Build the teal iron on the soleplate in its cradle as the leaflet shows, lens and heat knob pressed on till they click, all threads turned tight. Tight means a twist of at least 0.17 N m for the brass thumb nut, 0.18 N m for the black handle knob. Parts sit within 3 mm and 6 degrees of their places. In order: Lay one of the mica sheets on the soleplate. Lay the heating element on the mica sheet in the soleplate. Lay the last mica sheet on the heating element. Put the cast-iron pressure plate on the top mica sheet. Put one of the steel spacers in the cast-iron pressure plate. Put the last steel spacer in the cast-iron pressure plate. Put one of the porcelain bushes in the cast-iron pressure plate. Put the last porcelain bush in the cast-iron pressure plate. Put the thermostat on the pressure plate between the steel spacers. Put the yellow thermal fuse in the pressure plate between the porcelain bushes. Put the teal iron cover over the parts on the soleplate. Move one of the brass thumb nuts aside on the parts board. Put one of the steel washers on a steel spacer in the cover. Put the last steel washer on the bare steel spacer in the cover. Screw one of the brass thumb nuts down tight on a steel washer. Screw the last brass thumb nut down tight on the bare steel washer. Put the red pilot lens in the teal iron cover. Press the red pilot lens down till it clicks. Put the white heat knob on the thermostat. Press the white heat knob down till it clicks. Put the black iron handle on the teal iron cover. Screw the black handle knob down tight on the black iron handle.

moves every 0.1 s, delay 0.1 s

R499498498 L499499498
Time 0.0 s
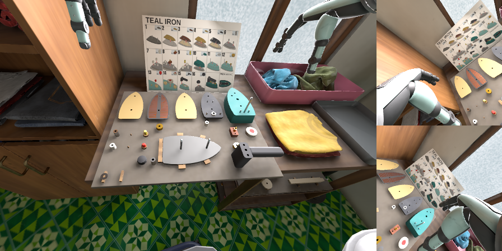C548 R561527330500600500472500596080t513490603i518589604m503590605e622522276 L466517315500600500528500404080t513510603i518411604m503410605e411493253

R500494497e499497500 L500495497e501495498
R500486496501500500500e500487497 L500486496501500500500e504484492
R500478496e500480496 L500476495e505474488
R500472496501500500500e499476499 L500472495501500500500e507471489
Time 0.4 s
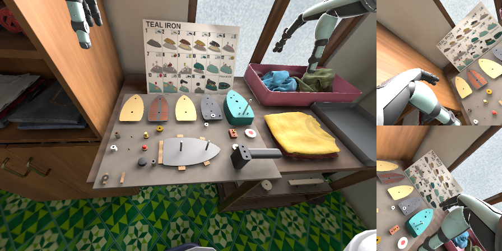C547 R561526332500600500472500596080t513490603i518589604m503590605e622522277 L466517316500600501528501404080t513510603i518411604m503410605e412491251

R500472497e498476500 L500473497e507473492
R499478499e498478500 L499479500e505477495
R498481502e498478499 L498481502e505478496
R498482502e499478499 L498482502e504480496
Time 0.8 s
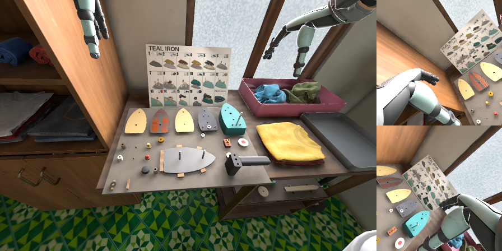C544 R558529339500600501472499596080t513490603i518589604m503590605e619524284 L463519324500600501528501404080t513510603i518411604m503410605e413492254

R498487501500500500500e500480497 L498488501e503482498
R499495500499500500500e500487498 L498496501499500500500e501490500
R499499500e499496501
hold
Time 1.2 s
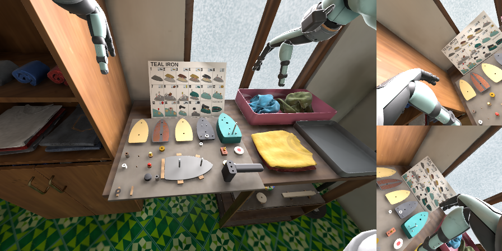C542 R557534344500600499472501596080t513490603i518589604m503590605e618526287 L461525329500600500528500404080t513510603i518411604m503410605e412495258

R499498500
hold
L499498496
L496502493501502499500
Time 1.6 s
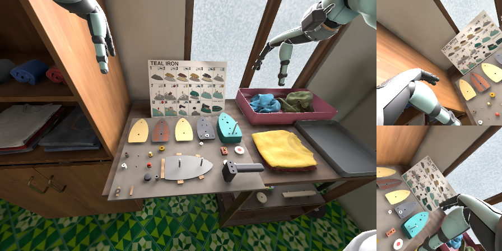C542 R557533344500600499472500596080t513490603i518589604m503590605e618525286 L461524328500600500528500404080t513510603i518411604m503410605e412494257

L490507490500506499500
L481516485500510500500
L473524479500514500500
L469527476500517500500
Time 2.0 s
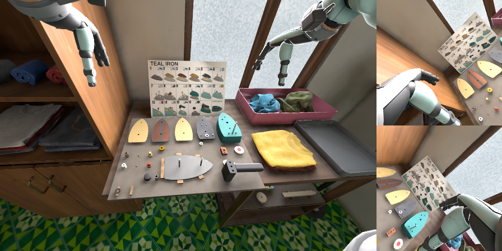C542 R557533344500600499472500596080t513490603i518589604m503590605e618525286 L454532322500600500514500401080t513510603i518411604m503410605e399501252

L469528474500518500500
L469529474500518500500
L469529474499518500500
L469530474499518500500
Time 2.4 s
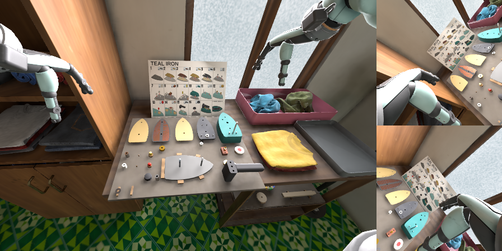C542 R557533344500600500472500596080t513490603i518589604m503590605e618525286 L441545311500600501486501401080t513510603i518411604m503410605e383514238

L469530475500518500500
L469529475500518500500
L470529475499517500500
L470529474499518500500
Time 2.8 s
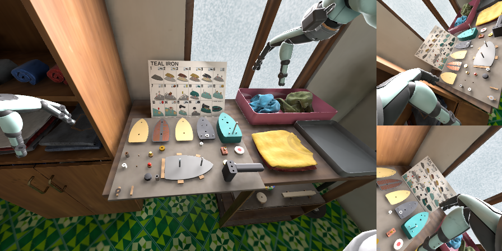C542 R557533344500600500472500596080t513490603i518589604m503590605e618525287 L427559300501600501460501408080t513510603i518411604m503410605e375523219

L470529475500518500500
L470529475500518501500
L470529475499518501500
L470529476500518500500
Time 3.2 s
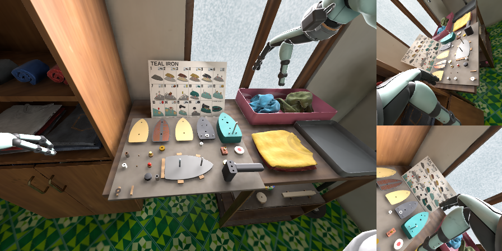C542 R557533344500600500472500596080t513490603i518589604m503590605e618525287 L414573289501600501437501423080t513510603i518411604m503410605e374525203

L472527477500517500500
L479520482500513501500
L486513488500509501500
L493506494
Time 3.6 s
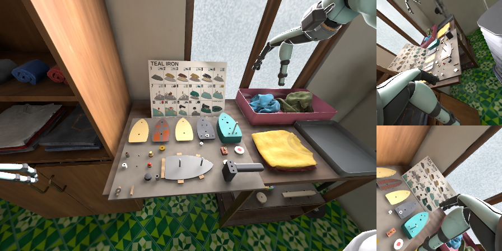C542 R557533344500600500472500596080t513490603i518589604m503590605e618525287 L404583282501600501423502437080t513510603i518411604m503410605e376525198

hold
L501498499
hold
hold
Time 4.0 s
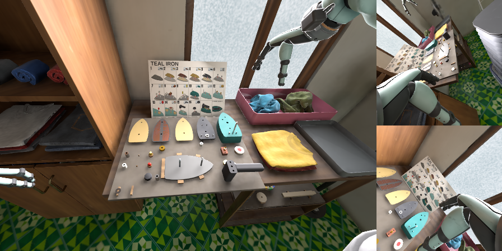C542 R557533344500600500472500596080t513490603i518589604m503590605e618525287 L403584281501600501422501437080t513510603i518411604m503410605e375525198

hold
L501498499
L501497498
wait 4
Ri498500500m500490501
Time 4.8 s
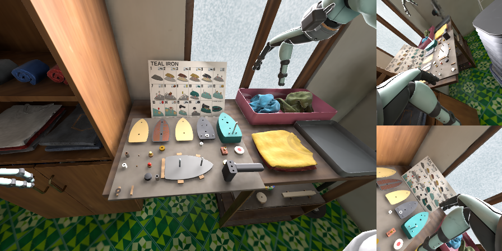C542 R557533344500600500472500596080t513490603i518589604m503590605e618525287 L404583281501600501422501437080t513510603i518411604m503410605e376525197

Ri497500500m500463490
Ri496500500m501450470
Rm502461461
Ri498500500m502481469
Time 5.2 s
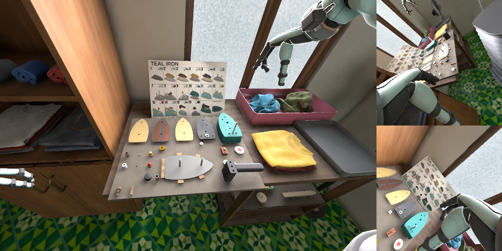C542 R557533344500600500472500596063t513490603i514589604m504541580e618525287 L404583281501600501422501437080t513510603i518411604m503410605e376525197

hold
Rm500498494
Rm500500496
B500500503
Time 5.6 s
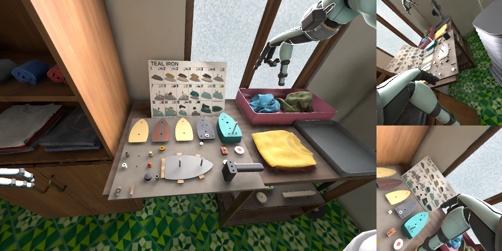C542 R557533344500600500472500596060t513489603i513589604m505536564e618525287 L404583281501600501422501437080t513510603i518411604m503410605e376525197

B502498512
B505495526
B507493540
B509492552
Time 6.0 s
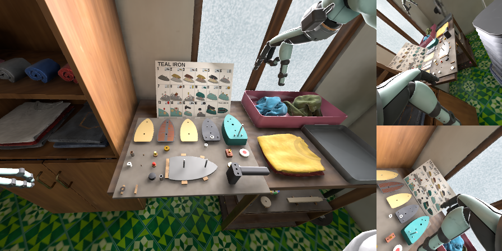C542 R557533344500600500472500596061t513489603i513589604m505537563e618526287 L403583281501600501422501437080t513510603i518411604m503410605e376525198

B512491561
B513489567
L500499499500501500500 B513489571
B512489570
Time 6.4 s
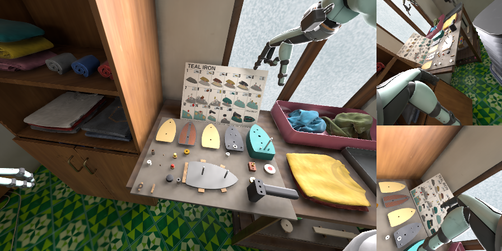C542 R557533344500600499472501596061t513489603i513589604m505537563e620525283 L404583281501600500422501437080t513510603i518411604m503410605e375525200

B512490566
B511491559
B509492550
B506494538
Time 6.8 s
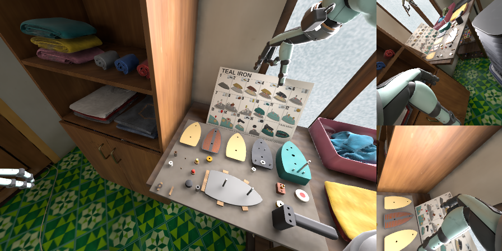C542 R557533344500600500472500596061t513489603i513589604m505537563e619525284 L404583281501600501422501438080t513510603i518411604m503410605e375525199

B504496524
L500498498
hold
hold
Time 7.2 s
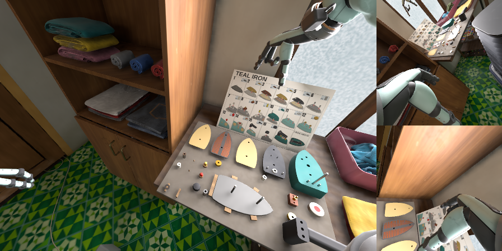C542 R557533344500600500472500596061t513489603i513589604m505537563e618525286 L403583281501600501422501438080t513510603i518411604m503410605e376525197

hold
hold
R499506503500498500500t500503501i500498501
R496514507501495499500t500508501i499492501
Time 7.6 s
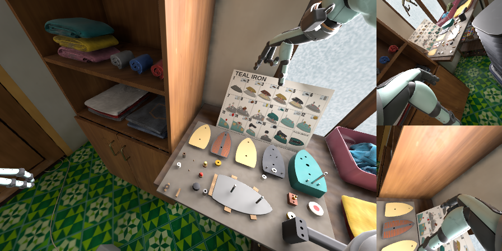C542 R556534345500600500470500596060t513490603i513589604m505537563e618526287 L403583281501600500422501438080t513510603i518411604m503410605e376525198

R493525512501492498500t500510498i499489497
R490535518501489498500t500512493i500489493
R488541521501488498500t500512487i500489486
R487542522502487497500t500512492i500492495
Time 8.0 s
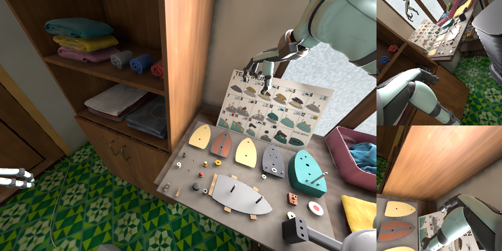C542 R552549353503600501456501590038t513504598i513573598m505537563e617532291 L403583281501600500422501438080t513510603i518411604m503410605e375525198

R487542521502487497500t501518497i502482496m500500498
R488543521502487498500t500500497i500499497m500500499
R488543521503486498500t500503499i501496498
R488542521503487498500t499495496i499506497m500500501
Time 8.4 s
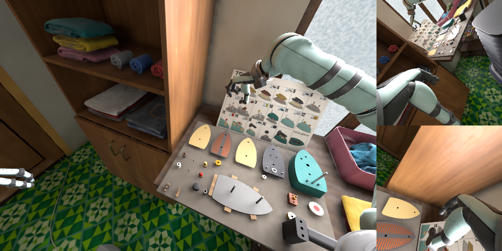C542 R546569363507600505438500579025t513513593i513565593m505537561e614544298 L403583281501600500422501438080t513510603i518411604m503410605e376525197

R488543522503487498500t499496497i499505498
R487543522503487498500
R487543521503487498500
R488542521503487498500t500499500i500501500
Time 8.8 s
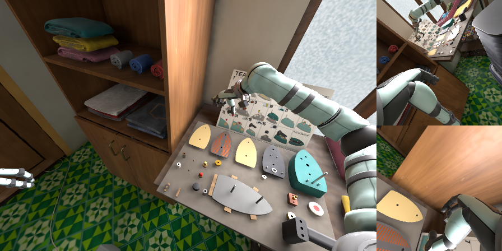C542 R540589373508599510424500564031t513509591i513570591m505537562e607558304 L403583281501600500422501438080t513510603i518411604m503410605e376525197

R488542521503487498500
R488542521503487499500
R488541521503487499500
R489538520503488499500
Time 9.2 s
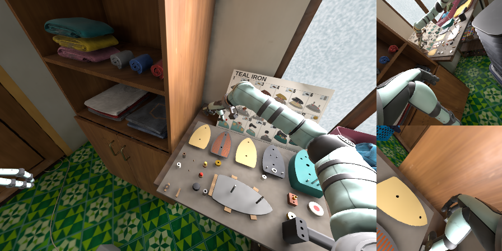C542 R535609383508599515412500548031t513509591i513570591m505537562e596570308 L404583281501600500422501438080t513510603i518411604m503410605e376525197

R492529513503492499500
R496518506502496499500
R499507501
hold
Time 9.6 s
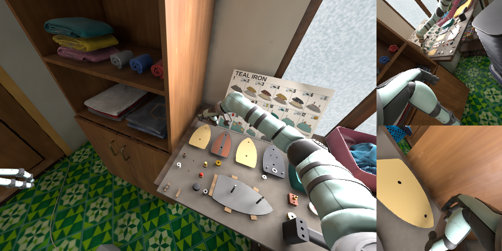C542 R533618387508598518408500540031t513509591i513570591m505537562e590575309 L404583281501600500422501438080t513510603i518411604m503410605e376525197

R501498499
hold
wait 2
R501497499
R501496498
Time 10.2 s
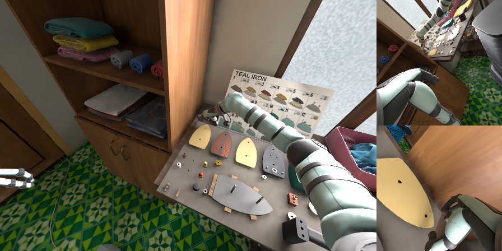C542 R533618387508598518409500540031t513509591i513570591m505537562e590575310 L404583281501600500422501438080t513510603i518411604m503410605e376525197

hold
hold
hold
R500504499
R500510499
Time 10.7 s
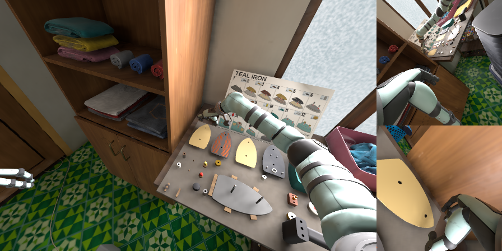C542 R533619387508598518409500540031t513509591i513570591m505537562e590576309 L404583281501600500422501438080t513510603i518411604m503410605e376525197

R500515498500499501500
R499516497
R498509494
R498503492
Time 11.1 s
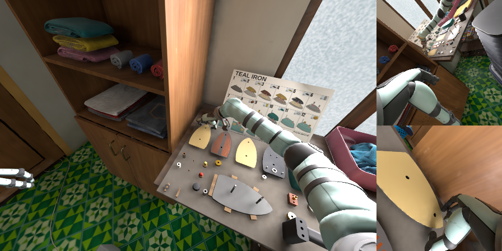C542 R532625385507598518408499540031t513509591i513570591m505537562e589579308 L404583281501600500422501438080t513510603i518411604m503410605e376525197

R498500494
hold
hold
Rt500503500i500497500
Rt501508499i501491500
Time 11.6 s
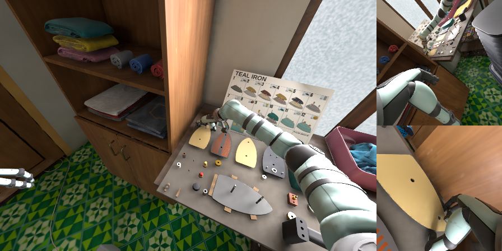C542 R531626384507598518408499540031t512509591i513569591m505537562e590579308 L404583281501600500422501438080t513510603i518411604m503410605e376525197

Rt502512499i502488500
Rt501507500i500498500
Rt500503499i500498499m500500499
Rt500504499i500496498m500500497
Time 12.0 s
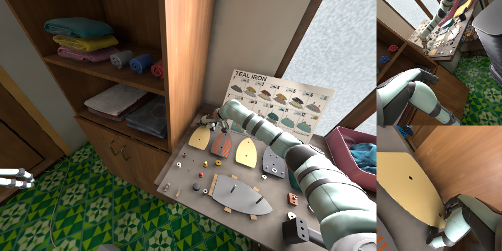C542 R531626384507598518408499540018t514519590i514563591m505537562e590579308 L404583281501600500422501438080t513510603i518411604m503410605e376525197

Rt500502499i500496499
Rt501503499i501496499m500500497
Rt501498501i500500501m500500502
Rt501502501i500497501
hold
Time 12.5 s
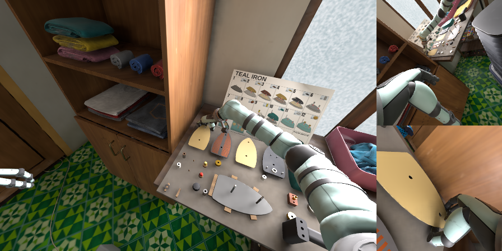C542 R531626384507598518408499540014t514521590i514558590m505537560e590579308 L404583281501600500422501438080t513510603i518411604m503410605e376525197

R501498499499500500500t500503501i500496501
R501495499494500502500t499500500i500499500
R501492500488500505500t500504498i501496498m500500499
R501489500486500506500t500502500i500499500m500500501
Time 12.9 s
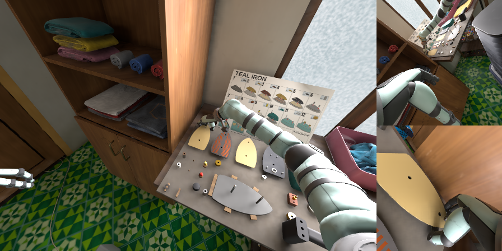C542 R531625384505599511408500540011t514523591i514555591m505537562e587578310 L404583281501600500422501438080t513510603i518411604m503410605e376525197

R500486499486500506500t500502499i500497499m500499500
R500481499489500505500t501505498i501494498m500500498
R501477499493500503500t501508497i502490496
R501476499496500502500t501508497m500500497
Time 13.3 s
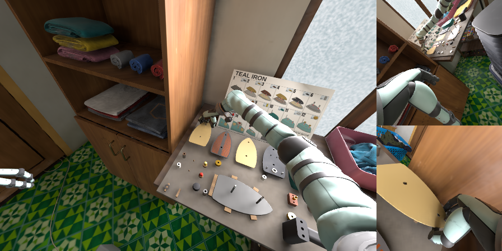C542 R531618384497600493408500540005t515526589i515552591m505536560e583573313 L404583281501600500422501438080t513510603i518411604m503410605e376525197

R501477499t501504499i501495498m500500497
R501482499500500500500t500501500i500498500
R501487499t500499501i500500501m500500498
R500493498m500501498
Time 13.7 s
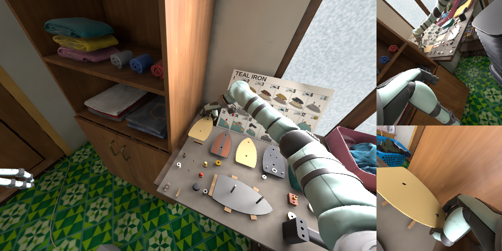C542 R531610384496599491408500540000t515530589i516547590m505536556e584570314 L404583281501600500422501438080t513510603i518411604m503410605e376525197

Rm500501499
Rt500501501i500499501m500500501
Rt500498501i499504501m500499503
Rt500497501i499505501m500499504
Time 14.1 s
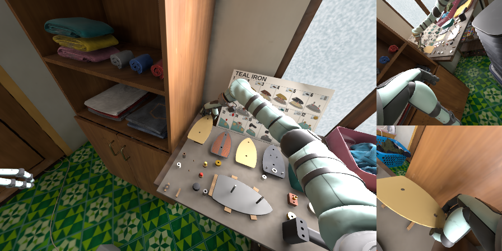C542 R531609384496599491408500540000t515529590i516547591m505537554e584570314 L404583281501600500422501438080t513510603i518411604m503410605e376525197

Ri499505500
Rm500500503 B497499496
Rm500500503 B489498485
B478496469
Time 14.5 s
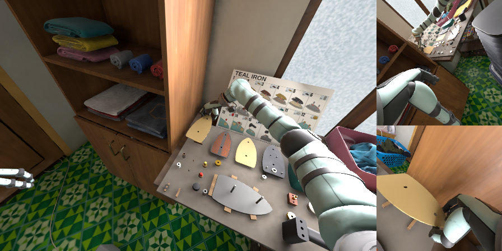C542 R531609383496599490408500540005t515526591i515553592m505536557e586570311 L404583281501600500422501438080t513510603i518411604m503410605e377525197

B468493454
Rm500500502 B461492442
R504497497 B456492436
B455492435
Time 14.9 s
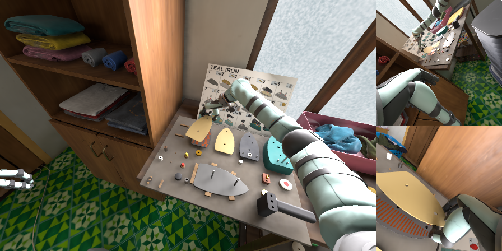C542 R532609383496599491408500540006t515526591i515553592m506536559e588570309 L404583280501600501422501438080t513510603i518411604m503410605e377525197

B457492438
B463493445
B471494457
B481496472
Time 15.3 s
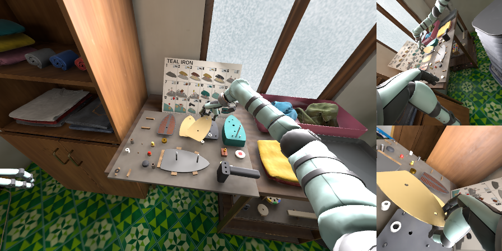C542 R531609384495599491408499540006t515526591i515553592m506536559e585570313 L403583281500600501422501438080t513510603i518411604m503410605e375525199

hold
hold
hold
hold
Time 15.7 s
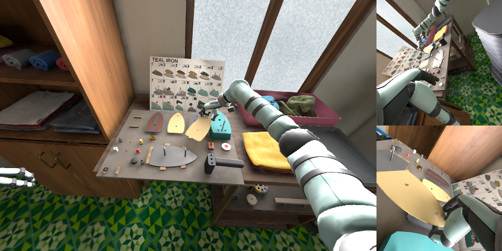C542 R531610384496599490408500540006t515526591i515553592m506536559e583570314 L403583282501600500422501438080t513510603i518411604m503410605e375525198

hold
hold
hold
hold
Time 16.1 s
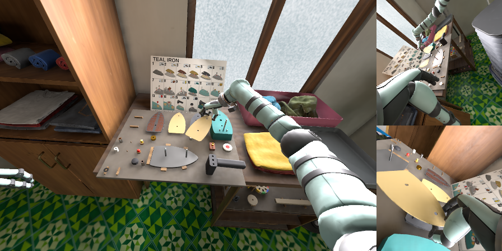C542 R531609384496599491408500540006t515526591i515553592m506536559e584570314 L404583281501600501422501438080t513510603i518411604m503410605e375525197

hold
hold
R498494493499504501500
R495489486499510502500
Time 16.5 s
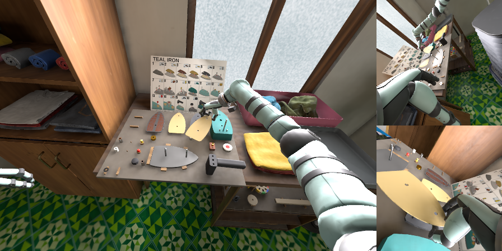C542 R531609383495599490409500540006t515526591i515553592m506536559e585570313 L404583281501600500422501438080t513510603i518411604m503410605e376525197

R492486480498514502500
R489486476497517503500
R488490474497518504500
R487494474497518505500
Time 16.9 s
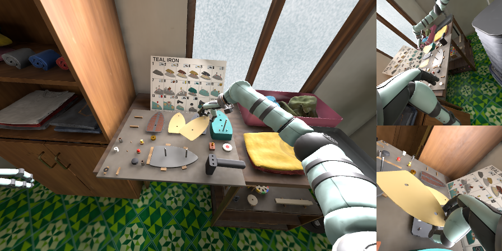C542 R526604375490599489420498560006t515526591i515553592m506536559e596569308 L404583281501600500422501438080t513510603i518411604m503410605e376525197

R487498474497518505500
R488501474497518505500
R488502474498518505500
R488503474499518505500
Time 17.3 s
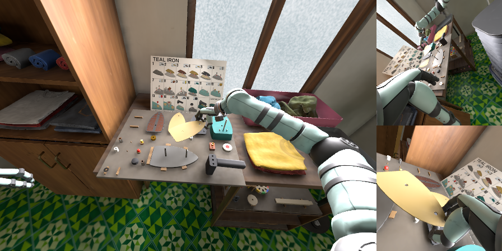C542 R520604363480598490440496580006t515526591i515553592m506536559e603569304 L404583281501600500422501438080t513510603i518411604m503410605e376525197

R488503474498518505500
R487503474498518505500
R487504474499518504500
R487503473499519504500
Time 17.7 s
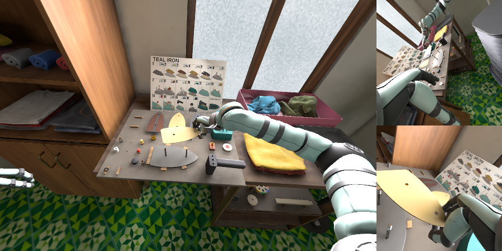C542 R514606352472596495465494593006t515526591i515554592m506536559e603573302 L404583281501600500422501438080t513510603i518411604m503410605e376525198

R488503473500519505500
R488504475500517505500
R492505483500512504500
R496507491500507502500
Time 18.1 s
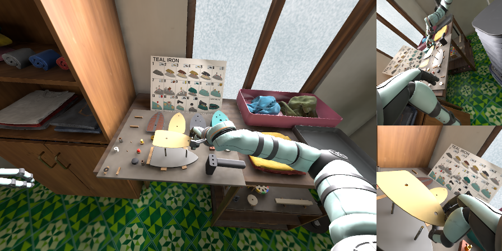C542 R509608342465594504491492599006t515526591i515554592m506536559e599580302 L404583281501600500422501438080t513510603i518411604m503410605e376525198

R499505496
hold
hold
R501498499
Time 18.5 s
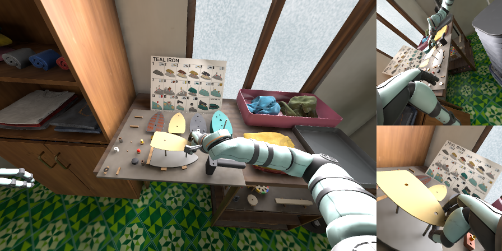C542 R508611340464593505495492600006t515526591i515554592m506536559e598582302 L404583281501600500422501438080t513510603i518411604m503410605e376525197

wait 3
R501499499
hold
R501499499
hold
hold
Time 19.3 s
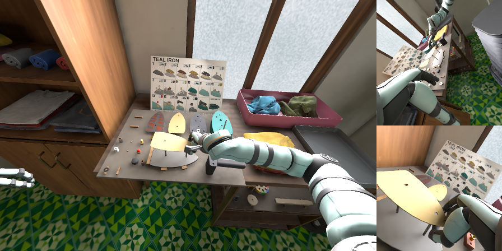C542 R508611340465593505495492600006t515526591i515554592m506536559e598582302 L404583281501600500422501438080t513510603i518411604m503410605e376525198

R502499498500499496500
R502500496500498492500
R502500494500497491500
R502501494499497491500
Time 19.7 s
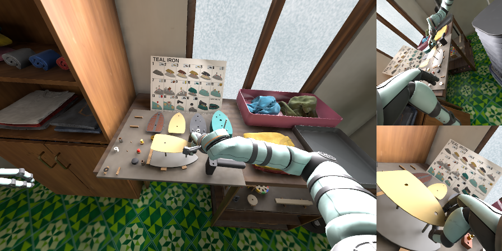C542 R509611339474596504492493599006t515526591i515554592m506536559e597581303 L404583281501600500422501438080t513510603i518411604m503410605e376525197

R501502497
R501503498
R501503499500500500500
R501503499
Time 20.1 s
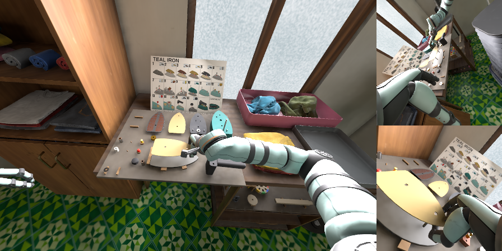C542 R509613338478598503490494599006t515526591i515554592m506536559e596581304 L404583281501600500422501438080t513510603i518411604m503410605e376525198

R501503499
R500502499
hold
hold
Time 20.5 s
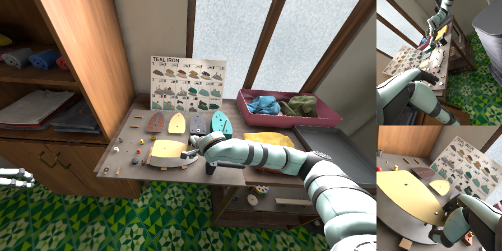C542 R509615338478598503490494599006t515526591i515554592m506536559e596582304 L404583281501600500422501438080t513510603i518411604m503410605e376525198

hold
R501502499
R501506499
R501509500
R501512500
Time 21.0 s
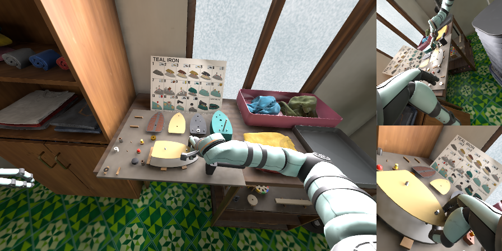C542 R509617338478598503490494599006t515526591i515553592m506536559e596583303 L404583281501600500422501438080t513510603i518411604m503410605e376525198

R501513499500500498500
R501511499500500495500
R501507499500500495500
R500503499500500497500
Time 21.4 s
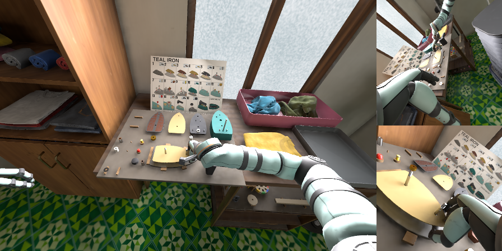C542 R510623338484599503490495599006t515526591i515553592m506536559e594586302 L404583281501600500422501438080t513510603i518411604m503410605e376525197

hold
R501499499
hold
hold
hold
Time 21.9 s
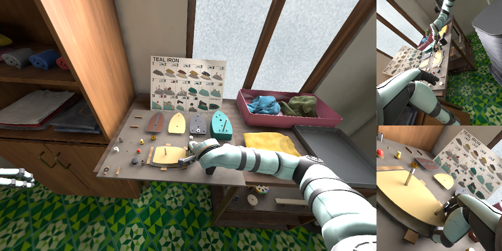C542 R510624338485599503490495599006t515526591i515553592m506536559e593586303 L404583281501600500422501438080t513510603i518411604m503410605e376525197

Rt499496501i499503500m500500502
Rt498490501i499510500
Rt497486501i498514499
Rt498486500i499513499m500500502
Rt498488499i499510499m500501502
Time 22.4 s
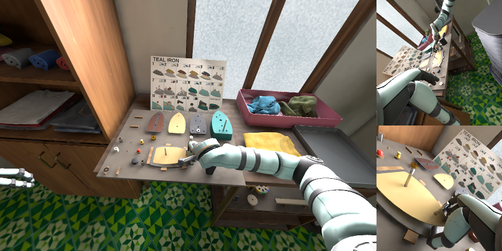C542 R510623338485599503490495599024t512514591i513566591m506536561e593586303 L404583281501600500422501438080t513510603i518411604m503410605e376525198

Ri500503500
Rt499494499
R502500499t500496498
R506500499i500499500
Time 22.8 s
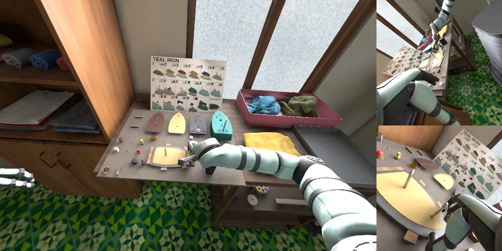C542 R510623338485599503490495599033t512507591i513569591m506537563e594586303 L404583281501600500422501438080t513510603i518411604m503410605e376525198

R510499498t501499498
R513496498
R513492499t501502499
R509488499
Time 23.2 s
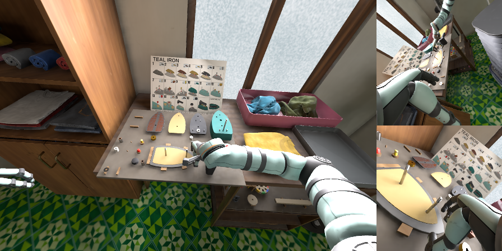C542 R514622338485599503490495599032t512508591i513569591m506537563e598584301 L404583281501600500422501438080t513510603i518411604m503410605e376525198

R503484499t501502500
R501477500500500499500
R500470500
R500474499
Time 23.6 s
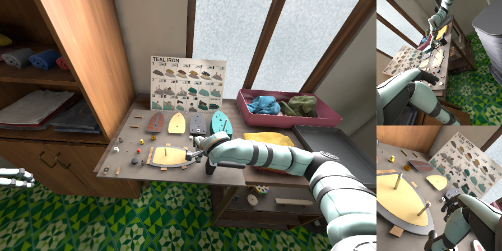C542 R515612338485599503490495599030t513510591i513569591m506537563e598579303 L404583281501600500422501438080t513510603i518411604m503410605e376525198

R501482499
R501491499
R501497499
hold
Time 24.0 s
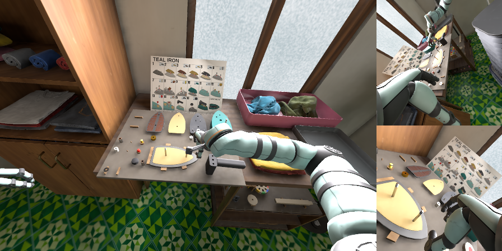C542 R515608338485599503490495599030t513510591i513569591m506537563e598576305 L404583281501600500422501438080t513510603i518411604m503410605e376525198

hold
B504500505
B515500518
B530500536
B542500550
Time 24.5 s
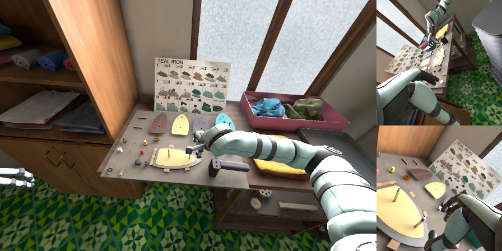C542 R515608339485599504489495599030t513510591i513569591m506537563e597577308 L403583282500600501422501438080t513510603i518411604m503410605e374526201

B548500556
B547500555
B539500547
B526500532
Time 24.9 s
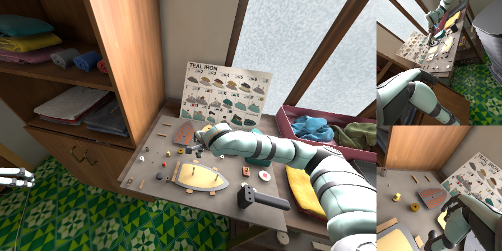C543 R515609337485599502490496599030t513510591i513569591m506537563e599576302 L404584280501600500422501438080t513510603i518411604m503410605e376525195

B511500514
hold
hold
hold
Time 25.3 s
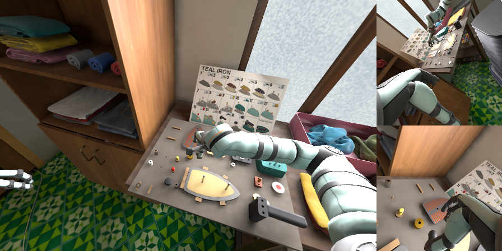C542 R515608338485599504490495599030t513510591i513569591m506537563e598576305 L404583281501600501422501438080t513510603i518411604m503410605e376525198

hold
hold
hold
hold
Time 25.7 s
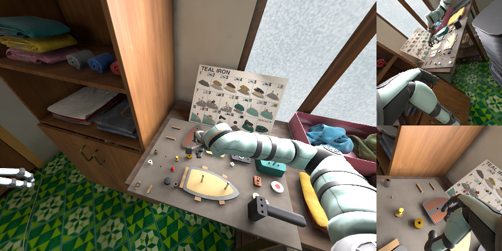C542 R515608338485599503490496599030t513510591i513569591m506537563e598576304 L404583281501600500422501438080t513510603i518411604m503410605e376525197

hold
hold
R501500506500495499500t500499500i500501500
R502501514500490497500
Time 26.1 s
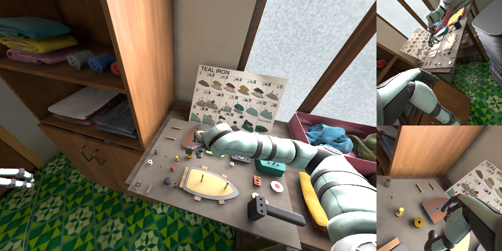C542 R515608339486599503486495599030t513510591i513569591m506537563e599576305 L403583281501600501422501438080t513510603i518411604m503410605e376525198

R502502518500487496500
R503503521501484496500
R504503523502483496500
R503503523502483495500
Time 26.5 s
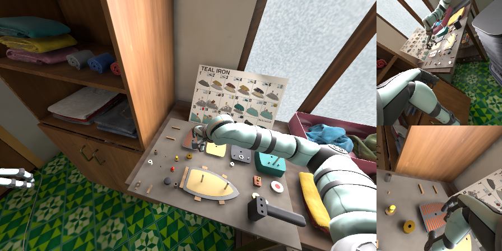C542 R516610349492600501464496593032t513509591i513570591m506537563e600574304 L404583281501600500422501438080t513510603i518411604m503410605e376525197

R503503523502483495500
R503503523502483496500
R503502523503483496500
R503502523503483496500
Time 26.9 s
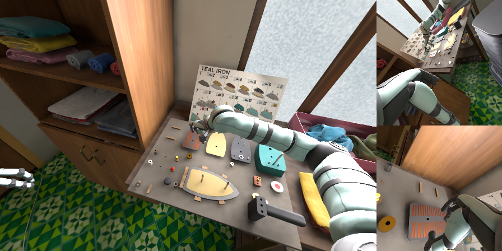C542 R518612359499600503441497580032t513509591i513570591m506537563e598573306 L404583281501600500422501438080t513510603i518411604m503410605e376525197

R503503522503483496500
R504503522504482496500
R504503522504482496500
R503503522504483496500
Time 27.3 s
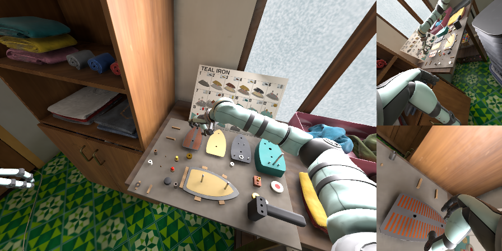C542 R519614370504600507421498561032t513509591i513570591m506537563e595572308 L404583281501600500422501438080t513510603i518411604m503410605e376525197

R503503522504483497500
R503503522505483497500
R504503523505483497500
R504503521504484497500
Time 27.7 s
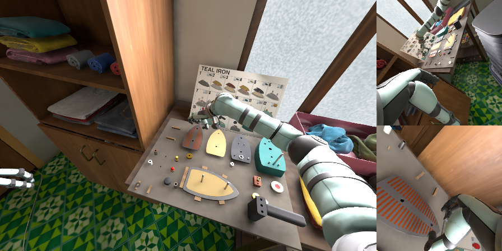C542 R520616379505599514409499542032t513509591i513570591m506537563e590573311 L404583281501600500422501438080t513510603i518411604m503410605e376525197

R503506513503489498500
R502506506503494499500
R501504502
hold
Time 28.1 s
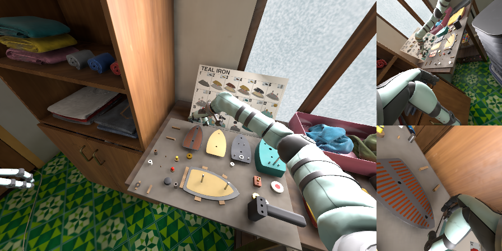C542 R521619385505598518404500528032t513509591i513570591m506537563e583574313 L404583281501600500422501438080t513510603i518411604m503410605e376525197

R501498499500500500500
hold
hold
R500504498
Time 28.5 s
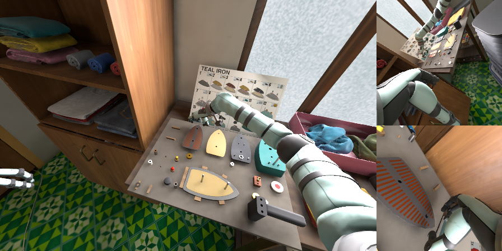C542 R521619385505598518404500528032t513509591i513570591m506537563e583574313 L404583281501600500422501438080t513510603i518411604m503410605e376525197

R500509498
R501513497
R500514496
R499509493
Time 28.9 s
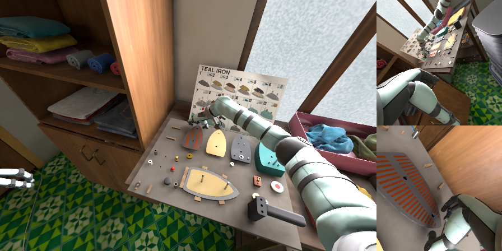C542 R521625384505598518404500528032t513509591i513570591m506537563e582577312 L404583281501600500422501438080t513510603i518411604m503410605e376525197

R499502492
R500500494
R500500497500499500500
hold
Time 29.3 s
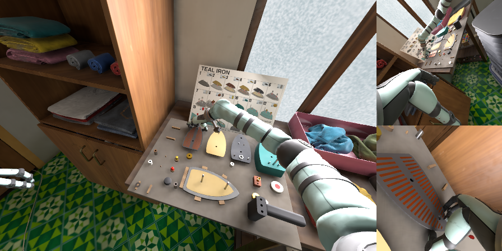C542 R520626382505598519404500527032t512509591i513570591m506537563e584578311 L404583281501600501422501438080t513510603i518411604m503410605e376525197

Rt500502499i500497500
Rt501508499i501491500
Rt502512500i502488501
Rt502512500i502488501
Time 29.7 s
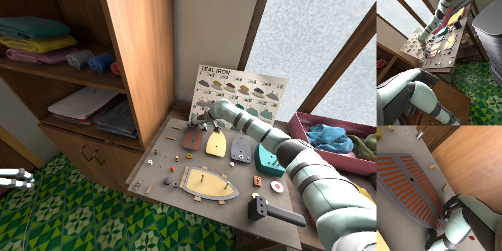C542 R520626382505598519404500527023t513515590i513565591m506537563e584578311 L404583281501600500422501438080t513510603i518411604m503410605e376525197

Rt500501500i500498500m500500499
Rt500503499i501496498m500500497
Rt500506498i501493497
Rm500500497
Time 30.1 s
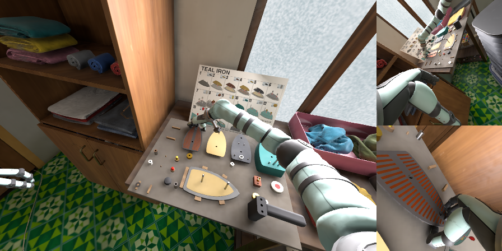C542 R520626382505598519404500527014t514521590i514559590m506537561e584578311 L404583281501600500422501438080t513510603i518411604m503410605e376525197

Rt501507498i501493498m500500497
Ri501496500
Rt501502500m500500497
Rt500502500i500498501
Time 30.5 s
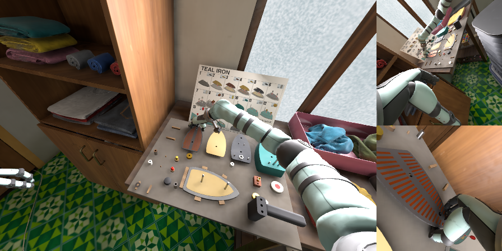C542 R520626382505598518404500527004t515528588i516552589m506537557e584578311 L404583281501600500422501438080t513510603i518411604m503410605e376525197

Rt500500501i499500501m500500497
Rt500501500i499499501
R500497499i500499501m500500498
Rt500499500
Ri500501500m500500501
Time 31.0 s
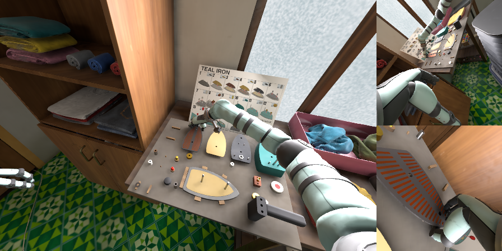C542 R520626382505598518404500527003t515529589i515551591m506537554e583578311 L404583281501600500422501438080t513510603i518411604m503410605e376525197

Ri500501500m500500502
hold
R501497499497500501500t500497501i500502501m500499507
R501495499491500502500t500497502
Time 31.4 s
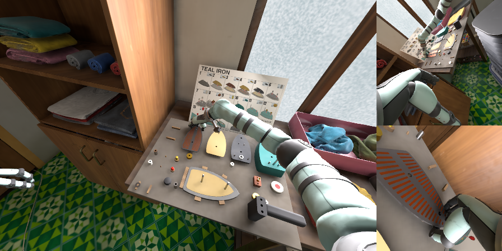C542 R520626382505598518404500527004t515527589i515552591m506537556e583578311 L404583281501600500422501438080t513510603i518411604m503410605e376525197

R501495500492500502500t500497502m500500505
Rt500498501
Rm500501502
Ri499500500
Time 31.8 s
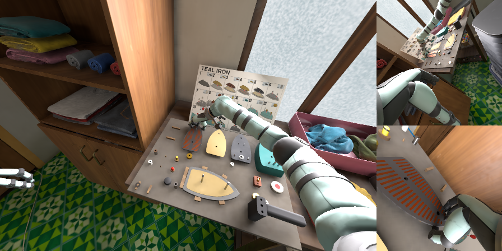C542 R520625382503600509404500527008t515524591i515554592m506536562e581577312 L404583281501600500422501438080t513510603i518411604m503410605e376525197

R501496499498500501500m499500501
R501493499494500502500i499500500
R501491499491500503500
R502491499490500503500t500501499
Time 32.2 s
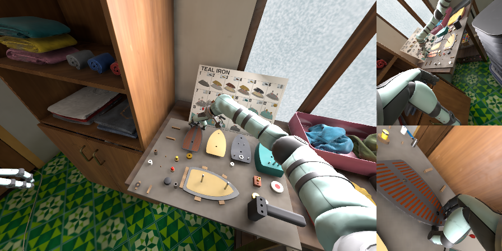C542 R520623382501600503404500527009t515523591i515554592m505536562e578575314 L404583281501600500422501438080t513510603i518411604m503410605e376525197

R501487499492500502500
R501481499493501502500t500502499
R501476499495501502500t500502499
R501476498i500499499
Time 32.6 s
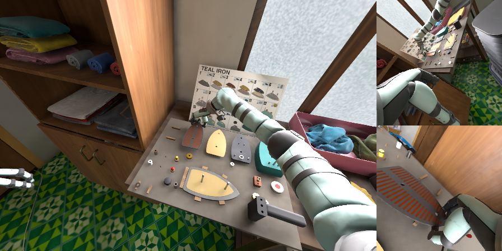C542 R520617382497600491404500528009t515524591i514554592m505536562e576571316 L404583281501600500422501438080t513510603i518411604m503410605e376525197

R501480499t500502499
R501485499i500499498m501500502
R500491499
Rt500502498
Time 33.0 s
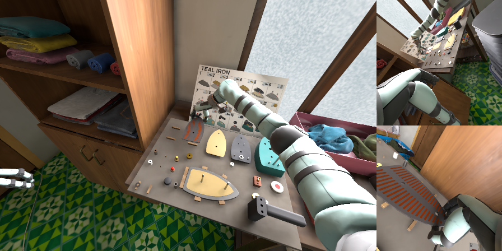C542 R520610382497600491404500528008t515524591i515554592m505536562e577569316 L404583281501600500422501438080t513510603i518411604m503410605e376525197

R501498499t500502499
Rt500502499
Rt500502499
hold
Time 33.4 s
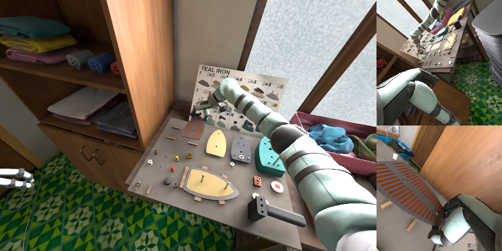C542 R520610382497599490404500528008t515525590i515554591m506536562e577568316 L404583281501600500422501438080t513510603i518411604m503410605e376525197

hold
R501498498m499500501
hold
hold
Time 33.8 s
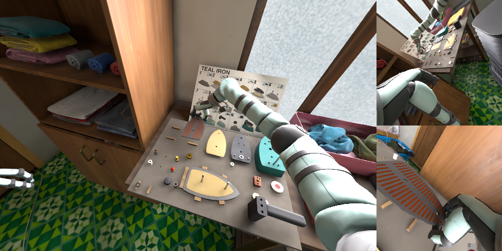C542 R520610381497600491404500528008t515525590i515554591m505536562e577568316 L404583281501600500422501438080t513510603i518411604m503410605e376525197

R500498498
hold
Rt500502500i500498500 B498500498
B497499496
Rm500501501 B495499494
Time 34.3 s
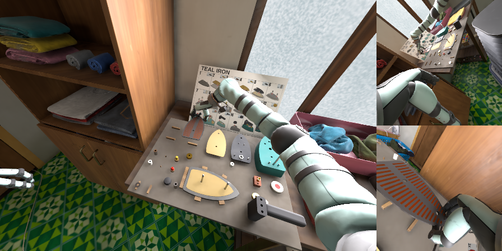C542 R520610381497599490404500528007t515525590i515554592m505536562e578569316 L404583281501600500422501438080t513510603i518411604m503410605e376525197

B494498492
B493498491
Ri500498498 B492498490
Rm500500502 B491498489
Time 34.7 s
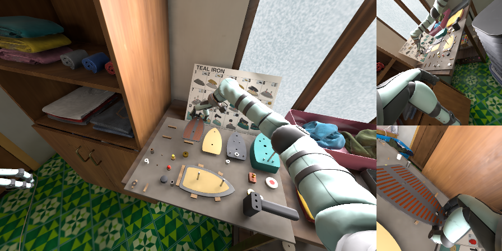C542 R520610381497599491404500528007t514525591i514554592m505537562e578569315 L404583281501600500422501438080t513510603i518411604m503410605e376525197

B490498488
B490498487
Rt500501499 B491497488
B491497488
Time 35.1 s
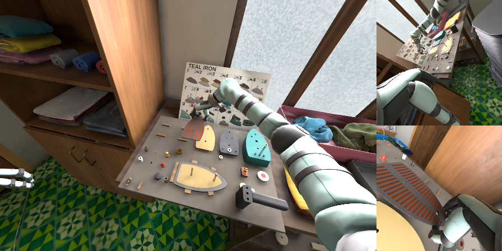C542 R520609381497600491404500528007t514525591i515554592m505537562e578569316 L404583281501600501422501438080t513510603i518411604m503410605e376525197

B491498489
B492499490
B493498491
B494498493
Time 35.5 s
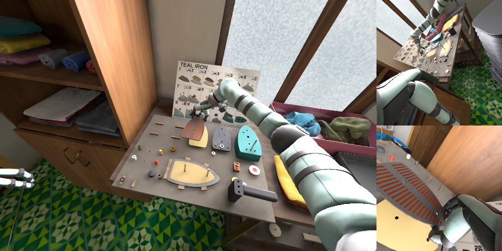C542 R520610381497599490404500528007t514525590i515554591m505537562e577569316 L403583281501600500422501438080t513510603i518411604m503410605e375525197

B496499495
B498500496
hold
B499500499
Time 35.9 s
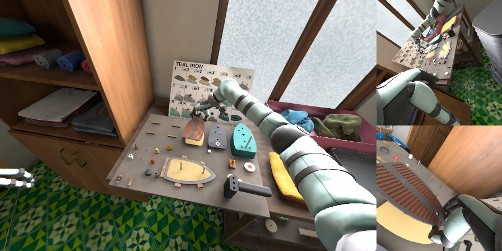C542 R520610381497600491404499528007t514525590i515554591m505537562e577569317 L403583281501600501422501438080t513510603i518411604m503410605e375525197

B498499498
B496499496
Rt501501499 B495499494
B494498492
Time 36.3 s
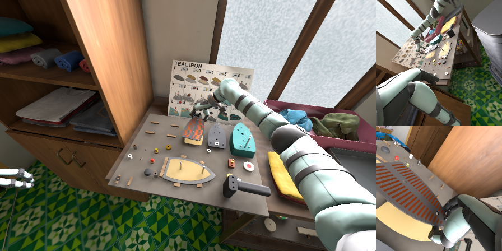C542 R520610381497599490404500528007t514525590i515554591m505537562e578568315 L404583281501600500422501438080t513510603i518411604m503410605e376525197

Ri500499499 B492498490
Rm501500502 B491498489
Rt500500499 B491498489
B491498488
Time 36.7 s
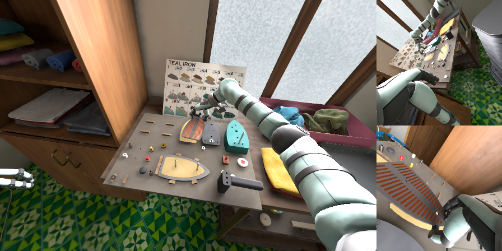C542 R520610381497599491404500528007t515525590i515554591m506536562e578569315 L404583281501600500422501438080t513510603i518411604m503410605e376525197

B490498487
B490498488
Rm499500502 B491497489
B492498489
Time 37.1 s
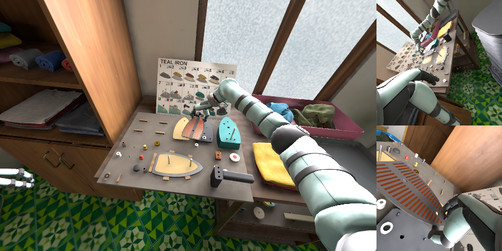C542 R520610381497600491404500528008t515525590i515554591m506536562e578569316 L404583281501600500422501438080t513510603i518411604m503410605e376525197

B493498490
B493498492
B494499494
B496499495
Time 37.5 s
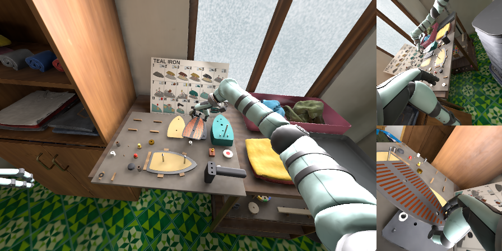C542 R520610381497599490404500528008t515525590i515554591m505536562e577569316 L404583281501600500422501438080t513510603i518411604m503410605e376525197

hold
B499500498
Rt499501499 B498500497
B497499496
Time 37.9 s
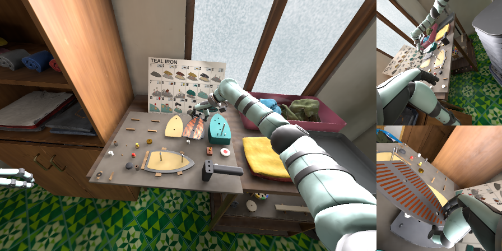C542 R520610381497599490404500528008t515525590i515554591m505536562e577569316 L404583281501600500422501438080t513510603i518411604m503410605e376525197

hold
Ri500498500
hold
hold
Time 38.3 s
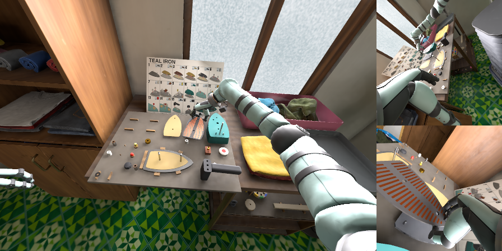C542 R520609381497600491404499528007t514525590i515554592m505536562e577569317 L403583281501600501422501438080t513510603i518411604m503410605e375525198

Rt500501499
hold
Rt501501500i500499499m499501502
hold
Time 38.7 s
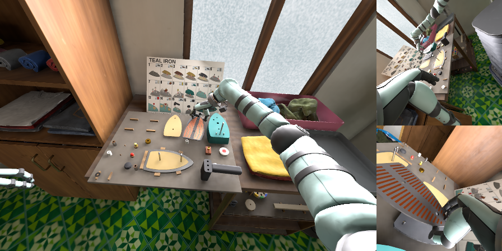C542 R520610381497600491404500528007t514525590i515554592m505536562e577569316 L404583281501600500422501438080t513510603i518411604m503410605e376525197

Ri500499498
hold
hold
R499498493500505500500
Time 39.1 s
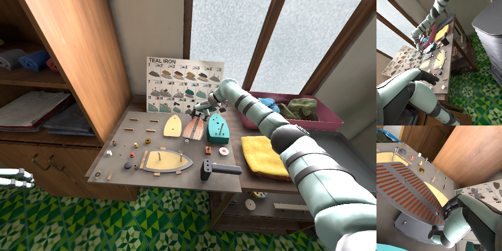C542 R520610381497599490404500528008t515525590i515554591m505536562e577569316 L404583281501600500422501438080t513510603i518411604m503410605e376525197

R497497486501510500500
R496497481501513500500m500501501
R495497477500516501500t500501499
R494498475500518501500
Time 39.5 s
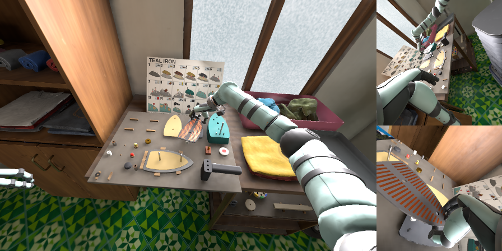C542 R518609375496600492410500543008t515525590i515554591m505537562e588570312 L404583281501600500422501438080t513510603i518411604m503410605e376525197

R493498475500518501500m501500502
R493498476500517501500
R493498476500517501500
R493498475500518500500
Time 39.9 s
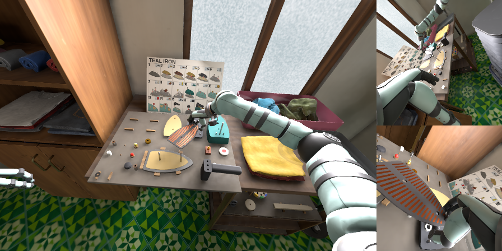C542 R515609365493600495425498566008t515525590i515554591m506537562e596568309 L404583281501600500422501438080t513510603i518411604m503410605e376525197

R493497475500518500500
R493497476500517501500
R494497476500518501500
R494498476500518500500
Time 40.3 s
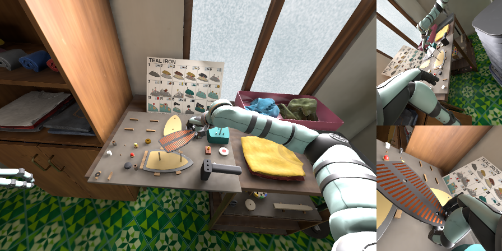C542 R512609354492600498445497584008t515525590i515554591m506537562e597568308 L404583281501600500422501438080t513510603i518411604m503410605e376525197

R493498476500518500500
R492498476500518500500
R493498476500518500500m499500502
R493498475500518500500
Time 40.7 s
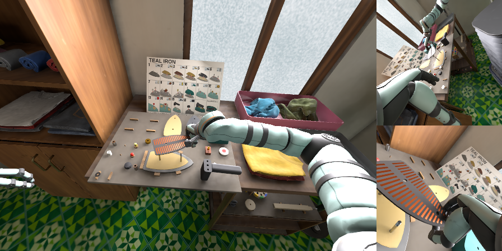C542 R508608344492600501470497595008t515525590i515554591m506537562e592570310 L404583281501600500422501438080t513510603i518411604m503410605e376525197

R493498476500518500500i500499500
R493498476500518500500
R493499478500516500500
R496502485500511500500
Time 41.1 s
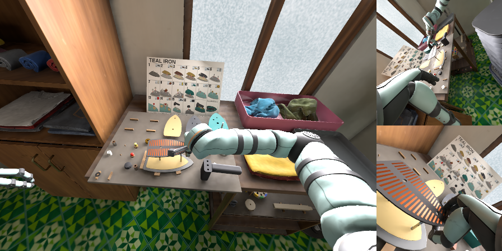C542 R505608334493600504497496600008t515525590i515554592m505536562e583572314 L404583281501600500422501438080t513510603i518411604m503410605e376525197

R499505492500505500500m500500502
R500504497500502500500
hold
hold
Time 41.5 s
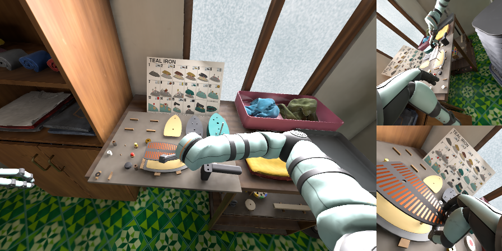C542 R504610331494600505505495600008t515525590i515554592m505536562e580573314 L404583281501600500422501438080t513510603i518411604m503410605e376525197

R501498499i500498498
R501498499500500500500
R501500500501501499500
R501503502501502498500
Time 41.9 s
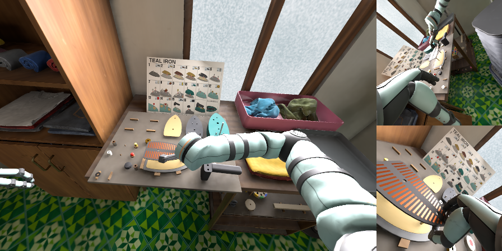C542 R504610331494600505505495600007t515525590i515554591m505536562e580573314 L404583281501600500422501438080t513510603i518411604m503410605e376525197

R501504501i500499499
R501504500m501500502
R501503499
R501502499
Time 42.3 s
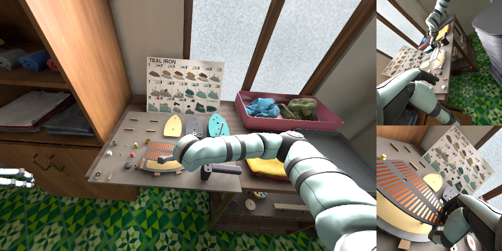C542 R504613332496600506507495600007t515525590i515554591m505536562e579574314 L404583281501600500422501438080t513510603i518411604m503410605e376525197

R501502499
R501502499
Rm500501502
R501499499
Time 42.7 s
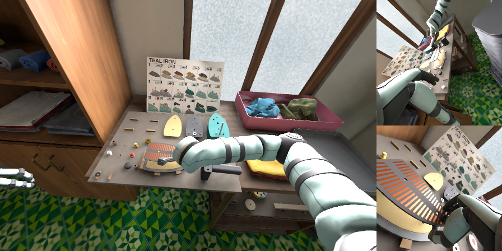C542 R504614332496600506507495600007t515525590i515554591m506536563e579575314 L404583281501600500422501438080t513510603i518411604m503410605e376525197

Rm499501501
hold
hold
Ri500499500
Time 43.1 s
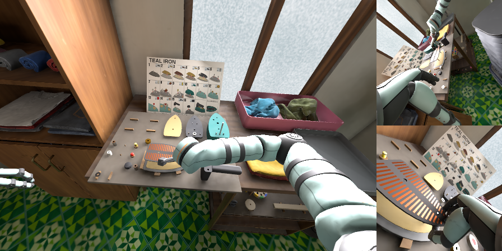C542 R504615332496600506507495600008t515525590i515554591m505537562e579575314 L404583281501600500422501438080t513510603i518411604m503410605e376525197

R501499499
R501502499
R501505499
R501509499
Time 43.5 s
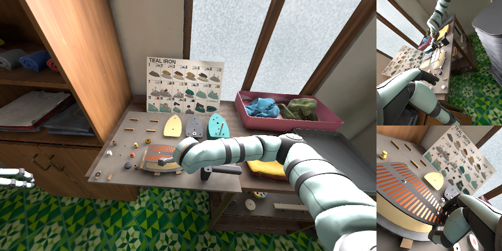C542 R504616332496600506506495600008t515525590i515554592m505537562e579576313 L404583281501600500422501438080t513510603i518411604m503410605e376525197

R501512499501500500500i500499499m500500502
R501512499500500498500
R501509499500500496500
R501506499500500496500
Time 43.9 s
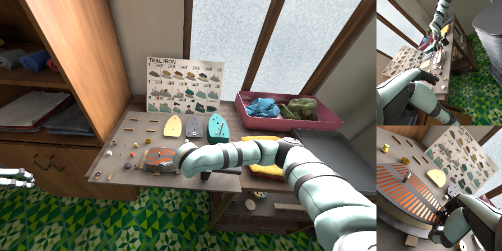C542 R504621332499600506506494600007t515525590i515554592m505537562e578579313 L404583281501600500422501438080t513510603i518411604m503410605e376525197

R501503499500500496500i500499499
hold
hold
Rm499500502
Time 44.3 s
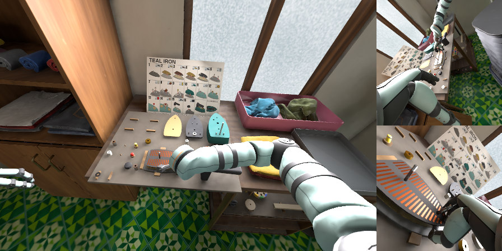C542 R505623332503600506506494600007t515525590i515554592m505537562e577579313 L404583281501600500422501438080t513510603i518411604m503410605e376525197

Ri500499498
Rt500498500i500502498
Rt499491501i499508498
Rt497484503i498516499
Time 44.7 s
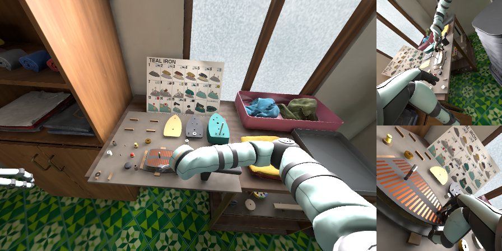C542 R505623332503600506506494600011t514522590i514557591m504536563e577579313 L404583281501600500422501438080t513510603i518411604m503410605e376525197

Rt496483502i498517498m500500501
Rt497488500i499513498
Rt500497498i500503500m501500499
R502499500t502502499i500497502
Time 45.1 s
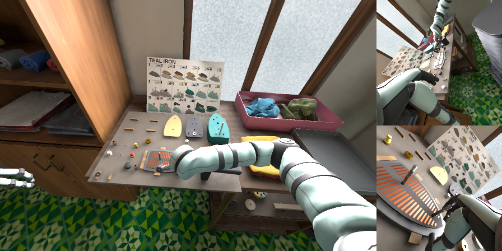C542 R505623332503600506506494600036t511507592i513573589m505536564e577579313 L404583281501600500422501438080t513510603i518411604m503410605e376525198

R506498499t502503499
R510497498m500500499
R513495498
R513492499
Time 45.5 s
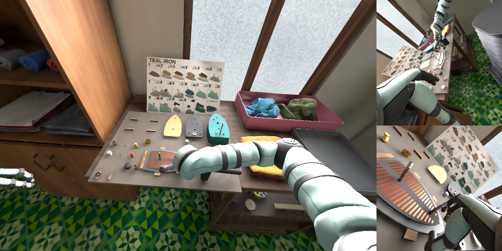C542 R508622331503600506506494600031t513510591i513569591m505536563e580578312 L404583281501600500422501438080t513510603i518411604m503410605e376525197

R508489499
R503485499
R501477499
R501471500
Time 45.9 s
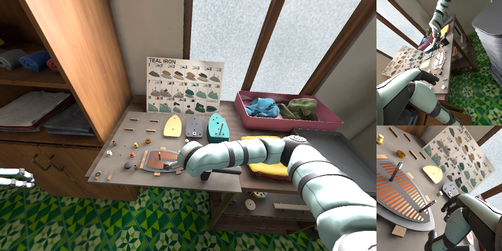C542 R510615331503600506506494600030t513510591i513569591m505536562e582574313 L404583281501600500422501438080t513510603i518411604m503410605e376525197

R501475499
R501484499
R501491500
hold
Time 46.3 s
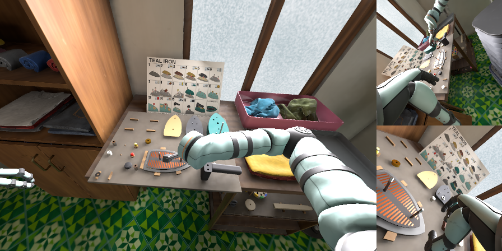C542 R510608331503600506506494600030t513510591i513569591m505536562e582569315 L404583281501600500422501438080t513510603i518411604m503410605e376525198

hold
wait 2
B501500501
B509501507
B523504517
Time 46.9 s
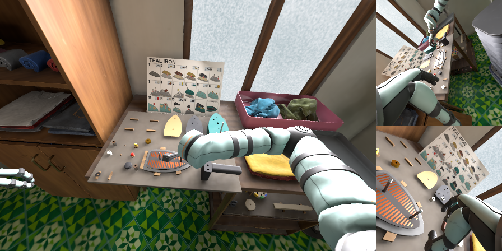C542 R510608332503600506506494600030t513510591i513569591m505536562e581569317 L403583281501600501422501438080t513510603i518411604m503410605e375525198

B537506526
B544507531
B543507530
B534505524
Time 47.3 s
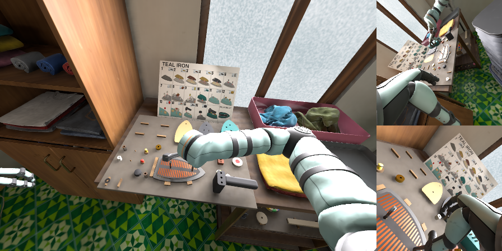C542 R510608332503600506506494600030t513510591i513569591m505536562e580569318 L403584281501600500422501438080t513510603i518411604m503410605e375525198

B519503514
hold
hold
hold
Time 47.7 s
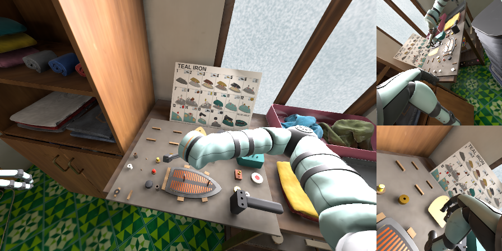C542 R511608330503600506506494600030t513510591i513569591m505536562e583568314 L404583280501600501422501438080t513510603i518411604m503410605e377524195

hold
R498502504
hold
hold
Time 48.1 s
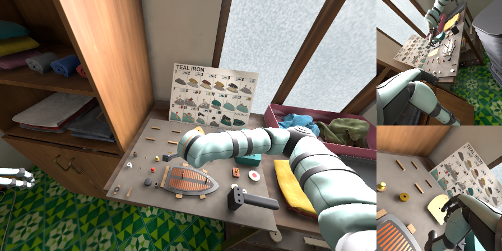C542 R510608331503600506506494600030t513510591i513569591m505536562e582569315 L404583281501600500422501438080t513510603i518411604m503410605e376525197

hold
hold
hold
R502500507500495499500i500501500
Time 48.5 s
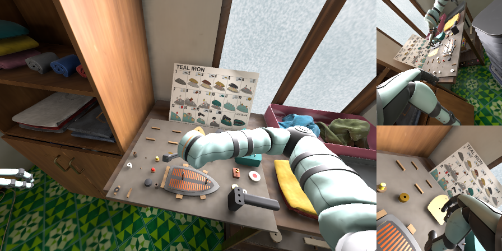C542 R510608331503600506506494600030t513510591i513569591m505536562e582569315 L404583281501600501422501438080t513510603i518411604m503410605e376525198

R504501513499489499500
R506502517499485499500
R508503521500482498500
R508503522501481498500
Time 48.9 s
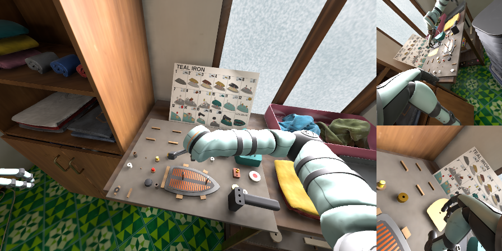C542 R512609338504600505488495599031t513510591i513570591m505536562e589571311 L404583281501600500422501438080t513510603i518411604m503410605e376525197

R507502522501481498500
R507502522500481498500
R507503522500481498500
R507503523501480498500
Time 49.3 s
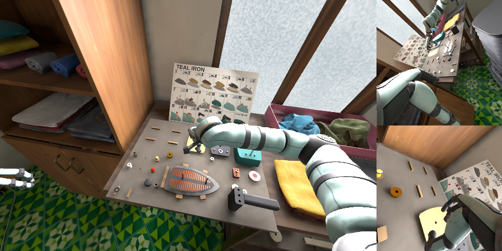C542 R515611348506600507460496592031t513510591i513570591m505536562e596570309 L404583281501600500422501438080t513510603i518411604m503410605e376525197

R508503522501480498500
R507503521501481499500
R507502522501481499500
R507502522501481498500
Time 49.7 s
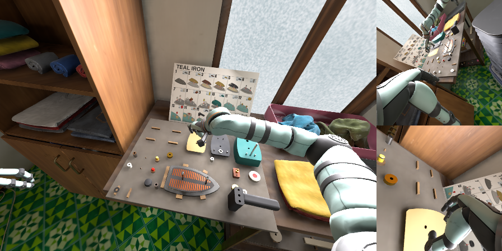C542 R517613358507599510435497576031t513510591i513570591m505536562e598568308 L404583281501600500422501438080t513510603i518411604m503410605e376525197

R507503522502481498500
R507503522502481498500
R507502522502481498500
R507502521502481498500
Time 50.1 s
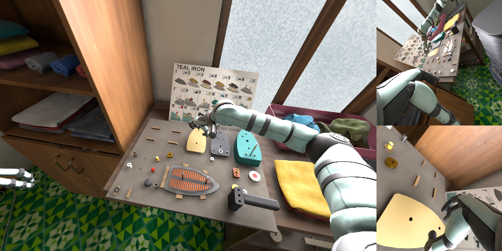C542 R520615369506599513416498554031t513510591i513570591m505536562e596567309 L404583281501600500422501438080t513510603i518411604m503410605e376525197

R507503521502480498500
R507503522502480498500
R507503521503482498500
R505505513502488499500
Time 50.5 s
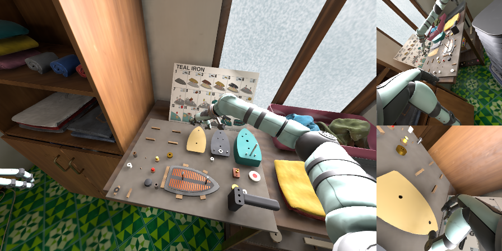C542 R523617379504598517404500526031t513510591i513570591m505536562e589569312 L404583281501600500422501438080t513510603i518411604m503410605e376525197

R503507506501493500500
R502504502
hold
hold
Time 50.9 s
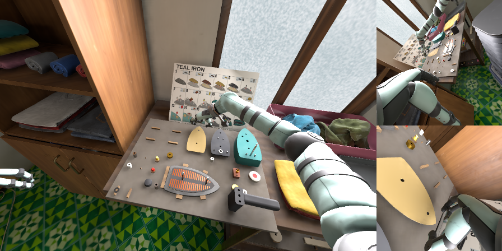C542 R524619382503598518402499517031t513510591i513570591m505536562e587571312 L404583281501600500422501438080t513510603i518411604m503410605e376525197

R499503498
R498509498501499499500
R498513498
R498514497
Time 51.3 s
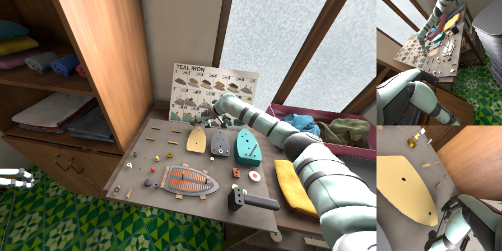C542 R523622382503598519401500516031t513510591i513570591m505536562e586573312 L404583281501600500422501438080t513510603i518411604m503410605e376525197

R498509494
R498502491
hold
hold
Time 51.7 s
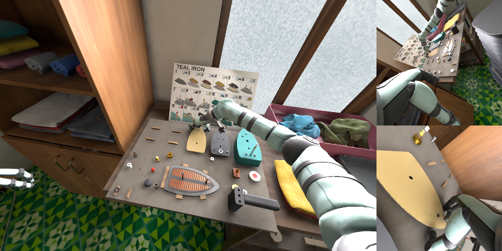C542 R522626380503598519401500517031t513510591i513570591m505536562e587574311 L404583281501600500422501438080t513510603i518411604m503410605e376525197

R501500498
Rt501506500i501494501
Rt501511500i501489501
Rt501512500i501488501
Rt500505500i500499499
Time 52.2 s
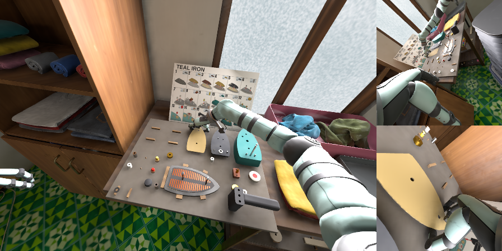C542 R522625380503598519401500517022t514516591i513566592m505536562e587575311 L404583281501600500422501438080t513510603i518411604m503410605e376525197

Rt500502499i501497498m500500498
Rt500504498i501493497m500500497
Rt500506498i501491498
Rt501506498i501492498m500500497
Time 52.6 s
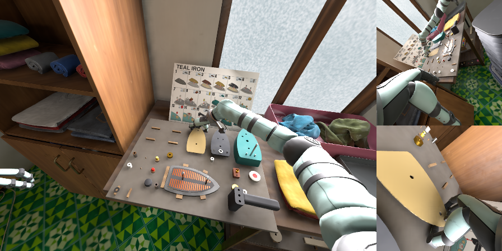C542 R522626380503598519401500517014t514522590i514559590m505537560e587575311 L404583281501600500422501438080t513510603i518411604m503410605e376525197

R500498499t501506498i501494499m500500497
Rt501504499
Rt500502500i500498501m500500497
Rt500502500i500498501
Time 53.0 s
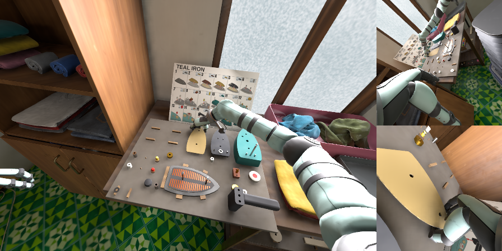C542 R522626380504598519401500516004t515528588i515553589m505537557e587575311 L404583281501600500422501438080t513510603i518411604m503410605e376525197

Rt500500501i500500502m500500498
R500498500t500501500i500499500m500500498
Rt500495503i500502502m500500505
Rt500495502i499502502m500501506
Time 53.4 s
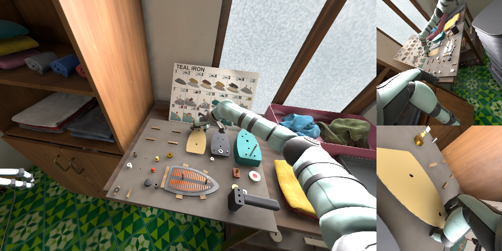C542 R522626380503598519401500516003t515529589i515552590m505537555e587575311 L404583281501600500422501438080t513510603i518411604m503410605e376525197

Rt500496502m500501506
Rm500500504
R501498499498500500500t500499500i500502501m500500502
R500496500492500501500
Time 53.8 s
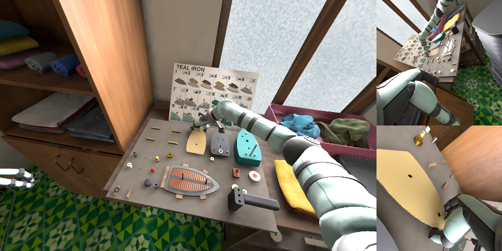C542 R522626380503598519401500516007t515525591i515553591m505537561e586574312 L404583281501600501422501438080t513510603i518411604m503410605e376525197

R500493500486500503500m500500501
R500489500484500503500
R500485500486500502500
R500480499489500502500t500501500i500499499
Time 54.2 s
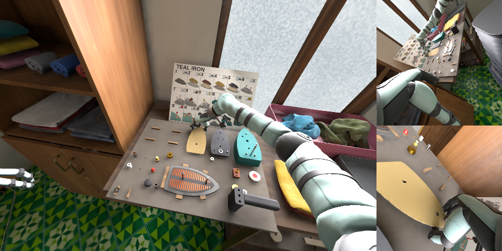C542 R522623379500600498401500516009t515524591i515555592m505537562e578571315 L404583281501600500422501438080t513510603i518411604m503410605e376525197

R501476498493500501500
R501476498
R501478499
R501483499t500501499m500500501
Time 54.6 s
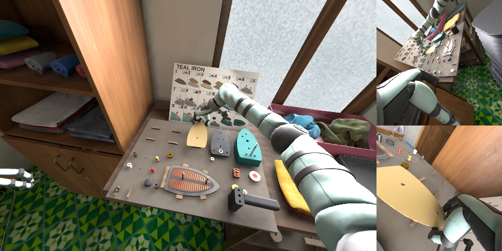C542 R522613379499600490401500516008t515525591i515554592m505537562e578567317 L404583281501600500422501438080t513510603i518411604m503410605e376525197

R500488499
hold
R501497499i500499499
Rm500500502
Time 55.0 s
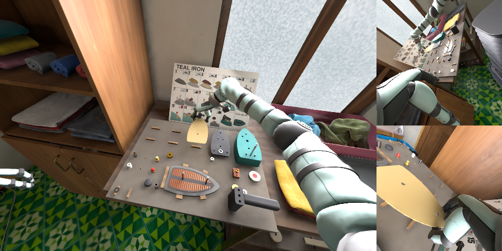C542 R522610379499600490401500516008t515525590i515554592m505537562e578565317 L404583281501600500422501438080t513510603i518411604m503410605e376525197

hold
hold
hold
R501499498i500498499
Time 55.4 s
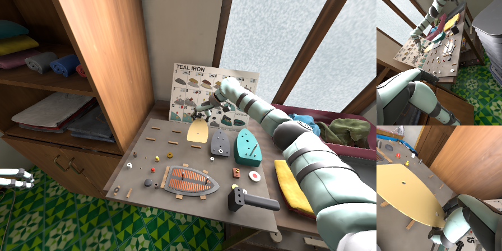C542 R522610379499600490401500516008t515525590i515554592m505536562e578565317 L404583281501600500422501438080t513510603i518411604m503410605e376525197

hold
hold
hold
R501493498
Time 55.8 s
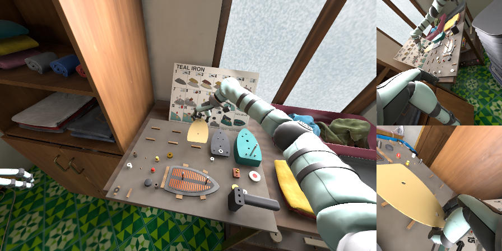C542 R522610379499600490401500516007t515525590i515554592m505536562e578566317 L404583281501600500422501438080t513510603i518411604m503410605e376525197

R501487498
R501478499
R500472499
R500476499
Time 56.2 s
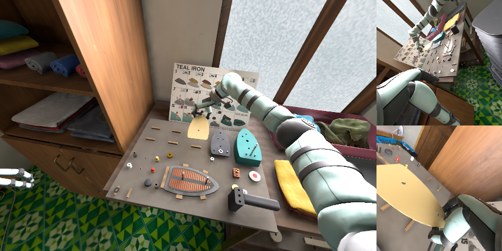C542 R522601379499600490401500516007t515525590i515554592m505536562e579562317 L404583281501600500422501438080t513510603i518411604m503410605e376525197

R501484499
R501491499
Rm499501502
Ri500499499
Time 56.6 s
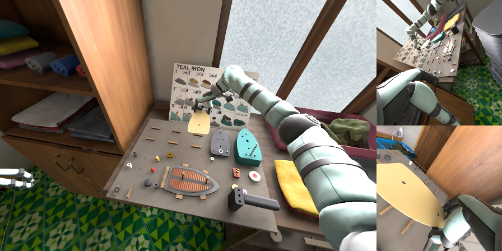C542 R522598379499600490401500516007t515525590i515554592m505536562e579560318 L404583281501600500422501438080t513510603i518411604m503410605e376525197

hold
hold
B500499492
Rm500501501 B499497477
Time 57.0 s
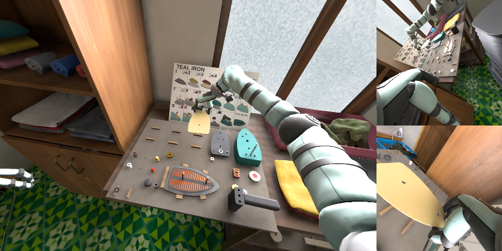C542 R522598379499600490401501516008t515525590i515554591m505536562e580560318 L404583281501600501422501438080t513510603i518411604m503410605e376525197

B499495461
B498493448
R503499499499500501500 B498492439
Rm501500502 B498492435
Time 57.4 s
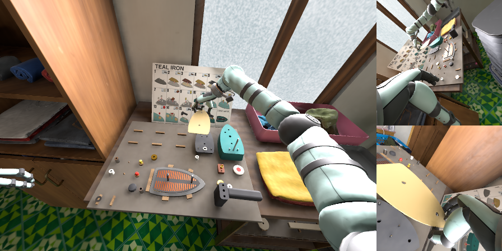C542 R522598379499599490401500516008t515525590i515554591m505537562e579560317 L404583281501600500422501438080t513510603i518411604m503410605e376525197

B498492436
Rt500501500 B498492442
B498494452
Ri500498499 B498496466
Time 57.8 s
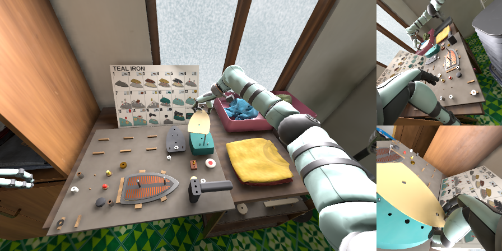C542 R522598379498599489401500516008t514525591i515554591m506537562e579560317 L403583281501600500422501438080t513510603i518411604m503410605e375525197

Rt500501499 B499498483
hold
hold
Ri500498500m499500501
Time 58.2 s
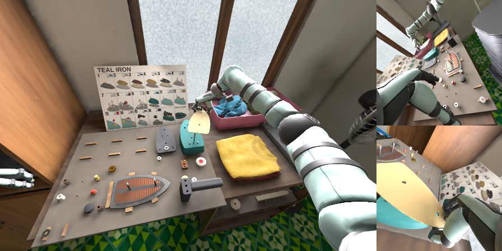C542 R522598379498599489401500516007t514525590i515554591m506537562e579560318 L404583281501600500422501438080t513510603i518411604m503410605e376525197

hold
hold
Rt501501499
hold
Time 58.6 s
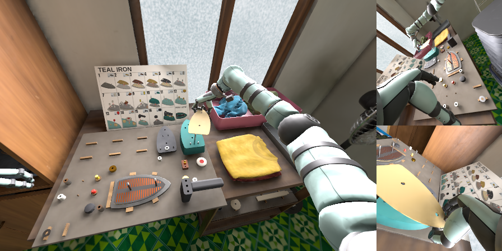C542 R522598379498599489401500516007t514525590i515554592m505536562e579560318 L404583281501600500422501438080t513510603i518411604m503410605e376525197

Ri500499499
hold
hold
Rm500501502
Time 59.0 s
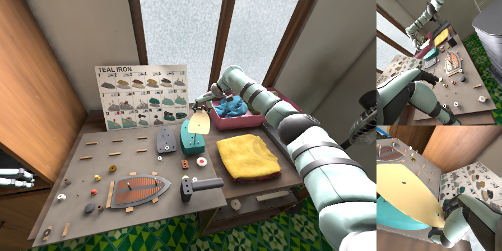C542 R522598379498599489401500516007t515525590i515554592m505536562e579560318 L404583281501600500422501438080t513510603i518411604m503410605e376525197

R500497496500501500500i500499498
R497493492500503500500
R492490484500507500500
R486488472500513501500t500501499
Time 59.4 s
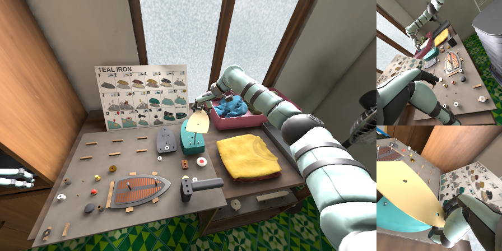C542 R520596375498599490402501522007t515525590i515554591m505537562e583560316 L404583281501600500422501438080t513510603i518411604m503410605e376525197

R482488463500518501500
R480489460500519502500i500499500
R479492460500518502500
R480496460500518501500t499500500
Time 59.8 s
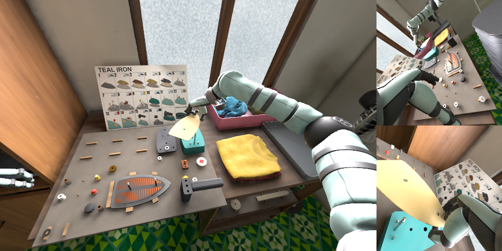C542 R512592361495599492411499545007t515526589i515554591m505537562e593557313 L404583281501600500422501438080t513510603i518411604m503410605e376525197

R480500460500519501500
R479504461499519502500i500498499
R479508461499519502500m501500501
R479510460500519501500
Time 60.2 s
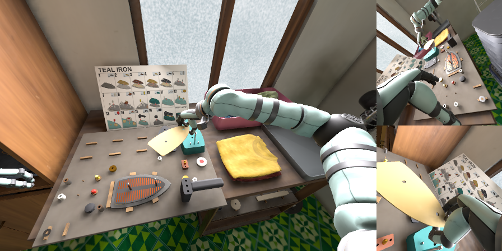C542 R502594342491599495430497571007t514525590i515554591m505537562e595554312 L404583281501600500422501438080t513510603i518411604m503410605e376525197

R479511460500519501500
R479512461500519501500
R480512461500519501500
R480513460500519501500i500499500
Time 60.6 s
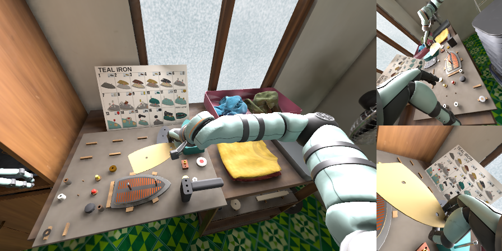C542 R492600325489599499453496588007t514525590i515554591m506536562e582558317 L404583281501600500422501438080t513510603i518411604m503410605e376525197

R480512461500519501500t501500500
R480512462501519501500
R484512469501515500500m499500502
R491513483500508500500t500501500
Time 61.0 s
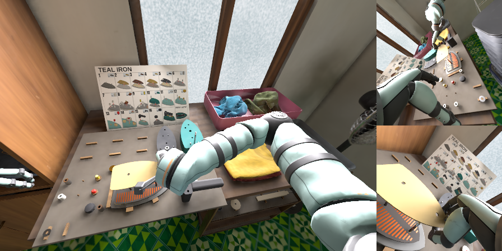C542 R484607309488599503477494597008t515525590i515554592m506536562e560561320 L404583281501600500422501438080t513510603i518411604m503410605e376525198

R498511493
R502505498i500499499
R502500500500501500500
hold
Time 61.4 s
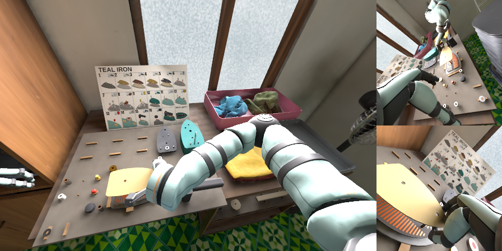C542 R483610307488599503480495598007t514525590i515554592m505536562e557563320 L404583281501600500422501438080t513510603i518411604m503410605e376525197

hold
Rt501501499
Ri500499499
Rm500501501
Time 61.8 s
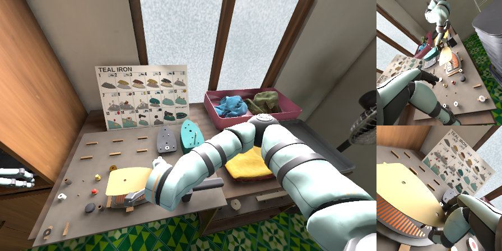C542 R483610308489599503481495598007t515525590i515554592m505536562e557563320 L404583281501600500422501438080t513510603i518411604m503410605e376525198

Rt500501499
hold
R502501498501501499500
R503504498502502498500
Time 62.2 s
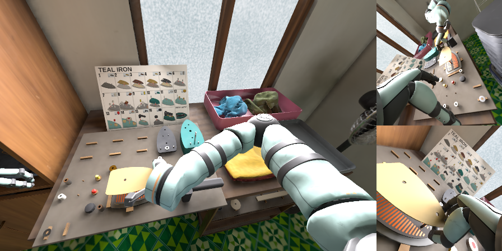C542 R483610307490599504481494598007t515525590i515554592m505537562e557563320 L404583281501600500422501438080t513510603i518411604m503410605e376525198

R503505499502501498500
R502504499
R501504499
R501503499m499500502
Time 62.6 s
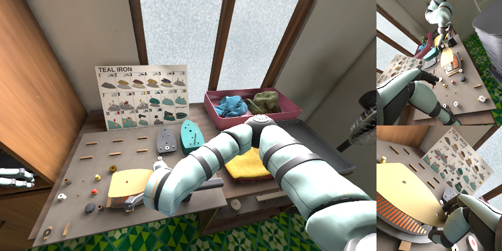C542 R483613307492599506482493598007t515525590i515554592m505537562e555565320 L404583281501600500422501438080t513510603i518411604m503410605e376525198

R501502499
R501502499
R501501499
hold
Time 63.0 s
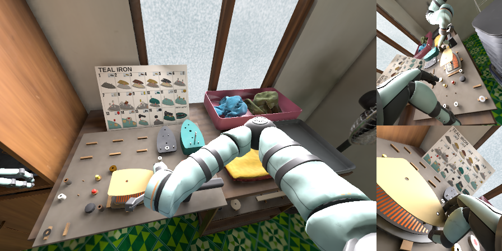C542 R483615307492599506482493598007t515526589i515554591m505536563e556566319 L404583281501600500422501438080t513510603i518411604m503410605e376525198

hold
R501497499t499500500
R501494499m500501501
R501492499
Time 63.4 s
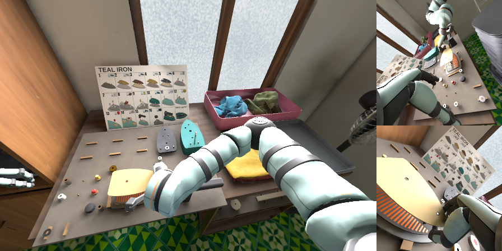C542 R483614307491599506482493598007t514525590i515554591m505536563e555565320 L404583281501600500422501438080t513510603i518411604m503410605e376525198

R501492499
R501493500m501500501
R501493500
R502495499t501500500
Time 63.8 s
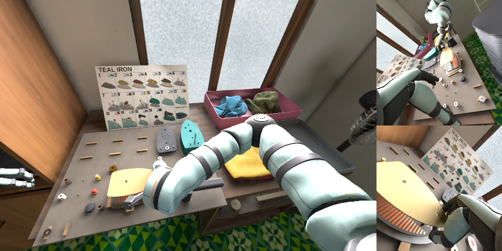C542 R483611307491599506482493598007t514525590i515554591m505537562e555563320 L404583281501600500422501438080t513510603i518411604m503410605e376525198

hold
R501498499
hold
hold
hold
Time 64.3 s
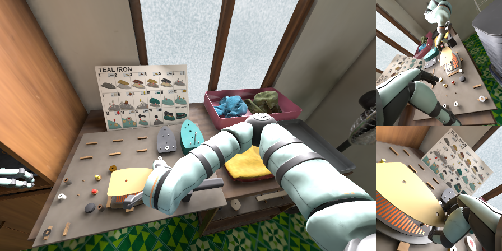C542 R483611307492599506482493598008t515525590i515554591m506537562e555563320 L404583281501600500422501438080t513510603i518411604m503410605e376525198

hold
Rm499500502
Ri500499500
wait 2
R501500499500501499500
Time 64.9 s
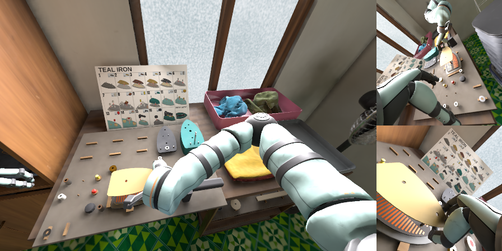C542 R483611307492599506482493598007t515525590i515554592m505536562e555563320 L404583281501600500422501438080t513510603i518411604m503410605e376525198

R501501500500501498500
R501502500500500498500
R501504499
R501504499
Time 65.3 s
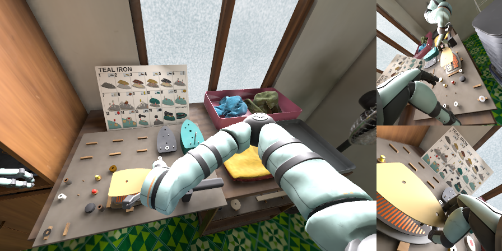C542 R484613308494600506482493598007t515525590i515554592m505536562e554563320 L404583281501600500422501438080t513510603i518411604m503410605e376525198

R501502499m500501501
R501502499
R501502499t500501500m501501501
R501501499i500500499
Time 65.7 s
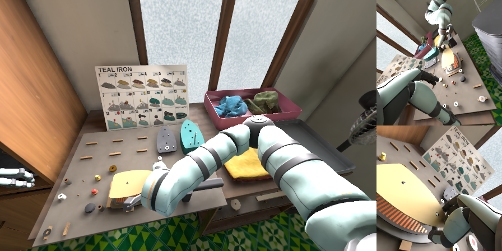C542 R483614308494600506482493598008t515525590i515554592m505537562e554564320 L404583281501600500422501438080t513510603i518411604m503410605e376525198

hold
Rt500501499m500500502
Ri500499499
hold
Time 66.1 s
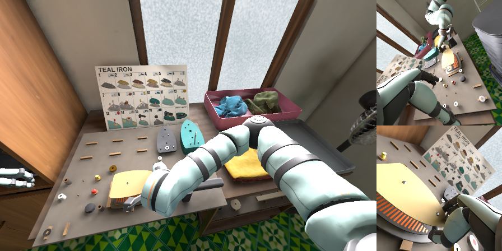C542 R483615308494600506482493598007t515525590i515554592m506537562e554565320 L404583281501600500422501438080t513510603i518411604m503410605e376525198

hold
hold
R502498500
Rm499500501
hold
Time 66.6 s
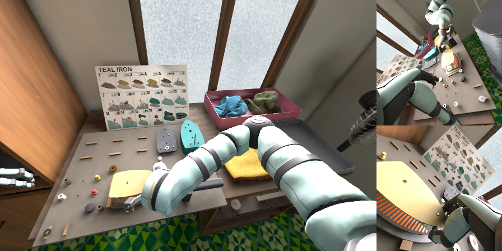C542 R484615308494600506482493598007t515525590i515554591m506537562e555565320 L404583281501600500422501438080t513510603i518411604m503410605e376525198

hold
R501502499
R501506499
R501510499
R501512499501500500500
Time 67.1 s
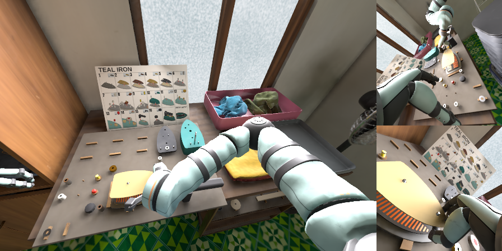C542 R484616308494600506482493598007t515525590i515554591m505537562e555566319 L404583281501600500422501438080t513510603i518411604m503410605e376525198

R501510499501500498500
R501506500501500496500
R501504500501500495500
R501502499i500499500
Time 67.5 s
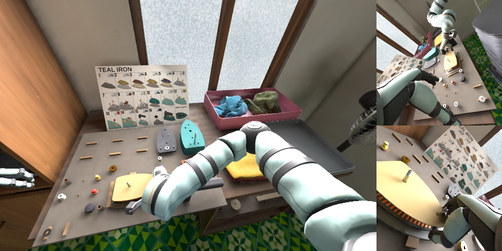C542 R484622308499600507482493598007t514525590i515554591m505537562e552569318 L404583281501600500422501438080t513510603i518411604m503410605e376525198

R501500499500500499500
R501499499500500499500
hold
Rm501500501
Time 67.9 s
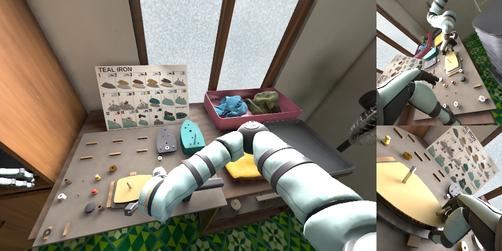C542 R484622308502600507482493598007t514525590i515554592m505536562e552569318 L404583281501600500422501438080t513510603i518411604m503410605e376525198

hold
Li499500500m500506500
Ri500499499 Li498500500m500528495
Rt501500500 Li496500500m501547477
Li496500500m502544463
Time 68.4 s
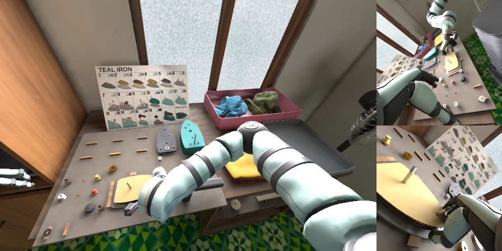C542 R484622308502600507482493598007t515525590i515554592m506536562e552569318 L404583281501600500422501438073t513510603i516411604m502438600e376525198

Lm503525466
Lm502508480
Rm499500502 Lm500502493
Lm500501495
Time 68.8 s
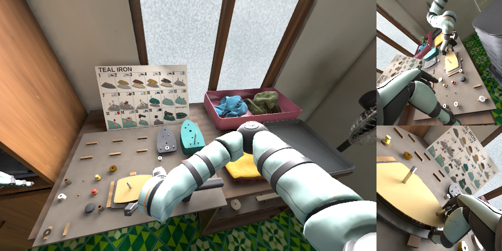C542 R484622308502600507482493598007t515525590i515554592m506536562e552569318 L404583281501600500422501438060t513511603i513412604m505463566e376525198

Rt499498500i499503499
Rt498491501i499509499
Rt497484503i498516499
Rt496482502i498517499
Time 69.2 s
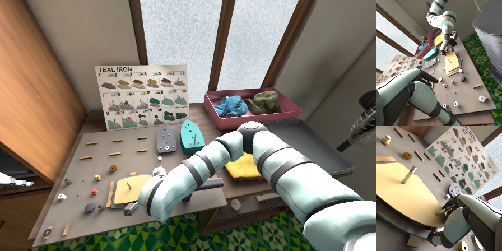C542 R484622308501600507482493598019t513517591i514562591m505536564e552569318 L404583281501600500422501438060t513511603i513412604m505463563e376525198

Rt496485500i498513498m500501500
Rt498492499i499503500m500500499
R502499499t501502499i500497501
R506498500t503505499m500500499
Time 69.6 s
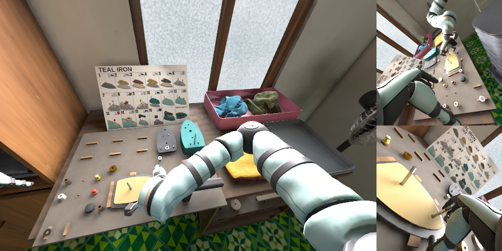C542 R484622308501600507482493598037t510505591i513572591m505537563e552569318 L404583281501600500422501438060t513511603i513412604m505464563e376525198

R510497501t502505499
R513495502
R513491501
R509486501
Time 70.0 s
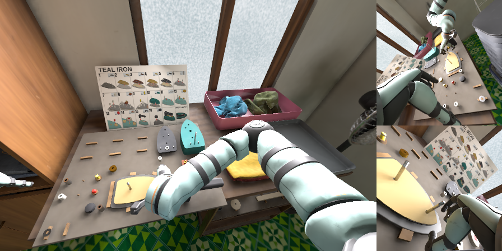C542 R489620309501600507482493598030t512510591i513569591m505537563e556567319 L404583281501600500422501438060t513511603i513412604m505464563e376525198

R504482501500499500500
R500482504500497499500
R499484510500494498500 L502499500t500498501i500503501
R498489518501488498500t500503500i500497500m500500499 L508500503501501501500t500492501i500509501
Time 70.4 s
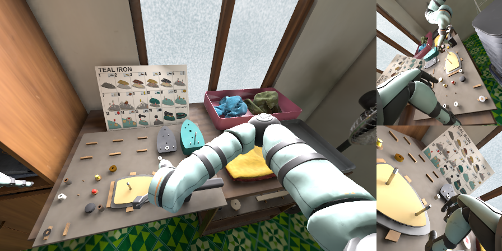C542 R489613311502600507477494597030t512510591i513569591m505537563e559562320 L404583281501600500422501438059t513510603i513413605m505464563e376525198

R498494524501484497500t500501500i500499500m500500499 L515503508501502501500t500488501i500512501
R498497527501483496500t501504500i501496500 L526507516502504501500t500488501i500511500
R497498528501482496500t501500500i500501500m500500501 L536510522503505502500
R497499527502482497500i500501500m500500501 L541512525503506503500t500494499i500506499
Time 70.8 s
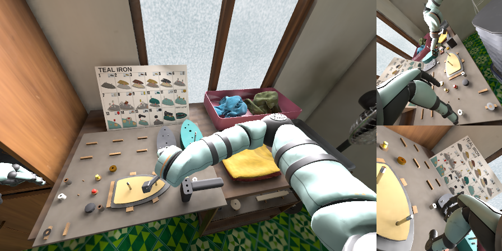C542 R487612323506599509452495588026t513513591i513566591m505537562e567562320 L414587288499600503418501442039t513497606i513427606m505464563e373529207

R497498527502482497500 L542512526504507502500t500497498i500510499
R498498527502482497500 L543512526504507502500t500493499i500504500
R498497526503482497500 L543513526504506502500t500490500i500505500e505514549
R497497526503482497500 L543513526505506502500t500494500i500506500m500500499
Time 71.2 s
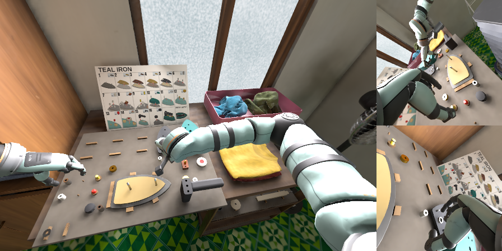C542 R485612335508599514430495571028t513512591i513568591m505537563e573561319 L432593300496600508413500451029t513490605i513433605m505464563e373536228

R497498526503482497500 L543513526505506502500t501477496i502526494m500500498
R498498526503482497500 L543513525504506502500t500498500i500501500m499500500
R497497526503482498500 L542513526504507502500m500500501
R497498527504482498500 L542513526505507501500t499508501i499487502m500500501
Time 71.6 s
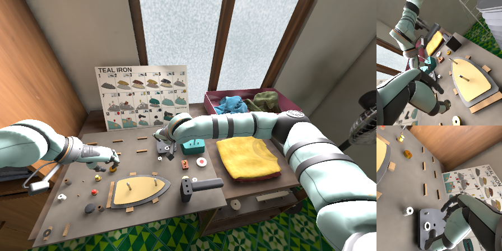C542 R484612346508598520415497552028t513512591i513568591m505537563e574559319 L449599311494599514409500459011t513479604i514446604m505464562e378541244

R498498526504482498500 L542513526505506501500
R497497526504482498500 L542513526505506502500e530514540
R497497526504482498500 L542513526505506501500e533514537
R497499525504482498500 L541513526505506501500
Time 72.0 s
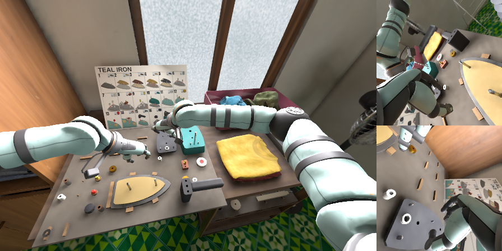C542 R482611360505596527403498524028t513512591i513568591m505537563e571556320 L469606325494598521405501470022t513485604i513436605m505464562e393549266

R497500526505482499500 L541513526505507501500
R497502526505482499500 L539513524505507501500
R498504526505482499500 L535512522504505501500
R498507525505482499500 L524511515503503501500
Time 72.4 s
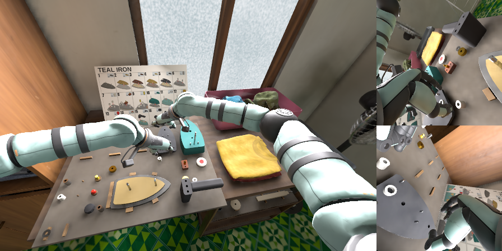C542 R480613373498594533400499496028t513512591i513568591m505537563e564561320 L487612336495596527402500479022t513485604i513436605m505464562e409556278

R498509522505484499500 L511509507502502500500
R498512512503490500500 L503505502
R499513503
R500507499
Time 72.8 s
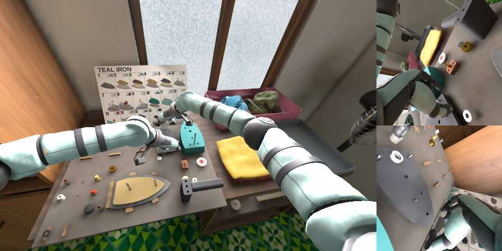C542 R479619379492593536402499480028t513512591i513568591m505537563e556567318 L490615338495596529402501481022t513485604i513436605m505464562e413558279

hold
hold
hold
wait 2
R499498498
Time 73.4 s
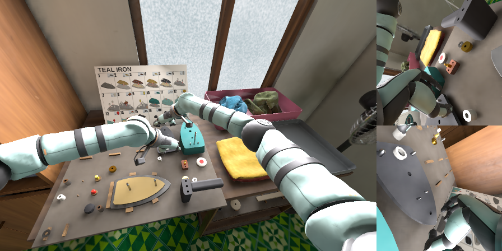C542 R479619379492593536402499481028t513512591i513568591m505537563e556567318 L490615338495596529402501481022t513485604i513436605m505464562e413558279

hold
L499499498
hold
hold
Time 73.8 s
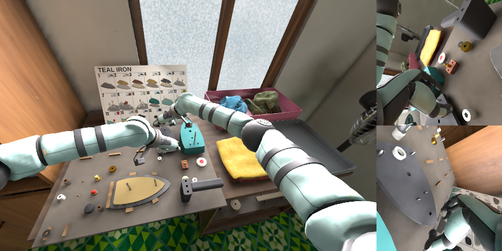C542 R479619379492593536402499481028t513512591i513568591m505537563e555567318 L490616338495596529402501481022t513485604i513436605m505464562e412558279

hold
R500502498 L499501500
R499506498501499500500 L498506502500499501500
R499508499 L499510501
R499508499 L499512500
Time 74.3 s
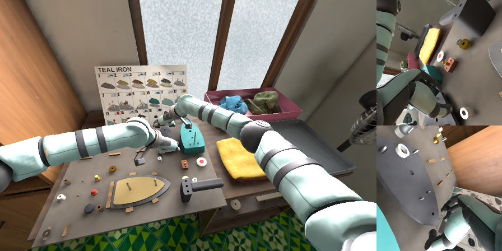C542 R479622379492593537402500480028t513512591i513568591m505537563e554569318 L489619339494596529402500480022t513485604i513436605m505464562e413560279

R499508498 L499511499
R500507498t500502500i500497500 L499508499
R500504498t500505500i500495500 L500504500
L500501501
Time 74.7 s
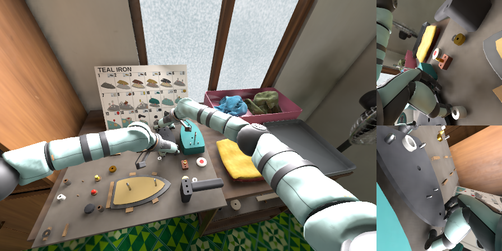C542 R478626380492592537402500480026t513512591i513566591m505537563e553571318 L489622340494596529402500480023t512486604i513437605m505464562e414563279

Ri501495500
R501500499i501495500 L499501502t500499500
Rt501502500
Rt500497500i500495500
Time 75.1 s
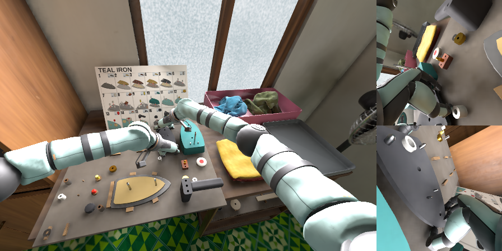C542 R478626380492592537402499480021t513516591i514562591m505537563e552571318 L489622340494596529402500480023t514485604i513436605m505464562e414563280

Ri500495500 L500501501
Rt500501499i500498499 Lt498499500
Rt501509498i501492497m500500498 L500501501t497499500
Rt501516496i502487494m500500497
Rt502516496i503485494 L500501501t497499500
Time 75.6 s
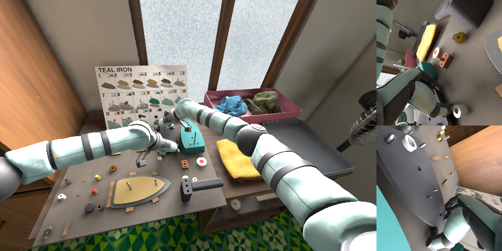C542 R478626380492593537402499480015t513519590i514558590m505537561e552571318 L489622341494596529402500480022t514485604i513437605m505464562e414563280

Rt502515496i503486495m500500497 L499501501t497499500
Rt502512496i502490497m500500497 Lt496499501
Rt502510496i501492497 L499501502
Rt501508497i500493498m500500498
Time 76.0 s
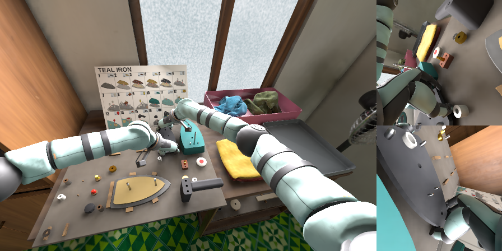C542 R478626380492593537402500480000t515533587i517545587m505537557e552571318 L489622341494596528402500480022t514485605i513437605m505464562e414563280

Rt501508497i501493498m500500498 L499502503t495499500
Rt501509496i501492498m500500498 L498502504i499499500
Rt502511494i502490496m500500498 L498502504t494498499i498499500
Rt502512494i502489495m500500498
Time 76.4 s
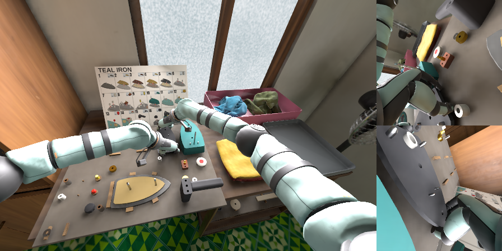C542 R478626380492593537402499480000t515534588i517543589m505538554e552571318 L489622342493596528402499480023t515485605i513436605m505464562e415563280

Rt502513493i502489493 Lt492498499
Ri502488493
Lt491498499i499502500
hold
Rt502514492 Lt493497499i500502500
Ri502488492 Lt497492499i501507499m500500499
R500498498 L498499503t498487498i502513498m500500497
R500496498 L498497503t499484497i502515497
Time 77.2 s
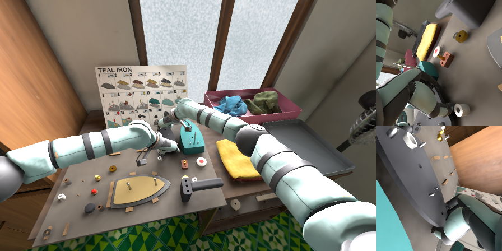C542 R478626380492593537402499480000t515534589i517543589m505538553e552571318 L488622342493596528402499480022t516485604i513436605m505464562e415563280

R500493498 L499495503t498486498i501511498m500500497
R500490497i503487491 L500492502t497492499i500505499m500500497
R501486496t503514491i503486490 L500487501t496498500i499501500
R501483495 L500483500t495500501i499500501m500500497
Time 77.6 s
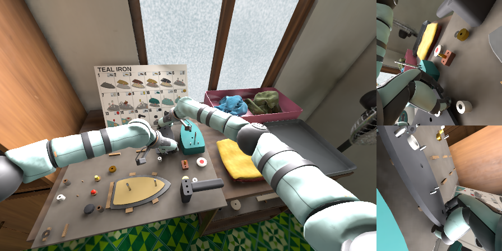C542 R479624379492593537402500480000t514535589i516543590m505538553e554569317 L488621342494596528402500480007t518474603i514446604m505463558e415561279

R500480496 L499480500t495501501i499499501
R499478496 L499478500t495502501i500499501
R499476496 L499476500t495502500i500499500m500500501
R500477497500500500500t503515491 L499476500t495502500m500500502e499486502
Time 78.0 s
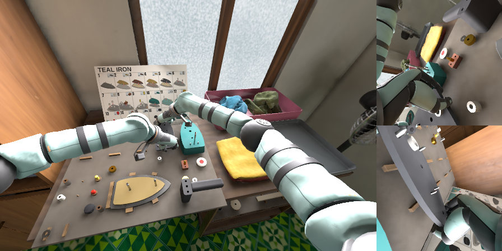C542 R478617379492593537402500480000t514535589i516543590m505538553e555565319 L488613342494596529402500480009t519476604i514444605m505463556e414557280

R500480496e500488503 L500480500t494502500i499499500m500500503
R500484496 L500485500t494500500i499501500
R500488497i504485489 L499489500m500500502
Li500501500
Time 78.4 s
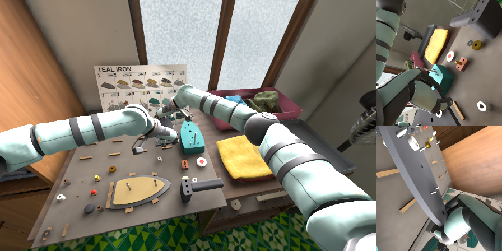C542 R479610379493593537402500480000t514535590i516543590m505538553e556562319 L488607342494596529402500480011t519477604i513443605m505464558e413553280

hold
Lt494500500m500500501
R500497496 L499497500
R500500496i504485488 L499501500m500500501
R500504497 L499505501
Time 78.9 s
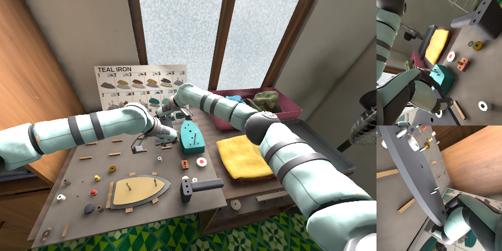C542 R479610379493593537402500480000t514535590i516543591m505538553e556562319 L488607342494596528402500480011t519477604i513443605m505464560e413553280

R499509498 L499509501
R499512498 L499512502
R500513498 L499513502
R499513498 L499513501
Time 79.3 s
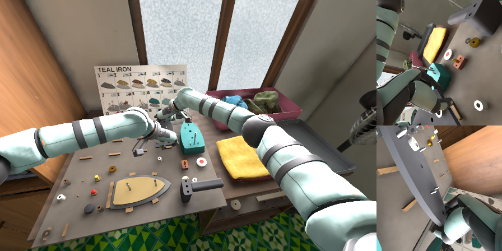C542 R478616380493593537402500480000t514535590i516543591m505538553e554565319 L488613343494596528402500480011t519477604i513443605m505464560e414557280

R500512498 L499512501
R500510497 L499510500
R500506497 L500507500
R500504497 L500505500
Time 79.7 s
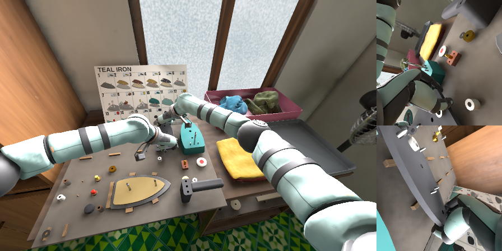C542 R478622381493593537402500480000t514535590i516543591m505538553e552569317 L488619343494596528402500480011t519477604i513443605m505464560e415561279

R499502497 L499503499
R499501497 L499501499
R500500497 L500500499
R500500496 L500500499
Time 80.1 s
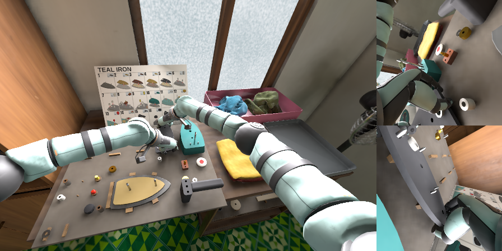C542 R478625381493593537402500480000t514535590i516543591m505538553e551570317 L488621343494596529402500480011t519477605i513443605m505464560e415563279

R500499496 L500500499
R500499497 L500501499
R500499497 L500501499t495506500i500495500
R500500497t502511493i503488491 L500502499t495506500
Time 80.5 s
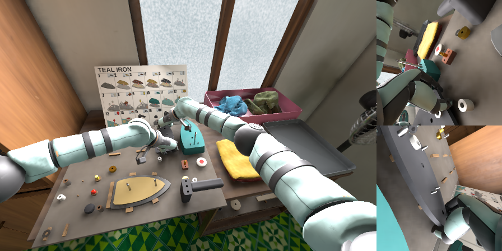C542 R478626381492593537402500480000t514535590i516543591m505538553e550571317 L488622343494596529402500480011t517478604i513443605m505464560e415563280

Rt501504498i501495497 Lt495507500m500500502
Rt500499500i500500501 Lt495508500i500496500
Ri500501500 L498501500t494509500
Rt500498500i500502500 Lt494510501
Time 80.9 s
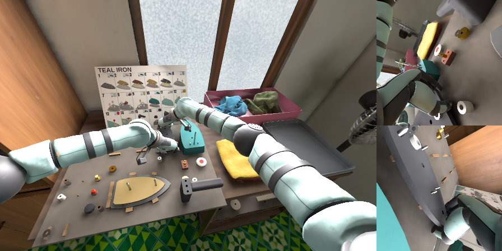C542 R478626381492593537402500480000t514533590i516543591m505538553e550571317 L488622343494596529402500480016t516480604i513438605m505464562e415563280

Rt500498500i499503500 Lt493510501
Rt500494500i499508501m500500502 Lt492511501i499499500
Rt500486501i498515501 Lt492512501
Rt500478500i497523501m500499507 Lt492512500
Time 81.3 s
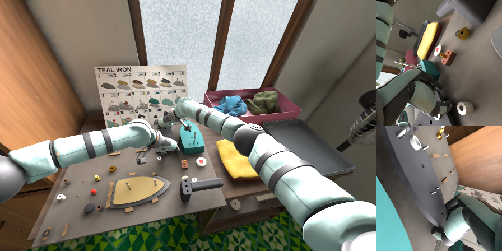C542 R478626381492593537402500480000t514531589i516546590m505538553e550571317 L488622343494596529402500480018t515481604i513437605m505464562e415563280

Rt499473499i496528499 Lt492513500
Rt498478498i497525498m500498508
Rt499486497i498518497m500500507
Ri500500501m500501503 Lt497502500i501501500
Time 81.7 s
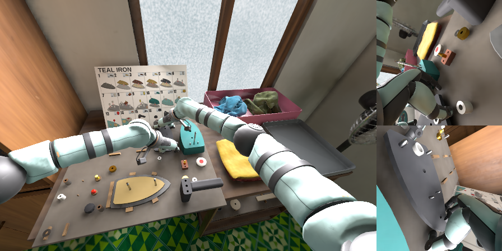C542 R478626381492593537402500480034t512508591i513573590m505536560e550571318 L488622343494596529402500480029t510491604i512435605m505464562e415563280

Rt502496496i501491503m500501500 Lt499499500
Rt503498496i501489503 Lt500497500i501502500
Rt503500496 L500501499t501496500i501503500
Rt503504497 L500501498t501494500
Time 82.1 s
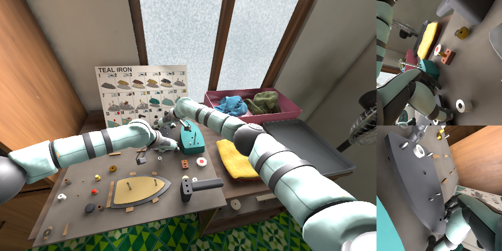C542 R478626381493593537402500480037t511504591i513570591m505537563e550571318 L488622343495596529402500480030t509492604i513435605m505464562e415564280

Rt502510499i501494499m500500499 L500501497t502494500
Rt502517498i502487497m500500497 Lt503495500
Rt502519496i503483495 L500500495
Rt502514497i502489497m500500497 L500500494i501504500
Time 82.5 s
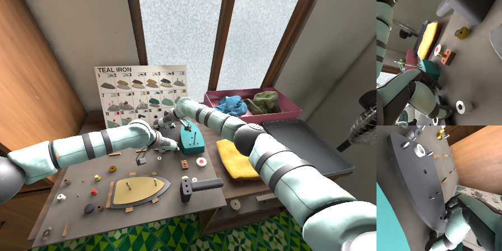C542 R478626381492593537402500480024t512513590i514563590m505537561e550571317 L488622343494595529402500480024t511486604i512436605m505464562e415563279

Rt502508499i501494499m500500497 L500500494t503489498i502512498m500500499
Rt500497501i499504501m500500498 L500500494t503481496i503519496m500500497
Rt499489502i498509502m500500498 Li502517496
L501500496t501494499i500505499m500500497
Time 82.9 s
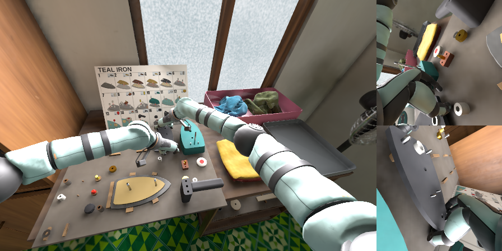C542 R478626381492593537402500480014t514521589i514559590m505537557e551571317 L489623341494596529402500480005t513474602i514448603m505464560e414563279

Rt500493501m500500501 Lt499512503i498487503m500500502
Lt499516503i498484503m500500502
Rt500496500m500500503 Lt499516503i499485503
Rm500500503 Lt500513501i499488501m500500502
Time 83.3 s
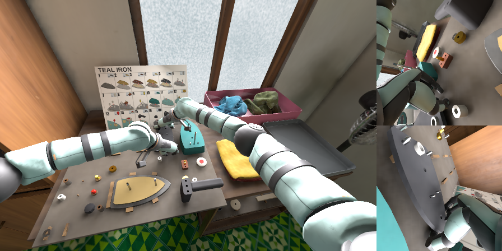C542 R478626381492593537402500480023t513515590i513565591m505537558e550571317 L489622341494596529402500480013t512479604i513442604m505464561e414563279

Lt501510501i500490501
R501499499 L501499499
Lt501505500
Lt501502500
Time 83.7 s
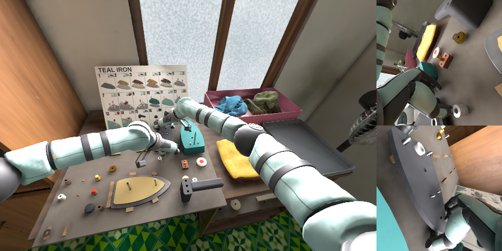C542 R478626381492593537402500480025t513513590i513565591m505537560e551571317 L489622340494596529402500480028t512489605i513433605m505464562e414563279

L500499499t501501500
Lt500497500i500498500
L500500500t500496500i500499500
R500500499 L499502501t500495500i500501500
L499503501t500495500
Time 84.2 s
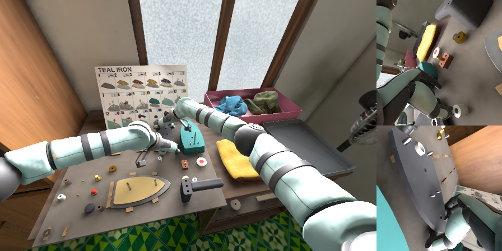C542 R478626381492593537402500480025t513513590i513565591m505537560e550571318 L489622341494596529402500480029t513490605i513432605m505464562e414563280

L499503501t500494500i500502500
Lt500493499i500503500
Li500504500
Lt499492499i500505500
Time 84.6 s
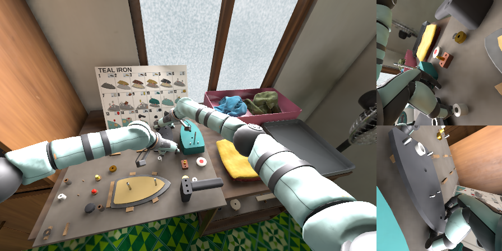C542 R478626381492593537402500480026t513513590i513565591m505537560e550571318 L488622341494596529402500480026t513487604i513433605m505464562e414563280

Li500506500
R501501499500502500500 L496503500500501500500t500495500
R501501500500503500500 L493502500500503500500t500497500i500506500
R502501500500505499500 L491502499500505501500t500499501
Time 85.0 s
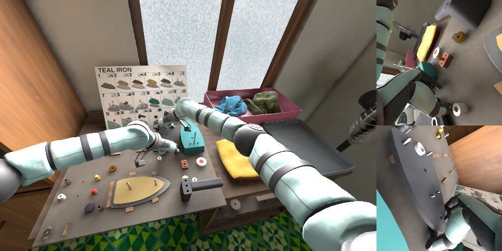C542 R478626381493593537402499482025t513513590i513566591m505537560e550571318 L487622341496596529402501482017t513479604i512435606m505464562e413564279

R503501500500506499500 L490502499500506501500t500502501i501505500
R504501501500507500500 L489503499500507501500t500505501
R504501501500507500500t501500500i500498501 L488503499500507501500t500507501i501506499
R503501501500507499500t502506500i501493501 L487504500499507501500t500508501i502507499
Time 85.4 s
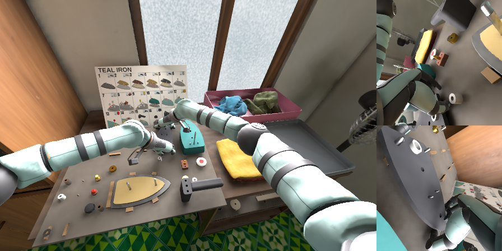C542 R479626381496593537400499492026t512513590i513567591m505537560e553570318 L484622341498595530400501492017t512479604i512434606m505464562e411566278

R503501501500507499500t501499500i500499500 L488504501499507501500t501509501
R503501501500506500500t500499500i500498500 L489505501500506500500t501510501i502506499
R503502501500505499500t501503500i501495500 L491505501500504500500t501511501
R502501501t500497500i500501500 Lt501512501
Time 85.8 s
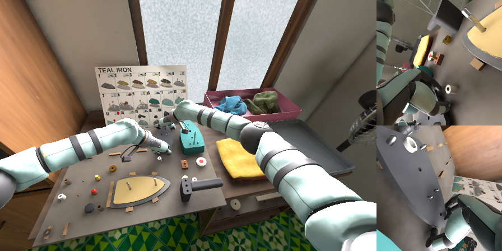C542 R480626382500593537400500501023t513515590i513566590m505537560e554569319 L480623341501596529400501501015t512478604i513437605m505464562e410568277

Ri500501501 Lt501514501
Lt501515501i501504500
Lt502515501
Lt502514501
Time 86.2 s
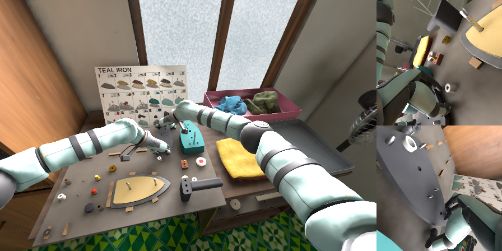C542 R480626382501593537400500501025t513513590i513566590m505537560e554569319 L480623341501596529400501501021t512485604i513437605m505464562e410568277

R499499500500500500500 L495503500500500502500
R499497500500499500500 L494502500500499502500i501503500
R499497500 L495502500t502507500i500504500
Rt500499500i499502500m500500502 Lt501486499i501513498m500500499
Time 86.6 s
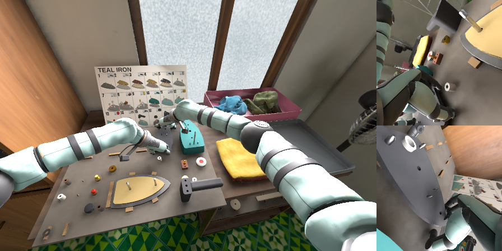C542 R480625382500593537400500500027t513512590i513566591m505537560e555569319 L480622341501596529400500501033t513495605i513434605m505464562e409567276

R499499499i499502500 L497503500t501471495i502523494m500500497
R499501499i500501500 L498505500t502463491i504530490
R500502499 L500507499t499494500i499491502m500500499
R501502498t500503500i500497501 L502507499t501504501m500500502
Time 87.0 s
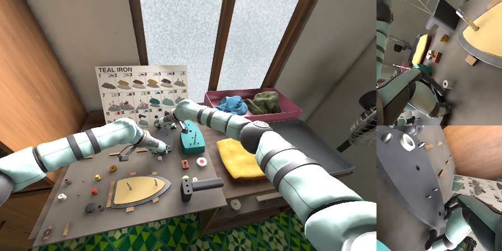C542 R480626382500593537400500501027t513512590i513567591m505537562e555569319 L479623341499596530400499500002t511475602i516457600m505464560e410567276

Rt501504500i501496501 L502506501t503512503i497479505
R501503499t501504500 L501506503t503512502i497480503
Rt501503500i501495500 Lt503513502i497479503
R501503500 L499507503t503514502i498480502
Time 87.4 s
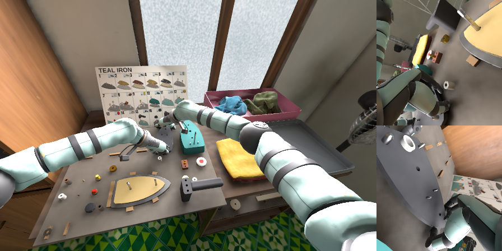C542 R480626383500593537400499501024t513515590i513566591m505537562e554569319 L479623342500596530400499500011t512478603i513444604m506464562e410567277

Rt500499500 Lt503515502i498481502
Rt500497500i501495500 Lt502516502i498482501
L499508502t502517501i499484500
Lt502518501i500487500
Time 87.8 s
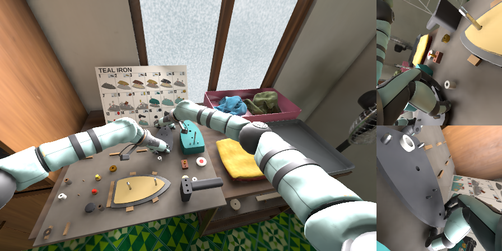C542 R479626383500593537400499501025t513514590i513566591m505537562e554569319 L479623342500596530400500500022t513480604i511428605m506464562e411567278

Ri500499500 Lt501516501i501497500
Rt500507499i501492498m500500499 L497508503t500495500i501512500m500500499
Rt501514497i502486495m500500497 Lt501482495i503526497m500500498
Rt501517496i503483494 Lt501473491i503533494m500500497
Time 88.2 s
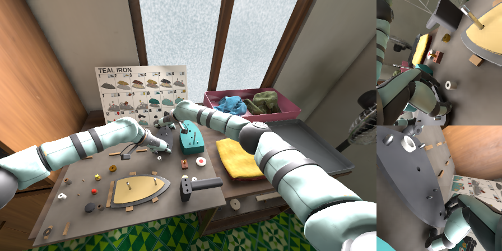C542 R480626383500593537400500501019t513518590i514561590m505537561e554570319 L479623343499596529400499500021t514480604i512430605m506464561e411567278

Rm500500497 L498508503i504529494m500500497
Rt502513496i502487496m500500498 Lt499516504i501501501m500500499
Rt502511497i502489496m500500498 L494507503t498525507i501500501m500500503
Rt502510497i502489496m500500498 L493508503
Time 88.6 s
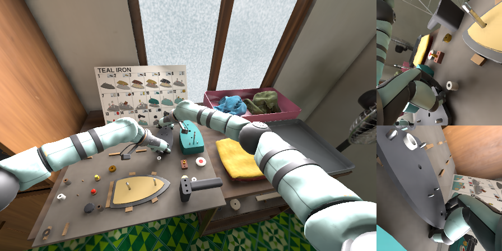C542 R480626383500593537400500501002t515529588i515551588m506537555e553570319 L480623343501596529400501501010t514472603i513435605m506464560e411568277

Rt501509496i502490496m500500498 L495508504t498516502
Rt501510496i502491496m500501498 Lt498518502
Rt501511495i501491496 L496508504t498519502
Rt502512495i501492497 L495508504t497520502i499502501
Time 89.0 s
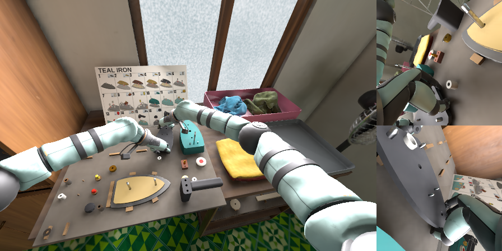C542 R480626383500593537400500501000t515533588i518544587m506539553e553570319 L480623343501596529400501501014t515476603i513436605m506464562e411568278

Rt502512494i500492498 Lt496521501i499502501
Rt502512494i500491497 Lt496522501
Rt502513493i502490495 Lt496522500
Rt502514493i502489494 Lt495519500i499502500
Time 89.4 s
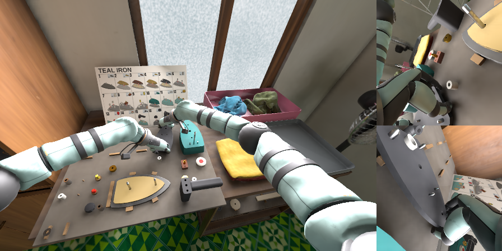C542 R480626383500593537400500501000t515534588i516543589m506539553e553570319 L480622343501596529400501501020t514483604i513436606m506464562e411568278

Lt495519500
R499500498 L494507505
R498498498t503514492i502488492 L494504506t495518500
R498496498 L494502506t494517500
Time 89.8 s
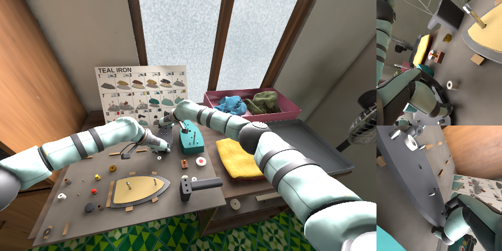C542 R480626383500593537400500501000t514535589i516543590m506539553e553569319 L480622343501596529400500501023t515486605i513437606m506464562e411567278

R498492497 L495498505i498502499
R499487496 L495493504t493513499i498501499
R499484495 L497487503t493505499
R500480494 L500480502t494499499
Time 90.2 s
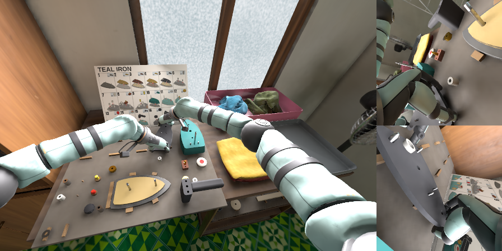C542 R480622382501593537400500501000t514535589i516543590m506539553e556566318 L479620343500596529400499501037t511500605i514436605m506464562e412565276

R500476493t503514492i502487491 L500476501t497493500i497502499
R500476494 L499476501t503487500e500486503
R499479495i503486490 L499478502t504488500
R499482496 L499481503t504490500i496503499
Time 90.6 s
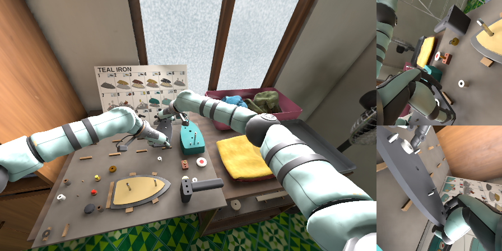C542 R480613382501593537400500501000t514535589i516543590m506539553e557562320 L479612343499596529400499502028t510490604i514435605m506464562e410560277

R499486495t504514491 L499485503t504493500
R500492495t504515491e500495501 L499491502t503495500i496504500
Ri503485489 Lt502496500
Li496505500
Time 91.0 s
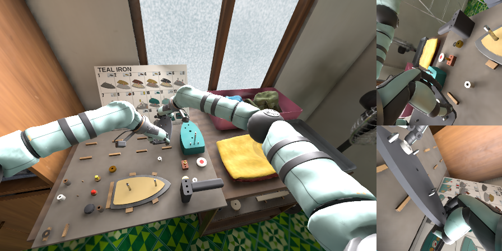C542 R480610382501593537400501501000t514536590i516543591m506539553e558559320 L480608343500596529400499502022t513484604i513434606m506464562e410558277

R499497495 Li496506499
Rt504515490i503485488
R499499494501499501500 L499499502500497500500t500499500
R499502494501497501500 L501502501500496500500t500500499i497506499
R499505493500495500500 L503504501501495499500
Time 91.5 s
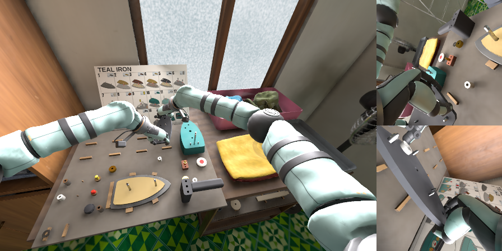C542 R480611382500593537400500500000t514536590i516543591m506539552e558560320 L480609343499596528400499501021t513483605i513436606m506464562e410558278

R498507493500495500500 L504506501501494499500t500501500
R498509493501494501500 L504508501500493500500
R498510493501493501500i504484487 L504509501500492500500i497504498
R498509493500494500500 L504509502501492499500
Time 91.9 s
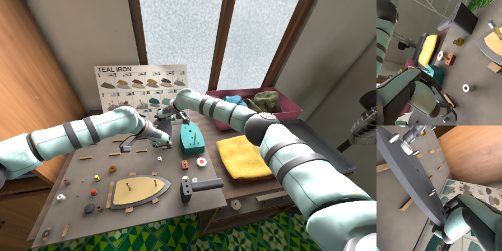C542 R479616381497593537400500492000t514536590i516543591m506539552e556564319 L482614342497596528400499494021t513484604i513437606m506464562e411560278

R499508493500495500500 L504508502501493499500
R499508493501496501500 L502506502501495500500t500501500
R500506494501497501500 L500504502501496500500t499501500i497502500
R500504495 L499503502
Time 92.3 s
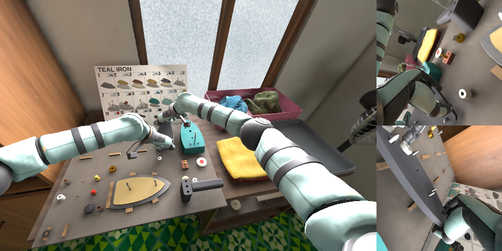C542 R479620381496593537401501487000t513536590i516543591m506539552e554567318 L484618342495596528401499488021t514485604i513438604m506464562e412561278

R500504495t504515491 L498502502
R500503495 L498502502
R500503495 L498501502
R500504495 L498503502t500499500i497502500
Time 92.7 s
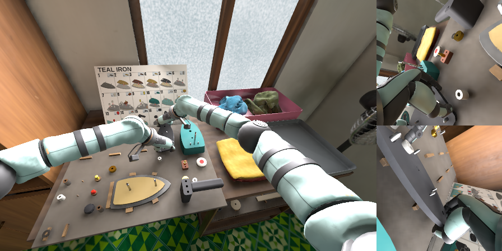C542 R479623381495593537401500486000t513536590i516543591m506539552e553569318 L484620342495596528401499486023t513486604i512437605m506464562e413562278

R500504495 L498504503
R500503495 L498505503
R499503495t503510494i503489492 L498506503t501497500
Rt501502499i501497499 L498506502t501496500i498500499
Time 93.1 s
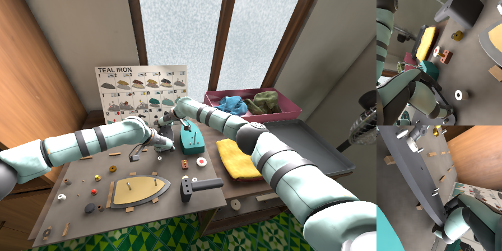C542 R479625382495593537401500486000t513536590i516543591m506539552e551570318 L484620343494596529401498486024t512488604i512438605m506464562e413562279

Rt500499500i500500501
Rt500499500i500501500 L498506501t501495501
Rt501499499i500501499 Lt502494501i499499500
Rt501499500i500502499 L498506500
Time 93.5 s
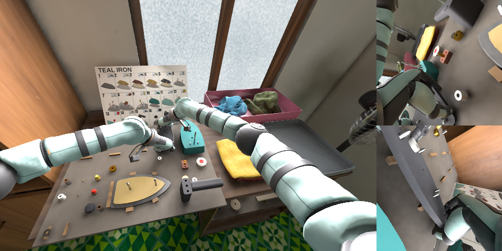C542 R479625381494593537401500485000t512532591i516545593m506538552e552570318 L484620343494596529401498485023t511487604i512438605m506464562e413562279

Rt502494500i499507499m500500502 L498506499
Rt502487499i498514498m500497505 L499506499t504495500i499499500
Rt502480499i498520497m500499510 L500506499t505495500
Rt499478499i497524496m500498510 L500505498t505494500i500499501e501503500
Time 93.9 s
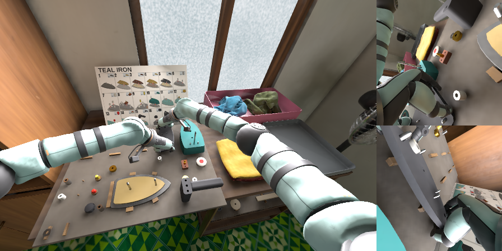C542 R478625381494593537401500485010t514524590i514556592m506537554e552570318 L484620342494595529401498485023t511487605i511437605m506464562e412562279

Rt499487500i498519496m499501511 Li501500501
Rt498495500i499506501m500500505 Lt501499500i501500500
Ri500497502m500501500 L501498497t498502500
Ri500494503m500500498 Lt498503499
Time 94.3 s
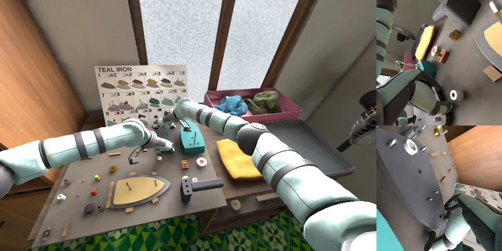C542 R478625380494593537401500485034t513509591i512575589m505536565e553570317 L484622341495596528401499485020t515482605i512436606m506464562e412562278

hold
Rt500501500
L500498499
R500495498 L500496499
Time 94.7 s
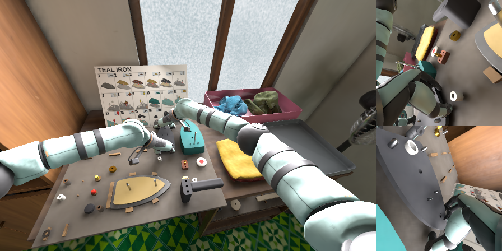C542 R478625380494593537401500485031t512509591i513570591m505537563e553570317 L484622341495596529401499485022t513485604i512436605m506464562e412562278

R500493498 L500493499
R501491498 L500491498
R501491498 L500491498
R501492499 L500493499
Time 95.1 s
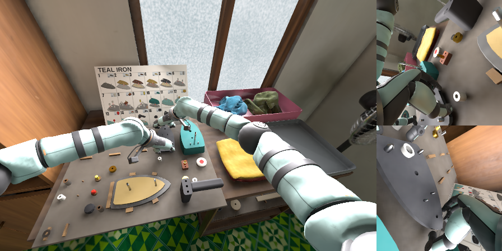C542 R479623380494593537401500485031t512509591i513570591m505537563e554569318 L484619341495596529401499485022t513485604i512436605m506464562e411561278

R500494499 L500495499
R500496498 L500496499
hold
hold
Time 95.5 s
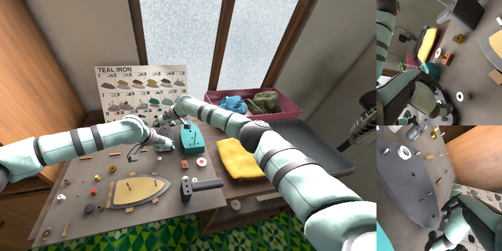C542 R479621380494593537401500485031t512509591i513570591m505537563e554568318 L484618341495596529401499485022t513485604i512436605m506464562e411560278

R500502500500501500500i500499500 L498503498500505500500
R501507501500503500500t500502500i500498500 L496508497500509499500
R501509500t501508499i501492498m500500498 L497510498500506499500
R500508499t501504500i501496500m500500499 L499511499500502500500
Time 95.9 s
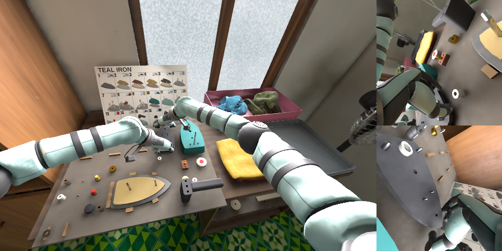C542 R479625381495593537401500488028t513511591i513567591m505537562e553570318 L483621341498596529400500493022t513485604i512436605m506464562e411564277

R500504498t501504500i501495501 L500506499
R501500498t501502500i501496501m500500501 L500502500
Rt501503500 L500502501t500500501
Rt500498500i501495500 L499502502t500499501
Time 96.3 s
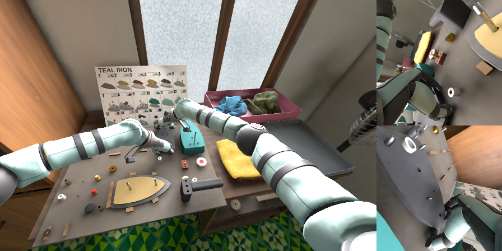C542 R479626382495593537401500488022t513515591i514563592m505537562e552571318 L483623342498596529400500494023t513486604i512437605m506464562e412565278

Rt500497500i501495500
L500503502
Ri501495500 L500503502
Rt500506499i500495498m500500499 L499503502t497500500
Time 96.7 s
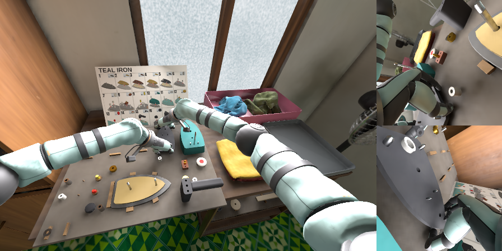C542 R478626382495593537401500488023t513513591i514561592m505537562e552571318 L483622342498596529400499494022t515485605i512436605m506464562e412565279

Rt501513497i502489495m500500497 L499503502
Rt502518495i503485493 L500503502
Rm500500497 L500503502t495500500
Rt502515496i502488496m500500497 L499503502
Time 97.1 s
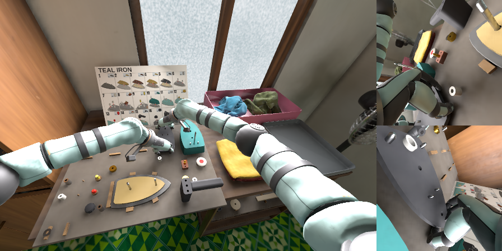C542 R479626382495593537401500488005t514526588i516549588m505536558e552571318 L483622342497596528400499493023t516486605i513436605m506464562e412565279

Rt501510497i501491497m500500498 L499503502t494499500
Rt501509497i501492497m500500498 L499503503t493499500
Rt501509497i501493498m500500498 L499503504
Rt501510496i501492498m500500498 L499503504t491499500
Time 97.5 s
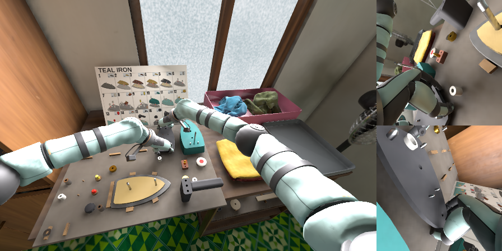C542 R479626382495593537401500488000t515532588i517543587m505537555e552571318 L483622343497596528400499493023t517485605i513436605m506464562e413565279

Rt502511495i502491497m500500498 L499503505
Rt502512494i502489495m500500498 Lt489499499
Rt502513493i502488493m500501498 Lt488499499
Lt487499499i499501500
L499503504t486499499
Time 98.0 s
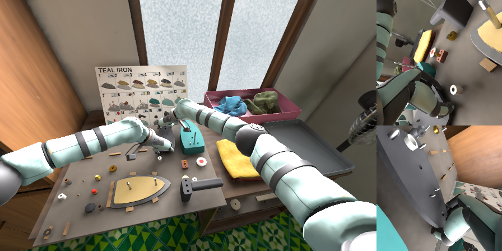C542 R479626382495593537401500488000t514533588i517542589m505539553e551571318 L483622343497596528400499493022t517485604i513437605m506464562e413565279

Lt485499499
Lt484499499
Lt483498499
Lt483498499
R500497498 L499501505t482498498i499500500
R500496498 L499499506t481498498
R499493498 L499497505t480498498
R499490496t503514493i502488492 L499494504
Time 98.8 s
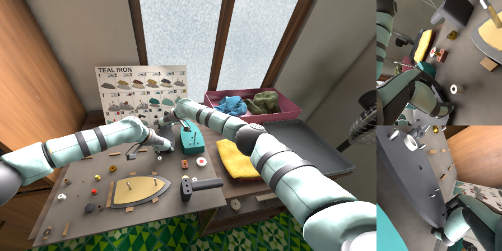C542 R479626382495593537401500488000t514533588i517542589m505539553e552570318 L483622343497596528400499493022t516485605i513436605m506464562e413565278

R499488494 L499490503t480498497
R499488493 L499487503t480498497i499500500
R499488493 L500486502t479498496
R498489493 L500488502
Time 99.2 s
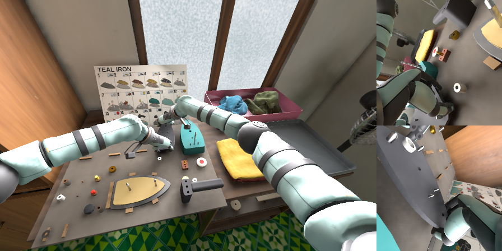C542 R479622382495593537401500489000t514533589i517542590m505539552e553568318 L483619343498596528400500493022t515485605i513436605m506464562e413563278

L499492503t479497496
Lt478497496
Li499500500
hold
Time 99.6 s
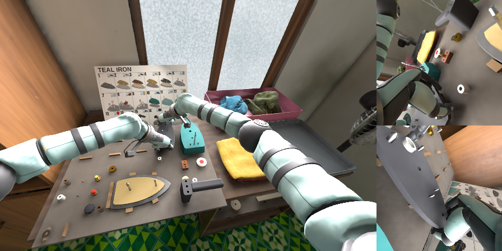C542 R479621382495593537401500489000t514533589i517542590m505539552e553568318 L483618343498596528400500493023t515486604i512437605m506464562e412563278

R499496493 L499495503
R499494493 L499493503502502501500
R498492493 L499490504502503501500
R498489493 L499487504501504500500
R498486493e501491502 L500484504t479497497
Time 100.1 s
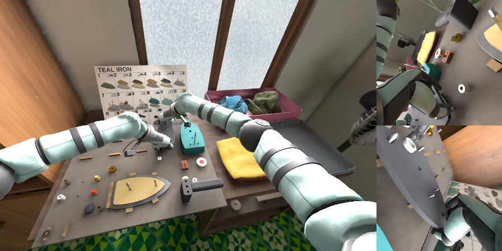C542 R479619382495593537401500489000t514533589i517542590m505539552e554567318 L483616343499596528400500495023t515486604i512437605m506464562e412562278

R498484493 L500482504501503501500t479497497
R498483493 L499481503t479497497i500500499
R498484492 L499482503t479497497i501500500
R498485492 L500484503
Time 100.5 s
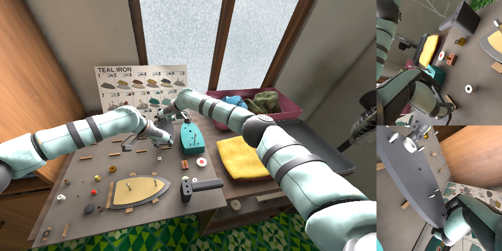C542 R479613382495593537401500489000t513533589i517542590m505539552e555563319 L483611343499596528400500497022t516485605i512437605m506464562e412559278

R498488493 L500487503
R498491493 L499490503t479498497
Li499500500
R498496493
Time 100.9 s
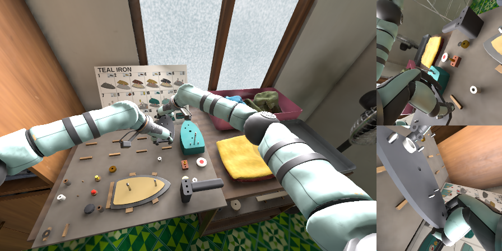C542 R479610382495593537401499489000t513533589i516542590m505539552e556561320 L483608343499596528400500497022t516485605i513436605m506464562e411557278

L500495503
hold
Lt479498496
B496507498
B490518493
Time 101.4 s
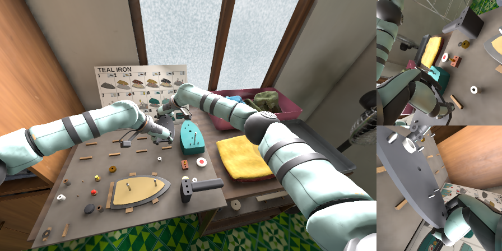C542 R479610382495593536401499489000t513533589i517542590m505539552e555561318 L482608343499596528400500497022t516485604i513436605m506464562e411557277

B484529489
B478539486
B473547483
B472551481
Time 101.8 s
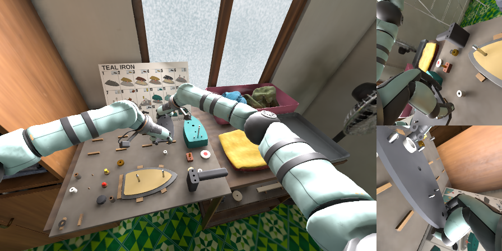C542 R479610382495593537401500489000t513533589i517542590m505539552e556561319 L482607343499596528400500497022t516485604i513436605m506464562e410557278

B472552480
B473550481
Lt479498498 B475544483
Lt478498498 B480536487
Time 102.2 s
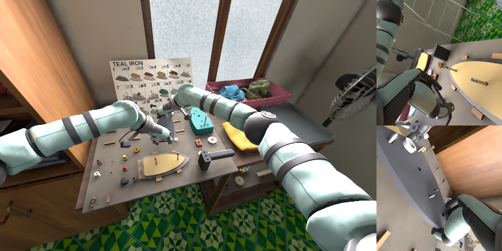C542 R480610382496593537401500489000t513533589i517542590m505539552e557561320 L483607344499596528400500497023t516485604i513436605m506464562e412557279

B485526491
B492514495
hold
hold
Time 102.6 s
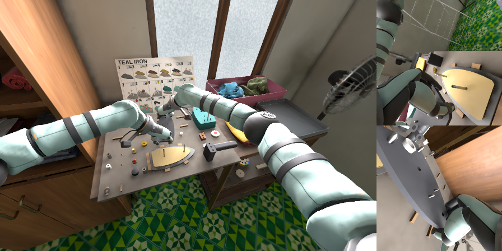C542 R480610383496593537401500489000t513533589i516542590m505539552e557562321 L483607344499596528400500497022t516485605i513437605m506464562e413558280

Lt478498496
hold
L497493500502502500500
L498494501i500500499
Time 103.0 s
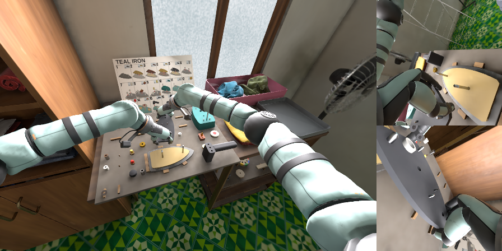C542 R479610382495593537401499489000t513533589i516542590m505539552e556561319 L483607343499596528400500497022t516485604i513437605m506464562e411557278

hold
hold
Li500499500
hold
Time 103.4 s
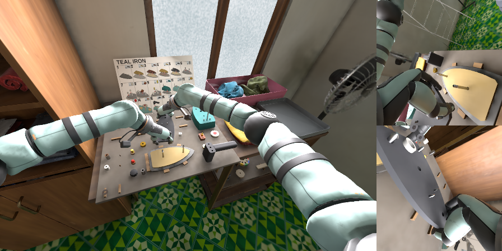C542 R479610382495593536401500489000t513533589i516542590m505539552e556561319 L483608343499596528400500497022t516486604i513437605m506464562e411557278

R499495492501501500500 L498493501501503500500
R501492490501504500500 L497490499501506501500i500499501
R505491486501508500500 L495489496501511502500
R510491483500513501500 L493489493501516502500
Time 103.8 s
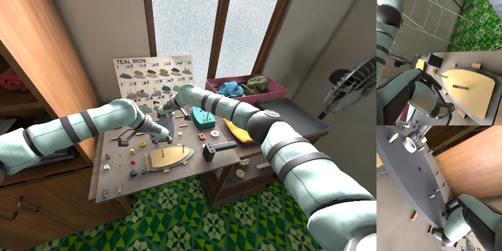C542 R481608381498593537400499497000t513533589i517542590m505539552e561559320 L481606342501596528400499505023t516486604i513436605m506464562e411557278

R511491480500516502500 L492489492501519502500
R511491479500517502500 L491490492500520502500
R511492479500517502500 L492491493500520502500i499500500
R510494478500517502500 L493492493501520502500i499501500
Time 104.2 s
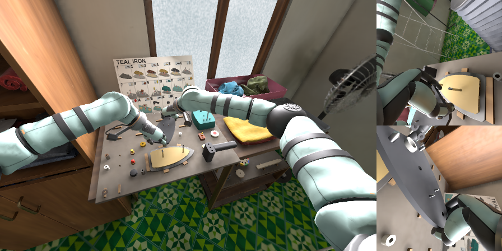C542 R488606375505593536403496523000t514533589i517542590m505539552e571553320 L477603338505596526405497531023t516486604i513436606m506464562e410557278

R509494478500517502500 L493492494501520502500
R509495477500517502500 L494494495501520503500
R509496477500517502500 L495495496500520503500
R509497476500517502500 L496495496500520502500t478497497
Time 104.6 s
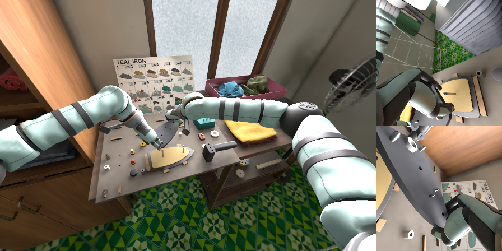C542 R494606368511594533413493549000t514533589i517542590m505539552e578553318 L474602335509597524417494556023t516486604i512436606m506464562e412557279

R508497476501517502500 L497496496501520502500
R507497476501517502500 L498496497501520502500i500501499
R507498475500517502500 L498496497501520502500
R506497475501517501500 L500496497502520502500
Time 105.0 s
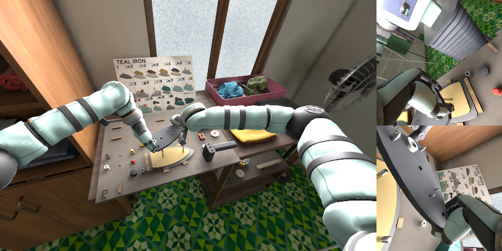C542 R500607360516594530430490571000t514533589i517542590m505539552e582554317 L471602333513597521436492576022t515486605i513437605m506464562e416556281

R506497475501518501500 L501497498502520502500
R505498475501518501500 L501497498502520502500e520493509
R504498475501517501500 L502498499502520502500t480497497
R504498476501517501500 L503498499502520502500i500499501
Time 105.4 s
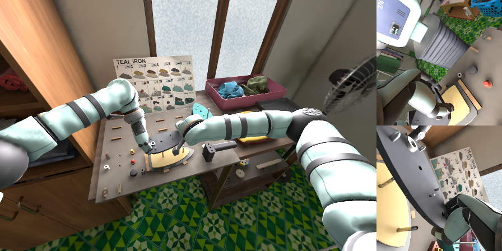C542 R505607351522594526453487587000t514533589i517542590m505539552e580556317 L470602333515597519459488591022t515485605i513437605m506464562e422554283

R502501481501513500500 L504500498501516501500
R498504488501506500500 L505504498501509500500
R496504493500502500500e492501502 L505505498501505500500t481498497
hold
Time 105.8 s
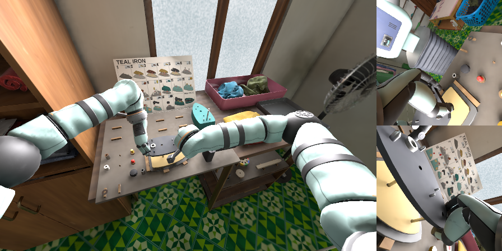C542 R507611346524594524465486592000t514533589i517542590m505539552e578558318 L470605333517597518472487595022t515485605i513436606m506464562e425555284

Lt481499497
hold
Lt482499497
R495497497500498499500 L505499497500501499500t482499497
R495500497500496498500 L506503495500499498500
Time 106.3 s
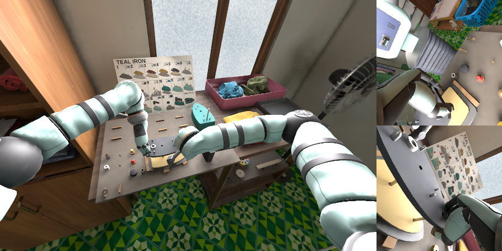C542 R507611346524594523464486592000t514533589i517542590m505539552e578558318 L470605333517597518472488595022t515485604i513436606m506464562e425555284

R495501497500496498500 L506505494501499498500
R495500497 L505504496
R495500497500499499500 L504502497
R495500497 L505501498
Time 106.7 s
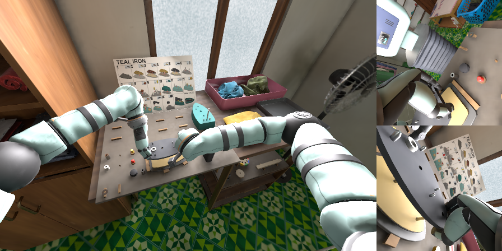C542 R507613346525594524461487591000t514533589i517542590m505539552e578559317 L470608332518597518469488594023t515485604i513436606m506464562e423558283

R495500497 L505501498
R495500496 L505501498
R495499496 L505500498
R495499497 L504500498
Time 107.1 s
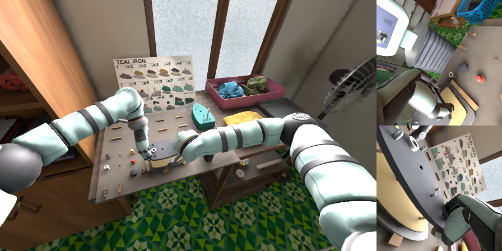C542 R507615346525594524461487591000t514533589i517542590m505539552e578560317 L470610332518597519469488594023t515486604i513436606m506464562e423559283

R495499497
Rt504515492i503487491 L505500499
hold
hold
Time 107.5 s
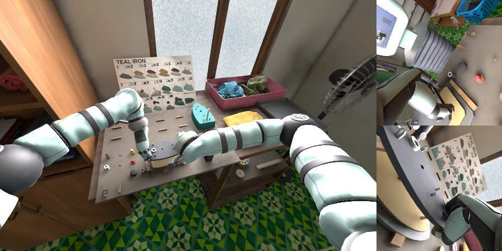C542 R507616346525594524461487591000t514533589i516542590m505539552e578560317 L470611332518597518469488594024t515487604i513436606m506464562e424559283

Lt482497498
R495497497 L504498497t482496498
R495500497 L504501498
R495502497 L505504498500502499500
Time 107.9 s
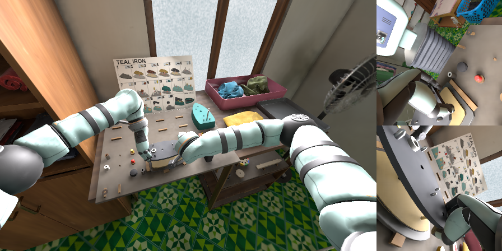C542 R507616346525594524461487591000t514533589i516542590m505539552e578561317 L470611332518597518469488594024t515486605i513436606m506464562e423560283

R496503497501500498500 L505506498501502498500
R496503497501500497500 L504507498501502497500t482496497
R495503497501499497500i503486490 L504508498501501497500
R495501497501499497500 L504506498502501497500
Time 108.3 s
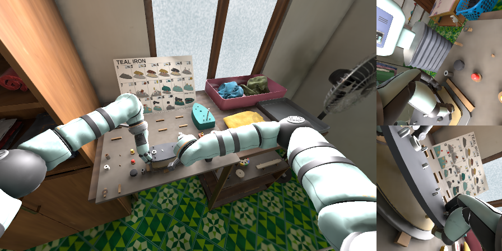C542 R507620346528593525461487591000t513533589i516542590m505539552e577563317 L470616332521596519469488594023t515486605i513436606m506464562e423563282

R496500497501500497500 L504503498t482496497
Rt504516490 L505501498501502498500
R496497497
hold
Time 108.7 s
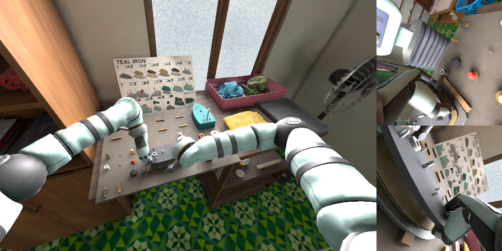C542 R507621346530592526461487591000t513533590i516541591m505538552e576564317 L470618332523595520468488594023t515486605i513436606m506464562e423565282

hold
hold
R495496497498500499500t502509496i502492495
R496496496497501498500t500499500i500499500
R496495496497502498500i500501500 L504496498t482496497
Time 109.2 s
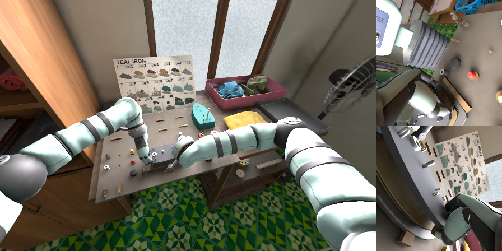C542 R507621346531592524461489592000t513533590i516542591m505538552e575563317 L470618332523595520468488594023t515486605i513436606m506464562e423565282

R496496495497503499500t500498500i500501500
R497496495497502499500t501499499i500501499 L504496497
R497496496497502499500t501499499i500500499 L504497497
R498496496497502498500t501493500i499509498m500498503 L503497497t484495498
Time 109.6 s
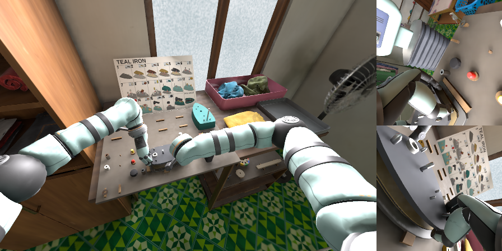C542 R507621345533593518465494593001t513528591i515546592m505539552e574563318 L470618331523595520469488594023t513486604i513436606m506464562e423565281

R498496495497502498500t501486500i498516498m500500505 L501498497
R498496496497502499500t500479499i498523497m500499506 L500498497t486494498
R499497496497502499500t500477499i498524496m500499509 L500498496
Rt499483498i498518496m500499509 L499499497t490495498
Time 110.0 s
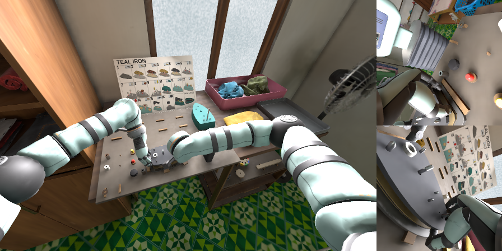C542 R507620344535593512468499595031t514509591i513569590m505537559e572562318 L469618331523595520469488594022t508484604i513436606m506464562e422566281

R500498499t500494500i499506499 L498499498t492496498
R504498501t499504499i500496502m500501505 L498498498t495498498
R507498502t500508499i501492503 L499497498
Rm500500499 L499498498t506503501
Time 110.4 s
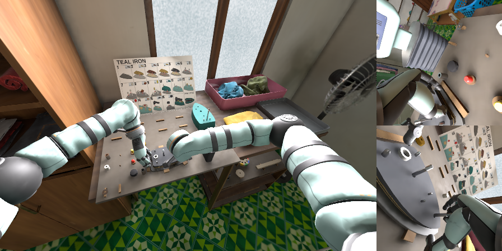C542 R508620345535593512468500595035t513506591i513572590m505537567e573562318 L468619331524595520470488595018t502481602i513436606m506464562e421566281

R502498499m500500496 Lt510504502
Lt510504502
hold
hold
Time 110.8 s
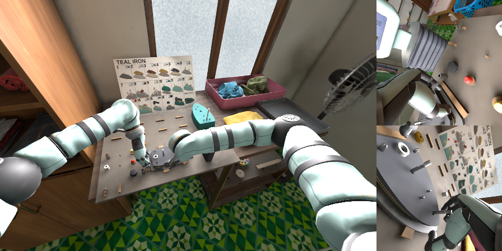C542 R508620345535593512468500595030t513510591i513569591m505537563e574562318 L468619331524595520470488595022t512485604i513436606m506464562e420566281

hold
R505495501 L500492499
R510492502 L499486499
R507489501 L500484498
R502486500 L501485498
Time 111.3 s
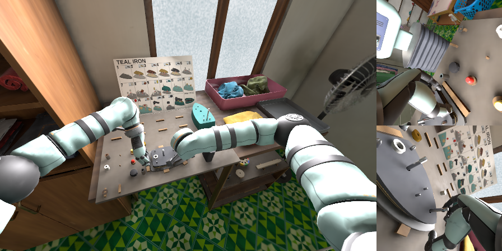C542 R511618345535593512468500595030t513510591i513569591m505537563e576560318 L468615331523595520470488595022t512485605i513436606m506464562e419564281

R500484499 L499490499
R500485499 L499496499
R500490499
hold
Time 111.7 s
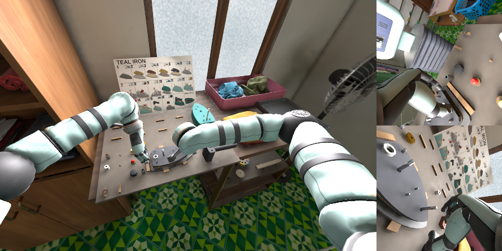C542 R511613346535593512468500595030t513510591i513569591m505537563e577557318 L468612331523595520470488595022t512485605i513436606m506464562e419562281

hold
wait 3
Lt500503501i500496501m499500504
Lt500510501i502488501m499497517
Lt500519500i504483500m498480536
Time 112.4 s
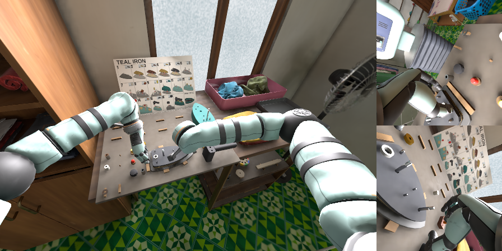C542 R511612346535593512468500595030t513510591i513569591m505537563e577557318 L468612331523595520470488595028t512488605i513431607m505464567e419562281

Lt500521498i504481498m498454538
Lt500517498i504486498m499455526
Li502491498m500466509
Lm500483500
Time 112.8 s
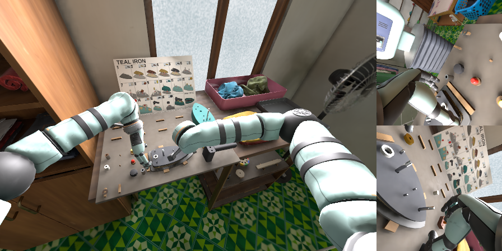C542 R511612346535593512468500595030t513510591i513569591m505537563e577557318 L468612331523595520470488595080t512510603i518412605m503419606e419562281

Lm500491499
R501497498 L499498498500499500500t500498501i500503501m500502499
R507494496499495501500 L497498498500495500500t500492501i500509501m500510500
R513490493499490503500 L495498499499490501500t500487501i500511501m500512500
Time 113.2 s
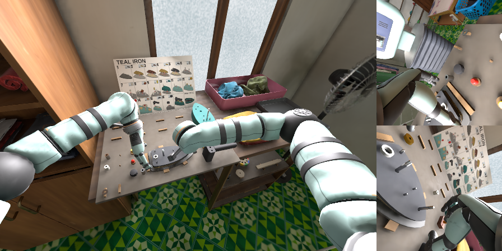C542 R512612345535593513465500594030t513510591i513569591m505537563e580557318 L467612331523595521467488593080t512509604i518414605m503416605e418562281

R520486490498486504500 L494498499499486501500i500512500m500512500e491498497
R525483489497484505500 L492498499499483501500t501491501i500511500m500512500
R526482489497483505500 L491498499498482501500t501495499i500511500m500512500
R525483489496482505500 L490499499498482501500t500497498i500512500m500512500
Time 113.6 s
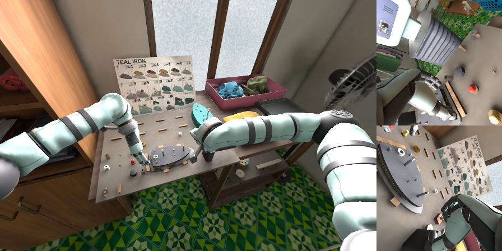C542 R522606341524596516444500583030t513510591i513569591m505537563e598551310 L463612331515596523445489583053t513496605i518429606m503431605e412562278

R525483489496482505500 L490499500498482501500t500494499i500511500m500512500
R525483489496482505500 L491498500498482501500t500490500i500512500m500505500
R525483489495482504500 L491498500498482501500t500489500i500506500m500505500
R525482489494482503500 L490498500498482500500t500489500i500505500m500504500
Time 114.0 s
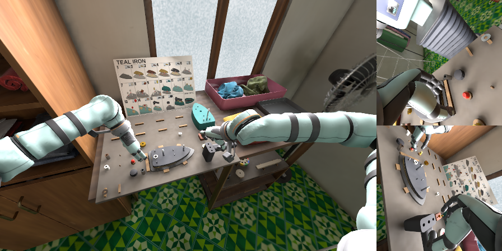C542 R533599337513598515423500564030t513510591i513569591m505537563e615541295 L459612332507597523424490564033t513487605i518442606m503441605e406562275

R525482489494482503500 L490498500498482500500i500501500m500501500
R525483490494482503500 L490498500498482500500t500494499i500507499m500504499
R525483491494482503500 L490498500498482500500t500499500i500501500m500501500
R525482490494482503500 L490498500498482500500t500497500i500502500e489496493
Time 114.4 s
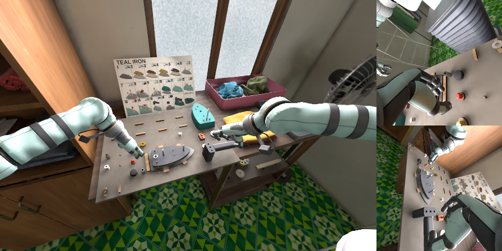C542 R543593333506599511410501543030t513510591i513569591m505537563e622533284 L455612332501598521411492544022t513480604i518446605m503444605e402562272

R525482490494482502500 L490498500498482500500t501487497i500506498m500504499e489495493
R524483490494483502500 L490498500498482500500t500498500i500498500m501500500
R520485491494485502500 L490499500498482499500i500497500m500499500
R515488493495488501500 L490499500499482499500
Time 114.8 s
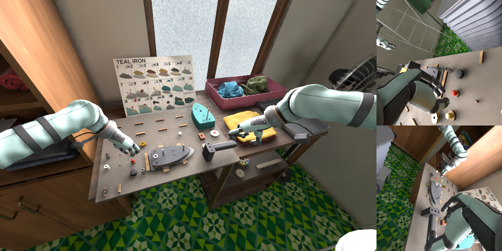C542 R554585328500600503401500515030t513510591i513569591m505537563e625526273 L450612333496598517401493514016t513475604i518446605m504445605e395560268

R508493496497493500500 L490498500499482499500
L490498500498482499500
L490499500498482499500
L490498500498482499500
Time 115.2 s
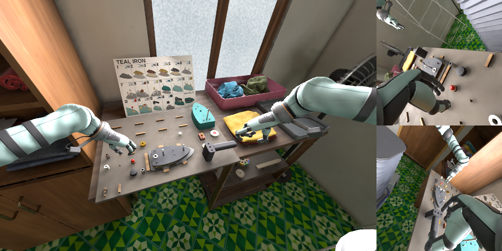C542 R556583327500600500400500509030t513510591i513569591m505537563e625525272 L446612333493599513401494486020t513477604i518444605m503444605e391558263

L490498500498482499500
L490498500499482499500
L489498500499482498500
L490498500499482498500e495492495
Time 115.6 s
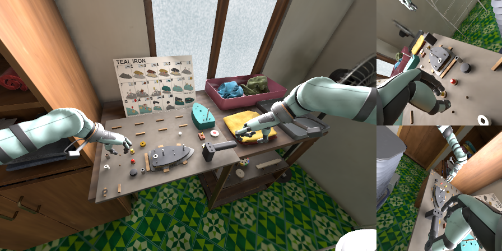C542 R556583327500600500400500509030t513510591i513569591m505537563e625525272 L441611333492599508409496459020t513477604i518444605m503444605e387556260

L490499500499482498500
L490498500499482498500
L490498500499482498500
R500498499 L489498501499482499500
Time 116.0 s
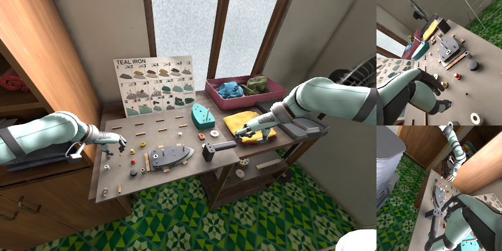C542 R556584327500600500400500509030t513510591i513569591m505537563e625526273 L437611334493600504424497435020t513477604i518444605m503444605e385553257

L490498500499482498500
L490498500500482498500
L490498500500482498500
L490498500500482498500
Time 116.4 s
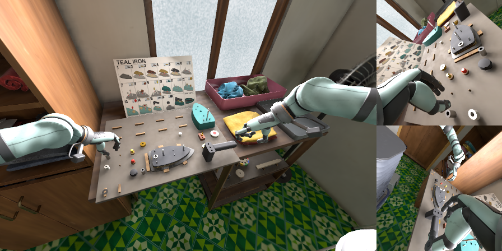C542 R556584327500600500400500509030t513510591i513569591m505537563e625525273 L433611335496600501445499417020t513477604i518444605m503444605e383550255

L490498500500482498500
L490499500500482498500
L490499500500482498500
L491499500500483498500
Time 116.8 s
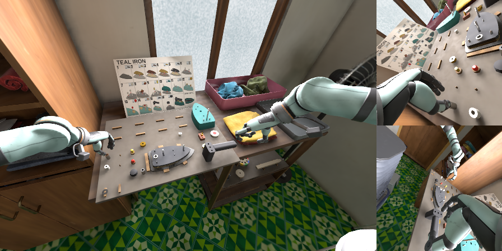C542 R556584327500600500400500509030t513510591i513569591m505537563e625525273 L428611335499600500470500405020t513477604i518444605m503444605e382549253

L493502499500489499500
L497505499500495499500
L499504499
hold
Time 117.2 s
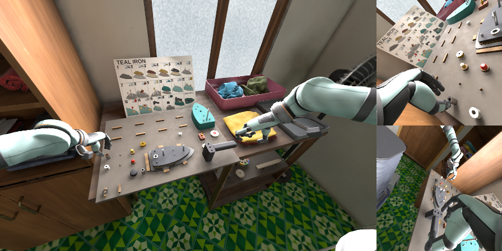C542 R556584327500600500400500509030t513510591i513569591m505537563e625526273 L427613335500600500480500402020t513477604i518444605m503444605e382550253

hold
hold
L499504498
L499511498
L500514499
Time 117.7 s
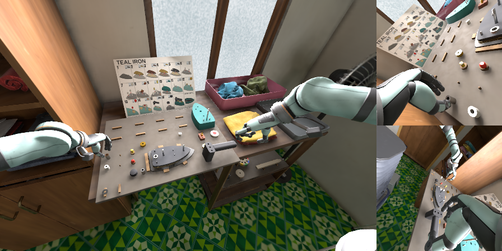C542 R556584327500600500400500509030t513510591i513569591m505537563e625525273 L426616335500600500480500402020t513477604i518444605m503444605e382552253

L500512499
L500506498
hold
L500498499
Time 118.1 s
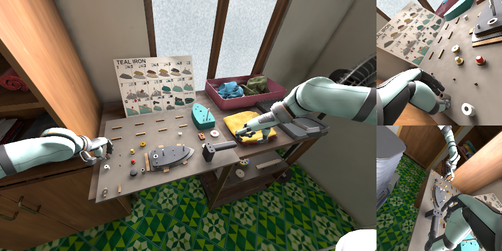C542 R556584327500600500400500509030t513510591i513569591m505537563e625525273 L426620335500600500480500402020t513477604i518444605m503444605e382554253

Lt500497500i500502500m500503500
Lt500495500i500504500m500505500
Li500504500m500505500
Lt500496500i500504500m500505500
Lt500496500i500504500m500505500
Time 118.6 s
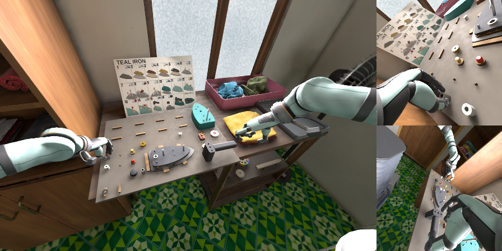C542 R556584327500600500400500509030t513510591i513569591m505537563e625526273 L426620335500600500480500402011t513473604i518448605m503449605e382554253

Lt500496500i500504500m500505500
Lt500501500m500505500
Lt500497499i500502499m500501499
Lt501491497i500505498m500502498
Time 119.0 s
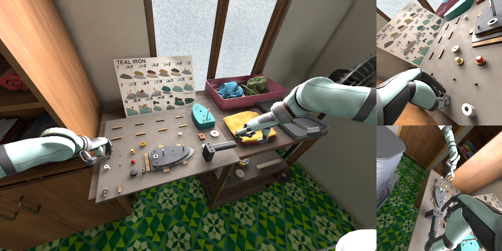C542 R556584327500600500400500509030t513510591i513569591m505537563e625525273 L426620335500600500480500402008t513473605i518451605m503453606e382554253

Lt501483494i500508497m500503498
Lt501483494i499509497m501504498
Li499510496m501505498
Lt501486495
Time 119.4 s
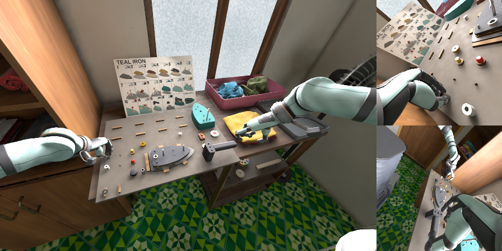C542 R556584327500600500400500509030t513510591i513569591m505537563e625525273 L426620335500600500480500402005t513469604i518451605m504453605e382554253

hold
hold
L501492499
L505484499
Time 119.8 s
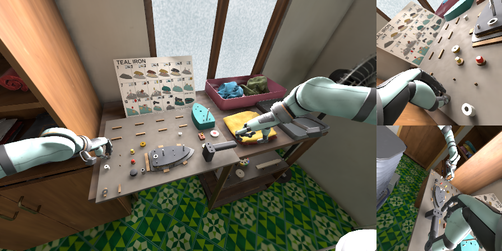C542 R556584327500600500400500509030t513510591i513569591m505537563e625525273 L427618335500600500480500402005t513469604i518451605m504453605e382553253

L520482499500502501500e506490510
L536483499500505501500e511492517
L545484500500506500500e515496521
L549485500500507500500e519497524
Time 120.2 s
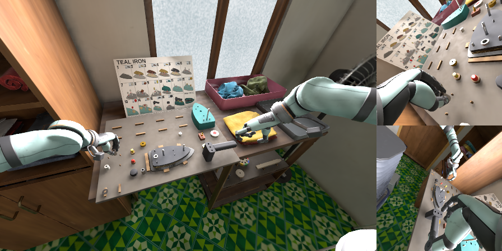C542 R556583327500600500400500509030t513510591i513569591m505537563e625525273 L440611335499600500474500403005t513469604i518451605m504453605e386550259

L550485500500507500500
L551485500500507499500
L551485500500507499500
L550486499500507499500
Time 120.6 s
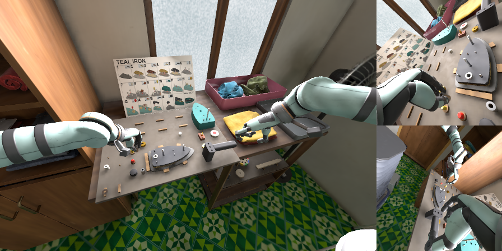C542 R556583327500600500400500509030t513510591i513569591m505537563e625525273 L463605336500600500464500407005t513469604i518451605m504453605e396548270

L547487499500507500500
L542489500500506500500
L528495499
L514501498501502499500
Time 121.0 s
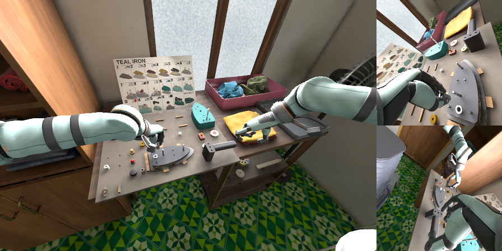C542 R556584327500600500400500509030t513510591i513569591m505537563e625525272 L481602336499600499457499410005t513469604i518451605m504453605e407547278

L505501499
hold
L499499499500500500500
hold
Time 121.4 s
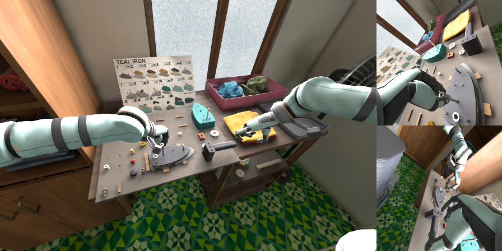C542 R556583327500600500400500509030t513510591i513569591m505537563e625525273 L483603336500600500455500410005t513469604i518451605m504453605e408548278

hold
L499500498502500499500
L499501497504500498500
L499502498
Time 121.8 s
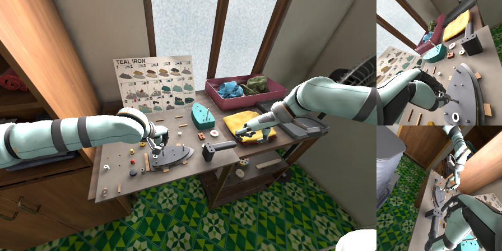C542 R556583327500600500400500509030t513510591i513569591m505537563e625525272 L482603336501600503456503410005t513469604i518451605m504453605e407549277

L499502498
L500502499
L500502499
L499502498
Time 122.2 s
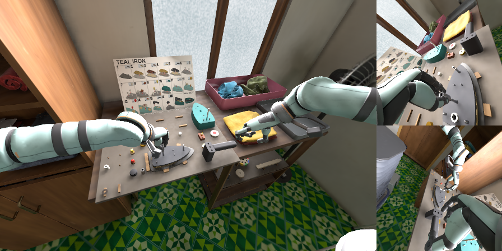C542 R556583327500600500400500509030t513510591i513569591m505537563e625525272 L483605336501600503455504411005t513469604i518451605m504453605e407550277

L499502498t502486495m500506497
hold
hold
hold
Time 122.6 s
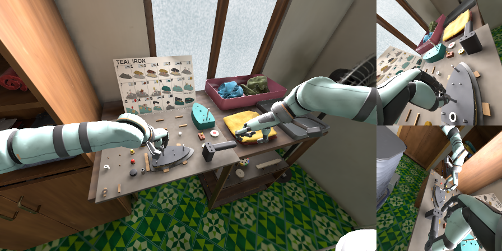C542 R556583327500600500400500509030t513510591i513569591m505537563e625525272 L482606336501600503455504411004t513469604i518451605m503453605e407551277

L500503499
L500508499
L499513499
L499516498
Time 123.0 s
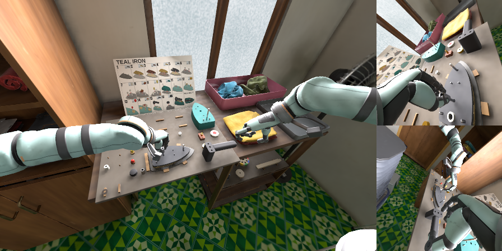C542 R556583327500600500400500509030t513510591i513569591m505537563e625525273 L482610336501600503455503411004t514469604i518451605m503453605e407554277

L499513498
L499507499
L499503499
hold
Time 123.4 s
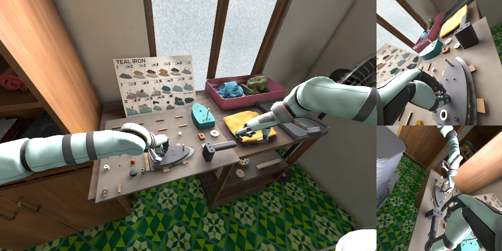C542 R556583327500600500400500509030t513510591i513569591m505537563e625525272 L482614336502600503455504411004t514469604i518451605m503453605e408557277

L500499498
hold
Ri500500501
Rt501499503i500502505m500500503
Rt502494509i500509511m499503518
Rt501487512i503516512m498522536
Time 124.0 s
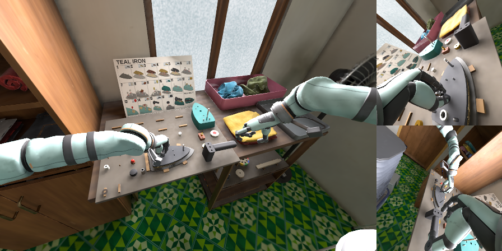C542 R556583327500600500400500509032t513509592i513570594m505537564e625525273 L483614336501600503455504411004t514469604i518451605m503453605e408557277

Rt500482509i504514508m498544538
Rt499486504i504510502m499548524
Rt499493501m500532507
Rt499497500i501502500m500517500
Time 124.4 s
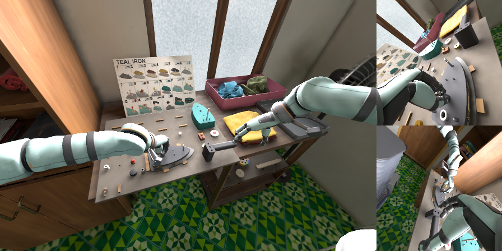C542 R556583327500600500400500509079t514492603i517588604m503579606e625525273 L483614336501600503455504411004t514469604i518451605m503453605e408557277

hold
hold
R492500498500502500500t500506501i500494501m500497500 Lt501489496i499508497m500504498
R483503497500504500500t500512501i500488501m500490500 Lt500496499i500503499m500501499
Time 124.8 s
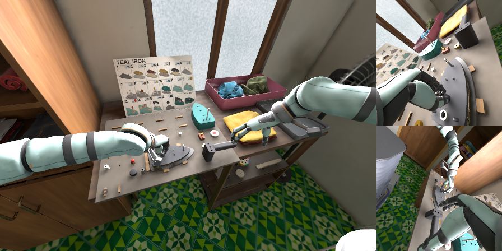C542 R556584327500600500400500510080t513490603i517589604m503589605e625526273 L483614336501600503455504411004t514469604i518451605m503453605e408557277

R470507496500508500500t500516501i500485501m500488500 L499499499t500501500i500499500m500499500
R459511495500512500500t500513500i500487500m500488500 Lt500501500i500499500m500499500
R453513495500513500500t500512500i500488500m500488500 Lt500502500i500498500m500498500
R451513495500513500500t500513500i500488500m500488500e482516537 L499498499t500502500i500498500m500498500
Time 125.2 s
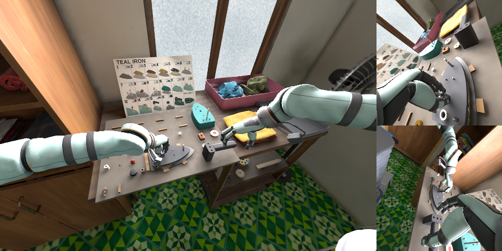C542 R541588326501600500403501524055t513506604i517572605m503576605e622532283 L482614336501600503455504411008t513471604i518449605m503452605e408557277

R450513494501514501500t500515500i500488500m500488500e477517539 L499490499t500505500i500495500m500494500
R450512493501514501500t500512500i500489500m500488500 L498481497t500505500m500494500e498486500
R450513493501514501500t500503500i500495500m500489500 L490472491500502500500i500497500e488479494
R450513494501514500500t500503500i500496500m500495500 L479466484500503500500e477476486
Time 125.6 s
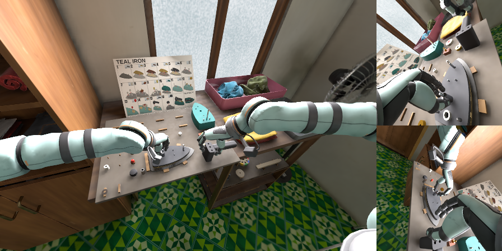C542 R520595324500600499410501543026t513521605i517558605m503561605e610540301 L482609335501600503455504411017t513476604i518445605m503446605e405551276

R450513494501514500500t500499500i500499500m501500500 L468470478500505500500e469478478
R450513495501514500500t500508498i500494499m500499499 L461475473499506500500
R450514495501514500500t500502500i501499500m500498500 L458480470499506500500
R450514494501514500500t500508498i500495499m500497499 L457484470499507500500
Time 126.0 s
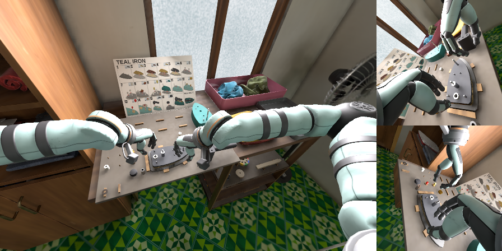C542 R498601322500600500421501561020t513524604i517554605m504558605e587549316 L467597325501600503449504414019t513477604i518445605m503445605e390542263

R450513494501514500500t501515495i500490497m500494498 L456487469499507501500
R451513495501514500500t500498500i500502500m500499500 L456487469499507501500
R454513495500514500500 L457486469498507501500
R459512495501512500500t499490503i500507502 L457486470498507500500
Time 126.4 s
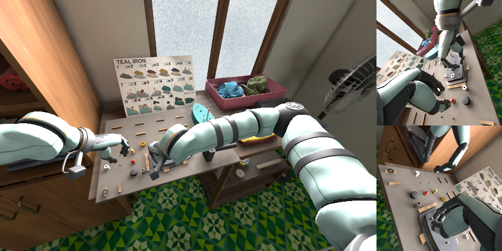C542 R476607320500600499436501577009t513531602i518551604m504554604e561556321 L448591312501600503440503420019t513477604i518445605m503445605e378537242

R473512496501508500500 L457486470499507500500
R487510498501504501500 L457487470499507501500
R497506499501502501500 L459487470499507501500
L459486470499507501500
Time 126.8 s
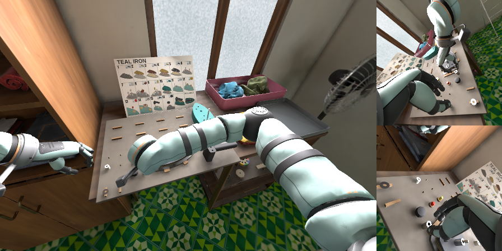C542 R466613319500600500444500583020t513523604i518556605m503555605e551559320 L429586299501600502432502427019t513477604i518445605m503445605e373531219

R502499500500500500500 L457486470499507501500
L457487471498507501500
L461489473499507501500
L468492477499506500500
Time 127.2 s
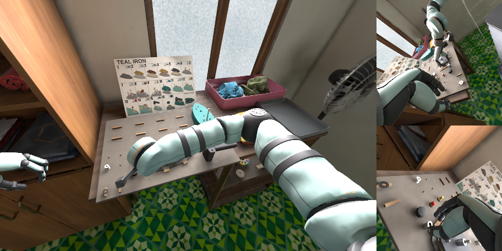C542 R466613319500600500445500583020t513523604i518556605m503555605e551559320 L410581287500600501425500434019t513477604i518445605m503445605e375526201

L481502486
L493510495
L499508499
hold
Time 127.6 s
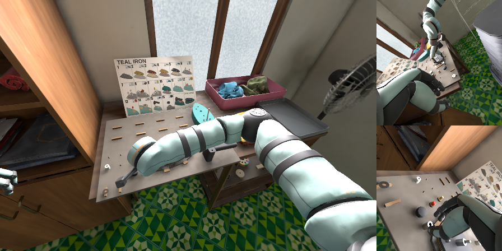C542 R466613319500600500445500583020t513523604i518556605m503555605e551559320 L403583282500600500422500437019t513477604i518445605m503445605e376525198

hold
hold
hold
hold
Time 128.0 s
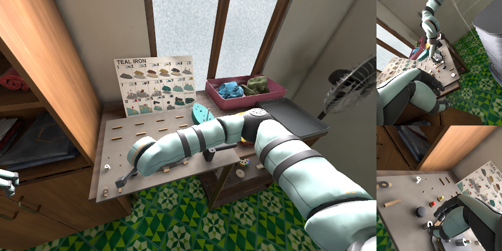C542 R466613319500600500445500583020t513523604i518556605m503555605e551559320 L403583282500600500422500437019t513477604i518445605m503445605e376525198

R502499500 L502499499
L503498499
hold
hold
hold
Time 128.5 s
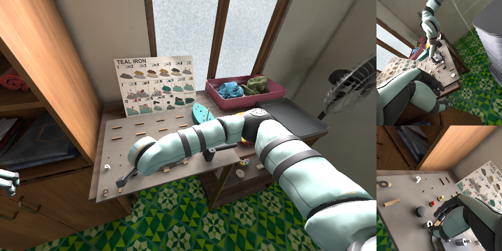C542 R466613319500600500445500583020t513523604i518556605m503555605e551559320 L403583281500600500422500437019t513477604i518445605m503445605e376525198

R501505499 L501499500
R500512499
R501514499
R501512499 L501498499
R501506500
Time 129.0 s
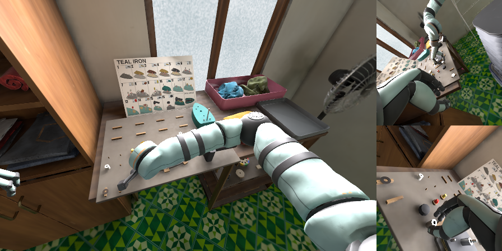C542 R466618319500600500445500583020t513523604i518556605m503555605e551564320 L403583282500600500422500437019t513477604i518445605m503445605e376525198

hold
hold
Rt500504500i500497500m500498500
Rt500506500i500495500m500496500
Ri500494500
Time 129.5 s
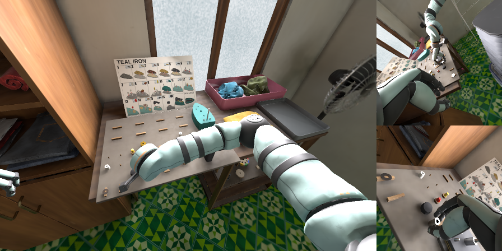C542 R466620319500600500445500583017t513524605i518554605m503555605e551564320 L403583282500600500422500437019t513477604i518445605m503445605e376525198

Rt500505500i500494500m500496500
Rt500505500i500494500m500496500
Rt500503500m500496500
Rt500500499i500499499m500498500
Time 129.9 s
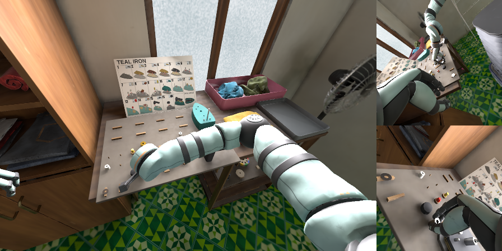C542 R466620319500600500445500583008t513529605i518549606m503551605e551564319 L403583282500600500422500437019t513477604i518445605m503445605e376525198

Rt501507498i500495498
R501499499t502514495i499491496m500498498
Rt502519494i499489496m500496498
Rt502517494i499489496
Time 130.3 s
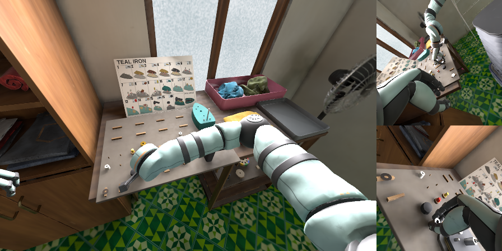C542 R466620319500600500445500583006t513530604i518547605m503550605e551564319 L403583282500600500422500437019t513477604i518445605m503445605e376525198

hold
Rt502515494i499488495m501495497
hold
hold
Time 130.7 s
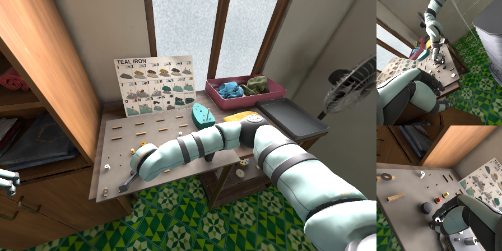C542 R466620319500600500445500583005t512531604i517548606m503550605e551564319 L403583282500600500422500437019t513477604i518445605m503445605e376525198

R501492499
R503484500
R512477506500496500500
R521472512499492500500
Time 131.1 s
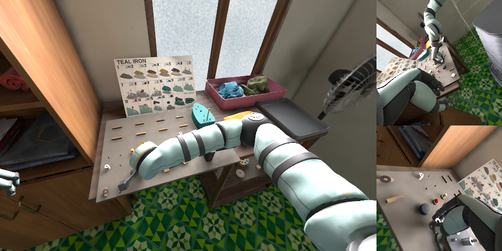C542 R467615320500600500444500583005t512531604i517547605m504550604e554560320 L403583282500600500422500437019t513477604i518445605m503445605e376525198

R529471517499489500500
R534472520500487500500
R536476521500486500500
R537482522500486500500
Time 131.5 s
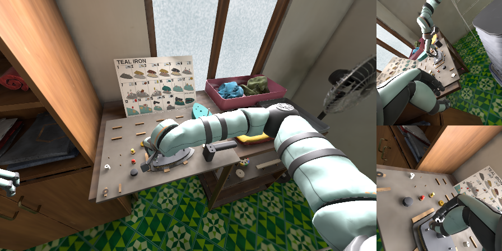C542 R480604328500600500430500571005t512531604i517547605m504550604e573553320 L403583282500600500422500437019t513477604i518445605m503445605e376525198

R539489524500485500500
R540495524500484500500
R537498523500485500500
R532500519500488500500e524495489
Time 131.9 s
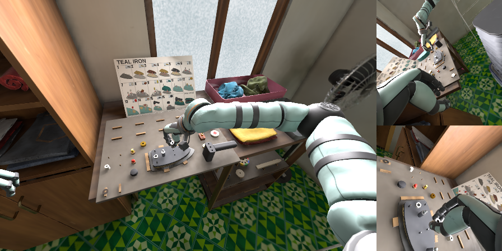C542 R496600339500600500415500553005t512531604i517547605m504550604e591550314 L403583282500600500422500437019t513477604i518445605m503445605e376525198

R521504512500492500500
R509507504
R503505500
hold
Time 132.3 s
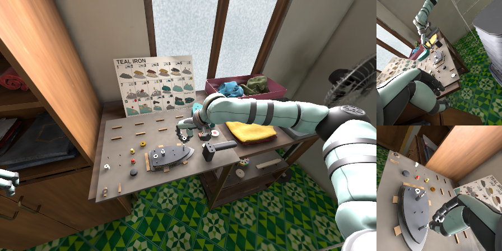C542 R504602343499600499411500545005t512531604i517547605m504550604e595550312 L403583282500600500422500437019t513477604i518445605m503445605e375525198

R500499499
hold
hold
hold
R500500499500500502500
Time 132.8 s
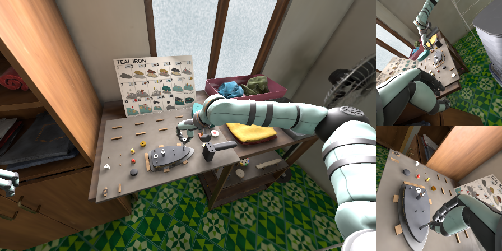C542 R504602343500600499411500545005t512531604i517547605m504550604e595550312 L403583282500600500422500437019t513477604i518445605m503445605e376525198

R500501498499500504500
R500502498
R501502498
R501502499
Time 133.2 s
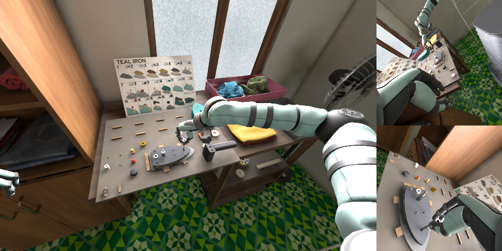C542 R503604343496600498411497545005t512531604i517547605m504550604e596551312 L403583282500600500422500437019t513477604i518445605m503445605e376525198

R501502499
R501503499
R500502499
hold
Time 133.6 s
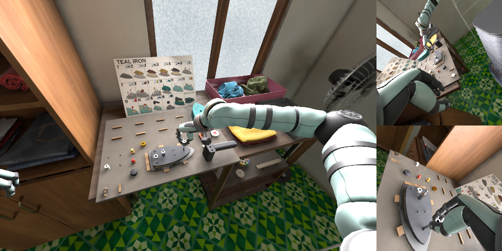C542 R503605343496600498411497545005t512531604i517547605m504550604e596552312 L403583282500600500422500437019t513477604i518445605m503445605e376525198

R501499499
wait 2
R501503499
R501509499
R500514499
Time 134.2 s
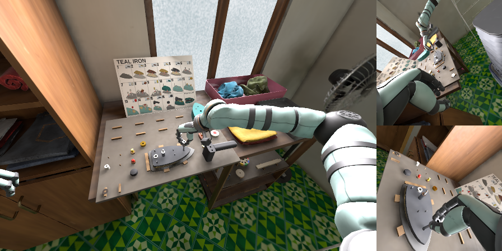C542 R503607343496600498411497545005t512531604i517547605m504550604e596554312 L403583282500600500422500437019t513477604i518445605m503445605e376525198

R500516500
R501512499
R501507499
hold
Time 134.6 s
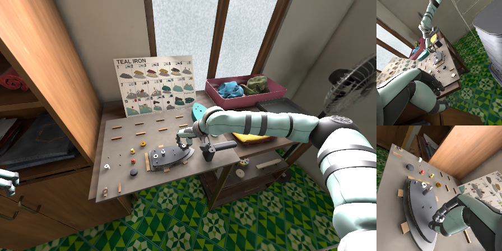C542 R503613343496600498411497545005t512530604i517547605m504550604e595557312 L403583281500600500422500437019t513477604i518445605m503445605e376525198

R501500499
hold
hold
Rt502512496i500492497m500497499 L504502504500499500500i500499500m501499500
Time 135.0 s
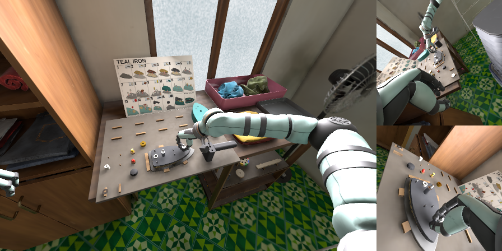C542 R503614343496600498411497545005t512531604i517547605m504550604e595557312 L403583282500600500422500437019t513477604i518445605m503445605e376525198

Rt501504499i500497499m500499500 L509507510500497500500
Rt500499500i500501500m500501500 L515513520500494501500
Rt500499500m500501500 L520518528500491501500
Rt500498500i500502500m500502500 L523521532501490500500e494515537
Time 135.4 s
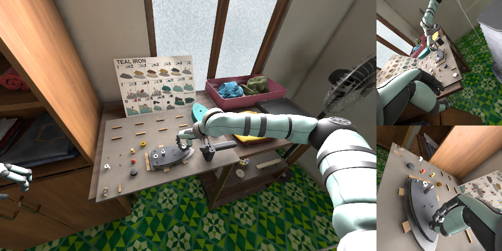C542 R503614343496600498411497545008t512529605i517549606m504551605e595557312 L408588288499600499426499432020t513477604i518444605m504444605e373530207

R501497499t500498500i500502500m500502500 L524523534501489500500e496516540
R501491499t500495500i500507500m500505500 L525523534501489500500e499518543
R503484498500499500500 L525523534501489500500e503518545
R512476495500497500500t501496500m500502500 L524523534501489501500
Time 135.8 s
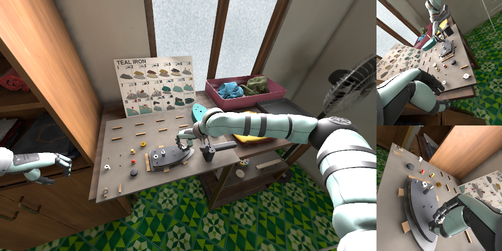C542 R504612343496600498411498545015t512526605i517553606m504554605e596555311 L418599304500600499438499421020t513477604i518444605m504444605e372537225

R523470493500495500500 L524522534501489501500
R533470490500494500500 L524521533501490500500
R540472487500492499500 L522520530502491500500
R543475486500491499500 L514516519501494501500
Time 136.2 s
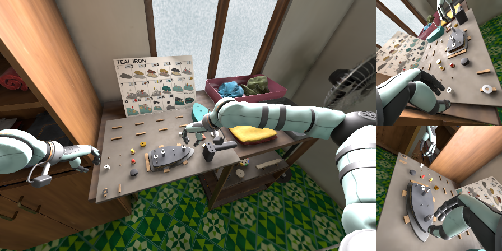C542 R515600339497600499407497538020t513523605i517556606m504555605e608546303 L428610319500600499451499413020t513477604i518444605m504444605e377545243

R544478486500491499500i501500500 L507512508501496500500
R544479486500491499500 L502506502501498500500
R544479486500491499500 L500501500
R544480486500491499500
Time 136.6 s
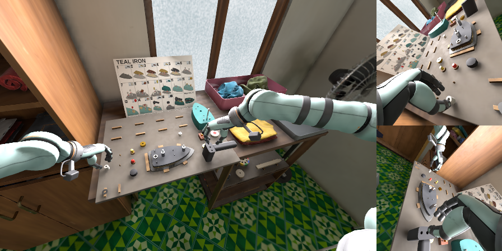C542 R534591334498600500403498525020t513523605i518556606m504555605e620536289 L431614323500600499456499410020t513477604i518444605m504444605e378548246

R544480486500491498500
R540481487500492499500
R534485489500493499500
R522494493500495499500
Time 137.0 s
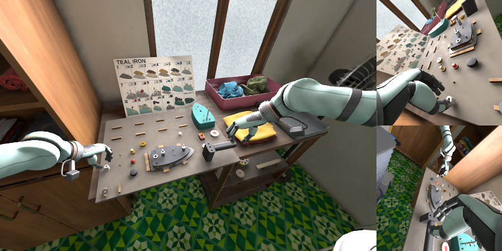C542 R552583329499600500401499513020t513523605i518556606m504555605e625526274 L431614323500600500456499410020t513477604i518444605m504444605e378548246

R510503496
hold
R501500499
hold
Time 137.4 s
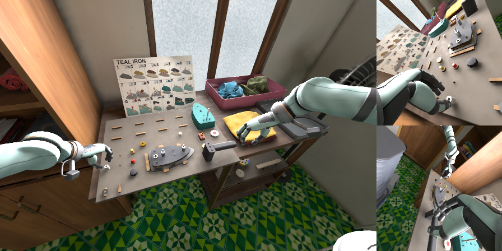C542 R556584327500600500400500509020t513523605i518556606m504555605e625525273 L431614323500600499456499410020t513477604i518444605m504444605e378548246

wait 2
R500499499
L499499499
R499499499
hold
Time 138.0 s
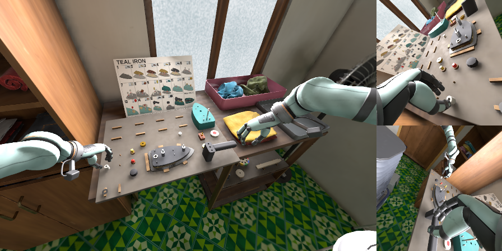C542 R556584328500600500400500509020t513523605i518556606m504555605e625526273 L431614323500600500456499410020t513477604i518444605m504444605e378548246

hold
hold
L499505499
L499512499
L500513499
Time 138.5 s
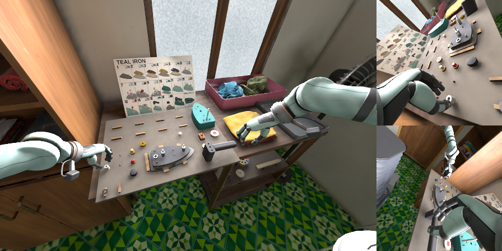C542 R556584328500600500400500509020t513523605i518556606m504555605e625526273 L430616323500600499456499410020t513477604i518444605m504444605e378550246

L500512498
L500507499
L500501499
hold
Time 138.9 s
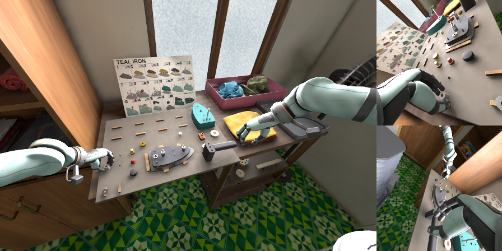C542 R556584327500600500400500509020t513523605i518556606m504555605e625526273 L430621323500600499456499410020t513477604i518444605m504444605e378552247

Lt500498500i500502500m500502500
Lt500496500i500505500m500504500
hold
Lt499496500i500505500m500504500
Lt499496500i500505500m500504500
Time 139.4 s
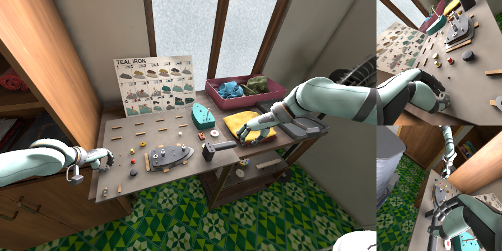C542 R556584327500600500400500509020t513523605i518556606m504555605e625526273 L430621323500600500456499410013t513474604i518448605m504447605e378552247

Li500505500m500504500
Lt500501500i499500500m500504500
Lt501499499i499502499m499500500
Lt501492498i499505498m500501499
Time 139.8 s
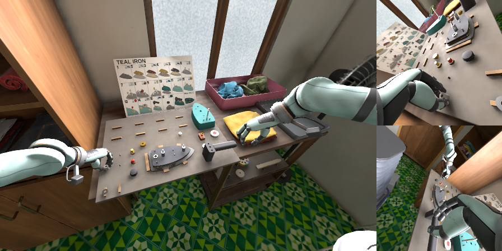C542 R556584327500600500400500509020t513523605i518556606m504555605e625526273 L430621323500600500456499410010t512473605i518450606m504451605e378552247

Lt502486496i500509497m500502499
Lt501488496
Lt501489497m500503499
Lm500504498
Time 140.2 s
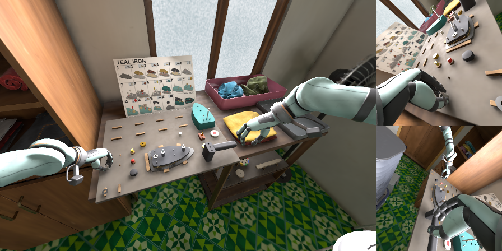C542 R556584327500600500400500509020t513523605i518556606m504555605e625526273 L430621323500600500456499410007t512470604i518451605m504450605e378552247

hold
Li499508497
L500498499t502489496i499509497
L501491499
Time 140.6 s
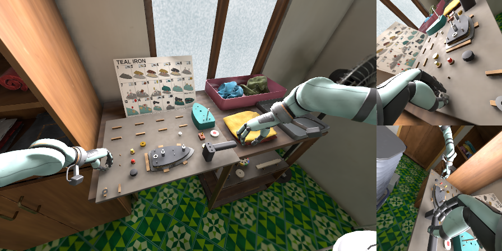C542 R556584328500600500400500509020t513523605i518556606m504555605e625526273 L430621323500600500456499410006t512470604i519451605m503451605e378552247

L505484501501501500500t502488496
L519482506500504500500
R500499499 L533482512500506500500
L543486516500507500500i498510496
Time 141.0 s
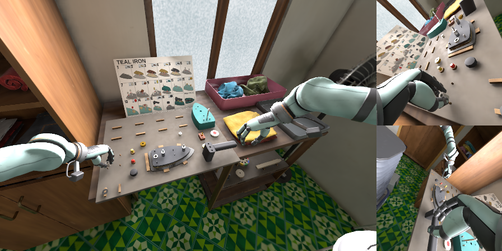C542 R556584328500600500400500509020t513523605i518556606m504555605e626526273 L436615325500600500452500412006t512470604i519451605m503451605e381550252

L548489518500508500500t502487495
L549491518500509500500
L549492517500509499500t502486495i499511496m500504498e531501533
L546493516501508499500
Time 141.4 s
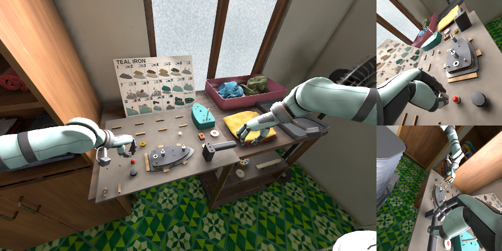C542 R556584327500600500400500509020t513523605i518556606m504555605e625526273 L457611334499600499441499419006t512470604i517451605m503451605e393550267

L541494515501507500500
L528499509501505500500m501504498
L514504504
hold
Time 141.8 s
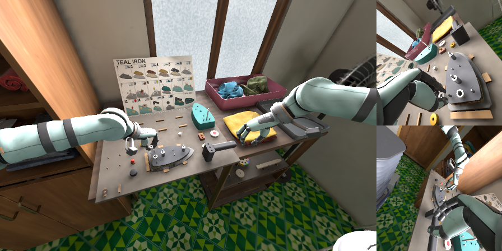C542 R556584327500600500400500510020t513523605i518556606m504555605e625526273 L472610339499600500434499425006t512470604i517451605m503451604e403552275

L500500499
hold
L499498498500501500500
hold
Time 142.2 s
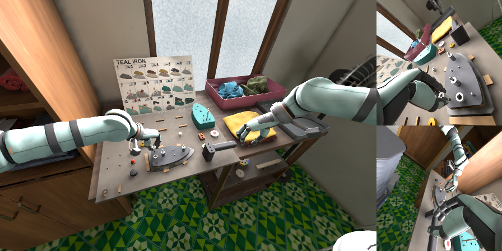C542 R556584327500600500400500509020t513523605i518556606m504555605e625526273 L473611340500600500434500425006t512470604i518451605m504451605e403552275

L499499499
hold
L499500499502500497500
L499501500503500494500
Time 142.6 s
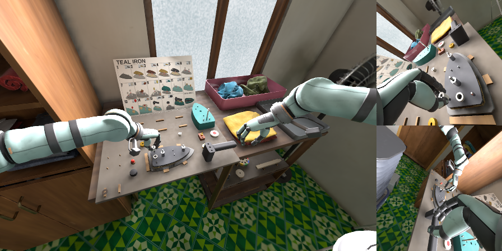C542 R556584327500600500400500509020t513523605i518556606m504555605e625526273 L473611340500600500433500425006t512470604i518451605m504451605e403553274

L499502500
L499502499
L499502499
L499503499
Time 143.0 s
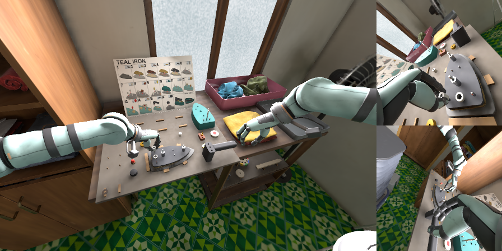C542 R556584328500600500400500509020t513523605i518556606m504555605e625526273 L473613340505600502434505425006t512470604i518451605m504451605e402555274

L500503498
L500503498
L499503499
L499503499
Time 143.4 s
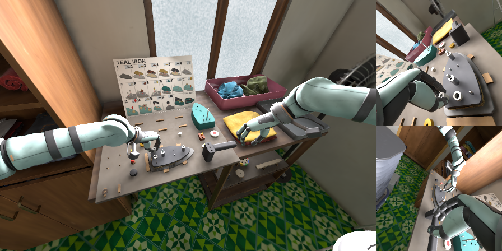C542 R556584328500600500400500509020t513523605i518556606m504555605e625526273 L473615340505600502434505425006t512470604i518451605m504451605e402557274

hold
hold
R493501503500501500500m500501501 Lt502490497i500508497m500503499
R485505509500502500500 Lt501496499i500503499m500501500
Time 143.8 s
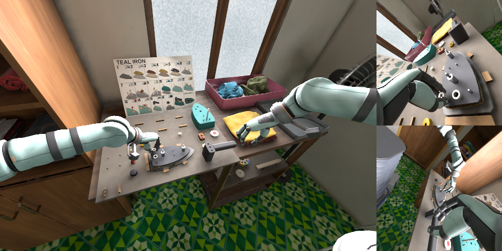C542 R556584328500600500400500510020t513523605i518556606m504555605e625527274 L473616340505600502434505425006t512470604i518451605m504451605e402557274

R475511518500504500500 Lt500501500i500499500m500499500
R466516524500506500500 Lt500501500i499498500m500499500
R460518527501507500500e480526541 Lt500502500i499498500m500498500
R459518528501508500500 L499498499t500502500i500498500m500497500
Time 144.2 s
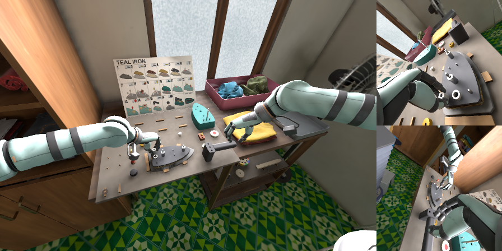C542 R544591337500600499401500517021t513523605i518556606m503556606e619537289 L473616340505600502434505425010t511472604i518449606m503450605e402557274

R459517528501508500500 L498491497t500505500i500494500m500494500
R459518528501508500500 L496483494t501505500
R458518528501508500500 L485480486500501500500t501503500m500497500
R459518528501508500500 L472480476500502500500
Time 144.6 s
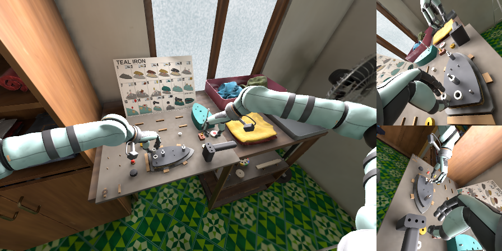C542 R526599350500600499404500528021t513523605i518556606m503556606e605547305 L471611339505600502433505426019t512477604i518444606m503444605e398554271

R459518528502507500500 L465480470499502500500
R459518528502507500500 L461482467499503501500
R460518527501508500500 L460483466499503501500
R464516525501507500500 L460483465499503501500
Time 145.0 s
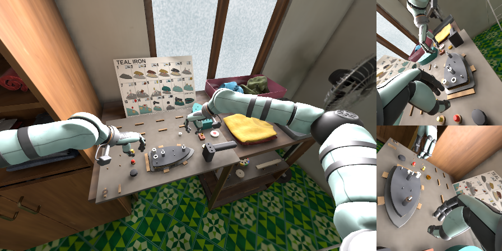C542 R508608363500600499408501539021t513523605i518556606m503556606e587555315 L456604326504600502431504428021t512477604i517443606m503444605e384547256

R476515517502505500500 L461483465499503501500
R488511508 L461484466499503501500e480484458
R496505503 L461484466499503501500e484484457
L461483466499503501500e487485455
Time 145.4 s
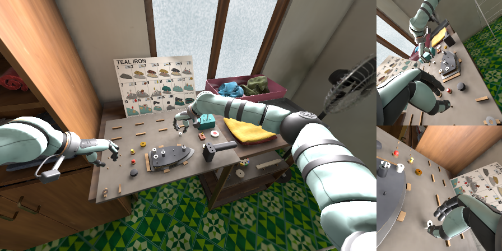C542 R499614369500600500410500544021t513523605i518556606m503556606e579559318 L439597311503600502428503431021t512477604i517443606m503444605e375539236

L461483466499503501500e491486455
L461484466499503501500e495486455
L461484466499503501500e499483456
L461484466498503501500
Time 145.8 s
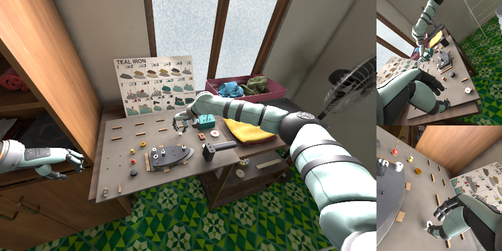C542 R499615370500600500410500544021t513523605i518556606m503556606e579559318 L421590297501600502425502434021t512477604i517443606m503444605e372532214

L462484468499503501500
L466486470499503501500
L475491478
L485495487
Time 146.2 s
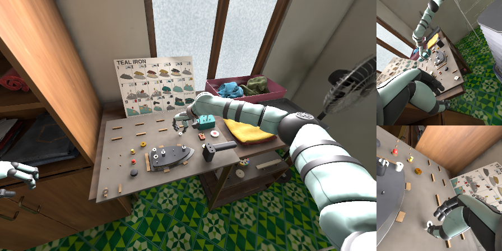C542 R499615370500600500410500544021t513523605i518556606m503556606e579559318 L406584284500600501422501437021t512477604i517443606m503444605e375526199

L494498494
L499499498
hold
hold
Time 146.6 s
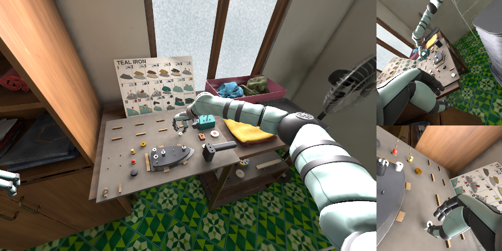C542 R499615370500600500410500544021t513523605i518556606m503556606e578559318 L403584281500600500422500437021t512477604i517443606m503444605e376525198

hold
hold
hold
R502498499
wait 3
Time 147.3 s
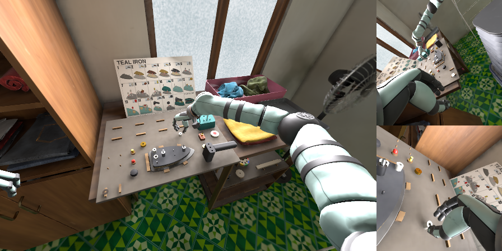C542 R499615370500600500410500544021t513523605i518556606m503556606e579559318 L403584282500600500422500437021t512477604i517443606m503444605e376525198

R500505499499501500500
R500511499
R500513499 L501499499500501500500
R501513499
R501507499
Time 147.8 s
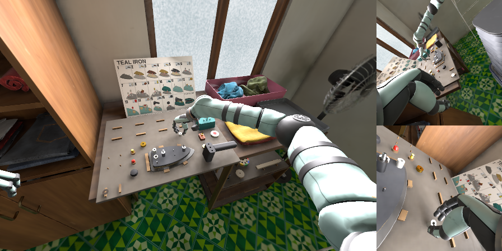C542 R499620370500600499411501545021t513523605i518556606m503556606e578563318 L403584281500600500422500438021t512477604i517443606m503444605e376525198

hold
L501498499
R501498499500500501500t500505500i500494500m500494500
hold
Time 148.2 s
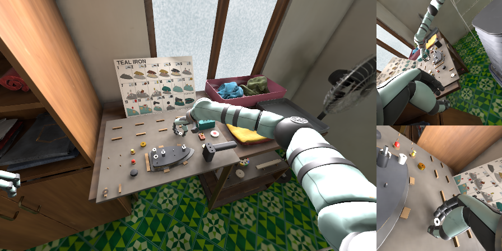C542 R499621370500600499411500545019t513523605i518555606m504555606e578563318 L403584281500600500422500438021t512477604i517443606m503444605e376525198

R501499499t500505500i500494500m500494500
Rt500505500i500494500m500494500
Rt500505500i500494500m500494500
Rt500502499i499498499m500498499
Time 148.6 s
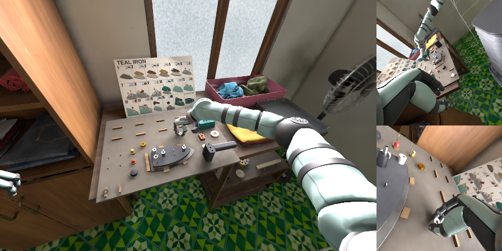C542 R499621370500600499411500545009t513528605i518549606m503549607e578563318 L403584282500600500422500438021t512477604i517443606m503444605e376525198

Rt500508497i499495497m500497497
Rt501514495i499492496m500496497
Rt502517494i499490496m500494497
Rt501511496i500495498m501495498
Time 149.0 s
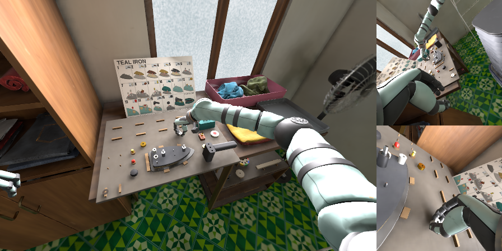C542 R499621370500600499411500545005t513530604i518545604m503549605e578563318 L403584281500600500422500438021t512477604i517443606m503444605e376525198

hold
Rt500509497
Ri499496499m500494497
hold
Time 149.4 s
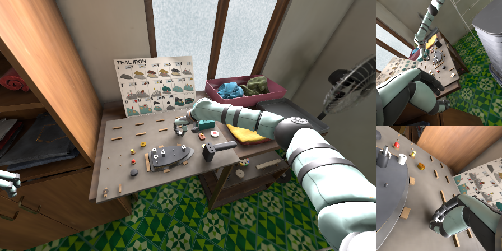C542 R499621370500600499411500545005t514530604i518546604m504550606e578563318 L403584281500600500422500438021t512477604i517443606m503444605e376525198

hold
R501490499
R500482497e501488502
R495476487500496500500
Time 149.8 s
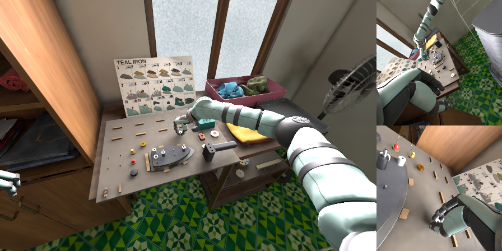C542 R498618369499600499411500545005t514530604i517546605m503549605e578560318 L403584281500600500422500438021t512477604i517443606m503444605e376525198

R489473475500491500500
R484473465500488500500t499510497i500495498
R482475460500486500500t499512496i500494498m501493498
R480476458500485500500t499513495i500493497m501493497
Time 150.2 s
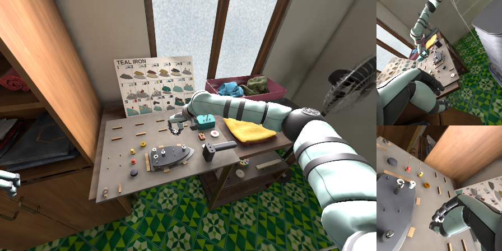C542 R492607356500600500404500529005t513530604i518545605m503549605e580555318 L403584281500600500422500438021t512477604i517443606m503444605e376525198

R480478456500485500500t499514494
R479485455499484500500t500515495m501491496
R479496456499484500500t500514495
R481510460499485500500
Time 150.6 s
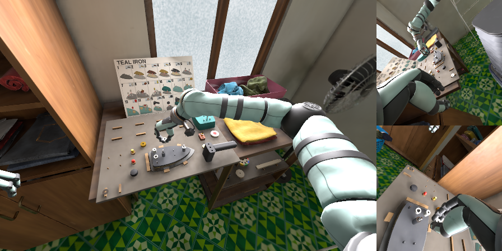C542 R484601339500600500400500509003t512531604i518544604m504550606e578552319 L403584282500600500422500438021t512477604i517443606m503444605e376525198

R485520467500488500500
R492521480500493501500
R498517492i499495498m500489495
R501509498
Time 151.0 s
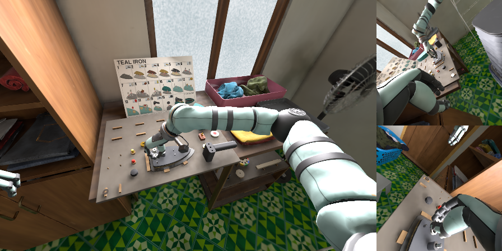C542 R478610328500600500400500494003t512531604i518544604m504550606e573559320 L403584282500600500422500438021t512477604i517443606m503444605e376525198

hold
hold
hold
R502501498
R502503497
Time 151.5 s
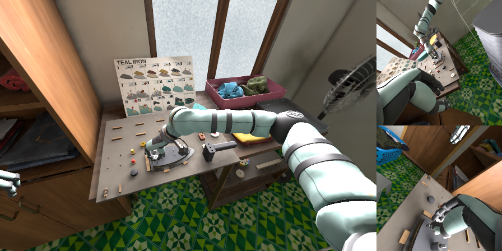C542 R478611327500600500400500494003t512531604i518544604m503550606e573560319 L403584282500600500422500438021t512477604i517443606m503444605e376525198

R502503498
R502502499
R501502499
R501503499
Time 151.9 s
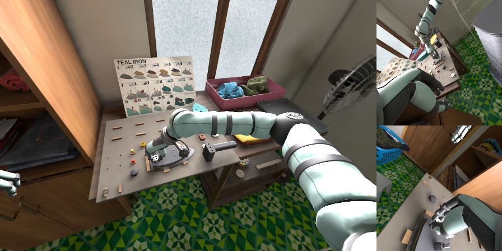C542 R478613327499600500400499494003t512531604i518544604m503550606e573560319 L403584282500600500422500438021t512477604i517443606m503444605e376525198

R501503499
R501503499
R501503499
R501502500t501514495i499496499m501489494
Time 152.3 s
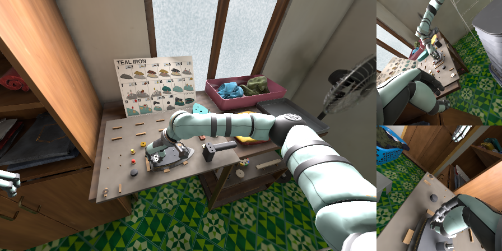C542 R478615327500600500400500494003t512531604i518544604m503550606e573562319 L403584282500600500422500438021t512477604i517443606m503444605e376525198

hold
R501499499t500512496i499497499m501490495
Rt500509497i500498499m501491496
hold
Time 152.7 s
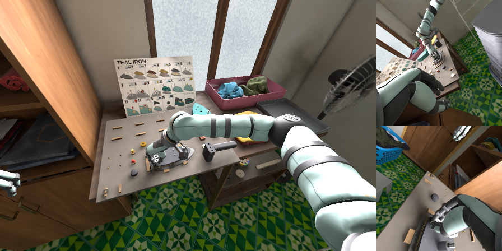C542 R478616327500600500400500494004t513530604i518545605m503549606e573562319 L403584282500600500422500438021t512477604i517443606m503444605e376525198

Rt500507498m500493497
Rt500503499i500499500m500498499
Rt499500500i499500500m500501500
Rt500499500i499501500
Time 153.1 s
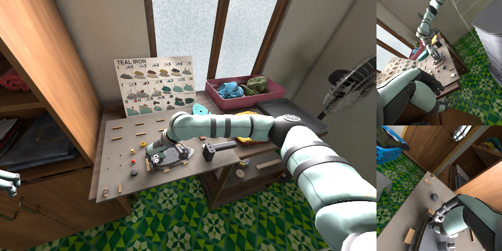C542 R478616327500600500400500494005t513530604i518545605m503550606e573562319 L403584282500600500422500438021t512477604i517443606m503444605e376525198

Rt500498500i500502500m500502500
Rt500498500i500503500m500502500
Rt500494499i500508500m500506499
Rt500494500i500510500
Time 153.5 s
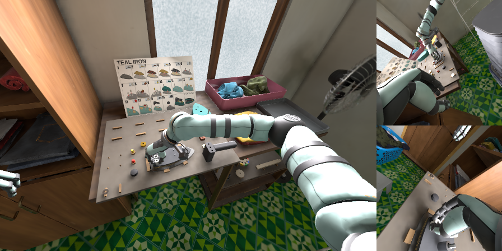C542 R478616327500600500400500494010t513527604i518548605m503553606e573562319 L403584282500600500422500438021t512477604i517443606m503444605e376525198

Rt500496500i500508500m500503499
Ri500504500m500501500
R502498499
R502491500
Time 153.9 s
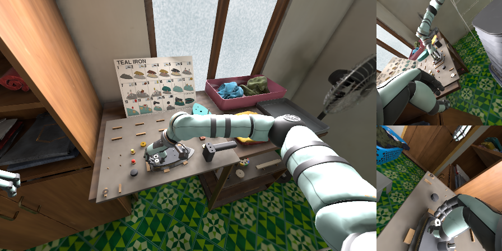C542 R478616327500600500400500494021t513522604i518556605m503557605e573562319 L403584282500600500422500438021t512477604i517443606m503444605e376525198

R503483501t500502500i500499500m500498500
R512476509500503500500t500503500i500500501m500499500
R523473518500506500500t500508498i500497499m500498499
R531476525500508500500t499500500i500500501m501500500
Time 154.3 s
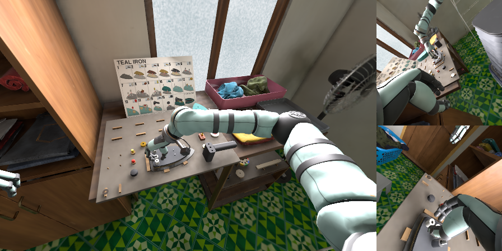C542 R482608330499600500400499497019t513524604i518556605m503556605e578556319 L403584282500600500422500438021t512477604i517443606m503444605e376525198

R536483529500509500500t500505499i500497499m500498500e525485494
R539492531500510500500t500497501i500500501m500499501
R539499532500511500500t501502500i500497499m500499500
R539503533500511499500t500497501i500500501
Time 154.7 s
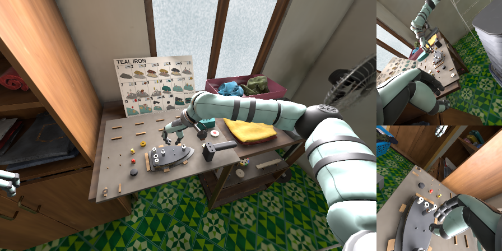C542 R497602343499600500401499512015t513527604i518554605m503554605e590552315 L403584281500600500422500438021t512477604i517443606m503444605e376525198

R539506532500510499500
R539507532500510500500i500501500
R539508531500510500500
R536508529500510500500
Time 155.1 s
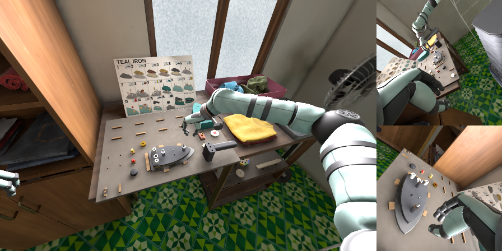C542 R514605358499600499404500527016t513525605i518554605m504554605e597553311 L403584281500600500422500438021t512477604i517443606m503444605e376525198

R530508525501509500500
R518511514501505499500
R507512505
R502507501
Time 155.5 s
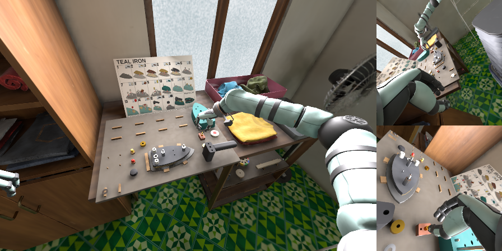C542 R525610367500600499407500537017t513525605i518554605m504554605e599556310 L403583281500600500422500438021t512477604i517443606m503444605e375525198

R500501499
hold
hold
R500505499
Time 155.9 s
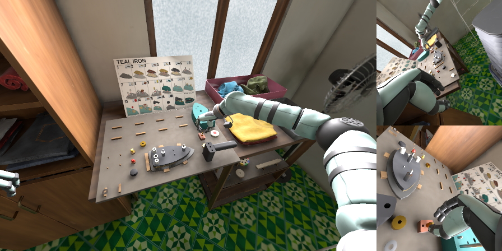C542 R525612367500600500407500537017t513525605i518554605m504554605e599556310 L403584281500600500422500438021t512477604i517443606m503444605e376525198

R500511500
R500513500500501501500
R500512499
R500506499
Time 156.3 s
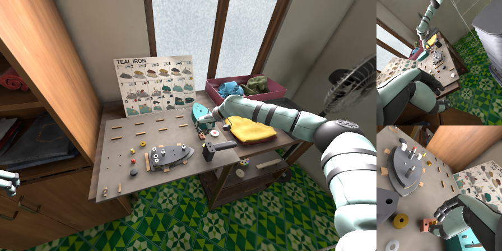C542 R525617367499600500407500538017t513525605i518554605m504554605e598559310 L403584281500600500422500438021t512477604i517443606m503444605e376525198

R501501499
hold
Rt500503500i500498500m500498500
Rt500505500i500496500m500496500
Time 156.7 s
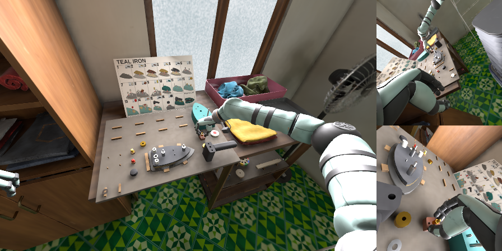C542 R525618367499600500407500538016t513525605i518554605m504554605e598560310 L403584281500600500422500438021t512477604i517443606m503444605e376525198

Rt500505500
Rt500505500i500496500m500496500
Rt500505500i500496500m500496500
Rt500505500i500496500m500496500
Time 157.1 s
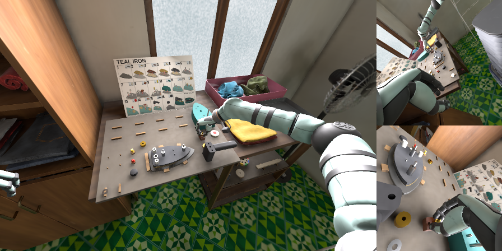C542 R525618367499600500407500538005t513531605i518549605m504549605e598560310 L403584281500600500422500438021t512477604i517443606m503444605e376525198

Rt500505500i500495500m500496500
Rt500500499i500495500m500501500
Rt500504498i500499499m500499499
Rt501510496i500496498m500497498
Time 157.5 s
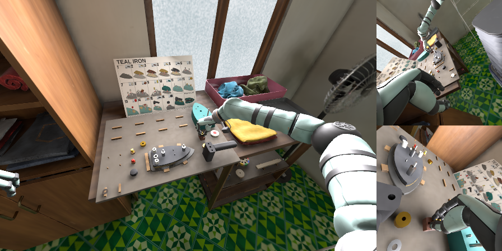C542 R525618367499600500407500538003t513531605i518546606m504548605e598560310 L403584281500600500422500438021t512477604i517443606m503444605e376525198

Rt501512496
Ri500495498m500496499
Rt500509497i499496498
Rm500495498
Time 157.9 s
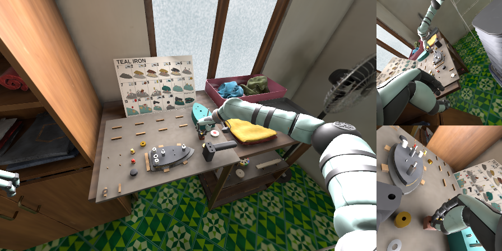C542 R525618367499600500407500538000t513535604i518545605m503548606e598560310 L403584281500600500422500438021t512477604i517443606m503444605e376525198

Rt500508498
hold
hold
R500491499
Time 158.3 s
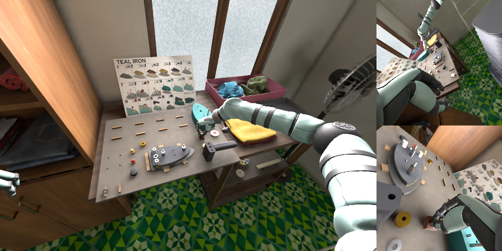C542 R525618367499600500407500538000t513535604i517546604m503548605e598560310 L403584281500600500422500438021t512477604i517443606m503444605e376525198

R499483498e499489502
R492476491
R484471484
R476471478
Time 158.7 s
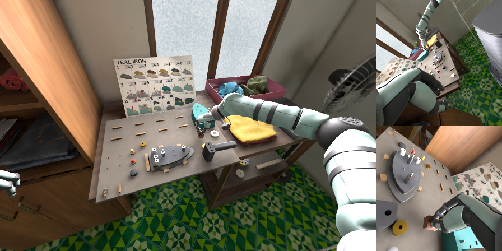C542 R521609364499600500407499538000t513535604i517546604m503548605e598554310 L403584281500600500422500438021t512477604i517443606m503444605e375525198

R470472473t500509496i500495498m501494497
R468473471t500511495i500494498
R468477471m501493497
R468489470
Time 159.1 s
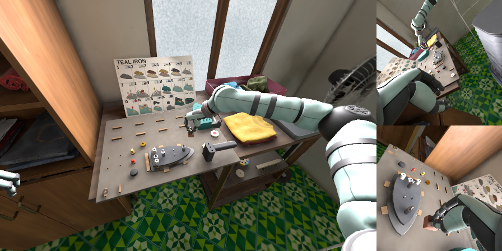C542 R507598352500600500407500538000t513536604i518544604m503548605e595547312 L403584281500600500422500438021t512477604i517443606m503444605e376525198

R468502470m501492496
R471515474i499497499
R477523479
R488522487m501493497
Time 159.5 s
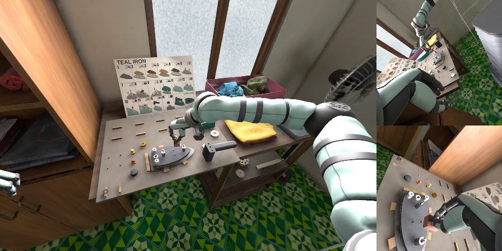C542 R494604341500600500407500538000t514537603i517542604m503549606e588551316 L403584281500600500422500438021t512477604i517443606m503444605e376525198

R497516495
R501508498 L502498499
hold
hold
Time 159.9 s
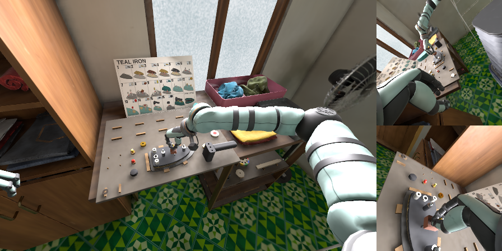C542 R493609340499600500407500538000t513537603i517542604m504549606e587554316 L403584281500600500422500438021t512477604i517443606m503444605e376525198

hold
R502499499502494502500
R504499498504488505500t499509497i500499500m500492496
R505499498504486506500
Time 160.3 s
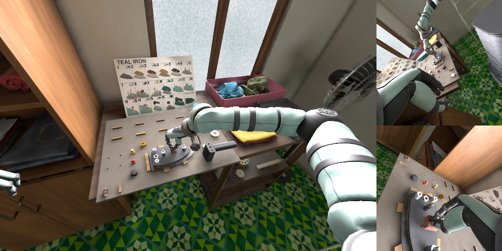C542 R494609340496600503404495529000t513537603i517542604m503550606e589555315 L403584281500600500422500438021t512477604i517443606m503444605e376525198

R504500498503487506500
R503499499502493504500m501489494
Rt499507497i500497498m501490495
hold
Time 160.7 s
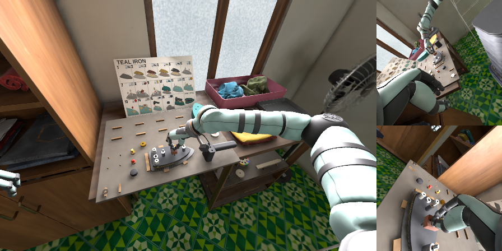C542 R495609339490599505402489517000t513537604i518542604m503549605e591557314 L403584281500600500422500438021t512477604i517443606m503444605e375525198

R500499499
Rt499506498i499499500
Rt498505498i499500500m501493496
R501499499500497498500
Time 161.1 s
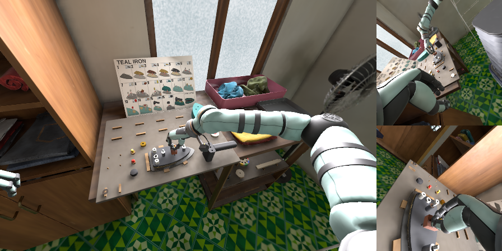C542 R495609339490599505402489517000t512535604i517542603m503548605e591557314 L403584282500600500422500438021t512477604i517443606m503444605e376525198

R500501498501493494500m501493497
R500502498502493493500t502509497m501494498
R500502499
R500501499
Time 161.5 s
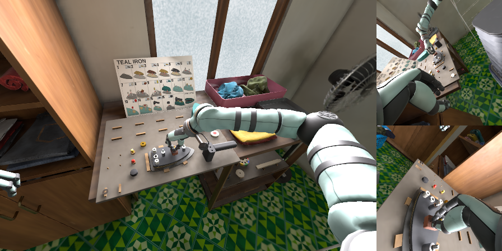C542 R495611339497600506400496509000t511536604i517542603m503550606e588556315 L403584281500600500422500438021t512477604i517443606m503444605e376525198

R501502499
R502502499t502509497
R501501499i500498499
R501501499
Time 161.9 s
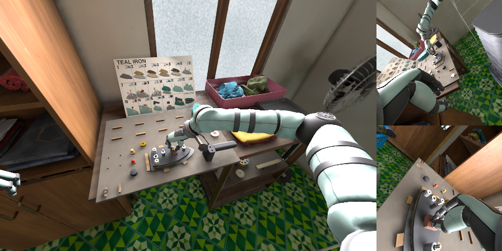C542 R495612339497600506400496509000t512536604i517543604m503550606e588557315 L403584281500600500422500438021t512477604i517443606m503444605e376525198

R501502499t502509496m501492496
Rt502510496
hold
hold
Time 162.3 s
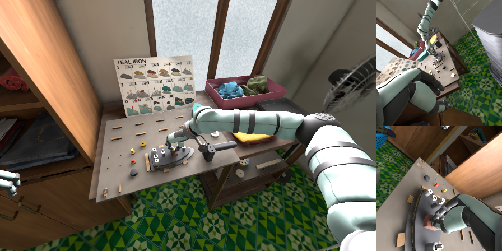C542 R495613339497600506401496509000t513537604i518542603m503549606e588557315 L403584281500600500422500438021t512477604i517443606m503444605e376525198

R500499499t500505498m500496498
Rt501500500i500499500m500499500
R501499499t500499500i500501500m500501500
Rt500498500i500502500m500502500
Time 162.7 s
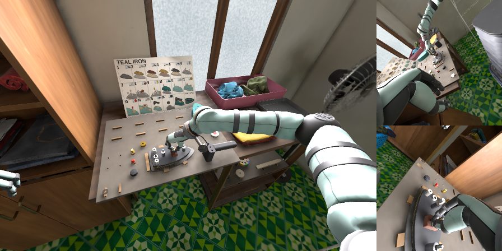C542 R495613339497600506401496509000t513535604i518542603m503550606e588557315 L403584282500600500422500438021t512477604i517443606m503444605e375525198

Rt500498500i500503500m500503500
Rt500497500i500504501m500503500
Rt500490500i500510501m501505499
Rt501488500i500513502m501505499
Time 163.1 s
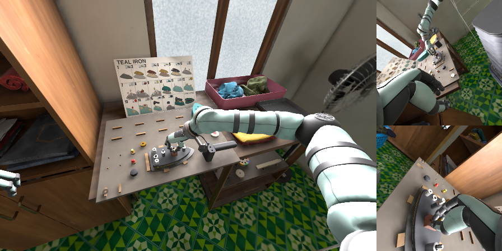C542 R495613339497600506401496509005t512532604i518546604m503554606e588557315 L403584282500600500422500438021t512477604i517443606m503444605e376525198

Rt501488501i500512502m501503500
Rt500494501i500504501m500499500
R501495499t500500501i500499500m500497500
R500489499
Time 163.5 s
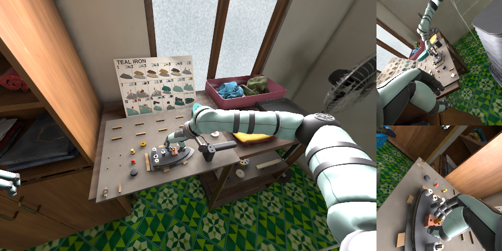C542 R495613339497600506401496509021t513522605i518556605m504556605e588557315 L403584281500600500422500438021t512477604i517443606m503444605e376525198

R493482500500501500500t500503500i500499500m500499500
R482477501499504500500t500508498i500497499m500498499
R470478502499507499500t500501499i500499500m500499500e472486511
R460484502499510499500
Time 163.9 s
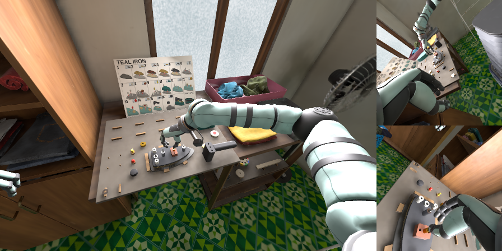C542 R487604340498600505401497515013t513528604i518553605m504553605e581552318 L403584282500600500422500438021t512477604i517443606m503444605e375525198

R455493502498511500500t500497501
R453502502498511500500
R454507502499511500500
R454509502499511500500
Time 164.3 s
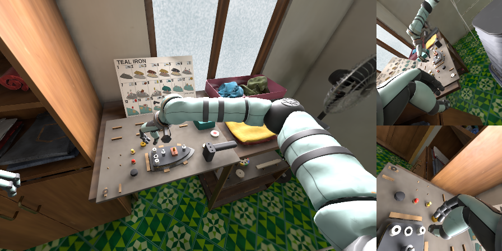C542 R466605341500600502405499532016t513525605i518554605m504553605e561552321 L403584281500600500422500438021t512477604i517443606m503444605e376525198

R458510501499510500500
R464512501499509500500
R475513501499506500500
R490514500500503501500
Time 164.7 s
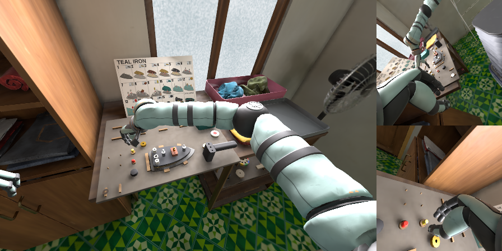C542 R450610342501600499410501543016t513525605i518554605m504553605e544555320 L403584281500600500422500438021t512477604i517443606m503444605e376525198

R499511499
hold
hold
R501499499
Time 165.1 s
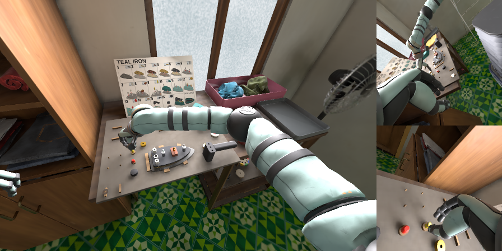C542 R449613342500600500410500544016t513525605i518554605m504553605e543557319 L403584281500600500422500438021t512477604i517443606m503444605e376525198

hold
hold
R502505499
R502511500
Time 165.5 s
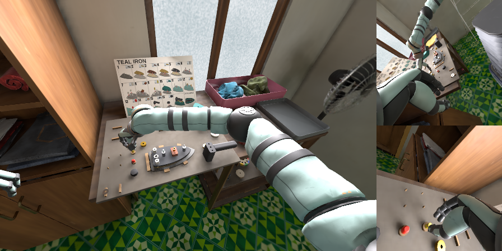C542 R450615342500600500410500544016t513525605i518554605m504553605e543558319 L403584281500600500422500438021t512477604i517443606m503444605e376525198

R501513500
R501511499
R501506499
R501501499
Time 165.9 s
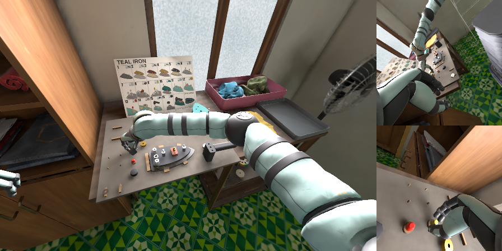C542 R449620342500600499410500544016t513525605i518554605m504553605e542562318 L403584281500600500422500438021t512477604i517443606m503444605e376525198

hold
Rt500504500i500498500m500498500
Rt500506500i500496500m500495500
Rt500506500
Rt500506500i500496500m500495500
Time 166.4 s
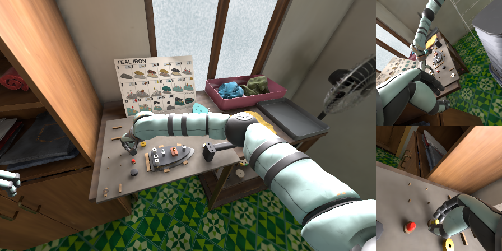C542 R449620342500600500410500544010t513528605i518551605m504551605e542562318 L403584281500600500422500438021t512477604i517443606m503444605e376525198

Rt500505500i500496500m500495500
Rt500502500i500496500m500497500
Rt500500499i500495500m500500499
Rt500504499i500498500m500498499
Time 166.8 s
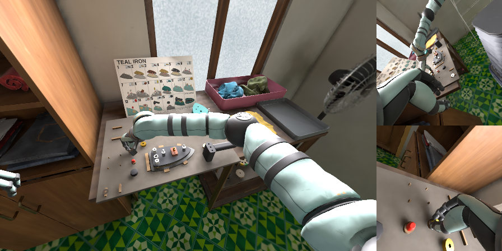C542 R449620342500600500410500544004t513531605i518547605m504548606e542562318 L403584281500600500422500438021t512477604i517443606m503444605e376525198

Rt500509497i500498499m500497499
Rt501514495i499496497m500495498
Rt501512496m500495498
Ri500495498
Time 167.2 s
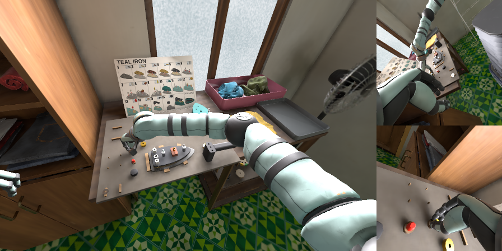C542 R449620342500600500410500544001t513534604i518547605m503548606e542562318 L403584281500600500422500438021t512477604i517443606m503444605e376525198

Rt500509497
hold
hold
R502491499
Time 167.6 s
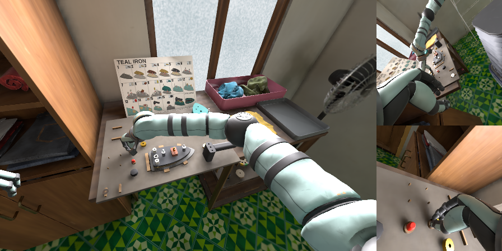C542 R449620342500600500410500544000t514534604i518546605m503548606e542562318 L403584281500600500422500438021t512477604i517443606m503444605e376525198

R504484498
R516481495500496500500
R529479490500492500500e530485507
R538478488500490500500t499509497m501493497
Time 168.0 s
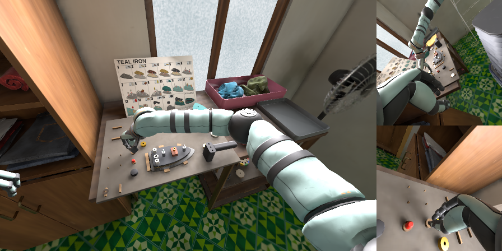C542 R454614341500600500409500540000t514534604i518546605m503548606e550556321 L403584281500600500422500438021t512477604i517443606m503444605e376525198

R542480486500488500500t499511496i499495498
R542488486499488500500t499512496i499494498
R539498487499489500500t499513495m500492496
R526506491499493499500
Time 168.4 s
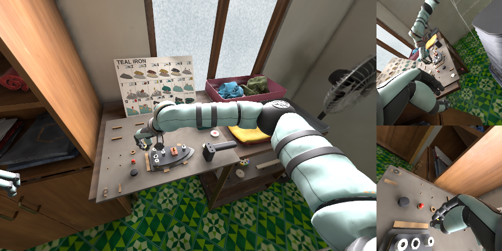C542 R471608335499600500403499525000t514534604i518545605m503548606e568553321 L403584281500600500422500438021t512477604i517443606m503444605e376525198

R512509496499497499500
R504505498t499510496i499496498
hold
R501499499t499509497
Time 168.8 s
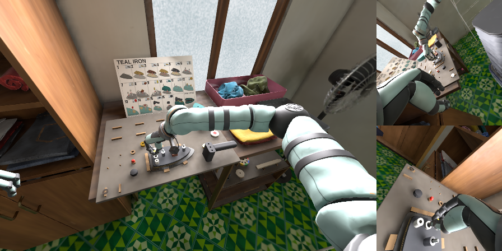C542 R476611334500600500402500520000t513535604i518544604m502548606e571555320 L403584281500600500422500438021t512477604i517443606m503444605e376525198

hold
hold
hold
R501501499500500499500
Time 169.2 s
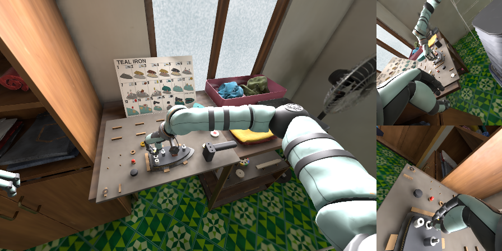C542 R476611334500600500402500520000t513535604i517544604m502548606e571555320 L403584281500600500422500438021t512477604i517443606m503444605e376525198

R501503499500500497500
R501502499
R501502499
R502503499
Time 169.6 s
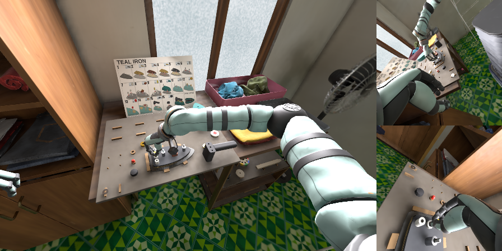C542 R476612333503600500402503520000t513535604i517544604m502548606e570555321 L403584281500600500422500438021t512477604i517443606m503444605e376525198

R502503499
R501503499t498510496i500497499
R501503499
hold
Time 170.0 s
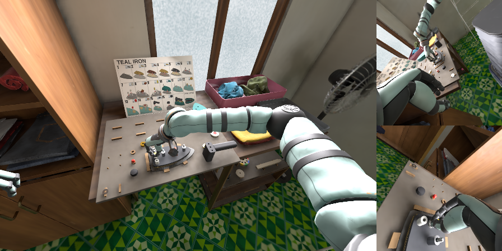C542 R476614333503600500402503520000t513535604i518544604m502548606e570556320 L403584281500600500422500438021t512477604i517443606m503444605e376525198

hold
Rt498507497i500498499m501493497
Rt499502499i500499500m501498499
Rt500499500i500501500m500501500
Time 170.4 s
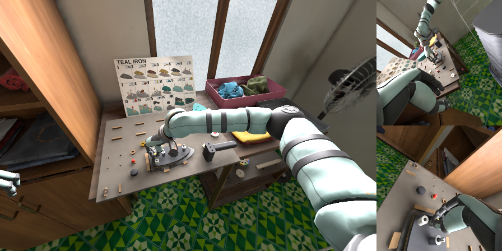C542 R476614334503600500402503520000t513535604i518544604m502548606e570556320 L403584281500600500422500438021t512477604i517443606m503444605e376525198

Rt500499500i500502500
Rt500498500i500502500m500502500
Rt500498500i500503500m500502500
Rt500493500i500507500m500505499
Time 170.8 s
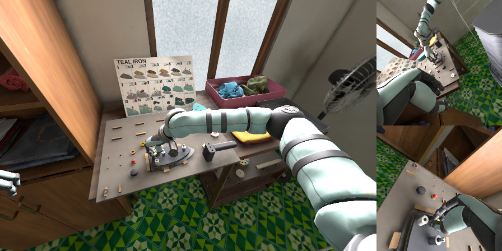C542 R476614333503600500402503520003t513533604i518546604m502550606e570556320 L403584281500600500422500438021t512477604i517443606m503444605e376525198

R501499500i500509501m501505499
Rt500494500i500506501m501503499
Ri500502501
R501498499m501499500
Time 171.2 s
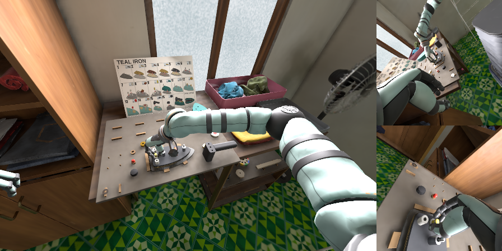C542 R476615334503600499402503520015t513526604i518554605m503555605e570556320 L403584281500600500422500438021t512477604i517443606m503444605e376525198

R501494499
R501489499
R501483499
R502478499
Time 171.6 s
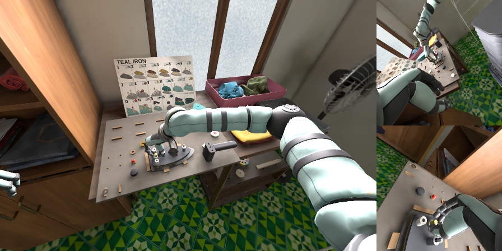C542 R476612333503600499402503520016t513525604i518553605m504554605e570554321 L403584281500600500422500438021t512477604i517443606m503444605e376525198

R502481499
R501487499
R501492499
hold
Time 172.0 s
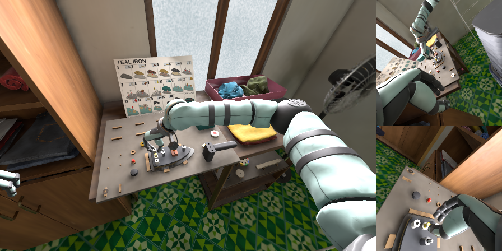C542 R476605333503600500402503520016t513525604i518553605m504554605e570551321 L403584281500600500422500438021t512477604i517443606m503444605e376525198

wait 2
Lt501504501i500496501m500503499
Lt500514502i498485502m501513489
Lt500525501i497474500m501518475
Lt500529498i496473497m501516465
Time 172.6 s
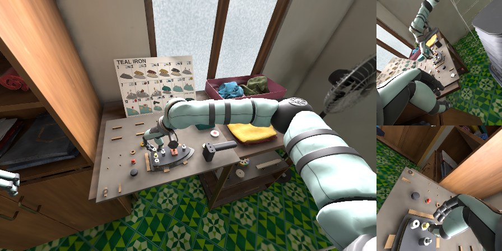C542 R476605333503600500402503520016t513525604i518553605m504554605e570551321 L403584281500600500422500438028t512484606i517434608m504452599e376525198

Li497482496m501507470
Lt501512497m501502484
Lm501501494
Lm500500497
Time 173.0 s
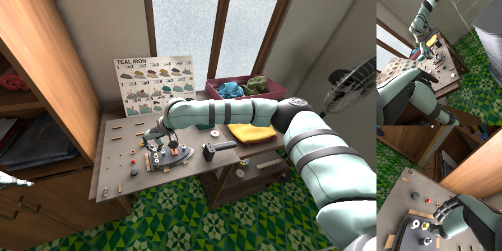C542 R476605333503600500402503520016t513525604i518553605m504554605e570551321 L403584281500600500422500438058t513509603i513412604m505464565e376525198

Lt500501500
Lm500499498 B502496501
B505487503
B509475506
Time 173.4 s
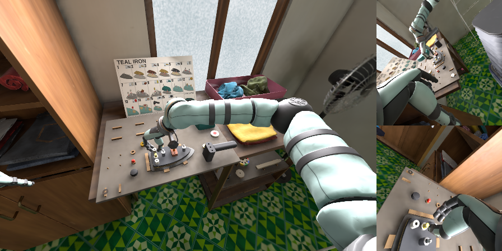C542 R477605334503600500402503520016t513525604i518553605m504554605e572551322 L403584282501600500422501438061t513511603i513411604m505463563e378525199

B513465508
B516457510
B519449512
B521444513
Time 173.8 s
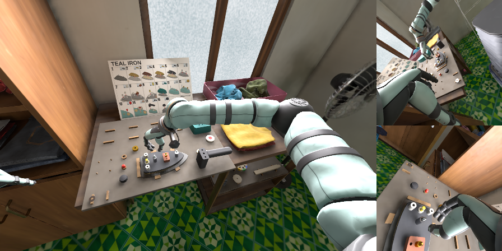C542 R477605334503600499402503520016t513525604i518553605m504554605e573551323 L404584282500600500422500438060t513510603i513411604m505463562e379525200

B522442513
B522441513
B522442514
B521445513
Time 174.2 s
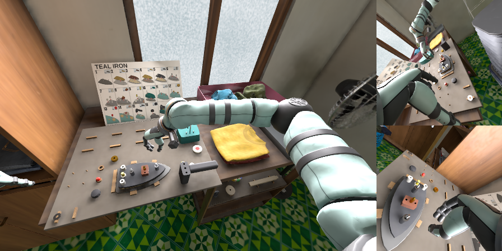C542 R476605334503600499402503520016t513525604i518553605m504554605e572551323 L403584282500600500422500438060t513510603i513411604m505463562e378525199

B519450511
B516458510
B512467508
R497498497 B508477505
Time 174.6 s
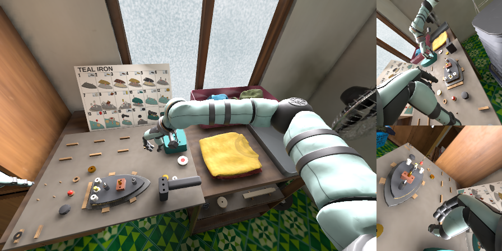C542 R476605333502600499402503520016t513525604i518553605m504554605e570550321 L403583281500600500422500438060t513510603i513411604m505463562e376525197

B504488503
hold
hold
hold
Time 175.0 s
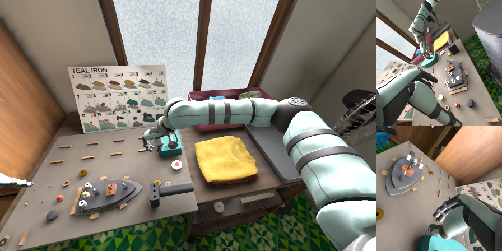C542 R476605333503600500402503520016t513525604i518553605m504554605e570550320 L403584281500600500422500438060t513510603i513411604m505463562e375525197

hold
hold
hold
hold
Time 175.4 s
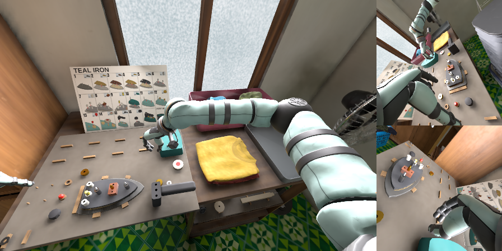C542 R476605333503600499402503520016t513525604i518553605m504554605e570551321 L403584281500600500422500438060t513510603i513411604m505463562e376525198

hold
hold
hold
R502492502t500496500i500504500m500504500 L508500504500501501500t500492501i500508501
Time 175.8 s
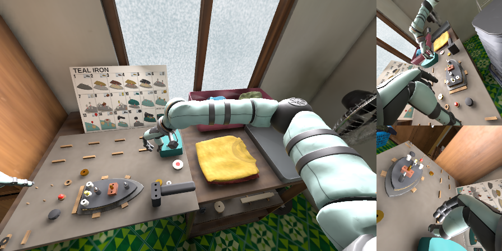C542 R476605333503600500402503520016t513525604i518553605m504554605e570551321 L403584281500600500422500438060t513510603i513411604m505463562e376525198

R502483506502499500500t500491500i500510500m500509500 L516502508501502502500t500491501i500510501
R503474515504497500500t500486500i500515500m500514500 L527506515501504504500t500492501i500509501
R505468525506494500500t500485500i500515500m500515500 L537509521501506505500t500494500i500507500
R506476534508493501500 L543510524502507505500t500494500i500507500
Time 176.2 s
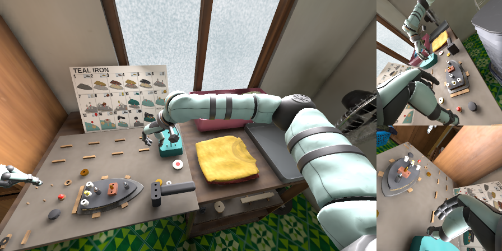C542 R477597339503600504401502517036t513515604i518564605m504564605e571546321 L412586287496600500419497442047t513502604i513421605m505463562e373530209

R507489540510492501500 L544510525503507506500t500494500i500507500
R507505542511491501500 L545511525503507506500t500494500i500507500
R507517543512491501500 L545511525503507506500t500495500i500507500e508515555
R507522543512491502500 L544511525503507506500t500496500i500506500
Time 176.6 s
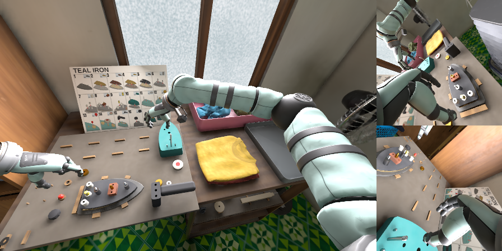C542 R479595357500598519400500504052t513507604i518571605m504572605e569551321 L430592298487599504414491451036t513495604i513430605m505463562e374538231

R508523542511492502500 L544511525503507505500t500496500i500505500
R507523538511492502500 L544511524503507505500t500496500i500505500
R505522533510493503500 L543511524503507505500t500496500i500504500
R504520520506496502500 L543511524504507505500t500495500i500504500
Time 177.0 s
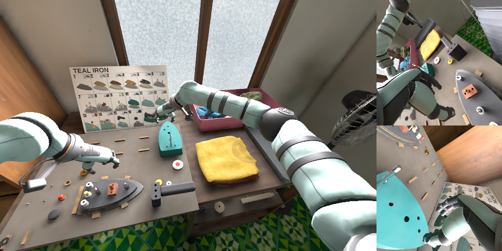C542 R481605376494594533401497490052t513507604i518572605m504572605e563562320 L449598310480597510410485460028t513490604i513436605m505463562e383544254

R502516506 L543511524504507505500t500495500i500504500
R500508499 L543511524504507505500t500495500
L543511524504507506500t500496500i500504500
L543512525504507505500t500496500
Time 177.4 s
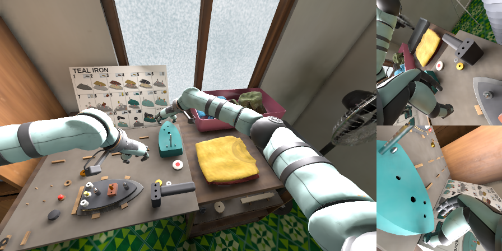C542 R482612380492593536401496488052t513507604i518572605m504572605e561565319 L468603322474595517407480469020t513485604i513440605m505463562e399548272

L542512525504507505500t500496500i500503500
L540511523504507505500t500496500i500503500
L536511520504506504500t499496500i499503500
L524510514504504502500t499496500i499504500
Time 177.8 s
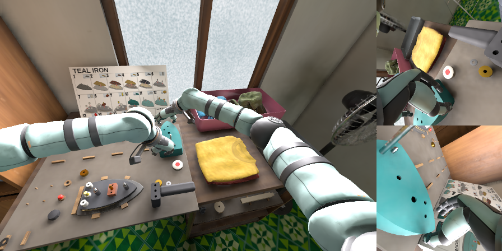C542 R482612380492593536401496488052t513507604i518572605m504572605e561565319 L487609333468592524406474478014t513481604i513444605m505463562e418552282

L511509506502502501500t500496500i500504500
L502505501501501500500t500496500i500504500
Lt500496500i500504500
Lt500496500i500504500
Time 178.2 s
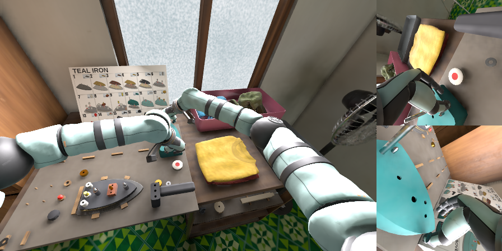C542 R482612380492593536401496488052t513507604i518572605m504572605e561565319 L491612336468591528406473480008t513476604i513448605m505463562e422554284

Lt500496500i500504500
Lt500496500i500505500
Lt500495500i501505500
L499498499t500495500i501505500
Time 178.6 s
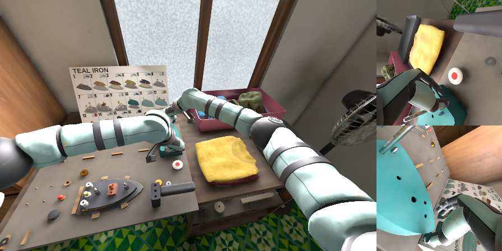C542 R482612380492593536401496488052t513507604i518572605m504572605e561565319 L491612336468591528406473480001t513472604i513453606m505463562e422555284

L498498500t500495500i501504500
Lt500495500
Lt500495500
Lt500498499i500504499
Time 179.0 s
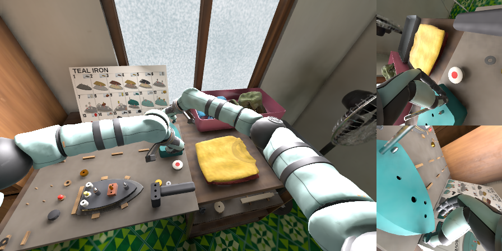C542 R482612380492593536401496488052t513507604i518572605m504572605e561565319 L491612336468591528406473480000t513467605i514456606m505463562e422554283

Lt501492497i501510497m500500499
R501501499 L500501499t501496498i501506498m500500497
R501506500 L501506500
R500510501 L502511501500500501500m500500497
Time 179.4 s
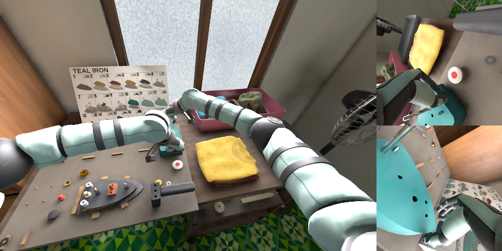C542 R482613380492593536401496488052t513507604i518572605m504572605e561566319 L491614337468591528406473480000t513467604i514458605m505463560e422556284

R500513500 L501514500t500495499m500500498
R501514498 L500515499t500496499m500500498
R500512498 L500512499i500504499
R500507498t500507500i500494500m500495500 L500507499
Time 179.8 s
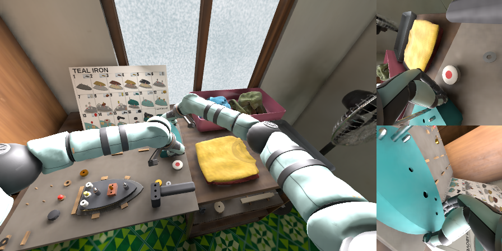C542 R482620380492593536401496488052t513507604i518572605m504572605e559570318 L491620337467590528406472480000t513467605i515458605m505463558e424560283

R500502498t500513500i500489500m500489500 L499502499
Rt500501500i500488500m500488500 L499499500
Ri500501500m500488500 L499498501i501503499
Rt501504500i500498500m500502500 L499498502t500496498
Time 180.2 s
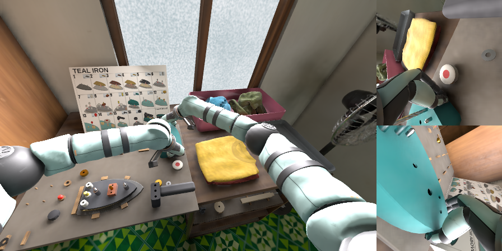C542 R482621380492593536401496488040t512510604i518565606m504560605e559570318 L491621337467590528406472480000t513467605i514458605m505463558e424560283

Rt502516498i499494499m500502499 L499499502
Rt502524496i499487498m500501499 L500499502t499497498i500501499
Rt503522495i500485497m500497499 L499499502t499493497i501505498
Rt504521495i500481496m500495499 L498499503t500485494i503512494
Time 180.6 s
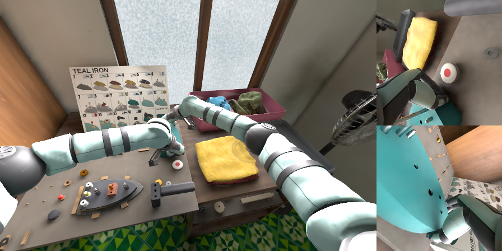C542 R482621381492593536401496488033t509518604i517567605m504561604e559570318 L491621339467590528406472480000t515468604i515460605m505463558e424560284

Ri500480496m500495499 L498499503t500478490i504518490m500500498
Rt506519496 L498499503
Rt507519496 Lm500500497
Lt500477490
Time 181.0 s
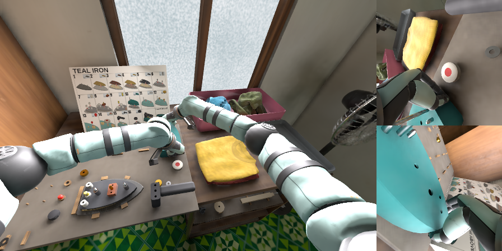C542 R482621381492593537401496488031t509518604i516566605m504559604e559570318 L491621339467590527406472480000t515468604i515461604m505463555e425561284

Li504517491m500500498
Lm500499498
R500497496t509519495 L497498502
R500495496 L497496502i504519490
R499492495 L498493502t500478491
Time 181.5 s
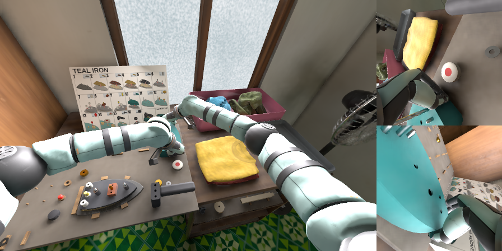C542 R482620381492593536401496488031t509518604i516566605m504559604e559570318 L491621339467591527406472480000t515466604i514460605m505462553e425560284

R499489495 L498489502
R500484495 L498483502
R500479495e502488504 L498479501
R499475495 L498474501e499484502
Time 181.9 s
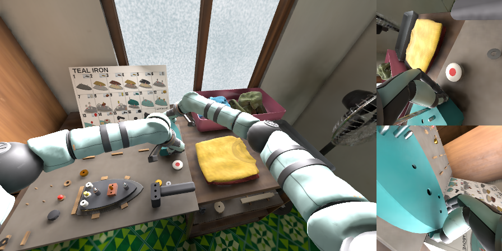C542 R482614381492593537401496488031t509519604i516566605m504559604e560566319 L491615339467591527406472480000t515466604i515459605m505462553e424557284

R500471496t510519495 L498470502e499481502
R500470496 L498470502
R499472495 L498473502
R499477495 L498477502
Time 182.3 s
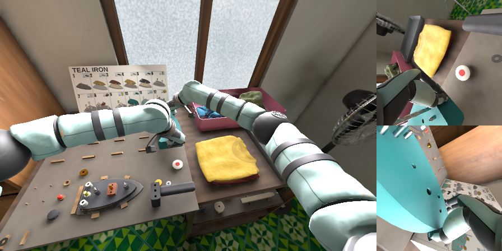C542 R482602381492593537401496488030t510519604i516565605m504558604e562560320 L491603339467591527406472480000t515466604i515459605m505462553e423548284

R499482495 L498482502
R499488495 L497488502
R500493496
L498497502
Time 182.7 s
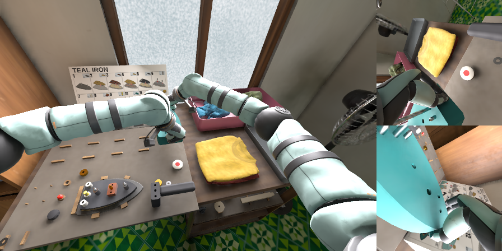C542 R482598381492593537401496488030t510519604i516565605m504558604e562558320 L491599339467591527406472480000t515466604i515459605m505462553e423546284

R499497495t511519495m499497499
hold
B499503500
B496510500
B491521500
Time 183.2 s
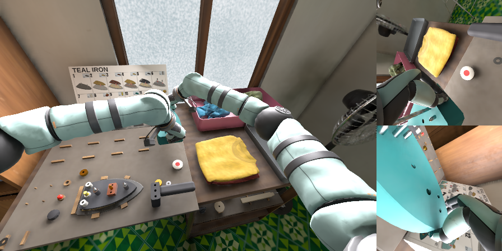C542 R482598381492593536401496488030t510518604i516565605m502558604e561557319 L491599338467591527406472480000t515466604i515459605m505462553e421546283

B486532500
B482541501
B479548501
B477554501
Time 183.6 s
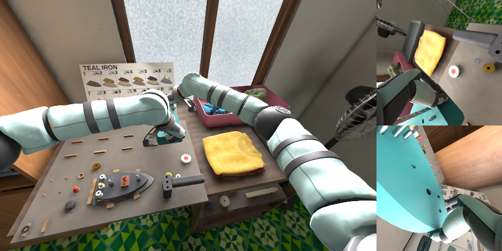C542 R482598380492593537401496488030t510518604i516565605m502557604e559557318 L491599338467591527406472480000t515466604i515459605m505462553e419545281

B476557500
B476558500
B476556501
B477552501
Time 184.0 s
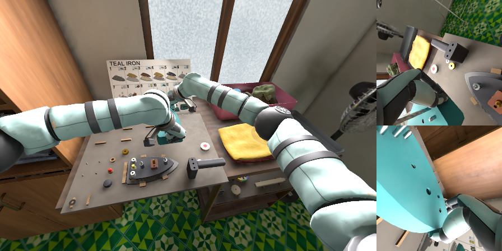C542 R482598381492593537401496488030t510518604i516565605m502557604e560557318 L491599339467591527406472480000t515466604i515459605m505462553e421546282

B480546501
B484539501
B488530500
B492519500
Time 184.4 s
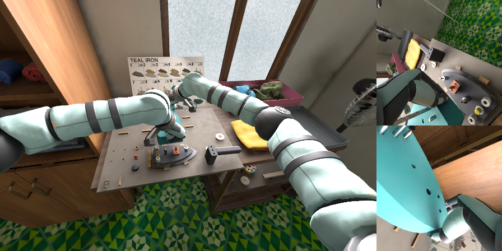C542 R483598381492593537401496488030t510518604i516565605m502557604e562558320 L492599339468591527406472480000t515466604i515459605m505462553e423546285

B496508500
hold
hold
hold
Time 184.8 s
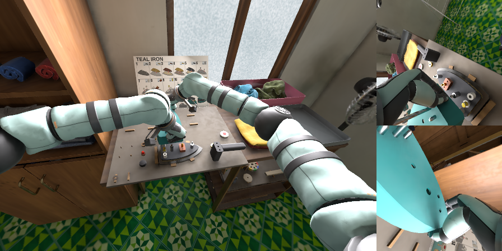C542 R482598381492593537401496488030t510518604i516565605m502557604e562558320 L492599339467591527406472480000t515466604i515459605m505462553e423546284

hold
hold
R503497492500505500500 L494497498501505500500
R509498491500510500500 L492497495501510500500
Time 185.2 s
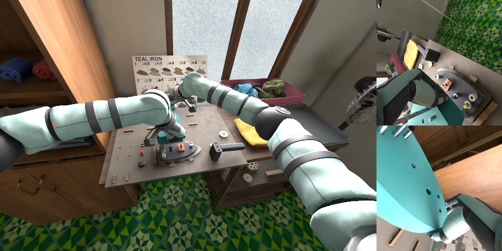C542 R483598381492593537401496489030t510518604i516565605m502557604e564557320 L491599338468591528406472481000t515466604i515459605m505462553e422546284

R513498490500515500500 L490497494501515500500
R514497488499518500500 L488498493501518501500
R514497486499519501500 L487498493500519501500
R515497485499519501500t511519495m500499500 L487498494500519500500
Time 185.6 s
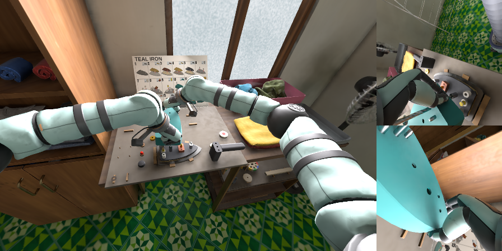C542 R489598378501593537401496513030t511518604i516565605m502557604e573553319 L487598335475590534404472504000t515466604i515459605m505462553e416549281

R515498484499519501500 L487498495501519500500
R514498484499519500500 L488498496501519500500
R513498483499519500500 L489497498500519500500
R513498482500519501500 L490498499500520501500
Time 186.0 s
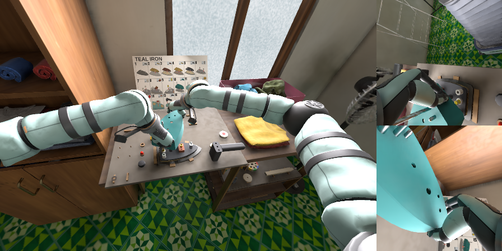C542 R497598374512593535409496541030t512519604i516565605m502557604e580550318 L482598332486591540409472531000t515466604i515459605m505462553e412552279

R513498482500519501500 L491498500501520501500
R512498481499519501500 L492498501501519500500
R511498480499519501500 L493497502500519500500
R510498480499519501500 L494497502500519500500
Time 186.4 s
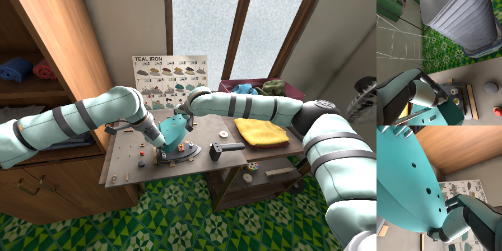C542 R504598367520593531425495566030t512519604i516565605m502557604e584549317 L478598332497591542423471556000t515466604i515459605m505462553e411554279

R510497480499519500500 L495498503501520500500
R509497479500519500500 L495498504501520500500
R508497479500519501500 L497497505500519500500
R508497479500519501500 L499497505500519500500
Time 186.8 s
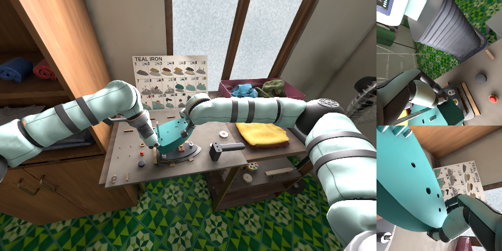C542 R510598360528593524447494585029t512519604i516564605m502557604e584548317 L475598334509591541442471576000t515466604i515459605m505462553e415555281

R507497478500519501500 L500498505501520500500
R506498478499519501500e487492504 L501498506501520500500
R505498478499519500500 L502497507501519500500
R504498480500518500500 L503498506501518500500
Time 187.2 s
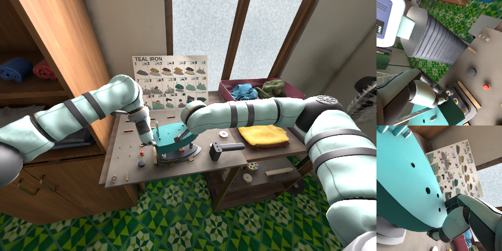C542 R515599352532594515474494596029t512519604i516564605m502557604e581544318 L474598336519591537467470590000t515466604i515459605m505462553e421554283

R502500486500513500500 L504502503501513499500
R499503491500506500500t508519495 L504505501500506499500
R497502495500502501500
hold
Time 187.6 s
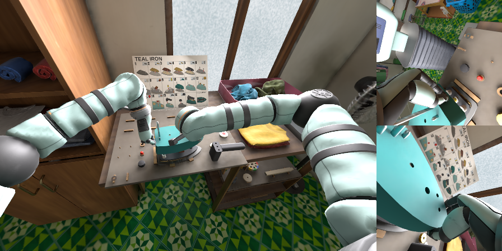C542 R517600347534593510489494599029t512519604i516564605m502557604e578544318 L475600338525591534481471594000t515466604i515459605m505462553e425555284

hold
R496496497500500500500
hold
hold
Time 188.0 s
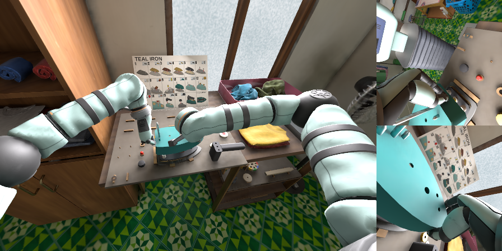C542 R517600347534593509489494599029t512519604i516564605m502557604e578544318 L475600338525591534481470594000t515466604i515459605m505462553e425555284

R497500498499499502500 L504499498500500500500
R497503499499499503500 L505500498500500502500
R497505499t507518495 L505503498499500502500
R497507499500499502500 L504507498
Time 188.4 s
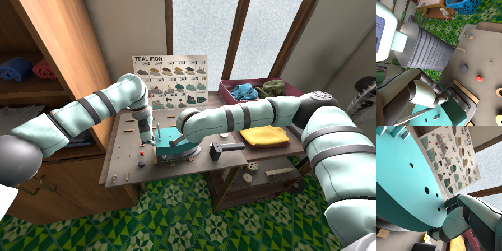C542 R517603348532594509489495599029t512519604i516564605m502557604e579545318 L475601338522592533481471594000t515466604i515459605m505462553e426555285

R496511498 L503512499
R496514498 L503515499
R496514498 L503515498
R496511498 L503513498
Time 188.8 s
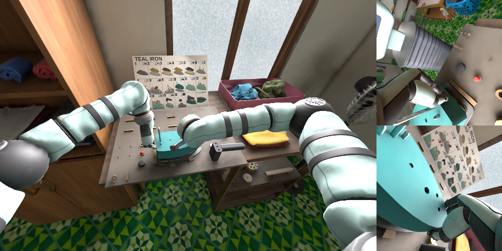C542 R517609348531595509488495599029t512519604i516564605m502557604e579550318 L475608338522592533481471594000t515466604i515459605m505462553e427559284

R497508497 L503509498
R497504497 L504505498
hold
R496498498t506518495 L503499498
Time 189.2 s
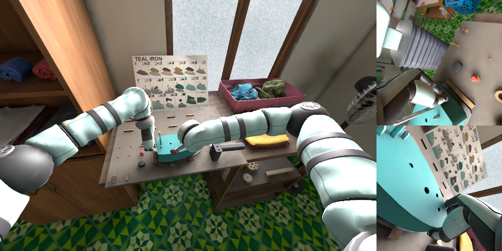C542 R518613348531595509488495599029t512519604i516564605m502557604e579552318 L475611338522592533481471594000t515466604i515459605m505462553e427561284

hold
hold
R496498498
R496499498500500501500 L502499499501500500500
R496499497 L502501499
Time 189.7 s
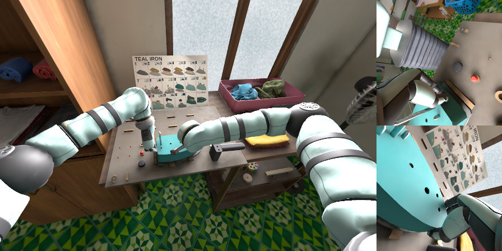C542 R517613348531595509489495599029t511519604i516564605m502557604e579552318 L475611338521592533481470594000t515466604i515459605m505462553e427561284

R496500497 L503502498
R496501498 L503502498
R496501498 L503502498
R497501498 L504502498
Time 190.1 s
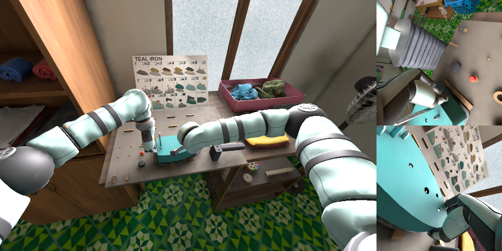C542 R517615348531595508489495599028t511520604i516564605m502557604e579553318 L475613338521592533481470594000t515466604i515459605m505462553e427562284

R497502498 L504503499
R496502498 L503503499
R496501497 L503502498
R496500497 L503502498
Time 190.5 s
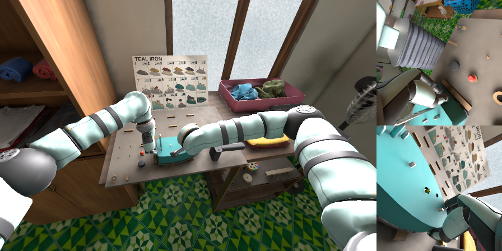C542 R517617348531595509489495599028t511520604i516564605m502557604e578555318 L475615338521592534481470594000t515466604i515459605m505462553e428563284

R496501497 L503502498
hold
hold
Rt505513497i501486497 L502499498
R497498498t502504499i501495499 L501499498
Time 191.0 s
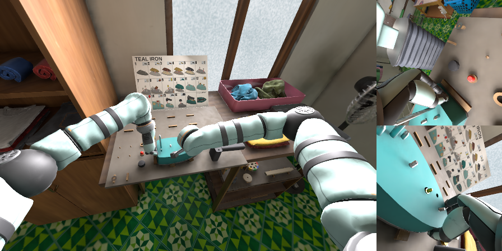C542 R517618348531595509489495599028t511520604i516564605m502557604e578555318 L475616338521592534481470594000t515466604i515459605m505462553e428563284

Rt500499500i500501500m500501500 L500499498
R499498498t500499500i500501500m500502500 L499499498
R500498499t500498500i500502500m500503500 L498499498
R502498499t501498500i500502500m500503500 L497499498
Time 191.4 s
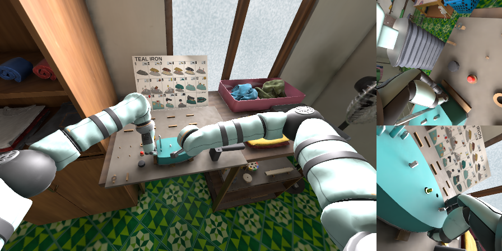C542 R517618348531595509488495599032t510518604i516566605m502558604e579555318 L474616338522592534481470594000t514466604i514459605m505462553e427564284

R504496499t501493500i500505500m500507500 L496498498
R504494500t501489500i500509500m500512501 L496497498
R503487500t501490500i501506500m501511501 L497490498e499491501
R501481499i501502500 L499482498e499487502
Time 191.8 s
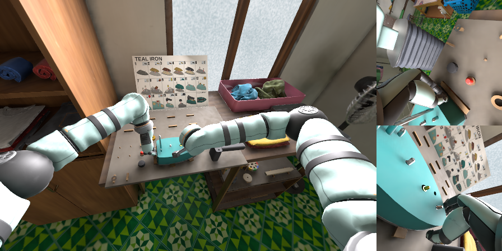C542 R519616348531595509488495599047t511510604i516573606m502568605e581553317 L473615338522592533481470594000t513465604i514459605m505462553e425562283

R500478498 L500478498
R499480498t501499500 L500479498t502482492i504517492m500500499
R499487499 L499487499t500491496i502509496m500499498
L499495499t500498498i501502499
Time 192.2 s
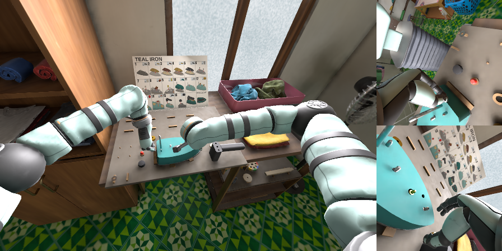C542 R519608348530595509488495599054t512506604i517573605m503572605e581549318 L473607338522592534482470594000t513465604i514459605m505462552e424558284

Li501502499m500500502
Li500502499m500501504
hold
Lt499498499m500501503
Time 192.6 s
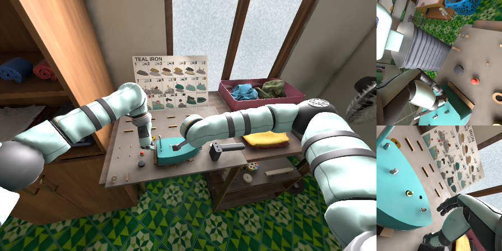C542 R519608348531595509488495599054t513506604i517573605m503572605e581549318 L473607338522592533481470594000t513467603i515457605m505462554e424558284

Lm500501502
R499498499 L500499498
Lt500497499m500500501
L500498498
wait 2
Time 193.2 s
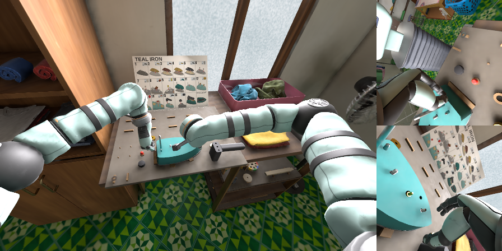C542 R519608348531595509488495599054t513506604i517573605m503572605e581549318 L473607338522592534481470594000t513467603i515457605m505463557e424558284

Rm500501500
Rt500496501i501504501m500503501
Rt500490501i502510500m501509501
Rt500486499i502512499m502514500
Rt500488498i502511498m502514499
hold
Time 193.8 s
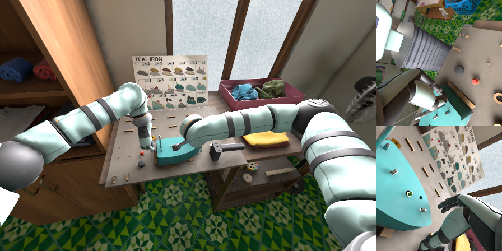C542 R519608348531595509488495599079t512493604i519585605m505585606e581549318 L473607338522592533481470594000t513467603i515457605m505463557e424558284

hold
Li500503499
Ri500501500
hold
R500494498t500511501i500491501m500494500 L497498496499498500500t500496499
R500487498t500516501i500485501m500488500 L492496492499493501500
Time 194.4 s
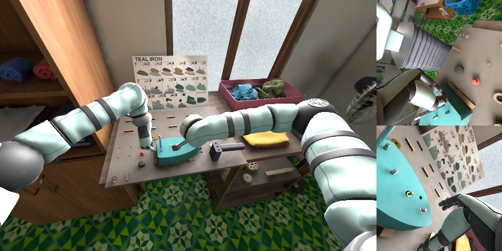C542 R519608348531595509488495599080t512490603i520589604m505589605e581549318 L473607338522592533481470594000t513467603i514457605m505463557e424558284

R500484499500498501500t500516501m500487500 L486493488498488501500
R502484499500496501500t500514500i500489499m500488500 L482492484497485501500
R505487499499492502500t500514500i500488500m500488500 L480492482497483501500
R508490500498486503500t500507500i500487500m500488500 L480492482497483501500
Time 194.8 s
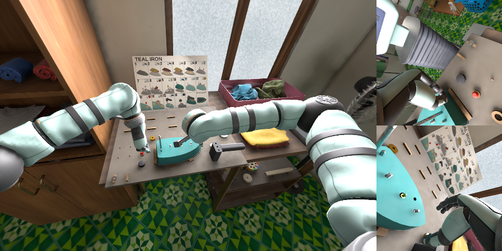C542 R519602348529595510484495599052t512509604i520572605m505574605e586546316 L467605332513593534464473589000t513466603i514457605m505463557e412556279

R510491501497483504500t500505500i500494500m500489500 L481492482496483501500
R510492501497483504500t500503500i500495500m500495500 L481491483496482500500t500497499
R510493501498483504500m500496500 L480491483496482500500
R510494501497483504500t500501500i500499500m500499500 L479492483496483500500
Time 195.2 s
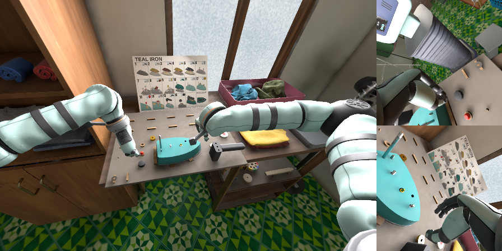C542 R523599349520597512460497592035t512516604i520562605m505563605e599545309 L457601325503595532441476577000t513466603i514457605m505463557e400554272

R509496501497483504500t501507499i500496499m500495499 L480492483496483500500
R509498501497483504500t500501500i500499500m500499500 L480492483496482500500
R510500501497483504500t501509498i499495499m500496499 L480492483496483499500
R510502501496483503500t500498501i500501501m500501501 L479492483496483499500
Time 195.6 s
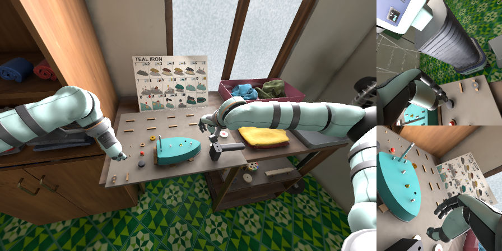C542 R527598350511599512437498578028t513519604i520560605m505560605e608543303 L448598317495596526422480559000t513466603i514457605m505463557e390551263

R510505501496483502500 L479492483496482499500
R510508502496483502500 L479492483497483499500i501503499
R510509502495483502500t500498500 L479492483497483498500
R510510501495483502500i500501500 L480492484496483498500e485489475
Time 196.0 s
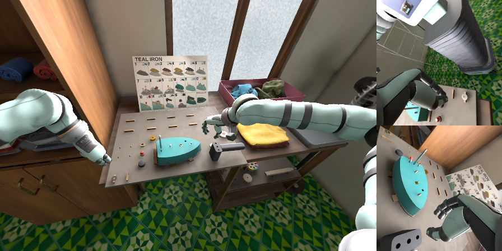C542 R532601351505600507419500559030t513518605i520560606m505561605e612543299 L439595310491598520408484537000t513466603i515457605m505463557e381548251

R509511501496482502500 L480492483496483498500
R509511502496482502500 L480492483497482498500
R507513501497486502500 L479492483497482498500
R504516500499492501500 L479492483497483498500
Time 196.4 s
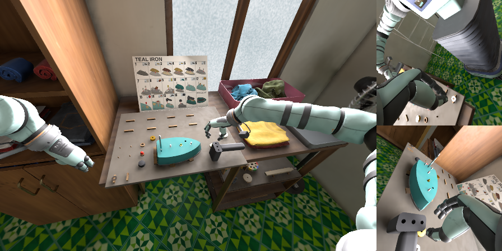C542 R536607352501600501407500536031t513518604i520561606m505561606e612547299 L430592303490599512401489511000t513466603i515457605m505463557e375543238

R502517499500496500500 L479492483498483498500
R502517499500499500500 L479491483498483497500
R501512499e497505503 L479492483498483497500
R500505499500500500500 L479492483498482497500
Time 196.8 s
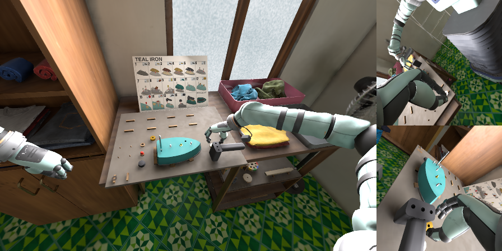C542 R537615352500600500405500532031t513518604i520561606m505561606e611551300 L420589295492599506401493485000t513466603i515457605m505463557e372537223

L480492483498482497500
L480492483498483497500
L479492483498483497500
L479492483499483497500
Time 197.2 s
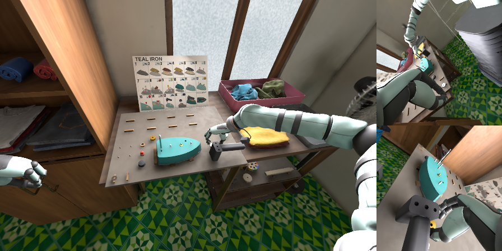C542 R537616352500600500405500531031t513518604i520561606m505561606e611551300 L411586288495600502409496458000t513466603i515457605m505463557e372531209

L481492484499484497500
L485494486499487497500
L490496491500491498500
L495497496
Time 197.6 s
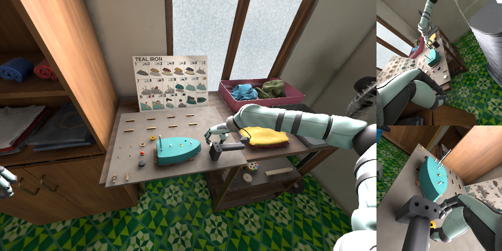C542 R536616353500600500405500532031t513518604i520561606m505561606e611551300 L404584282499600500419499441000t513466603i515457605m505463557e375526200

L499498499
hold
hold
hold
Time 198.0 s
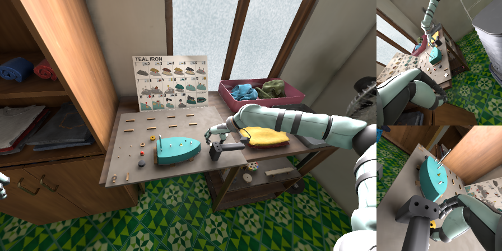C542 R536616352500600500405500532031t513518604i520561606m505561606e611551300 L403583282500600500422500438000t513466603i515457605m505463557e375525198

hold
R501498499 L501499499
hold
R501499500
hold
L501498499
R500499499
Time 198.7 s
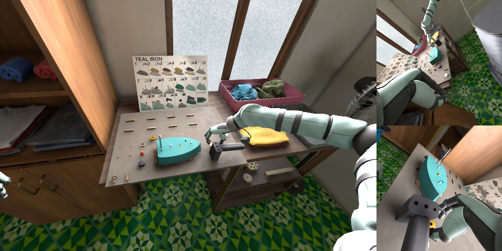C542 R537616353500600500405500532031t513518604i520561606m505561606e611551300 L403583282500600500422500438000t513466603i515457605m505463557e375525198

R500505500
R500511501
R500513501
R500512500
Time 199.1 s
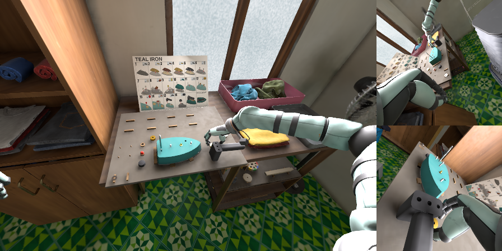C542 R537620353500600500405500531031t513518604i520561606m505561606e610554301 L403583282500600500422500438000t513466603i515457605m505463557e375525198

R500506499
hold
hold
Rt500503500i500496500m500497500
Rt500505500i500494500m500495500
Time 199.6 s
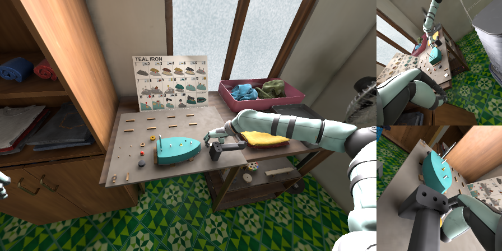C542 R536622353500600500405500532030t513518604i520561606m505560606e610555301 L403583282500600500421500438000t513466603i515457605m505463557e375525198

Ri500494500m500494500
Rt500504500i500494500m500494500
Rt500504500i500494500m500494500
Rt500499500i500494500m500500499 Lt500498499
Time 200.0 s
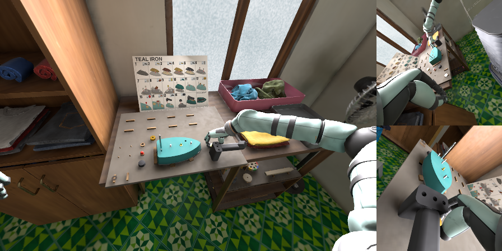C542 R536622353500600500405500532020t513521605i520554606m505554606e610555301 L403583282500600500421500438000t513466603i515457605m505463557e375525198

Rt500504499i500497499m500497499
Rt501513497i499495498m500494497
Rt502520494i499494497m500491497 Lt500497499
Rt501515496i499496498m500493497
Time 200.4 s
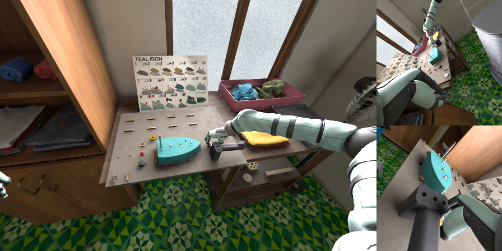C542 R536622353500600500405500532016t513523604i520551605m505554605e610555301 L403583282500600500421500438000t513467603i515457605m505463557e375525198

Rt501514496i499494498m500492497
Rm499491497
hold
hold
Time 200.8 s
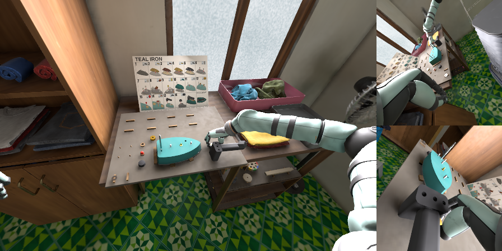C542 R536622353500600500405500532016t513524604i520551605m505553605e610555301 L403583282500600500421500438000t513467603i515457605m505463557e375525198

R500493501
R498487504
R494487515
R491491525
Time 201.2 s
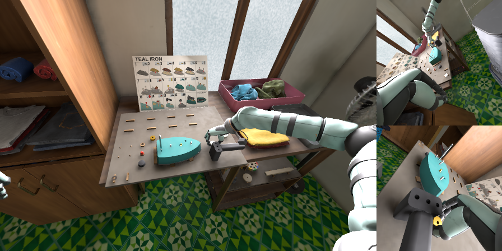C542 R535618357500600500405500531016t513524604i520551605m505553606e608554303 L403583282500600500421500438000t513467603i515457605m505463557e375525198

R492498520t501515495m500491496
R495503510t501517495i499493498m500490496
R499502503t501519493i498492497m500489495
Rt500514496i499495498m500491496
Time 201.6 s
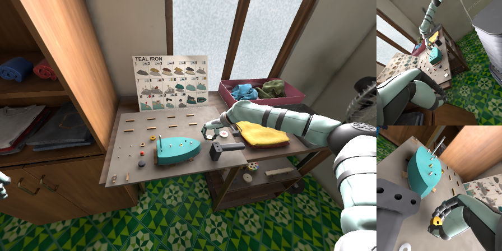C542 R533619363500600500405500531015t513524604i520551605m505553606e604557306 L403583281500600500421500438000t513467603i515457605m505463557e376525198

hold
hold
R500502499i499495499
R500504500
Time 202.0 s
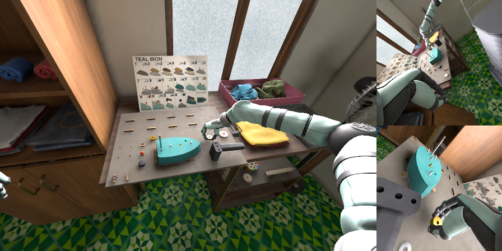C542 R533620363500600500405500532016t513524604i520551605m505553605e604557306 L403583282500600500421500438000t513467603i515457605m505463557e375525198

R501504499 Li500503499
R501503499
R500502499
R500501499
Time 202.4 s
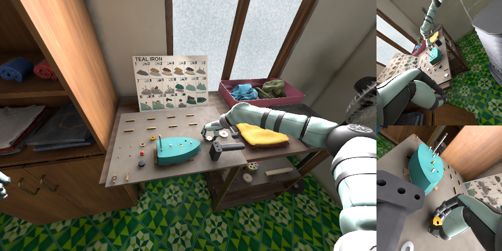C542 R533622363500600500405500531016t513524604i520551605m505553605e603558306 L403583282500600500421500438000t513467603i515457605m505463557e375525198

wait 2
Rt500511497i499496499m500494498
Rt500504499i500499499m500498499
Rt500499500i500501500m500501500
Rt500499500i500501500m500501500
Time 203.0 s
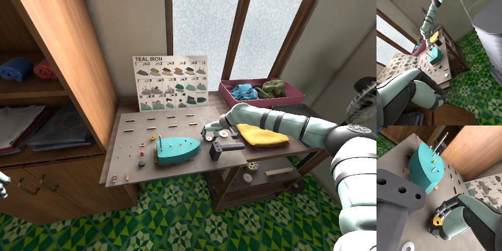C542 R533622363500600500405500531017t513523604i520551605m505554606e603558306 L403583282500600500421500438000t513467603i515457605m505463557e375525198

Rt500498500i500502500m500502500
Rt500498500i500503500m500502500
Rt500495500i500507500m500506500 Lt500496500
Rt500495500i500508500
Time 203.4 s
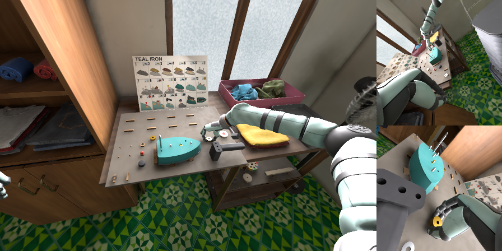C542 R533622363500600500405500532022t513521604i520554605m505556605e603558306 L403583282500600500421500438000t513467603i515457605m505463557e375525198

Rt500497500
hold
R500498499
R500495499t500501500
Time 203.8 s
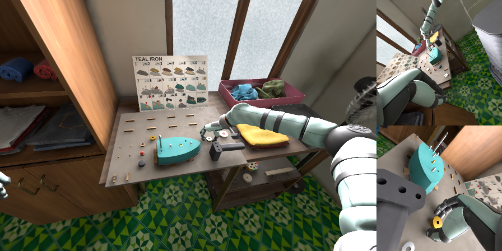C542 R533622363500600500405500532031t513517604i520561605m505561606e603558306 L403583282500600500421500438000t513466604i515457605m505463557e375525198

R501491499
R501489499
R500490499
R500493499
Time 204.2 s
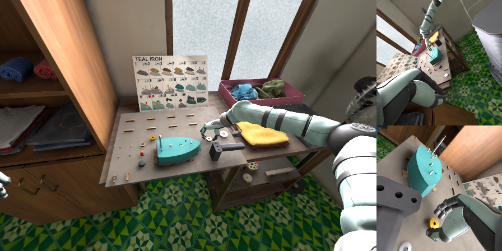C542 R533619363500600500405500532031t513518604i520561605m505561606e604557306 L403583282500600500421500438000t513466604i515457605m505463557e375525198

hold
Lt500497499
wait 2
Rt500497501i499504501m500497498
Rt500488502i498513502m499485489
Rt500479500i496522500m499477474
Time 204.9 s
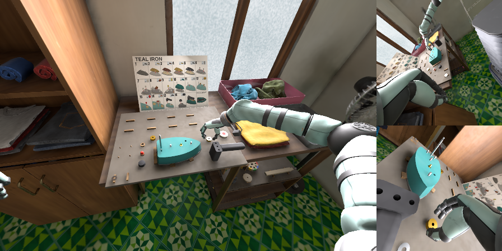C542 R533618363500600500405500532032t513516605i520563606m505559604e604556306 L403583282500600500421500438000t513466604i515457605m505463557e375525198

Rt500476498i495523498m500479466 Lt500498498
Rt500482497i494516497m501489471
hold
Ri498502499m501499493
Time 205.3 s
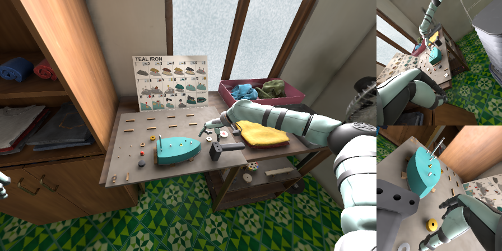C542 R533618363500600500405500532057t513492604i514588604m505536569e604556306 L403583282500600500421500438000t513467603i515457605m505463557e375525198

Rm500500496
Rm500501497
R502498498500498500500t500508500i500495501
R506498495500494500500t500512496i500490495
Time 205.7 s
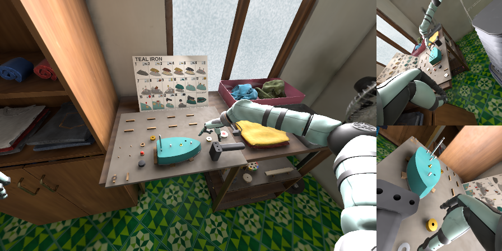C542 R533618363500600500405500531059t513490603i513587605m505536563e604556306 L403583282500600500421500438000t513467603i515457605m505463557e375525198

R510498492500489500500t500515490i500488491
R513497491500486500500t500513487i500491488
R515497490500485500500t500512490i500492489
R516497489500484500500t501511495i501490494e503499498
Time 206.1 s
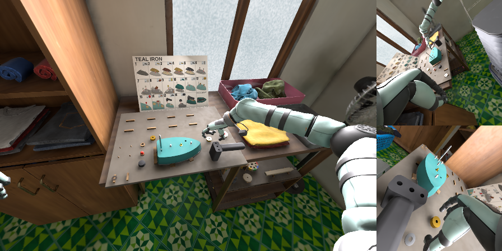C542 R537617360500600500401500514034t513507594i513572596m505536563e607557304 L403583282500600500421500438000t513467603i515457605m505463557e375525198

R515497489500484500500t501510498i501490497 Lt500497500
R514497490500484500500t500502499i500502500
R511500492499488500500t500507498i500498498m500500498
R506504495499494500500t500501500i500496500m500500499
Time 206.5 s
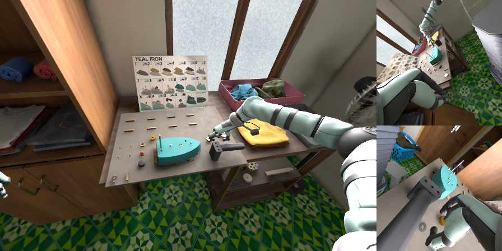C542 R544617356500600500401500490022t514516590i513565592m505536563e608557303 L403583282500600500421500438000t513467604i515457605m505463557e375525198

R503505497i500495499m500500501
Rt500497500i500499500m500500501
Rt501504499i501495498m500500499
Rt501500500i500499500m500500499
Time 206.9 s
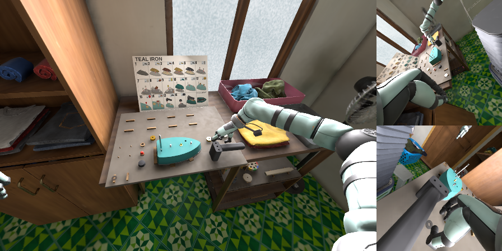C542 R545619355500600500401500487018t514518590i514561591m505536563e608558302 L403583282500600500421500438000t513467604i515457605m505463557e375525198

Rt500501500i500498500 Lt500497499
R500501500i500501501m500500501
R500504500501499500500
R500508500
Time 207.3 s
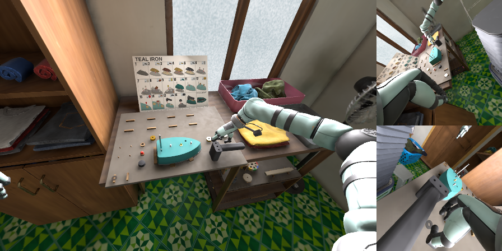C542 R545620355500600500401500487016t514519590i514559591m505536562e608559303 L403583282500600500421500438000t513467604i515457605m505463557e375525198

R500511500
R500511499
R500509498
R500506499
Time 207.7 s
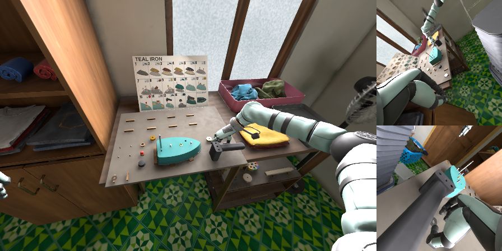C542 R545625355500600500401500486016t514519590i514559591m505537562e607562303 L403583282500600500421500438000t513467604i515457605m505463557e375525198

hold
R501499499
Rt500502501i500498501
Rt500504501i500496501
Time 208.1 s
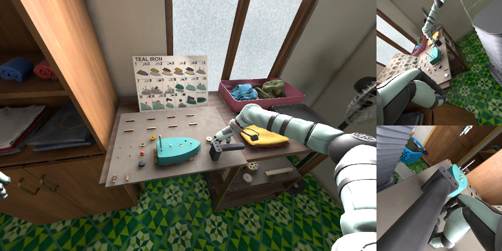C542 R545626355500600500401500486016t514519590i514559591m505537562e607562303 L403583282500600500421500438000t513467604i515457605m505463557e375525198

hold
Rt501504500i501495500
Ri501495500
Ri501495500
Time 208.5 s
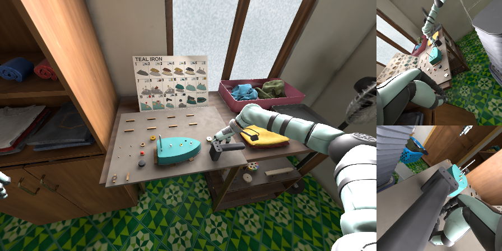C542 R545626355500600500401500486009t514524591i515555592m505537562e607562303 L403583282500600500421500438000t513467604i515457605m505463557e376525198

Rt500502500i500495500
Rt500502500i500495500
Rt500503500i500495500
Ri501495500
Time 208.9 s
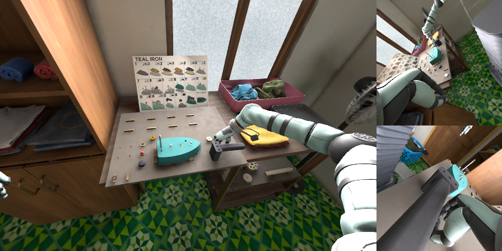C542 R545626355500600500401500486005t515525591i515551592m505536562e607562303 L403583282500600500421500438000t513467604i515457605m505463557e376525198

Rt500500499i500498499
Rt500503498i501496498m500500498
Rm500500497
Rt501505498i501496498
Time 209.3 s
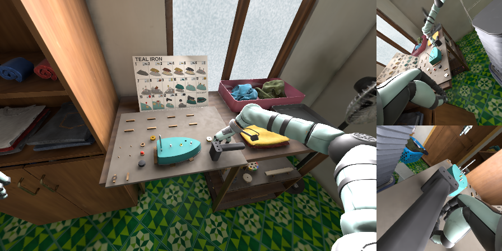C542 R545626355500600500401500486006t515525591i515550592m505537561e607562303 L403583282500600500421500438000t513467604i515457605m505463557e376525198

Rm500500497
hold
hold
R501495499t500504498m500500497
R501492499 Li501502499
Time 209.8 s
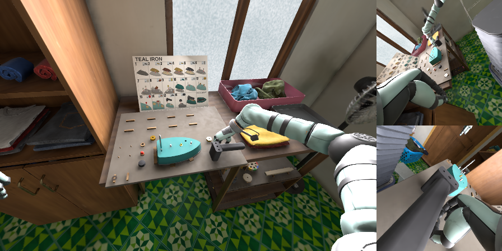C542 R545626355500600500401500486005t515525591i515550592m505537558e607562303 L403583282500600500421500438000t513467604i515457605m505463557e376525198

R500490499
R500489499m500501498
R500489499 L500499499i500503499
R500489499
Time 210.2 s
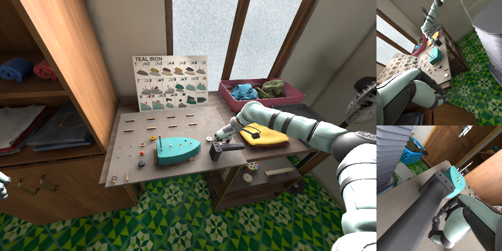C542 R545622355500600500401500486006t515525591i515550592m505537555e608560303 L403583282500600500421500438000t513466604i515457605m505463557e375525198

R500486499
R498481499500501500500
R490472497500506500500
R482466495500512500500e502479500
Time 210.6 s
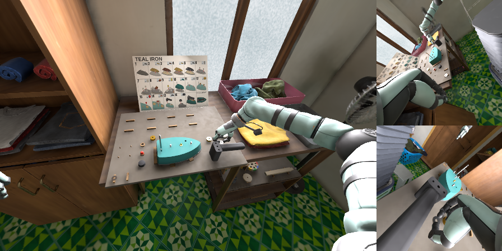C542 R544615355500600500401500488006t515525591i515550592m505538554e609555302 L403583282500600500421500438000t513466604i515457605m505463557e375525198

R475466494500515500500
R472470493499516500500
R472481493499516500500
R473491494500517500500
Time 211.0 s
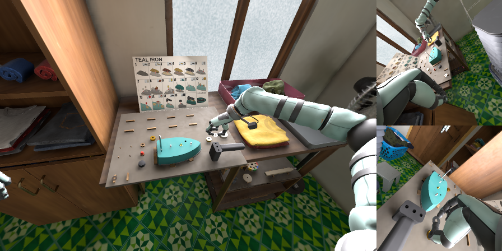C542 R533602353501600500401501511006t515525591i515550592m505538554e608548304 L403584282500600500421500438000t513466604i515457605m505463557e375525199

R473496494501518501500
R472499493501518501500
R472501493500517501500
R472502493500517501500
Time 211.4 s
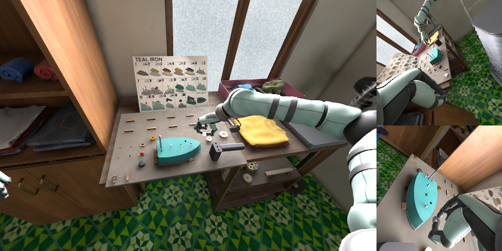C542 R520601350500600500407500537006t515525591i515550592m505538554e604546307 L403584282500600500421500438000t513466604i515457605m505463557e375525198

R478506494500514500500
R484511496500511500500
R492515497
R499515498
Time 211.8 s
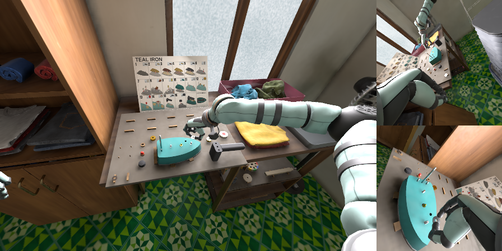C542 R511606348500600500416500554006t515525591i515550592m505538554e599549310 L403584282500600500421500438000t513466604i515457605m505463557e376525198

R501508499
R501502499
hold
hold
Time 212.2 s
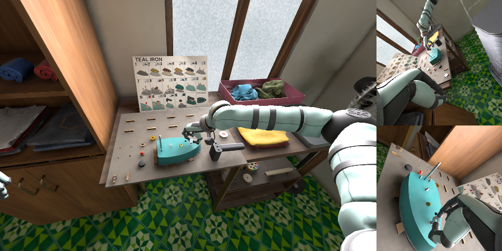C542 R511609348500600500416500554006t515525591i515550592m505538554e598550310 L403584282500600500421500438000t513466604i515457605m505463557e375525198

R501499500498500503500
R501500501496500505500
R501501501497500504500
R501502500
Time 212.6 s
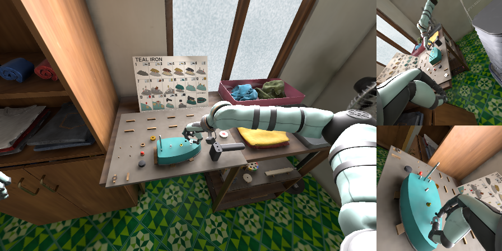C542 R511610348496600496416498554006t515525591i515550592m505538554e599551310 L403584282500600500421500438000t513466604i515457605m505463557e375525198

R501502498
R501502498
R500502499
R500502499
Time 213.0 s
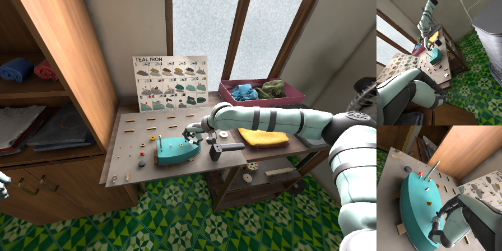C542 R511611348495600496416498554006t515525591i515550592m505538554e599552310 L403584282500600500421500438000t513466604i515457605m505463557e375525198

R501503499
R501503499
R501502500 Lt500497499
R501502500
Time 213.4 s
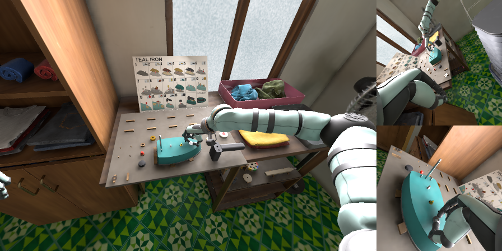C542 R511613348495600496416498554006t515525591i515550592m505538554e599553310 L403584282500600500421500438000t513466604i515457605m505463557e375525198

R500501500
hold
R501499499
R502499497
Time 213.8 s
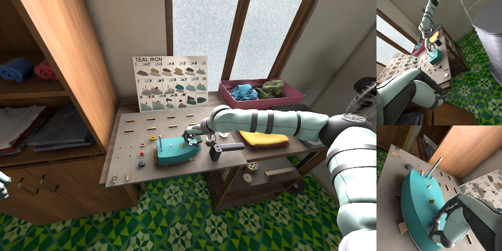C542 R511614349495600496416498554006t515525590i515550592m505538554e599553310 L403584282500600500421500438000t513466604i515457605m505463557e375525198

R500499497t501504499i500495498
R499499499
R501499500
R503499501
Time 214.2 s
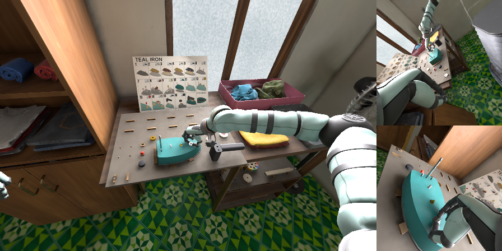C542 R511614348495600496416498554006t515525591i515550592m505538554e599553310 L403584282500600500421500438000t513466604i515457605m505463557e375525198

R502499500
R500499499
hold
hold
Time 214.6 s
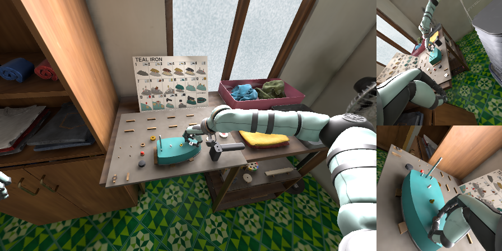C542 R511614348495600496416498554006t515525591i515550592m505538554e599553310 L403584282500600500421500438000t513466604i515457605m505463557e375525198

hold
Rt500502499i500498499
Rt500500499i500499500
Rt500499500i500501500
Rt500498500i500502500
Rt500497500i500503500
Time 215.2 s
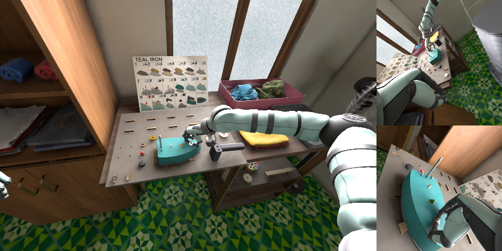C542 R511614348495600496416498554007t515524591i515550592m505538554e599553310 L403584282500600500421500438000t513466604i515457605m505463557e375525198

Rt500496500i500504500
Rt499495500i499504500
hold
Rt500499500
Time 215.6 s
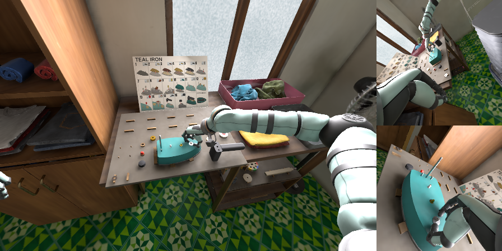C542 R511614348495600496416498554013t515520590i515554592m505538554e599553310 L403584282500600500421500438000t513466604i515457605m505463557e375525198

hold
R501495499
R501487499
R494479496500499500500t500502500i500502500m500499503
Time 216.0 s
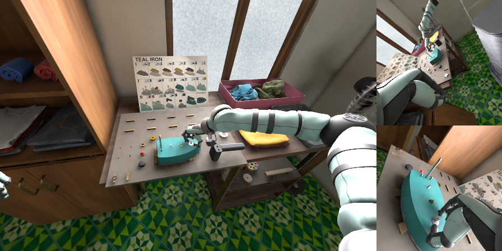C542 R511611348495600496416498555014t515520590i514555592m505538554e599552310 L403584282500600500421500438000t513466604i515457605m505463557e375525198

R483471490500496500500m500499505e489485507
R473468485500493499500t499499500i500504500m500499506
R466469483501492499500m500500505
R462472480501491500500
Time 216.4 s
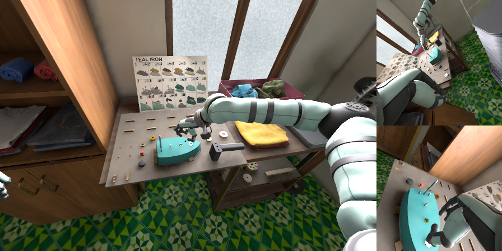C542 R500599343497600496412499547015t515520590i514559592m505536560e593546314 L403584282500600500422500438000t513466604i515457605m505463557e375525198

R460476479500490500500m500500502
R459486478501489499500
R458501478501489500500
R457511478501489500500
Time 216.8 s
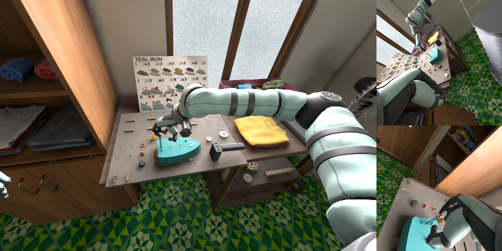C542 R481594334498600497405499532016t514519590i514560592m505536562e578545319 L403584282500600500421500438000t513466604i515457605m505463557e376525198

R458516478501489500500
R459519478501490500500
R460520478501490500500
R460520478501490501500 Li500504499
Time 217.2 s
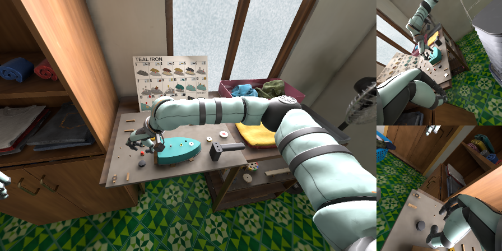C542 R462602324500600498401500516016t514519590i514560592m505536562e559552321 L403584282500600500421500438000t513466604i515457605m505463557e376525198

R460520479502490501500
R462520480502490500500
R465518481501490500500
R474517485501493501500
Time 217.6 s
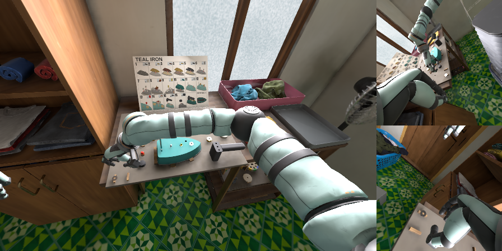C542 R445611315501600499400501500016t514519590i514560592m505536562e541559319 L403584282500600500422500438000t513466604i514457605m505463557e376525198

R487516493501497501500
R497511498
Li501503499
hold
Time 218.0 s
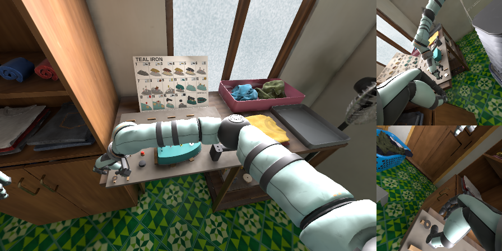C542 R441617313500600500400500497016t514519590i514560592m505536562e537563317 L404584282500600500421500438000t513466604i515457605m505463557e376525198

hold
hold
R502503499
R502507498
R502510498
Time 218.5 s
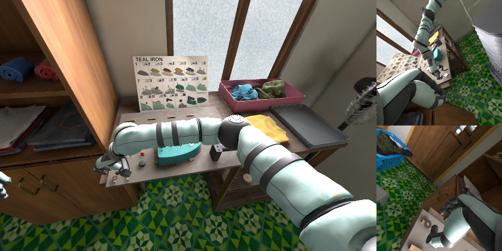C542 R441618313500600500400500497016t514519590i514560592m505536562e537564317 L404584282500600500422500438000t513466604i515457605m505463557e376525198

R502511499
R502510499
R501508499
R501504500500500501500
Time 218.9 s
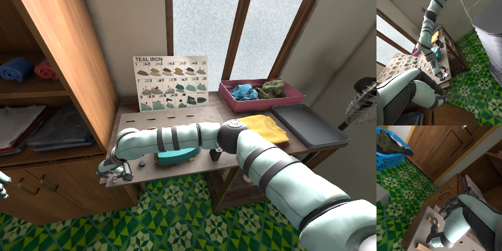C542 R442623313500600500400500497016t514519590i514560592m505536562e537567316 L404584282500600500421500438000t513466604i515457605m505463557e376525198

hold
hold
Rt500503500i500497500
Rt500505500i500495500
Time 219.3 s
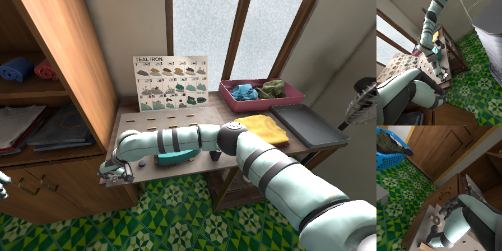C542 R441624313499600500400499497016t514519590i514559592m505536562e537568316 L404584282500600500421500438000t513466604i515457605m505463557e376525198

Ri500495500
Ri500495500
Rt500502500i500495500
Ri500495500
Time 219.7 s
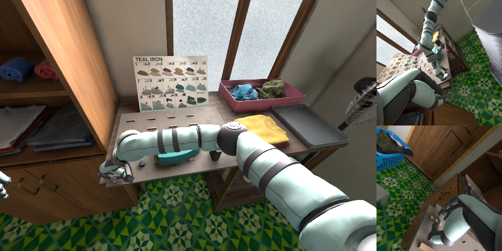C542 R441624313499600500400499497009t514524590i515554592m505536562e537568316 L404584282500600500422500438000t513466604i515457605m505463557e376525198

Rt500502500i501495500
Rt501503500i501494500
Rt500500499i500498498
Rt500503498i500497497m500500498
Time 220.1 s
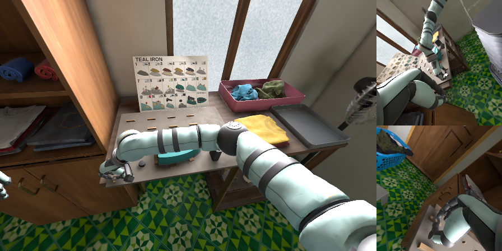C542 R441624313499600500400499497006t514524591i515549593m505536562e537568316 L404584282500600500421500438000t513466604i515457605m505463557e376525198

Rm500500497
Rt501505499i501496499 Lt500498499
Rm500500497
Rm500500497
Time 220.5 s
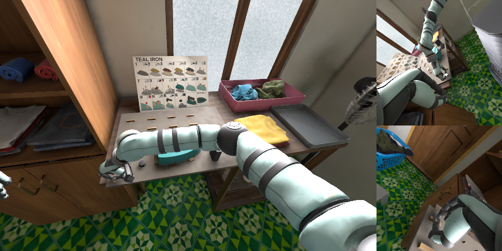C542 R441624313499600500400499497005t515525591i515550592m505536559e537568316 L403584282500600500421500438000t513467604i515457605m505463557e376525198

Rt500504498 Lt500497499
R501499499
R501496499m500500498
R501492499
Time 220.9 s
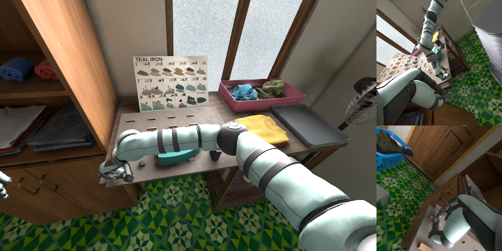C542 R441624313499600500400499497005t514525591i516550592m505536556e537567316 L403584282500600500421500438000t513467604i515458605m505463557e376525198

R501489499
R502489500m500501499
R502489500e499491502
R501489499
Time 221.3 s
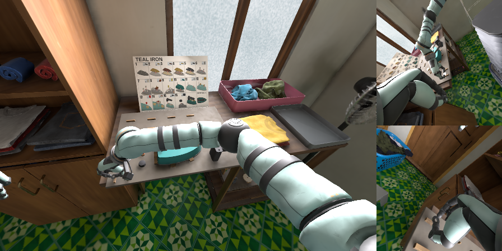C542 R442619313499600500400499497005t515525590i516550592m505537555e538564317 L404584282500600500421500438000t513467604i515458605m505463557e376525198

R501486498
R502481500
R509475504500504500500
R517469509500508500500
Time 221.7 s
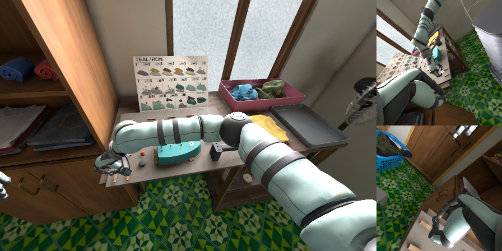C542 R443612314499600500400499500006t514525590i516550592m505537555e540559318 L404584282500600500421500438000t513467604i515458605m505463557e376525198

R526470514500512500500
R532473518499516500500
R535475520499517500500
R535475521500517499500
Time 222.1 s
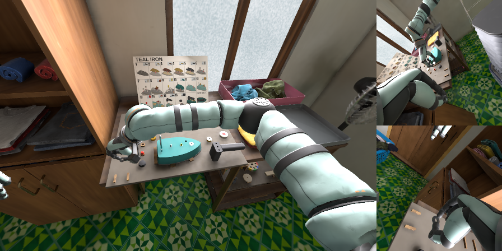C542 R456600322499600500402499522006t514525590i516550592m505537555e553549321 L403584282500600500421500438000t513467604i515458605m505463557e376525198

R535475520500517499500
R535475520500518500500
R535476520500518500500
R534478520500517499500
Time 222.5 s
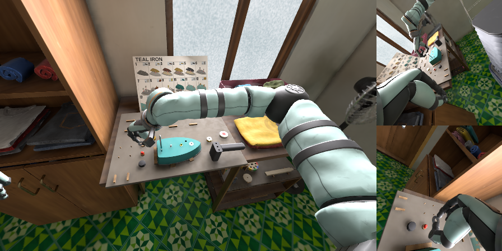C542 R471589331499600500412499548006t514525590i516550592m505537555e566540321 L403584282500600500421500438000t513467604i515458605m505463557e376525198

R533487519500516499500
R532500518499516500500
R529518517500514500500
R526532515500512499500
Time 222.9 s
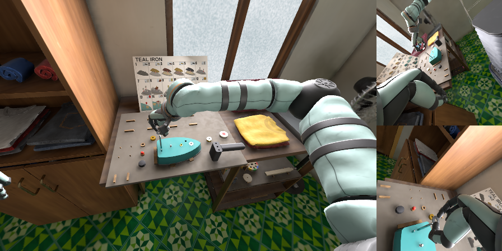C542 R484590340499600500426499567006t514525590i516550592m505537555e577539319 L403584282500600500421500438000t513467604i515458605m505463557e376525198

R519539511500510499500
R513540507500507500500 Lt500496499
R507531502
R502519499
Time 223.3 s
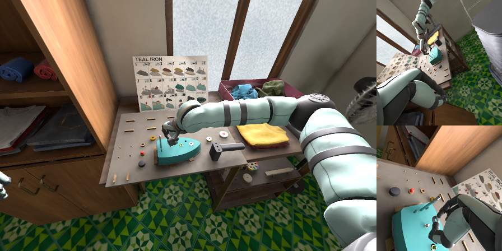C542 R490607343499600499433500575006t514525590i516550592m505537555e579548319 L403584282500600500422500438000t513466604i515457605m505463557e376525198

R501508499501500500500
hold
Lt500497499
hold
R501499499500500501500
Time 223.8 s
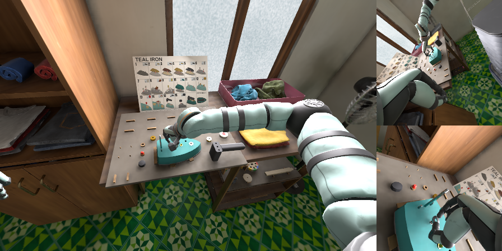C542 R490609344499600500433500575006t514525590i516550592m505537555e579550319 L403584282500600500421500438000t513466604i515457605m505463557e376525198

R501499499501500505500
R502499500502500508500
R502500500502500506500t501503499i500495497
R502502500e501502500
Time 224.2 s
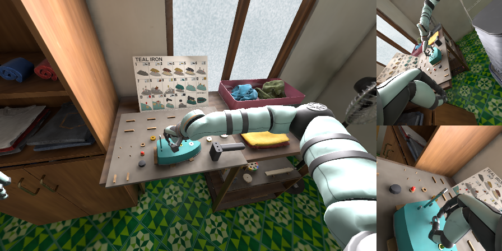C542 R490609344492600502434494575006t514525590i516550592m505537555e582552318 L403584282500600500421500438000t513466604i515457605m505463557e376525198

R501503499
R500502499
R500502499
R501503499
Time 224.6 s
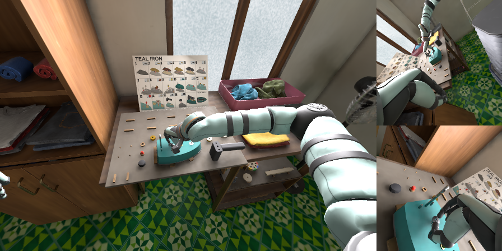C542 R490611344491600502434492575006t515525591i515549592m505537555e583552318 L403583282500600500421500438000t513466604i515457605m505463557e376525198

R501502499
R501502499i501497498
R501503499t501503499
R501502499i500498499m500500501
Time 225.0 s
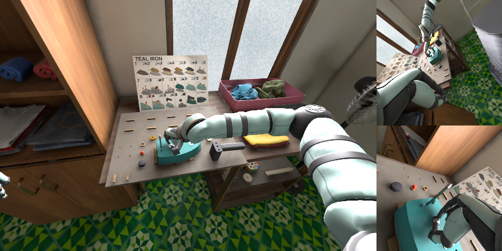C542 R490613344491600502434493575006t515525591i515550592m505537555e582554318 L403583281500600500421500438000t513466604i515457605m505463557e376525198

R501501500t500502499m500500502
R501500501
R501500499
R502499497
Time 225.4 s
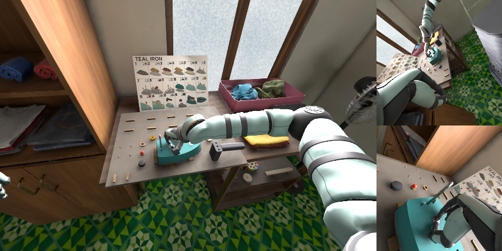C542 R490613344491600502434492575006t515525591i515550592m505537556e582554318 L403583282500600500421500438000t513466604i515457605m505463557e376525198

R501499498t500502499i500497499
R499499499i501496498
R501499500t501503499m500500499
R503499500i501495498
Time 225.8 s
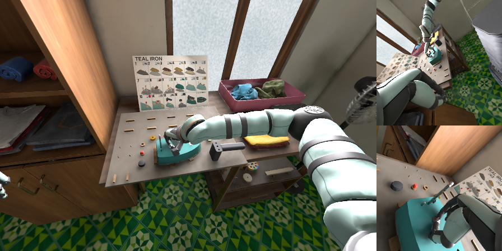C542 R490613344491600502434493575006t515525590i515550592m505537556e582554318 L403583282500600500421500438000t513466604i515457605m505463557e376525198

R502499500m500500498
R500499499
Rt500503499 Lt500498499
hold
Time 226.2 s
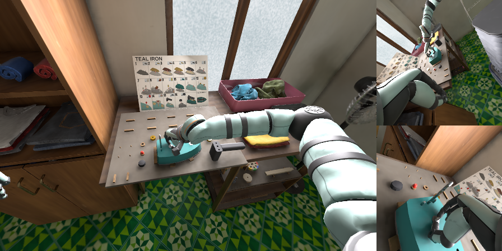C542 R490613344491600502434493575006t515525590i515550592m505537554e582554318 L403583282500600500421500438000t513467604i515457605m505463557e376525198

hold
Rt500502499i500498499 Lt500497499
Rt501500500i500499500
Rt500499500i500501500
Rt500498500i500502500
Rt500497500i500503500
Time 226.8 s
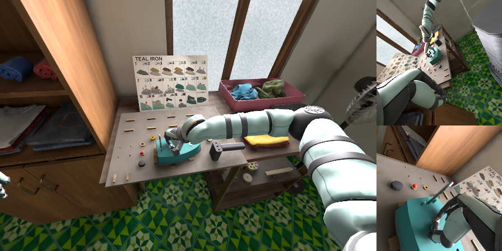C542 R490613344491600502434493575006t516525590i515550592m505537554e582554318 L403583282500600500421500438000t513467604i515457605m505463557e376525198

Rt500496500i500504500
Rt499494501i499504500
hold
Rt499496501
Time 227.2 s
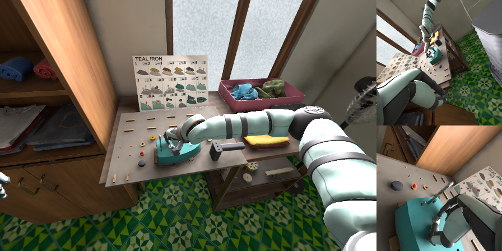C542 R490613344491600502434493575013t515521590i515555592m505537554e582554318 L403583282500600500421500438000t513467604i515457605m505463557e376525198

hold
R501497499t500497500
R501492499
R501488500t500501500i500502500m500500502
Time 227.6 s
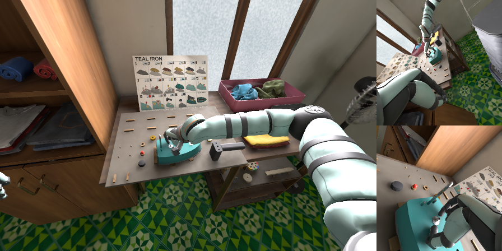C542 R490612343491600502434493575016t515518590i514555592m505537554e582554318 L403583282500600500421500438000t513467604i515457605m505463557e376525198

R501487499t500504500m500499504
R501490499t500505500m500499506
Ri500500499m500500505
R501498499m500500504
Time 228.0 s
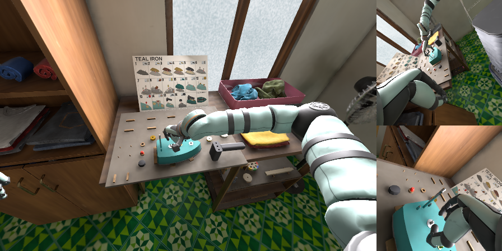C542 R490608344491600502434492575013t515521590i514557592m505536560e583551318 L403583282500600500421500438000t513467604i515457605m505463557e376525198

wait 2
Rt500499501i500501502m500500501
Rt500494507i500508509m499501510
Rt499483513i501520514m499510528 Lt500496499
Rt500474512i504527510m499535540
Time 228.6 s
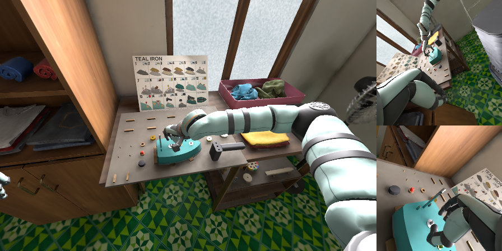C542 R490608344491600502434493575022t515516597i514566601m505537573e583551318 L403583281500600500421500438000t513467604i515457605m505463557e376525198

Rt499475506i504523503m501547532
Rt499482501i503510500m501540516
Ri503506500m501526503
Rt499496499
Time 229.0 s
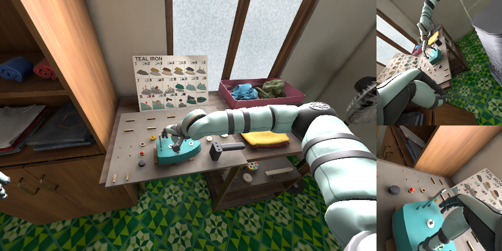C542 R490608344491600502434493575080t513490604i518588604m505584606e583551318 L403583281500600500421500438000t512466604i515457605m505463557e376525198

hold
R500498500t499506501i501498501m500498500
R498494502500497500500t500512501i500493501m500491500
R494489504500493500500t500516501i500488501m500488500
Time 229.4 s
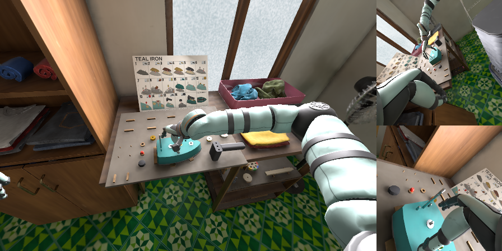C542 R490608344491600502433493574080t513492604i520587605m505587605e583551318 L403583281500600500421500438000t512466604i515457605m505463557e376525198

R489487509500488499500t500513500i500489500m500489500
R484487513500484498500t500512500i500491499m500488500 Lt500497499
R483490514500482498500t500513500i500490500m500488500
R483495513500481498500t500508500i500489500m500488500
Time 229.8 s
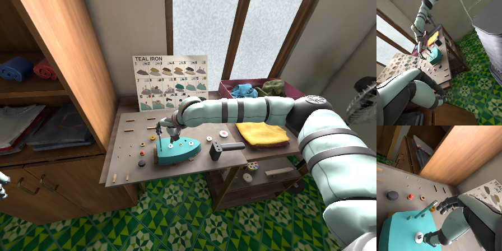C542 R483603349494600499418495556048t513511604i520572605m505571605e576547319 L403583282500600500422500438000t512466604i515457605m505463557e376525198

R483500513501481498500t500506500i500489500m500495500
R483503514501482499500t500503500i500495500m500495500
R483507514501482498500t499500500i500499500m500499500
R484510513501482498500t500504499i500499499m500496499
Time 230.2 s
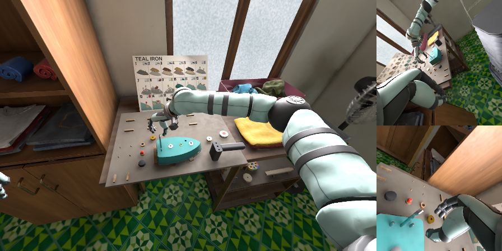C542 R475605356497600498405498531034t513516604i520563606m505563605e565551321 L403583281500600500422500438000t512466604i515457605m505463557e376525198

R484514513502482499500t500499500i500499500m500499500
R484518512502483499500t500503500i500497500m500498500
R489518508501488499500t500500501i500499500
R496516503501494499500t500503500m500498500
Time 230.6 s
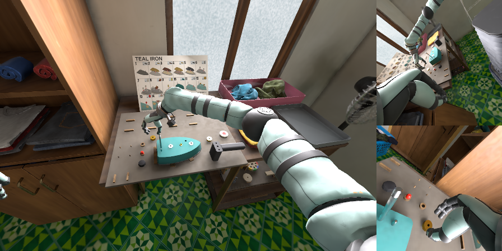C542 R469612360499600499400499509031t513518604i520561605m505562605e554559320 L403583281500600500422500438000t512466604i515457605m505463557e376525198

R500509500t500499500m500499500
hold
Rm500501500
hold
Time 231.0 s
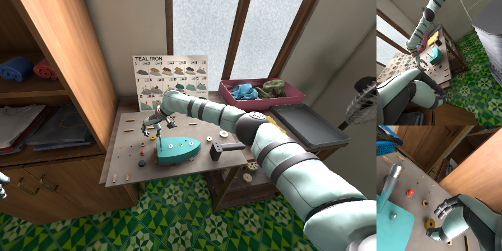C542 R468615361500600499400500506031t513518604i520561605m505561605e550562320 L403583281500600500421500438000t512466604i515457605m505463557e376525198

R501499500
R500504501 Lt500498499
R500510501
R500512500
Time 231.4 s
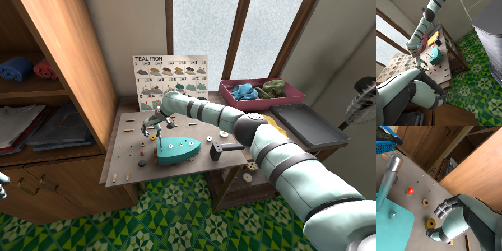C542 R468618362500600499400500506031t513517604i520561605m505561605e548564319 L403583281500600500421500438000t512467604i515457605m505463557e376525198

R501511500
R501507499
hold
hold
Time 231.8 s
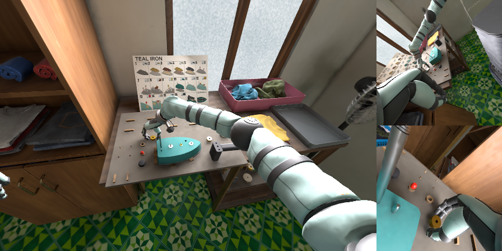C542 R467622362500600500400500506031t513517604i520561605m505561605e547566318 L403583281500600500421500438000t512467603i515457605m505463557e376525198

R502498499t500502500i500499500m500498500
Rt500505500i500496500m500495500
hold
Rt500505500i500496500m500495500
Rt500504500i500496500m500495500 Lt501497500
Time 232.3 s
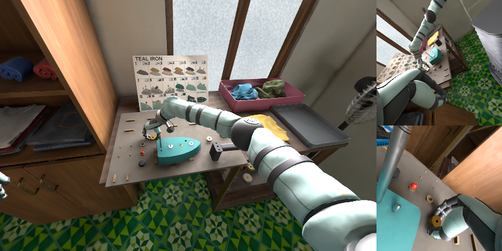C542 R467622362500600500400500506022t513522604i520557605m505557605e547566318 L403583281500600500421500438000t512467603i515457605m505463557e376525198

Rt500504500i500496500m500495500
Rt500499500i500496500m500499500
Rt500503499i500499500m500498499 Lt500497499
Rt501512497i499497499m500495498
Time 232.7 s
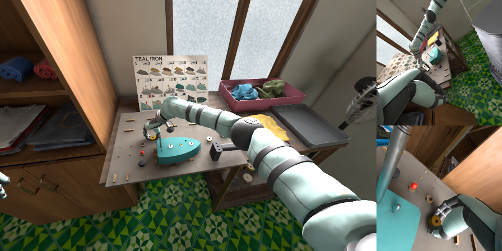C542 R467622362500600500400500506020t513522605i520554605m505554606e547566318 L403583281500600500421500438000t513467604i515457605m505463557e376525198

Rt502520494i499494498m500492497
Rt502521493i499492497m500491496
Ri499490497m499489496
hold
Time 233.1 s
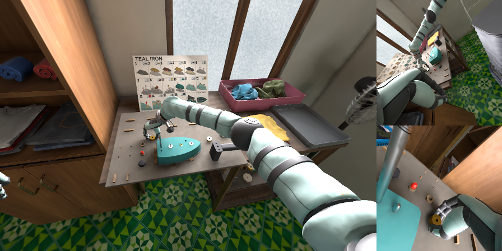C542 R467622362500600500400500506016t513525604i520555605m505554605e547566318 L403583281500600500421500438000t513466604i515457605m505463557e376525198

hold
R501491499
R502482498
R507469494501501501500e514481506
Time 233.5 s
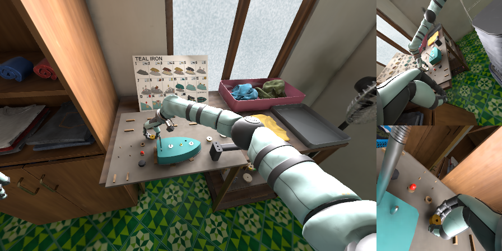C542 R468618362500600500400500506016t513525604i520555605m504553605e548564319 L404583281500600500421500438000t513466604i515457605m505463557e376525198

R512459490501503501500
R518456485500505500500
R523457481499506500500
R525458479499507500500
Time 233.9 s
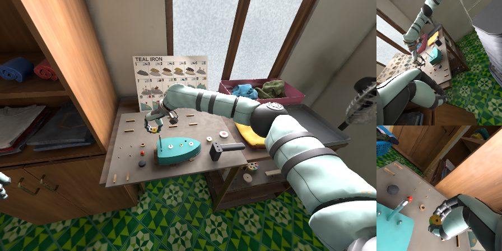C542 R474601356499600501401499513016t513525604i520555605m504553605e563552321 L403583282500600500421500438000t513466604i515457605m505463557e376525198

R525462478499507500500
R526478477499507500500
R527497477499507500500
R524519481499506500500e524500494
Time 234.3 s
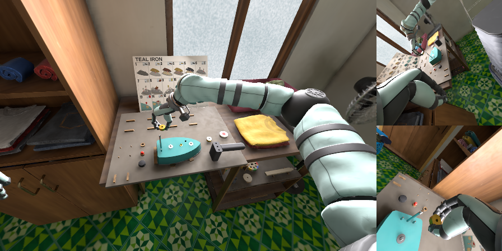C542 R485592347499600501403499524016t513525604i520555605m504553605e578543319 L403584282500600500421500438000t513466604i515457605m505463557e376525198

R518532485499505500500
R510529491
R504520497
R500509499
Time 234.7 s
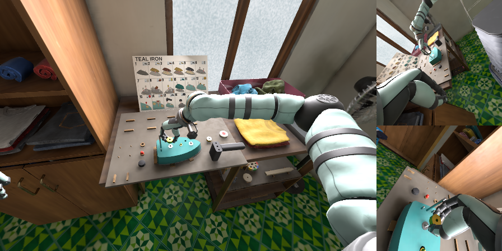C542 R490604343499600500404499528016t513525604i520555605m504553605e582547318 L403583282500600500421500438000t513466604i515457605m505463557e376525198

R500501499
hold
hold
R502499499500500501500t500519494i498489497m501491496
R503500499501500502500
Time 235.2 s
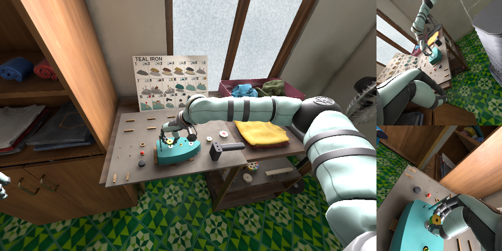C542 R490605343499600500404499528016t513525604i520555605m505553605e583548318 L403583282500600500421500438000t513466604i515457605m505463557e376525198

R503501498501500502500
R502502498
R501503499
R500503500
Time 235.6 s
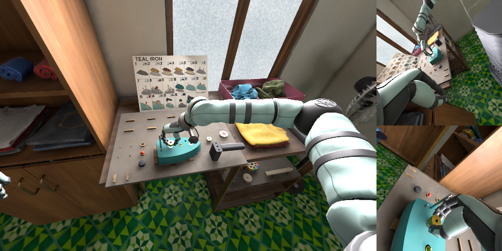C542 R491607343497600501404497528016t511524605i520554605m506553605e584549317 L403583282500600500421500438000t513466604i515457605m505463557e376525198

R500503499
R501503499t503520493i499491497
R501503499
hold
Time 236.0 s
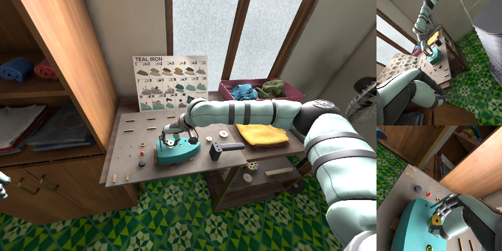C542 R490607343497600501404497528016t512524605i520553605m506552605e583549318 L403583282500600500421500438000t513466604i515457605m505463557e375525199

hold
R501499499
R501495499
R501493499
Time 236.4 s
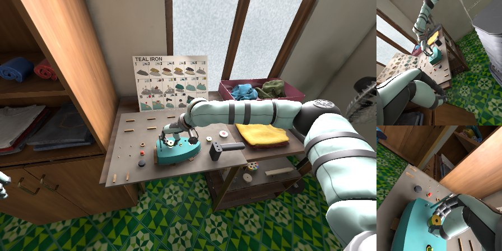C542 R490607343497600501404497528016t512524605i520553605m506552605e583549318 L403583282500600500421500438000t513466604i515457605m505463557e376525198

R501492499
R501494499
hold
hold
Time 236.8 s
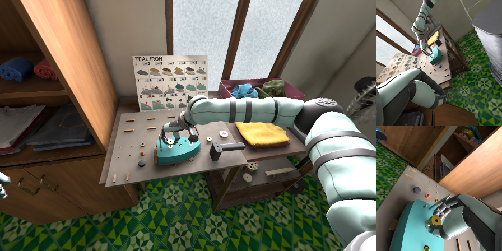C542 R490605343497600501404497528016t512524604i520554605m506553605e584548317 L403583282500600500421500438000t513466604i515457605m505463557e376525198

hold
Rt504520493
hold
R501499500499500499500
R500501500497500498500
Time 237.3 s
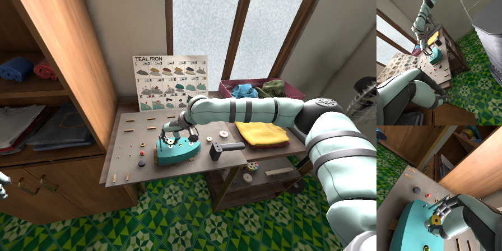C542 R490605343498600500404498528016t513524605i520554605m506552605e583548317 L403583282500600500421500438000t513466604i515457605m505463557e376525198

R499502500
R500502500
R501502499
R501503499
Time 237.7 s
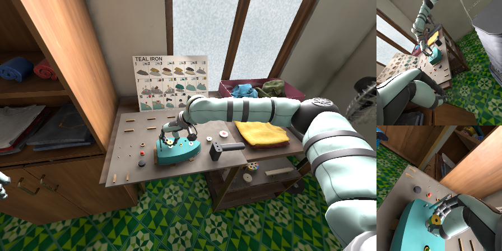C542 R490606343499600498404500528016t514525604i520554605m506552605e582549318 L403583282500600500421500438000t513466604i515457605m505463557e376525198

R501503499
R501502499
R501501499
hold
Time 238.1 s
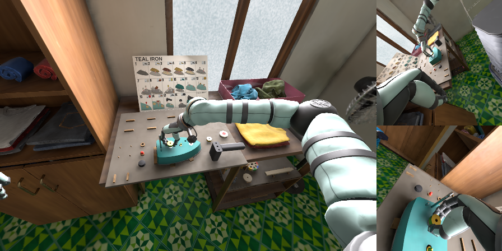C542 R490608343499600498404500528016t514525604i520554605m506553605e582550318 L403583281500600500421500438000t513466604i515457605m505463557e376525198

hold
R501499498501500500500t502523491i498488496m499490496
R500499497502504499500
R501499497501521499500
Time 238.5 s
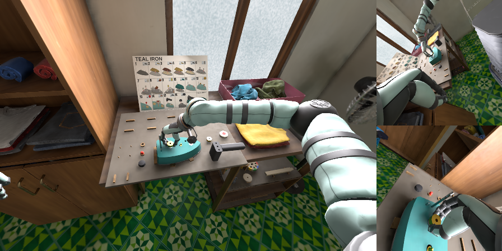C542 R490608343500600499405500530016t513525604i520554605m505553605e582549318 L403583281500600500421500438000t513466604i515457605m505463557e376525198

R501499498500540499500t503523491
R500499498500550500500
R500499498501553500500
R500499499500555500500
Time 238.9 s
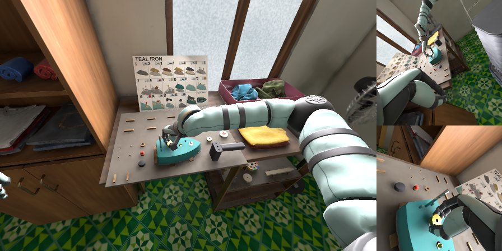C542 R490608343500600499446501584016t511526604i520554605m505553605e576547320 L403583282500600500422500438000t513466604i515457605m505463557e376525198

R500499499500556500500t504519493i498489496m499490496
R500499499501555500500t502508498i499496499m500496499
R500499499501552499500t499500500i500501500m500501500e449484501
R501499499501517499500t500499500
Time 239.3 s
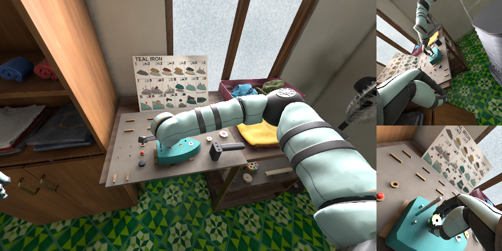C542 R490608343499600499516501599017t512525604i520555605m505554606e562545322 L403583282500600500421500438000t513466604i515457605m505463557e376525198

R501499499501474500500t500499500i500502500m500502500
R502499500500452500500t501498500i500502500m500502500
R503498500500446500500t500497500i500503500m500503500
R502498499500445501500t500497500
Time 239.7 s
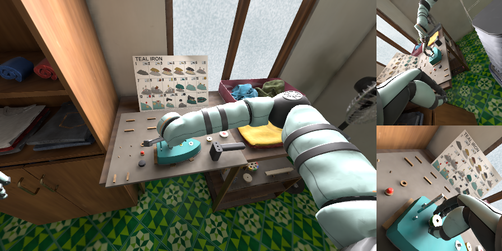C542 R490608343500600499467501595023t511522604i520558605m505557606e571548320 L403583282500600500421500438000t513466604i515457605m505463557e376525198

R500499499500445501500t501502500i500498500m500497499e533502492
R501499500500447500500i500499500m500497499
R501498500500450501500t502510498i499495499m500494498
R501498500500477502500t502517495i499493498m500491497
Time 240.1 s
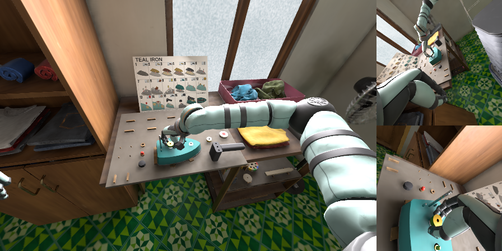C542 R490609343501600500409501542020t512524604i520557605m505556605e581548318 L403584282500600500421500438000t513466604i515457605m505463557e376525198

R501498500500517501500t503523491i498489497m500489495
R501498499499543500500m500490496
R500498500500552500500m499489495
R500498500501555500500t501521492i499490497m499488495
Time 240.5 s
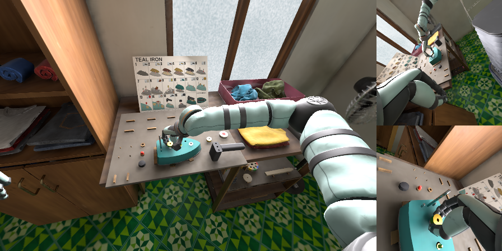C542 R490609343500600499439501580016t514526604i520555605m505555605e577548320 L403584282500600500422500438000t513466604i515457605m505463557e376525198

R501498500501555500500
R501498501500555500500t500512497i499495499m500494498e452487506
R501498500500555499500t500501500i499500500m501500500
R502497500501534499500t500499500i500501500m500501500
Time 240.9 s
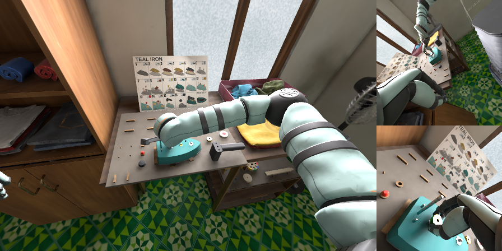C542 R490609343499600499519501598018t513525604i520554605m505555605e558543322 L403583282500600500422500438000t513466604i515457605m505463557e376525198

R502498500501490500500i500502500m500502500
R502498499500458500500t501499499i500503500m500502500
R503498499500447500500i500502500m500502500
R502499499500444500500m500501500
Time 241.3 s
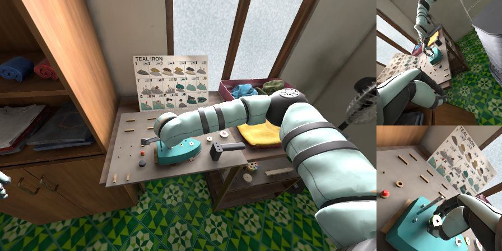C542 R490608343500600499477501597022t514523604i520557605m505558605e569547321 L404583282500600500421500438000t513466604i515457605m505463557e376525198

R501499499500443501500e538505492
R501499499500445501500t499502501i500501501m500496501
R501498499500448501500t499506499i500498500m500497499
R500497500500462502500t500515496i499493498m500493497
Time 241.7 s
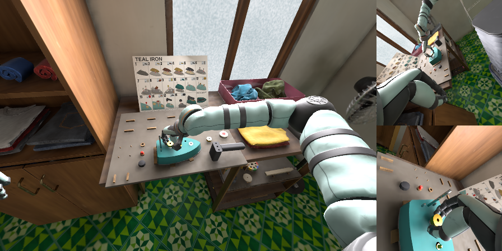C542 R490609342502600499413502548021t514524604i520558605m505557606e581547318 L403583282500600500421500438000t513466604i515457605m505463557e376525198

R500498500500500502500t502521492i499489496m500490495
R500498499500535500500t501515495i499493498m500493497
R500497499500550500500
R500497499501554501500t501516495i499492498m500493498
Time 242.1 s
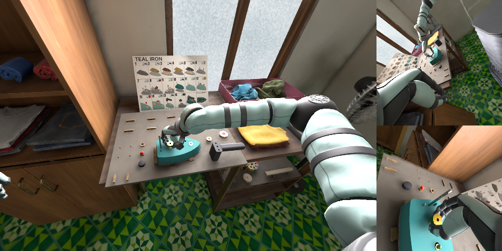C542 R490609343501600498433502574017t513526603i520556605m505555604e578547319 L403583282500600500422500438000t513466604i515457605m505463557e376525198

R500497500501555500500t502518494i499490498m500491498
R500497500501555500500t502515495i499492498m500493498
R500497500501555500500t501505499i499498500m500498499e449485503
R501497500501547499500t501500500i500501500m500501500
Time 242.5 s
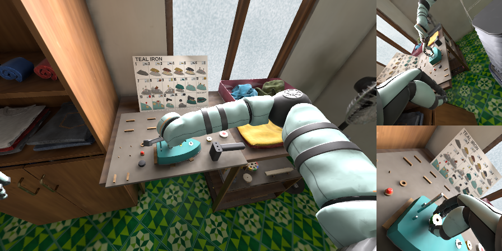C542 R490609343499600499511501599017t512525604i520556605m505555605e560543322 L403584282500600500421500438000t513466604i515457605m505463557e376525198

R501497500501508499500t501499500i500503500m500502500
R501498500500468500500
R502499500500450500500m500501499
R503499499501445500500i500499500
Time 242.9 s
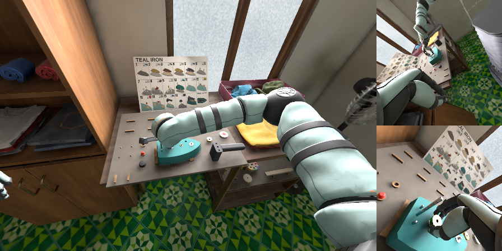C542 R490609343500600499484501599022t513523604i520558605m505557605e567546321 L404584282500600500421500438000t513466604i515457605m505463557e376525198

R502499499500445501500
R500499499500445501500t499499500m500499501
R500499500500448501500i500496500m500497501
R501498500500452501500t500503500i500499500m500500501
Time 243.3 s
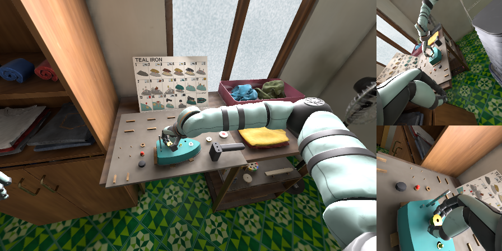C542 R490609343501600500422501563021t513523604i520557605m505557605e579549319 L403584282500600500421500438000t513466604i515457605m505463557e375525198

R501497500500481501500t501513497i499495499m500496498e502495500 Lt500498499
R501498499500520501500t502522493i498491497m500492496
R500498499499543500500t502523491i498490497m500491496
R500498500500552500500i498489496m500490496
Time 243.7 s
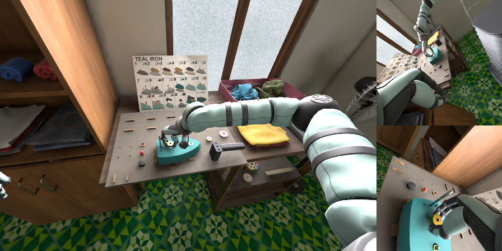C542 R490609342501600499425501566017t513526604i520555605m505556604e579546319 L403583282500600500422500438000t513467604i515457605m505463557e376525198

R500498500501555501500t502521492
R500498500501555501500i499489497
R501498501500555500500t501512496i499494498m499494498e451488505 Lt500497499
R501498500500555499500t500502499i500500501m500499500
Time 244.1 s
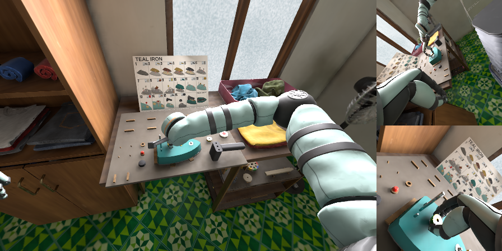C542 R490609343499600499498501600016t513525604i520554605m506555604e563544322 L403583282500600500422500438000t512467604i515457605m505463557e376525198

R501497500500534499500t500500499i500502500m500502500
R502498500500490499500t500499500i500503500m500502500
R503498499500458500500m500502500
R503499499500447500500i500501500m500501500
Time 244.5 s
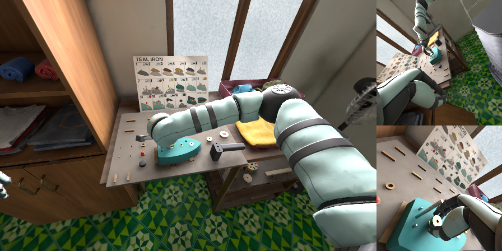C542 R490609343500600499497501600022t514523604i520557605m505557604e564544321 L404584282500600500421500438000t512467604i515457605m505463557e376525198

R502499499500444500500m500499500e544511494
R501499499500444501500m500499500
R501499499500446501500i500497501m500496501
R501499499500449501500t500507499i500498500m500498500
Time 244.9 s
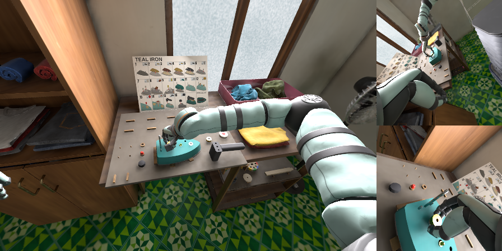C542 R490609343501600499424501565021t513523604i520557605m505557605e579547319 L403584282500600500421500438000t512467604i515457605m505463557e376525198

R500498500500455501500t501516495i499494498m500494497
R500497500500474502500t502523491i499490496m500491495
R500497499500492502500
Rt501522492i499489497m500491497
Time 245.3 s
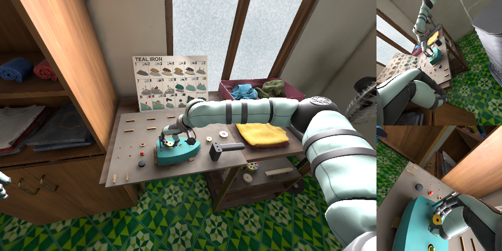C542 R490609343500600500404500528016t514526604i520556605m505555604e581548318 L403583282500600500422500438000t512467604i515457605m505463557e375525198

Rt501521492
R499497499500505500500i498490497
R500498499500522500500
R500498498500539500500t501519493i498492498m499492497
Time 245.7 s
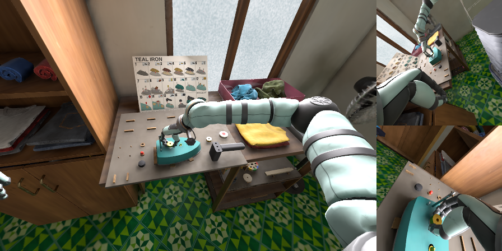C542 R490609343500600500409500542016t513526604i521555605m506555604e581547318 L403583282500600500421500438000t512467604i515457605m505463557e375525198

R500498499500549500500t502518494m499493497
R500497500500554500500t502516494i498492498
R500497500501555500500t502516495i498493498
R500498500501555500500t502513496i499494498m500495498e455490507
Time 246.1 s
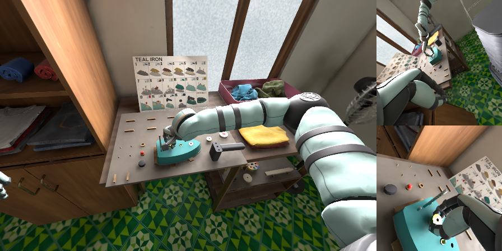C542 R490609343500600499465501594017t513526604i520556605m505555604e571546321 L403584282500600500422500438000t512467604i515457605m505463557e376525198

R500498500501555500500t501506498i500497499m500498499
R501497500501552499500t500500499i501500500m500501500
R501497500501518499500t500499500i500501500m500501500
R501498500501474500500t500499500i500502500m500502500
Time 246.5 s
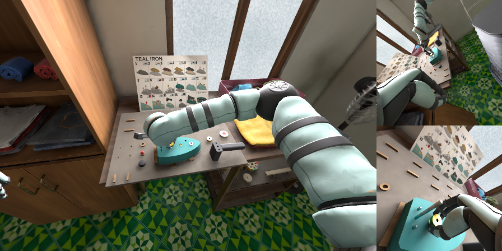C542 R490608343500600499524501597020t512524604i521556605m504556604e557541321 L404583282500600500422500438000t512467604i515457605m505463557e376525198

R503498500500451500500t501499500i500503500m500502500e544515499 Lt501497499
R503498499500446500500i500502500m500502500
R501499499501445501500i499500500m500501500
R501499499500445501500t500499501m501500501
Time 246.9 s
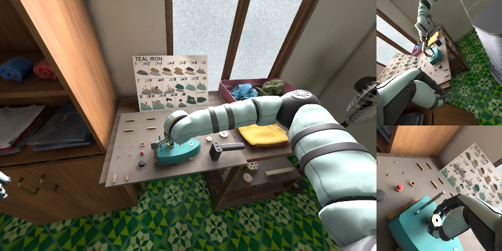C542 R490608342500600499449501586023t513523604i521559605m504559605e575547320 L403583282500600500421500438000t513467604i515457605m505463557e375525198

R501499500500447500500i499496501m501496501
R501498500500450501500
R501497500500474502500t500502500i500501500m500499500e503495499
R500498500500513501500t500509498i500498499m500497499
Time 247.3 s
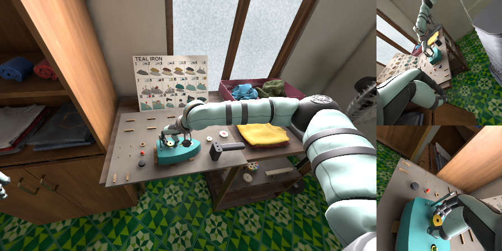C542 R490608343500600500407500538022t513522605i520556606m505556606e581546318 L403583281500600500421500438000t513466604i515457605m505463557e376525198

R501499498499540500500t501515496i499495498m500495497
R500498498500551501500t502520493i499491497m500492496
R499497500501554501500t503520493i499490497m499490496
R500497500501555500500t503520492i499490497m499489495
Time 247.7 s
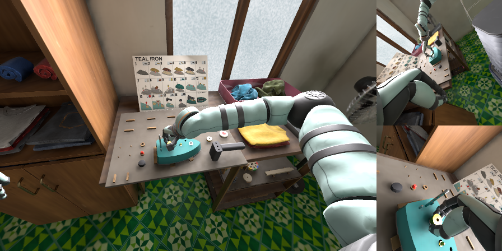C542 R490609342500600499453501589017t512526604i520555605m505556605e574545320 L403583281500600500422500438000t513466604i515457605m505463557e376525198

R500497500501555500500t502514495i499493498m500492497
R500497500501556500500t500503499i499499500m500499500e447485502
R501497500501542499500t499499500i500501500m501501500
R501497500501499499500t500499500i500502500m500502500
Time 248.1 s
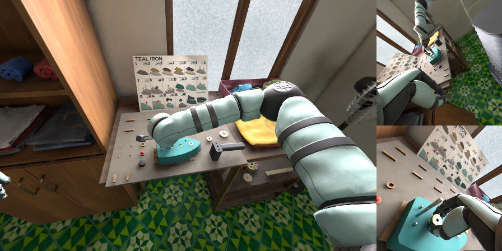C542 R490609343499600500527501596019t512524604i520556605m505556605e555539321 L403583282500600500421500438000t513466604i515457605m505463557e376525198

R502498500500462500500t500499500i500503500m500503500
R503498500500448500500m500502500
R503498500500445500500i500501500m500501500
R501499499500445501500i500499500m500499500e539507493
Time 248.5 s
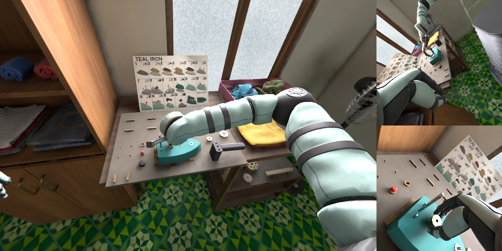C542 R490608343501600499460501592023t512523604i520558605m506559605e572546320 L403583282500600500421500438000t513466604i515457605m505463557e375525198

R500499499500446501500t500502500i500497500m500496500
R501498499500448501500i500496500m500495500
R501498500500455502500t501505499i500499500m500498499 Lt500497499
R501498500500488502500t502513496i499495498m500495497
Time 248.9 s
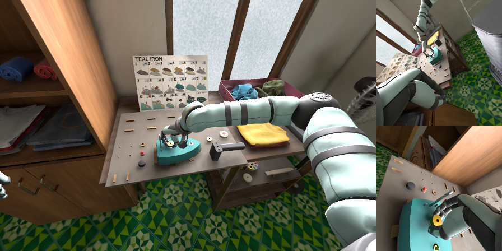C542 R490609343501600499408501538020t512524604i520556605m505556605e581546318 L403583282500600500421500438000t513466604i515457605m505463557e376525198

R501498499500526500500t502522492i499491497m499492496
R500498498500546500500t502522492i499490497m499491497
R499497499501553500500i498489497
R499497500501555500500t504520492m500490497
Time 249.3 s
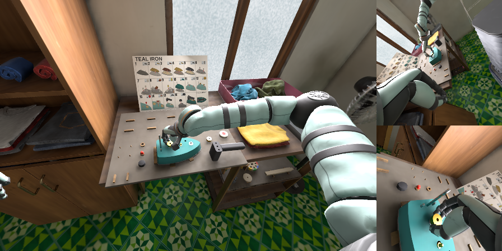C542 R490609342500600498443501582016t511527604i520556605m505555604e576544320 L403583282500600500422500438000t513466604i515457605m505463557e376525198

R500498500501555500500t504520493m500491497e456491506
R500498500501555500500t502510497i500495499m500496499
R500497500501554499500t499500500i501500500m500501500
R501497500501526499500t499500500i501502500m500502500
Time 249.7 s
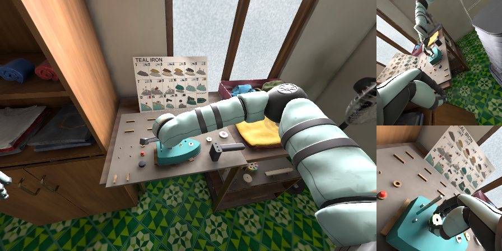C542 R490609343499600499522501597017t511525604i521556605m505555605e556540322 L403584282500600500421500438000t513466604i515457605m505463557e376525199

R501498500501481499500t500499500i500502500m500502500
R502498500500454500500i500502500m500502500
R503498500500446501500e547513497
R502498499501445501500i500499500
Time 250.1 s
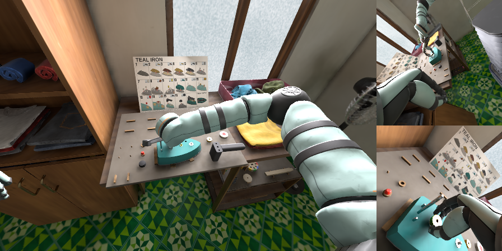C542 R490609343500600499472501596022t512523604i521558605m505558605e569544321 L403584282500600500421500438000t513466604i515457605m505463557e376525198

R501498499501445500500t501500500i499501501
R500499500500446500500i499496500m501496500
R500499500500449501500t501503500i499499500m501499500
R501497500500467502500t501511497i499496499m500496499
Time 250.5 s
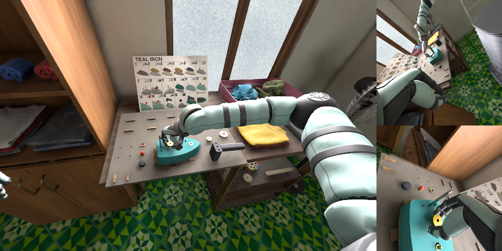C542 R490609343501600500411501545020t513523604i520556605m506557605e580545318 L403583282500600500421500438000t513466604i515457605m505463557e376525198

R501497500500505501500t502520494i499492498m499492497
R501499499500535500500t502524491i499490497m499490496
R500498500500549500500
R500498501500554501500i498489497m500489496e471496507
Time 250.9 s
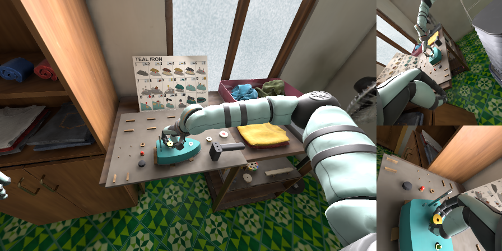C542 R490609343501600499433501574016t514527604i520555605m505556605e577544319 L403583282500600500422500438000t513466604i515457605m505463557e376525198

R500498501501555501500
R500498501500555500500t501515495i499493498m500492498
R501498501500555500500t500506498i500498499m500498499
R502497500500548499500t500501500i501501500m500501500
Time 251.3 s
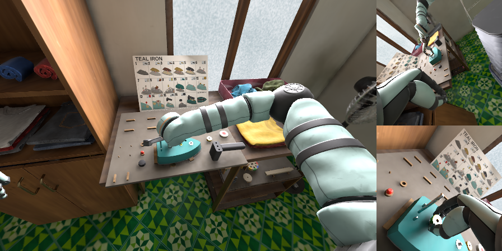C542 R490608343499600499510501599017t513525604i520554605m505555605e560540321 L403583282500600500422500438000t513466604i515457605m505463557e376525198

R502498499500509499500t500500499i500503500m500502500
R502498499500467500500t501500499i500503500m500503500e529508500
R503499499500449500500i500503500m500503500
R503499499500446500500t499500500i500501500m500502500
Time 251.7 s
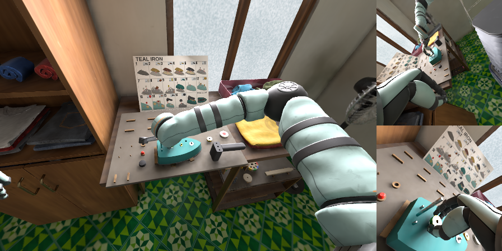C542 R490609343500600500484500599022t515523604i520557605m505558605e566542321 L404584282500600500421500438000t513466604i515457605m505463557e376525198

R502499499500445500500m500499500
R500499499500445500500t498501501
R500499499499448501500i500497500m500496500
R501498500499452502500t499499500
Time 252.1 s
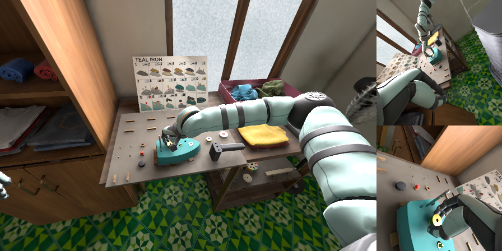C542 R490609343502600500417502556021t513523605i520557605m505557605e580545319 L403584282500600500421500438000t513466604i515457605m505463557e376525198

R501497500500478502500m500501501e503496499
R501498499500516501500t501510498m500497499
R501498498500540500500t502519494i499495498m500493497
R500498499500550501500t502520494i498493498m500491497
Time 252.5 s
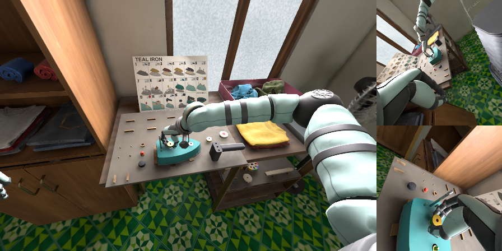C542 R490609343501600499422501563018t513526604i521556605m505557605e579543319 L403584282500600500422500438000t513466604i515457605m505463557e376525198

R500498500500554501500t502519493i498491497m500490496
R500498501500555500500t503521492i498490497m500490496e459493507
R500498501501555499500t501514495i499493498m500493497
R500497500501555499500t500504499i500499500m500499500
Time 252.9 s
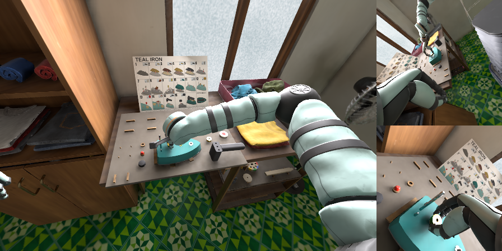C542 R490609343499600499494501600017t513526604i520556605m505555605e563541321 L403584282500600500422500438000t513466604i515457605m505463557e376525199

R501497500501541500500t499500500i500501500m500502500
R502498500500499500500t500499500i500502500m500502500
R502498500500462499500t501499500i500503500m500503500
R503498499500448500500e546514499
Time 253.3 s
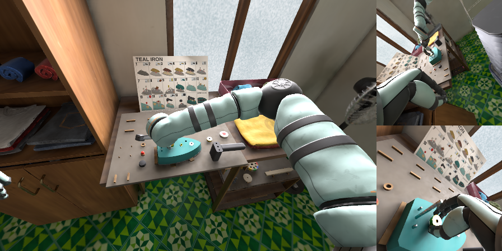C542 R490609343500600500510500599021t512523605i520557605m505558605e558539321 L404584282500600500421500438000t513466604i515457605m505463557e376525198

R503499499500445500500t500501499i500501500m500501500
R501499499500444500500i500498500m500499500
R500499499499445500500i500498501m500496500
R501499499499449501500t500499500i500497500m500496500
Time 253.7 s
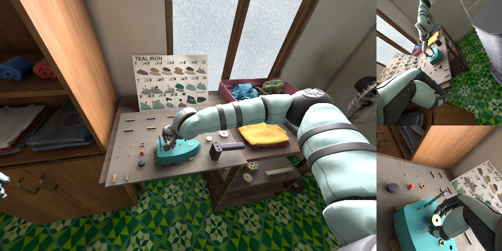C542 R490608342502600499426502567021t513524604i520557605m505558605e578544319 L403583281500600500421500438000t513466604i515457605m505463557e376525198

R501498500500454502500i499500500m500499500
R500497500500470502500t501509498i499497499m500496498e502500499
R500497500500489502500t502518495i499493498m500492497
R500498499500498501500t502523492i499490497m500490496
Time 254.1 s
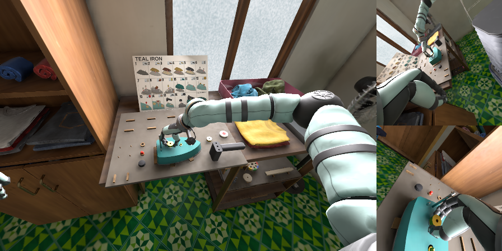C542 R490609343500600500404500528018t513525604i520556605m505555604e581544318 L403583282500600500421500438000t513466604i515457605m505463557e376525198

Rm499492497
R500498499500501500500t502522492i499489497m499491497
R500498499500516500500
R500499499500534499500
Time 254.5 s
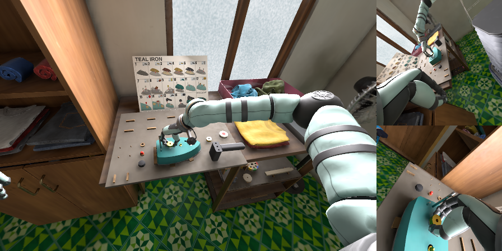C542 R490609343500600500407500537016t512526604i521555605m505554604e580543318 L403583282500600500421500438000t513466604i515457605m505463557e375525198

R500499498500545500500t503521492i498491497m500492497
R500498499500551501500t503518494i498492498m500493498
R500498500500554501500t504515495i498493498m500494498
R500498500500555500500t504514495m500495498
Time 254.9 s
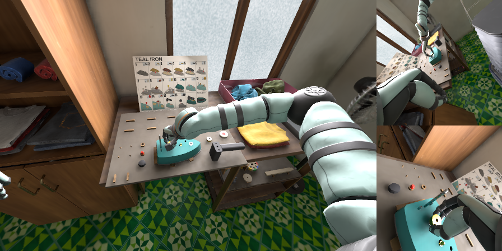C542 R490609343499600499457501590016t512526604i520555605m505554605e572542320 L403583282500600500422500438000t513466604i515457605m505463557e375525198

R500498500500556499500t502508498i499496499m500497499e449488504
R500498500501555499500t499501500i500499500m500499500
R501498499501534499500t499500500i500501500m500501500
R501498499501490499500t499500500i500502500m500502500
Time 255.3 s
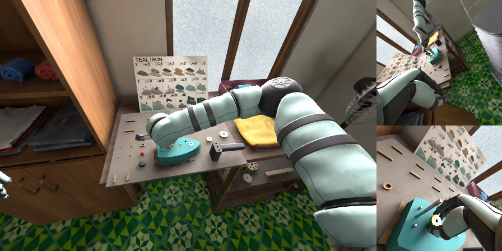C542 R490609343499600500527500596019t511524604i520555605m505555605e555537321 L403584282500600500421500438000t513466604i515457605m505463557e376525199

R502499499500458500500t501499500i500503500m500502500
R503499499500447500500m500502500
R502498499500445500500t500499499m500502500e545510495
R501499499500445500500t500499499i500499500m500501500
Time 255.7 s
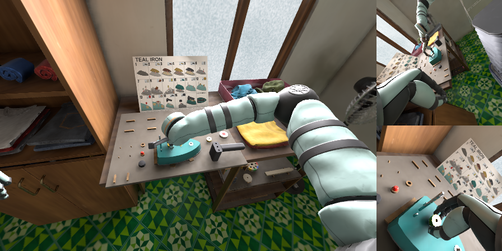C542 R490609343501600499456501590023t512523604i520558605m505558605e572543320 L403583282500600500421500438000t513466604i515457605m505463557e375525198

R500499499500446501500t501502500i500496500m501496500
R501499500500450501500t502505500i500499500m501498500
R501498501500460501500t502513497i499495499m500494498
R501498500500493501500t502520493i499492497m500491496
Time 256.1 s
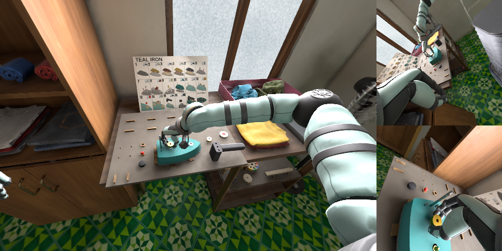C542 R490609343501600500407501538019t514525604i520556605m505556605e580543318 L403584282500600500421500438000t513466604i515457605m505463557e376525198

R500498499499527501500t501522491i499491497m500491496e495503502
R500498499500545500500t501522492i499490497m500490496
R500497500501552500500i498491498
R500497500501555501500m499489496
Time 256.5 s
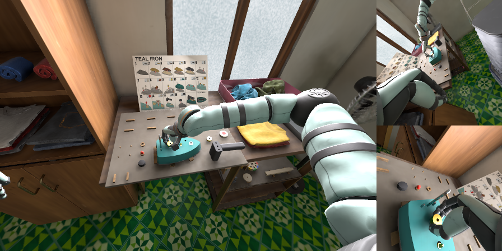C542 R490608342501600499443501582016t513526604i521555605m506556605e575543320 L403583282500600500422500438000t513466604i515457605m505463557e376525198

R500498500500555501500t501520492m499490496
R501498501500555500500t500510497i500496499m500495499
R502497500500554499500t500500499i501500500m501500500
R502497500500526499500t500499500i501501500m500501500
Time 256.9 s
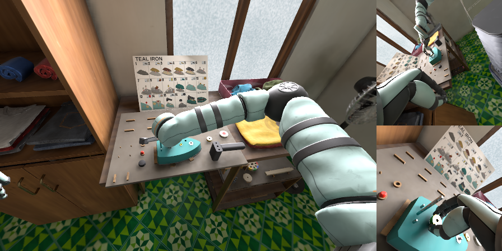C542 R490608343499600499522501598018t513525604i521555605m506556605e556539321 L403583282500600500422500438000t513466604i515457605m505463557e376525198

R502498500500482500500t500499500i500502500m500502500
R503499499500454501500t501499500i500503500m500503500e542513500
R503499499500446501500i500501500m500502500
R502498499500445500500m500500499
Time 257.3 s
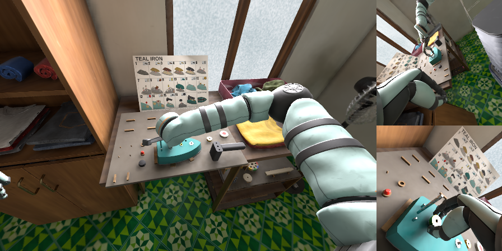C542 R490608343500600499472501596023t513523604i521557605m506559605e569543321 L404583281500600500421500438000t513466604i515457605m505463557e376525198

R500499499500445500500t499500500i499500500m499500500
R500499498500447501500t499502500m499496500
R501498499500450501500t499499501
R501498500500464502500i500501500e505497498
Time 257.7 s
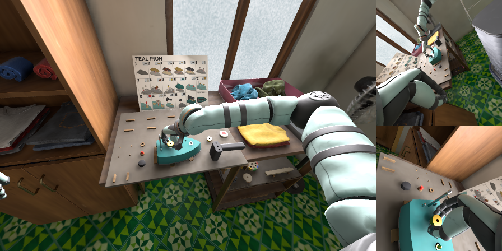C542 R490608342502600500412502547021t513523604i520558605m505557605e581544318 L403583281500600500421500438000t513466604i515457605m505463557e376525198

R500498500500501502500t500505499i500497500m500499500
R501498499499532500500t502515495i499493498m500495497
R500498498500547500500t503523491i498488497m500491496
R499498499501553501500
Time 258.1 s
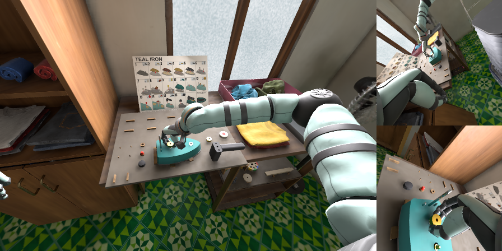C542 R490609343501600499430502572016t512526603i520556605m505555604e577543319 L403583282500600500421500438000t513466604i515457605m505463557e376525198

R499497500501555501500t503520493i498488497m500490497
R500497500500555500500t503517494i499490497m500492497
R500497500500555499500t501508498i500496499m500497499e449486503
R500497499501552499500t500500499i500501500m500501500
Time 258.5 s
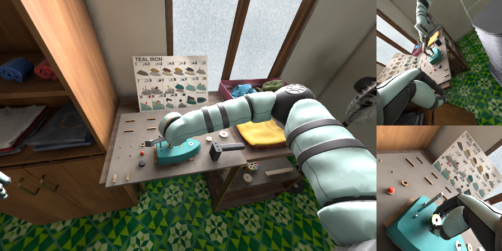C542 R490609343499600498506502600016t511525604i520555605m505554604e560540321 L403583282500600500421500438000t513466604i515457605m505463557e376525198

R500497499502517499500t500500499i500502500m500502500
R501498500501474500500t501499500i500503500m500502500
R503498500500452500500i500502500
R503498499500446500500i500501500
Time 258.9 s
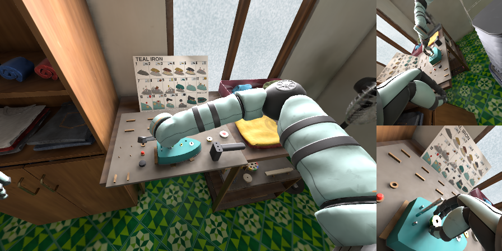C542 R490608343500600500488500599022t512523604i520558605m505557605e565542321 L404583282500600500421500438000t513466604i515457605m505463557e376525198

R501499499500445501500t500502500i500499500e542509494
R500499499500445501500t501499500i500499500
R501499499500448500500t501501500
R501498499500451501500t502510498i499496499m500496499
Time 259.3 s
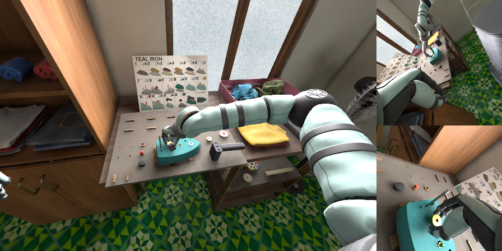C542 R490609342501600500419501559022t512523604i520557605m505557605e579543319 L403583282500600500421500438000t513466604i515457605m505463557e376525198

R500497500500471502500t502519494i499492498m500491497
R500498500500509501500t502522492i499490497m500489496
R501498499499536500500m500491497
R500498500500548501500t501521492i499491497m500490496
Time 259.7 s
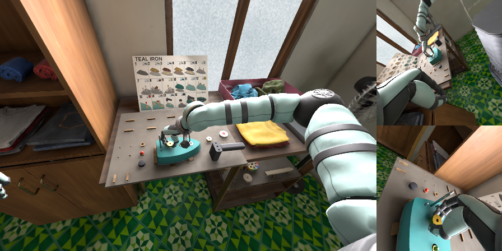C542 R490609342501600499420501560016t514527604i520555604m505556604e579543319 L403583282500600500422500438000t513466604i515457605m505463557e376525198

R500498500500553501500m499489496
R500498500500555500500e461493507
R501498501500556500500t501516494i499494498m499492497
R501498500500556500500t500506498i499498499m500497499
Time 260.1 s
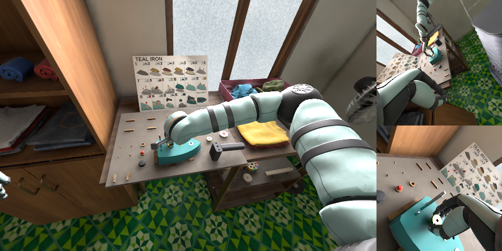C542 R490609343499600499490501599016t514526604i520554604m505555604e564540321 L403583282500600500422500438000t513466604i515457605m505463557e376525198

R502497500500547499500t500499500i500501500m501501500
R502498500501508499500i500502500m501502500
R502498499500468500500t500499500i500502500m501503500e529509501
R503499499500449501500m500502500
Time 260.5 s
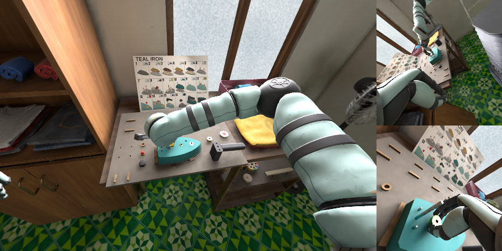C542 R490608343500600499505501600021t514523604i520556604m506557605e561539321 L404584282500600500421500438000t513466604i515457605m505463557e377525198

R503499499500445501500i500500501
R502499499500445500500i500499500m500499500e540508494
R500499499500445500500t499502500i500503501m500498501
R500498499500448501500m500496500
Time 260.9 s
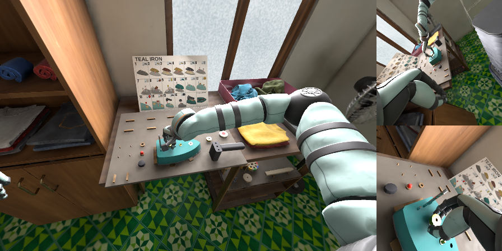C542 R490609343502600500430502571022t513523604i520557605m506558605e577543319 L403583282500600500421500438000t513466604i515457605m505463557e375525198

R501498499499452502500t500503500i499499500m499500500
R500497500500478502500t501511497i499493499m499496498
R501498500500516501500t502519493i498488497m499491496
R501498499500539500500t502520493
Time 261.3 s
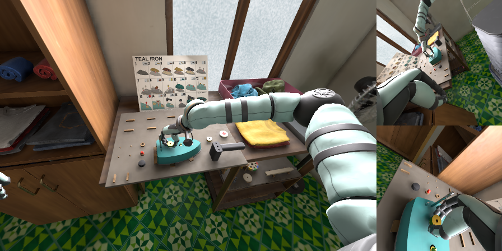C542 R490609342501600499413501549017t513526604i520556605m505556604e580542318 L403583281500600500421500438000t513466604i515457605m505463557e376525198

R500498499501549500500t501515495i499493498m500493498
R500498500501554501500t501517494i499491497m500492497e469496506
R500497500501555501500t502519493i499490497m500491497
R500498500500555500500t501513495i499494498m500494498
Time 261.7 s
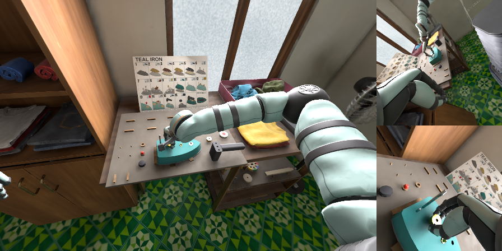C542 R490609343499600499473500596016t513526604i520555605m505555604e568541321 L403584282500600500421500438000t513466604i515457605m505463557e376525199

R500498500500555499500t500503499i499499500m500499500e447486501
R501497500501541499500t500499500i499501500m500502500
R501497500501499500500i500502500m500503500
R502498499500462500500t501500500i500503500
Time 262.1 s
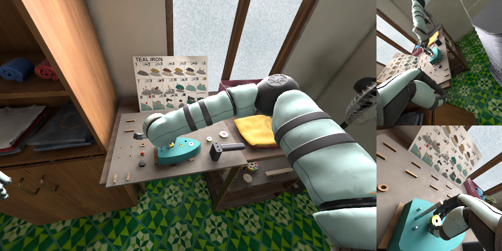C542 R490609343500600500518500598020t512524604i520556605m505557604e557537321 L404584282500600500422500438000t513466604i515457605m505463557e377525198

R504499499500448500500i500502500
R503499499500445500500i500500501m500499500
R501499499500445500500i500499500
R500499499499446500500t499499500i500498500m501498501e529501494
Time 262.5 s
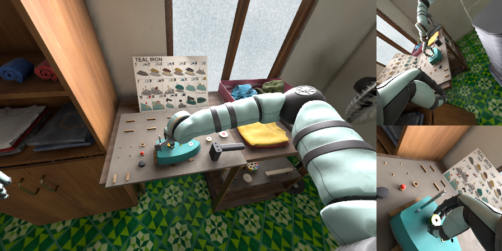C542 R490609343501600500442501581021t513524604i520558605m505557604e575543320 L403584282500600500421500438000t513466604i515457605m505463557e375525198

R500498499499450501500t499500500i500499500m501501501
R501498500500454502500t500509498i499496499m500497499
R501497500501469502500t501519494i499492498m500493497
R500497500500488502500t502523492i499489497m500490496
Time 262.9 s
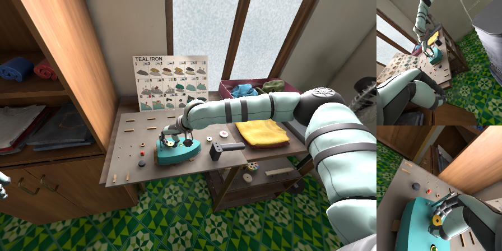C542 R490609343501600500405501530018t513525604i520556605m505556605e580543318 L403583282500600500421500438000t513466604i515457605m505463557e376525198

Ri499489497
Ri499488497m500491497
Rt502522492
R500498499500513500500t501521492i498489497
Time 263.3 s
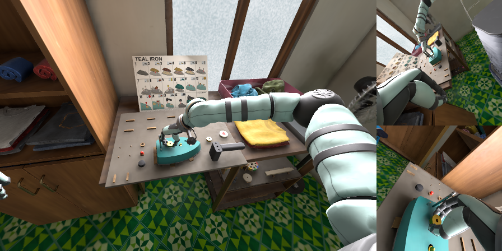C542 R490609343500600500404500528016t513526604i521554605m505555604e580543318 L403583282500600500421500438000t513466604i515457605m505463557e376525198

R500498499500531499500t501520492i498491497m500493497e496497501
R500498499500542500500t501516494i498493498m500494498
R500498499500549501500t502513496i498494498m500495498
R500498500501554500500t502512496i498494498m500496498
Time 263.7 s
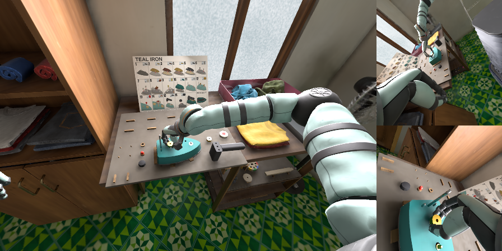C542 R490609343500600499436501577017t512526604i520555605m506556605e576542319 L403583282500600500421500438000t513466604i515457605m505463557e376525198

R500498500501555500500
R501498500500555500500t501508498i499496499m500497499
R501498500500555499500t500502499i500499500m500499500
R501497500501541499500t499500500i501501500m500501500
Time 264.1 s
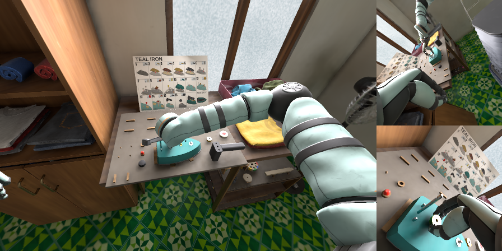C542 R490609343499600499515501599018t512524604i520555605m506556604e558540321 L403583282500600500421500438000t513466604i515457605m505463557e376525198

R501498499501499499500t500499500i501502500m500502500
R502498499500462500500i500503500m500503500
R503499499499448500500t501499500i500503500m500503500e547515499
R503499499500445500500i500501500
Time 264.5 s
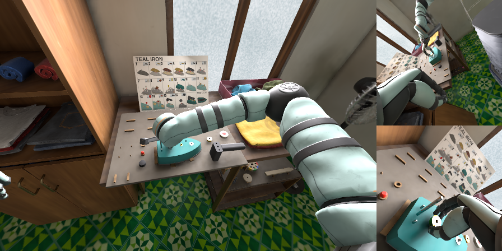C542 R490608343500600499480501598023t512523604i520558605m506559605e567542321 L404583282500600500421500438000t513466604i515457605m505463557e376525198

R501499499500445500500m500499500
R500499499500446500500t501502500i500497500m500497501
R501499499500449501500i500496500m500496500e517497495
R501498500499455502500m500496500
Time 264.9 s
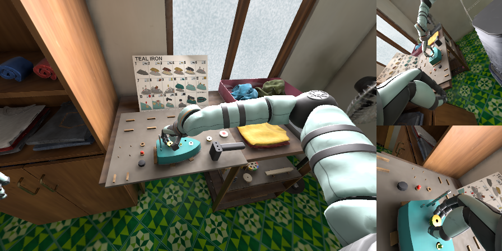C542 R490609342501600500415501553021t512523604i520556605m506558605e580544318 L403583281500600500421500438000t513466604i515457605m505463557e376525198

R501498500499486502500t501504499i499499500m500499499
R501498499500522501500t501514496i499496499m499495498
R501498499500542500500t501522492i498492497m499492496
R500498500500551500500t501521492i498490497m499490496
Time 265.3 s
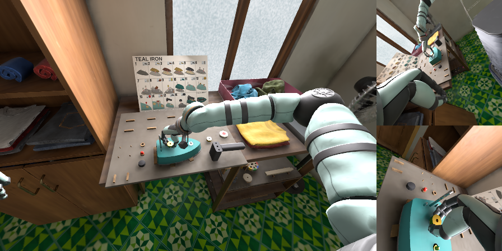C542 R490609342501600499424501565017t513527604i520555605m505557605e579542319 L403583282500600500421500438000t513466604i515457605m505463557e376525198

R500498500500555501500t501521492i498489496m500488496
R500498501501555501500m500489496
R501498501500555500500t501512496i499494498m500494498e451487504
R502497500500555499500t500502499i500501500m499500499
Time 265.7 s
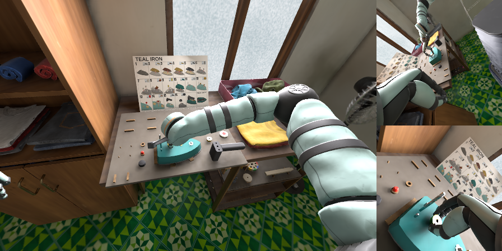C542 R490609343499600499498501600016t513526604i520554604m505556605e562540321 L403583282500600500421500438000t513466604i515457605m505463557e376525198

R502497500501534499500t500500499i500502501m499502500
R502498500501490500500t500499500i500502500m500502500
R503498499500458500500i500502500m500502500
R504499499500447500500i500501500
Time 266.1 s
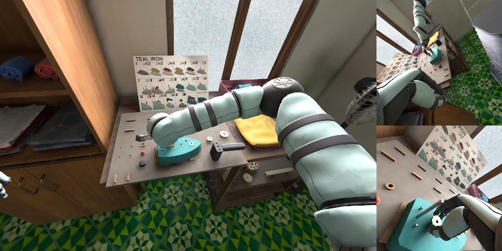C542 R490608343500600500497500600021t514523604i520557605m505558605e563540321 L404583282500600500421500438000t513466604i515457605m505463557e376525198

R502499500500445501500m500499500
R500499499500444501500m500499500e538506493
R500498499500445500500t499499500i500501500m501497501
R501498499500449501500i500501500m501499501
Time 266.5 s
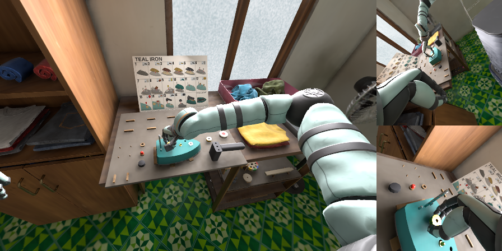C542 R490609343502600499424502565021t514523604i520557605m505557605e578543319 L403584282500600500421500438000t513466604i515457605m505463557e375525198

R501498500500459502500t500508498i500497499m500498499
R501498500500493502500t501517495i499491498m500493497
R501498499500528501500t502523492i499488497m499490496
R500498499500545500500
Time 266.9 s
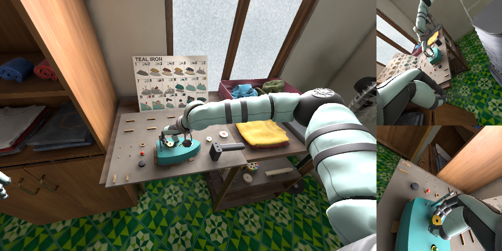C542 R490609343501600499416501554017t514526604i520556605m505557605e579542318 L403583282500600500421500438000t513466604i515457605m505463557e375525198

R500498500500552500500m499489496
R500497500501554500500t502521492i498490497
R500497500501555500500t502520492m500491496e456491506
R501498500501555500500t501510497i499495499m500496499
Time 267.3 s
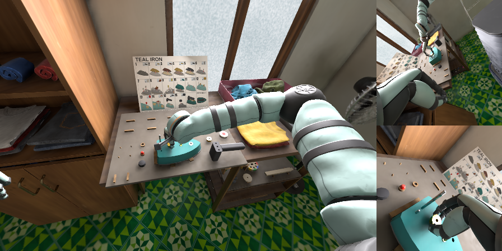C542 R490609343499600499482501598016t513526604i520555605m504555604e566540321 L403583282500600500421500438000t513466604i515457605m505463557e376525198

R501497500501554499500t500500499i501500500m500501500
R501497500501525499500t500499500i500501500m500502500
R502498499500481499500t500499500i500502500m500502500
R503498499500454500500i500502500m500502500e542513501
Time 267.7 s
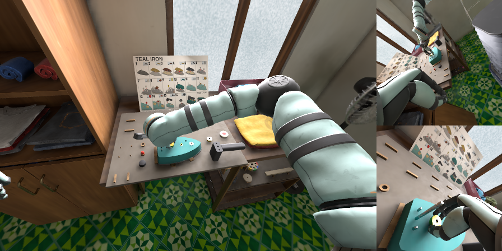C542 R490608343500600499512501599020t513524604i520556605m504557605e559538321 L404584282500600500422500438000t513466604i515457605m505463557e377525198

R503499499500446501500
R502499499500445500500i500500499m500499500
R501499500500444500500t499499500i499501500m501500500
R500499499500447501500i499501500m501496500e524499494
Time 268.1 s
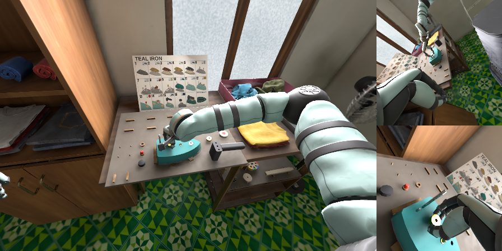C542 R490608342501600499443501582021t513524604i521558605m504558605e573542320 L403583281500600500421500438000t513466604i515457605m505463557e375525198

R501498499500451501500t500504499i499499500m501499499
R501497500500465501500t501514496i499494499m500495498
R500498500500500501500t502522493i499490498m500491497
R501499499500530501500t502522492i499491498m500491497e497506501
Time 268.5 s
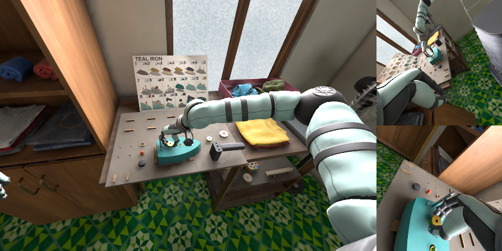C542 R490608342501600500410501543017t513526604i519556605m505556604e579541318 L403583281500600500421500438000t513466604i515457605m505463557e376525198

R500498499500545501500i499491498m500491497
R499498500500552500500t502521492i499489497m500490496
R499498500501555500500
R500498500501556500500t502519493i499491497m499491497
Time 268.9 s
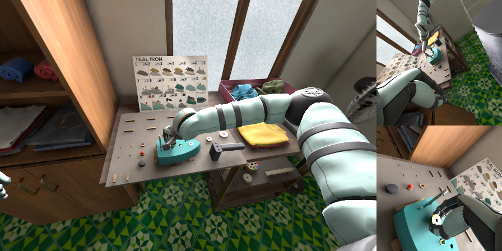C542 R490609343500600499463501593016t512526604i520556605m506556604e571543321 L403583282500600500422500438000t513466604i515457605m505463557e376525198

R500498500501556500500t501509498i499496499m499496499
R501498500501554499500t501500500i499501500m500501500
R501498500502522499500t501499500i500502500
R501498500501477500500t501499499i500502500m501502500e519507501
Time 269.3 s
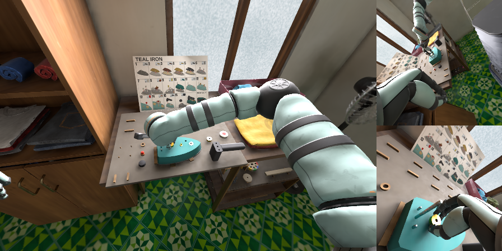C542 R490609343500600499525501597020t512524604i520557605m505557605e556539321 L404584282500600500422500438000t513466604i515457605m505463557e376525198

R502498500500453501500i500502500m500502500
R503498499501446501500
R501498499501445501500i499500500e542509494
R500499499500445500500t499497501i500500501m500500501
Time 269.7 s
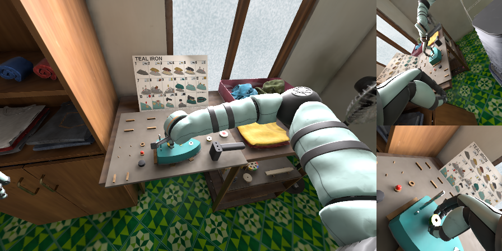C542 R490608342500600499451501587022t513524603i520559605m505559605e573544320 L403583281500600500421500438000t513466604i515457605m505463557e375525198

R500498499500447501500i500497501m500496501
R501498500500451502500i500496500m500501500
R501498501500469502500t500503499i500498499m500498499
R501498500500505501500t501513497i500495498m500495498
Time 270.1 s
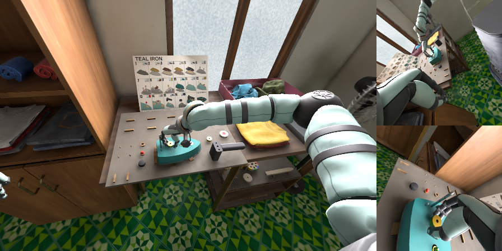C542 R490608343500600499408501540023t512521604i520556605m505558605e581544318 L403583281500600500421500438000t513466604i515457605m505463557e376525198

R501498499500534500500t502522493i499491497m500489496
R500498499500547500500t502520493i499490497
R500498499501553500500t502520493i498489497m499489496
R500497500501555500500e462493507
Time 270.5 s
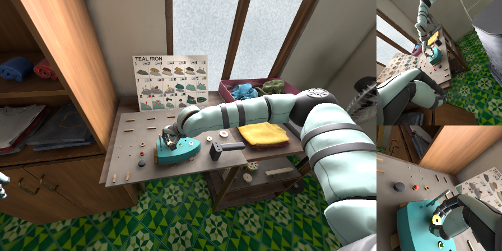C542 R490609343500600499448501586016t512526603i520554605m506556605e574543320 L403583281500600500422500438000t513466604i515457605m505463557e376525198

R500498500500555500500t502516495i499492498m499491497
R501498500500555500500t501506498i500497499m500497499
R502497499501550499500t500500499i500501500m501501500
R502497499501513499500t500499500i500502500m501502500
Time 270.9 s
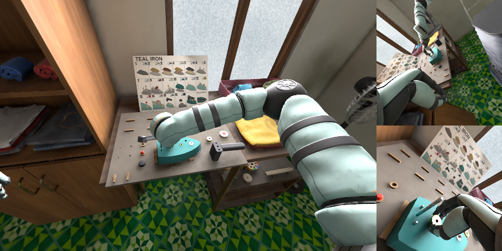C542 R490608343499600500526501596018t512525604i521555605m505556605e555538321 L403583281500600500421500438000t513466604i515457605m505463557e376525198

R501498499500470500500i500502500m501502500e526509501
R503499499500450500500m500501500
R503499499500445500500
R501499499500445500500e541509494
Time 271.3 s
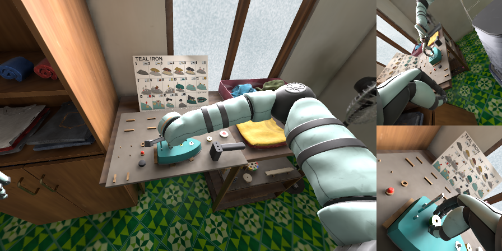C542 R490608343500600499466501594021t513524604i521557605m506558605e570543321 L404583282500600500421500438000t513466604i515457605m505463557e376525198

R500499499500445501500i499501500m499498500
R500498499500448501500t500501500i499500500m499499500
R501498500500451501500t501511497i499495499m499495498
R501497500500464502500t502520494i499490498m500491497
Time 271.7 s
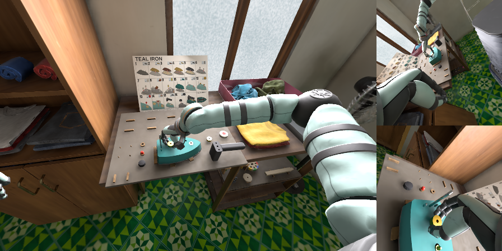C542 R490609342502600500409502542020t513525604i520557605m505558605e580543318 L403583282500600500421500438000t513466604i515457605m505463557e376525198

R500497500500484502500t502522492i499490497m500489496
Ri499491497
Rm500490496
Rt500521492
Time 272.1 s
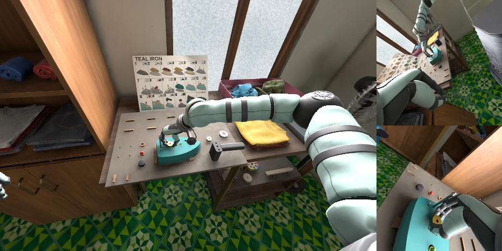C542 R490609342500600500404500528015t515527604i520554604m505556604e581544318 L403583281500600500421500438000t513466604i515457605m505463557e376525198

R500497500500510500500
R501498499500529500500t499521492
R501498499500542500500t499517494i499494499m500492498
R500498499500549500500t499513496i499495499m500493498
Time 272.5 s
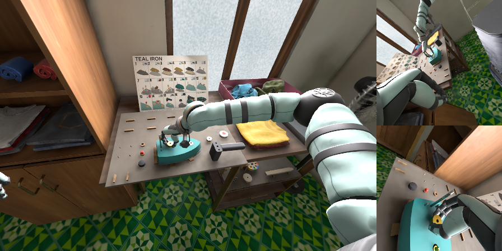C542 R490609343501600499421501561016t513527604i520554604m505557605e579542319 L403583282500600500421500438000t513466604i515457605m505463557e376525198

R500498500500554501500t499514495i499494499m500491497
R501498500501555501500t500515495e460493506
R501498500500555500500t500511497i499496499m499493498
R501498500500555499500t500503499i500499499m500498499
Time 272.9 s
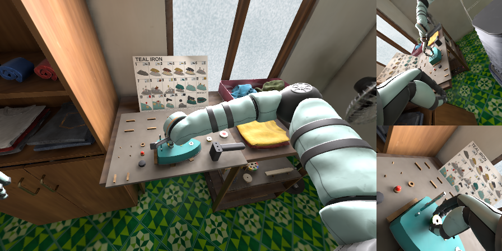C542 R490609343499600499481501598016t513527604i520554605m506557605e569541321 L403584282500600500421500438000t513466604i515457605m505463557e376525198

R502498499501544499500t501500500i500501500m500501500
R503498499501504500500t500499500i500502500m500502500
R503498499500465500500t500498500i500502500m500502500
R503498499500448500500t500498500i500503500m500502500e547514500
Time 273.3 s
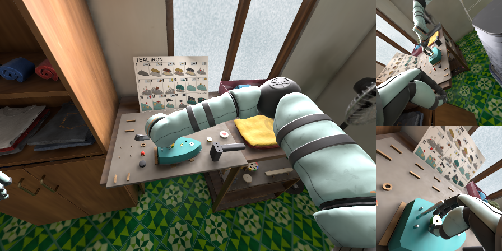C542 R490609343500600499503501600020t513525604i520556605m506560605e561540321 L404584282500600500421500438000t513466604i515457605m505463557e376525198

R502498499500444501500m500501500
R501498499500444501500m500499500
R501498499500445501500t500501500i499497500m499496500
R501498500500448501500i500496500m499495500e518498495
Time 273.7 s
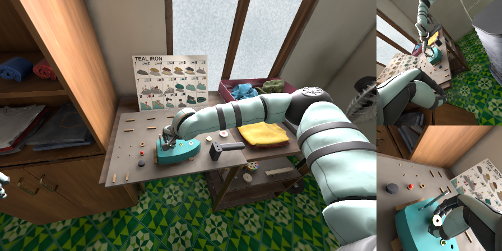C542 R490609342501600499428502569022t513524604i520558605m506559605e578543319 L403583281500600500421500438000t513466604i515457605m505463557e376525198

R501498500501453502500i500496500m500495500
R500497501501481502500t500504499i499500500m500498499
R501498500500518501500t501513496i499497499m500495497
R501498499500538501500t502523492i499493498m499491496
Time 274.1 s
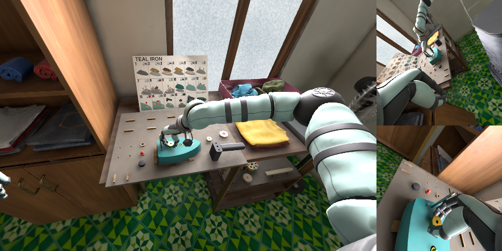C542 R490609342501600499413501549019t513524604i520556605m505557605e579541318 L403583282500600500421500438000t513466604i515457605m505463557e376525198

R500497499501543501500t502521492i499491497
R500497500501544501500t501507498i499497499m500496499e476497505
R500497501500543501500t500496501i500501500m501500500
R501497500500518500500i500503500m501501500
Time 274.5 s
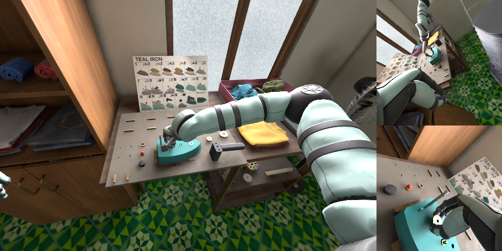C542 R490609343499600499461500592018t512526604i520555605m505557605e571541321 L403584282500600500421500438000t513466604i515457605m505463557e376525198

R501498499500482500500t501496500i500504500m500502500
R502499499500462500500i500502500
R503499499500456500500
R502499499500455500500t500498500
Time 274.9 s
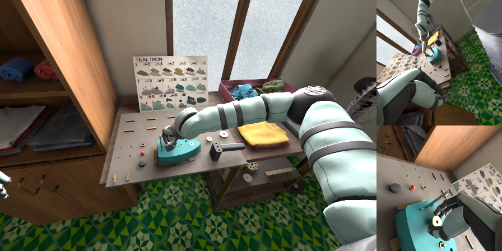C542 R490609343501600499432501573023t513522604i520558605m505559605e576542319 L403584282500600500421500438000t513466604i515457605m505463557e376525198

R501498500500457501500i500501500m500499500
R500497500500470502500
R500497500500487502500e498501501
hold
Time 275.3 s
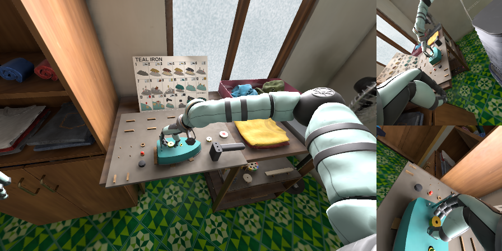C542 R490608343500600500404500528025t513521604i520558605m505559605e580541318 L403583282500600500422500438000t513466604i515457605m505463557e376525198

Ri501500501
hold
hold
hold
R501499499
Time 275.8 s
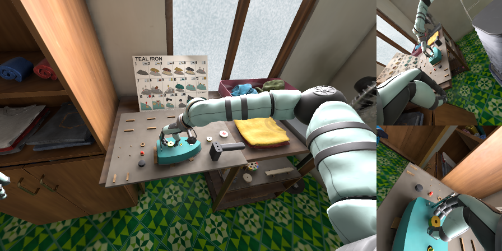C542 R490608343500600499404500528025t513521604i520558606m505558605e580541318 L403583281500600500421500438000t513466604i515457605m505463557e376525198

R501500500t500501500i500496500m500498500
Rt500504500i500494500m500495500
R501499499500501500500
Rm500495500
R501498499500503500500t501512497i499493498m500495498
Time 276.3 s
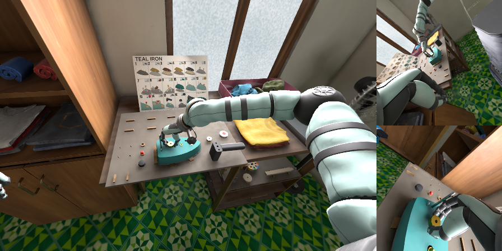C542 R490609343500600499404500529019t513522604i520554606m505555605e580541318 L403583282500600500421500438000t513466604i515457605m505463557e376525198

R502499499500514500500t503526489i497486494m499488494
R502499499500526500500t504535483i497481492m499484491
R501499499500531500500t504532484i497483493
R501498500500532500500t505533483i497482492m500483491
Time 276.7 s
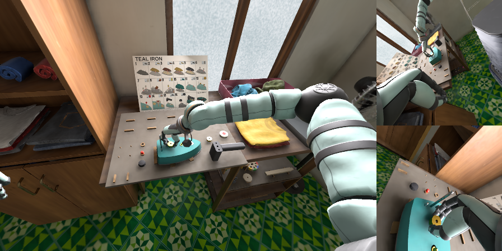C542 R490609343500600499415500553015t512526604i521552605m505554605e579539319 L403583282500600500421500438000t513466604i515457605m505463557e376525198

R501498500500532500500
R501498500500532500500t507526488i496486494m499486494
R500498499500532500500t508519493i495491497m497490496
R501498499500532500500t510513496i495494498m497493497
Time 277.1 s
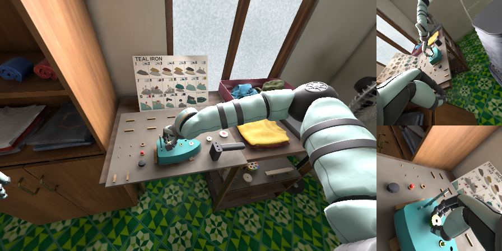C542 R490609343500600499450500587013t508526603i523550604m507555605e572539320 L403583282500600500421500438000t513466604i515457605m505463557e376525198

R501498500500533500500t510512496i496495498
R502498500500530500500t507509497i498495498m500494497
R502498499500518500500t501504499i500498499m500498499
R502498499500502500500t498500500i501500500m501500500
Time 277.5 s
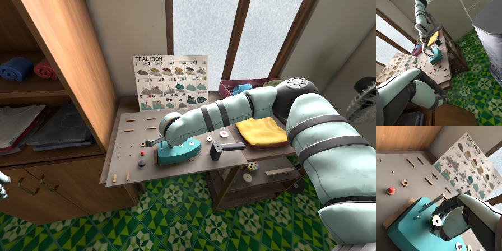C542 R490609343500600500492500600016t510525603i521552605m505556605e563538321 L404583282500600500422500438000t513466604i515457605m505463557e376525198

R502498499500478500500t498500500i501501500m500501500
R502499499500457500500t499499500i500502500m500501500e535508497
R502499499500448501500t499499500i500502500m500502500
R502499499500447501500t500496500i500506500m500504500 Lt500498499
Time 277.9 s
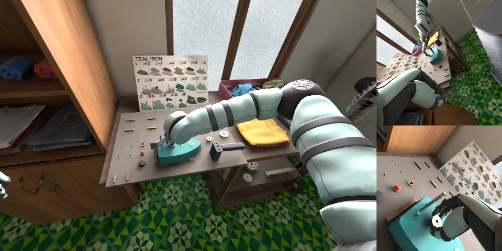C542 R490609343501600499452501588020t509523604i522554605m505558605e574540320 L404583281500600500421500438000t513466604i515457605m505463557e376525198

R501498499500450501500t502495500i499506500m500504500
R500498500500454501500t503497500i498505500m500502500
R500497500501467502500t504504501i498496500m500496500
R500497500501485502500t503504501i499495500e500501500
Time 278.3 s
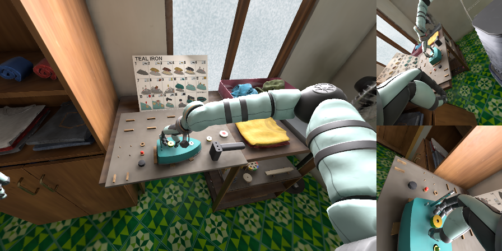C542 R490609343501600499407501536029t511519604i521560605m505561605e580540318 L403583281500600500421500438000t512467603i515458605m505463557e376525198

hold
Rt501500500i500496500m500496500
R500498499500505500500t500499500m500496500
R500498499500513500500m500496500
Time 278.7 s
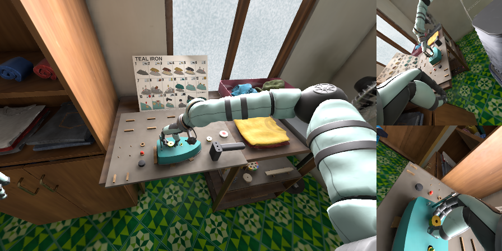C542 R490609343500600500404500530020t513522605i520554605m505556605e579539318 L403583281500600500421500438000t512467603i515458605m505463557e376525198

R501499499500517500500t501516496i499494498m500495498 Lt501497500
R502499499500518500500t503527490i498489496m500490495
R502498499500518500500t503528489i498489495m499489494
R501498500500518501500t505528488i498487495m499486494 Lt500497499
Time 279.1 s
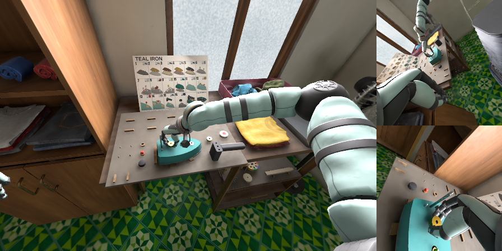C542 R490609343500600500415500553016t511525604i520552605m506555605e578538318 L403583281500600500421500438000t513467604i515458605m505463557e376525198

R501498500500518501500t506529487m499485493
R501498500500519500500t507531485i497486494m500484493
R500498500500519500500t509532484i496485494m500484492
R501498500500518500500t510530485i496486494
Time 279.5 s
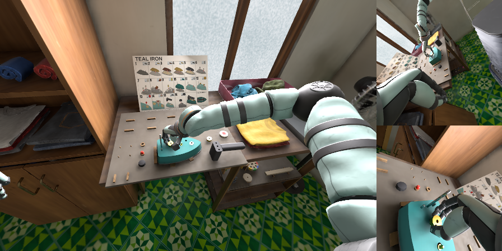C542 R490609343500600500433500574014t508526603i522551604m505555605e576539319 L403583282500600500421500438000t512467604i515458605m505463557e376525198

R501498500500518500500t511527488i496489495m499485493
R501498500500519500500t512523490i496491496m499488495
R502498500500519500500t513520492i497492497m499490496e484495502
R502498500500519500500t513519493i497493497m499491496
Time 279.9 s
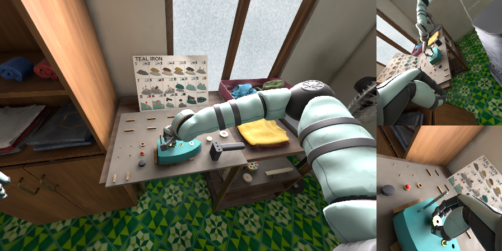C542 R490609343499600500455500590015t507526603i521551604m506555605e571538320 L403583282500600500421500438000t512467604i515458605m505463557e376525198

R502498500500514500500t507510498i499496499m499495499
Rt499500500i500498500m500501500
R500498499500491500500t499499500i500499500
R500498498500473499500t500499500i500500499m501502500
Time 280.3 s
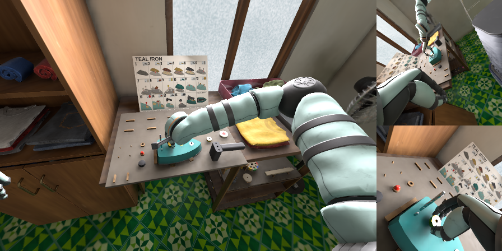C542 R490609343499600500470500595017t507525604i521553605m506555605e568537320 L403583282500600500421500438000t512467604i515458605m505463557e376525198

R502498498500462500500t501499499i500501499m500503500
R502499499499458500500t501498499i500502499m500503500
R502499499500457500500t503495500i499504500m500505500
R502499499500458501500t504496501i499505501m500503500
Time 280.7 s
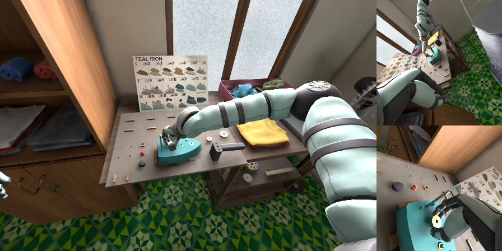C542 R490609343501600499421501562022t507522603i521555604m506559605e578538319 L403583282500600500421500438000t512467604i515458605m505463557e376525198

R500498500500468501500t504498501m499501500
R500497501500484501500t503500501m499498500e500501500
hold
Rt502500500
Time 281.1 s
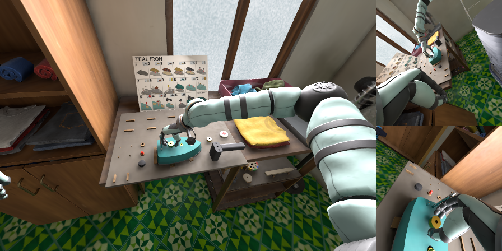C542 R490609343500600500404500528028t511519604i520559605m505560605e579538318 L403583282500600500421500438000t512467604i515458605m505463557e376525198

R501499498
Rt501500500
hold
Ri499500500
R501500498
hold
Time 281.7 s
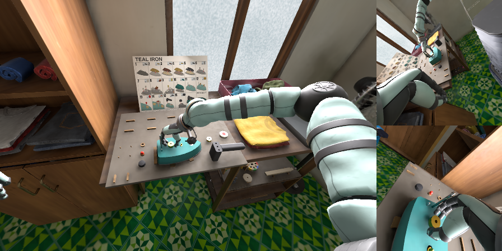C542 R490609343500600500404500528027t512519604i520559605m505559605e579538318 L403584282500600500421500438000t512467604i515458605m505463557e376525198

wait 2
Rt500504500i501496500m500496500
R501498499500501501500
Rt500504500i501496500m500496500
R501498499500501500500t500499500i500495500m500496500
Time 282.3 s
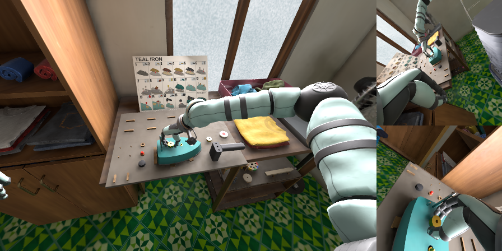C542 R490609343499600500404500529021t513522604i520556605m505556605e579539318 L403584282500600500421500438000t512467604i515458605m505463557e376525198

Rt501508498i499497499m500497499
R500499499500502500500t503525491i498489496m500489495
R501499499500509500500t505539480i497483492m499483491
R501498500500517500500t505538479i498483492m499483491
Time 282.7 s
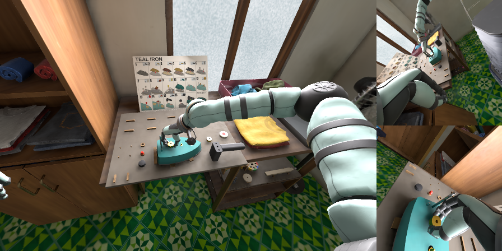C542 R490609343500600499405500533016t513524604i520553604m505554604e578538318 L403583282500600500421500438000t512467604i515458605m505463557e376525198

R501498500501520500500t504534483i498484494m499483492
R501498500501521500500i498484494m500482492
R501498500500521500500t505536480i497484493m500480490
R501498500500521500500t507535481i497485494m499480490
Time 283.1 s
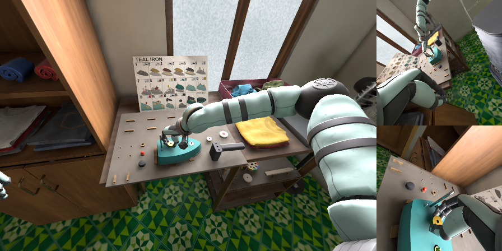C542 R490609343500600500419500559014t510526604i521551604m506555605e577537319 L403584282500600500421500438000t512467604i515458605m505463557e376525198

R502498501500520500500t508530486i497489496m500484493
R501498501500519500500t506521492i497493497m505490495
R501498500500511500500t502507498i499497499m502497499
Rt501499500i500499499m498500500
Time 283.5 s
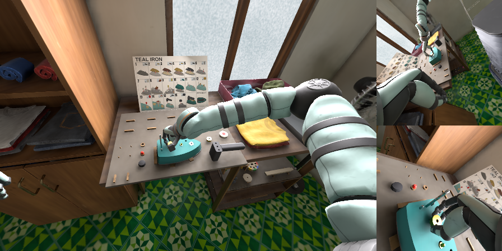C542 R490609343500600500439500579013t508526603i522552604m504554605e574537320 L403583282500600500421500438000t512467604i515458605m505463557e376525198

R501498500500500500500t501499500i500500499m498501500
Rt501498500i499501500m499502500
Rt501499500i499502500m499502500
Rt502495500i499505500m499504500
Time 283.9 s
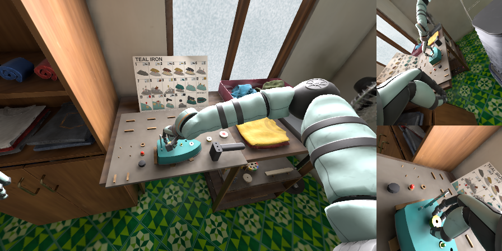C542 R490609343500600500439500579018t508523604i522553604m501555605e574537319 L403584282500600500421500438000t512467604i515458605m505463557e376525198

Rt504495500i499506500m502503500
Rt504496501i499506501m503502501
Rt503499501i499503501m503501501
Rm503501501
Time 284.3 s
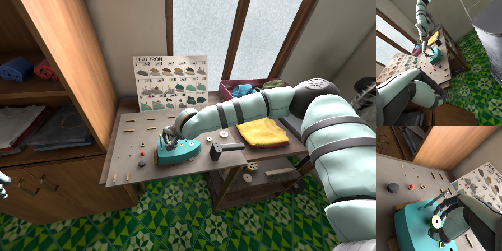C542 R490609343500600500439500579028t512519604i521559605m503558605e574537319 L403584282500600500421500438000t512467604i515458605m505463557e376525198

Ri499499500m502501500
hold
hold
R502492499
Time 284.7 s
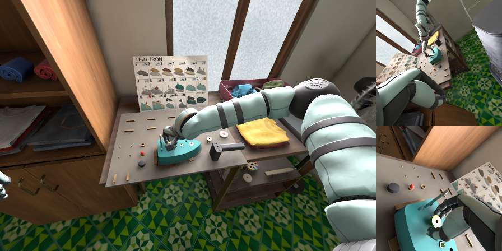C542 R490609343500600500439500579028t512519605i520559605m505559605e574537319 L403584282500600500421500438000t512467604i515458605m505463557e376525198

R504485500500499500500
R514484505500495500500
R526487511500490500500t500498500i500502500m500502500
R536493516500486500500
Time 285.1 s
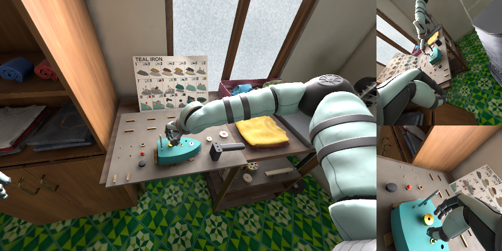C542 R496603346500600500433500574028t512519605i520559605m505560605e582534317 L403584282500600500421500438000t512467604i515458605m505463557e376525198

R542499518500484500500e534496486
R544504519500483500500e528499487
R543507519500483500500
R542511519500483500500
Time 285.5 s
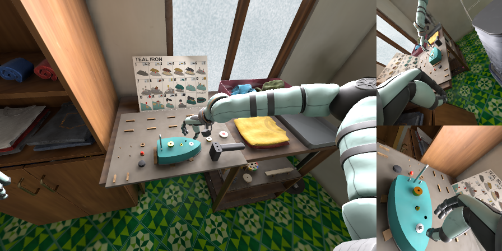C542 R514605354500600499417500555031t512517605i520561605m505561605e595534311 L403584282500600500421500438000t512467604i515458605m505463557e375525198

R541514519501483500500
R539515517501484500500
R534515514500486500500
R521514508500491500500
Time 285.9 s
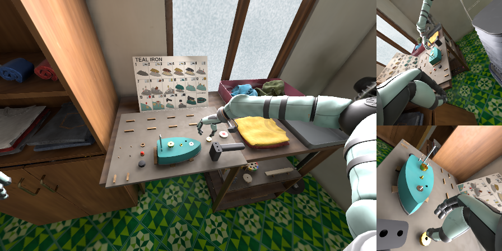C542 R531612363499600499406500535031t512517605i520561605m505561605e602543308 L403584282500600500421500438000t512467604i515458605m505463557e375525198

R508512502
R501506499
hold
hold
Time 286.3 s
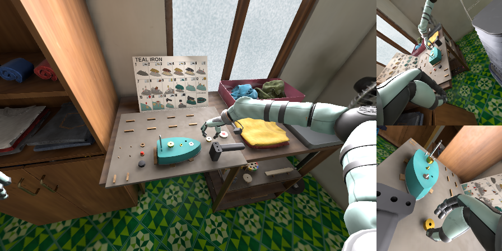C542 R533616363500600499405500532031t512517605i520561605m505561605e602546308 L403584282500600500421500438000t512467604i515458605m505463557e375525198

hold
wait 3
R499498499
hold
hold
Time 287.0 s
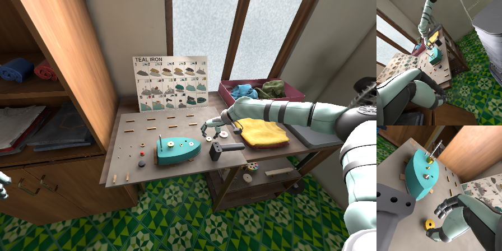C542 R533616363500600500405500532031t512517605i520561605m505561605e602546308 L403584282500600500421500438000t512467604i515458605m505463557e375525198

hold
R502505500
R502511500501499500500
R501513500
R501512499500500500500
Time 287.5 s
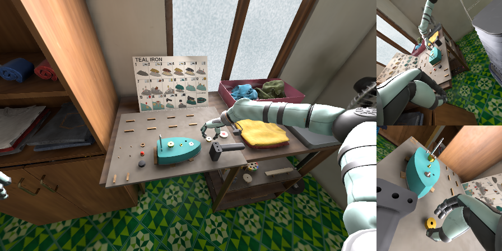C542 R533619364500600500405500531031t512517605i520561605m505561605e602549308 L403584282500600500421500438000t512467604i515458605m505463557e375525198

R501507499
hold
hold
Rt500504500i500498500m500497500
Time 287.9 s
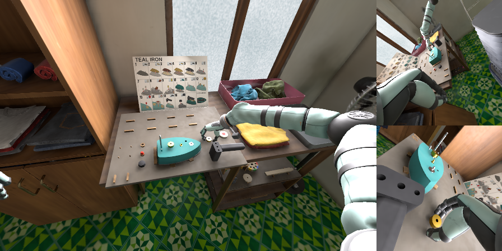C542 R534622364500600500405500531031t512517605i520561605m505561605e601550309 L403584282500600500421500438000t512467604i515458605m505463557e375525198

Rt500506500i500496500m500495500
Ri500496500m500495500
Rt500506500i500496500m500495500
Rt500505500i500496500m500495500
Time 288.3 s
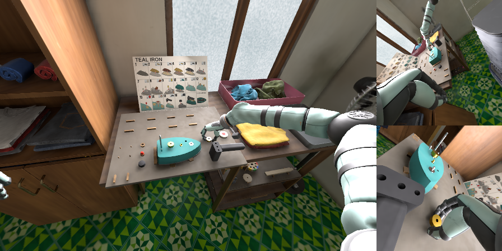C542 R533622364500600500405500531022t512522605i520557605m505556606e601550309 L403584282500600500421500438000t512467604i515458605m505463557e375525198

Rt500505500i500496500m500494500 Li500502499
Rt500501499i500496500m500500499
R500499499t500504499i500499500m500498499
Rt501512497i499497499m500495498
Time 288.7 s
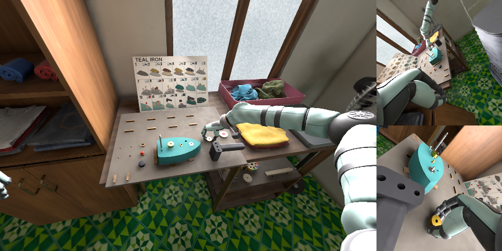C542 R533622364500600500405500531020t512522605i520554605m505555605e601550309 L403584282500600500421500438000t512466604i515457605m505463557e375525198

Rt502519495i499494498m500491497
Rt503523492i499491497m500489496 Li500503499
hold
Rt502518494i499492498m499490496
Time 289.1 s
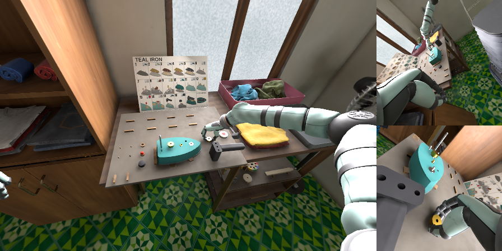C542 R533622364500600500405500531016t513525604i520554605m506554606e601550309 L403584282500600500421500438000t512466604i515457605m505463557e375525198

Rt501514495i499494498m499491496
hold
R500497499t500515496
R500491499
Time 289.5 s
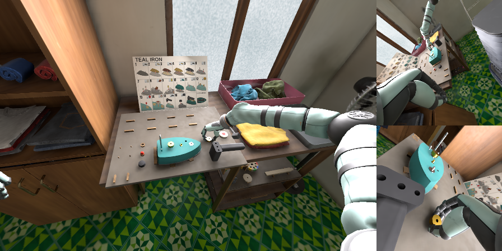C542 R533622364500600500405500531017t513524604i520554605m505554605e601550308 L403584282500600500421500438000t512466604i515457605m505463557e375525198

R499483498500499500500
R493479494500492500500
R487478489500485500500e493494505
R484479487500482500500
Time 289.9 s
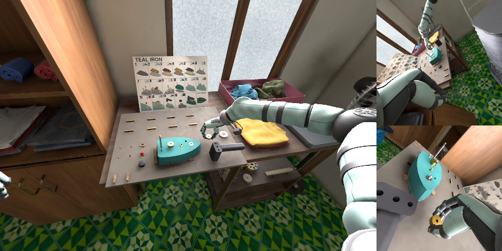C542 R530614361500600500402500520017t513524605i520553605m505554605e601547309 L403584282500600500422500438000t512466604i515457605m505463557e375525198

R483480487500481500500t501517495m500491497
R484482488500481500500t501516495m500492497
R484484488500482500500t501518494i499493498m500491496
R484487488500482500500t501515495i499494498m499491496
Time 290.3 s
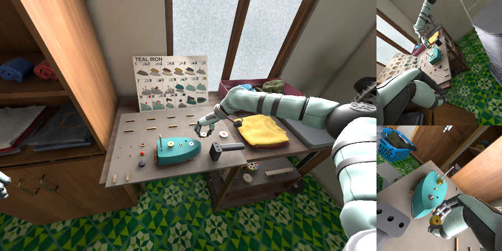C542 R523607356500600500400500491017t512524605i520553605m506554606e597546311 L403583282500600500421500438000t512466604i515457605m505463557e375525198

R484489487500482500500
R484492487500482500500m499491497
R483494487499482500500
R484495488499482500500e480501509
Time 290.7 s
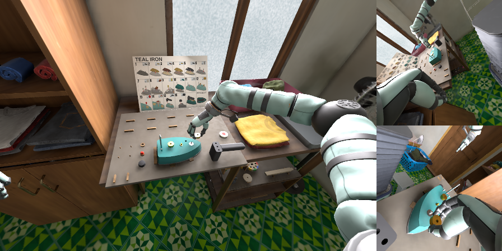C542 R515604351500600500407500464017t512524605i520553605m505554606e590547315 L403583282500600500421500438000t512466604i515457605m505463557e375525198

R485496489500483500500
R490501492500488500500
R496505495500495500500
R500504498
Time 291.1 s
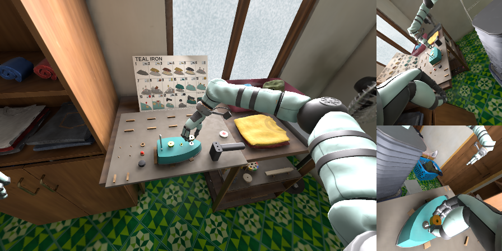C542 R511604347500600500415500447017t512524605i520553605m505554606e585548317 L403583282500600500421500438000t512466604i515457605m505463557e376525198

hold
R501499499500500501500
hold
hold
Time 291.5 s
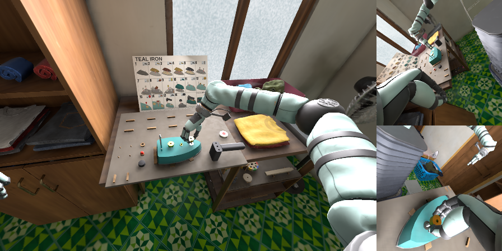C542 R511605347499600500415499447017t512524605i520553605m505554606e585548317 L403583282500600500421500438000t512466604i515457605m505463557e376525198

R503499499502500501500
R506500499503500503500
R505501499
R502502499
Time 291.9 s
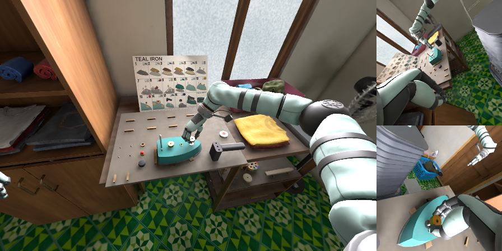C542 R512606347497600502415499447017t512524605i520553605m505554606e587549316 L403583282500600500421500438000t512466604i515457605m505463557e376525198

R501503500
R500503499
R500503499
R501503499
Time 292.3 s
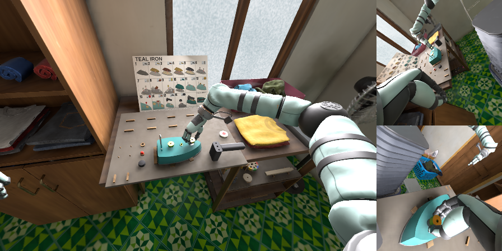C542 R512607348497600502415499447017t512524605i520553605m505554606e587550316 L403583282500600500421500438000t512466604i515457605m505463557e376525198

Rt502518494m500491496
Rt502520494i498493498m500490496
Rt502522493i498492498m500489496
hold
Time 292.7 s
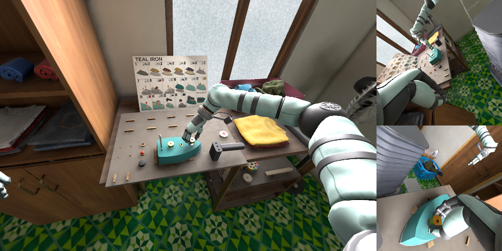C542 R512607348497600503415498447016t513524605i520553605m506553605e587550316 L403583282500600500421500438000t512466604i515457605m505463557e376525198

hold
R501499499m499489495
R501495499
R501493499
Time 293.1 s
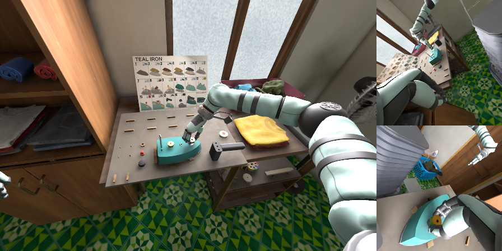C542 R512607348497600502415499447016t513525605i520553605m505554605e587550316 L403583282500600500421500438000t512466604i515457605m505463557e376525198

R501491498t501515495i499494498m500491496
hold
hold
hold
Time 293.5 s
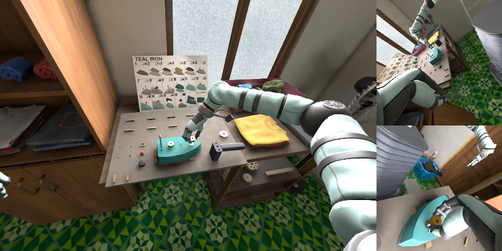C542 R512605347497600502415499447017t513524605i520553605m506554605e587549316 L403583282500600500421500438000t512466604i515457605m505463557e376525198

hold
hold
R500499500500500499500
R499500500501500498500
R499502499
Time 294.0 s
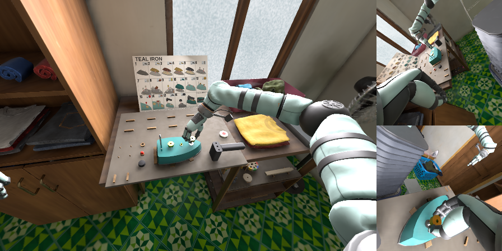C542 R512605348499600503415500447017t513524605i520553605m506554605e586548316 L403583282500600500421500438000t512466604i515457605m505463557e376525198

R500502499
R501502499
R501503499
R500503499
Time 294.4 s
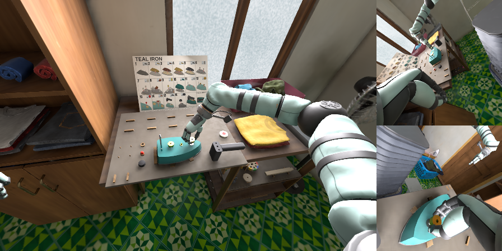C542 R512607348499600503415501447017t513524605i520553605m506554605e586549316 L403583282500600500421500438000t512466604i515457605m505463557e376525198

R500503499
hold
hold
Rt501516495
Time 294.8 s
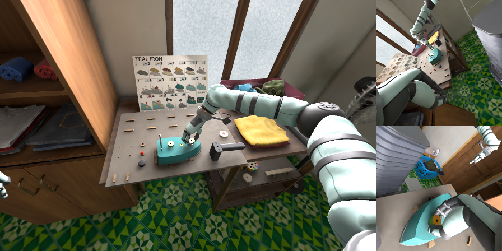C542 R511608348499600503415501447017t513524605i520554605m505554605e586550316 L403583282500600500421500438000t512466604i515457605m505463557e376525198

Rt501518494i499493498m499490496
Rt502523492i499490497m499488495 Li501504499
R500498500498500499500t502525491m499487495 Lt501497499
R500499500497504499500i498489496m499487494 Li500504499
R500499499498523500500e512492495
R500499499500544500500
R501499500501552500500
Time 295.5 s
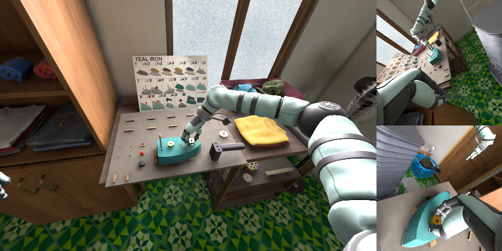C542 R511609348501600500405501470016t513525605i520553605m505553605e591546314 L403583282500600500421500438000t512466604i514458605m505463557e376525198

R501499500500552500500e511467492
R500499500500547501500 Li501503499
R500499499500540501500
R500499499499538501500e497498501
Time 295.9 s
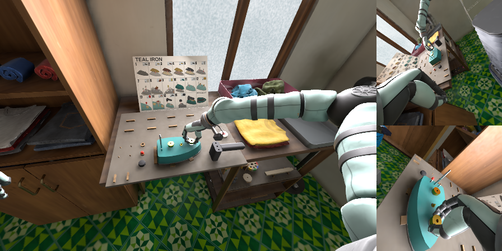C542 R511608348501600500409501542016t513525605i520553605m505553605e593533312 L403583282500600500421500438000t512467604i515458605m505463557e375525199

R501499499500545500500e497512504 Li500502499
R501499500501552500500t502519494i499493498m500490497
R501498500501555501500t501506499i500497500m500496499 Lt500497499i500501499
R501498500501548500500t500499500i500501500m500500499
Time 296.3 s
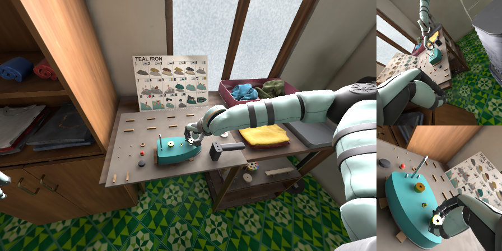C542 R511608347500600499459501591016t512525605i520553605m505554605e588536315 L403583282500600500421500438000t512468604i515459605m505463557e376525198

R501499500501508499500t500499500m500501500
R501499500500468499500t500498500i500502500m500501500e520502492
R503499499500452500500t500498500i500503500m500502500
R503499499500449500500t499497500i500504500m500503500
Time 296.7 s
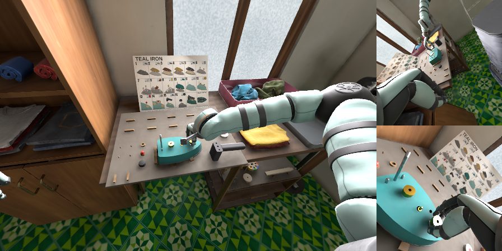C542 R511608347500600499455501589021t513521605i520555605m505556606e592537313 L403583282500600500421500438000t512468604i515459605m505463557e376525198

R502499499500453500500t500498499m500503499 Lt501497499i501500500
R500498500500458501500m500502499
R499498502500460500500i500499500e502514501
R500498501500455500500i500499500e500536504
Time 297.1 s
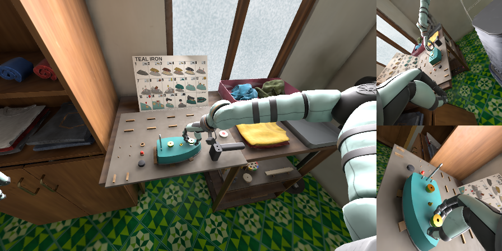C542 R511608348501600500408501540026t512520604i520558605m504559605e595538312 L403583282500600500421500438000t512468604i516460605m505463557e376525198

R501499499500448501500t500503500m501498500
R501499499500445502500t500504500i500497500m501496500
R500498499500452501500m501496501
R499498498500491500500t500501500i500499500m500499500
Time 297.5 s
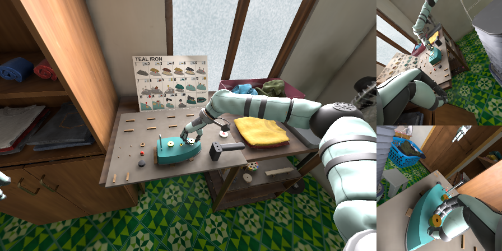C542 R511608348500600500406500465022t513522604i520556605m505557605e587552316 L403583282500600500422500438000t512468604i516460605m505463557e375525198

R500498498500533500500t501505499i499499500m500499500e518486492 Li500499500
R502498498500550500500t502515496i499495499m500495498
R502498498501552500500t503523492i499490497m499491496
R501498498501549500500
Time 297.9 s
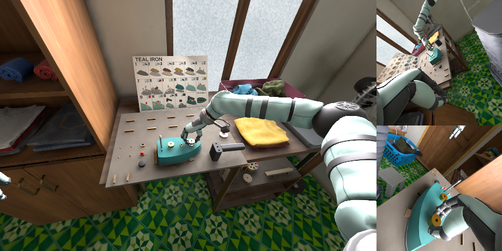C542 R511609348501600500400501510018t512525604i520556605m505555605e595543312 L403584282500600500421500438000t512468604i516459605m505463557e375525198

R499498498500544501500t503521492i498487496m499489496
R499498498500544501500e499501501
R499498499500549500500
R499498500501553500500t503513496i499493498m501494498
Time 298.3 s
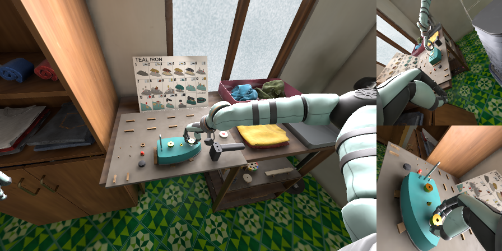C542 R512609347501600499430501572015t510526604i520555605m504554604e594540312 L403583282500600500421500438000t512468604i516459605m505463557e375525198

R499498500501555500500t501502500i500499500m500499500
R500497500501538500500t500499500i500501500m500501500
R500498500501495500500i500502500m500502500 Lt500498499
R500499499501460500500t501499500i500503500m500502500
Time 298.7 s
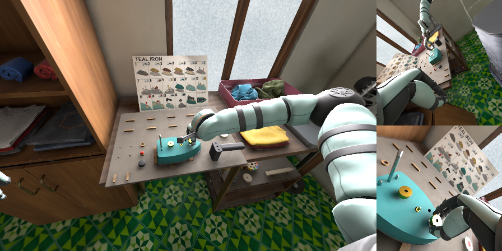C542 R511608348500600499482501598019t510523604i521555605m504555605e589541315 L403583282500600500421500438000t512468604i516459605m505463557e376525198

R502499498501448500500i500502500
R503498499500448500500t500500499m500501499
R502498501500452500500 Lt500497499
R500498502501457500500 Li500499500
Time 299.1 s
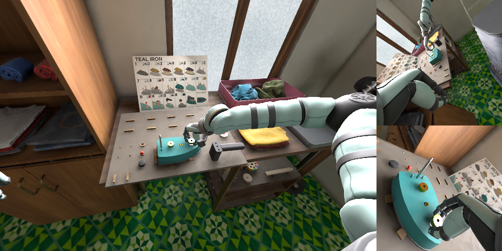C542 R511609347501600499420501560022t511523604i521558605m504557604e596540311 L403583282500600500421500438000t512468604i516459605m505463557e375525198

R500498501501456500500e499519502
R500498499500451501500
R500498498499447501500t502498501i499496500m501498501 Li500499500
R500498499500446501500
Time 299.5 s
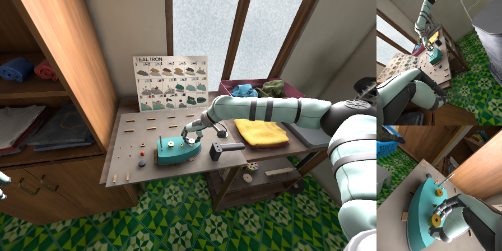C542 R511609348501600500400501494023t511522603i521557605m504557604e592550314 L403584282500600500421500438000t512468604i516459605m505463557e375525198

R500499499500470501500m501498501
R500499498500514500500t501503500i500499500m500501500 Li500499500
R502499498500544499500t501511498i499496499m500498499e523481490
R503498499501553500500t502519494i499493497m500494497
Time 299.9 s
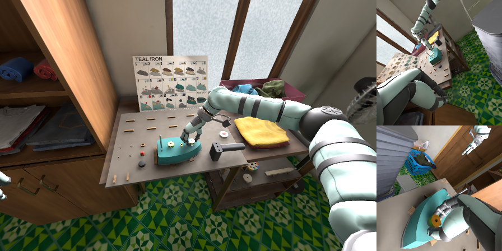C542 R511609348501600500402501479022t513521604i520555605m505556605e593549313 L403584282500600500421500438000t512468604i516460605m505463557e376525198

R502498499501552500500t502522492i499490496m500491496
R500498498500547501500t503518493i498489496
R499497497500544501500t503519494i498486496m499491497e501494499
R499497498500547501500 Li500499500
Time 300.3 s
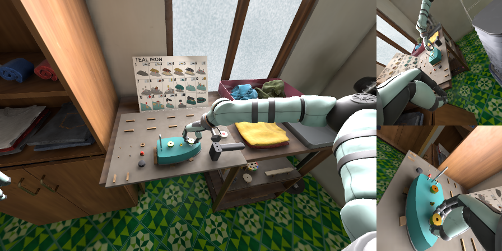C542 R512609348501600499414501551016t511526603i520555605m506554604e596540311 L403584282500600500421500438000t512468604i516460605m505463557e375525198

R499497499501553501500t504515495i499489497m499493498
R499497499501555501500t502506498i499497499m500498499
R499497499501550501500t500500499i499502500m501501500
R499497499501513500500t500500499i499503500m501502500
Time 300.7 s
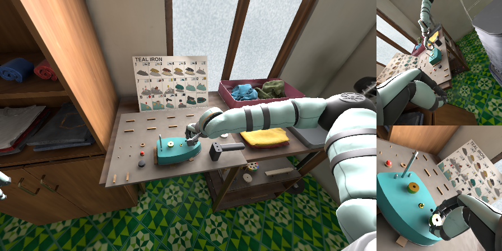C542 R511609348500600499467501594016t511525604i521554605m505553604e590542315 L403583282500600500422500438000t512468604i516460605m505463557e375525198

R499497499501470499500t501500500m501503500
R501498498500451500500
R503499498500447500500i501500500
R502499499500450500500i500499500
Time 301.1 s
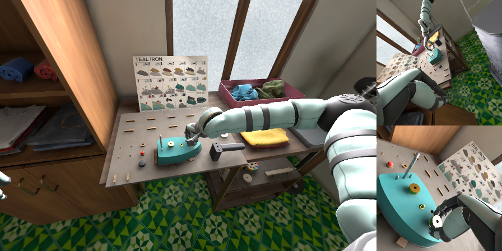C542 R511609347501600499439501579021t511523604i520557605m506557604e596542312 L403583282500600500421500438000t512468604i516460605m505463557e375525198

R500498501500454501500t500501499m500499499 Li500499500
R500498501501454501500e500515501
R500498500501450501500
R500498499500447501500t502497501i500497500m499498501
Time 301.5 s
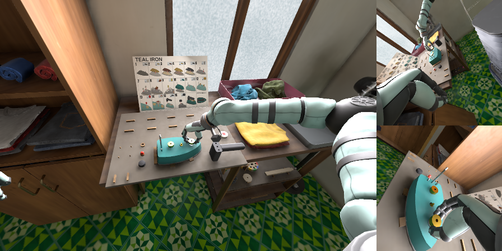C542 R512609348501600500402501519021t511523603i520557605m506556603e596547312 L403584282500600500421500438000t512468604i516460605m505463557e376525198

R500498498499445501500i500501500m499498502
R500498498500453501500
R500498498500475500500t501506499i500497499m500500499
R501499498500493499500t501516496i499492498m500496497
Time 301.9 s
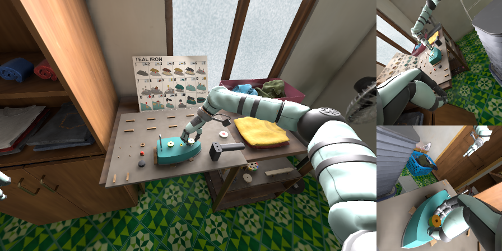C542 R511608348499600500414499449023t513520604i520557605m505555605e585554316 L403584282500600500422500438000t512468604i516460605m505463557e376525198

R501499498t502524492i498487497m500491496
Rt502519495i499491498m500493498
R501498499500509500500t502521493i499490497m500492498
R501499499500530500500
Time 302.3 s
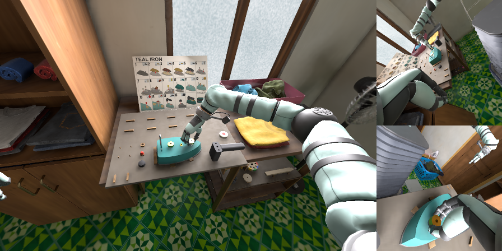C542 R511609348500600500414500449017t513524604i520554605m505554604e586554316 L403583282500600500422500438000t512468604i516460605m505463557e375525198

R501499499501547500500t503521492i498488496m500491496 Li500499500
R501499499501554500500t503520493i498489497m500492497e524475489
R501499499500553500500t503519494
R500499499500548501500t503517494i498490497m499493497
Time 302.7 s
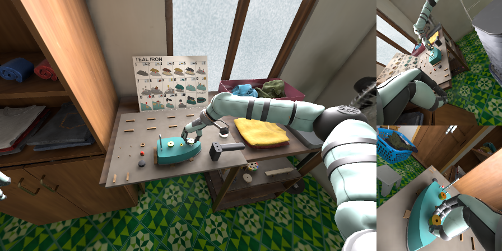C542 R511608348501600500402501517016t512525604i521554605m505554604e596544312 L403583282500600500421500438000t512468604i516460605m505463557e375525198

R500499498500544501500t503514496i498491498m500494498
R500499498500546500500t504512497i498493498m500496499
R500499499500550500500t504509497i498494498m500497499
R500499500501553501500t502504499i499497499m500498499
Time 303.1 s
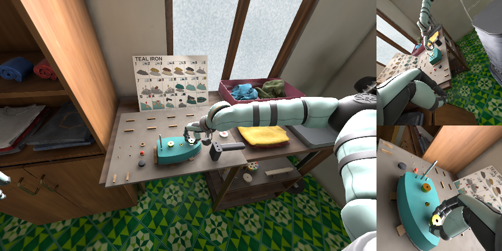C542 R511608347501600499437501577017t511525604i521554605m505554605e594541312 L403583282500600500421500438000t512468604i516460605m505463557e375525198

R500499500501553500500t499500500i500499500m500499500
R500498499501522499500t499499500i500501500m500501500
R500499499501477499500t500499500i500502500m500502500
R501499499500453500500t501499500i500503500m500502500
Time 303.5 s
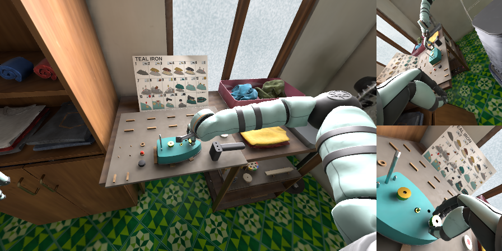C542 R511608347500600499477500597020t511523604i521555605m505556605e591543314 L403583282500600500421500438000t512468604i516460605m505463557e376525198

R503499499500448500500t500498500m500502500e522495488
R502498500500450500500
R501498501501453500500 Li500499500
R500499502501455500500e500513501
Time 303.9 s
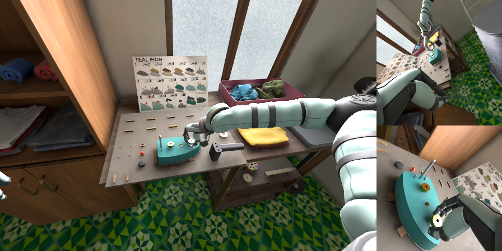C542 R511609347501600499416501554024t511521604i521557605m505558605e596541311 L403584282500600500421500438000t512468604i516460605m505463557e375525199

R500498501500452500500i500501500
R501498499500447501500t502503501i499497500m500498501
R500498498500445502500t502503500i499498500m500499500
R500498498500455501500t502511498i499494499m500496499
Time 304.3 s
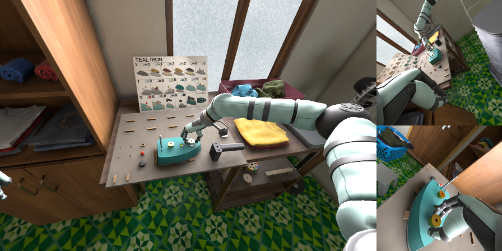C542 R511609348501600500402501482023t512521605i520557606m505557605e590552315 L403584282500600500421500438000t512468604i516460605m505463557e375525198

R500498499500495500500t501502500i500498500m500499500
R500499499500536499500t501510497i499494498m500495498
R501499498500552499500t501519494i498490497m500492497
R502498498501553500500t502523491i498488496m500490496
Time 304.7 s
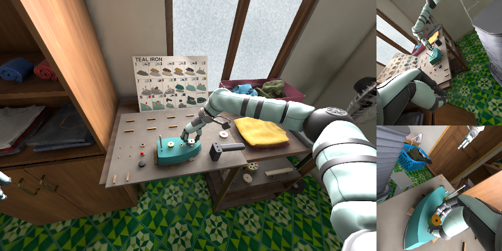C542 R511609348501600500400501492018t512524604i520555605m505554604e595549312 L403584282500600500421500438000t512468604i516460605m505463557e376525198

R500498498501550501500t504521492m500492497
R499498498500545502500t505520493i498487496
R500498498500545501500t506519494i498489497
R499498499500549500500t506517495i498490497m500494498e486500508
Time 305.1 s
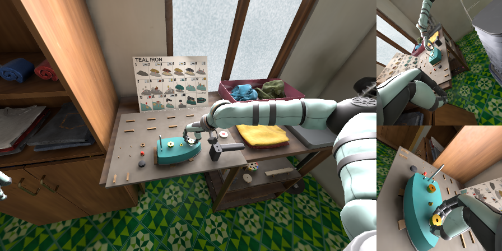C542 R511609348500600499421501561015t510526604i520555605m505554604e596542311 L403584282500600500421500438000t512468604i516460605m505463557e375525198

R499497499501553500500t503508498i499495499m500497499
R499497499501554500500t499500500i500499500m499500500
R499497500501530500500t499499500i500501500m500501500 Li500499500
R500498499501485499500t500499500i500502500m500502500
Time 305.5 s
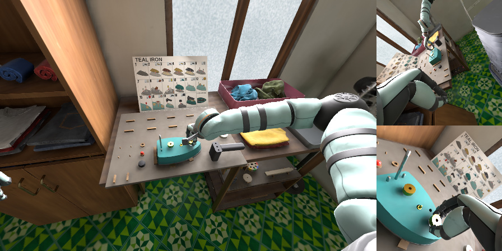C542 R511609348499600499484501599018t509524604i520555606m505554604e587543316 L403584282500600500422500438000t512468604i516460605m505463557e375525198

R501498499501456499500t501499500i500503500m500502500
R502499499500448500500i500503500m500502500e524496488
R502499499500449500500t500499499
R501498500501452501500
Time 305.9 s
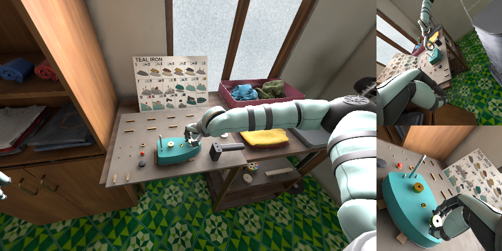C542 R511609347501600499430501571023t510522604i520558605m505557605e596541312 L403583282500600500421500438000t512468604i516460605m505463557e375525198

R500498501501455501500e501508500
R500498501500453500500e494524505
R501498500500448500500t503501501i500497500m500499501
R501498499500445501500t503500501i500498500m500500501
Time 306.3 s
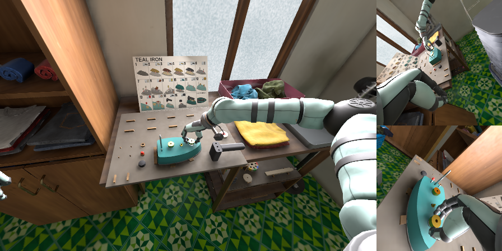C542 R511609348502600500400502507024t510521604i520558605m505557605e594549313 L403583282500600500422500438000t512468604i516460605m505463557e376525198

R500498498500450501500t503508499i499495499m500497499
R499499498500487501500t503517495i499491497m500492497
R500499499500530500500t503523492i498487496m500489496
R502498498500550499500e524478489
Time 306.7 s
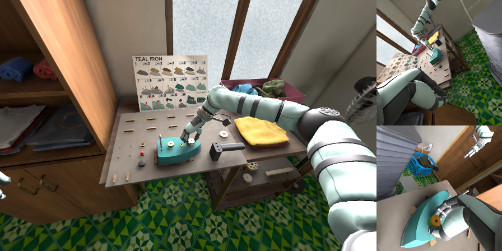C542 R511609348500600500405500469017t512525604i520555605m505553604e592552313 L403583281500600500421500438000t512468604i516460605m505463557e376525198

R501498498500554500500t503522492
R500498498500550501500i498488496m500492497
R500498498500546501500t505520493
R499499498500546500500t505518494i499489497m500493497e497500502
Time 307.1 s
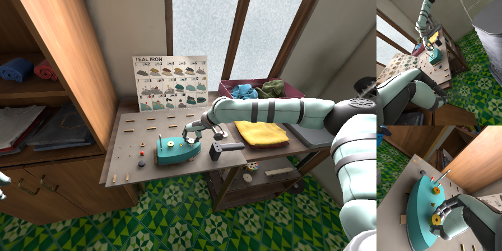C542 R511609348501600500410501544015t510526604i520555605m505553604e597541311 L403583282500600500421500438000t512468604i516460605m505463557e375525198

R499498498500550500500t505515495i499491498m500494498 Li500499500
R499498499501554501500t503509498i499496499m500497499
R499498499502555501500t500501500i499500500m500499500
R499498499502534500500t500499500i499501500m500501500
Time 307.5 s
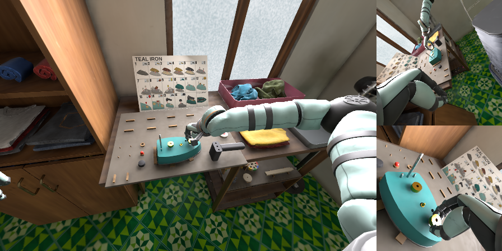C542 R511609348500600499457501590016t510525604i520555605m505553604e592543313 L403583282500600500421500438000t512468604i516460605m505463557e375525198

R499498499501490499500i500502500m500502500
R500498499500458499500t501499500i500503500m500502500
R502499499500448500500t501499500m500502500
R502499499500448501500i500501500
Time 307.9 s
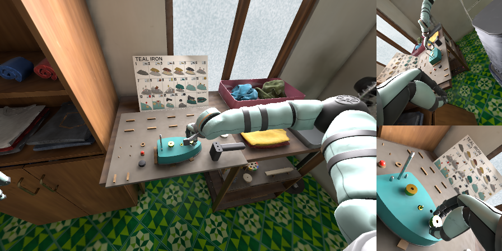C542 R511609347501600499447501585022t510523604i520557605m505557605e595544312 L403583282500600500421500438000t512468604i516460605m505463557e376525198

R501498500500451501500t500499499
R500497501501454500500m500500499e501508500
R500498501501452500500i500499500
R501499500500447501500t503501501i500498500m500499501
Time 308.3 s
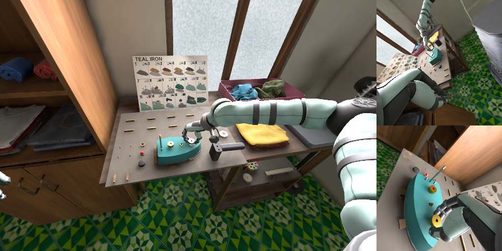C542 R511608348502600500404501527023t510522603i520558605m505557604e596547312 L403583282500600500422500438000t512468604i516460605m505463557e376525198

R500498499499444501500t503502501i500496500m500498501
R499498498500449501500m500497501
R500498498500487501500t501502500i500498500m500500499
R501498498500530500500t501511497i499494498m500497498
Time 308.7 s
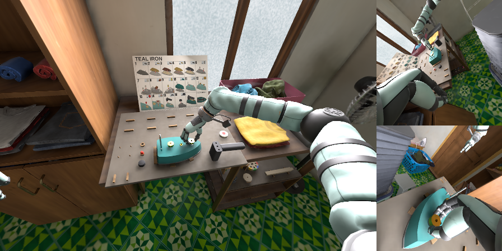C542 R511608348499600500410500457020t513522604i520556606m505555605e589554315 L403583281500600500422500438000t512468604i516460605m505463557e376525198

R502499498500550499500t502520493i499491497m499493497
R502499498500554500500t503521492i499490496m499492497
R500498498501552501500t504521492i498487496m500491497
R499498498500548501500m500491497
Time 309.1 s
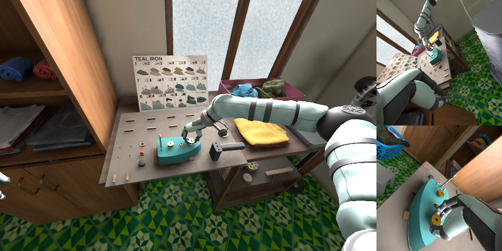C542 R512609348501600500404501528015t511527603i520555605m505554604e597545311 L403583281500600500421500438000t512468604i516460605m505463557e375525198

R499498497500547501500t505520493
R499498498500550500500t505520493 Li500499500
R499498499501553501500t503511496i499493498m500495498
R499498499501554501500t500501500i500499500m500499500
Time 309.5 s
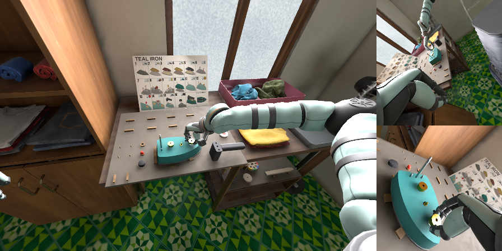C542 R512609348501600499449502586015t510526604i520554605m505553604e593544313 L403583282500600500421500438000t512468604i516460605m505463557e375525198

R499497499501533500500t500499500i500501500m500501500
R499497499501490500500t500499500i500502500m500502500
R500498499501458500500t501499500i500503500m500503500e522498489
R501499498501448500500i500503500
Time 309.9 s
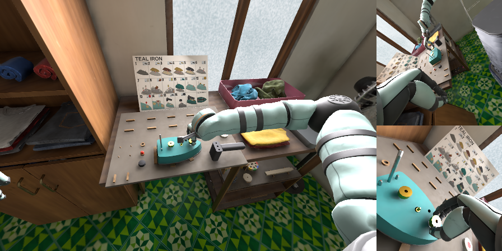C542 R511608347500600499465501594020t510522604i520556605m505555604e593544313 L403583282500600500421500438000t512468604i516460605m505463557e376525198

R502499498500448500500t500500499i500501500
R501498500500451501500
R500498501500454501500e501508500
R500498501500452500500t500499500e494523504
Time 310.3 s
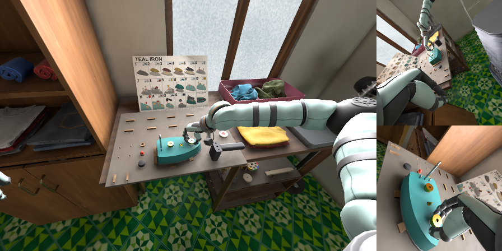C542 R511609348501600500410501543022t510522603i520557605m505557604e597544311 L403583282500600500421500438000t512468604i516460605m505463557e375525198

R500498499500447501500t502499501i500499500m500500501
R500498498500445502500t502502501i500497500m500497501
R500499498500447501500i500501500
R499498498500466500500t501502500i500499500m500499500
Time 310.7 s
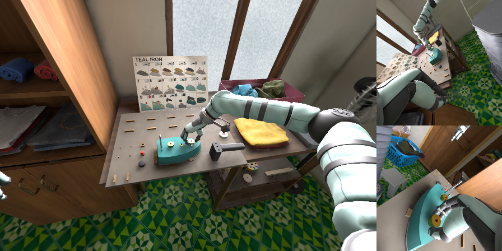C542 R511609348500600500406500466021t512522604i520556605m505556605e587555316 L403584282500600500421500438000t512468604i516460605m505463557e375525198

R500498498500488500500t502510498i499494499m500496498
Rt502518494i499490497m500493496
Rt502515495i499492498m500494497
R501498499500503500500t502518494i499490497m500492497 Lt501497499
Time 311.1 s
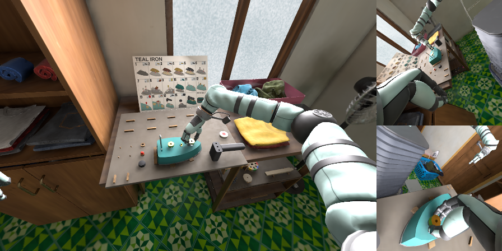C542 R511609348499600500415500447017t512525604i520555605m505554604e585556316 L403584282500600500421500438000t512468604i516460605m505463557e376525198

R500498499500521500500t502519493i499489497m500491497
R500498499500542499500t502520493e527487489
R501498498500553499500t503521492 Li499500500
R501499498501554500500t504520493
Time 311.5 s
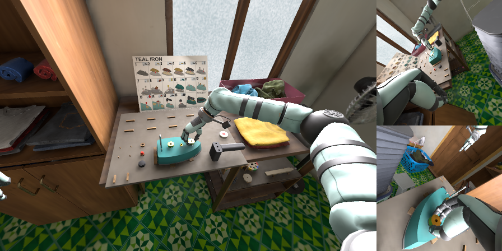C542 R511609348501600500401501488015t511525604i521554605m505552604e594550312 L403583282500600500421500438000t512468604i516459605m505463557e376525198

R501499498501551501500t505516495i498491498m500494498
R500498498500547501500t505513496i498493498m500495498 Lt500497499
R500499498500547501500t505510497i498494498m500497499
R500499498500550501500t505508499i498496499m500498500
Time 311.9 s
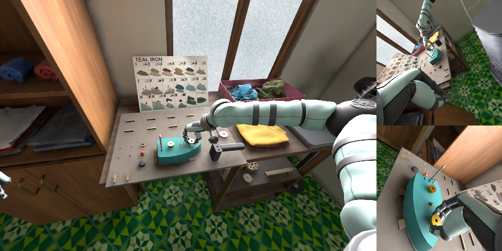C542 R511609348501600499420501560016t511525604i521554605m505553604e597544311 L403584282500600500421500438000t512468603i515458605m505463557e375525198

R500498499500553500500t503504499i499497499
R499498499501554500500t500501500i500499500m500499500
R499498499502533500500t499499500i501500500m500500499
R499498499501490500500t499499500i501501500m500501500 Lt501497499
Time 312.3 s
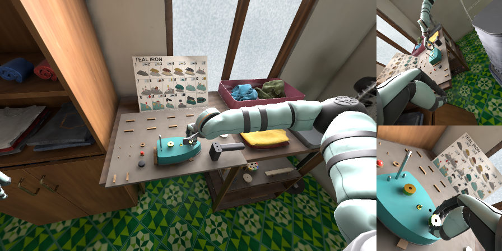C542 R511609348499600500482500598018t510523604i520555605m505554605e588545316 L403584282500600500422500438000t512468603i515458605m505463557e375525198

R500499499500459499500t500499500i500502500m500502500e524498489
R502499499500448499500t501498500i500503500m500502500
R502499499500448500500t500498499i500503500m500502499
R501498500500451501500m500502499
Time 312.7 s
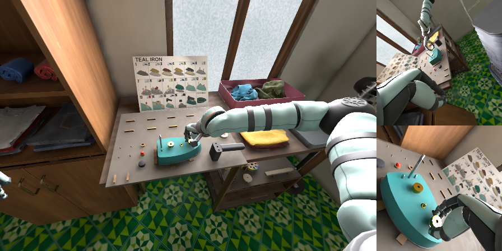C542 R511609347501600499431501572023t510521604i521557605m505557605e596543311 L403584282500600500421500438000t512467603i515458605m505463557e375525198

R501498501500454501500e501508500
R501498501500452500500m501500500
R500499500500447500500t502501501i499497500m500500501
R500498499500445501500t502503501i499495500m500497501
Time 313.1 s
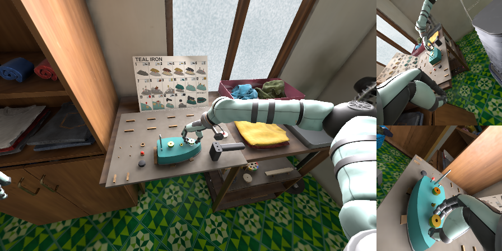C542 R512609348502600500400502507025t510520603i521559605m506558604e594549313 L403583282500600500422500438000t512467603i515458605m505463557e376525198

R500498498500450502500t502503501i499496500m500496501
R500499498500487501500t501502500i500499500m500499500
R500499498500530500500t501504499i499496499m500499499 Lt501497500
R502498498500550499500t502512497i499493498m500496498
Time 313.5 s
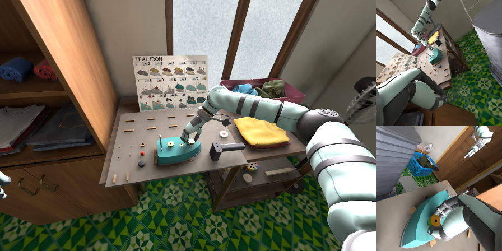C542 R511609348500600500405500469021t512522604i520556606m506555605e592552313 L403584281500600500421500438000t512467603i515458605m505463557e376525198

R502498498500554500500t503520493i498490496m499492496
R501498498501551501500t503521492i498488496m499491496
R500498498500547501500t503521492i498486495m499490496
R499498498500547501500t504520493
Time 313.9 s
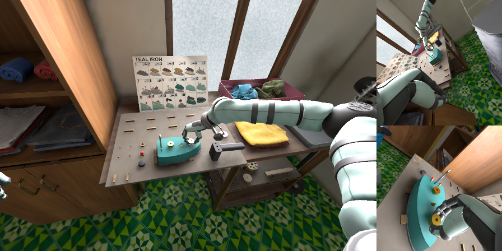C542 R512609348501600500410501544016t511526603i520555605m505554604e597544311 L403583282500600500421500438000t512467604i515458605m505463557e375525198

R499497498501550501500i498486496m500491497
R499497499501553501500t503511496i499493498m500495498
R499497499501554501500t500501500i499500500m500499500
R499497499501534500500t500499500i500502500m500501500 Lt501497499
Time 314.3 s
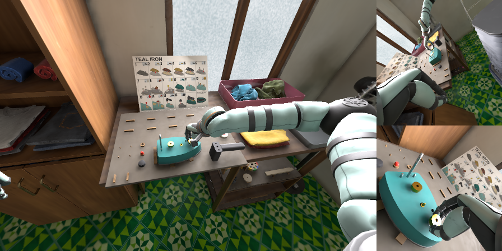C542 R511609348500600499467501594016t511525604i520554605m505553604e589545315 L403583282500600500421500438000t512467604i515458605m505463557e375525198

R499497499501490500500i500502500m500502500e504498498
R500498499501458500500t501500500i500503500m500502500
R502498499500448500500i500502500
R502498499500448500500m500501500
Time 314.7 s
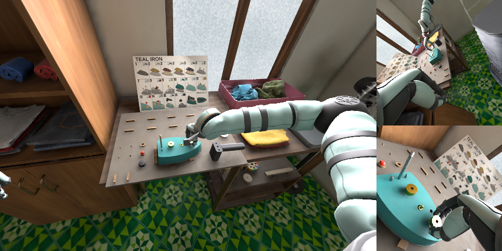C542 R511609347501600499447501585021t510522604i520557605m505556604e595544312 L403583282500600500421500438000t512467604i515458605m505463557e376525198

R501498499500451501500t500500499m500501499
R500498500500453501500m500500499
R499498501500452501500e494523504
R500498500500448501500t502500501i500498500m501501501
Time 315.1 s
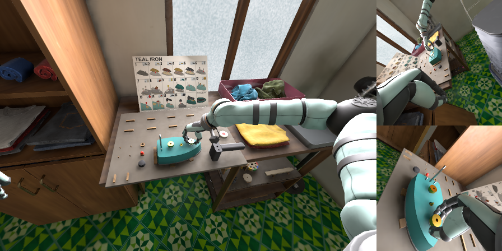C542 R511609348501600500404501526022t511523603i520558605m505557604e596547312 L403583282500600500421500438000t512467604i515458605m505463557e376525198

R500498498500445501500t502497501i500496500m501498501
R500498498500449501500
R500499499500487501500t501502500i500499500m500500501
R500499499500530500500t501513497i499495498m500497498
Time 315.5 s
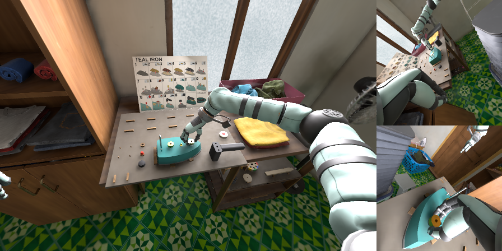C542 R511609348500600500410499457022t512520604i520555605m506555605e589555315 L403584282500600500422500438000t512467604i515458605m505463557e376525198

R502498498501550499500t502521494i499491497m499493497e526479489
R502498498501554500500t503523492i498489496m499491496
R500498498500551501500i498488496
R499498497500548501500i498487496m500492497
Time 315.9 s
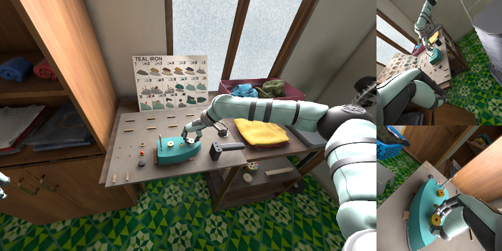C542 R511609348501600500404501528015t511526603i520555605m505554604e597544311 L403583281500600500422500438000t512467604i515458605m505463557e375525198

R499498497500548501500
R499497498500550501500
R499497499501552501500t503512497i499493498m500496499
R498497499501554500500t501501500i499500500m500499500
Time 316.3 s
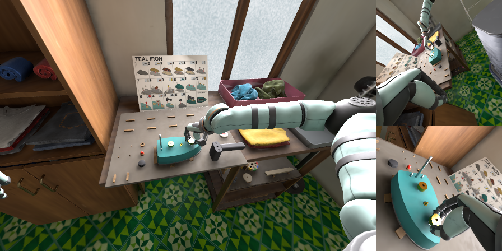C542 R512609347500600499448501586015t510526603i520554605m505553604e593544313 L403583282500600500421500438000t512467604i515458605m505463557e375525198

R498497499502534500500t500499500i500501500m500501500
R499498499502490500500t501499500i500502500m500502500
R500498499500458500500t501500500i500503500m500502500
R502498499500448500500i500502500e525495487
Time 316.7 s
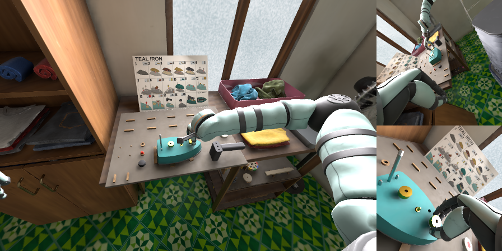C542 R512609347501600499465501594020t509523604i520556605m505555604e593545313 L403583282500600500421500438000t512467604i515458605m505463557e376525198

R502498499500448501500t501500499
R500498499500451501500
R499498500501453501500m499500499e501508500
R500498501500451500500e495524504
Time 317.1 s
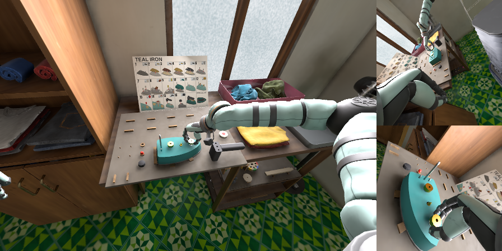C542 R511609348501600500410501543022t511523603i520557605m505557604e597544311 L403583282500600500421500438000t512467604i515458605m505463557e375525198

R501498500500448501500t502497501i500499500m500500501
R500498498500445502500t502500501m501501501
R500498498500450501500t502510498i499495499m501497500
R499498498500487500500t503521494i499490497m500492497
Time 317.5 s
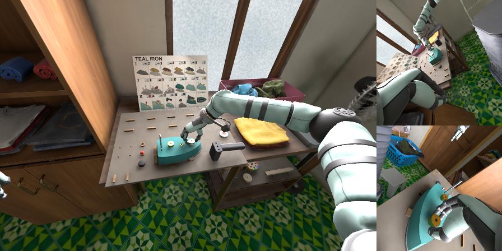C542 R511608348500600500406500466023t512521604i520557605m505557605e588554315 L403583282500600500422500438000t512467604i515458605m505463557e375525198

R500498499500530499500t503522493i498489497m500490497e516489493
R501499498500550499500t502521492i499489497
R501499498501554500500i498489497m500493498
R500499498501551501500
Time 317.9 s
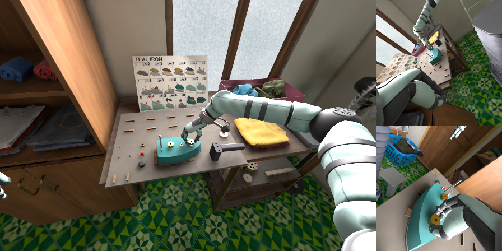C542 R511609348502600500400502509015t512526603i520555605m505554604e596547312 L403583282500600500421500438000t512467604i515458605m505463557e375525198

R499499498500547501500t504520493m499492497
R499499498499547501500
R499498499500550501500t505519493i499490497
R499498499501552500500t503511497i499494499m500496499
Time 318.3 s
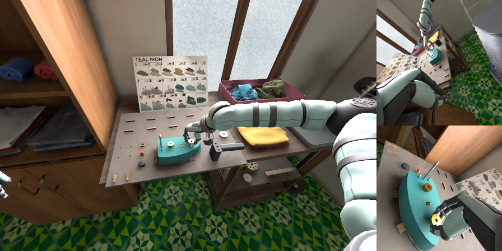C542 R511609348500600498433501574015t510526603i520555605m504553604e595544312 L403584282500600500421500438000t512467604i515458605m505463557e375525198

R499498499501554500500t500501500i500499500m501500500
R499498500502533500500t500499500i500501500m501501500
R499498500501490499500t500499500i500502500m500502500
R501499499500458499500t501499500i500503500m500502500e523498489
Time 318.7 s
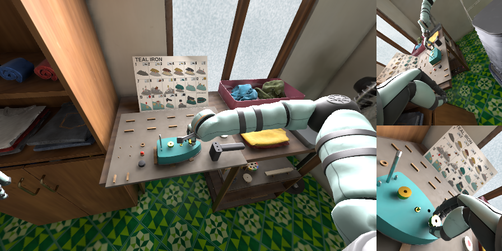C542 R511609348499600500481500598019t509523604i520555605m505555604e590545315 L403584282500600500421500438000t512467604i515458605m505463557e376525198

R502499499500448500500m500502500
R502499499500448500500i500501500
R501498500501451501500
R500498501501453501500i500499500e501508500
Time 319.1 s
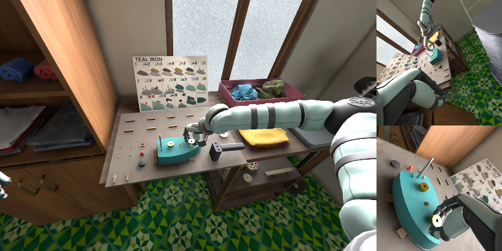C542 R511609347501600499419501558022t510522604i520558605m505557605e597543311 L403583282500600500422500438000t512467604i515458605m505463557e375525198

R500498501500452500500t501499500e493523505
R500498500500448500500t503502500m500499500
R500498499500445501500t503503500
R500498498500447501500t503513497i499495499m500496499
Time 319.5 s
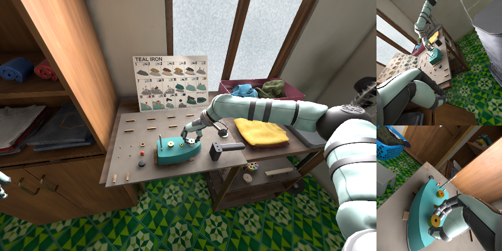C542 R511609348501600500401501486022t512522604i520557605m505557604e591553314 L403583282500600500422500438000t512467604i515458605m505463557e375525198

R500498498500465501500t502520493i499490497m500492497
R500498498500487500500t502522492i498489497m500491497
R500498498t502522492i499488497m500492497
hold
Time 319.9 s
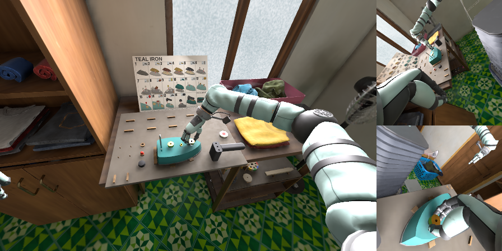C542 R511608348499600500415499447016t513526604i520555605m505554604e585555316 L403583281500600500421500438000t512467604i515458605m505463557e376525198

R500498498500503499500
R500499498500521499500t502521492i498490496
R500499498500542499500t502518494i498492497m500494498e529487488
R501499498501553499500t502515495i498494498m500497499 Lt501498499
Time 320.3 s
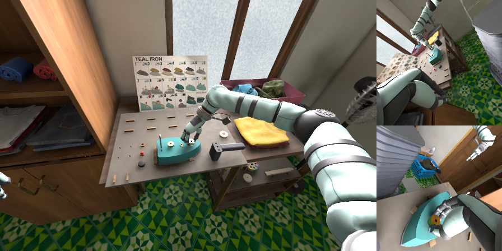C542 R511609348500600500405500468016t512525604i521554605m505553604e592552314 L403583281500600500421500438000t512467604i515458605m505463557e376525198

R501499499501555500500t503514495
R500499498500551501500t503513496
R499499498500547501500t503514495 Lt500498499
R499499498500547500500t504517494i499492498m499494498
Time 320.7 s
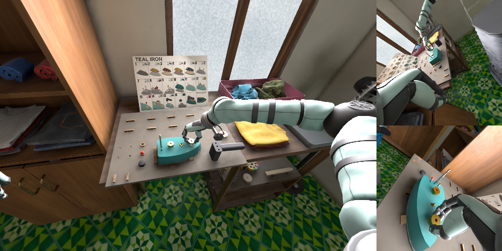C542 R511609348501600500411501545017t511526604i520555605m505554604e597543311 L403583282500600500421500438000t512467603i515458605m505463557e375525199

R499498499500549500500t504519494i499491498
R499498499501552501500t502510497i499495499m500497499
R499498499501554500500t500501500i499500500m501500500
R499498500501533499500t500499500i500501500m501501500 Lt501497499
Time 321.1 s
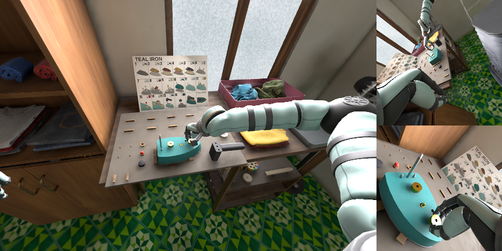C542 R511608347499600499467501595017t511525604i520555605m505554604e589544315 L403583282500600500421500438000t512467603i515458605m505463557e375525198

R500499500501490499500t501498500i500502500m500502500
R501499499500458500500t502499500i500503500m500502500e525499488
R502499499500448500500i500501500m500502500
R502498499501448500500
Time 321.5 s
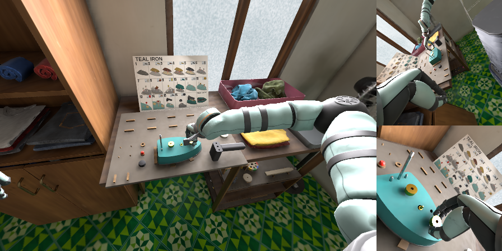C542 R511609347500600499447501585022t511522604i520557605m505557604e595544312 L403584282500600500421500438000t512467603i515458605m505463557e376525198

R502498500501451500500
R501498501501453500500m500499500e501508500
R500499501500451500500
R500499500500447501500t501502500i500498500m500500501
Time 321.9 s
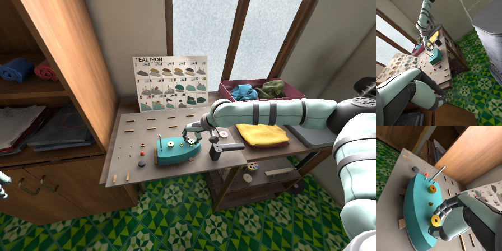C542 R512609348501600500404501527022t511522604i520557605m505557604e596547312 L403584282500600500421500438000t512467603i515458605m505463557e376525198

R500498498500445501500t501503500i500499500
R500498498500450501500t502512497i499495499m500496499
R500498498500487501500t503520493i499491497m499492496
R500498498500529499500t502522492i499488497m499490496
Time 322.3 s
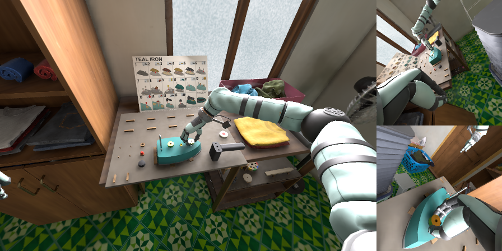C542 R511609348499600500409499458018t513524604i520556605m505555604e589554315 L403583282500600500422500438000t512467603i515458605m505463557e376525198

R501498498500550499500t502522491i499488496
R501498498500554500500t503521492
R500498498500551500500t504521492
R499498498500547501500
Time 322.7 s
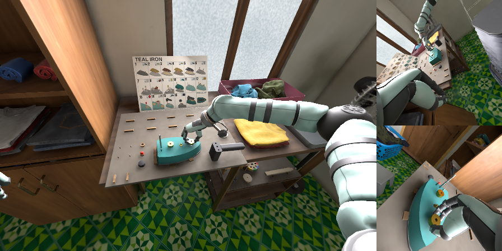C542 R511609348501600500404501528015t510527603i521555605m504554604e597545311 L403583282500600500421500438000t512467603i515458605m505463557e375525198

R499498498500547501500t505519493
R499498499501550500500t506518494i498491497m500494498
R499498499501553500500t503510497i499495499m500497499
R499497499501554500500t500501500i500499500m500499500
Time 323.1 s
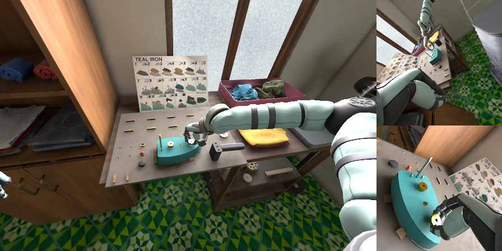C542 R511609348500600499449501586015t510526604i521555605m504553604e592544314 L403583282500600500421500438000t512467603i515458605m505463557e375525198

R499497500502533500500t500499500i500501500m500501500 Li501502499
R499498500502490500500t500499500i500501500m500501500e504499498
R500498499500458500500t501499500i500503500m500503500 Li500502499
R502499499500448500500i500502500
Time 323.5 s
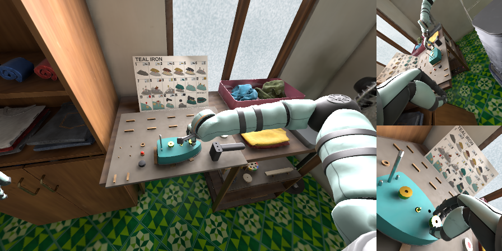C542 R511609347500600499465501594020t509523604i521556605m504555604e593544313 L403584282500600500421500438000t512468603i516459605m505463557e376525198

R502499499501449500500i500501500
R502498500501452500500t500500499
R500498501500455500500
R500498501500453500500e495521504
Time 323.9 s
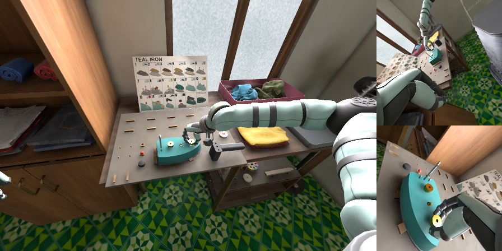C542 R511609348501600500410501544022t510523604i521557605m504557604e596543311 L403584282500600500422500438000t512468603i515460605m505463557e375525198

R501498500500448501500t503498501i499500500m501501501
R500498499499445501500t503498501i499497500m501497501 Li501500499
R500498499500448501500m501497501 Lt501497499i501499500
R500499498500482501500t501502500i499500500m501500500 Li500499500
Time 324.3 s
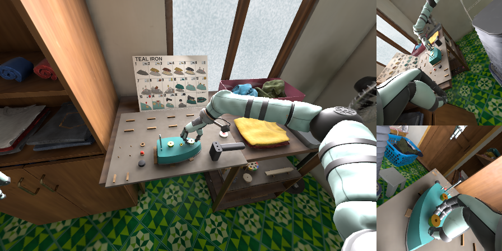C542 R511608348500600500405500468023t512521604i520556605m505556605e588554315 L403583282500600500422500438000t512468603i515460605m505463557e375525198

R500499498500526500500t501509498i499497499m500498499
R502498498501549499500t502518495i499493498m499495497e525480489
R502498498501555500500t503524492i499489497m499490496
R501498498500552501500i499489497 Li500499500
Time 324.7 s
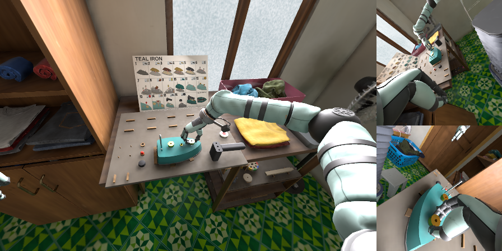C542 R511609348502600500400502506017t512526603i520556605m505554604e596547311 L403583281500600500421500438000t512468603i515460605m505463557e376525198

R499498497500547501500i499488496
R499498498500547501500i498487496m500491497
R499498498500550501500
R499497498501553501500t503513496i499493498m500495498
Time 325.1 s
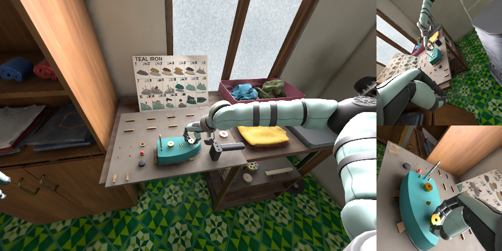C542 R512609348501600499431501572015t511526604i520555605m505553604e595543312 L403583282500600500421500438000t512468603i515460605m505463557e375525198

R498497499501554500500t501502500i500499500m500499500 Lt500497499
R498497500501537500500t500499500i500501500m500501500
R499498499501494500500t500499500i500502500m500502500
R500498499501460500500t501499500i500503500m500503500e523499489
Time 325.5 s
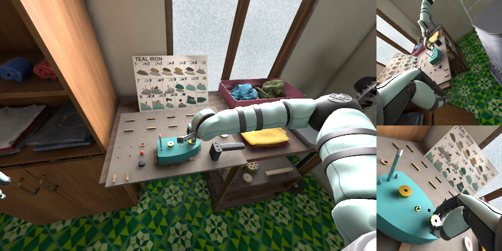C542 R511608348500600499482501598019t509523604i520555605m505555605e590544315 L403583282500600500421500438000t512468603i515460605m505463557e376525198

R502498499501449500500i500502500
R502498499500448500500t501500499i501500500
R501499500500452501500i500499500m500500499 Lt501498499
R500498501500455501500
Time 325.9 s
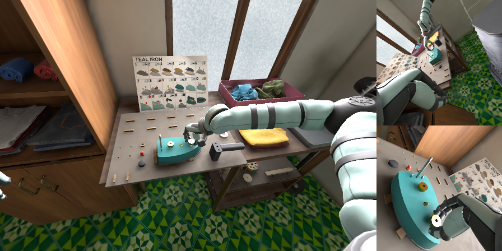C542 R511609347501600499420501560022t511523604i520557605m505557605e597542311 L403583282500600500421500438000t512468603i515460605m505463557e375525198

R500498501500453500500e495521504
R500499500500449501500t502498501m500502501 Li500498500
R500499498500446502500t502497501i500497500m500498501 Li500498500
R500498498500446501500i500501500 Li500498500
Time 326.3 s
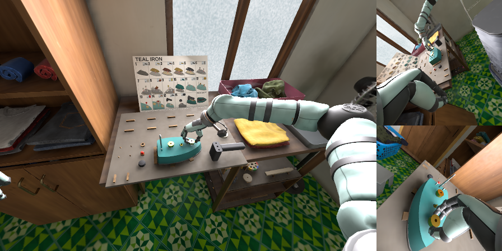C542 R511609348501600500400501490023t512522604i520557605m505558604e592552314 L403583282500600500422500438000t512469603i515460605m505463557e376525198

R500498498500478500500m500496501
R500498498500523500500t501507499i500498500m500499500
R502498498500548499500t501517496i499492498m500496498e525481489 Li500499500
R502498498501554500500t500500501i500501500m500501500
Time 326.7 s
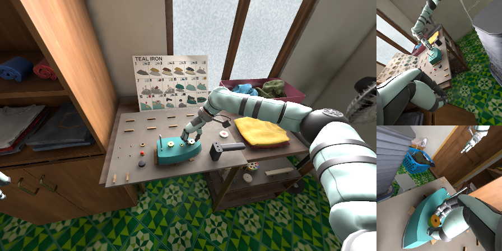C542 R512609348501600500401501483021t513522604i520556605m505555605e594550312 L403583281500600500421500438000t512469603i515460605m505463557e376525197

R501498498501552501500t501501500i500499500m500498500
R500498498500548501500t502509498i499494499m500493498
R499499498500547501500t502520493i499489497m499489496
R500498499500550501500t502522492i498489497m499488495
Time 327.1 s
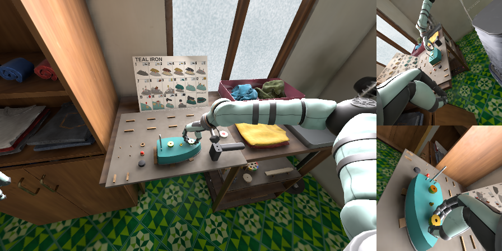C542 R512609348501600499418501557018t513524604i520555605m505555605e597542311 L403583282500600500421500438000t512469603i515460605m505463557e376525198

R500498499501552501500t502514495i499494498m500493497
R500498500501553500500t501503500i499500500m501499500
R500497500501540500500t501498500i500502500m501502500
R500497499501499500500t500498500i500502500m500503500
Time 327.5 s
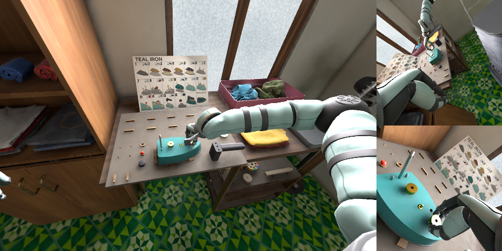C542 R511609348500600499480501598018t512524604i520555605m505554605e587544316 L403583282500600500422500438000t512469603i515460605m505463557e375525198

R500498498500462500500t501498500i500503500m500503500e521499490
R502499498500449500500i500502500m500502500
R503499498500448500500
R501499499500451501500t500499500m500502500
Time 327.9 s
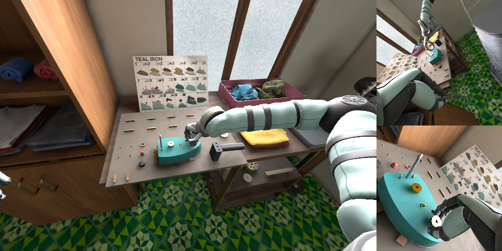C542 R511609347501600499435501576023t513521604i520558605m505557605e596543312 L403583282500600500421500438000t512469603i515460605m505463557e375525198

R500498501500454501500
R500498501501453501500e497519503
R500498500501449501500i500501500
R500498499500446501500t500504500i500496500m500495500
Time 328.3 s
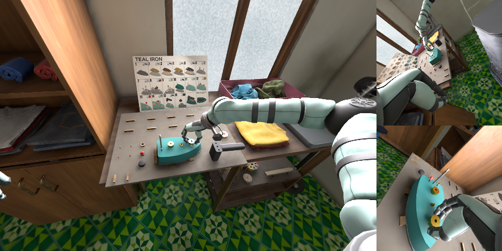C542 R512609348501600500401501513025t513521604i520558605m505559605e595548312 L403583282500600500422500438000t512469603i515460605m505463557e376525198

R500498498500445501500 Lt500497499
R500498498500459501500
R500498498500482500500t500504499i499499500m500499499
R500498498t501514496i499496499m500496498
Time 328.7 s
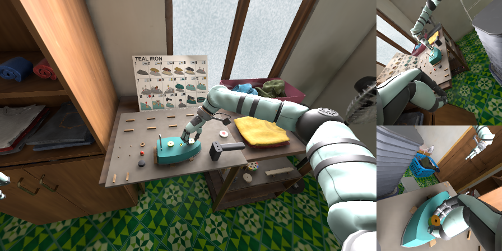C542 R511608348499600500415499448020t513523605i520555605m505555605e586554316 L403583281500600500422500438000t512469603i515460605m505463557e376525198

Rt501522492i498492497m500492496 Li500499500
Rt501522491i499491497
R500498499500512500500t501522492i499490497m499489496
R500498499500531500500
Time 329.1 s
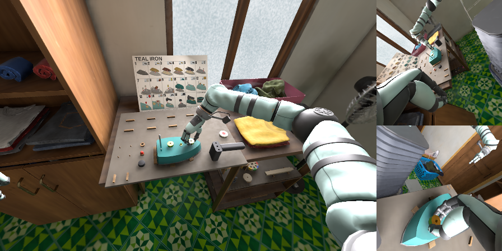C542 R511608347500600500414500450016t514526604i520555605m506555604e587554316 L403583281500600500421500438000t512469603i515460605m505463557e375525198

R500498499500543500500
R501498499500546500500m500490496e521479490
R501498499500545500500t500518494i499493498m500492497
R500499500500545501500t500515495i499494498m500493497
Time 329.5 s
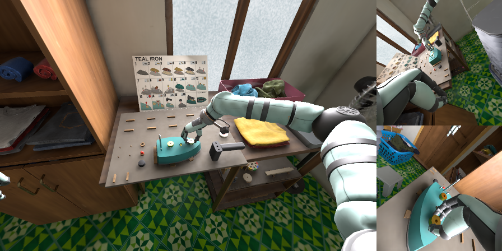C542 R511608348501600500401501511016t513526604i520554605m505555605e596546312 L403583282500600500421500438000t512469603i515460605m505463557e375525198

R500499499500545500500t500512496i499495499m500494498
R501499499500545500500t500511496i499496499m500495498
R501498500500546501500t501505499i500498500m500497499
R501498500500547501500t501500500i500499500m500499500 Li500499500
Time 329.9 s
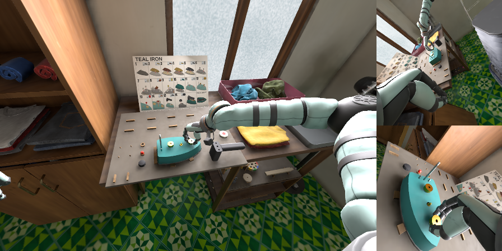C542 R511608347500600499430501571017t512525604i520555605m505556605e596542312 L403583282500600500421500438000t512469603i515460605m505463557e376525198

R501498501501526500500t501499500i500501500m499500500
R501499500501488500500t501499500m500501500
R501499499500462499500t501499500i500502500m500502500
R502499499500455500500t500498500i500502500m500502500
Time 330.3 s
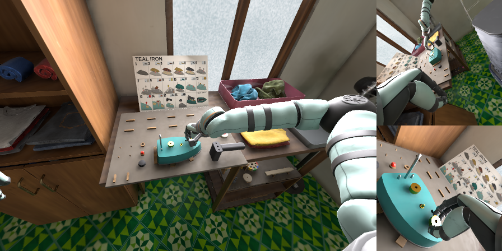C542 R511609347500600500439500580021t513523604i520556605m505557605e596542312 L403583282500600500421500438000t512469603i516460605m505463557e376525198

R501498500500454501500i500502500
R501498501500455501500
R500498501500456501500
R500498500500455500500t500499500
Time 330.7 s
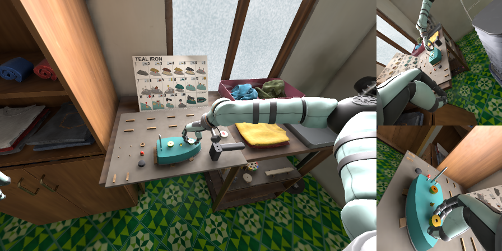C542 R511609348501600500403501523024t513521604i520558605m505558605e596545312 L403583282500600500421500438000t512469603i516460605m505463557e376525198

R500498499500453500500m501500500
R500498499500453501500t500499500
R500498499500463501500
R500498498500481500500
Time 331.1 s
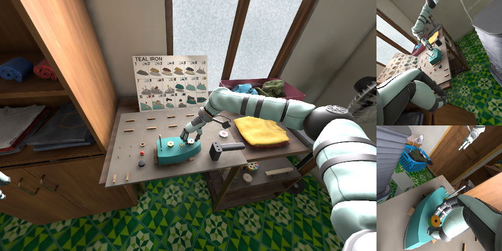C542 R511608348500600500410500456025t513521604i520558605m505558605e586553316 L403583282500600500422500438000t512469603i516460605m505463557e376525198

hold
hold
hold
hold
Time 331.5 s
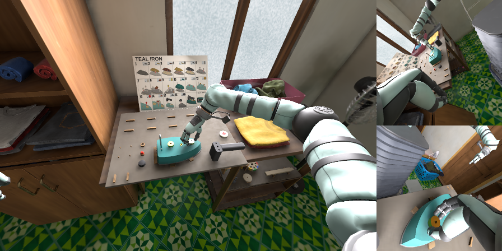C542 R511608347500600500415500447025t513520604i520558605m505558605e585553317 L403583281500600500421500438000t512469603i516460605m505463557e376525198

hold
R501500500
Ri500501500
Li500499500
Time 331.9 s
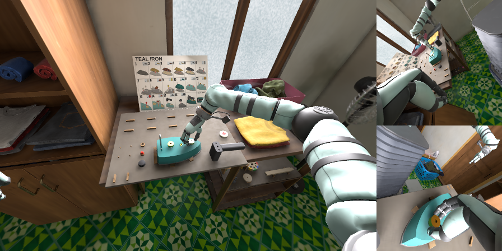C542 R511608348500600500415500447026t513520604i520559605m505558605e585553317 L403583282500600500421500438000t512469603i516460605m505463557e376525198

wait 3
R500499499t500502500i500497500m500497500
Rt500504500i500495500m500495500
R501499499
R501499499500501501500t500501500i500495500m500496500
R501499499500504501500t501515496i499493498m499493497
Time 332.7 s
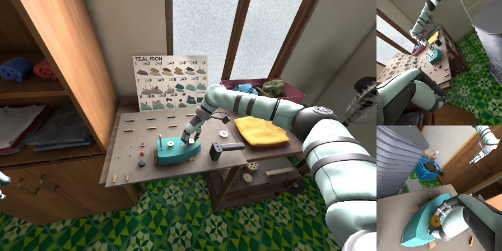C542 R511609348500600500415500447020t513522604i520555605m506555605e585554317 L403583282500600500421500438000t512469603i516460605m505463557e376525198

R501499499500514500500t504531487i497486495m499486493
R501499499500525500500t506541476i496481491m499480489e516491494
R501498499500531500500t506539477
R501498500500532500500t505539477i498480491m500480489
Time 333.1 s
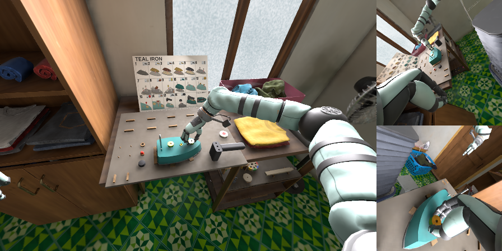C542 R511609347500600500404500473015t514526604i518554605m503553604e592550314 L403583282500600500421500438000t512469603i516460605m505463557e376525198

R500498500500532500500t503537479i500477491
R500498500501531500500t500535480i500477490m502481490
R500498499501531500500t499533482i498481492m501483491
R501498499500532500500t497529486i501484494m500486494
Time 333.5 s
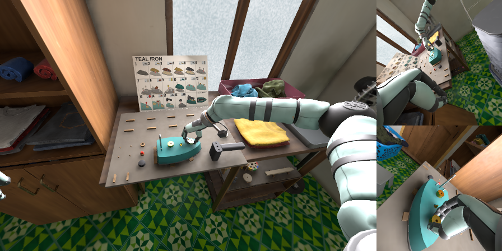C542 R511609348500600500402500521015t517526604i515554605m506552604e596543311 L403583282500600500421500438000t512469603i516460605m505463557e376525198

R502499500499532500500t496526489i502486495m498488495 Li500499500
R501499499500529500500t497519493i500490497m498490496
R501498500501518501500t501507498i499497499m500496498
R501499501500502500500t504500500i499501500m501499499
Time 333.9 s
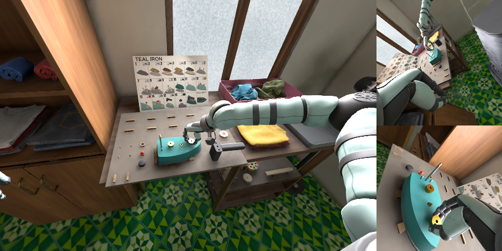C542 R511609348500600500420500560016t511525604i519552605m506554605e596540311 L403583282500600500421500438000t512469603i516460605m505463557e376525198

R502499500499482499500t505499500i498502500m501500499
R502499500500466499500t503499500i498502500m501501500e499506501
R502499501500457500500t502498500i498502500m501501500e498522503
R501499500500451501500t500495500i499504500m500504500
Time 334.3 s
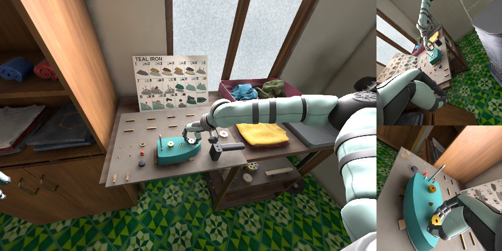C542 R511609348502600500405501531021t516522604i518556605m507556605e596544312 L403583282500600500421500438000t512469603i516460605m505463557e376525198

R500499499500447501500t498496500i501505500m499503500
R500498499500447501500t497498500
R499498498500459501500t497505500i502501500m498495500
R499498498500481500500t498505500i502501500m499495500
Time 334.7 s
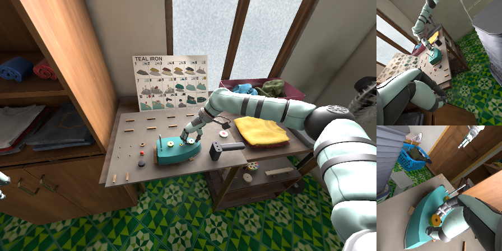C542 R511609348500600500410500456028t514519604i518561605m506559605e586553316 L403583281500600500422500438000t512469603i516460605m505463557e376525198

Rm499495500
Rt500499500m500498500
R501498499500505500500t501510497i500495499m500496498
R501498499500512500500t502523492i499488497m500490495
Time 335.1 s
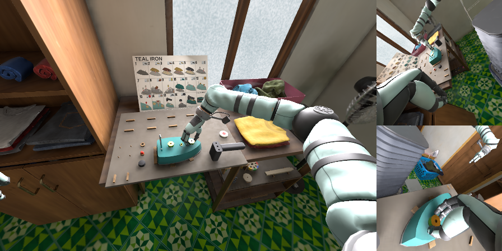C542 R511609348500600500414500449023t513522604i520561605m505554605e586553316 L403583281500600500421500438000t512469603i516460605m505463557e376525198

R501499499500517500500t502522493m499491496
R501498498500518501500m499491496
R500498498500518501500t503523491i499492498m499489495e511492495
R500498499500519500500t504527488i498489497m500487494
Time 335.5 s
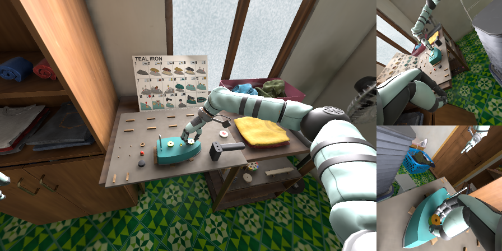C542 R511609348499600500404500471016t512526604i520555604m505553604e591551314 L403583281500600500421500438000t512469603i516460605m505463557e375525198

R500498499500519500500t506531485i498488496m500485493 Li500499500
R500498499500518500500t505527487i498489496m499486493
R500498499500518500500t505528486i498488496
R500498499500518500500
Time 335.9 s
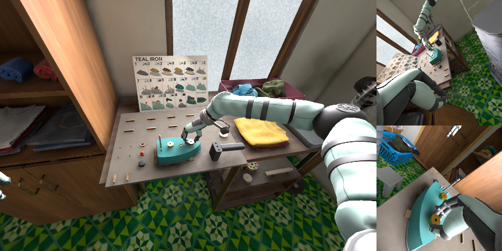C542 R511609348500600500400500500015t512527603i520555604m505553604e595547312 L403583282500600500421500438000t512469603i516460605m505463557e375525198

R500498499500518500500t505527487m500487494
R500498499500518500500t505525488i499489496
R500498499500518500500
R500498499500518500500t505527487i499488496
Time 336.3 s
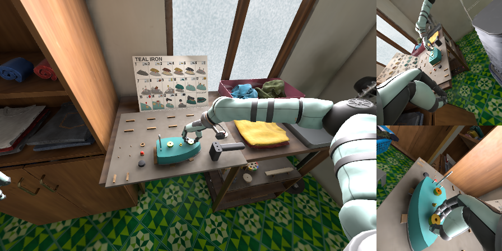C542 R511609348500600500404500527015t512527603i520555604m505553604e596543311 L403583282500600500421500438000t512469603i516460605m505463557e375525198

R500498499500513500500t503515495i499494498m500493497
Rt501500500i499500500m499500500
R501499499500491500500t501499500i499502500m500501500
R501499500500473499500t501499500i499502500m500501500
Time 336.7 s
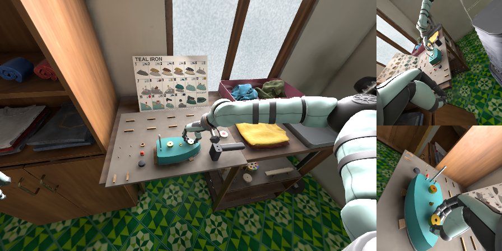C542 R511609348500600500409500541016t510525603i520555604m505554604e596541311 L403583282500600500421500438000t512469603i516460605m505463557e375525198

R501499500500462500500t501499500i500502500m500502500
R501499499500458501500t500498500i500502500
R501498499500457501500i500502500m500502500
R500498498500457500500e472513512
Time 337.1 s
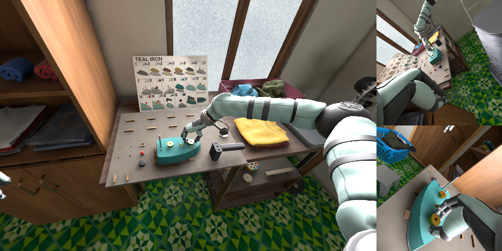C542 R511609348500600500402500483022t512523604i519560604m504556605e591551314 L403583282500600500421500438000t512469603i516460605m505463557e375525198

R500498498501467500500
R500498499501485500500t500499500i500499500
R501499499500497500500t501497500m500501500 Li500499500
Rt501497501i501498501
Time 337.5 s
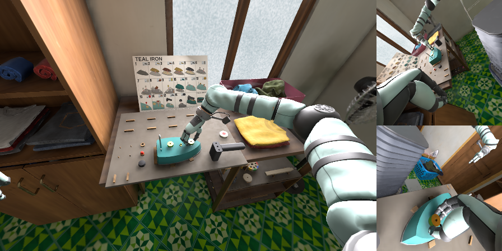C542 R511609348499600500415500447023t511523603i519560604m505557604e585552317 L403583281500600500421500438000t512469603i516460605m505463557e376525198

Ri501499501m501502501
Ri500500501
Rt501502500i500499500m501498500
Rt500505500i500495500m500495500
hold
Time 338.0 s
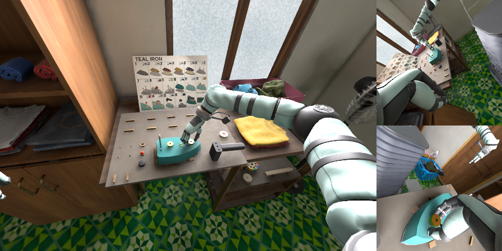C542 R511609348500600500415500447025t513520604i520558605m506558605e585552317 L403583282500600500421500438000t512469603i516460605m505463557e376525198

R501498499500501500500t500504500i500498500m500495500
Rt501500500m500499500
R501499499500501500500t502516495i499491498m499492497
R501499499500503500500t504530486i498483494m499485492
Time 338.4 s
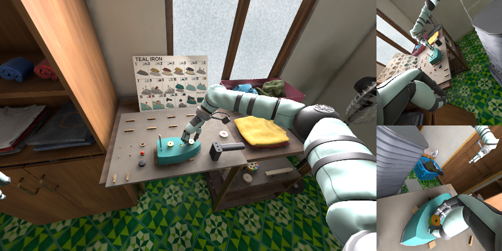C542 R511609348500600500415500448020t513523604i520556606m506555606e585552317 L403583282500600500421500438000t512469603i516460605m505463557e376525198

R501498499500509500500
R501498499500516500500t504528487i497484494m500486493
R501498499500520500500t504527488m499487494
R501498498500521500500t505525489i496485495
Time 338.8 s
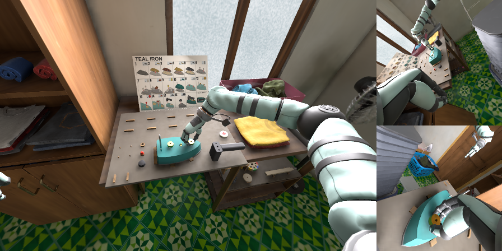C542 R511609348500600500407500464015t510526604i521554605m506554605e589551315 L403583281500600500421500438000t512469603i516460605m505463557e376525198

R501498499500521501500t507526488
R501498500500520501500t509527488e510489495
R501498500500520500500i498486495
R500498500500519500500t507519493i499490497m500490496
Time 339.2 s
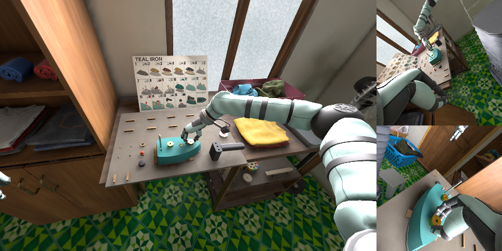C542 R511609348500600500400500495015t508526603i520554605m505554605e594547313 L403583282500600500421500438000t512469603i516460605m505463557e375525198

Rt503507498i499496499m500496499
Rt500499500i499501500m500501500 Li500499500
R501498500i499502500m500501500
Rt501499500i499502500m500502500
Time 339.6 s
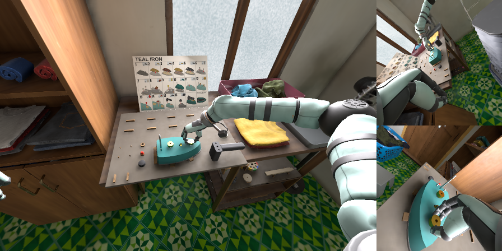C542 R511609348499600500400499507018t508524604i520555605m505555605e595545312 L403583282500600500421500438000t512469603i516460605m505463557e375525198

Rt501498500i500502500m500502500
Rt500496500i500504500m500504500
Rm500502500
Rt501497500i500502500
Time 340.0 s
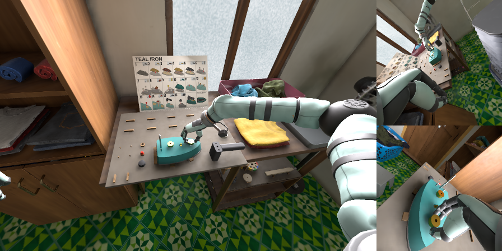C542 R511609348499600500400499507025t508521604i520559605m505558605e595545312 L403583282500600500421500438000t512469603i516460605m505463557e376525198

R501499499501490500500t503498501
R501499499501474499500t504499501m500501500
R500499499500463499500
R500499499500459500500t502500500
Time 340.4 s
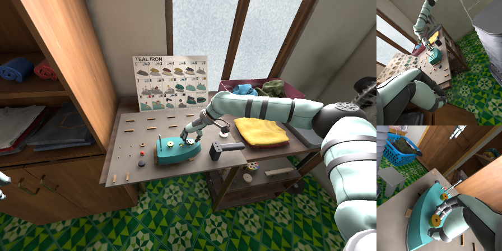C542 R511609348500600500404500474027t511519604i520559605m505559605e590550315 L403583282500600500422500438000t512469603i516460605m505463557e375525198

R500498499500469501500t501506500i500495500m501495500
R500498499500486500500
Rt501505500i500494500
R502499499500501500500t501500500i500499500m500499500 Li500499500
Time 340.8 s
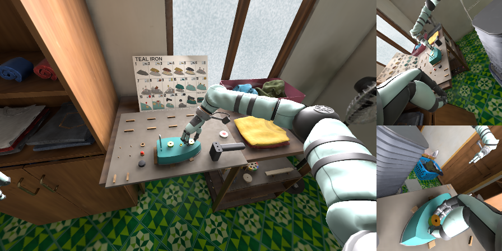C542 R511609348500600500415500447020t512523605i520556606m506556606e585553317 L403583281500600500421500438000t512469603i516460605m505463557e376525198

R502499499500509500500t502517494i499491497m499492496
R501499499500521500500t504532486i497484494m499485493e513492495
R501499499500529500500t506538478i497479491m499481490
R501498499500531500500t507538478
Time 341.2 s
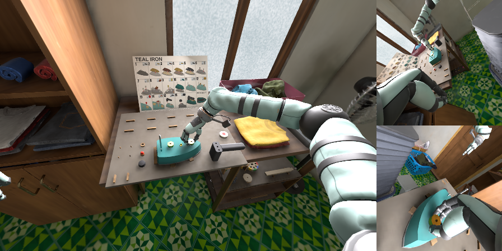C542 R511609348500600500404500473015t510526604i521554605m506553604e590550315 L403584282500600500421500438000t512469603i516460605m505463557e375525198

R501498499500532500500i496478491m498482491
R501498499500532500500t509535481i494481492
R501498499500532500500t511530485i494484494m497484493
R501498500501532500500t513523491i497487496m499488496
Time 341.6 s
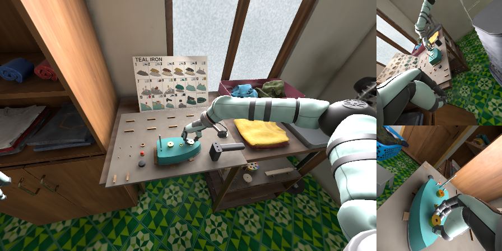C542 R511609348500600500402500521011t505529603i520554605m504551604e596543312 L403584282500600500421500438000t512469603i516460605m505463557e375525198

R501498499500531500500t513517494i498489497m501494498
R500498497499531500500t513514496i498490497m501499500
R499497496500524500500t506507499i499495499
R499497496501511500500t499499500i499500500m499500500
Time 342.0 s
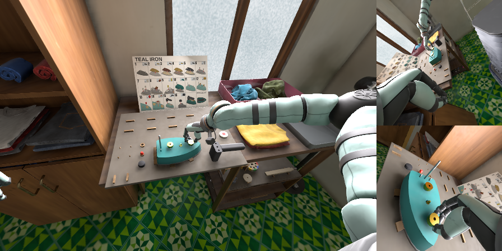C542 R511609348500600500420500560009t506530603i520555606m505549603e595538311 L403584281500600500421500438000t512469603i516460605m505463557e375525198

R499498496500493500500t500498500i500501500m499501500
R500498497500474499500t501497500i500501500m499502500
R500498498500462499500t502497500i500502499m500502499e497511503
R500499499500455500500t501497500i500502499m500502499
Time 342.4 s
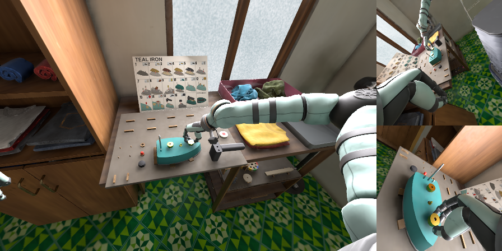C542 R511609348501600500405501532015t505527603i520558606m504552604e595540312 L403584282500600500421500438000t512469603i516460605m505463557e376525198

R500499499500449501500t503492501i500505499m501507500
R500498498500447501500t505493502m501509502 Li500499500
R500498498500449501500t505495501i500502500m501509502
R500498499500467501500t504498501i500499500m501503501
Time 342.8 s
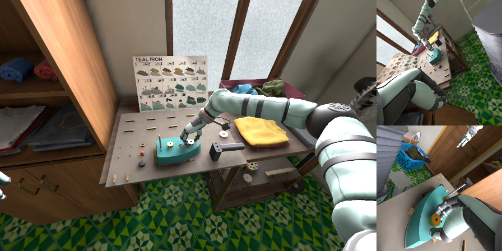C542 R511609348500600500410500457028t510520604i520562605m505560605e587551316 L403584282500600500422500438000t512469603i516460605m505463557e375525198

R500498499500488500500i500497500m501500500
Rm501498500
Rt501500500
Rt501502500
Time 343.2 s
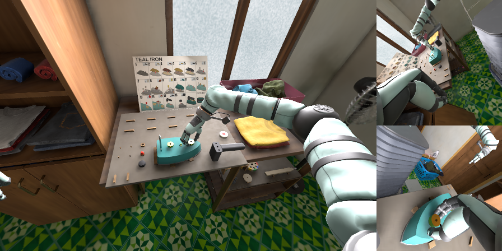C542 R511609348499600500415500447027t512520604i520559605m506560605e585552317 L403584282500600500421500438000t512469603i516460605m505463557e376525198

Rt501505500i500496500m500495500
hold
R500499499500501500500t500504500i500498500m500495500
R501499499m500499500
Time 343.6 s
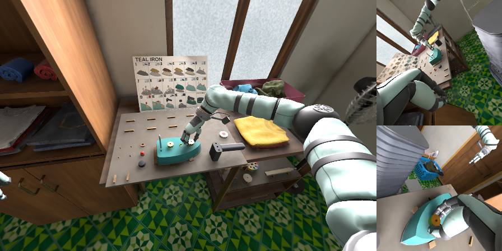C542 R511609348500600500415500448020t513523605i520557605m506556605e585552317 L403584282500600500421500438000t512469603i516460605m505463557e376525198

R502499499500501500500t502518494i498492498m499492497
R501499499500502500500t504532485i497484495m499485493
R501499499500509500500t504529486i498485495
R501498499500516500500t504529486i498484494m499485493
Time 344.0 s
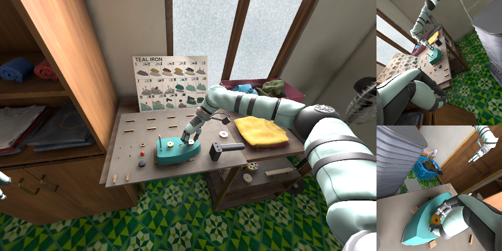C542 R511609348500600500411500454016t512527604i520556605m505555605e586552316 L403584282500600500421500438000t512469603i516460605m505463557e375525198

R501498499500519500500m499485493
R500498499501520500500t506531484i497482494m499483492
R500498500501521500500t508533482i496481493m500482492e510490496
R500498500500521501500t508532484i496482494m500484493
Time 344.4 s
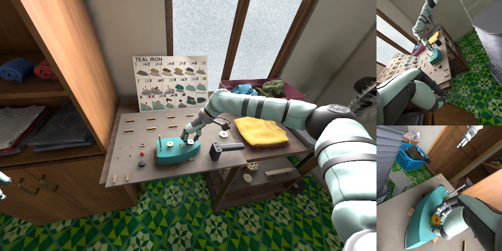C542 R511609348500600500402500482013t509528603i521555605m504553604e592549314 L403583282500600500421500438000t512469603i516460605m505463557e375525198

R500498499500520501500t508525489i497486495m500489495 Li500499500
R501498499500519500500t507518494i498491497m500492497
R501498499500512500500t504507498i499497499m500497499
R501498499500503500500t501500500i500501500m501500500
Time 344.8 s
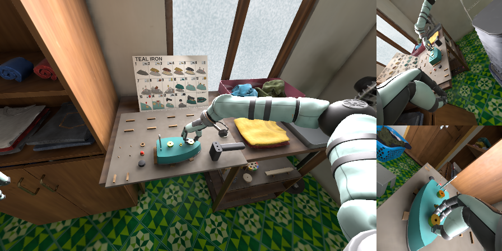C542 R511609348500600500400500508014t507527603i521555605m505553605e595545312 L403583282500600500421500438000t512469603i516460605m505463557e376525198

R501498499500499500500t501499500i500502500m500501500
Rt502498500i500502500m500502500
Rt502498500i500502500m500502500
Rt501496500i500504500m500504500
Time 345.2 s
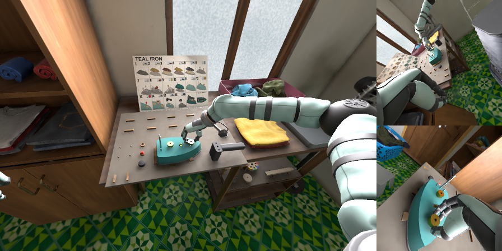C542 R511609348500600500400500507019t508525604i521557605m505556605e595545312 L403583282500600500421500438000t512469603i516460605m505463557e376525198

Rt501497500i500503500
Rt501497500i500501500m500502500
R500496499t502497500i499499500
R501489499t503498500
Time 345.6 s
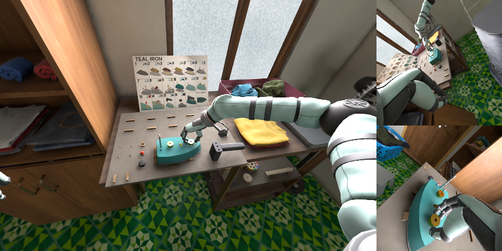C542 R511608348500600500400500507025t509521604i521560605m505558605e595545312 L403583282500600500421500438000t512469603i516460605m505463557e376525198

R496480498500502500500t503502501i499496500m500497500
R485472497500507500500t503503500i499499500m500499500
R474468496500511500500t503517496i499493499m500493498
R465469494500515500500t501502500i500498500m500498500e475473508
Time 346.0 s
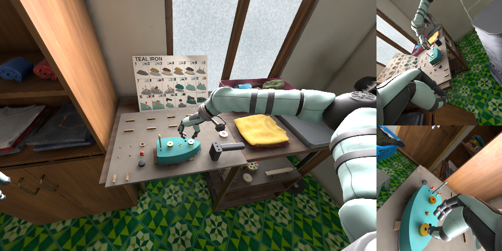C542 R505598347500600500401500517019t513525604i520557605m505556605e592538313 L403583282500600500421500438000t512469603i516460605m505463557e375525198

R461472493500517500500t501512496i499493498m500494498
R460475493500517500500t499494502i500501501m500502501 Li500499500
R460481493500518500500
R461490493500518501500i501503501
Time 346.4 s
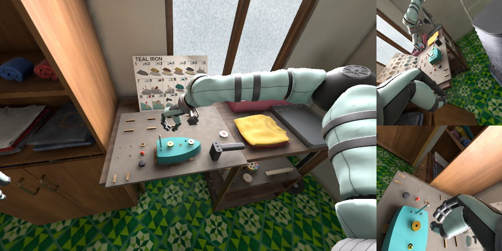C542 R489588345500600500408500539011t513530603i519553605m505553604e582529316 L403583282500600500421500438000t512469603i516460605m505463557e376525198

R462500494500517501500t500496501
R465511494500517501500
R468522495501516501500
R471532495501513500500
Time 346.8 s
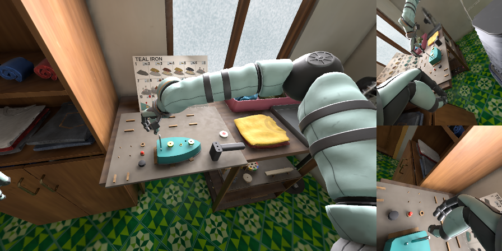C542 R471592342500600500423500563019t513524604i520555605m505555605e559525319 L403583282500600500421500438000t512469603i516460605m505463557e376525198

R476539495500511500500
R480541496500510501500
R485537497500508501500
R494527498
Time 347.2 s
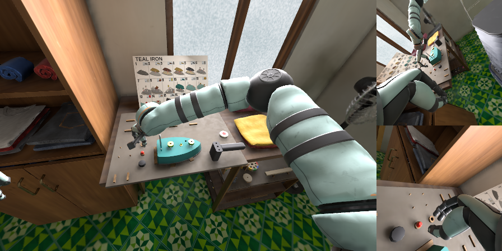C542 R461609341500600500433500574019t513524604i520555605m505555605e546536320 L404583282500600500422500438000t512469603i516460605m505463557e376525198

R500516498e494511500
R502506499
hold
hold
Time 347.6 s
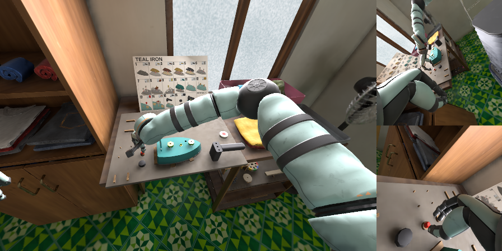C542 R460614341500600500433500575019t513524604i520555605m505555605e544539320 L403583282500600500421500438000t512469603i516460605m505463557e376525198

hold
R501505499
R501511498 Li500499500
R501513498
R501512499
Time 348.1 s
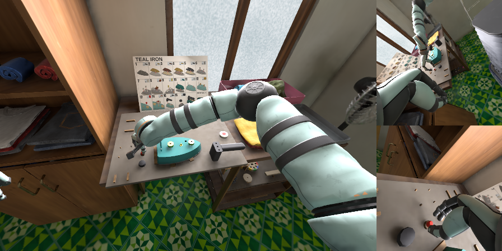C542 R460618340500600500433500575019t513524604i520555605m505555605e543542320 L403584282500600500421500438000t512469603i516460605m505463557e376525198

R502507500
hold
R501498499
Rt500503500i500498500m500498500
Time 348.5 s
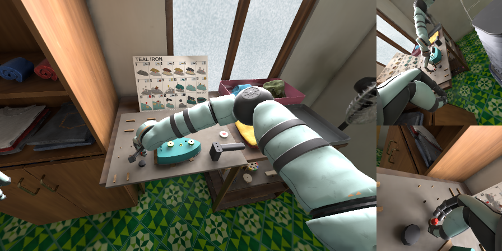C542 R460621340500600500433500575018t513524604i520555605m505555605e543544320 L403583282500600500421500438000t512469603i516460605m505463557e376525198

Rt500505500i500496500m500496500
Ri500496500
Rt500504500i500496500m500496500
Rt500504500i500496500m500496500
Rt500504500i500495500m500496500
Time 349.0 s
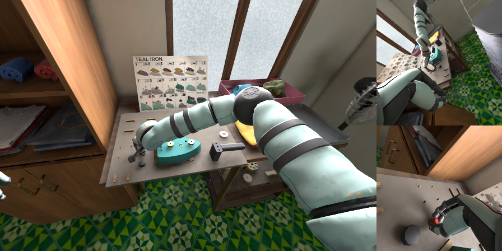C542 R460621340500600500433500575009t513529604i520551605m505551605e543544320 L403584282500600500421500438000t512469603i516460605m505463557e376525198

Rt500502500i500495500m500501500
Ri500499500m500499500
Rt500506498i499499499m500497499
Rt501509496i499497498m500495498
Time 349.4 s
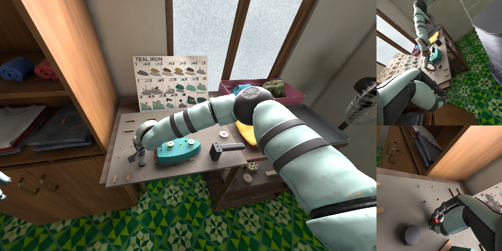C542 R460621340500600500433500575007t513530605i520548606m505551606e543544320 L403584282500600500421500438000t512469603i516460605m505463557e376525198

Rt501507497m500496498
Rt501507498m500495498
hold
Li500499500
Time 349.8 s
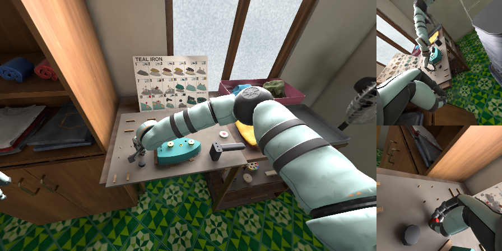C542 R460621340500600500433500575005t513531604i520548605m505550605e543544320 L403584282500600500421500438000t512469603i516460605m505463557e376525198

Ri499497499
hold
hold
R501490499
R502480499
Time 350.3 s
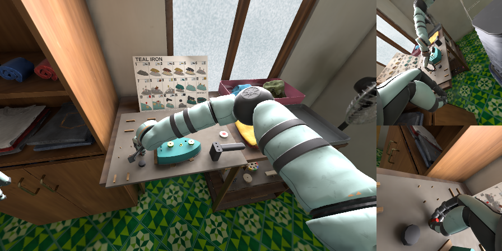C542 R460620340500600500433500575005t513531604i520548605m505550606e544543320 L403584282500600500421500438000t512469603i516460605m505463557e376525198

R509467501500504500500
R517456503500507500500e514467498
R524451504500509500500t501508497i499496499
R528452505499511500500t501509497m500495498
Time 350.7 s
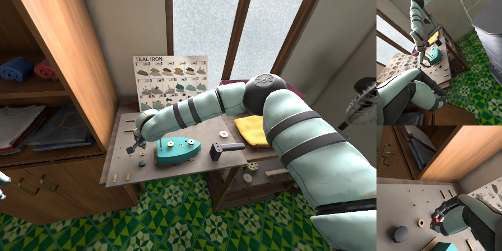C542 R465605342499600500439499579005t513531604i520548605m505550605e550529319 L404584282500600500421500438000t512469603i516460605m505463557e376525198

R533457507499514500500t502511496i499495498m500494497
R538464508500517499500i499494498
R541479508500518499500
R543496509500519499500
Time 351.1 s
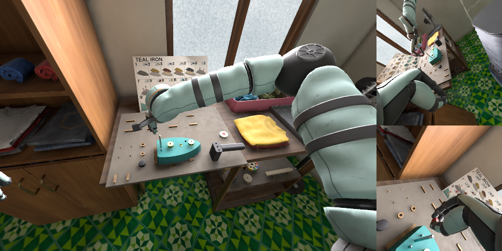C542 R479588345499600500458499591004t513532604i520548605m506549605e562518316 L403584282500600500421500438000t512469603i516460605m505463557e376525198

R544514510500519499500
R544527510499519499500e515507501
R541531509499518500500e511510502
R536530507500516500500
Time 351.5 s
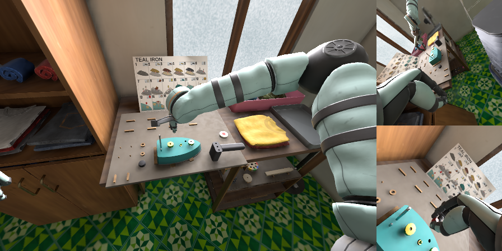C542 R498596350500600499486500599004t514532604i520548605m506549605e570520316 L403584282500600500421500438000t512469603i516460605m505463557e376525198

R522526504501509499500
R508519501
R502510499500500500500
hold
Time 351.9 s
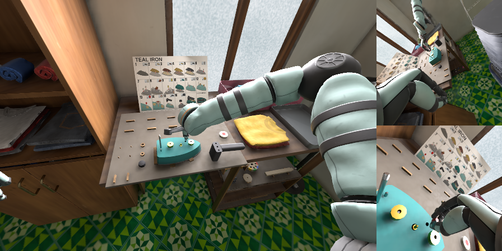C542 R506607351500600500497500600004t514532604i520548605m506549605e571525317 L403584282500600500422500438000t512469603i516460605m505463557e376525198

hold
Li500499500
Rt500510497
hold
R500500498501500499500 Lt501497500
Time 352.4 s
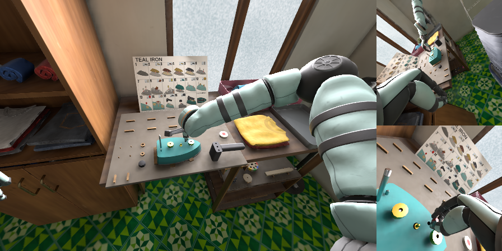C542 R506607351500600500497500600004t513532604i520548605m506549605e571525317 L403584282500600500422500438000t512469603i516460605m505463557e376525198

R499501497503500498500
R499502497504500499500
R500502498
R501502499
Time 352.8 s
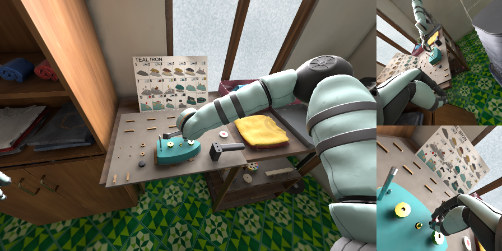C542 R505608351501600504497496600004t513532604i520548605m506549605e569526318 L403584282500600500421500438000t512468604i516460605m505463557e376525198

R501502499 Lt501497499
R501501499
R501501499
hold
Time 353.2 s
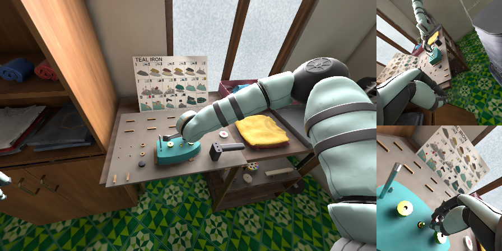C542 R505609351501600504497496600004t513532604i520548605m506549605e569527318 L403584282500600500421500438000t512468604i516460605m505463557e376525198

hold
R501499499
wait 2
Rt501505498i499498499m500497499 Li500499500
Rt500499500i500499500m500499500
Ri500501500m500501500
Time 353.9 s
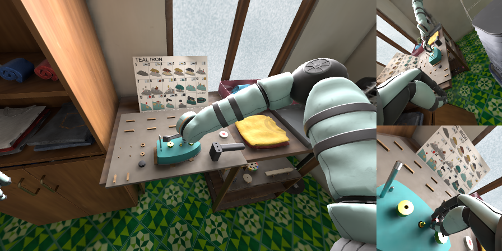C542 R505610350501600504497496600005t513531604i520548605m506549605e568527318 L403584282500600500421500438000t512468604i516460605m505463557e376525198

Rt500499500i500502500m500502500
Rt500498500i500503500m500502500
Rt500497500i500503500m500503500
Rt500494500i500505500m500506500
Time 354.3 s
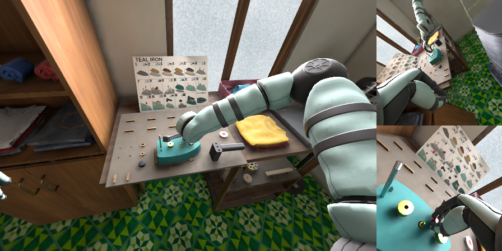C542 R505610350501600504497496600010t513529604i521551605m506552605e569527318 L403584282500600500421500438000t512468604i516460605m505463557e376525198

Rm500504500
Rm500501500
Li500498500
R501495500 Li500498500
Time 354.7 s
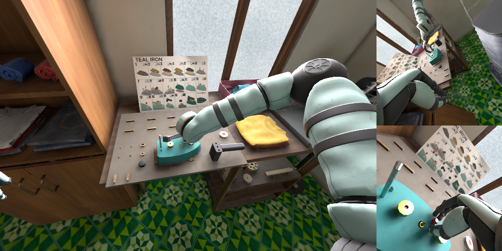C542 R505610350501600504497496600019t513524604i521555605m506556605e568527318 L403584282500600500422500438000t512468604i516460605m505463557e376525198

R501488500 Li500498500
R501486501t500495500i499505500m500505500 Li500499500
R502489503t500489500i499511500m500511500
R501493505499500500500t500484500i500515500m500516500
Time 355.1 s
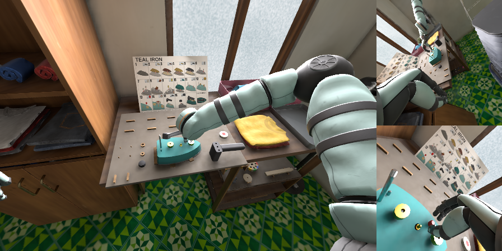C542 R505606351501600504497496600023t513522604i520557605m506557605e570524317 L403584282500600500421500438000t512468604i516460605m505463557e376525198

R501497507t500482500i500517500m500518500
R501498508
R501499507499500501500
R501499507
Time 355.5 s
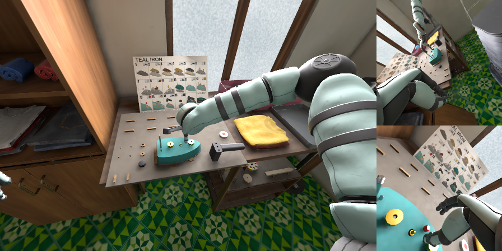C542 R505605354501600503497497600059t513504605i520575605m506576605e570525317 L403584282500600500421500438000t512468604i516460605m505463557e376525198

R501499507
R501498507
R501498507499501500500
R501499507
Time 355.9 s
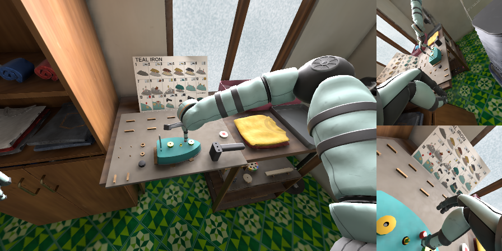C542 R505605358501600502497498600062t513502604i520576605m506577605e570526318 L403584282500600500421500438000t512468604i516460605m505463557e376525198

R501499507499500501500
R501499507
R501500505 Li500498500
R501501503 Li500498500
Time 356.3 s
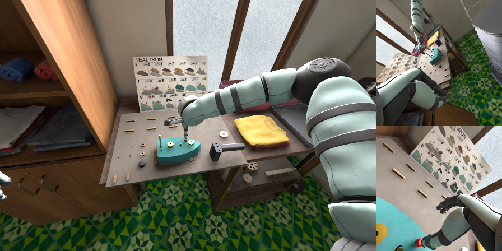C542 R505605361500600500497500600062t513502604i520576605m506577605e569527318 L403584282500600500421500438000t512468604i516460605m505463557e376525198

R501502501 Li500498500
R501503500 Li500499500
R501504500
R501504500
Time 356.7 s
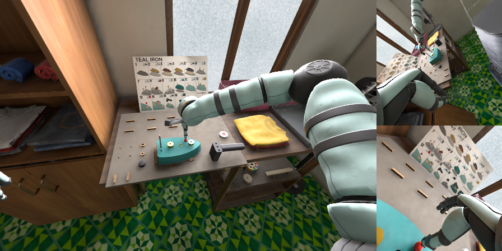C542 R505607362500600500497500600062t513502604i520576605m506577605e569528319 L403584282500600500421500438000t512468604i516460605m505463557e376525198

R501505499
R501507499
R502509500500500500500
R502511500t501501500
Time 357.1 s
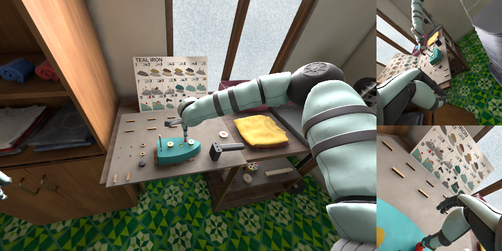C542 R504608363500600499497501600063t512501604i520576605m506577605e569529320 L403584282500600500422500438000t512468604i516460605m505463557e376526199

R502512500
hold
R502512499t502503501
hold
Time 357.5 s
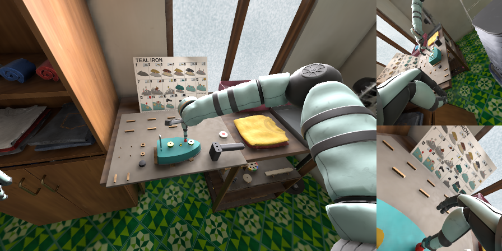C542 R504608364499600498497502600063t512501604i520576605m506577605e568530320 L403584282500600500422500438000t512468604i516460605m505463557e375526200

hold
R503512499
Rt503504501
R503513499t503505501
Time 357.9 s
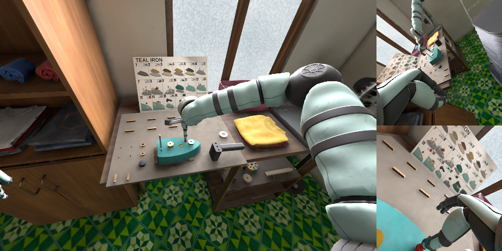C542 R504608364499600497497503600064t511500604i520576605m506577605e569530320 L403584282500600500422500438000t512468604i516460605m505463557e375526200

R503514499
Rt504506502
hold
Rt504506502
Rt504507501
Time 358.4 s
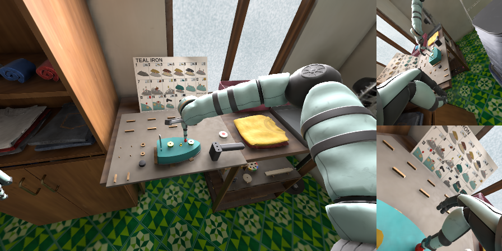C542 R504608364499600497497503600064t512500605i520576605m506577605e568530320 L403584282500600500422500438000t512468604i516460605m505463557e375526200

R503511498t505507501
R503506497e499499500
R502501498t505507501
R501497498t504506500
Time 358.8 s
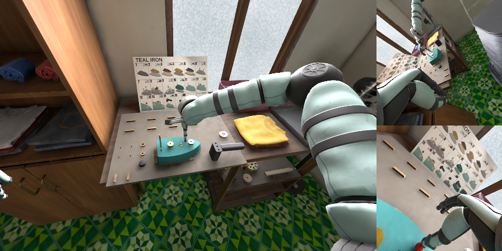C542 R505608363500600497497503600062t513502605i520576605m506577605e568528319 L403583282500600500422500438000t512468604i516459605m505463557e375526199

R503492499
R505488499502499500500t501502500 Li500499500
R514489501502495500500t497500499i500495500m500495500
R527496504501489500500t497501499
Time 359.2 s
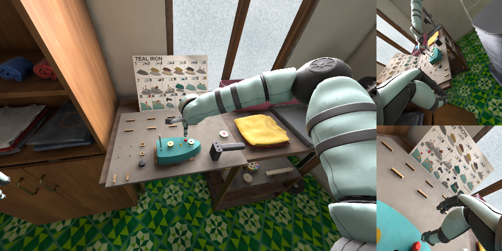C542 R506604362500600499495501600057t516507605i520576605m506577605e573526317 L403583281500600500421500438000t512468604i516459605m505463557e376525198

R538502507500484501500t497501499m500495500
R543506508500483501500t499502500i500499500m500498500
R544507509500483500500t499507500i500496500m500496500
R543507509500482500500t499500500i500499500m500499500e532503485
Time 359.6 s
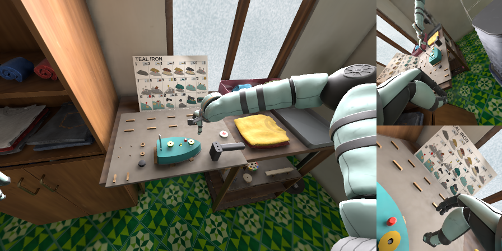C542 R522606366500600500472500596051t513508604i520572605m506572605e591529312 L403583282500600500421500438000t512468604i516460605m505463557e375525198

R543508508500482500500e526502486
R543509508500482500500
R542508508500482500500t500498500
R541507508500483500500
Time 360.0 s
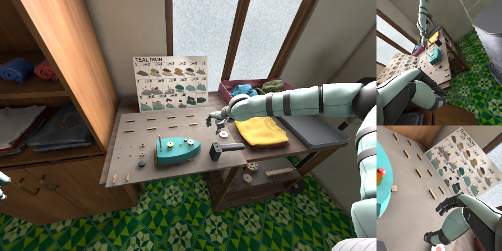C542 R541610370499600499447500585049t512509604i520570605m506571605e602530306 L403584282500600500421500438000t512468604i516460605m505463557e375525198

R532509507501487499500
R517511503501492500500
R506509500
hold
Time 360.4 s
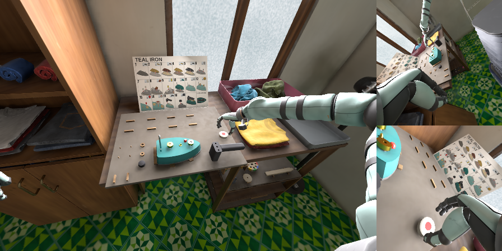C542 R552615373499600500434500575050t512508604i520570605m506571605e606535304 L403584282500600500421500438000t512468604i516460605m505463557e375525198

R500499499
hold
hold
hold
hold
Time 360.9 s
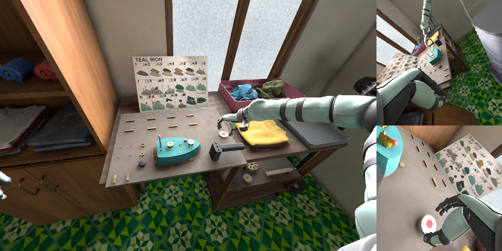C542 R553615373499600500434500575050t512508604i520570605m506571605e606535304 L403584282500600500422500438000t512468604i516460605m505463557e375525198

R499499498
Li500499500
hold
hold
R500505500
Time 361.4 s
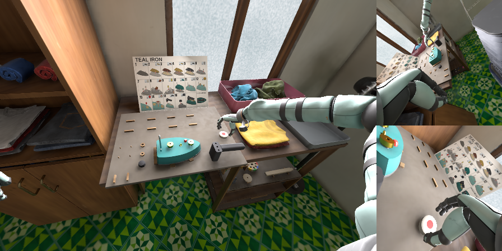C542 R552615372499600500434500575050t512508604i520570605m506571605e606535304 L403584282500600500421500438000t512468604i516460605m505463557e375525198

R500511501500499499500
R500513500
R501512499500500500500
R501506499
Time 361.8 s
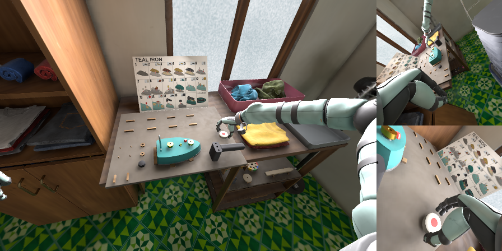C542 R552621373500600500433500574050t512508604i520570605m506571605e605539305 L403584282500600500421500438000t512468604i516460605m505463557e375525198

hold
hold
Rt500503500i500497500m500497500
Rt500505500i500495500m500495500
Rm500495500
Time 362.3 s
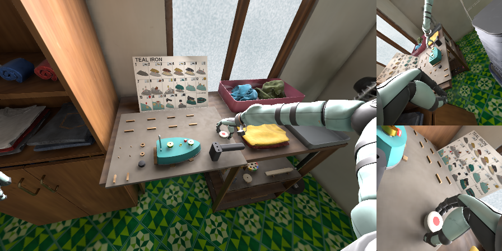C542 R553622373500600500433500575045t512510604i520568605m506568605e604539305 L403584282500600500421500438000t512468604i516460605m505463557e375525198

Rt500505500i500495500m500495500
Rt500504500i500495500m500495500
Rt500504500i500495500m500495500
Rt500502500i500499500m500498500
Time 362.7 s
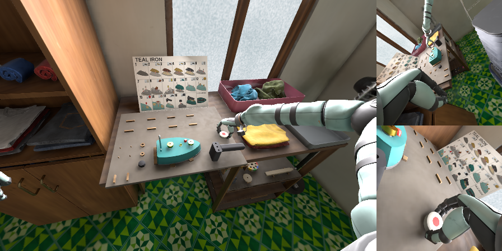C542 R553622373500600500433500575038t512513605i520563606m506564606e604539305 L403584282500600500421500438000t512468604i516460605m505463557e375525198

Rt501511498i499496499m500496498
Rt502519496i499493498m499493497
Rt502521495i499491498m499491497
Rt501521495i499489498m500489497
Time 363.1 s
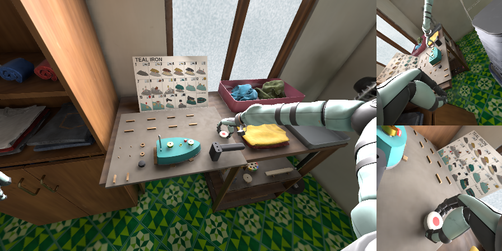C542 R553622373500600500433500575035t513515604i520563605m505563605e604539305 L403584282500600500421500438000t512468604i516460605m505463557e375525198

hold
hold
R500492499
R497484498 Li500499500
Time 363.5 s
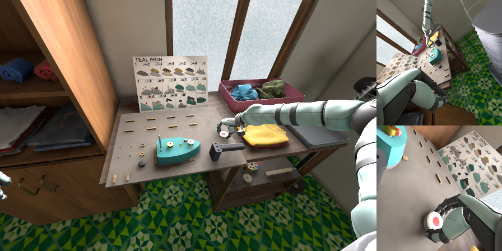C542 R552621373500600500433500575035t513515604i520563605m506563605e605538305 L403584282500600500421500438000t512468604i516459605m505463557e375525198

R486480492500499500500e497487500
R475479485500497500500e492482503
R466479481500496500500
R461479479500496500500
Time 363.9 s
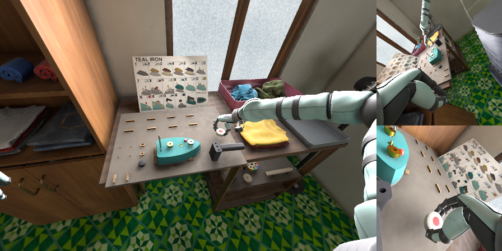C542 R542612368500600500431500572035t513515604i520563605m506563605e602531305 L403583282500600500422500438000t512468604i516460605m505463557e375525198

R460479478500496500500
R460479477500496500500
R460480477500497500500
R459482477499496501500
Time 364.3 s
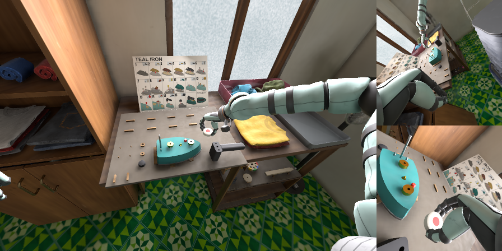C542 R525603358501600500427500568035t513515604i520563605m506563605e597525307 L403583282500600500421500438000t512468604i516460605m505463557e375525198

R458487477499496501500e477491510
R458493476500496500500e472493512
R461500478500496500500
R466505481500497501500
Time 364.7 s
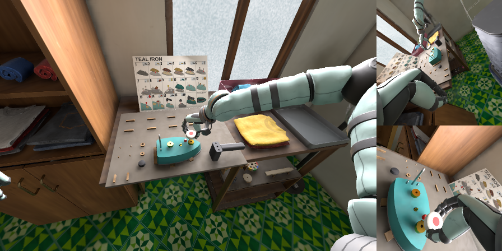C542 R506601348501600500423501563035t513515604i520563605m506563605e586522312 L403583282500600500421500438000t512468604i516460605m505463557e376525198

R479509487500498501500
R492510494
R499506497
hold
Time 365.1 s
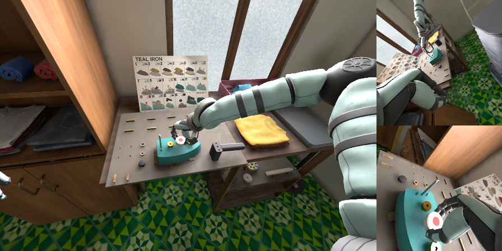C542 R500605345500600500422500562035t513515604i520563605m506563605e582525315 L403583282500600500421500438000t512468604i516460605m505463557e376525198

hold
hold
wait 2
R502499500
Li500499500
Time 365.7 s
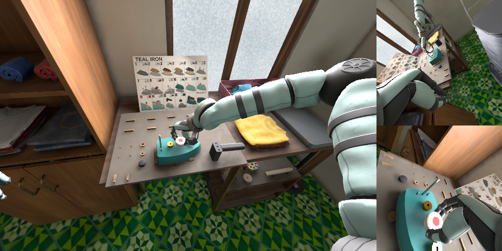C542 R500605345500600500422500562035t513515604i520563605m506563605e582525315 L403583282500600500421500438000t512468604i516459605m505463557e376525198

hold
hold
R501500499499500500500
R500502500
R500502500499500501500
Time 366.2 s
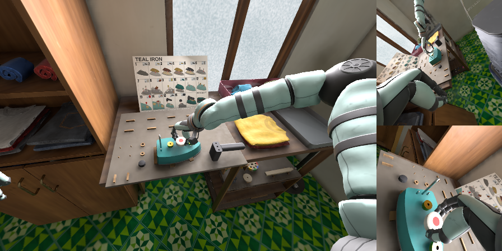C542 R500605345500600499422501562035t513515604i520563605m506563605e582525315 L403583282500600500421500438000t512468604i516460605m505463557e376525198

R501502499
R501502499
R501502499
R501502499
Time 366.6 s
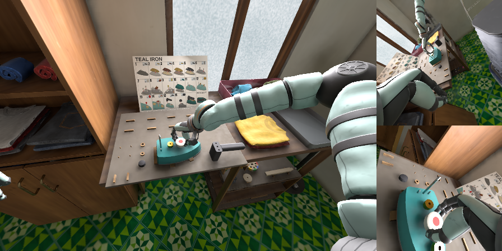C542 R500607345499600498422500562035t513515604i520563605m506563605e582527315 L403583282500600500421500438000t512468604i516460605m505463557e376525198

R501502499
R501502499
R501502499
hold
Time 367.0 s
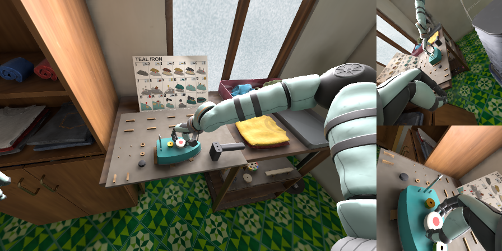C542 R500609345499600498422500562035t513515604i520563605m506563605e582528315 L403583282500600500421500438000t512468604i516460605m505463557e376525198

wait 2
Rt501511498i499495499m500495499
Rt501500500i500499500m500499500
Rt500499500i500501500m500501500
Rt500499500i500502500m500502500
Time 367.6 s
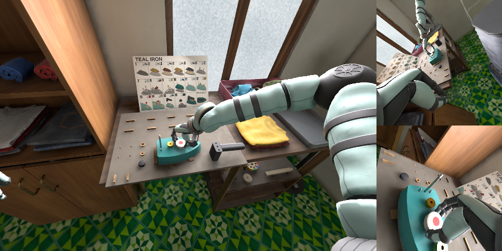C542 R500609345499600498422500562037t513513604i520563605m506563605e582528315 L403583282500600500421500438000t512468604i516460605m505463557e376525198

Rt500499500i500503500m500503500
Rt500498500i500503500m500503500
Rt500494500i500506500m500506500
Rt500495500i500505500m500504500 Li500499500
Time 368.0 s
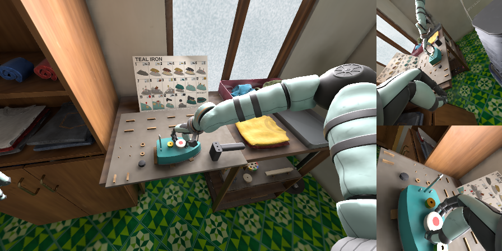C542 R500609345499600498422500562042t513512604i520566605m506567605e582528315 L403583282500600500421500438000t512468604i516459605m505463557e376525198

Rt500497500i500503500m500503500
hold
R501496499t500496500i500504500m500505500
R500491499t500494500i500506500m500507500
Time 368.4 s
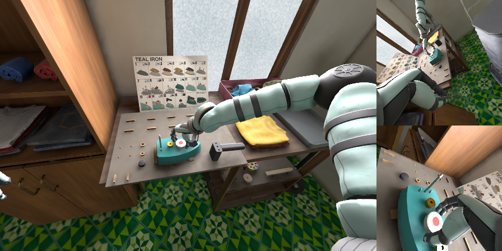C542 R500608345499600498422500562051t513507604i520571605m506571605e582527315 L403583282500600500421500438000t512468604i516460605m505463557e376525198

R497488501
R493488505
R487491510501499499500
R483495513
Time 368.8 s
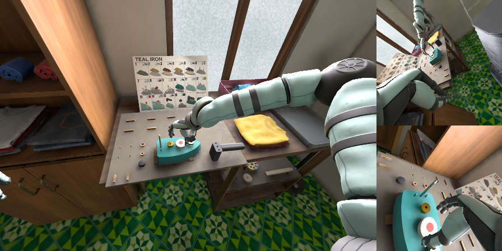C542 R497604348500600499421501562061t513502604i520576605m506577605e578525316 L403583282500600500422500438000t512468604i516460605m505463557e375525198

R484499512501500500500
R490503507e486503504
R497504503
R500504500
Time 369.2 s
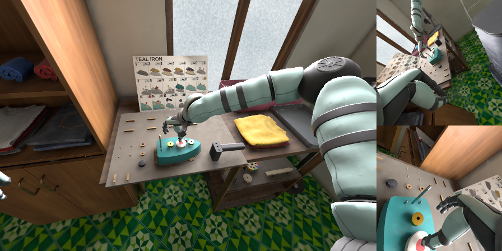C542 R492605352500600499421501562062t513502604i520576605m506577605e572526317 L403584282500600500421500438000t512468604i516460605m505463557e376525198

R501505499
R501505500
R501507500
R501509500
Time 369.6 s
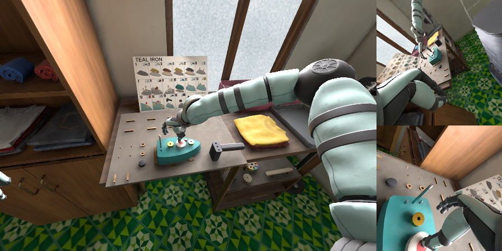C542 R491607352500600499421501561063t512501604i520576605m506577605e571527318 L403584282500600500421500438000t512468604i516460605m505463557e376525199

R502510500
R503511501t502503501
R503512501
hold
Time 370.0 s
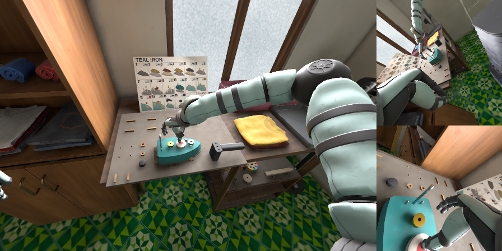C542 R491607353502600498421502561065t511499604i520576605m506577605e570527319 L403584282500600500422500438000t512468604i516460605m505463557e376526200

Rt503505501
Rt504506501
Rt505506501
Rt505507501 Li500499500
R504513501
R504514502t506508501
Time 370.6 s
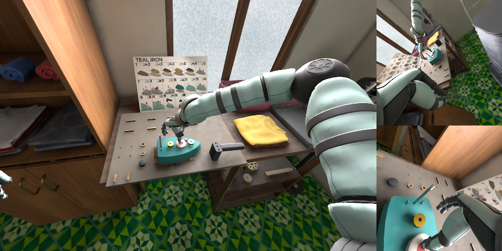C542 R491607352502600498421503561064t511499604i520576605m506577605e570527319 L403584282500600500421500438000t512468604i516459605m505463557e375526200

hold
hold
Rt507509501
R504512502t507509502
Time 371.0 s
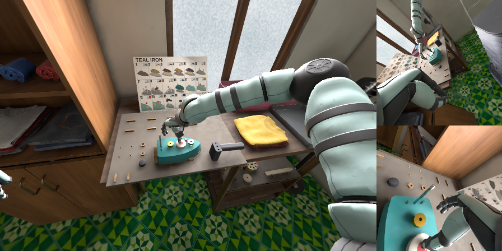C542 R491607353503600497421504561064t511500604i520576605m506577605e569527319 L403584282500600500422500438000t512468604i516460605m505463557e375526200

R504507501t508510502
R504502501
R504498501
R504493500t506509500
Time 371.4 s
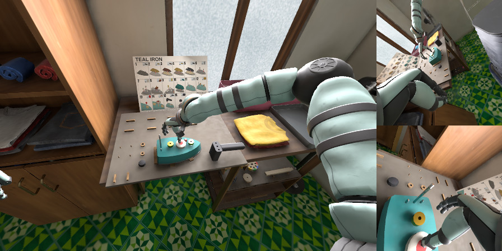C542 R492606352502600498421503561061t514503605i520576605m506577605e571526318 L403583282500600500421500438000t512468604i516460605m505463557e375525199

R505489498502502502500
R510487497501504502500t498499499i500496500m500497500
R524490495500509502500t495500499i500495500m500491500
R538494493500514501500t495502499i500495500m500495500
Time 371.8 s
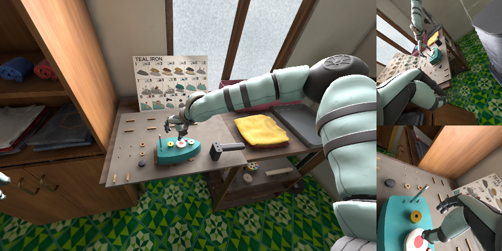C542 R497602351500600499426500567053t516508605i520573605m506574605e578524316 L403583282500600500421500438000t512468604i516460605m505463557e376525198

R546496492499516501500i500495500m500495500
R549497492499517502500t499500500i500499500m500499500
R549498492499518502500t500505500i499497500m499496500e535497481
R549498492498518501500t499501500i500497500m500497500
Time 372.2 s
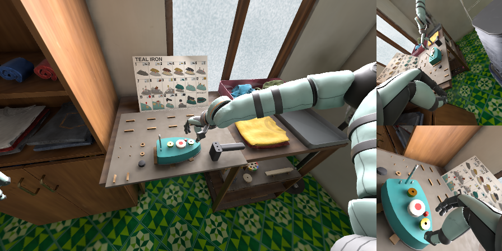C542 R517601348496600499446499584046t513511604i520570605m506569605e595523308 L403583282500600500421500438000t512468604i516460605m505463557e375525198

R548498491498518501500t500506500
R548499491499518501500t500513498i500493499m500494498
R546499492499517500500t500499500i500499500m500499500
R541500493499515500500
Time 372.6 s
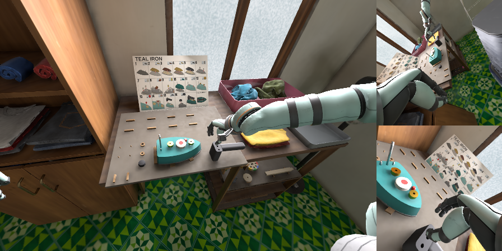C542 R538600344494600499470499595031t513520604i520564605m505564604e610523296 L403583282500600500421500438000t512468604i516459605m505463557e375525198

R526504495499509500500 Li500499500
R512507497500504500500
hold
hold
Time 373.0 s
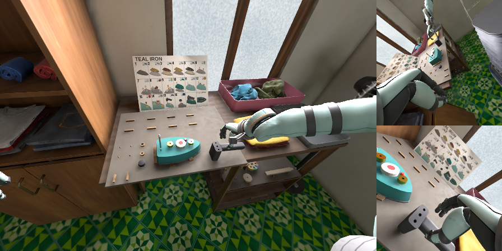C542 R545603343493600499479499598041t513513604i520566605m506566605e614525292 L403583282500600500421500438000t512468604i516460605m505463557e375525198

hold
R501499499
hold
R500500499499500500500
R499504499
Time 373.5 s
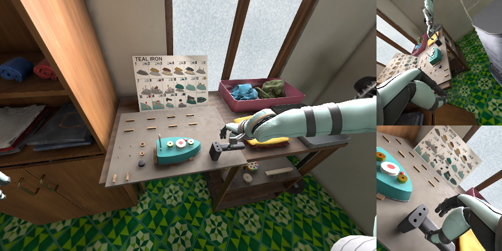C542 R545603343493600498479500598041t513513604i520566605m506566605e614525293 L403583282500600500421500438000t512468604i516460605m505463557e375525198

R499509500499500501500
R500512500499500501500
R500513499
R501512499
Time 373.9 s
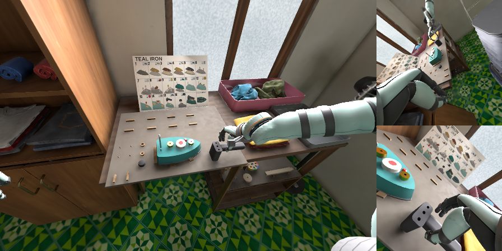C542 R545608343492600497479501598041t513513604i520566605m506566605e612527295 L403583282500600500421500438000t512468604i516460605m505463557e375525198

R501509499
R500504498
R500500499
R500499499
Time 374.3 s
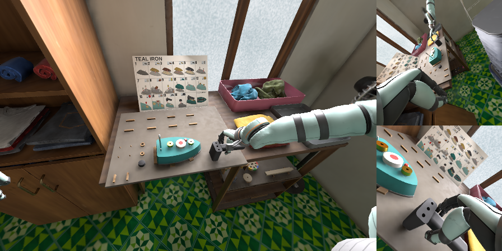C542 R545611343492600497479501598041t513513604i520566605m506566605e612528296 L403583282500600500421500438000t512468604i516460605m505463557e375525198

Rt500503500i500497500m500497500
Rt500505500i500495500m500495500
Ri500495500m500495500
Rt500504500i500495500m500495500
Rt500504500i500495500m500495500
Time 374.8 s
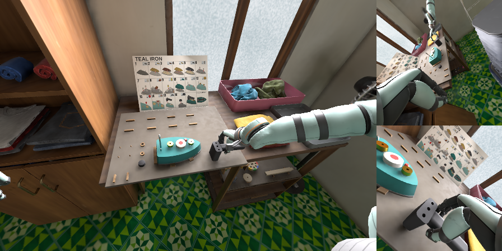C542 R545611343492600497479501598031t513517604i520561605m506561605e612528296 L403583282500600500421500438000t512468604i516460605m505463557e375525198

Ri500495500m500495500
Rt500504500i499500500m500499500
Rt500507499i499496499m500496499 Li500499500
Rt502522494i499489497m499489496
Rt504534485i498481494m499482492
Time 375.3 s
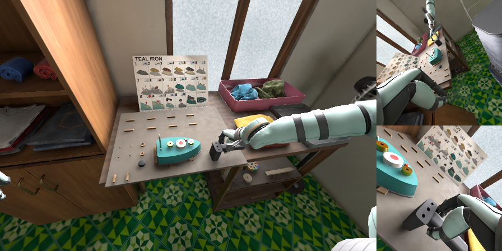C542 R545611343492600497479501598025t513521604i520558605m505558605e612528296 L403583282500600500421500438000t512468604i516460605m505463557e375525198

Rt504536483i498480493m499481491
Rt504537483i497479493m499480491
Rt504536483
hold
Rt504536482
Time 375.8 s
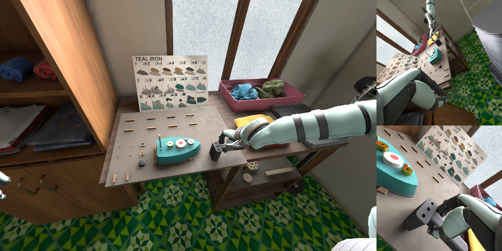C542 R545611343492600497479501598023t513521604i519557605m505557605e612528296 L403583282500600500421500438000t512468604i516460605m505463557e376525198

R501497499
R501490500
R499481500e499490497
R489471499
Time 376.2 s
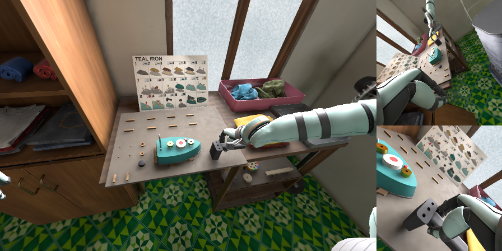C542 R544607343492600497479501598023t513522604i519558605m505558605e612526295 L403583282500600500421500438000t512468604i516460605m505463557e375525198

R477464499500500499500
R467463499500500498500
R460465499501500498500
R457470499501501498500
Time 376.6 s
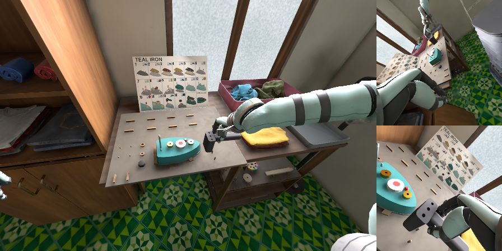C542 R531593343495600498479501598023t513522604i518558605m505558605e604519300 L403584282500600500422500438000t512468604i516460605m505463557e375525199

R455474499e459481520
R454476498501500499500e455480517
R453477498501500499500
R453478499501500499500
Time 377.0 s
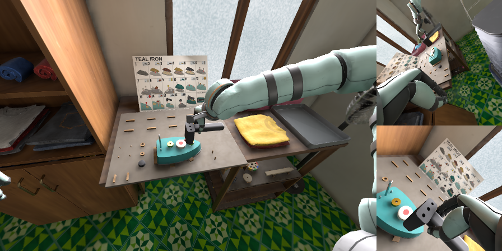C542 R510582343497600498480501598023t513522604i518558605m505558605e585510307 L403583282500600500422500438000t512468604i516460605m505463557e376525198

R454480499501500499500
R456484499501500499500
R462489498501500499500
R477497498
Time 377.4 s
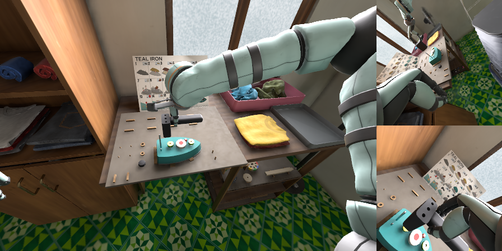C542 R491576343500600499480501598023t513522604i518558605m505558605e566506310 L403583282500600500422500438000t512468604i516459605m505463557e376525198

R491504499 Li500499500
hold
R502500500500500500500
hold
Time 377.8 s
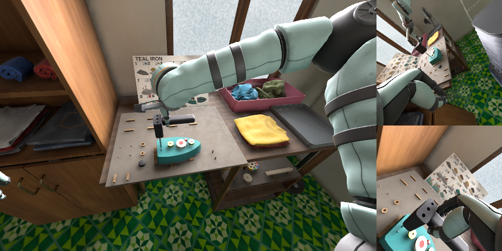C542 R488577343500600500480500598023t513522604i518558605m505558605e563507310 L403583282500600500421500438000t512468604i516460605m505463557e376525198

hold
R501501499501499502500
R502504498501498503500
R502504499500499502500
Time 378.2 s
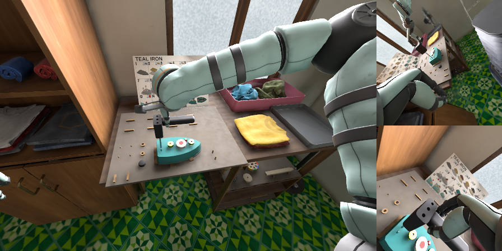C542 R488578343498600500479499598023t513522604i518558605m505558605e564508311 L403583282500600500422500438000t512468604i516460605m505463557e376525198

R502502499
R501502499
R501502499
R501502499
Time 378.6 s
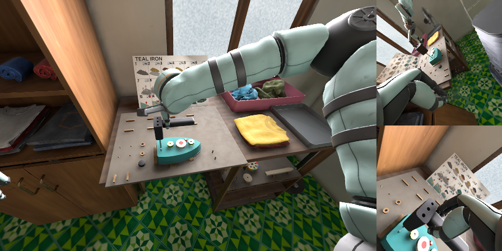C542 R488580343497600500479499598023t513522604i518558605m505558605e564509312 L403583282500600500421500438000t512468604i516460605m505463557e376525198

R501502499
hold
Rt503536482
hold
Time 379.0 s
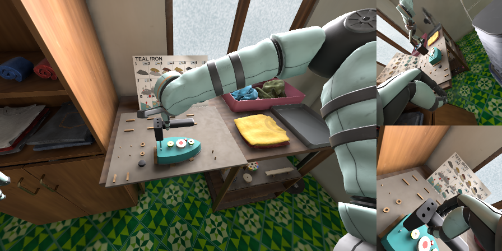C542 R488581342497600500479499598023t513522604i518558605m505558605e564509312 L403583281500600500421500438000t512468604i516460605m505463557e376525198

hold
R502506499
R502515499
R501521500
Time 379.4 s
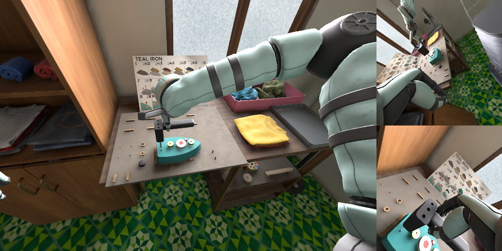C542 R488585343497600500479499598023t512522604i518558605m505558605e563511313 L403583282500600500421500438000t512468604i516460605m505463557e376525198

R501524500
R501522499
R502517498e493509504
R502511499
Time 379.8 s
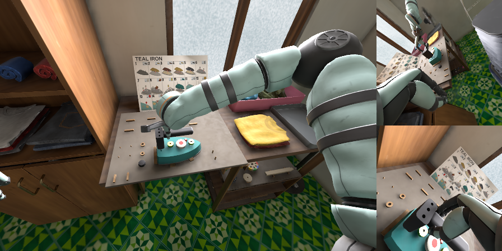C542 R488595342497600500479499598023t512522604i518557605m505558605e561516315 L403583281500600500421500438000t512468604i516459605m505463557e376525198

R501507499
R501506499 Li500499500
R501505499
hold
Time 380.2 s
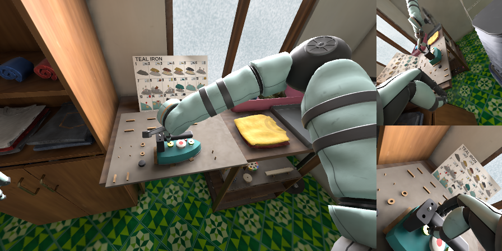C542 R488598342497600500479499598023t511522604i518558605m505558605e560518316 L403583282500600500421500438000t512468604i516460605m505463557e376525198

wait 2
Rt503528489i499484495m499485494
Rt501510498i500495499m500494499
Rt500499500i500501500m500501500
R502499499t500499500i500501500
Rt500499500i500502500m500502500
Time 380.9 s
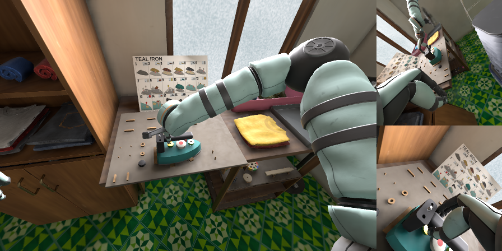C542 R488599342497600500479499598028t511519604i519559606m505559606e560518316 L403583282500600500421500438000t512468604i516460605m505463557e376525198

Rt500499500i500502500m500502500
Rt500494500i500505500m500505500
Rt501491500i500508500m500508500
Rt501493500i501506500m500506500
Rt501497500i501502500m500502500
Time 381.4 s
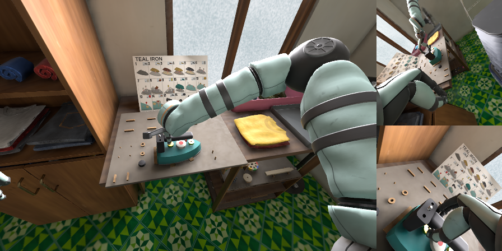C542 R488599342497600500479499598040t512513604i519566606m505566606e560518316 L403583282500600500421500438000t512468604i516460605m505463557e376525198

R501497500
R501490500
R500482499
R497477496500496500500
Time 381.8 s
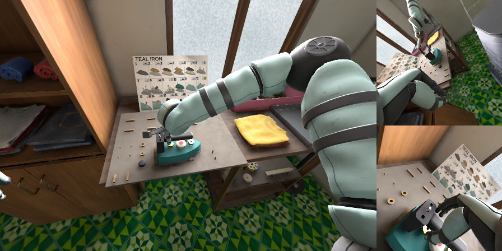C542 R488596343497600500479499598042t512512604i520566606m505567606e561516315 L403583282500600500421500438000t512468604i516460605m505463557e376525198

R492475494500492500500t500504500i500497499m500497499
R487480491500488500500t501510499i500495499m500495498
R482488489500483499500t500503500i500498500m500497500
R480499488500481499500t501511498i500495499m500495499
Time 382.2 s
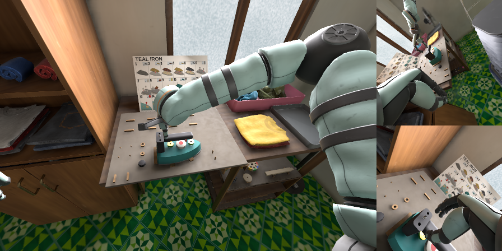C542 R483587340498600500464499593034t513517604i520563605m505563604e561514314 L403583282500600500421500438000t512468604i516460605m505463557e376525198

R480509488500481500500t500498501i500500501m500501501
R480517488500481500500i500501500 Li500499500
R480521488500482500500
R480526487500482500500t500497500i500501500m500501500e485522507
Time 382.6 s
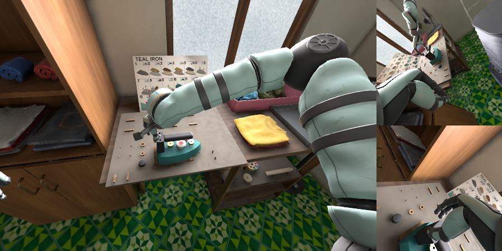C542 R473593335500600499439500579033t513517605i520563605m505563605e557521317 L403583282500600500421500438000t512468604i516460605m505463557e376525198

R480530487501482500500e485525507
R482534488501482501500e484528506
R484535489500484501500e485530505
R491529493500490500500
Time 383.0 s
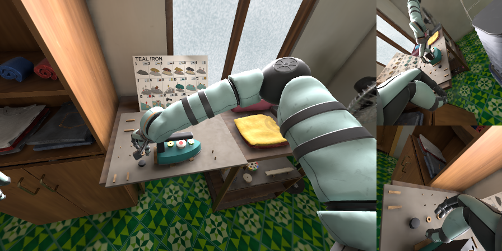C542 R464608330500600500420500559035t513515605i520563605m505563605e550532320 L403584282500600500421500438000t512468604i516460605m505463557e376525198

R498521497
R501509499
hold
hold
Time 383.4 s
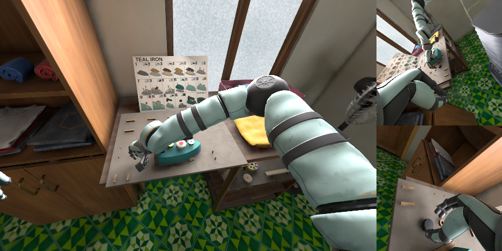C542 R463616328500600500416500555035t513515604i520563605m505563605e548537320 L403584282500600500421500438000t512468604i516460605m505463557e376525198

hold
hold
R501505499
R502512499
R502514499
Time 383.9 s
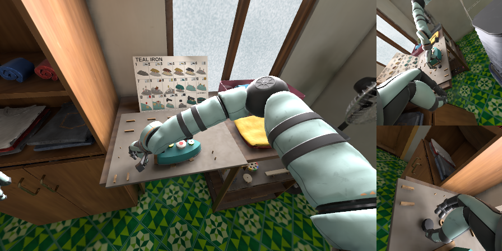C542 R462617328500600500416500555035t513515604i520563605m505563605e548539321 L403584282500600500421500438000t512468604i516460605m505463557e376525198

R501512499
R501507499
hold
hold
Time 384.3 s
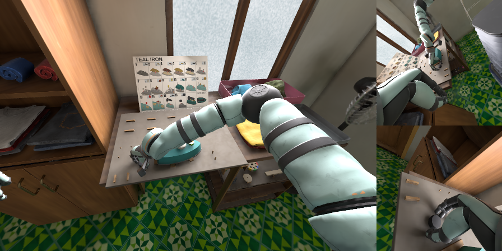C542 R463622328500600500416500555035t513515604i520563605m505563605e548543321 L403584282500600500421500438000t512468604i516460605m505463557e376525198

Rt500503500i500497500m500497500
Rt500505500i500495500m500495500
Rt500505500i500495500
Rt500505500i500495500m500495500
Rt500504500i500495500m500495500
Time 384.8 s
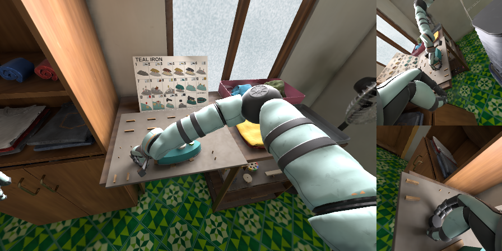C542 R463622328500600500416500555028t513519605i520559605m505559605e548543321 L403584282500600500422500438000t512468604i516459605m505463557e376525198

Rt500504500i500495500m500495500 Li500499500
Rt500501500i500499500m500499500
Rt500508498i500497499m500497499
Rt501516495i499494498m500494497
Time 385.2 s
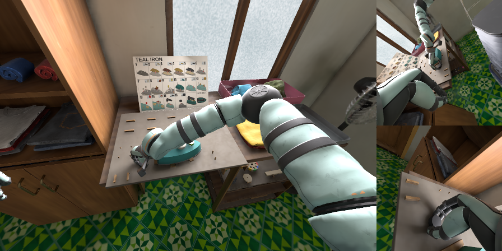C542 R463622328500600500416500555023t513520605i520556606m505556606e548543321 L403584282500600500421500438000t512468604i516460605m505463557e376525198

Rt502521493i499490497m500491496
hold
Ri498489497m500489496
Ri498490497
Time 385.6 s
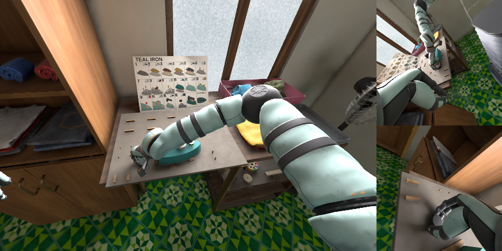C542 R463622328500600500416500555019t513524604i521555605m505556605e548543321 L403584282500600500421500438000t512468604i516460605m505463557e376525198

hold
hold
R501491499
R502482500500499501500
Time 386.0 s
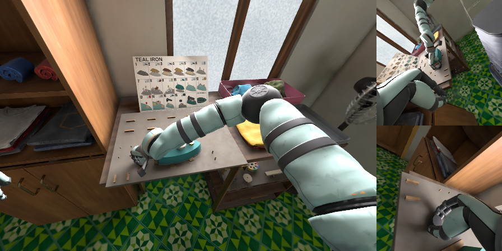C542 R463622328500600500416500555019t513523604i520555605m506556605e548542321 L403584282500600500421500438000t512468604i516460605m505463557e376525198

R504474501500495501500
R507468503500490500500
R510467505500486499500
R511467506500483500500
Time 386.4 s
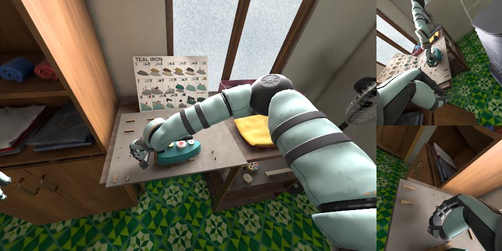C542 R464610330500600500411500546019t513523604i520555605m506556605e553531320 L403584282500600500421500438000t512468604i516460605m505463557e376525198

R511467506500482500500
R511468506500482500500
R511468507500482500500
R512470506500482500500
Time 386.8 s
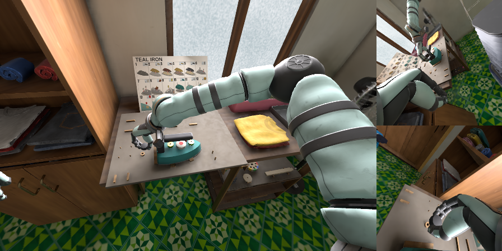C542 R469596333500600500402500520019t513523604i520555605m506556605e561526319 L403584282500600500421500438000t512468604i516460605m505463557e376525198

R511477505500483500500
R510485505499485500500
R510490506499484500500
R509493505500483500500
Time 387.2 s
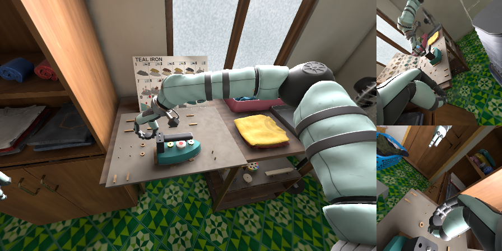C542 R473587336500600500400500495019t513523604i520555605m506556605e566532320 L403584282500600500421500438000t512468604i516460605m505463557e376525198

R510495505501483500500
R511496506500482500500 Li500499500
R511496506500482500500
R510496506500482500500
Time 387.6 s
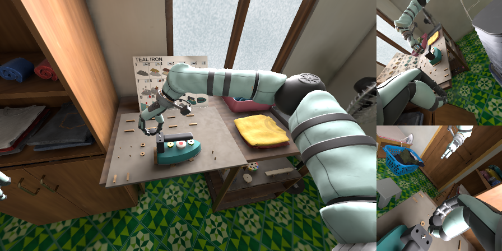C542 R477586339500600500405499468019t513523604i520555605m506556605e566537321 L403584282500600500422500438000t512468604i516459605m505463557e376525198

R509498505500484500500
R508502503500487500500
R505507502501493500500e495513502
R503510501
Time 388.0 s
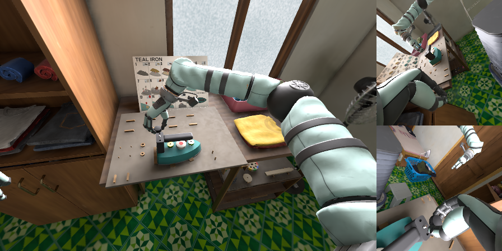C542 R480586341499600500415499448019t513523604i520555605m506556605e563542321 L403584282500600500422500438000t512468604i516460605m505463557e376525198

R502507500
hold
hold
hold
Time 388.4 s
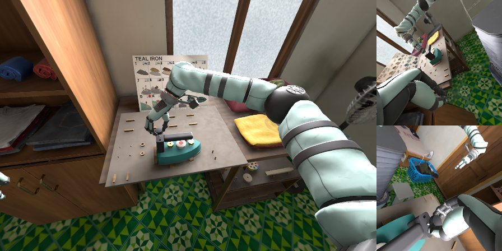C542 R481589341499600500415499448019t513523604i520555605m506556605e563543321 L403583281500600500422500438000t512468604i516460605m505463557e376525198

R502500497
R503502497
R503502498501500500500
R502502498
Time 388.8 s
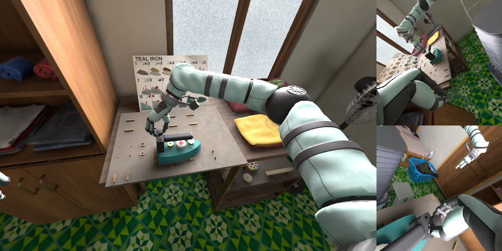C542 R481590340499600501415500448019t513523604i520555605m506556605e564543321 L403583281500600500421500438000t512468604i516460605m505463557e376525198

R501502499500500500500
R501503499
R501503499
R501503499
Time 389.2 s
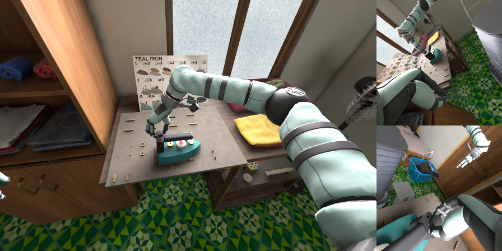C542 R481591340500600501415500448019t513523604i520555605m506556605e564544321 L403583281500600500421500438000t512468604i516460605m505463557e376525198

hold
hold
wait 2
Rt503521493i499490497m499488495
R501498500499504499500t503522492
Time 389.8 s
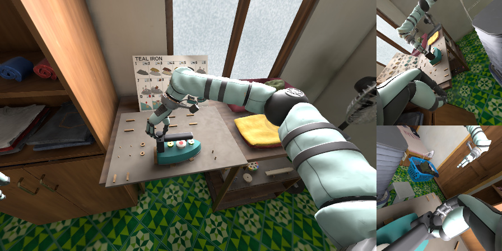C542 R481592340499600501415500448019t513524604i520554605m506556605e564545321 L403583281500600500421500438000t512468604i516459605m505463557e376525198

R501498500499523499500i498489497m499487495 Li500499500
R501499500500544500500
R502499500501552500500e521466493
R502499499501552500500
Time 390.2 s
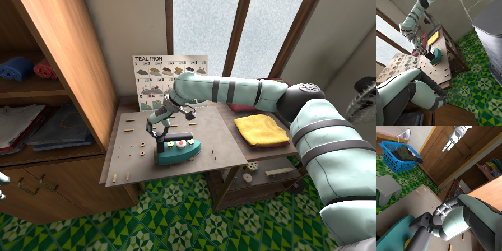C542 R481593341501600500400501500018t514524604i520554605m505556605e572537320 L403583282500600500421500438000t512468604i516460605m505463557e376525198

R502499499500550500500
R502499499500548500500
R502498499500550500500
R503498499501553500500t501521493m499488495
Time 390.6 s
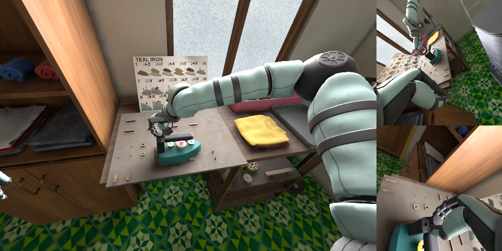C542 R481593341501600499428501569018t514524604i520554606m505556605e567521317 L403584282500600500421500438000t512468604i516460605m505463557e376525198

R503498499501554500500t500510497i499495498m500494498
R502498499501555500500t499500500i500499500m501500500e450480491
R503498499501526499500t499499500i500501500m500501500
R503498499501481499500t500498500i500501500m500501500
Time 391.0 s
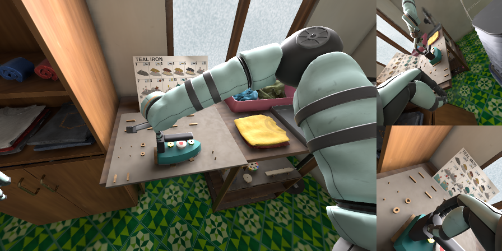C542 R481592341500600500484500599022t514522604i520556606m506557605e553514314 L404584282500600500422500438000t512468604i516460605m505463557e377525198

R503499499500454500500t500498500i499502500m500502500
R503499500500446500500t500497500i499502500m500503500e540521507
R502499499500447500500
R500498498500451501500i500500499
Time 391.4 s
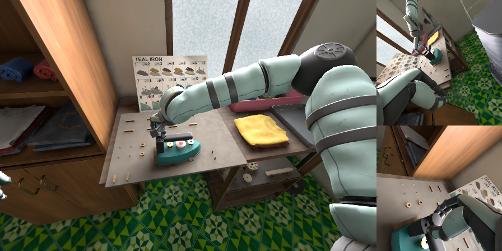C542 R481593340501600499422501562028t515520604i520561606m505560606e567522317 L403583282500600500421500438000t512468604i516460605m505463557e375525198

R499498499500452501500e516539508
R500498500500450500500i500499499e509555510
R502499501499447501500t498503500i500495500m500496500
R502499500499445502500i500499500m500498500
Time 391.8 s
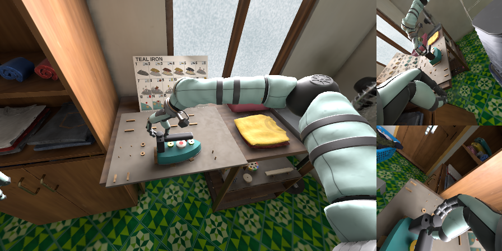C542 R481593341502600500400502491027t514520604i520559605m505560605e571541320 L403584282500600500421500438000t512468604i516460605m505463557e376525198

R500499499500458502500t499511498i500495499m500494498
R500498498500501501500t501518494i499491497m500491496
R501498498500538499500t502522492i499489497m500490496e521479496
R502498498501551499500
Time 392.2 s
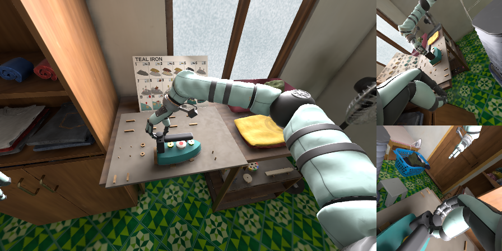C542 R481593341501600500401501484020t512524604i520556605m505556604e571542320 L403584281500600500421500438000t512468604i516460605m505463557e376525198

R502498498501552500500t503521492i498489497m499491497
R501498498500550501500i498489497
R501498498500548501500t504520493m500490497 Li500499500
R501497499500550500500
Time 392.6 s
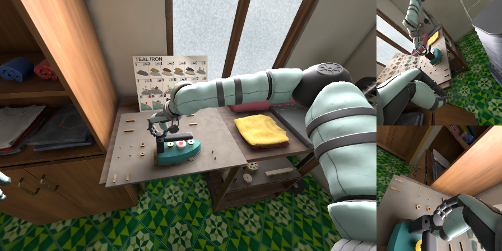C542 R481593341501600499418501557019t512525603i520557605m505557604e570526318 L403583282500600500421500438000t512468604i516459605m505463557e376525198

R501497499501553500500t503517494i499490497m500491497
R500497499501555500500t501507498i499496499m499496499
R501498499501552500500t499500500i500501500m499500500
R501497500502518499500t499499500m500502500
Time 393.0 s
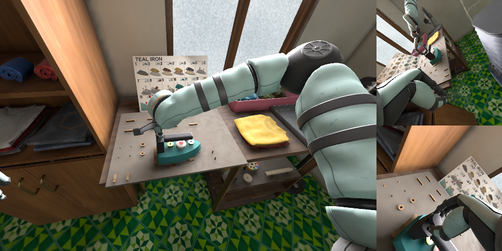C542 R481593341499600499484501599021t512524604i520558605m505557605e554518316 L403583282500600500422500438000t512468604i516460605m505463557e376525198

R501497500501474499500t499499500i500502500m500502500e522508504
R503498500500451500500m500502500
R504499500500445501500
R502499499500447500500t500500499
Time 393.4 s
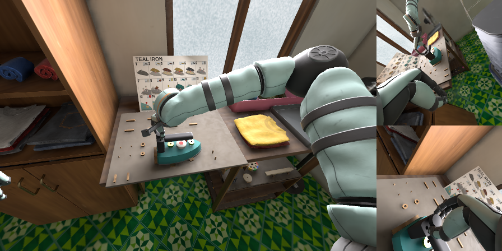C542 R481593341501600499432501573025t512522604i520560605m505560605e567524318 L404583282500600500421500438000t512468604i516460605m505463557e375525198

R500498499500450500500
R499498499500450501500e511536506
R500498500500448501500m500499499
R502499501500446501500t501497501i500496500m501500500
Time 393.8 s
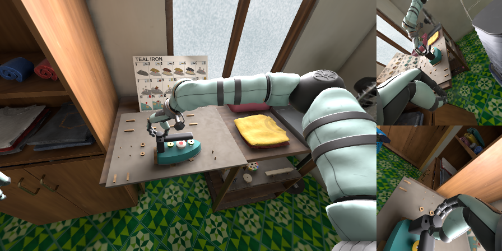C542 R481592341502600500400502505026t512521603i520560605m505560605e573537320 L403583282500600500421500438000t512468604i516460605m505463557e376525198

R501499500499445502500
R500499498i500496500
R501499498500514500500t501507499i499497499m500497499
R502498498501545499500t502517496i499494498m500492498
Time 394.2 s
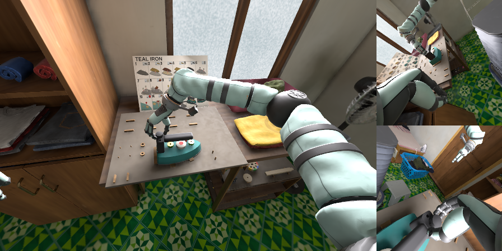C542 R481593341501600500405501470026t513520604i520557605m505559605e569544320 L404584281500600500421500438000t512468604i516460605m505463557e376525197

R503498498501553500500t502523492i499491497m499489496
R502497498500551501500t503520493
R500497498500549501500t503519494i498487497m500490497e493462494
R500497498500549500500
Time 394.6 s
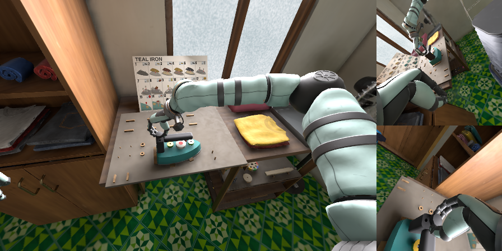C542 R481593341501600499411501546019t512525603i520557605m505557604e572529318 L403583282500600500421500438000t512468604i516460605m505463557e376525198

R500497498501551500500m500490497
R501497499501554500500t503514496i499491498m500493498
R501497499501555500500t501504499i500498499m500498499
R501497499502544500500t500500499i500501500m500501500 Li500499500
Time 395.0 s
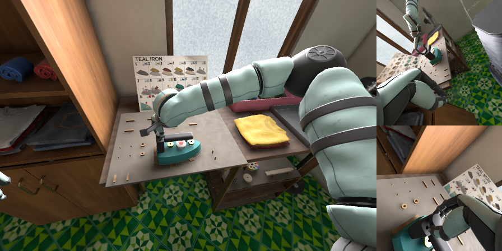C542 R481593341500600498472502596020t512524604i521557605m506556605e557520317 L403583282500600500422500438000t512468604i516459605m505463557e376525198

R501497499501504500500t500499500i500502500m500502500
R502498499500465500500t500499500i500503500m500502500e531513506
R503498500500448500500
R503499499500446500500
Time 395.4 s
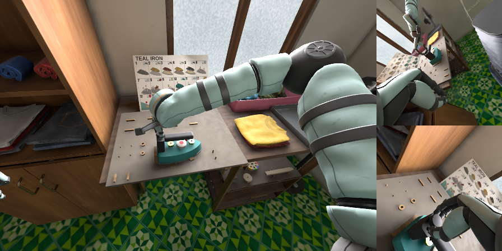C542 R481592340501600499443501582025t512522604i521560605m505559605e565522317 L404582281500600500421500438000t512468604i516460605m505463557e376525198

R501498499500448501500
R499498499500451501500
R500498499500450501500e508538506
R501499500500447501500t501500501i499499500m500501500
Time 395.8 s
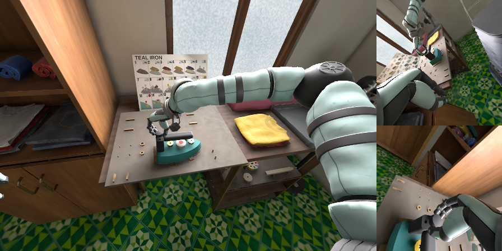C542 R481592340502600500404502529026t512522604i521560605m505559605e572529318 L403582281500600500421500438000t512468604i516460605m505463557e376525198

R502499500500445501500t501499500i499495500
R501499499500446501500
R500498498500464502500t501503500i500499500m500499500
R500499498500486501500t501513498i499495499m500494499
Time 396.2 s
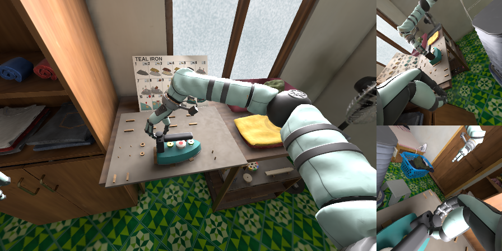C542 R481592341499600500414499450026t513521604i520558606m505560605e565547321 L403583281500600500422500438000t512468604i516460605m505463557e376525198

Rt502521494i499492497m499490497
R502498498t501518495i499493498m500493498
R501498498500502500500t502518494i499492498m500493498
R501498499500519499500m500492497 Li500498500
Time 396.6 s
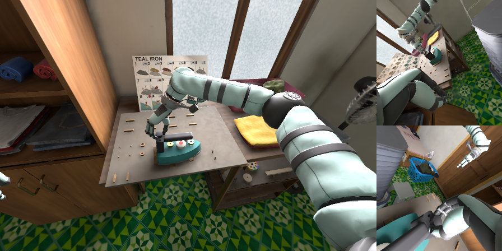C542 R481593341499600500414499448020t512524604i520556605m505558605e564547321 L403583281500600500421500438000t512468604i516460605m505463557e376525198

R501498499500541499500e526481496 Li500498500
R501498499501551499500t502518493i499492498 Li500498500
R501498499501552500500t502521492i499491497m499491497 Li500498500
R501498499500551501500 Li500498500
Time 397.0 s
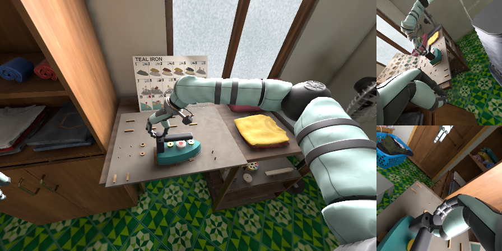C542 R481593341501600500401501516020t513525604i520557605m505558604e573535319 L403583282500600500421500438000t512468604i516460605m505463557e375525198

R501498499500550501500 Li500498500
R501498499500551500500t501520492 Li500498500
R501497500500553500500 Li500498500
R501497500500555500500t500510497i499495499m500495498 Li500498500
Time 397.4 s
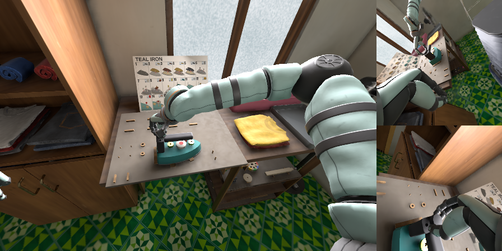C542 R481593340500600499441501581019t513525604i520557605m504558604e565523318 L403584282500600500421500438000t512468604i516460605m505463557e376525198

R501498500501555499500t501500500i500499500m500499500 Li500498500
R501497500501530500500t500499500i500501500m500501500 Li500498500
R502497500500486500500t500499500i500502500m500502500 Li500498500
R503498499499456500500m500502500e539518506 Li500498500
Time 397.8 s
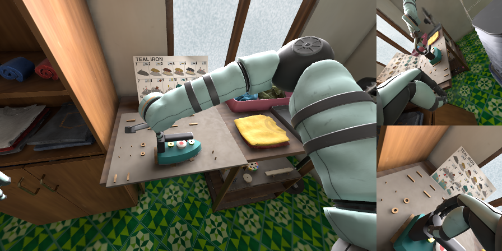C542 R481593341501600499473501596024t513522604i520558605m504559605e558520317 L404584282500600500422500438000t512468604i516460605m505463557e377525198

R504499500500446501500 Li500498500
R502499499500445501500m500499500 Li500498500
R500498499500447501500 Li500498500
R499498500500449501500e513534505 Li500498500
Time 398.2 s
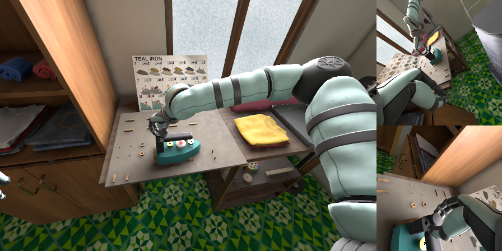C542 R481593340502600499412502547025t514523604i520561605m504560605e571528318 L403583281500600500421500438000t512468604i516460605m505463557e375525198

R500498500500448501500m500498500 Li500498500
R501498500499446501500t499499500i500497500m501497500 Li500499500
R501498500499445502500i500496500m501499500
R501499499500462502500m501501500
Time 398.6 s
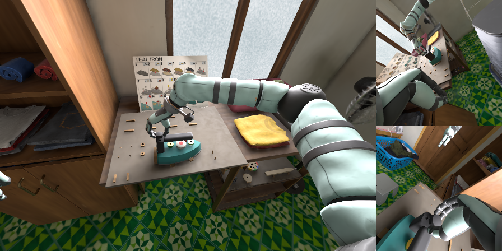C542 R481592341501600500405501467024t513522604i520558605m505558605e568545321 L403583282500600500422500438000t512468604i516460605m505463557e376525198

R501499498500505501500t500506499i499499500m500498499
R501498498500540499500t501515496i499495499m500493498 Li500498500
R502498499501552500500t502523493i498492498m500490497 Li500498500
R502498499501552501500t503522492i499490497m500490496 Li500498500
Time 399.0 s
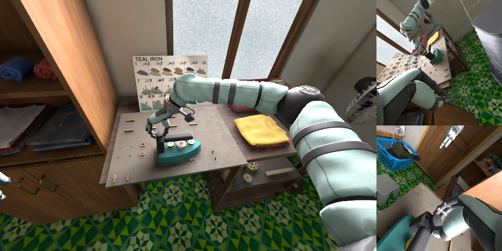C542 R481593341501600500400501506020t513525604i520557605m505558605e573539320 L403583281500600500421500438000t512468604i516460605m505463557e376525198

R501497498500551501500t502521492i498489497m500488496e496461494 Li500498500
R500497499500550500500 Li500498500
R500497499500552500500 Li500498500
R501497499500554500500t502516495i499492498m499491497 Li500498500
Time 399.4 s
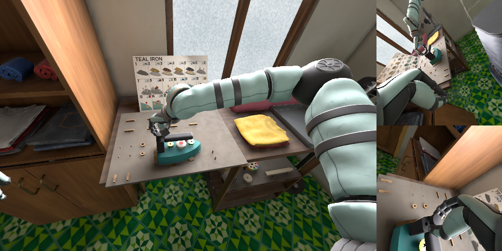C542 R481593340500600499433501575019t513525604i520556605m506557605e567525318 L403583282500600500421500438000t512468604i516460605m505463557e376525198

R502497500501555500500t501506498i500497499m500497499 Li500498500
R502497500501547499500t500500499i500501500m500501500 Li500498500
R501497500501508499500t499499500i500502500m500502500 Li500498500
R502498499500467500500t499499500i500502500m500503500e528512504 Li500498500
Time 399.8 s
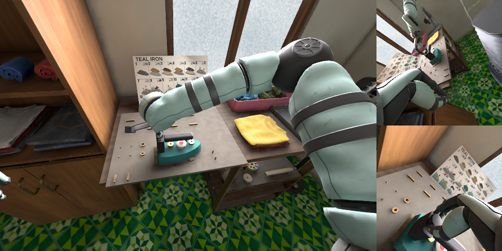C542 R481593341500600500480501598023t513522604i520558605m506559605e556520317 L404584282500600500422500438000t512468604i516460605m505463557e377525198

R504498500500450501500i500502500 Li500498500
R503498500500446501500i500501500 Li500498500
R501499499500446500500m500499500 Li500498500
R499499499500448500500i500498500e519526503 Li500498500
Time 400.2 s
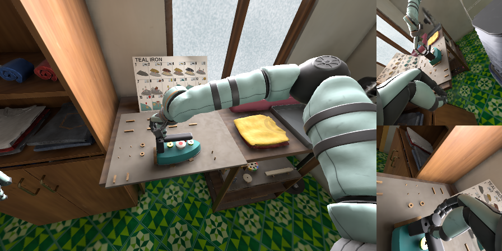C542 R481593341501600499417502555026t513522604i520561605m506561605e570528318 L403584282500600500421500438000t512468604i516460605m505463557e375525198

R500498500500448501500e510540506 Li500498500
R501498501500447501500t500498500 Li500498500
R501499500499446502500t501500500 Li500499500
R501499498499448502500t501510498i499495499m499495499
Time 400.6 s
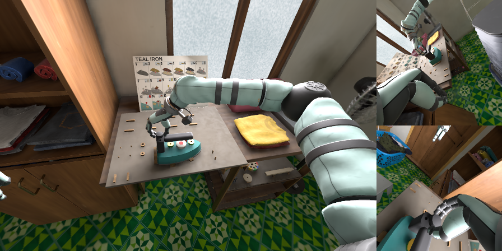C542 R481593341501600500402501478026t513521604i520559605m506560605e570543321 L403583282500600500422500438000t512468604i516460605m505463557e376525198

R501498498500482501500t502519494i499491497m499491497
R500498499500526500500t502523492i498489497m499489496
R501498498501549499500 Li500498500
R501497499501555500500m500491497e512461494 Li500498500
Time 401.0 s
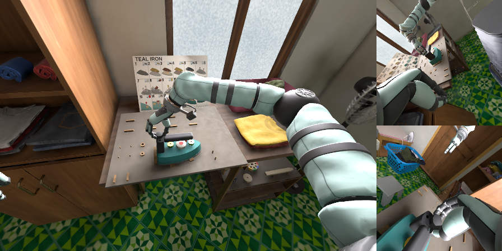C542 R481593341502600500400502496019t513525604i520557605m505557604e572541320 L403583281500600500421500438000t512468604i516460605m505463557e376525198

R501497499500553501500i499490498 Li500498500
R501498499500550501500 Li500498500
R501498500500551501500m500490496 Li500498500
R501497500500554500500t501519493 Li500498500
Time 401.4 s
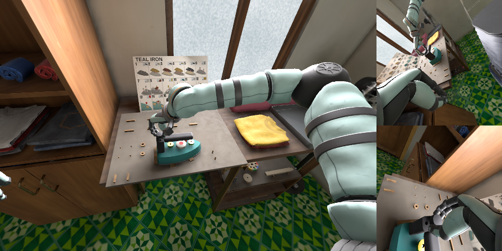C542 R481593341501600499427501569019t513525604i520556605m505557605e569527318 L403584282500600500421500438000t512468604i516460605m505463557e376525198

R501497500500555500500t500509498i499495499m500495499 Li500498500
R501498500501555500500t499500500i499500500m499500500e451477493 Li500498500e499501501
R502498500501526500500t500499500i500501500m500501500 Li500498500
R502498500501481500500t500499500i500502500m500502500 Li500498500
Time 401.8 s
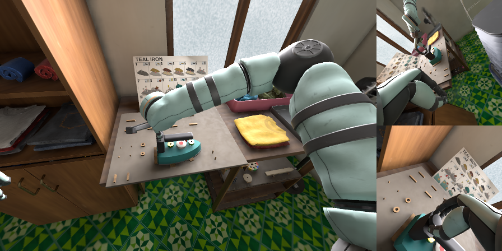C542 R481593341500600500484500599022t513523604i520557605m505558605e555519317 L404584282500600500422500438000t512468604i516460605m505463557e377525199

R503498500500454501500i500502500m500502500 Li500498500
R504498500499446501500 Li500498500
R502499499499446500500t500500499 Li500498500
R500498498500448501500m500499500 Li500498500
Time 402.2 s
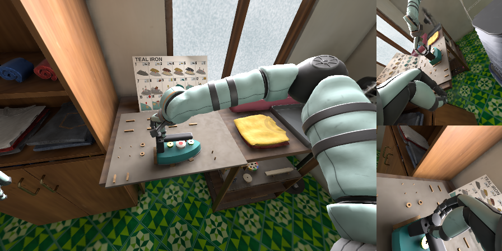C542 R481593341502600499421502562025t513522604i520561606m505560605e569528318 L403583282500600500421500438000t512468604i516460605m505463557e375525198

R499498499500448501500e514532504 Li500498500
R500498500500447501500i500499499 Li500498500
R501498500499446502500t499501501i500495500m501501500 Li500498500
R501498500499445502500t500505499i499496499m500497499 Li500498500
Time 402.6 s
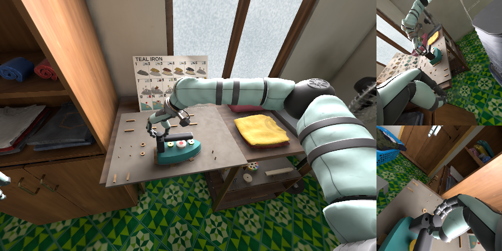C542 R481593341502600500401502486025t513522604i520559605m505560605e571542320 L403583282500600500422500438000t512468604i516460605m505463557e376525198

R501498499499466502500t501514496i499492498m500492497 Li500498500
R500498498500510501500t502521493i498489497m500489496 Li500499500
R501498498501543499500t501518494i499491497m500492497
R502498498501554500500t501515496i499493499m500495499
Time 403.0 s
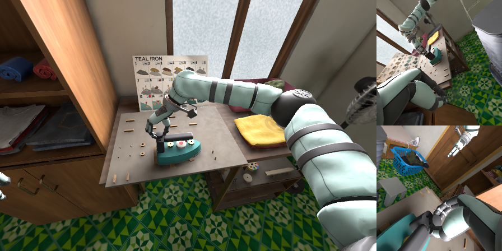C542 R481593341501600500401501488020t513524603i520556605m505557604e571542320 L403583281500600500421500438000t512468604i516460605m505463557e376525197

R502498498500554501500t502517495i499491498m500493498 Li500498500
R501498498500551501500t502519493i498490497m500491497 Li500498500
R500498499500550500500t503520493i498488497m499490496 Li500498500
R501498499500552500500i498489497 Li500498500
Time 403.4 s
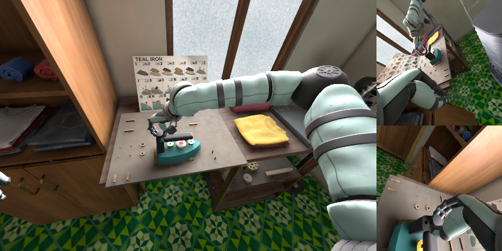C542 R481593340501600499422501563020t512525603i520557605m505557605e570528318 L403583282500600500421500438000t512468604i516460605m505463557e376525198

R501498499501554500500t502513496i499493498m500493498 Li500498500
R501497500501555499500t500503500i500498500m501499500e452477496 Li500498500
R502497500501542499500t499499500i500501500m501501500 Li500498500
R502498500501500500500t500499500i500501500m500502500 Li500498500
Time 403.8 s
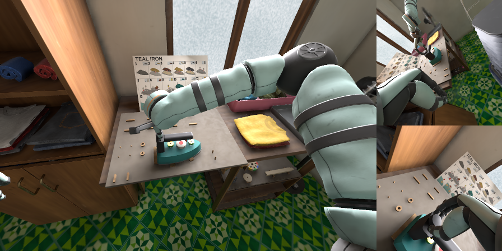C542 R481592340500600499486501599022t512523604i520558605m506558605e554519316 L404583281500600500422500438000t512468604i516460605m505463557e376525198

R502498500501462500500t500499500i500502500m500502500 Li500498500
R504498500500447500500 Li500498500
R503499499500445500500t500500499 Li500498500
R501499499500447501500 Li500498500
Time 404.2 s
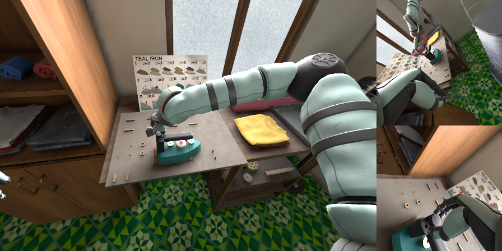C542 R481592340501600499426502568026t512522604i520560605m506560605e569527318 L403583281500600500421500438000t512468604i516460605m505463557e375525198

R499498500500449501500e516528503 Li500498500
R500498500500449501500i499499499 Li500498500
R501498500500448501500t501497501i499497500 Li500498500
R501498500500447502500t501500501i500498500m500499500 Li500498500
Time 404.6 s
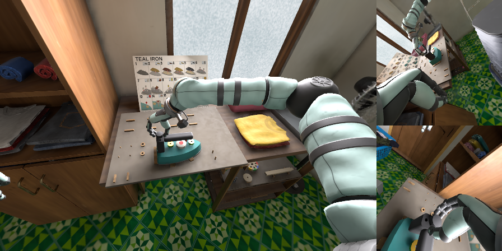C542 R481592341502600500400502496026t512521603i520559605m506560605e572540320 L403583282500600500421500438000t512468604i516460605m505463557e376525198

R501499499499448502500t501510498i500494499m500494498 Li500498500
R500499498500466501500t502520494i499490497m499490497 Li500498500
R501498498500487500500t502521493i499489497m499489497 Li500498500
Rt501522492i498489497 Li500499500
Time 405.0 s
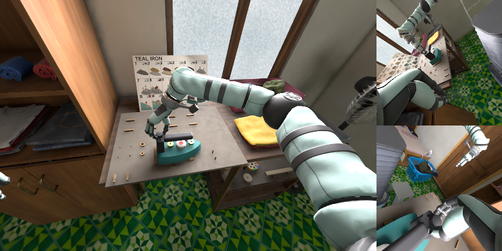C542 R481592340500600499415499447020t514524604i520556605m505557604e564548321 L403583281500600500421500438000t512468604i516460605m505463557e376525197

Rm500490497
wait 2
Li500498500
R500496498 Li500498500
Li500498500
Rt500520493i499491498 Li500498500
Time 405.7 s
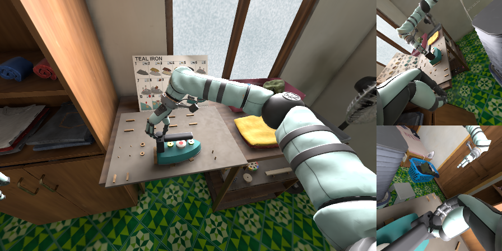C542 R481592340500600499415500447020t514524604i519556605m505557605e563547321 L403583281500600500421500438000t512468604i516460605m505463557e376525197

Li500498500
Li500498500
R501497499501511500500t499518494i499492498m500492497 Li500498500
R501497499501533500500t499517495i500493498 Li500498500
R501497499500549500500t499516495m500493497 Li500498500
R501498499500554500500t500515495i499494498 Li500498500
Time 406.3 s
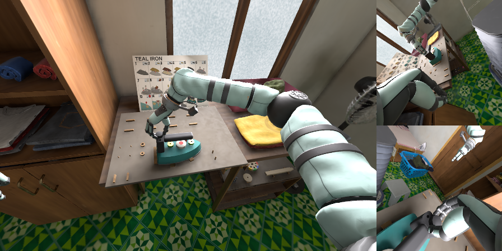C542 R481592340501600500402501478020t512523604i520556605m505558605e572543320 L403583281500600500421500438000t512468604i516460605m505463557e376525198

R501498499500553501500t501514496e505460494 Li500498500
R501498499500551501500t502514496 Li500498500
R501497500500551500500t502517495i498493498m500490497 Li500498500
R501497500500553500500t503519493i498491497m500489496 Li500498500
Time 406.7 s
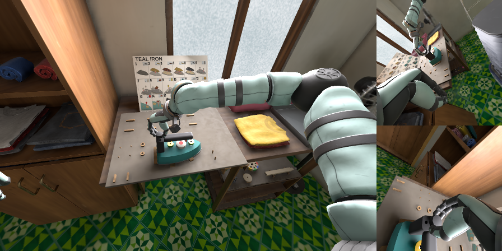C542 R481592340501600499416501555021t511524604i520556605m505559605e570527318 L403583282500600500421500438000t512468604i516460605m505463557e376525198

R502497500501554500500t502513497i499494499m500493498 Li500498500
R502497500501555500500t500503500i500499500m500498500 Li500498500
R502497500501542500500t499499500i500501500m500501500 Li500498500
R502498500500500500500t499499500m500502500 Li500498500
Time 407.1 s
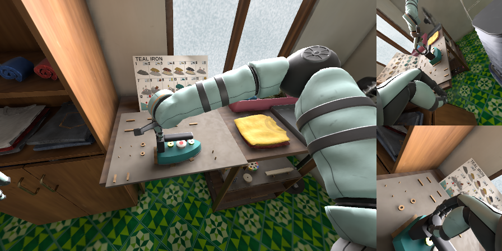C542 R481592340500600500481500598022t512523604i521557605m506559605e555519317 L404583282500600500422500438000t512468604i516460605m505463557e376525198

R503498499500462500500t499499499i500502499m500503499 Li500498500
R504499499500447501500i500501500m500502500e543520504 Li500498500
R502499499499445501500m500501500e534520502 Li500498500
R500498499500447501500m500498500 Li500498500
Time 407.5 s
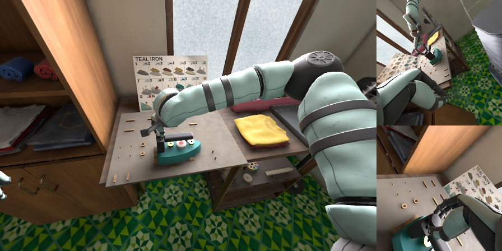C542 R481593340501600499434501575027t512522604i521561605m506561605e569527318 L403583282500600500421500438000t512468604i516460605m505463557e375525198

R499498499500448501500t500499500e516531504 Li500498500
R500497500500448501500i499498499 Li500498500
R501498501500446502500t501500501i499497500m500501500 Li500499500
R501498500499445502500i499498500m500499500
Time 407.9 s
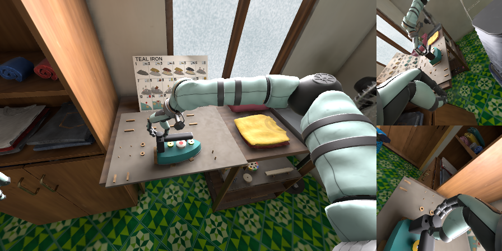C542 R481592341502600500400502505026t511521604i520559605m506560605e572541320 L403583282500600500422500438000t512468604i516460605m505463557e376525198

R501498499499452502500t502509498i499495499m500496499
R501499498500492501500t502517495i499491498m499491498 Li500498500
R501499498501534499500t502522492i499489496m499490496 Li500498500
R502498498501551499500t502519494i499491498m500493498 Li500498500
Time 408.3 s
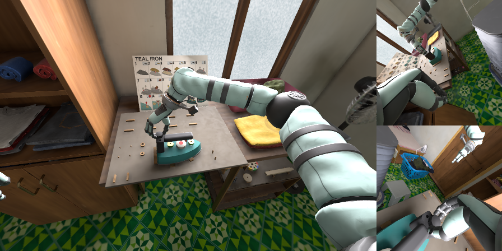C542 R481592340501600500404501471021t513523604i520557605m505557604e571543320 L403583281500600500421500438000t512468604i516460605m505463557e376525197

R502498498500553501500t502520493i499490497m500492497 Li500498500
R501499499500552501500m500491497 Li500498500
R501499499500551500500i498489497 Li500498500
R501499499501551500500t504518494 Li500498500
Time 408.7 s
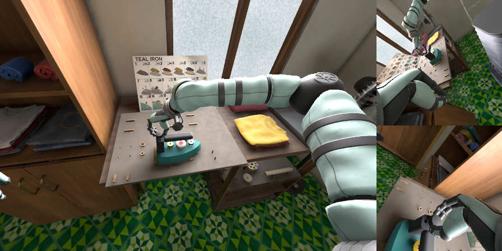C542 R481592340501600499413501548020t511525603i521557605m505558605e571529319 L403583282500600500421500438000t512468604i516460605m505463557e376525198

R501499499501554500500t503515495i498491497m500491497 Li500498500
R501498500501555500500t501507498i500496499m500496499 Li500498500
R502498500501552500500t499500500i501500500m500501500 Li500498500
R502498500501517500500t499499500i500501500 Li500498500
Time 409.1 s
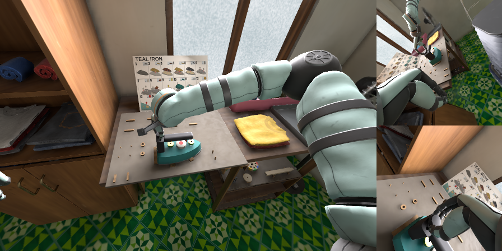C542 R481592340500600499475501597021t512524604i521557605m505558605e555521317 L403583282500600500422500438000t512468604i516460605m505463557e376525198

R502499499501473499500t499499500i500502500m500502500e523509503 Li500498500
R503499499500451500500m500502500 Li500498500
R503499500500446500500 Li500498500
R502499499500447500500 Li500498500
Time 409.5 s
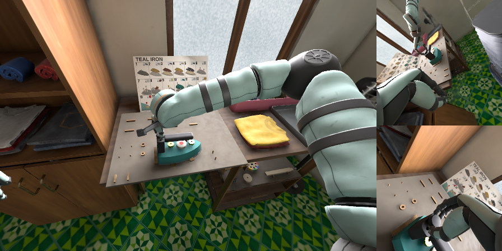C542 R481592340501600499440501580025t511522604i521560605m505561605e568527319 L404583282500600500421500438000t512468604i516460605m505463557e376525198

R500498499500448501500m500499500 Li500498500
R499498500500448501500e512536504 Li500498500
R500498500500447501500t501499500i499500500m500500501 Li500498500
R502498500499446501500t502498500i499495500m500496500 Li500498500
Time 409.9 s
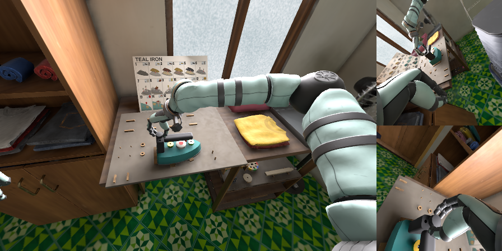C542 R481592341502600500401502513025t511522604i521560605m505560605e573540320 L403584282500600500421500438000t512468604i516460605m505463557e376525198

R501498500499445501500t502498501m500495500 Li500498500
R500499499499473502500t501499500i499500500m500499499 Li500498500
R500499498500519501500t501509498i499497499m500496498 Li500498500
R502498498501547499500t502519495i499494498m500494497 Li500498500
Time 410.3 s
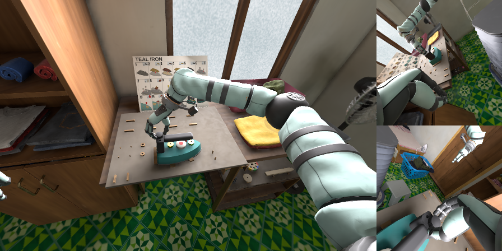C542 R481593341500600499407500464025t513520604i520558605m505558605e570546320 L403584282500600500421500438000t512468604i516460605m505463557e376525198

R503497498501554500500t502524492i499490497m500491497 Li500498500
R502497498500553501500t503521493m500491497 Li500499500
R500498498500551501500i498488497m499488496
R500498499500551501500
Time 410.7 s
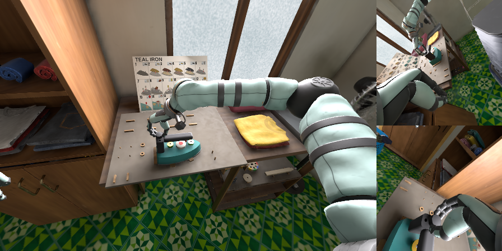C542 R481593341501600499409501542020t511525603i520558605m506559605e572532319 L403584282500600500421500438000t512468604i516460605m505463557e375525198

R501498499501553500500 Li500498500
R501498499501555500500t502511497i499493498m500493498e460477498 Li500498500
R501498499501555500500t499501500i500499500m501500500 Li500498500
R501497500501534500500t499499500i500501500m501501500 Li500498500
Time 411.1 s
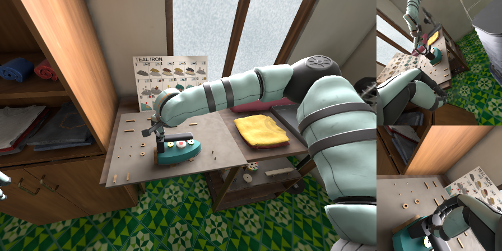C542 R481593340500600498467501595020t512525604i520558605m504558605e557522318 L403584282500600500421500438000t512468604i516460605m505463557e376525198

R501498500501490500500t499499500i500501500m500502500 Li500498500
R502498499501458500500t500499500i500501500 Li500498500
R504499500500447500500m500501500 Li500498500
R503499500500445500500 Li500498500
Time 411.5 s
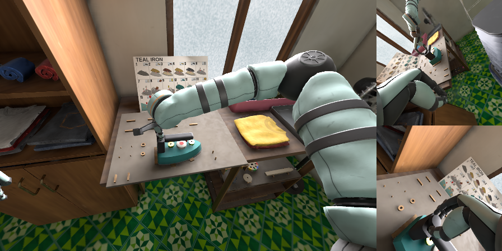C542 R481592341501600499447501585025t511523604i520560605m505560605e567528319 L404584282500600500421500438000t512468604i516460605m505463557e376525198

R501498499500446501500 Li500498500
R499498499500447501500i500499499e513530503 Li500498500
R500498500500447501500 Li500498500
R501499500500446501500t501499501i500495500 Li500498500
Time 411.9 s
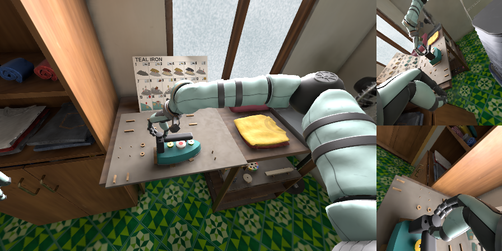C542 R481592341502600500402502520026t511522604i520560605m505561605e573539320 L403584282500600500422500438000t512468604i516460605m505463557e376525198

R501498500500445501500t502506499i500497500m500497499 Li500498500
R500498499499462502500t503515496i499493499m500493498 Li500498500
R500499498500505501500t503524491i499489496m500489496 Li500498500
R501499498501540499500t502522492i499489497 Li500498500
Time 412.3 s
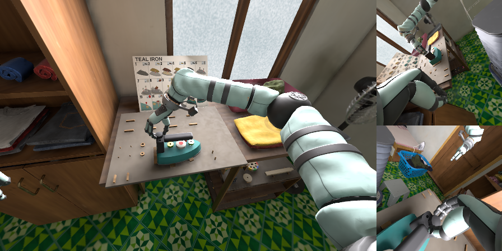C542 R481592341500600499408500461021t513524604i520557605m505558604e569546321 L403584282500600500421500438000t512468604i516460605m505463557e376525198

R502499498501553500500t501522492m500491497 Li500498500
R501499498500554501500 Li500498500
R500499499500553501500t503521492i498489497 Li500498500
R500499499500553500500 Li500498500
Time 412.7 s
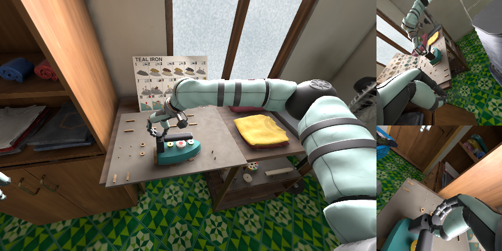C542 R481592341501600499407501536019t511526604i521557605m506558604e573533319 L403583282500600500421500438000t512468604i516460605m505463557e375525199

R501499499500554500500 Li500498500
R501499499501555500500t503514496i499493498m499494498 Li500498500
R501499500501554500500t500503500i500498500m500498500 Li500498500
R502499500501541500500t499499500i500501500m500501500 Li500498500
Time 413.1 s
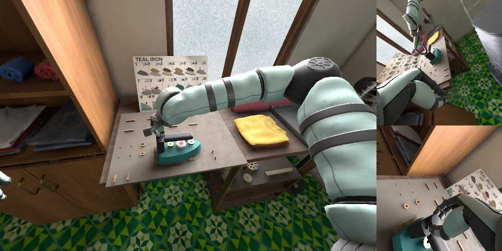C542 R481592341500600499464501593020t511525604i521557605m505558604e558524318 L403584282500600500422500438000t512468604i516460605m505463557e376525198

R502499499501499500500t500499500i500502500m500502500e500500500 Li500498500
R502499499500462500500t500499499i500502500m500502500e532515504 Li500498500
R503499500500448501500 Li500498500
R503499500500445501500m500501500 Li500498500
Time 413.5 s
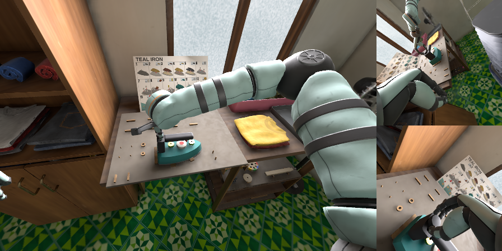C542 R481592341501600499451501587024t511523604i521559605m505560604e567527319 L404583282500600500421500438000t512468604i516460605m505463557e376525198

R501498499500445501500 Li500498500
R500498499500447501500 Li500499500
R500497500500448501500i499499499
R500497500499448501500t502499501i499497500m500501501
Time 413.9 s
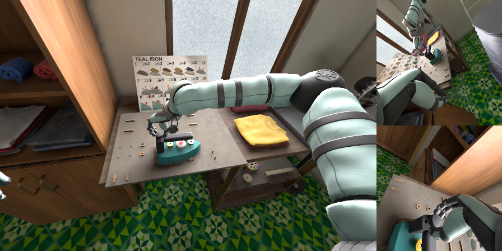C542 R481592341502600500403502524025t511523603i521560605m505561605e573537320 L403583282500600500421500438000t512468604i516460605m505463557e376525198

R501498500499447502500t502501500i499499500m500499500 Li500498500
R501499499500449502500t503510498i499495499m500495499 Li500498500
R500499498500468501500t503520494i498490498m500490497 Li500498500
R500498498500489500500t502521493i499489497m500490497 Li500498500
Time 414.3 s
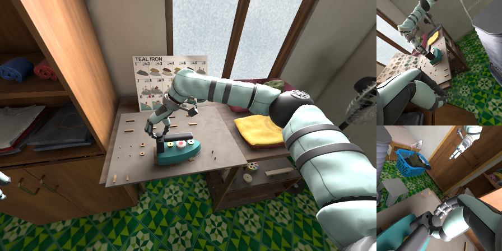C542 R481592341500600500413500451022t514524604i520557605m505559604e564548321 L403583282500600500422500438000t512468604i516460605m505463557e376525198

Rt501521492 Li500498500
Rt500521492i499490497m499492497 Li500498500
R500499498500504500500t500521492m499491497 Li500498500
R500499498500524500500 Li500498500
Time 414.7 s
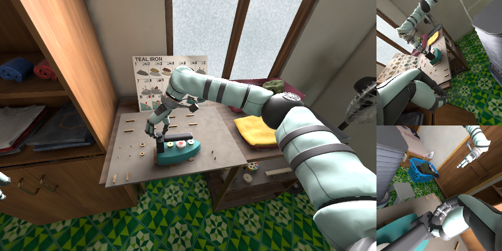C542 R481592341500600500415500448018t514525604i520555604m505557604e564548321 L403583281500600500421500438000t512468604i516460605m505463557e376525198

R500499499501545499500e527480496 Li500498500
R501500499501554499500 Li500498500
R501500499500554500500 Li500498500
R501500500500552501500 Li500498500
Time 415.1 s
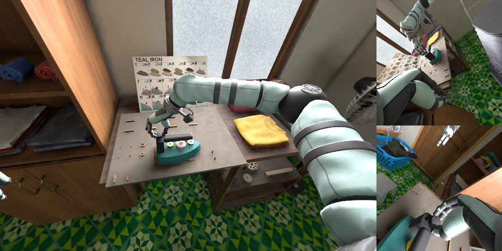C542 R481592341502600500401502512018t513526603i520555604m505558604e573535320 L403584282500600500421500438000t512468604i516460605m505463557e375525199

R501500500500550501500 Li500498500
R501499500500551500500 Li500498500
R502499500501554500500t501518494i499492498m500492498 Li500498500
R502499500501555500500t500507498i499497499m500497499e458479497 Li500498500
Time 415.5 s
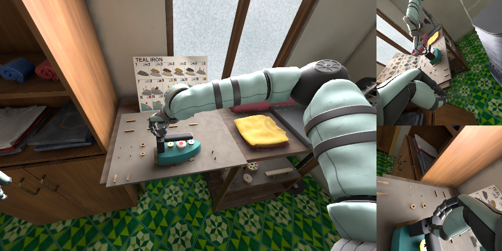C542 R480592341501600499438501578018t513526603i520555604m505558604e565524318 L403584282500600500422500438000t512468604i516460605m505463557e376525199

R502499500501552500500t500499500i499500500m500501500 Li500498500
R503499500501517500500t500499500i500501500 Li500498500
R503499500500474500500t500499500i500501500m500502500 Li500498500
R504499499499451500500i500501500e541519505 Li500498500
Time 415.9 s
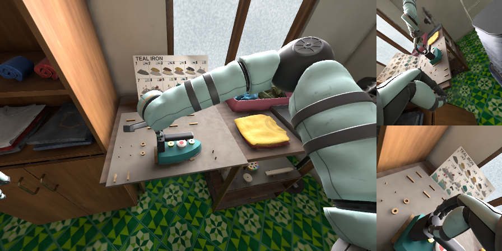C542 R481592341500600500476500597022t513523604i520557605m505559604e560521318 L404583282500600500422500438000t512468604i516460605m505463557e377525198

R503499499499445501500t499500500i500501500 Li500498500
R501499498499446501500m500499500 Li500498500
R499499499500448501500m500498500e520530504 Li500498500
R499498500500449502500i499497499m500497500 Li500498500
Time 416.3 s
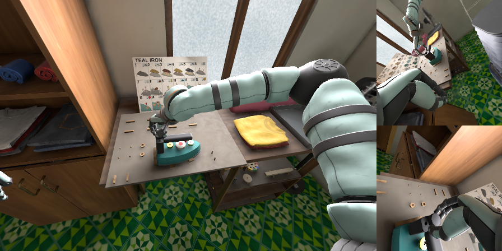C542 R481593341502600499414502551025t513523604i521561605m505561605e572532319 L403584282500600500421500438000t512468604i516460605m505463557e375526198

R501498500500449502500 Li500498500
R502497500500447502500t500498500i500497500m501502500 Li500498500
R501498499499446501500i500498501 Li500498500
R500498498499470501500t500504500i500501501m500498500 Li500498500
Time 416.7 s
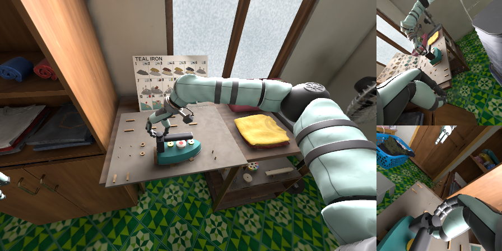C542 R481592341501600500404501474025t513521604i520558605m505560605e567545321 L403583281500600500422500438000t512468604i516460605m505463557e376525198

R500499499500514501500t501513497i499497499m500492498 Li500498500
R502499499501545500500t502521494i499493498m499489497 Li500498500
R503498498501554500500t502522493i499492498m500491497 Li500498500
R501498498500553501500t503521492i499491497m500490496 Li500498500
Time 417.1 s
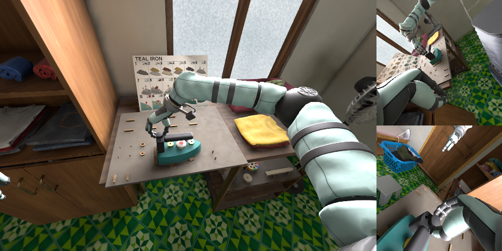C542 R481592341501600500400501501020t512525604i520558605m505558605e573537319 L403583281500600500421500438000t512468604i516460605m505463557e376525198

R500499498500551500500t503519493 Li500498500
R500499498500551500500t504521493i499489497m499487496 Li500498500
R500499499501552500500 Li500498500
R501499499501554500500t502513496i499494499m500492498 Li500499500
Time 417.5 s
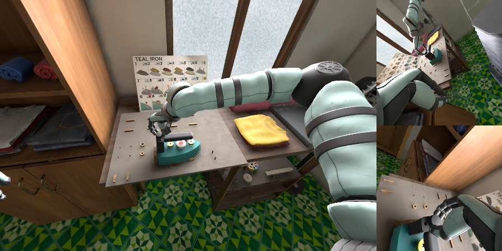C542 R481592340501600499430501572019t512525604i520557605m505557605e567525318 L403583282500600500421500438000t512468604i516460605m505463557e376525198

R501499499501555500500t500503499i499499500m501499500
R501498499501538500500t499499500i499501500m501502500
R501499499501495499500t500499500i500502500 Li500498500
R502499499500460499500m500501499e534516505 Li500498500
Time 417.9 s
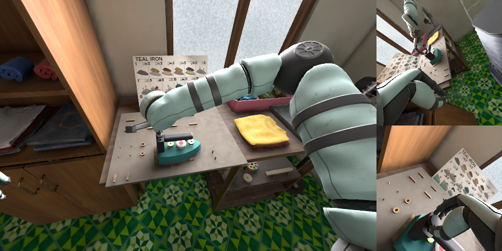C542 R481592340500600500483500598023t511523604i520558605m506559605e558521317 L404583282500600500422500438000t512468604i516460605m505463557e376525198

R504499500500447500500 Li500498500
R503499500500446501500t500500499 Li500498500
R501498499500447501500 Li500498500
R499498499500449500500e515528503 Li500498500
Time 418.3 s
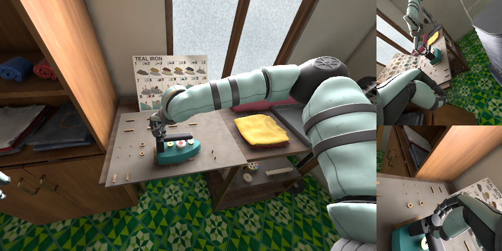C542 R481592340501600499419501559024t512523604i521561605m505560605e572529318 L403583281500600500421500438000t512468604i516460605m505463557e375525198

R500498500500448500500 Li500498500
R501499500500446501500t501497501i499497500m500501501 Li500498500
R501499500499445502500t501497501i500496500 Li500498500
R501499500499455502500i500498500 Li500498500
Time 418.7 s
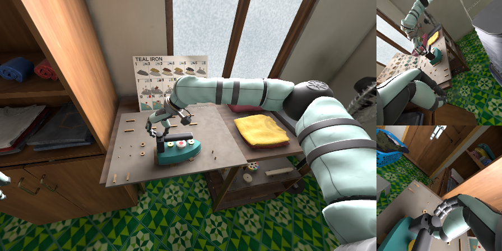C542 R481592341501600500402501482025t512522604i520559605m506561605e569545321 L403583282500600500422500438000t512468604i516460605m505463557e376525198

R501499499500496501500t501508499i499497500m500495499 Li500498500
R501499498501536499500t502518495i499493498m500491497 Li500498500
R502498498501552499500t502524492i498490497m499488496 Li500498500
R502497498500554500500i499489497m499491497 Li500498500
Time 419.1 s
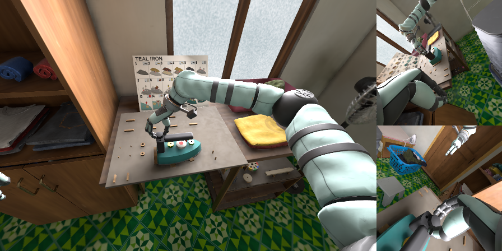C542 R481592340501600500400501493021t512524604i520557605m506558604e573540320 L403583281500600500421500438000t512468604i516460605m505463557e376525198

R501498498500552501500i498488497m499490497 Li500498500
R500499499501550500500t504519493i498487496m500489496 Li500498500
R501499499500552500500 Li500498500
R501498500501554500500t504516495i499490497m500491497 Li500498500
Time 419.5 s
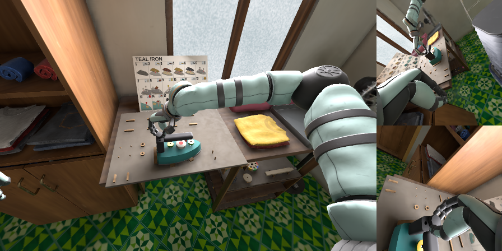C542 R481592340501600499425501566019t511526603i520557605m505558605e569527318 L403583282500600500421500438000t512468604i516460605m505463557e376525198

R501499500501555499500t501506498i500496499m500497499 Li500498500
R502499499501550499500t499500500i500501500m500501500 Li500498500
R502498499501513500500t499499500i500502500m500502500 Li500498500
R502498499501470500500t499499500i499502500m500502500e525513504 Li500498500
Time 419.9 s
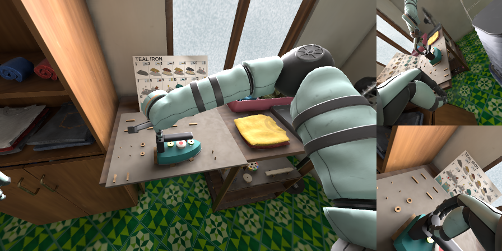C542 R481592340500600499486501599022t511524604i521558605m505559605e557521317 L404583282500600500422500438000t512468604i516460605m505463557e376525198

R503499500500450500500t500499500 Li500498500
R503499500500445500500m500501500 Li500498500
R502499500500446500500 Li500498500
R500498499501449501500 Li500498500
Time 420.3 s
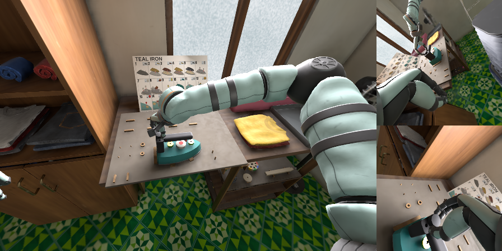C542 R481592340501600499424502565025t511523604i520561605m505561605e571530318 L403583282500600500421500438000t512468604i516460605m505463557e375525198

R499498499501448501500e509534504 Li500498500
R500498500500447500500t502499501 Li500498500
R502499500499445501500t502499500i500495500m500496500 Li500498500
R501499500499446501500t501499500 Li500498500
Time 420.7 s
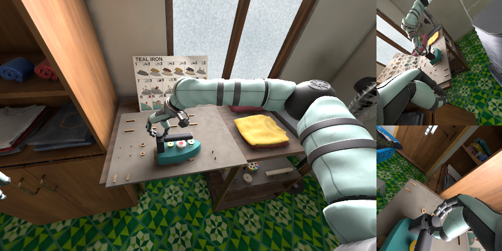C542 R481592341502600500400502491026t512522604i520560605m505561605e570544321 L403583282500600500421500438000t512468604i516460605m505463557e376525198

R500499499500478501500m500496500 Li500498500
R500499498500523500500t500505499i500498499m500499499 Li500498500
R502498499501548499500t501516496i499495498m500496498 Li500498500
R503498499501554500500t503524492i499491497m500492497 Li500498500
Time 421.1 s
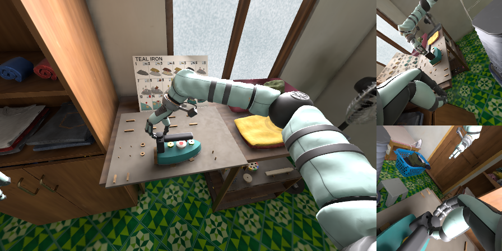C542 R481592340502600500401502484023t512522604i520557605m505558605e572542320 L403584281500600500421500438000t512468604i516460605m505463557e376525198

R502498498500553501500t504522492i499489497m500491497 Li500498500
R500499499500551501500i498488496m500489496 Li500498500
R500499499500551501500t504519493i498487496 Li500498500
R501499499501553500500i498488497 Li500498500
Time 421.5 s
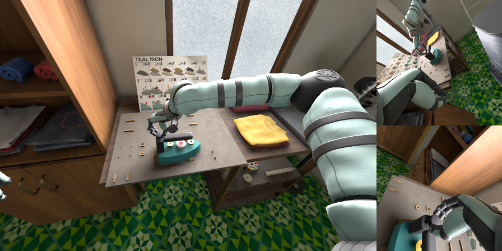C542 R481592341500600499420501560018t512526603i520557605m505557604e570529319 L403583282500600500421500438000t512468604i516460605m505463557e376525198

R501499499501554499500t502510497i499494498m500495498e458478498 Li500498500
R501499499500555499500t499500500i500501500m500501500 Li500498500
R501499500501530499500t500499500 Li500498500
R502499500501486499500t500499500i500502500m500501500 Li500498500
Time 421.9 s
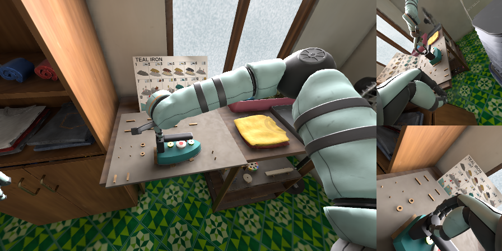C542 R481592341500600499484501599021t511524604i521558605m505559605e555521317 L403584282500600500422500438000t512468604i516460605m505463557e376525199

R503499499500456500500t501499500m500501500 Li500498500
R503499500500446501500m500501500 Li500498500
R502499500500445500500m500501500 Li500498500
R501498499500446500500 Li500498500
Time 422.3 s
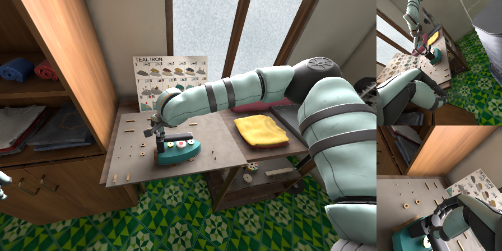C542 R481593341501600499429501571024t512523604i521560605m505560605e570530319 L403583282500600500421500438000t512468604i516460605m505463557e375525198

R499498499500447501500e513531503 Li500498500
R500498500500447501500 Li500499500
R501499500500446501500t501498501i499496501m500496501
R501499499499445501500
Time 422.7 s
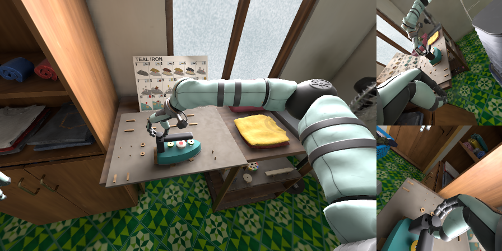C542 R481592341502600500400502497025t512522604i521559605m505561605e571543321 L403583282500600500422500438000t512468604i516460605m505463557e376525198

R501499499499455501500i499496500m500496500 Li500498500
R500498498500477501500t501507499i499497499m500498499 Li500498500
R501498498t502517495i499493497m500494497 Li500498500
Rt502521493i499492497m500493497 Li500498500
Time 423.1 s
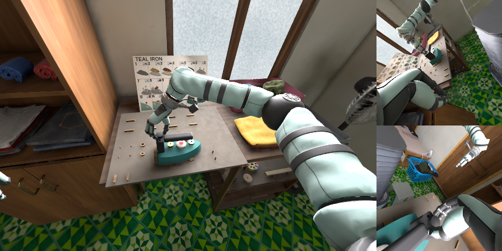C542 R481592340500600500415500447023t513521605i520556605m505557605e564548321 L403584281500600500421500438000t512468604i516460605m505463557e376525198

Rt501517495i500494498m500495498 Li500498500
R500499499500509500500t501514496m500494498 Li500498500
R500499499500527500500 Li500498500
R501499499500541500500i499495499 Li500498500
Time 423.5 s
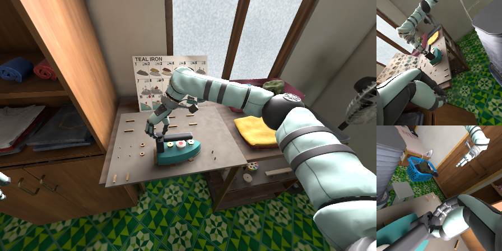C542 R481592341500600500409500458019t512524604i520555605m505557605e568547321 L403583282500600500421500438000t512468604i516460605m505463557e376525198

R501499499500546500500m500495498 Li500498500
R501499499500546500500t504514496 Li500498500
R501499500500546500500m499494498 Li500498500
R501499500500546500500m499493498 Li500498500
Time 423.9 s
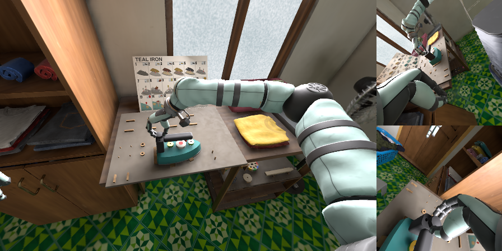C542 R481592341501600500401501517019t509525604i521555605m506558605e574539320 L403583282500600500421500438000t512468604i516460605m505463557e375525198

R501499500500547500500t507513496 Li500498500
R502500501500547500500t504507498i499497499m500496498 Li500498500
R502500501500547500500t500499500i499500500m500499500 Li500498500
R502500501501529500500t499498500i500501500m500501500 Li500498500
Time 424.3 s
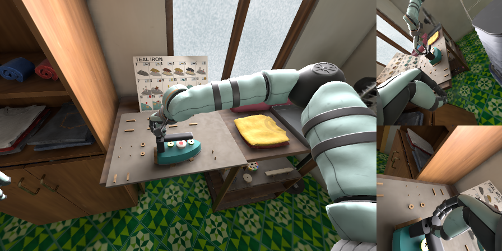C542 R481592341500600499442501582018t510526603i521555605m505558605e565527319 L403584282500600500422500438000t512468604i516460605m505463557e376525199

R503500501501492500500t499497500i500502500e504502500 Li500498500
R503500500500465500500t500498500i500502500m500503500 Li500498500
R503500499500455500500t500498500i500502500 Li500498500
R502499499500454500500m500501500 Li500498500
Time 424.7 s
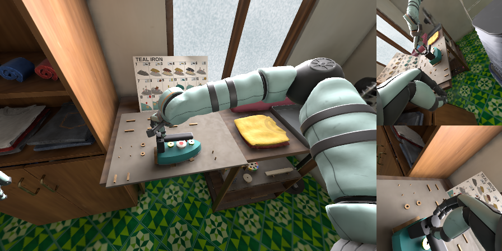C542 R481592340500600499428501570024t509523603i521558605m505560605e571530319 L404584282500600500421500438000t512468604i516460605m505463557e376525198

R500498500500454500500 Li500498500
R500498500500453500500 Li500498500
R501499500500453501500 Li500498500
R501499500499454501500t502498501m500499500 Li500498500
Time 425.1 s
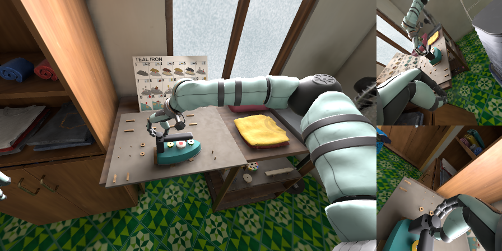C542 R481592341502600500400501506025t509522603i521559605m505561605e573540320 L403584282500600500422500438000t512468604i516460605m505463557e376525198

R501498500499454501500t503497501i499501500 Li500498500
R501498499500462501500 Li500498500
R500499498500481501500t502499500 Li500498500
Li500498500
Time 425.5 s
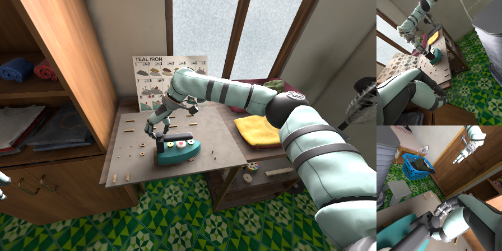C542 R481592341500600500414500449028t511519604i520559605m505560605e564548321 L403584282500600500422500438000t512468604i516460605m505463557e376525198

Li500498500
Li500498500
Li500498500
Li500498500
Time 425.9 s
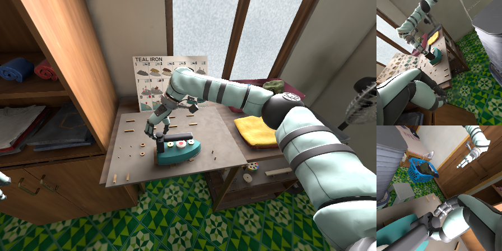C542 R481592341500600499415500448028t512519604i520559605m505560605e564548321 L403584282500600500421500438000t512468604i516460605m505463557e376525198

R501499500 Li500498500
R502500500 Li500498500
Li500498500
Li500498500
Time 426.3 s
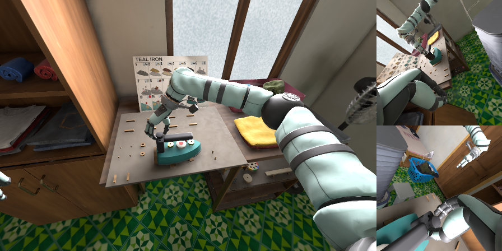C542 R481593341500600499415500448028t512519604i520559605m505560605e564548321 L403584282500600500421500438000t512468604i516460605m505463557e376525198

R501498499 Li500498500
Li500498500
R501499499t501499500 Li500498500
R501500500t501502500i500499500m500499500 Li500498500
R501500500t501504500i500496500m500496500 Li500498500
R501499499 Li500498500
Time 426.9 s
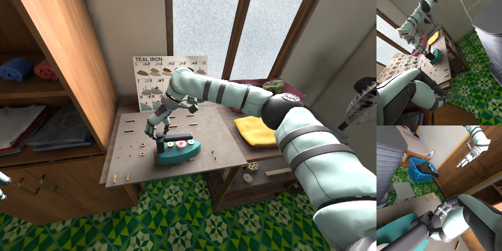C542 R481593341500600499415500448026t513520604i520558605m505559605e563548321 L403584282500600500421500438000t512468604i516460605m505463557e376525198

R501499499500501500500t500504500i500496500m500496500 Li500498500
R501499499500503500500t500506499i500498500m500498500 Li500498500
R501499499500513500500t502523492i499490497m500491496 Li500498500
R501499499500524500500t505537482i498483494m499483492 Li500498500
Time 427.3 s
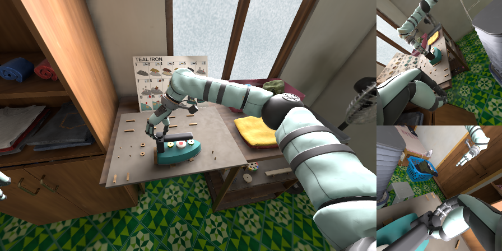C542 R481593341500600499410500456021t512522604i520556605m505557605e565548321 L403584282500600500421500438000t512468604i516460605m505463557e376525198

R501498499501530500500t507541477i497480492m499481490 Li500498500
R501497499501532500500t507540477i497479492m499479490e516481497 Li500498500
R501497500500532501500t508536482i497483494m499481492 Li500498500
R501497500500532501500m499480491 Li500498500
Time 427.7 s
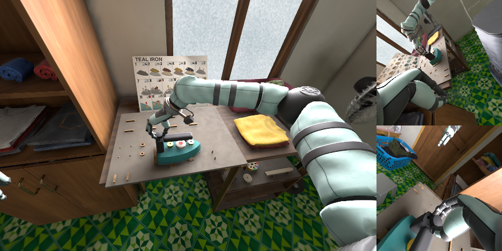C542 R481594341500600500400500502017t507525603i523552604m504557605e573540320 L403583282500600500421500438000t512468604i516460605m505463557e376525198

R501497500500532500500t511531485i495488495m500484493 Li500498500
R501497499500532500500t512524490i495490496m500488495 Li500498500
R501497500500532500500t513516495i496494498m500491497 Li500498500
R501497500500531500500t511511498i497496499m500494498 Li500498500
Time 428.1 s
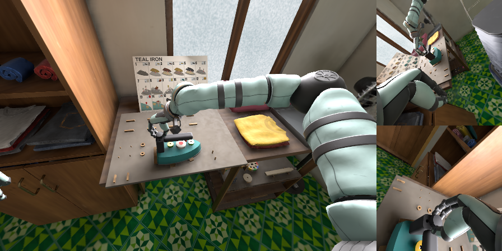C542 R481594341500600500412500548017t506525603i522554605m505557605e572531319 L403584282500600500421500438000t512468604i516460605m505463557e376525198

R501497500500520500500t504504499i499498499m500497499 Li500498500
R501497501500505500500t498501500i501499500m500499500 Li500498500
R502498500500483499500t497501499i501500500m500500499 Li500498500
R502498499500463499500t498501499i501501500m500502500 Li500498500
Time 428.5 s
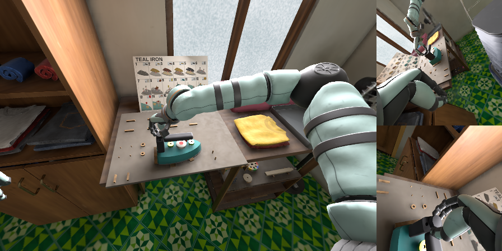C542 R481593341501600500415501552021t507522604i523555605m505558605e572530319 L403584282500600500422500438000t512468604i516460605m505463557e376525198

R502498500500452500500t499500499i500501500m500502500e506535505 Li500498500
R501498500499449501500t500495500i500504500m500505500 Li500498500
R501499499499447501500t504494501i499505500 Li500498500
R501499498500447501500t507500501i497500500m500499500 Li500498500
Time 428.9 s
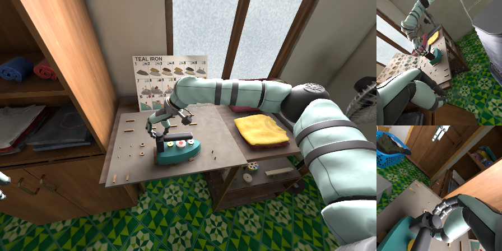C542 R481593341501600500402501479028t507519604i523559605m505562605e570544321 L403583282500600500422500438000t512468604i516460605m505463557e376525198

R500499498500463501500t506505501i497495500m500495500 Li500498500
R500498498500485500500i498495500 Li500498500
Rt501500500i499496500m501495500 Li500498500
R502498499500501500500t501503499i499499500m500499500 Li500498500
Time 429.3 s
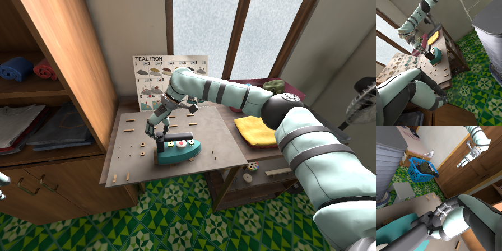C542 R481593341500600500415500448023t512520605i520556605m505557605e564548321 L403583281500600500421500438000t512468604i516460605m505463557e376525198

R502499499500507500500t503521493i498491497m500492497 Li500498500
R501499499500514500500t505536484i497483494m499485493 Li500498500
R501498499500517500500i498483493 Li500498500
R501497499501518500500t504529488i498486495m499487494 Li500498500
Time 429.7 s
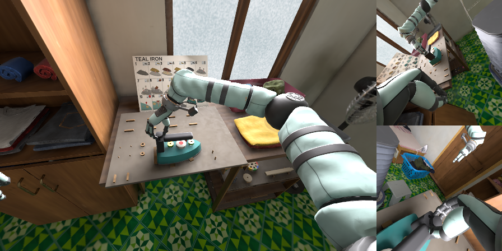C542 R481593341500600499407500463019t510524604i520553605m505557605e567547321 L403583281500600500421500438000t512468604i516460605m505463557e376525198

R500497500501519500500t506531486i498486495m500485494 Li500498500
R500497500500518501500 Li500498500
R501497500500518500500t509530487i497487495m500486494e507487498 Li500498500
R501497500500519500500t510526490i497490496m499488495 Li500498500
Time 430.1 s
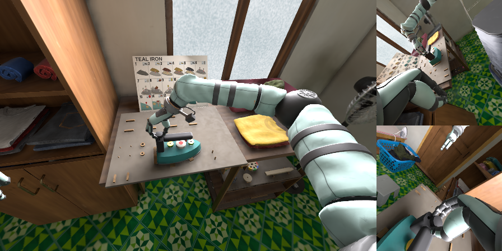C542 R481593341500600499401500490017t506525603i521552605m506557605e572543320 L403583282500600500421500438000t512468604i516460605m505463557e375525198

R500497501500519500500t511522492i497492497m499490496 Li500498500
R501497501501519500500t513518494i497494498m499491497 Li500498500
R501497500501519500500t513516496m500492497 Li500498500
R501497499500518500500t514515496 Li500498500
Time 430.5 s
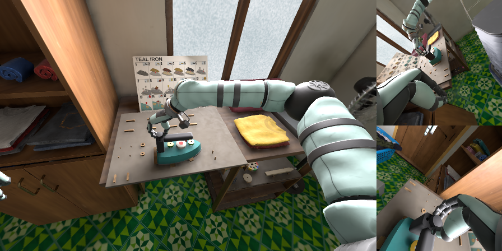C542 R481594341500600500402500518018t506525603i521554605m505557605e574537319 L403584282500600500421500438000t512468604i516460605m505463557e376525198

R501497499500519500500 Li500499500
R501497499500519500500t514514496i498492498m499493497
R502497499500513500500t504507499i499497499m499497499
R502497501500504500500t493501499i500501500m500499500 Li500498500
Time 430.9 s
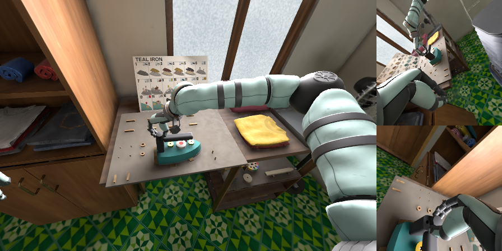C542 R481593341500600499409500541020t512523604i520553605m505558605e573533319 L403584282500600500422500438000t512468604i516460605m505463557e376525198

R502498501500488500500t493500499i500502500m500500499 Li500498500
R502498501500470500500t495499499i500503500m500501500 Li500498500
R502498501500460500500t497499499i500503500m500502500 Li500498500
R501498500500457500500t499497500i500504500m500503500 Li500498500
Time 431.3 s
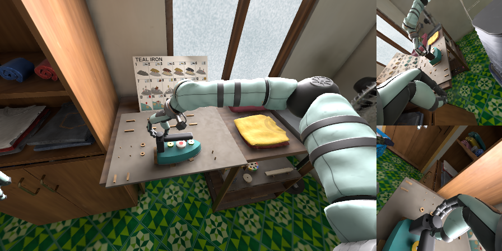C542 R481593341501600500400501504024t506522604i521558605m506559605e573539320 L403584282500600500421500438000t512468604i516460605m505463557e376525198

R501499499500457500500 Li500498500
R501498498500458501500m500501500 Li500498500
R501498498500471501500t503498500m500499500 Li500498500
R501499498500488501500t505499500 Li500498500
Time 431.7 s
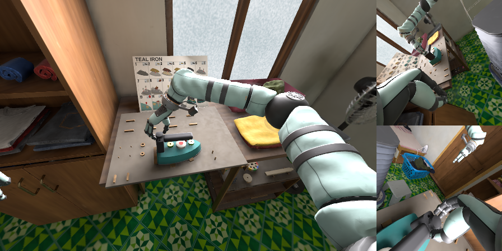C542 R481593341500600499414500449029t506519604i521560605m506561605e564548321 L403584282500600500422500438000t512468604i516460605m505463557e376525198

Rt506499500i499500500 Li500498500
Rt504500501 Li500498500
Li500498500
Li500498500
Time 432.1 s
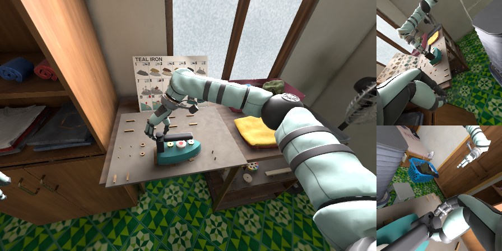C542 R481593341499600500415499447029t512518605i520560605m506560605e563548321 L403584282500600500421500438000t512468604i516460605m505463557e376525198

Rt501503500i500497500m500497500 Li500498500
Rt501506500i500495500m500496500 Li500498500
R501498500500501499500m500496500 Li500498500
Rt501500500i500496500m500496500 Li500498500
R501499499500501500500t501512497i499496499m500495499 Li500498500
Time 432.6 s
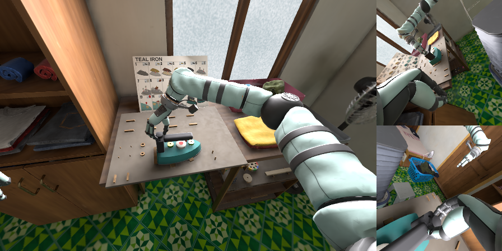C542 R481593341500600499415500448023t512521605i520556605m506557605e563548321 L403584282500600500421500438000t512468604i516460605m505463557e376525198

Rt503529489i498488496m499488495 Li500498500
R502498499500504500500t505541478i497481492m499482491 Li500498500
R501498499500513500500t504535482i498484494m499484492e510493499 Li500498500
R500497499501521501500t504536481i498482493m499481491 Li500498500
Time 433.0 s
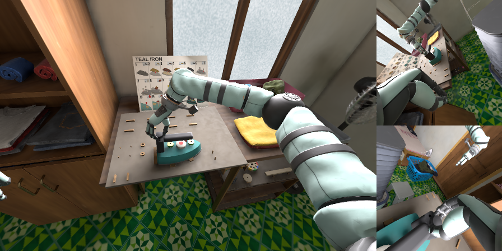C542 R481593341500600499410500456018t512524604i519554605m506556605e565546321 L403583282500600500421500438000t512468604i516460605m505463557e376525198

R500497500501524500500t505535483i498483494 Li500498500
R500497500500524500500t507532485i498486495m498483493 Li500498500
R500497501500524500500t509528488i498489496m497485494 Li500498500
R501497501500525500500t511522492i499494498m497488496 Li500498500
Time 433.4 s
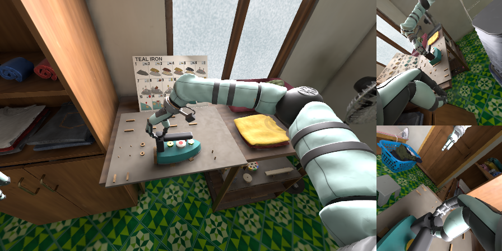C542 R481593341500600499400500490018t505524603i520552604m507558605e572542321 L403583282500600500421500438000t512468604i516460605m505463557e376525198

R501497502500525500500t512516496i499497499m498490497 Li500498500
R501497501500521500500t509509498i499498499m499494498 Li500498500
R501497499501511500500t501502500m500499500 Li500498500
Rt499499500i499498499m501502500 Li500498500
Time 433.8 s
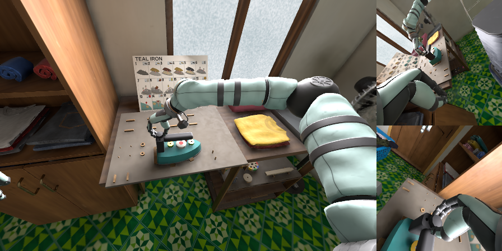C542 R481593341500600500402500518019t506524604i521555605m506557605e573536319 L403583281500600500421500438000t512468604i516460605m505463557e376525198

R501497498500500500500t500498500i499499500m501502500 Li500498500
Rt500498500i499500500m501503500 Li500498500
Rt501498500i500501500m500503500 Li500498500
Rt503494500i500504500m500505500 Li500498500
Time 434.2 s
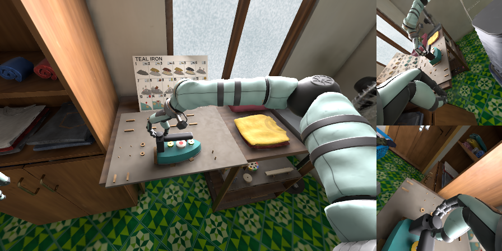C542 R481593341500600499402500518024t504521604i521556605m507560605e573536319 L403583281500600500421500438000t512468604i516460605m505463557e376525198

Rt505496501i500505500m499502500 Li500498500
Rt506498501i499505500m499500500 Li500498500
R502494500i499502500m499498500 Li500498500
R503488500t503501500m499498500e500494499 Li500498500
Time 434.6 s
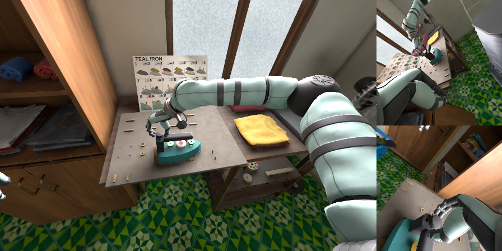C542 R481592341500600500402500518031t510518605i520561605m506562605e573535319 L403583281500600500421500438000t512468604i516460605m505463557e376525198

R511483502t502501500e507492497 Li500498500
R523480505t502499500i500501500m500501500e518492494 Li500498500
R533478508t501493500i500506500m500507500e524493492 Li500498500
R539477510t501488500i500512500m500512500e527494490 Li500498500
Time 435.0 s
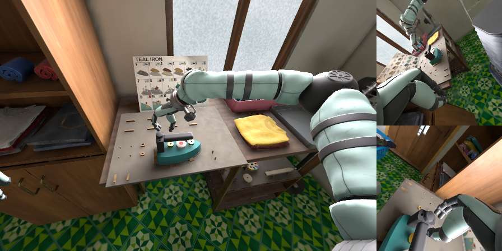C542 R489584344500600500402500518033t512517605i520562605m506563605e581531317 L403584282500600500421500438000t512468604i516460605m505463557e376525198

R539477510t500483500i500516500m500516500e528494488 Li500498500
R537479510t500482500i500518500m500517500 Li500498500
R529483507t500485500i500514500m500514500 Li500498500
R519488505 Li500498500
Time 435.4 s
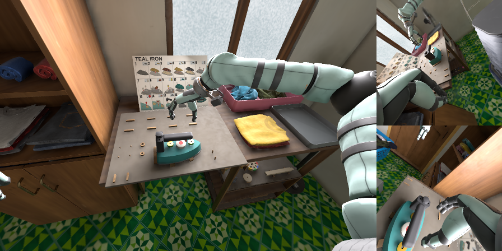C542 R504575348500600500402500518073t512497605i520583605m506582606e592529311 L403583282500600500421500438000t512468604i516460605m505463557e375525198

R510494502 Li500498500
R503497500 Li500498500
Li500498500
Li500498500
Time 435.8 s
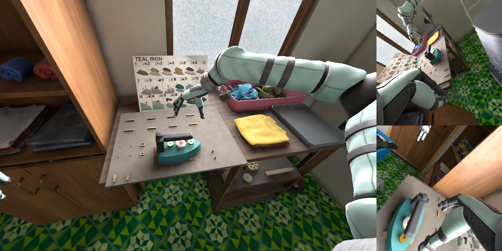C542 R507574349500600499402500518080t513493604i520586605m506585606e594528310 L403583282500600500421500438000t512468604i516460605m505463557e376525198

Li500498500
Li500498500
Li500498500
Li500498500
R501499498 Li500498500
Li500498500
R501498499 Li500498500
Li500498500
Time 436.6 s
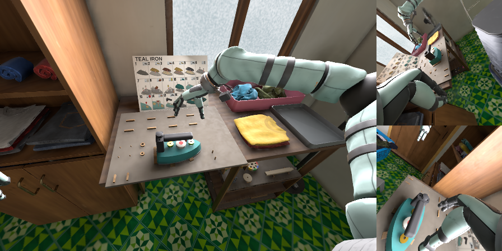C542 R507574348500600499402500518080t513493604i520586605m506585606e594528310 L403583282500600500421500438000t512468604i516460605m505463557e376525198

Li500498500
Li500498500
Li500498500
Li500498500
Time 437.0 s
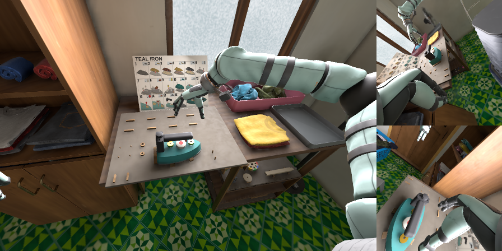C542 R507574348500600499402500518080t513493604i520586605m506585606e594528310 L403583282500600500421500438000t512468604i516460605m505463557e376525198

Li500498500
Li500498500
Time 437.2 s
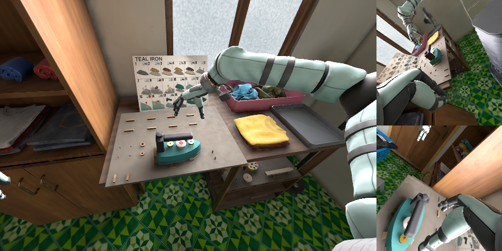C542 R507574348500600499402500518080t513493604i520586605m506585606e594528310 L403583282500600500421500438000t512468604i516460605m505463557e376525198

Li500498500
Li500498500
Li500498500
Li500498500
Li500498500
Li500498500
Li500498500
Li500498500
Li500498500
Li500498500
Li500498500
Li500498500
Li500498500
Li500498500
Li500498500
Li500498500
Li500498500
Li500498500
Li500498500
Li500498500
Li500498500
Li500498500
Li500498500
Li500498500
done
